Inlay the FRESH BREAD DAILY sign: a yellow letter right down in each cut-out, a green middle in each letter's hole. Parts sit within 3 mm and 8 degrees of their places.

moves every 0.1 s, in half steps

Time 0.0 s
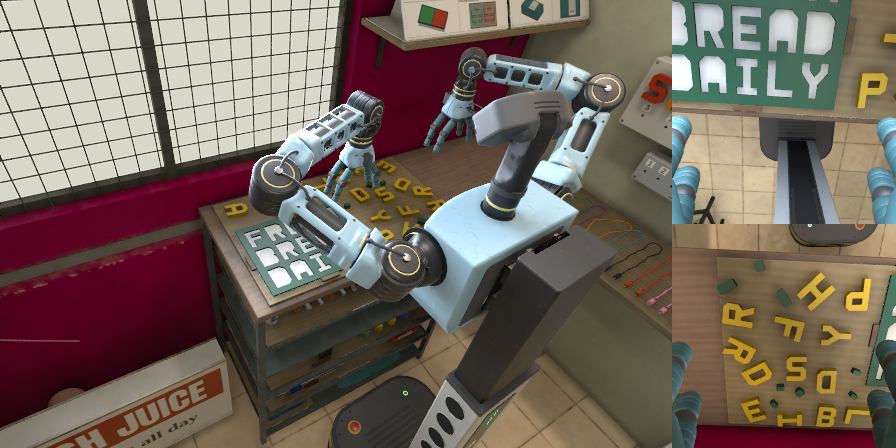C541 R590652525500600500418500443112t519434631i519566631m481566631r481434631e661599497 L521666479500600500582500557112t519566631i519434631m481434631r481566631e477624418

R500498497 L500498497
B501503502
B503512506
B506525511
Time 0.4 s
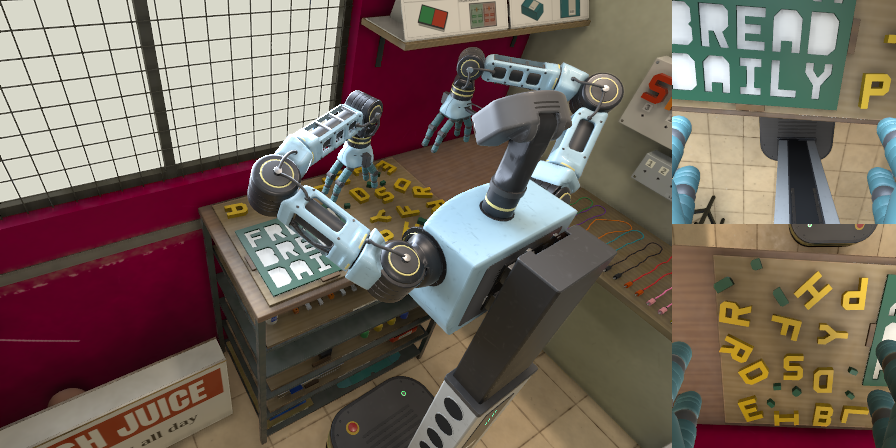C541 R587652524499600500418499442112t519434631i519566631m481566631r481434631e659599497 L519666478499600499582501557112t519566631i519434631m481434631r481566631e476624416

B510538516
B512548521
R490498493 L490502493 B514556525
B515561528
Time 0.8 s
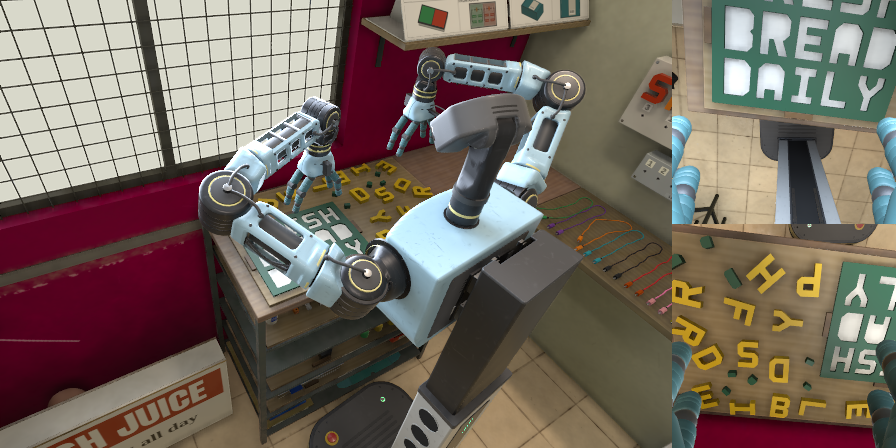C541 R558651515500600500422500437112t519434631i519566631m481566631r481434631e635598494 L493666465500600500578500563112t519566631i519434631m481434631r481566631e457624402

B516564529
B515564529
B515562528
B514557526
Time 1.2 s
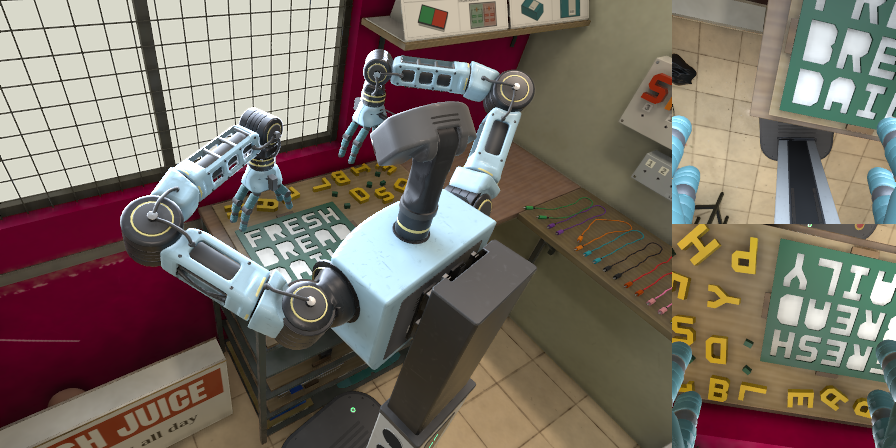C541 R524651502500600500427500431112t519434631i519566631m481566631r481434631e603599487 L463666446500600500573500569112t519566631i519434631m481434631r481566631e433624381

B512550522
B510540518
B507528512
B504515507
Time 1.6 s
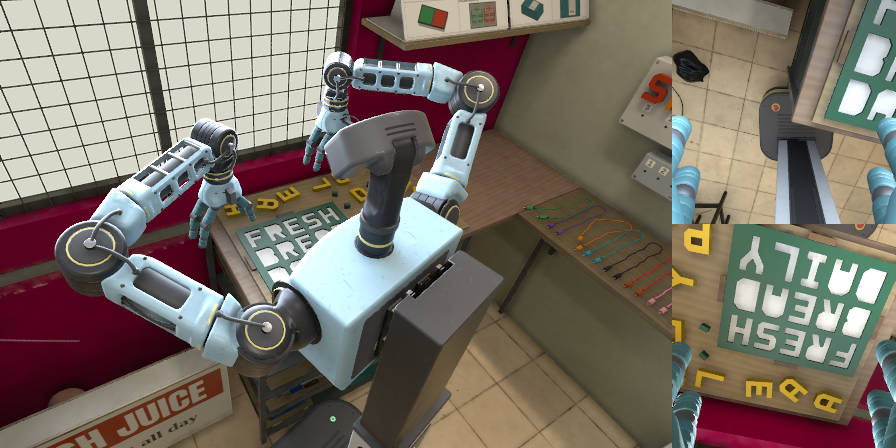C541 R505651492501600500431501428112t519434631i519566631m481566631r481434631e582599481 L447667434501600500569500572112t519566631i519434631m481434631r481566631e418624366

hold
hold
hold
hold
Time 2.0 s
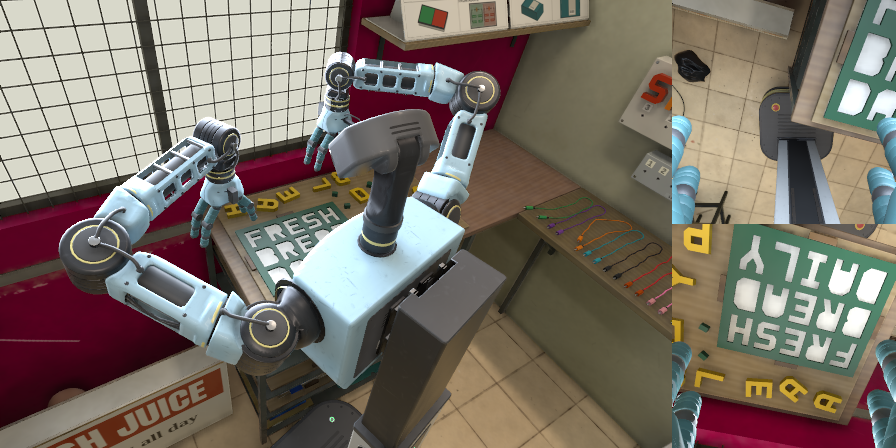C541 R506652493500600500431500428112t519434631i519566631m481566631r481434631e581599480 L448666434500600500569500572112t519566631i519434631m481434631r481566631e417624365

hold
R504502499500498500500t500506500i500494500m500494500r500506500 L493500490
R519510507500494503500t500512500i500488500m500488500r500512500 L493500485500498500500
R543522519499486504500t500512500 L487498473500494500500
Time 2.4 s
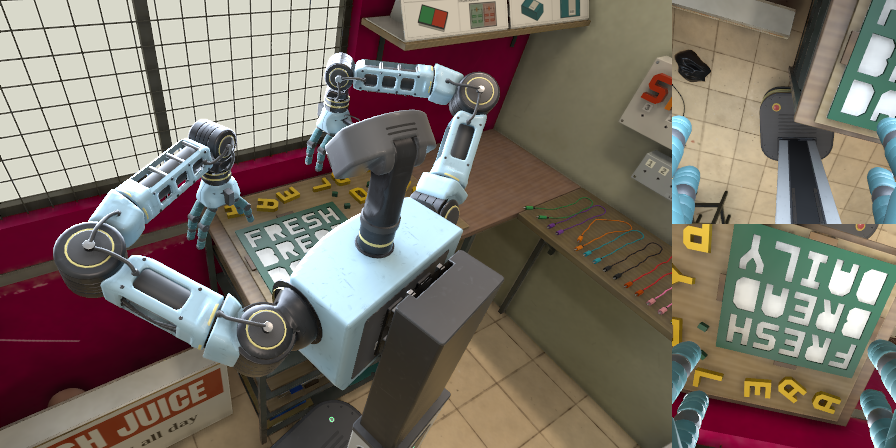C541 R506653493499600500432499426100t519443632i519558632m481558632r481442632e582599481 L446667433500600500569500573112t519566631i519434631m481434631r481566631e416624364

R564534531499480507500t500511500i500489500m500489500r500511500 L478498459500492500500
R587550542497472509500t500511500i500489500m500489500r500511500 L466498443500490500500
R604562553497466511500t500511500i500489500m500489500r500511500 L456500430500488500500
R616570559496462513500t500511500i500489500m500489500r500511500e600694526 L452500423500486500500
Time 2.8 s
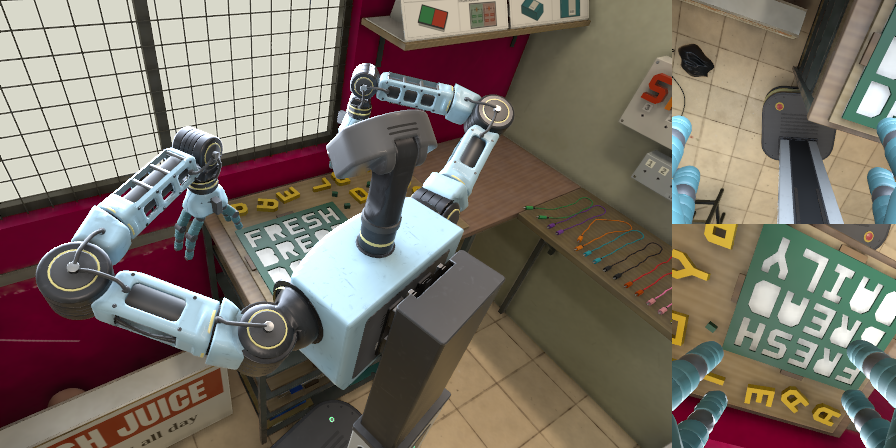C541 R521661501493600497445494417074t519456631i519546632m481546632r481454632e596613484 L440666424500600500564499577112t519566631i519434631m481434631r481566631e414626355

R617574560499458513500t500510500i500489500m500489500r500510500e568758527 L449500420499484501500
R611578557499458513500t500504500i500496500m500496500r500504500 L450500422499484501500
R610580556500458511500t500503500i500496500m500496500r500504500e523710473 L449500423499484501500
R614584557500460511500r500501500e537628441 L448500422499484499500
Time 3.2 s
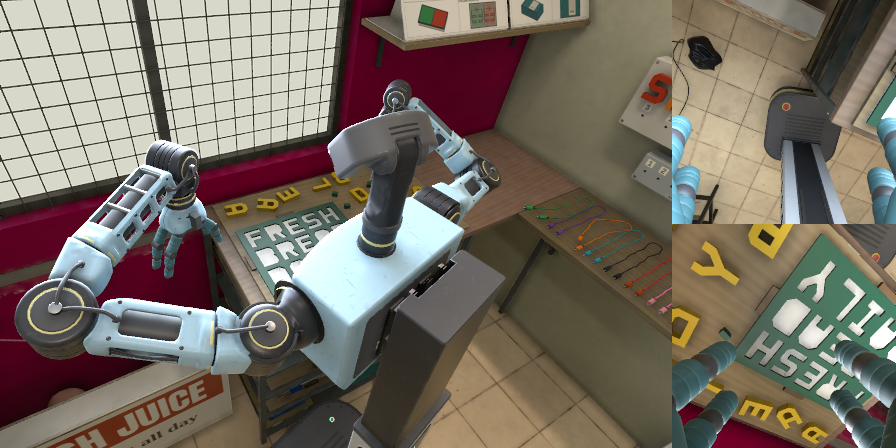C541 R538673511484599493468488406060t519463631i519539632m481539632r481461632e604657486 L432666412500600501557500582112t519566631i519434631m481434631r481566631e413629340

R624584558503462511500t500508499i500488499m500488499r500512499e558564422 L446500415499484499500
R633584561504462513500t500501500i500499500m500499500r500501500e558538422 L449500412500484500500
R634586562504460513500i500499500m500499500r500501500e554514430 L447498413499484501500
R633588567506458514500t500497500i500503500m500503500r500498500e547494442 L446500418499484501500
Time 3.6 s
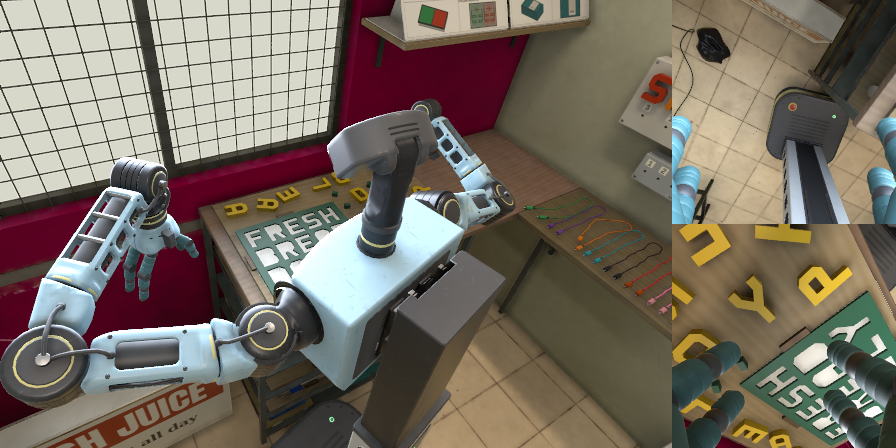C541 R559688521477597489491487401054t519465631i519535631m481535631r481464631e613666473 L423666397500600501549499587112t519566631i519434631m481434631r481566631e416633325

R631590568507458515500e533494457 L445500419497484500500
R630590567507460515500 L445500416497484500500
R630592567510460515500 L445500416499484501500
R627594564510460515500 L446500415499484501500
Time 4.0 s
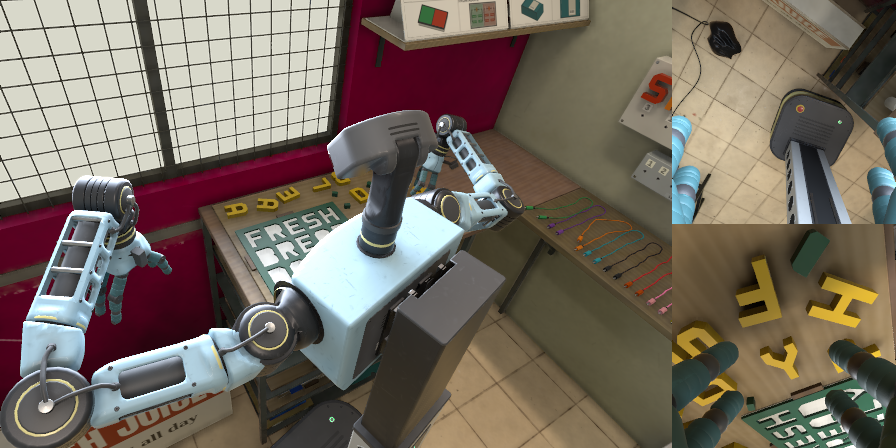C541 R580703533470594486516490402056t519464631i519536631m481536631r481464631e617666468 L414666384501600501541499591112t519566631i519434631m481434631r481566631e421637313

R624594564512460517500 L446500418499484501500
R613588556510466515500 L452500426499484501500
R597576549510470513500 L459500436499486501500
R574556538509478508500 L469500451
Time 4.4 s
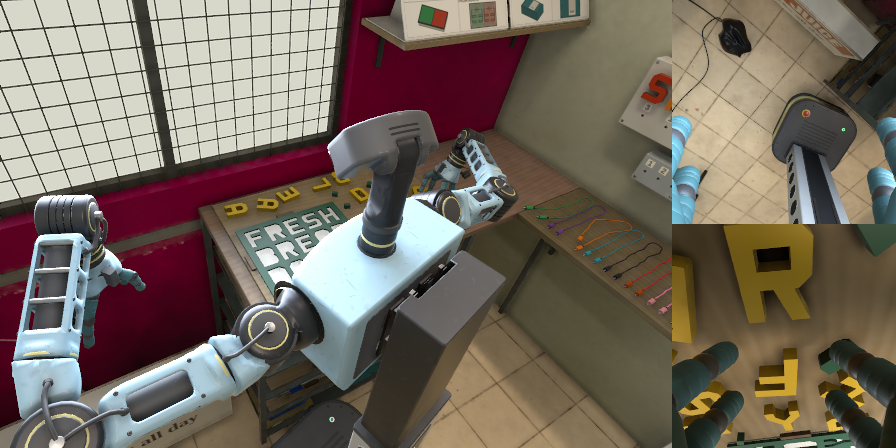C541 R598717542463591483536497407056t519464631i519536631m481536631r481464631e614663474 L406666372500600501533499594112t519566631i519434631m481434631r481566631e426640305

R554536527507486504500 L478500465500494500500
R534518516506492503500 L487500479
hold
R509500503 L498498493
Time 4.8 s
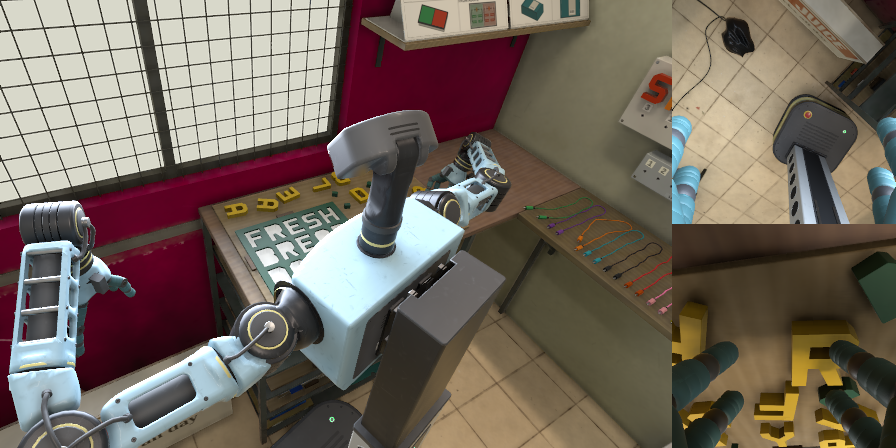C541 R603721545462591483541500409056t519464631i519536631m481536631r481464631e610660480 L404667369500600501531499595112t519566631i519434631m481434631r481566631e428642303

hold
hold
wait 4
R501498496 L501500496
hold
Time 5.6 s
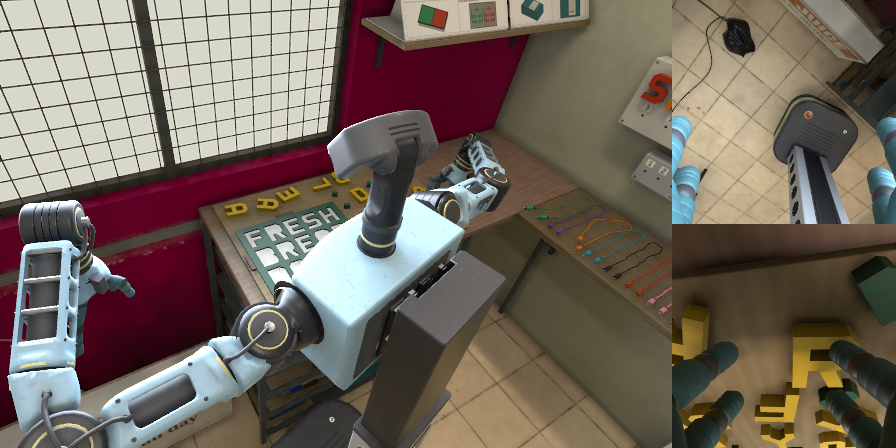C541 R603721545463591483541500409056t519464631i519536631m481536631r481464631e610660480 L404666369500600501531499595112t519566631i519434631m481434631r481566631e428641303

hold
hold
hold
R498496493
R496494487
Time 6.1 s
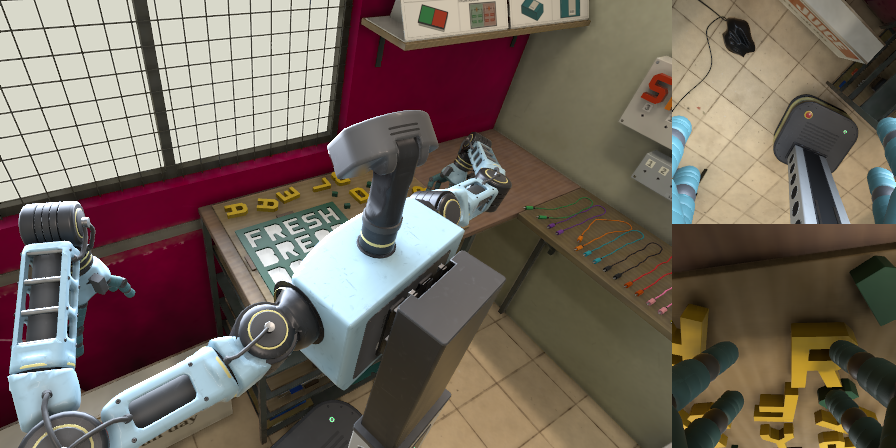C541 R603721545463591483541500409056t519464631i519536631m481536631r481464631e610660479 L404666369500600501531499595112t519566631i519434631m481434631r481566631e428642303

R490492473
R487492462500498500500
R484496454
R484498454500498500500
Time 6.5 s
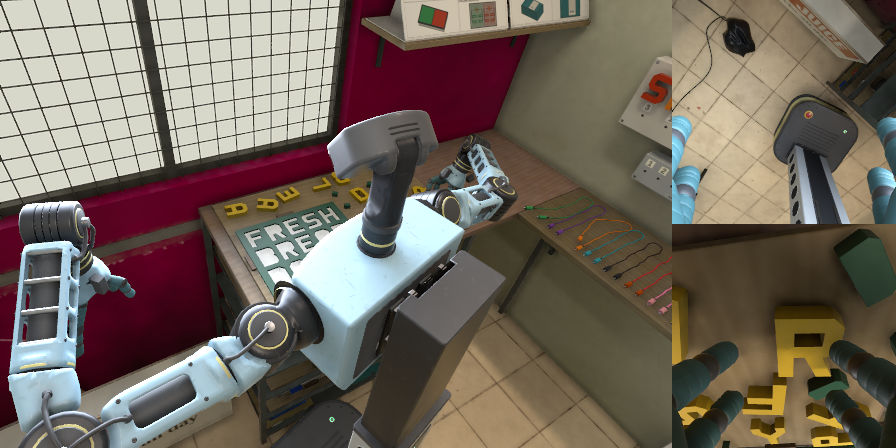C541 R601720540463591483542500409056t519464631i519536631m481536631r481464631e614664473 L404666369500600501531499595112t519566631i519434631m481434631r481566631e428642303

R487502462500498500500
R491502472
hold
hold
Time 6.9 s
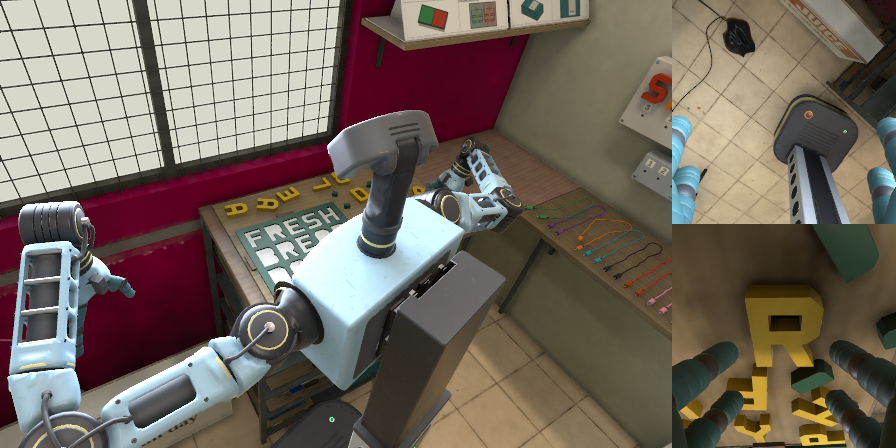C541 R599720535463592483542500409056t519464631i519536631m481536631r481464631e617667468 L404666369500600501531499595112t519566631i519434631m481434631r481566631e428642303

hold
hold
R500504497
R501510499
R501518499
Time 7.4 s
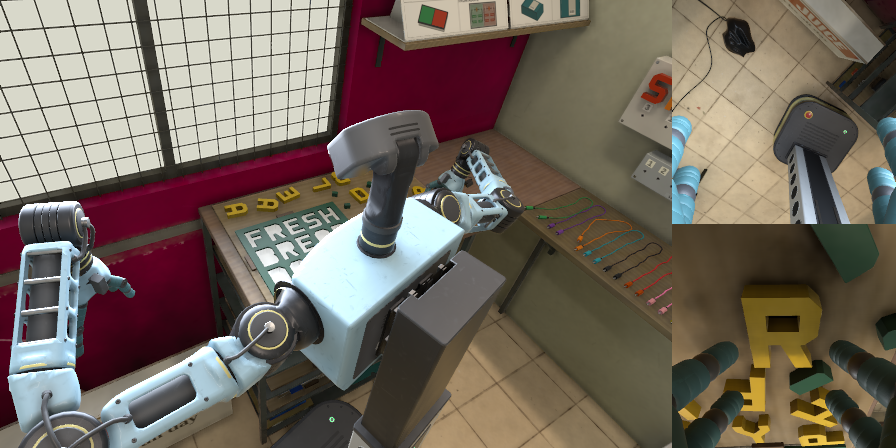C541 R599721534463591483542500409056t519464631i519536631m481536631r481464631e617667467 L404666369500600501531499595112t519566631i519434631m481434631r481566631e428642303

R500522500
R500522500
R500518497
hold
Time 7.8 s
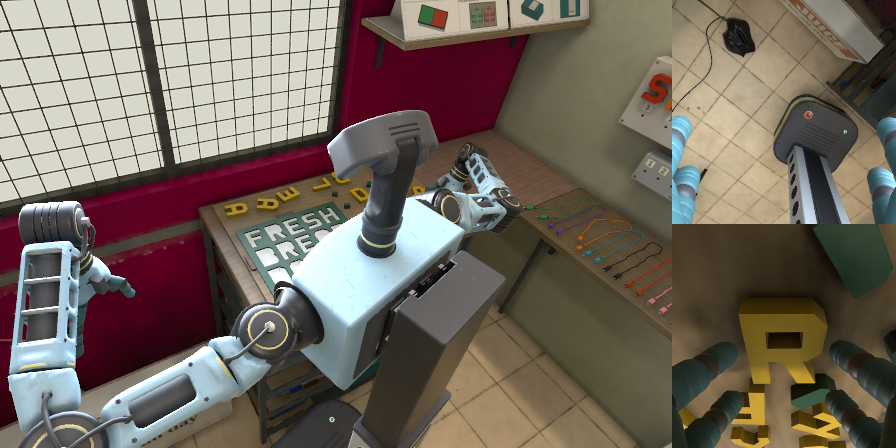C541 R599725535463591483542500409056t519464631i519536631m481536631r481464631e616667468 L404666369500600501531499595112t519566631i519434631m481434631r481566631e428642303

hold
R501500499
hold
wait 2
Rt500505500i500490500m500490500r500505500
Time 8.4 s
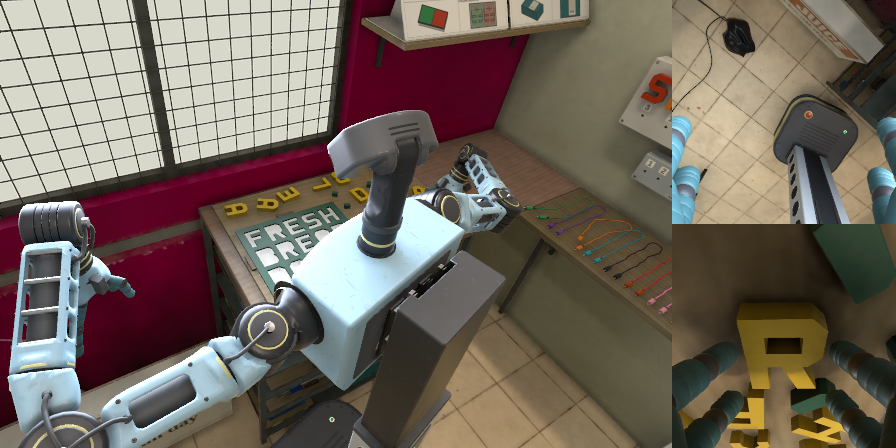C541 R599726535463591483542500409056t519464631i519536631m481536631r481464631e616667468 L404666369500600501531499595112t519566631i519434631m481434631r481566631e428642303

hold
Rt500505500i500495500m500495500r500505500
Rt500505500i500500499m500496500r500505500
Rt500500499r500505500
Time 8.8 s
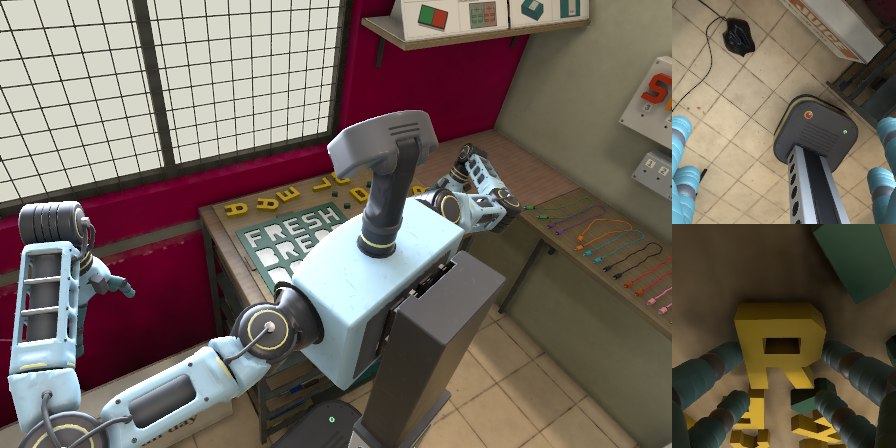C541 R599726535463591483542500409046t519468631i519531632m481529631r481469631e616667468 L404666369500600501531499595112t519566631i519434631m481434631r481566631e428642303

Rt500503500i500491499m500493499r500506499
Rt500506499i500484497m500488497r500510497
Rt500510498i500481496m500485495r500513496
hold
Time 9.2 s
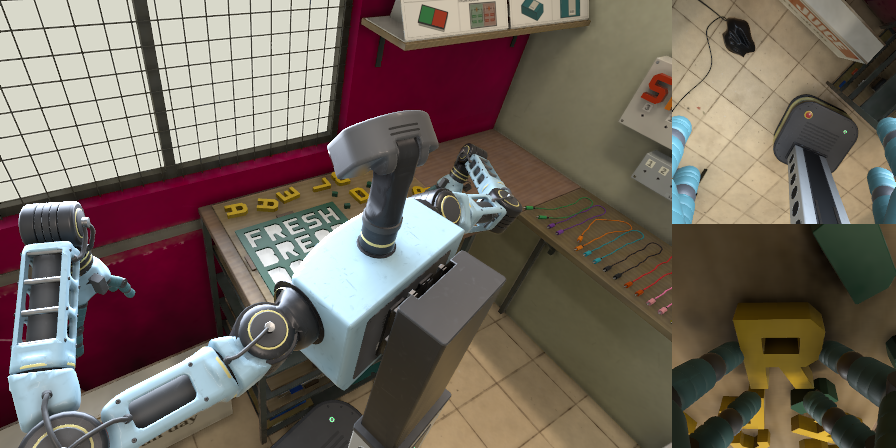C541 R599726535463591483542500409044t519468631i519528631m481518629r481479629e616667468 L404666369500600501531499595112t519566631i519434631m481434631r481566631e428642303

Rt500512498i500482496m500492498r500508498e493520499
Re484534499
Re479544499
R500494497e482536499
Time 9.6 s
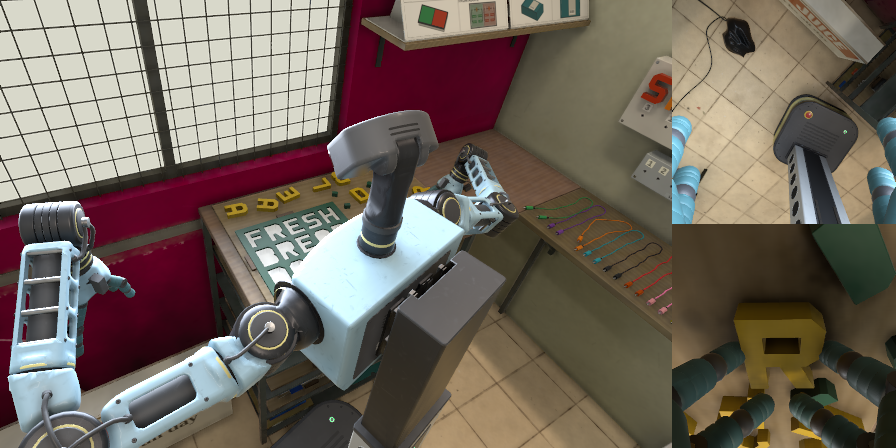C541 R599726535463591483542500409043t519469631i519529631m481511627r481486627e614672468 L404666369500600501531499595112t519566631i519434631m481434631r481566631e428641303

R500484497t500510498i500484496m500502501r500498501e492516500
R497470497t500509499i500486497m500504502r500496502e501498501
R497462497500498500500t500507499i500488498m500505502r500495502
R486458495500494500500m500505501r500495501
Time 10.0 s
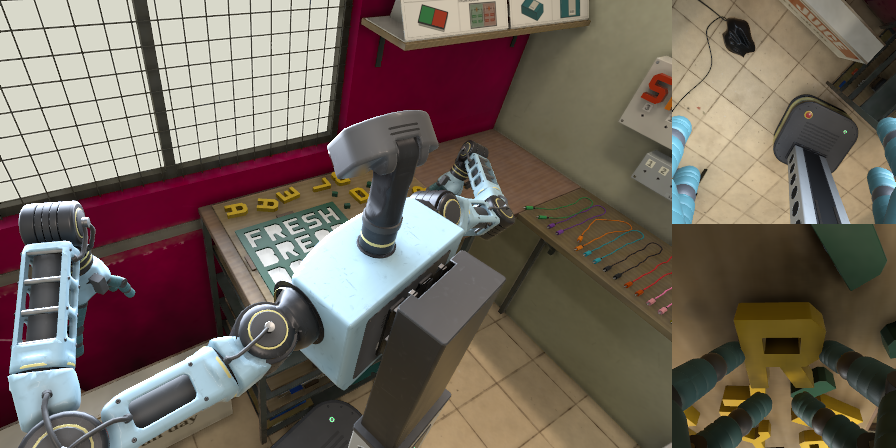C541 R599722535463591483542500409044t519469631i519529631m481513629r481483629e614673468 L404666369500600501531499595112t519566631i519434631m481434631r481566631e428642303

R467458488500488500500t500507499i500489498
R442464480500478500500i500488497
R413476469500468500500t500509498i500485496m500498499r500502499
R386486463499458501500t500511498i500482496m500495499r500505499
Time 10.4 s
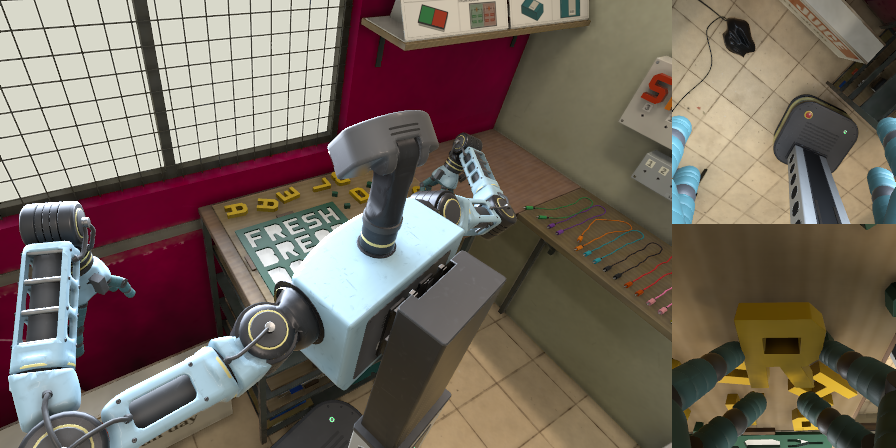C541 R591716532466592479552500414044t519469631i519529631m481516629r481480629e614673467 L404666369500600501531499595112t519566631i519434631m481434631r481566631e428642303

R365492456499450501500i500482495m500494498r500506498
R352496452499444501500
R343496449499442501500i500483496m500499499r500501500
R342498448500442503500t500509499i500485497m500502501r500498501
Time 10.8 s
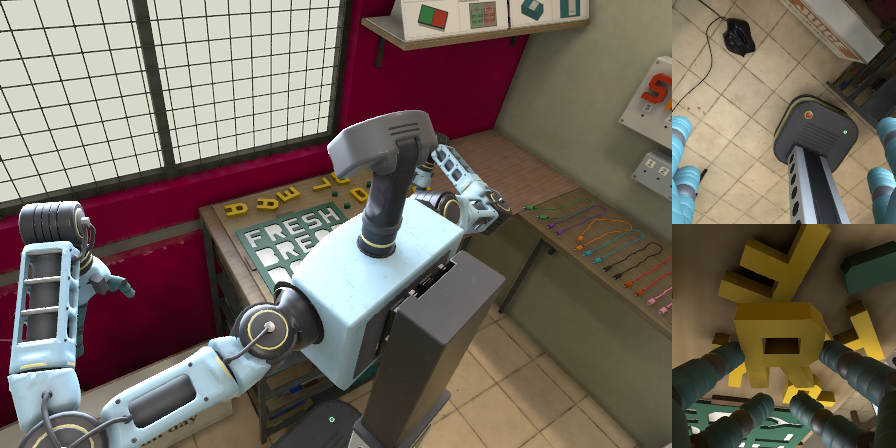C541 R568716525474592470575499434043t519469631i519529631m481511627r481486628e612672471 L404666369500600501531499595112t519566631i519434631m481434631r481566631e428642303

R342498448500442503500i500486496m500503501r500497501
R348498451500444503500t500508498i500487497m500504501r500496501e453446574
R362498453497448503500m500503501e442464569
R373498459499452504500t500508499e422516555
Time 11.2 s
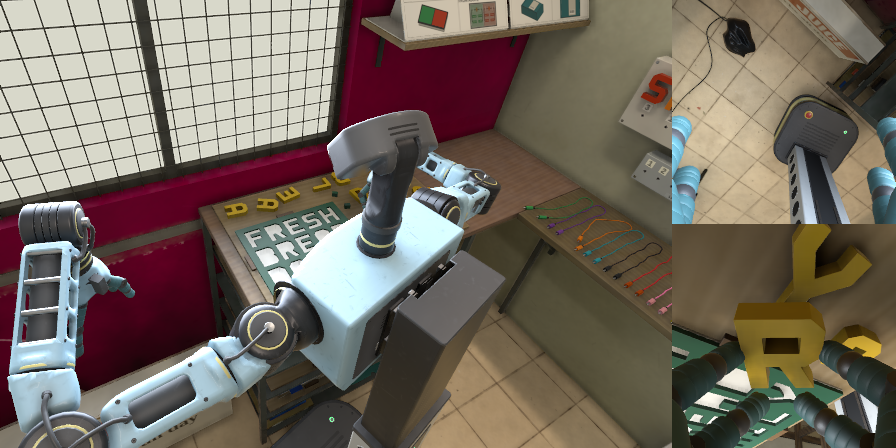C541 R542716516486591462593499462044t519469631i519529631m481515628r481482629e604664483 L404666369500600501531499595112t519566631i519434631m481434631r481566631e428642303

R369498460500452503500t500509499i500485497m500499500r500501500e396560545
R358498458500448503500t500511498i500482496m500496499r500504499e369582538
R346496455501444501500t500512498r500505499
R342496454501442501500t500511498i500483496r500503499
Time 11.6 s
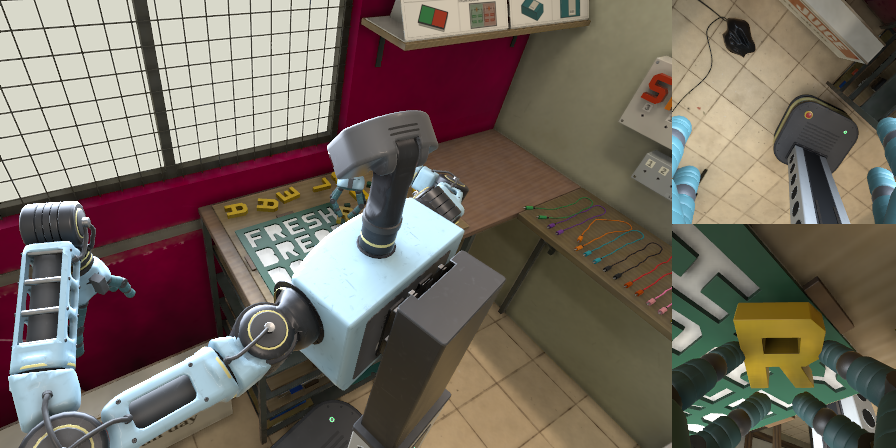C541 R520716510497591459600499490043t519469631i519529632m481513628r481484628e585675490 L404666369500600501531500595112t519566631i519434631m481434631r481566631e428642303

R342498454501442501500t500510498i500485496m500501500r500499500
R343500452501442501500t500508499i500487497m500503501r500496501
R348504454500442503500t500507499i500488498m500505502r500495502e337482507
R352510455500444503500i500489497m500504501r500495501e344454503
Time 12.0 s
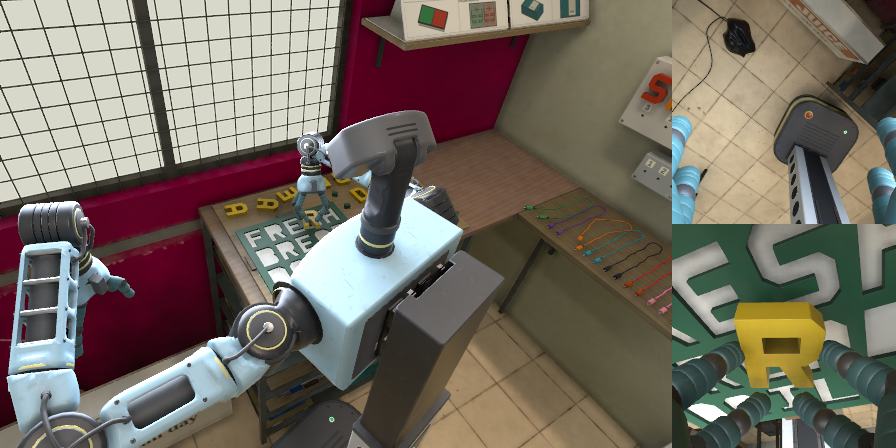C541 R494716502511591460597499524044t519469631i519529632m481514629r481483629e556679493 L403667369500600501531499595112t519566631i519434631m481434631r481566631e428642302

R369514463503452503500r500498501e361442497
R390518470503460503500t500508499i500487497m500500499e378444488
R420516479503470503500t500510498i500484496m500497499r500503499e408456483
R449512487500480503500t500511498i500482496m500494498r500506498e437470484
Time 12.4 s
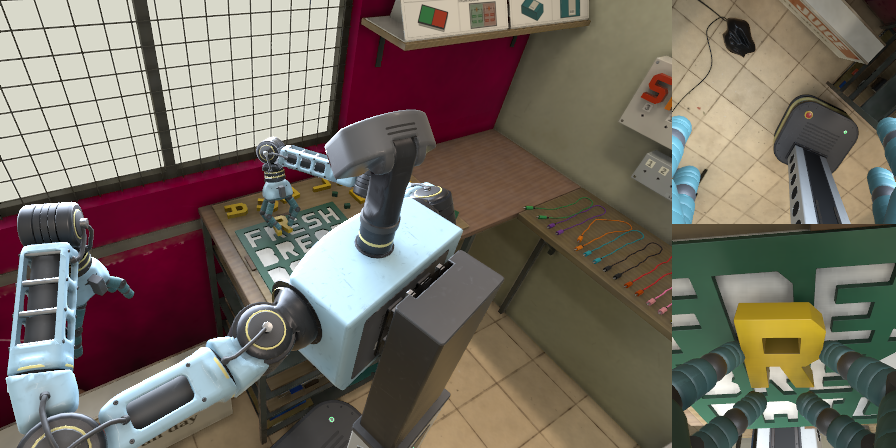C541 R475719497520591464588499547044t519469631i519529631m481516629r481480630e535670491 L403667369500600501531499595112t519566631i519434631m481434631r481566631e428642302

R474508495500490503500e466484489
R491504497i500483496m500497499r500503499
Rt500510498i500484496m500501500r500499500
Rt500509498i500486497m500503501r500497501
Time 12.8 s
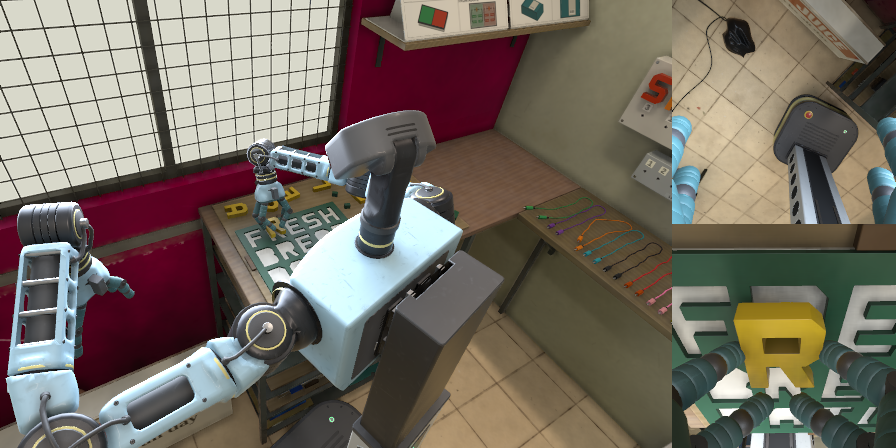C541 R470720496522591465585499553043t519469631i519529631m481512627r481485628e531668490 L403667369500600501531499595112t519566631i519434631m481434631r481566631e428642302

Rt500508498i500487497m500504501r500496501
Ri500488497m500504501
Ri500486497m500501501
Rt500510498i500483496m500498499r500502499
R506500503t500511498i500482495m500495499r500504499
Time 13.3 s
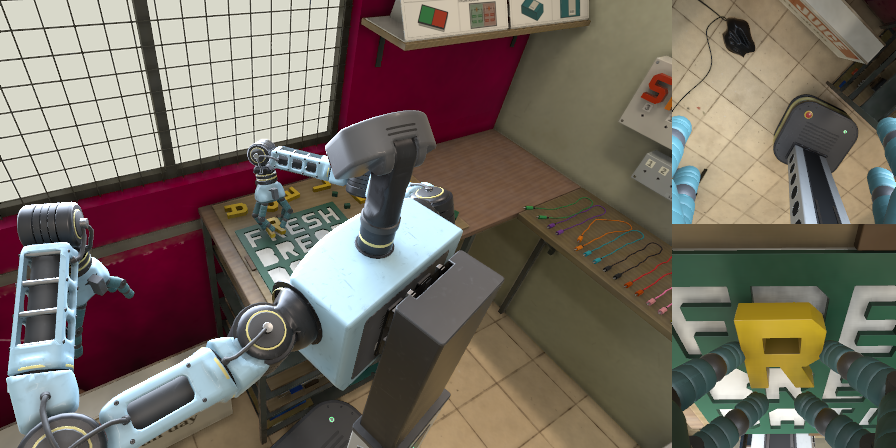C541 R470720496522591465585500553043t519469631i519529631m481514628r481482628e531668490 L403667369500600501531499595112t519566631i519434631m481434631r481566631e428642302

Ri500481495r500505499
hold
Ri500483496m500499500r500501500
Rt500510499i500484497m500502501r500498501
Rt500508499i500486497m500504501r500496501
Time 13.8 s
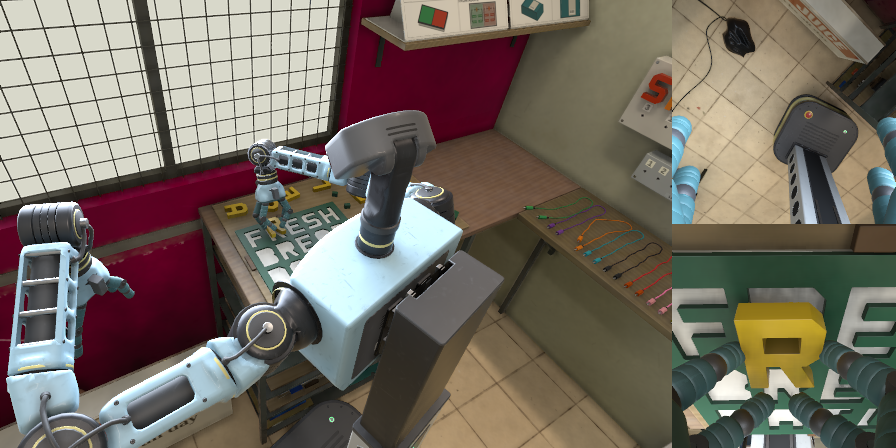C541 R470720496522591465585500553043t519469631i519529632m481511628r481485628e531668490 L403667369500600501531499595112t519566631i519434631m481434631r481566631e428642302

Rt500507499i500488497m500505501r500495501
R503502500t500506499i500490497m500506501r500494501
R504508501i500489498m500504501r500496501
R506514503t500509499i500485497m500499500r500501500
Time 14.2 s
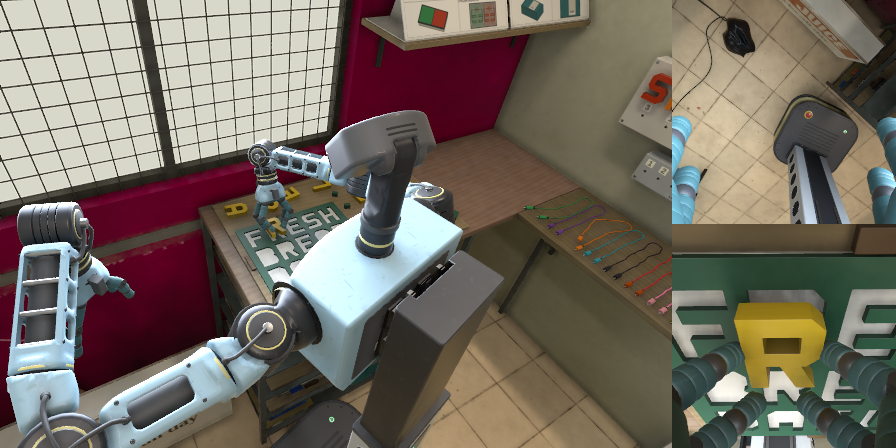C541 R470721496522591465585500553044t519469631i519529631m481517629r481480629e531668490 L403667369500600501531499595112t519566631i519434631m481434631r481566631e428642302

R507518501499500499500t500511498i500482496m500495499r500506499
R507518501i500481495m500494498r500506498
R503516500i500482496
R503510500t500510498i500484496m500499500r500500499
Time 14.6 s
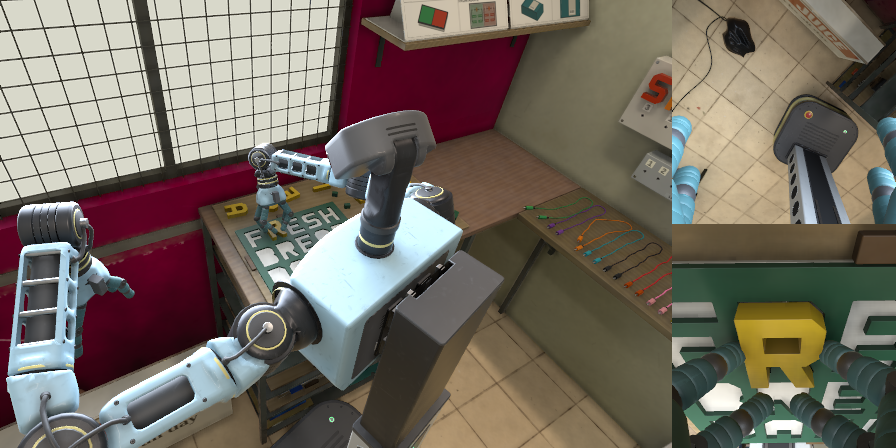C541 R471724496523591465585499552043t519469631i519529631m481511627r481485628e531669489 L403667369500600501531499595112t519566631i519434631m481434631r481566631e428642302

Rt500509499i500486497m500503501r500497501
Rt500508499i500487497r500496502
Rt500506499i500490498m500506502r500494502
Ri500489498m500504501r500496501
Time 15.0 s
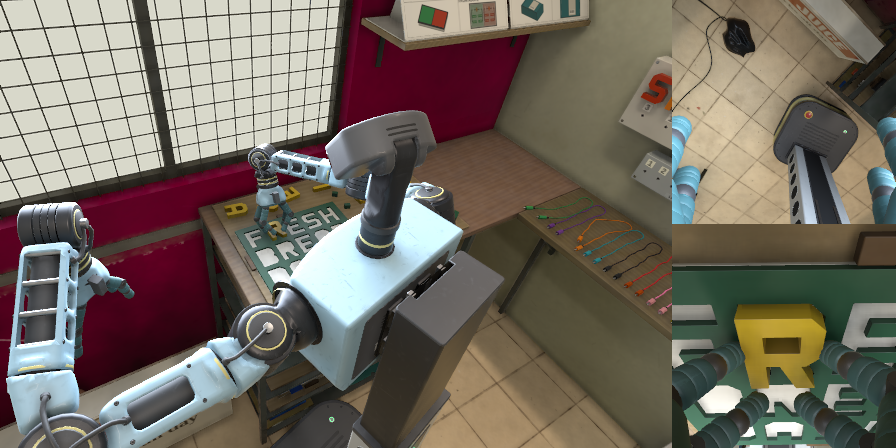C541 R471724496522591465585499552044t519469631i519529631m481515629r481481629e531669489 L403667368500600501531499595112t519566631i519434631m481434631r481566631e428642302

Rt500507498i500487497m500502500r500499500
R503502500t500507499i500489498m500499500r500501500
Rt500503500i500496500m500499500
Rt500499500i500501500m500501500r500499500
Rt500497500i500503500m500503500r500497500
Rt500495500i500505500m500505500r500494500
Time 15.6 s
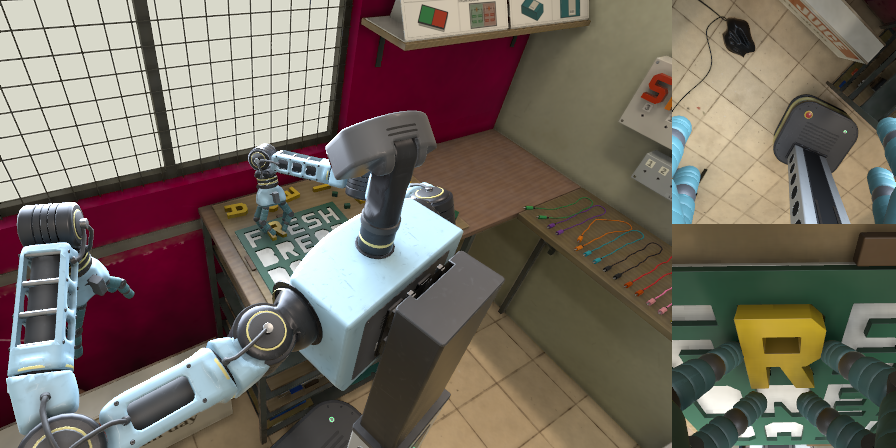C541 R471724496522591465585499552046t518468631i519530631m481517629r481480629e530669489 L403667368500600501531499595112t519566631i519434631m481434631r481566631e428642302

Rt500492500i500508500m500516502r500487501
Rt500492500i500508500m500516502r500487501
Rt500492500i500508499r500490501
R501500499t500495500i500503500m500507501r500494501
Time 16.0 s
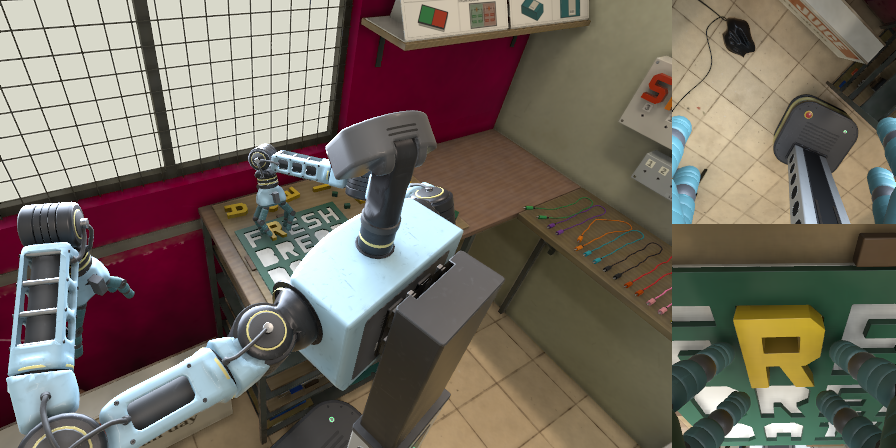C541 R471724496522591465585499552060t518461631i519537631m481531631r481468630e531669489 L403667369500600501531499595112t519566631i519434631m481434631r481566631e428642302

R501492499i500499500m500504500
R503482500i500497500
R506476500t500501500i500497500
R511474503t500506500
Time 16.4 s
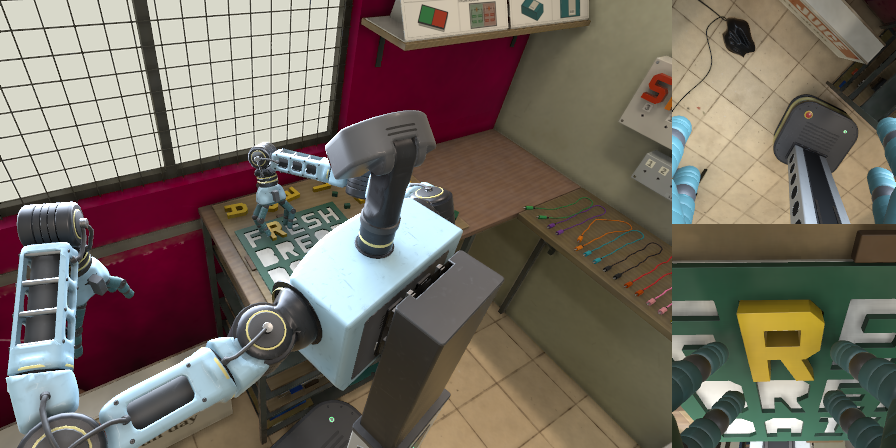C541 R471722496522591465585499553062t518458631i519537631m481535631r481465631e531668490 L403667369500600501531499595112t519566631i519434631m481434631r481566631e428642302

R527482509t500507500e526484516
R544490515
R550498517
R544502518500500500500
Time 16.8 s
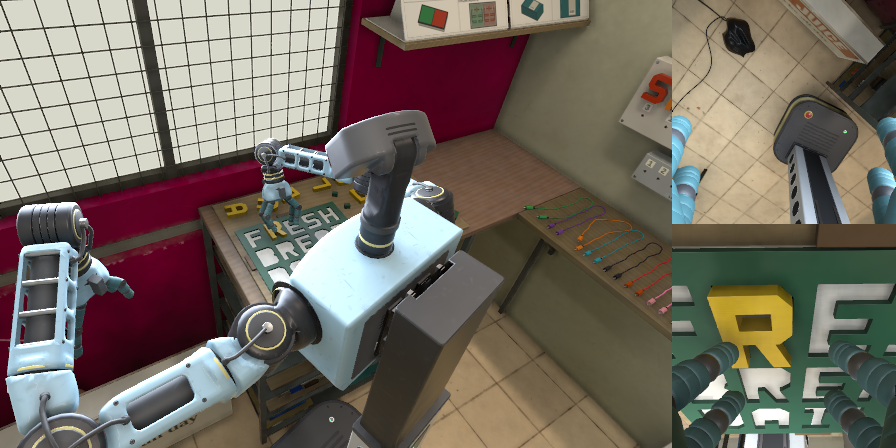C541 R476720498522591465585499552055t518464631i519536631m481535631r481465631e537667493 L403667369500600501531499595112t519566631i519434631m481434631r481566631e428642302

R529506511
R514510505
R506512500
R503512500
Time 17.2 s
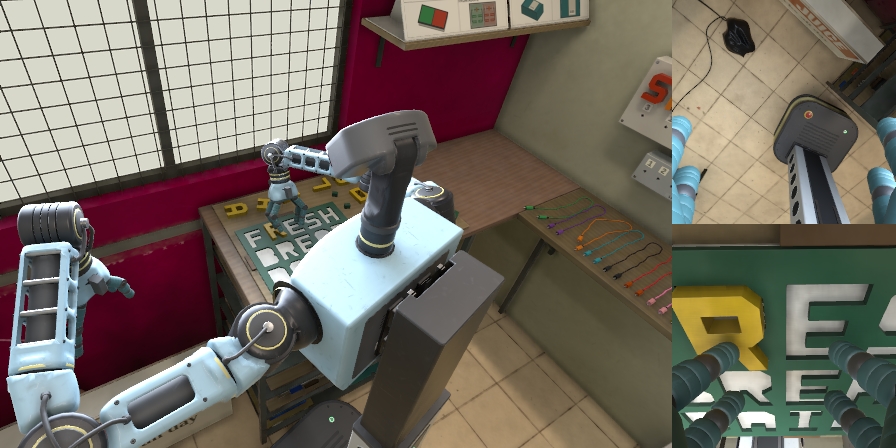C541 R479722500522591465585499552055t518465631i519536631m481535631r481465631e540667494 L403667369500600501531499595112t519566631i519434631m481434631r481566631e428642302

hold
hold
hold
R503506500
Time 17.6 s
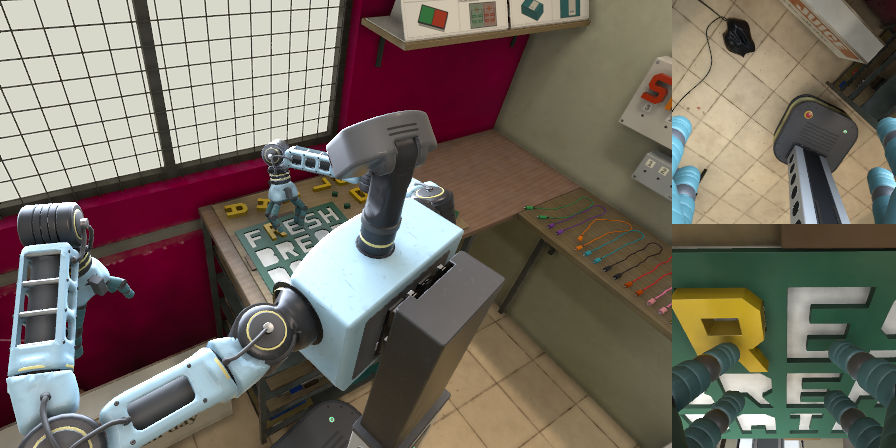C541 R479722500522591465585500553054t518465631i519536631m481535631r481465631e540667494 L404667368500600501531499595112t519566631i519434631m481434631r481566631e428642302

Rt501500501
hold
R504502499t501501501i500498500m500498500r500502500
R504494499t500505499i500492499m500492499r500508499
R510482501t500509499i500486498m500486498r500514498
R517470505t500511498i500484497m500484497r500516497e512480511
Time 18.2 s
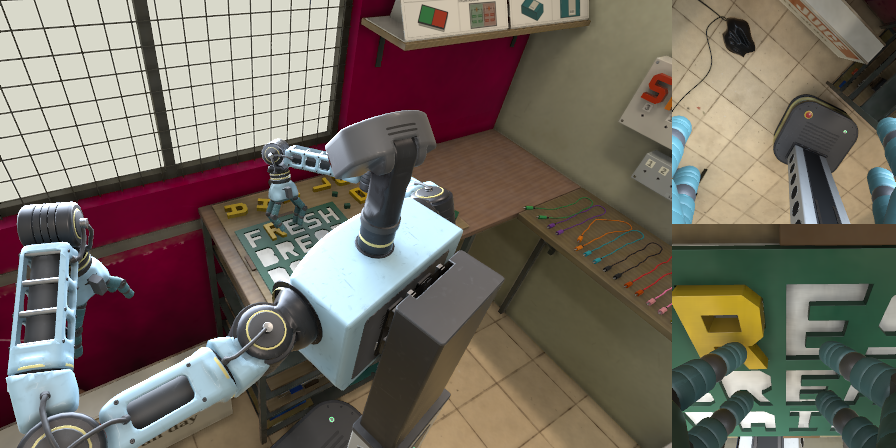C541 R480721500522591465585500553044t518469630i519530630m481529630r481471630e540667494 L403667369500600501531499595112t519566631i519434631m481434631r481566631e428642302

R534464511501502499500t500500501i500501501m500502501r500498501e532470519
R561464517500504500500e557462527
R588470527500506500500e584468528
R617480537500506500500
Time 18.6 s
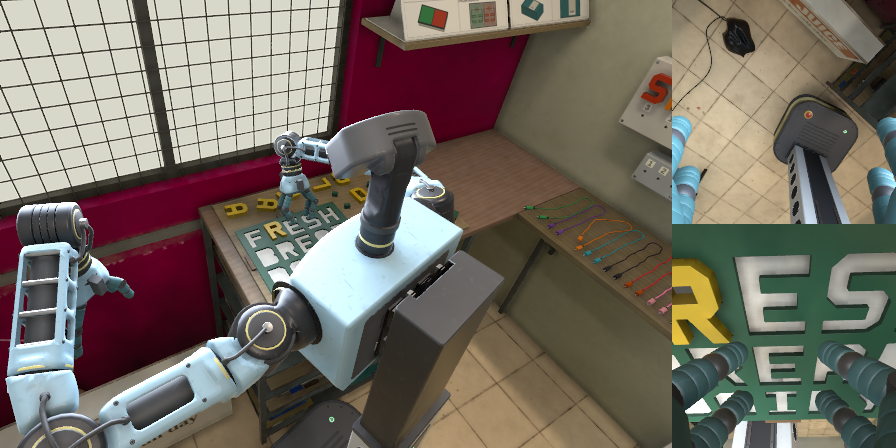C541 R490715503521591465586499551043t518470631i519529631m481530631r481470631e549662498 L403667368500600501531499595112t519566631i519434631m481434631r481566631e428642302

R637488545500508500500i500502500r500498500
R652494549499508499500
R657496551497508500500
R659498551499508499500
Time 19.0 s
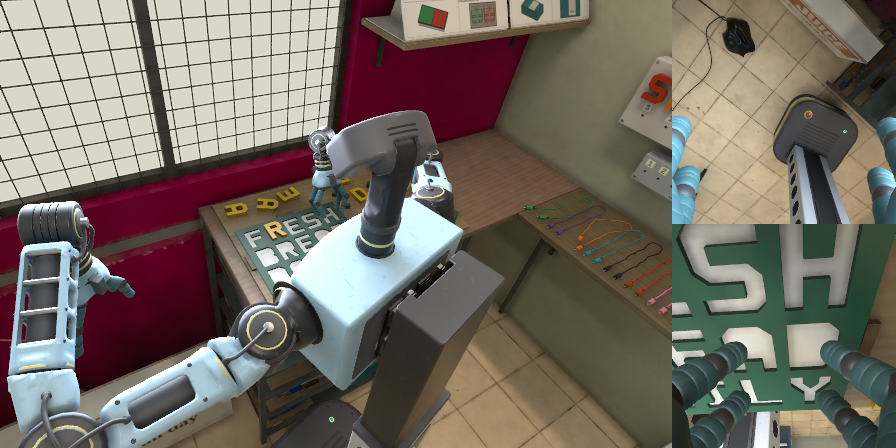C541 R514714511519591464588500547045t518470631i519531631m481531631r481469631e570659500 L404666369500600501531499595112t519566631i519434631m481434631r481566631e428642302

R659500551500508500500
R659500551500508500500
R658500552500508500500
R657502551500510500500
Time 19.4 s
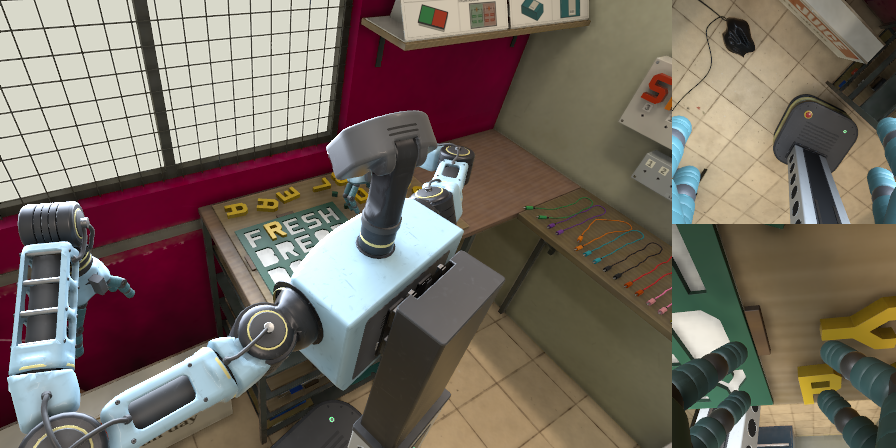C541 R540715520517591463591500542045t518470631i519531631m481531631r481469631e589654495 L404666369500600501531499595112t519566631i519434631m481434631r481566631e428642302

R655506549501508499500
R652514549501508499500
R642520545501508499500
R625524540
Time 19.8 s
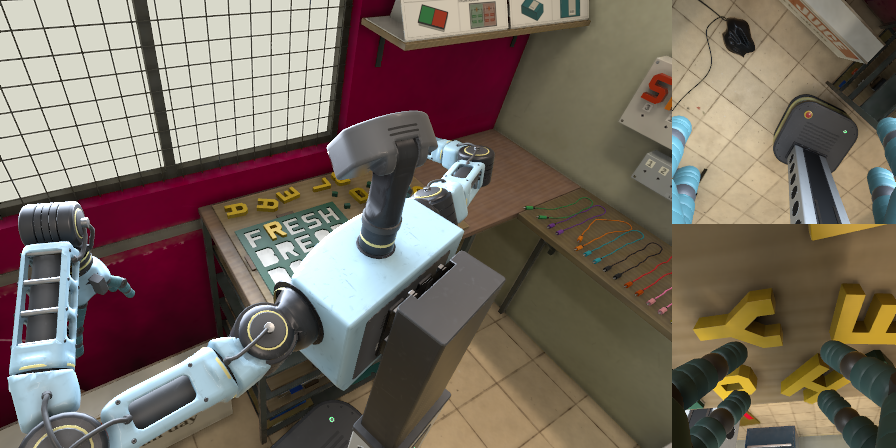C541 R565717528515591462593501537045t518470631i519531631m481531631r481469631e600649490 L404666369500600501531499595112t519566631i519434631m481434631r481566631e428642302

R600524532501504499500
R571520521501502499500
R543514513501502499500
hold
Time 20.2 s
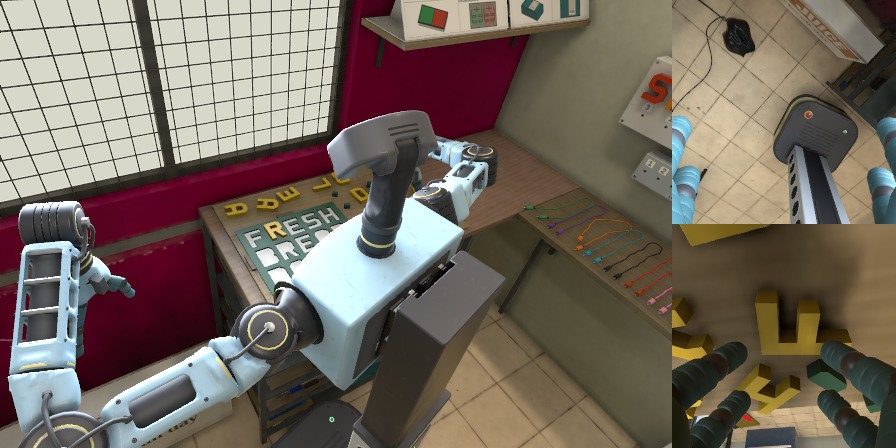C541 R576720532514591462593500536045t518470631i519531631m481531631r481469631e602648488 L404666369500600501531499595112t519566631i519434631m481434631r481566631e428642303

hold
hold
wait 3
R499498496
hold
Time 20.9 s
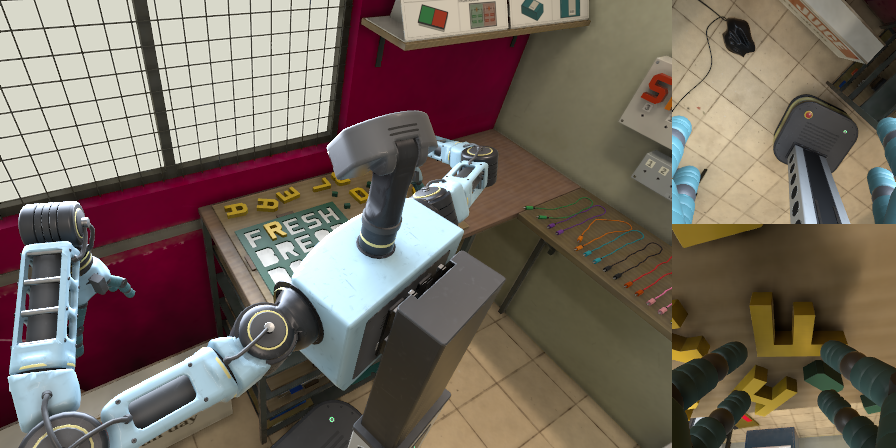C541 R577721532515591462593500536045t518470631i519531631m481531631r481469631e602648488 L404666369500600501531499595112t519566631i519434631m481434631r481566631e428642303

hold
hold
hold
R501504499
R501512499
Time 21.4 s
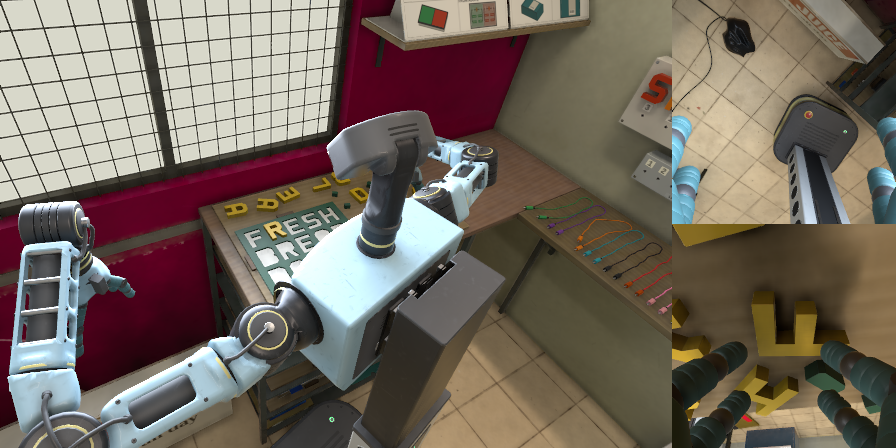C541 R576721532515591462593500536045t518470631i519531631m481531631r481469631e602648488 L404666369500600501531499595112t519566631i519434631m481434631r481566631e428642303

R501520499
R500522497
R500520497
R501516499
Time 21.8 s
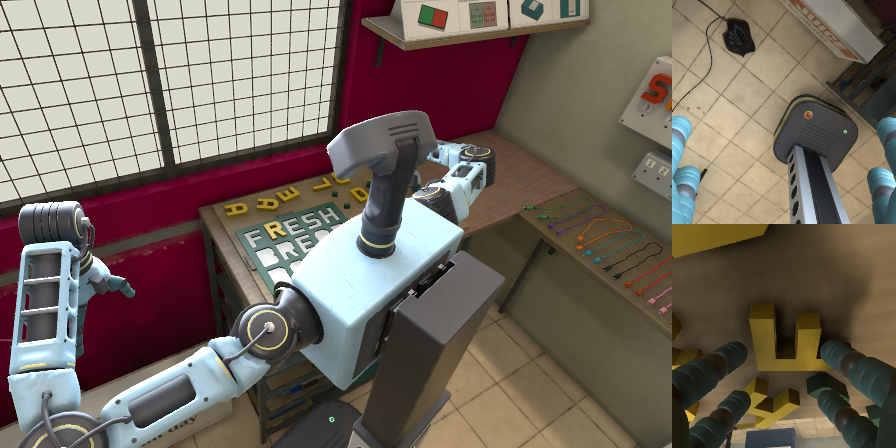C541 R576725532515591462593500536045t518470631i519531631m481531631r481469631e602649489 L404666369500600501531499595112t519566631i519434631m481434631r481566631e428642303

R501510499
hold
hold
hold
Rt500505500i500495500m500495500r500505500
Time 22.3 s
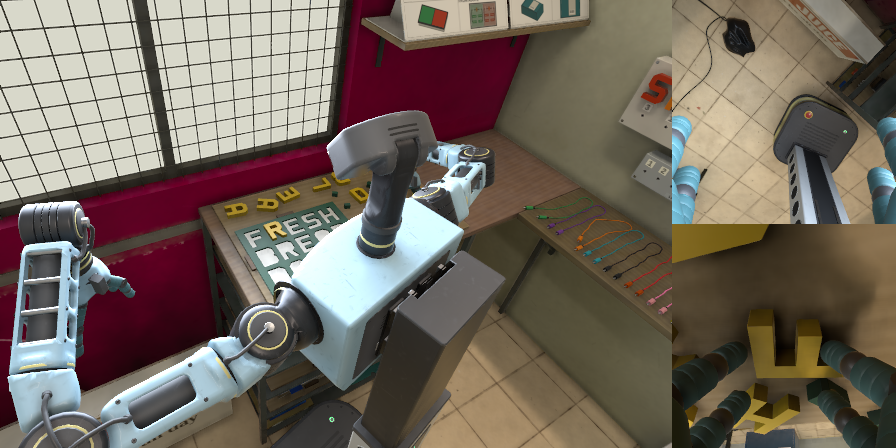C541 R576726532515591462593500536045t518470631i519531631m481531631r481469631e601650489 L404666369500600501531499595112t519566631i519434631m481434631r481566631e428642303

hold
Rt500505500i500495500m500495500r500505500
Rt500501500i500499500m500495500r500506500
Rt500503499i500496499m500496499r500504499
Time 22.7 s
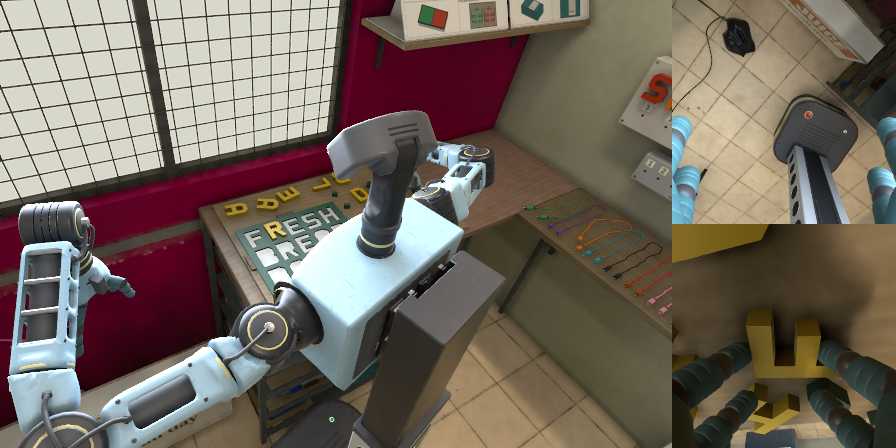C541 R576726532515591462593500536039t518473632i519528631m481525631r481475631e601650489 L404666369500600501531499595112t519566631i519434631m481434631r481566631e428642303

Rt500507498i500489498m500492498r500508498
Rt500511497i500484496m500487496r500512496
Ri500483495r500512496
R501496499t500512497i500482495m500490497r500510497
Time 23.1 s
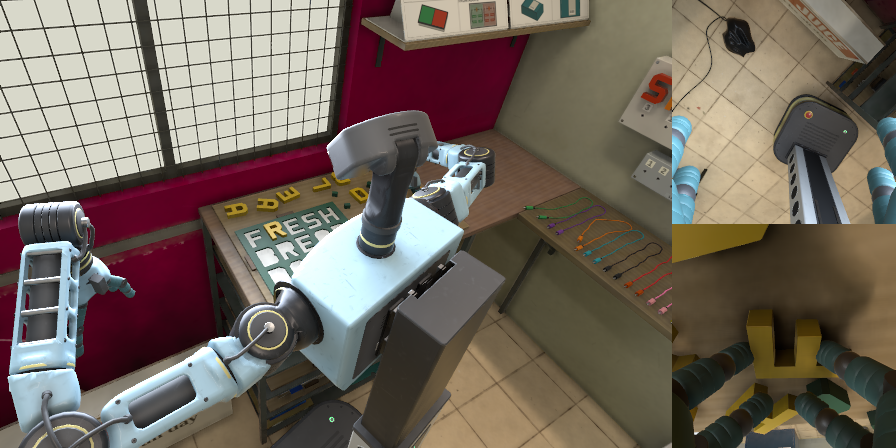C541 R576726532515591462593500536036t518475631i519527631m481514628r481486628e601650489 L404666369500600501531499595112t519566631i519434631m481434631r481566631e428642303

R501488499t500511497
R500476497m500497499r500502499
R499464496500502500500m500499500
R493458493500504500500
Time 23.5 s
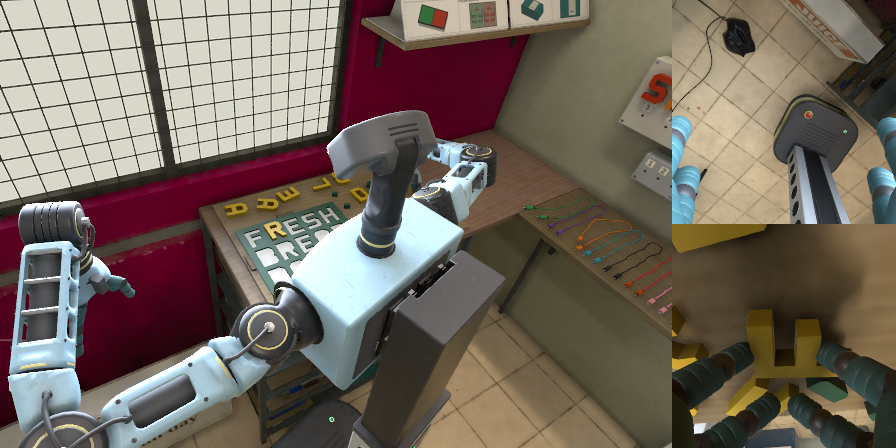C541 R576723532515591462593500536035t518475631i519527631m481510627r481490627e602649488 L404666369500600501531499595112t519566631i519434631m481434631r481566631e428642303

R474458489499510501500
R452462481499516501500
R420472470500526500500
R392482460500534500500
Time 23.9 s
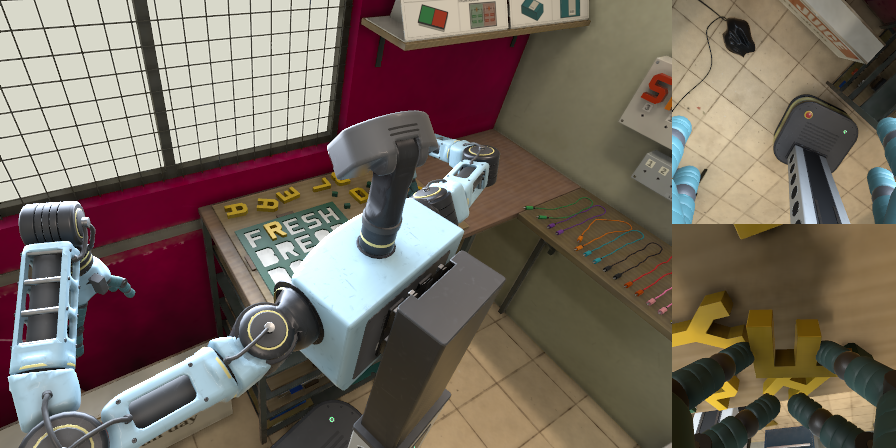C541 R567716529510591461597500525035t518475631i519527631m481510627r481490626e603648488 L404666369500600501531499595112t519566631i519434631m481434631r481566631e428642303

R365490450500542500500
R348494445499548501500
R338496441499552501500
R335498441499554501500
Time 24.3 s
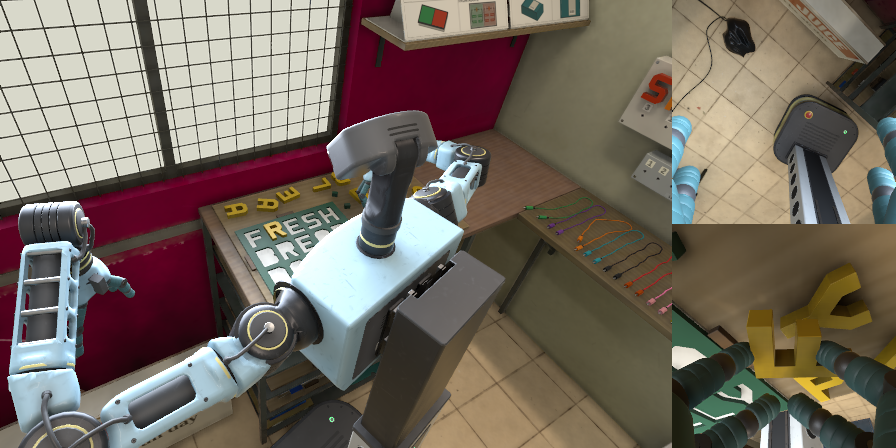C541 R542715520500591460600499499035t518475631i519527631m481510627r481490626e598650491 L404666369500600501531499595112t519566631i519434631m481434631r481566631e428642303

R333498440499554501500e447524527
R332498441499554501500e441524527
R333498443500554503500
R333498443501554501500
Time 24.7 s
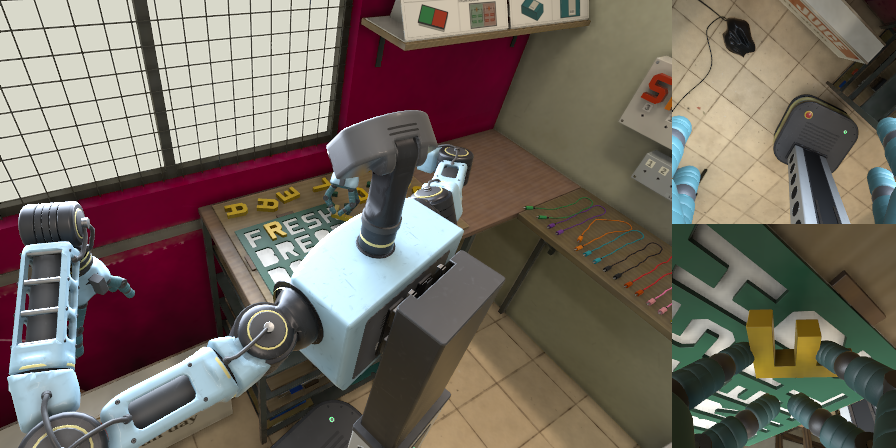C541 R514715511488591461595499469035t518475631i519527631m481510627r481490626e589655495 L404667369500600501531499595112t519566631i519434631m481434631r481566631e428642302

R335498441501554501500
R333500443500554503500
R333502443500554503500
R335504444500554503500
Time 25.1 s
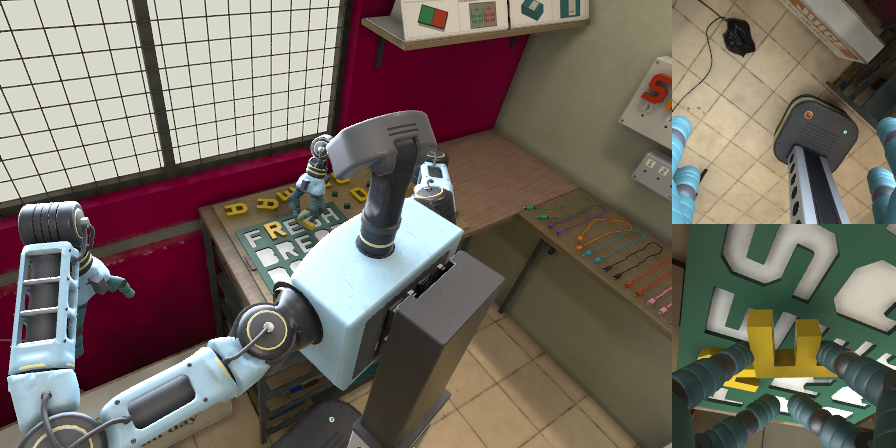C541 R486716502477592467581499442035t518475631i519527631m481510627r481490626e574660499 L404666369500600501531499595112t519566631i519434631m481434631r481566631e428642302

R338508444500554503500
R343512447500552503500
R360516452501546501500
R383516460501538501500
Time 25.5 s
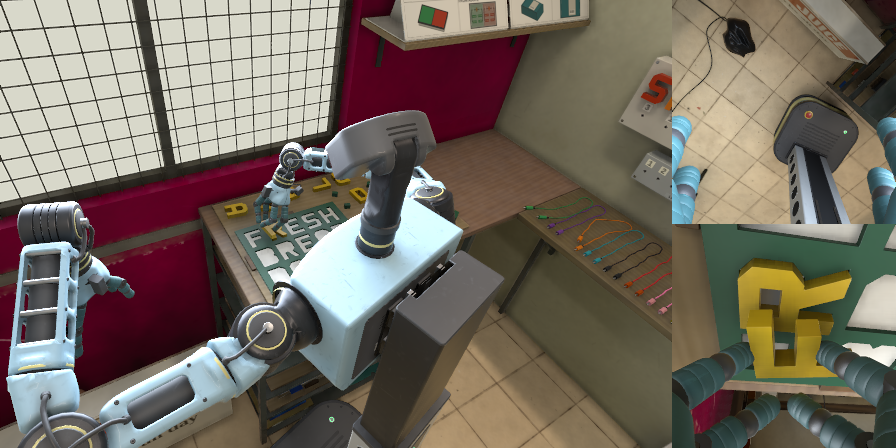C541 R460718494469591474562499421035t518475631i519527631m481510627r481490626e556664499 L403667369500600501531499595112t519566631i519434631m481434631r481566631e428642302

R416514472501528501500
R444510483500520503500
R472508492
R490504496501506501500
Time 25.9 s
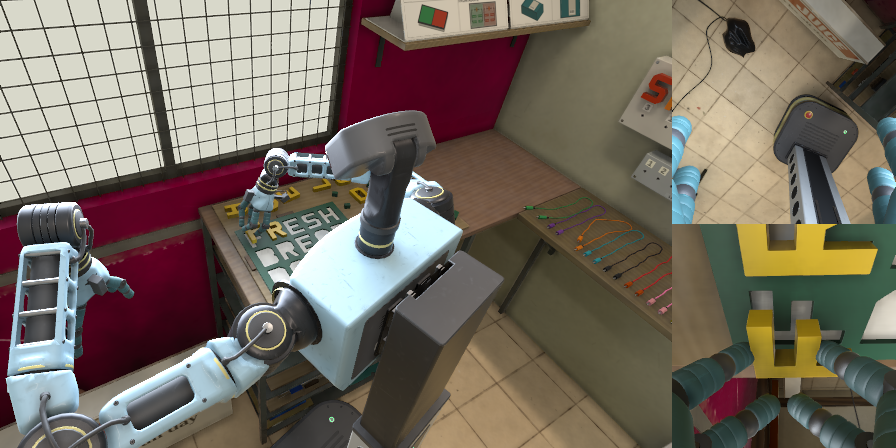C541 R451720490466591478553499415035t518475631i519527631m481510627r481490626e546666497 L403667369500600501531499595112t519566631i519434631m481434631r481566631e428642302

hold
hold
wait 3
R504498501
R506498503
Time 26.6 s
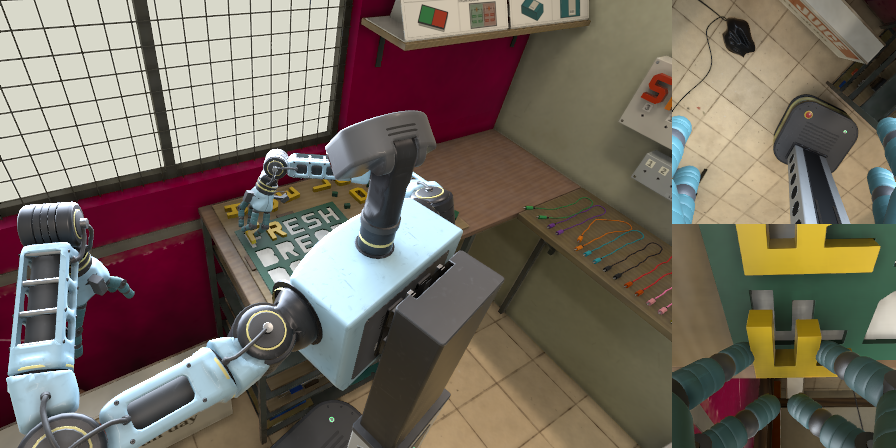C541 R450720490465591479552500415035t518475631i519527631m481510627r481490626e546666496 L403667369500600501531499595112t519566631i519434631m481434631r481566631e428642302

hold
hold
hold
R501506501
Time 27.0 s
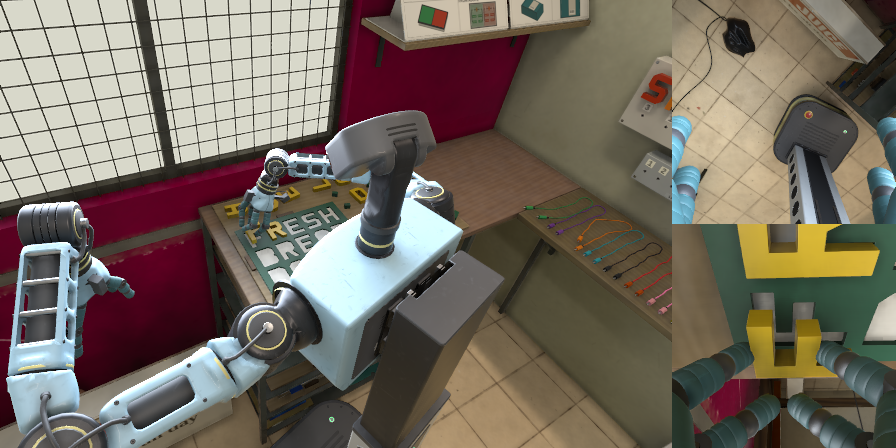C541 R451720491465591479552500415035t518475631i519527631m481510627r481490626e546666497 L403667369500600501531499595112t519566631i519434631m481434631r481566631e428642302

R501514501500500497500
R501520501
R501520499
R501518499
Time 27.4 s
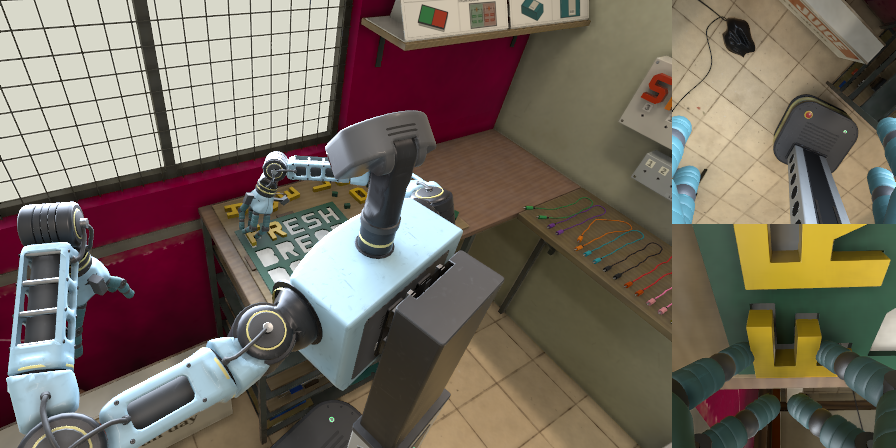C541 R451723491467592479552499415035t518475631i519527631m481510627r481490626e545667496 L403667369500600501531499595112t519566631i519434631m481434631r481566631e428642302

R503514500
hold
hold
hold
hold
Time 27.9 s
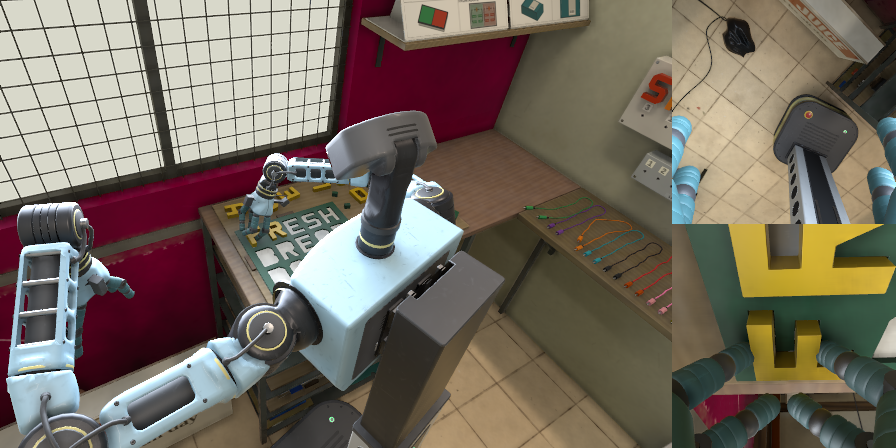C541 R451724491467592479552499415035t518475631i519527631m481510627r481490626e545668496 L403667369500600501531499595112t519566631i519434631m481434631r481566631e428642302

R500498500501500499500
R500496500504500496500
R500498500506500494500
R500498500506500494500
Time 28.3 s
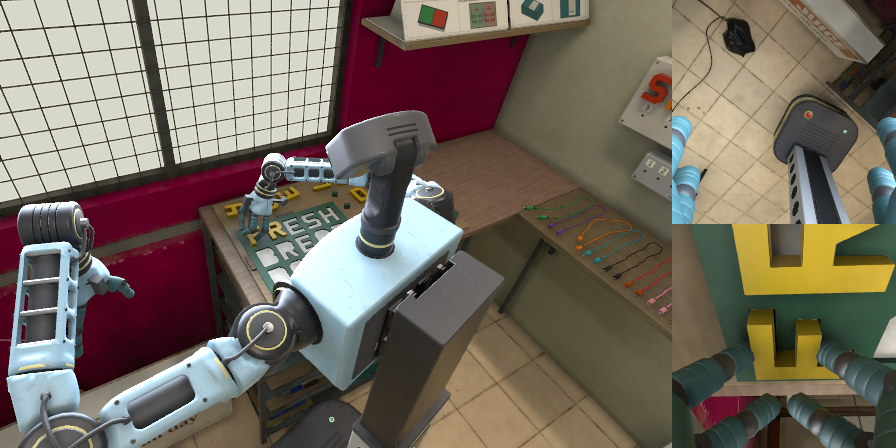C541 R451724491469593480552499415035t518475631i519527631m481510627r481490626e544667496 L403667369500600501531499595112t519566631i519434631m481434631r481566631e428642302

R501502499
hold
hold
R501502499
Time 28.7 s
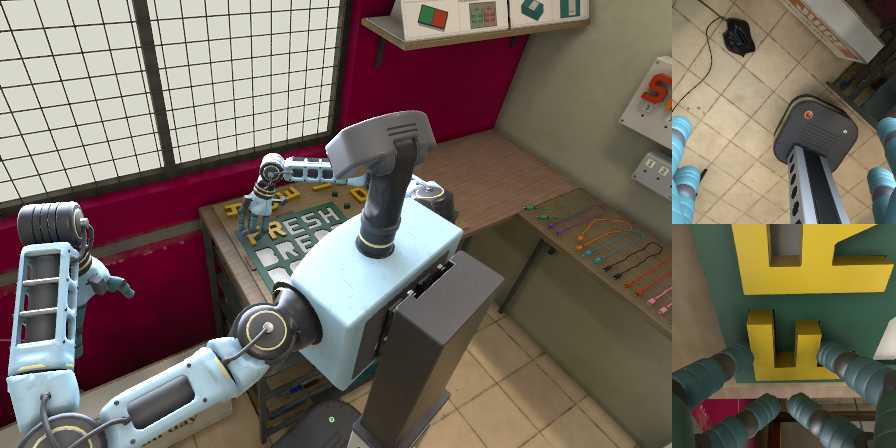C541 R451724491470594481552500415035t518475631i519527631m481510627r481490626e543667495 L403667369500600501531499595112t519566631i519434631m481434631r481566631e428642302

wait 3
Rt500505499i500491498
Rt499500500i500501500
Rt500498500i500502500m500502500r500498500
Rt500496500i500504500m500505500r500495500
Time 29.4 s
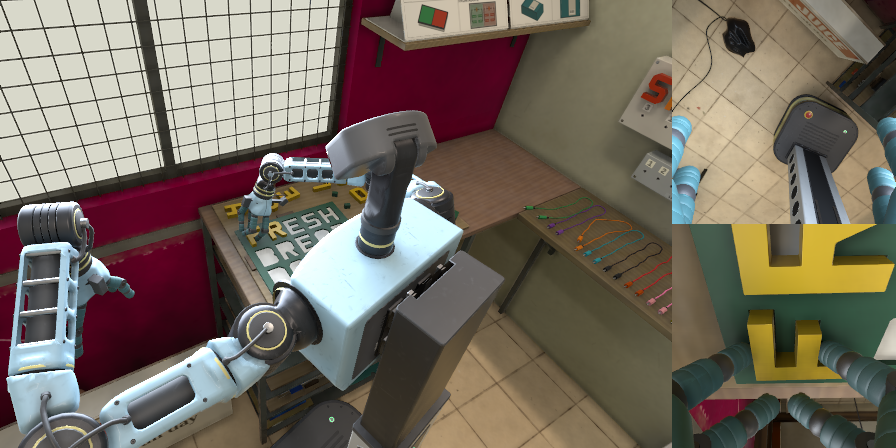C541 R450725491470594481552500415039t518473631i519529631m481511627r481489626e543667495 L403667369500600501531499595112t519566631i519434631m481434631r481566631e428642302

Rt501493500i500506500m500514502r500487502
Rt501493500i500507500m500516503r500485503
Rm500514503r500486504
Ri500505500m500510502r500490503
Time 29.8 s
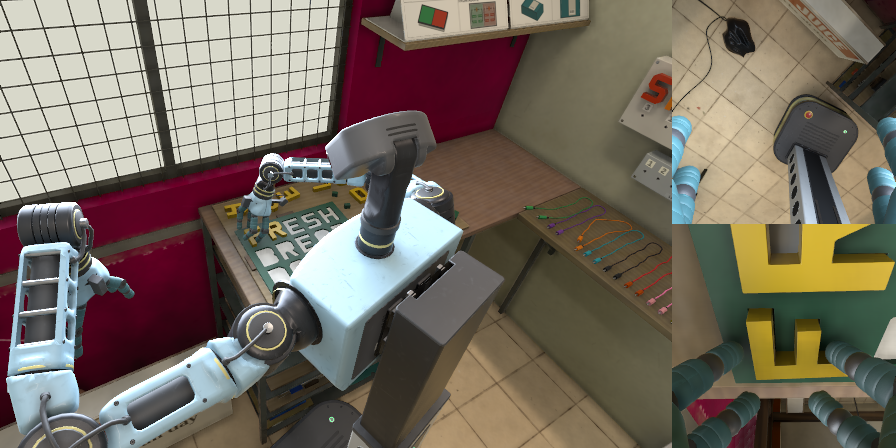C541 R450725491470594481552500415051t519467631i519534631m481526630r481474630e543667495 L403667369500600501531499595112t519566631i519434631m481434631r481566631e428642302

R503496500t500498501i500503500
R503486500i500499500m500504501
R501478501t500501500m500500501r500501500
R501474501t500506499i500491499m500493499r500507499
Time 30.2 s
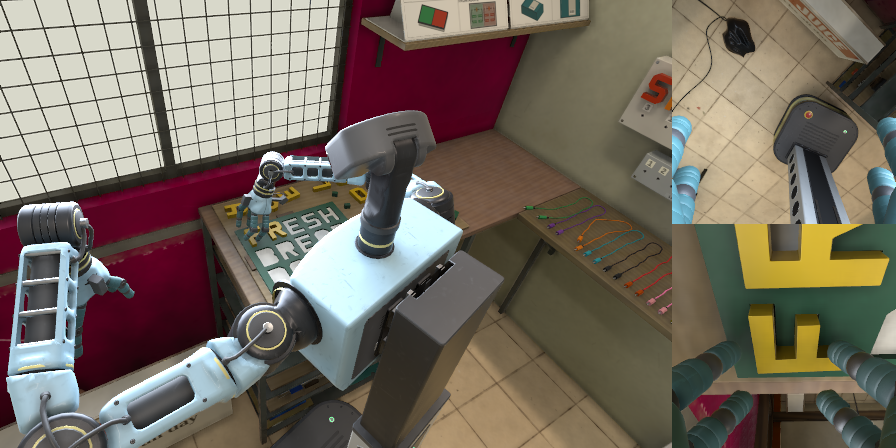C541 R450723491470594481552500415052t519466631i519535631m481530631r481471631e543666496 L403667369500600501531499595112t519566631i519434631m481434631r481566631e428642302

R494478506t500510498i500486498m500487497r500513497
R483484512t500501500i500498500m500500499r500499500
R476494516t500498501i500502501m500506501r500493501
R478500515m500509502
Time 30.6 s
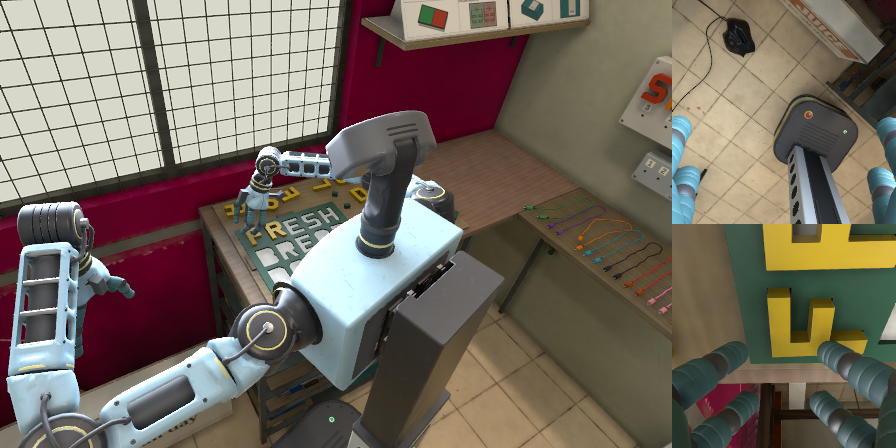C541 R448720493470594481552499415042t519470631i519529631m481525630r481475630e541665495 L404667369500600501531499595112t519566631i519434631m481434631r481566631e428642302

R485506510
R493508507i500501500
R500512503
R501514501500500500500
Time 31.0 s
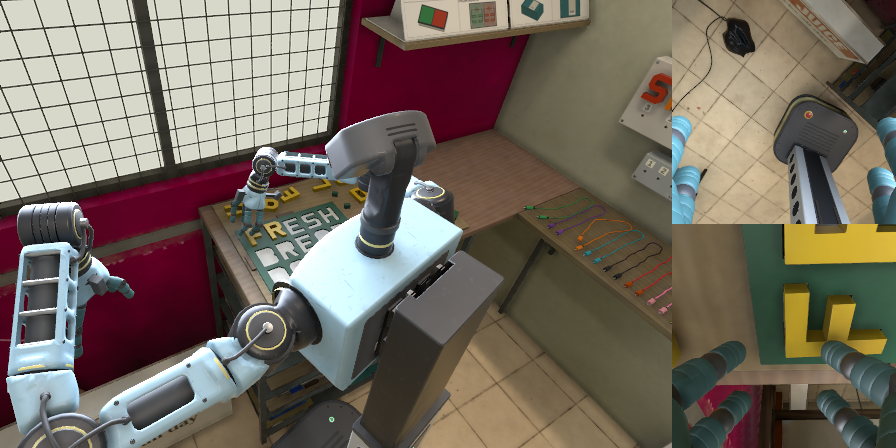C541 R446722494470594481552499415046t519469631i519531631m481530631r481469631e538666494 L403667369500600501531499595112t519566631i519434631m481434631r481566631e428642302

R503512500
hold
hold
hold
R504498501t500495500i500506501m500505500r500495500
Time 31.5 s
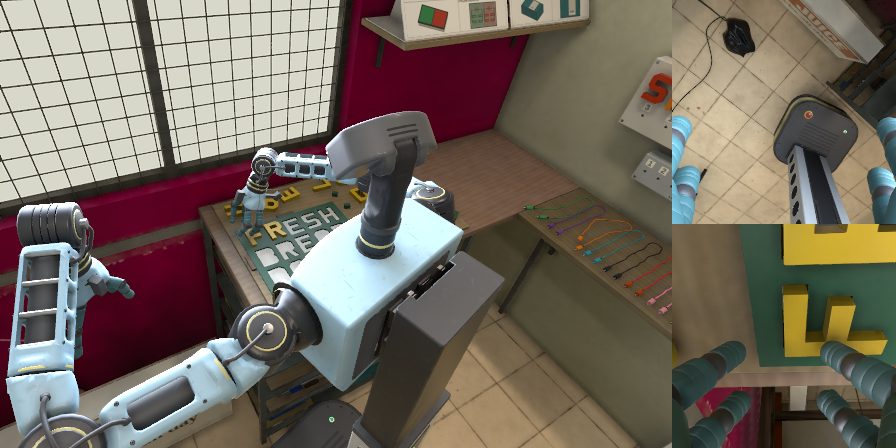C541 R446722494471594481552499415045t519469631i519530630m481531631r481469631e538666494 L403667368500600501531499595112t519566631i519434631m481434631r481566631e428642302

R504488501i500507501
R506478508501504501500i500508501
R509468517501508501500
R515466536501516501500i500501500
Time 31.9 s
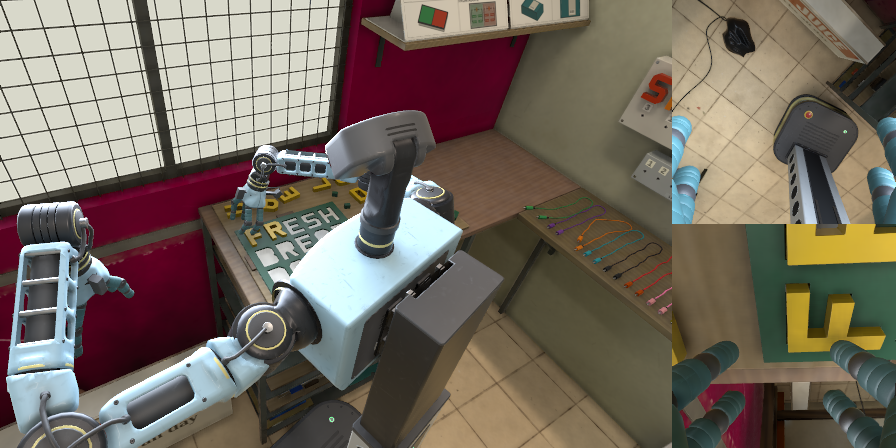C541 R446720495470594482551499414057t519464631i519537631m481535631r481465631e539665495 L403667369500600501531499595112t519566631i519434631m481434631r481566631e428642302

R519468555500524503500i500499500
R527480579500534503500
R533490596499540504500
R536504607500544506500
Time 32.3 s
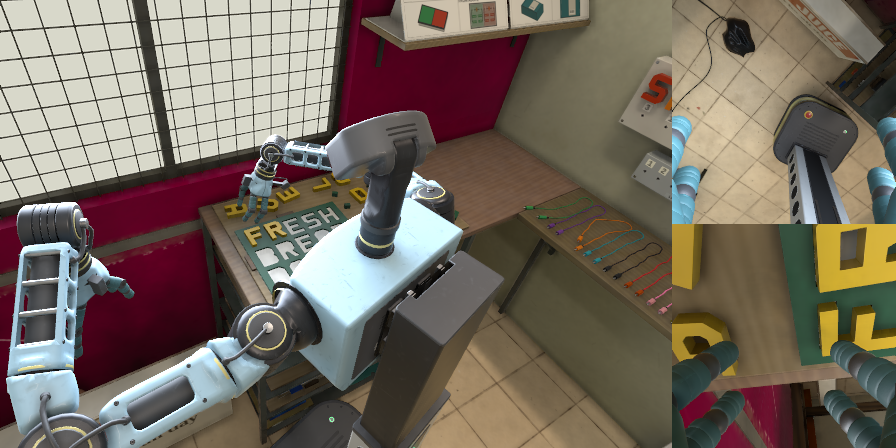C541 R449716507466593487535500406057t519464631i519537632m481535631r481465631e543663497 L403667369500600501531499595112t519566631i519434631m481434631r481566631e428642302

R538512608500546506500
R534520597500542506500
R531522583500536506500
R522520560500526506500
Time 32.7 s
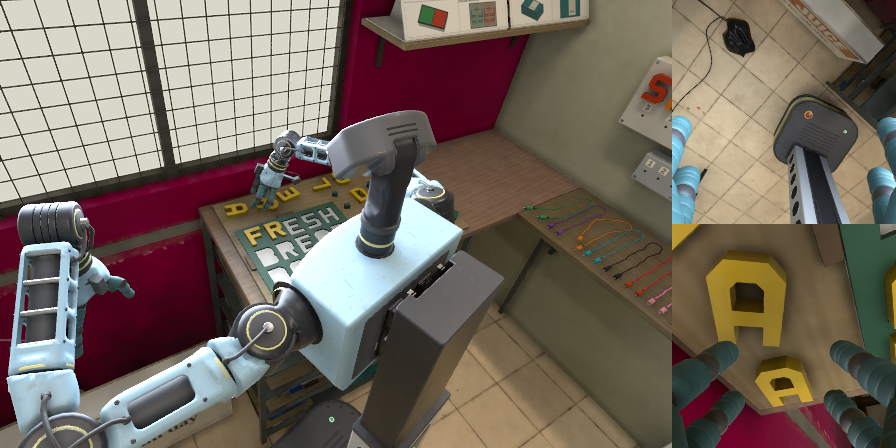C541 R455719524461592495512500401056t519464631i519537632m481535631r481465631e547663498 L404667369500600501531499595112t519566631i519434631m481434631r481566631e428642302

R515514539500518506500
R509508520
hold
hold
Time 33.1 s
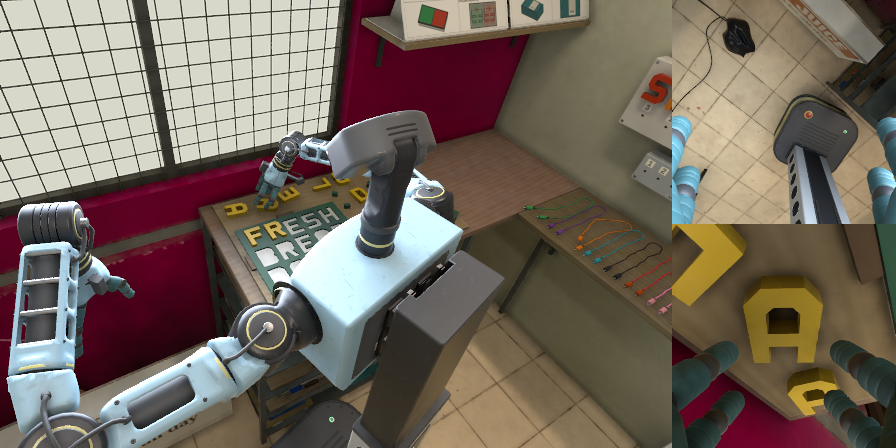C541 R456721529459591498504500400056t519464631i519537632m481535631r481465631e549664498 L404667369500600501531499595112t519566631i519434631m481434631r481566631e428642302

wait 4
R501498499
hold
hold
R501504499
R503510497
R503518497
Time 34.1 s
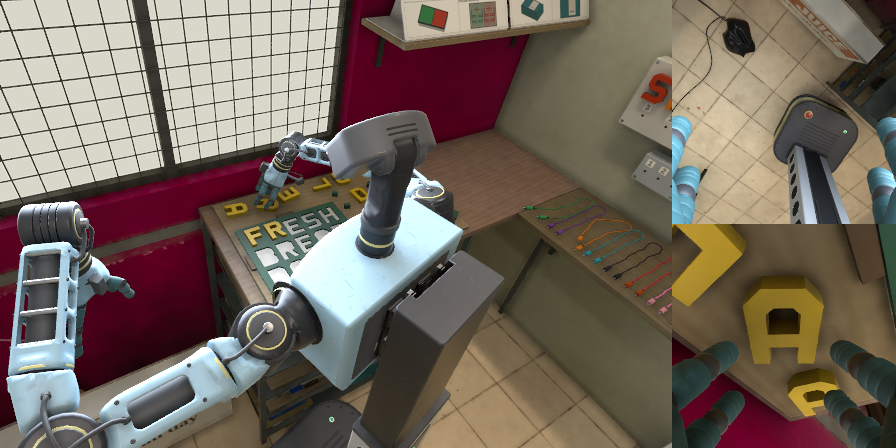C541 R456721529459591498504500400056t519464631i519537632m481535631r481465631e548664497 L403667369500600501531499595112t519566631i519434631m481434631r481566631e428642302

R504522499
R503520500
R503516500
R503510500
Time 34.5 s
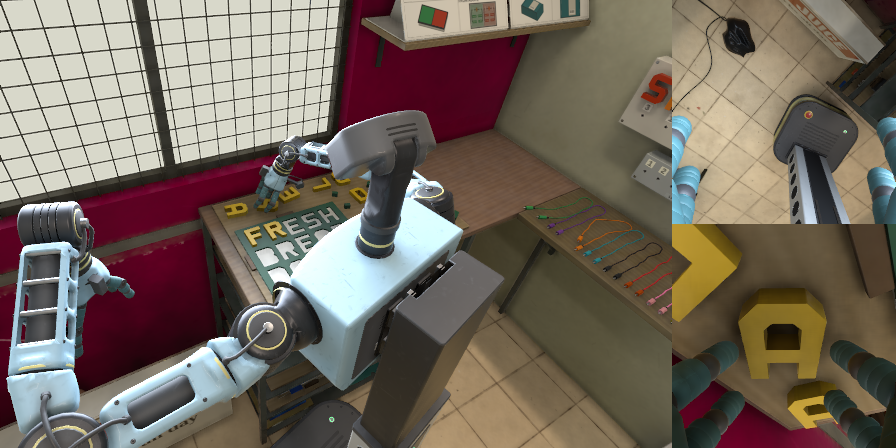C541 R456724529459591498504500400056t519464631i519537632m481535631r481465631e548666497 L403667369500600501531499595112t519566631i519434631m481434631r481566631e428642302

hold
hold
hold
Rt500505500i500494500m500495500r500505500
Ri500490500
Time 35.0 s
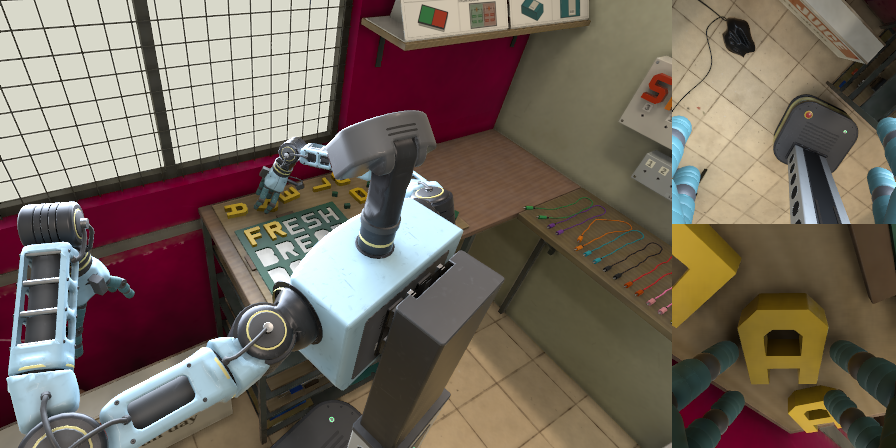C541 R456726529459591498504500400055t519465631i519536632m481535631r481465631e548666497 L404667369500600501531499595112t519566631i519434631m481434631r481566631e428642302

Rt500505500i500495500m500495500r500505500
Rt500505500i500495500m500495500r500505500
Rt500501500i500499500m500495500r500505500
Rt500504499i500492498m500495499r500505499
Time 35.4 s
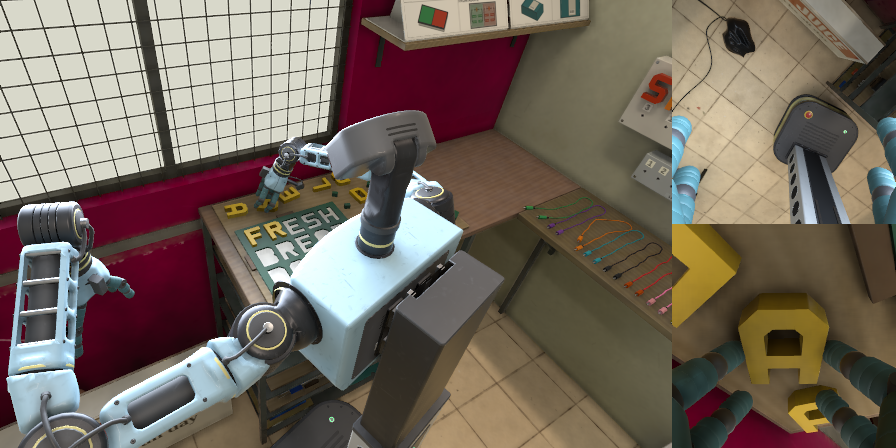C541 R456726529459591498504500400046t519469632i519531632m481529631r481471631e548666497 L403667369500600501531499595112t519566631i519434631m481434631r481566631e428642302

Rt500507499i500486497m500490498r500509498
Rt500510497i500482495m500487496r500513496
R501496499i500483496r500511497
R501488499t500513498i500481496m500491498r500509498
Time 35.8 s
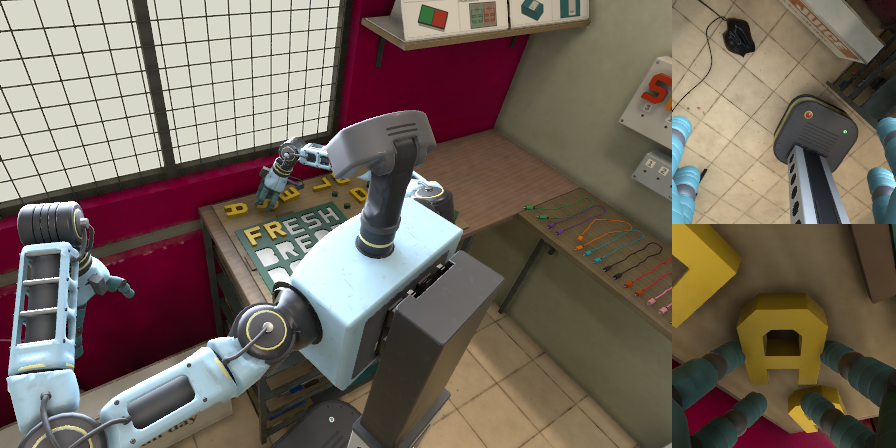C541 R456726529459591498504500400043t519470631i519529631m481517628r481482628e548666497 L403667369500600501531499595112t519566631i519434631m481434631r481566631e428642302

R501476499t500512498
R504466496500498500500r500502500
R505458491500494500500t500511498i500482496m500501500
R512458476500482500500t500509498i500485496m500504501r500496501e514480508
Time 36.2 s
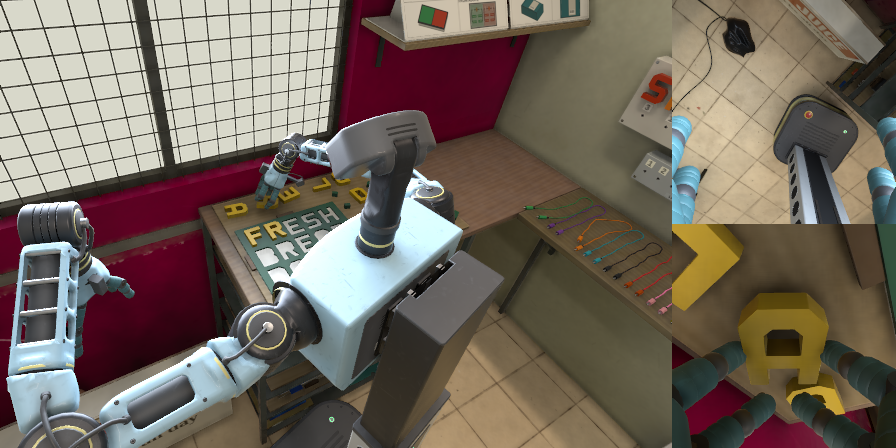C541 R456721528459591498505500400043t519470631i519530632m481513628r481486628e549664498 L403667369500600501531499595112t519566631i519434631m481434631r481566631e428642302

R522460457500466500500t500507499i500488498m500506502r500494502
R534470430499442499500t500506499i500489498m500507502r500493502
R546482406499420499500t500507499m500505501
R557490383499402499500t500508499i500487497m500501500r500499500
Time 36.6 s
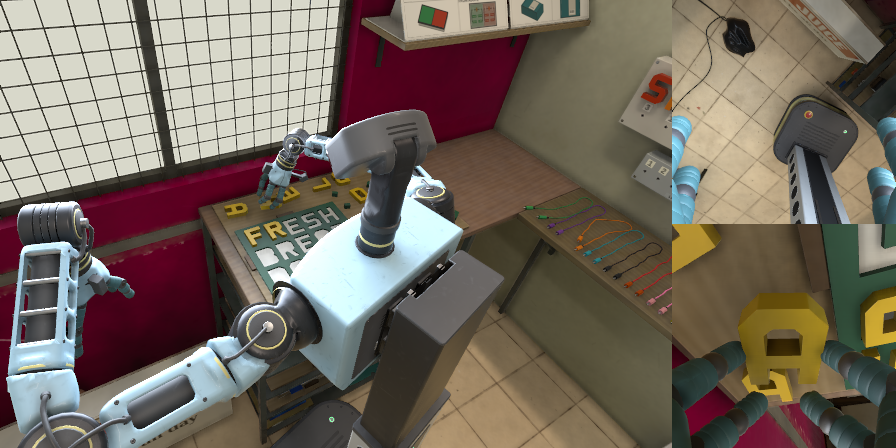C541 R461716518462591487532500405044t519470631i519530632m481519630r481480629e554662499 L404667369500600501531499595112t519566631i519434631m481434631r481566631e428642302

R567496367500388500500t500510498i500483496m500496499r500504499
R572498359497382500500t500512498i500481495m500493498r500506498
R574500357497378500500r500506498
R575502358497378500500t500511498i500482496m500497499r500503499
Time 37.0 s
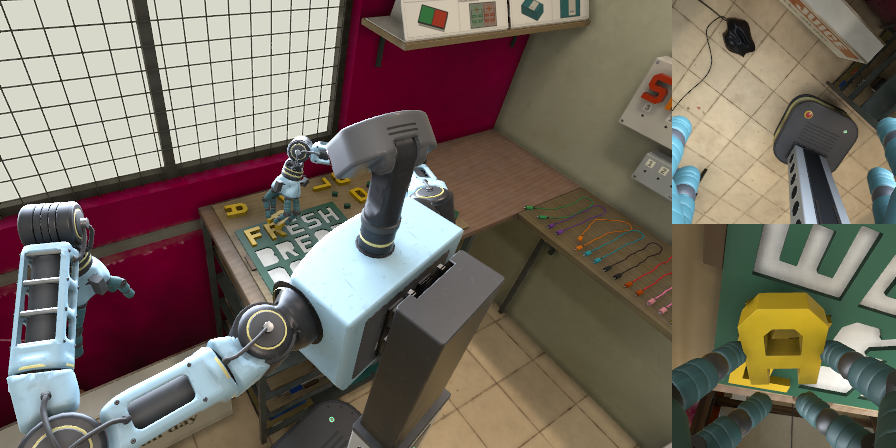C541 R472715496477592467582501443043t519470631i519530632m481515628r481485628e560663499 L404667369500600501531499595112t519566631i519434631m481434631r481566631e428642302

R576504360499378499500t500509498i500484496m500501500r500499500
R575508364499380499500t500508498i500487497m500504501r500496501
R575512370497384497500t500507499i500488498m500506502r500494502
R566516386497396497500i500489498
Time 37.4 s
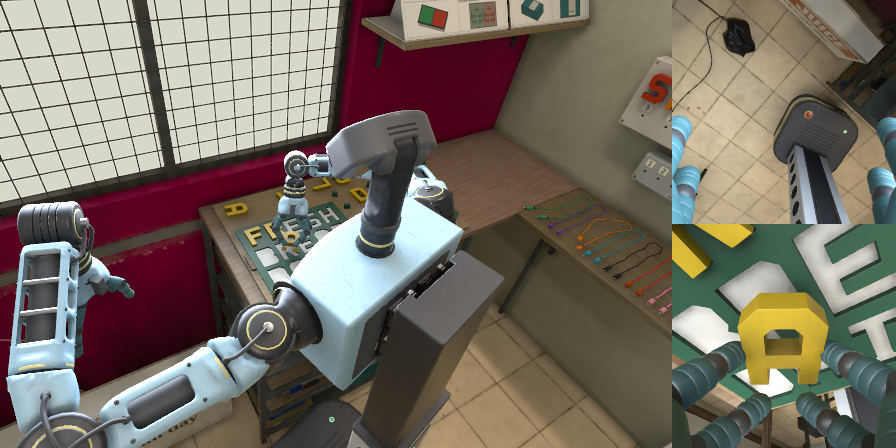C541 R483716476500592460600500500044t519470631i519530632m481516628r481484628e560664499 L404667369500600501531499595112t519566631i519434631m481434631r481566631e428642302

R556518404499412499500t500508499i500486497m500501501r500499501
R541516431499436499500t500510498i500484496m500497499r500503499
R529512453497456500500i500483496r500504499
R517506477i500484496
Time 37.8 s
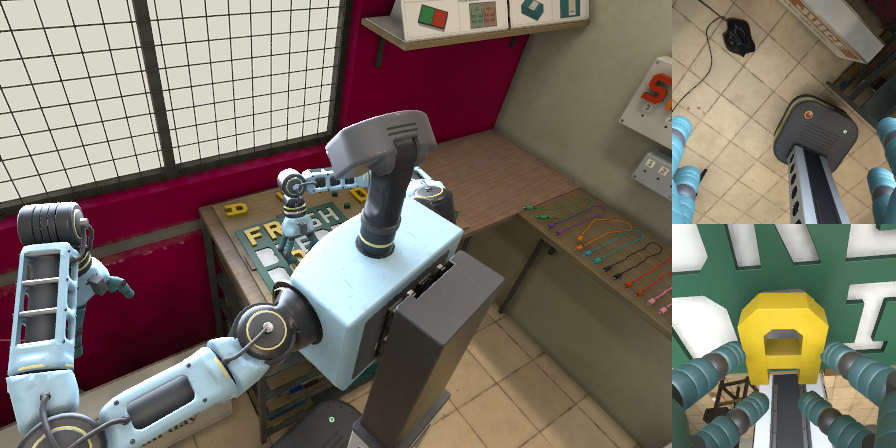C541 R492719461519592464589500546043t519470631i519530632m481517629r481482629e556666498 L403667369500600501531499595112t519566631i519434631m481434631r481566631e428642302

Rm500499500r500501500
Rt500509498i500486496m500501500r500499500
Rt500508499i500486497m500502501r500498501
Ri500487498m500503501r500497501
Ri500487497
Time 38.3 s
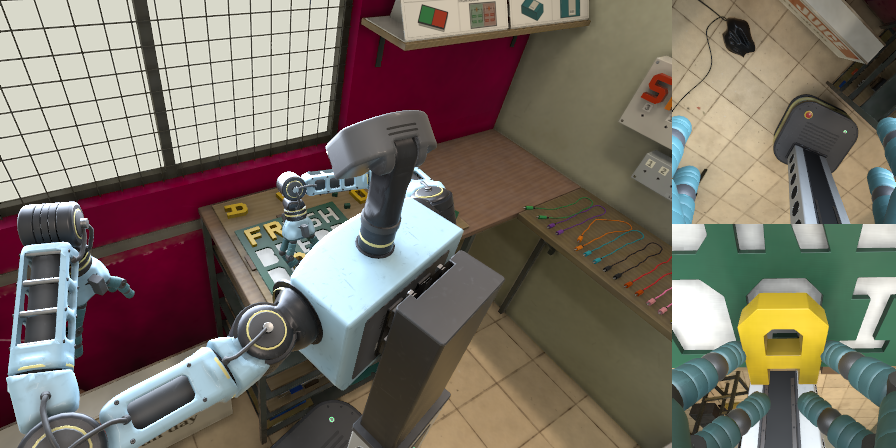C541 R493720459521591465585500552044t519470631i519530632m481518629r481482629e556667498 L403667369500600501531499595112t519566631i519434631m481434631r481566631e428642302

R503504497501498499500m500501500r500499500
R503510497503498500500
R503518497
R504520499
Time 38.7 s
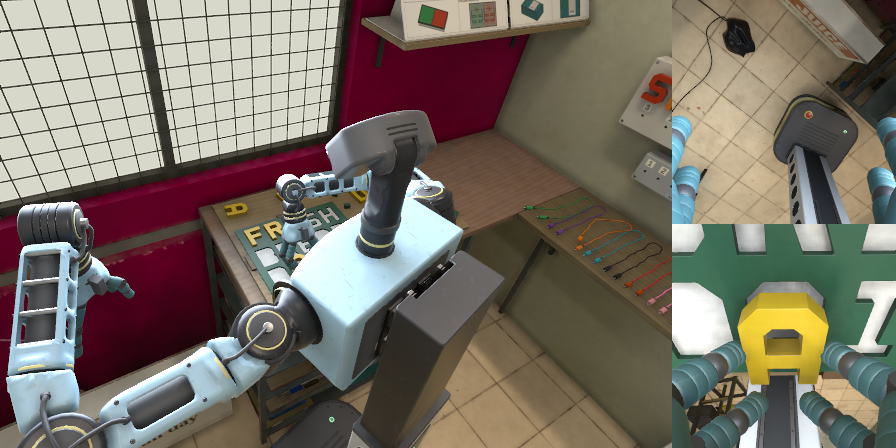C541 R493722459522591466585499553044t519470631i519530631m481518629r481482629e555667497 L403667369500600501531499595112t519566631i519434631m481434631r481566631e428642302

R504520499
R503516500
R503512500
hold
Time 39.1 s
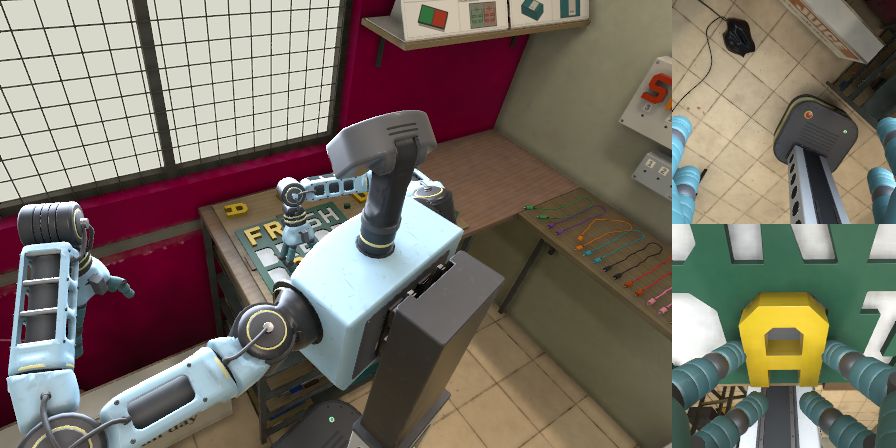C541 R493724459522592466585499553044t519470631i519530631m481518629r481482629e555668497 L404667369500600501531499595112t519566631i519434631m481434631r481566631e428642302

hold
hold
R503500497504500504500
R504498496509500505500
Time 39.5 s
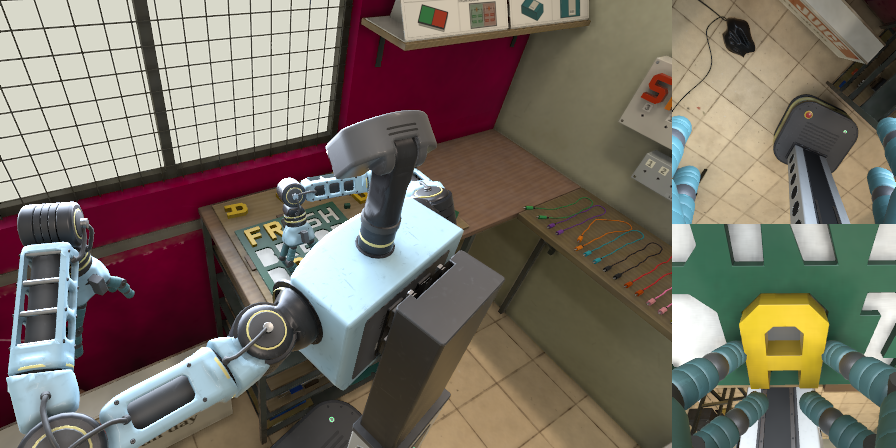C541 R493724459521592467585500553044t519470631i519530631m481518629r481482629e556668497 L403667369500600501531499595112t519566631i519434631m481434631r481566631e428642302

R504498496511500508500
R504500496511500508500
R503502497
R503504500504500504500
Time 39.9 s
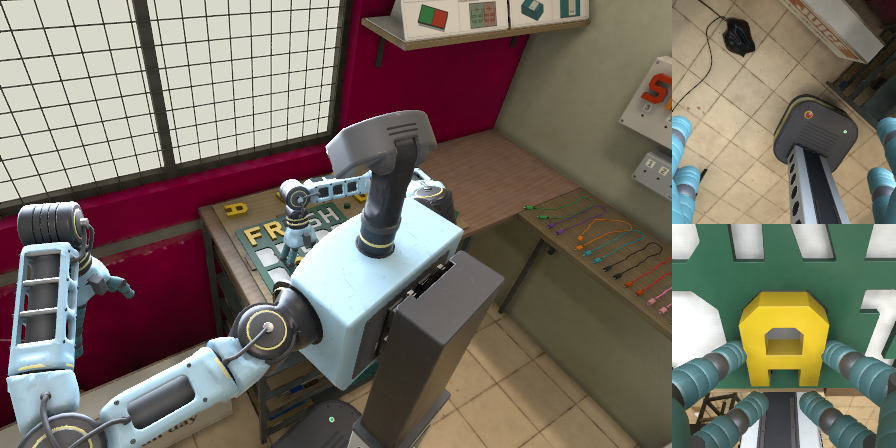C541 R494725458517595473585500552044t519470631i519530631m481518629r481482629e557668497 L404667369500600501531499595112t519566631i519434631m481434631r481566631e428642302

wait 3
Rt500504499i500493499
Rt500501500i500501500
Rt500498500i500502500m500502500r500498500
Rt500496500i500504500m500505500r500495500
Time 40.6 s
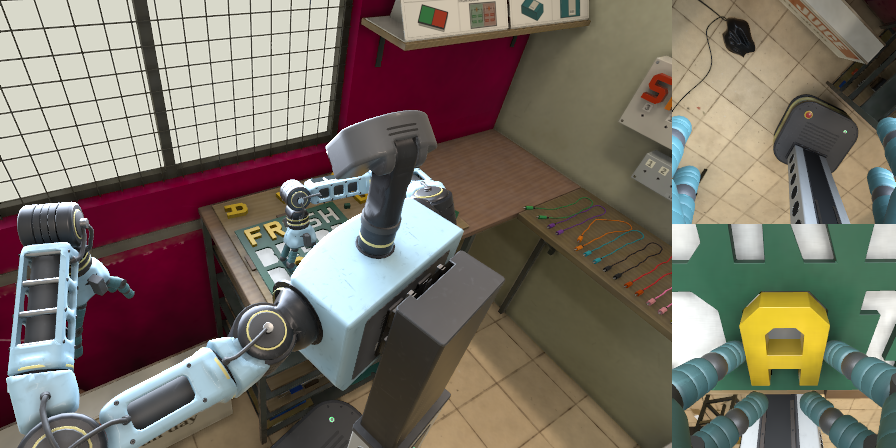C541 R494725458516595473585500552047t519469631i519532631m481519629r481481629e557668497 L403667369500600501531499595112t519566631i519434631m481434631r481566631e428642302

Rt500492500i500507500m500514501r500486501
Rt500492500i500508500m500514502r500486502
Rt500493500i500508500m500512502
Rt500501500m500507501r500494501
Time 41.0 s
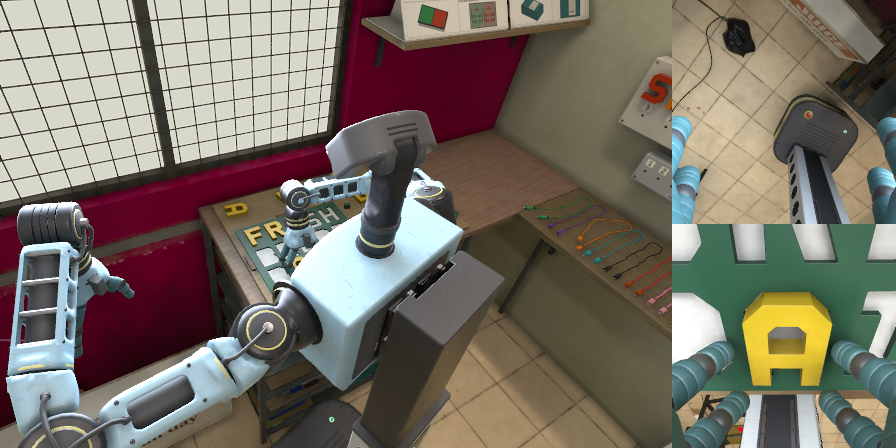C541 R494725458516595473585500552062t519461631i519538631m481533631r481468631e557668497 L403667369500600501531499595112t519566631i519434631m481434631r481566631e428642302

R503496500i500504500r500497500
R503486500t500504500r500498500e494488503
R501476499i500499500
R499472496i500495500r500499500
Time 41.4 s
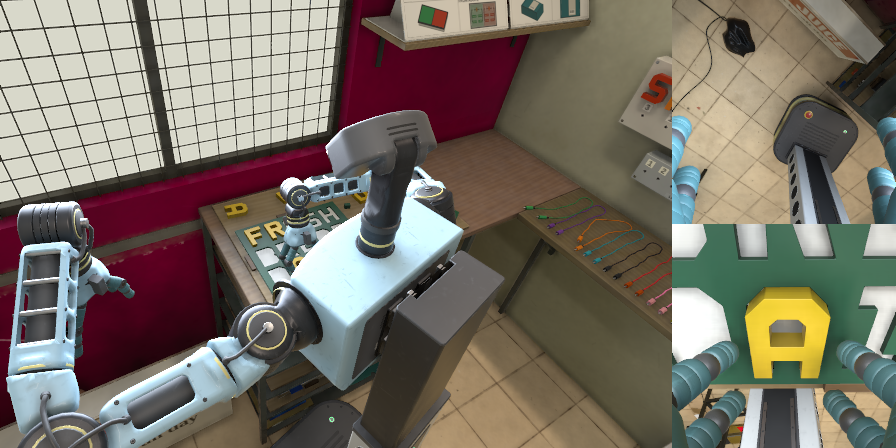C541 R494723458516595473585500552060t519464631i519540631m481535631r481466631e557667498 L403667369500600501531499595112t519566631i519434631m481434631r481566631e428642302

R488478486
R474486472
R464494463
R464500465
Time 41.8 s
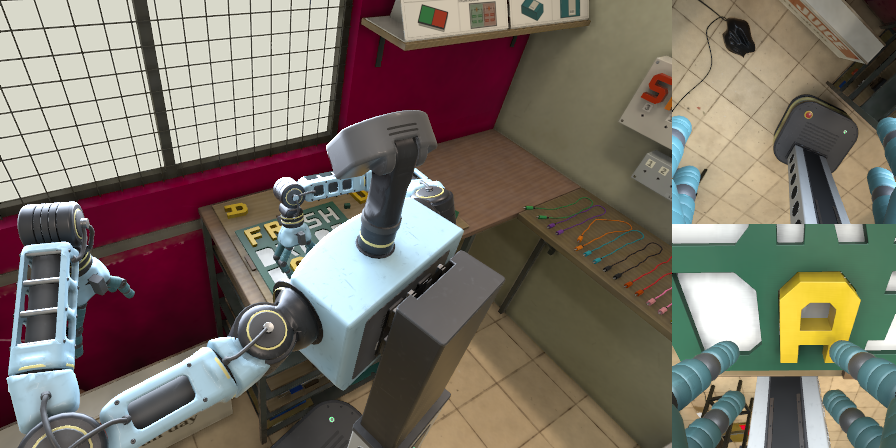C541 R489720454517595473585500553056t519464631i519536631m481535631r481465631e552666497 L403667369500600501531499595112t519566631i519434631m481434631r481566631e428642302

R474506475i500499500
R488510486
R497514494
R501514499
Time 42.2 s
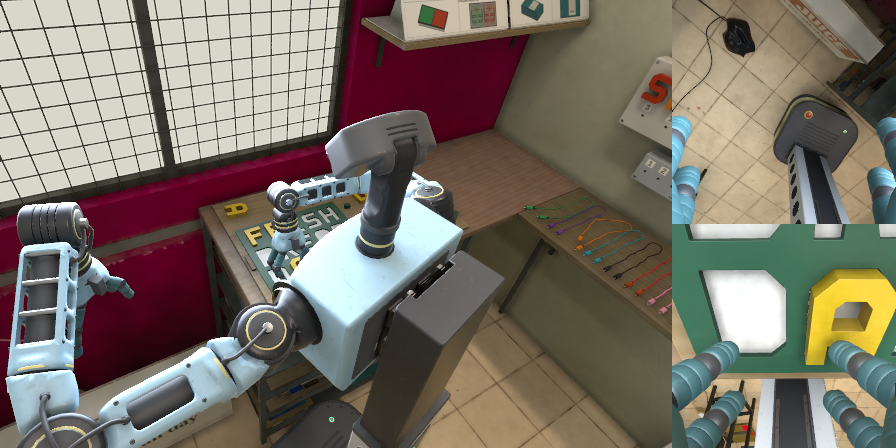C541 R486722452516595473585500552055t519464631i519536631m481535631r481465631e548668496 L403667369500600501531499595112t519566631i519434631m481434631r481566631e428642302

R503512500
R503508500
hold
hold
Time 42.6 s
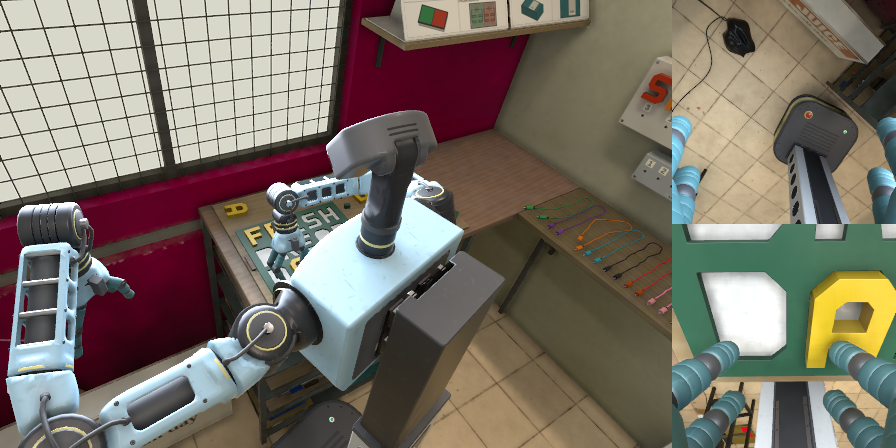C541 R486723452517595474585499552055t519464631i519536631m481535631r481465631e548668496 L403667368500600501531499595112t519566631i519434631m481434631r481566631e428642302

hold
R503496500t500512500i500488501m500488500r500512500
R504486501
R513474507499506499500t500512500i500488500m500488500r500512500
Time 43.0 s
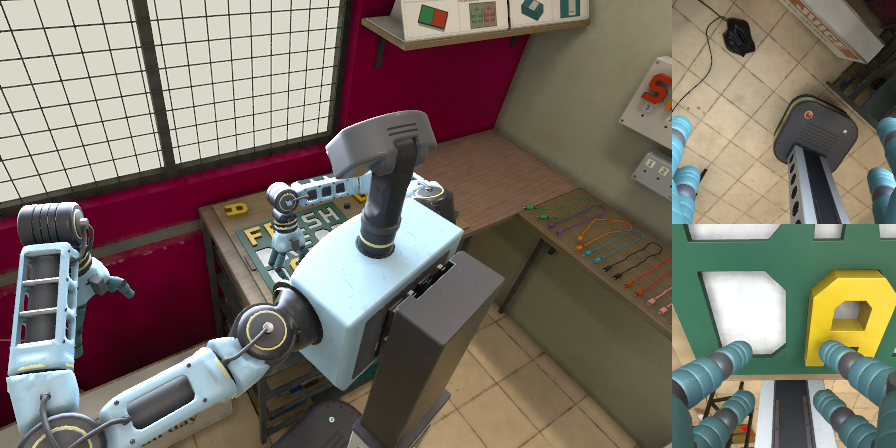C541 R486722452517595474585500552037t519474631i519527631m481526631r481474631e548668496 L403667369500600501531499595112t519566631i519434631m481434631r481566631e428642302

R524464515501514496500i500494500m500494500r500506500
R547460529505528491500t500502499i500497499m500497499r500503499
R572462547508544486500t500505498i500492498m500492498r500508498
R602470564512562479500t499500500i500498500m500499500r500501500
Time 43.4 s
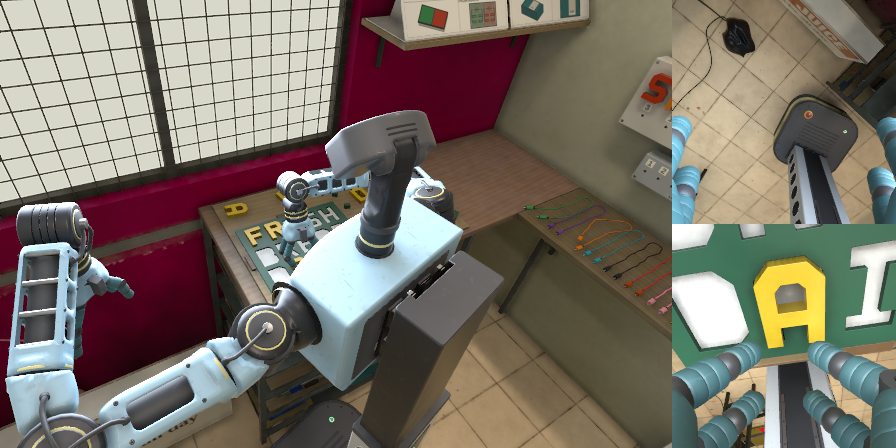C541 R494715457517595474593494536025t519480630i519521630m481519630r481480630e555665498 L403667368500600501531499595112t519566631i519434631m481434631r481566631e428642302

R625478578515576473500
R642486586518586467500t500498501m500503501
R650492589519592466500
R656496589521594464500
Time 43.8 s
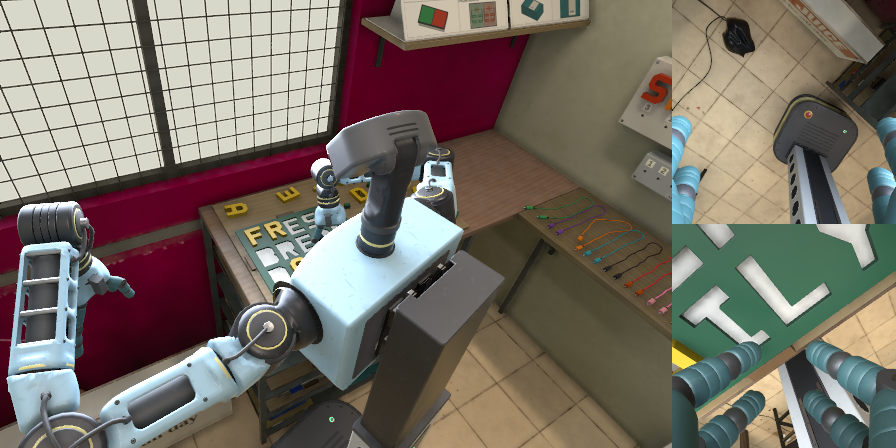C541 R517713471520594474596476487027t519478631i519522631m481521631r481479631e578658498 L404667369500600501531499595112t519566631i519434631m481434631r481566631e428642302

R657496587522594466500
R660498584523594464500
R662500583525594466500
R663500582525594466500
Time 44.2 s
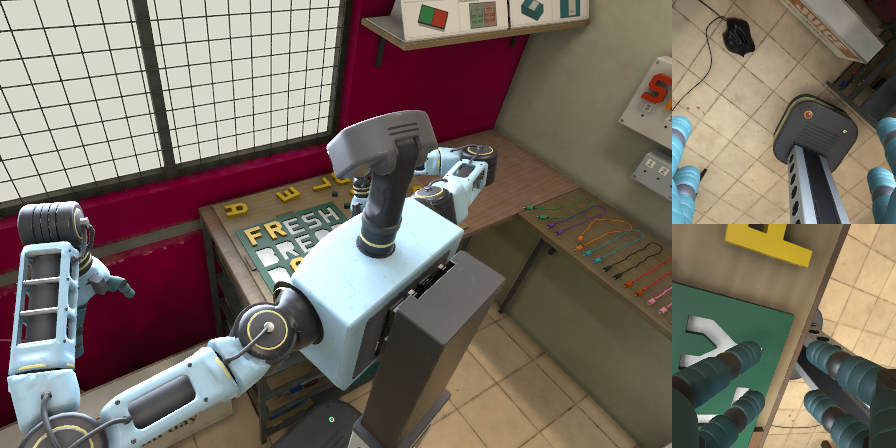C541 R543713485523594474569465437027t519478631i519522631m481521631r481479631e602648489 L404666369500600501531499595112t519566631i519434631m481434631r481566631e428642302

R663498579528594465500
R666496576528594465500e575450419
R666496573528594465500
R667502572529594467500
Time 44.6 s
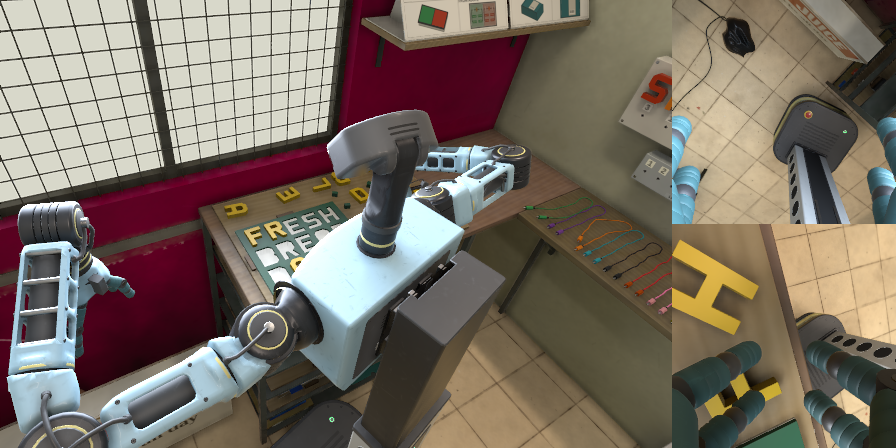C541 R570713498526593474519469407027t519478631i519522631m481521631r481479631e615638475 L404666369500600501531499595112t519566631i519434631m481434631r481566631e428641302

R670508569529592467500
R670518566530590465500
R665524562530588468500e515484470
R648530554528578471500e508494483
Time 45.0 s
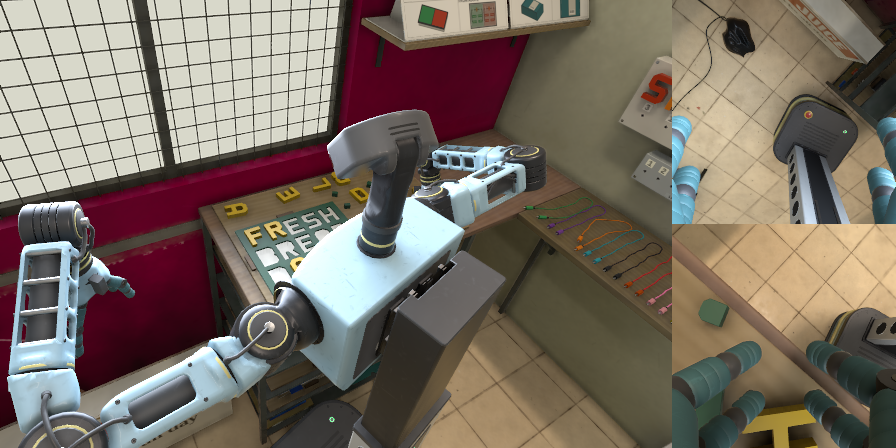C541 R597716509529592474465485407027t519478631i519522631m481521631r481479631e620633467 L404666369500600501531499595112t519566631i519434631m481434631r481566631e428641302

R625530543524566475500
R593528531518546481500
R564520520514532486500
R536512509
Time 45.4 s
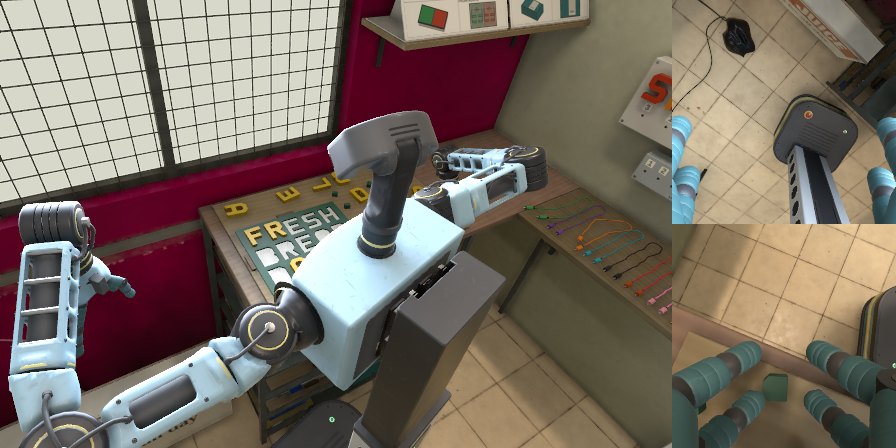C541 R612720515532591475441498419027t519478631i519522631m481521631r481479631e620633466 L404666369500600501531499595112t519566631i519434631m481434631r481566631e428642303

R516506504
hold
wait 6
R499500499
hold
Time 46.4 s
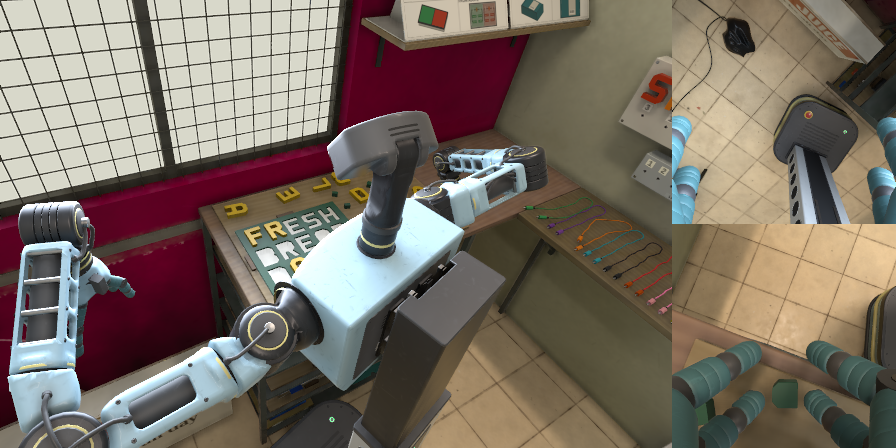C541 R613721515533591475440500420027t519478631i519522631m481521631r481479631e620633467 L404666369500600501531499595112t519566631i519434631m481434631r481566631e428642303

hold
hold
R501504496500502500500
R503510494500504500500
R503518494
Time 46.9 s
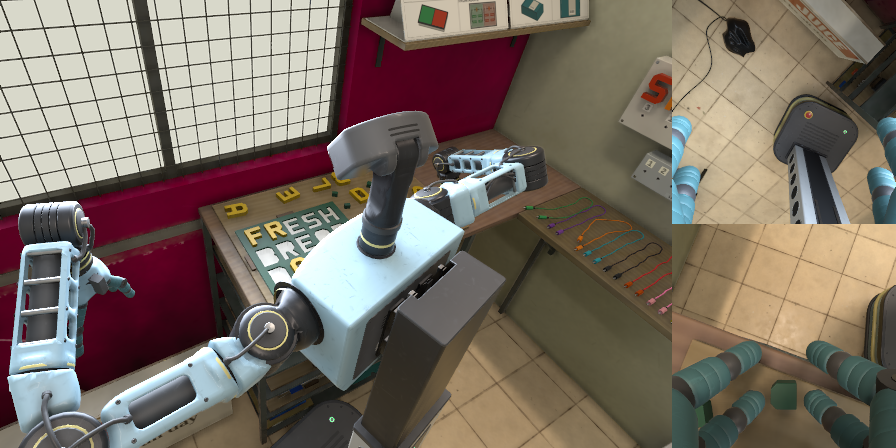C541 R613722515532591475439500421027t519478631i519522631m481521631r481479631e620633467 L404666369500600501531499595112t519566631i519434631m481434631r481566631e428642303

R503522497500504500500
R501520499
R501516499
hold
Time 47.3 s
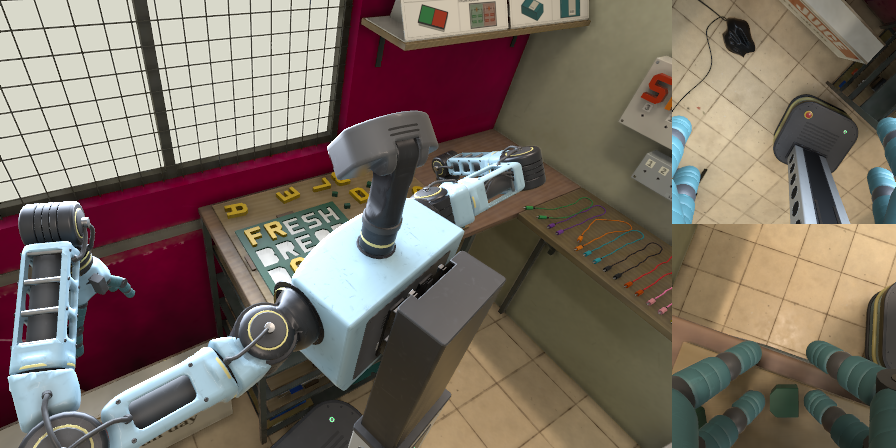C541 R613725515532591474438500422027t519478631i519522631m481521631r481479631e619634468 L404666369500600501531499595112t519566631i519434631m481434631r481566631e428642303

hold
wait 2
Rm500491500r500510499
Rm500486496r500514496
Rm500486495r500514495
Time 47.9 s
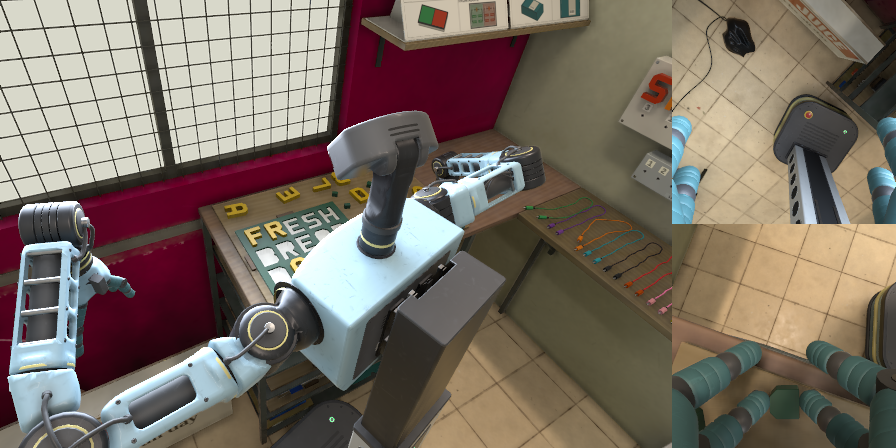C541 R613725515532591474438500422027t519478631i519522631m481517631r481484631e619634469 L404666369500600501531499595112t519566631i519434631m481434631r481566631e428642303

Rm500486495r500514495
Rm500486495
Rr500513495
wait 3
R499488499
R499476499
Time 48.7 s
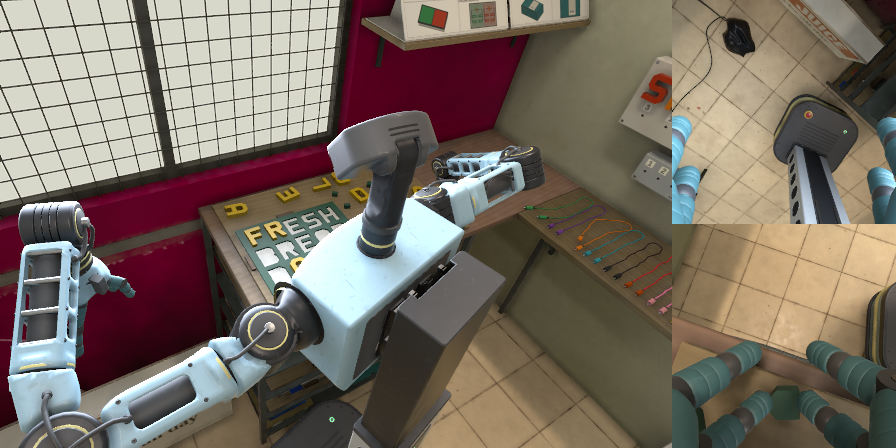C541 R613725515532591474438500422027t519478631i519522631m481516631r481485630e619634468 L404666369500600501531499595112t519566631i519434631m481434631r481566631e428642303

R497466497
R491460497500498500500
R474460492500492500500
R450462488500486500500
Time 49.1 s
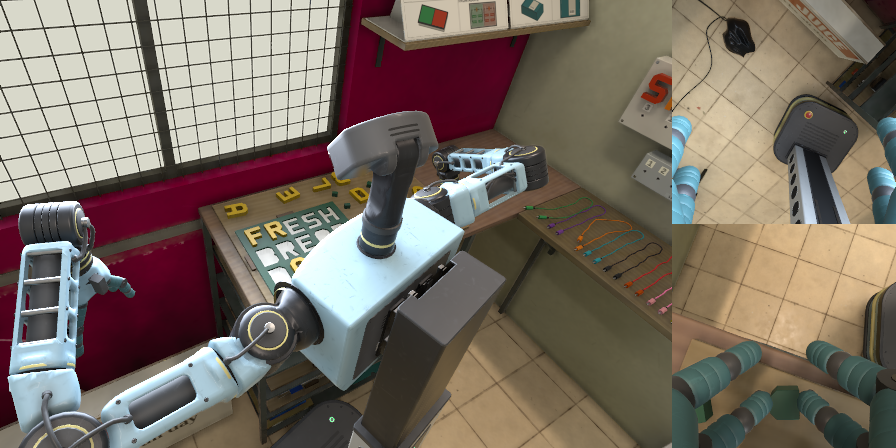C541 R611719514532591475439500421027t519478631i519522631m481516631r481485630e620632466 L404666369500600501531499595112t519566631i519434631m481434631r481566631e428642303

R416472480500476500500e500506503
R386482474500470500500
R358492466500462500500
R344498458500458500500
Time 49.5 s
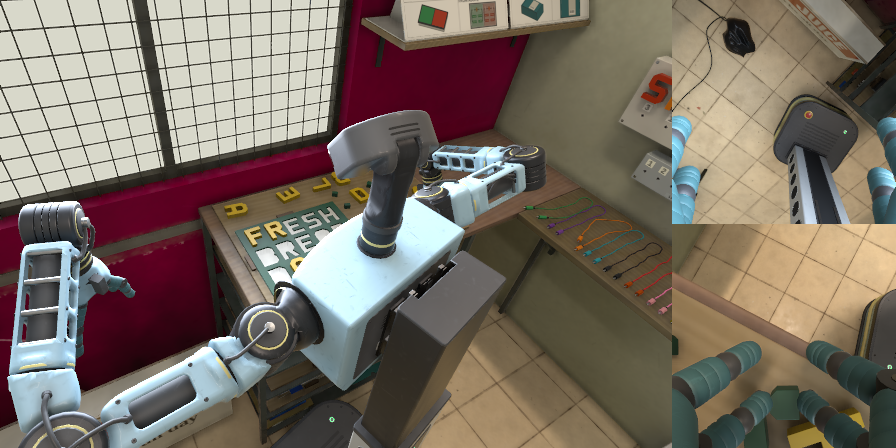C541 R595715511536591481452501412027t519478631i519522631m481516631r481485630e619634468 L404666369500600501531499595112t519566631i519434631m481434631r481566631e428641303

R336500451499454501500
R335500447499454501500
R338500444499454501500
R339500440499454501500
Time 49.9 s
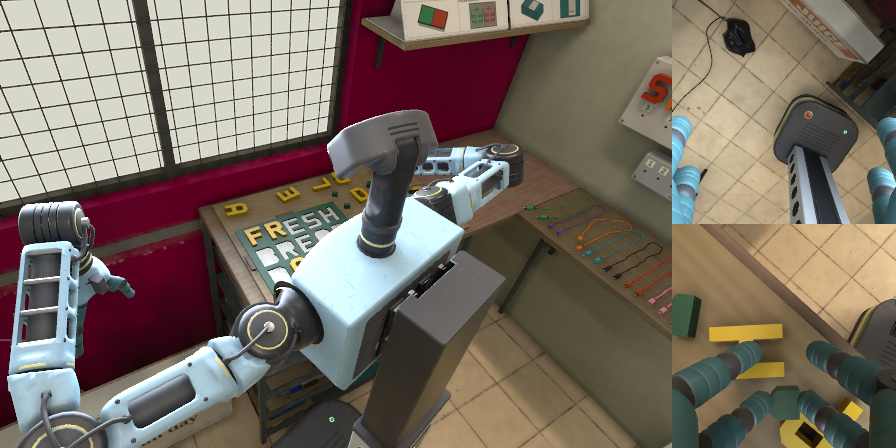C541 R567715503541591491477501403027t519478631i519522631m481516631r481485630e612640480 L404666369500600501531499595112t519566631i519434631m481434631r481566631e428641303

R342500437499454501500
R342500434499454501500
R346500430499454501500e366574571
R349500427500454503500e353566558
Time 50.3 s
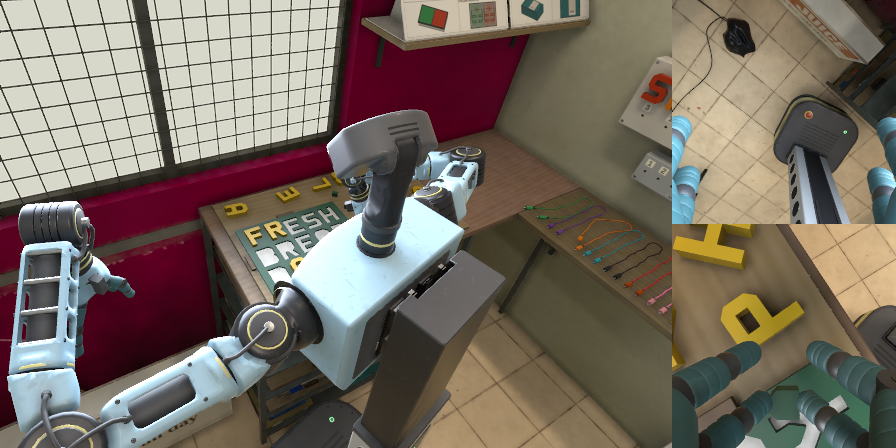C541 R541715493542591501503500400027t519478631i519522631m481516631r481485630e593653493 L404666369500600501531499595112t519566631i519434631m481434631r481566631e428642302

R351502424500452503500e340542548
R353504419499452501500e325512537
R358508417499454501500e321482525
R365512418499456501500e319462506
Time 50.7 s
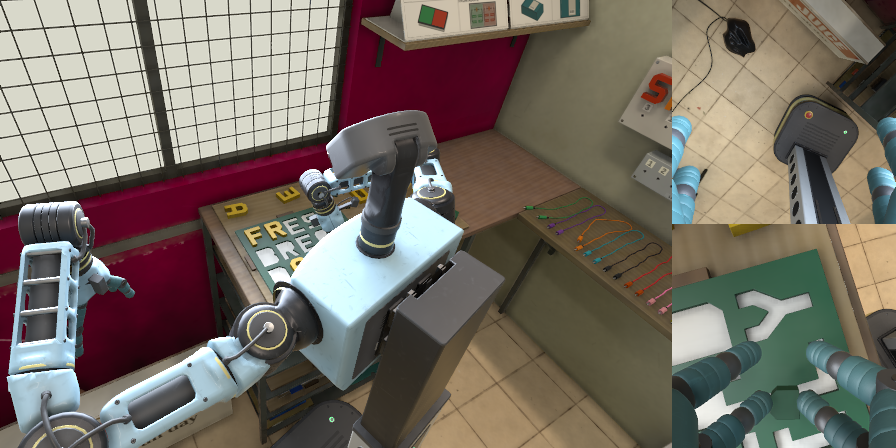C541 R516716480539591512530500405027t519478631i519522631m481516631r481485630e565658500 L404666369500600501531499595112t519566631i519434631m481434631r481566631e428642302

R384514425500460503500e341456492
R405516437500468503500e371466481
R434514453500476503500
R457512470499484501500
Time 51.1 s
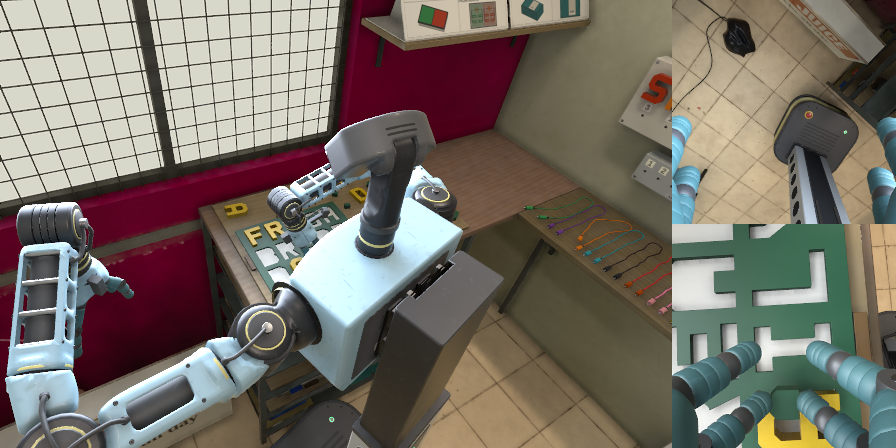C541 R498718469536591521549500413027t519478631i519522631m481516631r481485630e541652498 L403667368500600501531499595112t519566631i519434631m481434631r481566631e428642302

R477506483
hold
hold
R503500500
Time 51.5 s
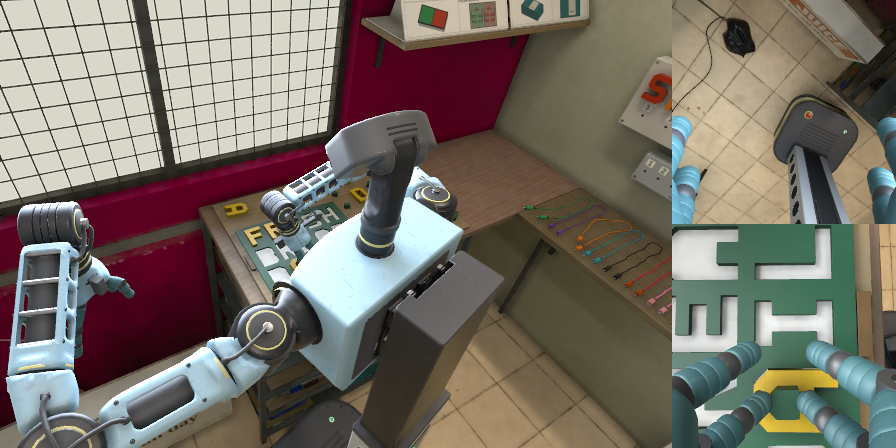C541 R495719467535591521552500415027t519478631i519522631m481516631r481485630e537652497 L403667369500600501531499595112t519566631i519434631m481434631r481566631e428642302

hold
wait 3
R506500503
hold
hold
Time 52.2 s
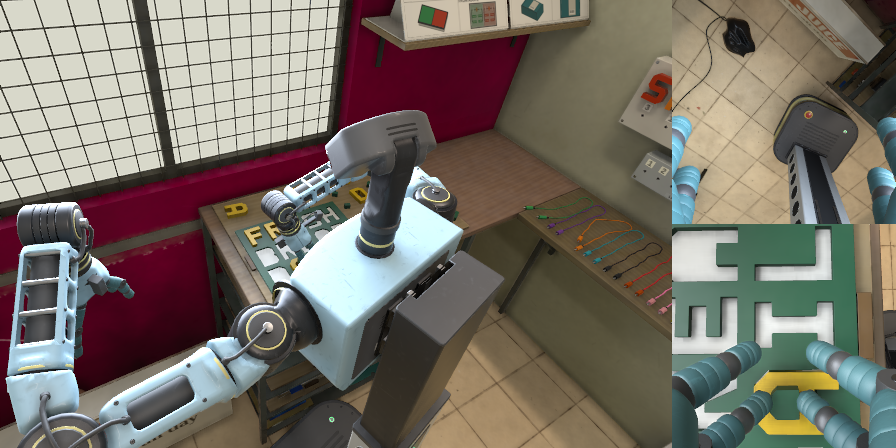C541 R495719467535591521552500415027t519478631i519522631m481516631r481485630e538652497 L403667369500600501531499595112t519566631i519434631m481434631r481566631e428642302

hold
hold
R497502497500502500500
R493504496500504500500
R493508496
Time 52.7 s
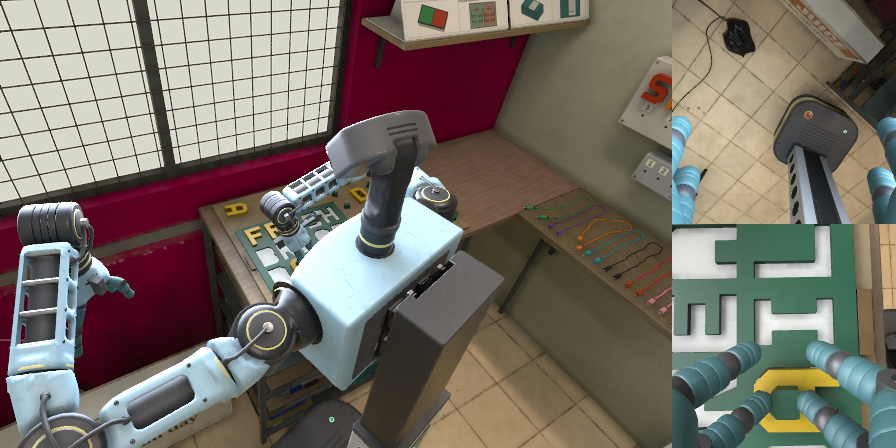C541 R494720467535591521551500414027t519478631i519522631m481516631r481485630e537653497 L403667369500600501531499595112t519566631i519434631m481434631r481566631e428642302

R497510497
R501512499
R503512500
hold
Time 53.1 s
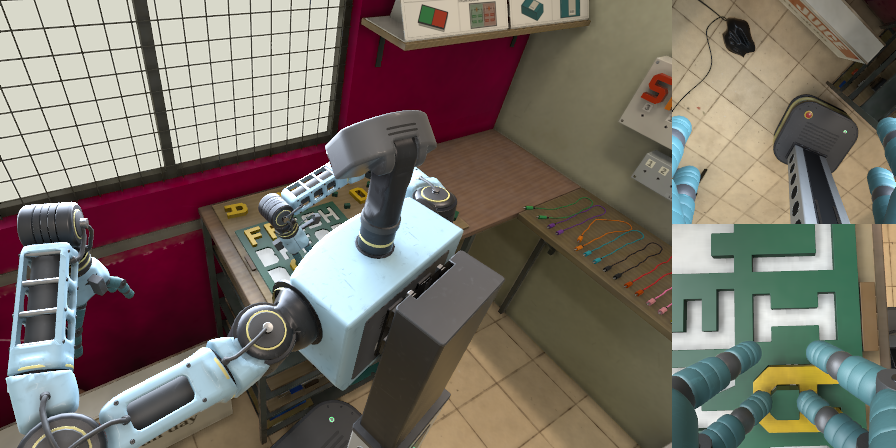C541 R494722467535591521551500414027t519478631i519522631m481516631r481485630e537654496 L403667369500600501531499595112t519566631i519434631m481434631r481566631e428642302

hold
hold
R503500500
R503498500500502500500
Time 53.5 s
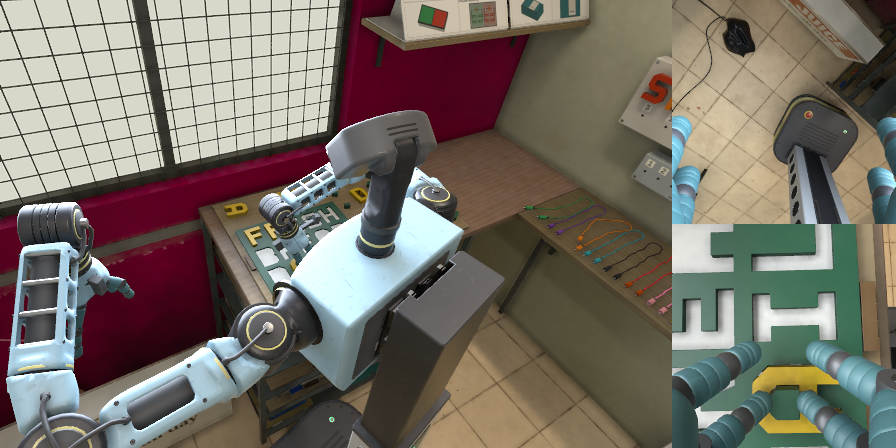C541 R494722467535591521551500414027t519478631i519522631m481516631r481485630e537654496 L403667369500600501531499595112t519566631i519434631m481434631r481566631e428642302

hold
R503500500
R503502500
R503504500
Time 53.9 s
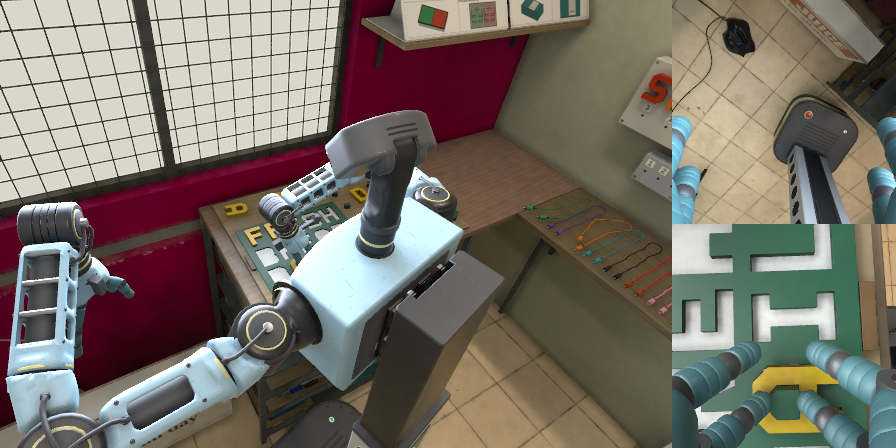C541 R494722467536591520550500413027t519478631i519522631m481516631r481485630e537654496 L403667369500600501531499595112t519566631i519434631m481434631r481566631e428642302

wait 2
Rm500489496r500510496
Rm500496499r500503499
Rt500499500i500501500m500501500r500499500
Rt500496500i500504500m500503500r500497500
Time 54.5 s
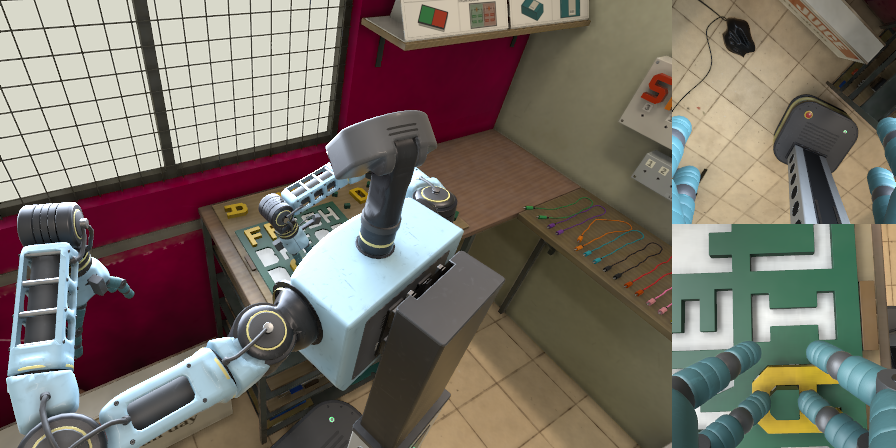C541 R494722467535591520550500413028t519478631i519522631m481517631r481483630e537654496 L403667369500600501531499595112t519566631i519434631m481434631r481566631e428642302

Rm500505500r500496500
Rm500504500
Ri500501500
Rm500504501r500498500
R503500500r500498500
R503490500m500504501r500498500
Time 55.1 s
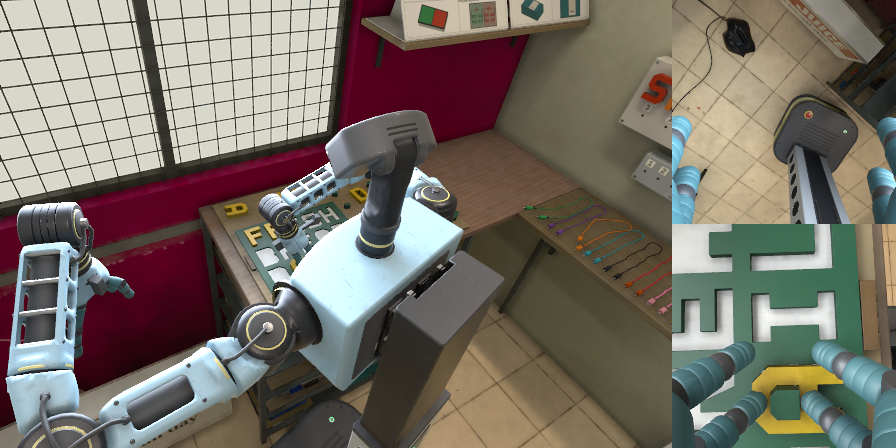C541 R494722467536591520550500413035t519475631i519525631m481519630r481481630e537654496 L403667369500600501531499595112t519566631i519434631m481434631r481566631e428642302

R503482500m500504501e496476501
R503474503m500506500r500497500e496470501
R500474506m500503500r500496501e496468501
R493482516e499478501
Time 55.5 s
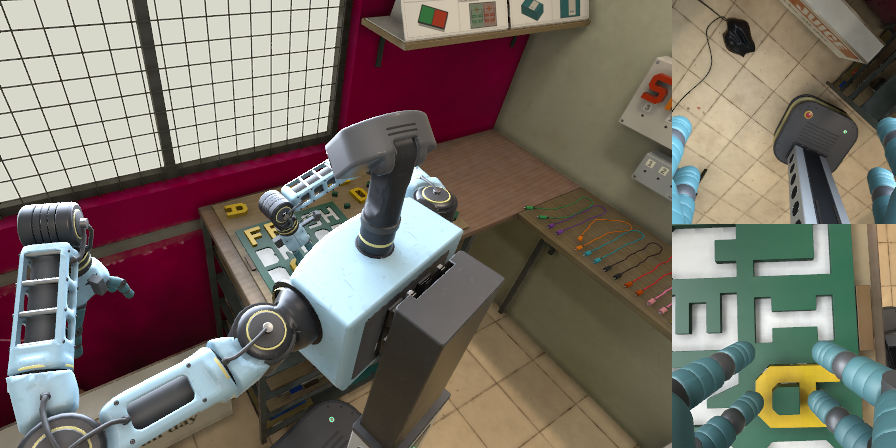C541 R494719467535591521550500413035t519475631i519525631m481525631r481478630e536650497 L403667369500600501531499595112t519566631i519434631m481434631r481566631e428642302

R488490527
R484498531
R488504527r500499500
R493510516
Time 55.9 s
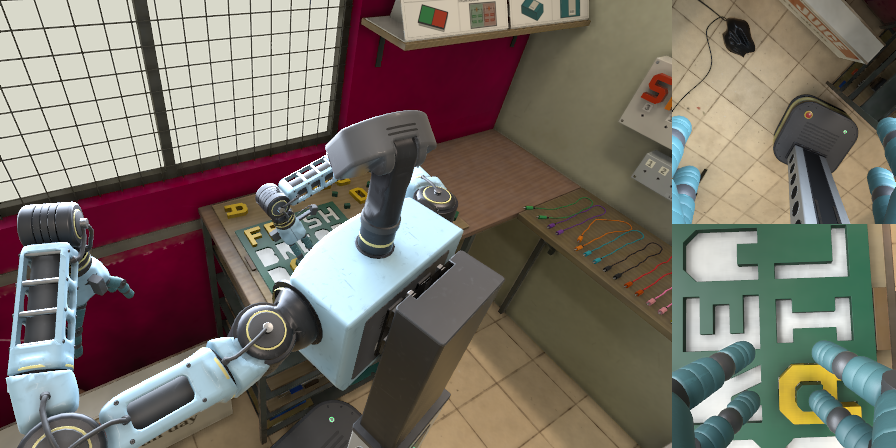C541 R491718471536591520550500413035t519475631i519525631m481525631r481476631e536648497 L403667369500600501531499595112t519566631i519434631m481434631r481566631e428642302

R499516507
R501518501
R501520501
R501524501
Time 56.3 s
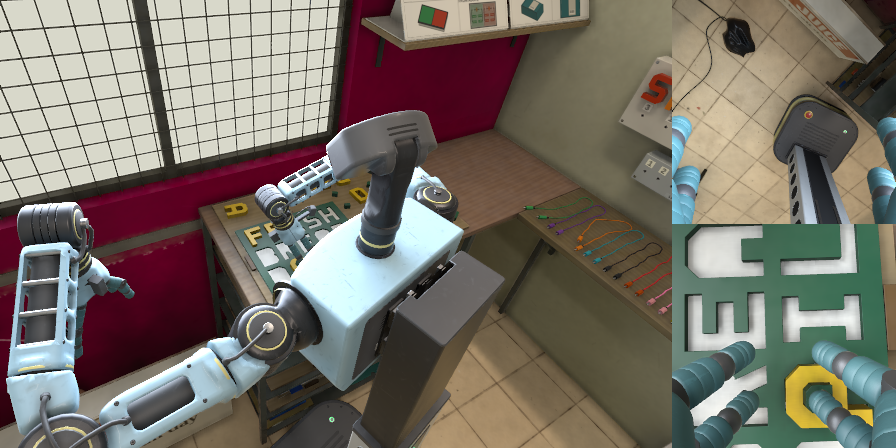C541 R491720472536591520550500413035t519475631i519525631m481525631r481475631e536649496 L404666368500600501531499595112t519566631i519434631m481434631r481566631e428642302

R503524503
R504518501
hold
R503508500m500501501
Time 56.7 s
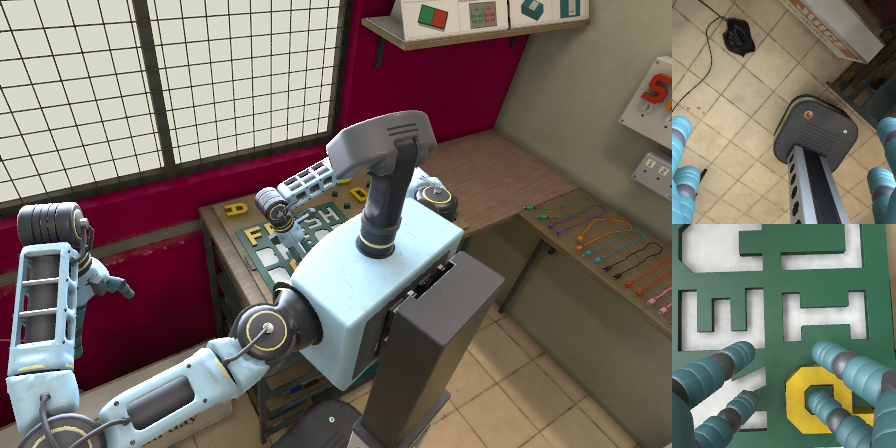C541 R491722472536591520550499414035t519475631i519525631m481524630r481475631e536650496 L404667368500600501531499595112t519566631i519434631m481434631r481566631e428642302

hold
Rm500502502
hold
R503502503t500488500i500512500m500516502r500488500
R504494501t500480500i500520500m500528501r500479500
R509482505m500532500r500481500
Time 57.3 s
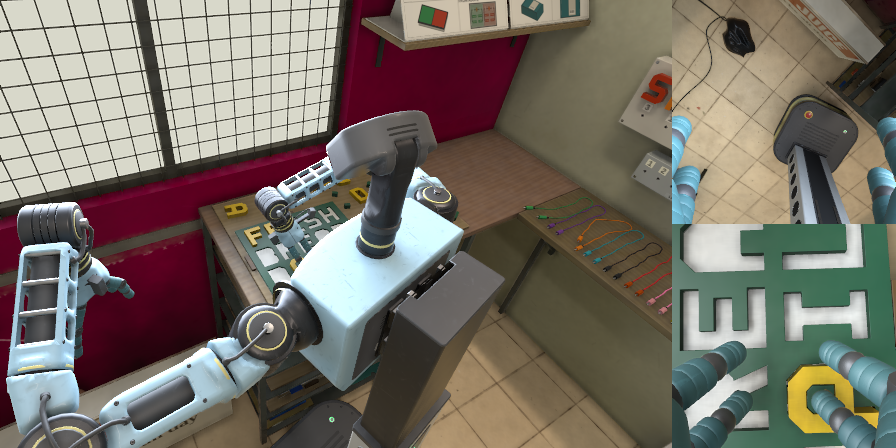C541 R490722472536591520550499413052t519465631i519533631m481531631r481467631e536650496 L403667369500600501531499595112t519566631i519434631m481434631r481566631e428642302

R514472511500500503500m500529498
R529464528497500509500m500507499
R545464549493500513500m500495500
R564472575488500519500m500490501
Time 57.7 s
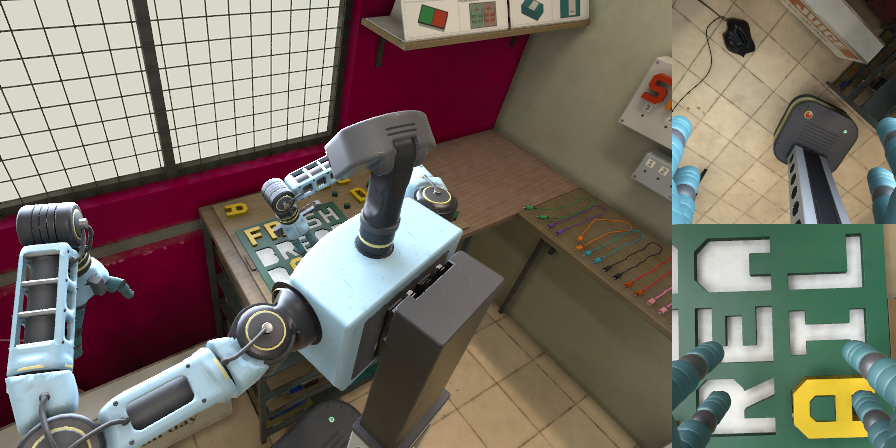C541 R493718475533592519550500414073t519455631i519545631m481555631r481455631e543648499 L403667368500600501531499595112t519566631i519434631m481434631r481566631e428642302

R583482599485498524500m500493500
R596492617482498527500m500496500 L504498501
R607498625482498530500
R610502628481498532500
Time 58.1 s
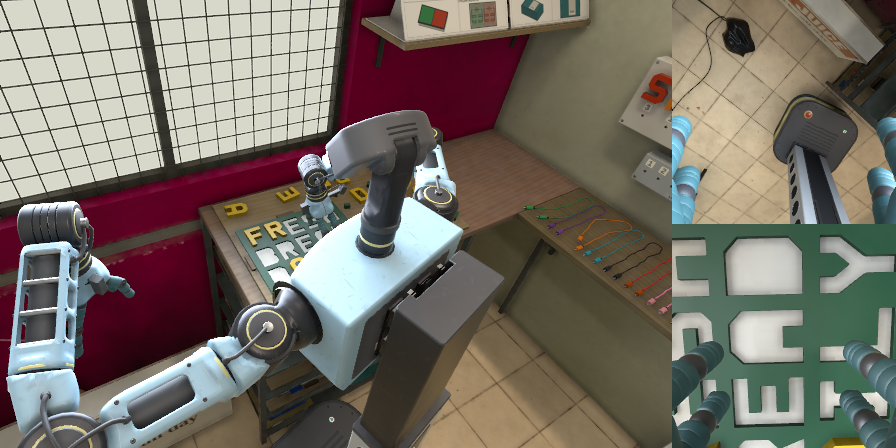C541 R508715494518598509551499414074t519455631i519545631m481546631r481455631e572646501 L404666369500600501531499595112t519566631i519434631m481434631r481566631e428642302

R612504629481498532500
R610502631481496532500
R610500631482496533500
R610498631482498533500
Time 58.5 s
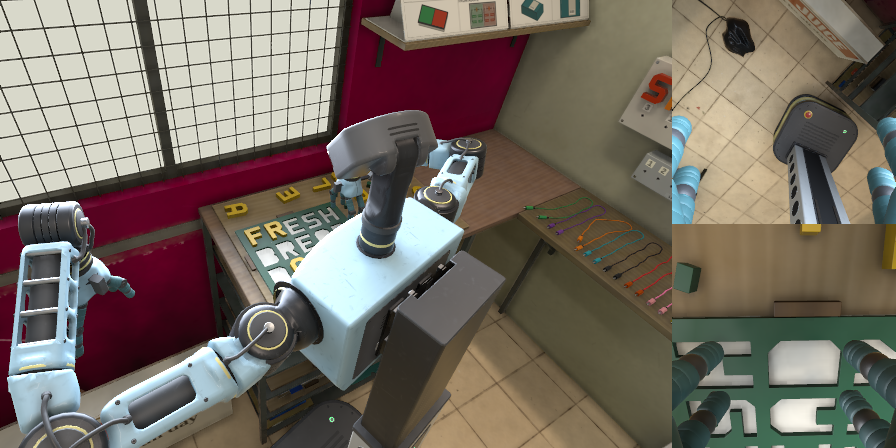C541 R525716515499600497553498415074t519455631i519545631m481546631r481455631e597646492 L404666369500600501531499595112t519566631i519434631m481434631r481566631e428642302

R610498631482498533500
R609502629482498533500
R607510628484496531500
R599518617485498530500
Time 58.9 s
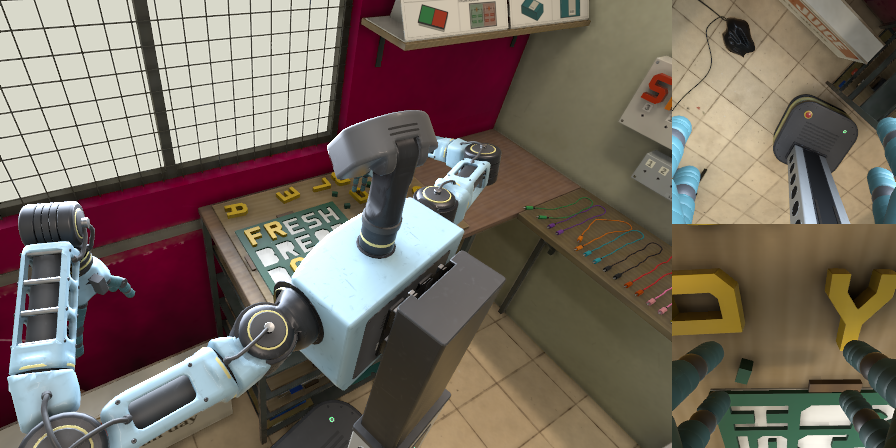C541 R543716537480597485554498416074t519455631i519545631m481546631r481455631e602646488 L404666369500600501531499595112t519566631i519434631m481434631r481566631e428642302

R585522602486498526500
R564522578492498520500
R543518553495498514500e448510534
R525512529
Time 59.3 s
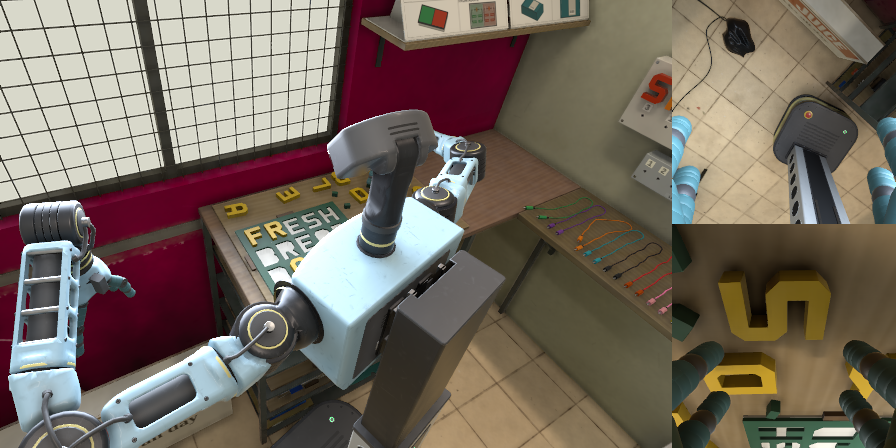C541 R555720552467592478555500417074t519455631i519545631m481546631r481455631e595649493 L404666369500600501531499595112t519566631i519434631m481434631r481566631e428642302

hold
R503500503
R500500500
R499500499500500500500
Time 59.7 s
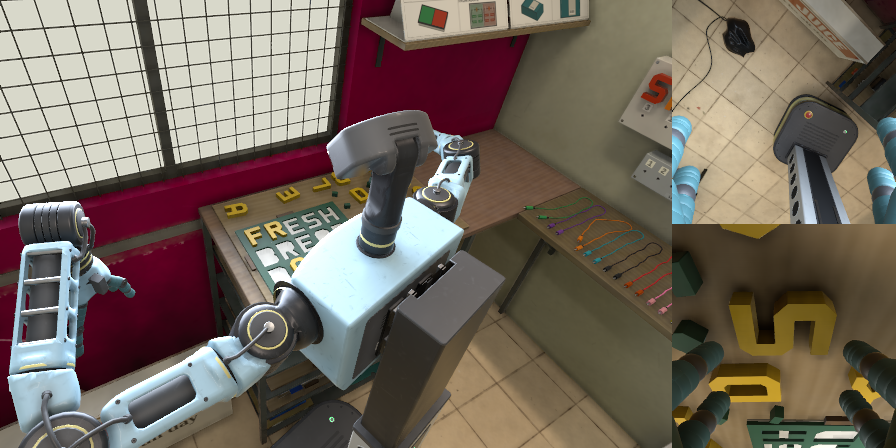C541 R557720554466591478556500417074t519455631i519545631m481546631r481455631e592649494 L404666369500600501531499595112t519566631i519434631m481434631r481566631e428642302

hold
R500498497
R500498497
R500504497
R500510497
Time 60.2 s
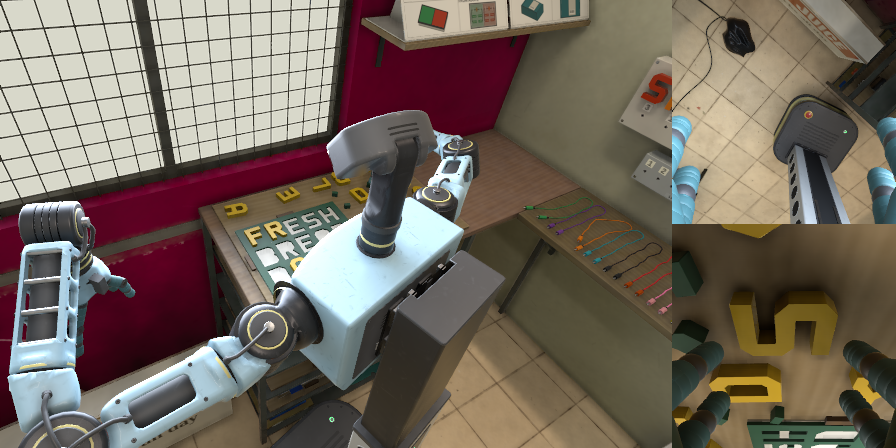C541 R556721554466591477556500417074t519455631i519545631m481546631r481455631e592649494 L404666369500600501531499595112t519566631i519434631m481434631r481566631e428642302

R500518497
R500522497
R501522496
R500516497
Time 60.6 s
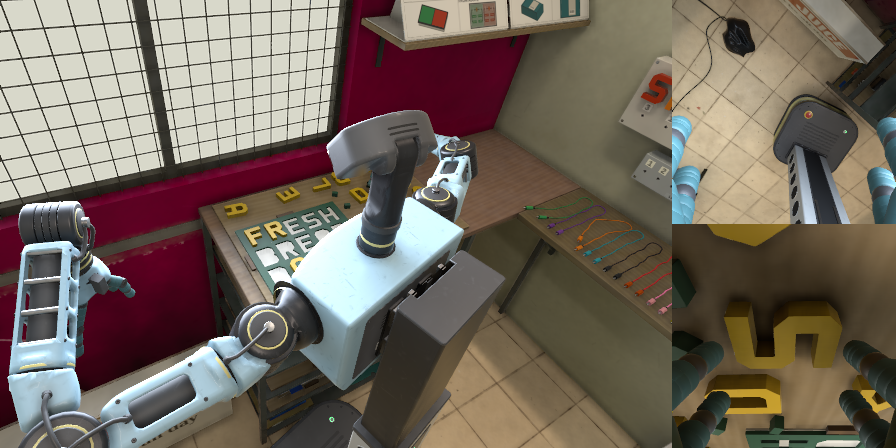C541 R556724553466591477556500417074t519455631i519545631m481546631r481455631e591650495 L404666369500600501531499595112t519566631i519434631m481434631r481566631e428642302

R500508497
hold
hold
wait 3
R500498494
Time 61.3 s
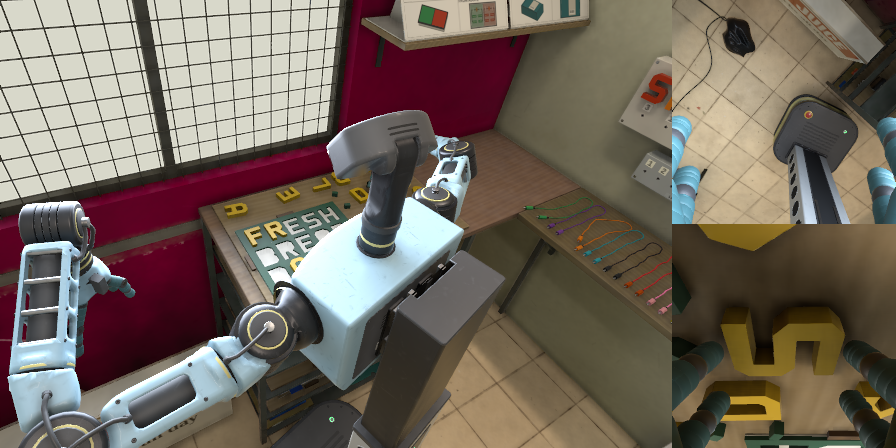C541 R556725553466591477556500417074t519455631i519545631m481546631r481455631e591650495 L404666369500600501531499595112t519566631i519434631m481434631r481566631e428642302

hold
hold
hold
hold
Rt500505500i500495500m500490500r500505500
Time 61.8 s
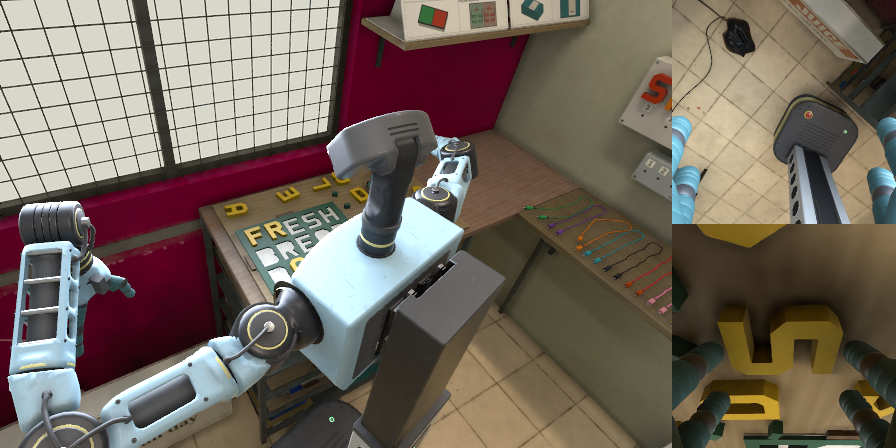C541 R556725553466591477556500417074t519455631i519545631m481546631r481455631e591650495 L404666369500600501531499595112t519566631i519434631m481434631r481566631e428642302

hold
Rt500505500m500495500r500505500
Rt500505500i500495500m500496500r500505500
Rt499500500i500499500r500505500
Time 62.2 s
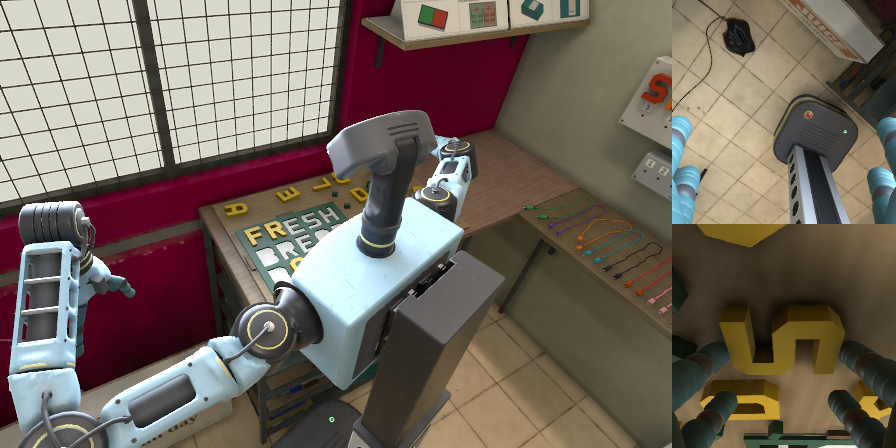C541 R556725553466591477556500417065t519460631i519541631m481538631r481461631e591650495 L404666369500600501531499595112t519566631i519434631m481434631r481566631e428642302

Rt500503500i500494500m500494500r500505500
Rt500507499i500488499m500489498r500510499
Rt500511499i500483498m500485497r500514498
R501492499m500488498
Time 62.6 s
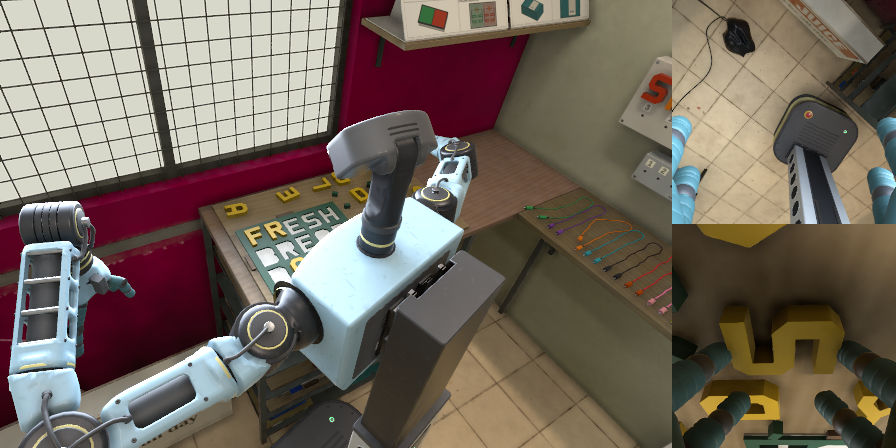C541 R556725553466591477556500417063t518461631i519540631m481526630r481471630e591650495 L404666369500600501531499595112t519566631i519434631m481434631r481566631e428642302

R501482499t500513499i500481498m500490499r500510499
R499470499t500511499i500485498m500498500r500502500
R496460496t500508500i500488499m500503501r500497501
R486456489t500506500i500490499m500507501r500493501
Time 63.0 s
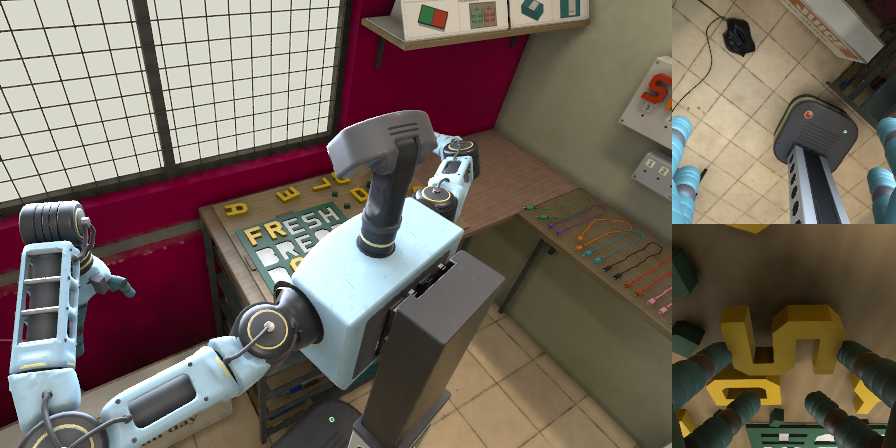C541 R556721553466591478555500417063t518461631i519540631m481523630r481475630e592649494 L404666369500600501531499595112t519566631i519434631m481434631r481566631e428642302

R470458477t500505500i500492500m500507501r500492501
R441466460i500493500m500506501r500493501
R415476444500502500500t500505500i500494500m500505501
R388486426i500492500m500502501
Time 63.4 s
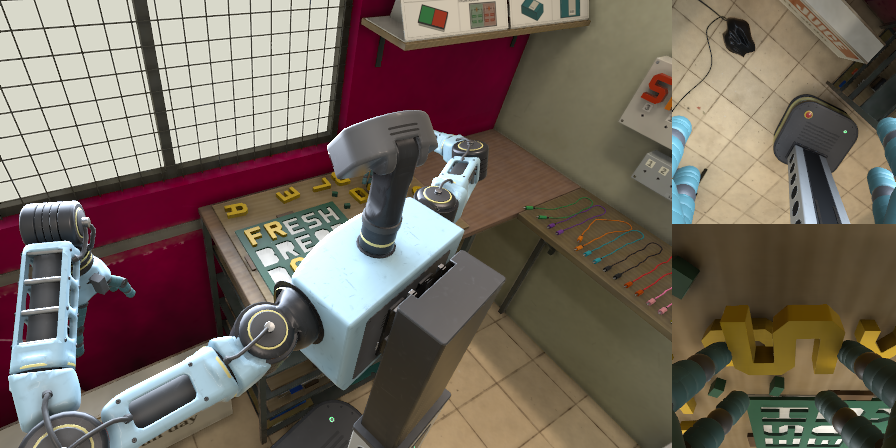C541 R546716547466592478555500416064t518461631i519541631m481529631r481468631e597647492 L404666369500600501531499595112t519566631i519434631m481434631r481566631e428642302

R370492413t500508499i500488499m500497499r500504499
R358496405499502501500t500510499i500485499m500493499r500507499
R352500403i500484498m500493498r500508498
R352506403499504501500t500508500i499486499m500497500r500503500
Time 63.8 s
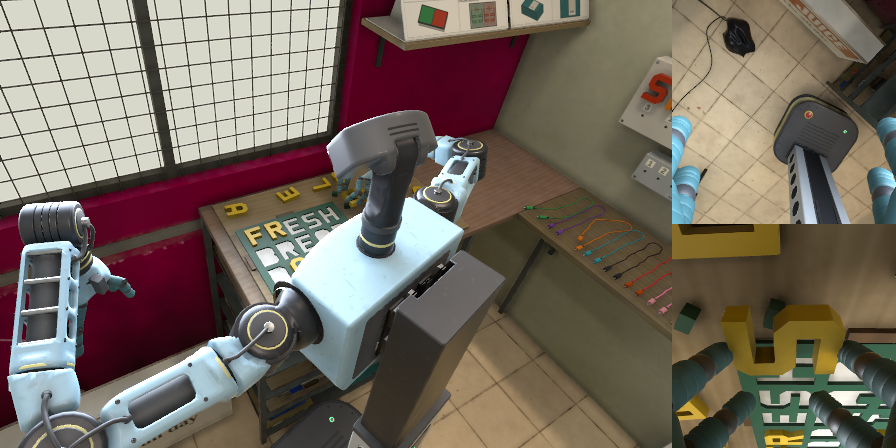C541 R522716532466592478554500416063t518461631i519541631m481524630r481474630e596647492 L404666369500600501531499595112t519566631i519434631m481434631r481566631e428642303

R352510403t500506500i499489499m500502500r500498500e447496529
R365514409t500505500i499491499m500505501r500495501
R382516420t500504500i499492500m500506501r500494501
R411516437499502501500i499493500m500505501r500495501
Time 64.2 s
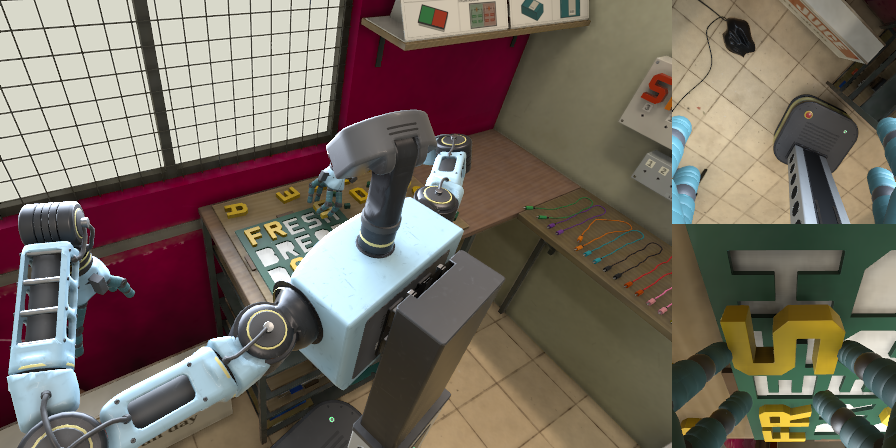C541 R500718518466592479553500415064t518461631i519541631m481528630r481469631e587647497 L404666369500600501531499595112t519566631i519434631m481434631r481566631e428642302

R438514455i499494500r500496501
R463510472t500506500i499490500m500499500r500501500
Rt500509499i499485499m500494499r500506499
Rt500510499i499483498m500492498r500508498
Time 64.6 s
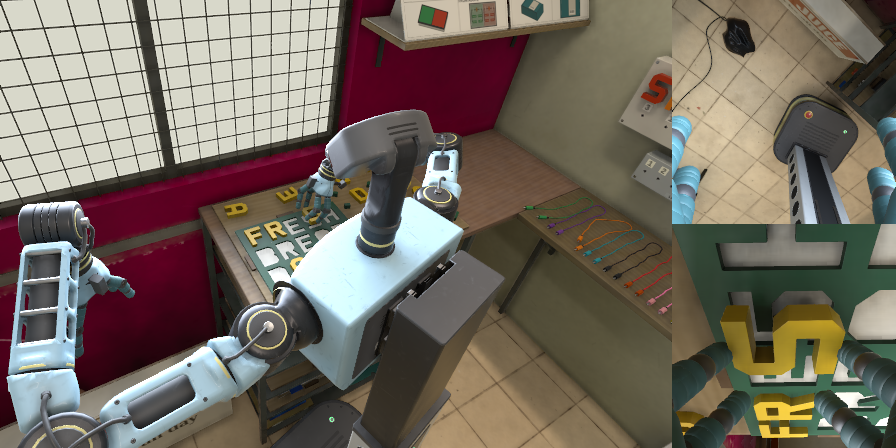C541 R494720513466591478552500415063t518461631i519541631m481527630r481470631e581647499 L404666369500600501531499595112t519566631i519434631m481434631r481566631e428642302

Ri499485498m500494499r500506499
Rt500507500i499488499m500499500r500501500
Rt500506500i499490499m500504501r500496501
Rt500505500i499492500m500506501r500494501
Rt500504500i499493500m500506501r500494501
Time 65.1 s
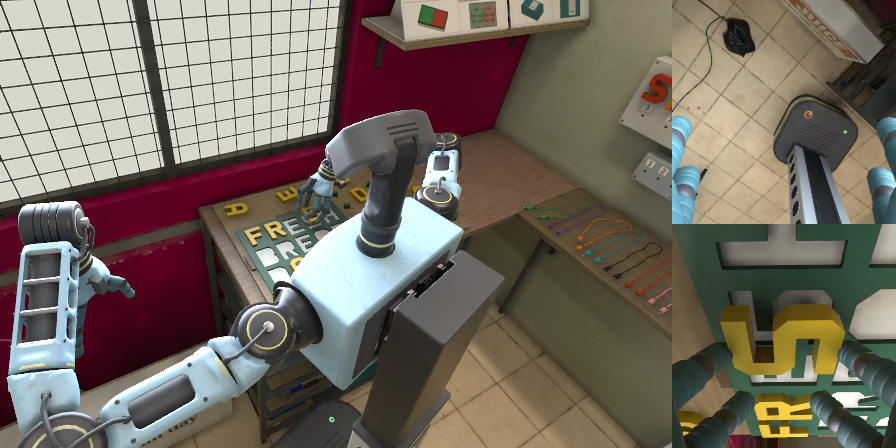C541 R494720513465591478552500415064t518461631i519541631m481526630r481471631e581647499 L404666369500600501531499595112t519566631i519434631m481434631r481566631e428642302

Ri499494500m500505501r500495501
R503498500i499493500m500502500r500497500
Rt500507499i499488499m500497499r500503499
Rt500510499i499484498m500492498r500508498
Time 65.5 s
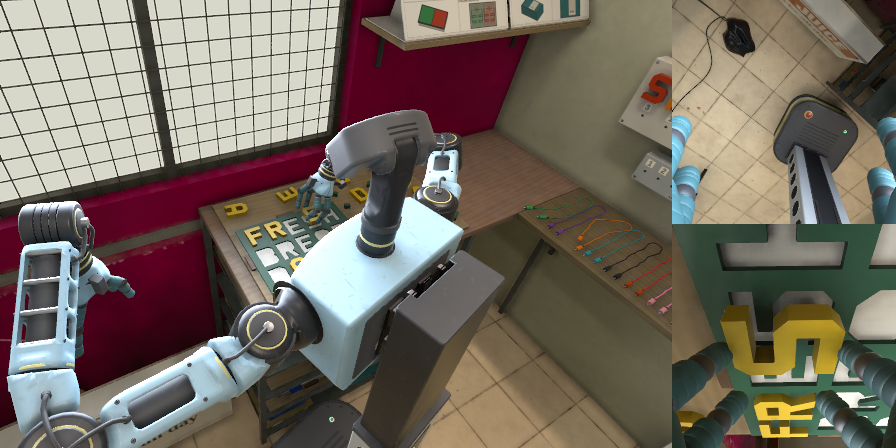C541 R494720513465591478552500415063t518461631i519541631m481529630r481469631e581647499 L404666369500600501531499595112t519566631i519434631m481434631r481566631e428642302

Rt500511499i499482498m500491498r500510498
Rt500509499i499484498m500495499r500505499
Rt500507500i499488499m500501501r500499501
R501500499t500505499i499491499m500506501r500494501
R499508499501500499500t500504500i499492500m500507502r500493502
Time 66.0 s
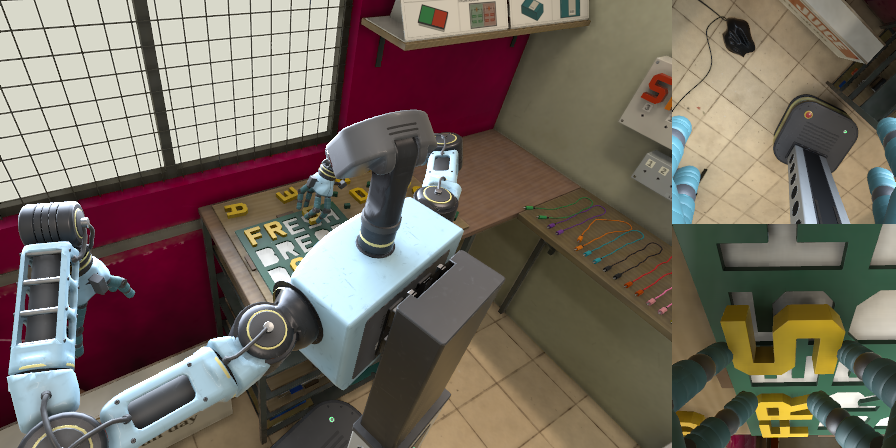C541 R494720513465591478552500415063t518461631i519541631m481524630r481473630e581647499 L404666369500600501531499595112t519566631i519434631m481434631r481566631e428642302

R497514500503500497500i499493500m500506501r500493501
R497520500t500504500i499494500m500505501
R499520499i499493500m500502500
R501518499t500507499i499488499m500497499r500503499
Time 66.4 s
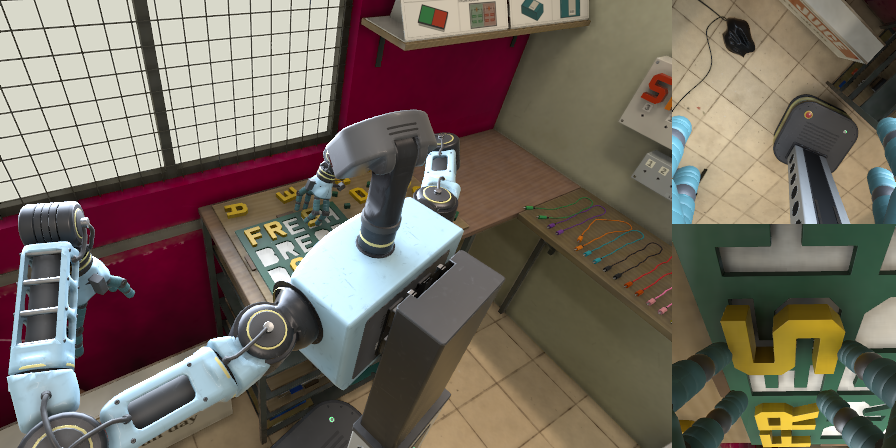C541 R493723513467592479552500415064t518461631i519541631m481530631r481467631e580648499 L404666369500600501531499595112t519566631i519434631m481434631r481566631e428642302

R503512497t500510499i499484498m500492498r500508498
R501508499t500510499i499482498m500491498r500510498
Rt500508500i499485499m500496500r500505500
Rt500507500i499488499m500501501r500499501
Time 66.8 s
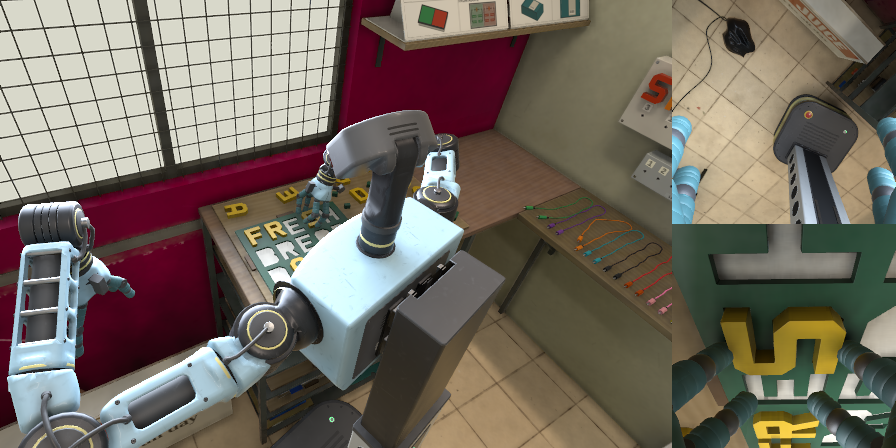C541 R493725513467592479552500415063t518461631i519541631m481523629r481475630e579649499 L404666369500600501531499595112t519566631i519434631m481434631r481566631e428642302

Rt500505500i498490499m500505501r500494501
Rt500504500i498492500m500506501r500494501
Ri498493500m500506501r500494501
Rt500502500i499496500m500501500r500499500
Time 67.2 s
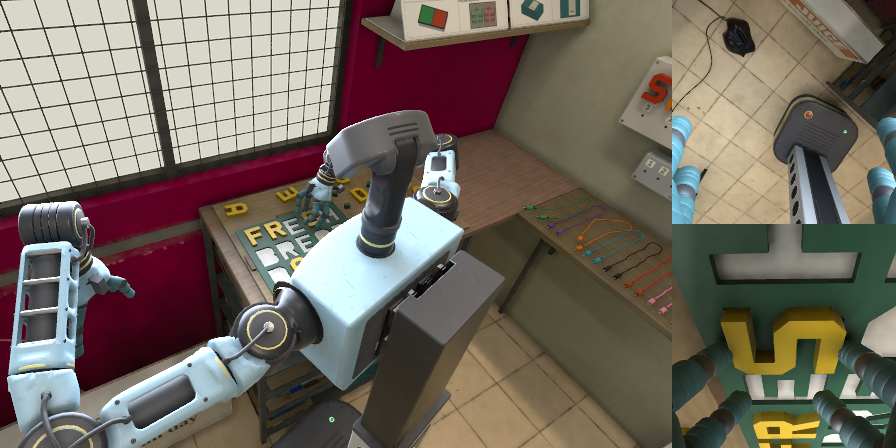C541 R493725513467592479552500415064t518461631i519541631m481528631r481469631e579649499 L404666369500600501531499595112t519566631i519434631m481434631r481566631e428642302

Rt500501500i500499500m500497500r500503500
Rt500498500i500502500m500498499r500502499
Rt500496500i500504500m500501500r500499500
Rt500490500i500509500m500514500r500486500
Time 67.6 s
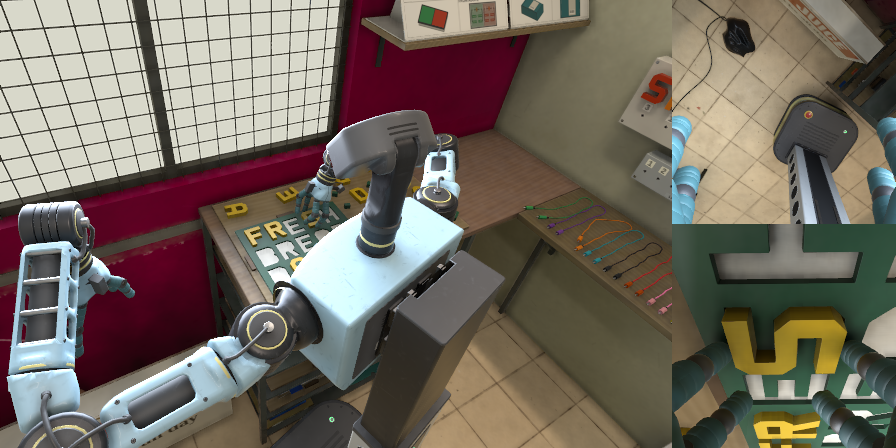C541 R493725513467592479552500415068t518459631i519543631m481527630r481470631e579649499 L404666369500600501531499595112t519566631i519434631m481434631r481566631e428642302

Rm500517501r500485501
Rt500495500i500506500r500488500
Rt500501500i500500499m500509500r500494500
R503494500t500504500i500495500
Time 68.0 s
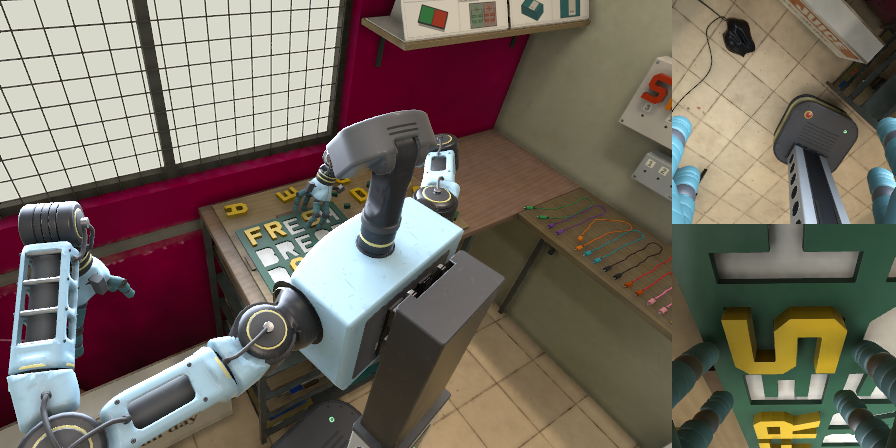C541 R493725513467592479552500415082t518452631i519550631m481543631r481457631e579649499 L404666369500600501531499595112t519566631i519434631m481434631r481566631e428642302

R503486500
R501478501r500499500
R500476503
R489480517
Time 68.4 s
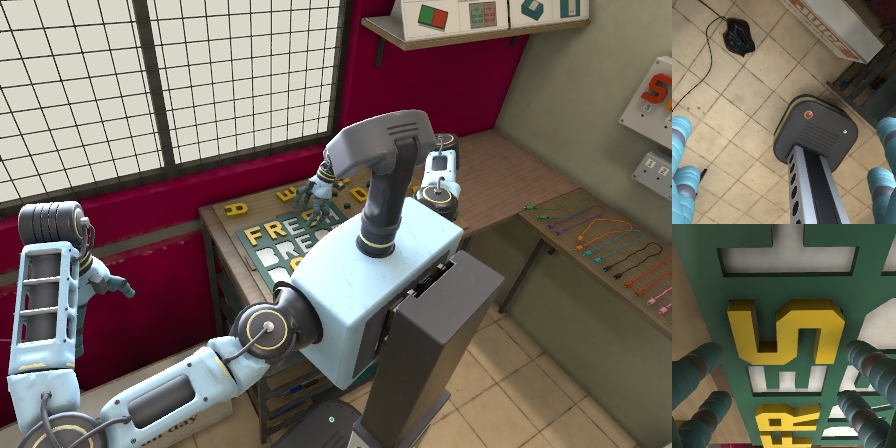C541 R493722514466592479552500415074t518455631i519546631m481545631r481456631e580648499 L404666369500600501531499595112t519566631i519434631m481434631r481566631e428642302

R477488541
R467496557
R467502554
R477504539
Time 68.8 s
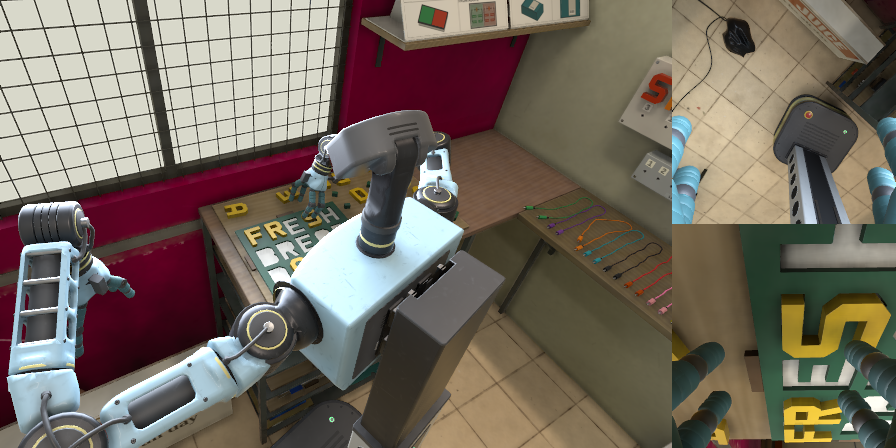C541 R488721521467592479553499415074t518455631i519546631m481545631r481455631e573649501 L404666369500600501531499595112t519566631i519434631m481434631r481566631e428642302

R489508520
R499508507
R501510501
R501508499
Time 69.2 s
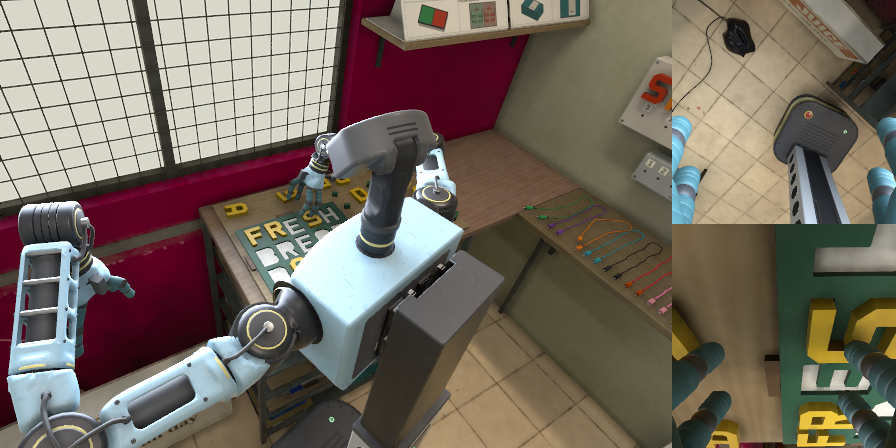C541 R487722524467592479552500415074t518455631i519546631m481545631r481455631e570650501 L404666369500600501531499595112t519566631i519434631m481434631r481566631e428642302

R501506499
Ri500499500
hold
hold
R501496499t500499500r500499500
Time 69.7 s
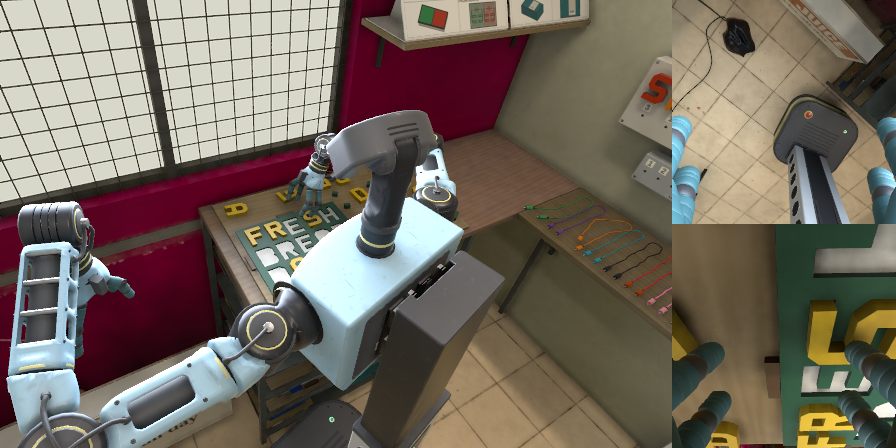C541 R487722524467592479552499415074t518455631i519546631m481545631r481455631e570650501 L404667369500600501531499595112t519566631i519434631m481434631r481566631e428642302

R503486500
R510474504
R521464509
R540462519
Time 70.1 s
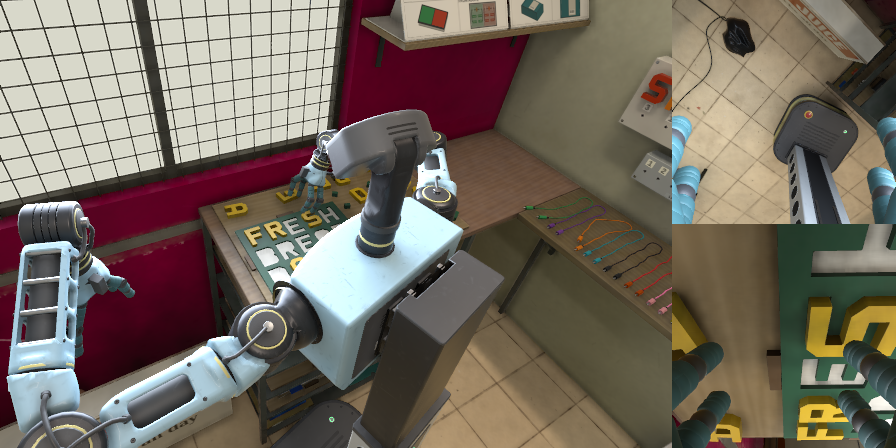C541 R489718525467592480552500415074t518454631i519545631m481545631r481455631e572649501 L404666369500600501531499595112t519566631i519434631m481434631r481566631e428642302

R561466531500498500500i500501500
R587476545
R606484557499496501500
R619494564499496501500
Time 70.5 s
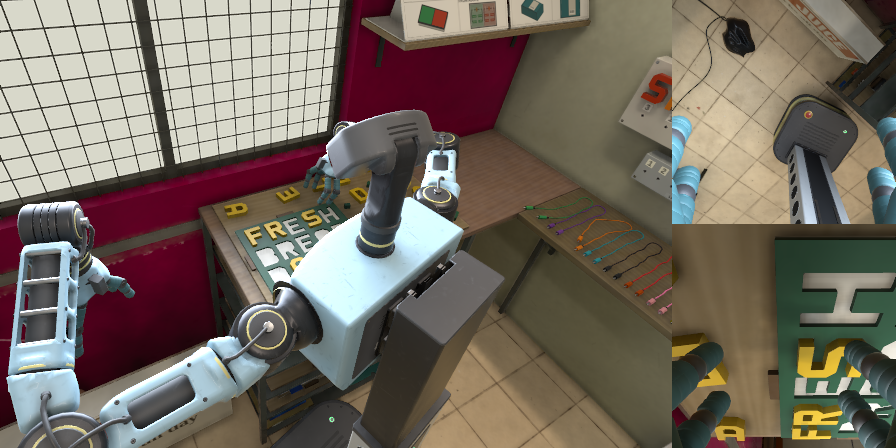C541 R503714533466592479554500416075t518454631i519545631m481545631r481455631e580647499 L404666369500600501531499595112t519566631i519434631m481434631r481566631e428642302

R624502567499494501500e542494488
R627512567
R623518565500496500500
R609524557
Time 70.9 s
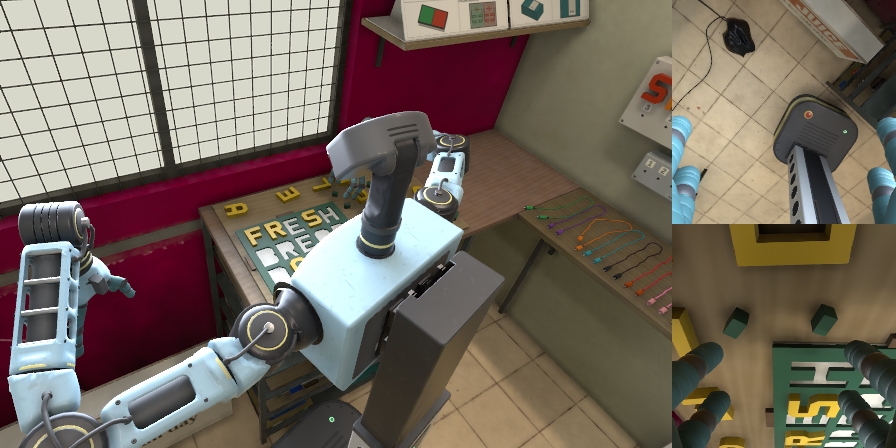C541 R523716544466591477556500417075t518454631i519546631m481545631r481455631e586647497 L404666369500600501531499595112t519566631i519434631m481434631r481566631e428642303

R590524548500496500500
R566522533
R544516523
hold
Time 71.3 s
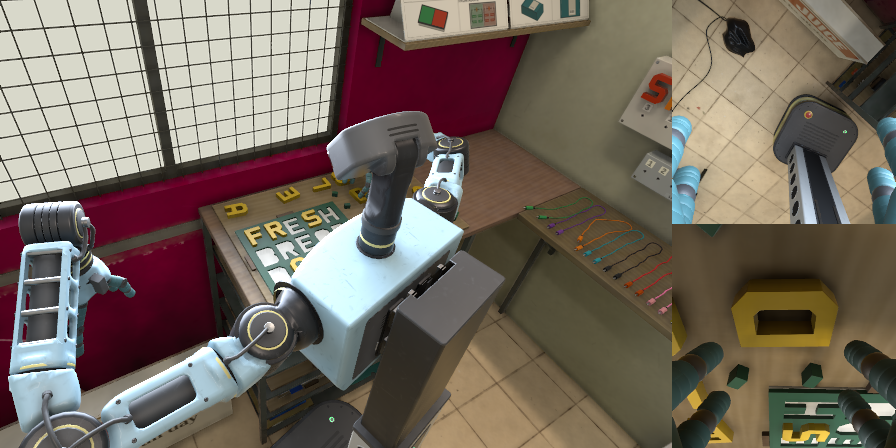C541 R534720550466591476557500418075t518454631i519546631m481545631r481455631e586649497 L404666369500600501531499595112t519566631i519434631m481434631r481566631e428642303

R510504504
R504500499
hold
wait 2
R501504499
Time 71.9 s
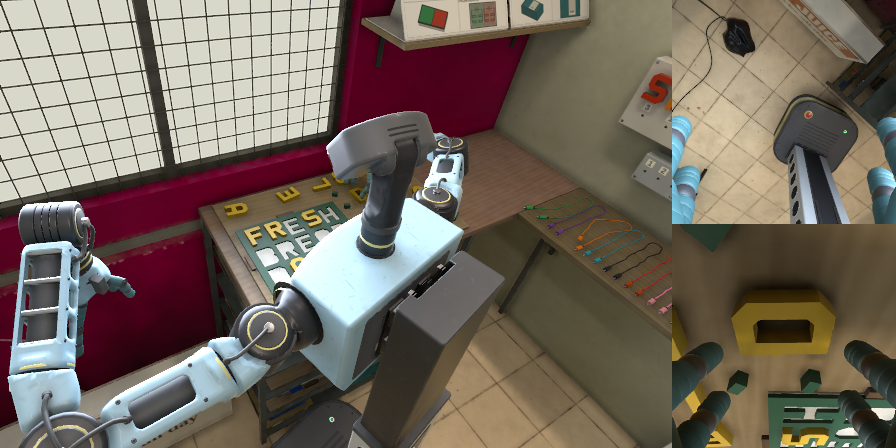C541 R535721550467591477557500418075t518454631i519546631m481545631r481455631e586649497 L404666369500600501531499595112t519566631i519434631m481434631r481566631e428642303

R501512499
R501520499
R500522497
R500520497
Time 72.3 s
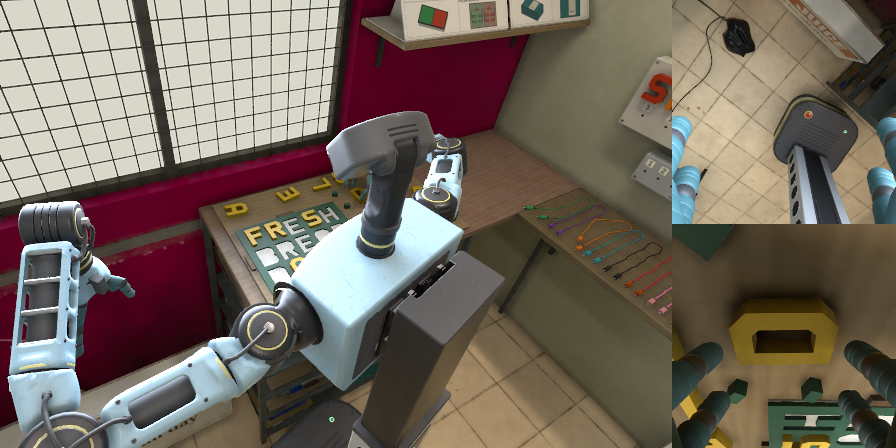C541 R535723551467591477557500418075t518454631i519546631m481545631r481455631e585650497 L404666369500600501531499595112t519566631i519434631m481434631r481566631e428642303

R500516497
hold
hold
hold
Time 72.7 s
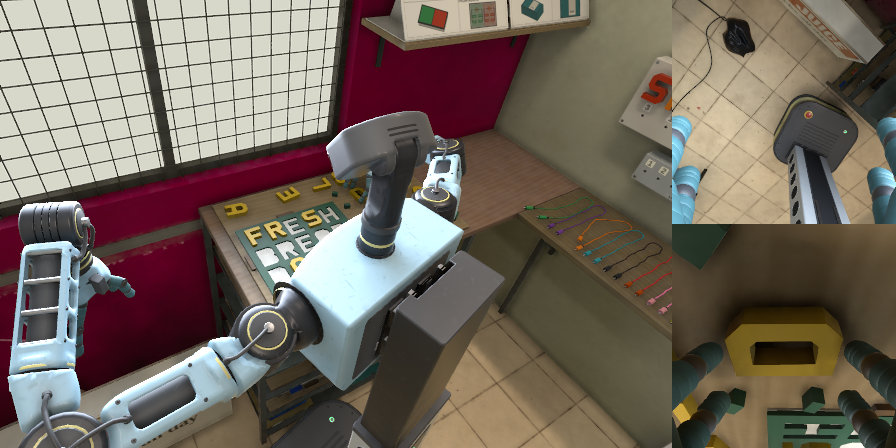C541 R535725550467591477557500418075t518454631i519546631m481545631r481455631e584651497 L404666369500600501531499595112t519566631i519434631m481434631r481566631e428642303

hold
Rt500505500i500495500m500495500r500505500
hold
Rt500505500i500495500m500495500
Rt500505500i500495500m500495500r500505500
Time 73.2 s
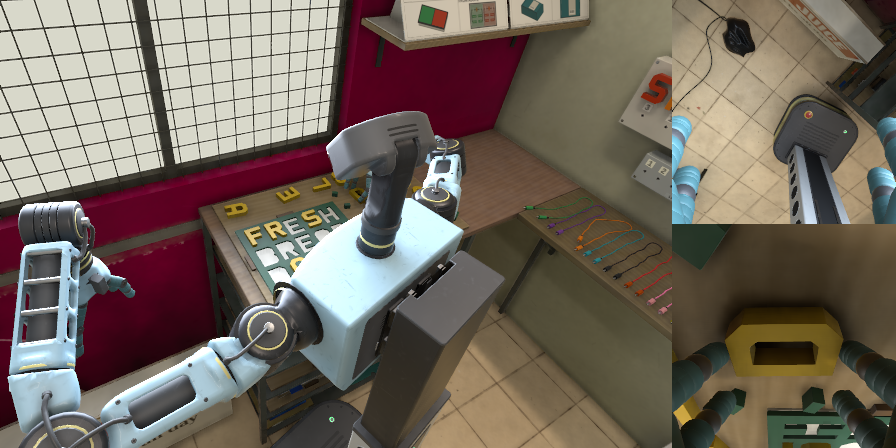C541 R535725550467591477557500418067t518459631i519542631m481540631r481459631e584651497 L404666369500600501531499595112t519566631i519434631m481434631r481566631e428642303

Rt500505500i500495500m500495500r500505500
Rt500501500i500498500m500498500r500501500
Rt500504500i500492500m500494500r500506500
Rt500508499i500485499m500489499r500511499
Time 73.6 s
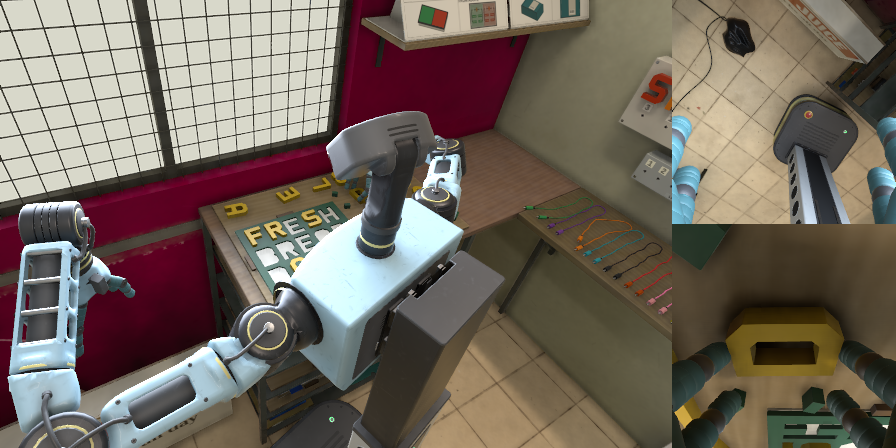C541 R535725550467591477557500418064t518460631i519541631m481536631r481464631e584651497 L404666369500600501531499595112t519566631i519434631m481434631r481566631e428642303

Rt500511499i500482498m500486498r500514498
hold
R501492499t500513499i500481498m500492499r500508499
R501482499t500510499i500486499m500499500r500501500
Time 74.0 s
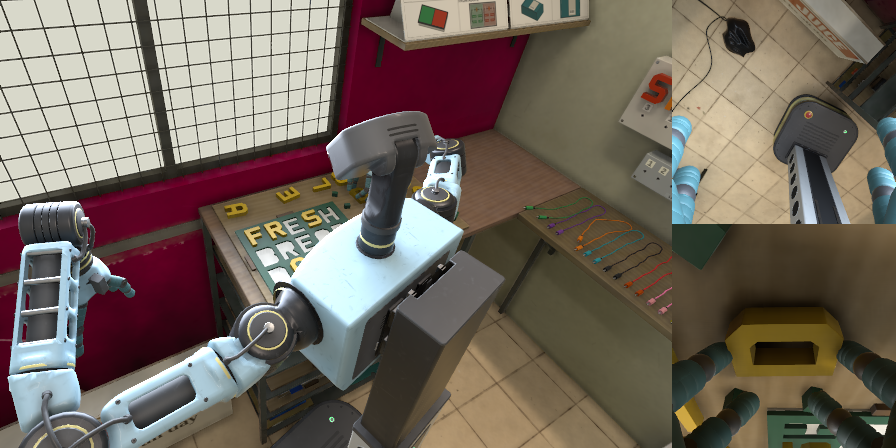C541 R535725550467591476557500418063t518461631i519540631m481523629r481476630e584651497 L404666369500600501531499595112t519566631i519434631m481434631r481566631e428642303

R500470497t500508500i500489499m500504501r500496501
R498462493501502501500t500506500i500491500m500507501r500493501
R490458482t500505500i500492500m500507501r500493501
R481458465t500505500i500493500m500506501r500494501
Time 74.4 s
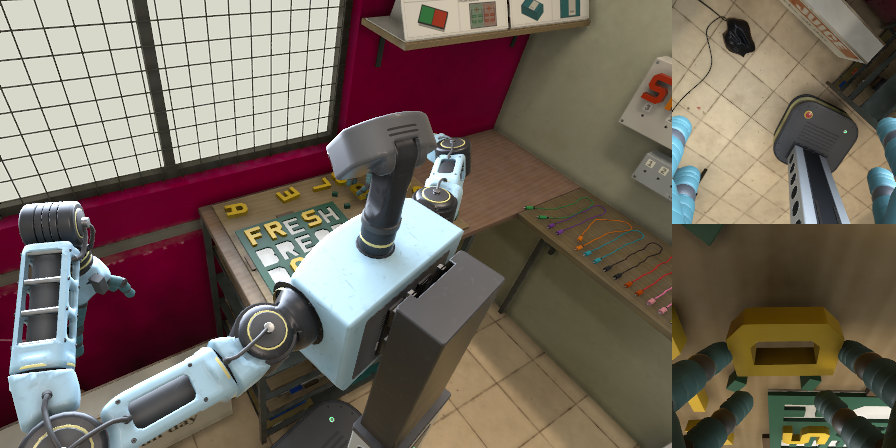C541 R534720550466591477556500417064t518461631i519541631m481528630r481471631e587649497 L404666369500600501531499595112t519566631i519434631m481434631r481566631e428642303

R466464440t500504500i500493500m500505501r500495501
R450476413t500506500i500491500m500501500r500499500
R436486388t500509499i500486499m500495499r500505499
R422492370500502500500t500512499i500481498m500490498r500510498
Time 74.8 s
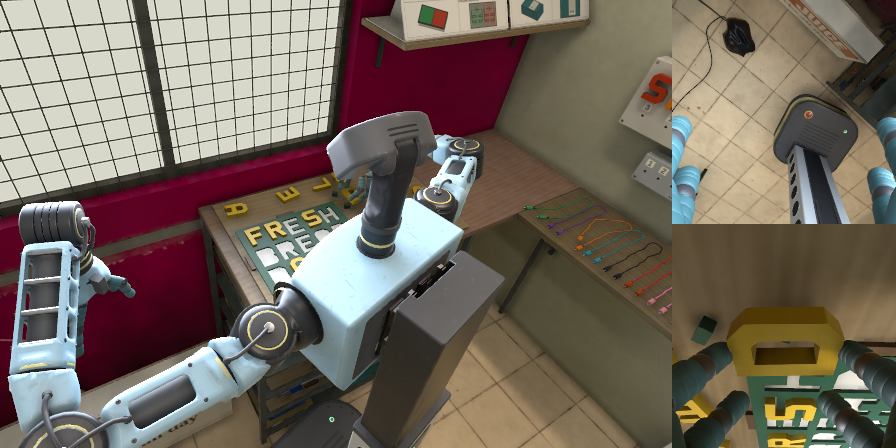C541 R525716535466592478556501417063t518461631i519541631m481530630r481470631e594647493 L404666369500600501531499595112t519566631i519434631m481434631r481566631e428642303

R415496357m500490498
R411498350497502500500t500509499i500484498m500496499r500503499
R409498349t500507500i500487499m500503501r500497501
R411498348496502501500t500505500i500490499m500507501r500494501e482496513
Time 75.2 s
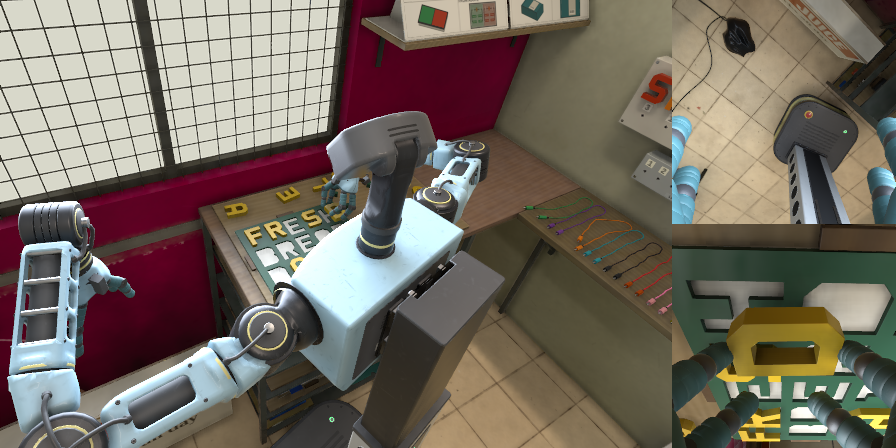C541 R511715511467592479555500416063t518461631i519541631m481525630r481474630e597647492 L404666369500600501531499595112t519566631i519434631m481434631r481566631e428642303

R411500348499502501500i500491499m500507501r500493501e465496519
R411500348499502501500t500504500i500493500m500506501r500494501
R411500348499502501500m500505501
R412502349t500506499i500490499m500501500r500499500
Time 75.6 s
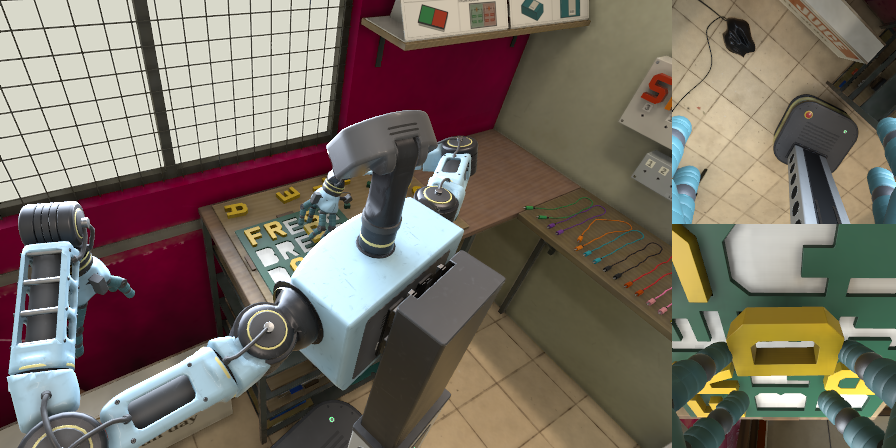C541 R496716486466592479554501416064t518461631i519541631m481532631r481468631e590647495 L404666369500600501531499595112t519566631i519434631m481434631r481566631e428642302

R411506350499502501500t500509499i500485499m500495499r500505499e396504536
R412510352t500512499i500481498m500490498r500510498
R421514363499502501500t500511499i500482498m500492499r500508499
R433518380t500509500i500486499m500498500r500502500
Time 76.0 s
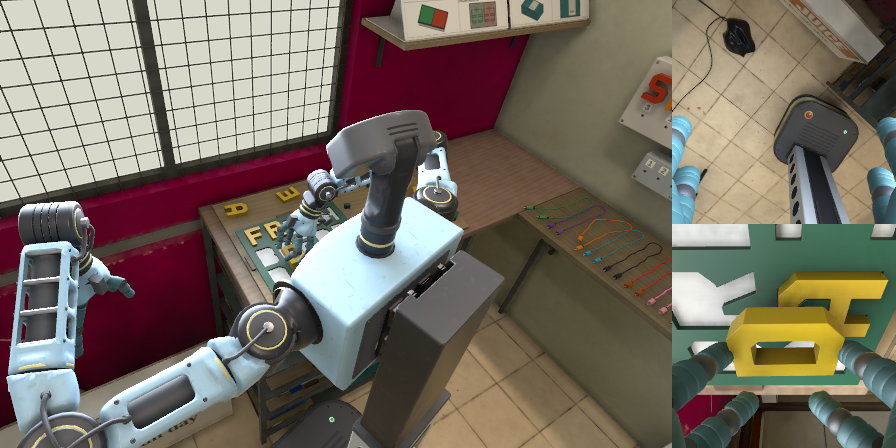C541 R481717463466592479553500415063t518462631i519541631m481524630r481475630e572648501 L403667369500600501531499595112t519566631i519434631m481434631r481566631e428642302

R447518405t500507500i500488499m500504501r500496501
R463514434t500505500i500490499m500506501r500494501
R478510459t500505500i500492500m500507501r500493501
Rt500504500i500493500
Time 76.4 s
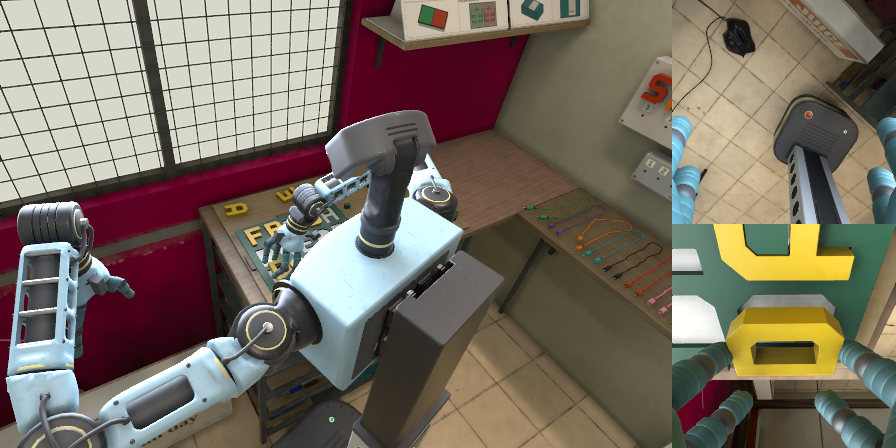C541 R475720452466592479552500415064t518461631i519541631m481530631r481470631e559651501 L403667369500600501531499595112t519566631i519434631m481434631r481566631e428642302

Rm500504500r500495500
Rt500506499i500489499m500499499r500501499
Rt500510499i500484499m500493499r500507499
Rt500512498i500480497m500489498r500511498
R503500500t500511499i500482498m500492499r500508499
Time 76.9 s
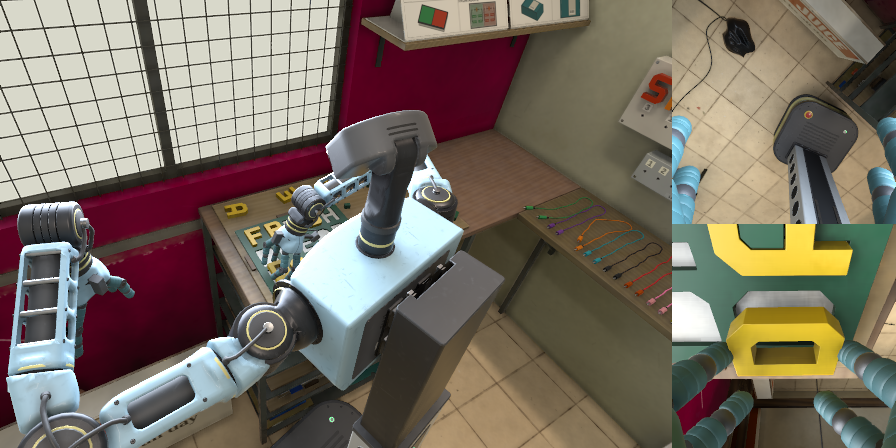C541 R475720452465591479552500415063t518462631i519541631m481526630r481473630e558651501 L404667369500600501531499595112t519566631i519434631m481434631r481566631e428642302

R503506500t500509500i500485499m500499500r500501500
R501514501499500501500t500507500i500488499m500505501r500496501
R501520501t500505500i500490499m500507501r500493501e497502500
R501520501i500492500m500507501r500493501
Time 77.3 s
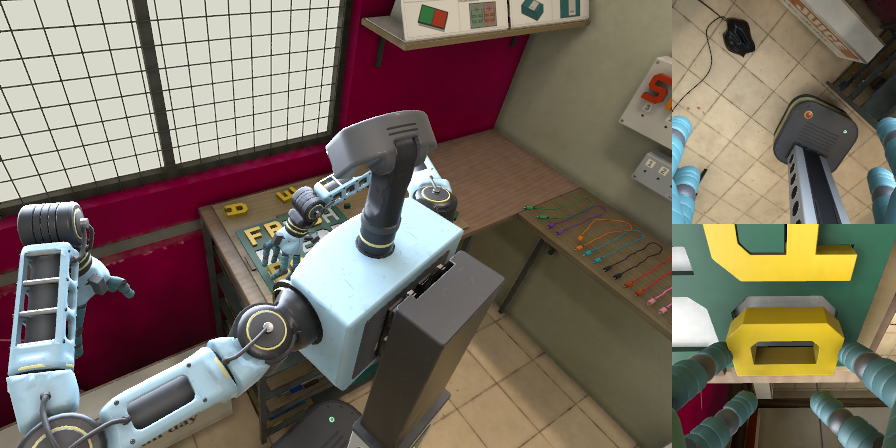C541 R474722452465591478552500415063t518461631i519541631m481527630r481473630e558652501 L404667369500600501531499595112t519566631i519434631m481434631r481566631e428642302

R503516500t500504500i500493500m500506501r500494501
R503512500
Rt500506499i500489499m500499500r500501500
Rt500509499i500484499m500493499r500506499
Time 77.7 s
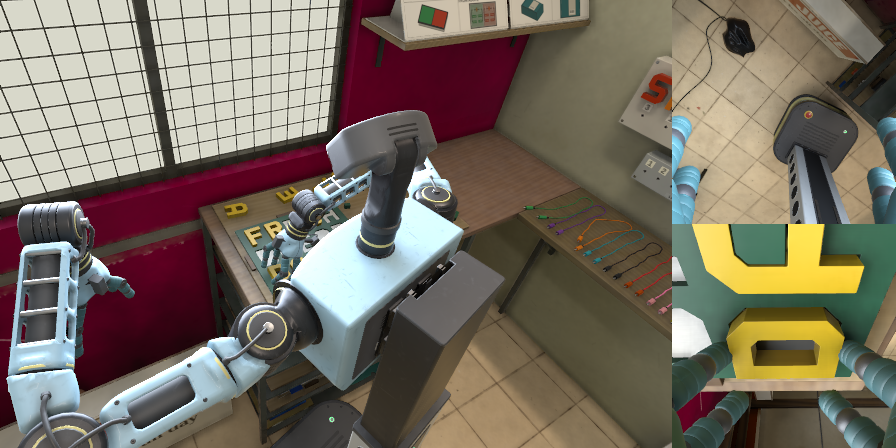C541 R475724452465591478552500415064t518461631i519541631m481532631r481468631e557652501 L404666369500600501531499595112t519566631i519434631m481434631r481566631e428642302

Rt500511499i500481498m500490498r500510498
Rt500510499i500483498m500493499r500507499
Rt500508500i500487499m500499500r500501500
Rt500506500i500489499m500505501r500495501
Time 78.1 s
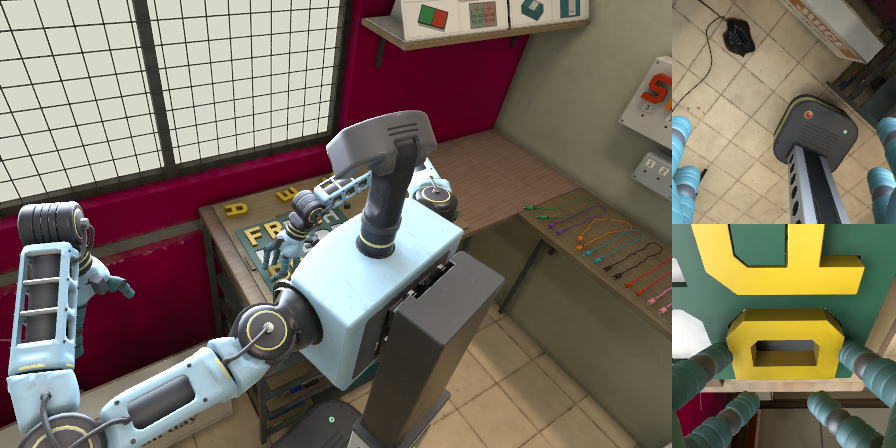C541 R475724452465591478552500415063t518461631i519541631m481524630r481475630e557652501 L404666369500600501531499595112t519566631i519434631m481434631r481566631e428642302

R500500500503500497500t500505500i500492500m500508501r500492501
R499498499504500493500t500504500i500493500m500507501r500493501
R499498499507500487500m500506501r500494500
R499500496508500486500m500503500r500497500
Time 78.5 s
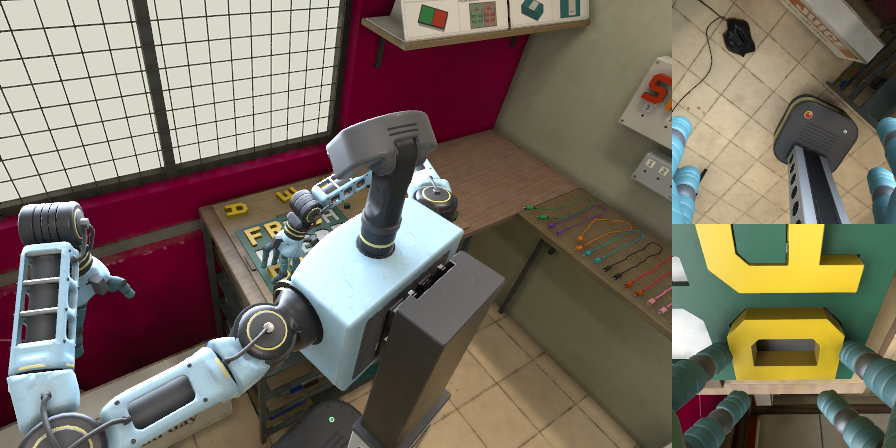C541 R475724452468593480552500415064t518461631i519541631m481531631r481468631e555652501 L404666369500600501531499595112t519566631i519434631m481434631r481566631e428642302

R500502497507500487500t500507500i500488499m500497500r500503500
R500504497t500510499i500482498m500491498r500509498
Rt500512499i500479498m500488498r500512498
Rt500511499i500482498m500493499r500507499
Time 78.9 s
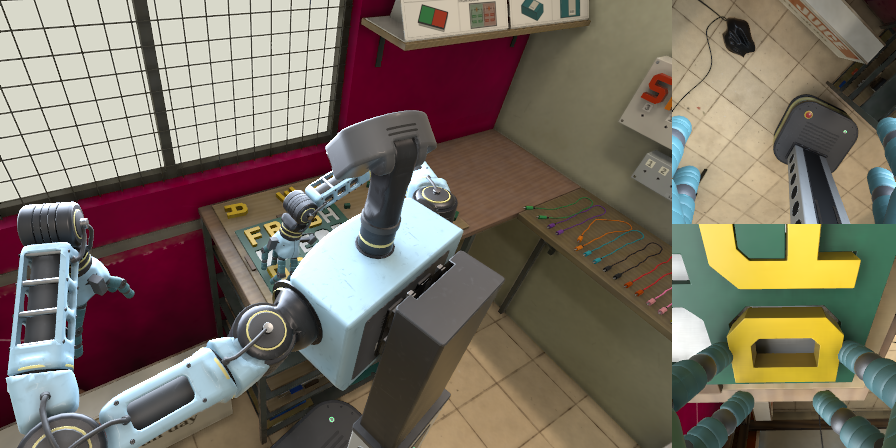C541 R474725452474595483552499415063t518462631i519541631m481526630r481474630e551651501 L404667369500600501531499595112t519566631i519434631m481434631r481566631e428642302

Rt500508499i500486499m500501500r500500501
Rt500507500i500489499m500506501r500494501
Rt500505500i500491500m500507501r500493501
Ri500492500m500507501r500493501
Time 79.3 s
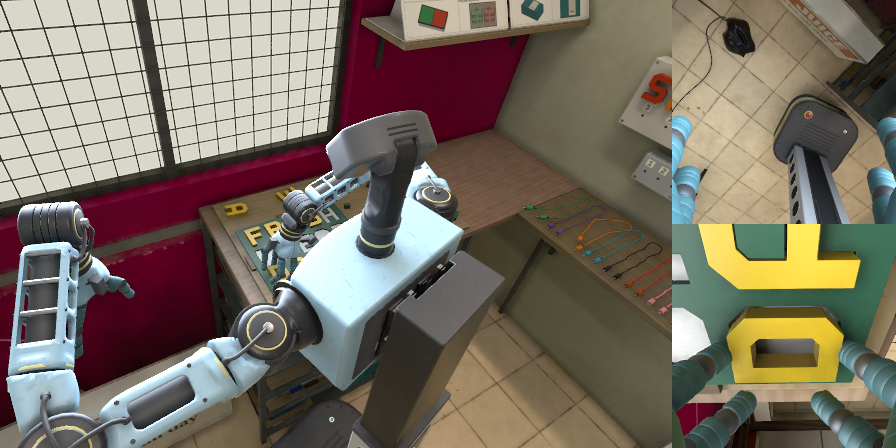C541 R474725452474595483552499415063t518461631i519541631m481527630r481472630e551651501 L404667369500600501531499595112t519566631i519434631m481434631r481566631e428642302

Rt500504500i500493500m500506501r500494501
R503500500i500494500
R503496500t500506500i500490500m500499500r500501500
R503498500t500509500i500485499m500493499r500506499
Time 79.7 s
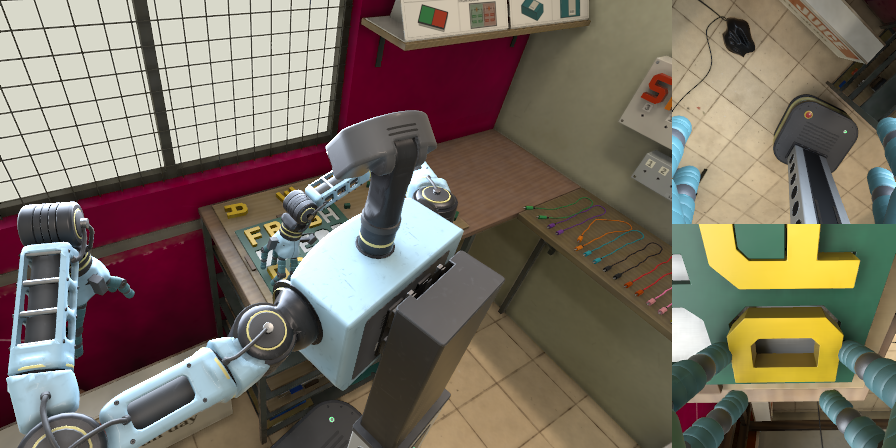C541 R474724452474595483552499415064t518461631i519541631m481532631r481468631e551651501 L404667369500600501531499595112t519566631i519434631m481434631r481566631e428642302

R504500501t500512499i500481498m500489498r500511498
Rt500511499i500482498m500492498r500508498
R501500501t500509499i500485498m500498499r500502499
Rt500506500i500488499m500504501r500496501
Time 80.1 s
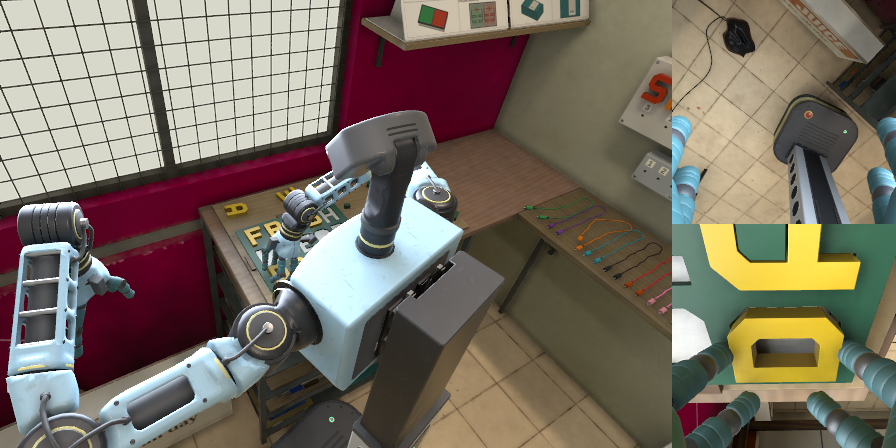C541 R474724452474595483552499415063t518462631i519541631m481524629r481475630e551651501 L404666369500600501531499595112t519566631i519434631m481434631r481566631e428642302

R501500499t500505499i500490499m500507501r500493501
Rt500504499i500491499m500507501r500493501
R503500497t500504500i500492500m500506501r500494501
Rt500503500i500493500m500505501
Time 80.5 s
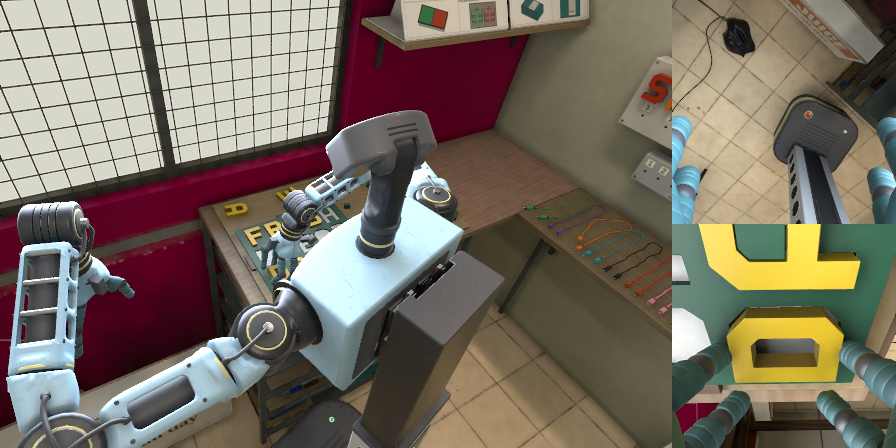C541 R474725452474595483552499415064t518461631i519541631m481531631r481468631e551651501 L404667369500600501531499595112t519566631i519434631m481434631r481566631e428642302

R503502500t500504500i500492500m500502500r500498500
Rt500508499i500487499m500496499r500504499
Rt500512499i500482498m500490498r500510498
Ri500480498m500489498r500511498
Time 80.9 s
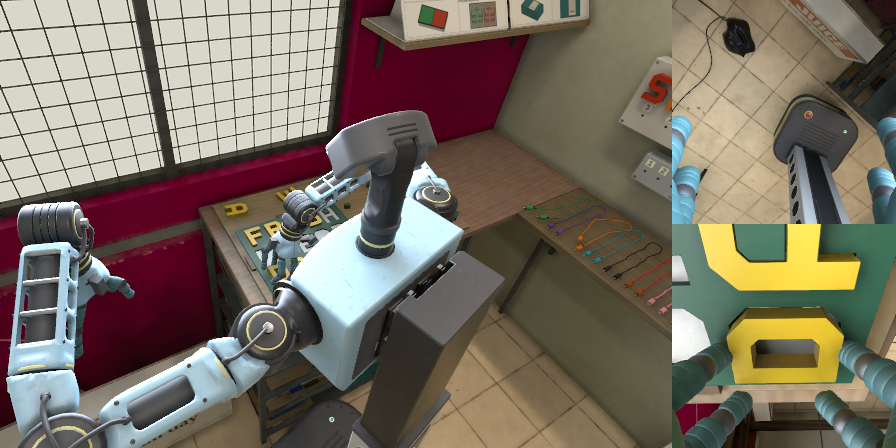C541 R474725452474595483552499415063t518462631i519541631m481527630r481472630e551651501 L404667369500600501531499595112t519566631i519434631m481434631r481566631e428642302

Rt500510499i500484498m500495499r500505499
Rt500508500i500487499m500502501r500498501
Rt500506500i500489499m500506501r500494501
R503500500t500504500i500492499m500508501r500492501
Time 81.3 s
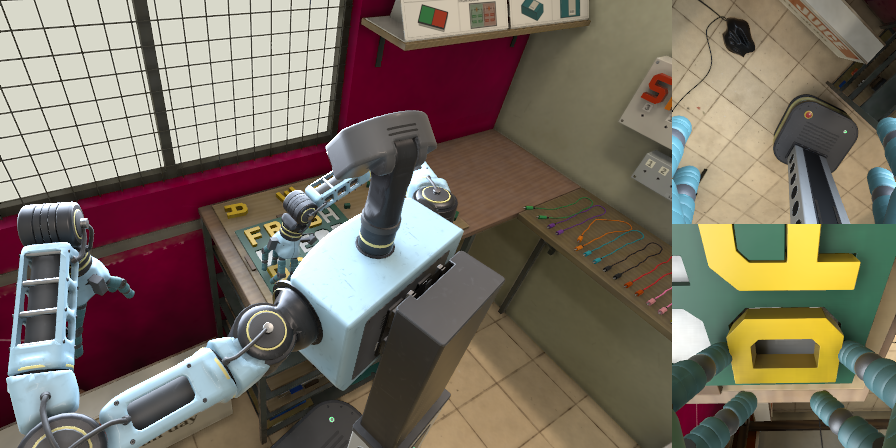C541 R474725452474595483552499415063t518461631i519541631m481527630r481473630e551651501 L404667369500600501531499595112t519566631i519434631m481434631r481566631e428642302

R503496500i500493500m500507501r500493501
Rt501504500r500494501
R504498501r500497500
Rt500507500i500488500m500497500r500503500
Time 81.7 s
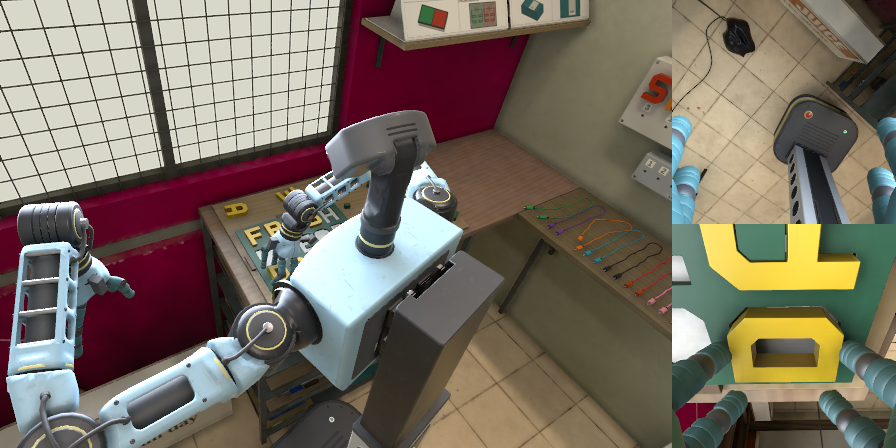C541 R474724452474595483552499415064t519461631i519541631m481532631r481467631e551651501 L403667369500600501531499595112t519566631i519434631m481434631r481566631e428642302

R501500501t500510500i500483499m500491499r500509499
Rt500512499i500481498m500489498r500511498
R499500499t500511499i500483498m500493499r500507499
R500500497t500508499i500486499m500501500r500499500
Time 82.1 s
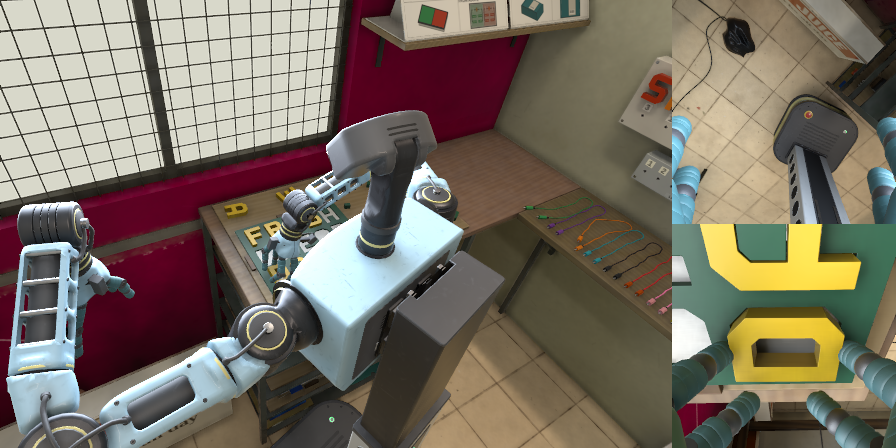C541 R474725452474595483552499415063t519462631i519541631m481523629r481476630e551651501 L404666369500600501531499595112t519566631i519434631m481434631r481566631e428642302

R503500497t500506500i500489499m500506501r500495501
Rt500505500i500491500m500507501r500493501
R503502500t500504500i500492500m500507501r500493501
Rt500504500i500493500
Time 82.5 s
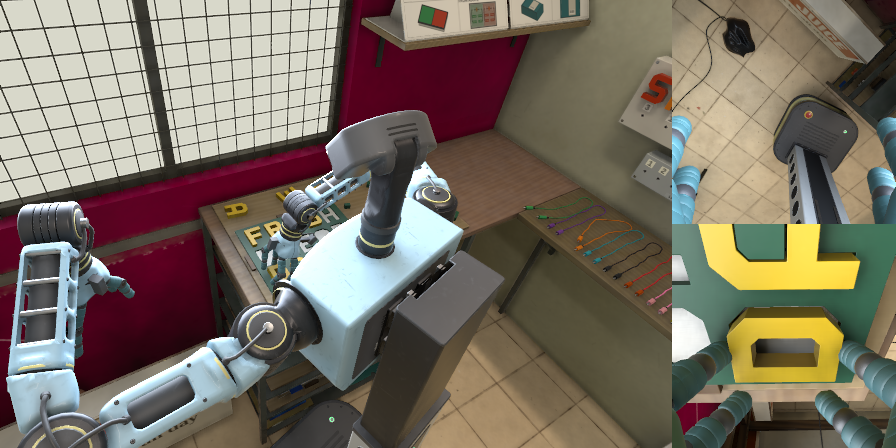C541 R474725452474595483552499415064t519461631i519541631m481530631r481469631e551651501 L404667369500600501531499595112t519566631i519434631m481434631r481566631e428642302

hold
Rt500507499i500488499m500498499r500502499
Rt500510499i500483498m500493499r500507499
Rt500511499i500481498m500491499r500509499
Rt500510499i500484498m500494499r500506499
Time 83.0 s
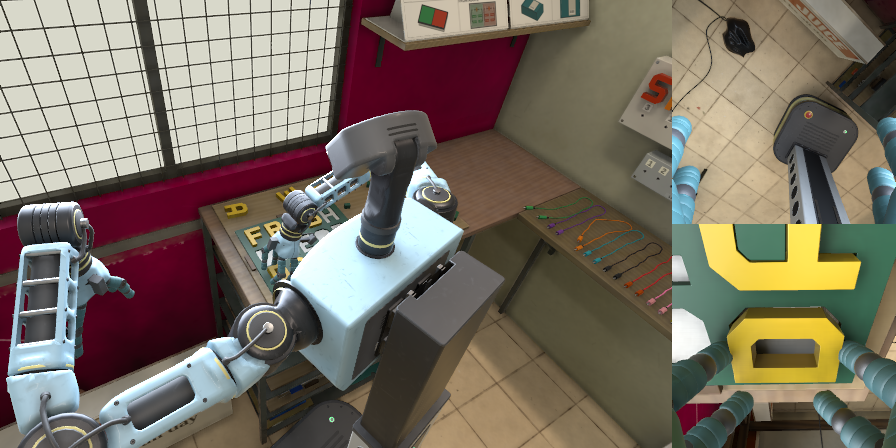C541 R474725452474595483552499415063t519462631i519541631m481526630r481473630e551651501 L404667369500600501531499595112t519566631i519434631m481434631r481566631e428642302

Rt500506499i500488499m500502500r500498500
R501498499503500494500t500505500i500491500m500506501r500494501
R499496499508500489500t500504500i501492500m500507501r500493501
R497494497511498483500i501493500m500506501r500494501
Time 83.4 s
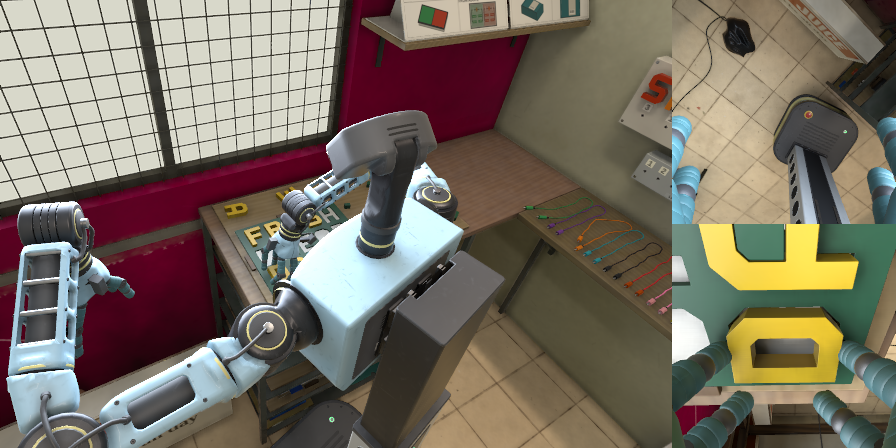C541 R474725452475595484552499415064t519461631i519541631m481528630r481471630e549651500 L404666369500600501531499595112t519566631i519434631m481434631r481566631e428642302

R497492497511498483500t500504500
Rt500506500i501490499m500499500r500501500
Rt500509500i501485499m500494499r500506499
R503498500501500499500t500511499i501482498m500491498r500510498
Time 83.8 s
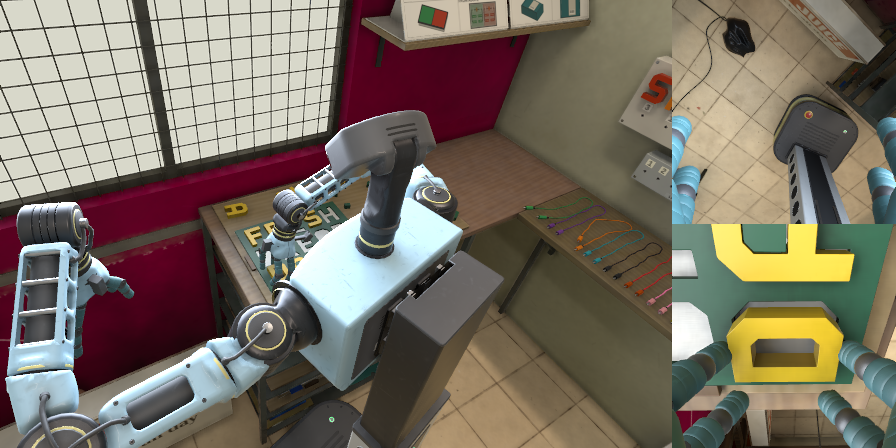C541 R474724452484598489553499415063t519461631i519541631m481530631r481469631e544650499 L403667369500600501531499595112t519566631i519434631m481434631r481566631e428642302

Ri501483498r500507499
Rt500508499i501486499m500499500r500501500
Rt500506500i501489499m500504501r500496501
Rt500505500i501491500m500507502r500493501
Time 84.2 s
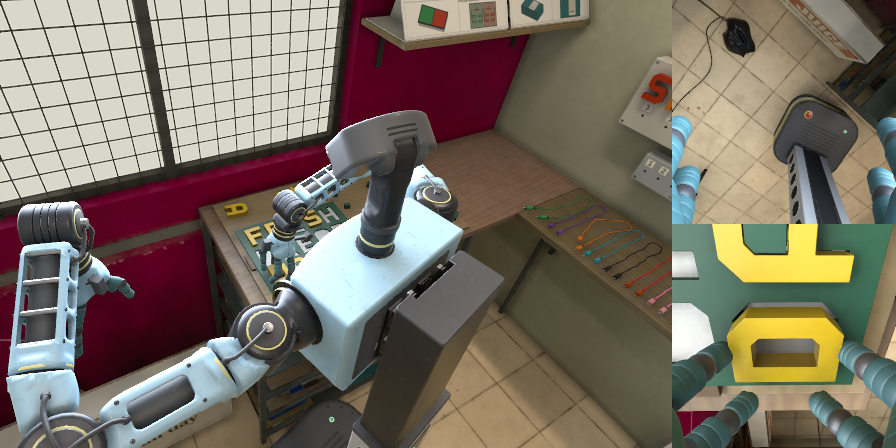C541 R474724452484598489553499415063t519461631i519541631m481525630r481474630e544650499 L404667369500600501531499595112t519566631i519434631m481434631r481566631e428642302

Rt500504500i501493500m500507501r500493501
R506502500i501493500m500506501r500494501
R506504500i501492500m500503500r500497500
R504508501t500508499i501487499m500497499r500503499
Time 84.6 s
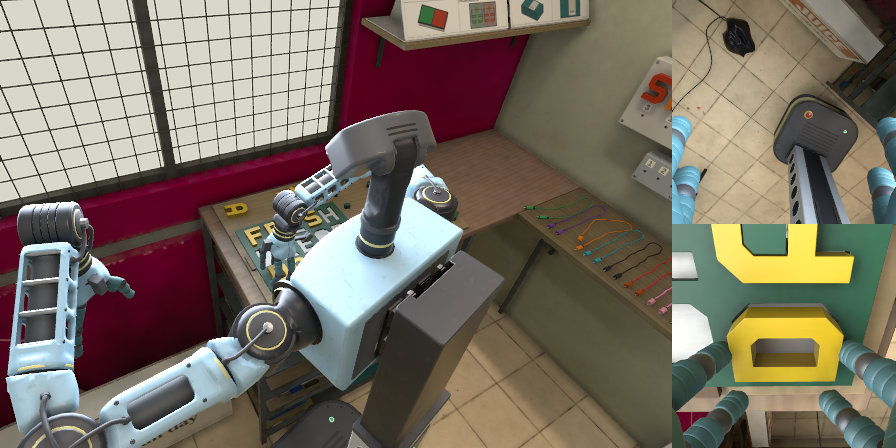C541 R474724452484598489553499415064t519461631i519541631m481532631r481467631e544650499 L403667369500600501531499595112t519566631i519434631m481434631r481566631e428642302

R503510500t500511499i501482498m500490498r500510498
R503508500t500513499i501480498m500488498r500512498
Rt500511499i501482498m500493499r500507499
Rt500508499i501486498m500501500r500499500
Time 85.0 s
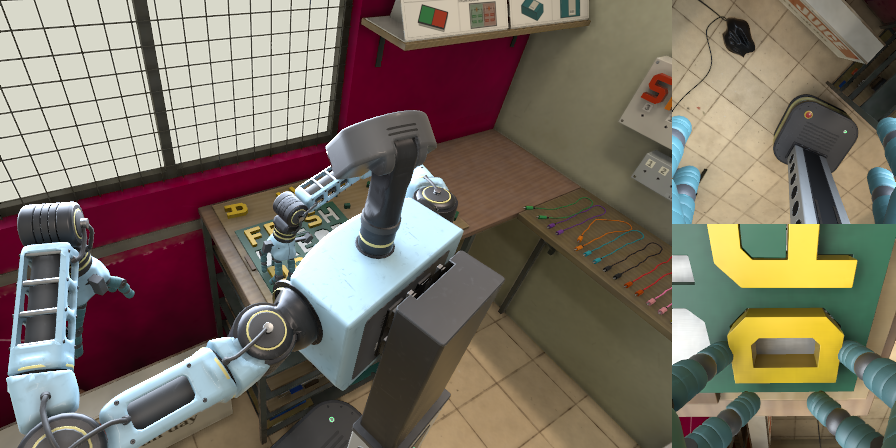C541 R474725452484598489553499415063t519462631i519541631m481522629r481477629e544650499 L404667369500600501531499595112t519566631i519434631m481434631r481566631e428642302

R503502500t500506500i501489499m500506501r500494501
Rt500505500i501491499m500508501r500492501
Rt500504500i501492500m500507501r500493501
Rt500503500i501494500m500504501r500496501
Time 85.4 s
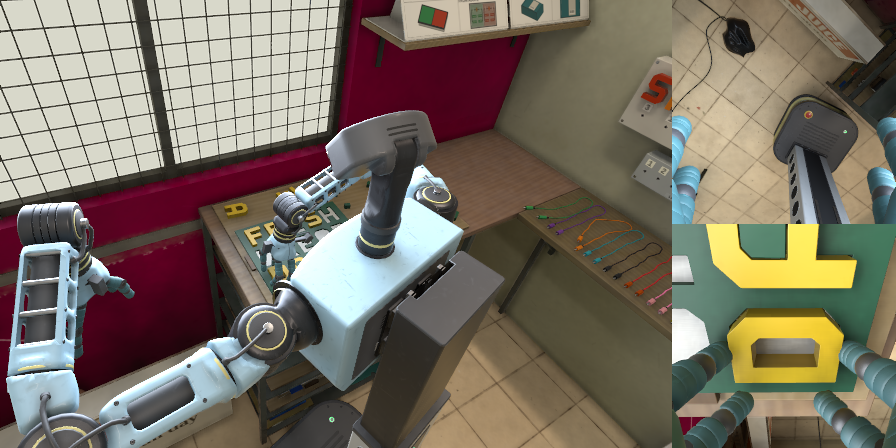C541 R474725452484598490553500415064t519461631i519541631m481529630r481470630e544650499 L404667369500600501531499595112t519566631i519434631m481434631r481566631e428642302

Rt500501500i500498500m500499500r500501500
Rt500499500i500501500m500497499r500503499
Rt500497500i500503500m500499499r500501499
Rt500495500i500505500m500503500r500497500
Rt500490500i500509500m500515501r500485501
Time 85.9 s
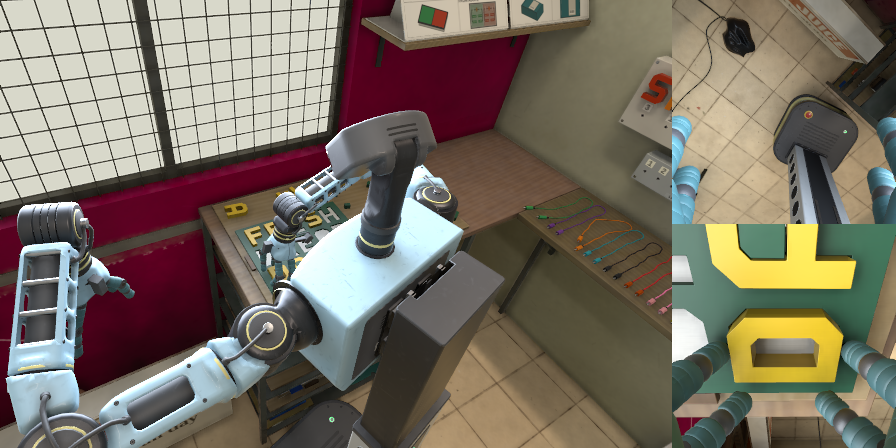C541 R474726452484598490553500415071t519458631i519545631m481530630r481469630e544650499 L404667369500600501531499595112t519566631i519434631m481434631r481566631e428642302

Rt500490500i500505500m500515501
Rt500491500i500499500m500512501r500488501
R503498500t500501500m500507500r500494500
R503490500t500502500i500498500m500501500r500499500
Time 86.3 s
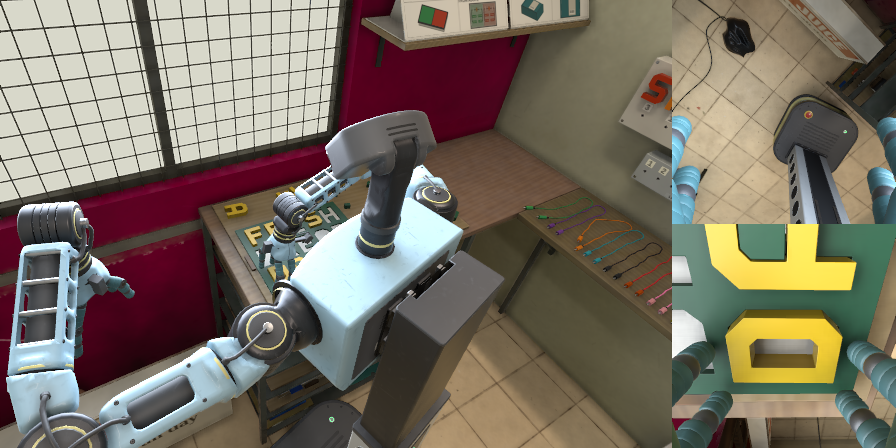C541 R474726452484598489553499415080t519450631i519547631m481544631r481456631e544650499 L403667369500600501531499595112t519566631i519434631m481434631r481566631e428642302

R503482500t500507501i500493501m500494500r500507500
R500476503t500509501i500488501m500487500r500514500
R497478511t500503500i500499500m500502500r500498500
R491484536m500506500
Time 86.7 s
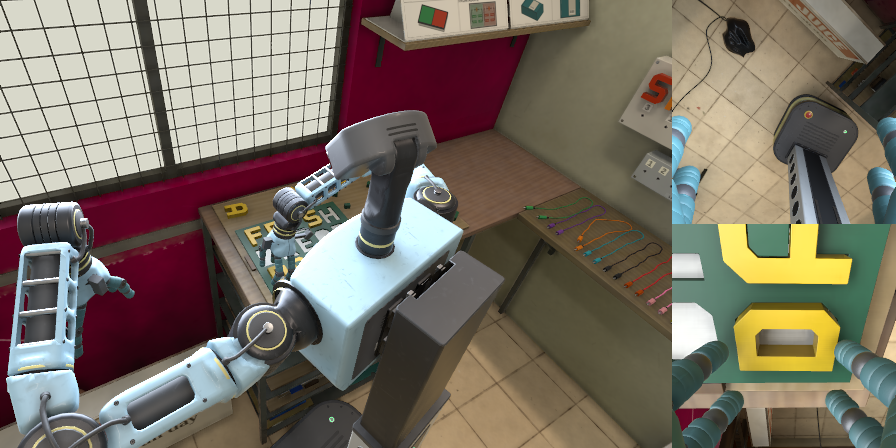C541 R474722453484598489553499415067t519457632i519541632m481538631r481462632e544649499 L404667369500600501531499595112t519566631i519434631m481434631r481566631e428642302

R484490560
R483498567e511494503
R486504558e509492503
R492508537e504498501
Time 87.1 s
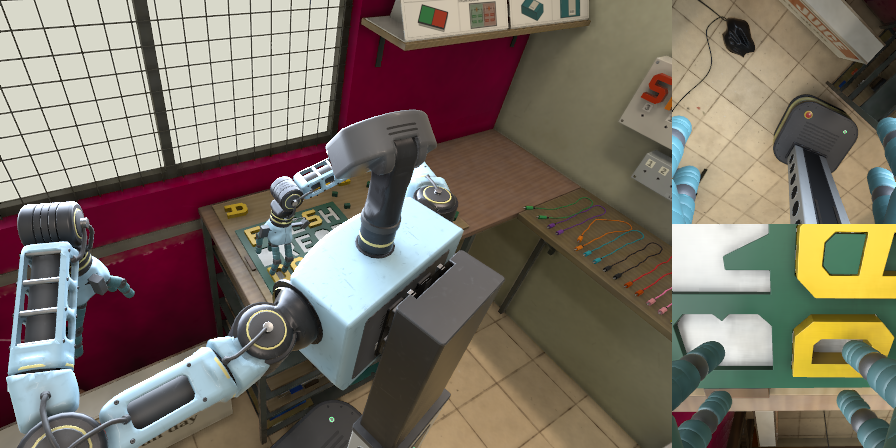C541 R471722463484598489553499415073t519455631i519544631m481544631r481456631e547648500 L404667369500600501531499595112t519566631i519434631m481434631r481566631e428642302

R498510517
R501510504
R503510500
hold
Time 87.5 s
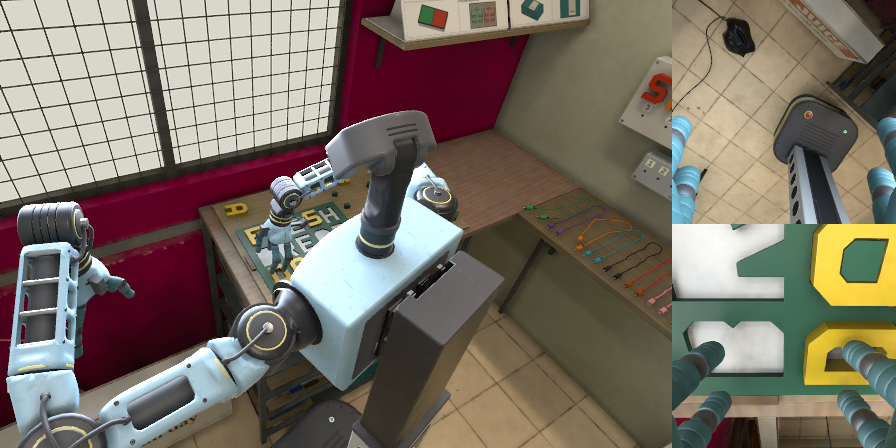C541 R470723464484598489553499415073t519455631i519545631m481544631r481456631e547649500 L404666369500600501531499595112t519566631i519434631m481434631r481566631e428642302

hold
R501496499
R497488497i500501500
R483484486
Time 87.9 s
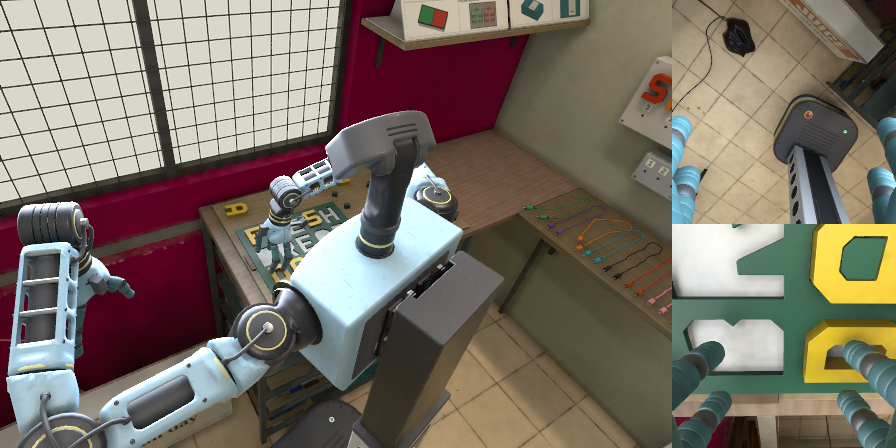C541 R470723464484598489553499415073t519455631i519545631m481544631r481456631e546649500 L403667369500600501531499595112t519566631i519434631m481434631r481566631e428642302

R468486478
R464494474
R468502478
R480508486
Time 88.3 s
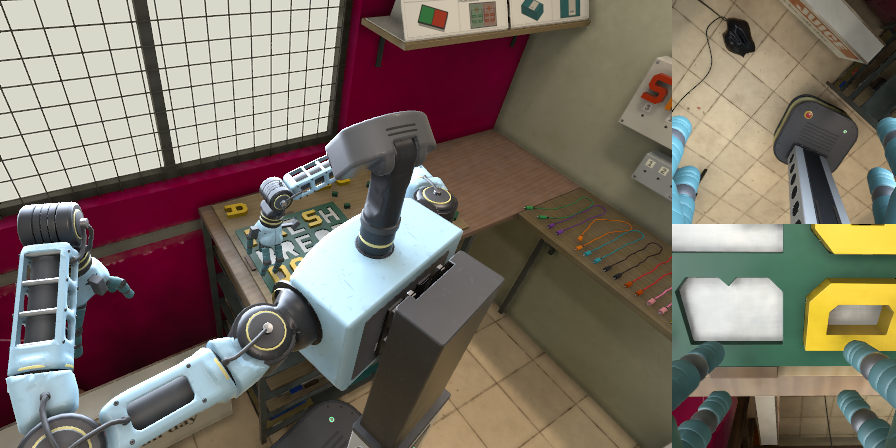C541 R464722460484598489553499415074t519455631i519545631m481545631r481456631e540649498 L403667369500600501531499595112t519566631i519434631m481434631r481566631e428642302

R493510493
R500512500
R503512500
hold
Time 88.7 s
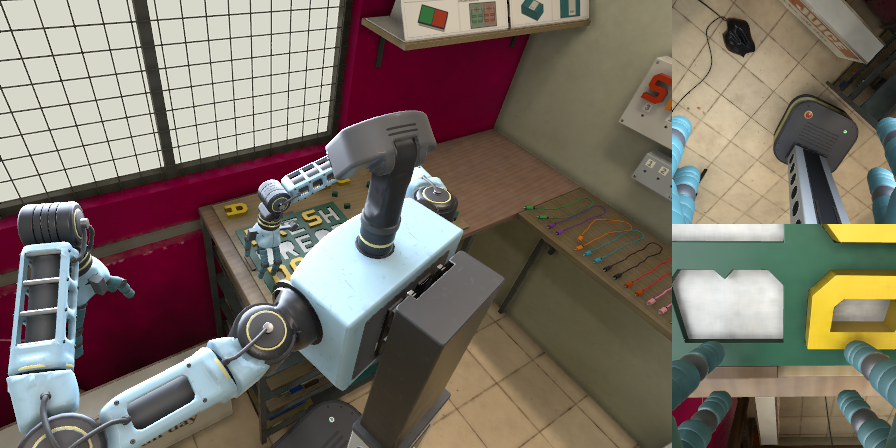C541 R463723460484598489553499415074t519455631i519545631m481545631r481456631e539650498 L404666369500600501531499595112t519566631i519434631m481434631r481566631e428642302

R503506500
hold
hold
R503494500t500499500i500500501m500501500r500499500
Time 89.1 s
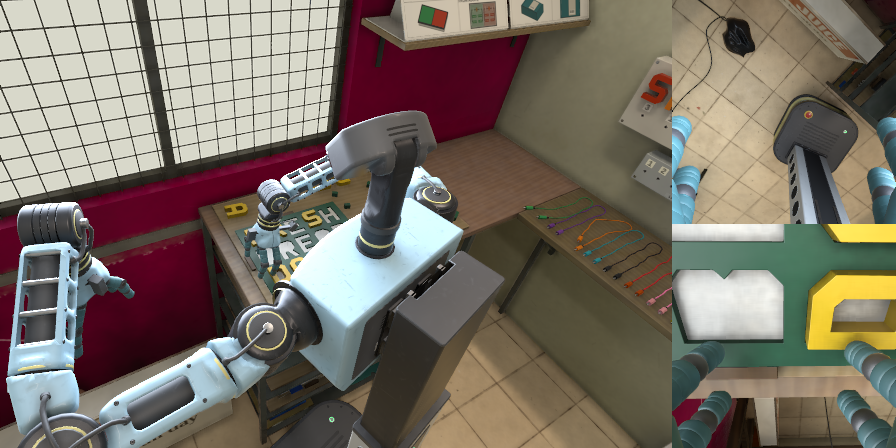C541 R463724460485598489553498415074t519455631i519546630m481545631r481456631e539650498 L403667369500600501531499595112t519566631i519434631m481434631r481566631e428642302

R504484501
R504472510503506503500
R506464523504512501500
R509462548504524501500
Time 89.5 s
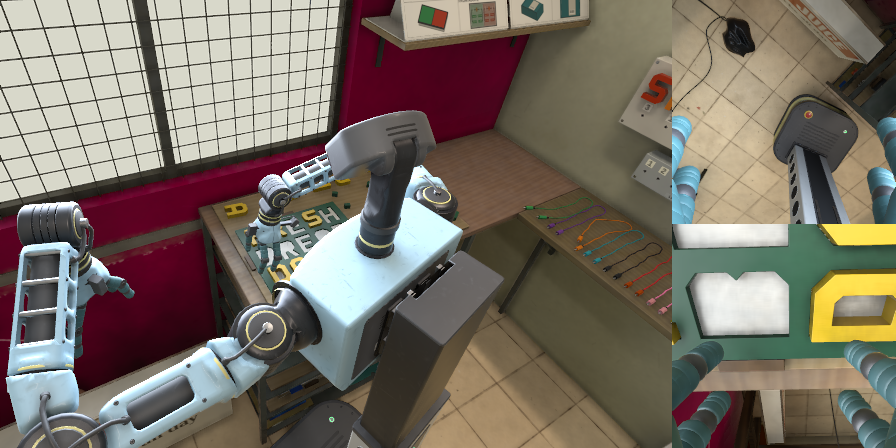C541 R464719462483598491550500413075t519455631i519546631m481545631r481455631e540648498 L403667369500600501531499595112t519566631i519434631m481434631r481566631e428642302

R513466573504534501500
R515474606504550501500
R517482630506562503500e551484513
R520488647507570504500e551486510
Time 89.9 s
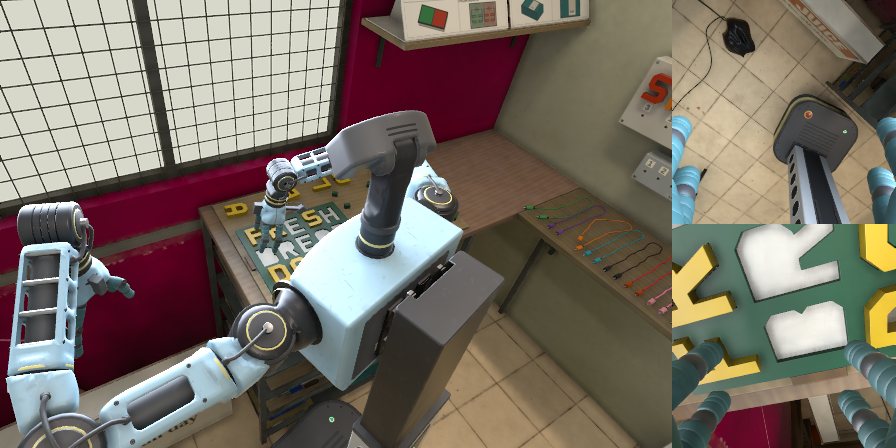C541 R465715480481598498523503403075t519455631i519546631m481545631r481455631e547646500 L404666369500600501531499595112t519566631i519434631m481434631r481566631e428642302

R521492654509572505500
R523494655509574508500
R523496658507574513500
R523500658507574515500
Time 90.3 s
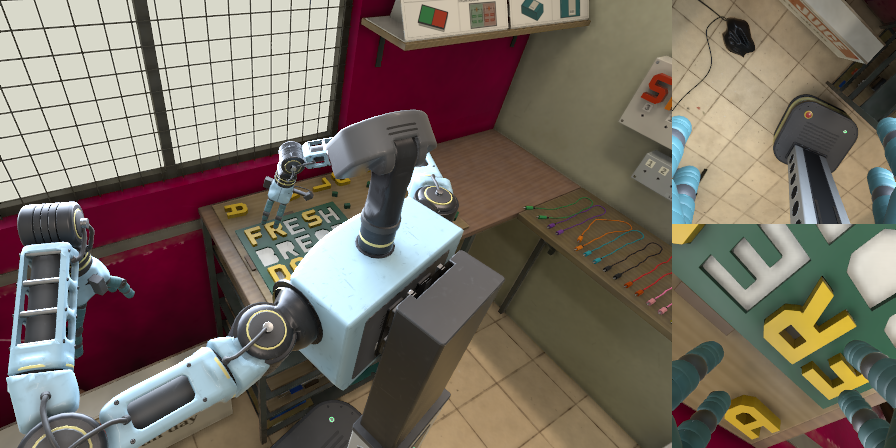C541 R469714506478597511480506402075t519455631i519546631m481545631r481455631e555645501 L404667369500600501531499595112t519566631i519434631m481434631r481566631e428642302

R523504658507574518500
R523512655506572520500
R520518650506570520500
R518524634506562520500e496514499
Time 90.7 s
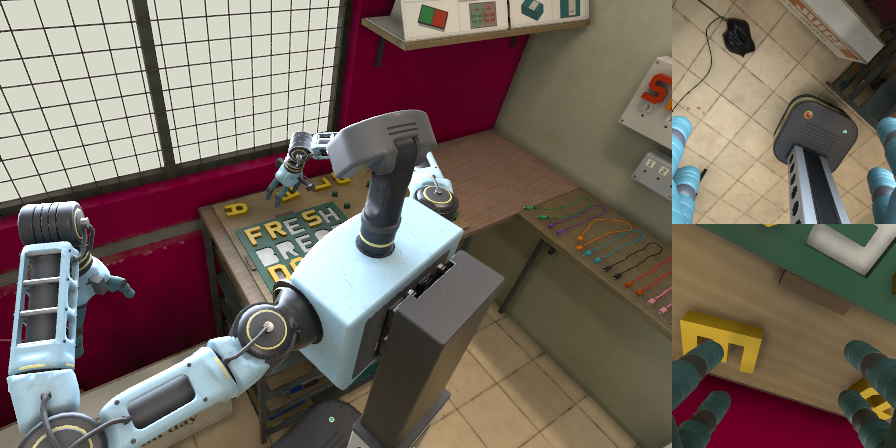C541 R472716532475594523442504419075t519455631i519546631m481545631r481455631e559647502 L404666369500600501531499595112t519566631i519434631m481434631r481566631e428642302

R515526611505552518500e487514499
R512524580503538514500
R508518552503524511500
R505510527503512506500
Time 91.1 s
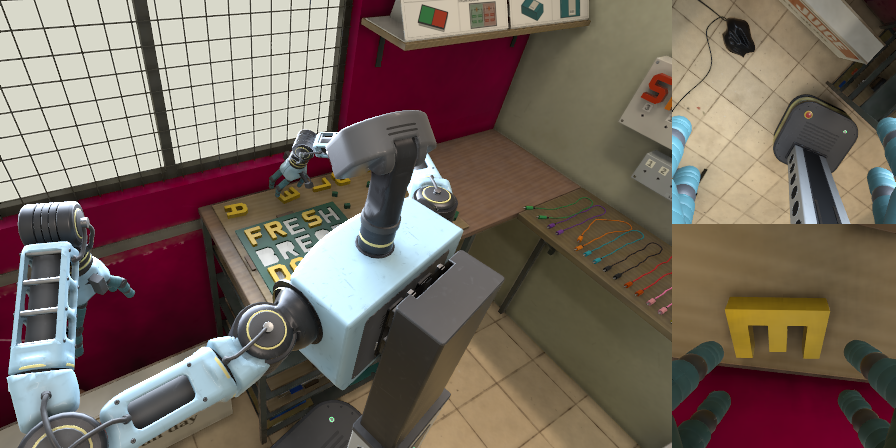C541 R473720546473592530426500433075t519455631i519546631m481545631r481455631e557649501 L404666369500600501531499595112t519566631i519434631m481434631r481566631e428642302

hold
hold
hold
R501506499
R501512499
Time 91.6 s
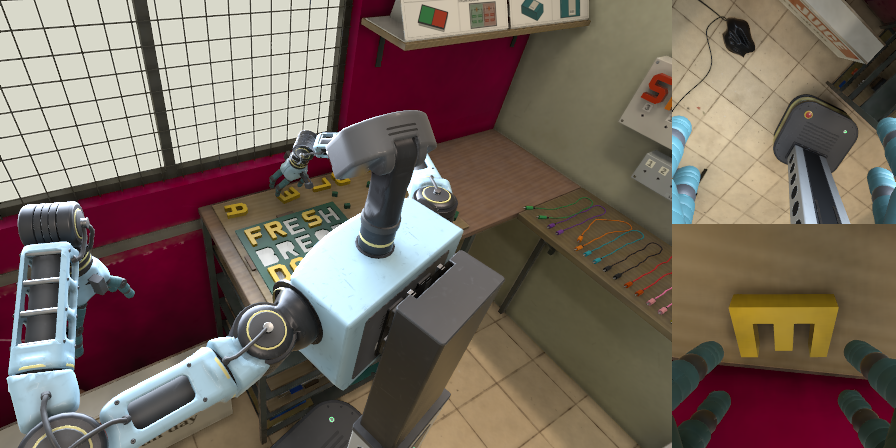C541 R474721546473591531425500434075t519455631i519546631m481545631r481455631e557649501 L404666369500600501531499595112t519566631i519434631m481434631r481566631e428642302

R501520499500502500500
R501522499
R501522499
R501516499
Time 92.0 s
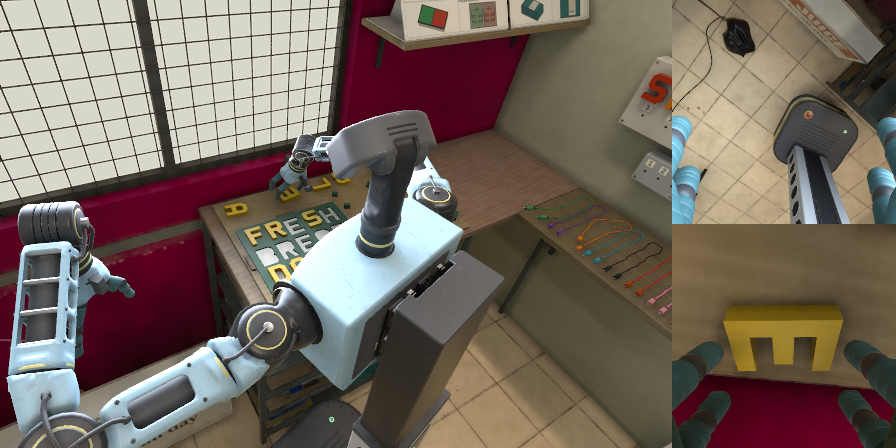C541 R474724547474591531425500434075t519455631i519546631m481545631r481455631e556651501 L404666369500600501531499595112t519566631i519434631m481434631r481566631e428642302

R501510499
hold
hold
hold
Rt500505500i500495500m500495500r500504500
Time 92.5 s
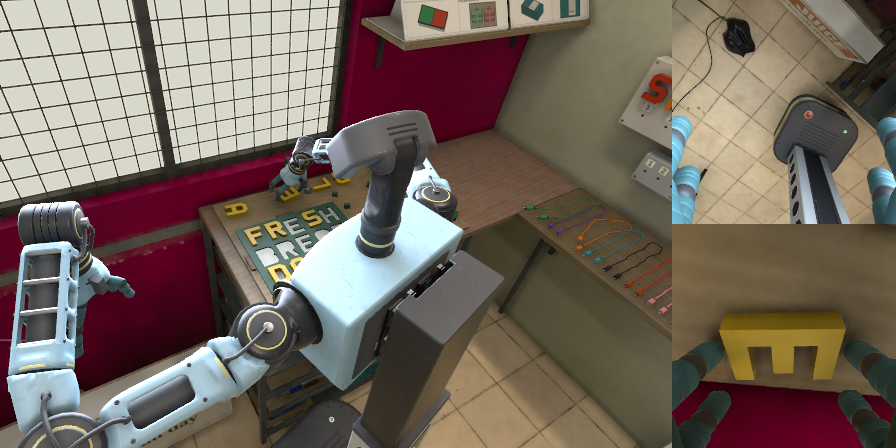C541 R473726547474591531425500434075t519455631i519546631m481545631r481455631e555652501 L404666369500600501531499595112t519566631i519434631m481434631r481566631e428642302

Ri500490500
Ri500496500r500504500
Rt500505500i500496500m500495500r500505500
Rt499500500i500501500m500495500
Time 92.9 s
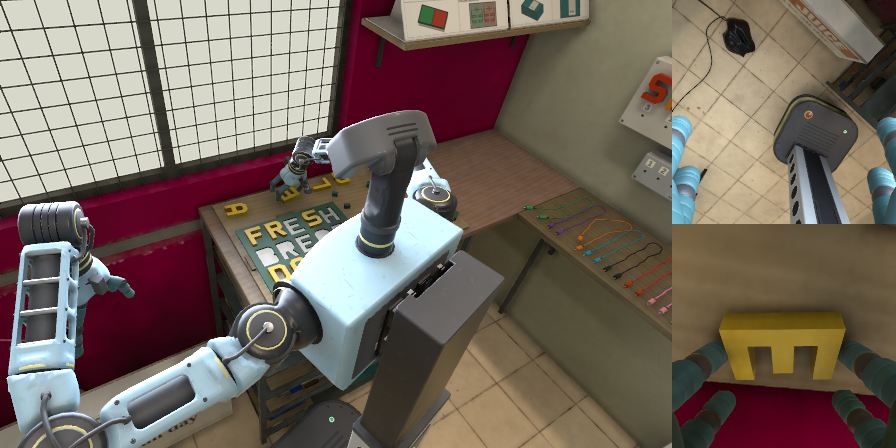C541 R473726547474591531425500434066t519459631i519541631m481540631r481459631e555652501 L404666369500600501531499595112t519566631i519434631m481434631r481566631e428642302

Rt500499500r500505500
Rt500503500i500495500m500497500
Rt500508499i500489499m500492499r500509499
Rt500512499i500482498m500486498r500514498
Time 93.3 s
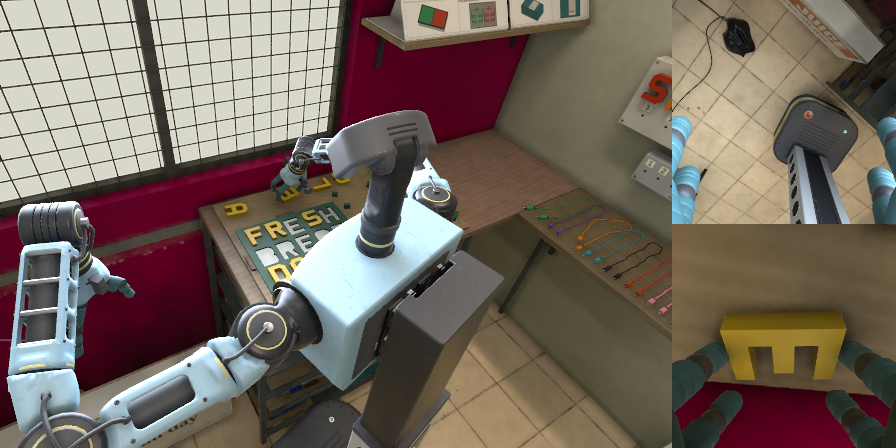C541 R473726547474591531425500434064t518460631i519540631m481535631r481464631e555652501 L404666369500600501531499595112t519566631i519434631m481434631r481566631e428642302

hold
R503496500t500513499i500480497m500488498r500511498
R503486500t500511499i500483498m500496499r500503499
R504476499t500509500i500487499m500502501r500497501
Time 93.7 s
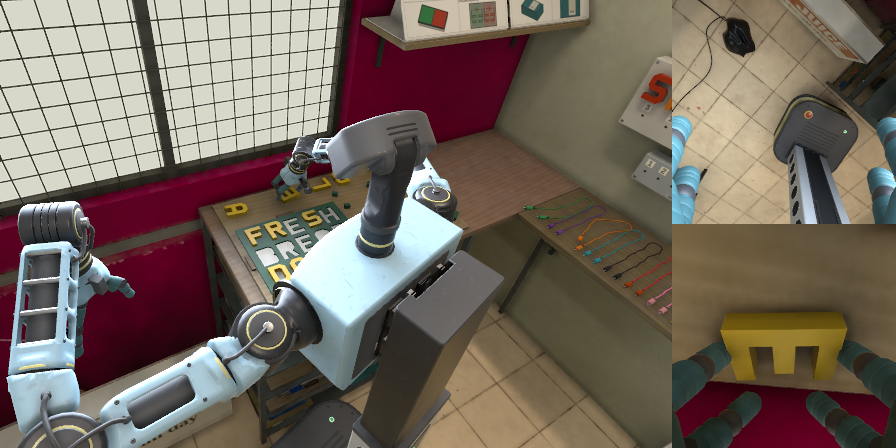C541 R474725547474591531425500434063t518461631i519540631m481522629r481477629e556651501 L404666369500600501531499595112t519566631i519434631m481434631r481566631e428642302

R503464497499498501500t500507499i500490499m500507501r500493501
R501460496499494501500t500506500i500491500m500508502r500492502
R501458493500480500500t500505500i500493500m500507501r500493501
R501460487501464501500t500504500i500493500m500506501
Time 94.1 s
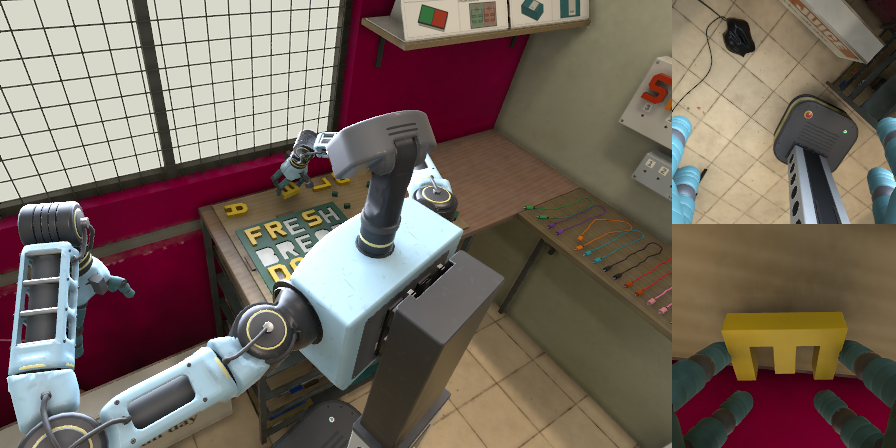C541 R474719546472591530427500432064t518461631i519541631m481529631r481470631e558649501 L404666369500600501531499595112t519566631i519434631m481434631r481566631e428642302

R502470477500442500500m500503500
R504482470500422500500t500507500i500487499m500498500r500503500
R503492462500402500500t500511499i500482498m500491498r500509498
R505496457500390500500t500512499i500480497m500489498r500511498
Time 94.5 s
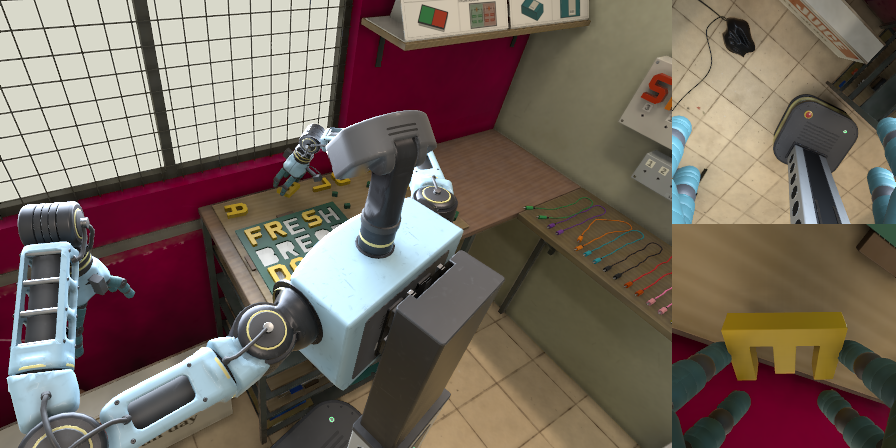C541 R473716542463591517459500409063t518461631i519540631m481529631r481470631e562649502 L404666369500600501531499595112t519566631i519434631m481434631r481566631e428642302

R505498455500382500500t500511499i500482498m500493499r500507499
R508498455500380500500t500509499i500486498m500501500r500499500
R509498453500378503500t500507500i500489499m500505501r500494501
R512498453500378503500t500506500i500491499m500507501r500492501
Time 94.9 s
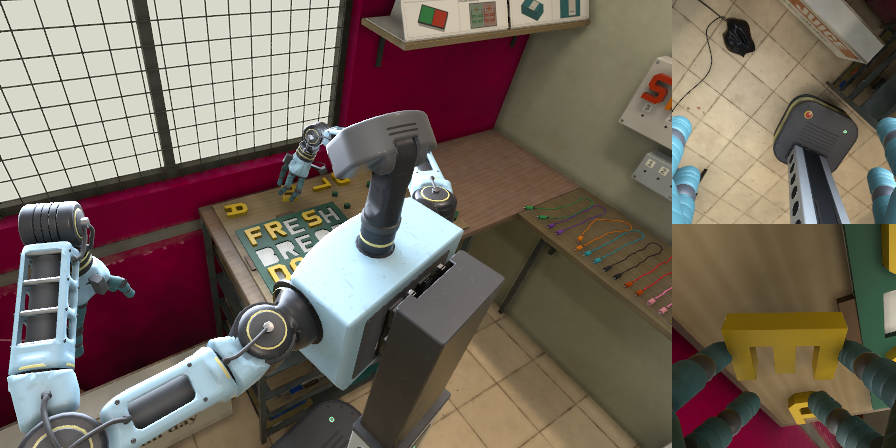C541 R474716534461592490526500403063t518461631i519540631m481525630r481475630e561652501 L404666369500600501531499595112t519566631i519434631m481434631r481566631e428642302

R513498454499378501500t500505500i500492500m500507501r500493501
R513498454500378500500t500504500i500493500m500506501r500494501
R515498456500378500500r500497501
R516498457500378500500t500507500i500487499m500498500r500503500
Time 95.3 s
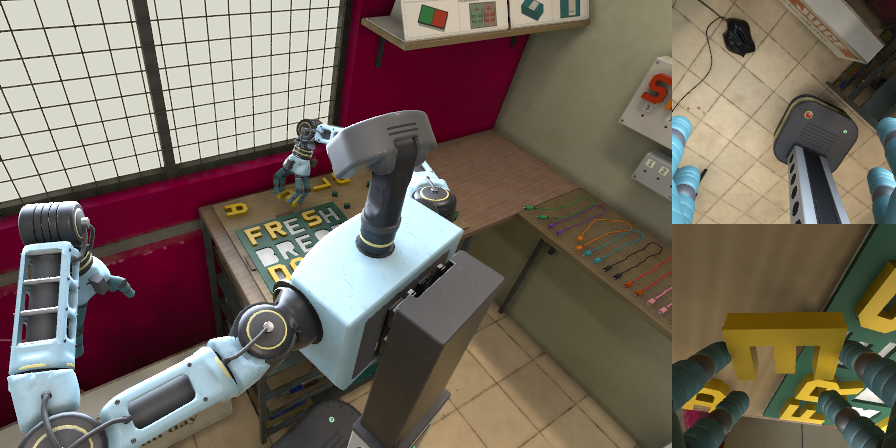C541 R477716526477591466582500443064t518461631i519541631m481532631r481468631e552654500 L404666369500600501531499595112t519566631i519434631m481434631r481566631e428642302

R519498460500378500500t500511499i500482498m500491498r500509498
R519498463500378500500t500513499i500479498m500488498r500511498
R519498466501378501500t500512499i500482498m500492499r500507499e436490480
R519498466501380501500t500509499i500486499m500500501r500500501e446488484
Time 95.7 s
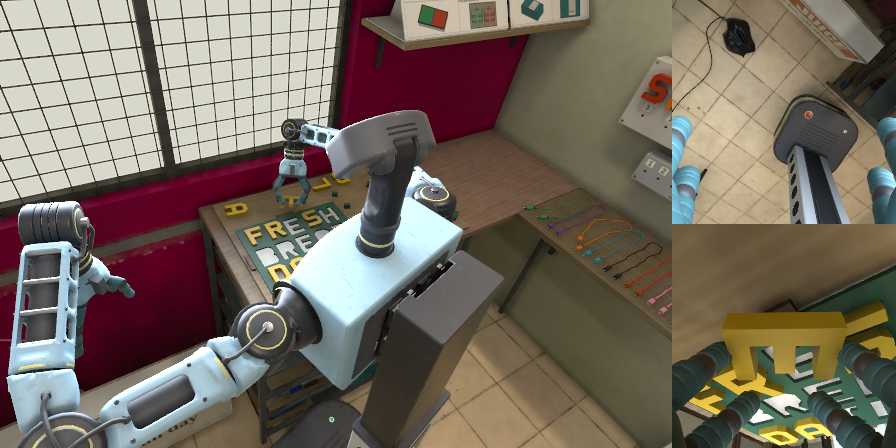C541 R480716519503591459600500509063t518461631i519540631m481522630r481477630e540654498 L404666369500600501531499595112t519566631i519434631m481434631r481566631e428642302

R519498468501380499500t500507499i500489499m500506501r500495501
R518498470501380499500t500506500i500491500m500508501r500493501
R518498473501378499500t500505500i500492500m500507501r500493501
R516498474500378500500t500504500i500493500m500506501r500494501
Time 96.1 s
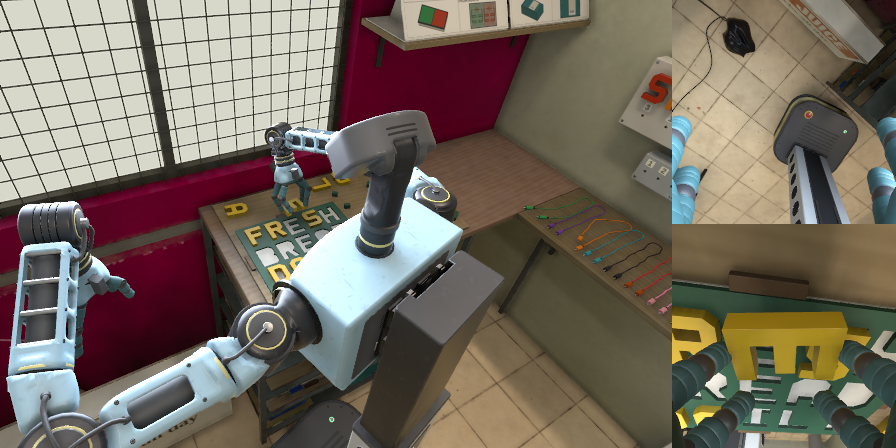C541 R483715515529591472570500571064t518461631i519541631m481529631r481471631e535652496 L404667369500600501531499595112t519566631i519434631m481434631r481566631e428642302

R515500476500380500500m500504500r500495500
R514504474499380499500t500505499i500490499m500500499r500500499
R509508476500382500500t500508500i500485499m500495499r500505499
R508512477500386500500t500512499i500480497m500490498r500510498
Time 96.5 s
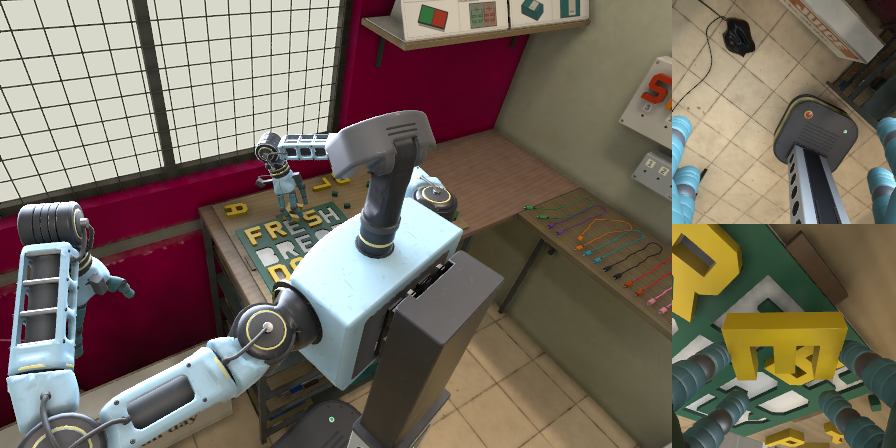C541 R485716511541591497508499600064t518461631i519541631m481531630r481469630e536649497 L404667369500600501531499595112t519566631i519434631m481434631r481566631e428642302

R507516479500400500500r500509499
R505516483499416499500t500510499i500484498m500496499r500504499
R504516487499438499500t500508500i500487499m500502501r500498501
R503512491497460500500t500507499i500490499m500506501r500494501
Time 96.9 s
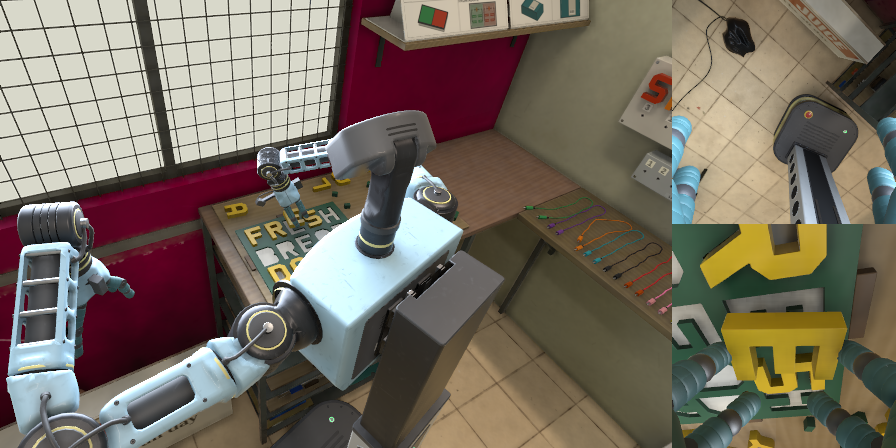C541 R486719509537591518457500590063t518461631i519540631m481524629r481476630e540648498 L404666369500600501531499595112t519566631i519434631m481434631r481566631e428642302

R503506494499478501500t500505499i500491499m500507501r500493501
R503502497t500505500i500493500m500507501r500493501
Rt500504500i500493500
hold
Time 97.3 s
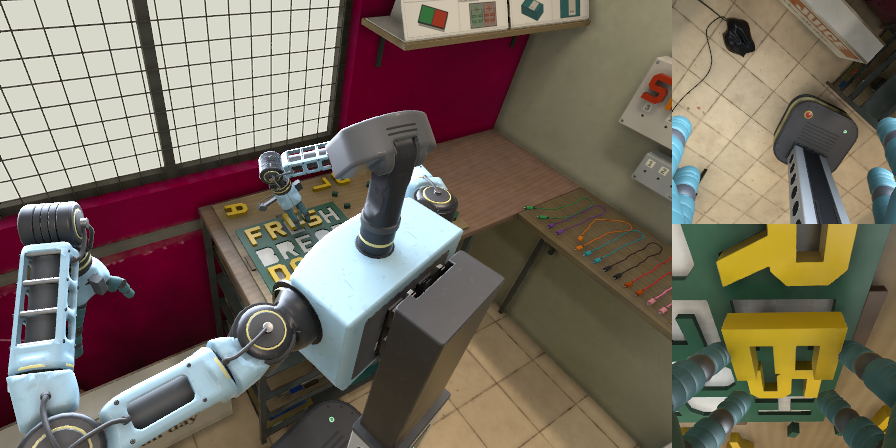C541 R486720508535591521448500585064t518461631i519541631m481531631r481468631e541648498 L404667369500600501531499595112t519566631i519434631m481434631r481566631e428642302

Rt500507499i500488499m500497499r500503499
Rt500511499i500482498m500491498r500509498
R504504499t500512499i500480498m500489498r500511498
R506510500499502501500t500510499i500482498m500493499r500506499
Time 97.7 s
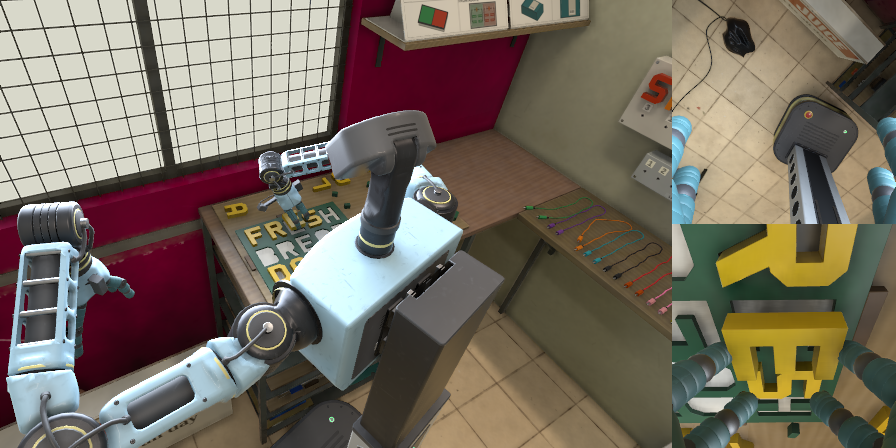C541 R486720508535591521448500586063t518461631i519540631m481524629r481476629e541648498 L404667369500600501531499595112t519566631i519434631m481434631r481566631e428642302

R506516500497502503500t500508500i500486499m500501501r500499501
R506520500t500506500i500489499m500506501r500494501
R503518500t500505500i500491499m500508501r500493501
R503516500t500505500i500492500m500507501r500493501
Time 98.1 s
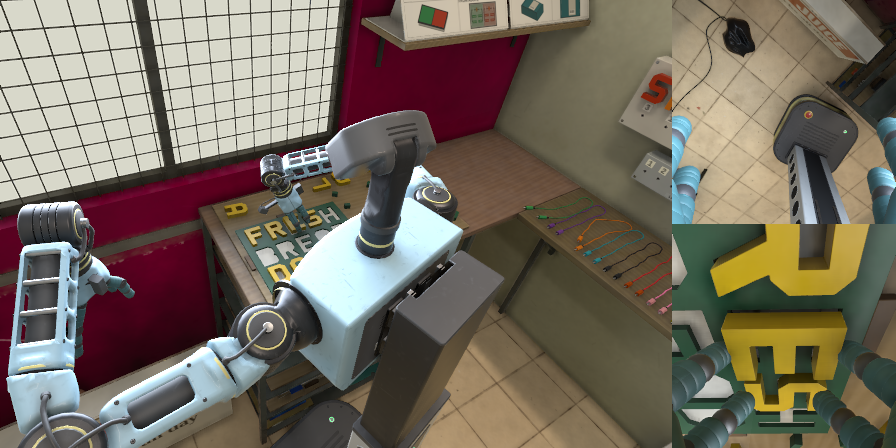C541 R486723508534592520449500586064t518461631i519540631m481528630r481471630e541650498 L404666369500600501531499595112t519566631i519434631m481434631r481566631e428642302

R503510500t500504500i500493500m500505501r500494501
R503506500t500505500i500492500r500497501
Rt500508499i500487499m500497499r500503499
Rt500511499i500482498m500491498r500509498
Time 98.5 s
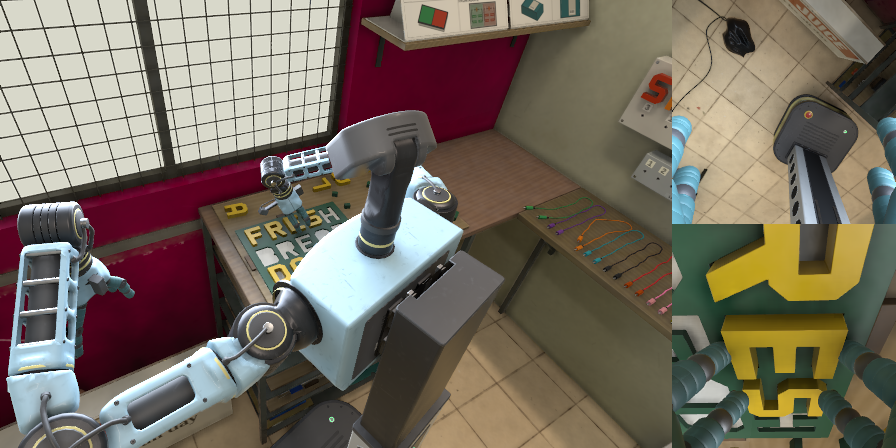C541 R486724508534592520449500586063t518461631i519541631m481530631r481469631e541650498 L404666369500600501531499595112t519566631i519434631m481434631r481566631e428642302

Rt500512499i500480498m500490498r500511498
Rt500510499i500483498m500494499r500506499
Rt500507499i500489499m500500501r500500501
Rt500502500i500496500m500503501r500497501
Rt500499500i500501500m500504500r500495500
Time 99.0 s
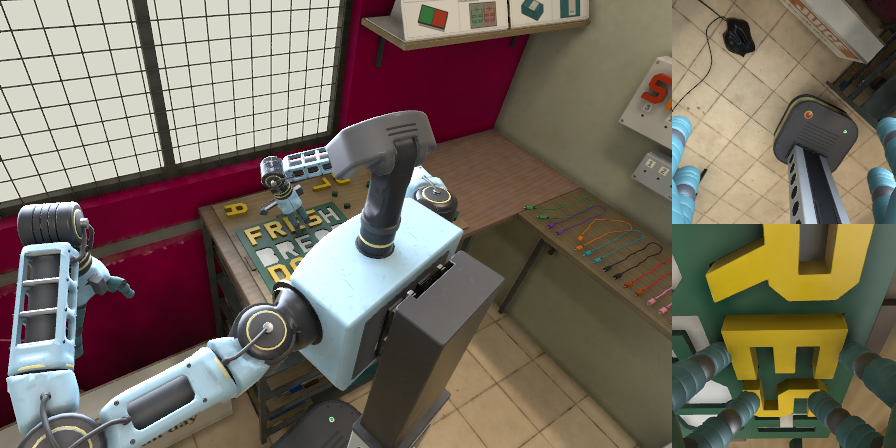C541 R486725508533592520449500586064t518461631i519541631m481524630r481475630e541651498 L404667369500600501531499595112t519566631i519434631m481434631r481566631e428642302

Rt500497500i500503500m500506500r500494500
Rt500495500i500505500m500507500r500493500
Rt500491500i500509500m500517501r500484501
Rt500495500i500510500r500485501
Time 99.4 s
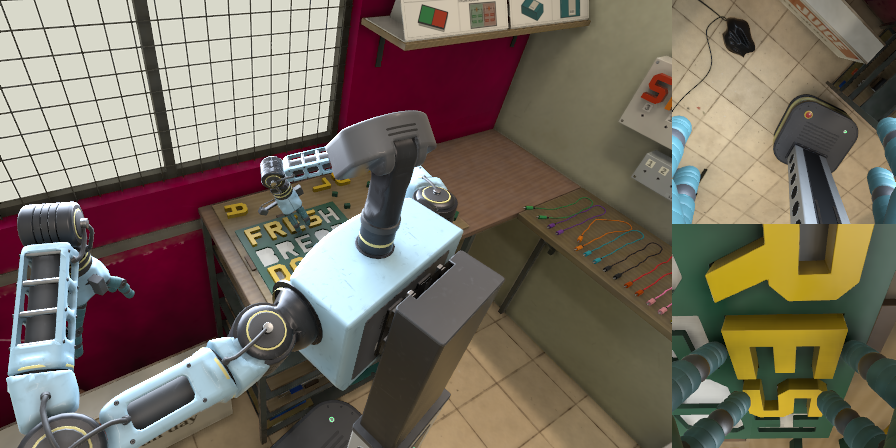C541 R486725508534592520449500586073t518455631i519545631m481532630r481467630e541651498 L404667369500600501531499595112t519566631i519434631m481434631r481566631e428642302

Rt500500501i500509500m500512501
R503498500t500502500i500506500m500506500
R503490500t500502500i500499500
R503480497i500493500
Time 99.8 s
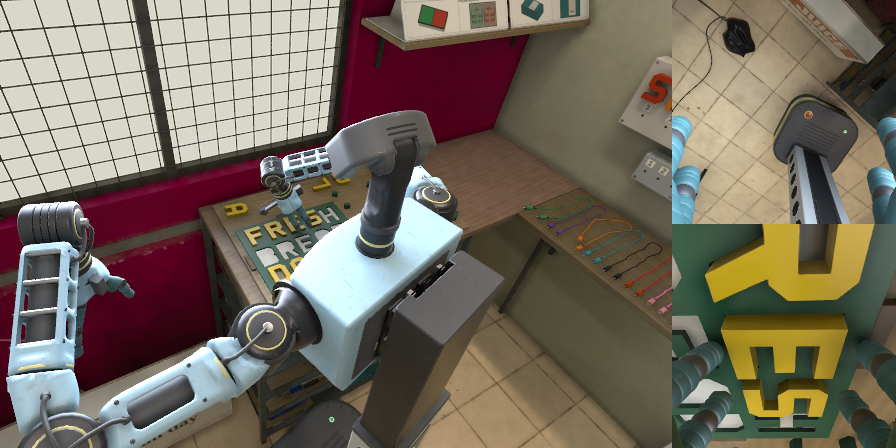C541 R486724508534592520449500586082t518455631i519553631m481544631r481456631e541650498 L403667369500600501531499595112t519566631i519434631m481434631r481566631e428642302

R504474496m500501500
R508476489i500494500
R522482468e514484505
R534490450
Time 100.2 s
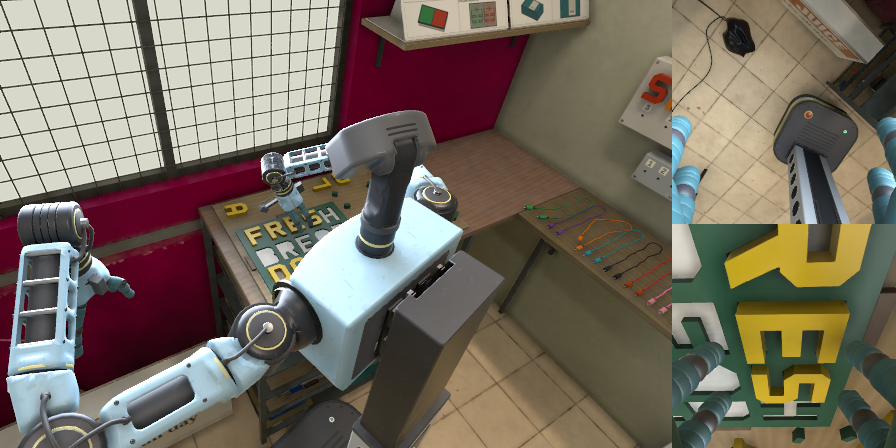C541 R487721506533592520449500586074t518455631i519546631m481545631r481456631e542648499 L403667369500600501531499595112t519566631i519434631m481434631r481566631e428642302

R538498443
R534504450
R522508468
R512512484
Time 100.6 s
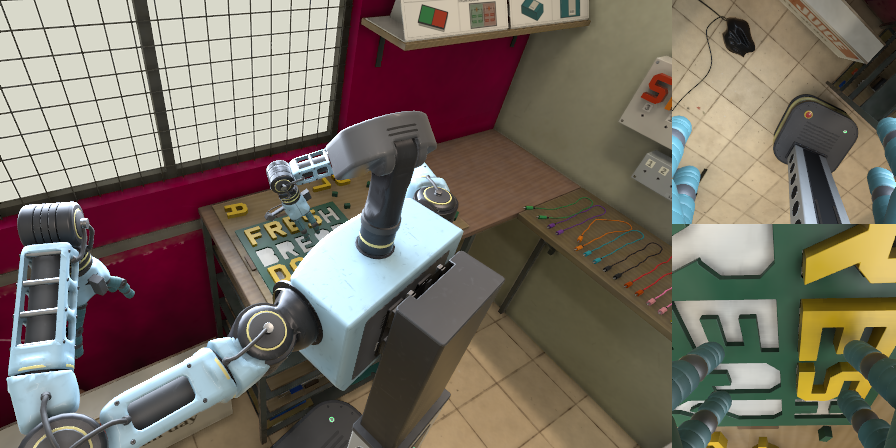C541 R492721498533592520449500586074t518455631i519545631m481545631r481456631e546648500 L404666369500600501531499595112t519566631i519434631m481434631r481566631e428642302

R504512496
R501512499
R501510499
hold
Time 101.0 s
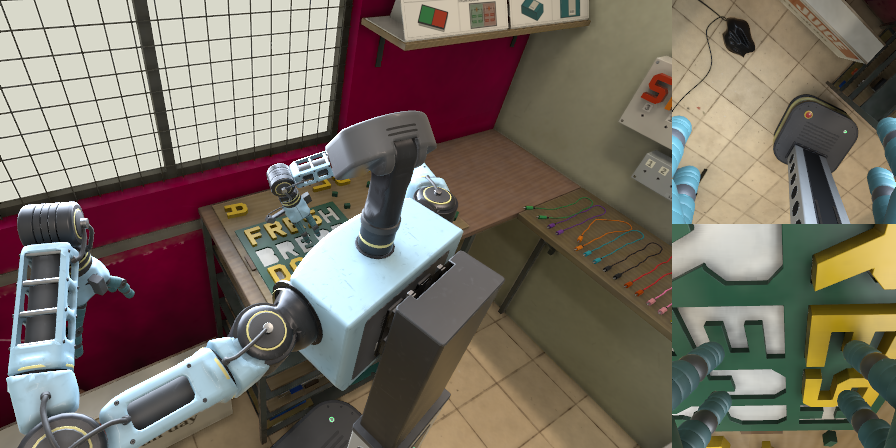C541 R493722498533592520449500586074t518455631i519545631m481545631r481456631e546648500 L404666369500600501531499595112t519566631i519434631m481434631r481566631e428642302

R503506500
hold
hold
R503496500t500512500i500487500m500488500r500512500
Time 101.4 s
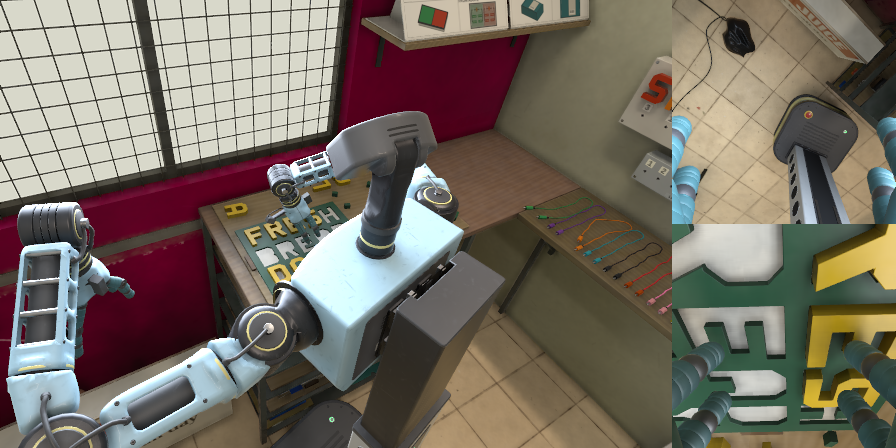C541 R493722497533592520449499586074t518455631i519545631m481545631r481456631e546648500 L404667369500600501531499595112t519566631i519434631m481434631r481566631e428642303

R503486503
R506474511t500512500i500487500m500488500r500512500
R509464525t500512500i500488500m500488500r500512500
R518462551t500512500i500488500m500488500r500512500
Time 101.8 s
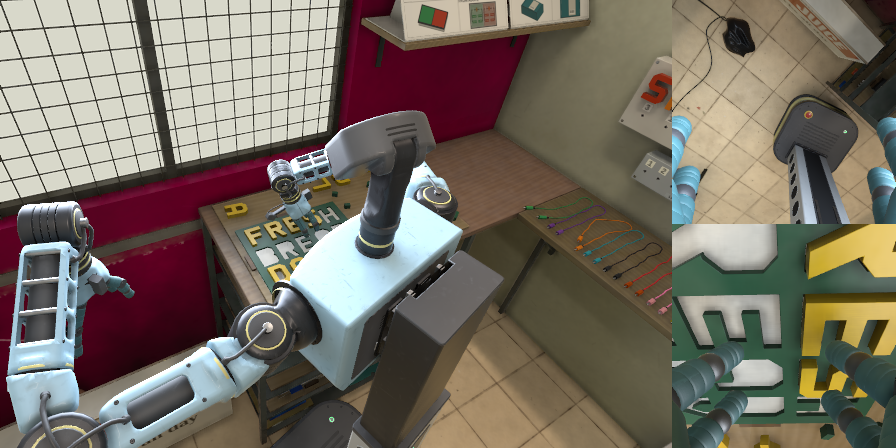C541 R493719499534592520449500586047t518469631i519532631m481532631r481468631e547647500 L403667369500600501531499595112t519566631i519434631m481434631r481566631e428642302

R524466579t500512500i500488500m500488500r500512500
R532476614501502499500t500505500i500488500m500489500r500511500
R538486639t500505500i500495500m500495500r500506500
R543496658t500504500i500495500m500495500r500504500
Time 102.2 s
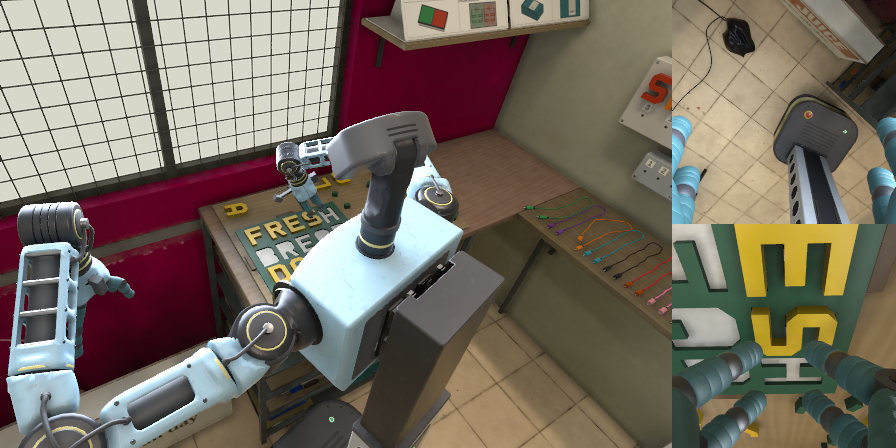C541 R497715515534592519450501586024t518480631i519520631m481519631r481481631e553645501 L404666369500600501531499595112t519566631i519434631m481434631r481566631e428642302

R549502666501502499500t500504499i500497499m500496499r500504499
R547510667t500506498i500491497m500490497r500510497
R547518662504502499500t500501500i500499500m500499500r500501500
R542524643
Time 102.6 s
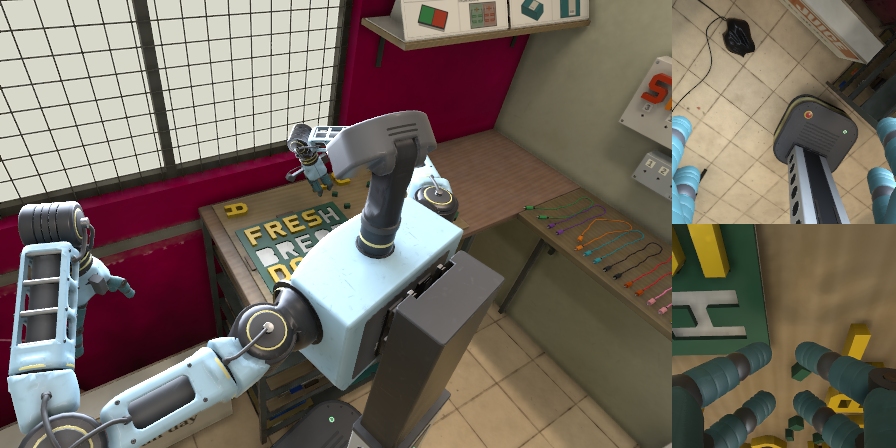C541 R504716543535592518451501587013t518485630i519514629m481513630r481487630e552647501 L404666369500600501531499595112t519566631i519434631m481434631r481566631e428642302

R536526621t500498501
R526522589
R517516558503500500500
R508510530
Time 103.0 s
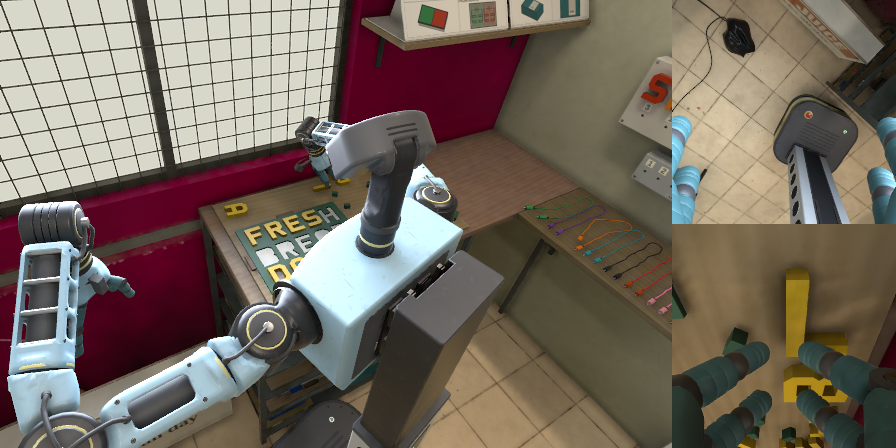C541 R509720560536592519452501588017t518484631i519517631m481516631r481484631e545651499 L404666369500600501531499595112t519566631i519434631m481434631r481566631e428642302

R503504511503500500500
hold
R501500499
hold
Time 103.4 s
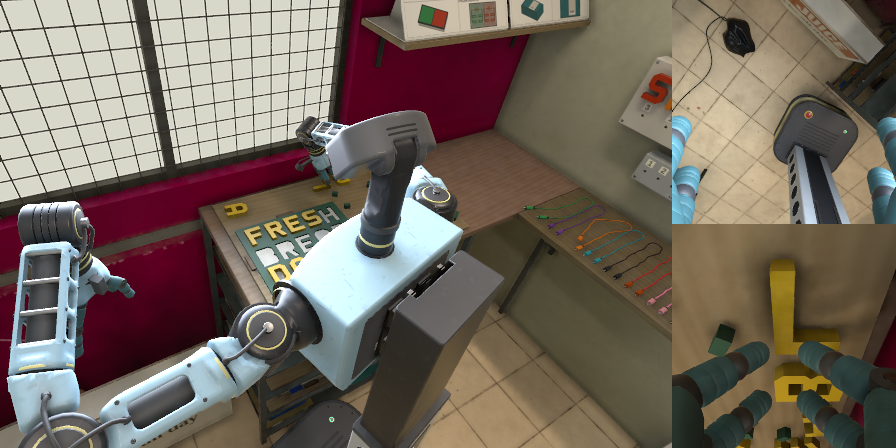C541 R510721562536591519452500588017t518483631i519517631m481516631r481484631e543652499 L404666369500600501531499595112t519566631i519434631m481434631r481566631e428642302

hold
hold
R501504499
R501510499
R501518499
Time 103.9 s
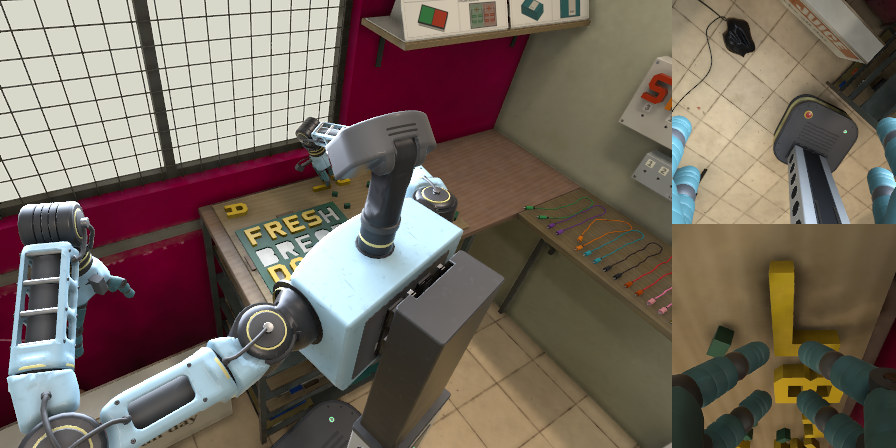C541 R509721562536591520452500588017t518483631i519517631m481516631r481484631e543652499 L404666369500600501531499595112t519566631i519434631m481434631r481566631e428642302

R503524497
R503522497
R503516497
R501510499
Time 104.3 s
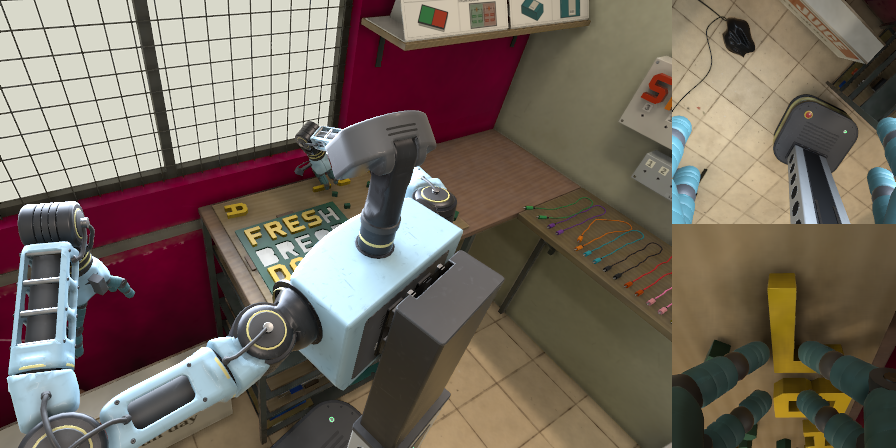C541 R509725562536591520452500588017t518483631i519517631m481516631r481484631e542654498 L404666369500600501531499595112t519566631i519434631m481434631r481566631e428642302

hold
hold
R503498497
hold
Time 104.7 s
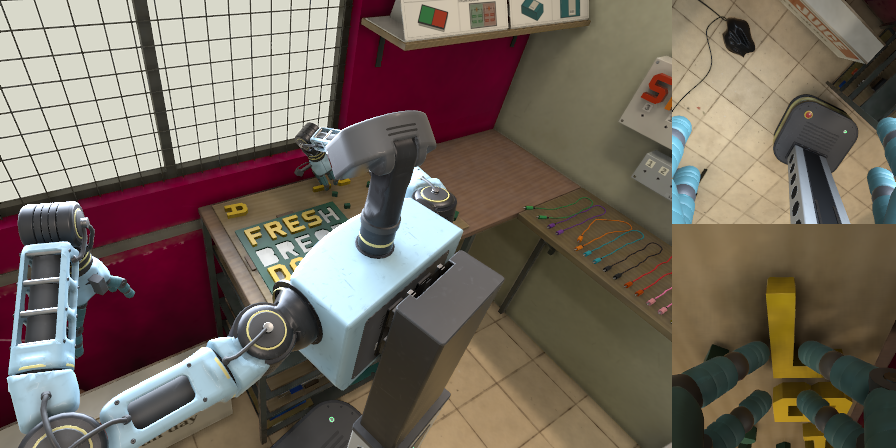C541 R509726562536591520452500588017t518483631i519517631m481516631r481484631e541654498 L404666369500600501531499595112t519566631i519434631m481434631r481566631e428642302

hold
hold
Rt500505500i500496500m500495500r500505500
hold
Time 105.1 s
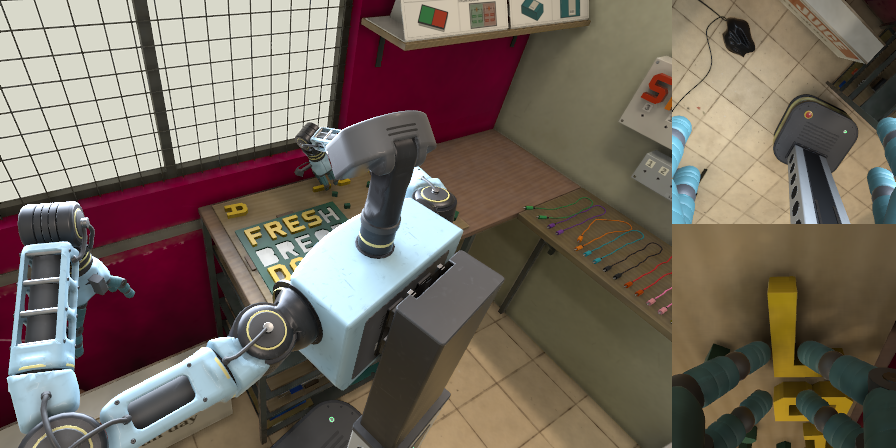C541 R509726562536591520452500588014t518486631i519515631m481515631r481485631e541654498 L404666369500600501531499595112t519566631i519434631m481434631r481566631e428642302

Rt500505500i500496500m500495500r500505500
Rt500501500i500500501m500499500r500501500
Rt500503499i500494498m500495498r500505498
Rt500507497i500488495m500490495r500510495
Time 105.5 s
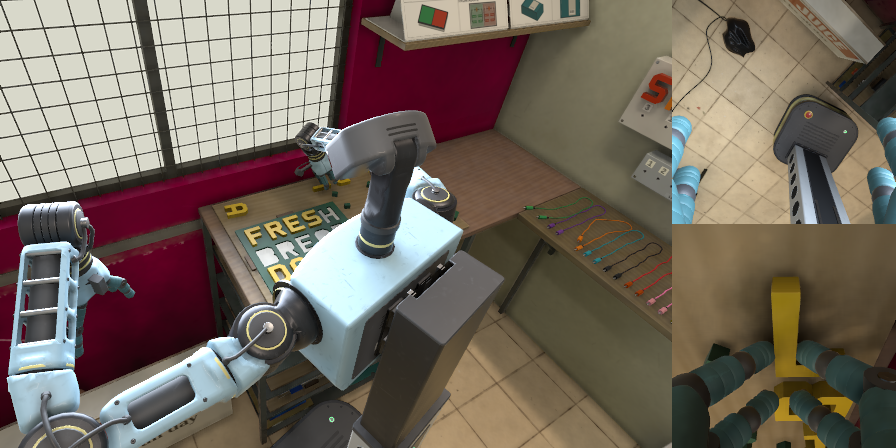C541 R509726562536591520452500588010t518488631i519514631m481510630r481490630e541654498 L404666369500600501531499595112t519566631i519434631m481434631r481566631e428642302

Rt500509496i500485493m500487494r500513494
hold
R503492500t500510496i500486494r500509496
R504482499
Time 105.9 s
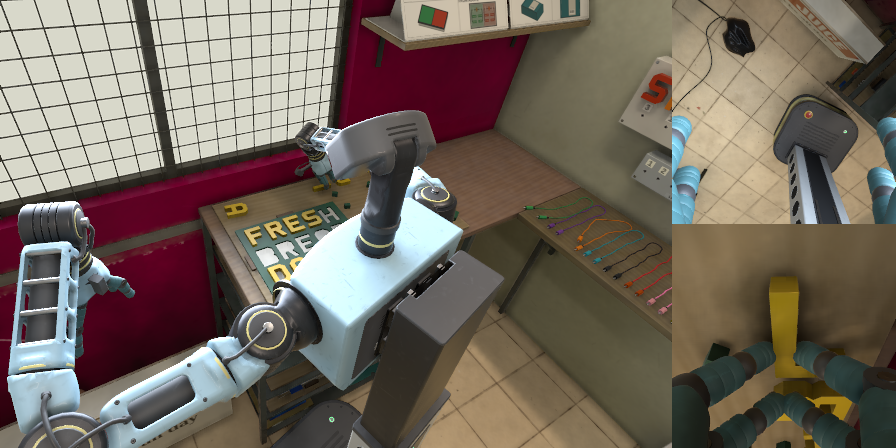C541 R509726562536591520452500588008t518488631i519513630m481506628r481494628e541654498 L404666369500600501531499595112t519566631i519434631m481434631r481566631e428642302

R503470497t500509496
R504462493501502501500
R505458480501508501500
R508458460500518500500
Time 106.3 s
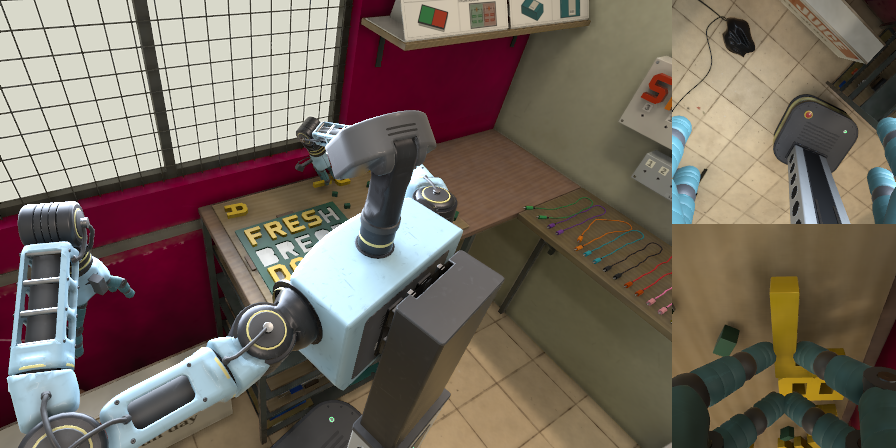C541 R510719560536591520454499589008t518489630i519513630m481506628r481494628e545651499 L404666369500600501531499595112t519566631i519434631m481434631r481566631e428642302

R510466429500534500500
R516476396500550500500
R519486365499566501500
R522494341497578500500e564488506
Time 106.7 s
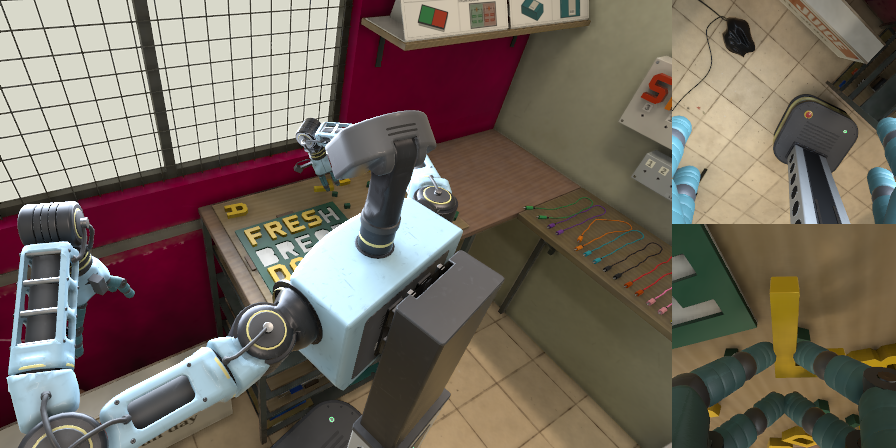C541 R512716543539592509480499598008t518489630i519513630m481506628r481494628e554647501 L404666369500600501531499595112t519566631i519434631m481434631r481566631e428642302

R523496326497586500500
R523498320496590499500
R523500317496590499500
R522502319496590499500
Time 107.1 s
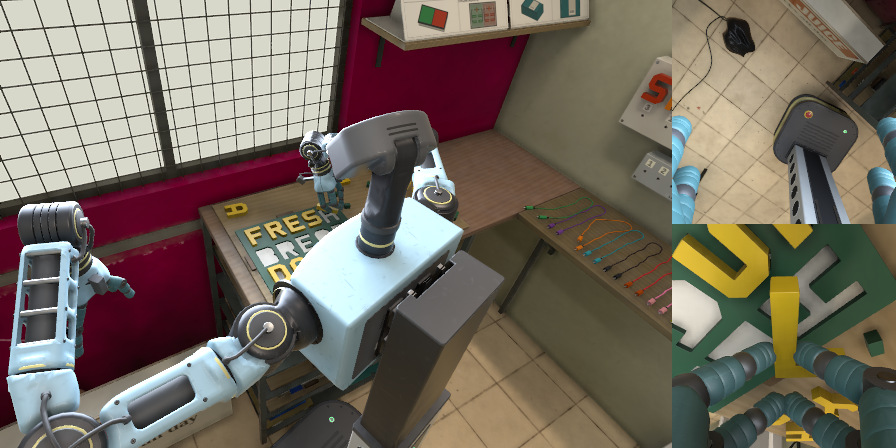C541 R515716513538592489529499596008t518489630i519513630m481506628r481494628e565647502 L404666369500600501531499595112t519566631i519434631m481434631r481566631e428642302

R520506320496590499500
R519512324496590499500
R517516336496584499500
R514518358496572499500e542506491
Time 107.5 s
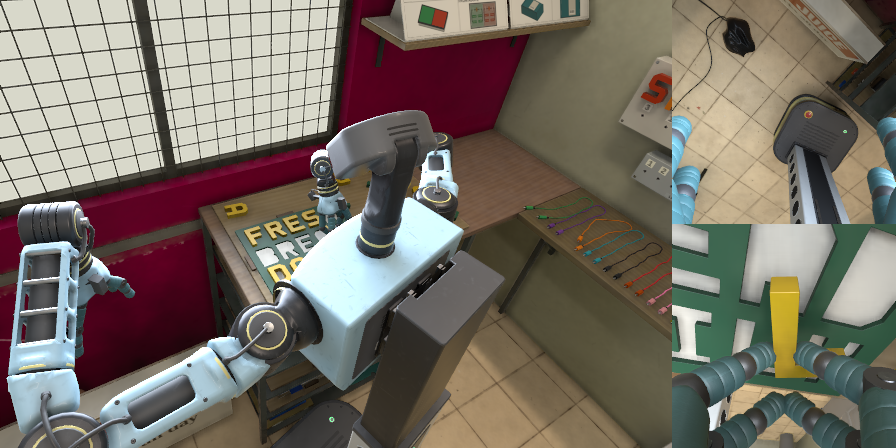C541 R518718485529592472571499571008t518489630i519513630m481506628r481494628e576649500 L404666369500600501531499595112t519566631i519434631m481434631r481566631e428642302

R510516388497556500500
R508514422497540500500
R505510452497526500500
R504506476
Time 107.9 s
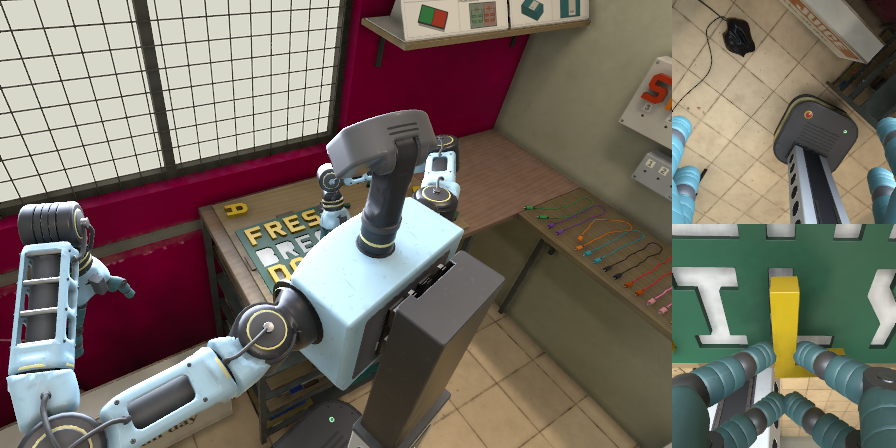C541 R519720472522592466585500553008t518489630i519513630m481506628r481494628e580649499 L404666369500600501531499595112t519566631i519434631m481434631r481566631e428641302

hold
hold
hold
R500506497
R500514497501500501500
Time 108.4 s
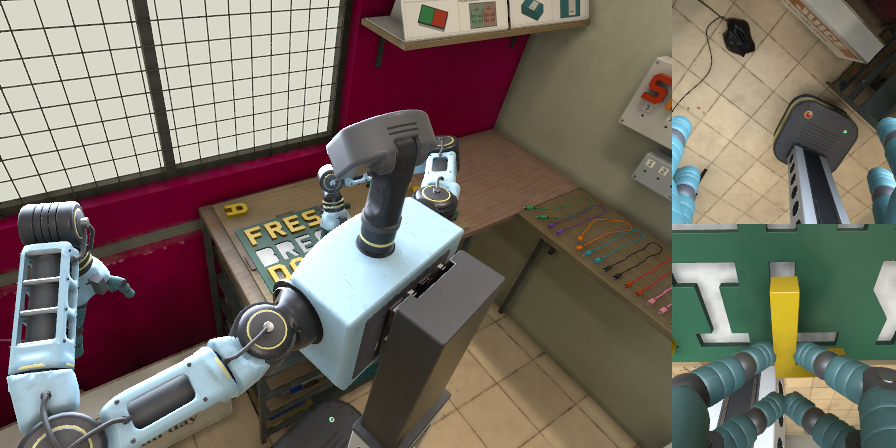C541 R519720471521591465585500552008t518489630i519513630m481506628r481494628e580650499 L404666369500600501531499595112t519566631i519434631m481434631r481566631e428641302

R500520497503500500500
R501520499
R501518499
R501514499
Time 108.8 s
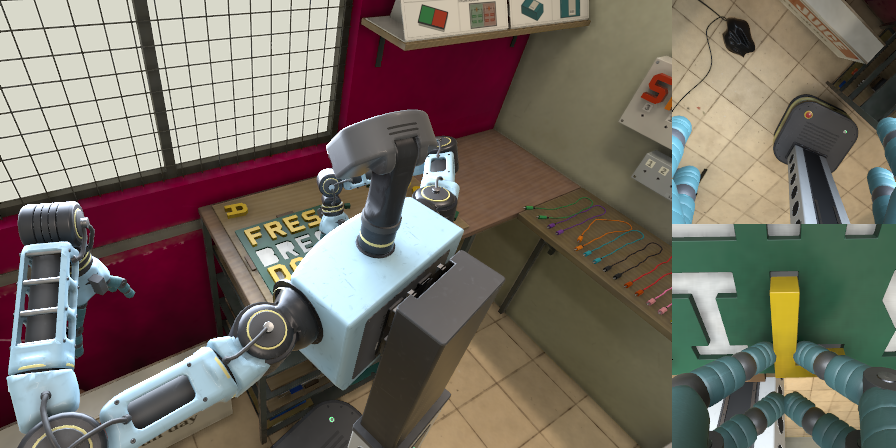C541 R518724471522592466585499552008t518489630i519513630m481506628r481494628e579651499 L404666369500600501531499595112t519566631i519434631m481434631r481566631e428641302

hold
hold
hold
R503498497503500503500
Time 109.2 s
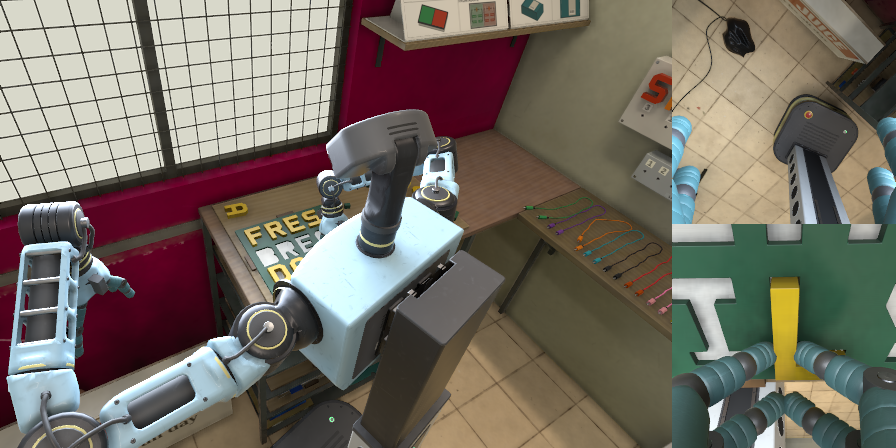C541 R518724471521592466585499552008t518489630i519513630m481506628r481494628e579651499 L404666369500600501531499595112t519566631i519434631m481434631r481566631e428641302

R503496497506500506500
R503498497507500507500
R503500497509500505500
R501502499
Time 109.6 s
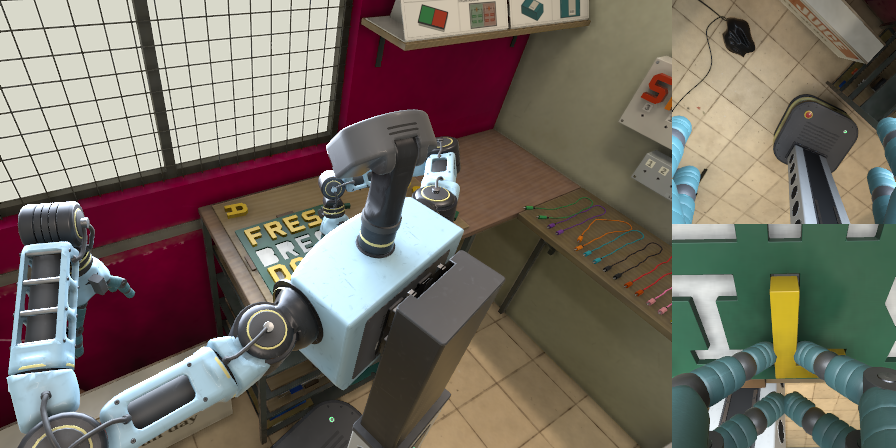C541 R518724471519593470585500552008t518489630i519513630m481506628r481494628e581651499 L404666369500600501531499595112t519566631i519434631m481434631r481566631e428642302

R501504499
hold
hold
hold
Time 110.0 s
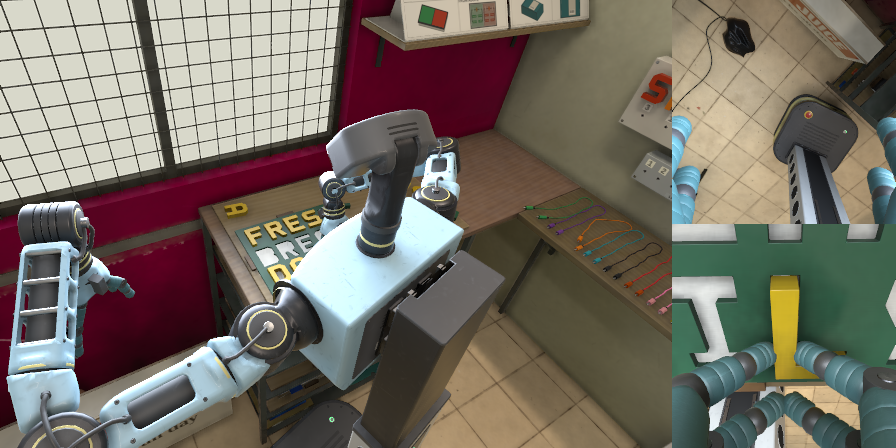C541 R518725471518594471585499552008t518489630i519513630m481506628r481494628e581651499 L404666369500600501531499595112t519566631i519434631m481434631r481566631e428641302

Rt500506498i500489496m500494498r500506498
Rt500502499i500496498m500498499r500502499
Rt500499500i500501500m500501500r500499500
Rt500497500i500503500m500503500r500497500
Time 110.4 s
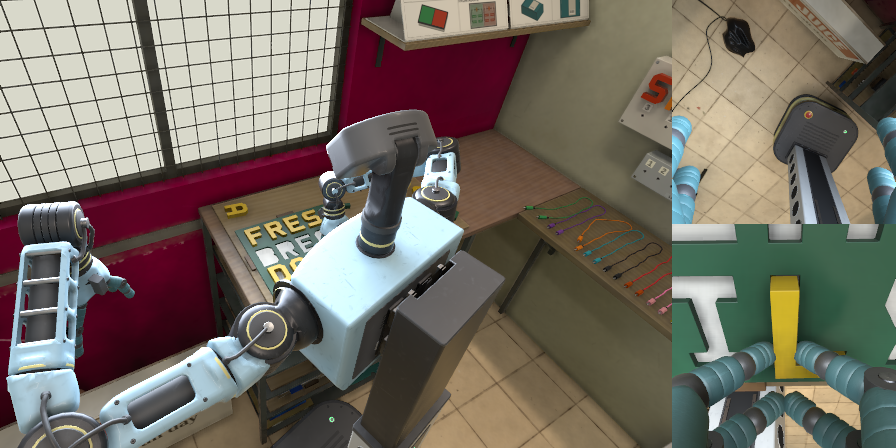C541 R518725471518594471585499552010t518488630i519514631m481507629r481493629e581651499 L404666369500600501531499595112t519566631i519434631m481434631r481566631e428641302

Rt500497500i500503500m500503500r500497500
hold
hold
hold
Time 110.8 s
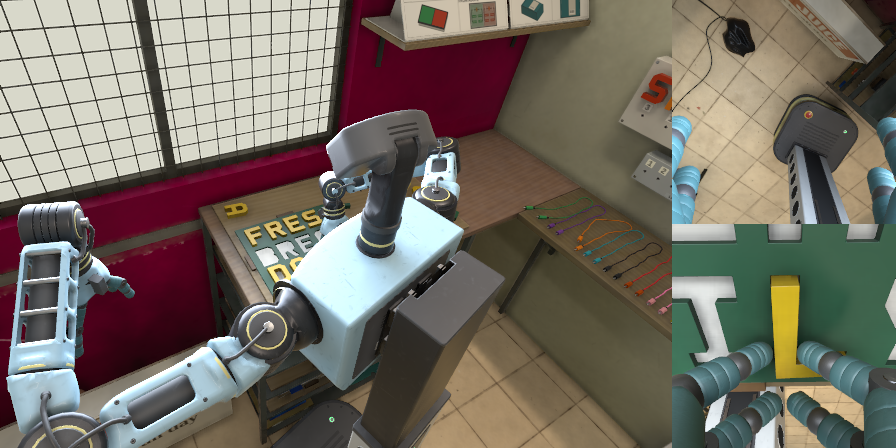C541 R518725471518594471585499552015t518485630i519516630m481510629r481491629e581651499 L404666369500600501531499595112t519566631i519434631m481434631r481566631e428641302

Rt500499500
R503492500i500502500
R503482500t500499500
R501476499i500500501m500502500r500497500
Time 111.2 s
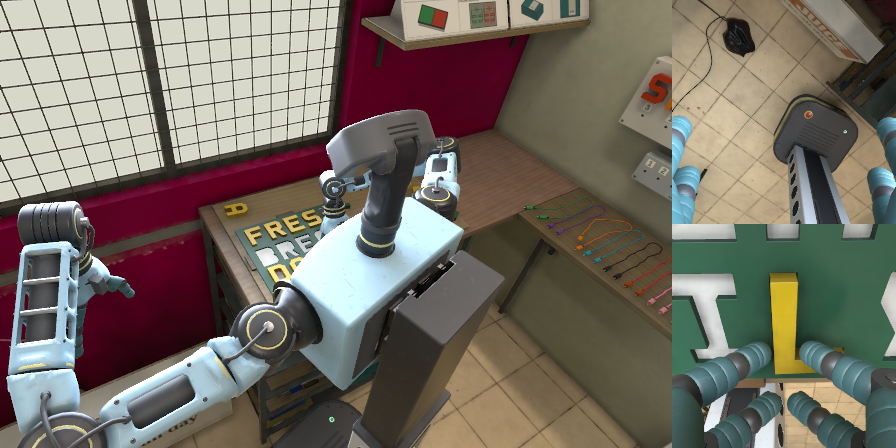C541 R519724471518594471585499552017t518485630i519518630m481510629r481490629e581650499 L404666369500600501531499595112t519566631i519434631m481434631r481566631e428641302

R499476496i500499500m500505501r500495501
R494484489t500499501m500505502r500494502
R490490485i500499500m500505502
R488498483r500497501
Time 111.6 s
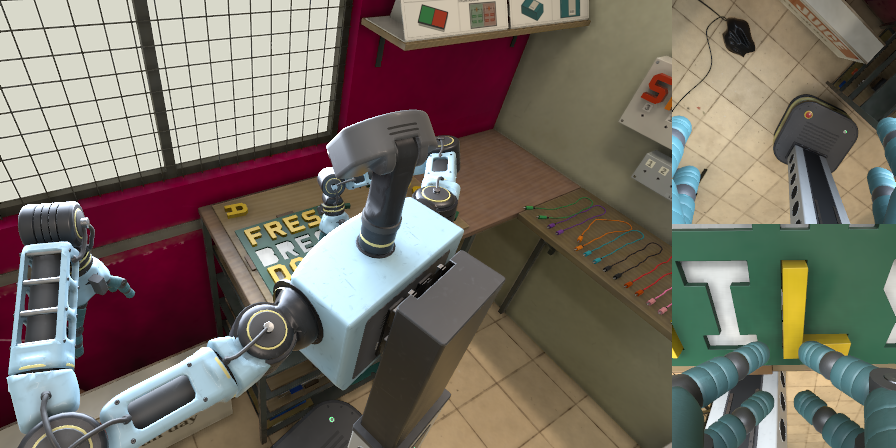C541 R517721469518594471585499552017t518483631i519517631m481515631r481485631e580650499 L404666369500600501531499595112t519566631i519434631m481434631r481566631e428641302

R488504486
R494508492
R499510496m500501500r500499500
R501512499
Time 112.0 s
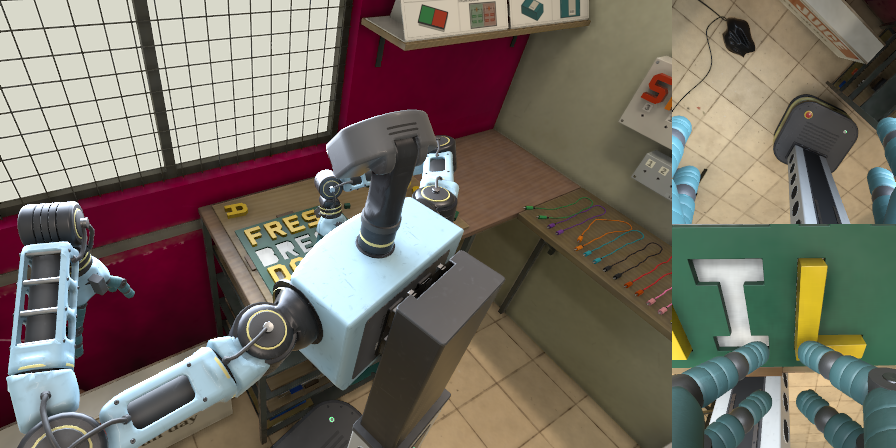C541 R516722468518594471585499552017t518483631i519516631m481516631r481484631e578650499 L404666369500600501531499595112t519566631i519434631m481434631r481566631e428641302

R501512499
R501510499
Ri500501501
hold
hold
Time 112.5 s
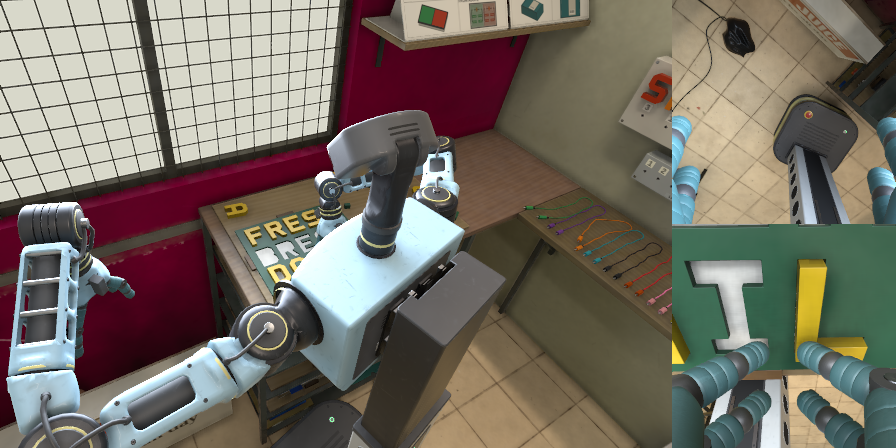C541 R516722468518594472585499552016t518483631i519516630m481517631r481483631e578651499 L404666368500600501531499595112t519566631i519434631m481434631r481566631e428641302

R503498500t500488500i500515501m500512500r500488500
R504486501t500485500i500521501m500515500r500485500
R510474510500502500500i500523501
R519464524506506500500i500512500r500493500
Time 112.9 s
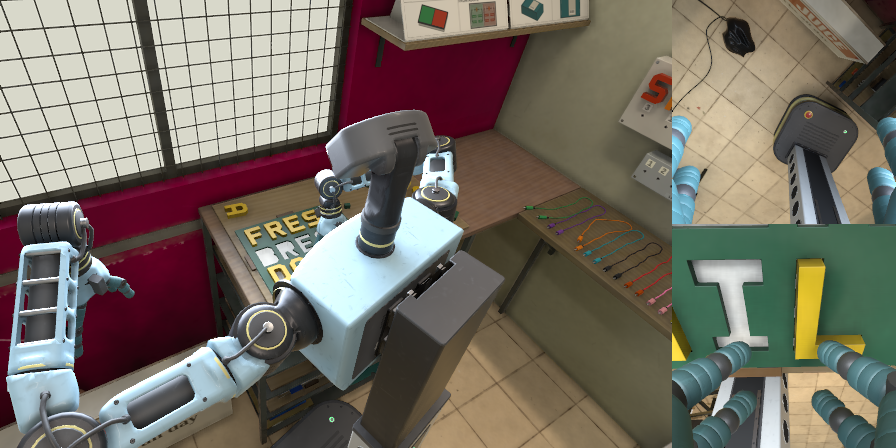C541 R516721469518594471586499552046t518470631i519532631m481529631r481471631e579650499 L403667369500600501531499595112t519566631i519434631m481434631r481566631e428642302

R539462549514514497500i500501500
R559466571521522495500i500496500
R585474599530532492500i500495500
R604484617535538492500
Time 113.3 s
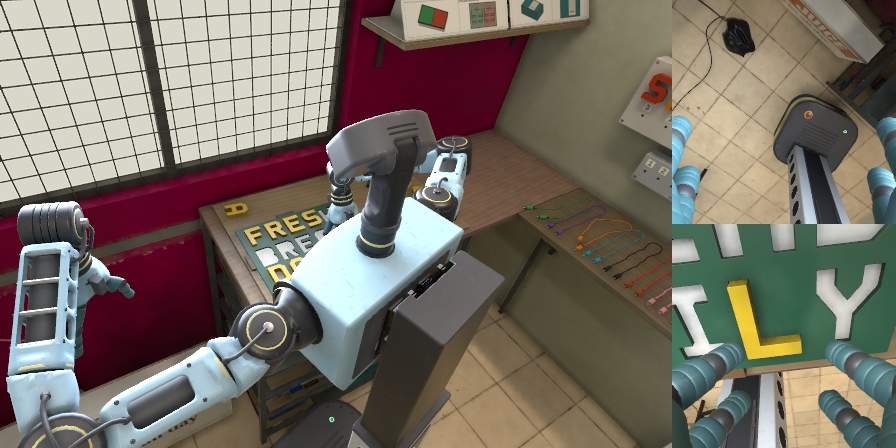C541 R524715479517596479591493542049t518468631i519533631m481531631r481469631e590647496 L404666369500600501531499595112t519566631i519434631m481434631r481566631e428642302

R621494628542544493500
R631500626545546493500
R638500619547548495500e603498410
R642498612547548498500e594502405 Le497504503
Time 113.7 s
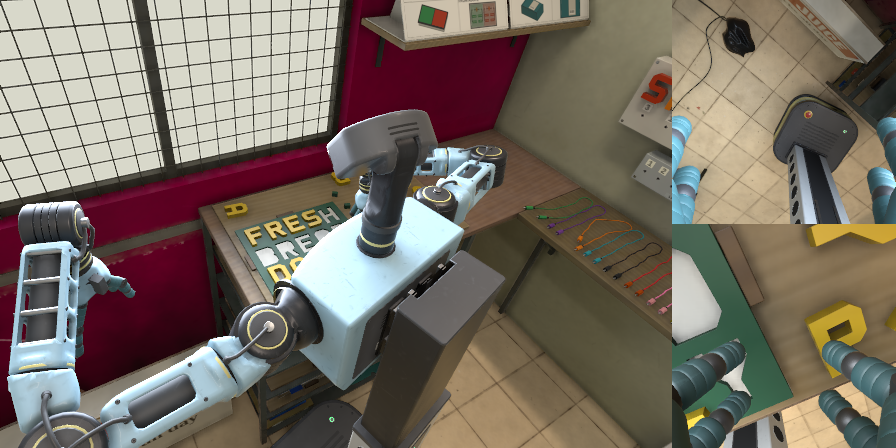C541 R544715500517599498598484514047t518468631i519532631m481532631r481469631e608646483 L404666369500600501531499595112t519566631i519434631m481434631r481566631e428642302

R646498602547548500500e590500395
R648502592547548503500e576502392
R650510580547546506500
R649520571544544509500
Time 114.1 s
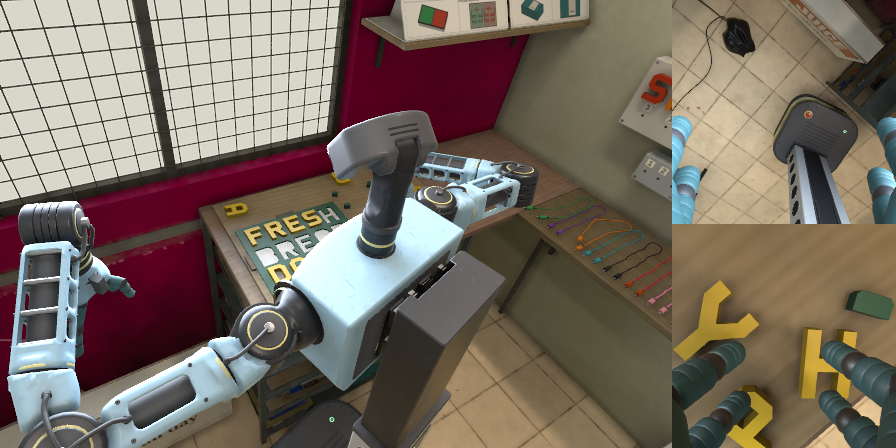C541 R568715517517597518597486482047t518468631i519532631m481532631r481469631e622646466 L404666369500600501531499595112t519566631i519434631m481434631r481566631e428642303

R634526557540540511500
R614526543536532509500e527500423
R585524527527524507500e517502444
R558518517518516504500e509506464
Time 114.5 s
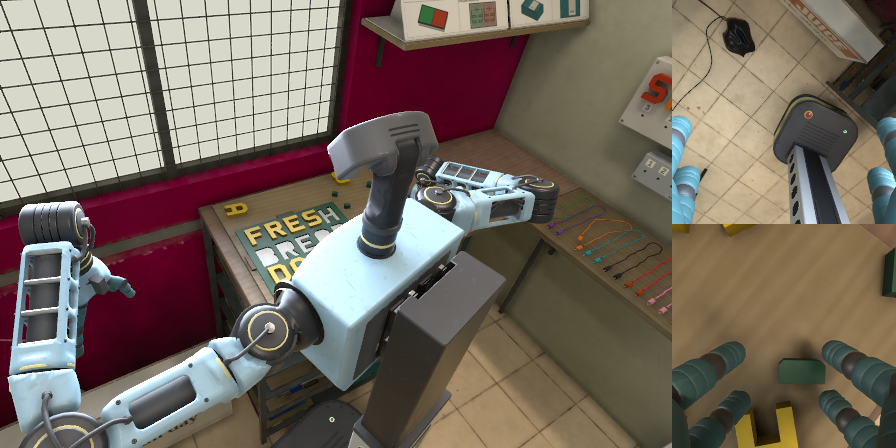C541 R588719526517593534592497461047t518468631i519532631m481532631r481469631e627646453 L404666369500600501531499595112t519566631i519434631m481434631r481566631e428642303

R531512508
hold
R506502500
hold
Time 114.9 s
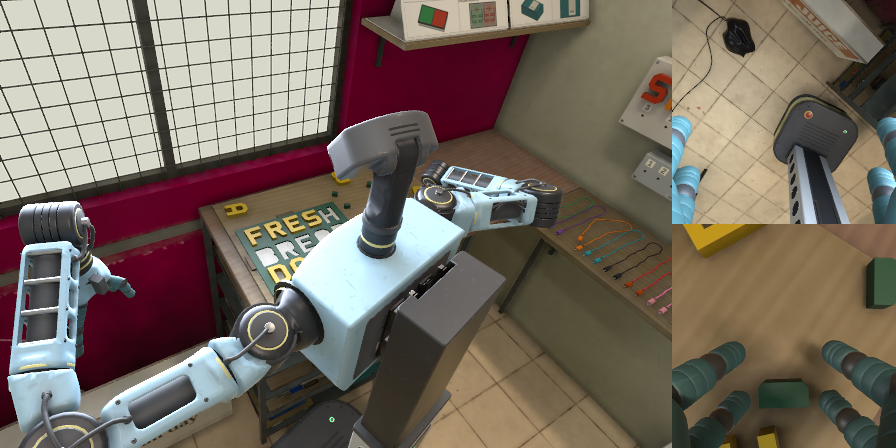C541 R592721527517591537591500458047t518468631i519532631m481532631r481469631e628646450 L404666369500600501531499595112t519566631i519434631m481434631r481566631e428642303

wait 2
R500504500500498500500
R500510500500496500500
R500518500
R500522500
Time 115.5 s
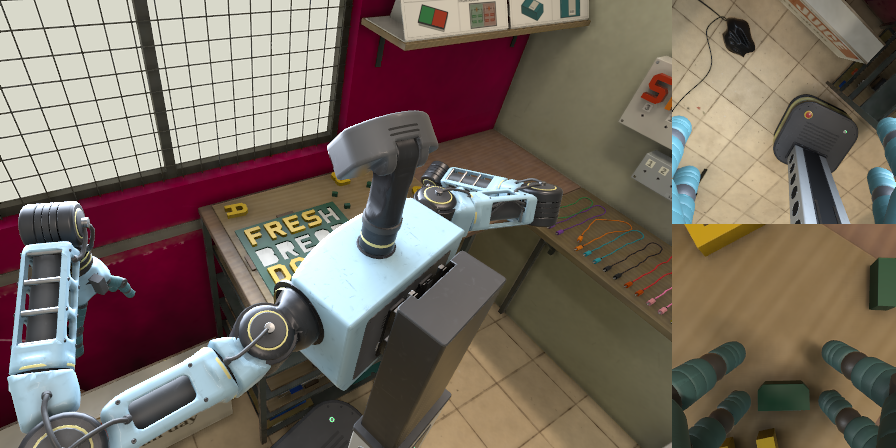C541 R592722527517591537591500459047t518468631i519532631m481532631r481469631e628646451 L404666369500600501531499595112t519566631i519434631m481434631r481566631e428642303

R500520500
R500514500
hold
R500504497
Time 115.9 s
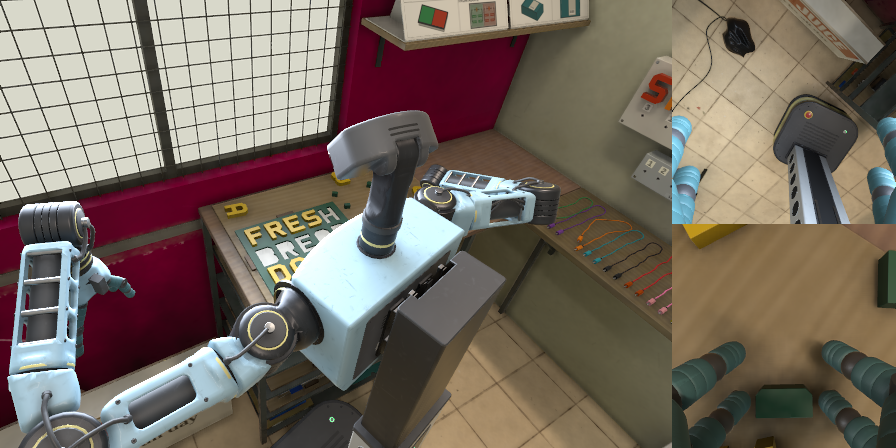C541 R592725527517591537591500459047t518468631i519532631m481532631r481469631e628646452 L404666369500600501531499595112t519566631i519434631m481434631r481566631e428642303

hold
hold
hold
Rm500492500r500508500
Rm500493502r500508501
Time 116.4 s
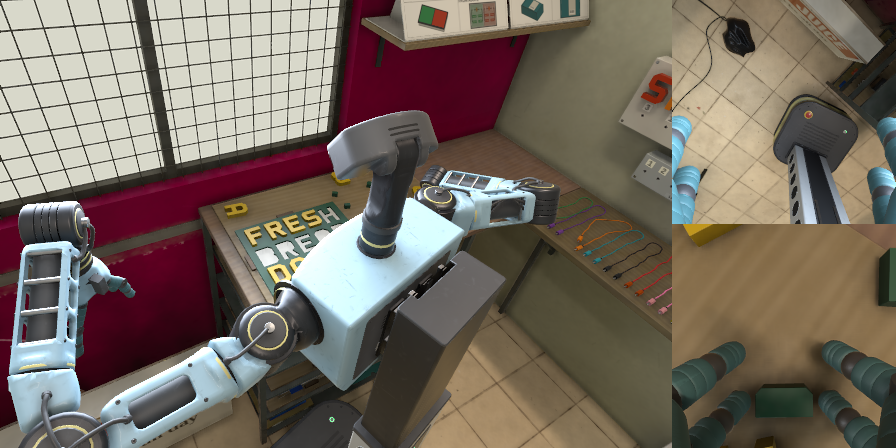C541 R592725527517591537591500459047t518468631i519532631m481531631r481470631e628646452 L404666369500600501531499595112t519566631i519434631m481434631r481566631e428642303

Rm500486497r500514497
Rm500486497r500514497
Rm500486497r500514497
hold
Rr500513497
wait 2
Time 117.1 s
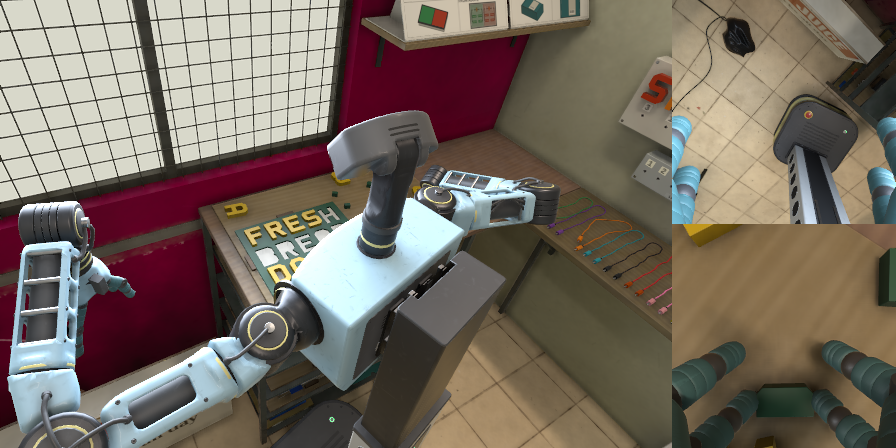C541 R592725527517591537591500459047t518468631i519532631m481526632r481475632e628646452 L404666369500600501531499595112t519566631i519434631m481434631r481566631e428642303

R501488499
R500478500
R499466499
R492460500e503502491
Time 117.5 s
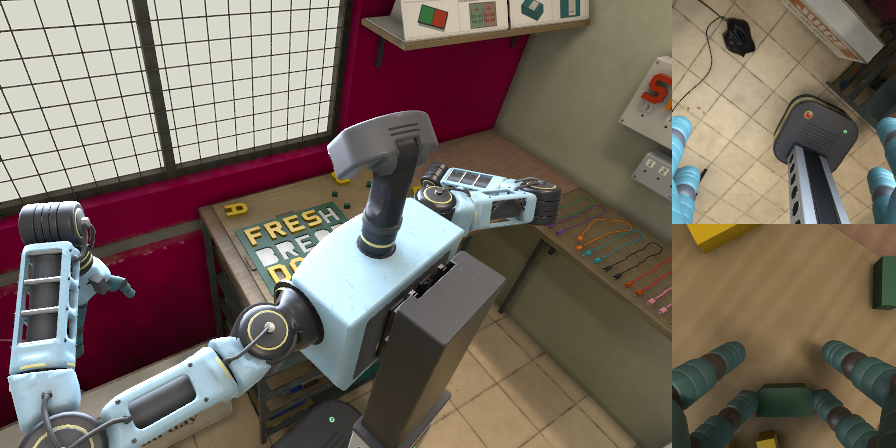C541 R592722527517591537591500460047t518468631i519532631m481526632r481475632e628646451 L404666369500600501531499595112t519566631i519434631m481434631r481566631e428642303

R473458499500504500500
R448462497500506500500
R412474493500512500500
R382484490500514500500
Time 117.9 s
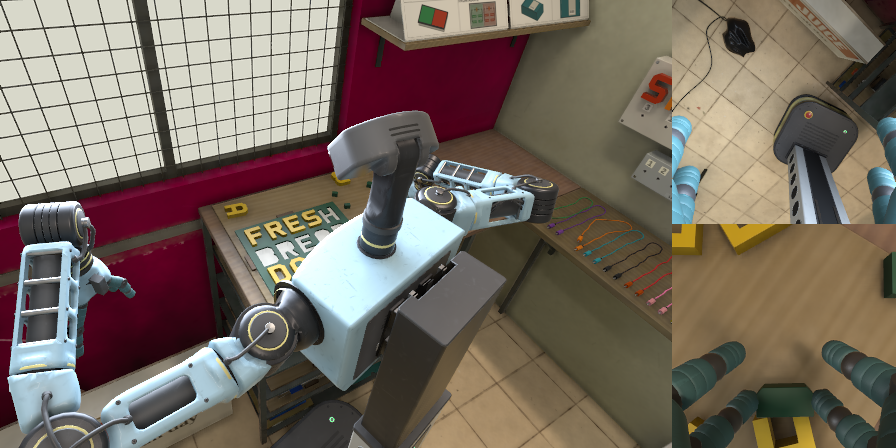C541 R582716527518591537590500456047t518468631i519532631m481526632r481475632e627646454 L404666369500600501531499595112t519566631i519434631m481434631r481566631e428642303

R357492479500518500500
R341496469500522500500
R336498457500524500500
R338498447500524500500
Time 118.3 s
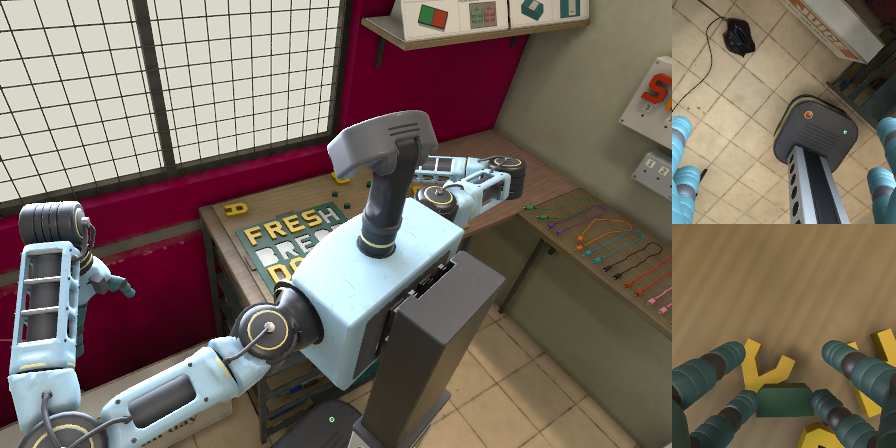C541 R556715522523591534583500445047t518468631i519531631m481526632r481475632e616647475 L404666369500600501531499595112t519566631i519434631m481434631r481566631e428642303

R343498435500522503500
R346498427500522503500e358496608
R351498415500524503500e343492591
R354498407500524500500
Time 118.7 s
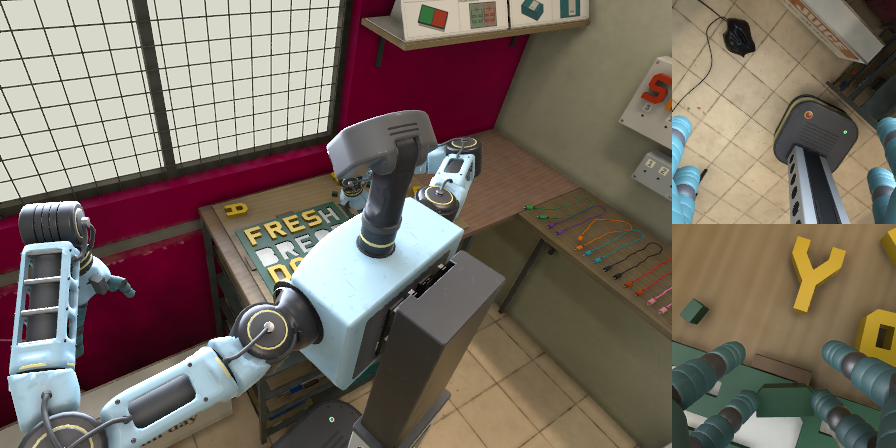C541 R530715510527591531575500434047t518468631i519531631m481526632r481475632e593646494 L404666369500600501531499595112t519566631i519434631m481434631r481566631e428642302

R359500395499524501500
R363500385499524501500
R367502373499524501500
R373504364499524501500e323514496
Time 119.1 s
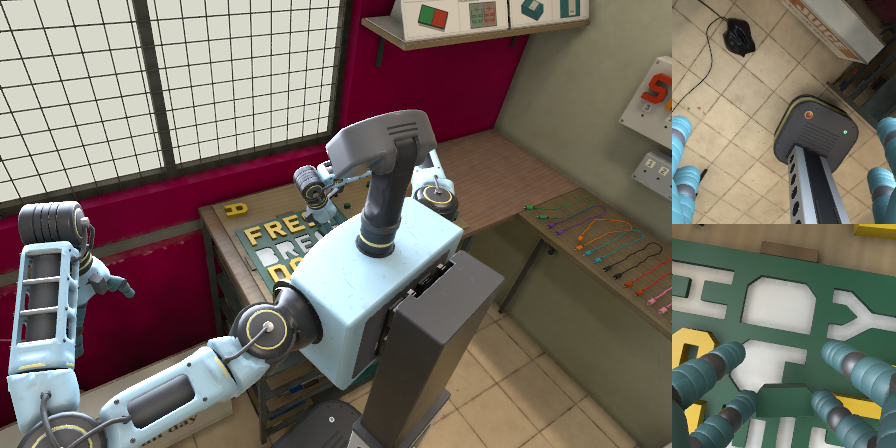C541 R507715491532591528566500425047t518468631i519531631m481526632r481475632e564647502 L404666369500600501531499595112t519566631i519434631m481434631r481566631e428642302

R378508355497522503500e324518475
R387512352497522503500e332506458
R402514362497520503500e349504446
R421516380499516501500
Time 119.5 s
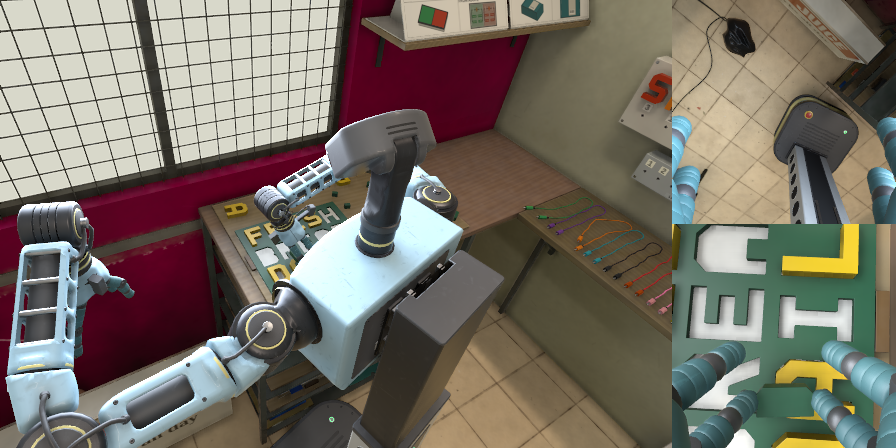C541 R489717467535591524556500417047t518468631i519531631m481526632r481475632e535649496 L403667369500600501531499595112t519566631i519434631m481434631r481566631e428641302

R444514411499512501500
R465510438497508503500
R482508466497506503500
R494504486
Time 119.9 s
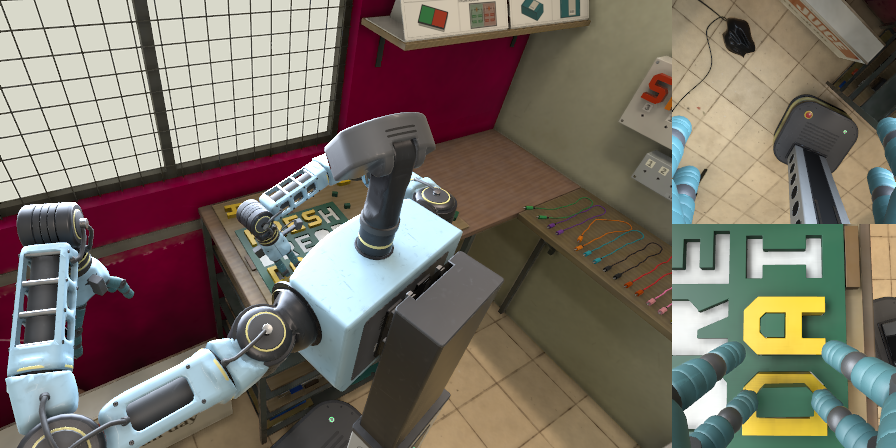C541 R482719457535591522552500415047t518468631i519531631m481526632r481475632e523651490 L403666369500600501531499595112t519566631i519434631m481434631r481566631e428642303

hold
hold
hold
R496502499
R493506496500502500500
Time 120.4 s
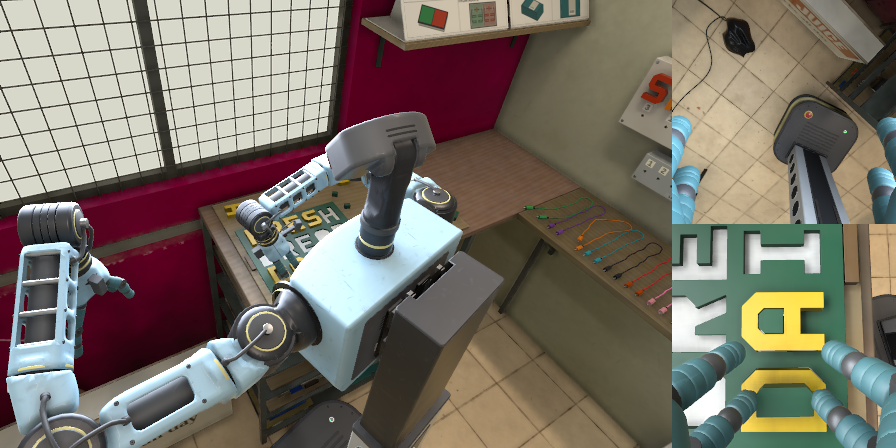C541 R482719456535591521552500414047t518468631i519531631m481526632r481475632e522651489 L404667369500600501531499595112t519566631i519434631m481434631r481566631e428642303

R493510496
R496512499
R499512499
R500510500
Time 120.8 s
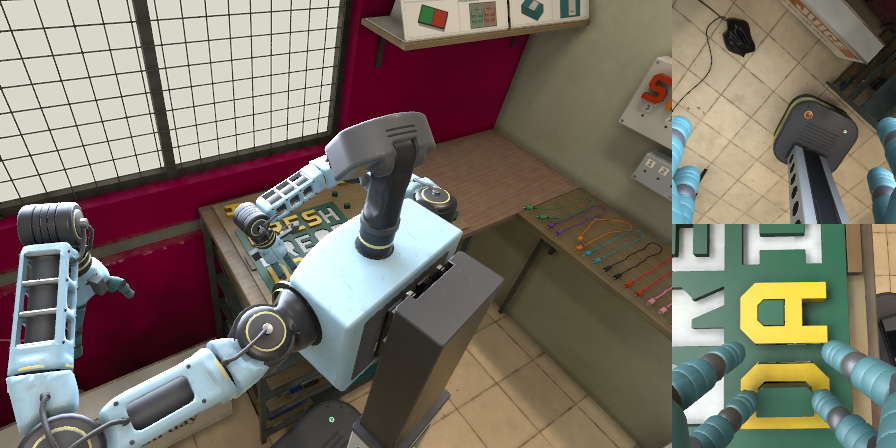C541 R481721456536591521551500414047t518468631i519531631m481526632r481475632e521652488 L403667369500600501531499595112t519566631i519434631m481434631r481566631e428642303

R503506500
R503506500
hold
hold
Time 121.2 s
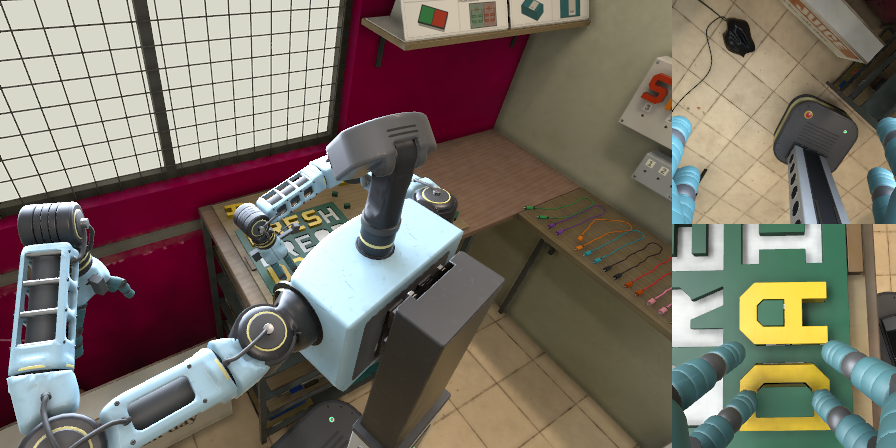C541 R481722456535591521551500414047t518468631i519531631m481526632r481475632e521652488 L404667369500600501531499595112t519566631i519434631m481434631r481566631e428642303

hold
R500500500
R500498500
R501500499
hold
R503504500
hold
hold
R503502500
R501500499
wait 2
R501502499
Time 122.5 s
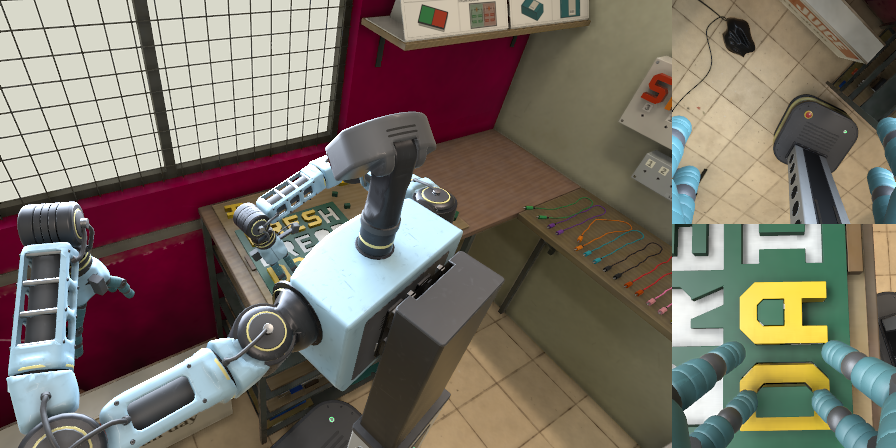C541 R481721456535591521551500414047t518468631i519531631m481526632r481475632e521652488 L404666369500600501531499595112t519566631i519434631m481434631r481566631e428642303

R503502500
hold
R501502501
hold
R500502500
hold
R501504499
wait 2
R501502501
R501498501
R501500499
hold
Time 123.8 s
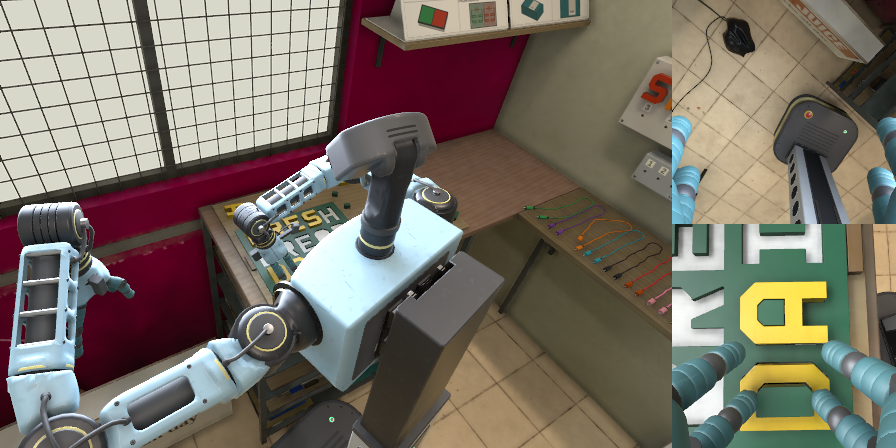C541 R481721456535591521551500414047t518468631i519531631m481526632r481475632e521652488 L404667369500600501531499595112t519566631i519434631m481434631r481566631e428642303

hold
R503502500
hold
R501502501
hold
R499502501
R500502500
R501504499
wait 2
Rm500490498r500510498
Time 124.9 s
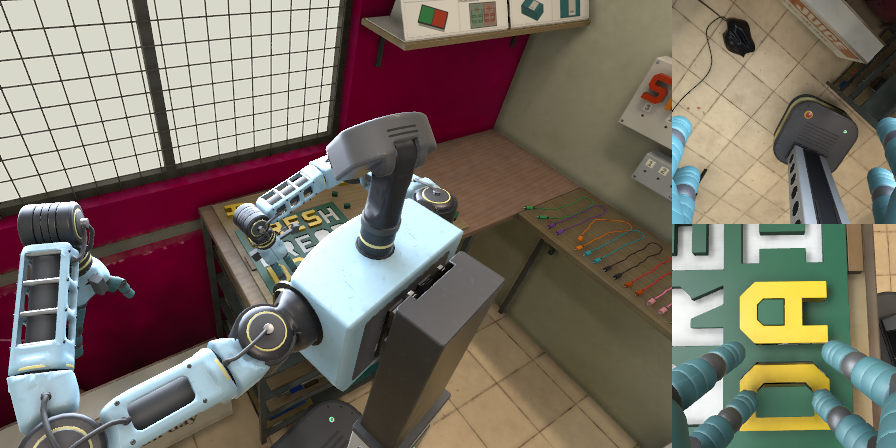C541 R481722456535591521551500414047t518468631i519531631m481527632r481474632e521652488 L404667369500600501531499595112t519566631i519434631m481434631r481566631e428642303

Rm500497499r500503499
Rt500499500i500501500m500501500r500499500
Rt500496500i500504500m500503500r500497500
Rt500494500i500506500m500505500r500495500
Rt500498500i500503500m500511500r500489500
Rm500511499r500489499
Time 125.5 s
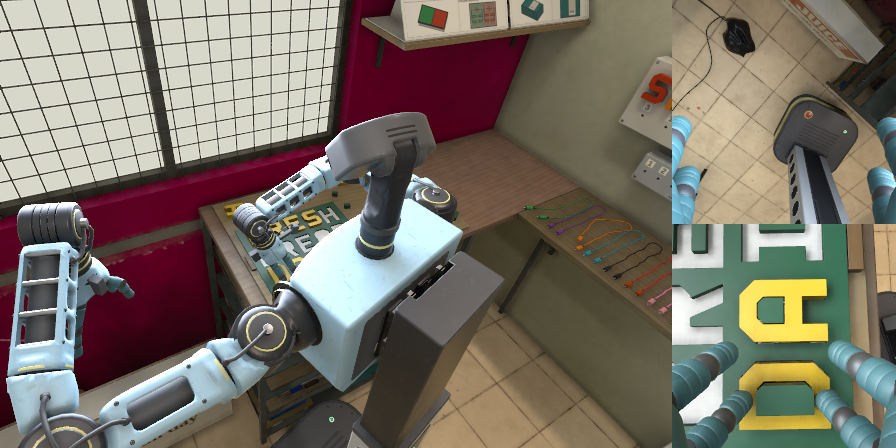C541 R480722456535591521551500414055t518464631i519536631m481530632r481471631e521652488 L403667369500600501531499595112t519566631i519434631m481434631r481566631e428642303

Rm500510499r500490499
Rm500503500r500498500
R503490500m500499500r500501500
R503480500m500497500r500503500
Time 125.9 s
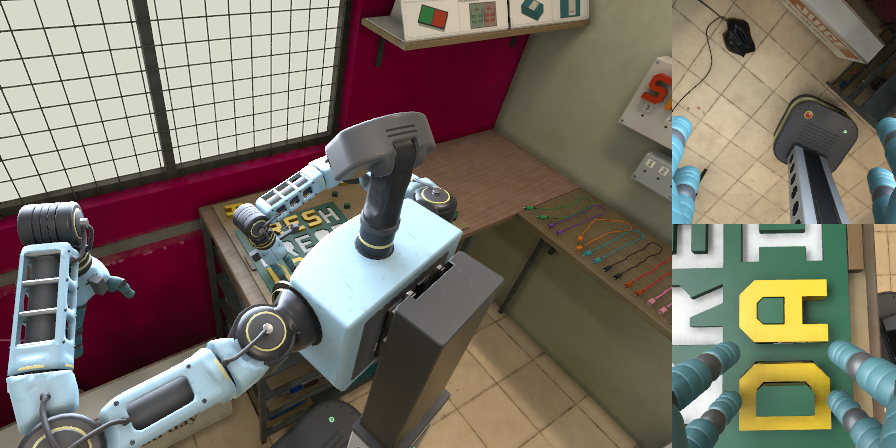C541 R480721456535591521551500414054t518465631i519536631m481537631r481463631e521652488 L403666369500600501531499595112t519566631i519434631m481434631r481566631e428642303

R501474504
R499474510e497474500
R489482526e497468500
R481490540e496472499
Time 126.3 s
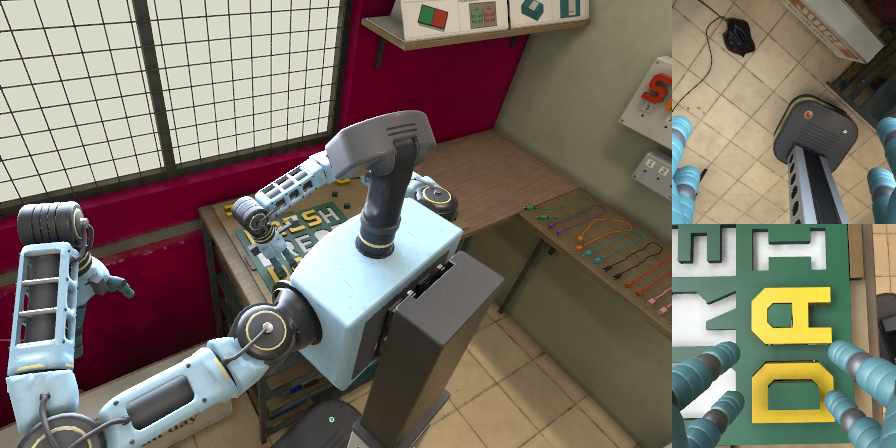C541 R479718458535591521551500414054t518465631i519536631m481536631r481465631e521649488 L404666369500600501531499595112t519566631i519434631m481434631r481566631e428642302

R477498544
R482504539
R491508524
R497514511
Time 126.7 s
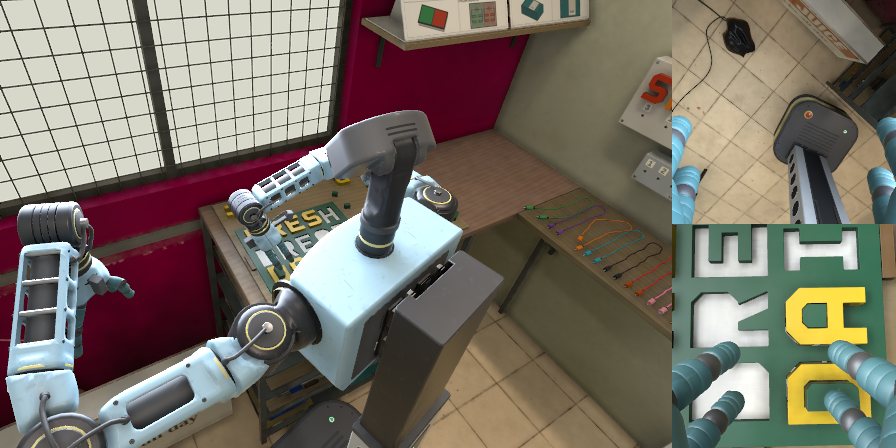C541 R476719464536591521551500414054t518465631i519536631m481536631r481465631e521647488 L403667369500600501531499595112t519566631i519434631m481434631r481566631e428642302

R500518503
R503520500
R501526499
R501526501m500499501
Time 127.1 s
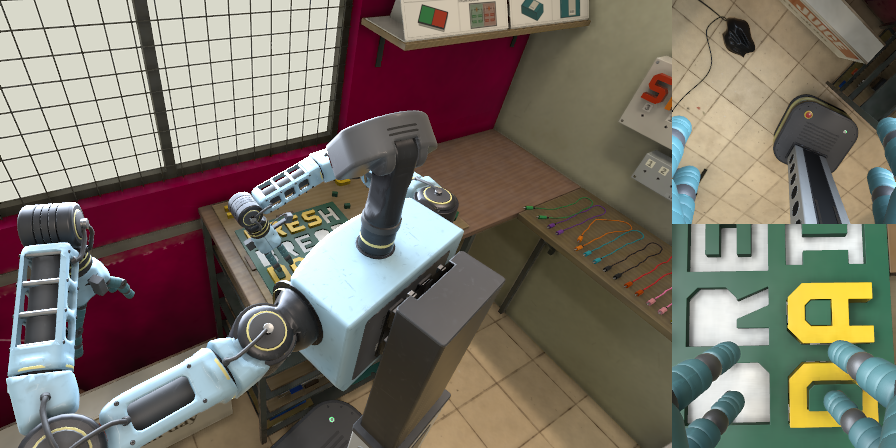C541 R476721464536591520551499414054t518465631i519536631m481535631r481465631e521648488 L403667368500600501531499595112t519566631i519434631m481434631r481566631e428642302

R504520501
hold
hold
hold
hold
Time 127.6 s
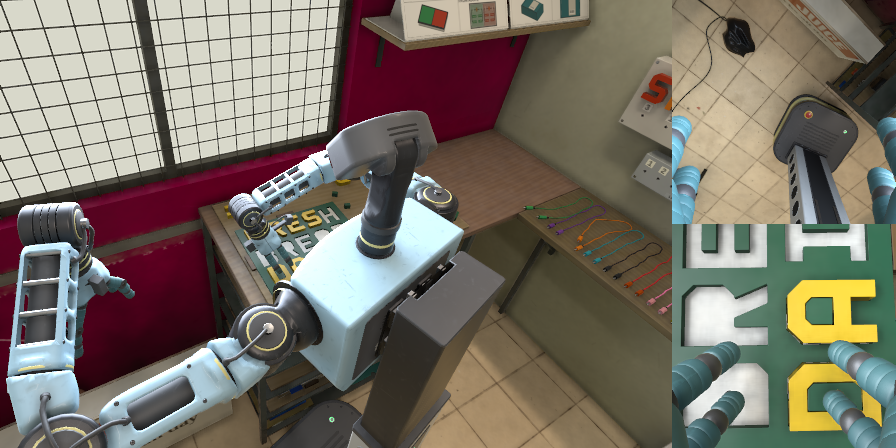C541 R476722464535591520551499414054t518465631i519536631m481535631r481465631e521649488 L404666368500600501531499595112t519566631i519434631m481434631r481566631e428642302

R503498503t500512500i500488500m500488501r500512501
R503488503r500512500
R496474510507506504500t500512500i500488500m500488500r500512500
R490464519509514508500i500489500m500488500r500508500
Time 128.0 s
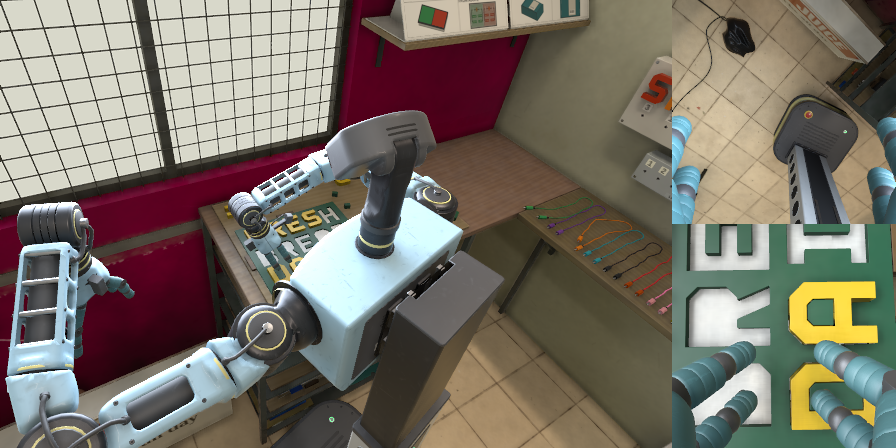C541 R476721465535591521551500414033t518476631i519525631m481525632r481475631e521648488 L403667369500600501531499595112t519566631i519434631m481434631r481566631e428642302

R475458537514528517500t500506500i500494500m500494500
R462458557520544528500i500495500m500495500r500505500
R442468583526562539500t500507498i500491497m500491497r500509497
R429478603529576548500t500501499i500498499m500498499r500502499
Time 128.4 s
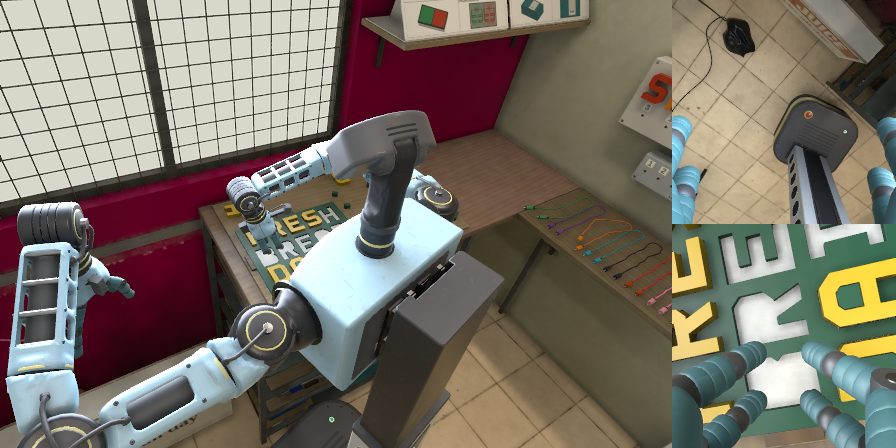C541 R469714473528593523530514406019t518483631i519518631m481518631r481482631e523645490 L404666368500600501531499595112t519566631i519434631m481434631r481566631e428642302

R419490616531586555500r500501500
R413498622528590560500t500498501i500502501
R412502623525594563500m500502501
R412502626520594566500
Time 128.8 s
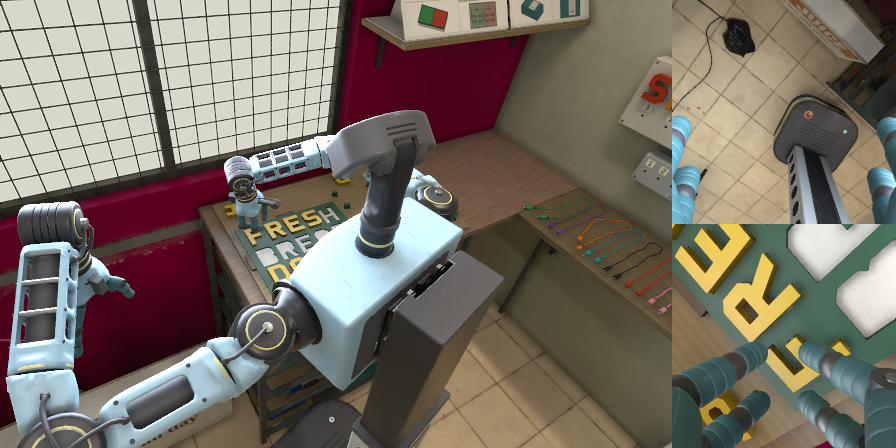C541 R454713493511595528473530408019t518482631i519517631m481517631r481483631e523645490 L403667369500600501531499595112t519566631i519434631m481434631r481566631e428642302

R413510625515592568500
R418520620511588566500
R427528608505578561500
R440532589502566552500
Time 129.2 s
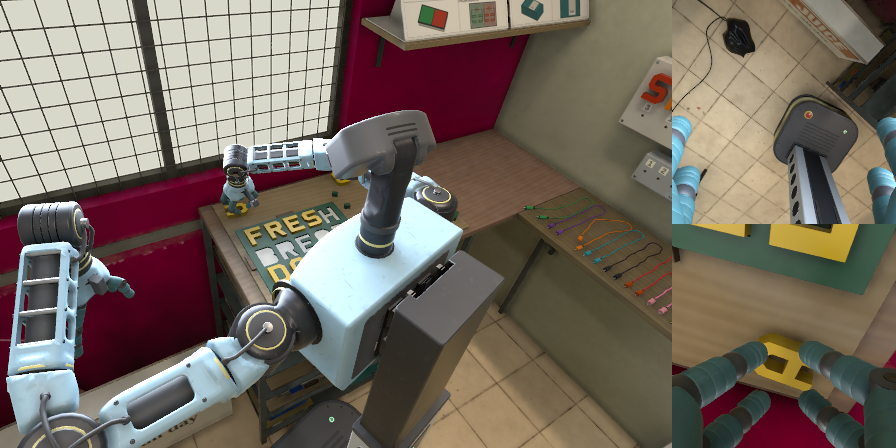C541 R441715510494594533428519434019t518482631i519517631m481518631r481483631e519650487 L404666369500600501531499595112t519566631i519434631m481434631r481566631e428642302

R455528565501548540500
R471522542502532527500
R486514523502516516500
hold
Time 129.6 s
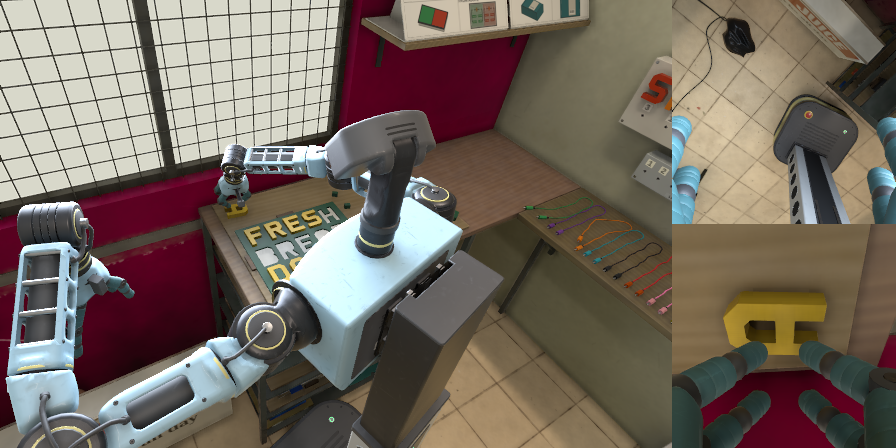C541 R433720522484592537410501457019t518482631i519517631m481518631r481483631e515654483 L403667369500600501531499595112t519566631i519434631m481434631r481566631e428642302

hold
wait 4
R504498499
hold
hold
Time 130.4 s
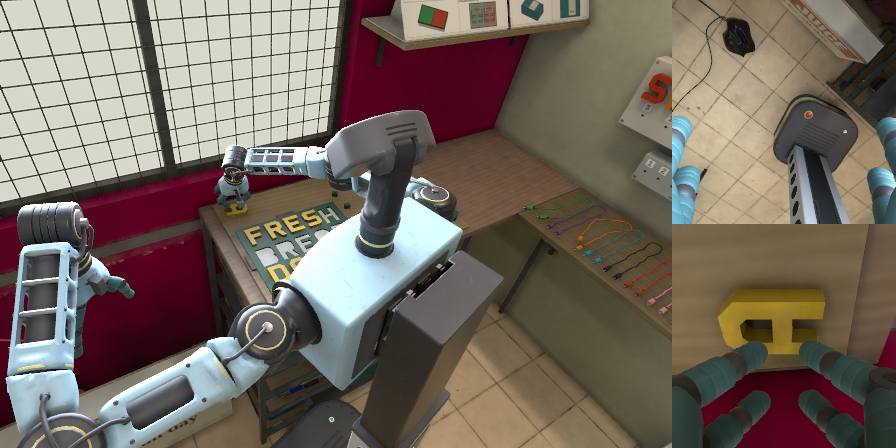C541 R433720522483591537409500458019t518482631i519517631m481518631r481483631e515654483 L403667369500600501531499595112t519566631i519434631m481434631r481566631e428642302

R504498499
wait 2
R506504500
R506510500
R506520500500502500500
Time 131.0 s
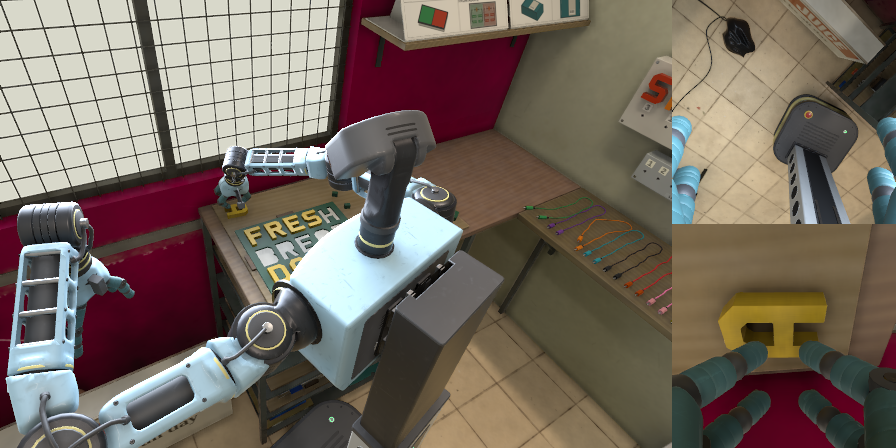C541 R433722522483591537409500458019t518482631i519517631m481518631r481483631e515655483 L403667369500600501531499595112t519566631i519434631m481434631r481566631e428642302

R503522500
R503522500
R503516500
R504510499
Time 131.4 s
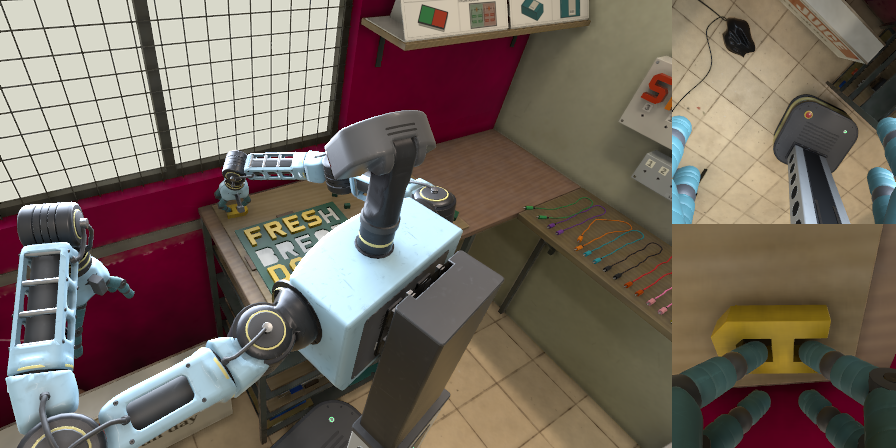C541 R433725522483591537409500458019t518482631i519517631m481518631r481483631e514657481 L403667369500600501531499595112t519566631i519434631m481434631r481566631e428642302

hold
hold
hold
Rt500505500i500495500m500495500r500505500
hold
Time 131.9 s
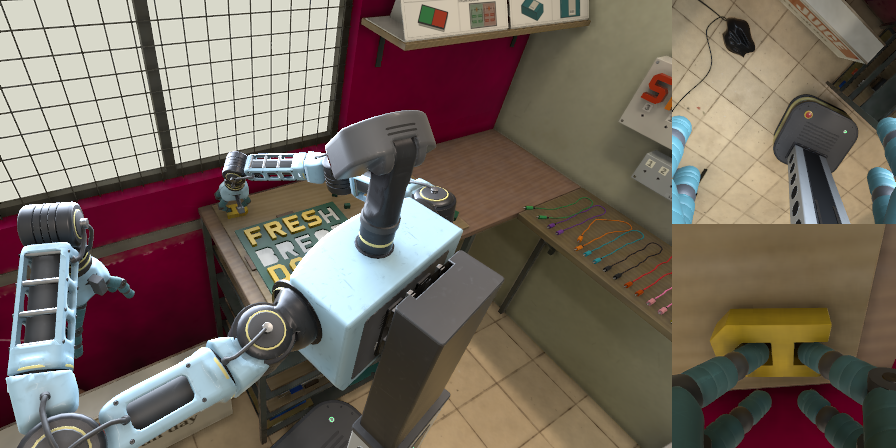C541 R433725522483591537409500458015t518484631i519515631m481516631r481485631e514657481 L403667369500600501531499595112t519566631i519434631m481434631r481566631e428642302

Rt500505500i500495500m500495500
Rt500501500i500499500m500499500r500501500
Rt500504498i500494498m500495498r500505498
Rt500508496i500489495m500490495r500510495
R503496500t500510496i500485493m500487494r500513494
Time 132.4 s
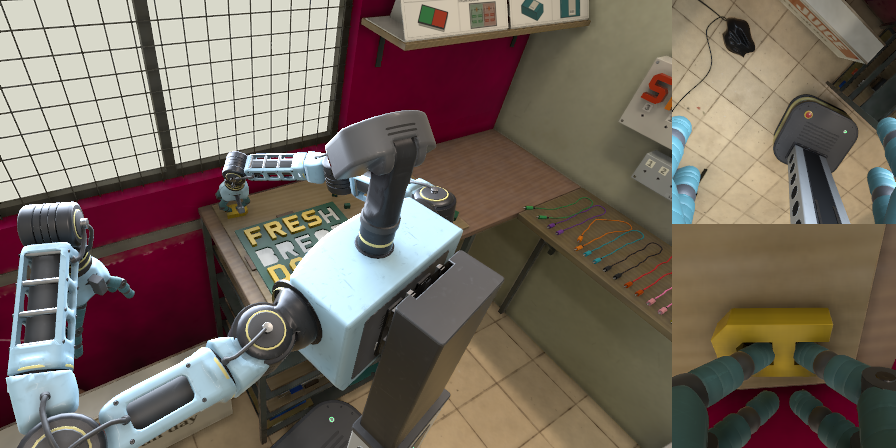C541 R433726522483591537409500458010t518487631i519513631m481510630r481491629e514657481 L403667369500600501531499595112t519566631i519434631m481434631r481566631e428642302

R503488500t500508497
R506476500t500509497
R507464498500498500500m500493497
R511458497500494500500
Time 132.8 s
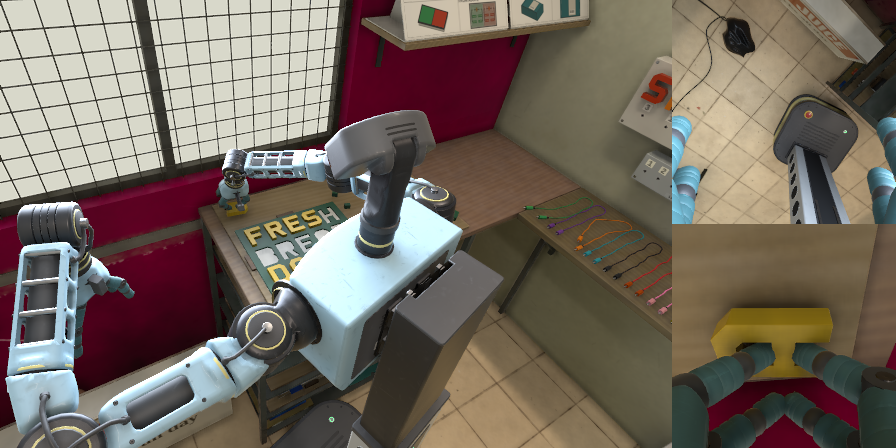C541 R433723522483591537409500458008t518488631i519512630m481506628r481494628e515656482 L403667369500600501531499595112t519566631i519434631m481434631r481566631e428642302

R525458491500484500500
R545460485499472501500
R573472476499454501500e606468574
R598480467500436500500
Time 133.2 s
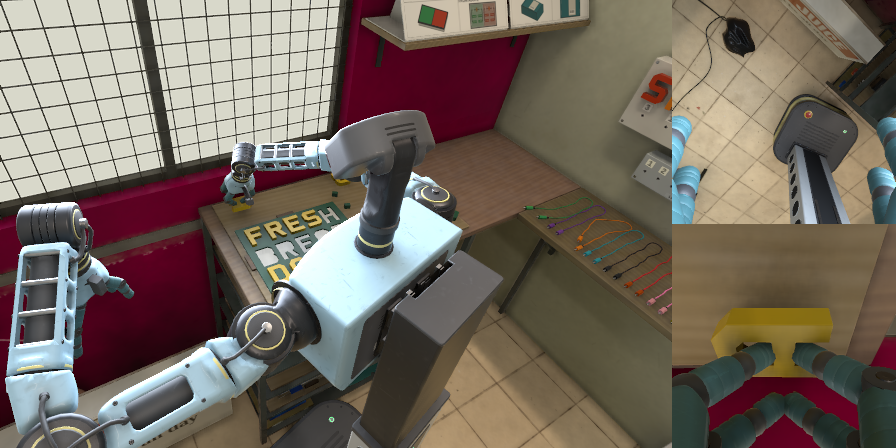C541 R438716520478591535416500446008t518488631i519512630m481506628r481494628e526651491 L403667369500600501531499595112t519566631i519434631m481434631r481566631e428642302

R622492457499422499500
R639496448499410499500
R646500443499406499500
R649500443499402499500
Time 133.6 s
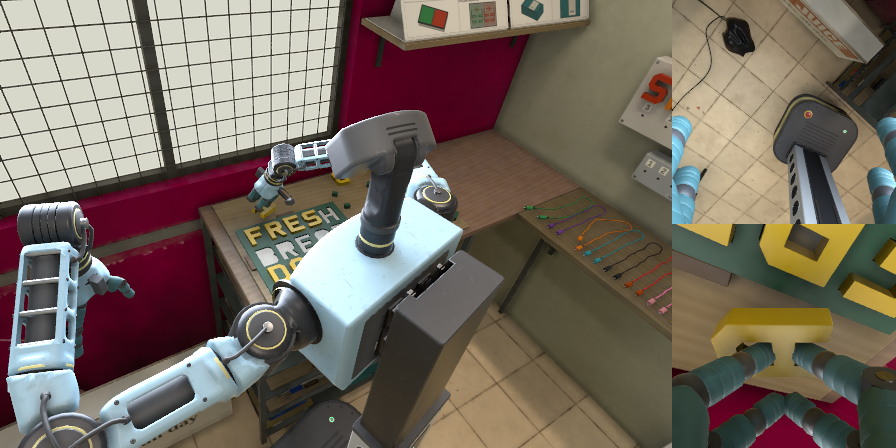C541 R459715512464591521450501413008t518488631i519512630m481506628r481494628e553648501 L404666369500600501531499595112t519566631i519434631m481434631r481566631e428642302

R650502442499402499500
R650504442499402499500
R649510443499404499500
R645514445499406499500
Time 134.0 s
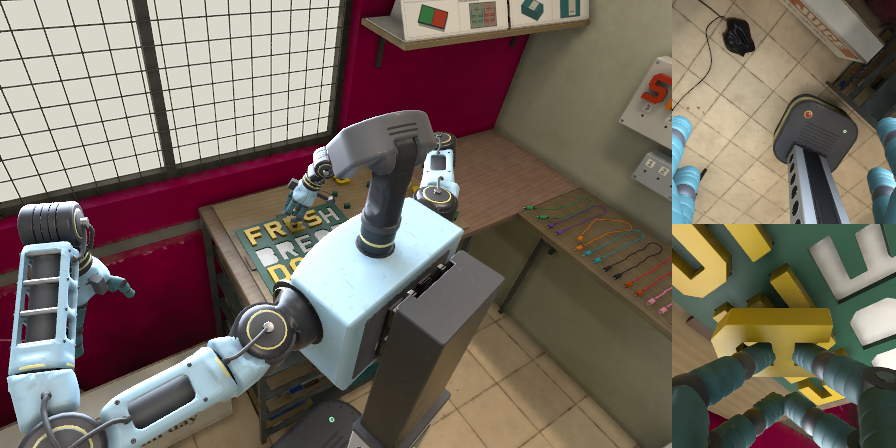C541 R483716502459591500503501400008t518488631i519512630m481506628r481494628e580648499 L404666369500600501531499595112t519566631i519434631m481434631r481566631e428642302

R631518451499416499500
R609518458499430499500
R580518469499448499500
R553514479499464499500
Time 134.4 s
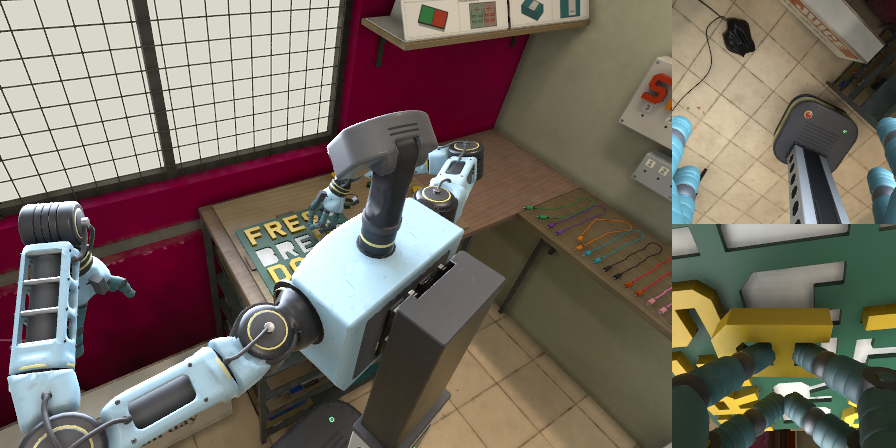C541 R502719495463591483544501410008t518488631i519512630m481506628r481494628e596648492 L404666369500600501531499595112t519566631i519434631m481434631r481566631e428642302

R531508488
hold
hold
hold
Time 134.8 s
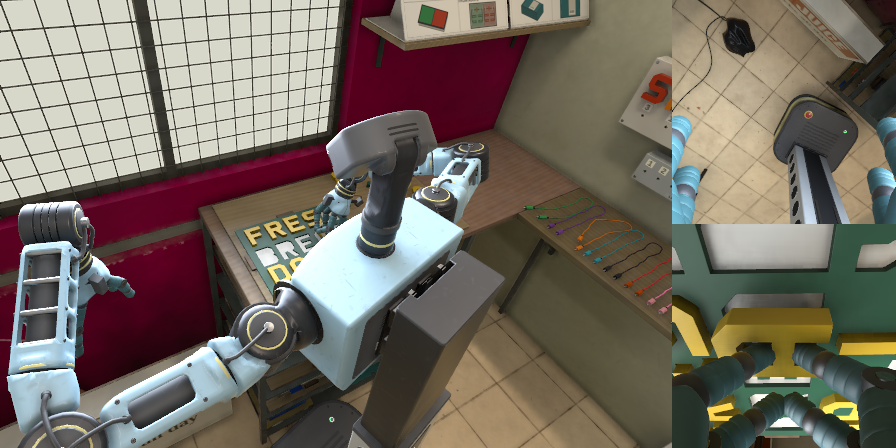C541 R506720493465591479551500414008t518488631i519512630m481506628r481494628e598648491 L404666369500600501531499595112t519566631i519434631m481434631r481566631e428642302

hold
R500506497501500501500
R500514497504500504500
R500520497
R501520499
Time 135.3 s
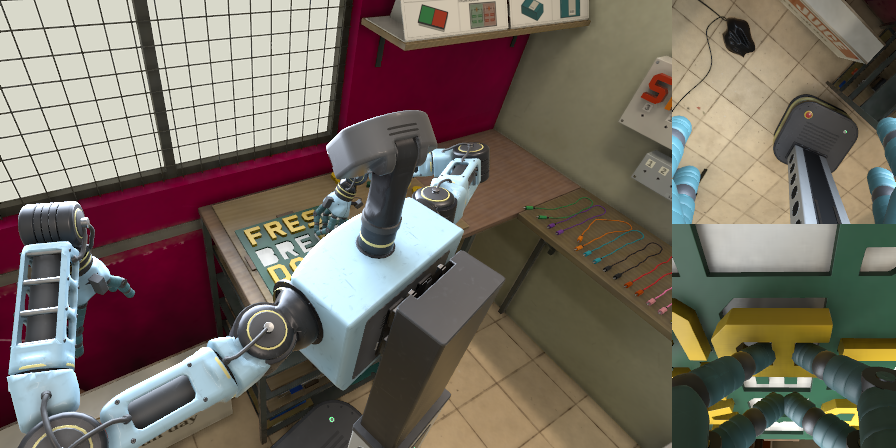C541 R506722493464591481551502414008t518488631i519512630m481506628r481494628e598648491 L404666369500600501531499595112t519566631i519434631m481434631r481566631e428642302

R501518499
R501514499501502501500
hold
hold
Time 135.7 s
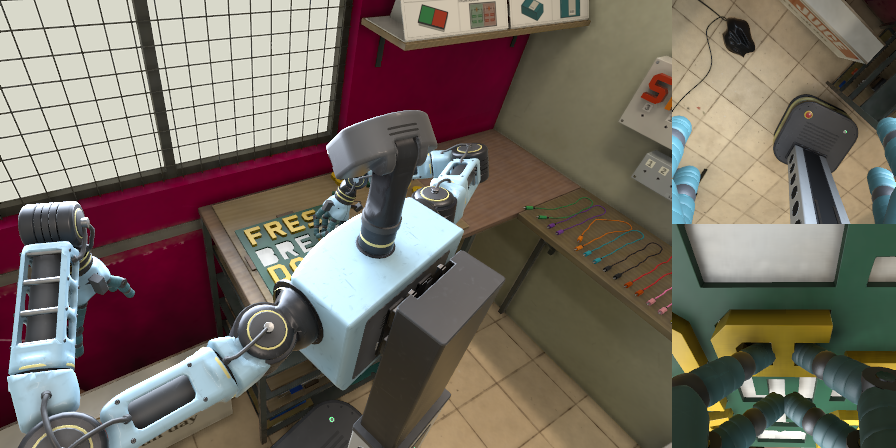C541 R506724493463591481551503414008t518488631i519512630m481506628r481494628e598649491 L404666369500600501531499595112t519566631i519434631m481434631r481566631e428642302

hold
Rt500507497i500490496m500495498r500505498
Rt500502499i500497499m500498499r500502499
Rt500499500i500501500m500501500r500499500
Rt500497500i500503500m500503500r500497500
Rt500497500i500504500m500503500r500497500
hold
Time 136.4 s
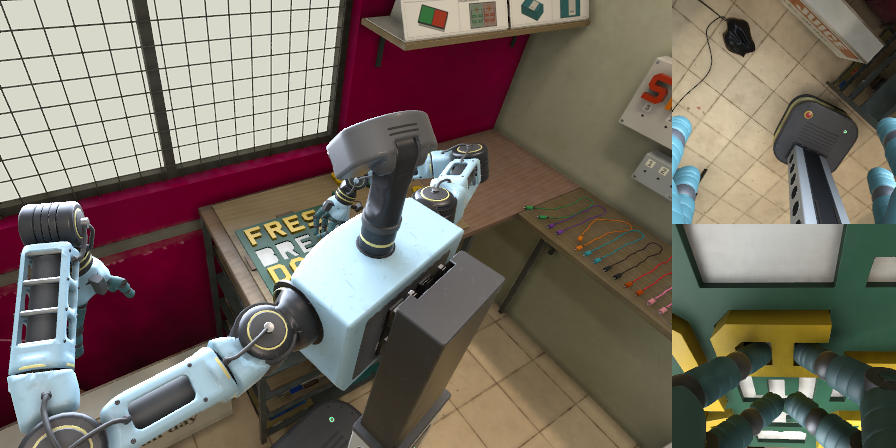C541 R506724493463591482551503414013t518484631i519514630m481509628r481492628e598649491 L404666369500600501531499595112t519566631i519434631m481434631r481566631e428642302

hold
Rm500501500r500499500
R501498499i500503501
R501490499
R500482500i500503501
R500476500i500501501m500502501r500498501
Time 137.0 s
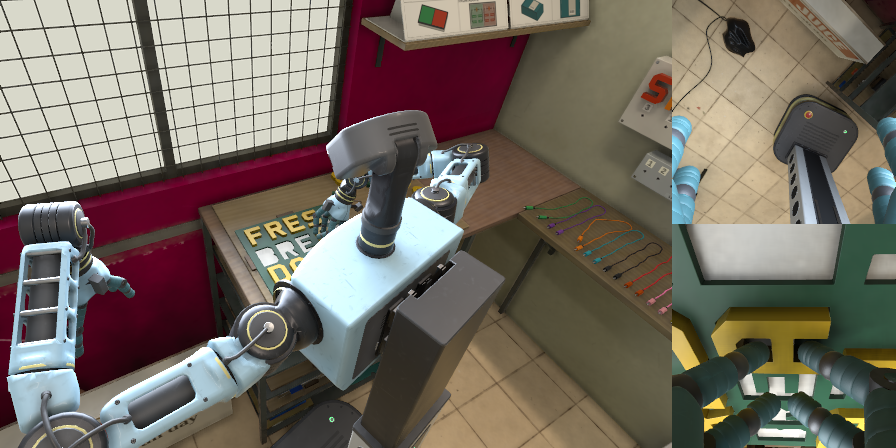C541 R506723493463591482551503414017t518483631i519517631m481510628r481490628e598649491 L404666369500600501531499595112t519566631i519434631m481434631r481566631e428642302

R500476503m500505502r500496502
R496484510m500506502r500494502
R490490516t500499500r500495502
R488498519m500503501r500496501
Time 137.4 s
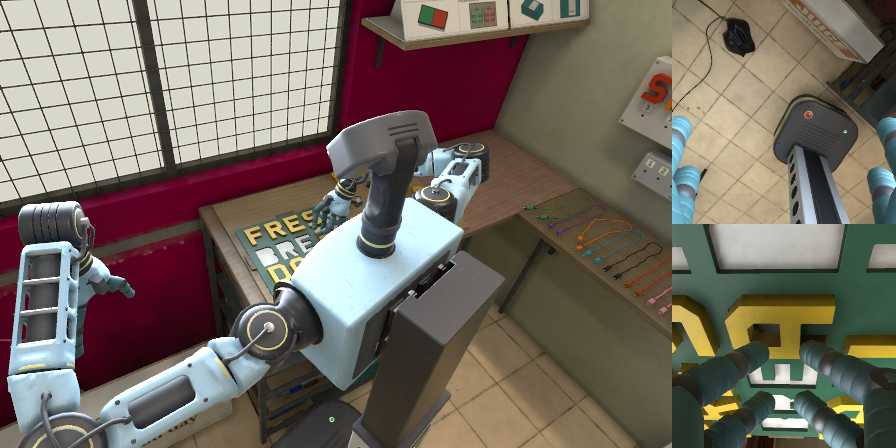C541 R505720494463591482551503414018t518483631i519517631m481514630r481486630e598648491 L404666369500600501531499595112t519566631i519434631m481434631r481566631e428642302

R490504516m500502501
R495508511r500498501
R499510504
R501510501m500501500
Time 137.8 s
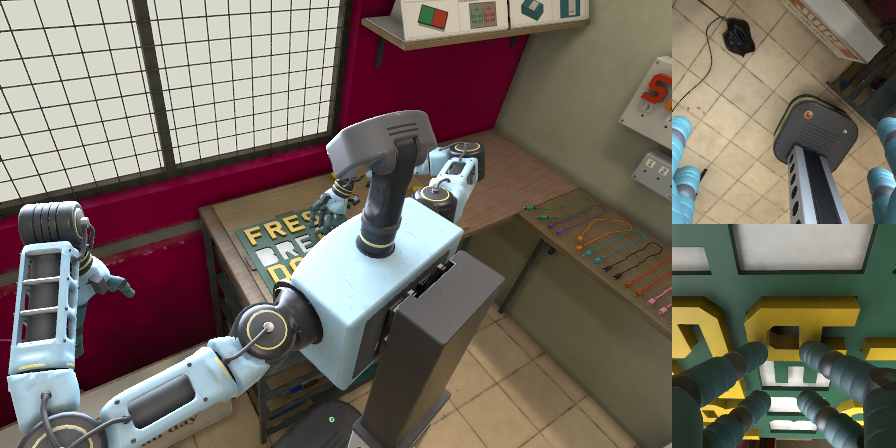C541 R503721497463591482551503414019t518482631i519517631m481517631r481483631e596649492 L404666369500600501531499595112t519566631i519434631m481434631r481566631e428642302

R501512499
hold
hold
hold
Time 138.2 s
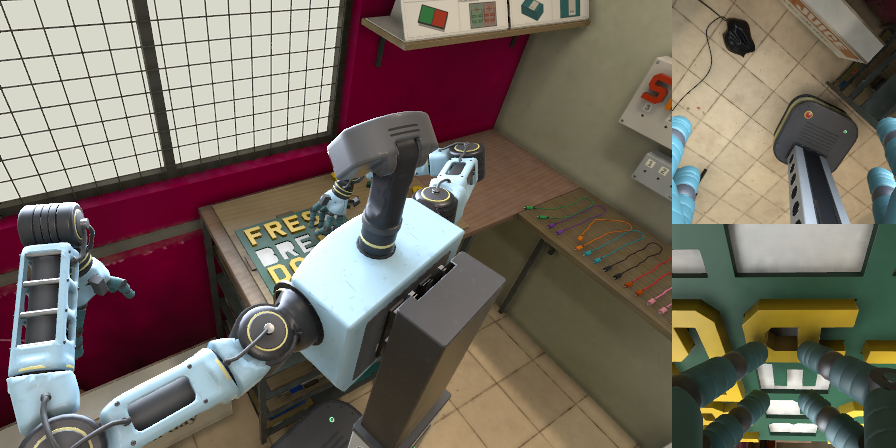C541 R504722497463591482551503414017t518482631i519516630m481517631r481482631e595649493 L404666368500600501531499595112t519566631i519434631m481434631r481566631e428642302

R501498501t500494500i500508501m500506500r500494500
R503488503500500500500t500482500i500523500m500518500r500482500
R504476510500506500500i500527500
R508466524500514497500i500521500m500513500
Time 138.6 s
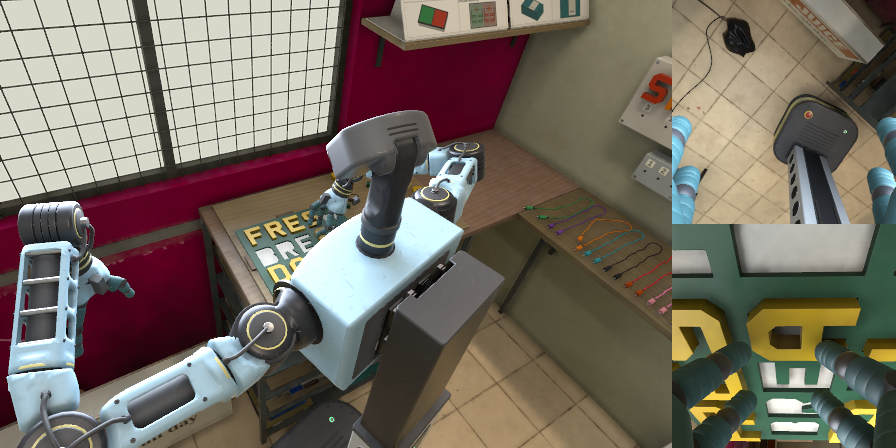C541 R504721498463591482550503413047t518469631i519532631m481529631r481470632e596649492 L403667369500600501531499595112t519566631i519434631m481434631r481566631e428642303

R514464549500530492500i500506500
R518468576500546489500i500498500
R523478611500566486500i500495500
R528488638500580486500e487490510
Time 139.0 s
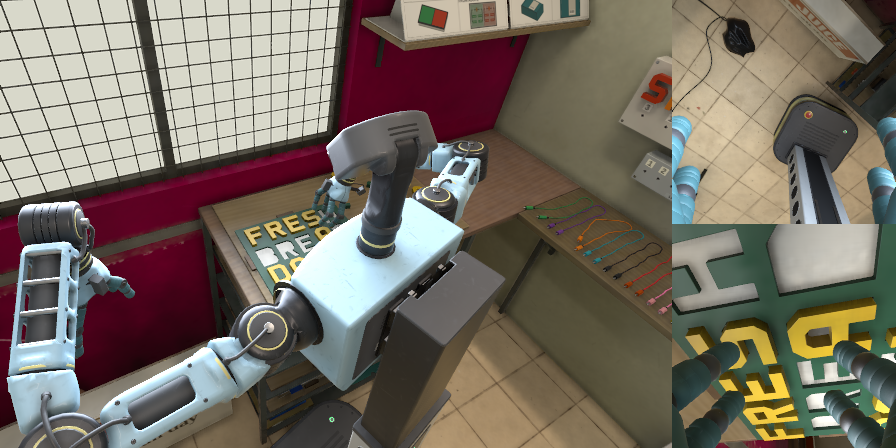C541 R506715509465593490529500404057t518465631i519538631m481535631r481465631e597647492 L404666369500600501531499595112t519566631i519434631m481434631r481566631e428642302

R533494656501592487500i500498500
R536496665504598490500
R537500666506602494500
R537504666507602498500
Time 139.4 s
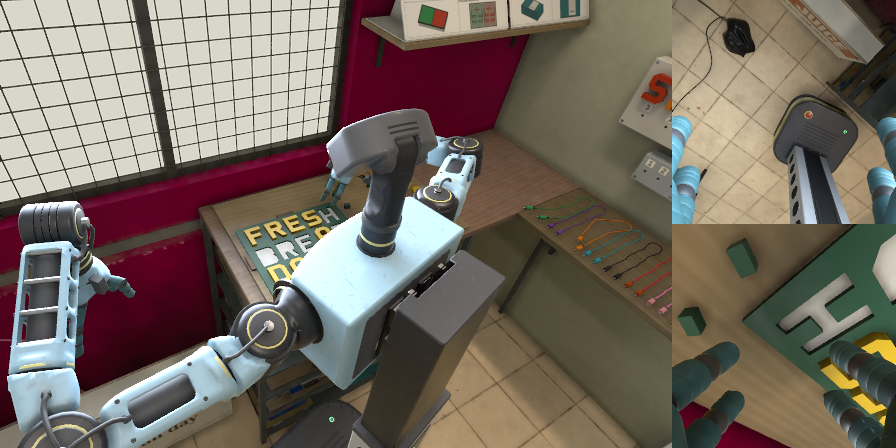C541 R511715536470595507476500403055t518465631i519536631m481535631r481465631e593646494 L404666369500600501531499595112t519566631i519434631m481434631r481566631e428641302

R536510665509600505500
R534516661511598508500e448504522
R531522644512586511500e444504521
R528522621512572511500
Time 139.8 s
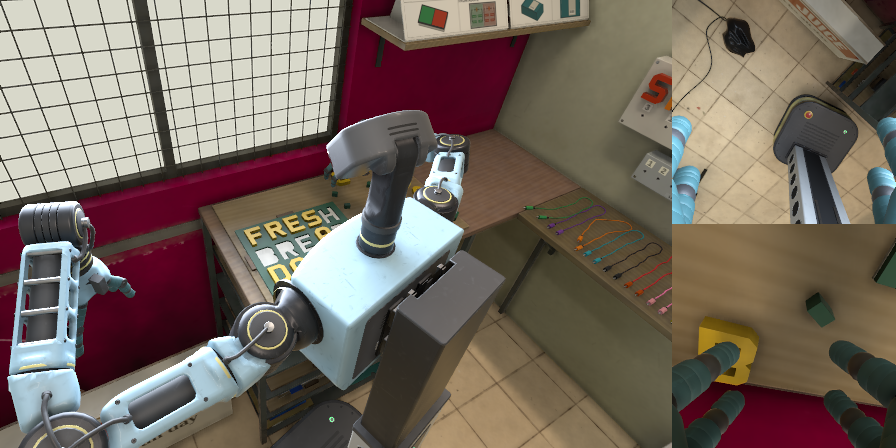C541 R517718563477594526428501431055t518465631i519536631m481535631r481465631e584647498 L404666369500600501531499595112t519566631i519434631m481434631r481566631e428642302

R522518587510552510500
R514514558507536507500
R508510530
hold
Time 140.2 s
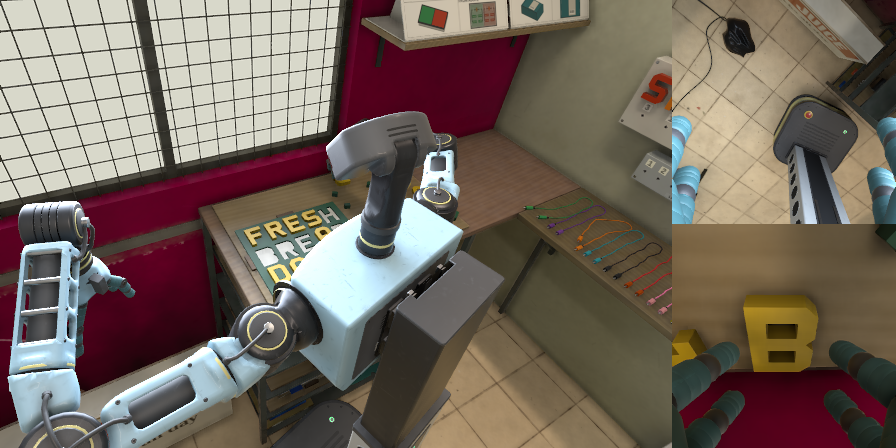C541 R520720575480592534413499450055t518465631i519536631m481535631r481465631e578649499 L404666369500600501531499595112t519566631i519434631m481434631r481566631e428642303

hold
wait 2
R501498499
hold
R499498499
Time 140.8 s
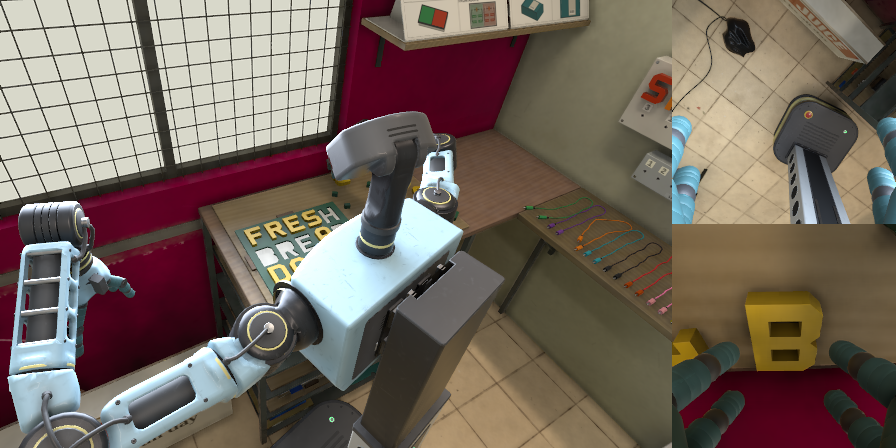C541 R520721576480591535413500451055t518465631i519536631m481535631r481465631e578649500 L404666369500600501531499595112t519566631i519434631m481434631r481566631e428642303

hold
R499498499
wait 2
R501504499
R501510499
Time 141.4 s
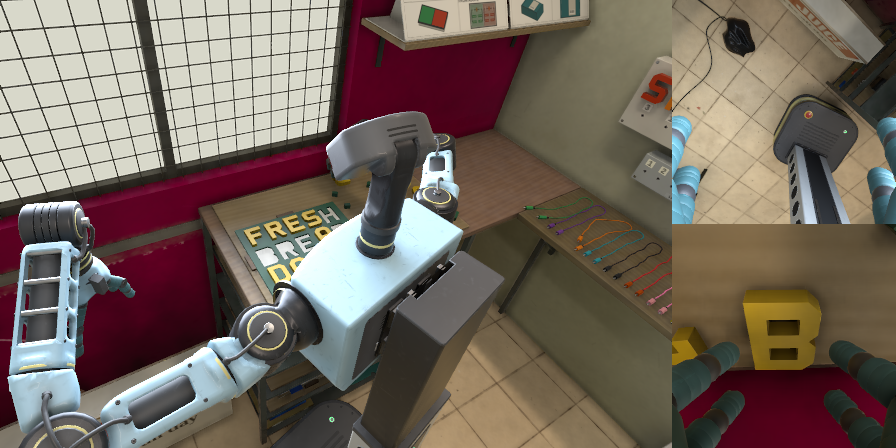C541 R520721576480591535413500451055t518465631i519536631m481535631r481465631e578649500 L404666369500600501531499595112t519566631i519434631m481434631r481566631e428642303

R500518497
R500522497
R501520499
R501514499
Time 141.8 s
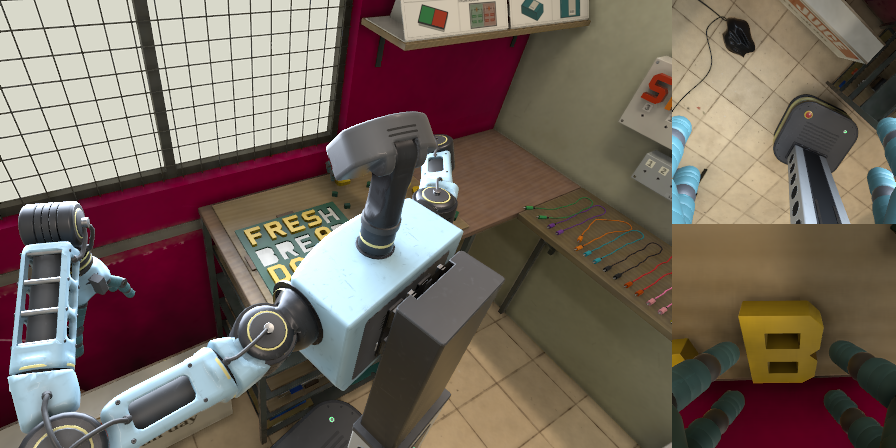C541 R519724576480591535413500451055t518465631i519536631m481535631r481465631e577650500 L404666369500600501531499595112t519566631i519434631m481434631r481566631e428642303

R503508497
hold
hold
hold
Rt500505500i500495500m500495500r500505500
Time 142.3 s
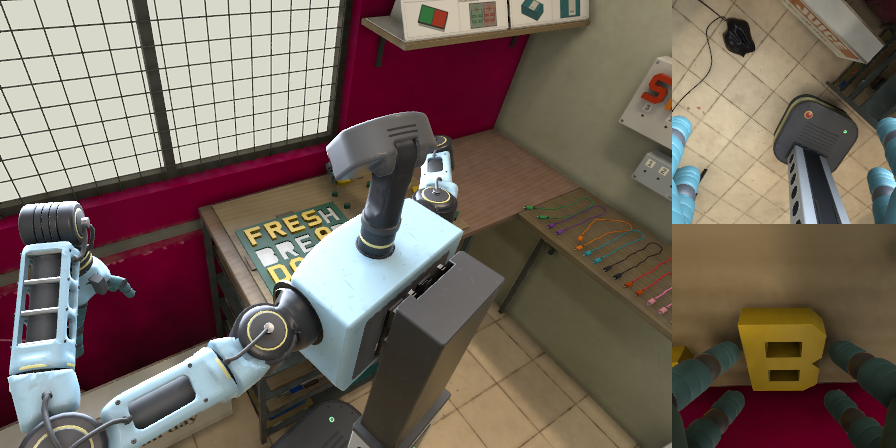C541 R520725576480591535413500451055t518465631i519536631m481535631r481465631e577651500 L404666369500600501531499595112t519566631i519434631m481434631r481566631e428642303

hold
Rt500505500i500495500m500495500r500505500
Rt500505500i500495500m500495500r500505500
Rt500501500i500495500m500495500r500505500
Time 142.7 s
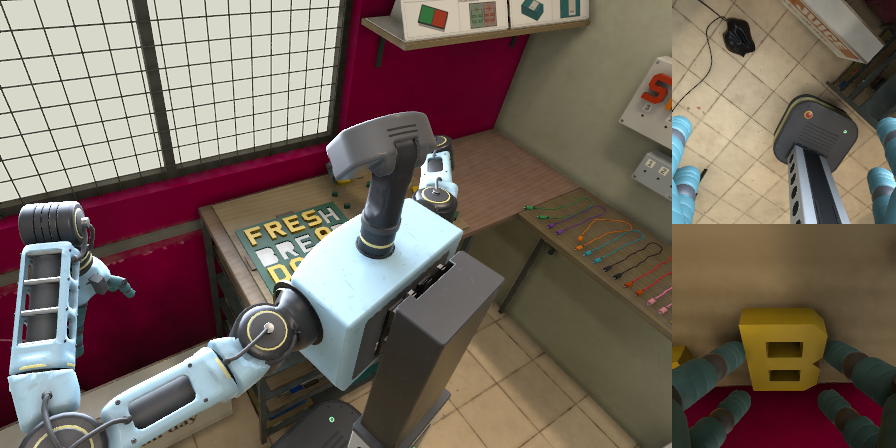C541 R520725576480591535413500451046t518469631i519532631m481530631r481470631e577651500 L404666369500600501531499595112t519566631i519434631m481434631r481566631e428642303

Rt500503499i500495499m500495499r500505499
Rt500507499i500489498m500491498r500509498
Rt500511497i500484496m500487496r500513496
R501496499t500510498m500489497
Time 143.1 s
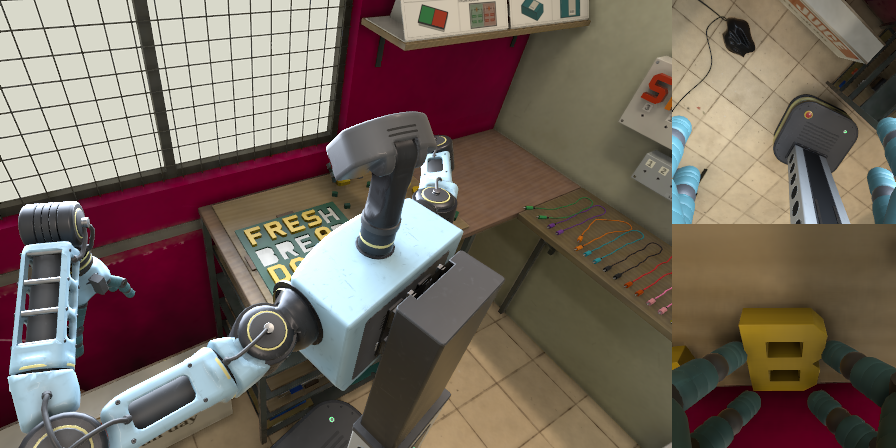C541 R520725576480591535413500451044t518470631i519531631m481522630r481478630e577651500 L404666369500600501531499595112t519566631i519434631m481434631r481566631e428642303

R501488499t500512497i500482496m500491497r500510497
R500476497m500495499r500505499
R499464496
R496458490500494500500
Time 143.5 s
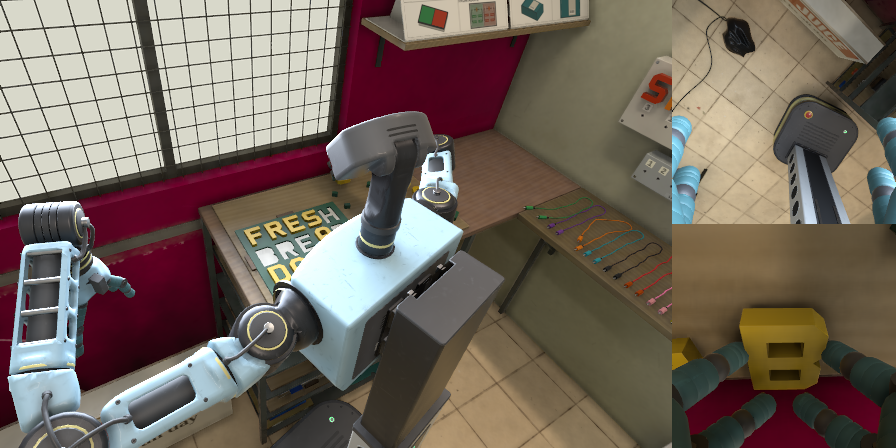C541 R520723576480591535413500451043t518471630i519531631m481513627r481487627e577650500 L404666369500600501531499595112t519566631i519434631m481434631r481566631e428642303

R487456476501480501500t500510499i500484497m500501501r500498501
R478462457500464500500t500509499i500486497m500503501r500497501
R460470431500442500500t500508499i500487498m500505502r500495502
R447480408500422500500t500507499i500489498m500506502r500495502
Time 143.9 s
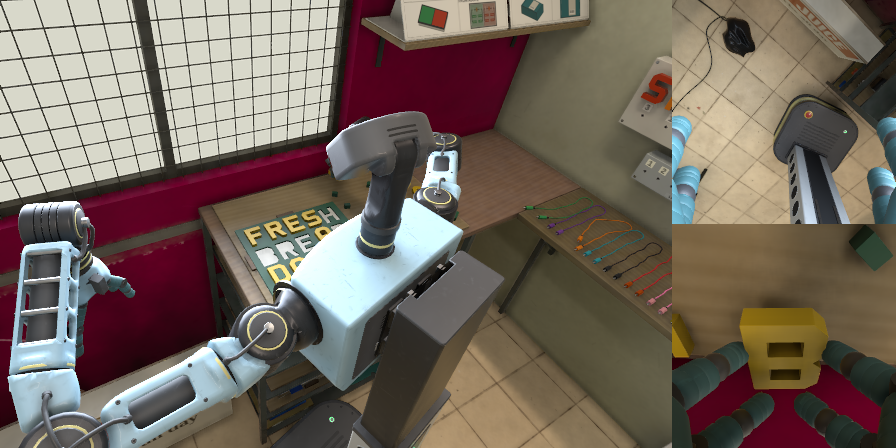C541 R516716570474591532422500437044t518471631i519531631m481515628r481485628e582648499 L404666369500600501531499595112t519566631i519434631m481434631r481566631e428642303

R434490384500400500500t500506499i500490498m500506501r500495501
R427496369500388500500t500505499i500491499m500504501r500496501
R424498360500380500500t500506499i500490498m500502500r500498500
R424498354499378501500t500508498i500486497m500497499r500502499
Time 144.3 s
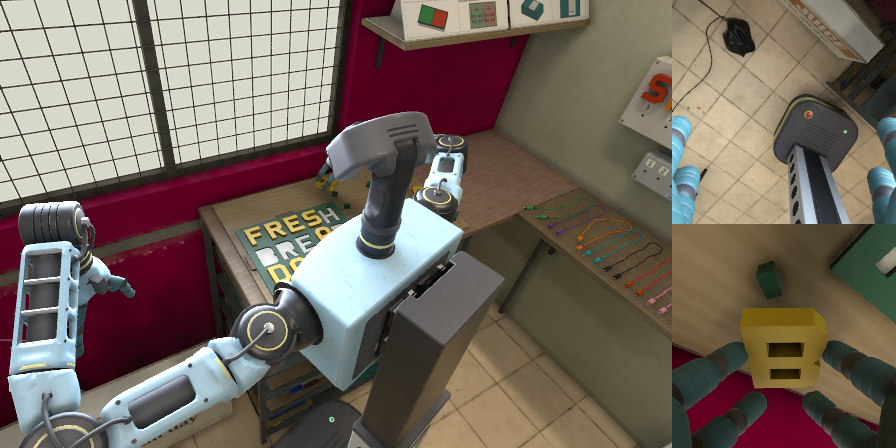C541 R504715550461591513471501404044t518471631i519531631m481520630r481480630e585648497 L404666369500600501531499595112t519566631i519434631m481434631r481566631e428642303

R425500353499376501500t500510498i500483496m500494498r500506498e468500511
R428500353497376500500t500511498i500482496m500493498r500507498
R429498354499376501500
R431498356499376501500t500510498i500484497m500499500r500501500
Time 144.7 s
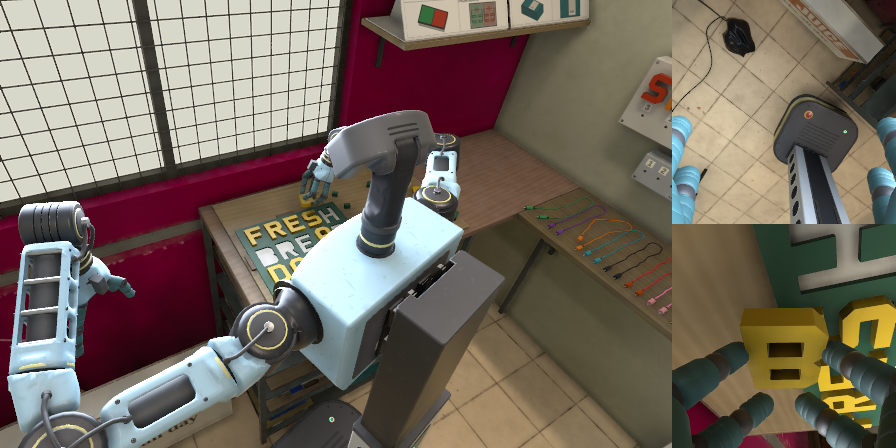C541 R493715528462592488532501405043t518471631i519531631m481515628r481485628e579648499 L404666369500600501531499595112t519566631i519434631m481434631r481566631e428642302

R432498357499376501500t500508498i500486497m500502501r500498501
R435500357499376499500t500506499i500489498m500505502r500495502
R435500360499376499500t500505499i500490498m500507502r500493502
R438504363500378500500i500491498
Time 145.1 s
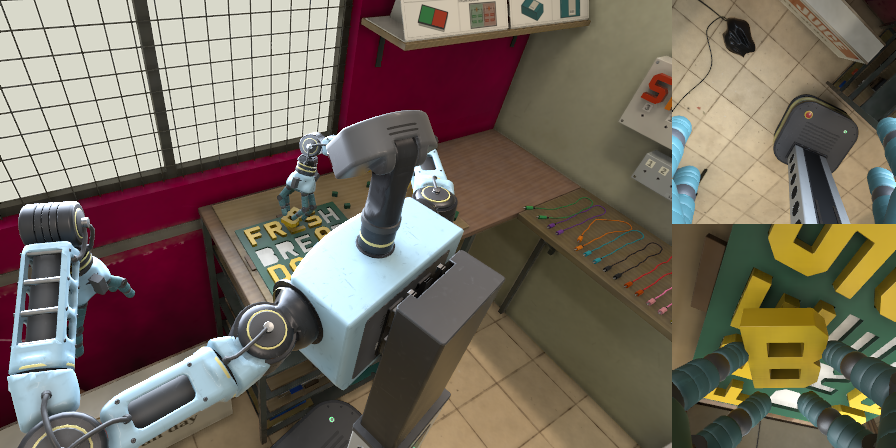C541 R481715501483592464590500457044t518471631i519531631m481518629r481483629e563650501 L404666369500600501531499595112t519566631i519434631m481434631r481566631e428642302

R439508367499380501500e367510486
R442512372499384501500t500508498i500487497m500498499r500502499e364510474
R450516388500398500500t500510498i500483496m500493498r500507498e373508467
R459518407500414500500t500511498i500482496m500492498r500508498
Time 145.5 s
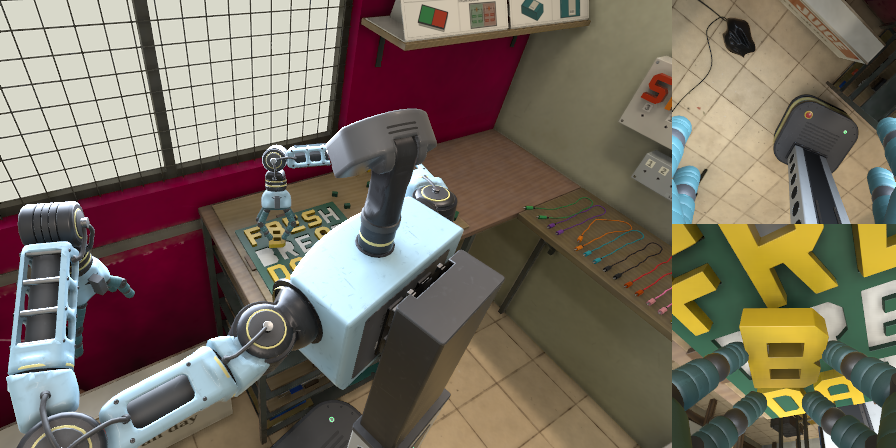C541 R472717482507591460599500516044t518471631i519531631m481520629r481480629e541652498 L404666369500600501531499595112t519566631i519434631m481434631r481566631e428641302

R470514436500438500500i500481496m500494498r500506498
R481510457499458501500t500510498i500483496m500498499r500502499
R491506478t500508499i500486498m500503501r500497501
Rt500507499i500489498m500506502r500494502
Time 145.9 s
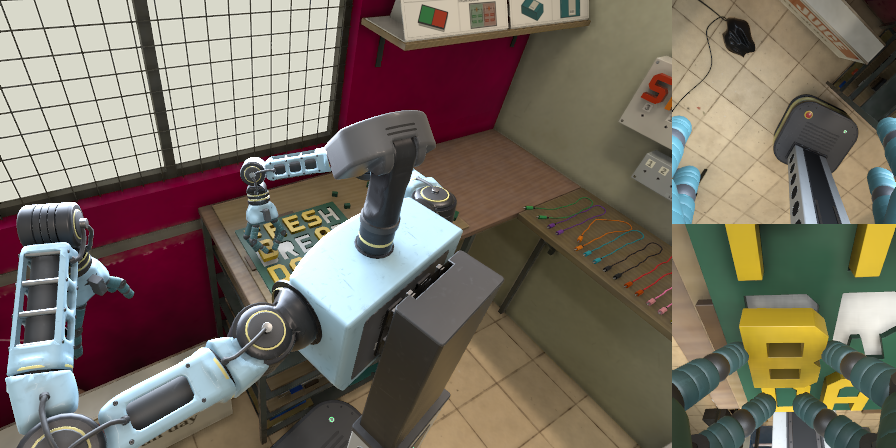C541 R467720471521591465586500551043t518471631i519531631m481514628r481486628e531653494 L403667369500600501531499595112t519566631i519434631m481434631r481566631e428642302

R503500497501498501500t500506499i500491498m500507502r500493502
Rt500505499m500506501r500494501
Rt500506499i500490498m500503500r500497500
Rt500508498i500486497m500498499r500502499
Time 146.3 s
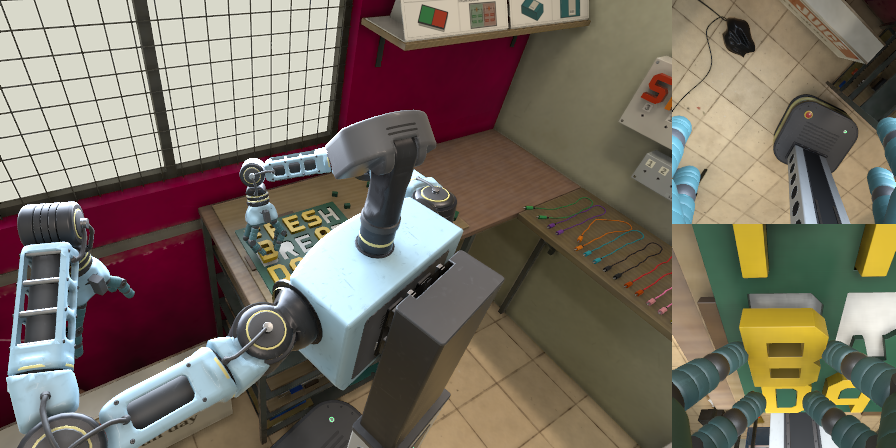C541 R467720471521592466586500552044t518471631i519531631m481521629r481480629e531653494 L403667369500600501531499595112t519566631i519434631m481434631r481566631e428642302

Rt500511498i500482496m500493498r500507498
Rm500492498r500508498
R504498501i500481496
Rt500510498i500483497m500498500r500502500
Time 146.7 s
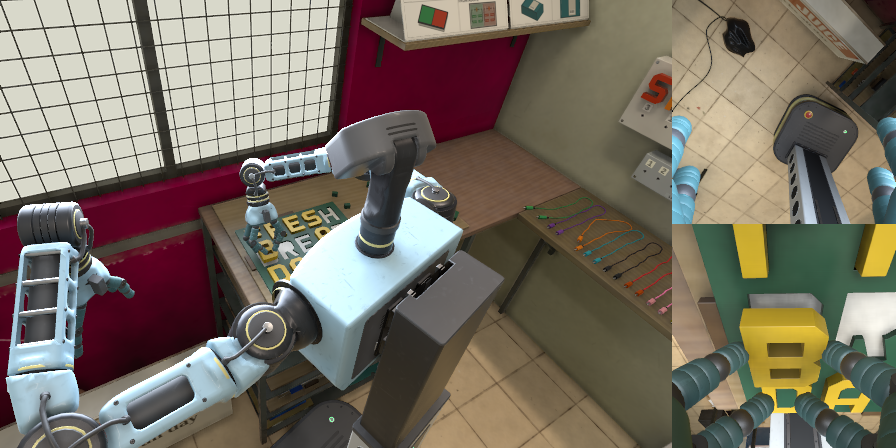C541 R467720471521592466586500552043t518471631i519531631m481514628r481486628e531653494 L403667369500600501531499595112t519566631i519434631m481434631r481566631e428642302

R504500501t500508498i500486497m500502501r500497501
Rt500507499i500489498m500506502r500494502
Rt500505499i500491498m500508502r500492502
Rt500504500i500492499m500507502r500493502
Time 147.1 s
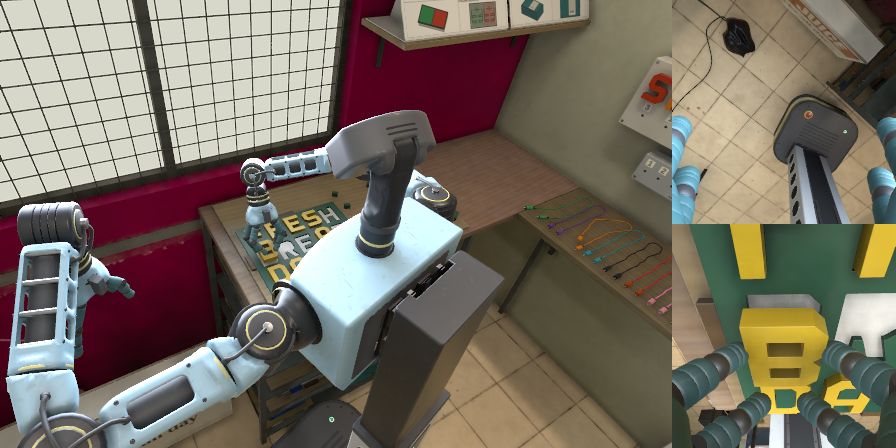C541 R467720471521592466586500552044t518471631i519531631m481516629r481483629e531653494 L403667369500600501531499595112t519566631i519434631m481434631r481566631e428642302

R503498500t500505500i500491499m500503501r500497501
R503502500496500499500t500508498i500486497m500497499r500503499
R501508501490500493500t500511498i500483497m500493498r500507498
R501514501486498492500i500484496m500494498r500506498
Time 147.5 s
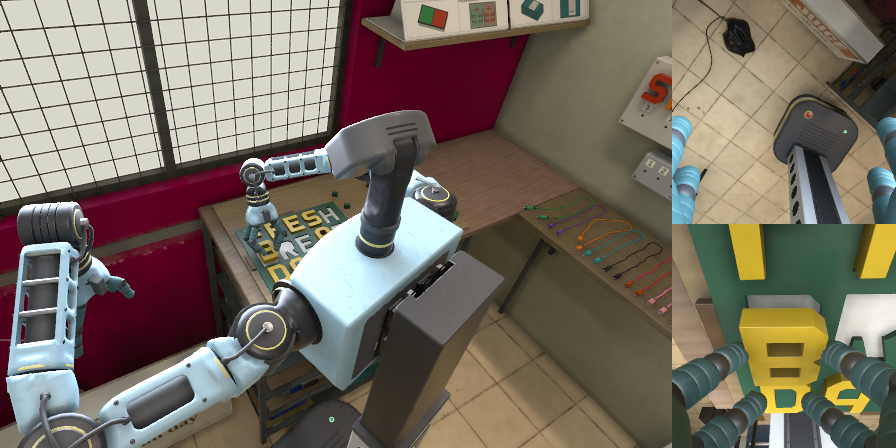C541 R467720471522591464586500552044t518471631i519531631m481518629r481482629e530654493 L404667369500600501531499595112t519566631i519434631m481434631r481566631e428642302

R501518501t500509498i500485497m500498499r500503499
R501518501t500507499i500487498m500502501r500498501
R503516500499500499500t500506499i500490498m500505501r500495501
R503510500t500505499i500491498m500506501r500494501
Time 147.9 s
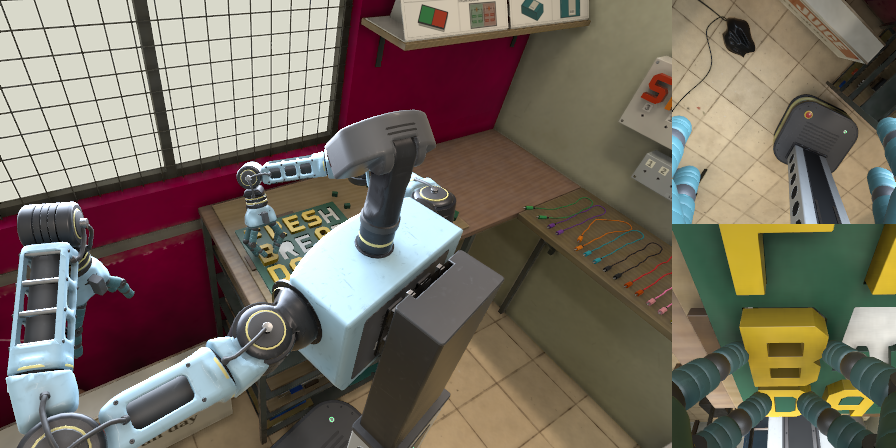C541 R467723471525588459585500552044t518471631i519531631m481517629r481483629e528657492 L403667369500600501531499595112t519566631i519434631m481434631r481566631e428642302

Rt500504499i500492498m500505501r500495501
Rt500505499i500490498m500502501r500498501
Rt500508498i500485497m500496499r500504499
Rt500511498i500481496m500492498r500508498
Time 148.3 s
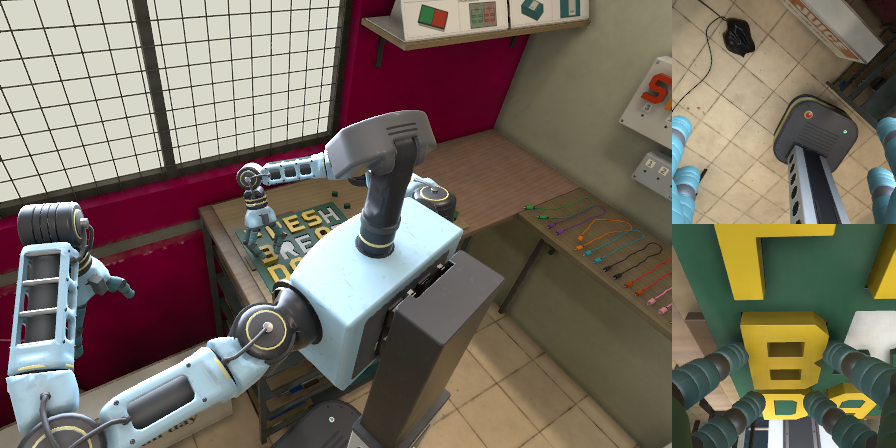C541 R467724471525588459585500552044t518471631i519531631m481521630r481479630e528657492 L404667369500600501531499595112t519566631i519434631m481434631r481566631e428642302

Rm500492498r500508498
Rt500508498i500486497m500496499r500504499
Rt500503500i500495500m500502501r500498501
Rt500499500i500501500m500506501r500494501
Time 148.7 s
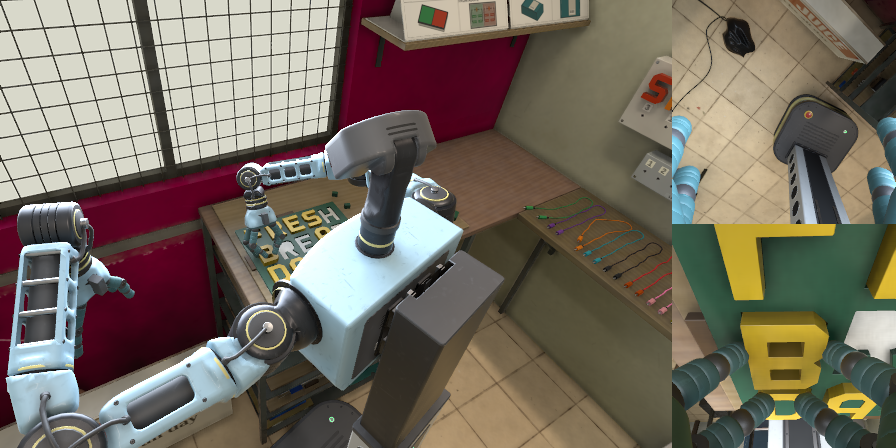C541 R467724471525588460585500552044t518471631i519532631m481515628r481485628e528657491 L403667369500600501531499595112t519566631i519434631m481434631r481566631e428642302

Rt500497500i500504500m500508501r500492501
Rt500495500i500505500m500509501r500491501
Rt500492500i500507500m500514502r500485502
Rt500492500i500507500m500513502r500487502
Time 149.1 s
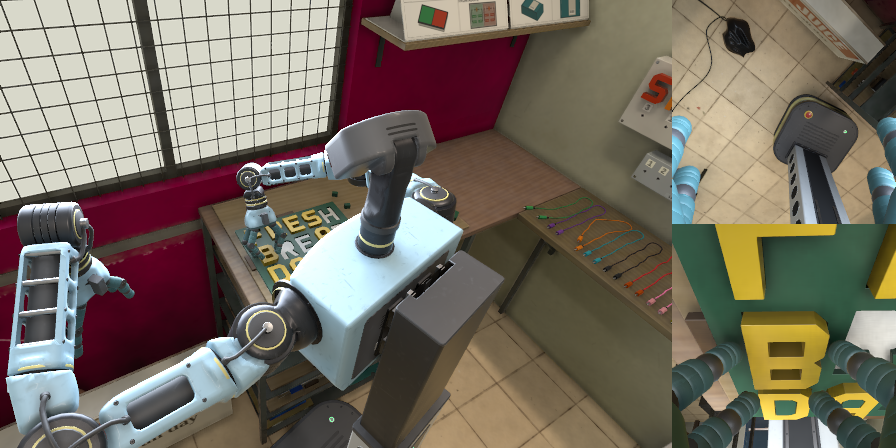C541 R467724471525588460585500552056t518465631i519537631m481527630r481473630e528657491 L403667369500600501531499595112t519566631i519434631m481434631r481566631e428642302

Rt500493500i500507499m500510501r500490501
R503498500i500500499
R503490500i500496500m500503500r500497500
R503480500t500501500i500495500
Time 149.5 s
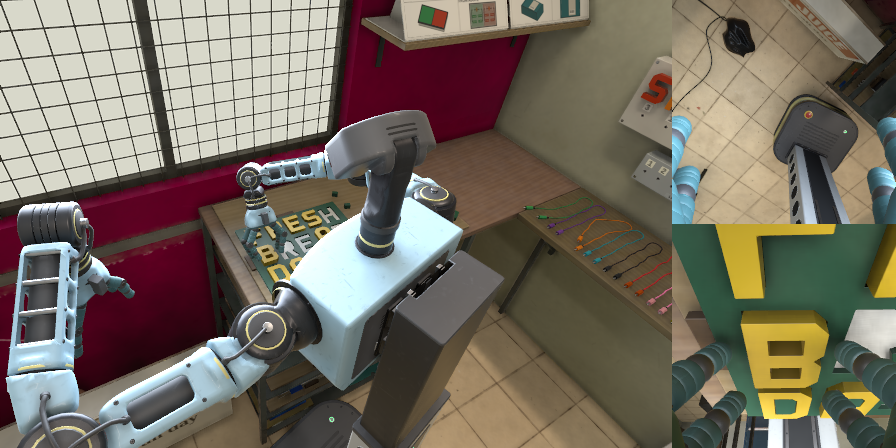C541 R467723471525588459585500552062t518460631i519538631m481534631r481466631e528657492 L403667369500600501531499595112t519566631i519434631m481434631r481566631e428642302

R500474497t500504500
R496474493t500505500i500498500
R484482479
R470490465
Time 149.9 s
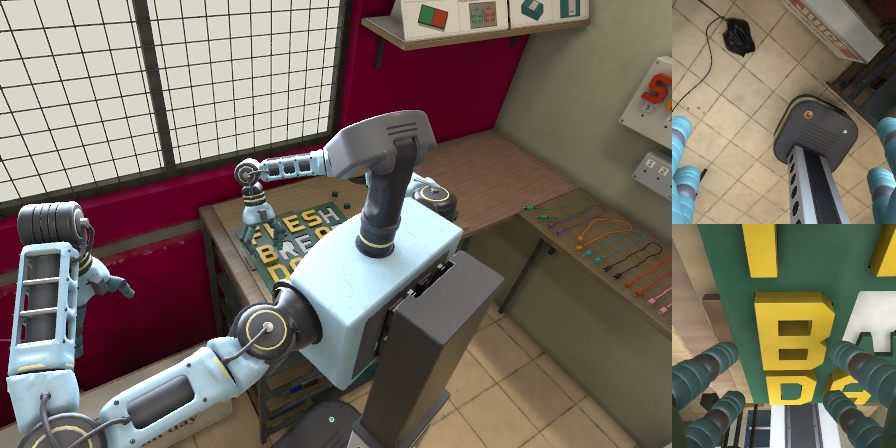C541 R465720469525588460585500552055t518464631i519536631m481535631r481465631e527655492 L404666369500600501531499595112t519566631i519434631m481434631r481566631e428642302

R465498461
R471504467
R484508479
R496510490
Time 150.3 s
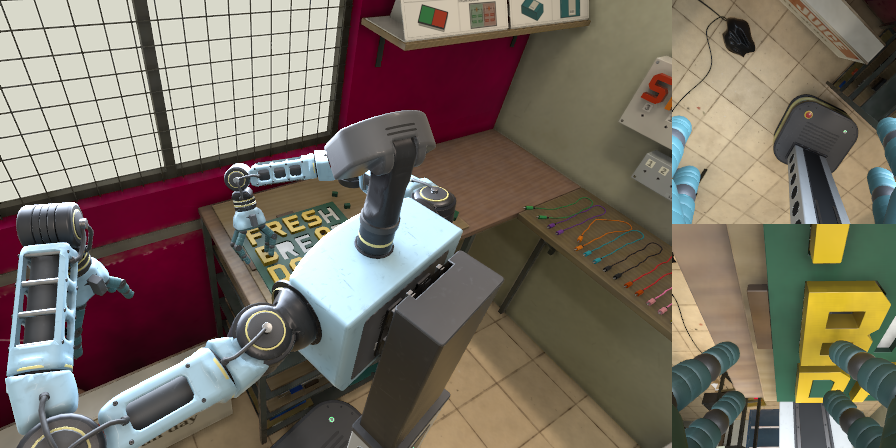C541 R460721464525588460585499552055t518465631i519536631m481535631r481465631e522656488 L403667368500600501531499595112t519566631i519434631m481434631r481566631e428642302

R500512497
R503512500
R503510500
Ri500499500
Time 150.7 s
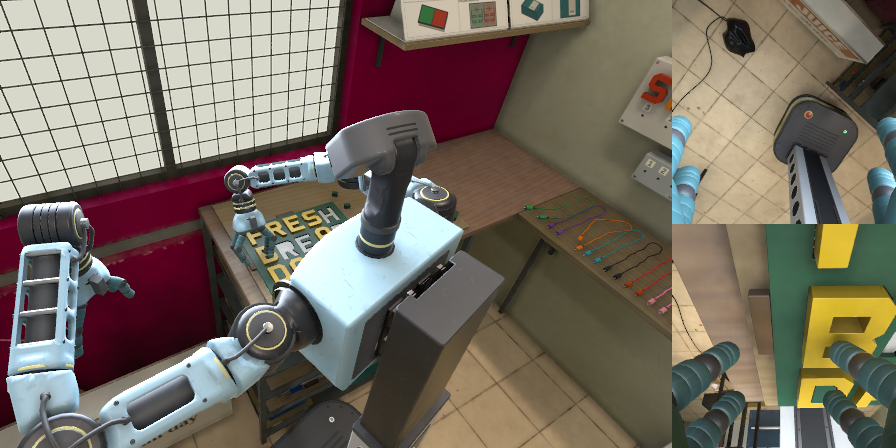C541 R460722464525588460585499552055t518465631i519536631m481535631r481465631e521657487 L404666368500600501531499595112t519566631i519434631m481434631r481566631e428642302

hold
Ri500499501
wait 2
R501496501t500512500i500488500m500488500r500512500
R503486503
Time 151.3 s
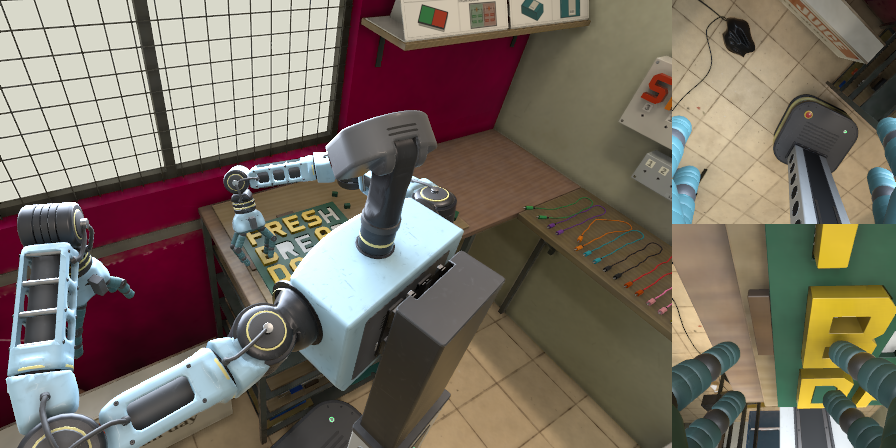C541 R460722464526588460585499552052t518467631i519535631m481533631r481467631e521657487 L404667368500600501531499595112t519566631i519434631m481434631r481566631e428642302

R509474508500502503500t500512500i500488500m500489500r500512500
R519464518506502503500i500495500m500495500r500505500
R536462535513504504500i500495500m500497500r500503500
R555466555520506505500t500503499i500495499m500495499r500505499
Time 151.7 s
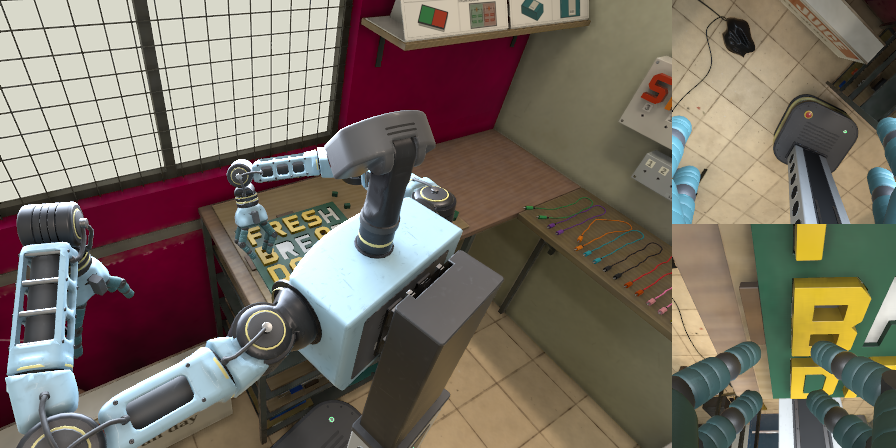C541 R462717467524589462586499551030t518478631i519524631m481523631r481477631e525654490 L403667369500600501531499595112t519566631i519434631m481434631r481566631e428642302

R574476579527510507500t501500500i500498500m500499500r500501500
R590484597533514506500t500499500i500499500
R600494610537516508500e614462543
R606498615541516509500
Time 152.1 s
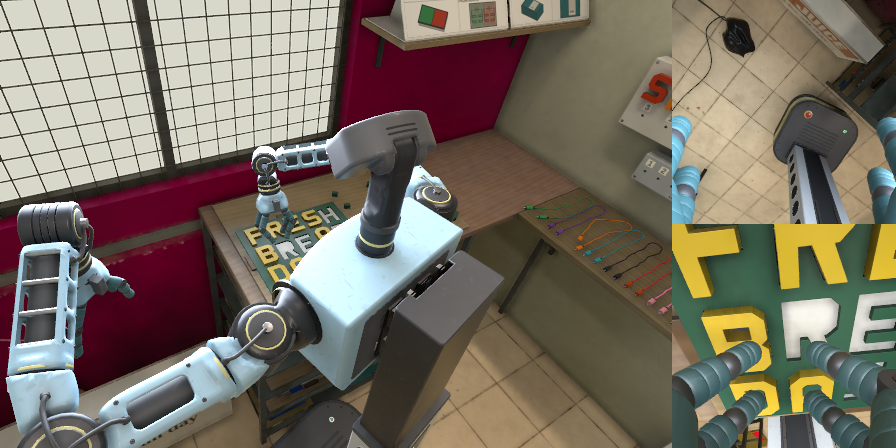C541 R475714482518596477589494544027t519478631i519522631m481521631r481479631e541648498 L404667369500600501531499595112t519566631i519434631m481434631r481566631e428642302

R608502618543516510500
R610504617541516512500
R608502618540516513500
R608502618540516513500
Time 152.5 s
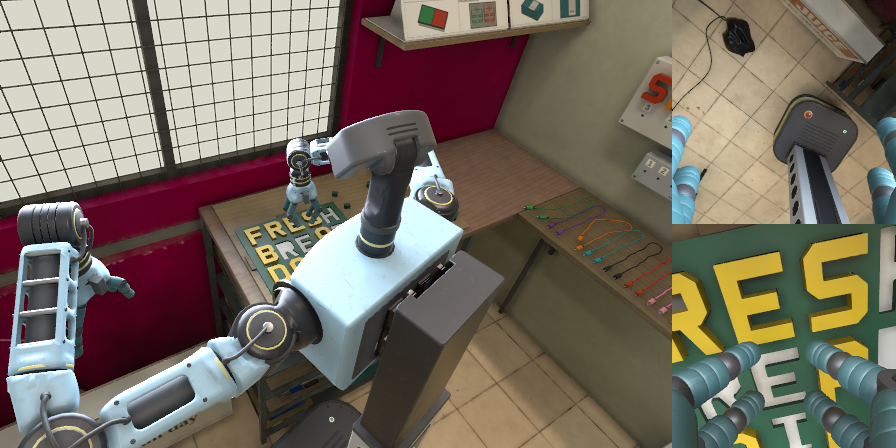C541 R493715502509600499594492534027t518478631i519522631m481521631r481479631e563644502 L404666369500600501531499595112t519566631i519434631m481434631r481566631e428642302

R608500618541516515500
R608502618541516515500
R607510617540516516500
R603516613537516516500
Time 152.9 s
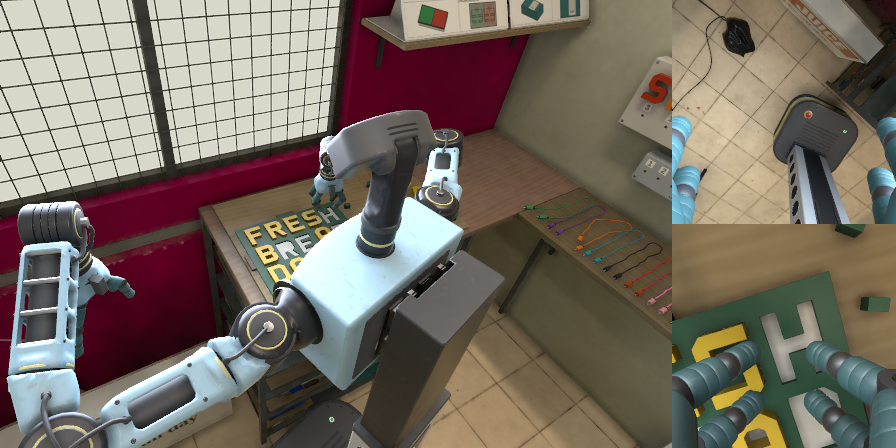C541 R510715522501598521597494523027t518478631i519522631m481521631r481479631e583645498 L404666369500600501531499595112t519566631i519434631m481434631r481566631e428642302

R593522600533514515500
R579524585529512514500
R558524561521508509500
R539518540516506507500
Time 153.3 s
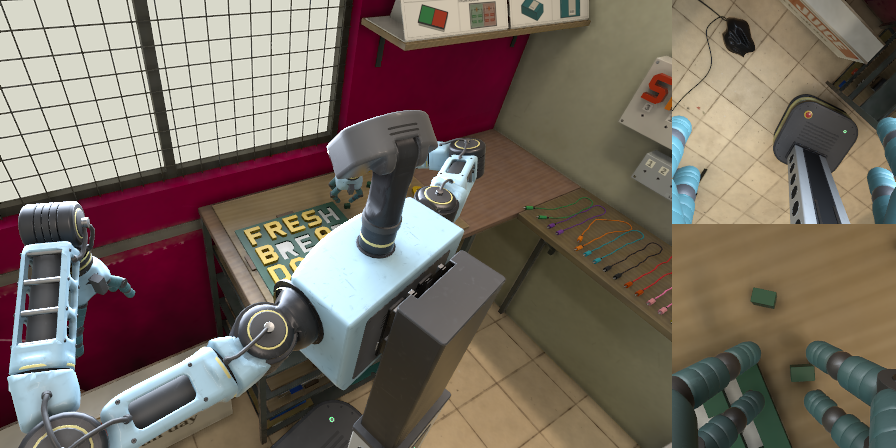C541 R523719537495593537599499515027t518478631i519522631m481521631r481479631e595647493 L404666369500600501531499595112t519566631i519434631m481434631r481566631e428642302

R522510521
R510504510
hold
hold
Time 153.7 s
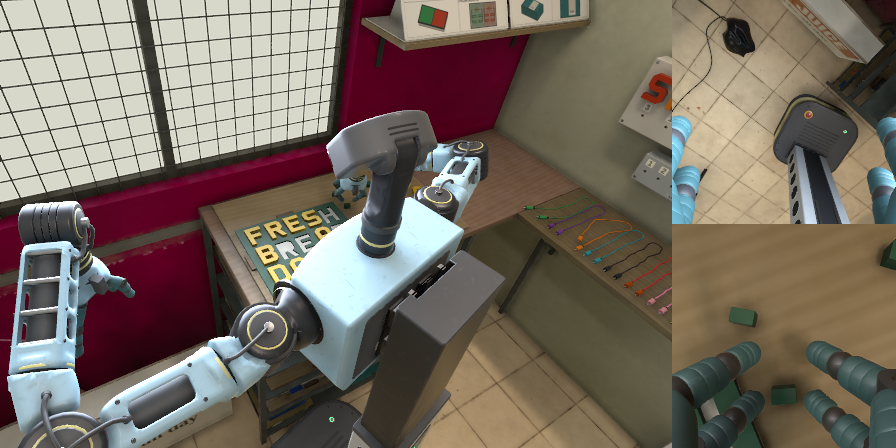C541 R526721540494591540599500514027t518478631i519522631m481521631r481479631e597647492 L404666369500600501531499595112t519566631i519434631m481434631r481566631e428642302

hold
hold
hold
R499500496
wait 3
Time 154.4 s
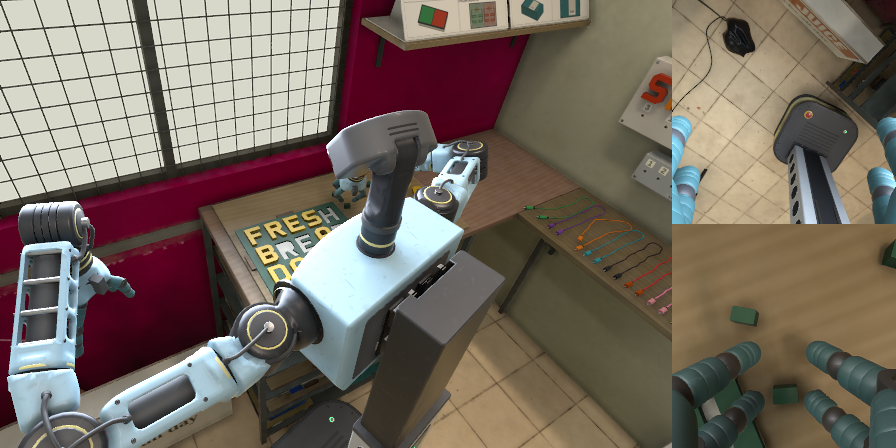C541 R525721540494591540599500514027t518478631i519522631m481521631r481479631e597647492 L404666369500600501531499595112t519566631i519434631m481434631r481566631e428642302

hold
R500504500500496500500
R500510500500492500500
R501516499500490500500
R501520499
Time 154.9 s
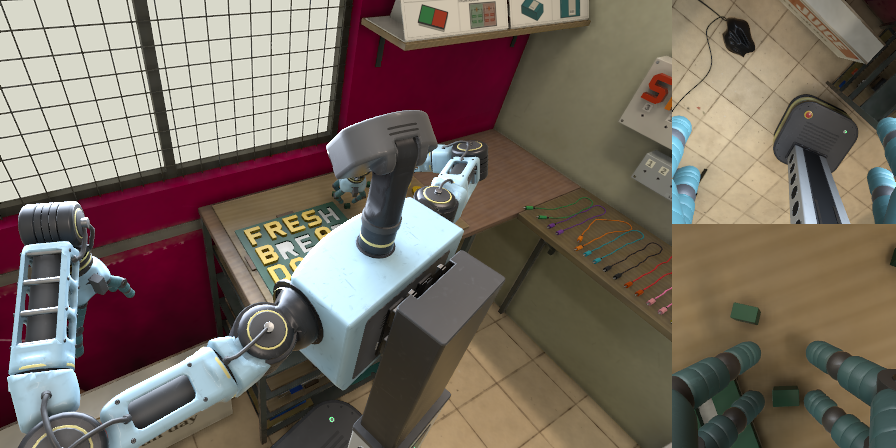C541 R525723540493591540598500518027t518478631i519522631m481521631r481479631e597647492 L404666369500600501531499595112t519566631i519434631m481434631r481566631e428642302

R501518499
R501516499
hold
R501504499
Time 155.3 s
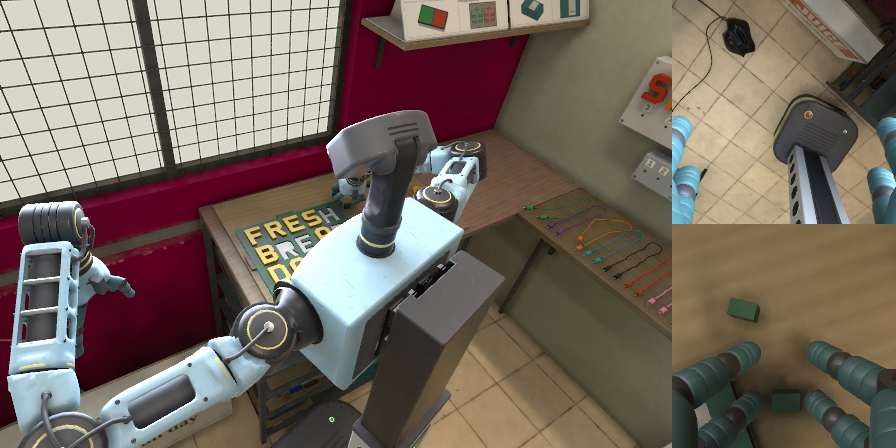C541 R525725540492591540598500519027t518478631i519522631m481521631r481479631e596648492 L404666369500600501531499595112t519566631i519434631m481434631r481566631e428642302

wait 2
Rm500492500r500508500
Rm500486495r500514495
Rm500486495r500514495
Rm500486495r500514495
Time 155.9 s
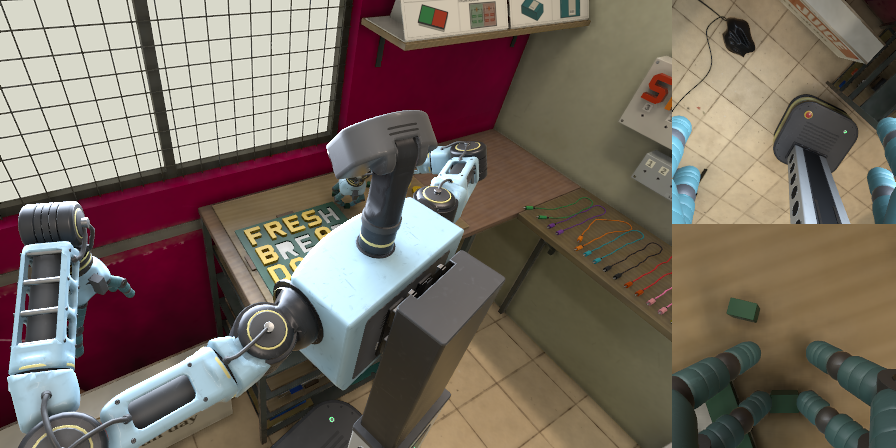C541 R525725540492591540598500518027t518478631i519522631m481516630r481484630e596648492 L404666369500600501531499595112t519566631i519434631m481434631r481566631e428642302

Rm500487494r500513494
hold
hold
Rm500487495r500513495
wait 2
R501488499
R501478499
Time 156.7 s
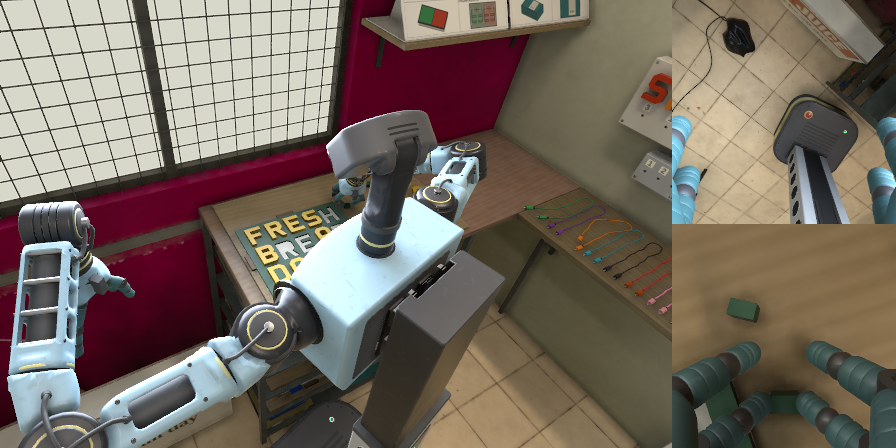C541 R525725540492591540598500518027t518478631i519522631m481516629r481484630e596648492 L404666369500600501531499595112t519566631i519434631m481434631r481566631e428642302

R500466497
R494460492500498500500
R481458479500496500500
R464462463500494500500
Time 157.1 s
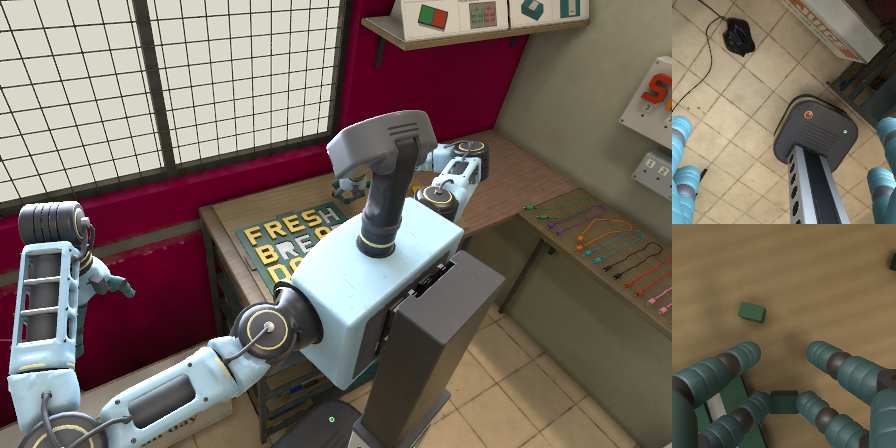C541 R524719539492591540598500519027t518478631i519522631m481516629r481484630e598647491 L404666369500600501531499595112t519566631i519434631m481434631r481566631e428642302

R439472442500490500500e471492519
R418482421500488500500e451492528
R398492402500484500500e430490535
R385496386500480500500
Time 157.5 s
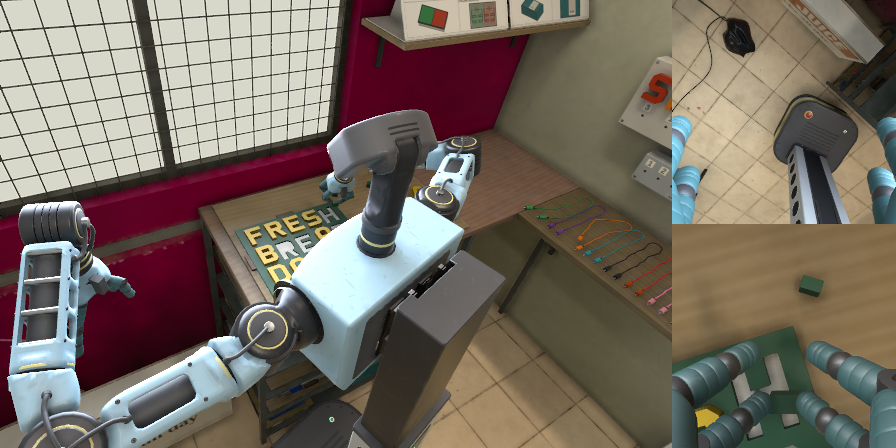C541 R512715528490591540597500525027t518478631i519522631m481516629r481484630e591646495 L404666369500600501531499595112t519566631i519434631m481434631r481566631e428642302

R380498379500478500500
R377498377500478500500
R377502377499480501500e368500525
R377504377499480501500e360500516
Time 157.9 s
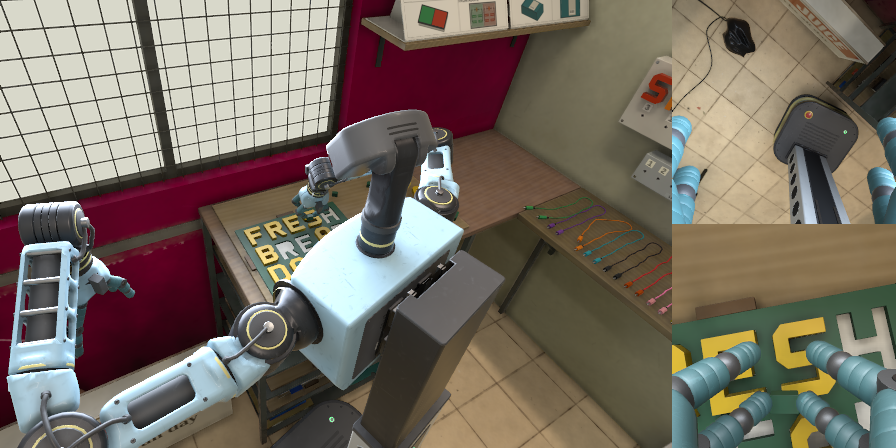C541 R491715508485591538593499537027t518478631i519522631m481516629r481484630e572646501 L404666369500600501531499595112t519566631i519434631m481434631r481566631e428642302

R377508379499480501500e356506503
R382510384499480501500e357510490
R397514396499482501500
R415516413499484501500
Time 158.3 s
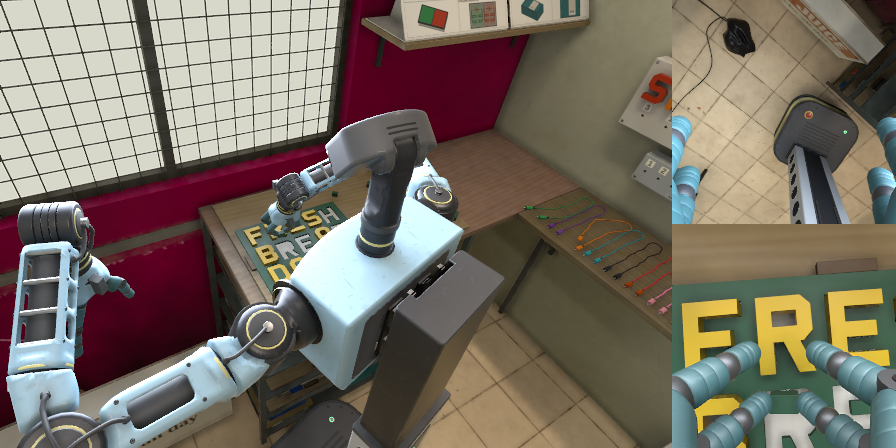C541 R471717488482591536588499547027t518478631i519522631m481516629r481484630e548647500 L403667369500600501531499595112t519566631i519434631m481434631r481566631e428641302

R439512436499488501500
R460508458
R481506479
R494502492
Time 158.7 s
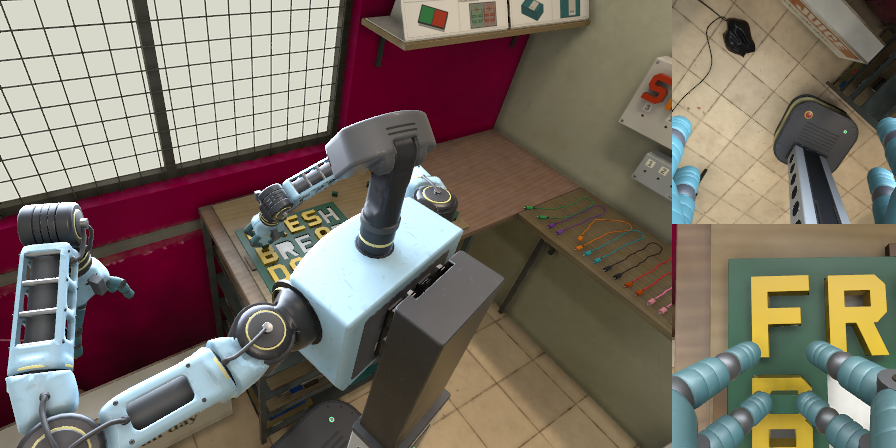C541 R462719480480591535586499551027t518478631i519522631m481516629r481484630e538649497 L403667369500600501531499595112t519566631i519434631m481434631r481566631e428642302

hold
hold
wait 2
R503500503
hold
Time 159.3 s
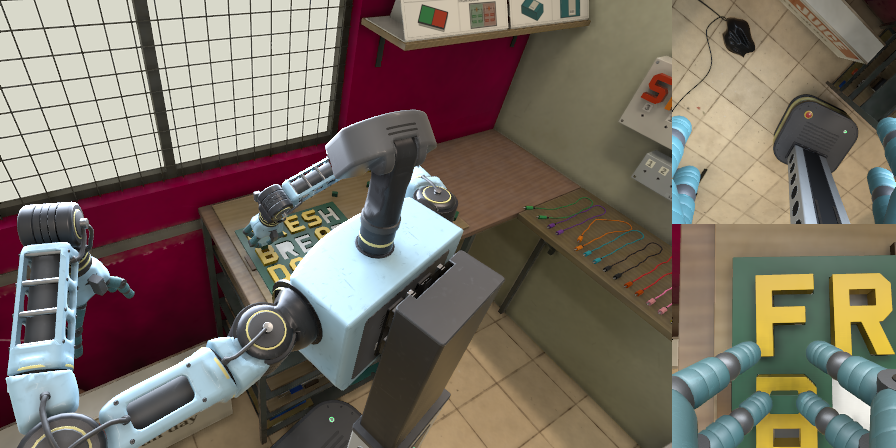C541 R462719479479591535586500551027t518478631i519522631m481516629r481484630e537649497 L403667369500600501531499595112t519566631i519434631m481434631r481566631e428642302

hold
R504498501
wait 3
R504502496
R507506493
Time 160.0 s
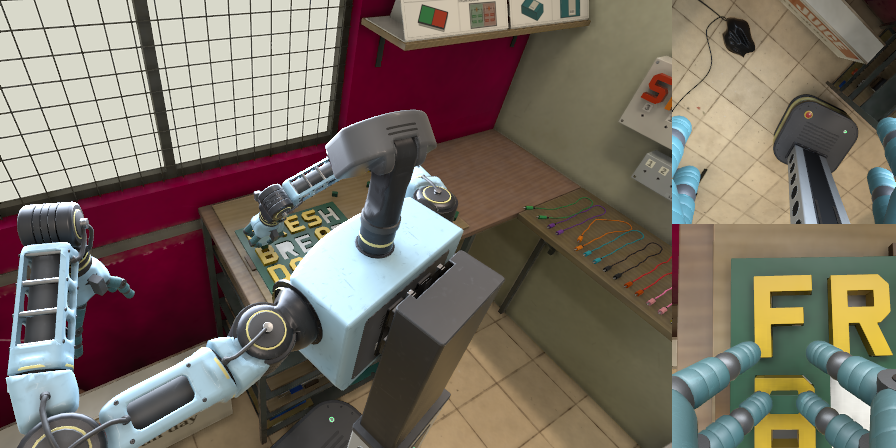C541 R462719480479591535586500551027t518478631i519522631m481516629r481484630e538649497 L403667369500600501531499595112t519566631i519434631m481434631r481566631e428642302

R508510491
R507512496
R504512499
R503512500
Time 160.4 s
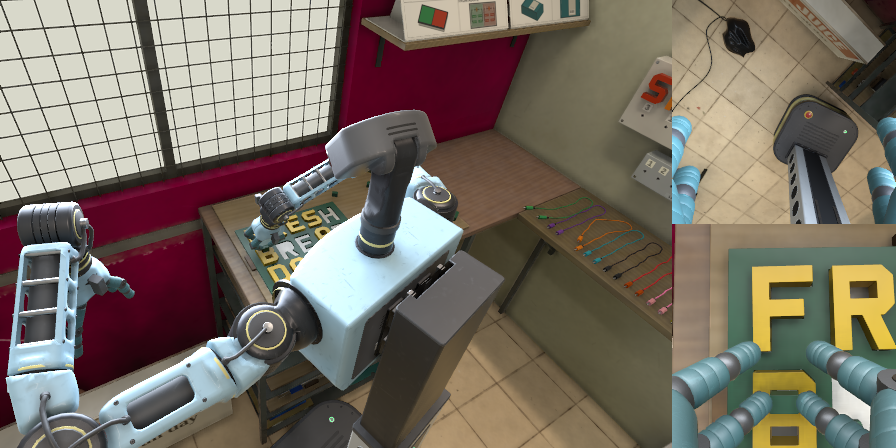C541 R463721479479591535586500551027t518478631i519522631m481516629r481484630e538650497 L403667369500600501531499595112t519566631i519434631m481434631r481566631e428642302

hold
hold
hold
Rm500490497r500510497
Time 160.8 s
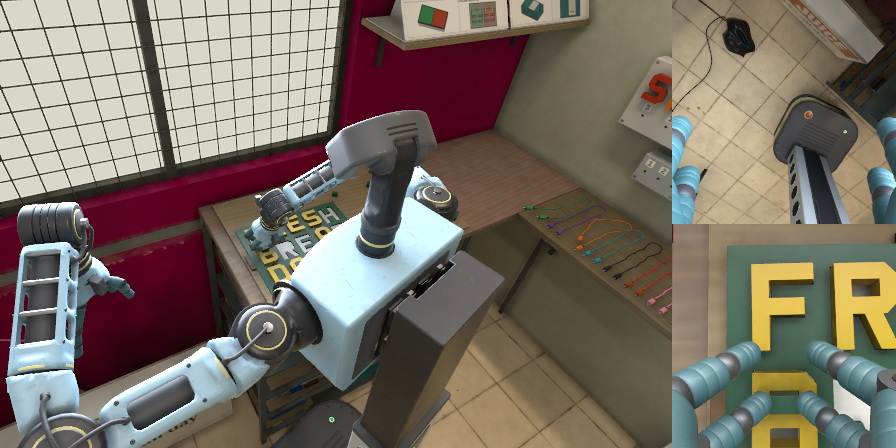C541 R463722478479591535586500551027t518478631i519522631m481516629r481484630e537650497 L404667369500600501531499595112t519566631i519434631m481434631r481566631e428642302

Rm500497499r500503499
Rt500499500i500501500m500501500r500499500
Rt500496500i500504500m500503500r500497500
Rt500497500i500503500m500503500r500497500
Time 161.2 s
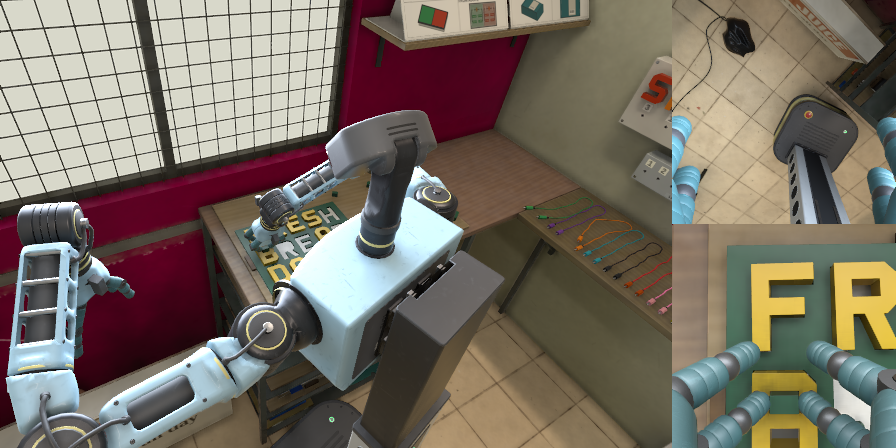C541 R463722479479591535586500551029t518477631i519522631m481517630r481482630e537650497 L403667369500600501531499595112t519566631i519434631m481434631r481566631e428642302

hold
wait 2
R503498500
R503490500r500498500
R503480500
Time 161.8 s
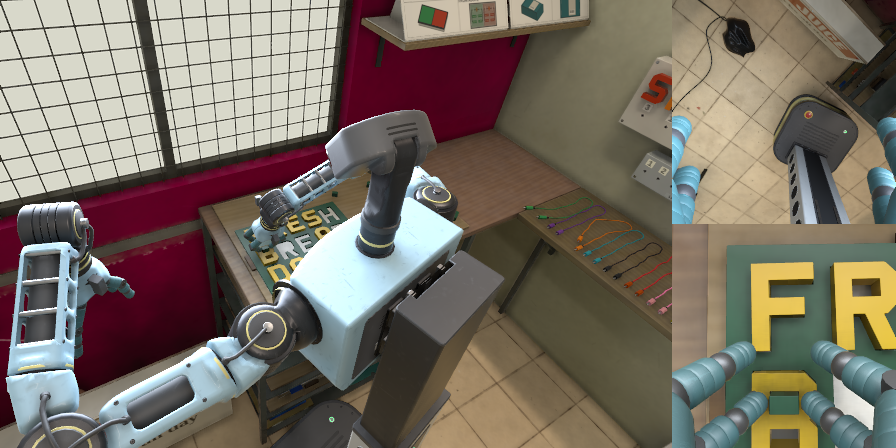C541 R463722479479591535586500551033t518475631i519524631m481519630r481481630e538650497 L403667369500600501531499595112t519566631i519434631m481434631r481566631e428642302

R501474499m500504501r500496501
R497476497m500505501r500496501
R486482489r500496501
R474490484
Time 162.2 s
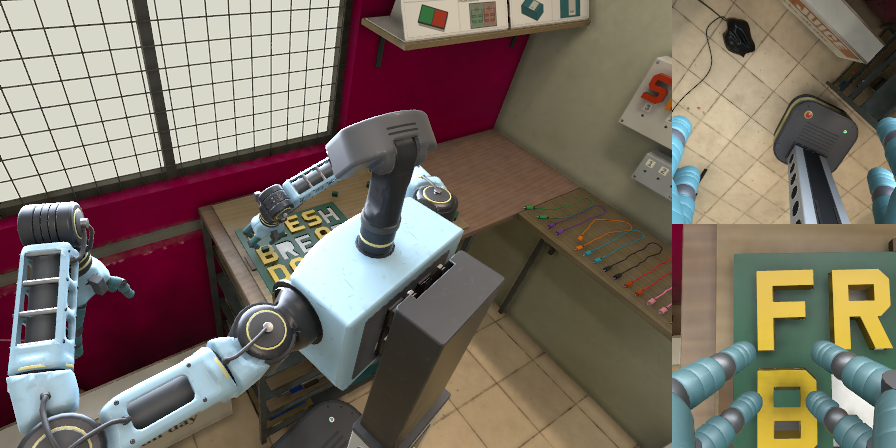C541 R462718478479591535586500551033t518475631i519524631m481523631r481477631e537649497 L404666369500600501531499595112t519566631i519434631m481434631r481566631e428642302

R471498481i500501500
R476504482m500501500
R486510489
R496514496
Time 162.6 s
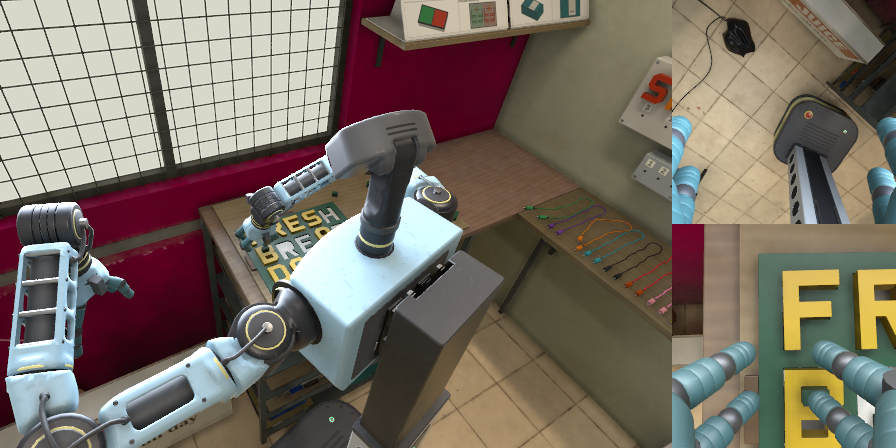C541 R457718475479591535586500551034t518475631i519525631m481524631r481476631e532649495 L403667369500600501531499595112t519566631i519434631m481434631r481566631e428642302

R501518499
R503520500
R503522500m500502501
R503524500
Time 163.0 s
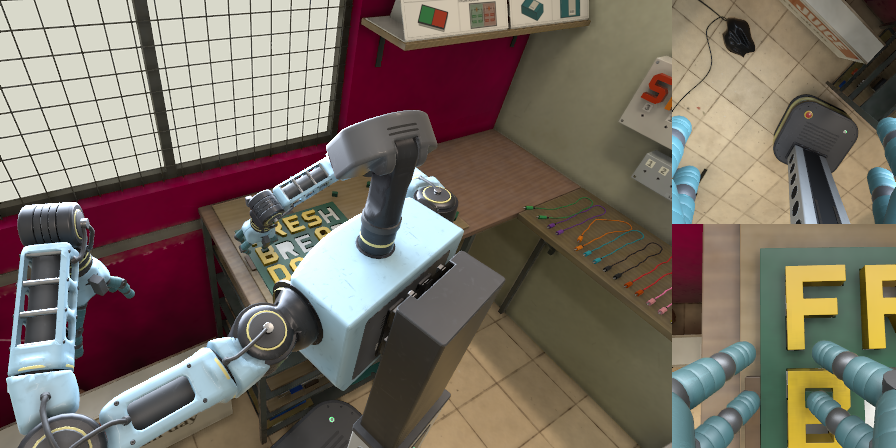C541 R457721475480591535586500551034t518475631i519525631m481524630r481476631e531651494 L404666368500600501531499595112t519566631i519434631m481434631r481566631e428641302

hold
R504512501m500502502
R504508501
hold
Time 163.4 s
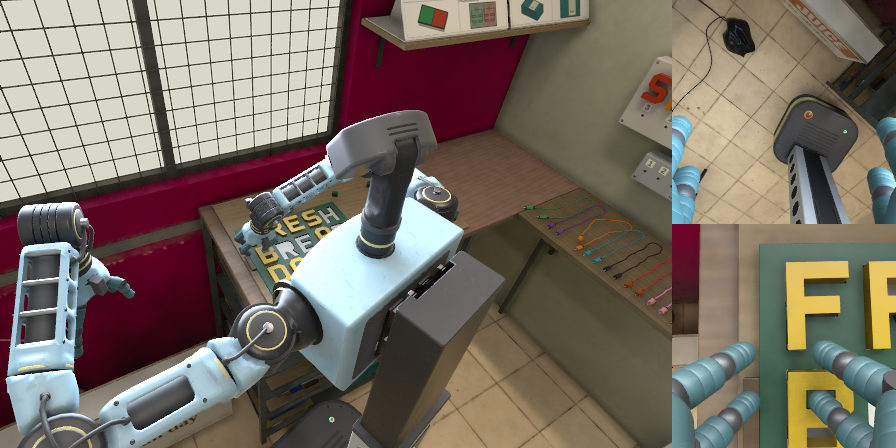C541 R457722475480591535586499552034t518475631i519525631m481524631r481476631e531651494 L404667368500600501531499595112t519566631i519434631m481434631r481566631e428641302

hold
R504500501t500503500i500496500m500498501r500503500
R503488503t500506498i500491498m500491498r500509498
R509476508t500515495i500478492m500478492r500522492
R516466521500504503500t500523491i500467485m500467484r500533484
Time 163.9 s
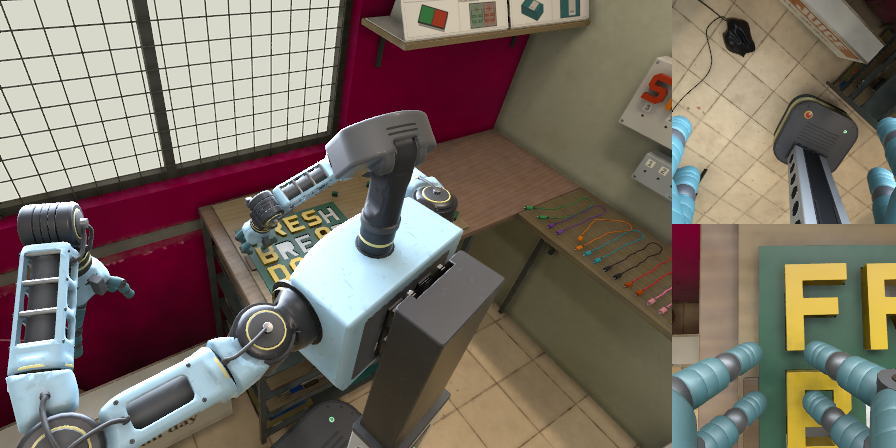C541 R457721475480592535586500551019t518481629i519517629m481517629r481484629e532651495 L403667369500600501531499595112t519566631i519434631m481434631r481566631e428642302

R532462539499508501500t500497502i500505502m500505502r500495502
R546466558500512500500e557476524
R565474585499518499500e573480525
R579484606499522499500e591482526
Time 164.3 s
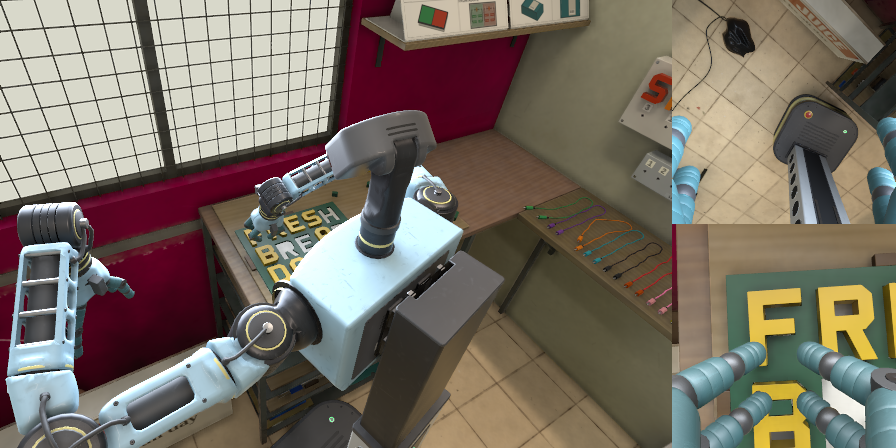C541 R464715484481592536589500546022t518480631i519518630m481518630r481482630e540647498 L404667368500600501531499595112t519566631i519434631m481434631r481566631e428642302

R589492618499526499500e602486523
R593496625499526499500
R596500625500528500500
R594500627500528500500
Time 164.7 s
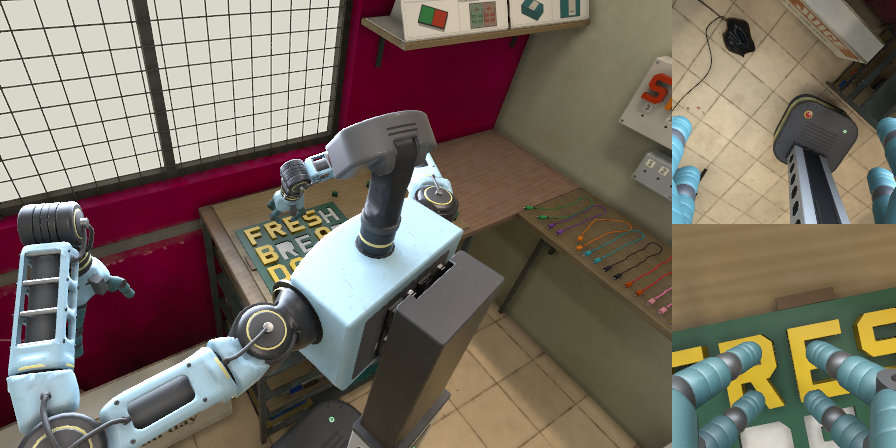C541 R478714504487592537594500533027t518479631i519521631m481521631r481479631e558645502 L404666369500600501531499595112t519566631i519434631m481434631r481566631e428642302

R594500627501528499500
R594500627501528499500
R594500627501528499500
R594504627503528500500
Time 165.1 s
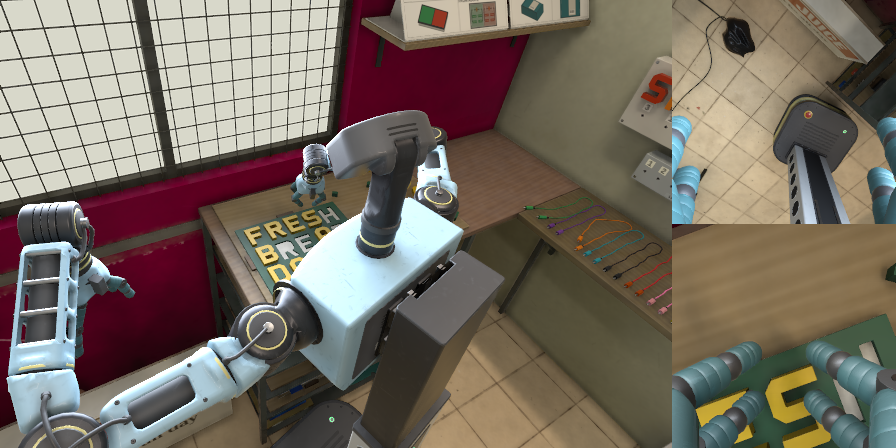C541 R494714526493592538598500517027t518479631i519522631m481521631r481479631e572646501 L404666369500600501531499595112t519566631i519434631m481434631r481566631e428642302

R594510624503528500500e544500492
R590518620503526500500e532500492
R581522606503522500500
R567524589504518499500
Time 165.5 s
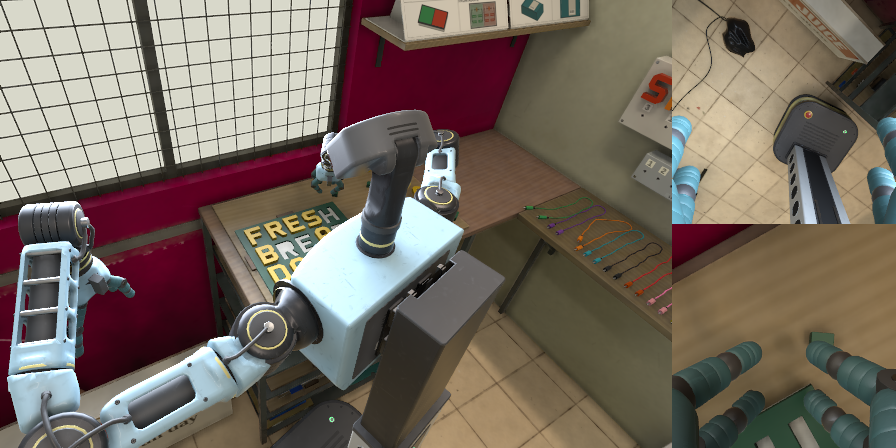C541 R509717546499592539600500502027t518479631i519522631m481521631r481479631e579646499 L404666369500600501531499595112t519566631i519434631m481434631r481566631e428642302

R549522564503514500500
R532516542503510500500
R517510522
hold
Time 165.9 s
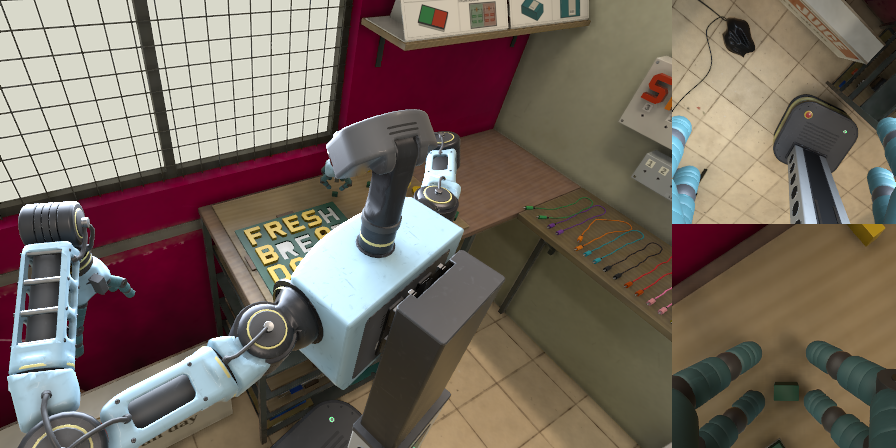C541 R516720555502592540600500495027t518479631i519522631m481521631r481479631e580647499 L404666369500600501531499595112t519566631i519434631m481434631r481566631e428642302

R503500500
hold
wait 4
R500500497
hold
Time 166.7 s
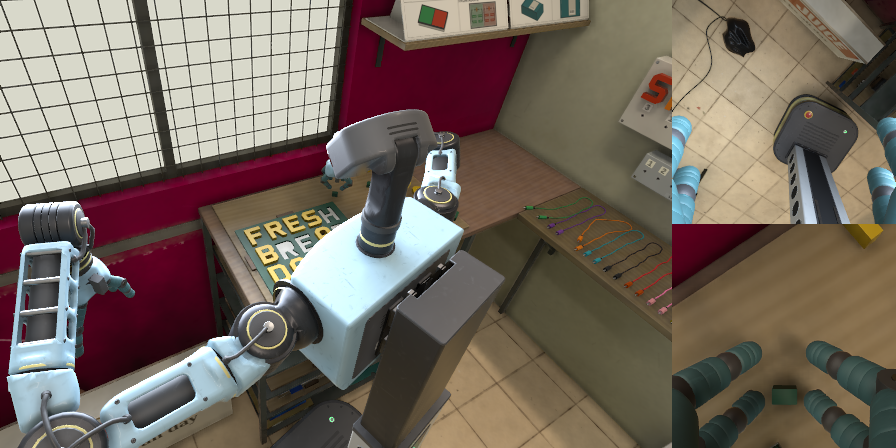C541 R516720555502591541600500495027t518479631i519522631m481521631r481479631e580647499 L404666369500600501531499595112t519566631i519434631m481434631r481566631e428642302

hold
hold
R501504499
R503510497500502500500
R503518497
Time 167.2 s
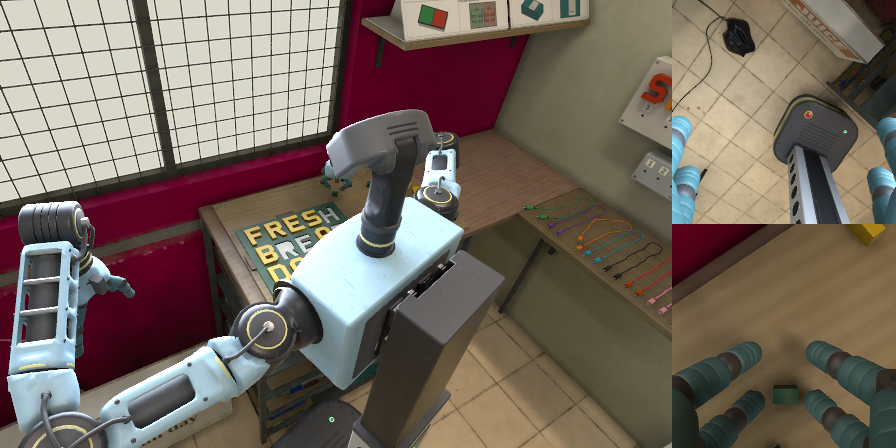C541 R516721555502591541600500495027t518479631i519522631m481521631r481479631e580647499 L404666369500600501531499595112t519566631i519434631m481434631r481566631e428642302

R503522497
R501520499
R501514499
R501508499
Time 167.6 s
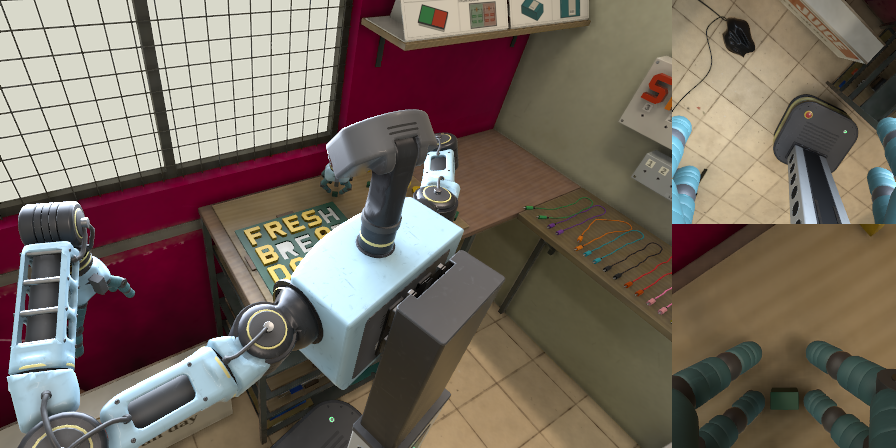C541 R516725555502591541600500494027t518479631i519522631m481521631r481479631e579648499 L404666369500600501531499595112t519566631i519434631m481434631r481566631e428642302

hold
hold
hold
Rm500493500r500508500
Rm500486496r500514496
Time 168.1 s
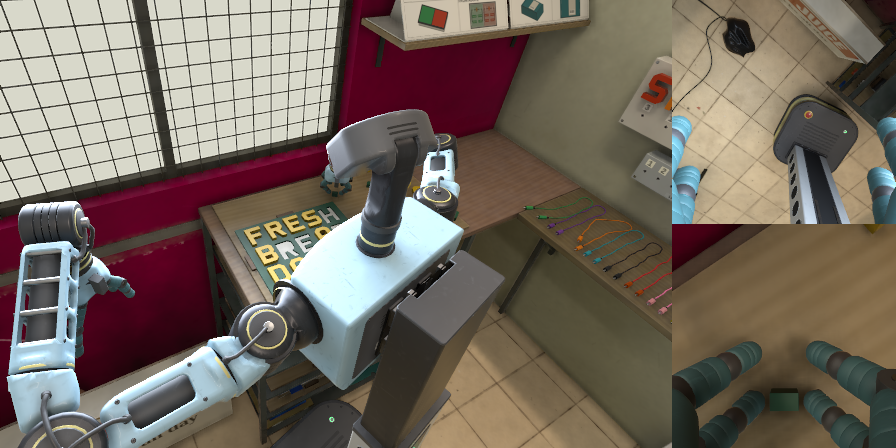C541 R516725555502591541600500494027t518479631i519522631m481520631r481480631e579649499 L404666369500600501531499595112t519566631i519434631m481434631r481566631e428642302

Rm500486495r500514495
Rm500486495r500514495
Rm500486495r500514495
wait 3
Rr500513494
hold
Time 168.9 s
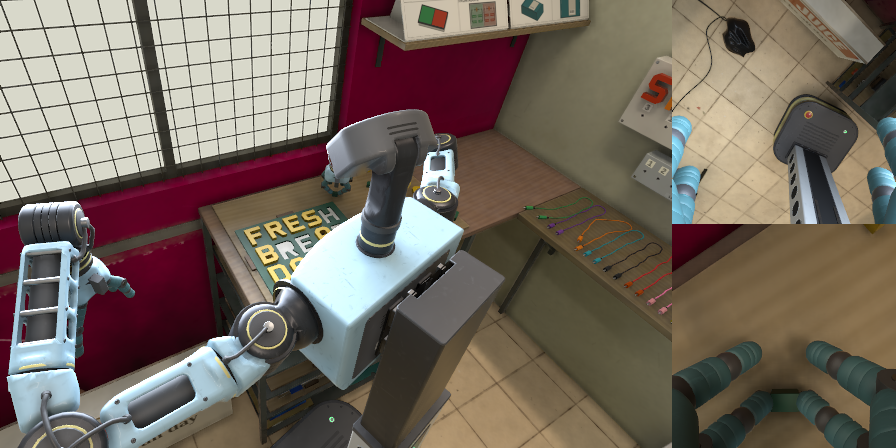C541 R516725555502591541600500494027t518479631i519522631m481516631r481485630e579649499 L404666369500600501531499595112t519566631i519434631m481434631r481566631e428642302

hold
R501488499
R501476499
R500466497
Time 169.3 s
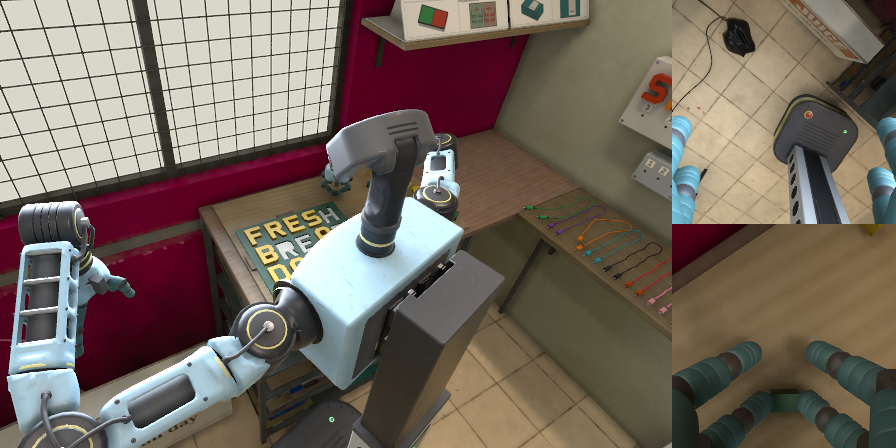C541 R516724555502591541600500494027t518479631i519522631m481516631r481485630e579648499 L404666369500600501531499595112t519566631i519434631m481434631r481566631e428642302

R497460492
R487460476500496500500
R477462458500492500500
R460472431500486500500
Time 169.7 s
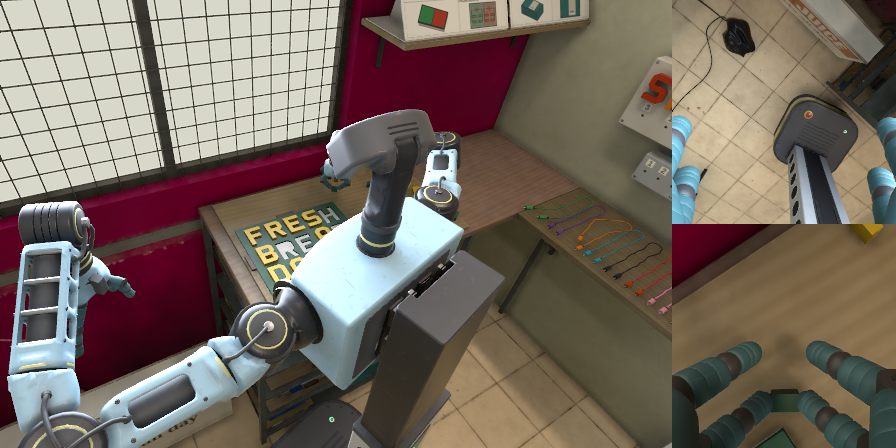C541 R514718552502591541600500496027t518479631i519522631m481516631r481485630e581647499 L404666369500600501531499595112t519566631i519434631m481434631r481566631e428642302

R444482408500480500500
R431490387500476500500e479492507
R421496371500472500500
R418498363500472500500
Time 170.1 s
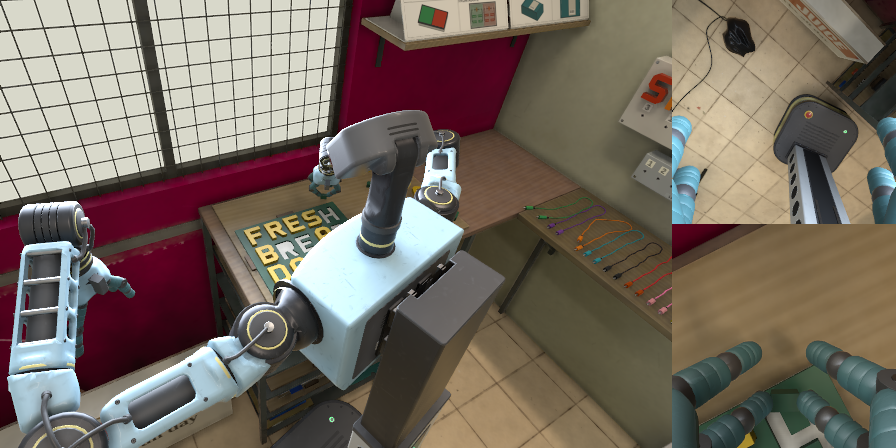C541 R503715535496591541600500509027t518479631i519522631m481516631r481485630e578646500 L404666369500600501531499595112t519566631i519434631m481434631r481566631e428642302

R417500359500470500500
R417502359497470500500
R417502359497470500500
R417502359497470500500e408498506
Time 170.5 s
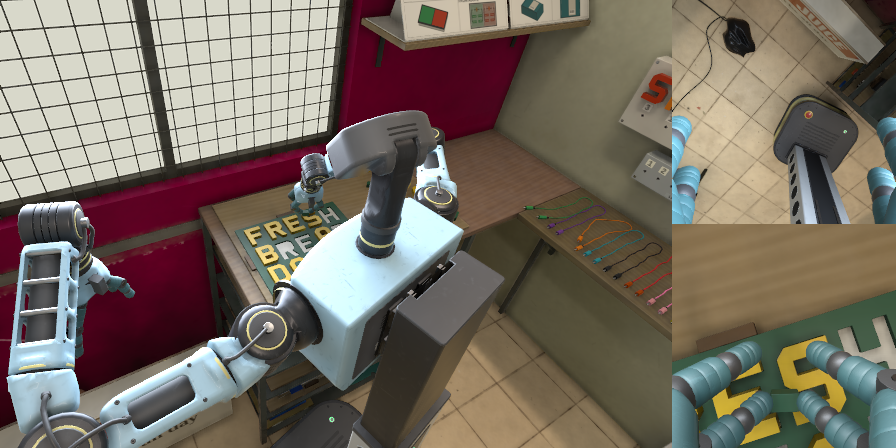C541 R489715512490591540597500526027t518479631i519522631m481516631r481485630e568646501 L404666369500600501531499595112t519566631i519434631m481434631r481566631e428642302

R418502360499472501500
R418508363499472501500
R422512367499472501500
R431516381499474501500
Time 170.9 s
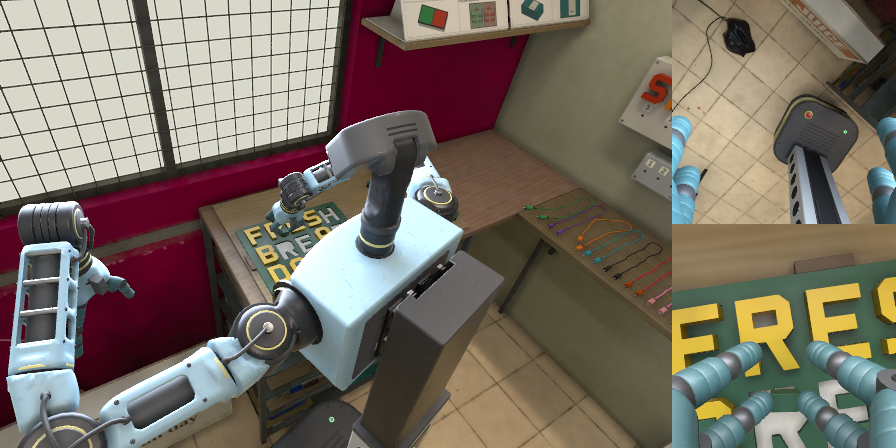C541 R475716489483591538591500541027t518479631i519522631m481516631r481485630e551647501 L404667369500600501531499595112t519566631i519434631m481434631r481566631e428642302

R443516401500478500500
R459512427500484500500
R474510452499490501500
R488506475
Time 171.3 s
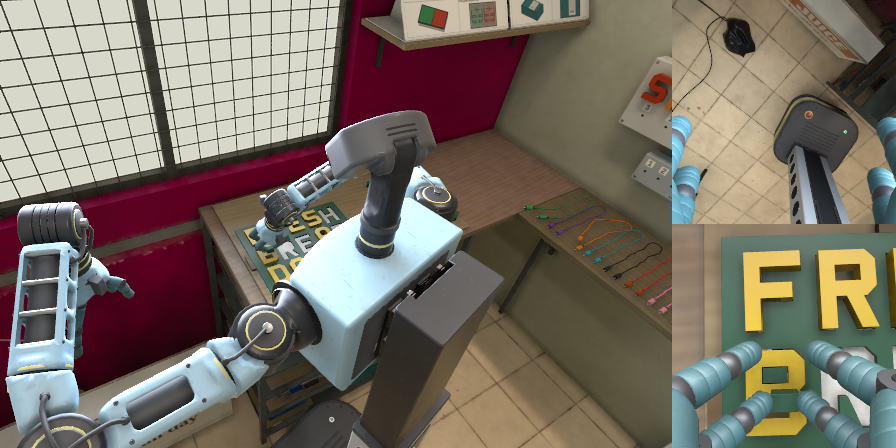C541 R466719475480591536586499550027t518479631i519522631m481516631r481485630e538649497 L403667369500600501531499595112t519566631i519434631m481434631r481566631e428642302

R497502489
hold
hold
hold
hold
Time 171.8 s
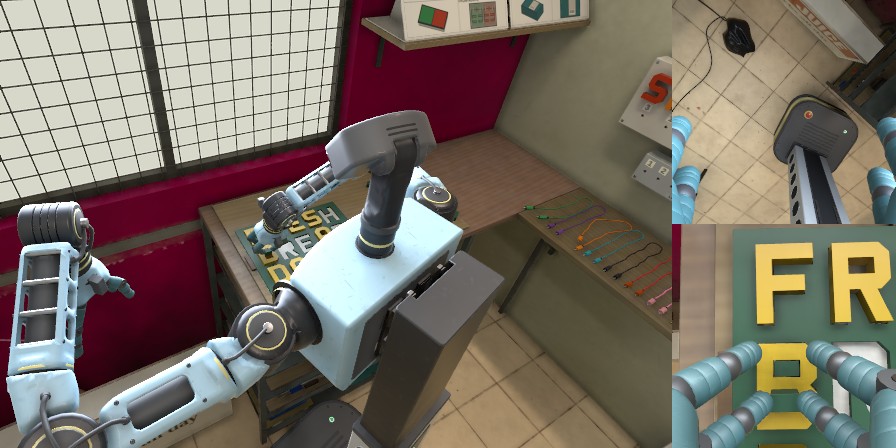C541 R465719473479591535586500551027t518479631i519522631m481516631r481485630e537650497 L403667369500600501531499595112t519566631i519434631m481434631r481566631e428642302

hold
R504500504
hold
hold
hold
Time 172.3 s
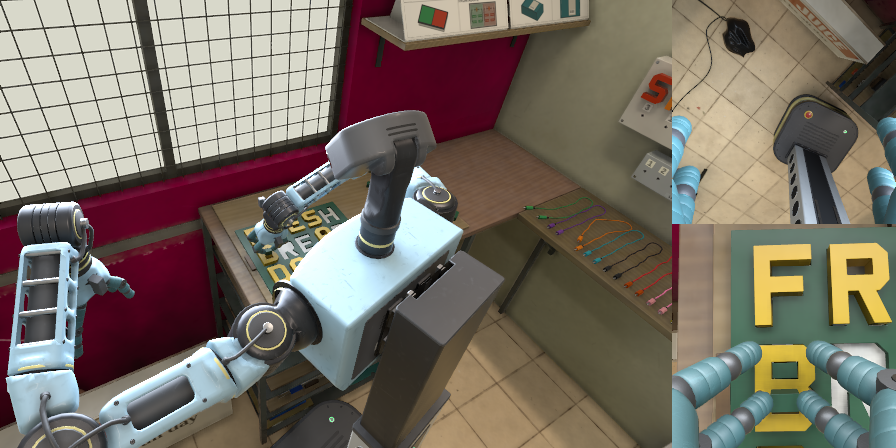C541 R465719474479591535586500551027t518479631i519522631m481516631r481485630e538650497 L403667369500600501531499595112t519566631i519434631m481434631r481566631e428642302

hold
R506502494
R508504489
R508508489
R507510493
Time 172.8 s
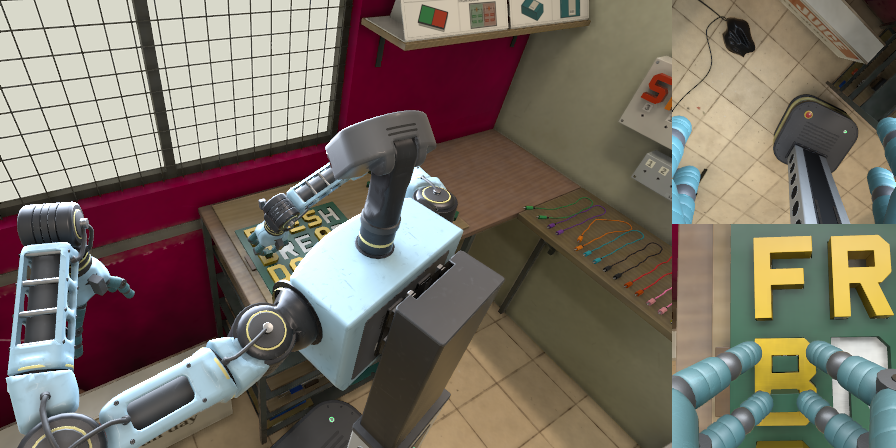C541 R466720473479591535586500551027t518479631i519522631m481516631r481485630e538650497 L403667369500600501531499595112t519566631i519434631m481434631r481566631e428642302

R506512497
R503512500
hold
hold
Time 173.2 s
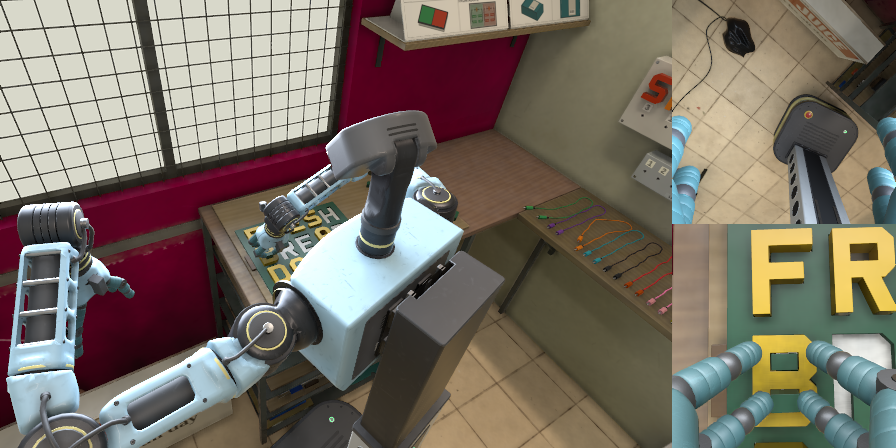C541 R466722472479591535586500551027t518479631i519522631m481516631r481485630e537651497 L404666369500600501531499595112t519566631i519434631m481434631r481566631e428642302

hold
Rm500489496r500510496
Rm500496499r500503499
Rt500499500i500501500m500501500r500499500
Rt500496500i500504500m500503500r500497500
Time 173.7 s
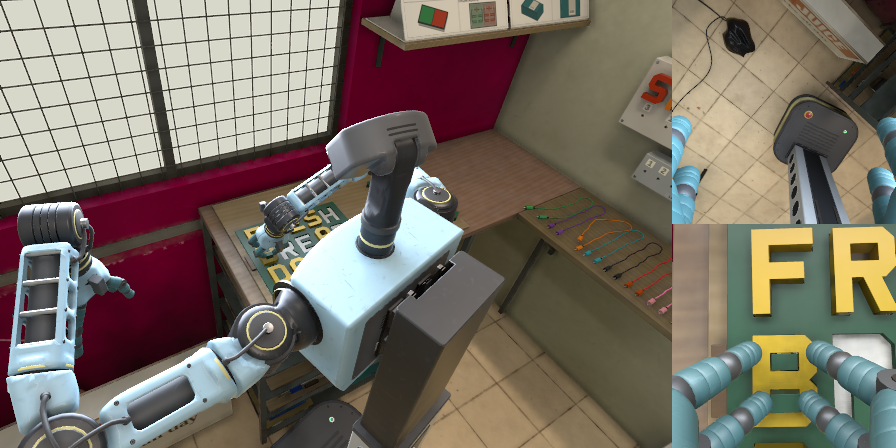C541 R466722472479591535586500551027t518479631i519522631m481517631r481484630e537651497 L404667369500600501531499595112t519566631i519434631m481434631r481566631e428642302

Rm500504500r500496500
Ri500502500
hold
R503500500m500503501
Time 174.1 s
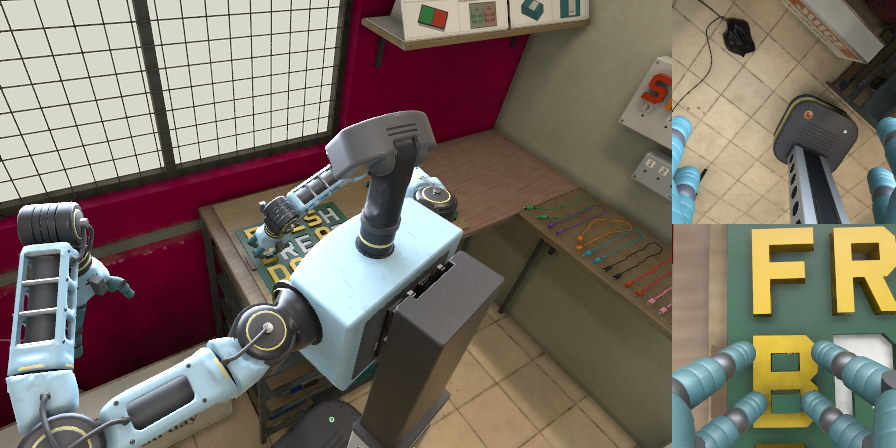C541 R466722472479591535586500551034t518475631i519525631m481519630r481480630e537651497 L403667369500600501531499595112t519566631i519434631m481434631r481566631e428642302

R503498500m500504501
R503490500
R503482500m500504501
R500476500m500505500r500497500
R497476497m500503500r500496501
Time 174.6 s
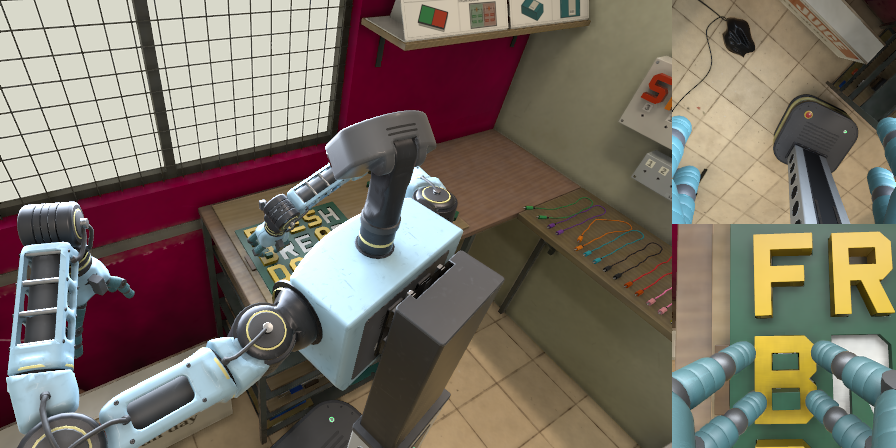C541 R466720472479591535586500551034t518475631i519525631m481522631r481480630e537650497 L403667369500600501531499595112t519566631i519434631m481434631r481566631e428642302

R487482490r500496501
R476490485501502499500r500497501
R471498484
R476504485r500498500
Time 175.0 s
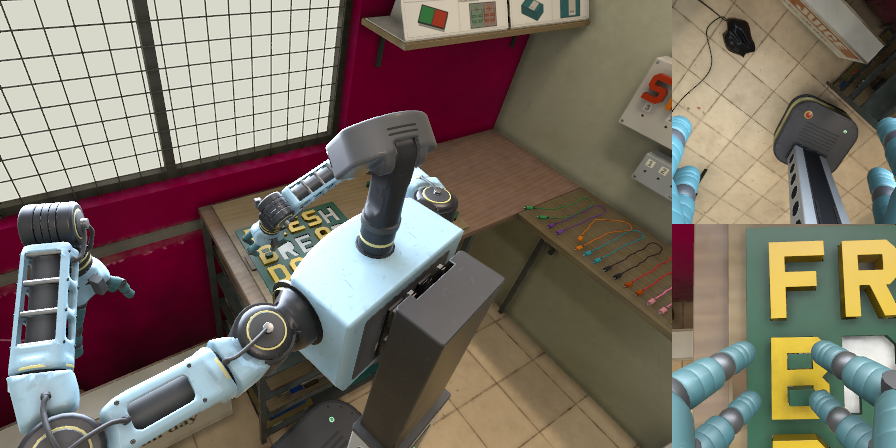C541 R463718470480591536586499550034t518475631i519525631m481525631r481476631e534650495 L404666369500600501531499595112t519566631i519434631m481434631r481566631e428642302

R486510489
R496514496r500499500
R501518499e494500497
R503520500e494502497
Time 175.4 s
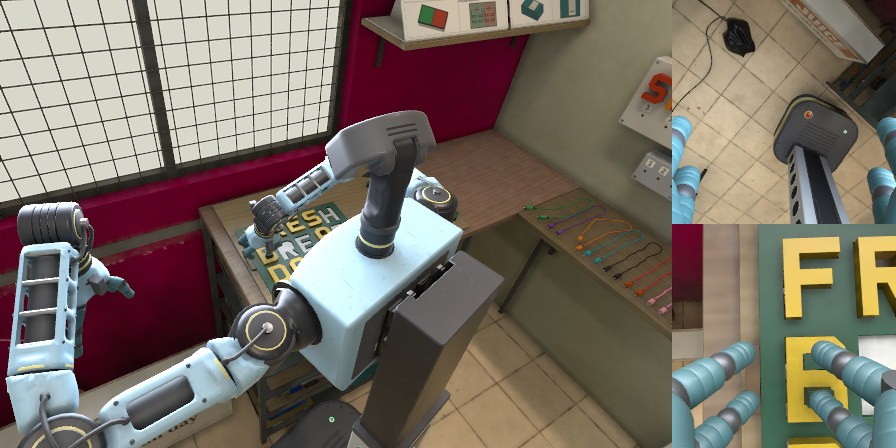C541 R461719469480591536586499550034t518475631i519525631m481525631r481475631e531651494 L404666369500600501531499595112t519566631i519434631m481434631r481566631e428642302

R503522500
R503524500
R503518500m500501501
hold
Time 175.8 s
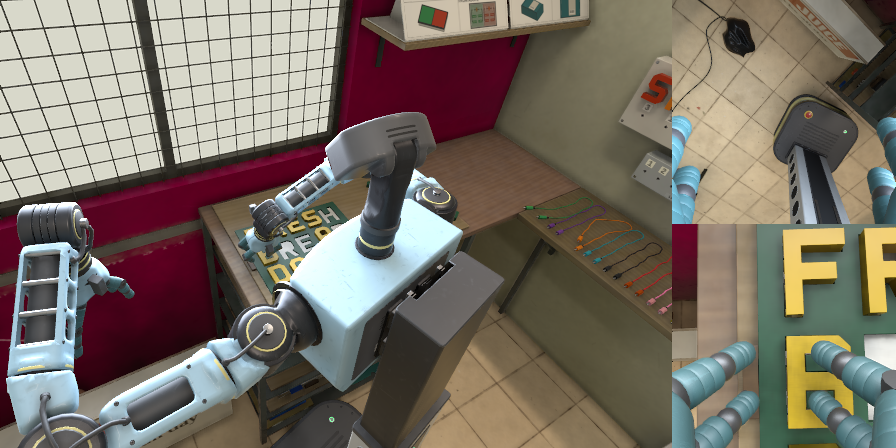C541 R461722469480591536586499550034t518475631i519525631m481525630r481475631e530651494 L403667369500600501531499595112t519566631i519434631m481434631r481566631e428642303

hold
hold
hold
R503498500m500502502
R503486500
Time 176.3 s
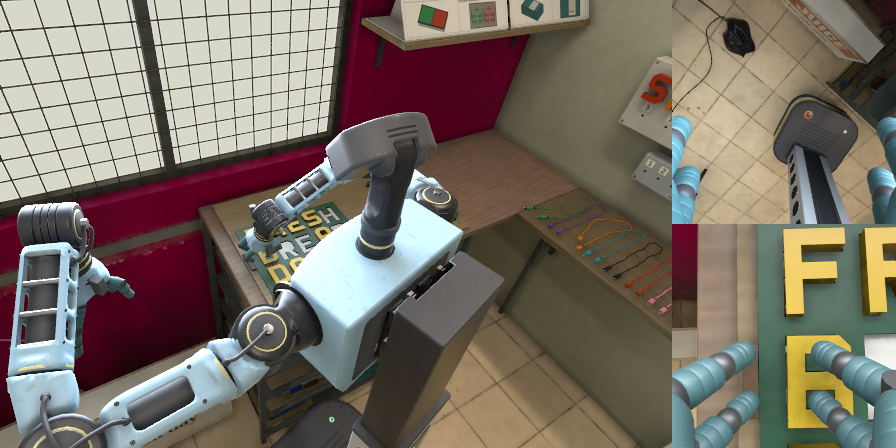C541 R461722469481591536586498551034t518475631i519525631m481525631r481475631e530651494 L404667369500600501531499595112t519566631i519434631m481434631r481566631e428642303

R503472500
R504460501
R504458501m500499499
R503464500
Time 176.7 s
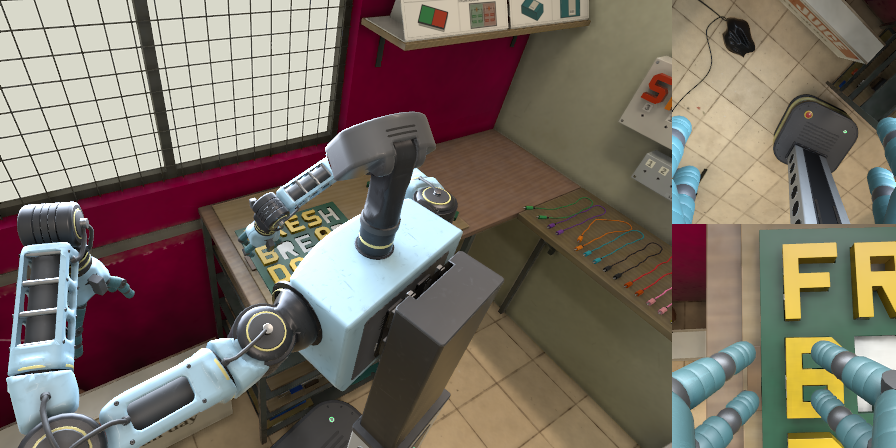C541 R461716469480591536586499550034t518475631i519525631m481526632r481475631e531649495 L404666369500600501531499595112t519566631i519434631m481434631r481566631e428642303

R503478500
hold
hold
hold
B500499500
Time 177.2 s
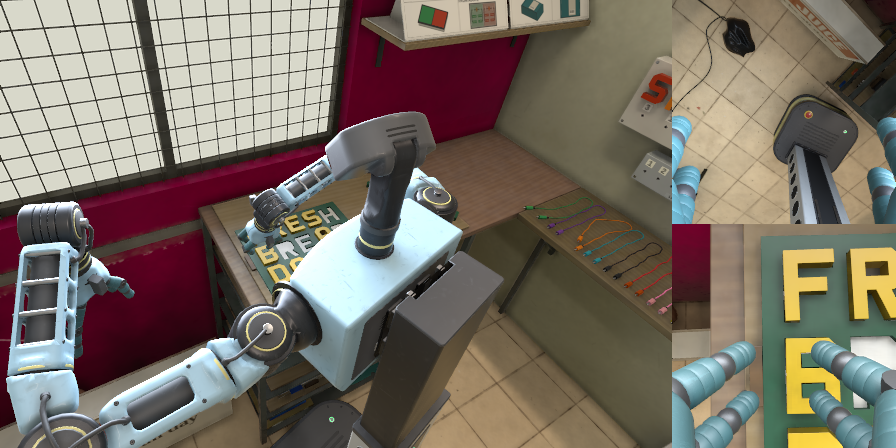C541 R461714469480591536586499550034t518475631i519525631m481525631r481475631e532648495 L403667369500600501531499595112t519566631i519434631m481434631r481566631e428642303

B498492500
B495480500
L509496503499500501500 B491466501
B488454501
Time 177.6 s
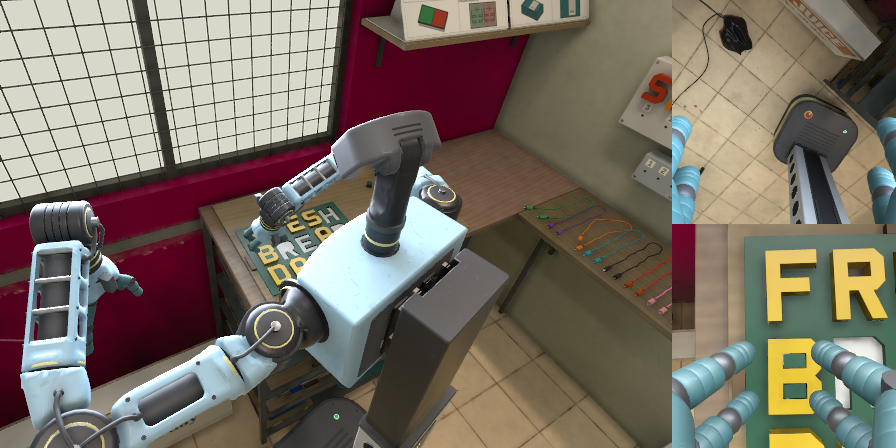C541 R466714472480591536586499550034t518475631i519525631m481525631r481475631e538648499 L409667372501600501531499595112t519566631i519434631m481434631r481566631e434642307

R510498504 B486445501
B485440500
B484440501
B485443501
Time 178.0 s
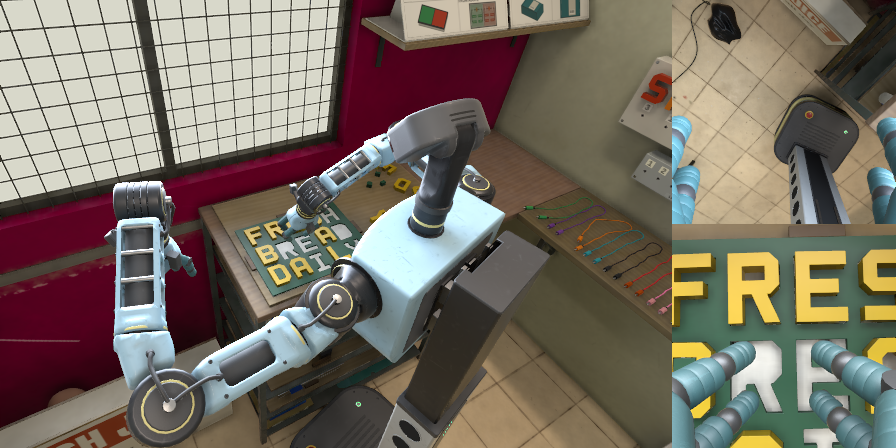C541 R488714486480591536586500551034t518475631i519525631m481525631r481475631e559648512 L432666386500600500531500595112t519566631i519434631m481434631r481566631e456642319

B487450501
B490460500
B493472500
B497486500
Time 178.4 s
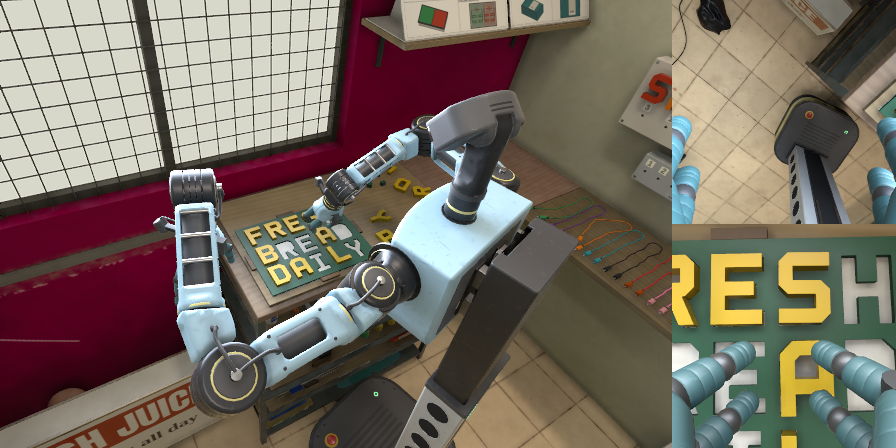C541 R504714496479591535586500551034t518475631i519525631m481525631r481475631e574648521 L447666395499600500531500595112t519566631i519434631m481434631r481566631e471642329

hold
hold
hold
hold
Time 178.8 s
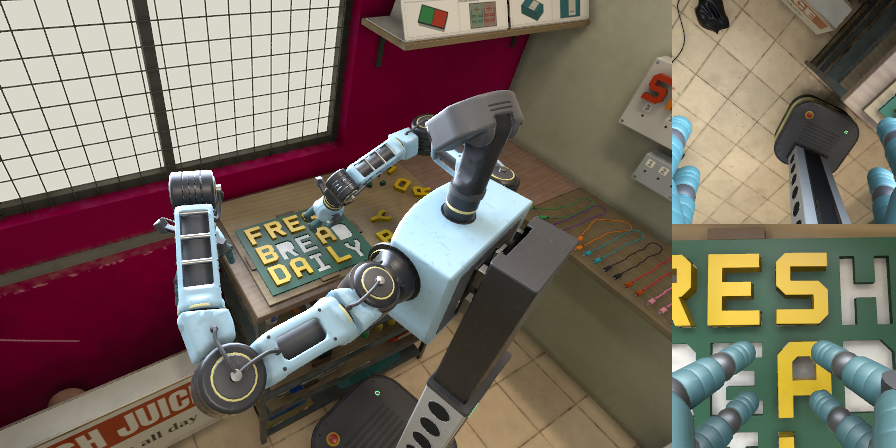C541 R503714496480591536586499551034t518475631i519525631m481525631r481475631e574648522 L446667395500600500531500595112t519566631i519434631m481434631r481566631e472642329

hold
hold
hold
hold
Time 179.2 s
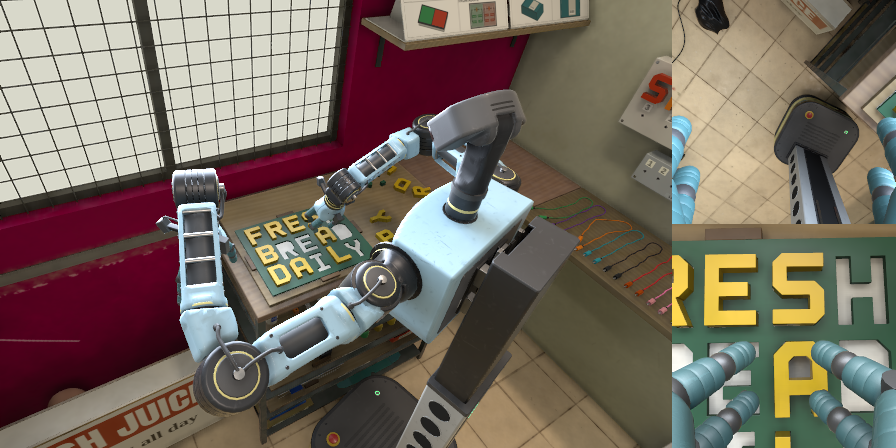C541 R504714496480591536586499551034t518475631i519525631m481525631r481475631e574648522 L447666395500600500531500595112t519566631i519434631m481434631r481566631e472642329

hold
hold
hold
R511500505496500499500t500497500i500504500m500504500r500496500
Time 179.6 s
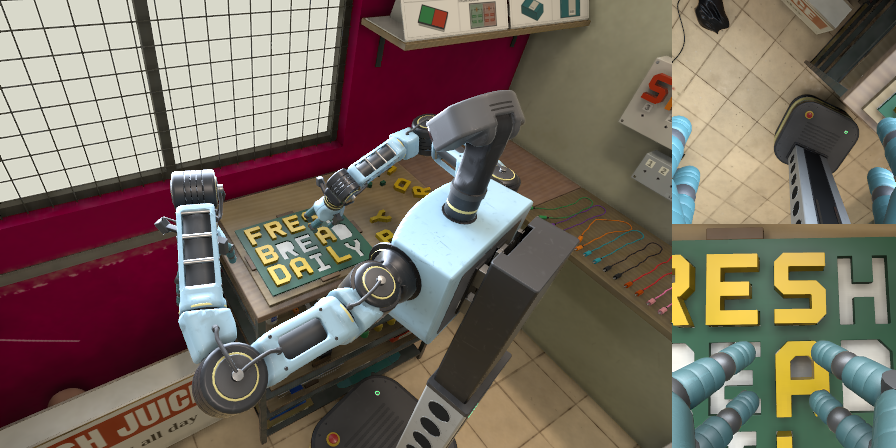C541 R504714496480591536586499551034t518475631i519525631m481525631r481475631e574648522 L447667395500600500531500595112t519566631i519434631m481434631r481566631e472642329

R521500509491500495500t500493500i500508500m500507500r500493500
R541500520483500489500r500493500
R561502531473500485500i500505500
R587504545463500478500
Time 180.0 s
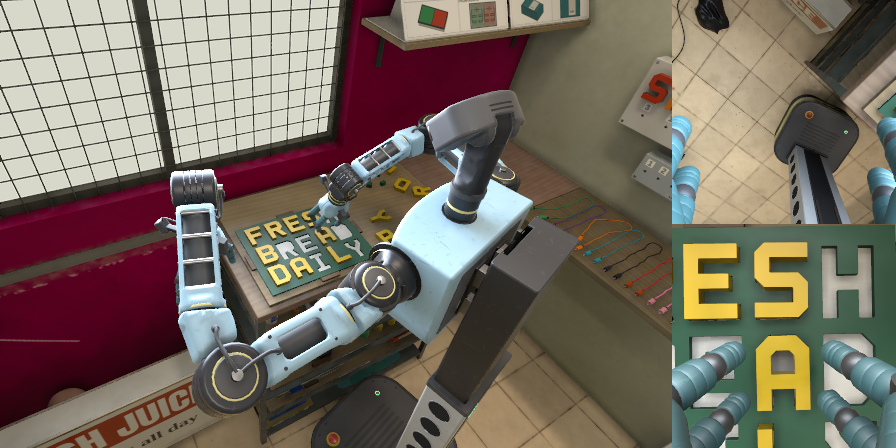C541 R509715499484595528586499551047t518468631i519532631m481531631r481469631e581648525 L447667395500600500531500595112t519566631i519434631m481434631r481566631e472642329

R607506556454500475500
R620508563448500470500m500501500
R626508565444500469500
R627510564446500467500
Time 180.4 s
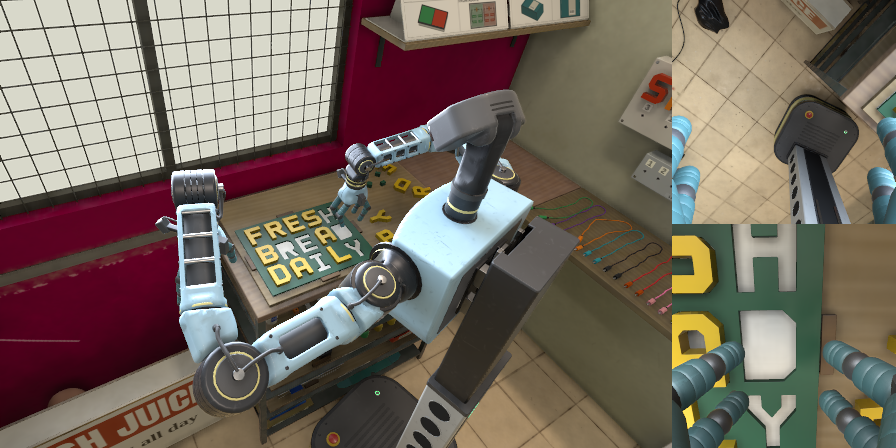C541 R528716508500600501586500551048t518468631i519532631m481532631r481468631e600649529 L447666395500600500531500595112t519566631i519434631m481434631r481566631e472642329

R623512563447500469500
R610518556453500471500
R593520548459500477500
R567520534470498482500
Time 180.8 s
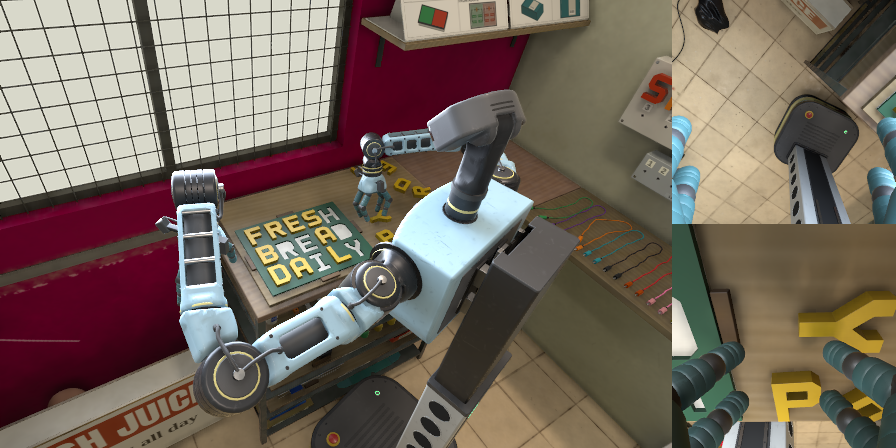C541 R547719517515595473586501551048t518468631i519532631m481532631r481468631e613651528 L447666395500600500531500595112t519566631i519434631m481434631r481566631e472642329

R546516522481498488500
R526510511490500493500
R513504504496500496500
hold
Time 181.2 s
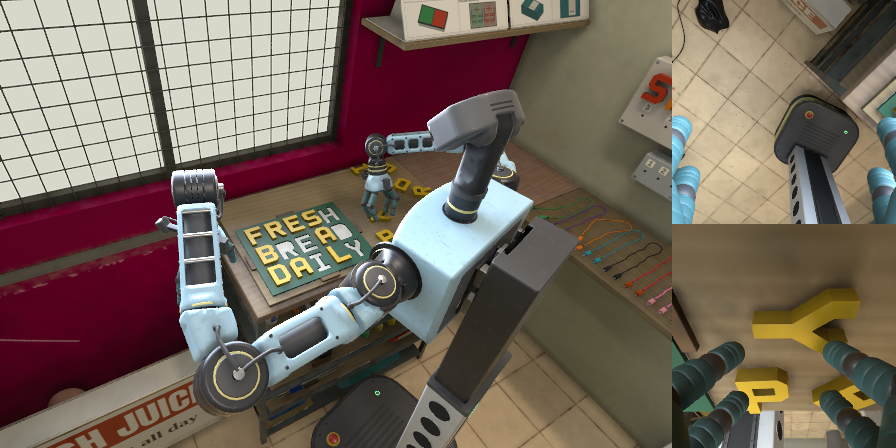C541 R552721519520591465586501551048t518468631i519532631m481532631r481468631e615652528 L447666395500600500531500595112t519566631i519434631m481434631r481566631e472642329

hold
hold
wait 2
R499498499
hold
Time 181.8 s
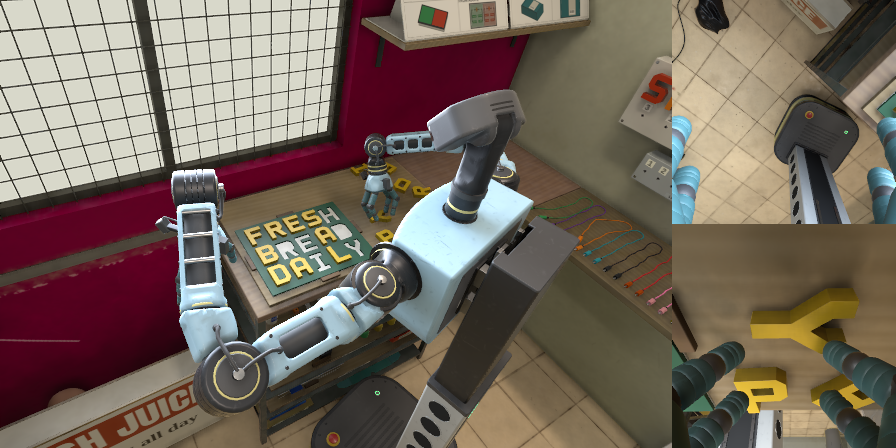C541 R552721519521591465586500552048t518468631i519532631m481532631r481468631e615652528 L447666395500600500531500595112t519566631i519434631m481434631r481566631e472642329

hold
R501500499
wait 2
R503506500
R503512500
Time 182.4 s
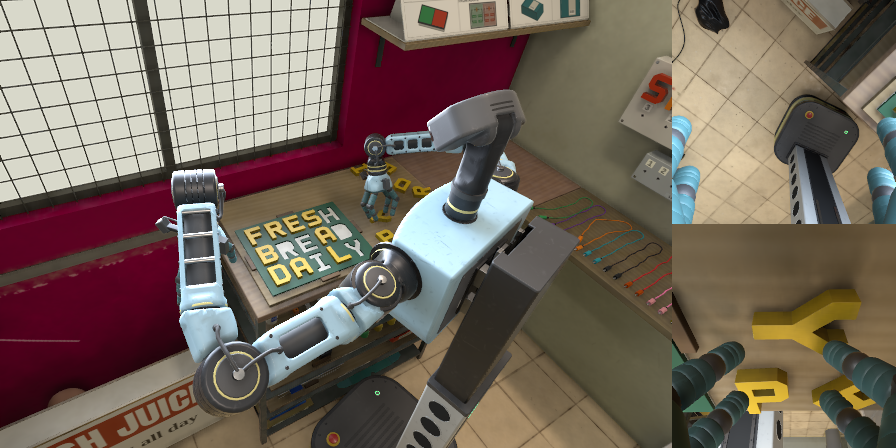C541 R552721520521591465586500552048t518468631i519532631m481532631r481468631e614652528 L447666395500600500531500595112t519566631i519434631m481434631r481566631e472642329

R503518500
R503522500
R503522500
R501516499
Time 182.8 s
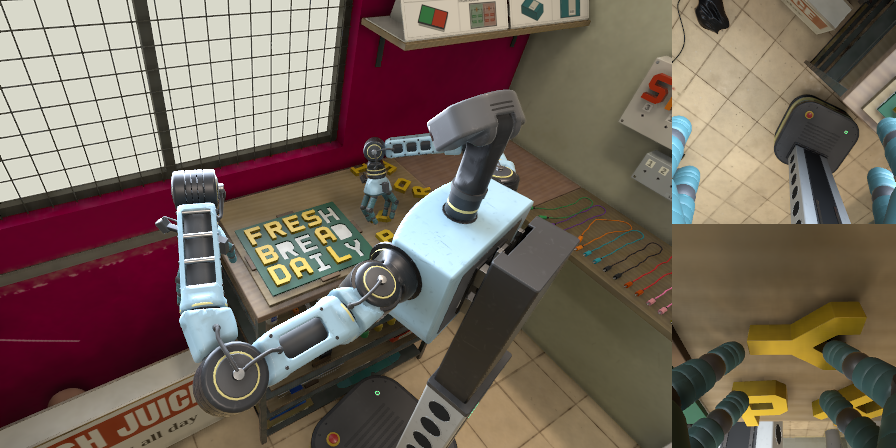C541 R552725520521591465586500552048t518468631i519532631m481532631r481468631e614653528 L447666395500600500531500595112t519566631i519434631m481434631r481566631e472642329

R501510499
hold
hold
hold
Rt500505500i500495500m500495500r500505500
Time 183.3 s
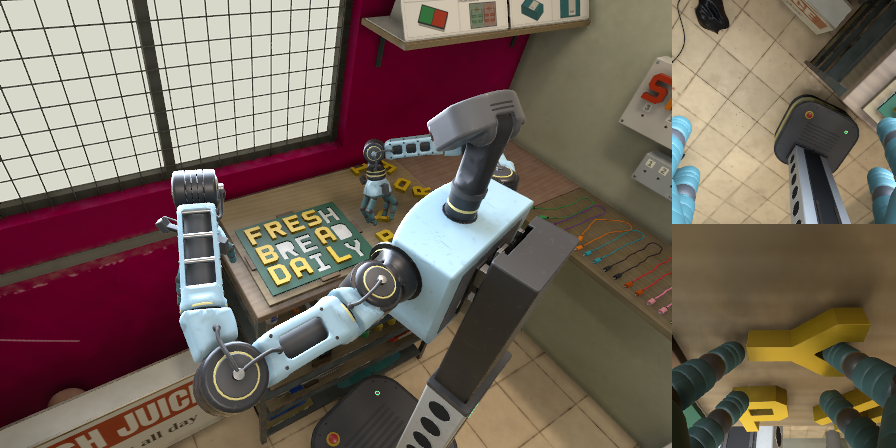C541 R552726520521591465586500552048t518468631i519532631m481532631r481468631e613654528 L447666395500600500531500595112t519566631i519434631m481434631r481566631e472642329

hold
Rt500505500i500495500m500495500
Rt500501500i500499500m500499500r500501500
Rt500504499i500493499m500495499r500505499
Rt500508498i500487497m500490498r500510498
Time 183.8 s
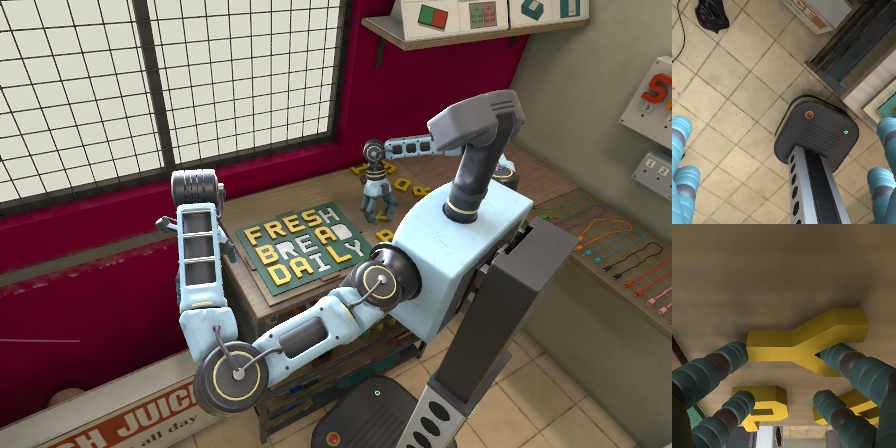C541 R552726520521591465586500552043t518471631i519530631m481527631r481473631e614654528 L447666395500600500531500595112t519566631i519434631m481434631r481566631e472642329

R503496500t500511497i500483495m500486496r500514496e496492501
R503488500i500484496r500511497
R500476500t500512498i500482496m500491498r500508498
R500466497500498500500m500496499
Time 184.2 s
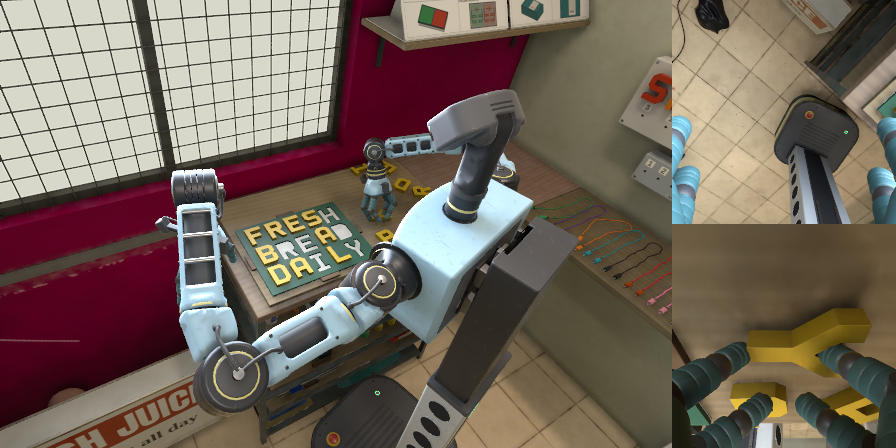C541 R552724520521591465586500552040t518473631i519529631m481514628r481485628e614652528 L447666395500600500531500595112t519566631i519434631m481434631r481566631e472642329

R500458494500494500500
R497458486500482500500t500510497i500484496m500501500r500500501
R494462475500468500500t500508498i500487497m500504501r500496501
R485472458500448500500t500506499i500490498m500507502r500493502
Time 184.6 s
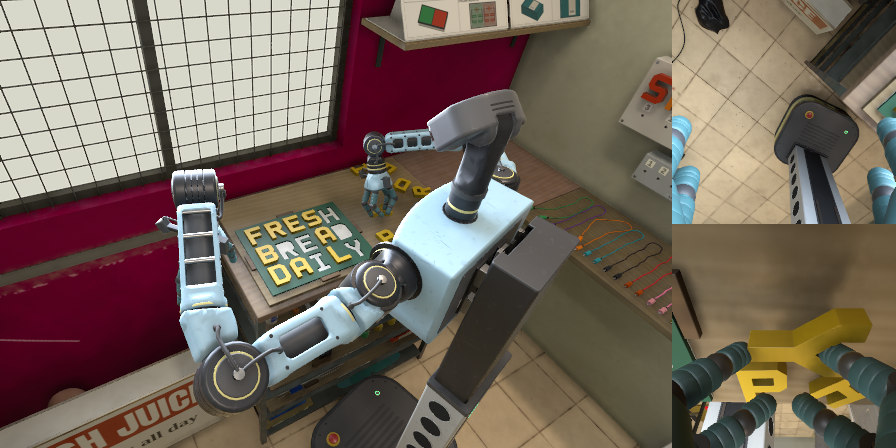C541 R552718518524591467581500559040t518473631i519529631m481513627r481487628e613650528 L447666395500600500531500595112t519566631i519434631m481434631r481566631e472642329

R479482444500430500500t500505499i500491498m500507502r500493502
R475490431500412500500t500506499i500489498m500503501r500497501
R472496423500402500500t500509498i500485497m500498500r500502500
R469500417500394500500t500511497i500482496m500494498r500506498e404500493
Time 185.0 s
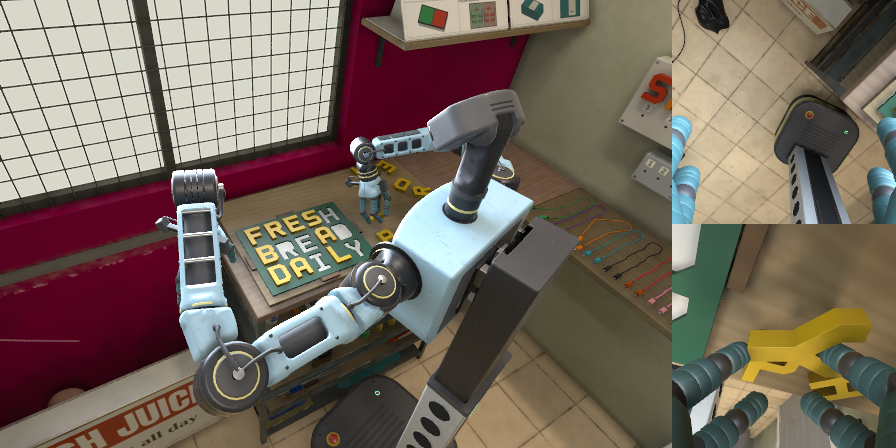C541 R548715508536591481547500588040t518473631i519529631m481518629r481482629e603650529 L447666395500600500531500595112t519566631i519434631m481434631r481566631e472642329

R466504417500394500500m500493498r500506498e401498488
R464508419500394500500t500510498i500483496m500496499e396496481
R464512421500398500500t500509498i500485496m500499500r500501500
R469516431500410500500t500508499i500486497m500503501r500497501
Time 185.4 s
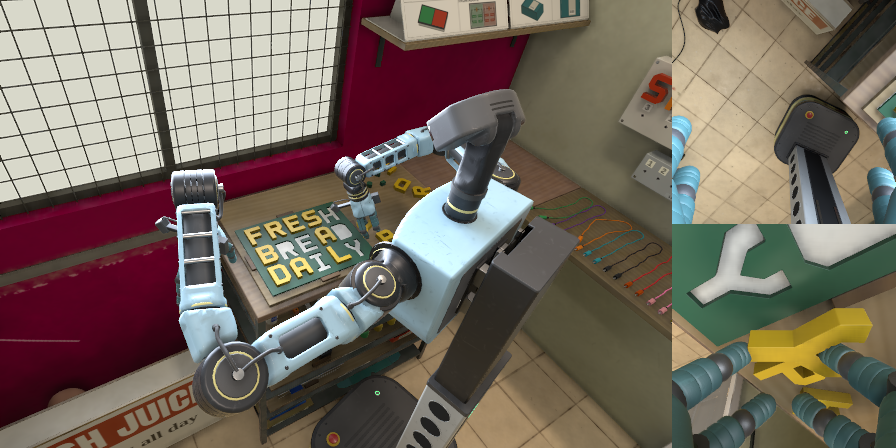C541 R542717495541591506487500599040t518473631i519529631m481513628r481487628e586650526 L447667395500600500531500595112t519566631i519434631m481434631r481566631e472642329

R475518443499424501500t500507499i500488498m500505502r500495502
R482516458499446501500t500506499i500490498m500506502r500494502
R488512472499464501500t500505499i500491498
R495506485500480500500m500503501
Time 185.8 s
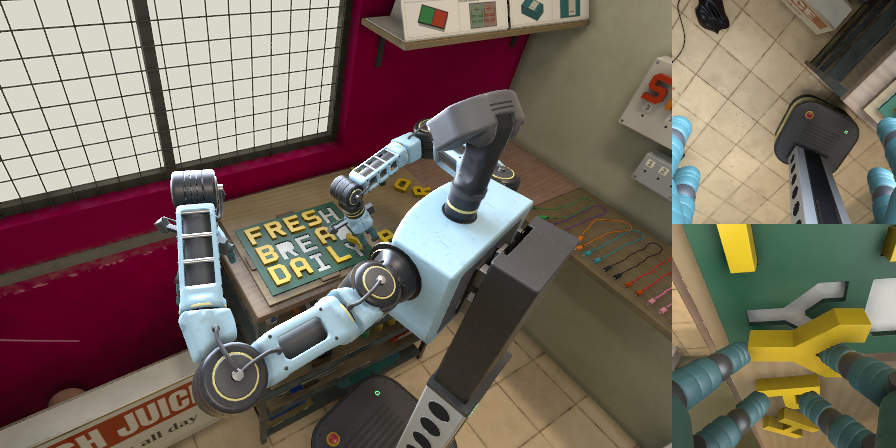C541 R538719487536591520452500588041t518473631i519529631m481518629r481482630e576651523 L447667395500600500531500595112t519566631i519434631m481434631r481566631e472642329

Rt500507499i500489498m500500499r500500499
Rt500508498i500486497m500497499r500503499
R503500500499500501500t500509498i500485497m500496499
Rr500503499
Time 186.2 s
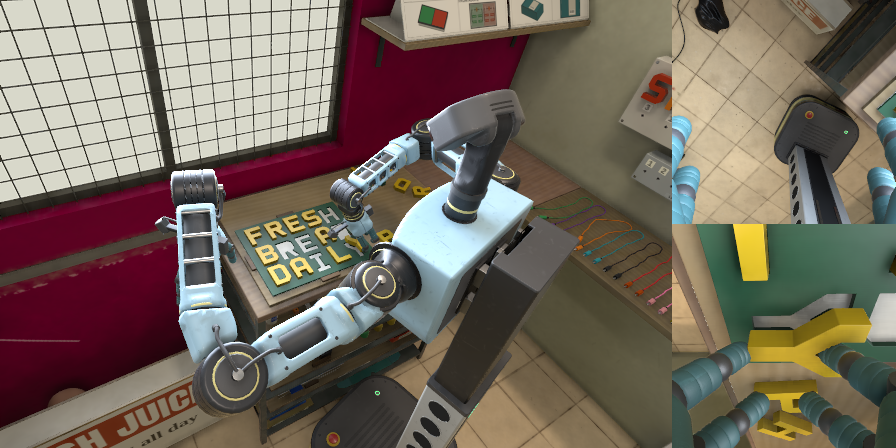C541 R537720486535591521448500585040t518473631i519529631m481517629r481483629e575651522 L447667395500600500531500595112t519566631i519434631m481434631r481566631e472642329

hold
R503502500t500508498i500487497m500501500r500501500
R503510500501496501500t500507498i500488497r500499500
R506516500t500507499i500489498m500503501r500498501
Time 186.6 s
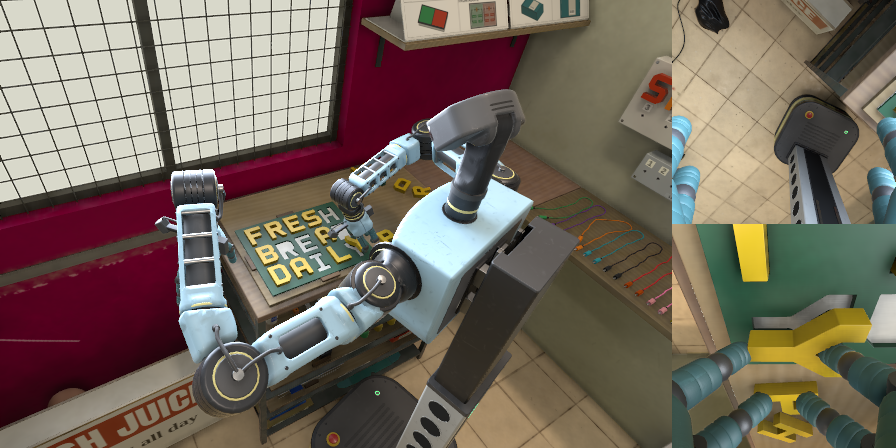C541 R537720486535591521448500586040t518473631i519529631m481516629r481484628e575651522 L447667395500600500531500595112t519566631i519434631m481434631r481566631e472642329

R506520500501494501500t500506499r500497501
R503518500t500508499i500486497m500499500r500501500
R503516500t500509498m500498499
hold
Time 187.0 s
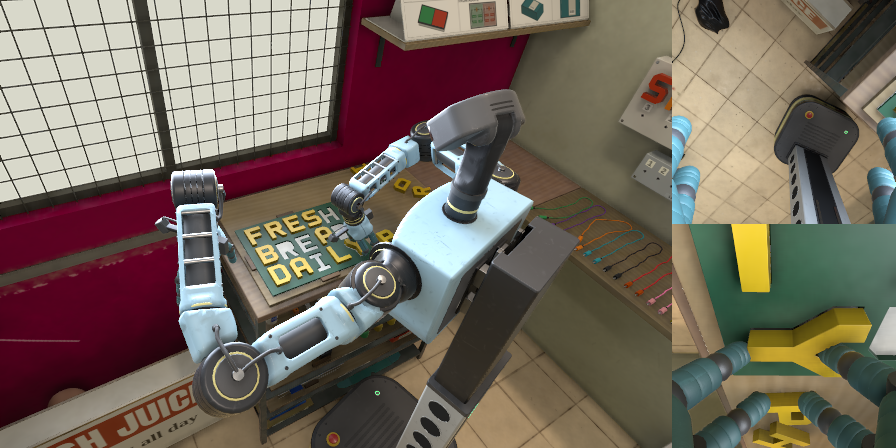C541 R537723486534591523446499584040t518473631i519529631m481517629r481483629e575653522 L447666395500600500531500595112t519566631i519434631m481434631r481566631e472642329

R503506500t500508498i500487497m500499500r500500499
Rt500507498i500488497m500501500r500499500
Rt500507499m500502501r500498501
hold
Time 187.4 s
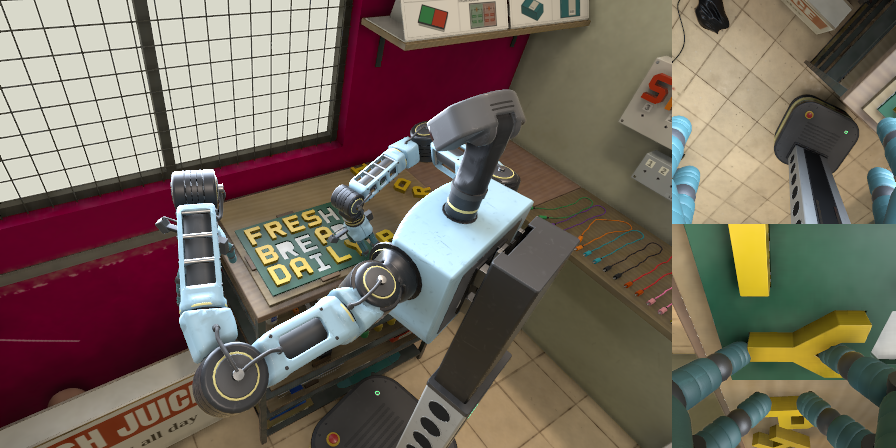C541 R537724486534591523446499584040t518473631i519529631m481516629r481483629e575653522 L447666395500600500531500595112t519566631i519434631m481434631r481566631e472642329

Rt500508499i500486497m500499500r500501500
Rt500507499i500489498
Rt500502500i500496500m500499500r500501500
Rt500499500i500501500m500502500r500498500
Rt500497500i500503500m500504500r500496500
Rt500495499i500505499m500506500r500494500
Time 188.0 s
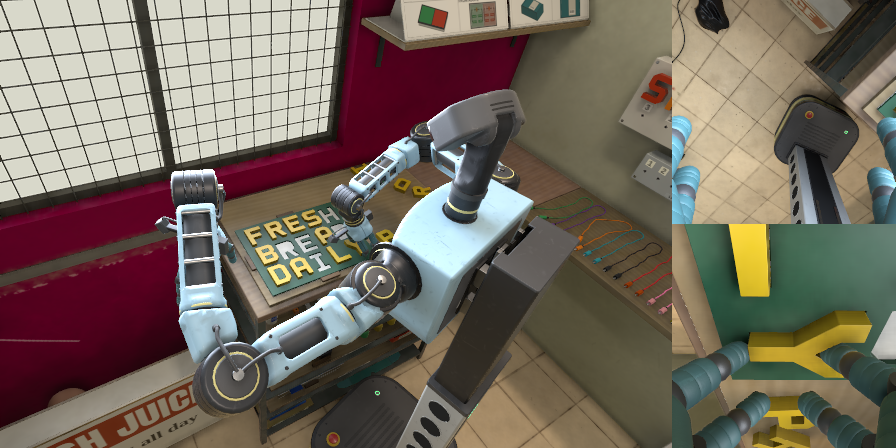C541 R537724486534591523446499584043t518471631i519531631m481518629r481482629e575653522 L447667395500600500531500595112t519566631i519434631m481434631r481566631e472642329

Rt500494499i500506499m500512501r500488501
Rt500494500i500505500m500512502r500489502
Rt500499500i500502500r500491501
R503498500t500502500i500497500m500506501r500494501
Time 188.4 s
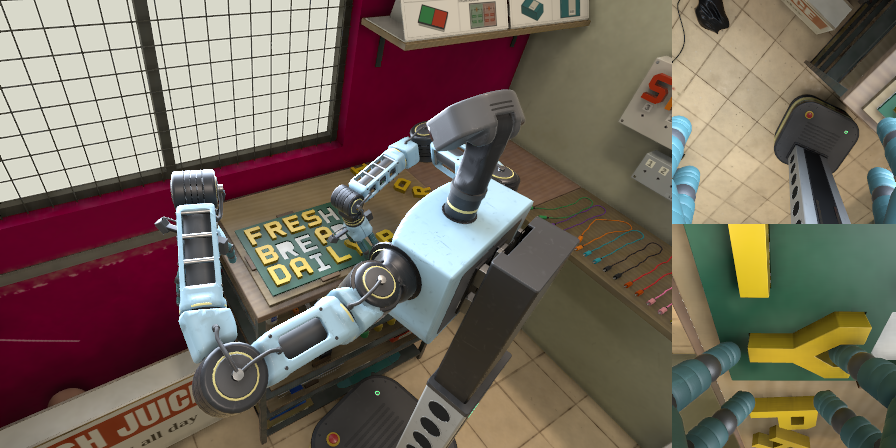C541 R537724486534591523446499584055t518465631i519536631m481529631r481471630e575653522 L447667395500600500531500595112t519566631i519434631m481434631r481566631e472642329

R503490500
R503482500
R504478499
R507478496
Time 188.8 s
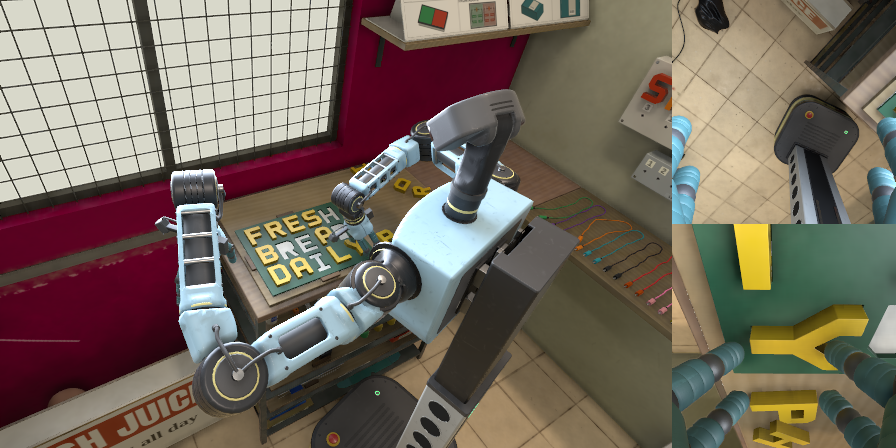C541 R537722486534591523446499584049t518468631i519533631m481532631r481468631e575652522 L447667395500600500531500595112t519566631i519434631m481434631r481566631e472642329

R512484484
R518490476
R521498473
R519504477
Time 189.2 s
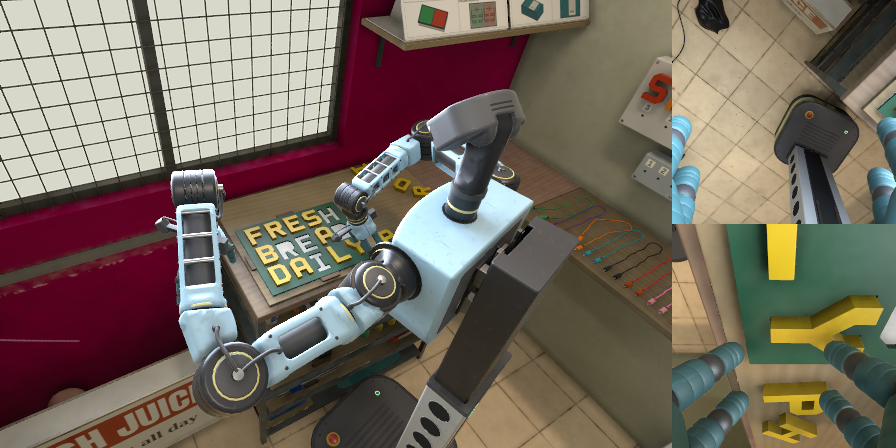C541 R539720483533591523446499584049t518468631i519533631m481532631r481468631e575652522 L447667395500600500531500595112t519566631i519434631m481434631r481566631e472642329

R514508486
R507512493
R504512499
R503512500
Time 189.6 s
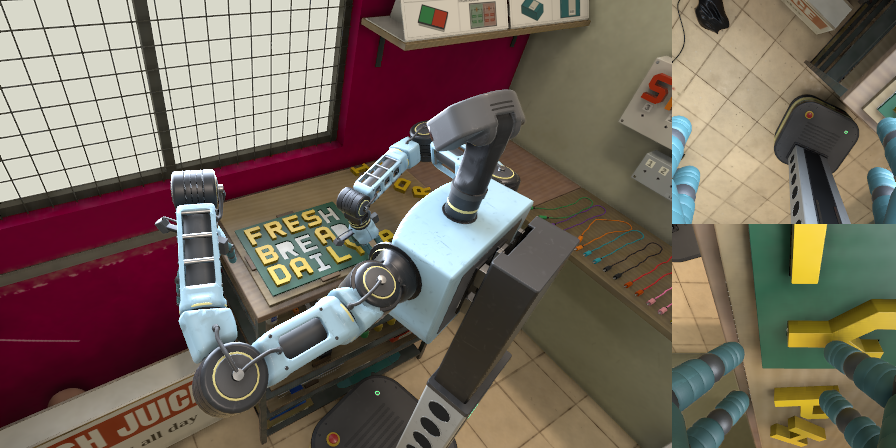C541 R541722481534591523446499584049t518468631i519533631m481532631r481468631e574653522 L447667395500600500531500595112t519566631i519434631m481434631r481566631e472642329

R503508500
hold
R503506500i500500501
hold
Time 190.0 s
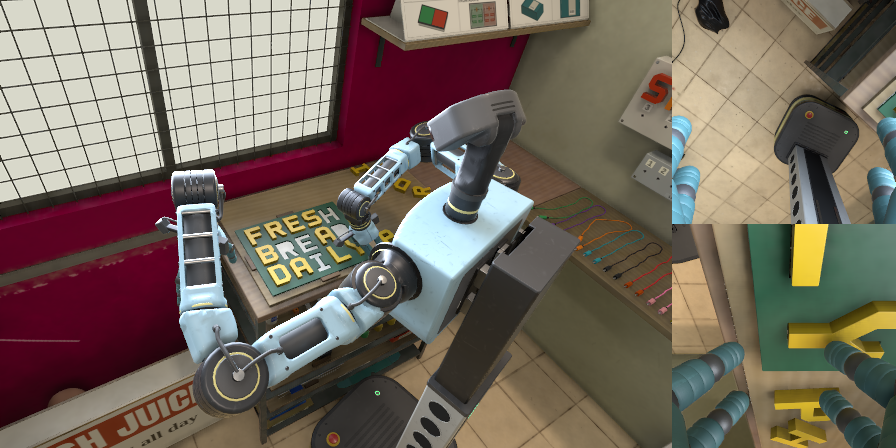C541 R541722481533591523446498584049t518468631i519533630m481532631r481468631e574653521 L447667395500600500531500595112t519566631i519434631m481434631r481566631e472642329

Ri500499501
hold
R503500500499500499500t500511500i500489500m500488500r500512500
R503492500
R506480506499502499500t500511500i500488500m500488500r500512500
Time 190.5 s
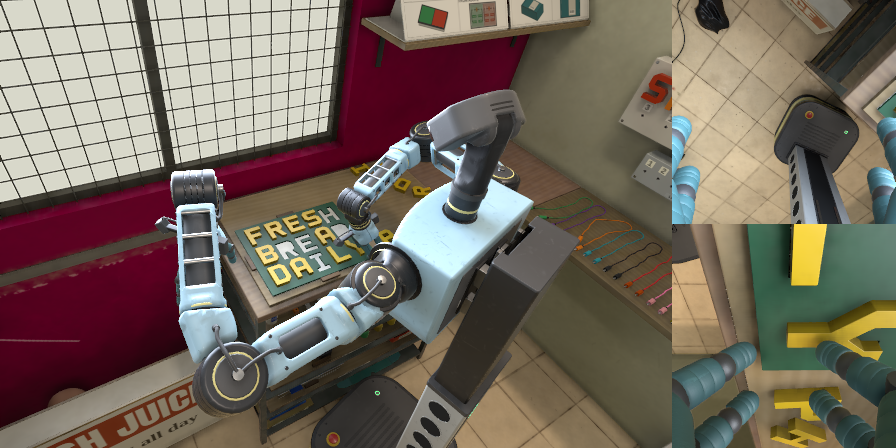C541 R541722481533591523446498584032t518477631i519525631m481523631r481477631e574653522 L447667395500600500531500595112t519566631i519434631m481434631r481566631e472642329

R512468514499508501500t500504500i500490500m500495500r500505500
R527464529499518501500t500504500i500496500m500496500r500505500
R545464549497530503500t500503500i500496500r500503500
R569474569497544503500i500497499m500495499r500505499
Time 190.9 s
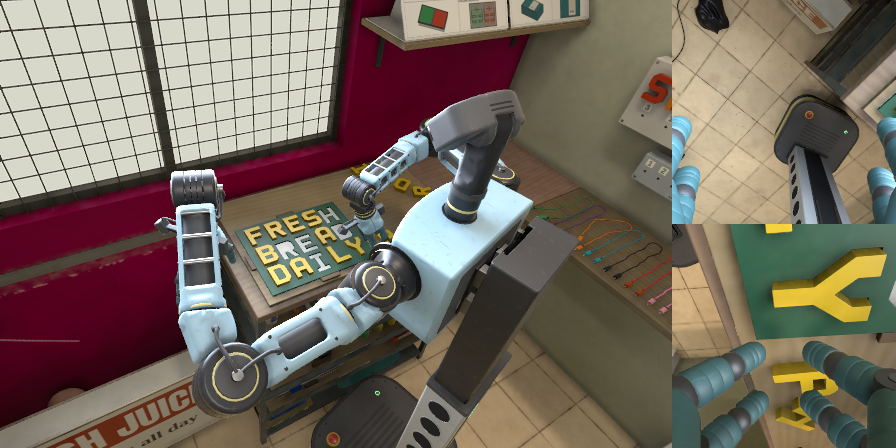C541 R545716487534592518456499590021t518482631i519519631m481518631r481482631e581650525 L447667395500600500531500595112t519566631i519434631m481434631r481566631e472642329

R594486587497558503500i500498500m500499500r500501500
R614500595499568501500t500503500i500495499m500495499r500505499
R631510595499574499500t500499500i500501500m500501500r500499500
R632520582499570496500t500500501i500500501
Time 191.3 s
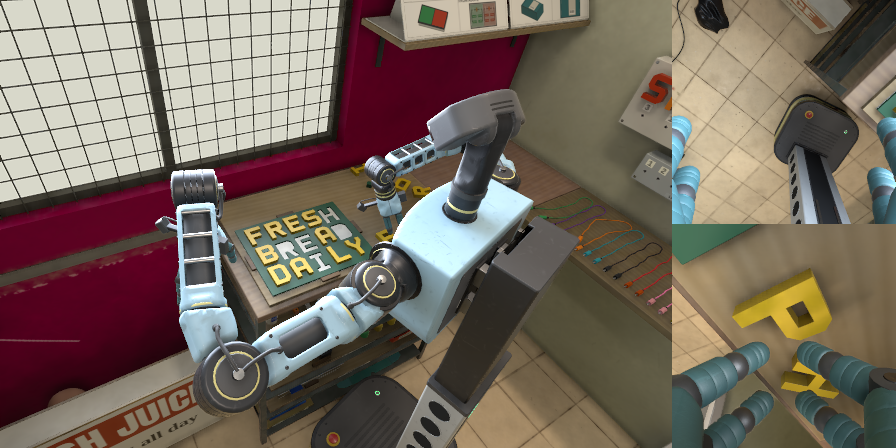C541 R564716502537593503493500600017t518483631i519516630m481516630r481485630e608649529 L447666395500600500531500595112t519566631i519434631m481434631r481566631e472642329

R624524567500562494500
R601524550501548493500
R574520532501534493500
R546516519501520496500
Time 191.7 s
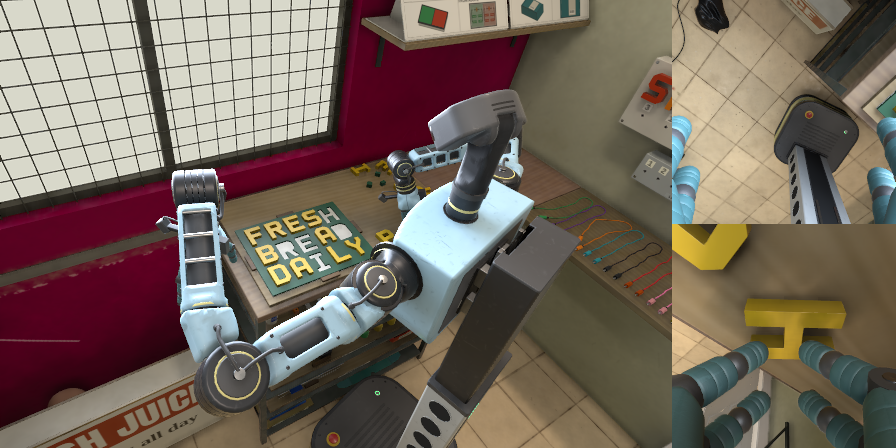C541 R580720510539592492520500598018t518483632i519517631m481517631r481483631e630649524 L447666395500600500531500595112t519566631i519434631m481434631r481566631e472642329

R523508508500510497500
hold
hold
hold
R501506499
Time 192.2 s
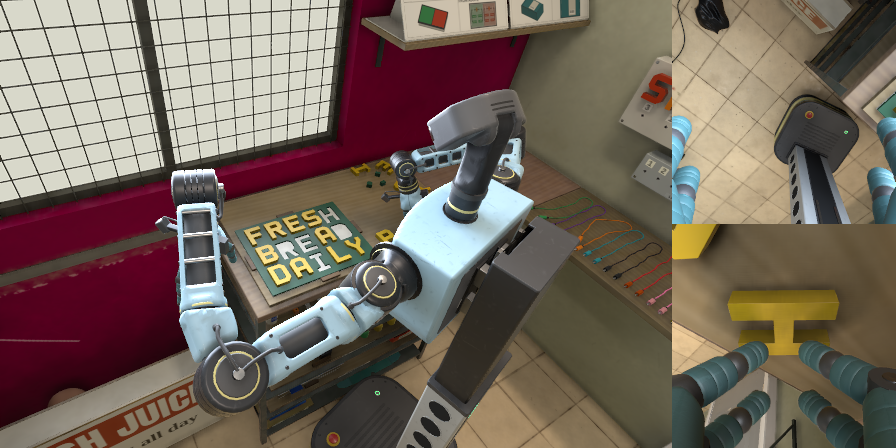C541 R581721510540591491523500597018t518483632i519517631m481517631r481483631e633649523 L447666395500600500531500595112t519566631i519434631m481434631r481566631e472642329

R501512499
R501520499
R503522500
R501522499
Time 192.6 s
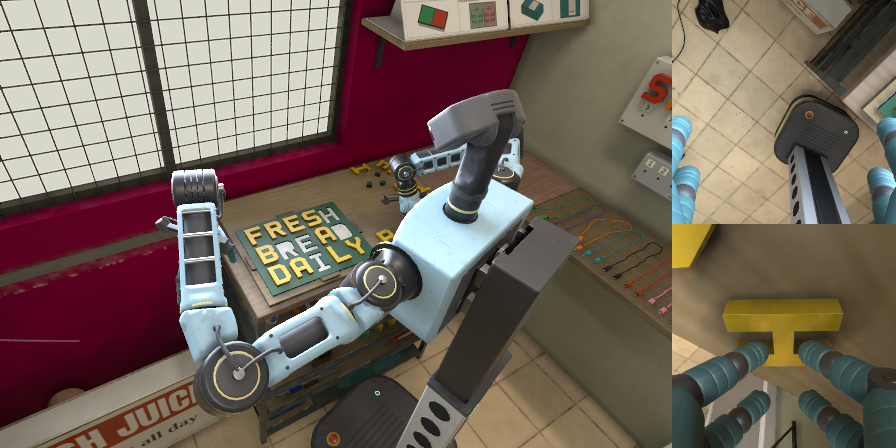C541 R581724510540591491523500597018t518483632i519517631m481517631r481483631e632650523 L447666395500600500531500595112t519566631i519434631m481434631r481566631e472642329

R501516499
R501510499
hold
hold
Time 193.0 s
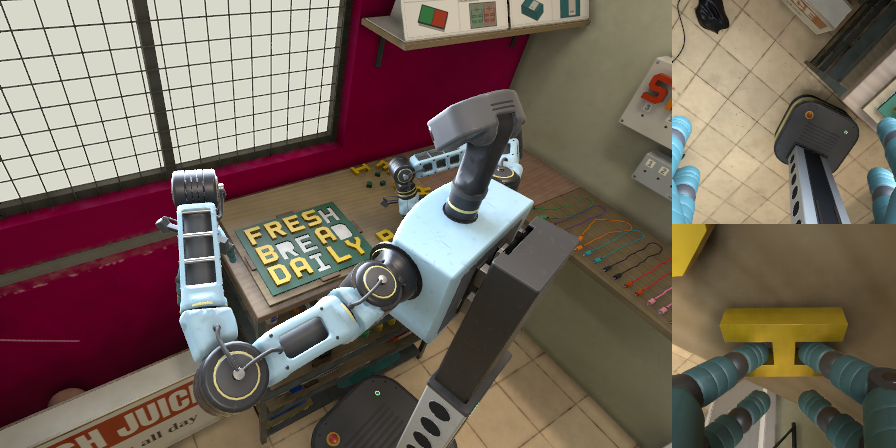C541 R581725510540591491522500597018t518483632i519517631m481517631r481483631e631650523 L447666395500600500531500595112t519566631i519434631m481434631r481566631e472642329

hold
Rt500506500i500494500m500496501r500504501
hold
Rt500506499m500496500r500504500
Rt500502499i500498499m500499499r500501499
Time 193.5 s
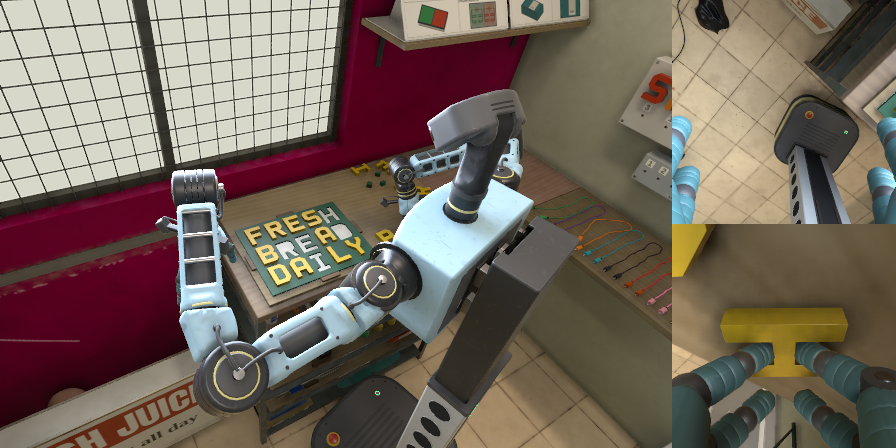C541 R581725510540591491523500597011t518487632i519514632m481514631r481486631e632650523 L447666395500600500531500595112t519566631i519434631m481434631r481566631e472642329

Rt500505498i500492497m500494498r500506498
Rt500509496i500486494m500489495r500511495
R501498499t500511495i500484492m500486494r500513494
R501488499i500484493
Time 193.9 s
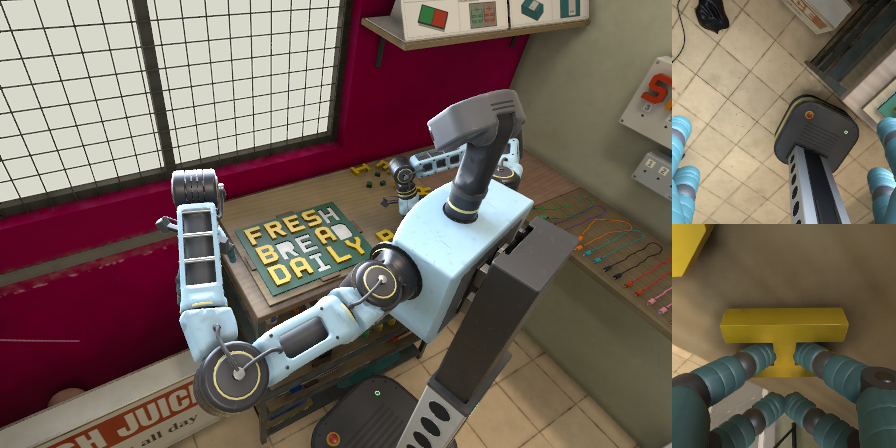C541 R581725510540591491523500597008t518488631i519513631m481506628r481494628e632650523 L447666395500600500531500595112t519566631i519434631m481434631r481566631e472642329

R501476499m500493497r500507497
R500466500t500510496
R494460500500496500500
R476458505500490500500
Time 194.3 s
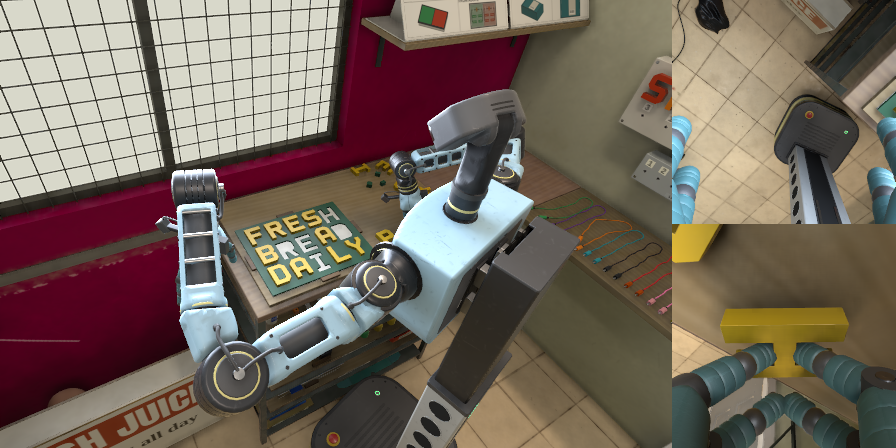C541 R581720510540591491522500598008t518488631i519513631m481506628r481494628e632649523 L447666395500600500531500595112t519566631i519434631m481434631r481566631e472642329

R455462509500484500500e451486519
R423472517500474500500
R396482522501466499500
R369490527500458500500
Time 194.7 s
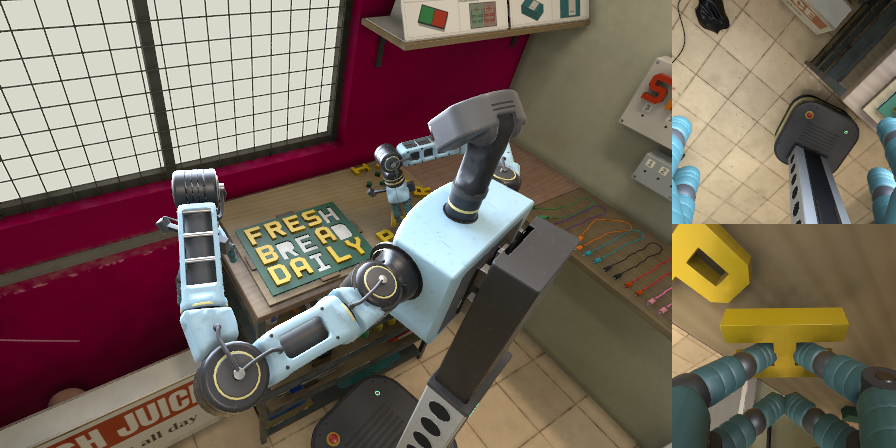C541 R568716514541591497506500600008t518488631i519513631m481506628r481494628e621648527 L447666395500600500531500595112t519566631i519434631m481434631r481566631e472642329

R353496528501452501500
R344500530501448501500
R342504531501446501500
R342508531500446503500
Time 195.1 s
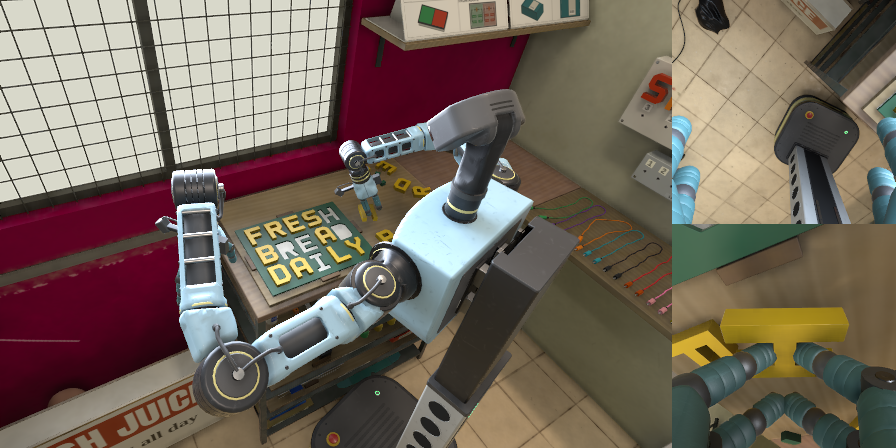C541 R542716519541591509478500597008t518488631i519513631m481506628r481494628e596648528 L447666395500600500531500595112t519566631i519434631m481434631r481566631e472642329

R348512531500448503500
R363516527501454504500
R387518522501462504500
R418516516501472504500
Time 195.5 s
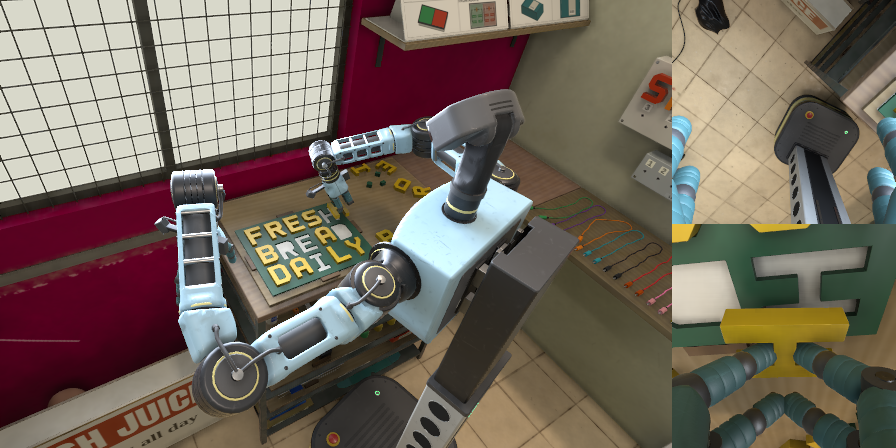C541 R521718524538591517456501590008t518488631i519513631m481506628r481494628e575650522 L447667395500600500531500595112t519566631i519434631m481434631r481566631e472642329

R446512512503480503500
hold
R490504504501494501500
hold
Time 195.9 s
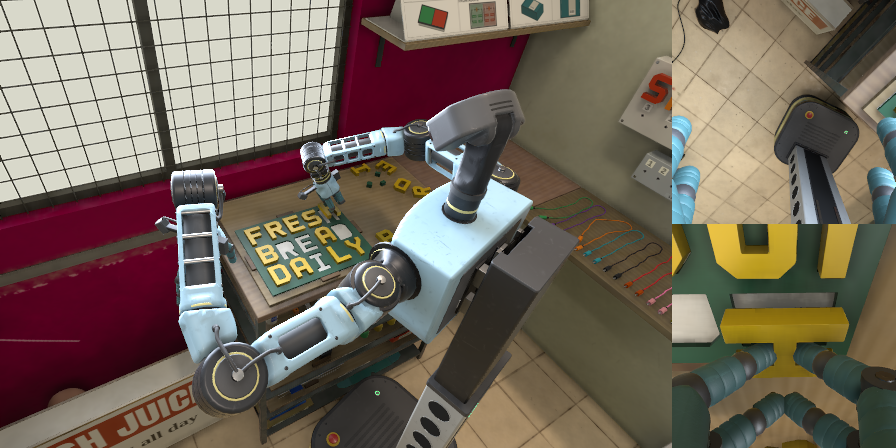C541 R514720525535591521448500586008t518488631i519513631m481506628r481494628e569651519 L447666395500600500531500595112t519566631i519434631m481434631r481566631e472642329

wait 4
R504498501
hold
hold
hold
R506506500500500503500
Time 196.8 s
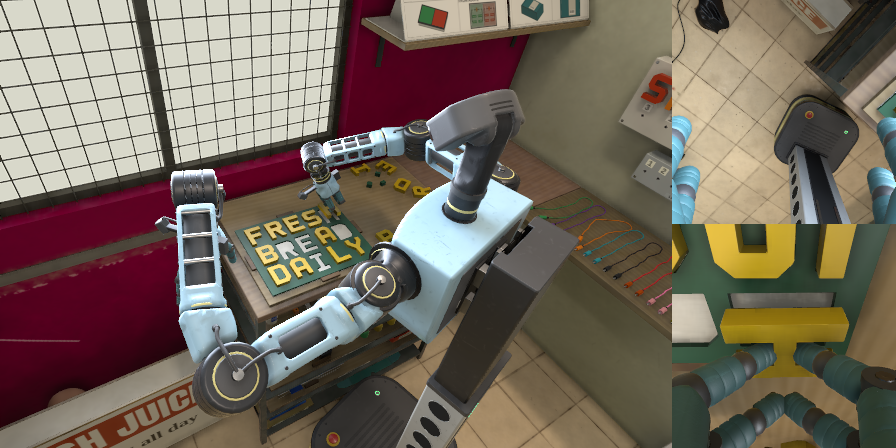C541 R514720525535591522448500586008t518488631i519513631m481506628r481494628e569651519 L447667395500600500531500595112t519566631i519434631m481434631r481566631e472642329

R507514498
R507520498500498503500
R504520499
R503516500501500501500
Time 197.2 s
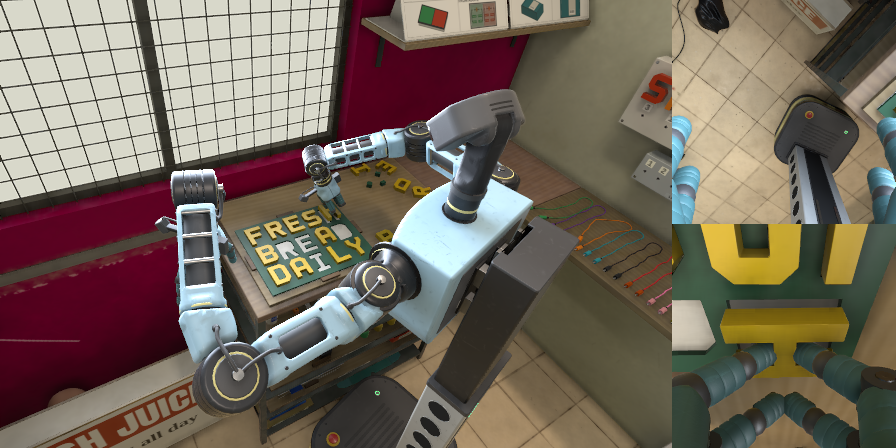C541 R514723525534592522448499585008t518488631i519513631m481506628r481494628e570652519 L447666395500600500531500595112t519566631i519434631m481434631r481566631e472642329

R501512499
R501508499
hold
hold
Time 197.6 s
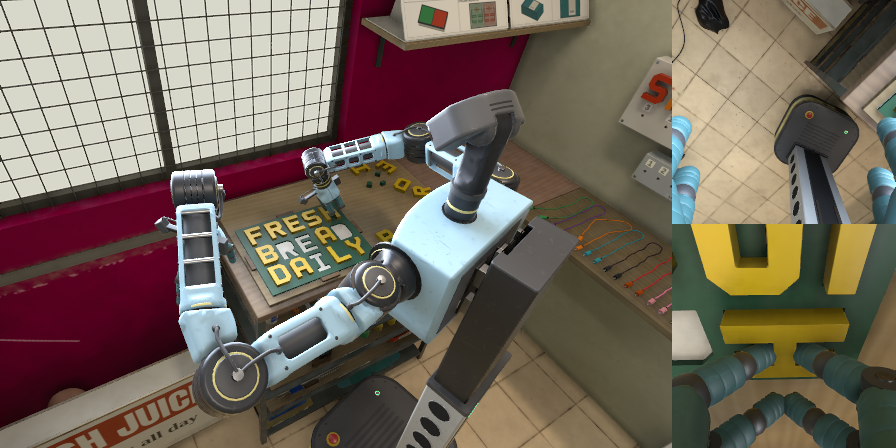C541 R514724525534591522448498585008t518488631i519513631m481506628r481494628e569653519 L447667395500600500531500595112t519566631i519434631m481434631r481566631e472642329

hold
Rt500507498i500487495m500495498r500505498
Rt500502499i500496498m500498499r500502499
Rt500499500i500501500m500501500r500499500
Rt500497500i500503500m500503500r500497500
Rt500496500i500504500m500504500r500496500
hold
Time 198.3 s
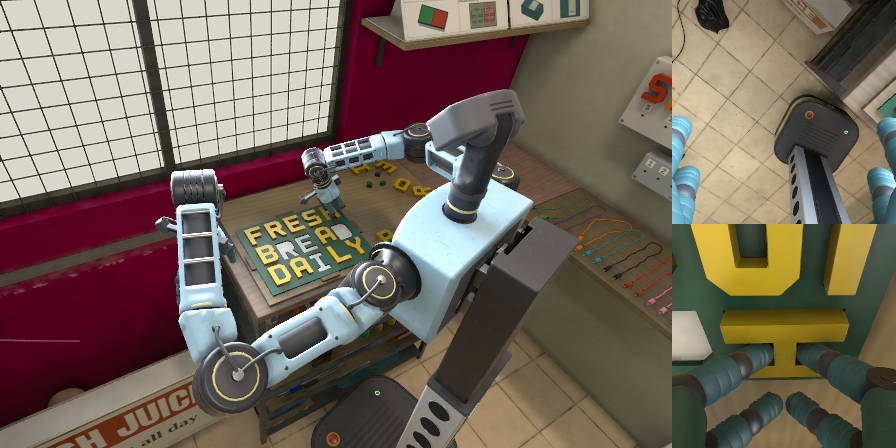C541 R514724525534592522448498585015t518485631i519516631m481509628r481491628e569653519 L447667395500600500531500595112t519566631i519434631m481434631r481566631e472642329

Ri500502500
hold
R503498500
R503492500t500499500
R503482500
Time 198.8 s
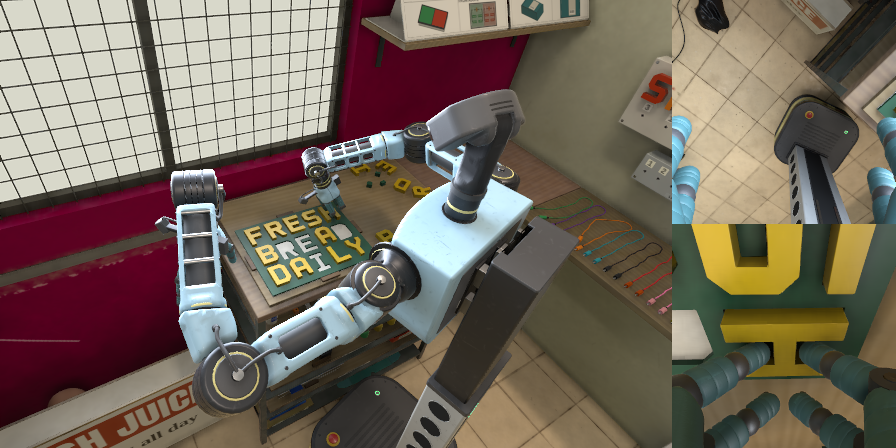C541 R514724525534591522448498585017t518484631i519517631m481511628r481489628e569653519 L447667395500600500531500595112t519566631i519434631m481434631r481566631e472642329

R504476499m500502501r500498501
R506476497m500504502r500496502
R510484490m500505502r500495502
R514492483m500505502r500495502
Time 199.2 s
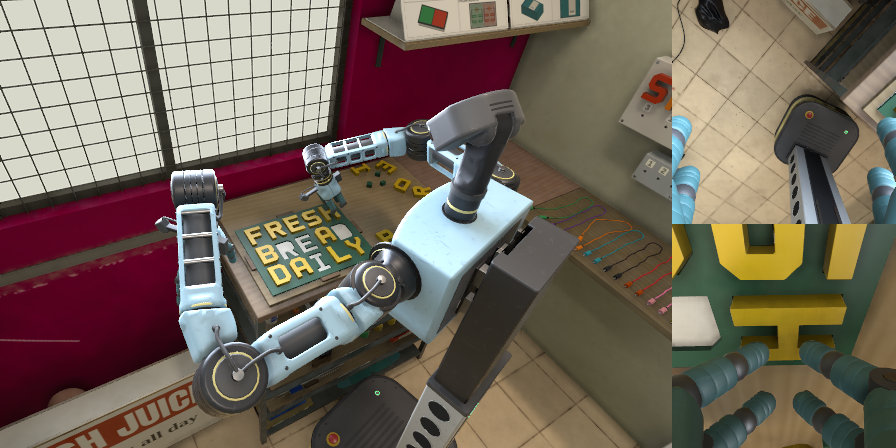C541 R515720524533592522448498585018t518483631i519517631m481514630r481486630e570651519 L447667395500600500531500595112t519566631i519434631m481434631r481566631e472642329

R515498481
R515504484t500499500
R510508490
R506510494
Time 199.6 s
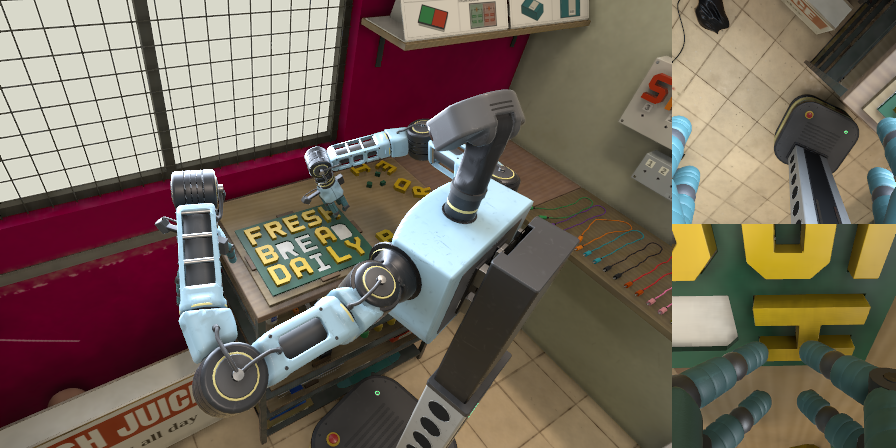C541 R516721522534592522448498585019t518483631i519517631m481517631r481483631e572651520 L447666395500600500531500595112t519566631i519434631m481434631r481566631e472642329

R503512497
R503512500
hold
Rr500499500
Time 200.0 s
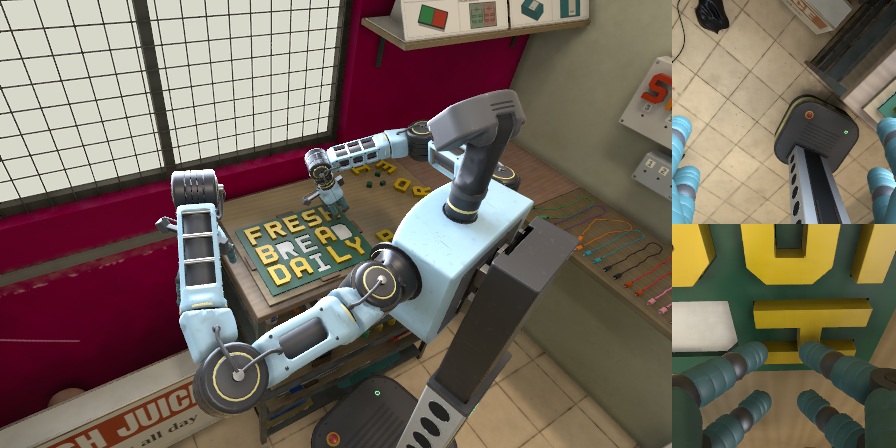C541 R516722522533592523448498585019t518482631i519517631m481517631r481483631e571651520 L447666395500600500531500595112t519566631i519434631m481434631r481566631e472642329

hold
hold
R503496500t500488500i500514501m500513500r500487500
R504486501t500476500i500530500m500525500r500476500
R511474508499502499500t500474500i500539498m500527500r500474500
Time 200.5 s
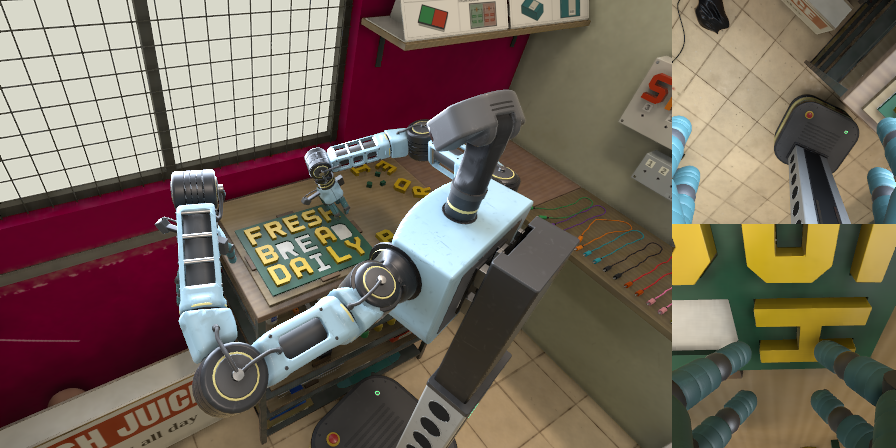C541 R516721522533592522448498585050t518467631i519533632m481531631r481469631e572651520 L447667395500600500531500595112t519566631i519434631m481434631r481566631e472642329

R523464517499508501500i500525499
R547464532499520504500i500508500
R570466551497530506500i500497501e567476531
R596476573497544506500r500498500
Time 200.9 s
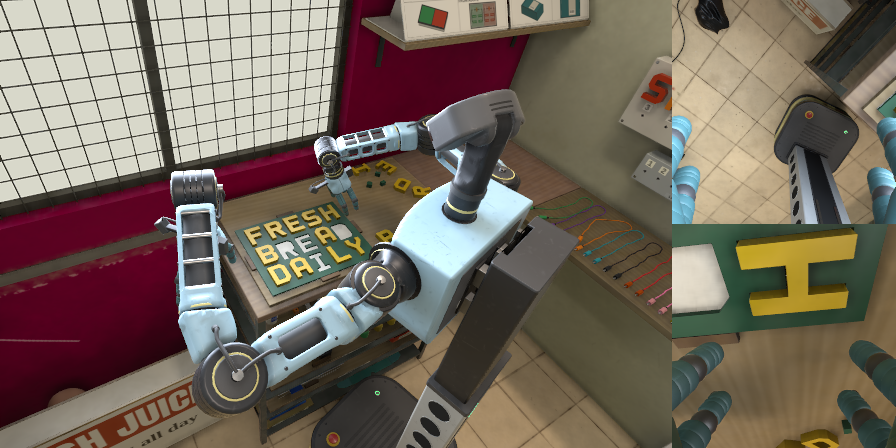C541 R524716528533593518458498591077t518455631i519548631m481545631r481455631e579648524 L447666395500600500531500595112t519566631i519434631m481434631r481566631e472642329

R616484590496552504500
R631494601496560504500
R638498605497564503500
R642502606497566500500
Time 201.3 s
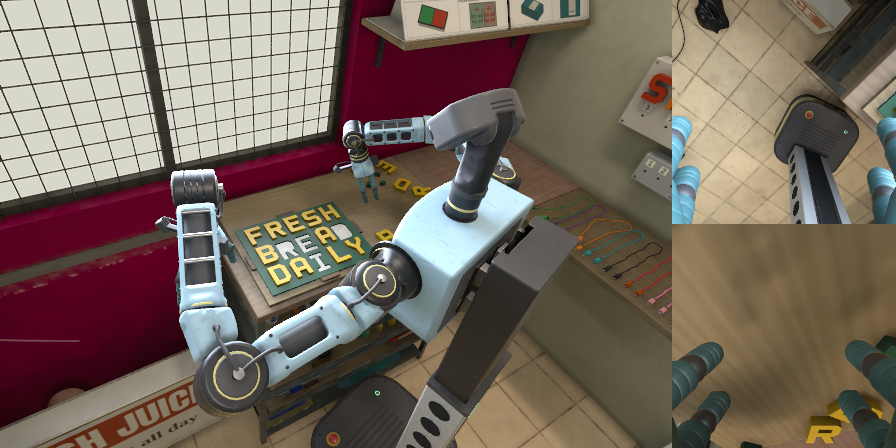C541 R545715544535594504491499600075t518454631i519546631m481545631r481455631e598647529 L447666395500600500531500595112t519566631i519434631m481434631r481566631e472642329

R642506606497566497500
R639512606497564494500
R635518602498560493500
R621522591500552492500
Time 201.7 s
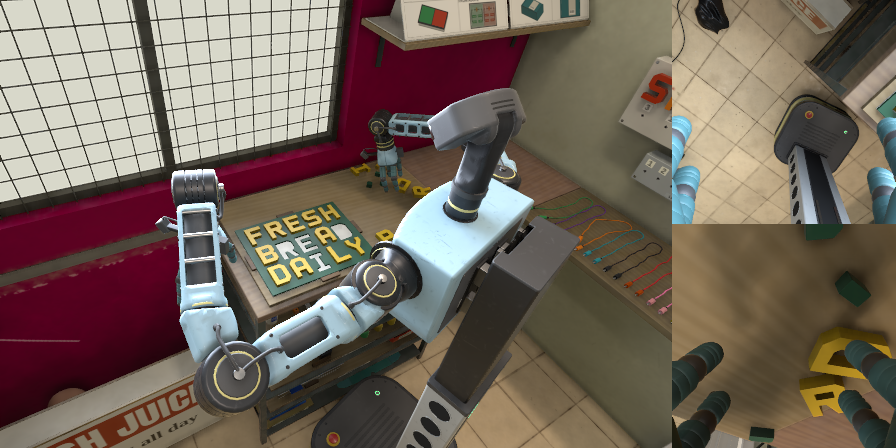C541 R568717561535593488528502596075t518454631i519546631m481545631r481455631e611648529 L447666395500600500531500595112t519566631i519434631m481434631r481566631e472642329

R602524576500544492500
R573522554501532493500
R547518534500522494500
R524510518
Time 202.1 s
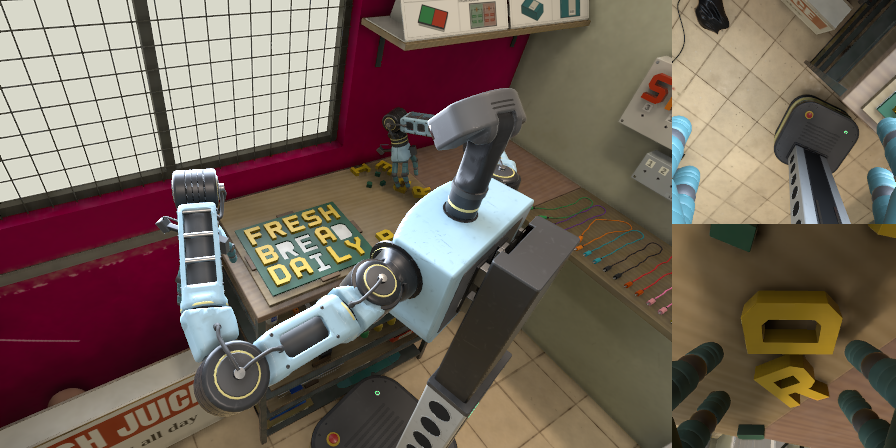C541 R580720570536591481546501589075t518454631i519546631m481545631r481455631e613650528 L447666395500600500531500595112t519566631i519434631m481434631r481566631e472642329

R511504505501504499500
hold
hold
hold
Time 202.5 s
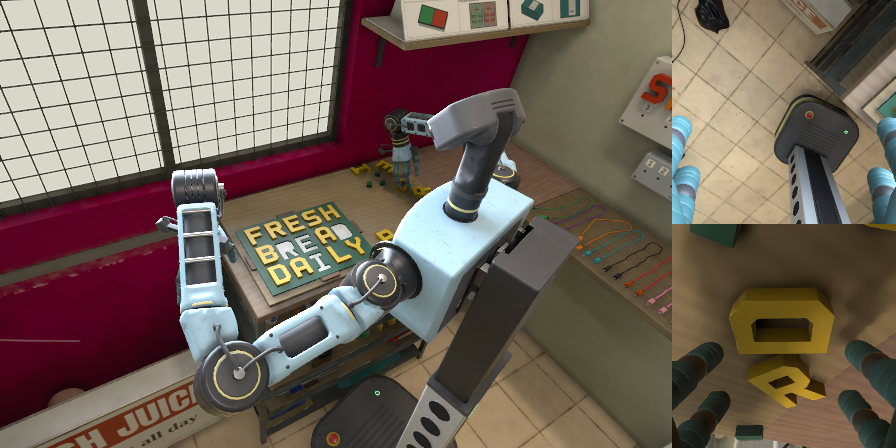C541 R581721571536591481547500589075t518454631i519546631m481545631r481455631e613650528 L447666395500600500531500595112t519566631i519434631m481434631r481566631e472642329

hold
hold
R499498499
R497498497
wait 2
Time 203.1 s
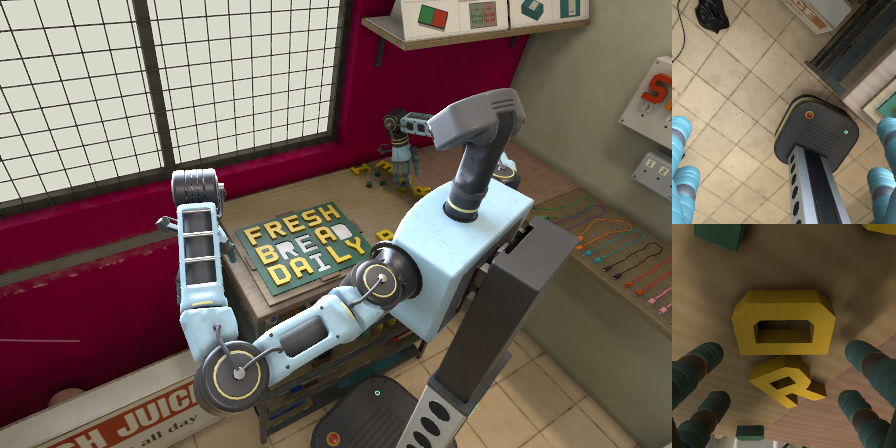C541 R580720571536591481546500589075t518454631i519546631m481545631r481455631e613650528 L447666395500600500531500595112t519566631i519434631m481434631r481566631e472642329

hold
R501500499
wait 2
R501504499
R501510499
R501518499
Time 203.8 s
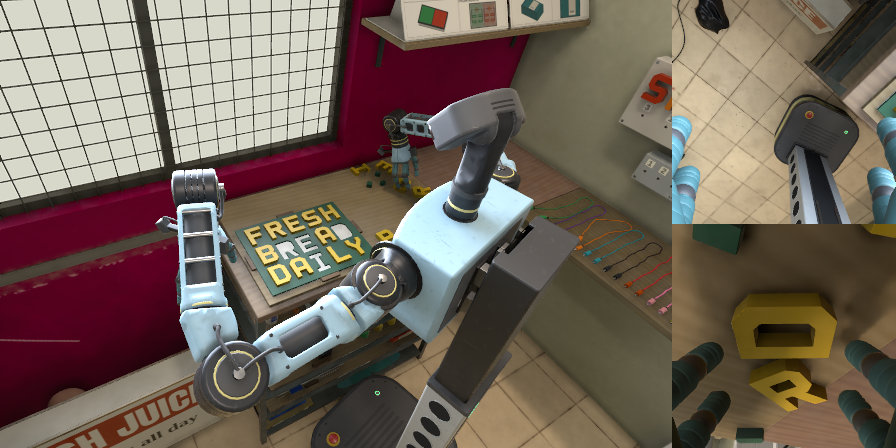C541 R580722571536591481546500589075t518454631i519546631m481545631r481455631e613650528 L447666395500600500531500595112t519566631i519434631m481434631r481566631e472642329

R501522499
R503522497
R503518497
R501510499
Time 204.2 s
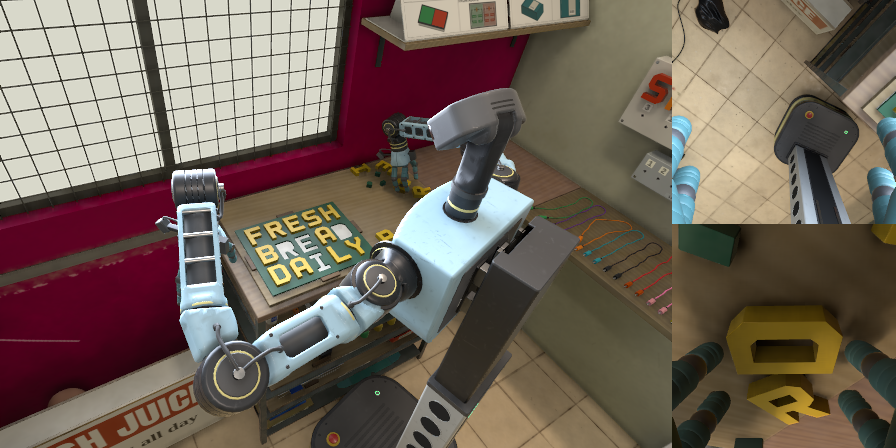C541 R580725571536591481546500589075t518454631i519546631m481545631r481455631e612652528 L447666395500600500531500595112t519566631i519434631m481434631r481566631e472642329

hold
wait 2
Rt500505500i500490500m500495500r500505500
hold
Rt500505500i500496500m500495500
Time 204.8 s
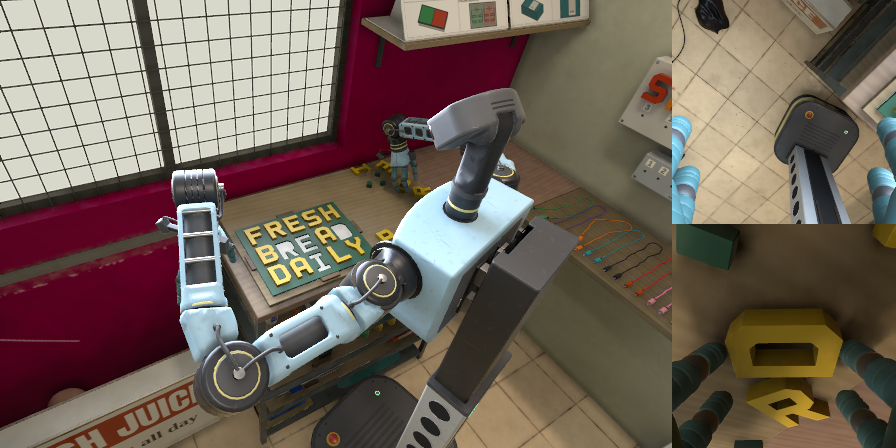C541 R580726571536591481546500589067t518458631i519540631m481542631r481458631e611652528 L447666395500600500531500595112t519566631i519434631m481434631r481566631e472642329

Rt500501500i500502500m500495500r500505500
Rm500495500r500505500
Rt500502500i500496500m500497500r500503500
Rt500507500i500489499m500492499r500508499
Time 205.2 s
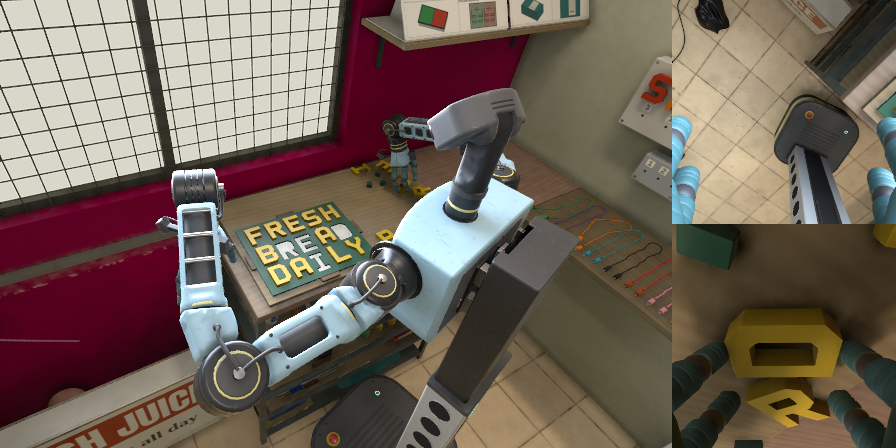C541 R580726571536591481546500589067t518458631i519542631m481538631r481462631e611652528 L447666395500600500531500595112t519566631i519434631m481434631r481566631e472642329

Rt500511499i500482498m500486498r500513498
R501494499t500512499i500483498m500486498r500514498
R501482499t500514498i500481497m500488498r500512498
R500470497t500512499i500482498m500494499r500506499
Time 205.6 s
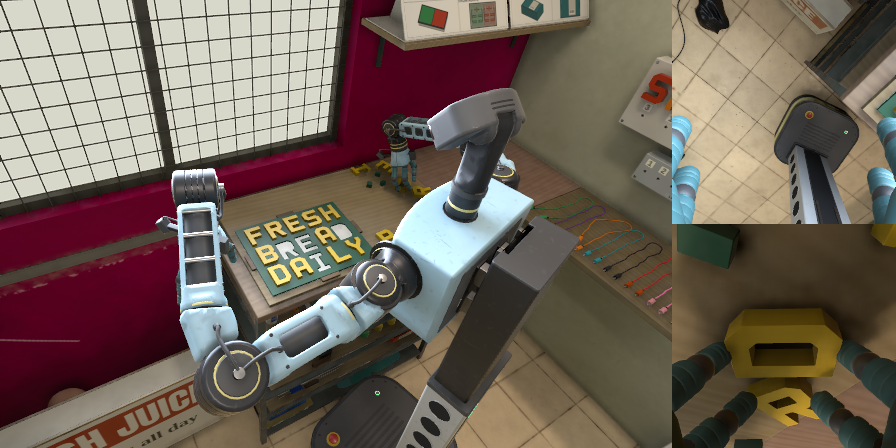C541 R580725571536591481546500589063t518461631i519540631m481524629r481475629e612652528 L447666395500600500531500595112t519566631i519434631m481434631r481566631e472642329

R498460493500502500500t500509500i500486499m500501501r500499501
R491458483500512500500t500507500i500488499m500506501r500494501
R477458467500526500500t500506500i500490499m500508501r500492501
R455466443500548500500t500505500i500492499m500508501r500492501
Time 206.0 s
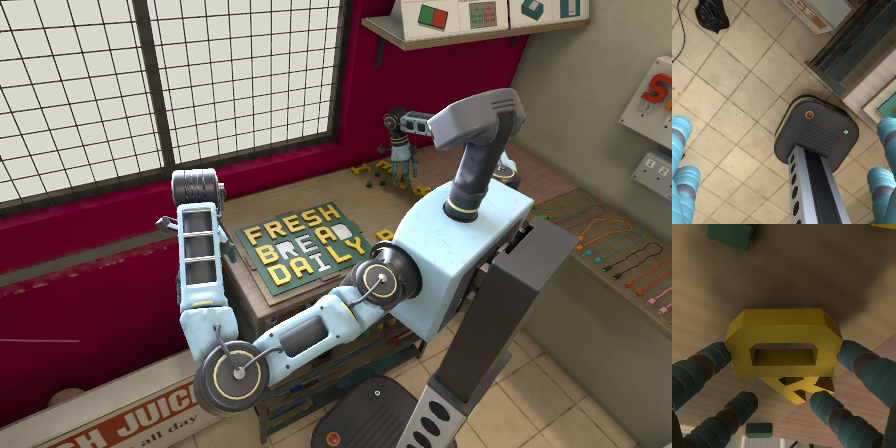C541 R579718569535592479551500586063t518460631i519540631m481527630r481473630e614650528 L447666395500600500531500595112t519566631i519434631m481434631r481566631e472642329

R433476416500570500500i500493500m500506501r500494501e501492501
R413486394499590499500i500492500m500503501r500497501e504496499
R397492376497606500500t500508500i500487499m500497500r500503500e510498498
R386496365497616500500t500512499i500481498m500491499r500509499
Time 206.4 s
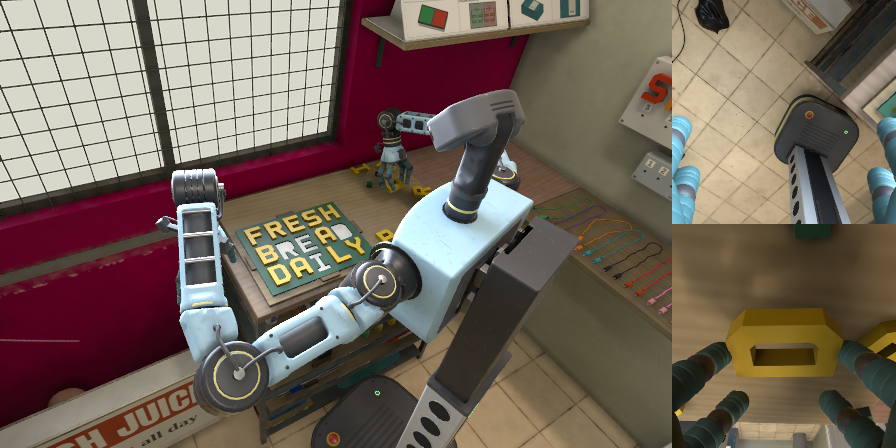C541 R565716553522592467584499555064t518461631i519540631m481531631r481468631e615649528 L447666395500600500531500595112t519566631i519434631m481434631r481566631e472642329

R381498361499622501500i500480497m500490498r500510498
R380500360499624501500t500511499i500482498m500494499r500506499
R380500362497626503500t500508499i500486499m500501500r500499500
R380504365497624503500t500506500i500489499m500506501r500494501
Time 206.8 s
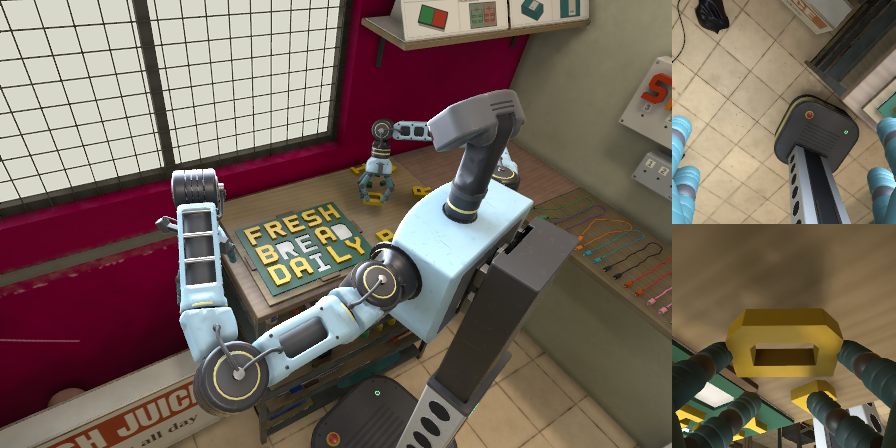C541 R545716530496592461599499488063t518461631i519540631m481523630r481476630e618649528 L447666395500600500531500595112t519566631i519434631m481434631r481566631e472642329

R381508369497622503500t500505500i500491499m500508501r500492501e493500502
R391512379497612503500t500505500i500492500m500507501r500493501e476498505
R406514396496598504500t500504500i500493500m500506501r500494501
R429514418497576506500t500507499i500490499m500501500r500499500
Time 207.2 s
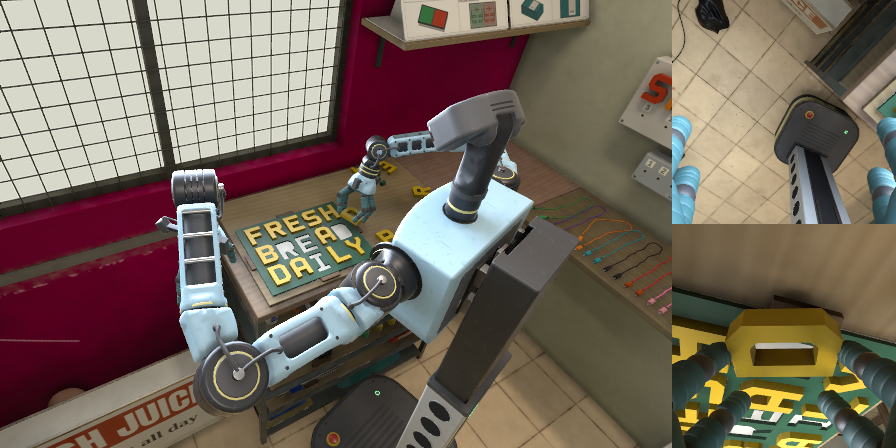C541 R526718511473592472572500430064t518460631i519540631m481531631r481468631e615649528 L447667395500600500531500595112t519566631i519434631m481434631r481566631e472642329

R449512443499554504500t500510499i500484498m500494499r500506499
R471508464499532504500t500512499i500480498m500489498r500511498
R487504482499516501500i500481498m500491498
Rt500509500i500484499m500498500r500502500
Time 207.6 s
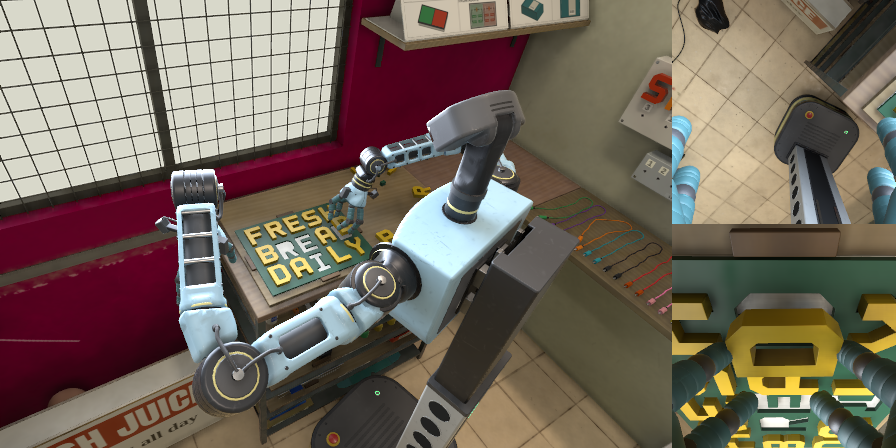C541 R519719504466591479553500415063t518461631i519540631m481525630r481474630e611650529 L447666395500600500531500595112t519566631i519434631m481434631r481566631e472642329

Rt500507500i500488499m500504501r500496501
Rt500506499i500490499m500507501r500493501
Rt500505500i500491500m500507501r500493501
Ri500493500m500506501r500494501
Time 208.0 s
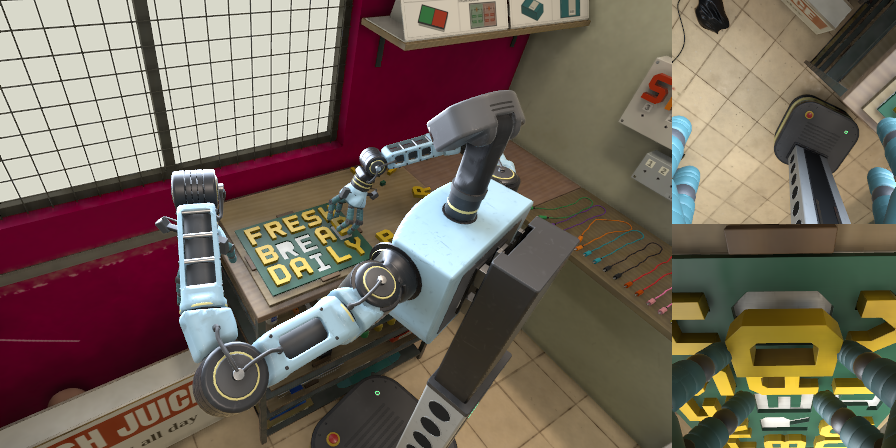C541 R518720503465591479552500414064t518460631i519540631m481528630r481471630e611650529 L447666395500600500531500595112t519566631i519434631m481434631r481566631e472642329

Rt500504500m500505501r500495501
Rt500507500i500489499m500499500r500500499
R504500501t500510499i500483498m500493499r500507499
Rt500512499i500480498m500489498r500511498
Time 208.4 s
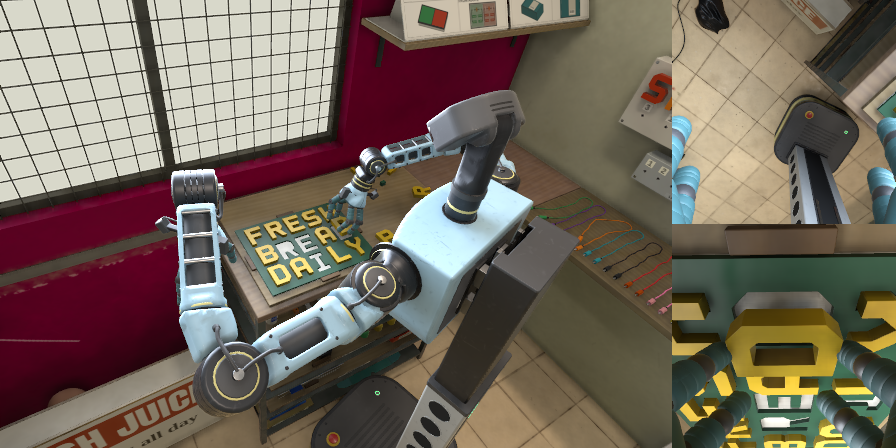C541 R519720503465591479552500414063t518461631i519540631m481528631r481471630e611650529 L447666395500600500531500595112t519566631i519434631m481434631r481566631e472642329

hold
Rt500510499i500484498m500498499r500502499
Rt500508500i500487499m500504501r500496501
R501498499t500506499i500490499m500507501r500493501
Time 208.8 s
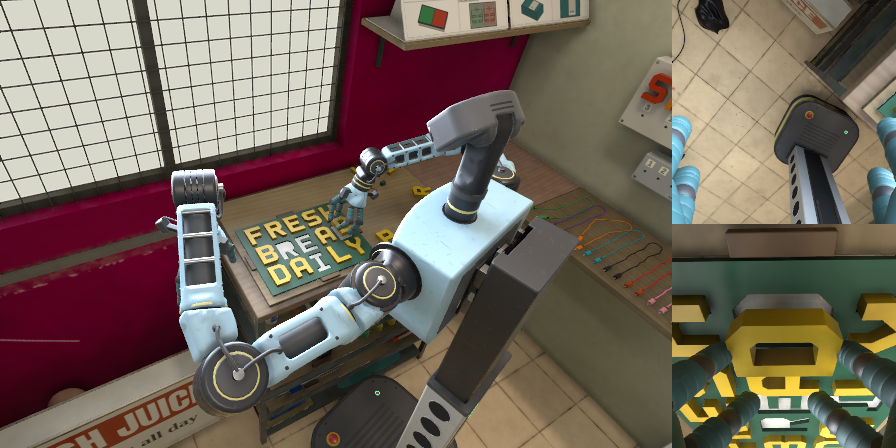C541 R519720503465591479552500414063t518461631i519540631m481525630r481475630e611650529 L447666395500600500531500595112t519566631i519434631m481434631r481566631e472642329

Rt500505499i500492499m500508501r500492501
R501506499500500503500t500504500i500493500m500507501r500493501
R503512500i500493500m500506501r500494501
R503518500500502503500t500505500i500491499m500502500r500499500
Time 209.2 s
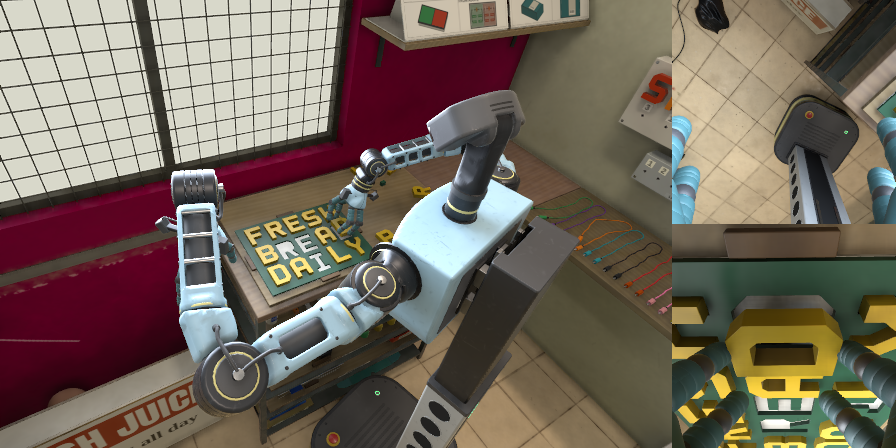C541 R519721503464591479552500414064t518460631i519540631m481532631r481467631e611651528 L447666395500600500531500595112t519566631i519434631m481434631r481566631e472642329

R503520500t500509499i500486499m500495499r500505499
R503518500t500512499i500480498m500489498r500511498
R501514499t500513499m500488498r500511498
Rt500511499i500482498m500494499r500506499
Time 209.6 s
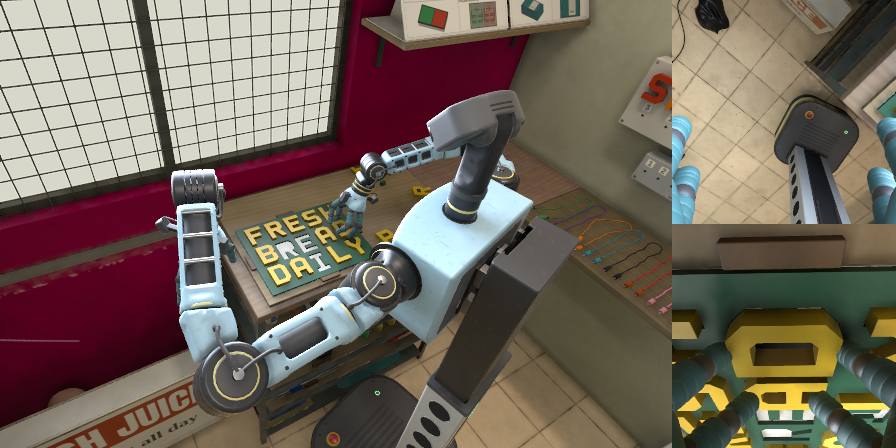C541 R519724503464591479551500414063t518461631i519540631m481523629r481477629e611652528 L447666395500600500531500595112t519566631i519434631m481434631r481566631e472642329

Rt500509500i500486499m500502501r500498501
R503500500t500507499i500489499m500507501r500494501
Rt500506499i500491499m500508501r500492501
Rt500505500i500492500m500507501r500493501
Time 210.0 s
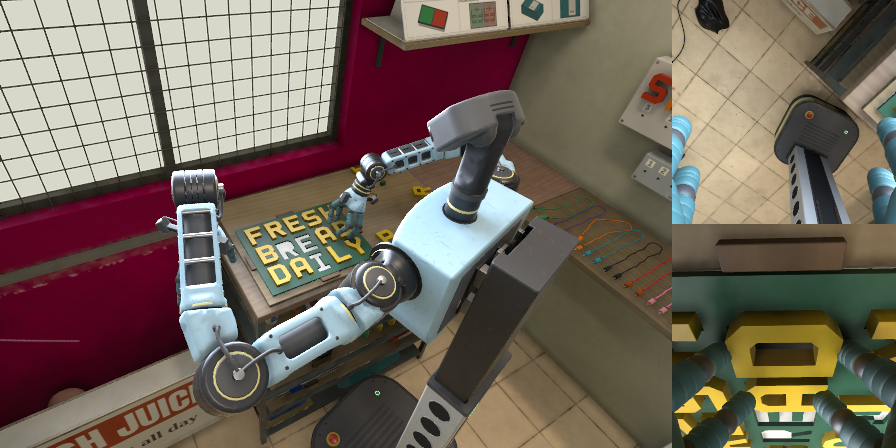C541 R519724503464591479551501414064t518461631i519540631m481528630r481472630e611652528 L447666395500600500531500595112t519566631i519434631m481434631r481566631e472642329

Rt500504500i500493500m500506501r500494501
Rt500502500i500496500m500501500r500499500
Rt500501500i500499500m500497500r500503500
Rt500498500i500502500m500498499r500502499
Rt500496500i500504500m500501500r500499500
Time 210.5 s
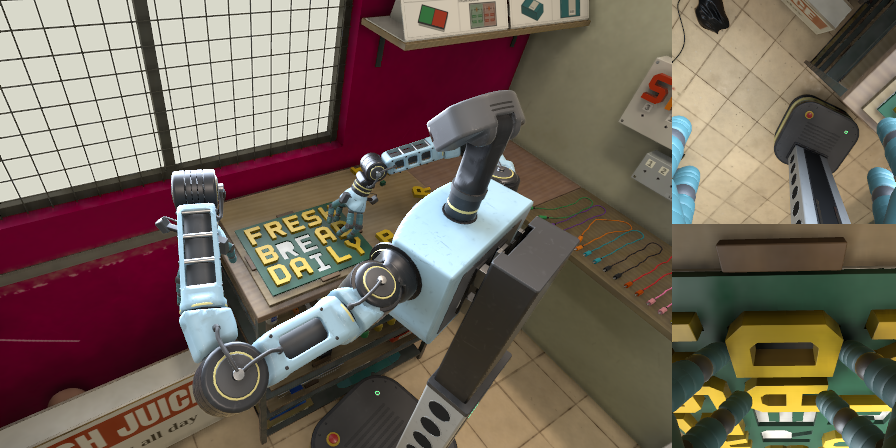C541 R519724503464591479551501414067t518459631i519542631m481530630r481470630e611652528 L447666395500600500531500595112t519566631i519434631m481434631r481566631e472642329

Rt500492500i500508500m500513500r500487500
Rm500515501r500486501
Rt500499500i500502500r500488500
Ri500498500
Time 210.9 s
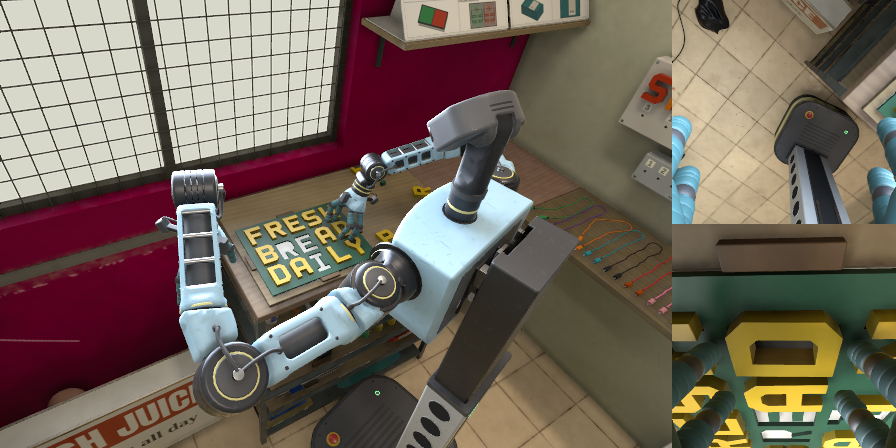C541 R519724503464591479551501414079t518452631i519548631m481542631r481458631e611652528 L447666395500600500531500595112t519566631i519434631m481434631r481566631e472642329

R501494499r500497500
R501486499r500498500
R501478501
R500476506
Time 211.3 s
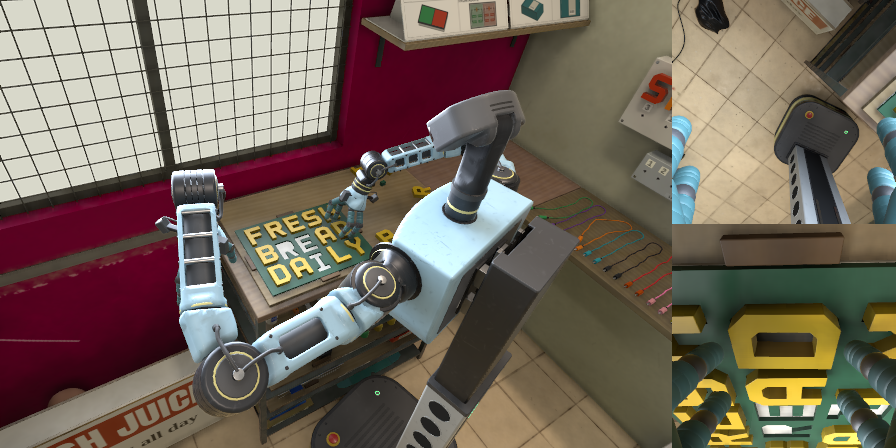C541 R519722504464591479551501414075t518455631i519545631m481544631r481455631e611652528 L447666395500600500531500595112t519566631i519434631m481434631r481566631e472642329

R496480524
R490486551
R484494568
R486500567499500501500
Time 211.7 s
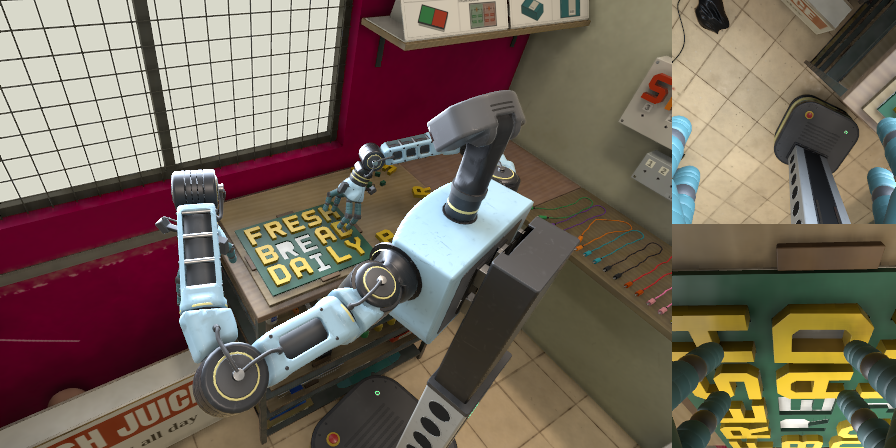C541 R517720512464591479551500414074t518455631i519545631m481544631r481455631e611651528 L447666395500600500531500595112t519566631i519434631m481434631r481566631e472642329

R490506548
R496508527
R500510508
R503512500
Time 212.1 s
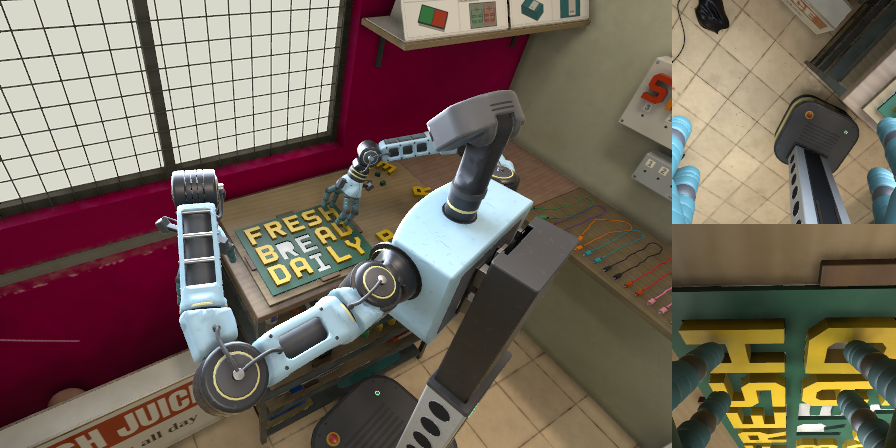C541 R515721516464591478551500414074t518455631i519545631m481544631r481455631e610652528 L447666395500600500531500595112t519566631i519434631m481434631r481566631e472642329

R501510499
R503506500
R501500499
R500490500
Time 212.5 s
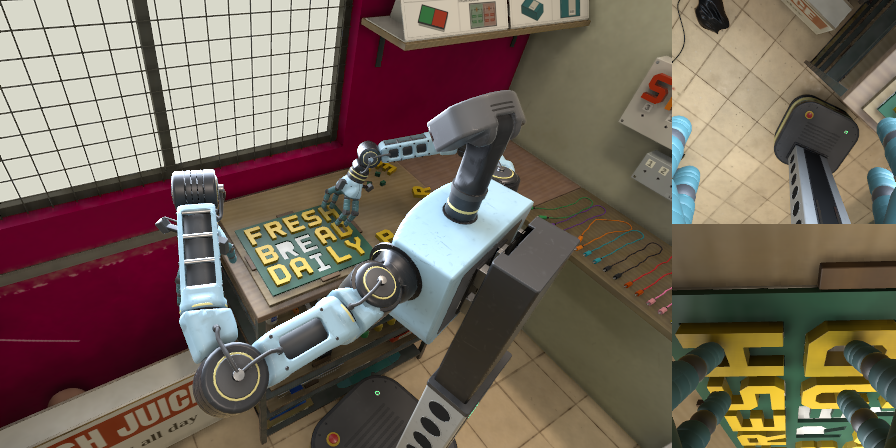C541 R515722516464591478551500414074t518455631i519545631m481544631r481455631e610652528 L447666395500600500531500595112t519566631i519434631m481434631r481566631e472642329

R490484493
R473484482e470490502
R464490474
R463498475
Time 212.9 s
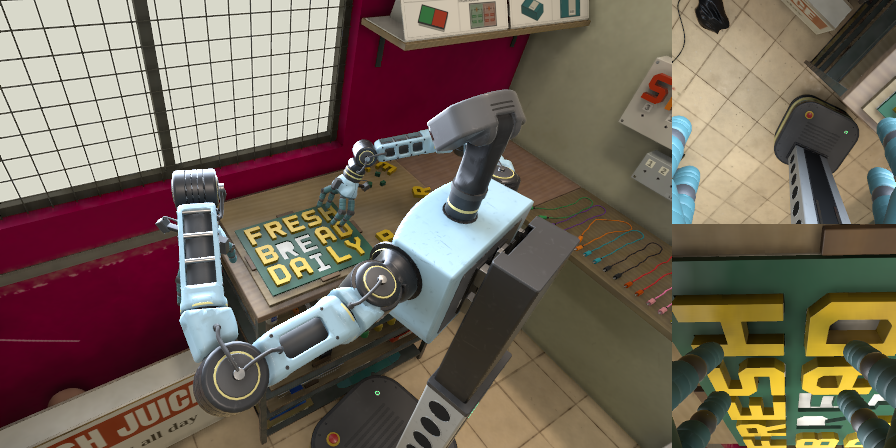C541 R512720514464591478551500414074t518455631i519545631m481544631r481455631e606651529 L447666395500600500531500595112t519566631i519434631m481434631r481566631e472642329

R474504484
R487510490
R499512496
R501512499
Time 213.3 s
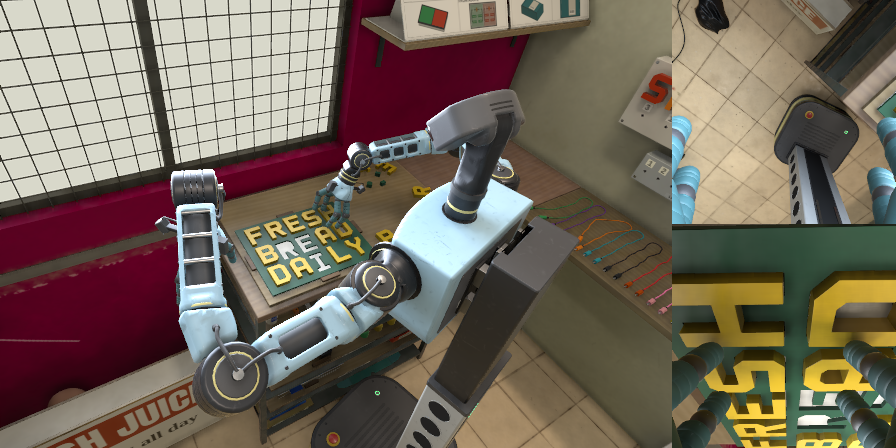C541 R508722512464591479551500414074t518455631i519545631m481544631r481455631e602652529 L447666395500600500531500595112t519566631i519434631m481434631r481566631e472642329

R503510500
hold
hold
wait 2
R503494500r500499500
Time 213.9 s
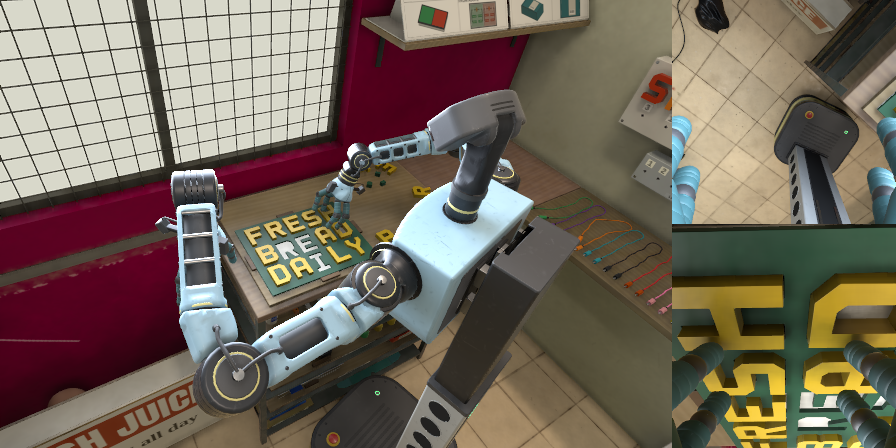C541 R508722512464591478551500414074t518455631i519545631m481544631r481455631e602652529 L447666395500600500531500595112t519566631i519434631m481434631r481566631e472642329

R503484500m500501500
R506474508501504499500
R510466521500510497500
R519464543501524493500
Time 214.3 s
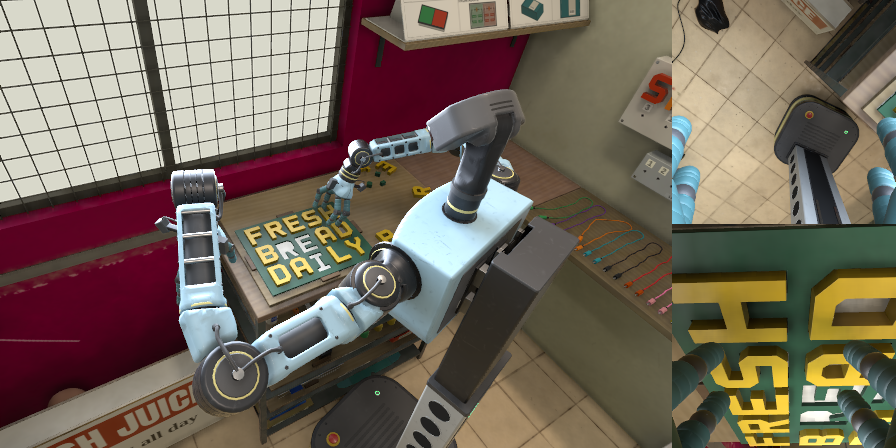C541 R509719513464591479549500413074t518455631i519545631m481545631r481455631e603651529 L447667395500600500531500595112t519566631i519434631m481434631r481566631e472642329

R528466569501536490500
R537474600503552489500
R545486624501564487500
R551494638503572489500
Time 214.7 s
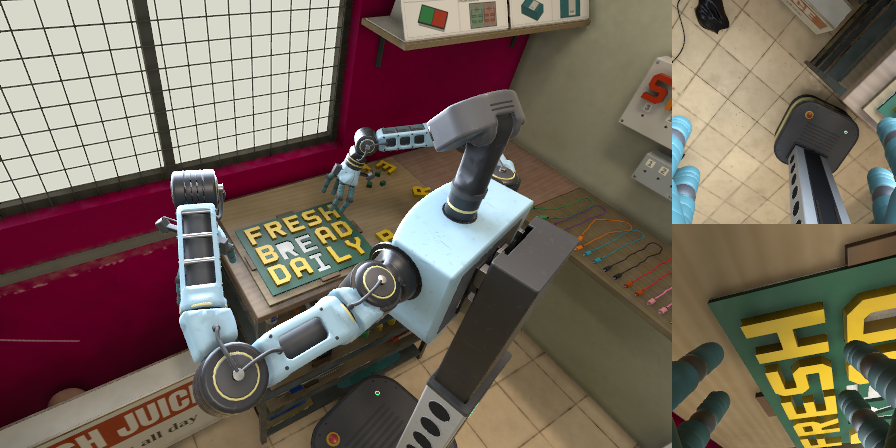C541 R514715528465593489525498403074t518455631i519545631m481545631r481455631e608648529 L447666395500600500531500595112t519566631i519434631m481434631r481566631e472642329

R555498645503576489500
R555500647504578493500e517490500
R555500647504580496500
R554502649507580498500
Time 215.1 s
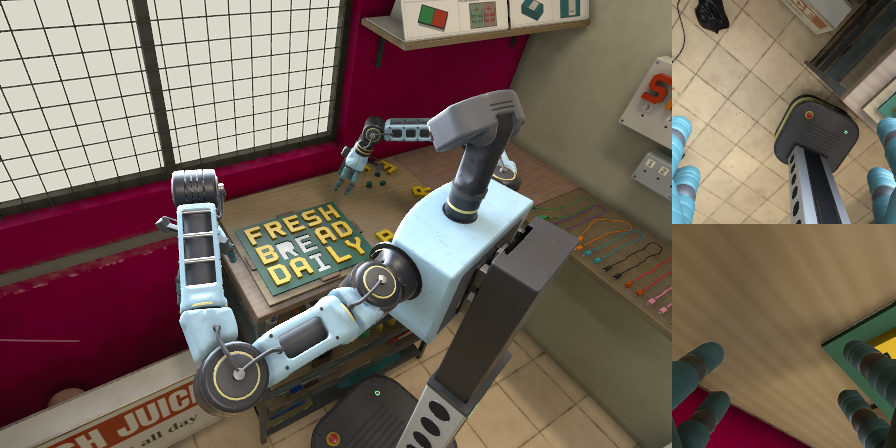C541 R523714553469595505481499402074t518455631i519545631m481545631r481455631e612647529 L447666395500600500531500595112t519566631i519434631m481434631r481566631e472642329

R557504649507580501500
R555510647509578505500
R554518640509576508500
R546522625510568510500
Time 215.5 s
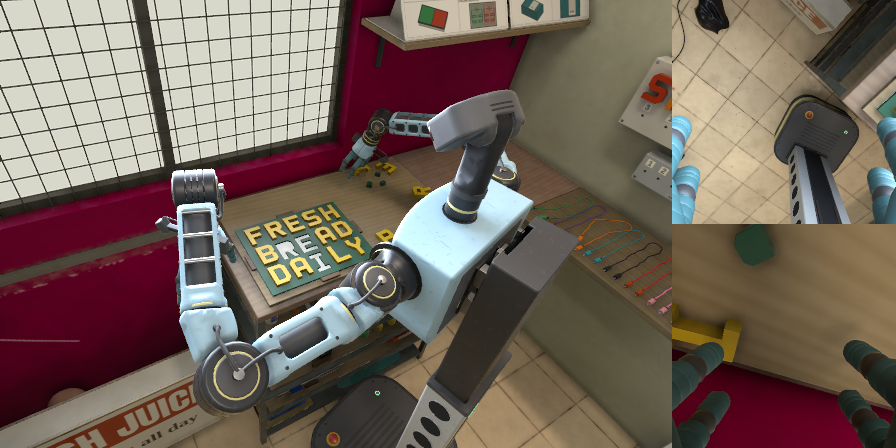C541 R532716578473594521440500420074t518455631i519545631m481545631r481455631e612648529 L447666395500600500531500595112t519566631i519434631m481434631r481566631e472642329

R540524605510556510500
R528522574507540507500
R521518551506528506500
hold
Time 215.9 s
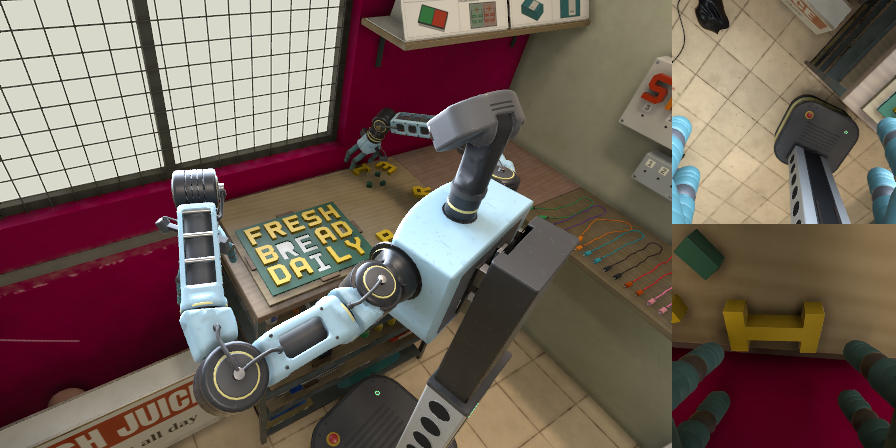C541 R537720593476592531421500439074t518455631i519545631m481545631r481455631e608650529 L447666395500600500531500595112t519566631i519434631m481434631r481566631e472642329

R506504511
hold
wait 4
R500498497
hold
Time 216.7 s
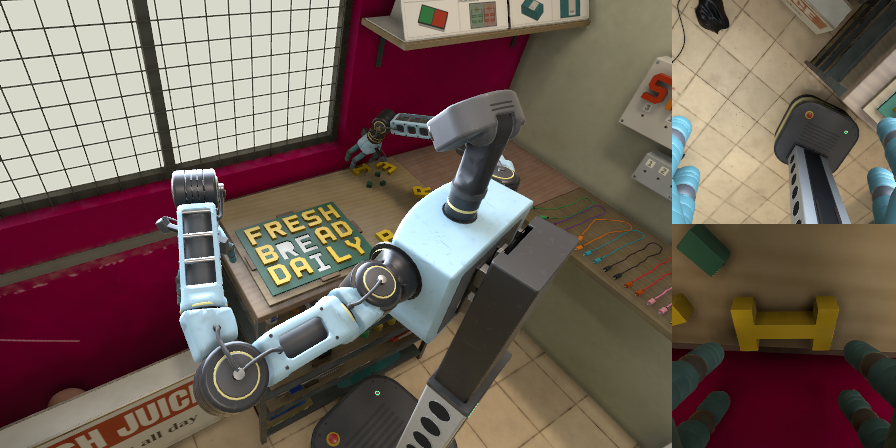C541 R538720594476591533419500441074t518455631i519545631m481545631r481455631e608651529 L447666395500600500531500595112t519566631i519434631m481434631r481566631e472642329

R500498497
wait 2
R501504499
R501510499
R501518499
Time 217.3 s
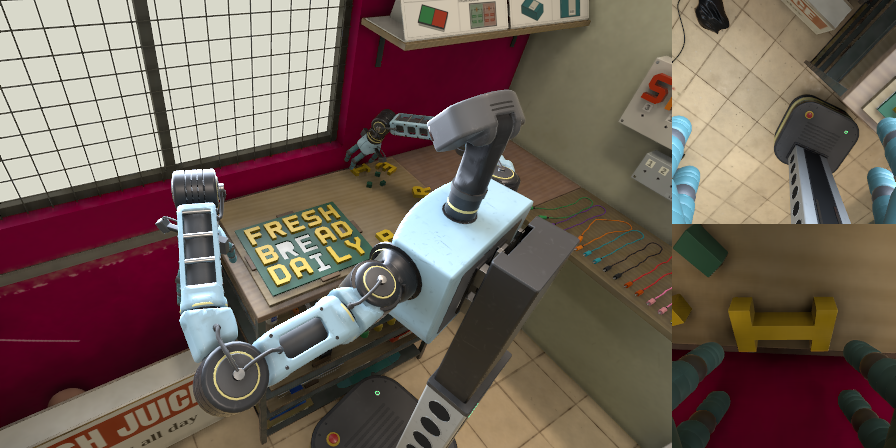C541 R537721594476591533419500441074t518455631i519545631m481545631r481455631e608651529 L447666395500600500531500595112t519566631i519434631m481434631r481566631e472642329

R501522499
R501522499
R500516497
R500510497
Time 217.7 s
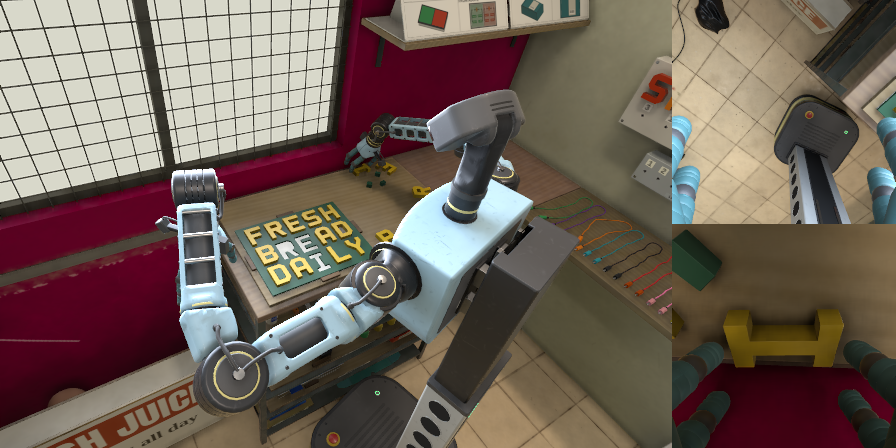C541 R537725594476591533419500441074t518455631i519545631m481545631r481455631e607652529 L447666395500600500531500595112t519566631i519434631m481434631r481566631e472642329

hold
hold
hold
Rt500506500i500495500m500495500r500505500
Rm500491500
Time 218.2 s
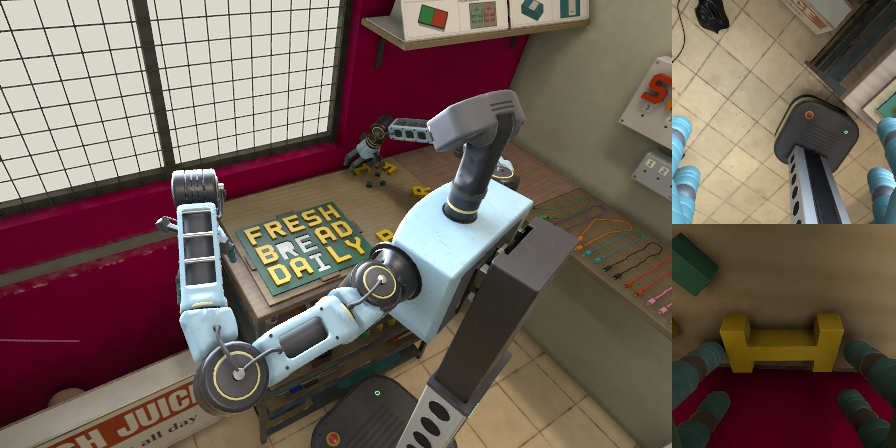C541 R537725594476591533419500441074t518455631i519545631m481545631r481455631e607653529 L447666395500600500531500595112t519566631i519434631m481434631r481566631e472642329

Rt500506500m500496500r500505500
Rt500505500i500495500m500496500r500505500
Rt501500500i500501500m500497500r500505500
Rt500503500i500494500m500495499r500505500
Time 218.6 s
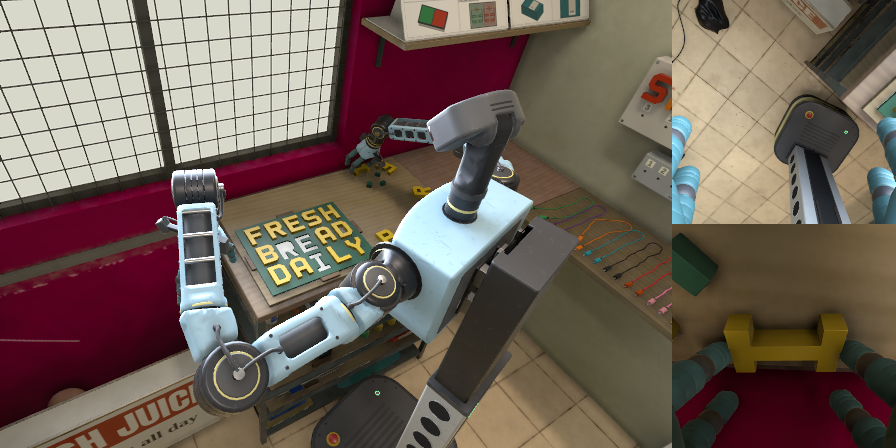C541 R537725594476591533419500441065t518460631i519542631m481539631r481461631e607653529 L447666395500600500531500595112t519566631i519434631m481434631r481566631e472642329

Rt500507500i500488500m500489499r500510500
Rt500511499i500482498m500485498r500514498
R503496497
R503488497t500514499i500481498m500489498r500511498
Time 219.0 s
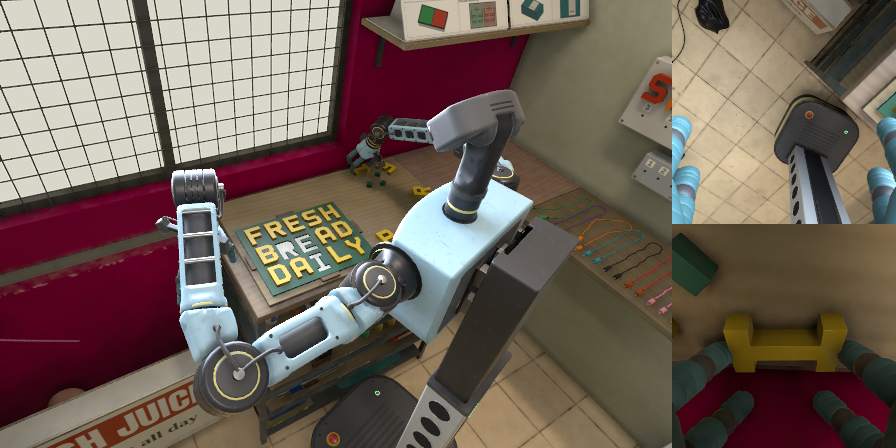C541 R537725594476591533419500441063t519461631i519540631m481526630r481473630e607653529 L447666395500600500531500595112t519566631i519434631m481434631r481566631e472642329

R503476497t500511499i500485498m500498499r500502500
R501464496t500509500i500488499m500503501r500497501e504478501
R498458490500498500500t500507499i500490499m500507501r500493501e507478501
R494458475500492500500t500505500i500492500m500508502r500492501
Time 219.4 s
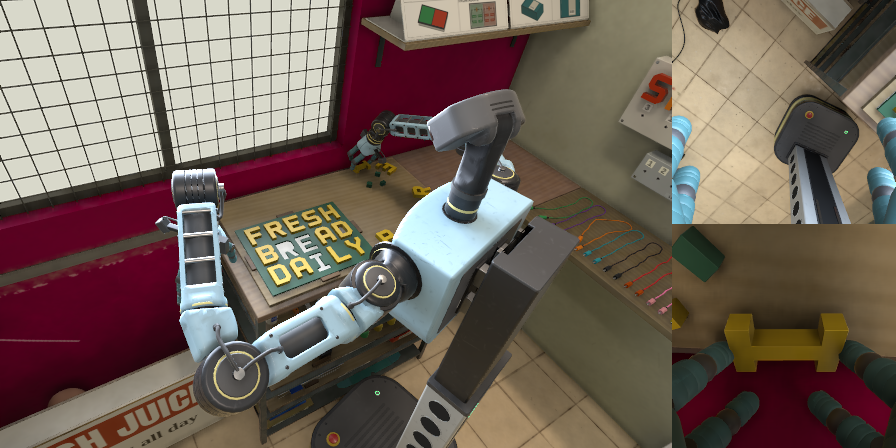C541 R537721594476591533419500441063t519462631i519541631m481525630r481474630e608650529 L447666395500600500531500595112t519566631i519434631m481434631r481566631e472642329

R486462451500484500500i500493500m500507501r500493501
R477470420500472500500t500504500i500493500r500495501
R470480390500462500500i500494500m500504500r500496500
R462490364499452501500t500506500i500490500m500499500r500501500
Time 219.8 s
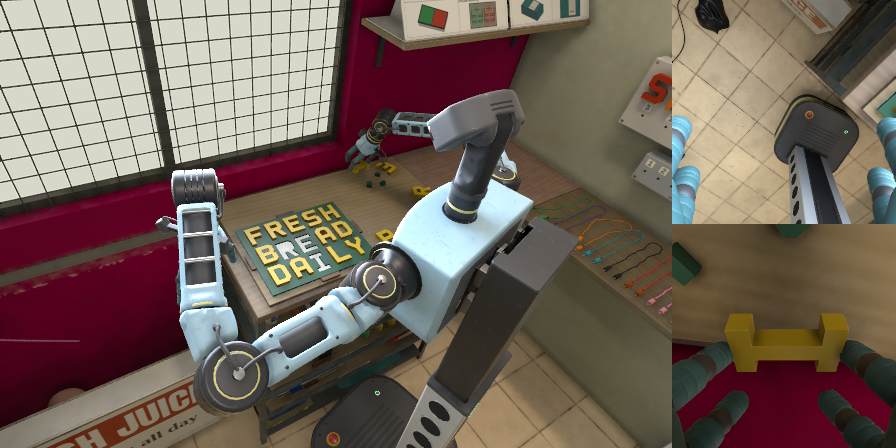C541 R534716583472591530427501431064t519462631i519542631m481531631r481467631e614647528 L447666395500600500531500595112t519566631i519434631m481434631r481566631e472642329

R454496345499448501500t500508499i500486499m500495499r500505499
R453498335499444501500t500511499i500482499m500491499r500509499e516496498
R451500331499442499500e503492500
R453500330499442499500t500508500i501486499m500498500r500502500
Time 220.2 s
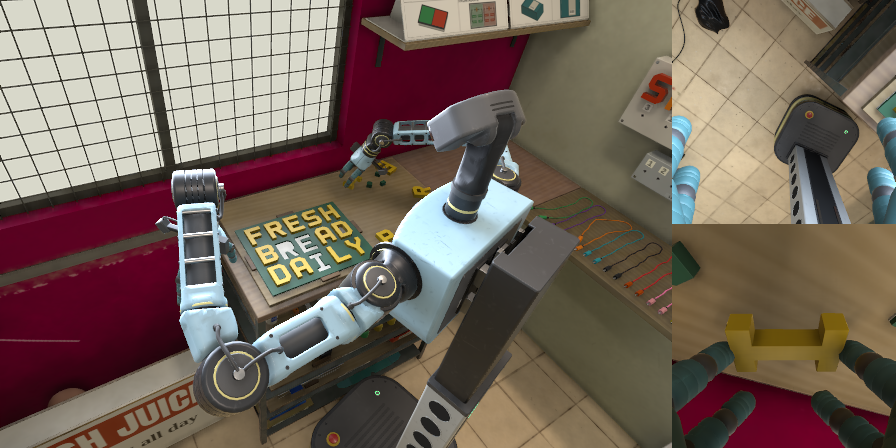C541 R526715557464591521451501413063t519462631i519541631m481525630r481473630e618646528 L447666395500600500531500595112t519566631i519434631m481434631r481566631e472642329

R453500330497440500500t500506499i501489499m500503500r500497500
R454500331497440500500t500505500i501491500m500506501r500494501
R454500331497440500500t500505500i501492500m500506501r500494501
R456500330497442500500t500504500i501493500m500505501r500495501e446500507
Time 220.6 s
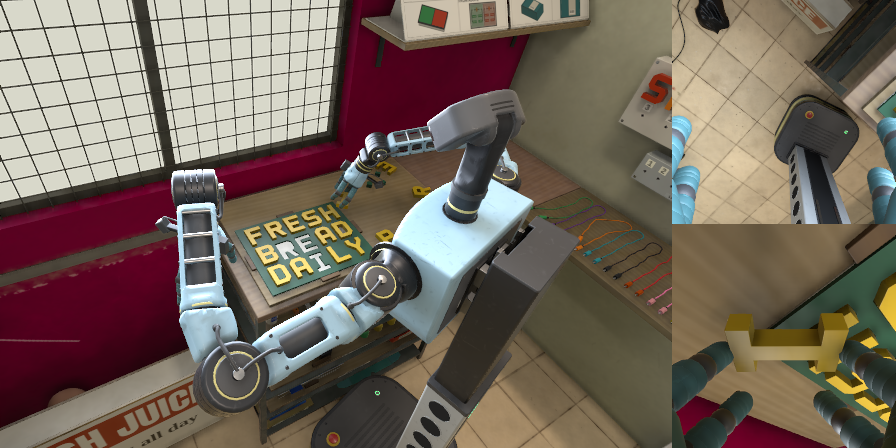C541 R518715529460591508483501401064t519462631i519542631m481529631r481470631e614647528 L447666395500600500531500595112t519566631i519434631m481434631r481566631e472642329

R456500330499442501500i501494500m500504500r500496500e432502504
R456502330499442501500t500506500i501491500m500500499r500500499e422500503
R457504331500442500500t500508499i501486499m500495499r500505499e408506498
R458508333499442499500t500511499i501482498m500490499r500510499e401508493
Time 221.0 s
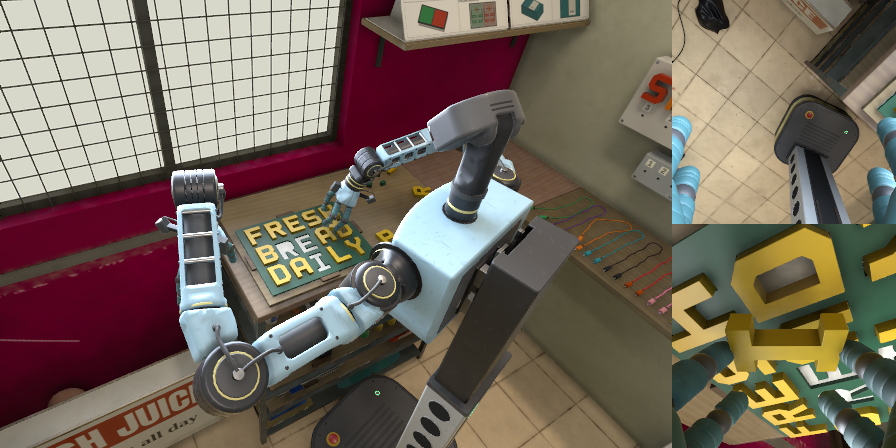C541 R510715501460591494516501401064t519462631i519542631m481530630r481468630e602647529 L447666395500600500531500595112t519566631i519434631m481434631r481566631e472642329

R460512340497444500500t500511499i501481498m500491499r500509499e395512485
R466516356497450500500t500509499i501485498m500496499r500504499e402512481
R472518379499458501500t500507499i501488499m500503500r500497500
R481516413499470501500t500506500i501490500m500506501r500494501
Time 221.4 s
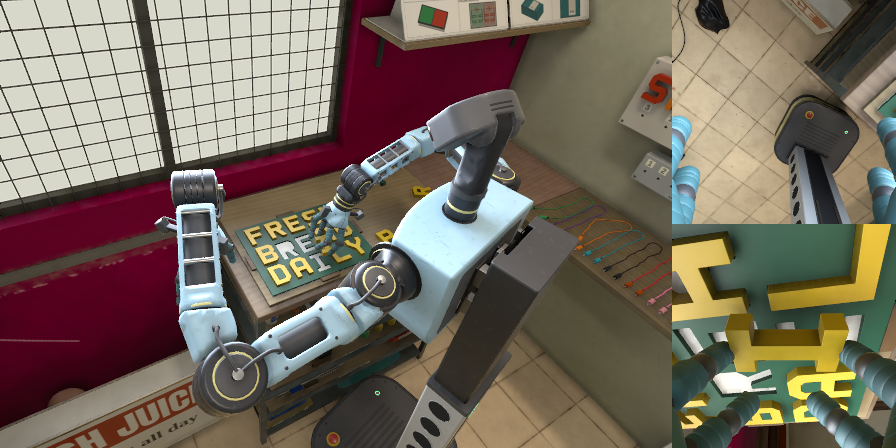C541 R504718476464592483544500410063t519462631i519541631m481524630r481475630e586648526 L447667395500600500531500595112t519566631i519434631m481434631r481566631e472642329

R488512441499480501500t500505500i501492500m500507501r500493501
Rt500504500i501493500m500506501r500494501
R498502487i501493500m500505501r500495501
Ri501492499m500503500r500497500
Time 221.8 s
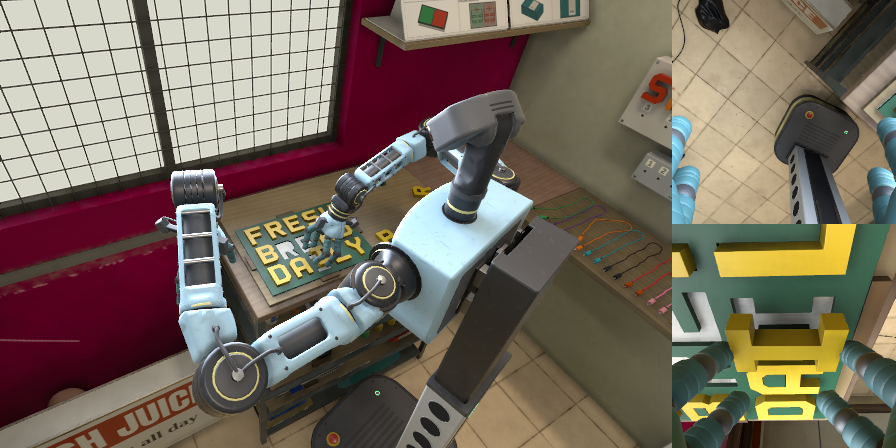C541 R502720468465591479551500414064t519462631i519542631m481531631r481468631e580650524 L447666395500600500531500595112t519566631i519434631m481434631r481566631e472642329

Rt500507499i501488499m500497499r500503499
Rt500509499i501484499m500493499r500507499
Rt500510499i501483499m500492499r500509499
Rt500509499i501485499m500495500r500505500
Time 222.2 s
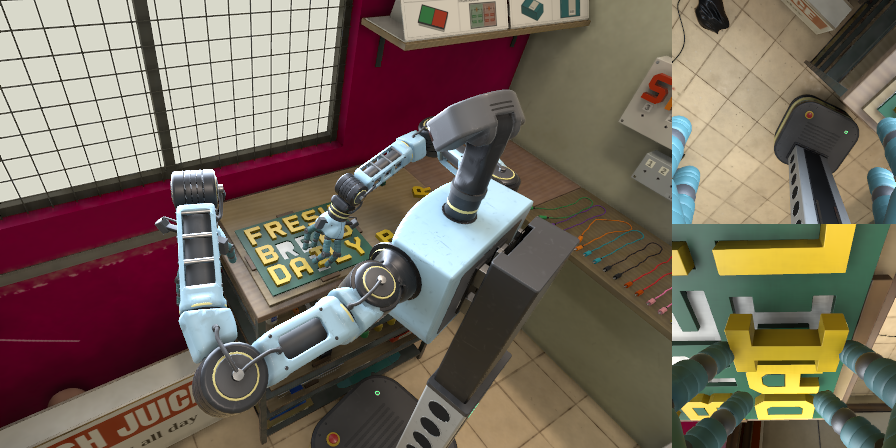C541 R502720468465591479551500414063t519462631i519541631m481527630r481472630e580650524 L447667395500600500531500595112t519566631i519434631m481434631r481566631e472642329

Rt500507499i501488499m500501500r500499500
R504500501t500506500i501490500m500504501r500495501
Rt500505500i501492500m500506501r500494501
R504500501t500504500i502493500m500506501r500494501
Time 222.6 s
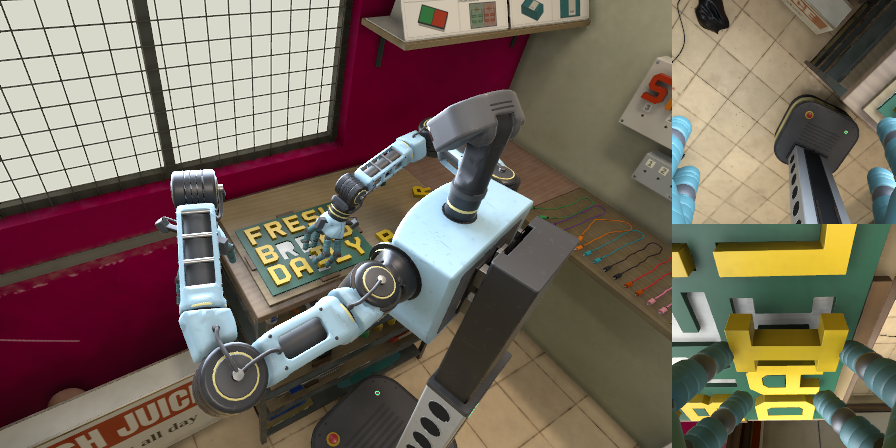C541 R502720468465591479551500414064t519462631i519542631m481529631r481470631e581650524 L447667395500600500531500595112t519566631i519434631m481434631r481566631e472642329

R504498501i501493500
Ri501494500m500503500r500497500
Rt500506500i501490500m500499500r500501500
Rt500508499i501486499m500494499r500506499
R503504500500498500500t500510499i501483498m500491498r500509498
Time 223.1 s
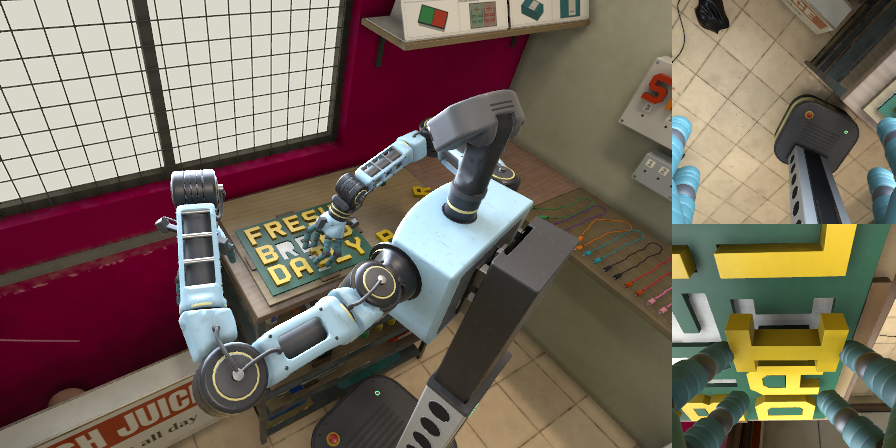C541 R502720469465591479551500414063t519462631i519542631m481529631r481470631e581650524 L447667395500600500531500595112t519566631i519434631m481434631r481566631e472642329

R501510501i501484499m500493499r500507499
R501516501t500508500i501487499m500499500r500501500
R501520501501498501500t500506500i501490500m500504501r500496501
R503520500t500505500i501491500m500506501r500494501
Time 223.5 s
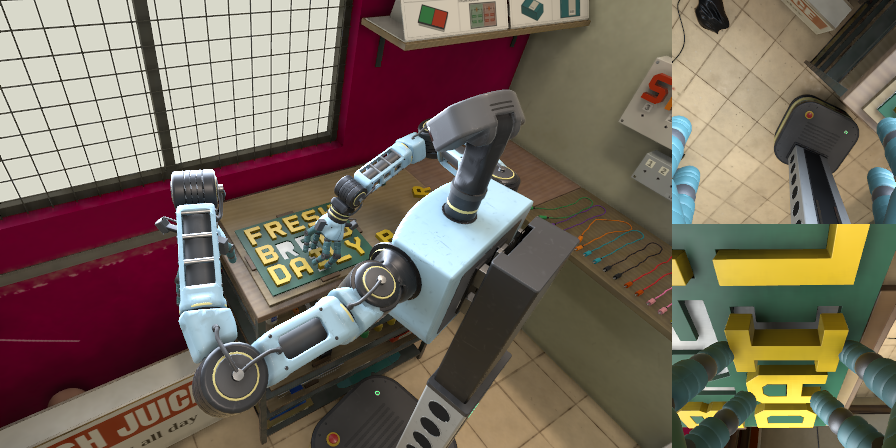C541 R502722469465591479552500415064t519462631i519542631m481527630r481472630e580651524 L447667395500600500531500595112t519566631i519434631m481434631r481566631e472642329

R503516500t500505500i501493500m500506501r500494501
R503510500t500504499i501493499m500505500r500495500
Rt500504500i501494500
Rt500506500i501489500m500499500r500501500
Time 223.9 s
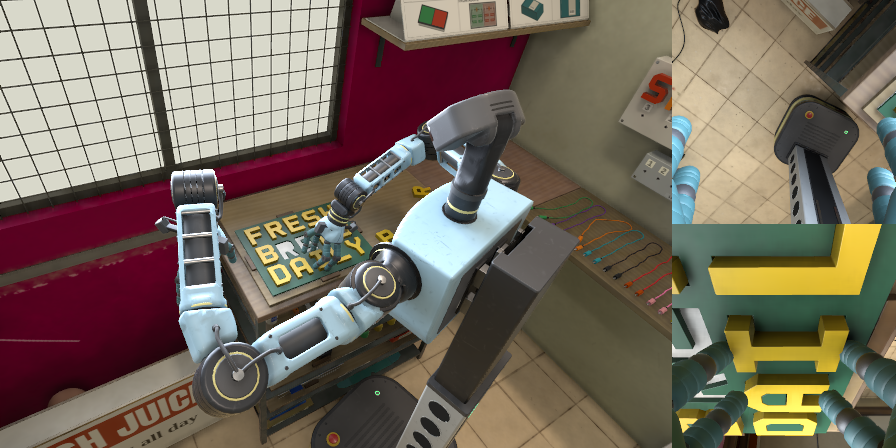C541 R502724469465591479553501415064t519462631i519542631m481532631r481467631e580652524 L447667395500600500531500595112t519566631i519434631m481434631r481566631e472642329

Rt500509499i501486499m500494499r500506499
Rt500511499i501482499m500491499r500509499
Ri501483499
Rt500507499i501488499m500498499r500502499
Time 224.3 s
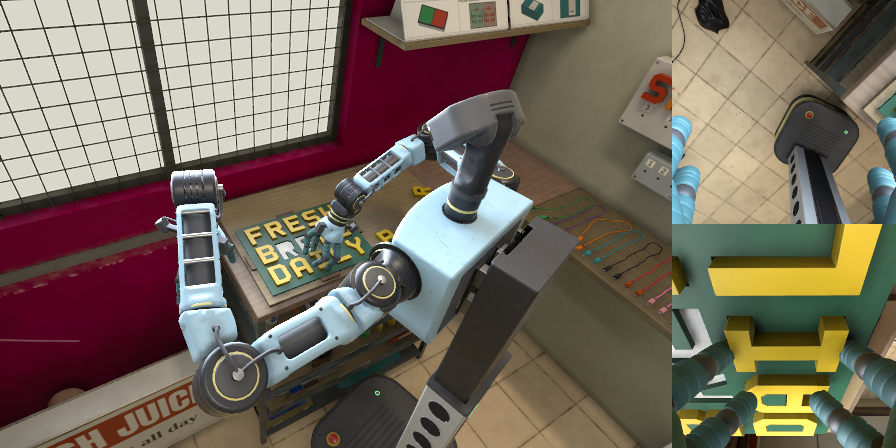C541 R502724469465591479553501415063t519462631i519541631m481524630r481474630e580652524 L447667395500600500531500595112t519566631i519434631m481434631r481566631e472642329

Rt500502500i500496500m500502500r500498500
Rt500499500i500501500m500506501r500494501
Rt500497500i500503500m500507501r500493501
Rt500495500i500505500m500508501r500492501
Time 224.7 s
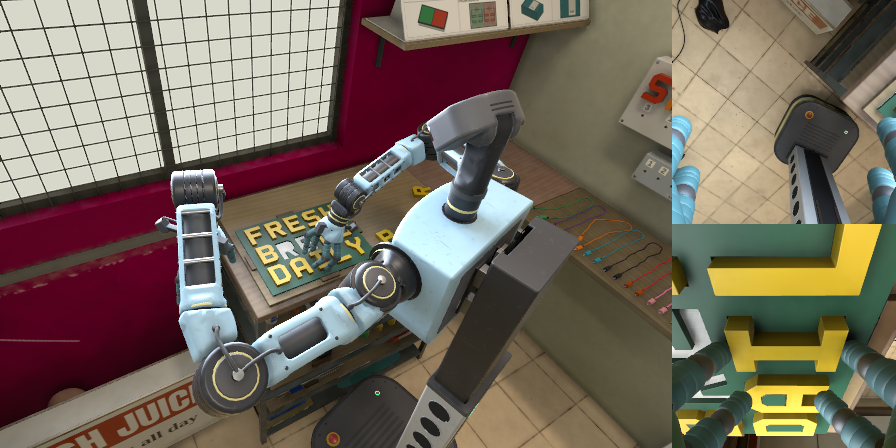C541 R502724469465591479553501415068t519460631i519543631m481530631r481469631e580652524 L447667395500600500531500595112t519566631i519434631m481434631r481566631e472642329

Rt500491500i500509500m500516501r500485501
Rt500495500i500506500r500487500
Rt500499500i500500499
Ri500496500
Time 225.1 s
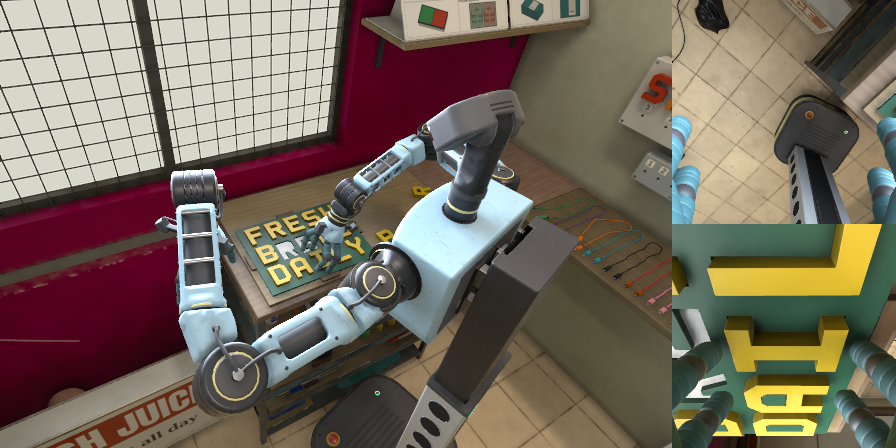C541 R502724469465591479553501415078t519454631i519548631m481543632r481456631e580652524 L447667395500600500531500595112t519566631i519434631m481434631r481566631e472642329

R503490500r500498500
R501482501
R500476503
R496478510
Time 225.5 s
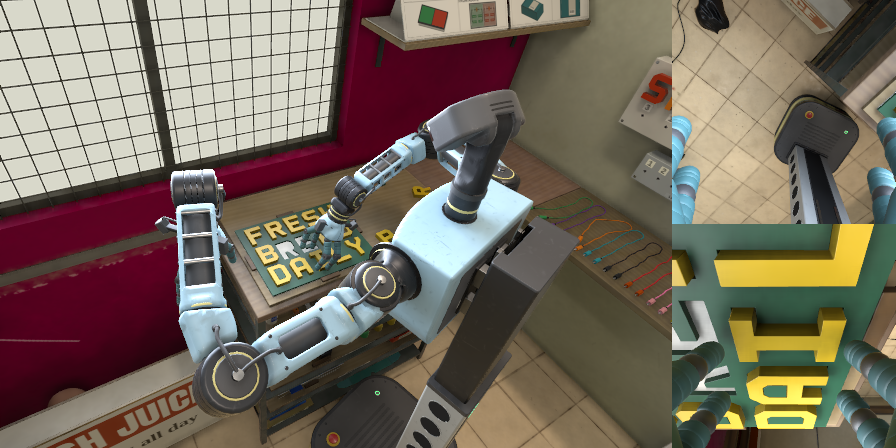C541 R502722469465591479553501415074t519455631i519546631m481544631r481455631e580652524 L447667395500600500531500595112t519566631i519434631m481434631r481566631e472642329

R484484531
R470490552
R467498557
R473504549
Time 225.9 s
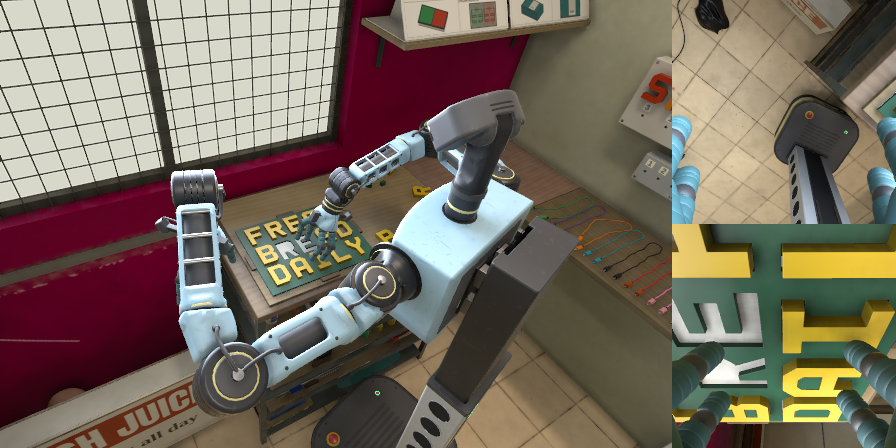C541 R497720477465591479553500415074t519455631i519545631m481544631r481455631e581651524 L447667395500600500531500595112t519566631i519434631m481434631r481566631e472642329

R485508530
R495508514
R501510504
R503510500e496498499
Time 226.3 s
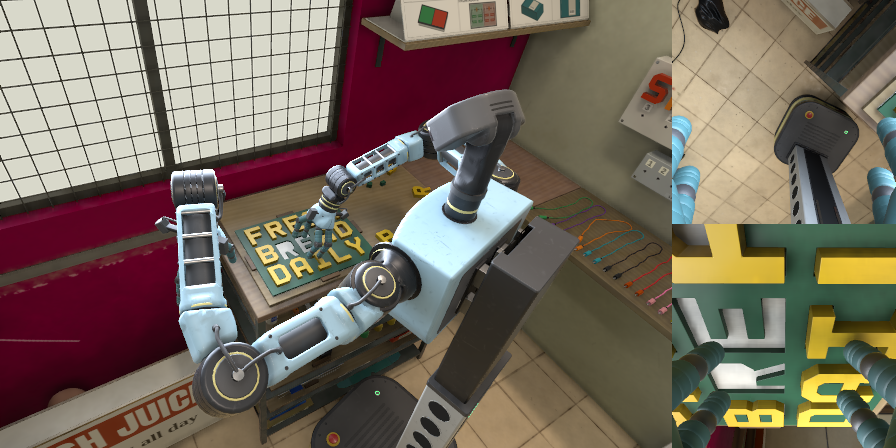C541 R495722479465591479553500415074t519455631i519545631m481544631r481455631e581652524 L447666395500600500531500595112t519566631i519434631m481434631r481566631e472642329

R503508500
hold
hold
hold
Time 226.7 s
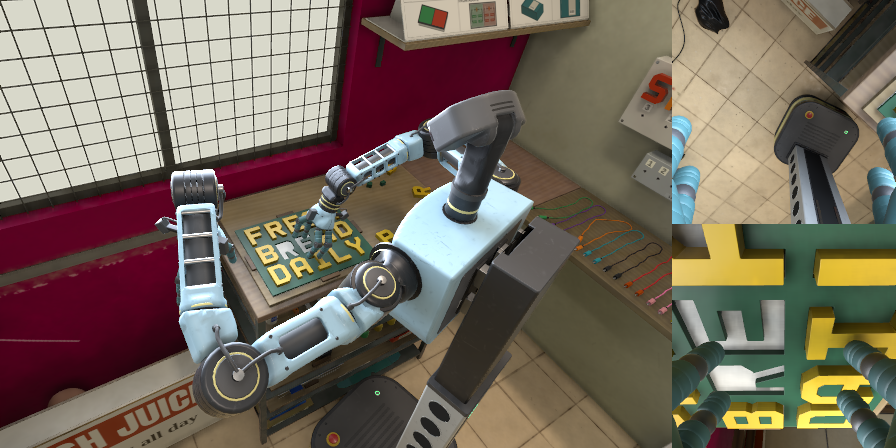C541 R495722479465591478553500415074t519455631i519545631m481544631r481455631e580651524 L447667395500600500531500595112t519566631i519434631m481434631r481566631e472642329

R503496500t500512500i500488500m500489500r500512500
R504486501
R511474505501502499500t500511500i500488500m500489500r500512500
R526464511499506496500i500495500m500496500r500505500
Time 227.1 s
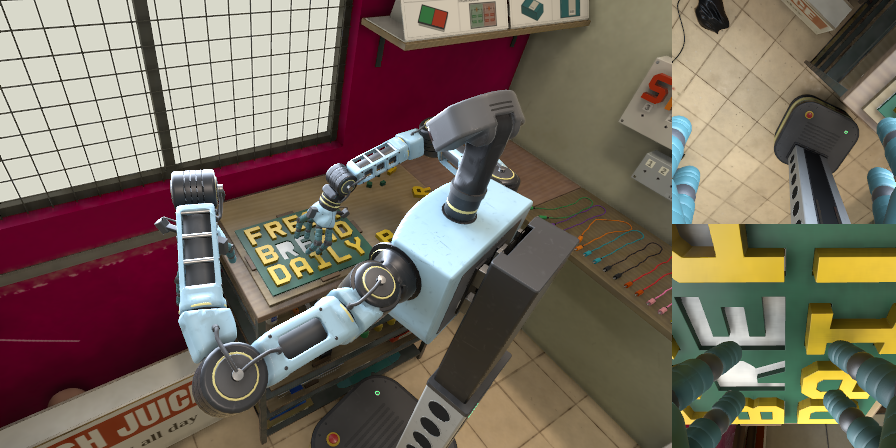C541 R496720480466592479552500415051t519467631i519535631m481534632r481466631e581650525 L447667395500600500531500595112t519566631i519434631m481434631r481566631e472642329

R551462522497510489500t500501500
R576462534495516485500t500505499i500493499m500493499r500507499
R606472549494520477500t500501500i500499500m500499500r500501500
R628480560492526473500t500504499i500494499m500493498r500506499
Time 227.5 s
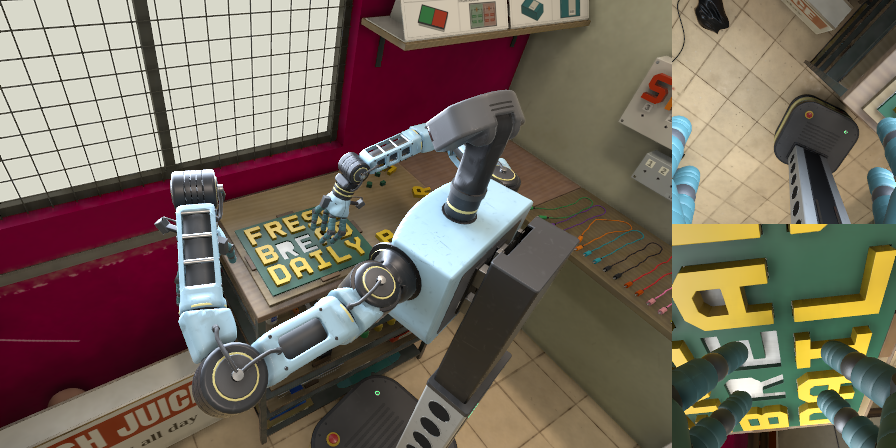C541 R509714486472594479544493410045t519470631i519531631m481531631r481470631e590647527 L447667395500600500531500595112t519566631i519434631m481434631r481566631e472642329

R647490566492530468500t500499500i500501500m500501500r500499500
R656494569492532465500t500499500e627484503 Le500500500
R660498570494532463500
R661500569496534463500
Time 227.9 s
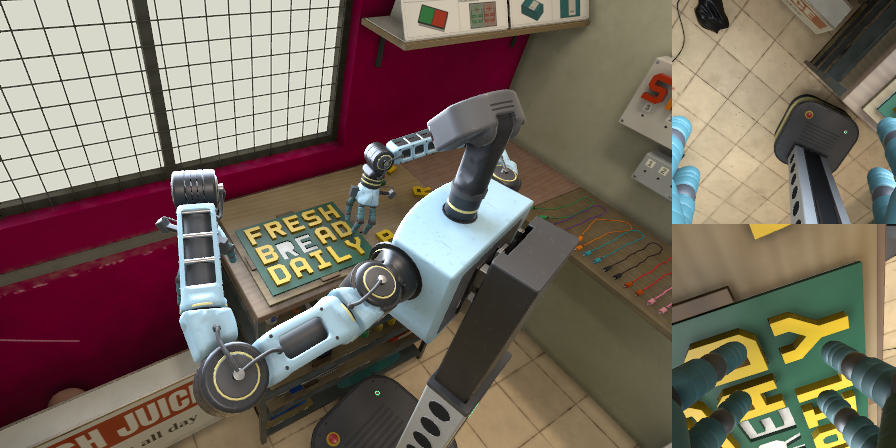C541 R534713497486597479524483404046t519469631i519531631m481531631r481470631e612645529 L447666395500600500531500595112t519566631i519434631m481434631r481566631e472642329

R661502569496534463500
R663502567498534462500
R663502567499534463500
R663500567502534463500
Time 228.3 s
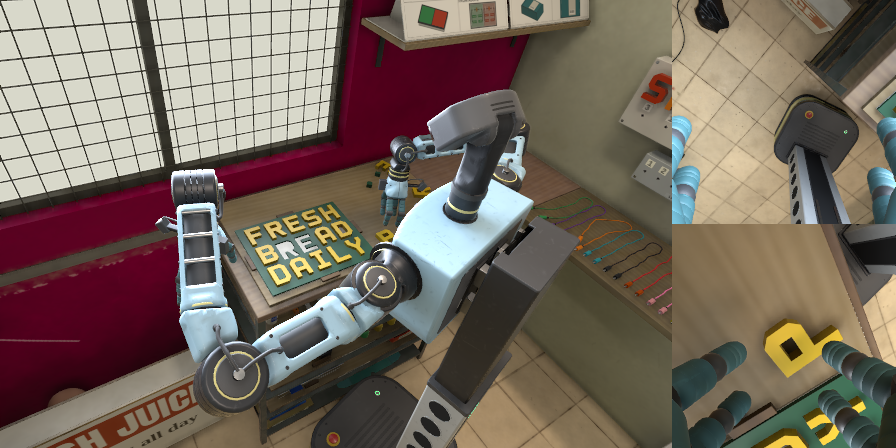C541 R561714509501598480501480402046t519469631i519531631m481531631r481469631e633645523 L447666395500600500531500595112t519566631i519434631m481434631r481566631e472642329

R664498566502534463500
R664498566505534463500
R664502566506534462500
R663508565508532463500e568510435
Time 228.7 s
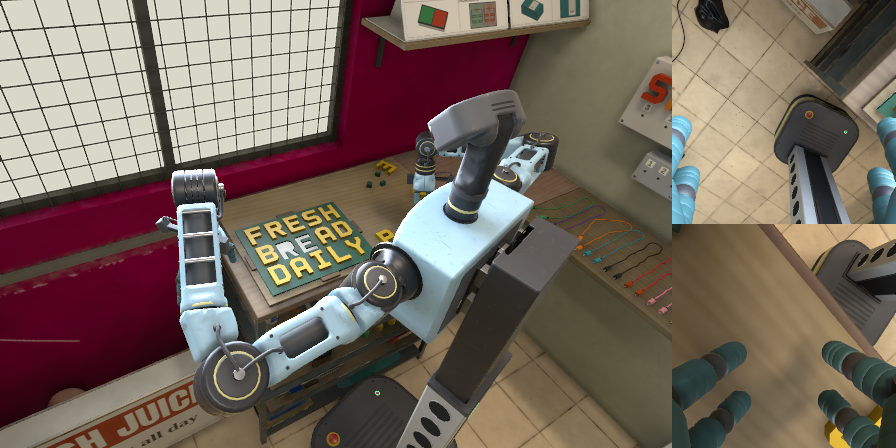C541 R588714520516597480478484404046t519469631i519531631m481531631r481469631e650647512 L447666395500600500531500595112t519566631i519434631m481434631r481566631e472642329

R661516563508532463500e558512439
R657522559509530464500e547512445
R641528552509528467500
R620530543509522473500
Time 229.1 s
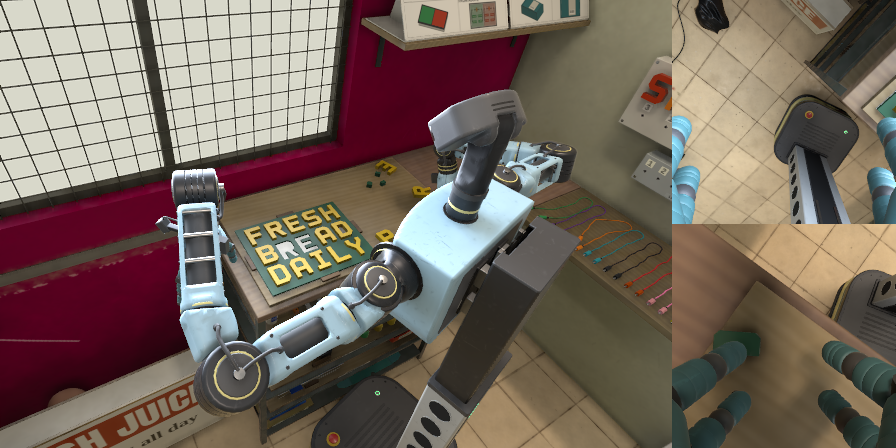C541 R613717530530594480460494409046t519469631i519532631m481531631r481469631e659649502 L447666395500600500531500595112t519566631i519434631m481434631r481566631e472642329

R587526531507516479500
R558520520505510486500
R533512512
hold
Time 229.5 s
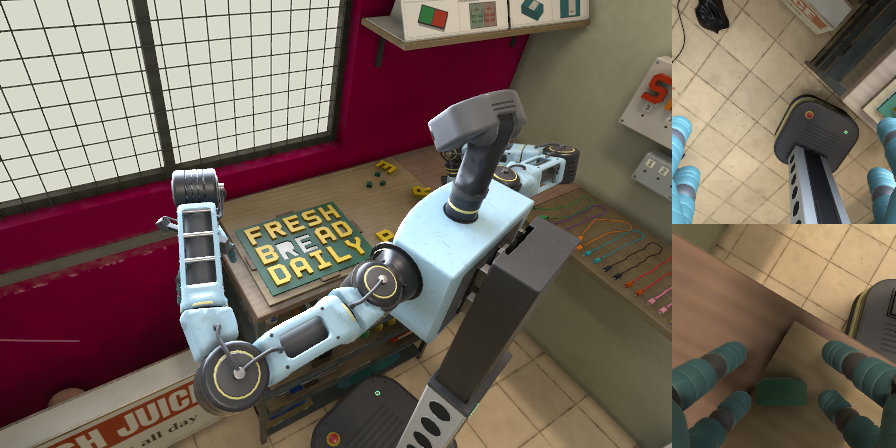C541 R622721534535591481454499411046t519469631i519532631m481531631r481469631e661648500 L447666395500600500531500595112t519566631i519434631m481434631r481566631e472642329

hold
R503500497501500499500
hold
hold
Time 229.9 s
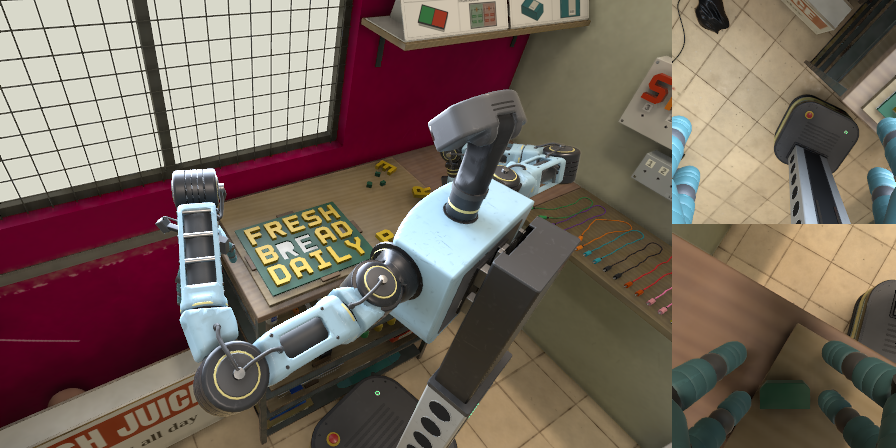C541 R623721534536591481454500411046t519469631i519532631m481531631r481469631e661648500 L447666395500600500531500595112t519566631i519434631m481434631r481566631e472642329

R501498499
hold
R501498499500502500500
hold
R500498497500504500500
hold
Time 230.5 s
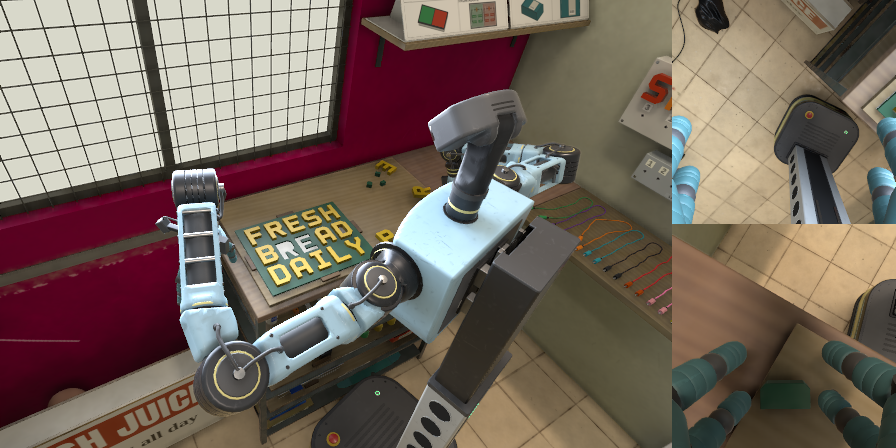C541 R623721534536591481453500412046t519469631i519532631m481531631r481469631e661648500 L447666395500600500531500595112t519566631i519434631m481434631r481566631e472642329

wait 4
R500500497
hold
hold
hold
R500504497
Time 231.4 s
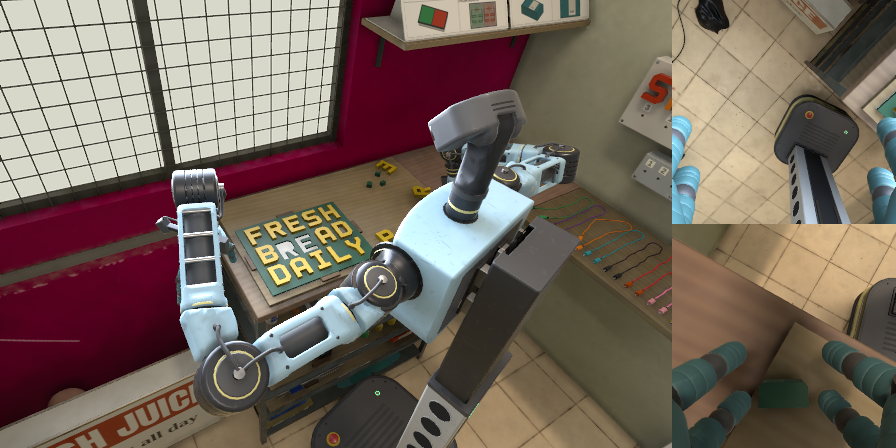C541 R622721534536591481452500412046t519469631i519532631m481531631r481469631e661648500 L447666395500600500531500595112t519566631i519434631m481434631r481566631e472642329

R503510497500498500500
R503518497
R501522499
R501520499
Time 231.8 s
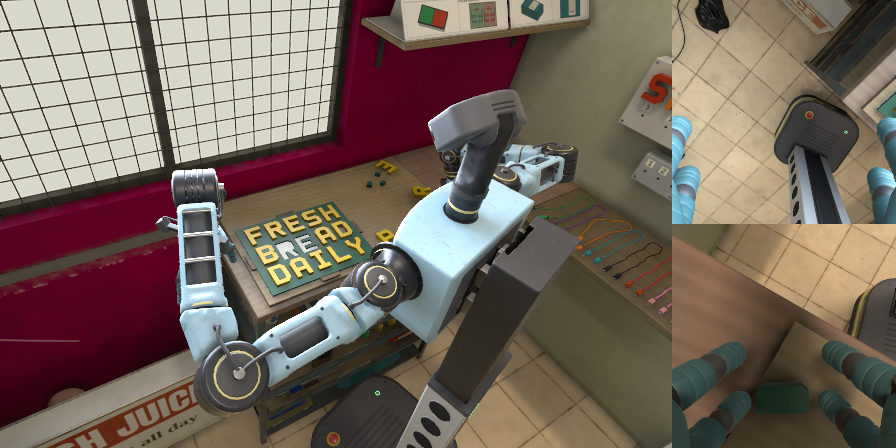C541 R622724533536591481453500412046t519469631i519532631m481531631r481469631e660648500 L447666395500600500531500595112t519566631i519434631m481434631r481566631e472642329

R501516499
hold
R501504499
hold
hold
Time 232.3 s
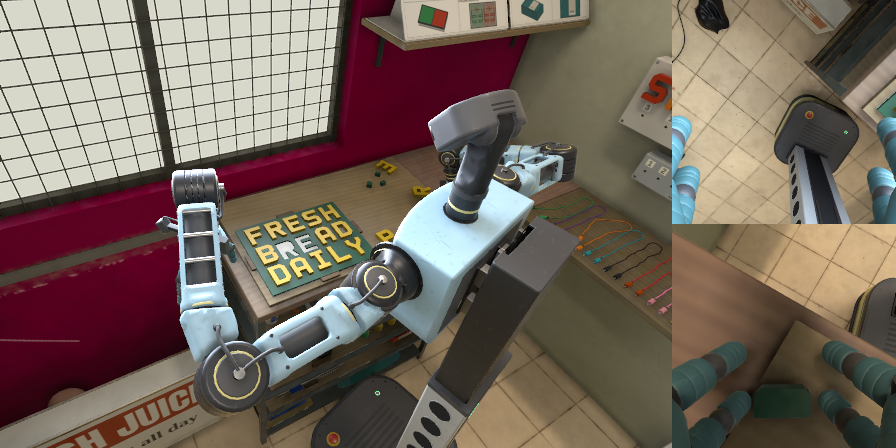C541 R622725533536591481453500412046t519469631i519532631m481531631r481469631e660648501 L447666395500600500531500595112t519566631i519434631m481434631r481566631e472642329

hold
Rm500492501r500507501
Rm500486497r500514497
Rm500486497r500514497
Rm500486496r500514496
Rm500486496r500514496
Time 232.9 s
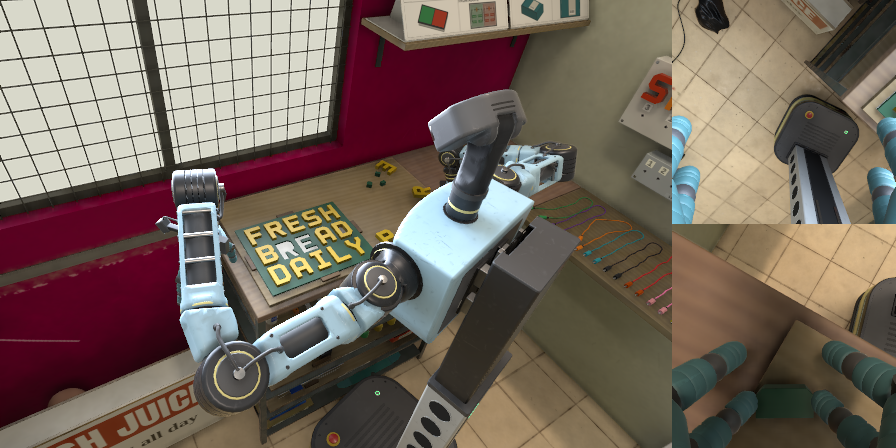C541 R622725533536591481453500412046t519469631i519532631m481526631r481475631e660648501 L447666395500600500531500595112t519566631i519434631m481434631r481566631e472642329

hold
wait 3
R501488499
R501476499
R499466499
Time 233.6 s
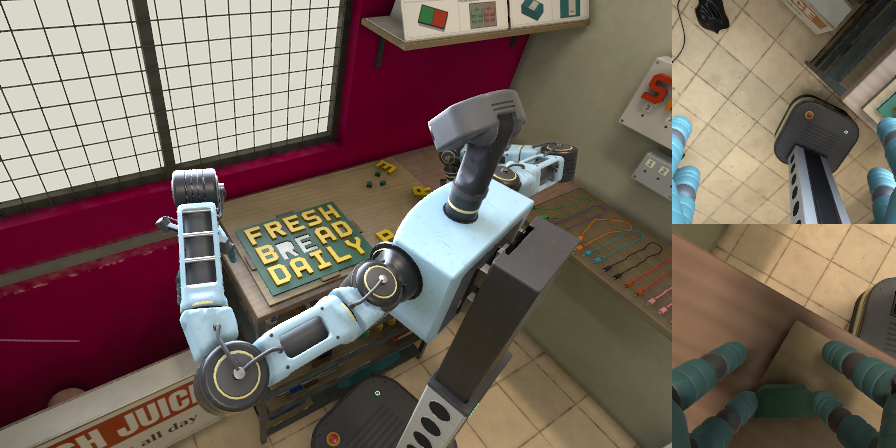C541 R622723533536591481453500412046t519469631i519532631m481526631r481475631e660648501 L447666395500600500531500595112t519566631i519434631m481434631r481566631e472642329

R493460496500496500500
R476460491500492500500
R454462484500484500500
R423472476500476500500
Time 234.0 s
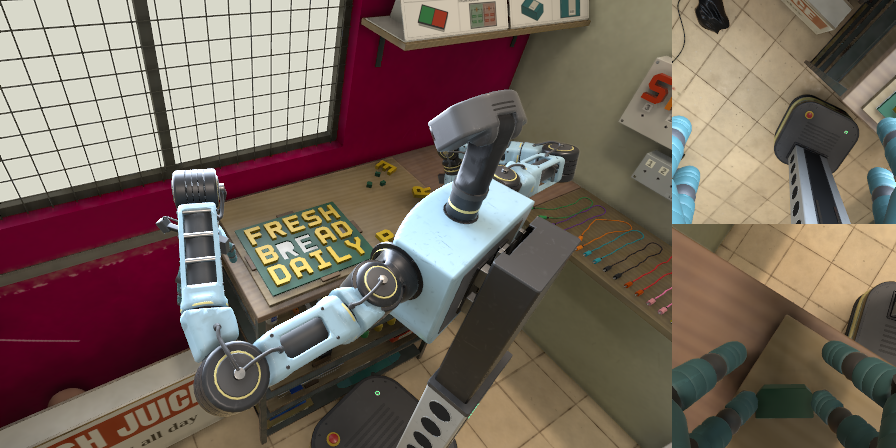C541 R618717532537591483458500409046t519469631i519532631m481526631r481475631e660648501 L447666395500600500531500595112t519566631i519434631m481434631r481566631e472642329

R393482470500466500500
R368492462500460500500
R351498456500454500500
R342500454499452501500
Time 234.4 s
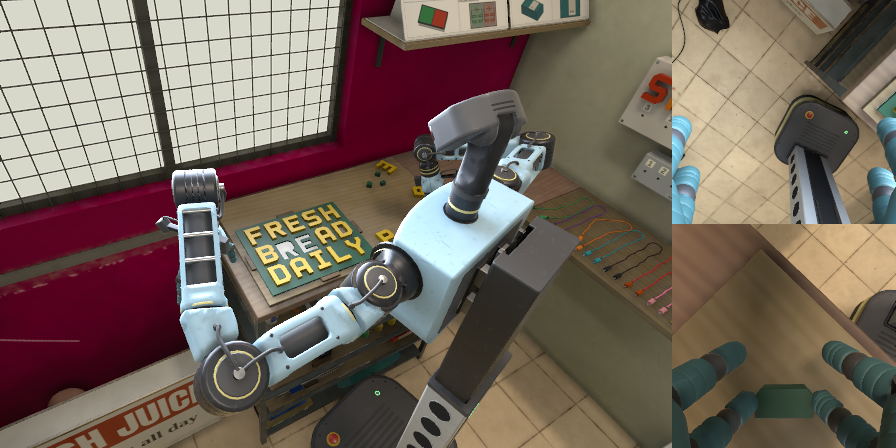C541 R596715527541591493481501402046t519469631i519532631m481526631r481475631e649647513 L447666395500600500531500595112t519566631i519434631m481434631r481566631e472642330

R338500452499450501500e352490591
R336500451499450501500e336486578
R335498452500448503500
R336500451499448501500
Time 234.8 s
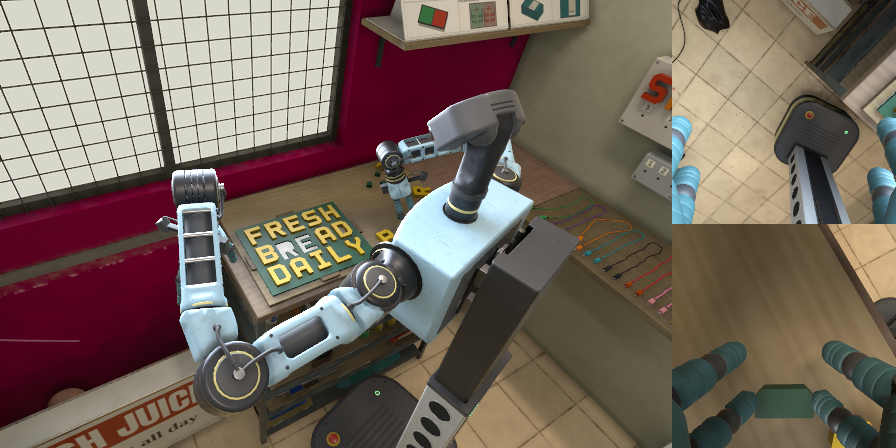C541 R568715519541591505510500400046t519469631i519532631m481526631r481475631e622646527 L447666395500600500531500595112t519566631i519434631m481434631r481566631e472642329

R335502452500450503500
R338508452499450501500
R344512455500452503500
R361516458500456503500
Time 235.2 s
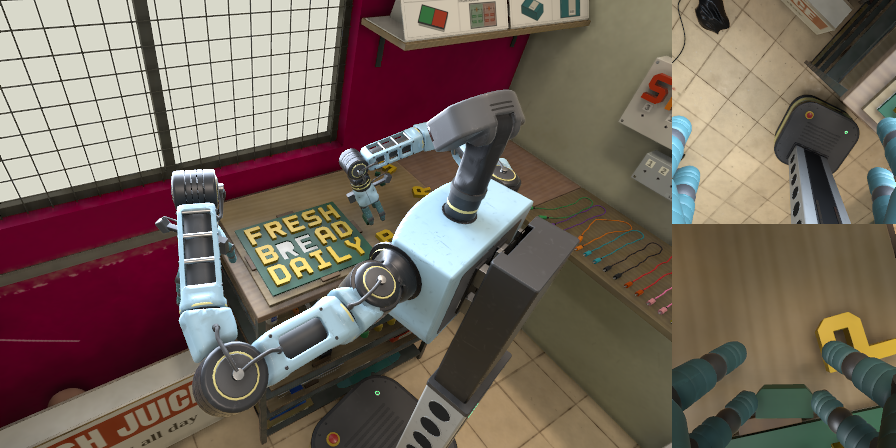C541 R542717512539591515537500407046t519469631i519532631m481526631r481475631e593646528 L447666395500600500531500595112t519566631i519434631m481434631r481566631e472642329

R383516466499464504500
R416514475499474504500
R446512484500482503500
R472508492500490503500
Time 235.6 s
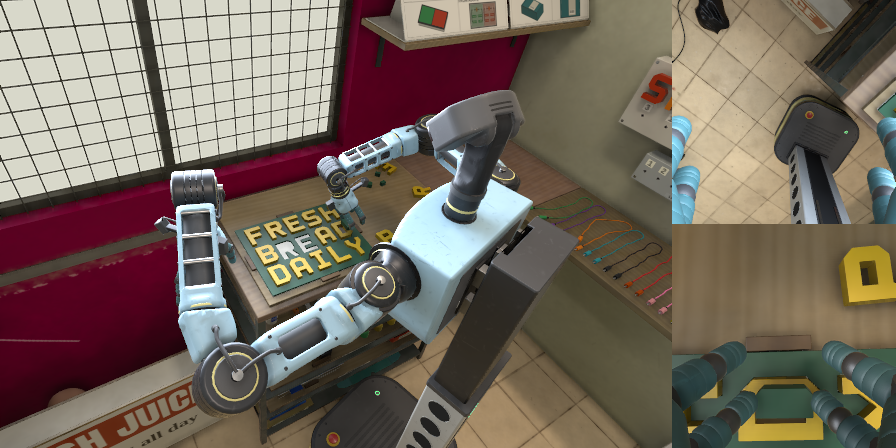C541 R527719508536591521551500414046t519469631i519532631m481526631r481475631e577648523 L447667395500600500531500595112t519566631i519434631m481434631r481566631e472642329

hold
hold
hold
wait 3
R504498504
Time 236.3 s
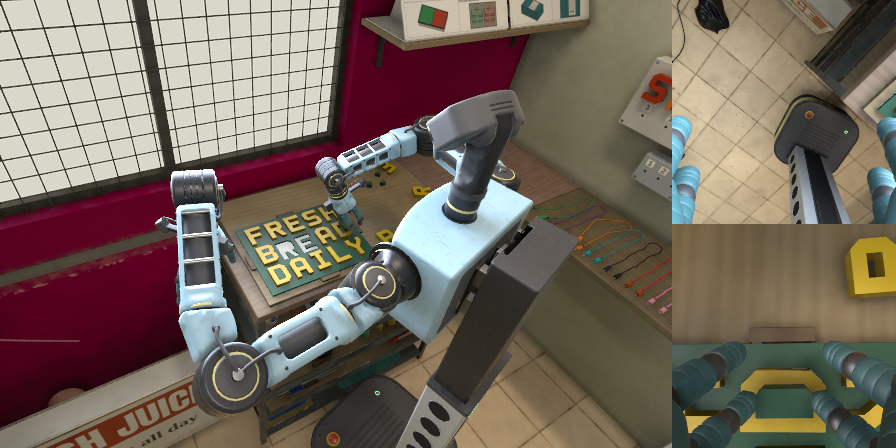C541 R526719508535591521552500414046t519469631i519532631m481526631r481475631e576648523 L447667395500600500531500595112t519566631i519434631m481434631r481566631e472642329

hold
hold
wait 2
R497502497
R494506494500502500500
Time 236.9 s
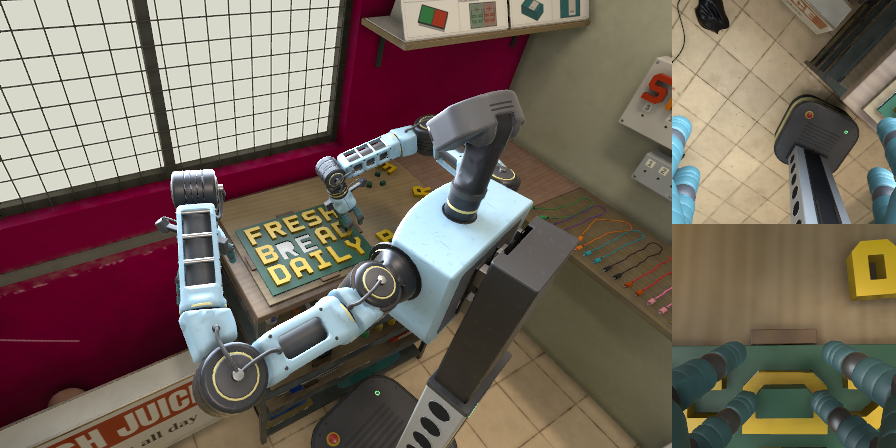C541 R526719508535591521552500414046t519469631i519532631m481526631r481475631e576648523 L447667395500600500531500595112t519566631i519434631m481434631r481566631e472642329

R493510493
R496512496
R500512497
R503512500
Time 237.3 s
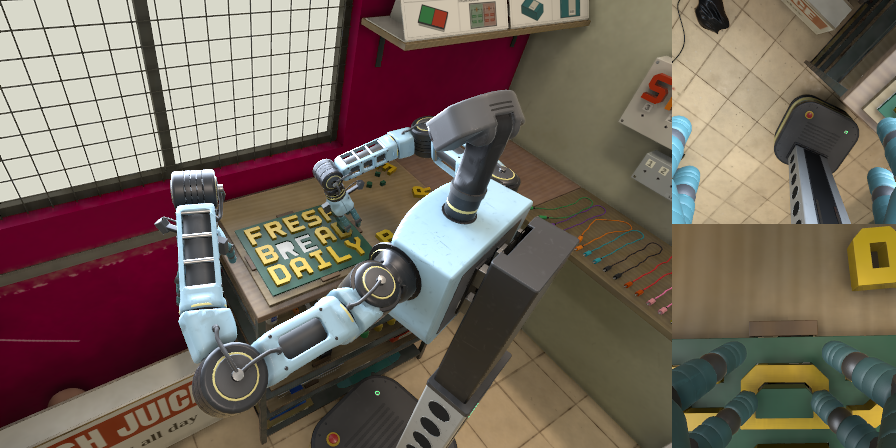C541 R525721507535591521551500414046t519469631i519532631m481526631r481475631e574650522 L447667395500600500531500595112t519566631i519434631m481434631r481566631e472642329

hold
hold
hold
hold
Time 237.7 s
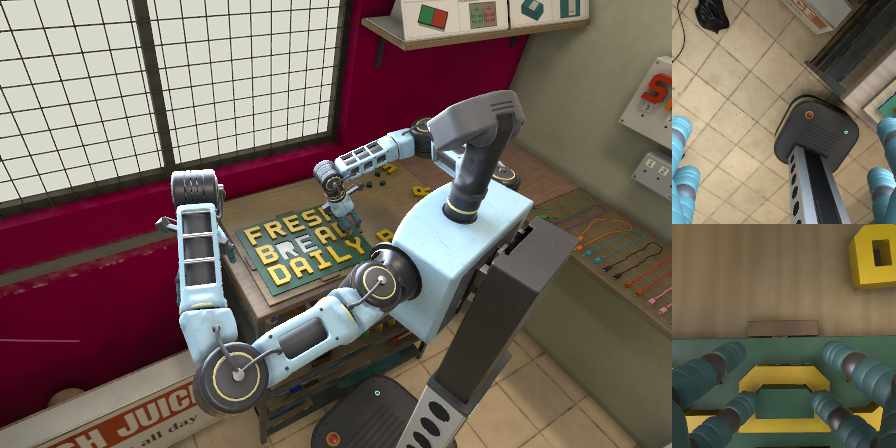C541 R525722507535591521551500414046t519469631i519532631m481526631r481475630e574650522 L447666395500600500531500595112t519566631i519434631m481434631r481566631e472642329

Rm500493498r500507498
Rm500499500r500499500
Rt500498500i500502500m500502500r500498500
Rt500495500i500505500m500504500r500496500
Rt500497500i500503500m500504500
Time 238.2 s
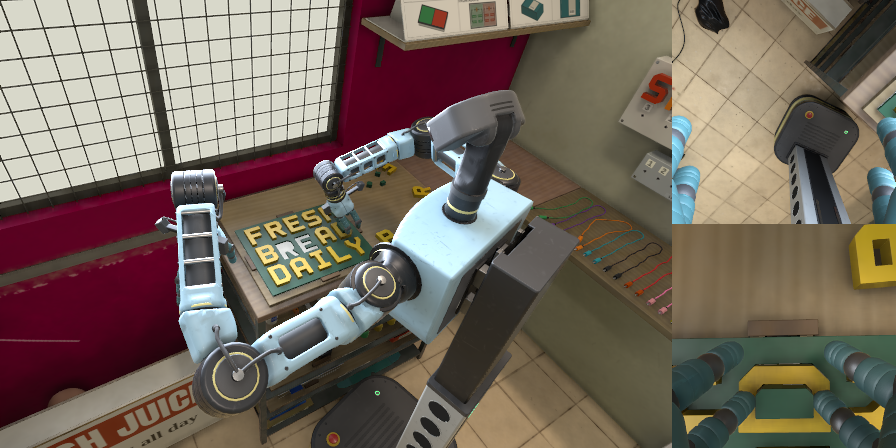C541 R525722507535591521551500414051t519466631i519534631m481528631r481472630e574650522 L447667395500600500531500595112t519566631i519434631m481434631r481566631e472642329

hold
Rm500503500r500498500
Rm500503500
R503496500
R503486500m500503500
R501478501m500504500r500497500
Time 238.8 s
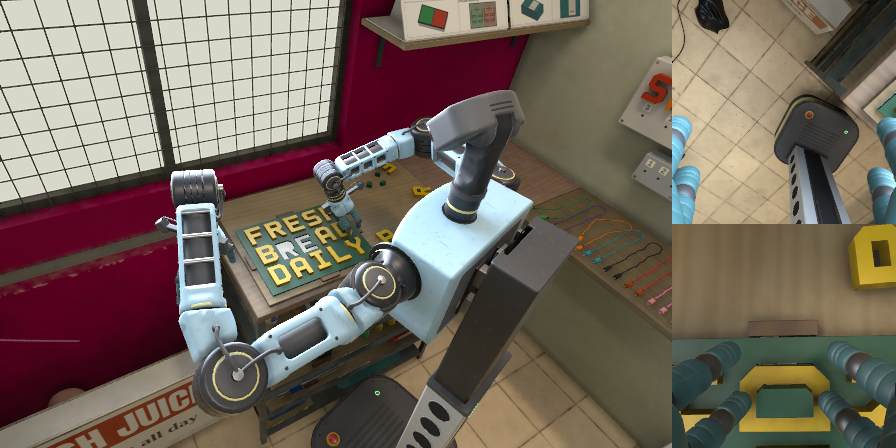C541 R525721507535591521551500414053t519466631i519535631m481532631r481470630e574650522 L447667395500600500531500595112t519566631i519434631m481434631r481566631e472642329

R500474503r500496500
R495478514
R484486534
R478494546t500499500
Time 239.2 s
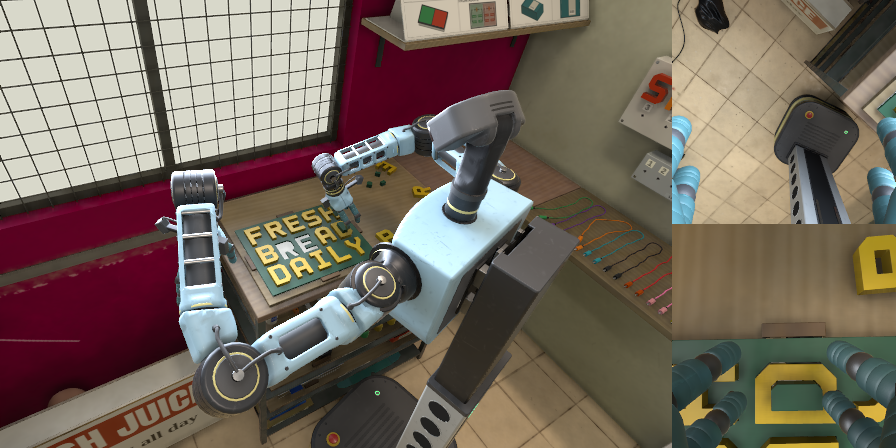C541 R523718510535591521551500414053t519466631i519535631m481534631r481466630e575648522 L447666395500600500531500595112t519566631i519434631m481434631r481566631e472642329

R477500544
R484506531
R493512516
R500518506
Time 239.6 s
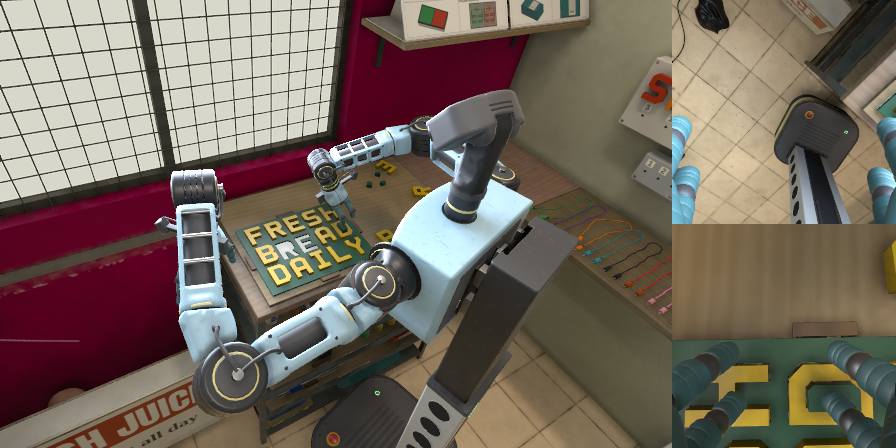C541 R520719515535591521551500414053t519465631i519535631m481534631r481466630e573648521 L447667395500600500531500595112t519566631i519434631m481434631r481566631e472642329

R503520500
R503520500m500501501r500499501
R503524500e493504496
R503520500m500502501
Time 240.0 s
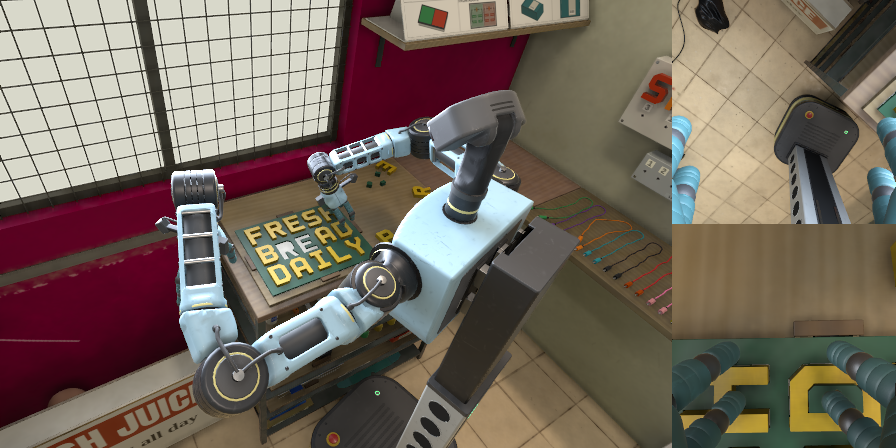C541 R520722515535591520551499414053t519465631i519535631m481534631r481465631e572650521 L447666395500600500531500595112t519566631i519434631m481434631r481566631e472642329

R503514500m500502501
hold
Rm500502501
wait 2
R503498500t500503500i500496500m500496500r500504499
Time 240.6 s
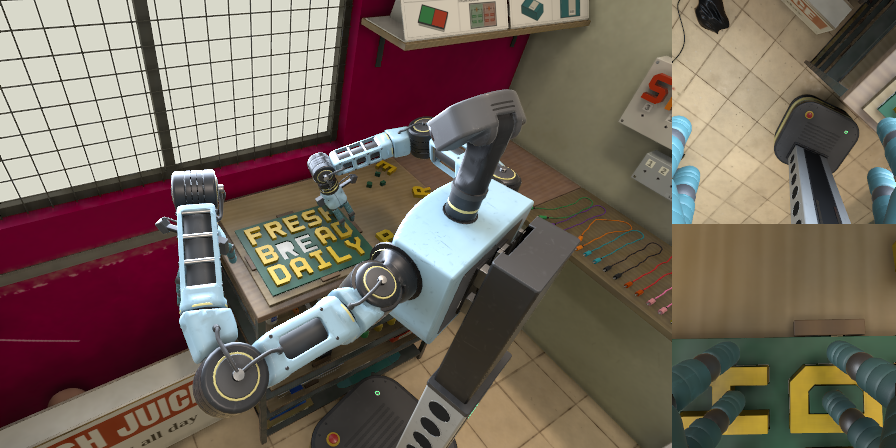C541 R520722515535591520551499414053t519465631i519535631m481534631r481465631e572649521 L447667395500600500531500595112t519566631i519434631m481434631r481566631e472642329

R504488501504502501500t500510499i500485498m500485498r500516497
R509474511504504504500t500519496i500472493m500472493r500528493
R516464524506510508500t500521494i500470490m500470490r500530490
R529458548507518515500t500494501i500509502m500510502r500490502
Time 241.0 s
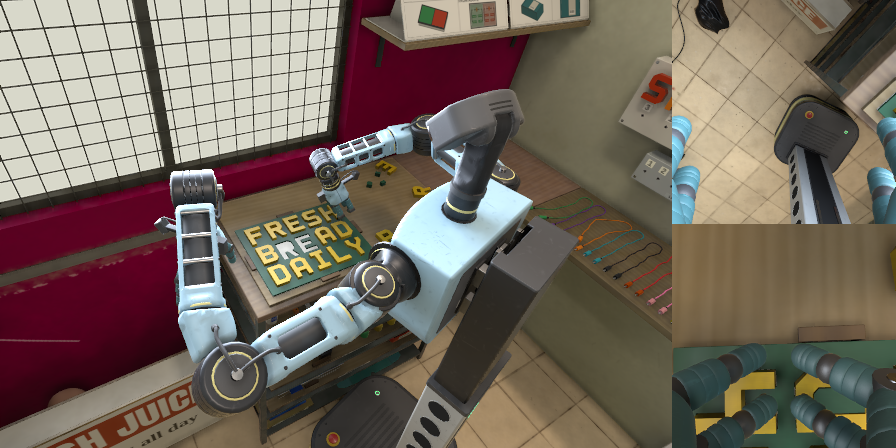C541 R521718518533592521548502413008t519484627i519509625m481509625r481491625e574648522 L447667395500600500531500595112t519566631i519434631m481434631r481566631e472642329

R541460573510526524500m500520505
R557470605513536532500t500485504r500478506
R568482629514544541500
R576492646512552545500
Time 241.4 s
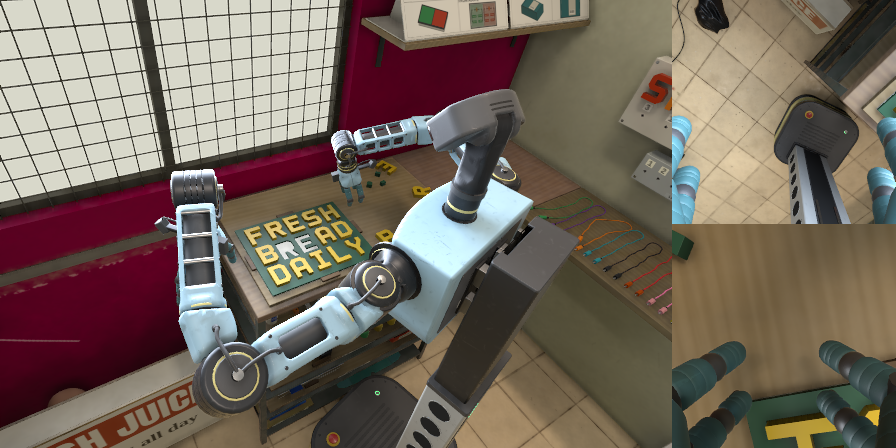C541 R530714535520596522527516405046t519469631i519530631m481531631r481469631e590644527 L447666395500600500531500595112t519566631i519434631m481434631r481566631e472642329

R581496653511554549500i500502500
R582498657508556549500
R584500658507556551500
R584502658504558551500
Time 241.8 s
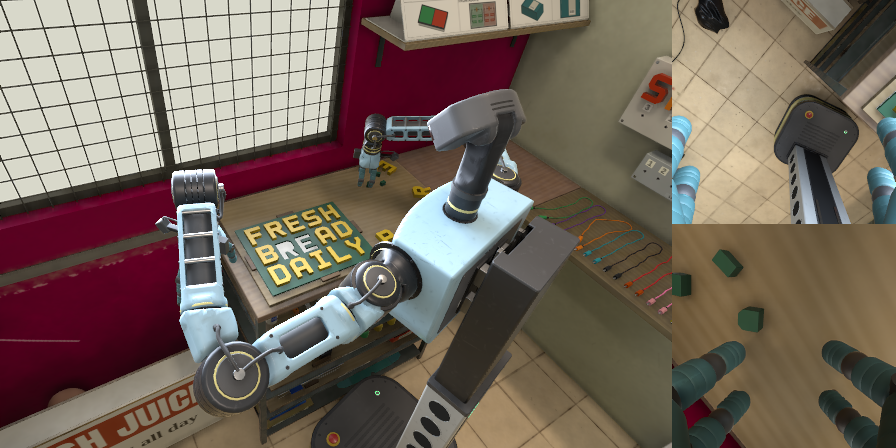C541 R542714561499598522490522403047t519468631i519532631m481532631r481469631e613646528 L447666395500600500531500595112t519566631i519434631m481434631r481566631e472642329

R584502658501558551500
R584510655498556551500
R581518650495554548500e534510491
R571526634494546544500
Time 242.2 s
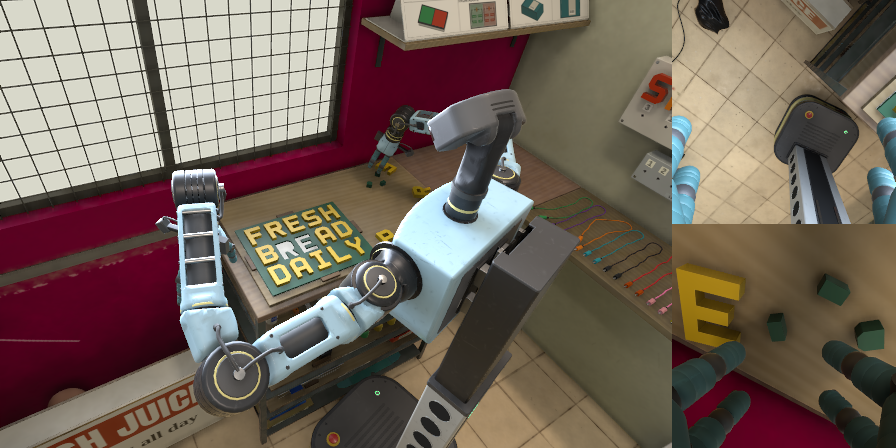C541 R555716587479595523455511411047t519468631i519532631m481532631r481469631e624648526 L447666395500600500531500595112t519566631i519434631m481434631r481566631e472642329

R559528612495540537500
R541524581496528527500
R527518553499520518500
R513512527499510510500
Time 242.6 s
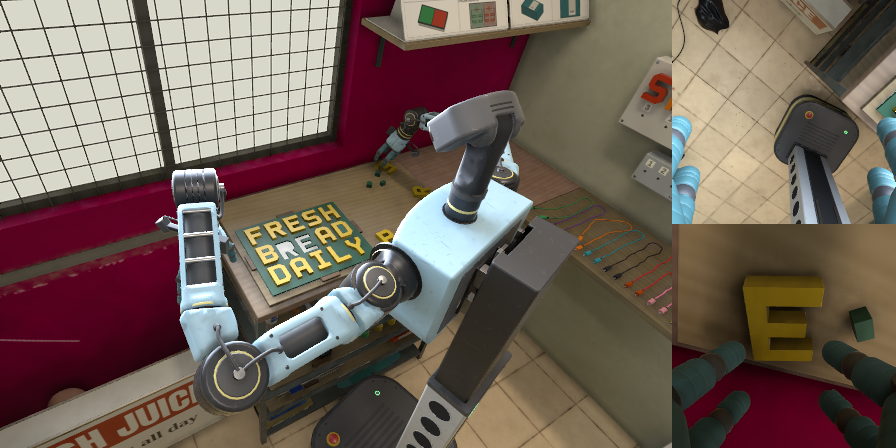C541 R562720601468592525440501420047t519468631i519532631m481532631r481469631e623651526 L447666396500600500531500595112t519566631i519434631m481434631r481566631e472642329

hold
hold
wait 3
R500498497
R499498496
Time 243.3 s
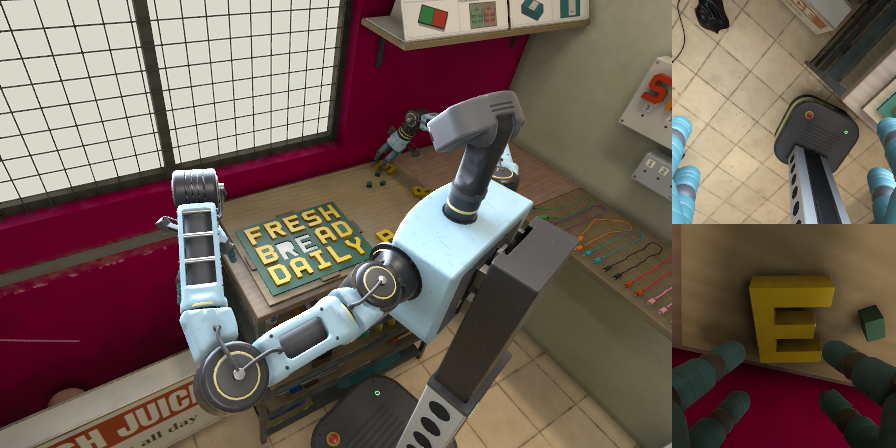C541 R562721602468591525439500421047t519468631i519532631m481532631r481469631e622651526 L447666395500600500531500595112t519566631i519434631m481434631r481566631e472642329

R497498494
R499498496
hold
hold
R501504499
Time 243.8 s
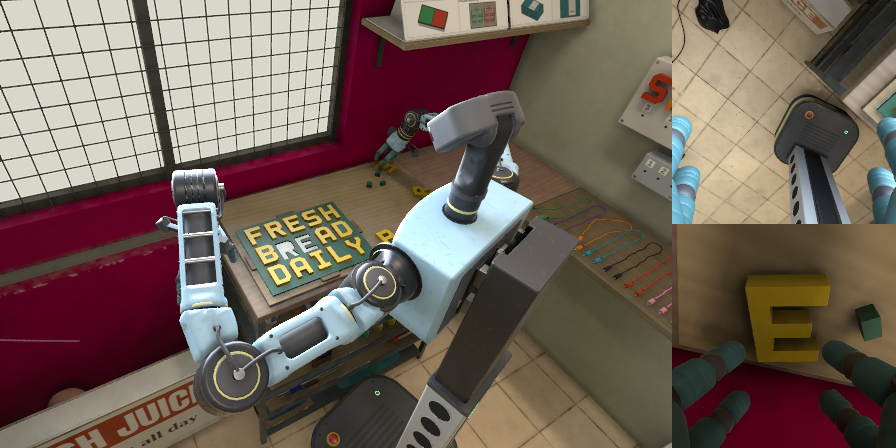C541 R562720601468591525439500421047t519468631i519532631m481532631r481469631e622651526 L447666395500600500531500595112t519566631i519434631m481434631r481566631e472642329

R501510499
R503518497
R503522497
R503522497
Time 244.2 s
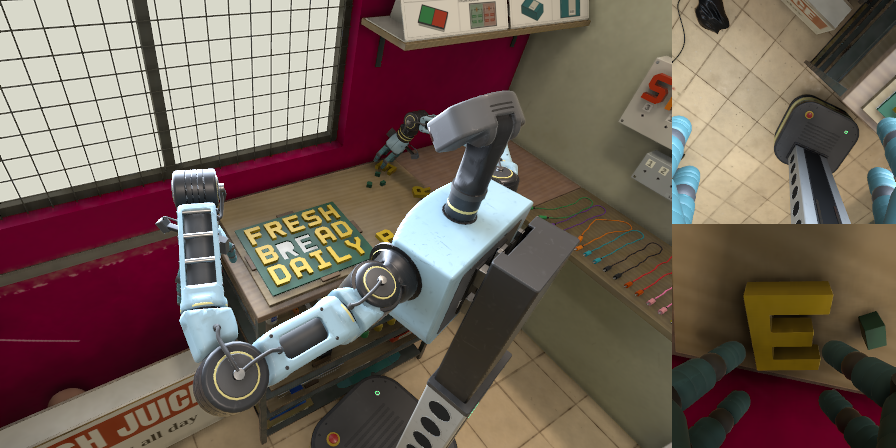C541 R562723601468591525439500421047t519468631i519532631m481532631r481469631e622652527 L447666395500600500531500595112t519566631i519434631m481434631r481566631e472642329

R501516499
hold
hold
R501500499
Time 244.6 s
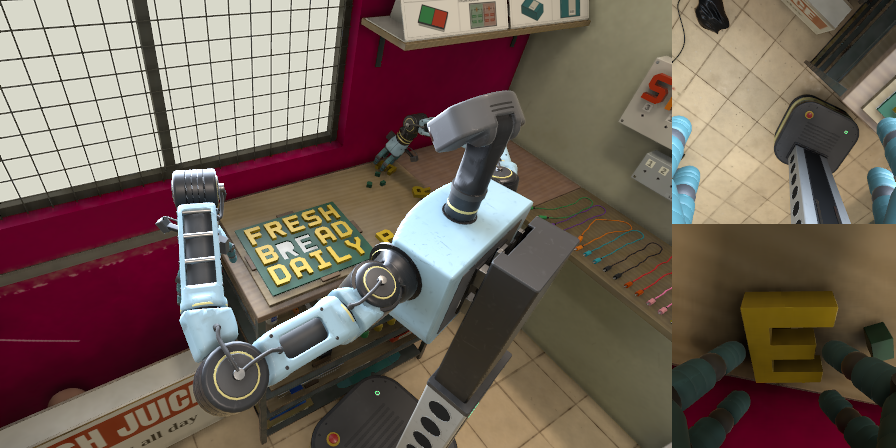C541 R562725601468591525439500421047t519468631i519532631m481532631r481469631e621653527 L447666395500600500531500595112t519566631i519434631m481434631r481566631e472642329

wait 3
Rt500505500i500495500m500495500r500505500
hold
Rt500505500i500495500m500495500r500505500
Rt500505500i500495500m500495500r500505500
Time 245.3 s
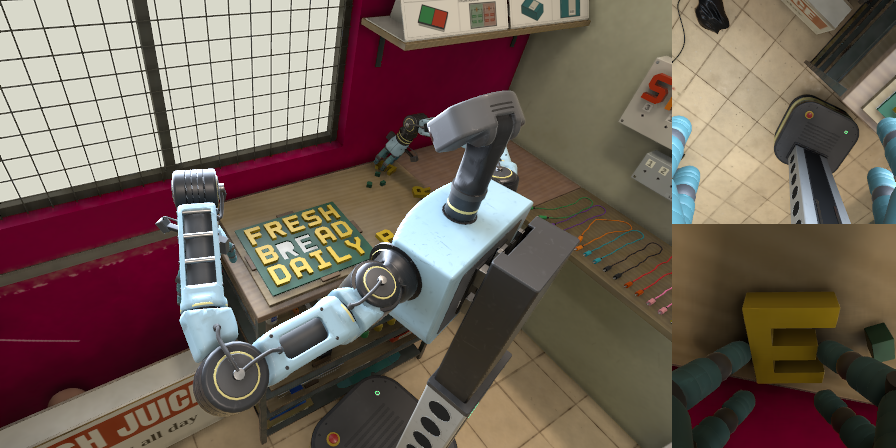C541 R562725601468591525439500421039t519472631i519528631m481528631r481473631e621653527 L447666395500600500531500595112t519566631i519434631m481434631r481566631e472642329

Rt500501500i500499500m500495500r500505500
Rt500503499i500495499m500496499r500504499
Rt500506498i500489497m500492498r500508498
Rt500510497i500483495m500488496r500513496
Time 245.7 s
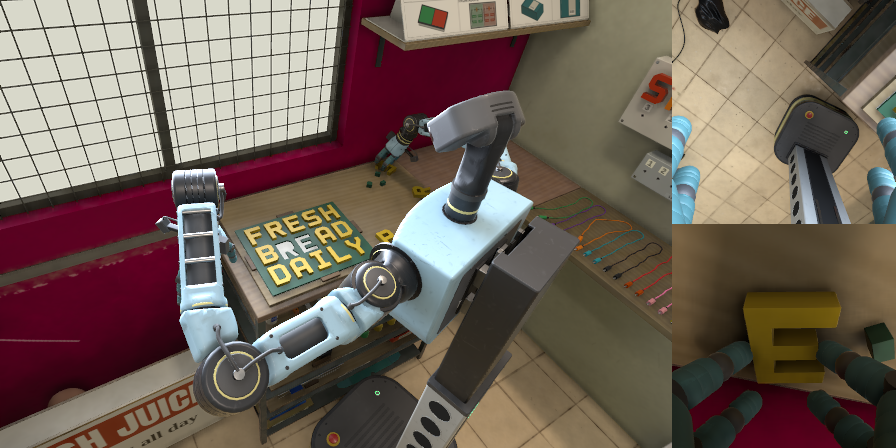C541 R562725601468591525439500421037t519474631i519527631m481522630r481478631e621653527 L447666395500600500531500595112t519566631i519434631m481434631r481566631e472642329

R500492497
R500482497t500511497i500482495m500491497r500509497
R500470497
R500462494500496500500t500511498
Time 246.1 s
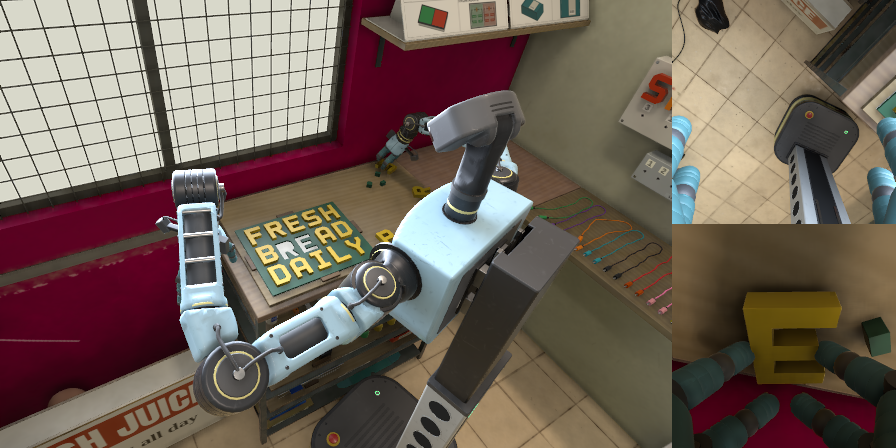C541 R562723601468591525439500421035t519475630i519526631m481511627r481489627e622652526 L447666395500600500531500595112t519566631i519434631m481434631r481566631e472642329

R491456483500488500500
R479458464500476500500
R462464436500460500500
R442476408500440500500
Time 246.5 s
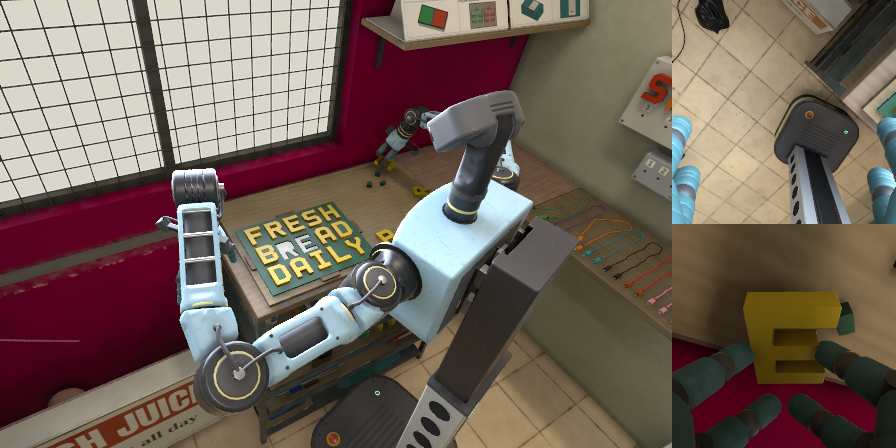C541 R559717596465591521449500414035t519475631i519526631m481510627r481490627e625650526 L447666395500600500531500595112t519566631i519434631m481434631r481566631e472642329

R427486383500422500500t500510498i500484496m500501501r500499501
R415494360499406501500
R409496346499398501500m500502501r500498501
R406498341499394501500t500509498i500485497m500502501e469502509
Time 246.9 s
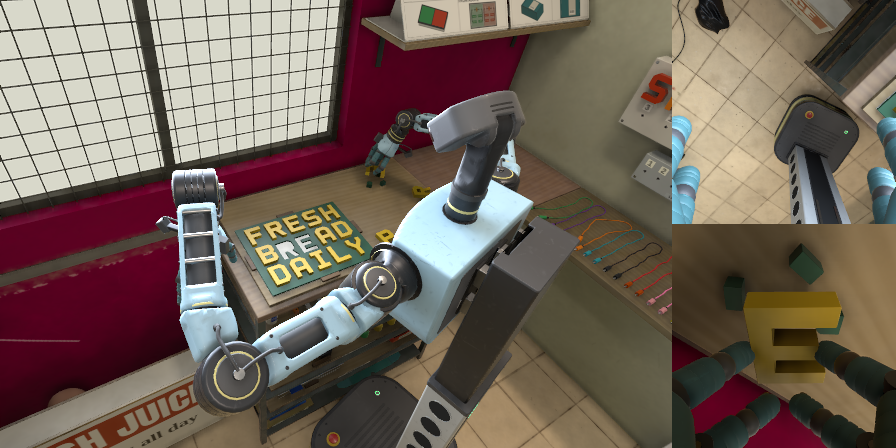C541 R546715575460591503494501400036t519475631i519527631m481511627r481489628e626650525 L447666395500600500531500595112t519566631i519434631m481434631r481566631e472642329

R406498338499392501500t500508498i500486497m500503501r500497501e455500512
R406500338497392500500t500507498i500487497m500503501r500497501
R409500338499392499500i500488497m500503501r500497501
R410500339499392499500
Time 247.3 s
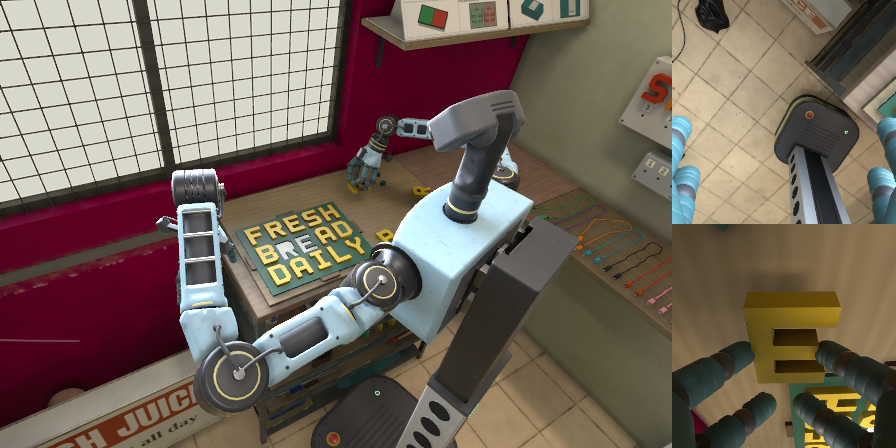C541 R530715548466592479553500415036t519475631i519527631m481514628r481487628e617651528 L447666395500600500531500595112t519566631i519434631m481434631r481566631e472642329

R413498342499392501500t500509498i500485496m500499500r500501500
R415498343499392501500t500510497i500483495m500496498r500504498
R415498346499394501500i500482495
R416500347500394500500e354508479
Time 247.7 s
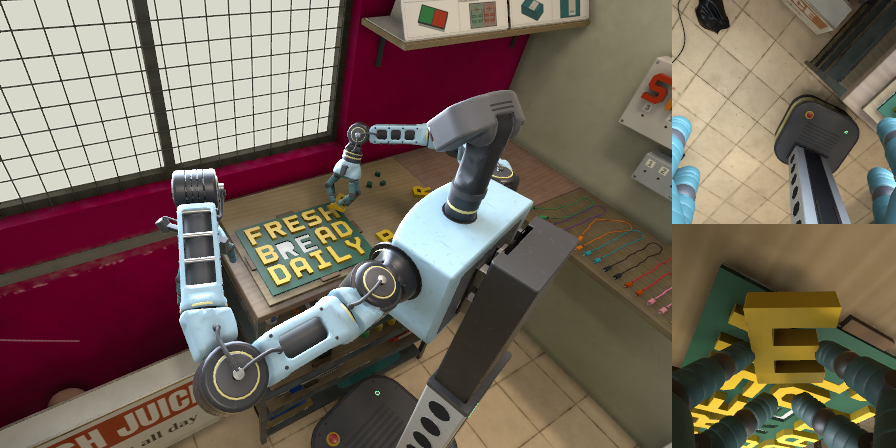C541 R516715522485592463593500462035t519475631i519527631m481512627r481489627e599653528 L447666395500600500531500595112t519566631i519434631m481434631r481566631e472642329

R416506350500396500500e347506463
R418510355500398500500m500499500
R425514367499406501500
R437516384499418501500
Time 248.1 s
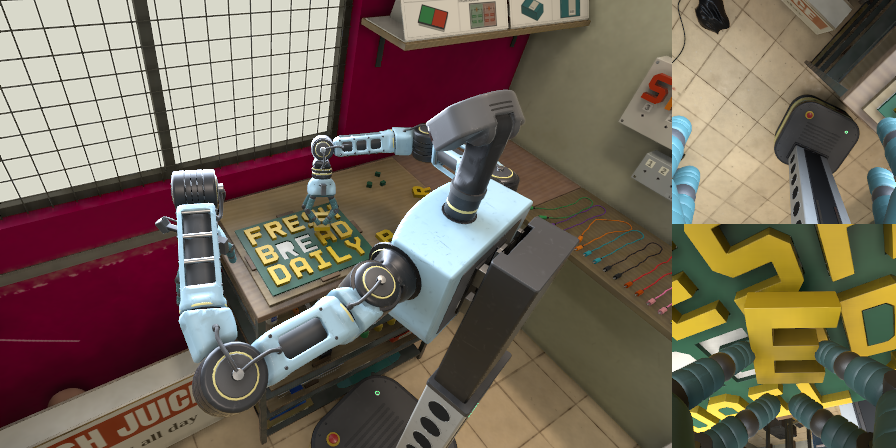C541 R502717498509591460598499521035t519475631i519527631m481511627r481490627e573654521 L447667395500600500531500595112t519566631i519434631m481434631r481566631e472642329

R453516410499436501500
R468512438499454501500
R482508464501472501500
R493504482
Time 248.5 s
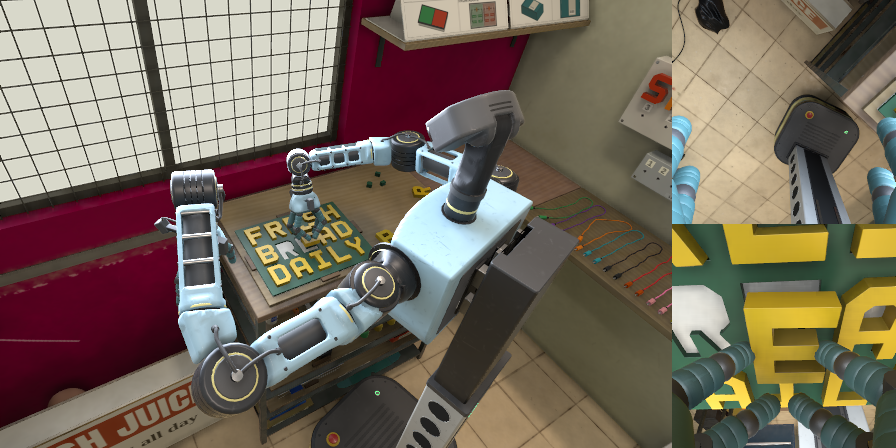C541 R495719485521591465586500550035t519475631i519527631m481510627r481490627e560656511 L447667395500600500531500595112t519566631i519434631m481434631r481566631e472642329

hold
hold
hold
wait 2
R504498501
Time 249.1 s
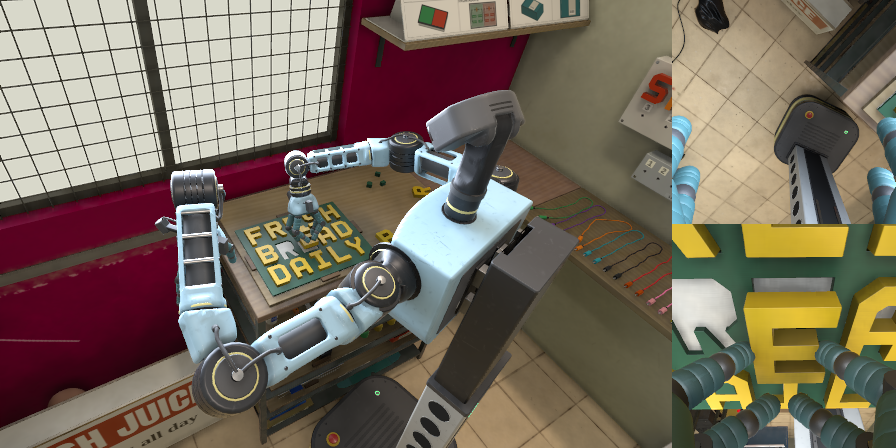C541 R495720485521591466585500552035t519475631i519527631m481510627r481490627e559656510 L447667395500600500531500595112t519566631i519434631m481434631r481566631e472642329

R506498503
hold
hold
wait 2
R503506500
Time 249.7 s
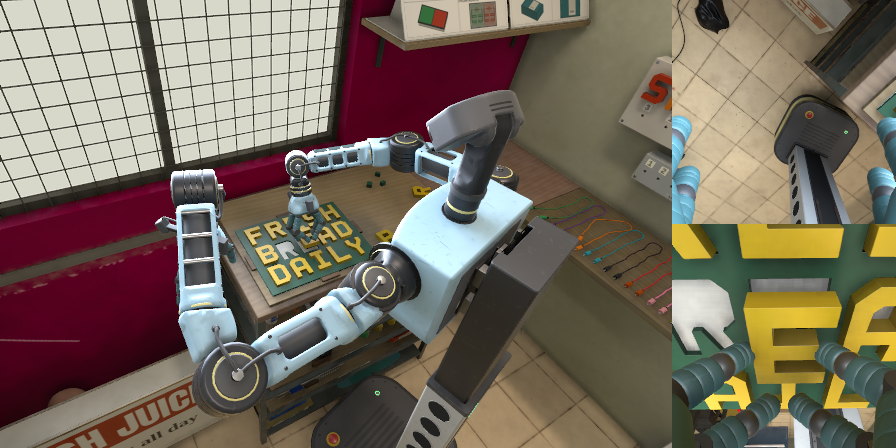C541 R495720485521591466586500552035t519475631i519527631m481510627r481490627e559656511 L447667395500600500531500595112t519566631i519434631m481434631r481566631e472642329

R501514499501500499500
R501520499
R501520499503498500500
R503516500
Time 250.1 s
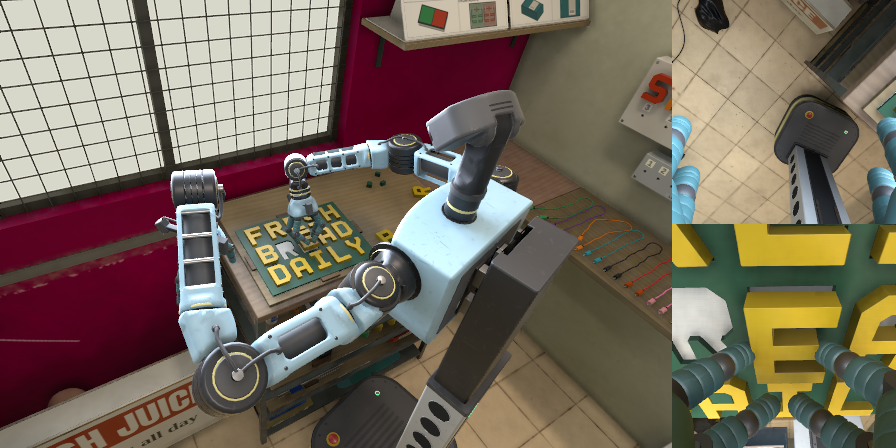C541 R495723485522591466585499552035t519475631i519527631m481510627r481490627e558657509 L447667395500600500531500595112t519566631i519434631m481434631r481566631e472642329

R503512500
hold
R503504500
hold
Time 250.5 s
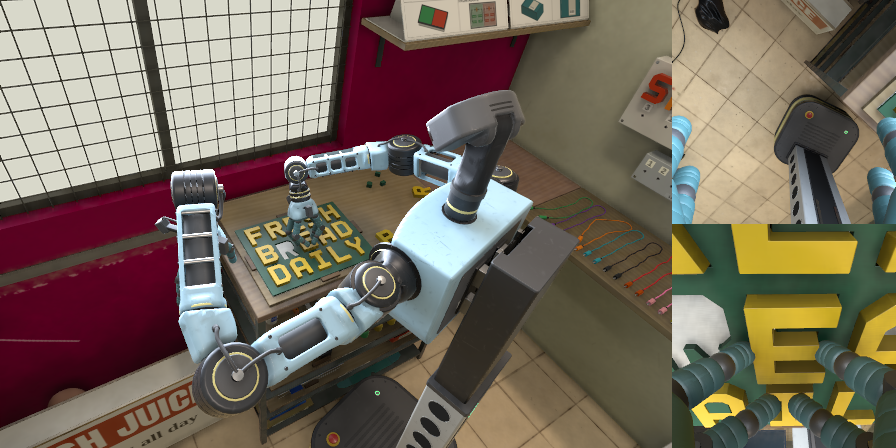C541 R495724485522592467585499553035t519475631i519527631m481510627r481490627e558658509 L447666395500600500531500595112t519566631i519434631m481434631r481566631e472642329

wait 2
Rt500505499i500491498
Rt500500501i500501500
Rt500498500i500502500m500502500r500498500
Rt500496500i500504500m500505501r500495501
Rt500492500i500506500m500514502r500486502
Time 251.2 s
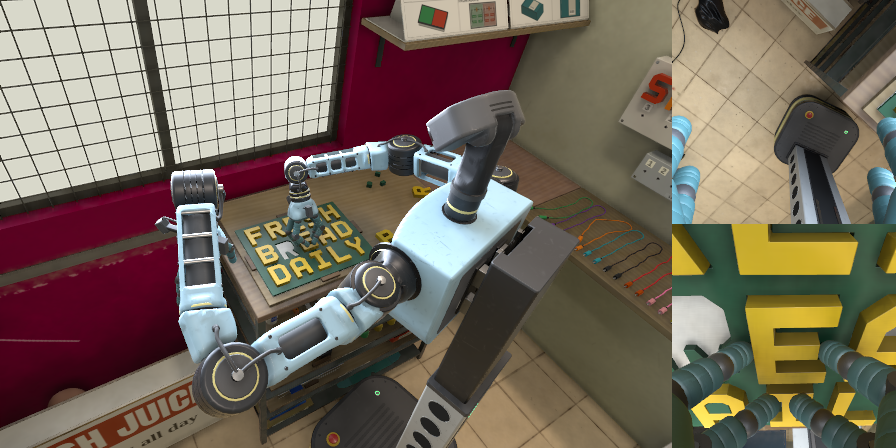C541 R495724485522592467585499553040t518473631i519530631m481512627r481488627e558658509 L447667395500600500531500595112t519566631i519434631m481434631r481566631e472642329

Rt500491500m500516503r500484503
Rt500492500i500501500m500515503r500485503
Rt500494500m500510502r500490502
R503494500t500502500m500506501
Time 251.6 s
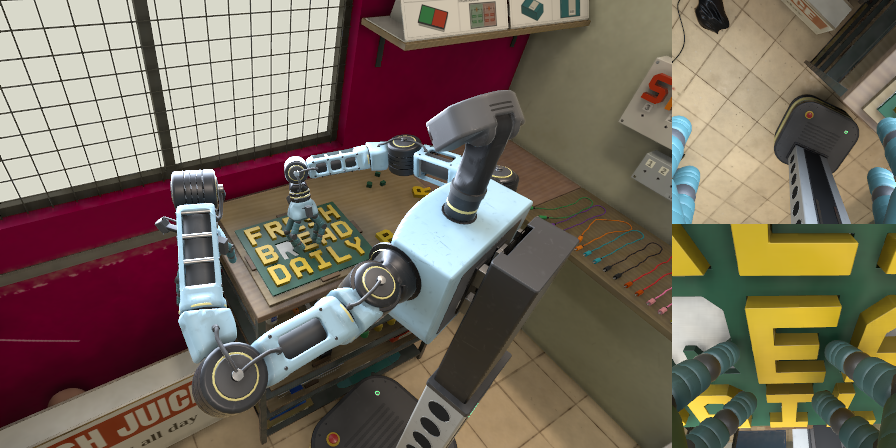C541 R495724485522592467585499553053t518464631i519533631m481528630r481472630e558658509 L447667395500600500531500595112t519566631i519434631m481434631r481566631e472642329

R503486500i500498500r500497501
R501478499t500504500
R500476497
R491480492r500499500
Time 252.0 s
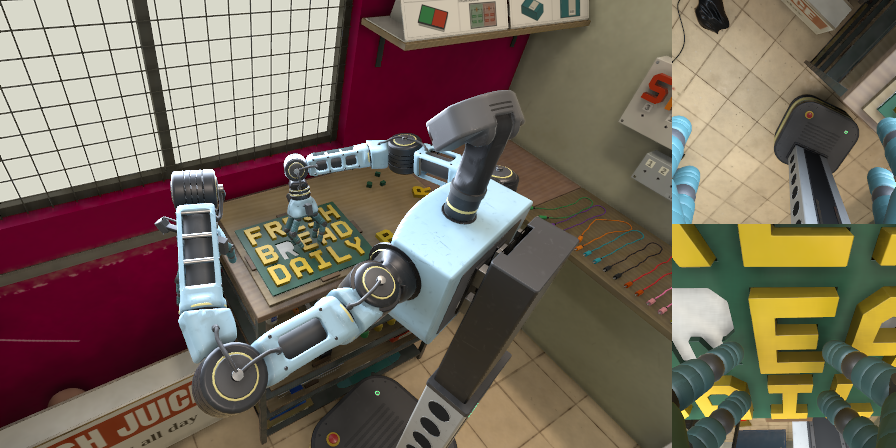C541 R495722485522592467585499553048t518468631i519532632m481531631r481469631e558657510 L447667395500600500531500595112t519566631i519434631m481434631r481566631e472642329

R476488482t500501500
R467494477
R467500477
R477506483
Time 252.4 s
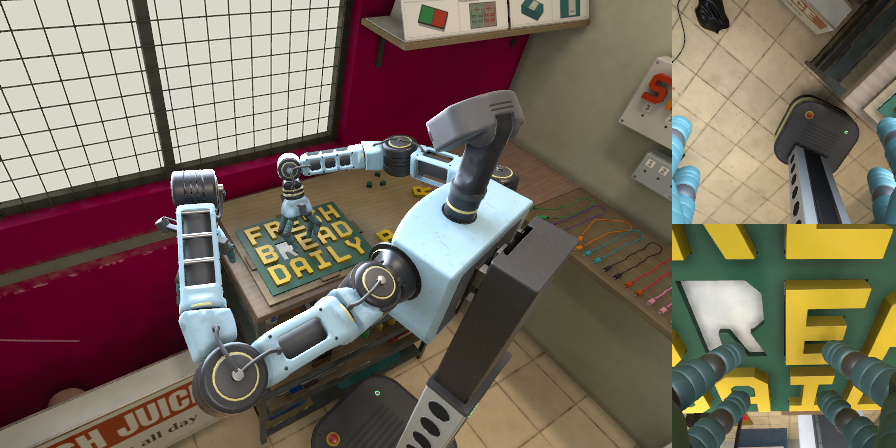C541 R490720482522592467585498553047t518468631i519532632m481531631r481469631e553656505 L447667395500600500531500595112t519566631i519434631m481434631r481566631e472642329

R489510492
R499512499
R503512500
hold
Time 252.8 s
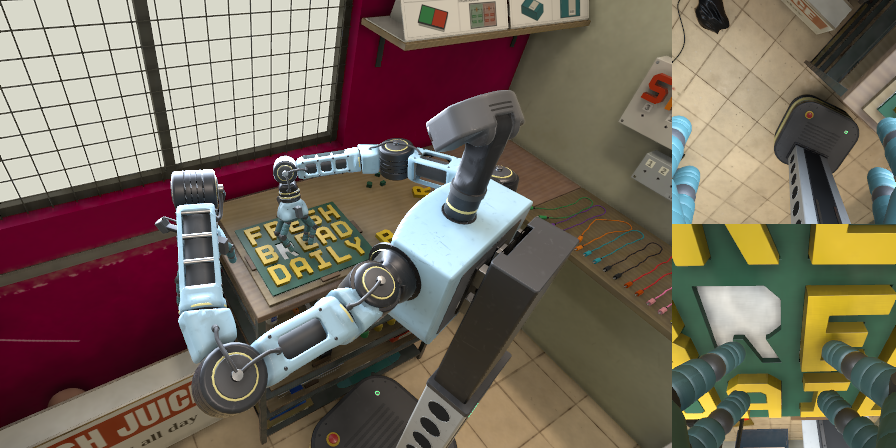C541 R488722480522592467585498553047t518468631i519532631m481531631r481469631e552657502 L447666395500600500531500595112t519566631i519434631m481434631r481566631e472642329

R503506500
hold
hold
hold
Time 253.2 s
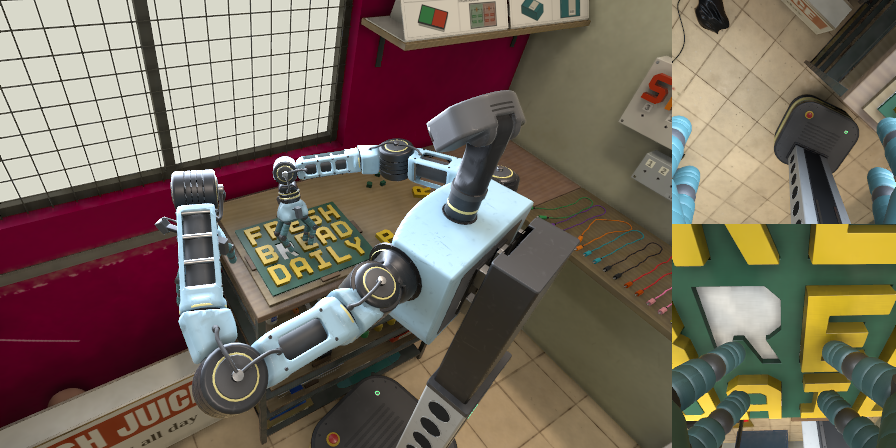C541 R488722480522592468585498552047t518468631i519532631m481531631r481469631e551657502 L447667395500600500531500595112t519566631i519434631m481434631r481566631e472642329

R504496501t500488500i500513500m500513500r500488500
R504486501i500516499r500487500
R513474507499502501500i500518499m500512500
R524464515499504501500t500496500i500508500
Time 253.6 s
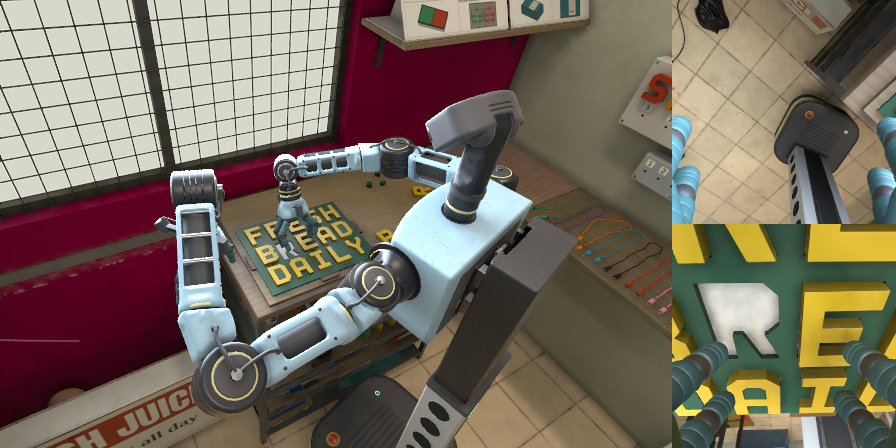C541 R489720481522592467585498552073t518457631i519546630m481542631r481457631e552657503 L447667395500600500531500595112t519566631i519434631m481434631r481566631e472642329

R546462530499508501500i500501500
R567464545500512500500i500497500
R592474566500516500500i500497500
R613484581500520500500
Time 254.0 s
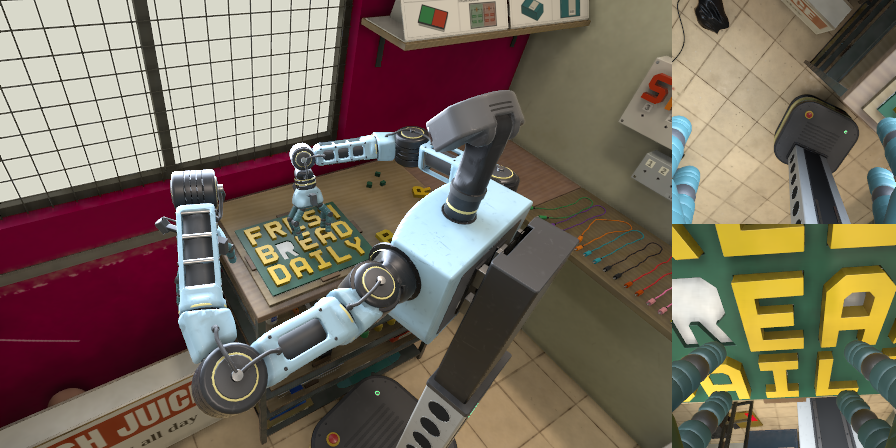C541 R500715489518592466589499546073t518456631i519545631m481544631r481456631e563654514 L447667395500600500531500595112t519566631i519434631m481434631r481566631e472642329

R629492594500522500500
R638496596500522500500
R639498598500524500500e651486551
R639500598500524500500
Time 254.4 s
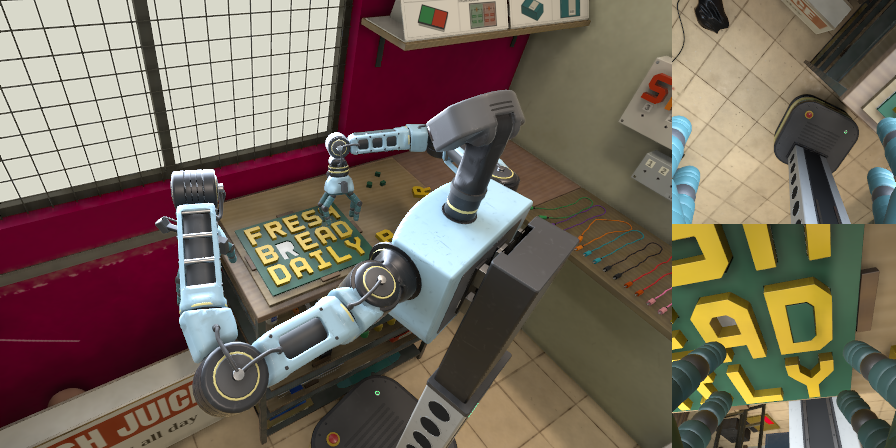C541 R521714505512593464594500533072t518456631i519545631m481544631r481456631e587652526 L447666395500600500531500595112t519566631i519434631m481434631r481566631e472642329

R639500598500524500500
R639500598500522497500
R641502599500522497500
R639502600499524499500
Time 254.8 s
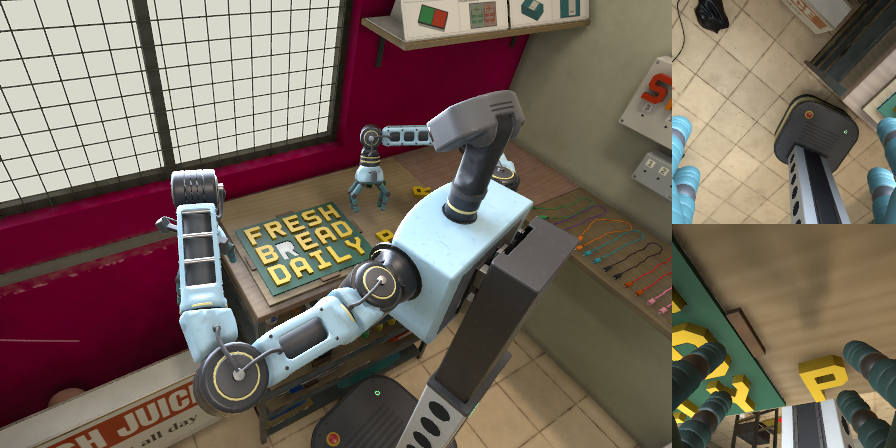C541 R544714521507593463598500520072t518456631i519545631m481544631r481456631e611650528 L447666395500600500531500595112t519566631i519434631m481434631r481566631e472642329

R639500600499524499500
R639500600499524499500
R641502599499524499500
R639506598499524499500
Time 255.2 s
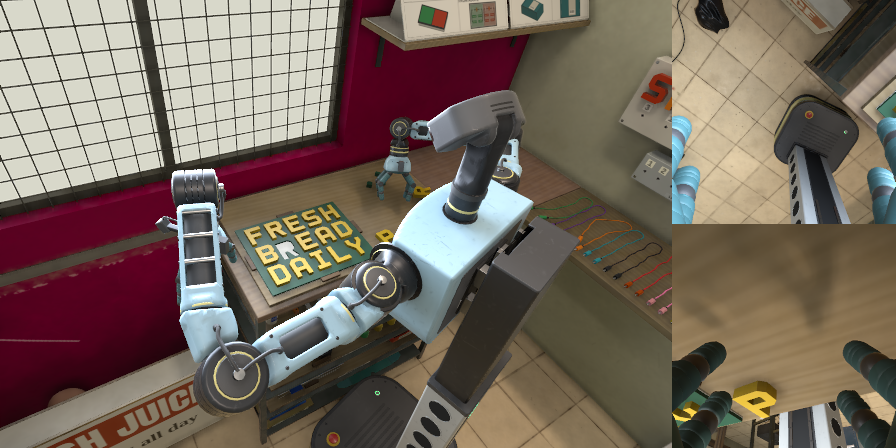C541 R566714538501592461600501506072t518456631i519545631m481544631r481456631e630649524 L447666395500600500531500595112t519566631i519434631m481434631r481566631e472642329

R638514596499522499500
R632518594499522499500
R618524583499520499500
R599526570499516499500
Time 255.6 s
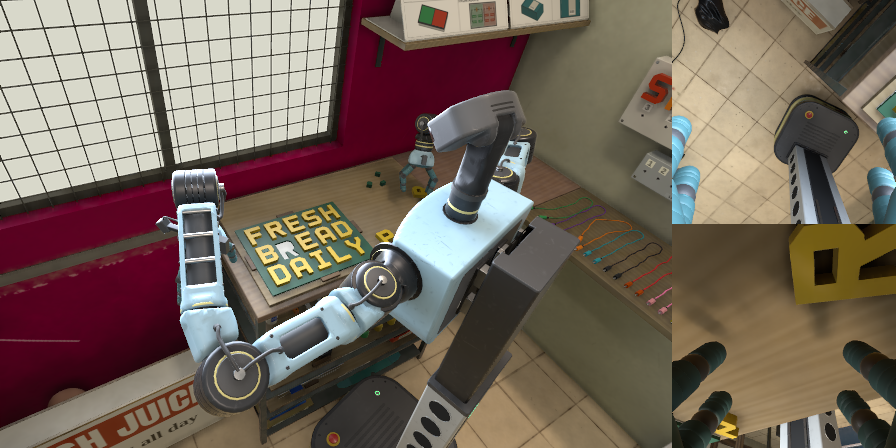C541 R586717553496591460600501494072t518456631i519545631m481544631r481456631e638649520 L447666395500600500531500595112t519566631i519434631m481434631r481566631e472642329

R573524551500512497500
R550518534500508497500
R529510516
hold
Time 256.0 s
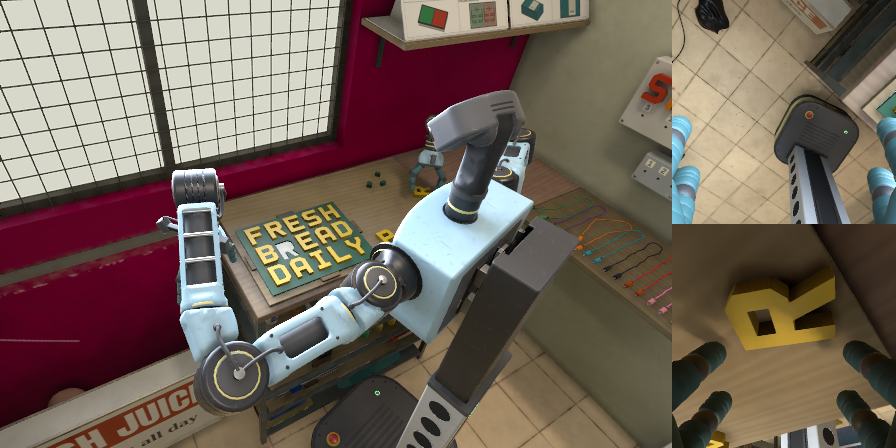C541 R595720558495591459599500489072t518456631i519545631m481544631r481456631e639650520 L447666395500600500531500595112t519566631i519434631m481434631r481566631e472642329

hold
hold
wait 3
R497498497
hold
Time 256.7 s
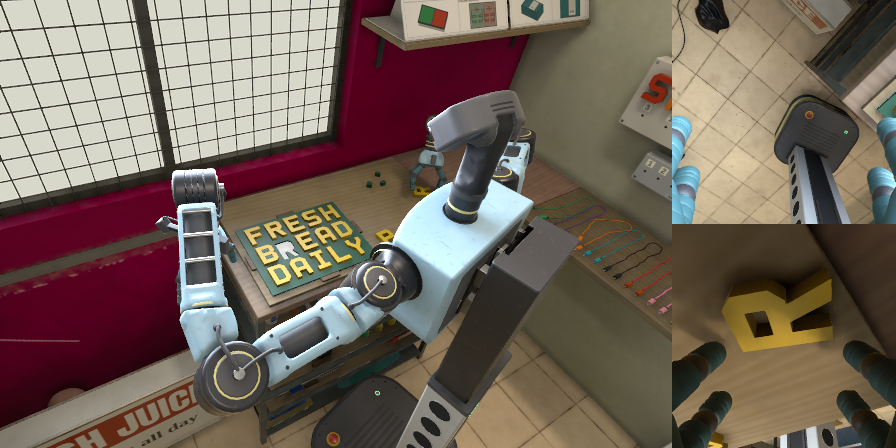C541 R595721558496591459599500489072t518456631i519545631m481544631r481456631e639650520 L447666395500600500531500595112t519566631i519434631m481434631r481566631e472642329

hold
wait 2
R501506499
R503512497
R503518497
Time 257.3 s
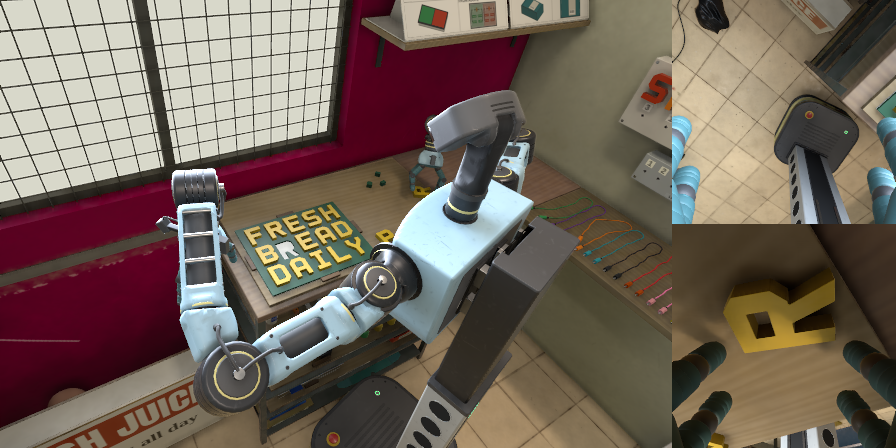C541 R594721558496591459599500489072t518456631i519545631m481544631r481456631e638650520 L447666395500600500531500595112t519566631i519434631m481434631r481566631e472642329

R501522499e493498504
R501520499
R500516497
R500510497
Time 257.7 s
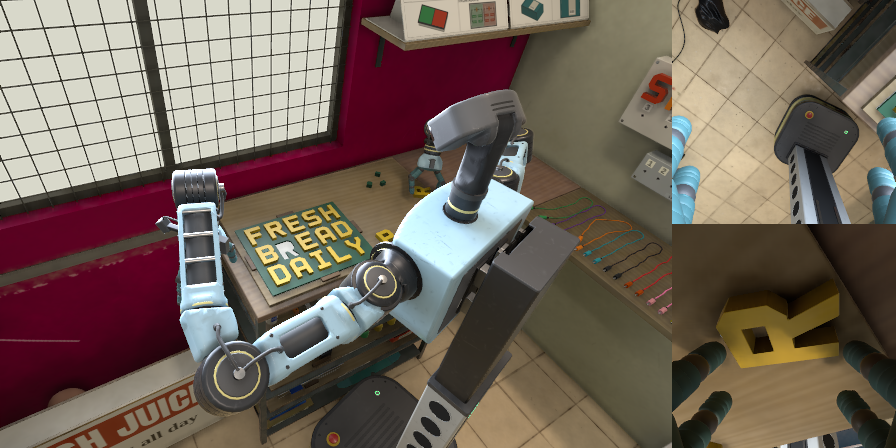C541 R595724558496591459599500489072t518456631i519545631m481544631r481456631e637650520 L447666395500600500531500595112t519566631i519434631m481434631r481566631e472642329

hold
hold
hold
Rt500505500i500494500m500494500r500505500
hold
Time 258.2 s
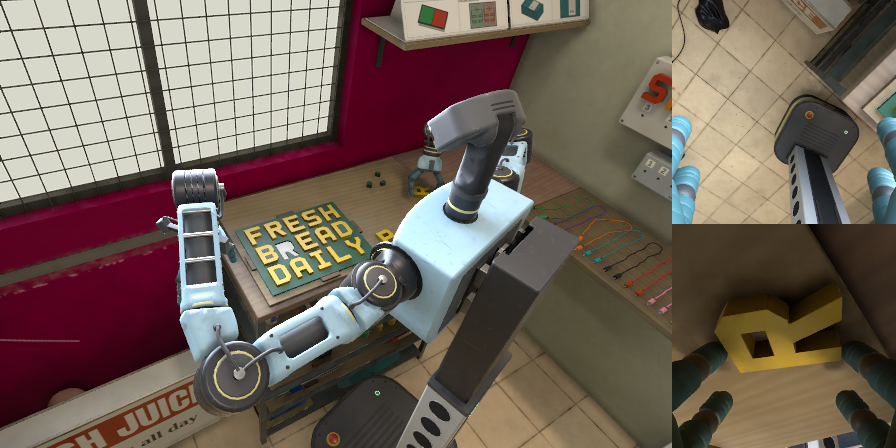C541 R594726558496591459599500489068t518458631i519543631m481542631r481458631e637650521 L447666395500600500531500595112t519566631i519434631m481434631r481566631e472642329

Rt500505500i500494500r500505500
Rt500501500i500498500m500499500r500501500
Rt500505500i500492500m500494500r500506500
Rt500509499i500485499m500488499r500512499
R501496499t500511499i500482499m500485499r500515499
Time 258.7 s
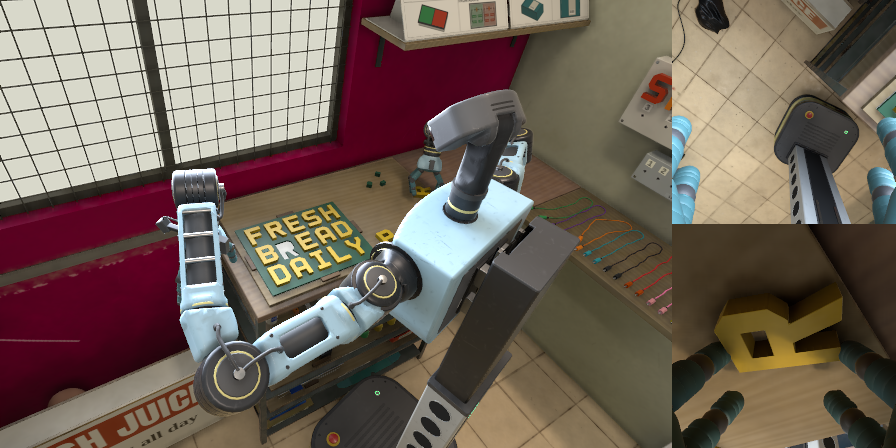C541 R594726558496591459599500489065t518460631i519541631m481535631r481465631e637650521 L447666395500600500531500595112t519566631i519434631m481434631r481566631e472642329

R501488499
R501476499t500512499i500481498m500492499r500509499
R497464497t500510500i500485499m500499500r500501500
R493458493500502500500t500508499i500488499m500504500r500496500
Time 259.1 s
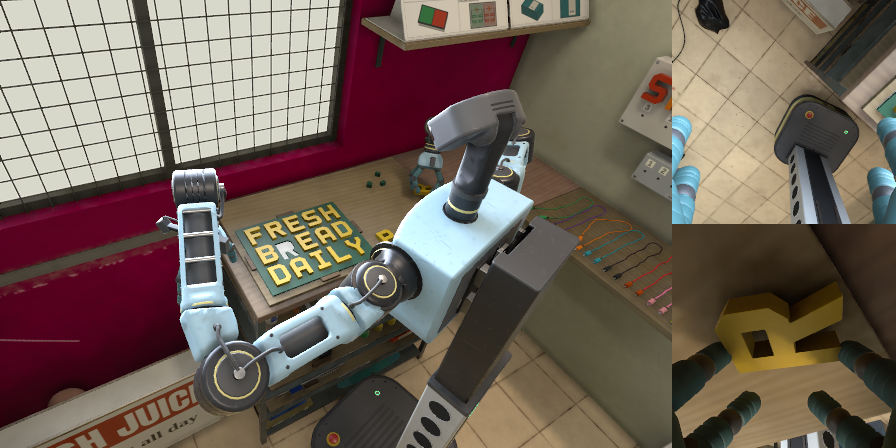C541 R594722558496591460599500489064t518461631i519541631m481524630r481476630e638649520 L447666395500600500531500595112t519566631i519434631m481434631r481566631e472642329

R478458482500506500500t500506500i500490500m500507501r500493501
R460462470500512500500t500505500i500492500m500507501r500492501
R431472450500518500500i500493500m500506501r500494501
R407482433500524500500t500504500i500493500m500505500r500495500
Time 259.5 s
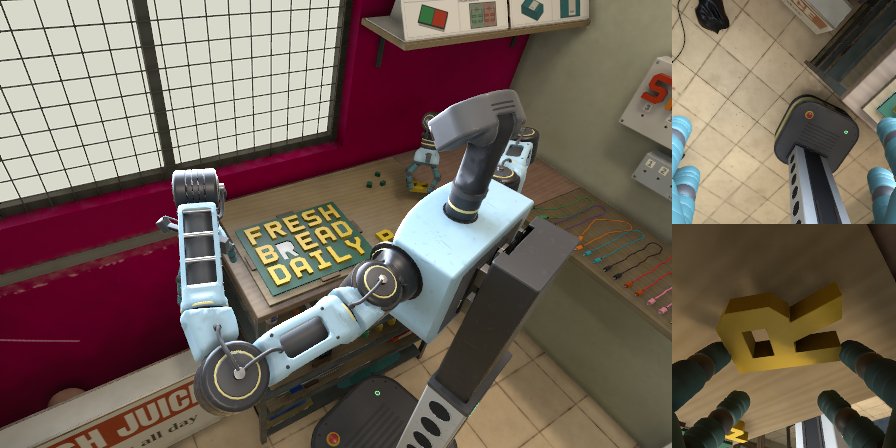C541 R587716553493592460598500482065t518460631i519542631m481531631r481468631e640648519 L447666395500600500531500595112t519566631i519434631m481434631r481566631e472642329

R382490417499530501500t500505500i500491500m500501500r500499500
R369494408499536501500t500508499i500486499m500496499r500505499
R361498402499538501500t500512499i500481498m500490499r500510499
R358498400499540501500t500513499i500480498m500489499r500511499
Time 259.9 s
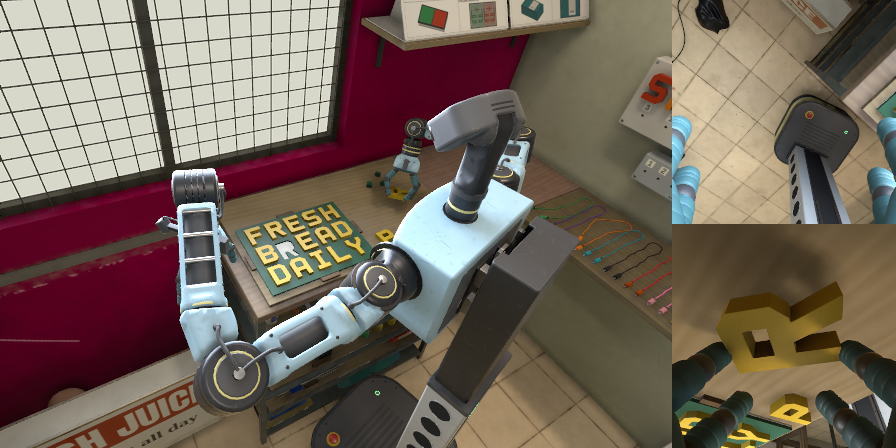C541 R568715540487592462594499466064t518461631i519541631m481529630r481471630e638649520 L447666395500600500531500595112t519566631i519434631m481434631r481566631e472642329

R357498398500538503500t500510499i500483498m500495499r500505499e451500525
R357498398500540503500t500508500i500487499m500502500r500498500
R358498400500538503500t500506500i500489500m500506501r500493501
R358498400499540501500t500505500i500491500m500508501r500492501
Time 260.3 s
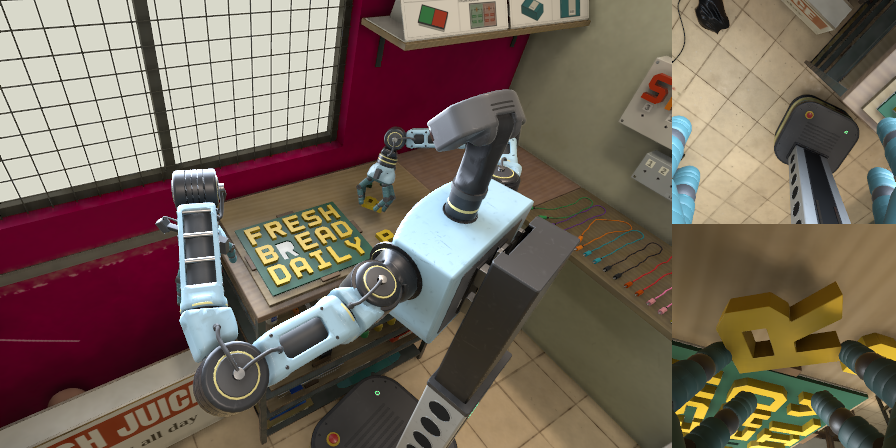C541 R541715522478592467583500444065t518461631i519542631m481527630r481472630e628649525 L447666395500600500531500595112t519566631i519434631m481434631r481566631e472642329

R358498400499538501500t500504500i500492500m500507501r500493501
R357498398500540503500i500493500
R358498400500538503500i500492499e373504514
R358498400500540503500t500508500i500487499m500496500r500504500
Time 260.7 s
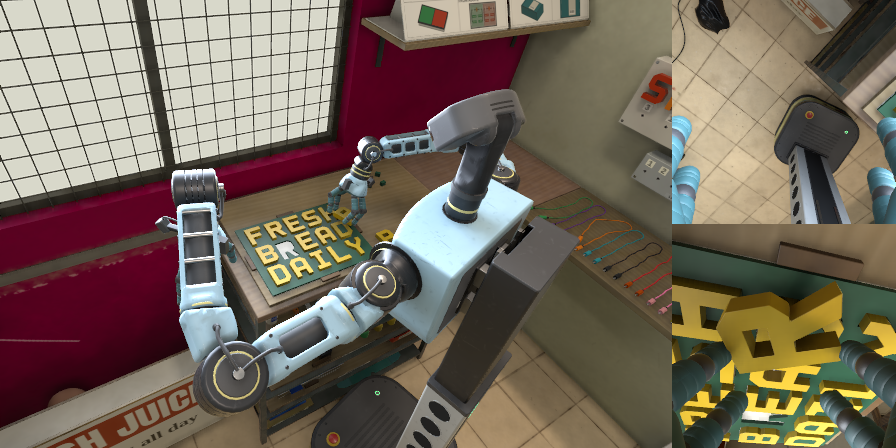C541 R517715506471592473568500427065t518460631i519542631m481532631r481467631e611651529 L447666395500600500531500595112t519566631i519434631m481434631r481566631e472642329

R357500401500538503500t500511499i500482498m500491499r500509499
R358502400500538503500t500512499i500481498m500490498r500510498
R361508402500538503500t500510499i500484499m500495499r500505499
R367512405500538503500t500508499i500487499m500502500r500498500
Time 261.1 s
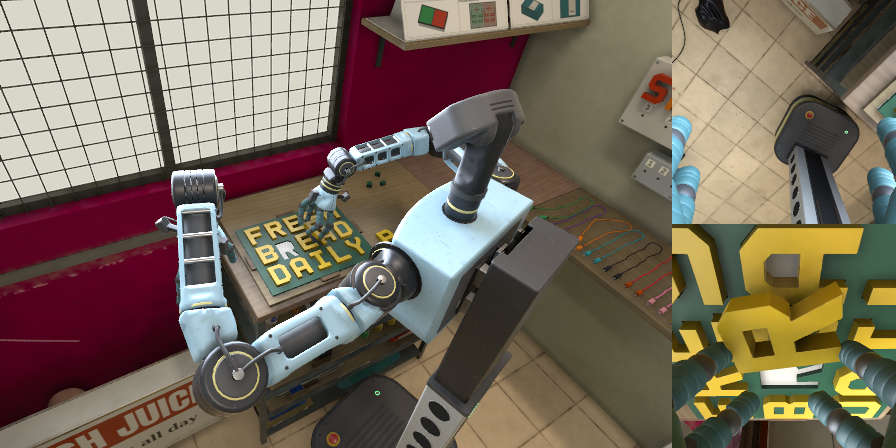C541 R493716490466592479551499414064t518461631i519541631m481524630r481476630e587651526 L447667395500600500531500595112t519566631i519434631m481434631r481566631e472642329

R381516416500534503500t500506500i500489500m500506501r500494501e370510445
R401516430500528503500t500505500i500491500m500507501r500493501e394508446
R430514449500520503500t500504500i500492500m500507501r500493501
R454510467500514503500t500504500i500493500
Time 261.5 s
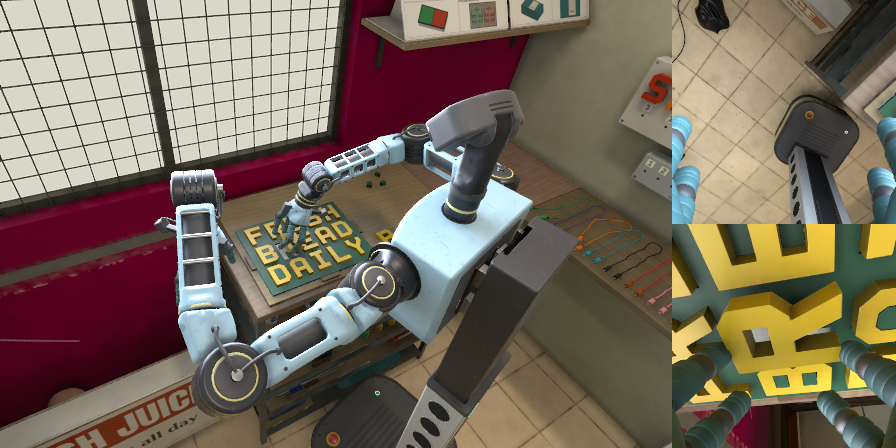C541 R477719479463592485537499407065t518460631i519542631m481531631r481468631e568653518 L447667395500600500531500595112t519566631i519434631m481434631r481566631e472642329

R477506483i500492500
Rt500508499i500487499m500497499r500503499
R499500499501502501500t500511499i500482498m500490498r500510498
Rt500513499i500479498m500489498r500512498
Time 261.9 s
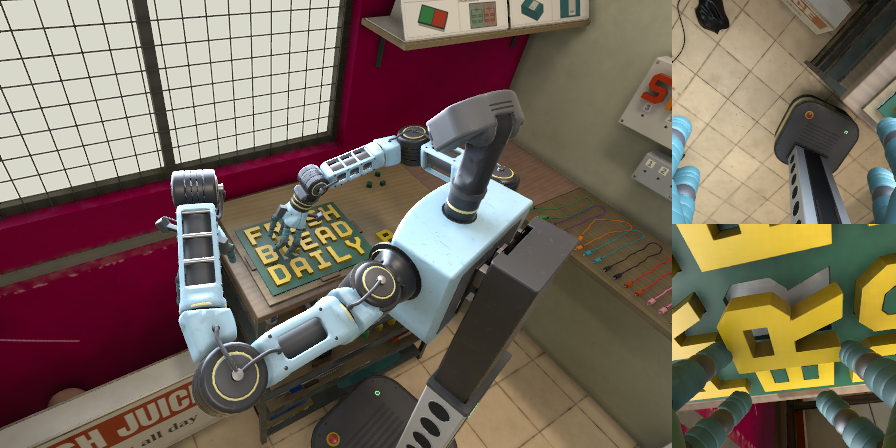C541 R475720478462591486535500406064t518461631i519541631m481528630r481472630e565653515 L447666395500600500531500595112t519566631i519434631m481434631r481566631e472642329

Rt500511499i500482498m500493499r500507499
Rt500508500i500486499m500501501r500499501
R503504500501498496500t500505499i500490499m500507501r500493501
R500512500504496487500t500504500i500491499m500508501r500491501
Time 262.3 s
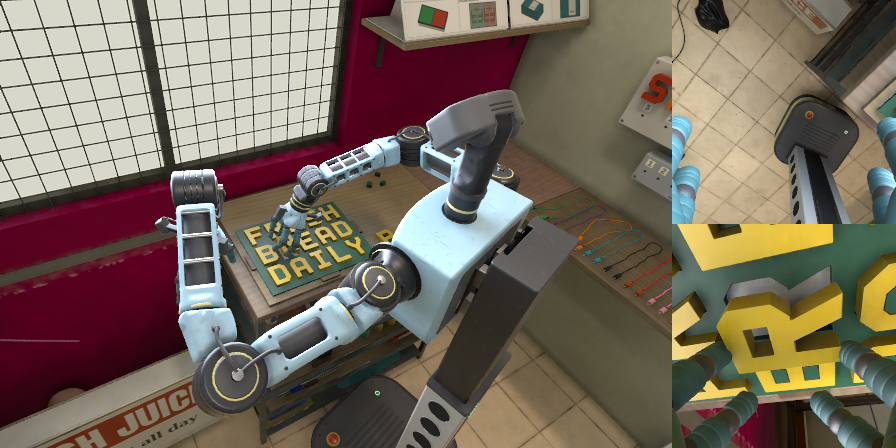C541 R474720478463592486535500406065t518461631i519541631m481527630r481473630e564653515 L447666395500600500531500595112t519566631i519434631m481434631r481566631e472642329

R497518500505494483500i500492500m500508501r500492501
R499520499t500504500i500493500
R500518500503498491500t500505500i500492500m500503500
R503516500t500508499i500487499m500496499r500504499
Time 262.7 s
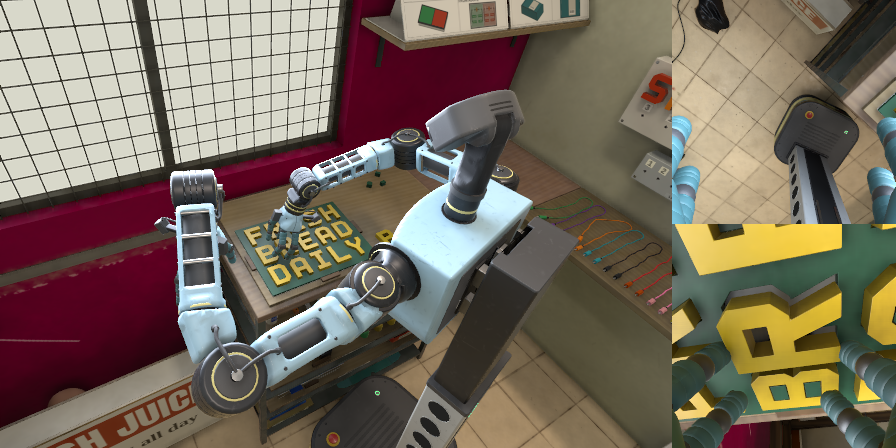C541 R474723477470594487537499407065t518460631i519542631m481533631r481467631e560654512 L447667395500600500531500595112t519566631i519434631m481434631r481566631e472642329

R504510501t500512499i500482498m500490498r500510498
Rt500513499i500480498m500489498r500511498
Rt500510499i500483498m500495499r500505499
Rt500508500i500487499m500502501r500498501
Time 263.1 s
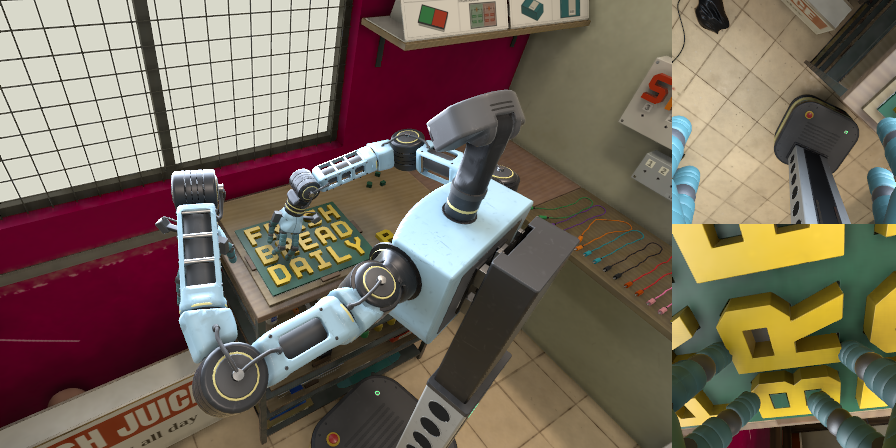C541 R474725478471595488537499407064t518461631i519541631m481524629r481476629e560655511 L447667395500600500531500595112t519566631i519434631m481434631r481566631e472642329

Rt500506500i500489499m500506501r500494501
Rt500505500i500491499m500507501r500493501
Rt500504500i500494500m500504501r500496501
Rt500501500i500498500m500499500r500501500
Rt500499500i500501500m500497499r500503499
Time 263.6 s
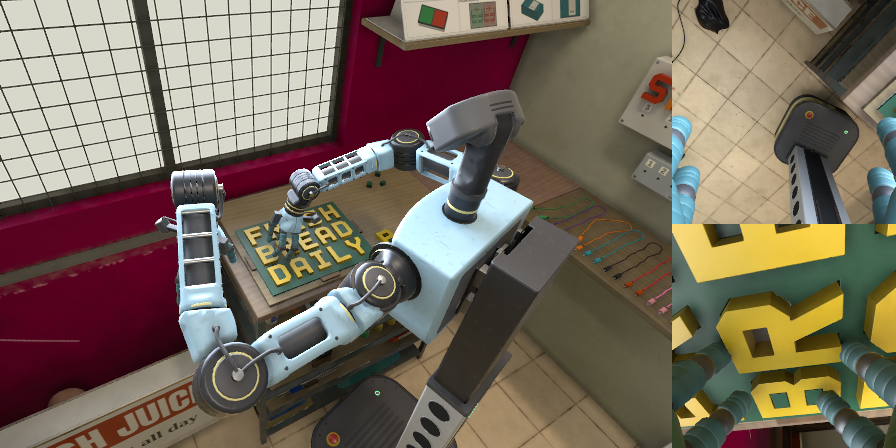C541 R474725478471595488537499407066t518460631i519542631m481529630r481471631e560655512 L447667395500600500531500595112t519566631i519434631m481434631r481566631e472642329

Rt500497500i500503500m500499499r500501499
Rt500495500i500505500m500503500r500497500
Rt500493500i500508500m500515501r500485501
Rt500496500i500504500m500515501
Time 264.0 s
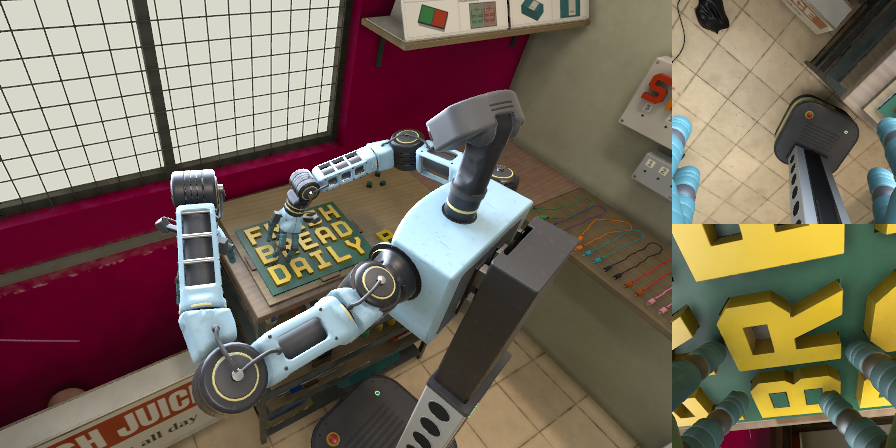C541 R474725478471595488537499407076t519455631i519548631m481535631r481465631e560655512 L447667395500600500531500595112t519566631i519434631m481434631r481566631e472642329

Rt500497500i500499500r500488501
Ri500495500m500506500r500494500
R503490500t500501500i500496500
R503482500
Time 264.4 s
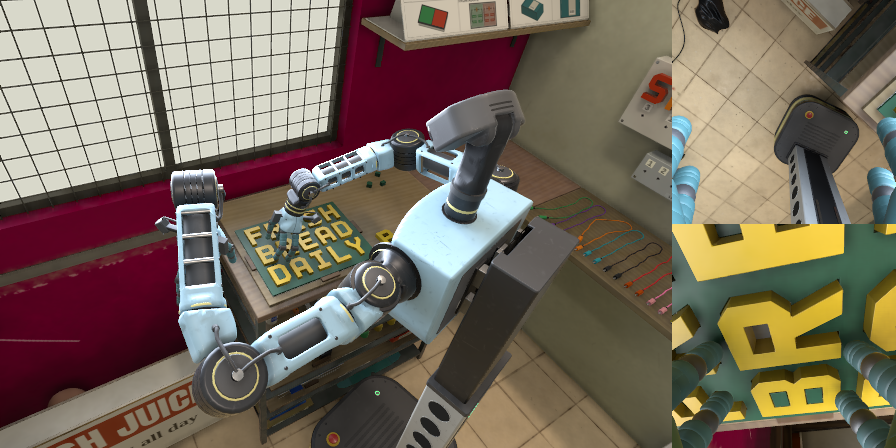C541 R474724478471595488537499407074t519454631i519545631m481543631r481457631e560655512 L447667395500600500531500595112t519566631i519434631m481434631r481566631e472642329

R504476496
R510476490t500501500
R522482468
R534490450
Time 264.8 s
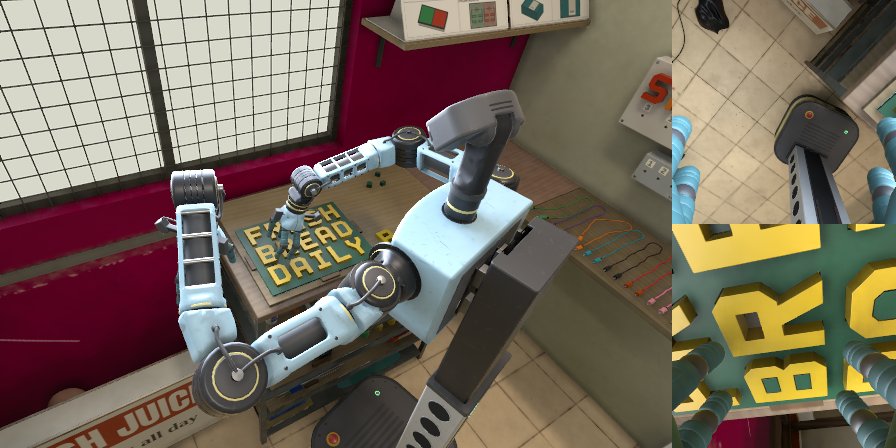C541 R476721475470595488537500407073t519455631i519545631m481543631r481456631e560653512 L447667395500600500531500595112t519566631i519434631m481434631r481566631e472642329

R538498443
R534502450
R522506468
R512510484
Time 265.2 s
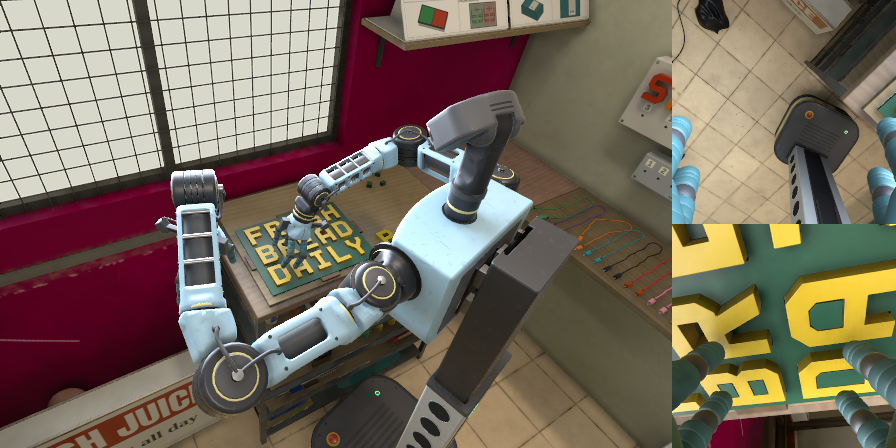C541 R480721467470595488537500407073t519455631i519545631m481543631r481456631e561652513 L447666395500600500531500595112t519566631i519434631m481434631r481566631e472642329

R507512496
R504512499
hold
hold
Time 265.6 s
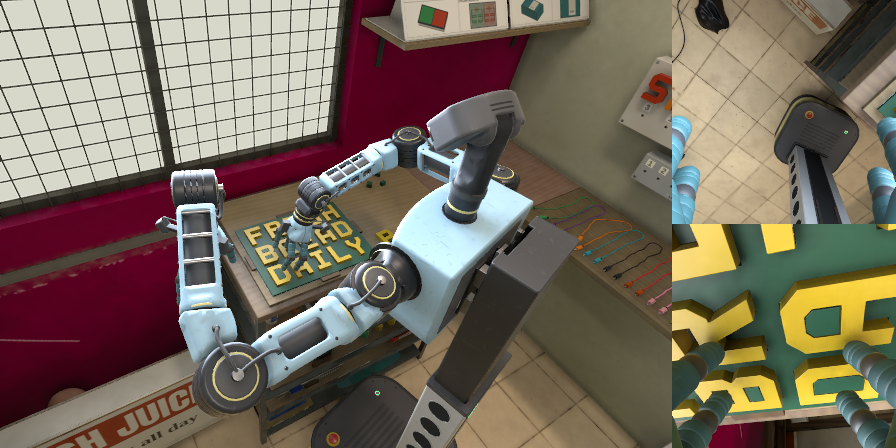C541 R481723467470595488537500407074t518455631i519545631m481543631r481456631e561653513 L447666395500600500531500595112t519566631i519434631m481434631r481566631e472642329

Rt500501500
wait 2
R503494500t500512500i500487500m500487500r500512500
R504484501t500513500
R507474510500498500500t500512500i500488500m500488500r500512500
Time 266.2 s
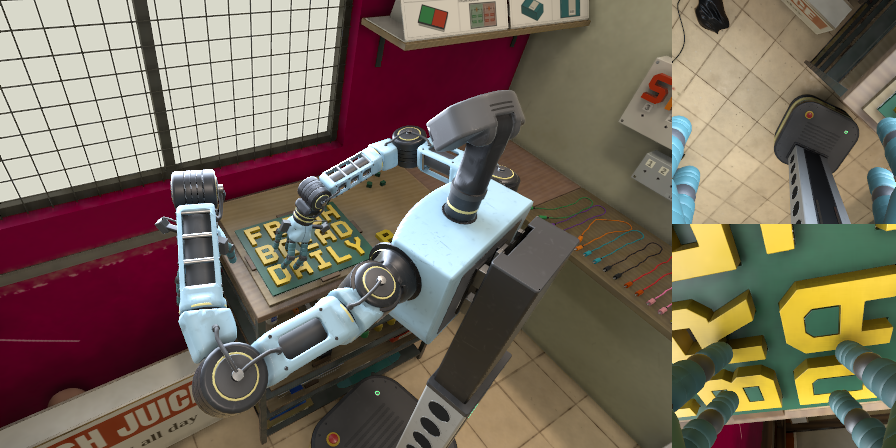C541 R481722467471595488537500407057t518463631i519537631m481536631r481463631e561653513 L447667395500600500531500595112t519566631i519434631m481434631r481566631e472642329

R516466521503496500500t500512500i500488500m500488500r500512500
R529464542507490498500t500512500i500488500m500489500r500512500
R542464566513486496500t500503499i500496499m500496499r500504499
R560472594517480494500t500506499i500490498m500490498r500510498e556464540
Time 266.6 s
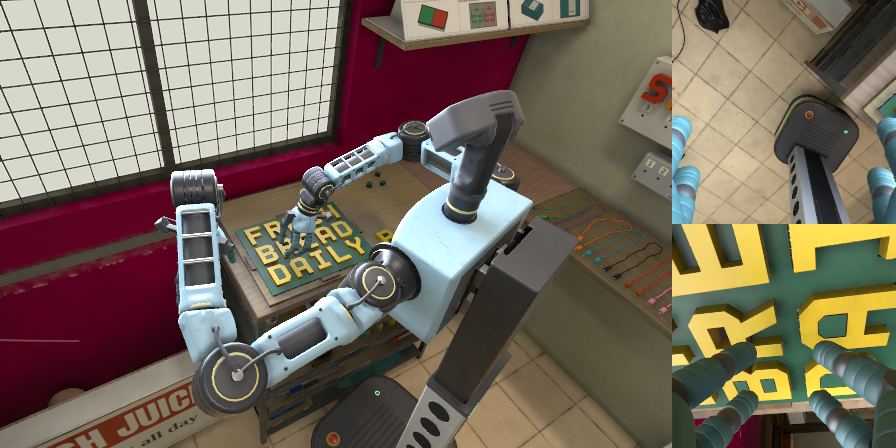C541 R484716473472595490541503409033t518476631i519525631m481524631r481475631e565649516 L447667395500600500531500595112t519566631i519434631m481434631r481566631e472642329

R573480615521478490500t500501500i500498500m500499500r500502500
R582490628524474490500t500505500i500493499m500494499r500507499
R586494635524472487500t500501501i500499501m500501501r500500501
R588498640525470485500t500502499i500496499m500496499r500504499
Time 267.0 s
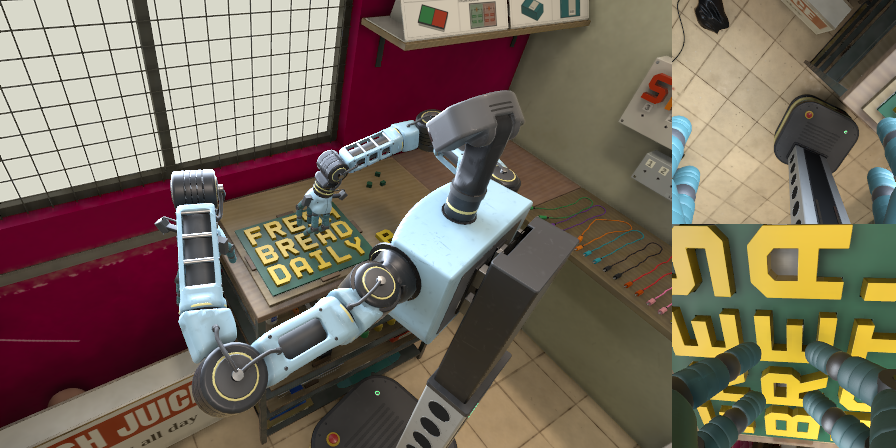C541 R495714490477597497552510415026t518478631i519521630m481521630r481480630e578644524 L447666395500600500531500595112t519566631i519434631m481434631r481566631e472642329

R589500641524470484500t500500501i500501501m500501501r500498501
R589500641524470484500m500501501
R589500641524472484500t500499501
R589500641524472484500e572484511
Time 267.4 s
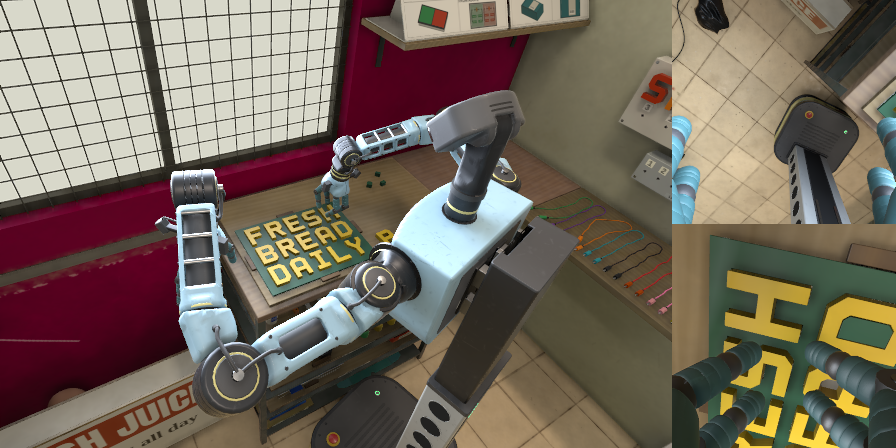C541 R511714516485599508568516429026t518479631i519521631m481521631r481479631e592643528 L447666395500600500531500595112t519566631i519434631m481434631r481566631e472642329

R589498641524472481500
R590498640522470480500
R590496640522470480500
R589496641521470478500
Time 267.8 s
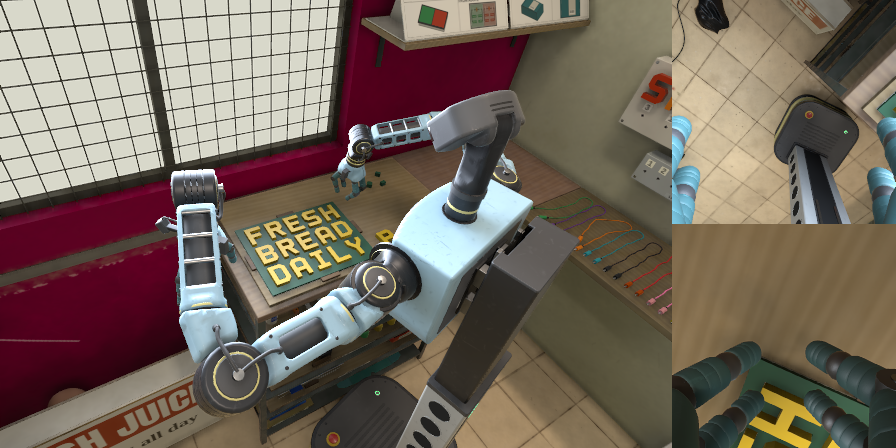C541 R523714537492598517579517441027t518478631i519521631m481521631r481478631e604641529 L447666395500600500531500595112t519566631i519434631m481434631r481566631e472642329

R589498641521472478500
R589502641521472478500
R589506641519472477500e527500498
R589514638519472477500
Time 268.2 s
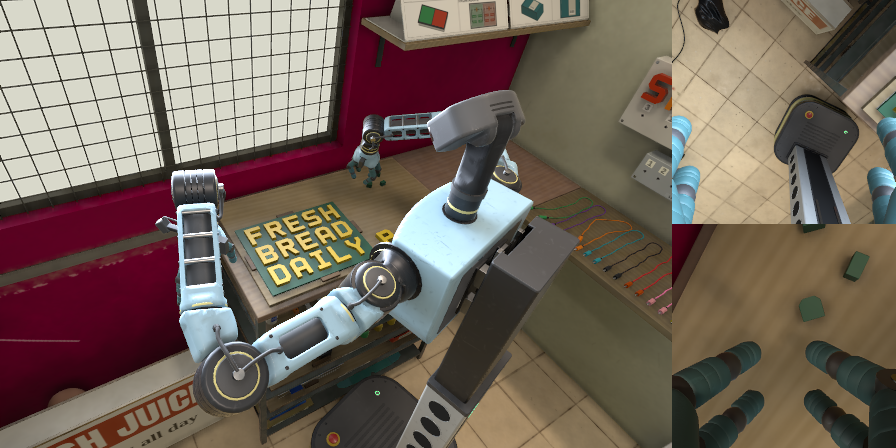C541 R540714563500596528590512459027t518478631i519521631m481521631r481478631e611641529 L447666395500600500531500595112t519566631i519434631m481434631r481566631e472642329

R585520634518474478500
R577528619517476480500
R566528599514480483500
R550524573511484486500
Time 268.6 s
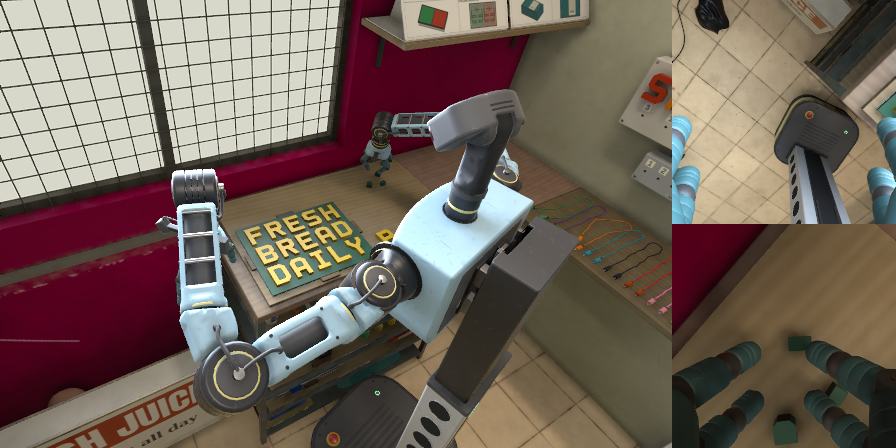C541 R552718584507593536596504473027t518478631i519521631m481521631r481478631e613643528 L447666395500600500531500595112t519566631i519434631m481434631r481566631e472642329

R534518549507490490500
R519510526506494494500
hold
hold
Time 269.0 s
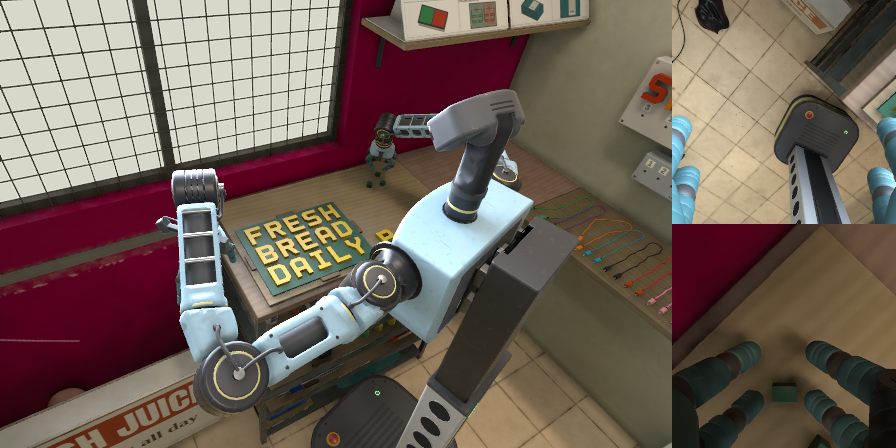C541 R557720590509591539597500477027t518478631i519521631m481521631r481478631e612644529 L447666395500600500531500595112t519566631i519434631m481434631r481566631e472642329

hold
hold
R500506500500502500500
R500512500
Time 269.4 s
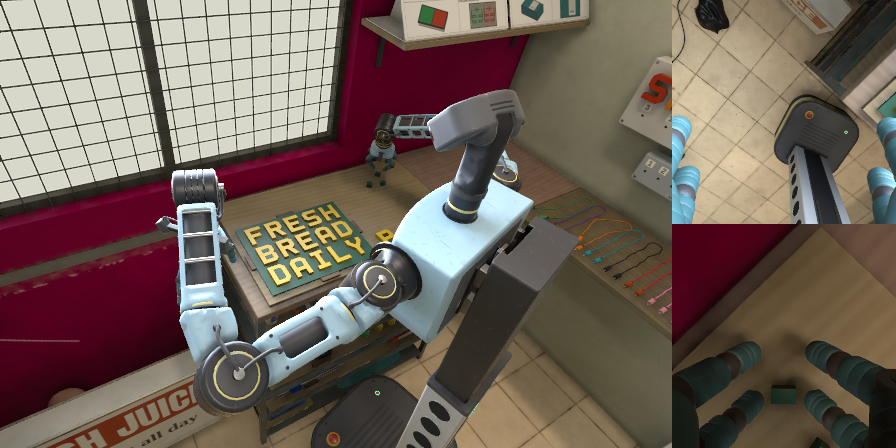C541 R557721590509591540597500477027t518478631i519521631m481521631r481478631e612644529 L447666395500600500531500595112t519566631i519434631m481434631r481566631e472642329

R499520499500504500500
R499522499
R501520499
R501516499
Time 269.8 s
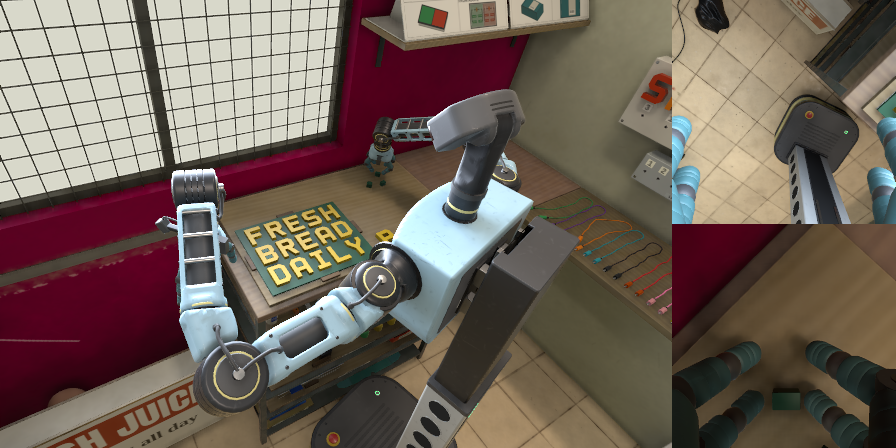C541 R556725591510591540597500476027t518478631i519521631m481521631r481478631e610646529 L447666395500600500531500595112t519566631i519434631m481434631r481566631e472642329

hold
hold
R501500499
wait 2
Rm500491500r500509500
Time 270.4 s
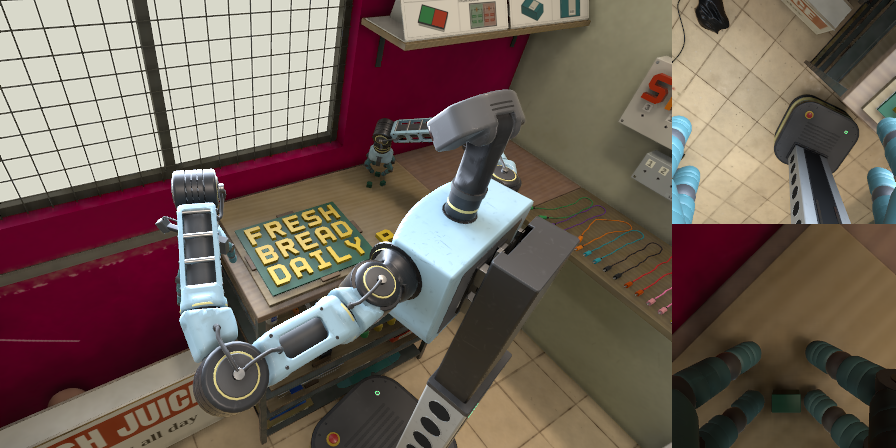C541 R556725590510591540597500476027t518478631i519521631m481521631r481479631e610646529 L447666395500600500531500595112t519566631i519434631m481434631r481566631e472642329

Rm500486496r500514496
Rm500486496r500514496
Rm500486495r500514495
Rm500486495r500514495
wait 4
R503488497
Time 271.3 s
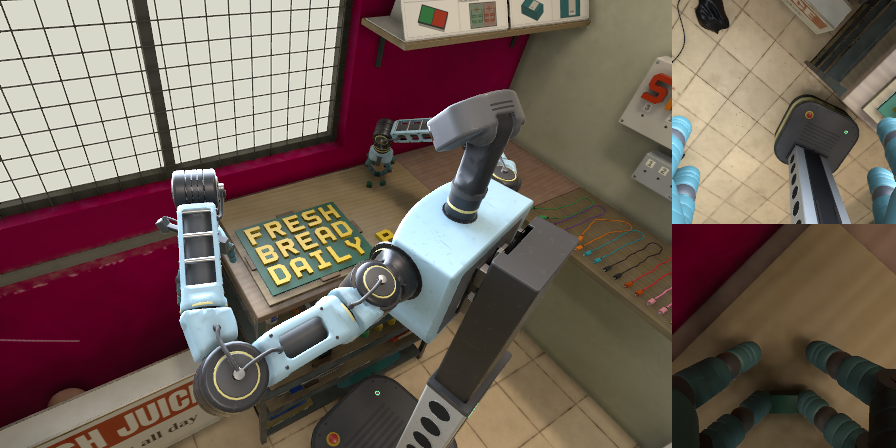C541 R556725590510591540597500476027t518478631i519521631m481516631r481484631e610646529 L447666395500600500531500595112t519566631i519434631m481434631r481566631e472642329

R503476497
R500464497
R496458493500498500500
R483458481500494500500
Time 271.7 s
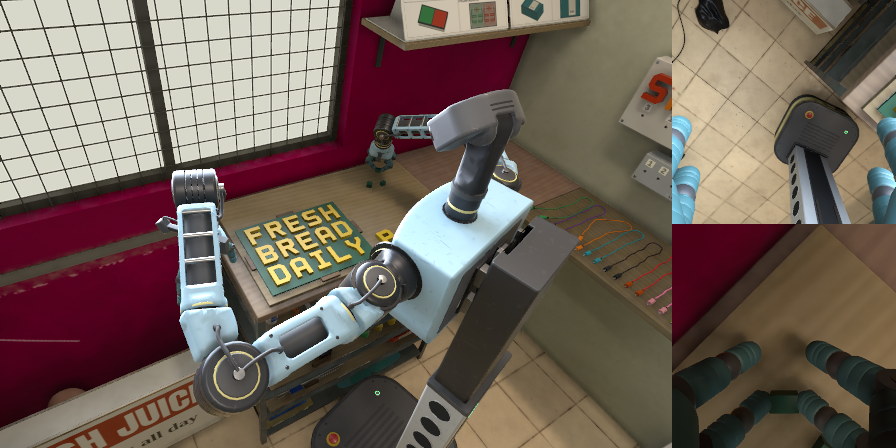C541 R556720590510591540597500476027t518478631i519521631m481516631r481484631e611645529 L447666395500600500531500595112t519566631i519434631m481434631r481566631e472642329

R465462467500490500500e494482500
R442472445500486500500e483480500
R422482425500480500500
R403492407500476500500
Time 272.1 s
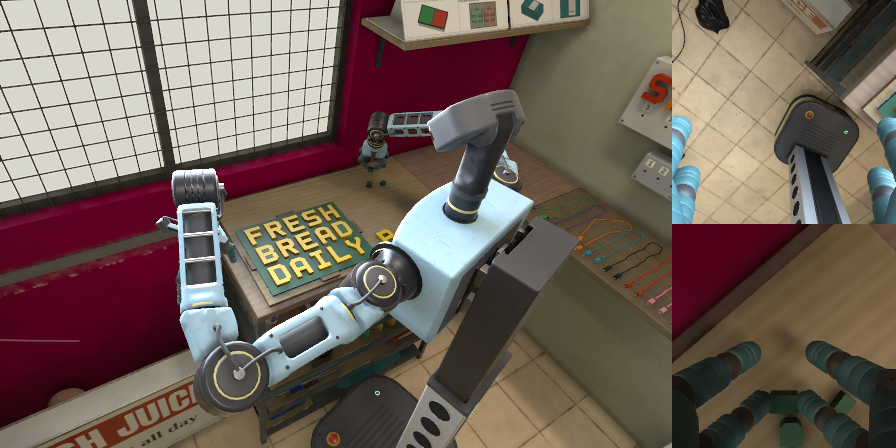C541 R546715581506591541599500485027t518478631i519521631m481516631r481484631e610642529 L447666395500600500531500595112t519566631i519434631m481434631r481566631e472642329

R392496396500472500500
R383498391499470501500
R380498388499470501500
R380500388499470501500e414496492
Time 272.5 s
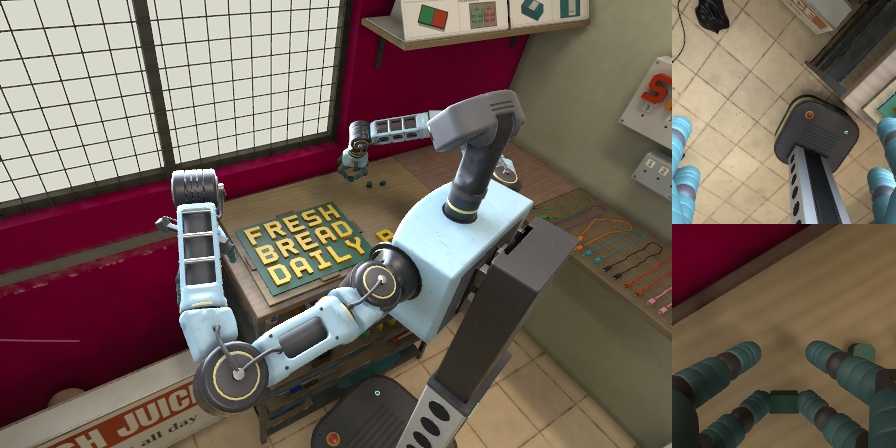C541 R526715563499591541600500502027t518478631i519521631m481516631r481484631e600641529 L447666395500600500531500595112t519566631i519434631m481434631r481566631e472642329

R380500385500470500500e406492485
R382500386500470500500
R382498386499470501500
R382498386499468501500
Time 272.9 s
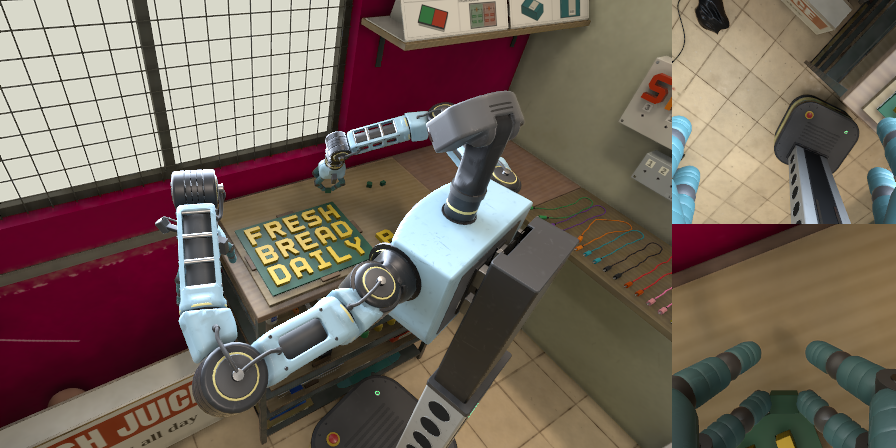C541 R506715544493591541598500519027t518478631i519521631m481516631r481484631e585640526 L447666395500600500531500595112t519566631i519434631m481434631r481566631e472642329

R382498386499468501500
R382502386499468501500
R383502388499470501500
R385506389499470501500
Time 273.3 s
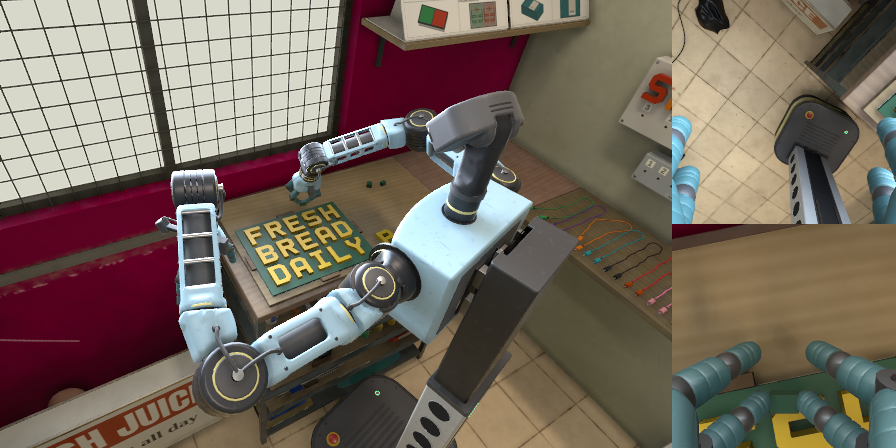C541 R485716525486591538593499536027t518478631i519521631m481516631r481484631e568642518 L447666395500600500531500595112t519566631i519434631m481434631r481566631e472642329

R389510393500472503500
R402514403501474501500
R419516420500478503500
R442512442500484503500
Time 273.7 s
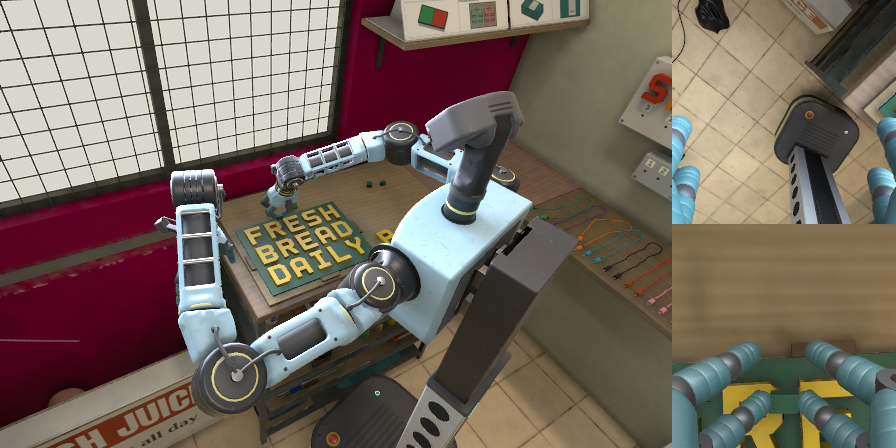C541 R469718509481591536587499549027t518478631i519521631m481516631r481484631e553647506 L447667395500600500531500595112t519566631i519434631m481434631r481566631e472642329

R463510464500488503500
R483506481
R494502492
hold
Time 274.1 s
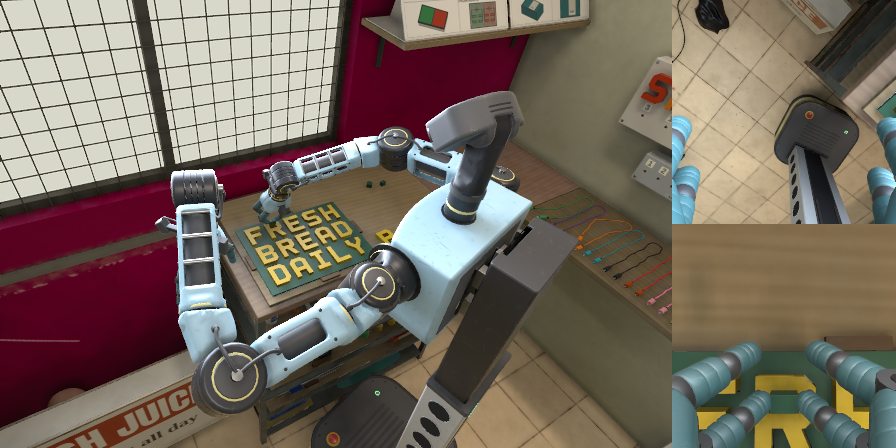C541 R465719506479591535585500552027t518478631i519521631m481516631r481484631e549649501 L447666395500600500531500595112t519566631i519434631m481434631r481566631e472642330

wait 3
R504498501
R506498503
hold
hold
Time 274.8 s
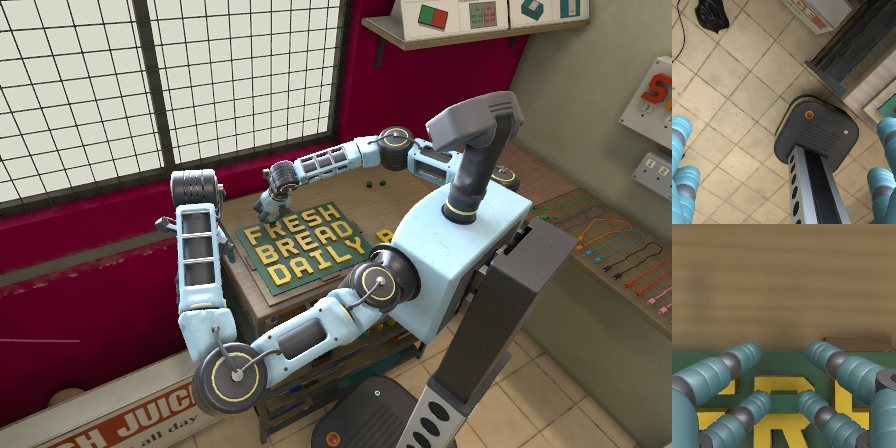C541 R465719506478591535585500552027t518478631i519521631m481516631r481484631e550649501 L447667395500600500531500595112t519566631i519434631m481434631r481566631e472642329

R504498501
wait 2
R506502497
R507506493
R507510493
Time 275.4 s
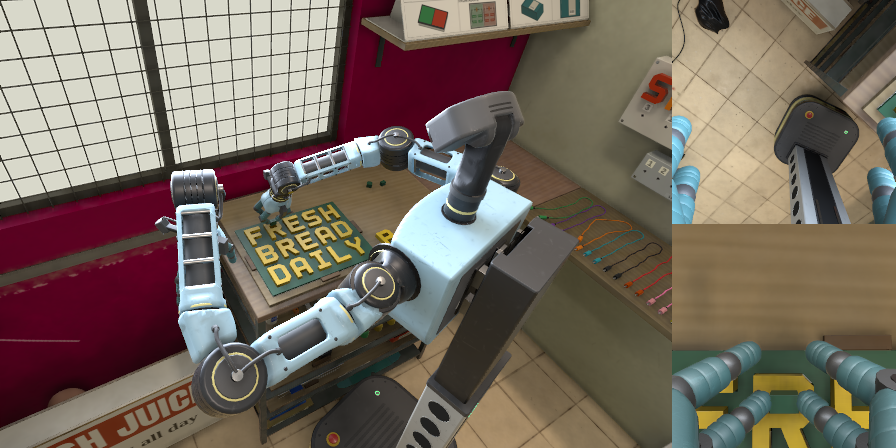C541 R465720505478591535585500552027t518478631i519521631m481516631r481484631e550649502 L447667395500600500531500595112t519566631i519434631m481434631r481566631e472642329

R506510494
R504510496
R504510499
R503508500
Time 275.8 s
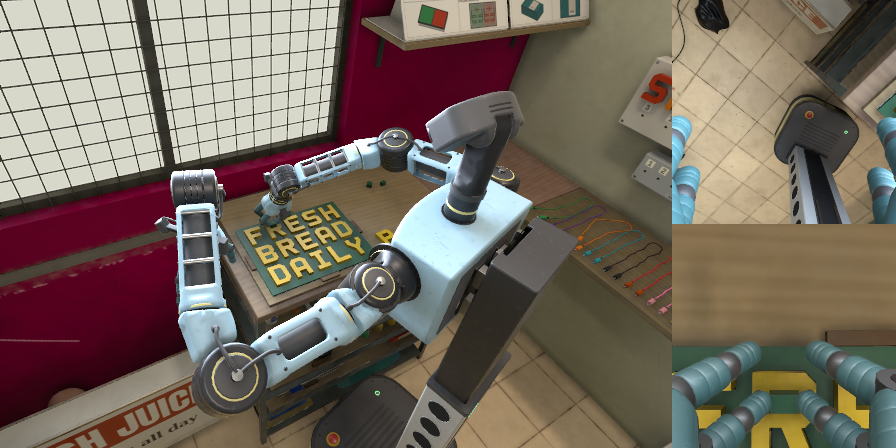C541 R466722505478591535585500552027t518478631i519521631m481516631r481484631e550650501 L447667395500600500531500595112t519566631i519434631m481434631r481566631e472642329

R503504500
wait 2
Rm500490496r500510496
Rm500496499r500504499
R503502500500502500500t500499500i500501500m500501500r500499500
Rt500496500i500504500m500503500r500497500
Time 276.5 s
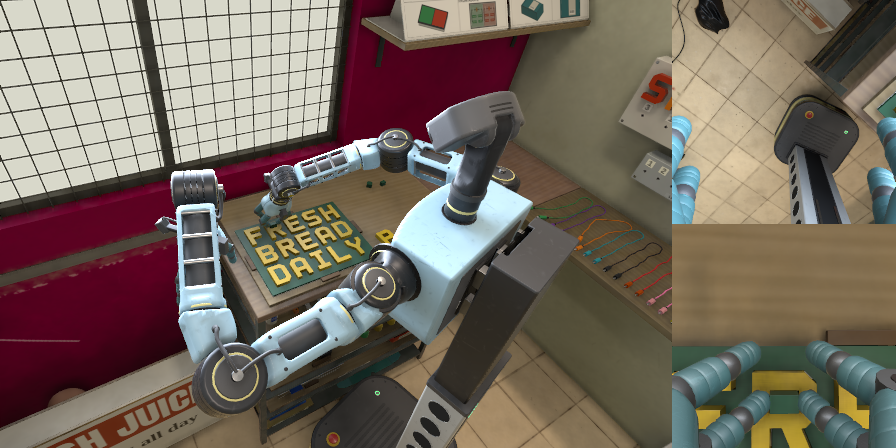C541 R466722505479591535585500552028t518478631i519522631m481517631r481483631e550650501 L447666395500600500531500595112t519566631i519434631m481434631r481566631e472642330

Rt500495500i500505500m500505500r500495500
R503500500500500500500t500497500i500503500
Rr500496500
R503500500m500504501r500496501
R503498500
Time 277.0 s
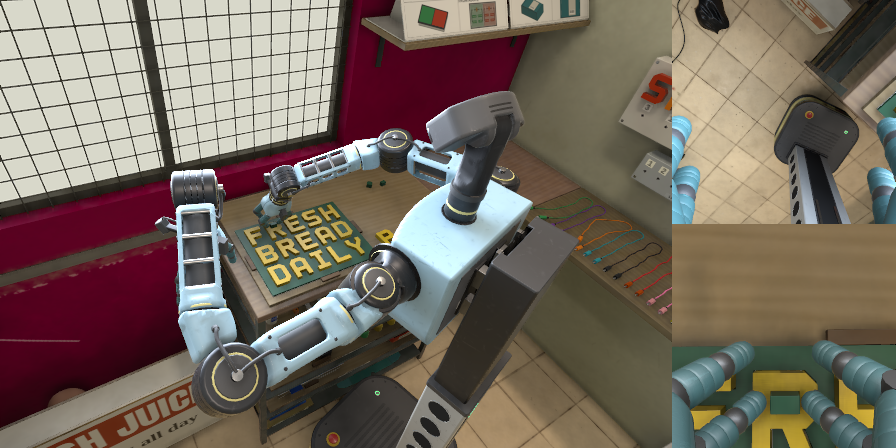C541 R466722505479591535586500552035t518474632i519525631m481520631r481480631e549650501 L447667395500600500531500595112t519566631i519434631m481434631r481566631e472642330

R503490500r500497501
R504480501m500503500r500497500
R504474501m500504500r500496500
R510474504r500497500
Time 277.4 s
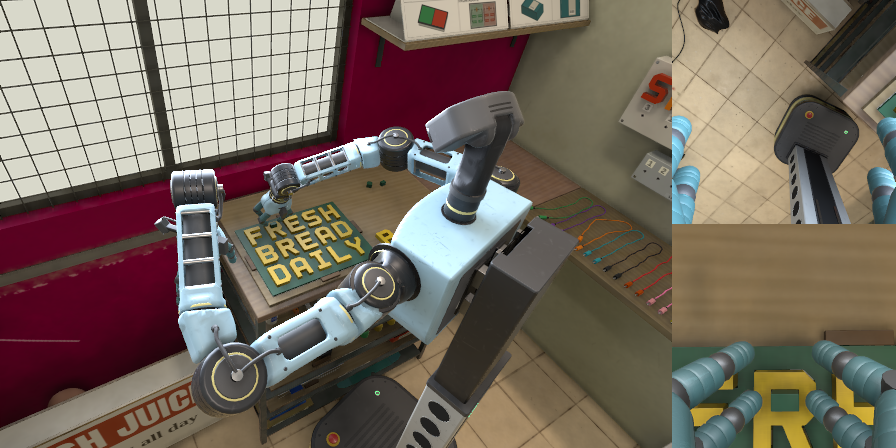C541 R466720505479591535585500552035t518474632i519525631m481523631r481477631e550649502 L447667395500600500531500595112t519566631i519434631m481434631r481566631e472642329

R520480511t500501500m500502500
R531490516
R534498519
R529504516
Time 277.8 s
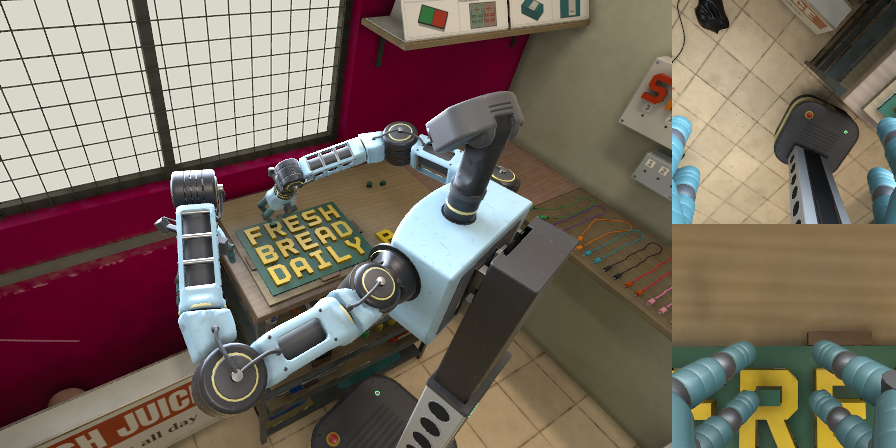C541 R469718507479591535585500552034t518475631i519525631m481525631r481475631e553647506 L447667395500600500531500595112t519566631i519434631m481434631r481566631e472642329

R520508511
R510514504
R506518500
R503520500
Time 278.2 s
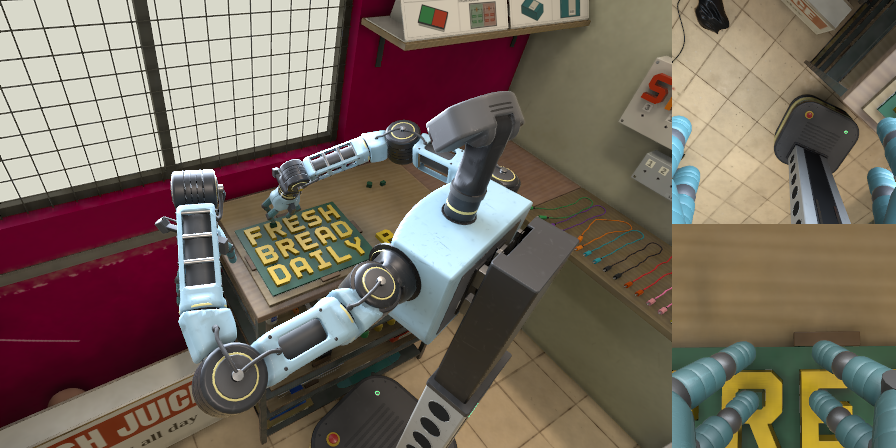C541 R471719508479591535586500552034t518475631i519525631m481525631r481475631e554647507 L447666395500600500531500595112t519566631i519434631m481434631r481566631e472642329

R503524500
R503524500
R503518500
hold
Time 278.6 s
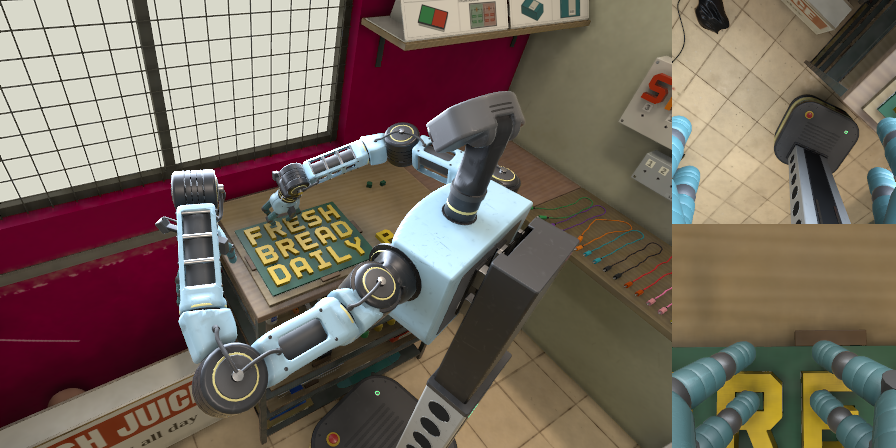C541 R471722508478591535586501552034t518475631i519525631m481526631r481475631e554649507 L447666395500600500531500595112t519566631i519434631m481434631r481566631e472642330

hold
hold
R503498500t500504500i500496500r500503501
R504488501t500507498i500490498m500490498r500508499
R511476508501502499500t500515494i500478492m500477492r500521493
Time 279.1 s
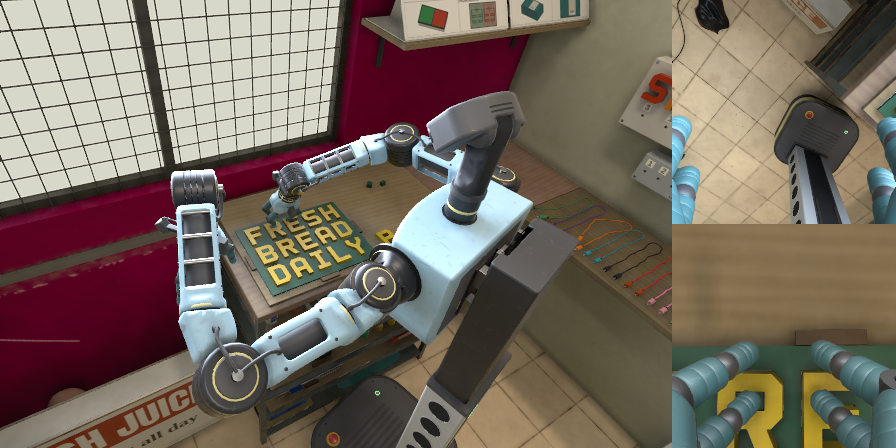C541 R471722508479591535586500552028t518478631i519522631m481525631r481477631e554648507 L447667395500600500531500595112t519566631i519434631m481434631r481566631e472642330

R522464515501504499500t500515494i500477491m500475491r500522491
R540462530500510500500t500496502i500505502m500504502r500496502e529470528
R560464547499516499500m500513505e543466539
R583474569497522500500
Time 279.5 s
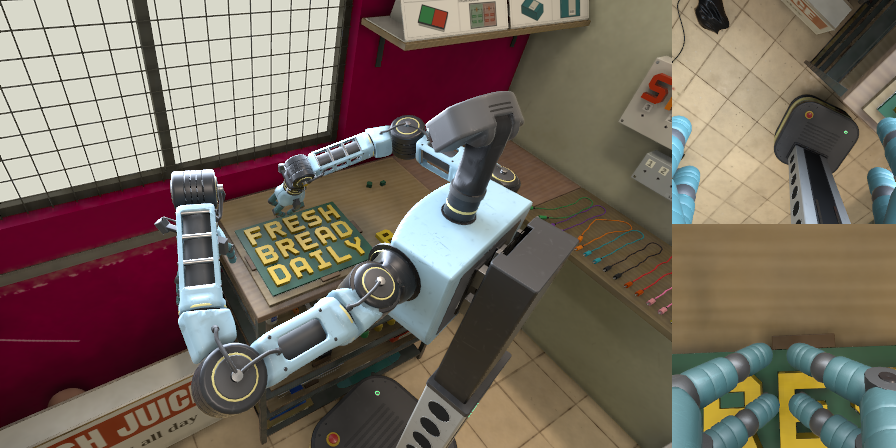C541 R476716513480591536588500548015t518482630i519514629m481515629r481486629e559644511 L447666395500600500531500595112t519566631i519434631m481434631r481566631e472642329

R601484586496526499500
R615494597497530497500
R622498601497532497500
R625498604499532499500r500499500
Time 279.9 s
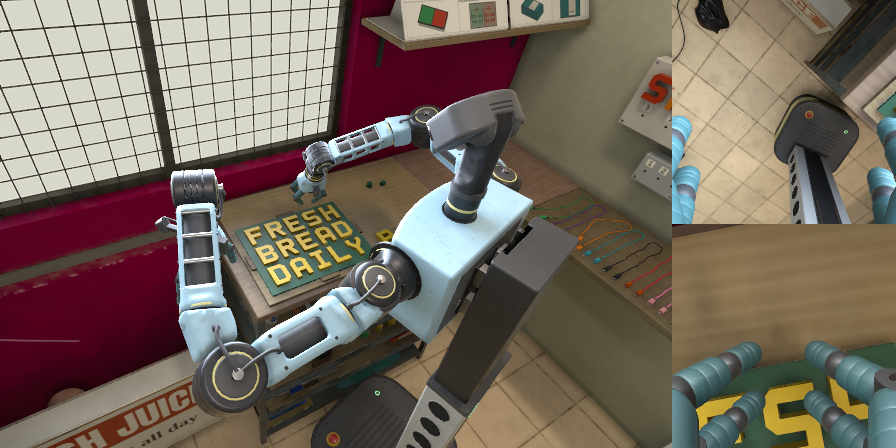C541 R494714528486592537594501533026t518478631i519521631m481521631r481479631e573641521 L447667395500600500531500595112t519566631i519434631m481434631r481566631e472642329

R625498604499534499500
R625500604500534497500
R625502604500534497500
R625502604501532499500e592496517
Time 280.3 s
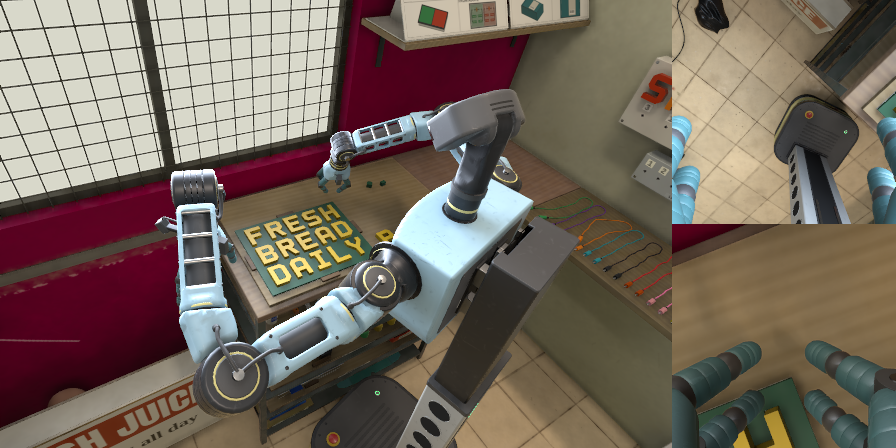C541 R514714545494592538599500515026t518478631i519521631m481522631r481479631e591640527 L447666395500600500531500595112t519566631i519434631m481434631r481566631e472642329

R624504602501532499500
R622512601503532500500
R618518597503532500500
R605524587504528499500
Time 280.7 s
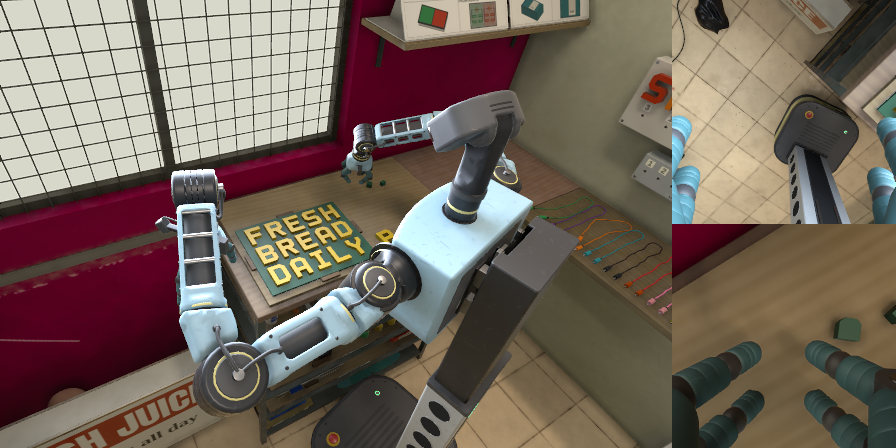C541 R534716562501592539600501497026t518478631i519521631m481522631r481479631e606641529 L447666395500600500531500595112t519566631i519434631m481434631r481566631e472642329

R588526573504524499500
R563522552504516499500
R543516533503512500500
R523508517
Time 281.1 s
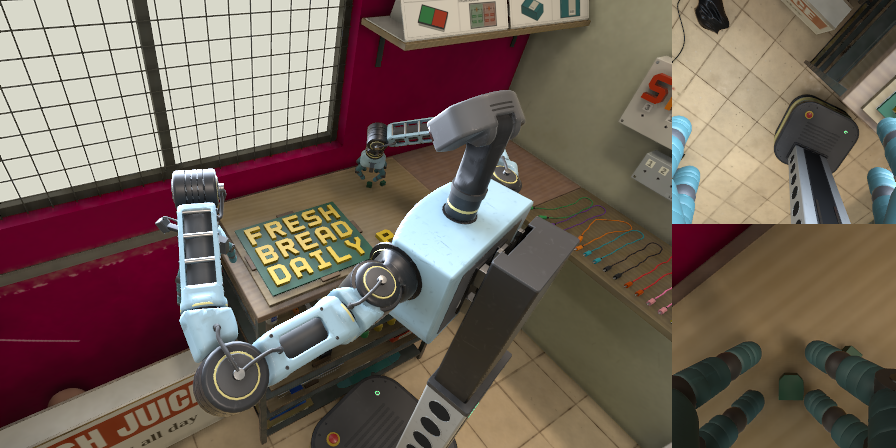C541 R547720572506591540599500485026t518478631i519521631m481522631r481479631e612643529 L447666395500600500531500595112t519566631i519434631m481434631r481566631e472642329

hold
hold
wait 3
R500500497
hold
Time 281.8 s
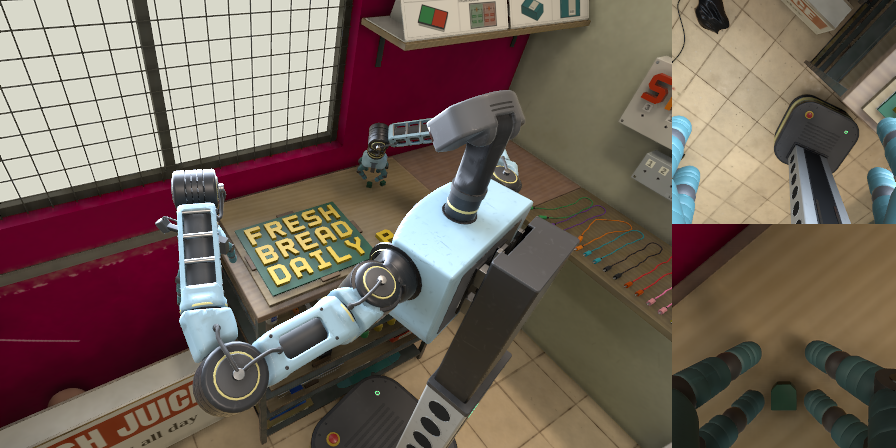C541 R548720573506591540599500484026t518478631i519521631m481522631r481479631e613643528 L447666395500600500531500595112t519566631i519434631m481434631r481566631e472642329

hold
hold
R500504497
R500510497
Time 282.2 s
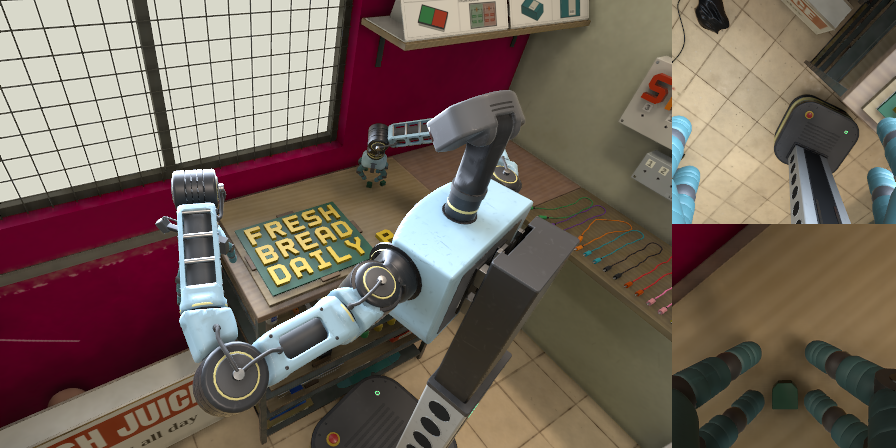C541 R547721573506591540599500484026t518478631i519521631m481522631r481479631e612643529 L447666395500600500531500595112t519566631i519434631m481434631r481566631e472642329

R501518499
R501522499
R501520499
R501514499
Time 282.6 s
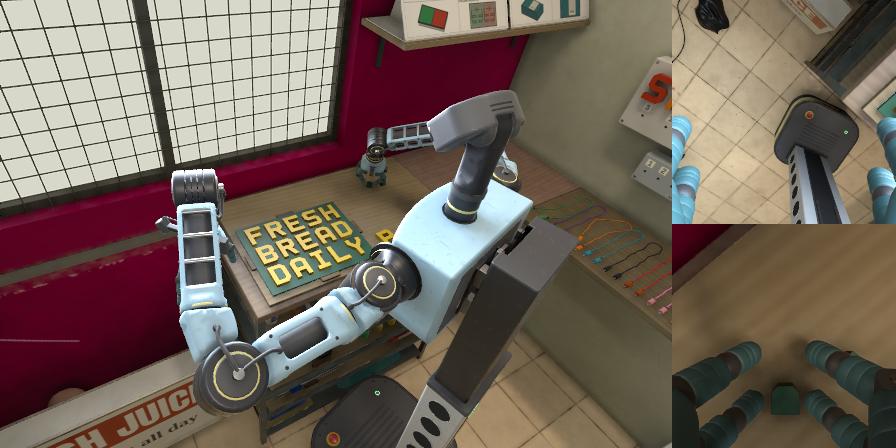C541 R547724573506591540599500484026t518478631i519521631m481522631r481479631e611644529 L447666395500600500531500595112t519566631i519434631m481434631r481566631e472642329

R501508499
hold
hold
hold
Rm500492500r500508500
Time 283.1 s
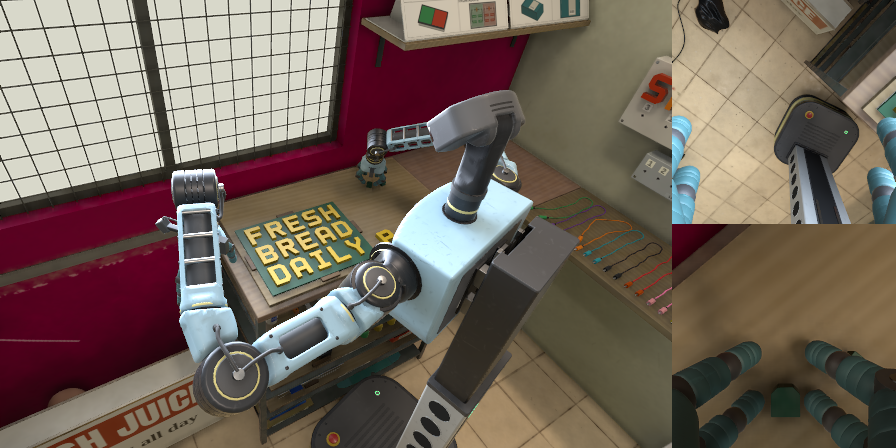C541 R547725573506591540599500484026t518478631i519521631m481521631r481479631e611645529 L447666395500600500531500595112t519566631i519434631m481434631r481566631e472642329

Rm500486496r500514496
Rm500486496r500514496
Rm500486495r500514495
Rm500486495r500514495
hold
hold
Rm500487495
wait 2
R503488497
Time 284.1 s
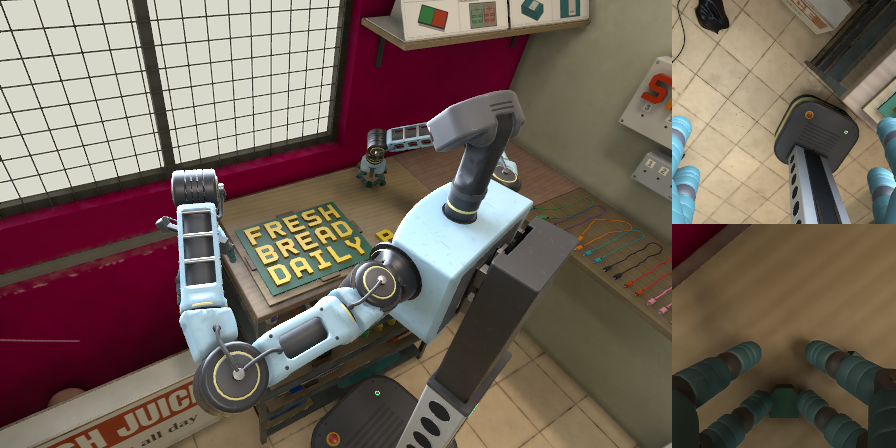C541 R547725573506591540599500484026t518478631i519521631m481516631r481484631e611645529 L447666395500600500531500595112t519566631i519434631m481434631r481566631e472642329

R503478497
R501466496
R498460493499498499500e504480499
R490458479500494500500
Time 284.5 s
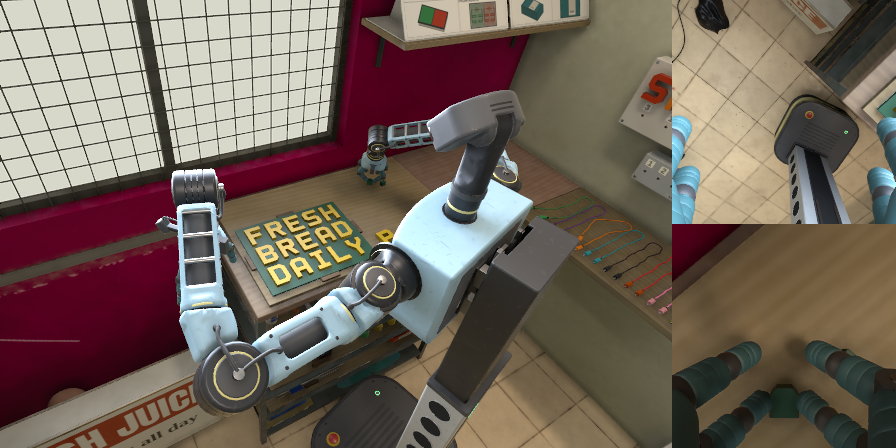C541 R547721572506591540599500484026t518478631i519521631m481516631r481484631e612643529 L447666395500600500531500595112t519566631i519434631m481434631r481566631e472642329

R477462461500488500500
R459472433500480500500
R444482408500474500500
R431492387500468500500
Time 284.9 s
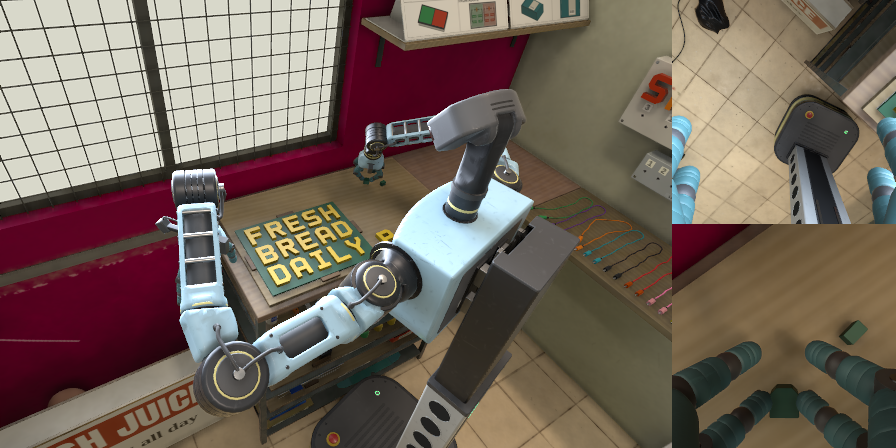C541 R541716563502591541600500494026t518478631i519521631m481516631r481484631e612641528 L447666395500600500531500595112t519566631i519434631m481434631r481566631e472642329

R422496373500464500500e453490502
R417498364499460499500e438492501
R417498362499458499500e429490499
R415502360497458500500e419494495
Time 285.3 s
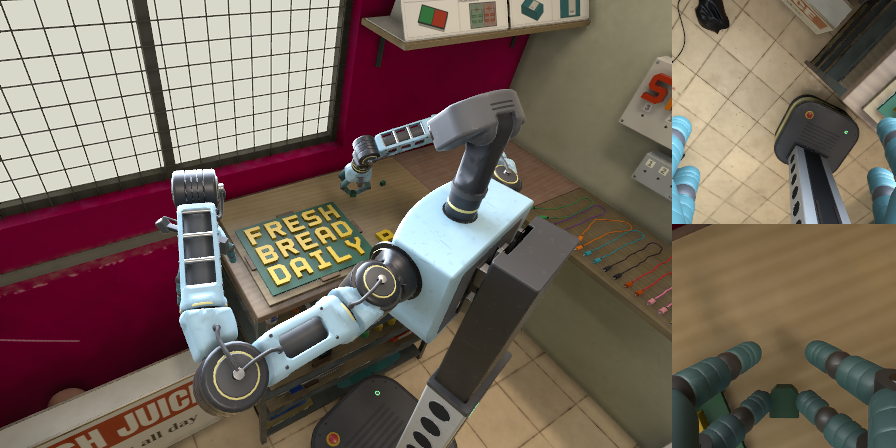C541 R528715542494591541599499516026t518478631i519521631m481516631r481484631e603639529 L447666395500600500531500595112t519566631i519434631m481434631r481566631e472642329

R415504360499460501500e411494489
R417508362499460501500
R421512366499462501500
R431514381499466501500
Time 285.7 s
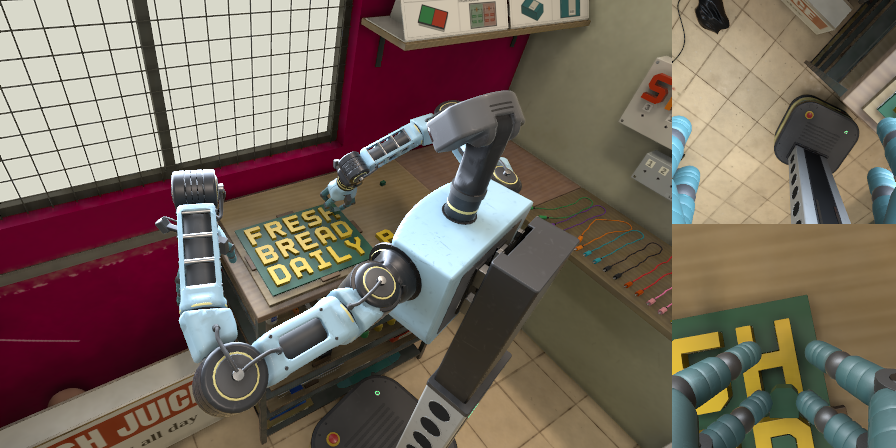C541 R513716519485591538593499538026t518478631i519521631m481516631r481484631e587639526 L447666395500600500531500595112t519566631i519434631m481434631r481566631e472642329

R443516401499470501500
R459514427499478501500
R474510452499486501500
R488506475499492501500
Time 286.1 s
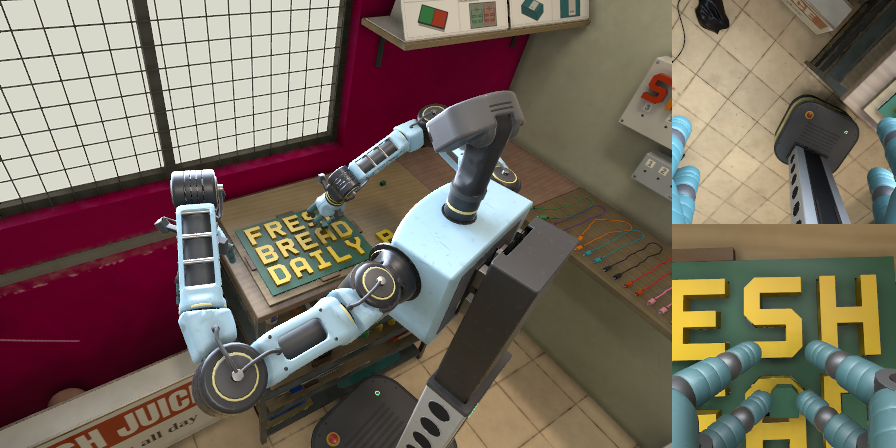C541 R504719505480591536586500551026t518478631i519521631m481516631r481484631e577641523 L447667395500600500531500595112t519566631i519434631m481434631r481566631e472642329

hold
hold
hold
hold
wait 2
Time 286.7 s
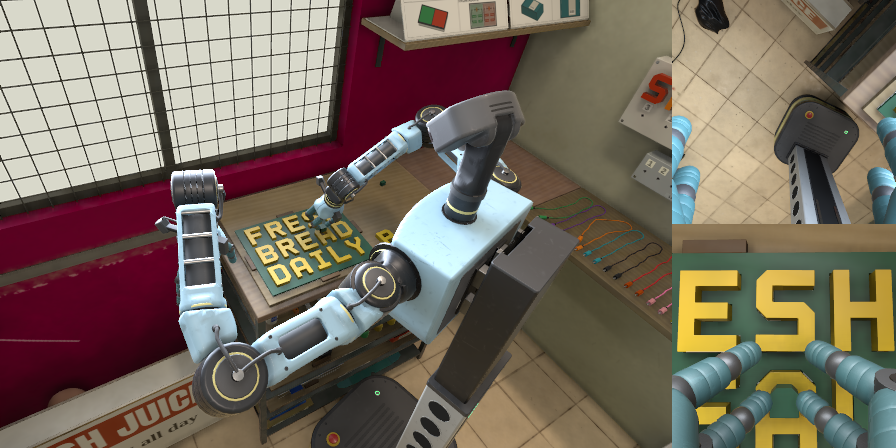C541 R504719503479591535585500552026t518478631i519521631m481516631r481484631e576641523 L447667395500600500531500595112t519566631i519434631m481434631r481566631e472642329

R504498501
hold
hold
R503500503
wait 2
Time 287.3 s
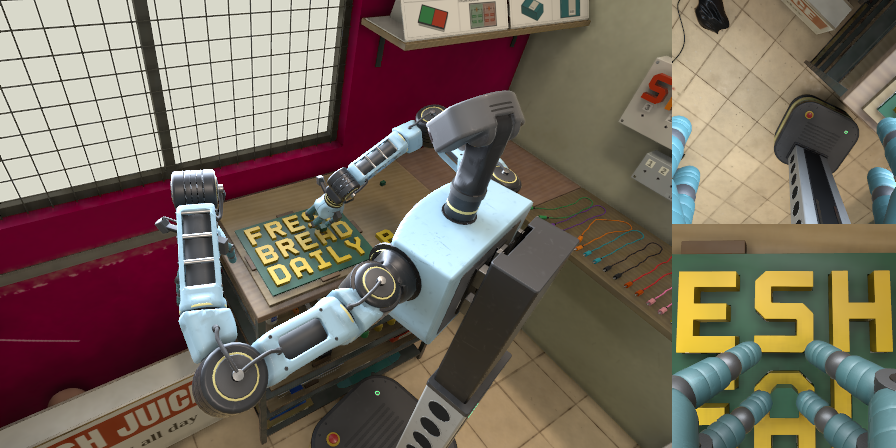C541 R504719504479591535585500552026t518478631i519521631m481516631r481484631e576641523 L447667395500600500531500595112t519566631i519434631m481434631r481566631e472642329

hold
R506502494
R508504489500498500500
R508508489
R507510493
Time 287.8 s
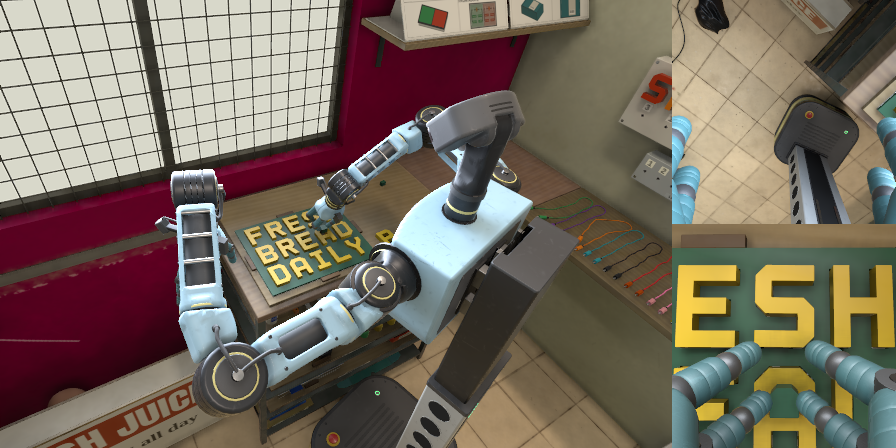C541 R504720503478591535585500553026t518478631i519521631m481516631r481484631e576642523 L447667395500600500531500595112t519566631i519434631m481434631r481566631e472642329

R504512499
R503512500
R503508500
hold
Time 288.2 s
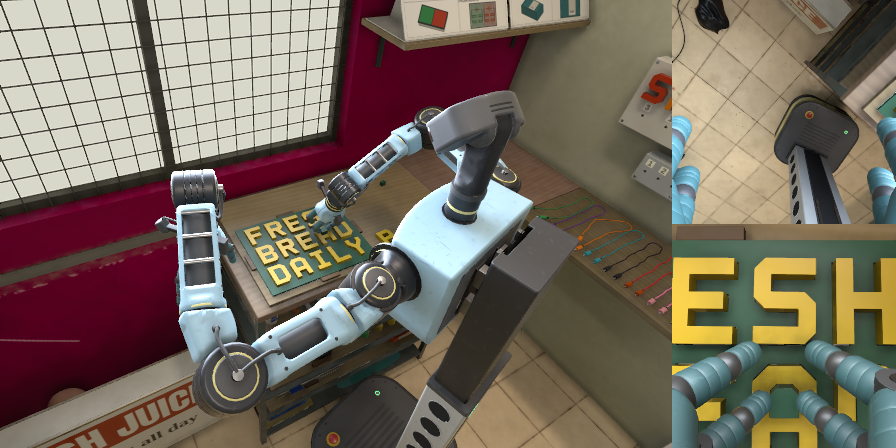C541 R505722502478591535585500553026t518478631i519521631m481516631r481484631e576643522 L447666395500600500531500595112t519566631i519434631m481434631r481566631e472642329

hold
Rm500490496r500510496
Rm500497499r500504499
Rt500499500i500501500m500501500r500499500
Rt500496500i500504500m500503500r500497500
Rt500495500i500505500m500505500r500495500
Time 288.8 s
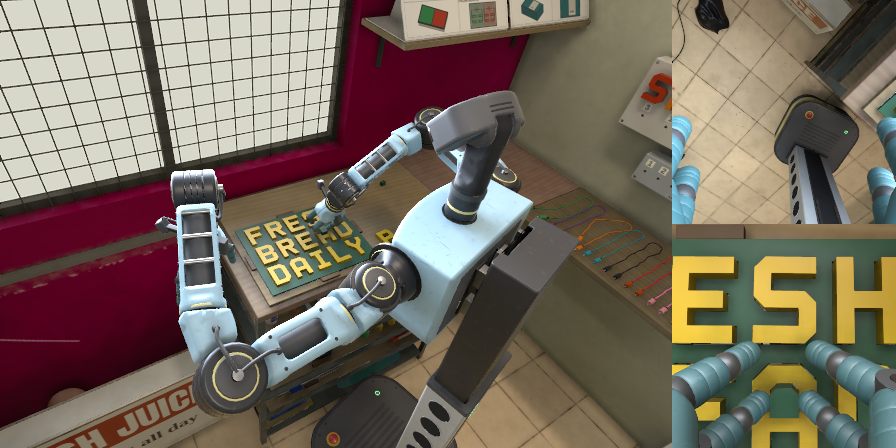C541 R505722502478591535585500553029t518477631i519522631m481518631r481483631e576643522 L447667395500600500531500595112t519566631i519434631m481434631r481566631e472642329

Rt500497500i500504500
Rr500496500
Rm500503500r500496500
hold
R503490500r500497501
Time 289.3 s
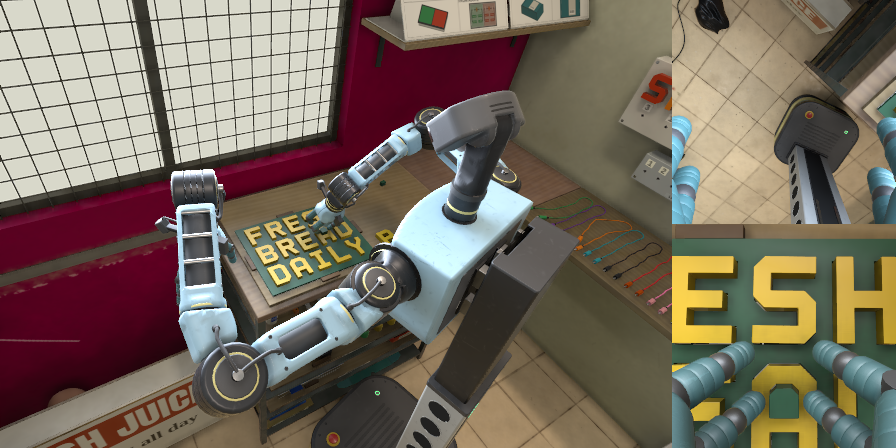C541 R505722502478591535585500553035t518474631i519526631m481521630r481479630e576643522 L447667395500600500531500595112t519566631i519434631m481434631r481566631e472642329

R503480500
R500474500m500503501r500496501
R497474497r500498500
R486482489i500499500r500498500
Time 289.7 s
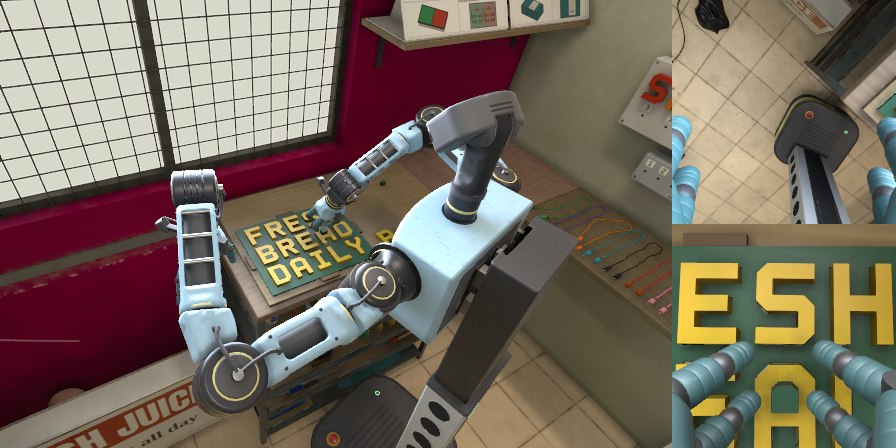C541 R504719502478591535585500553036t518474631i519526631m481523631r481476631e576641523 L447666395500600500531500595112t519566631i519434631m481434631r481566631e472642329

R474490484
R471498481t500501500m500501500
R476504485
R487510490
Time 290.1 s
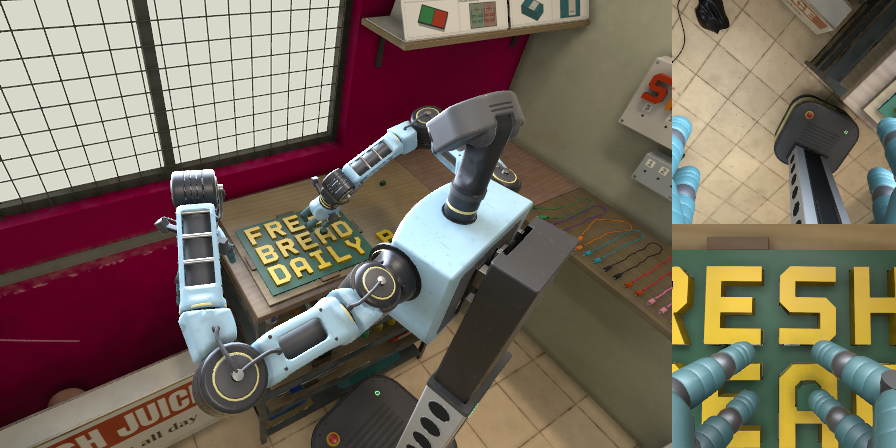C541 R500718499479591535585500553034t518475631i519525631m481525631r481475631e572642520 L447667395500600500531500595112t519566631i519434631m481434631r481566631e472642329

R496514496
R501518499
R503520500
R503522500
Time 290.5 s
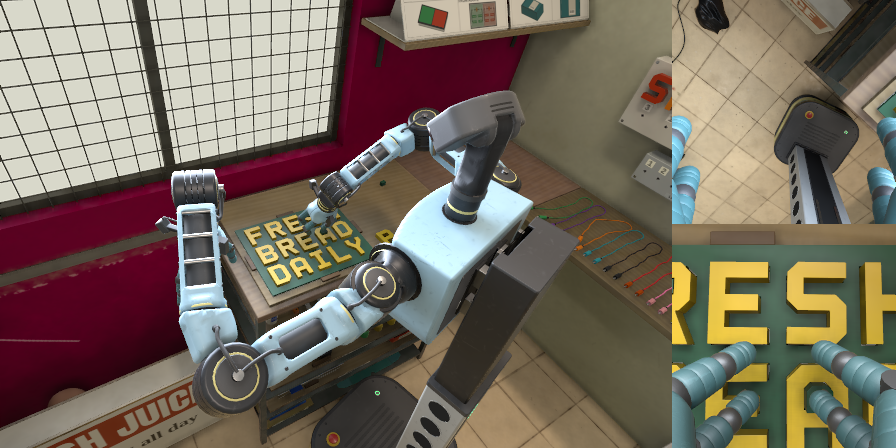C541 R499720499479591535585500553034t518475631i519525631m481525631r481475631e570643520 L447666395500600500531500595112t519566631i519434631m481434631r481566631e472642329

R503522500e493504496
R503518500e494504497
hold
Rm500501501
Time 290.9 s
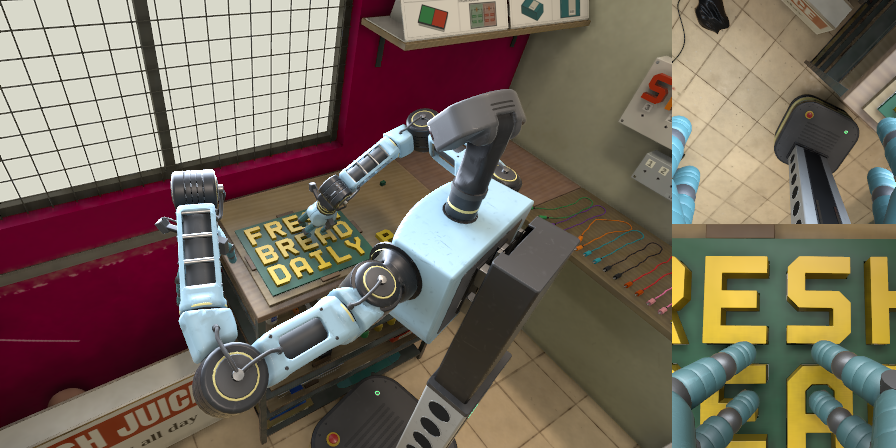C541 R499722499479591535585499553034t518475631i519525631m481525630r481475631e570643519 L447666395500600500531500595112t519566631i519434631m481434631r481566631e472641329

hold
hold
R503498500t500503500i500497500m500497501r500503500
R504488501t500507498i500490498m500493499r500509498
R510476510t500514495i500479493m500481494r500521493
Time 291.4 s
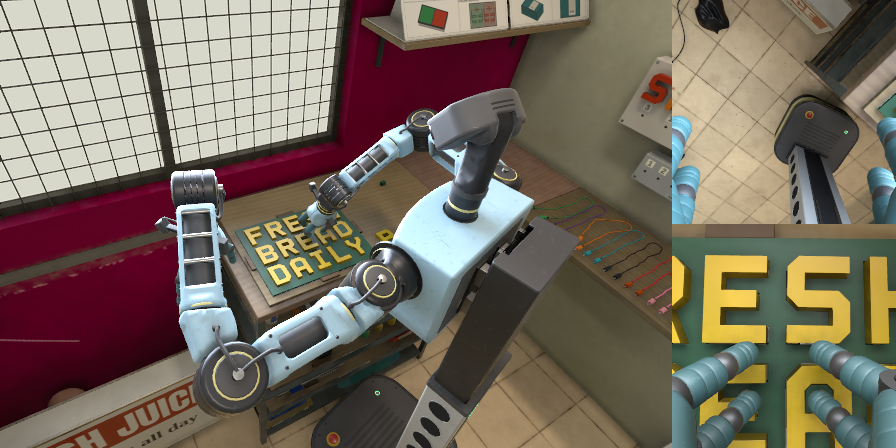C541 R499722499479591535585499553028t518478631i519522631m481523631r481477631e570643519 L447667395500600500531500595112t519566631i519434631m481434631r481566631e472641329

R519464521500498503500t500520492i500471487m500472488r500529487
R536462543t500496502i500505502m500504502r500496502
R552464567499496501500t500490504i500514505r500486505
R574476596500494500500
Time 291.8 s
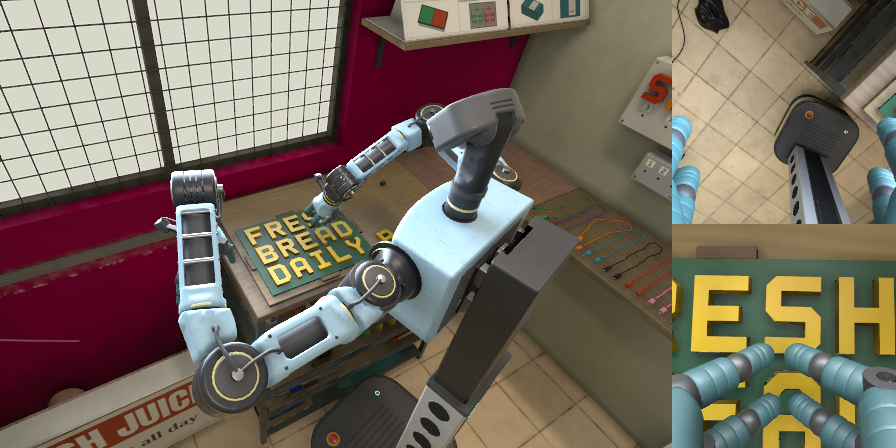C541 R503716505478591534584500554013t518483630i519513629m481514629r481487629e578640523 L447667395500600500531500595112t519566631i519434631m481434631r481566631e472641329

R590484617500494500500
R603492632500494500500
R609496638500494500500m500501500e647496514
R610498639501492499500
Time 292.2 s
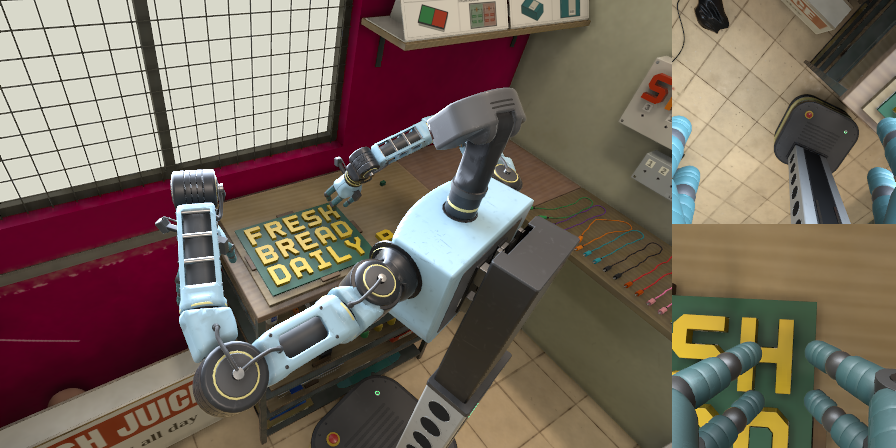C541 R519714525476591533582501557026t518479631i519521631m481522631r481479631e601638529 L447666395500600500531500595112t519566631i519434631m481434631r481566631e472642329

R609500641501492499500
R609502641501492499500
R610506642501494499500
R610514639501494499500
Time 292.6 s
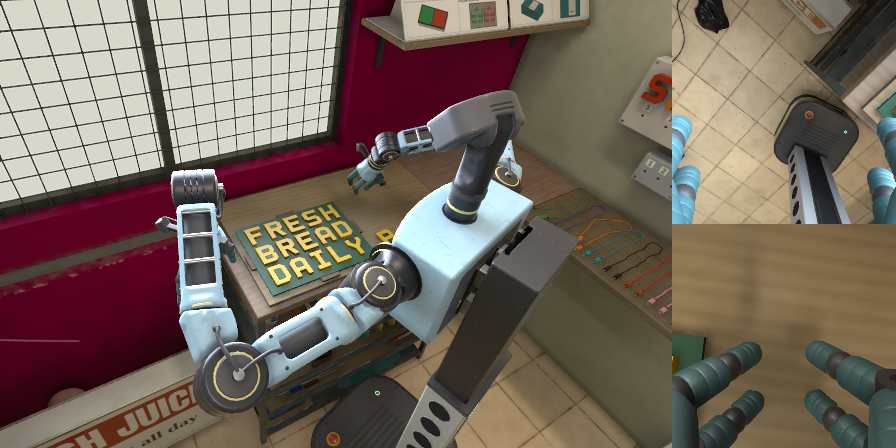C541 R537715549475591532579501561026t518479631i519521631m481522631r481478631e623641526 L447666395500600500531500595112t519566631i519434631m481434631r481566631e472642329

R606518635501494499500
R593524620501494499500e545512482
R578524600503494500500e525506488
R557520571
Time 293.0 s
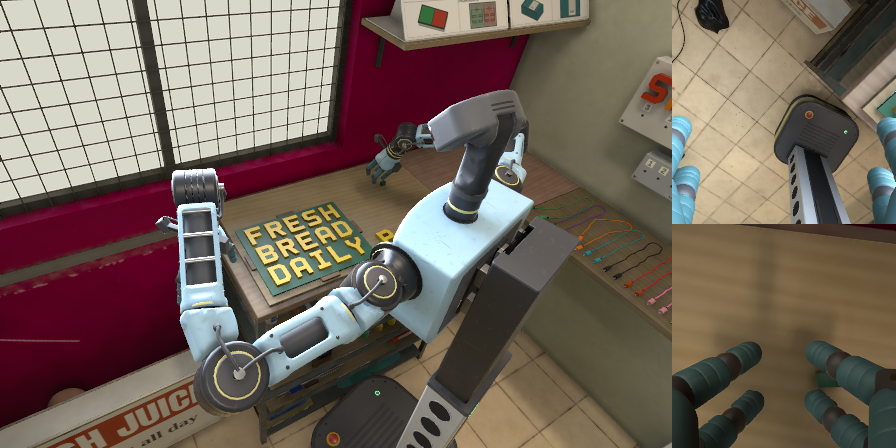C541 R553718570474592531577500564026t518479631i519521631m481522631r481478631e633644523 L447666395500600500531500595112t519566631i519434631m481434631r481566631e472642329

R538516547
hold
R510504510
R503500500500500500500
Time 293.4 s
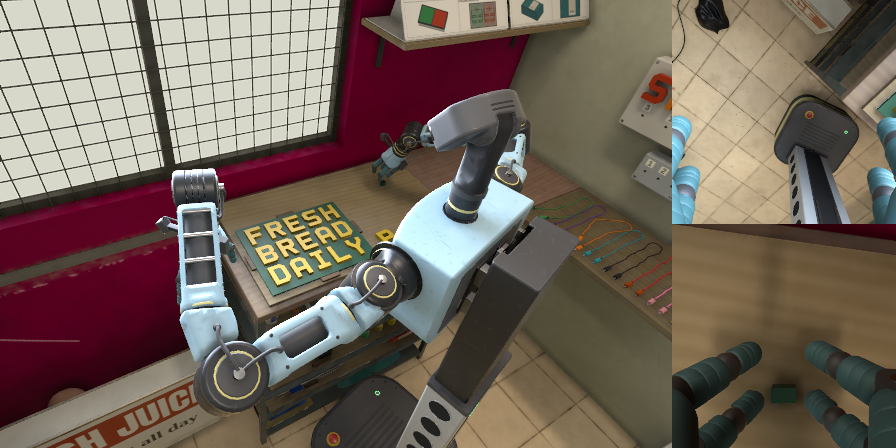C541 R557721576474591531576500565026t518479631i519521631m481522631r481478631e634644522 L447666395500600500531500595112t519566631i519434631m481434631r481566631e472642329

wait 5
R500498497
hold
hold
R500498497
hold
hold
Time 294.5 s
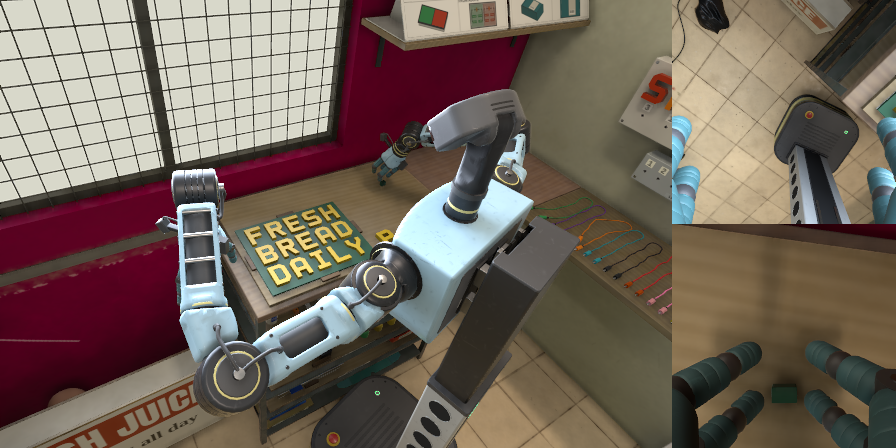C541 R557720576474591531576500564026t518479631i519521631m481522631r481478631e634644522 L447666395500600500531500595112t519566631i519434631m481434631r481566631e472642329

hold
R501506499500498500500
R500512500
R500518500
R501522499
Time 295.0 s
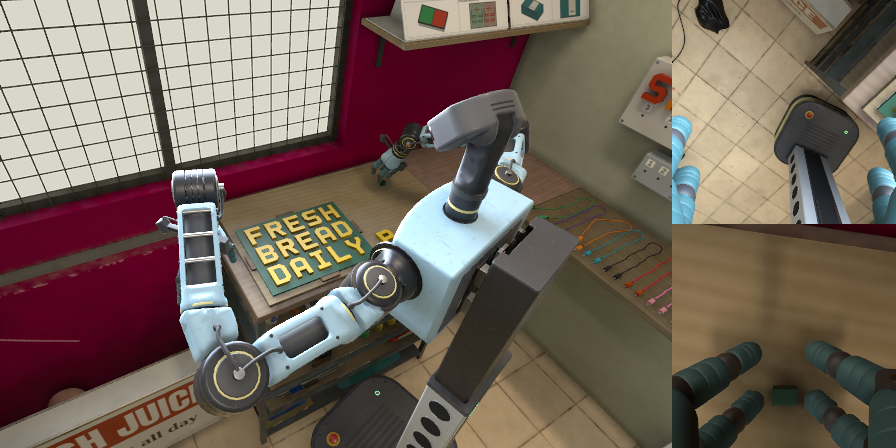C541 R557722576473591531576500565026t518479631i519521631m481522631r481478631e633644523 L447666395500600500531500595112t519566631i519434631m481434631r481566631e472642329

R501520499
R500516497
hold
hold
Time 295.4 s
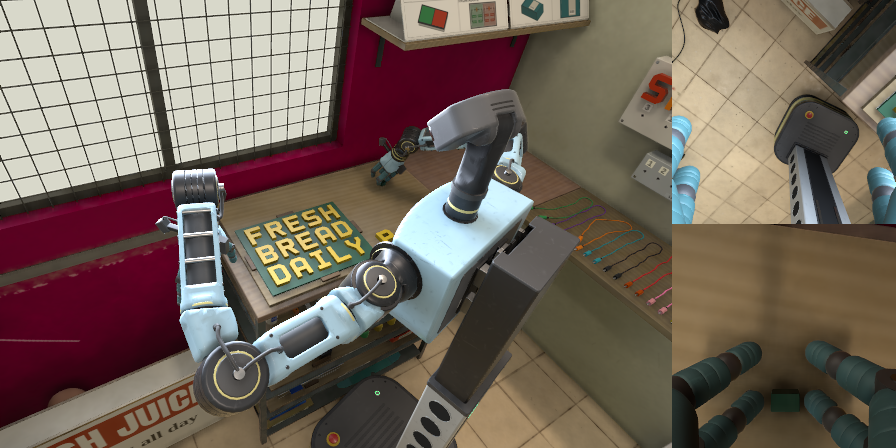C541 R557725576473591531576500565026t518479631i519521631m481522631r481478631e632645523 L447666395500600500531500595112t519566631i519434631m481434631r481566631e472642329

R501500499
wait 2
Rm500491500r500508500
Rm500486496r500514496
Rm500486496r500514496
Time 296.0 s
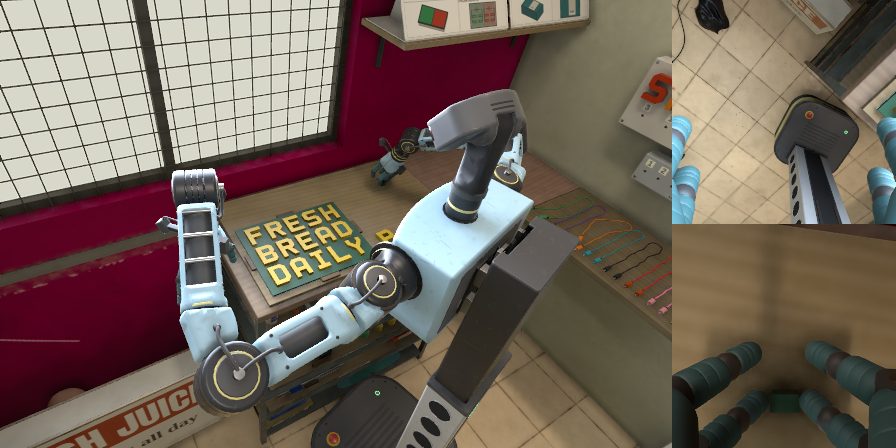C541 R557725576473591531576500565026t518479631i519521631m481516631r481483631e632645523 L447666395500600500531500595112t519566631i519434631m481434631r481566631e472642329

Rm500486495r500514495
Rm500486495
hold
Rr500513495
Rm500487495
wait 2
R501488499
R501476499
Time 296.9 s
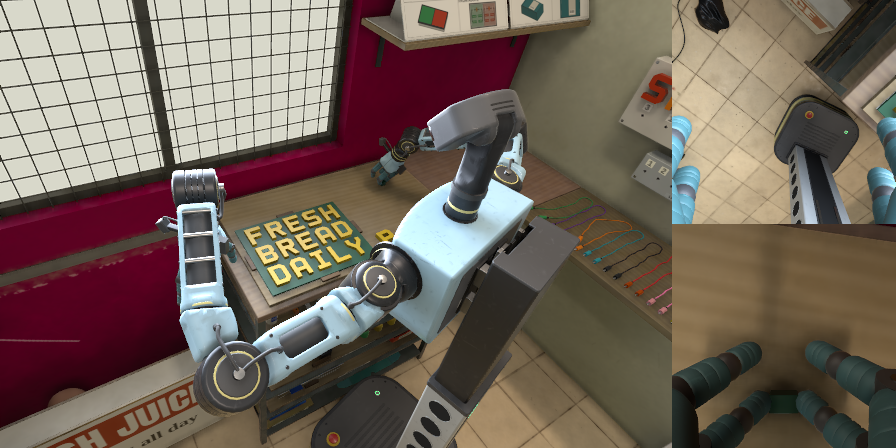C541 R557725576473591531576500565026t518479631i519521631m481515631r481484631e632645523 L447666395500600500531500595112t519566631i519434631m481434631r481566631e472642329

R500464497
R496460493
R485458480
R470462465
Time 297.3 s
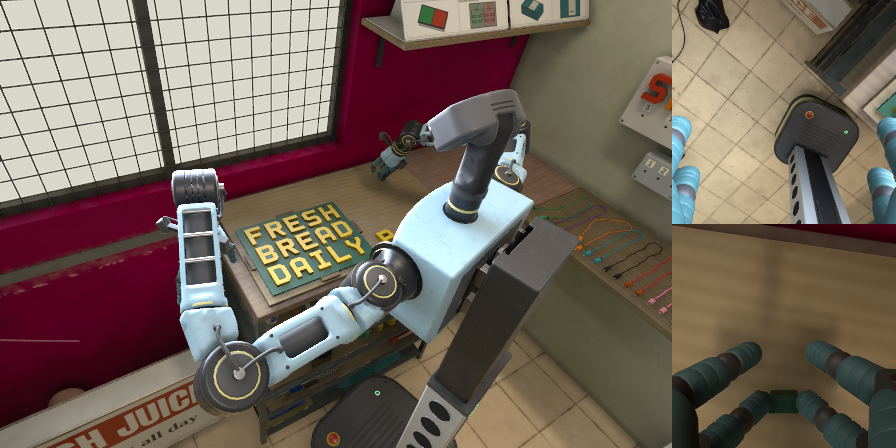C541 R556718574473591531576500565026t518479631i519521631m481515631r481484631e634644522 L447666395500600500531500595112t519566631i519434631m481434631r481566631e472642329

R448472442500502500500
R429482421500504500500
R412490401500506500500e444482521
R402496389500506500500e423480526
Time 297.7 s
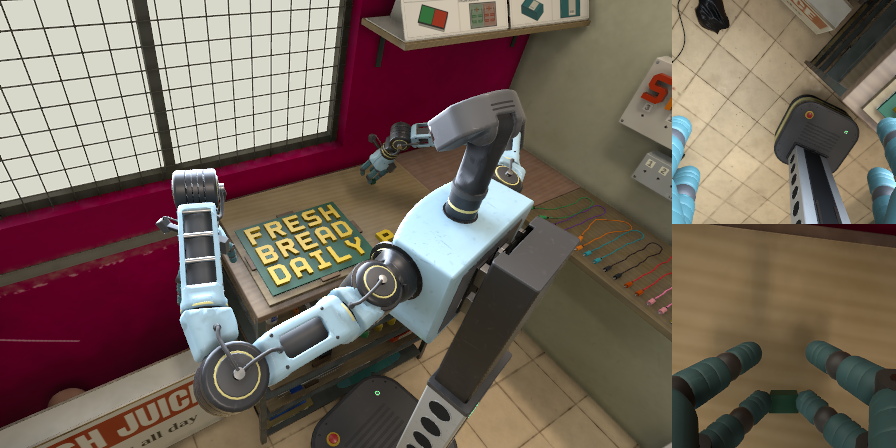C541 R543715561474591532577500563026t518479631i519521631m481515631r481484631e630642524 L447666395500600500531500595112t519566631i519434631m481434631r481566631e472642329

R396498383500506500500e409478526
R394500382500506500500e396480522
R394500382499506501500
R394498382499506501500
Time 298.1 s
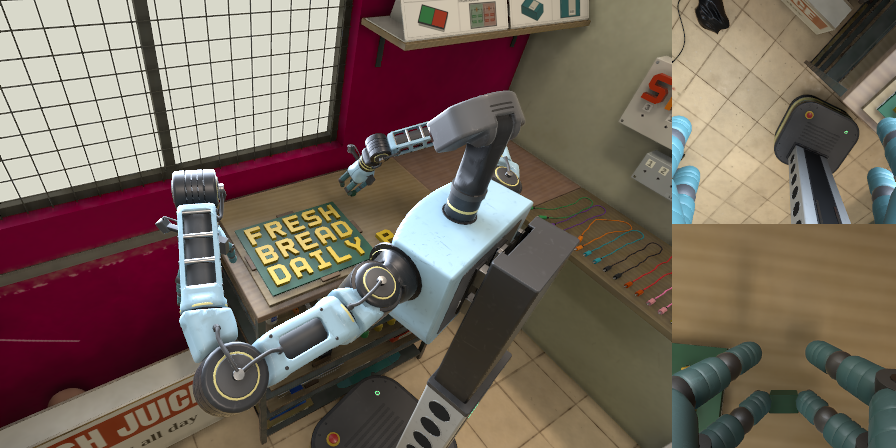C541 R526715542476591533580499560026t518479631i519521631m481515631r481484631e613639528 L447666395500600500531500595112t519566631i519434631m481434631r481566631e472642329

R396498380499506501500
R394498379500506500500
R396500380500508500500
R394500382e362504467
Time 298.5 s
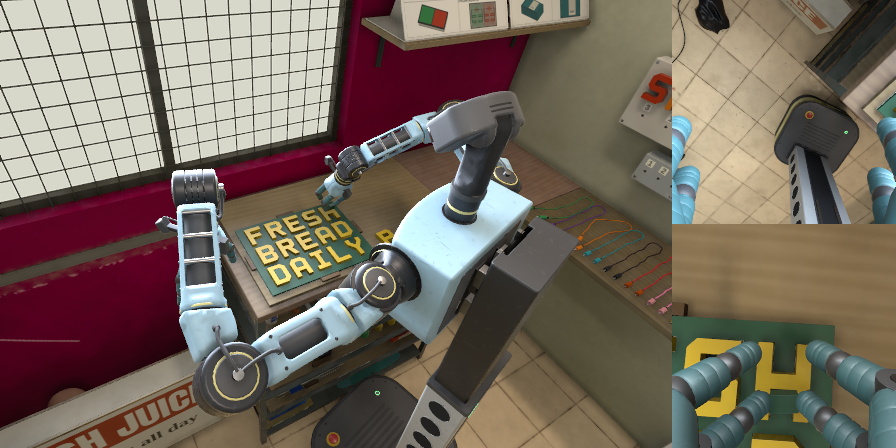C541 R510715525477591534582499557026t518479631i519521631m481515631r481484631e591638527 L447666395500600500531500595112t519566631i519434631m481434631r481566631e472643330

R394500382499506501500e362506453
R394502382499506501500e367510442
R397508382499506501500e373518430
R402510386500506503500
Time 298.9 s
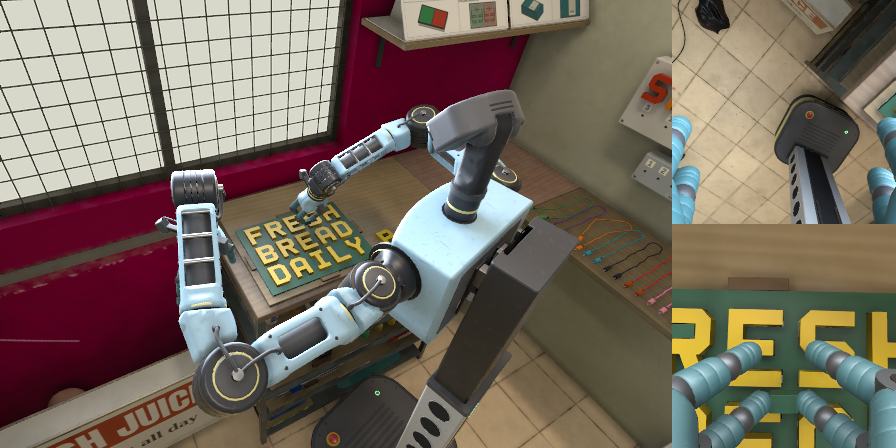C541 R490716503479592534584499554026t518479631i519521631m481515631r481484631e568640518 L447667395500600500531500595112t519566631i519434631m481434631r481566631e472642329

R413514400500506503500
R428514417
R449512440
R468510461
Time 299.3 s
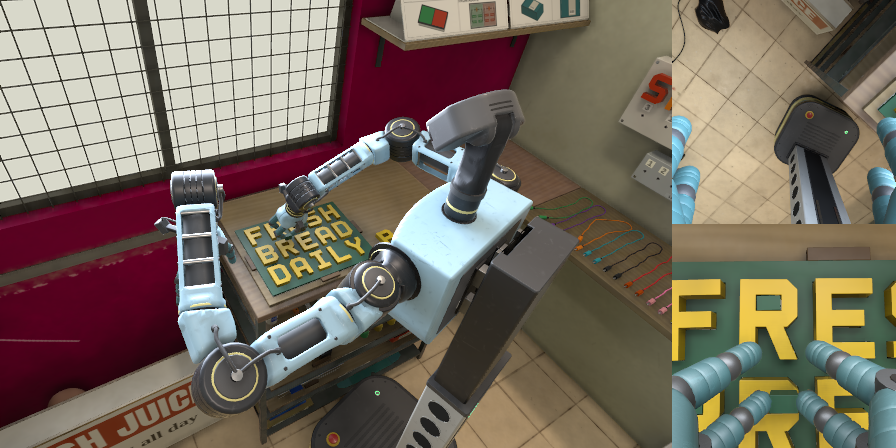C541 R478719489480591535586499551026t518479631i519521631m481515631r481484631e553644506 L447667395500600500531500595112t519566631i519434631m481434631r481566631e472642329

R484504482
R493502493499500501500
hold
hold
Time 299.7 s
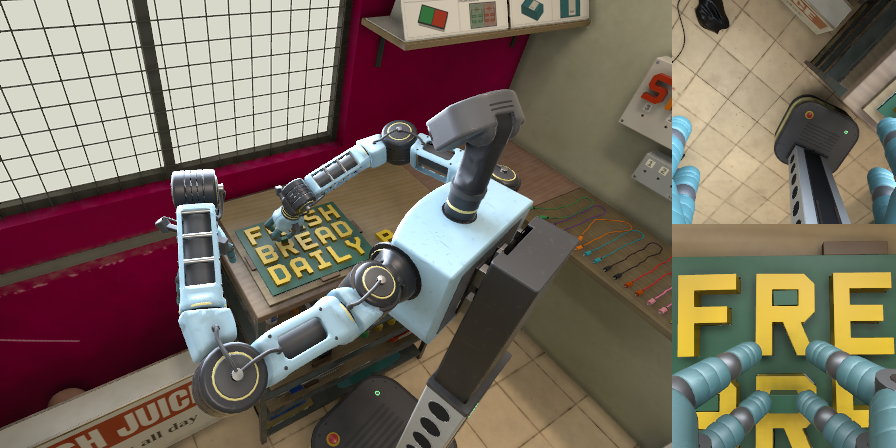C541 R476719487479591535586500551026t518479631i519521631m481515631r481484631e551645503 L447666395500600500531500595112t519566631i519434631m481434631r481566631e472642329

hold
R504498501
hold
R506500500
R507504496
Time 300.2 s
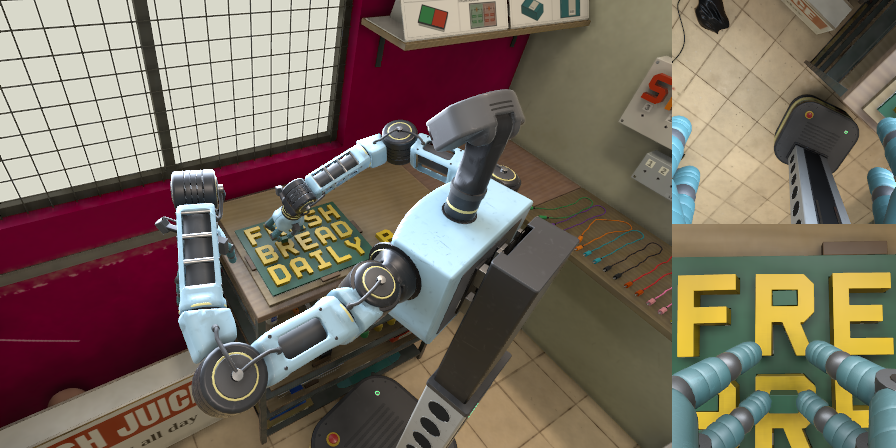C541 R476719488479591535586500552026t518479631i519521631m481515631r481484631e551645504 L447667395500600500531500595112t519566631i519434631m481434631r481566631e472642329

R508506494
R507510493
R507510496
R504512499
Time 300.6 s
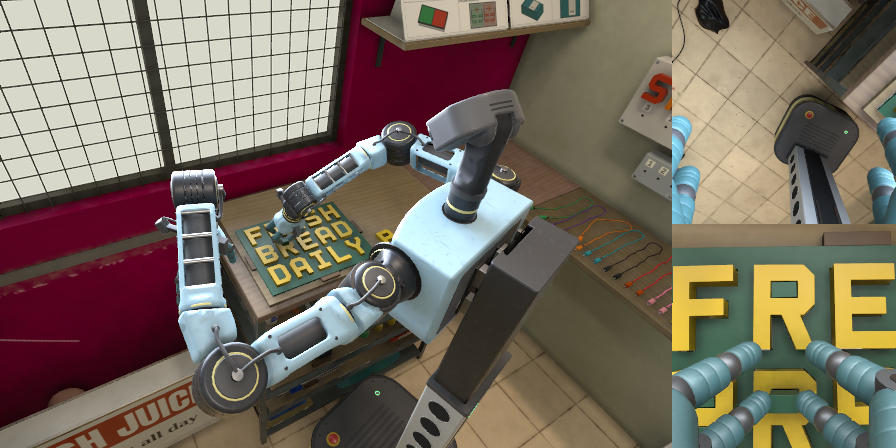C541 R477721486479591535586500552026t518479631i519521631m481515631r481484631e551646504 L447667395500600500531500595112t519566631i519434631m481434631r481566631e472642329

R503510500
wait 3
Rm500490496r500510496
Rm500497499r500503499
Rt500499500i500501500m500501500r500499500
Rt500496500i500504500m500503500r500497500
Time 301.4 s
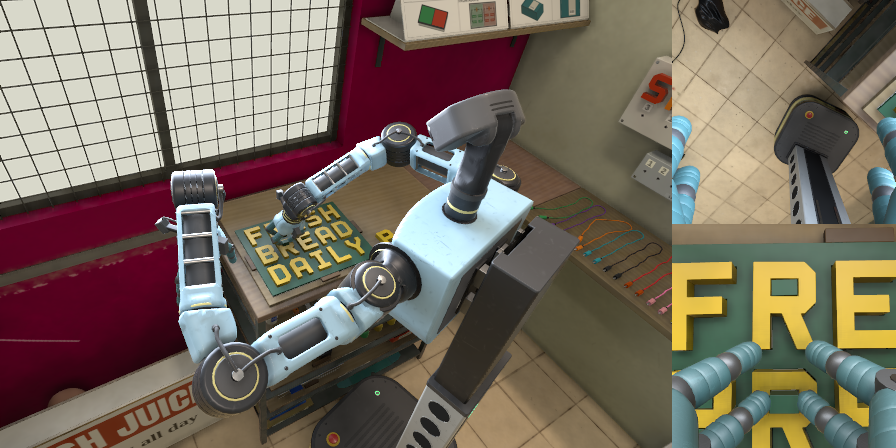C541 R477722486479592534586500552027t518478631i519521631m481516631r481483631e551646503 L447667395500600500531500595112t519566631i519434631m481434631r481566631e472642329

R504500501501500501500t500496500m500504500r500496500
Rm500504500r500496500
Rt500499500
Rm500503500r500497500
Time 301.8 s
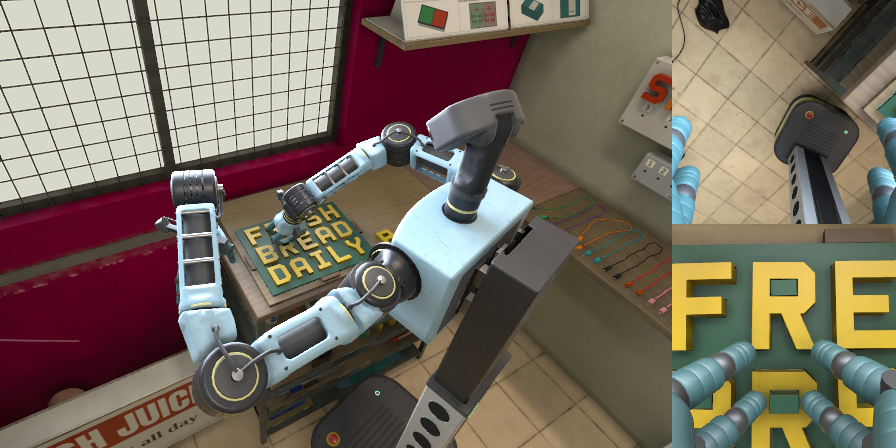C541 R477722487479591535586500552034t518475631i519525631m481519630r481480630e551646504 L447667395500600500531500595112t519566631i519434631m481434631r481566631e472642329

Rm500503501
R503490500
R503480500m500503501
R504472501m500505500r500497500
R507474504m500504500r500497501
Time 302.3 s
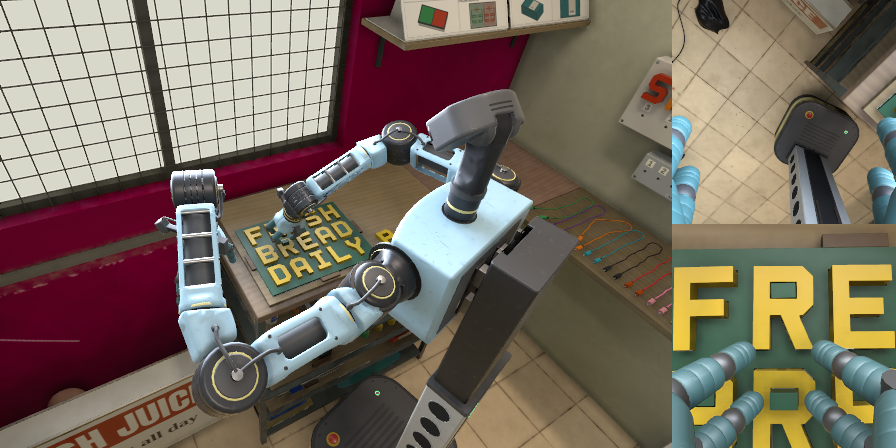C541 R477720487479591535586500552034t518475631i519525631m481522631r481478630e552645504 L447667395500600500531500595112t519566631i519434631m481434631r481566631e472642329

R519482510
R530490515m500501500
R533496518r500499500
R529502516
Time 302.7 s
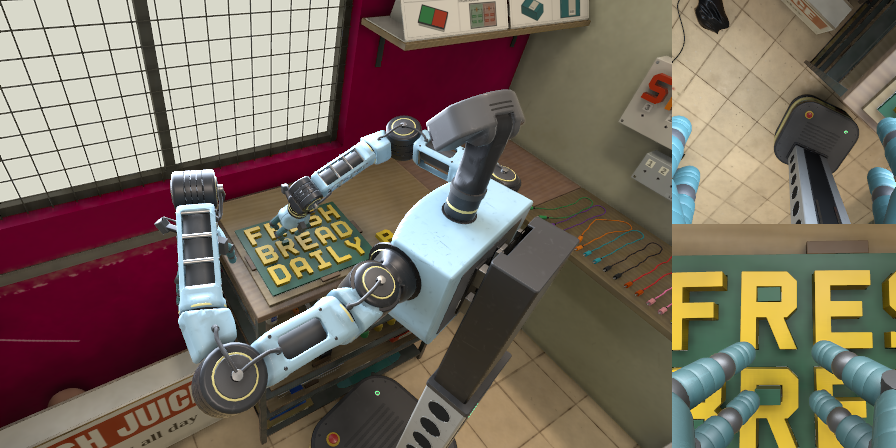C541 R480718489478591535586500552034t518475631i519525631m481525631r481475631e555643507 L447667395500600500531500595112t519566631i519434631m481434631r481566631e472642329

R519510510
R510516504
R504520501
R503520500
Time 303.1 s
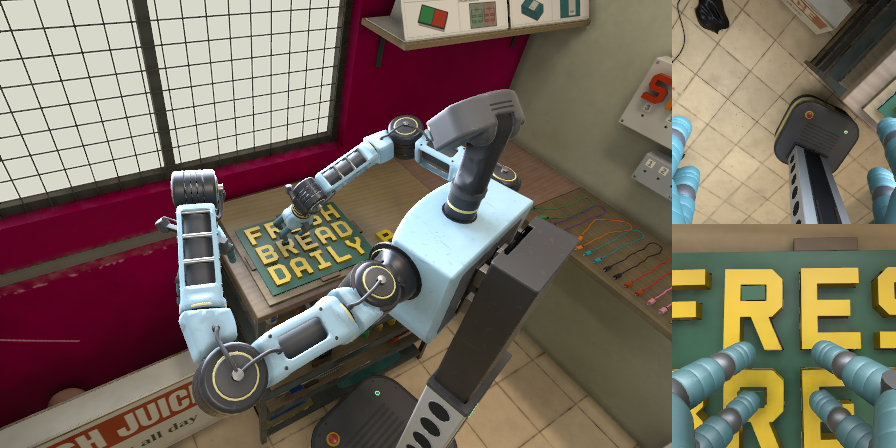C541 R482719490478591535586500552034t518475631i519525631m481525631r481475631e556644508 L447666395500600500531500595112t519566631i519434631m481434631r481566631e472642329

R504522501
R504522501
R504518501r500500501
R503512500
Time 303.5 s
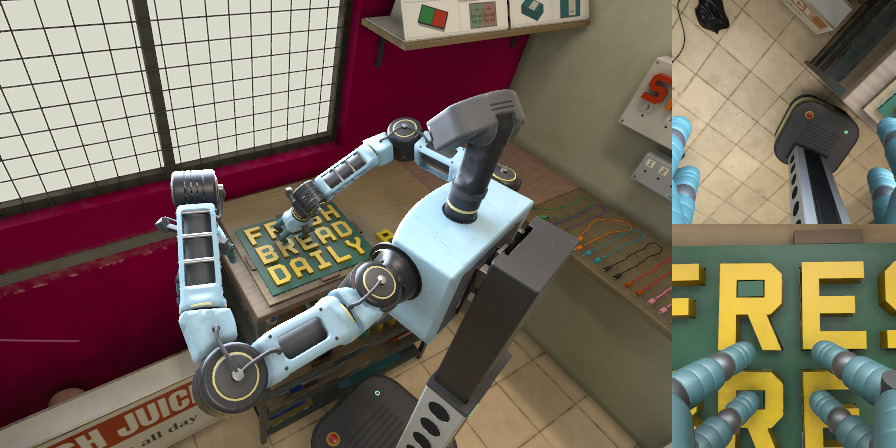C541 R482722490478591535586501551034t518475631i519525631m481525631r481475631e556645508 L447666395500600500531500595112t519566631i519434631m481434631r481566631e472642329

hold
hold
R503492500t500494500i500506500m500507501r500493501
R504472501t500482500i500518500m500522500r500478500
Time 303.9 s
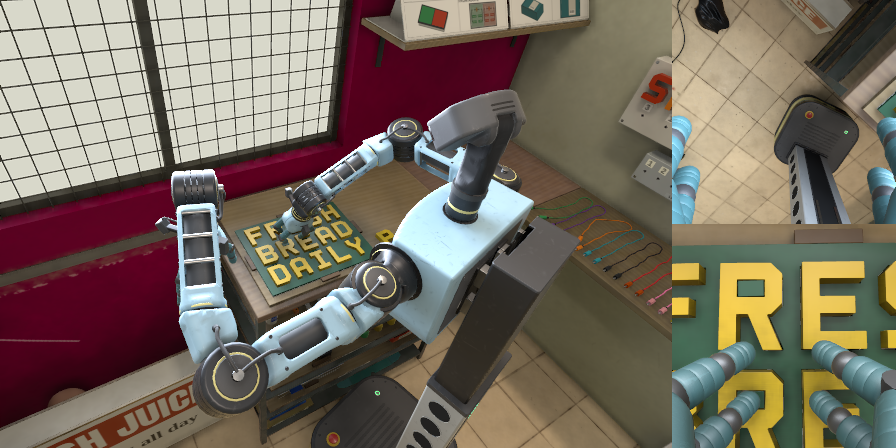C541 R482722490479591535586500552036t518474631i519526631m481525631r481475631e555645508 L447667395500600500531500595112t519566631i519434631m481434631r481566631e472642329

R509444508t500471500i500529500m500538498r500461498
R519420515500498500500t500468500i500533500m500535499r500463498
R535408533500496500500t500478500i500527499m500525499r500475499
R549408550500496500500t500486499m500511500r500489500
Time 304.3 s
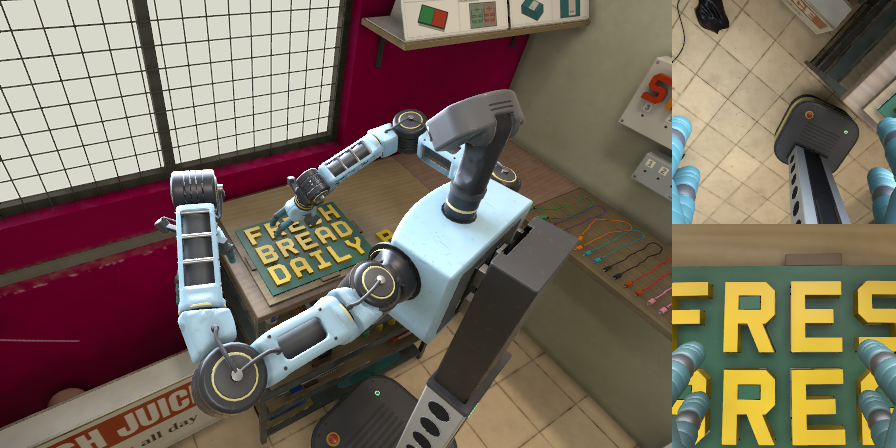C541 R484711492478591535585500553102t518440632i519558632m481562631r481437631e559639512 L447667395500600500531500595112t519566631i519434631m481434631r481566631e472642329

R564418567500494500500
R572430575500492500500
R577446579501492499500e599466548
R576458576501492499500
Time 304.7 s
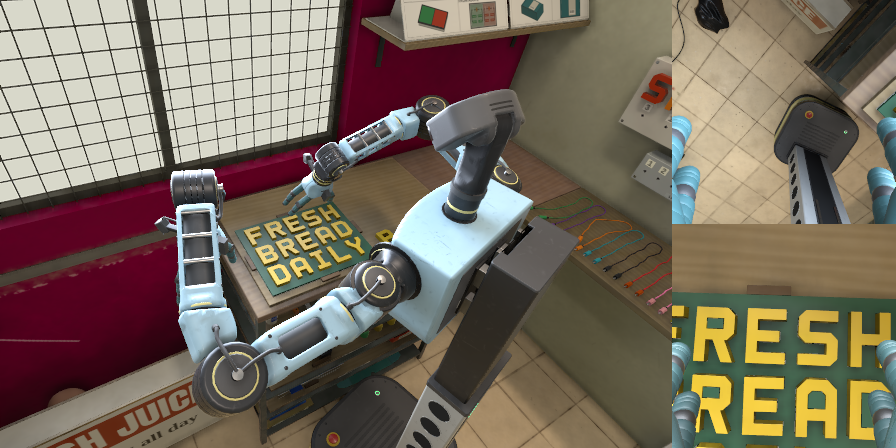C541 R495699504476591534583501556112t518434631i519566631m481566631r481434631e574633521 L447667395500600500531500595112t519566631i519434631m481434631r481566631e472642329

R566470567500494497500
R553478554499496499500
R535488536
hold
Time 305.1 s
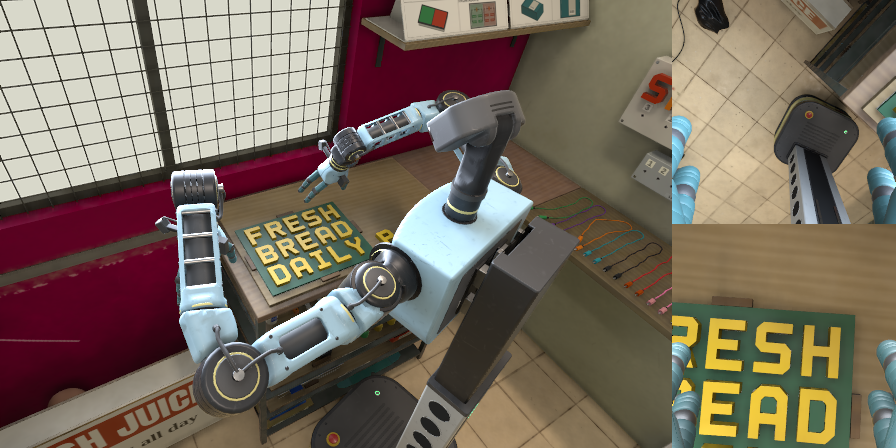C541 R504695513476591533581501559112t518434631i519566631m481566631r481434631e587631525 L447666395500600500531500595112t519566631i519434631m481434631r481566631e472642329

hold
R503498500501500499500
hold
hold
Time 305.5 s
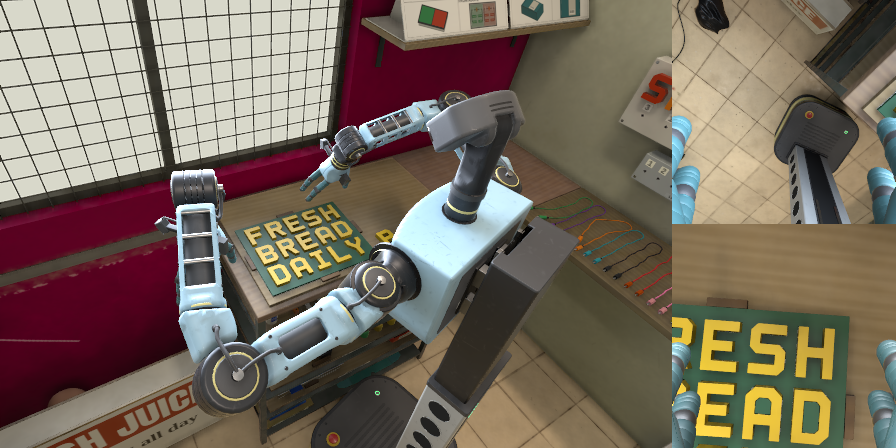C541 R505694514476591533581500559112t518434631i519566631m481566631r481434631e588631525 L447667395500600500531500595112t519566631i519434631m481434631r481566631e472642329

hold
hold
hold
hold
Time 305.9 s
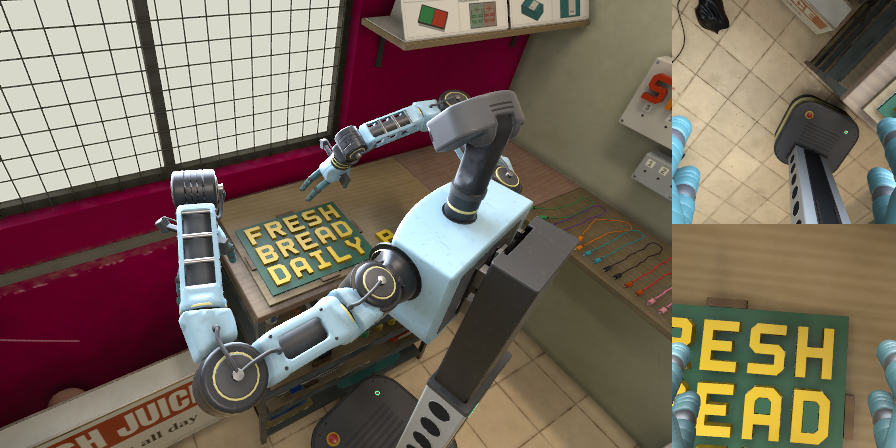C541 R505694514476591533581500559112t518434631i519566631m481566631r481434631e588631525 L447666395500600500531500595112t519566631i519434631m481434631r481566631e472642329

hold
hold
hold
hold
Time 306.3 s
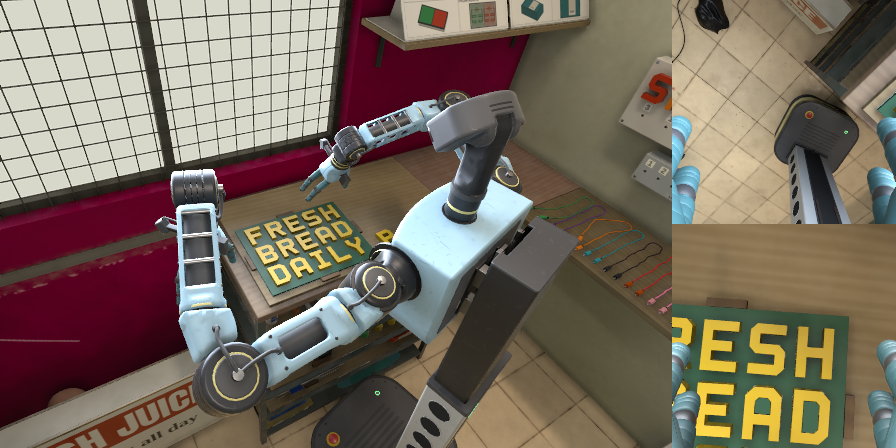C541 R505694514476591533581500559112t518434631i519566631m481566631r481434631e587631525 L447666395500600500531500595112t519566631i519434631m481434631r481566631e472642329

done
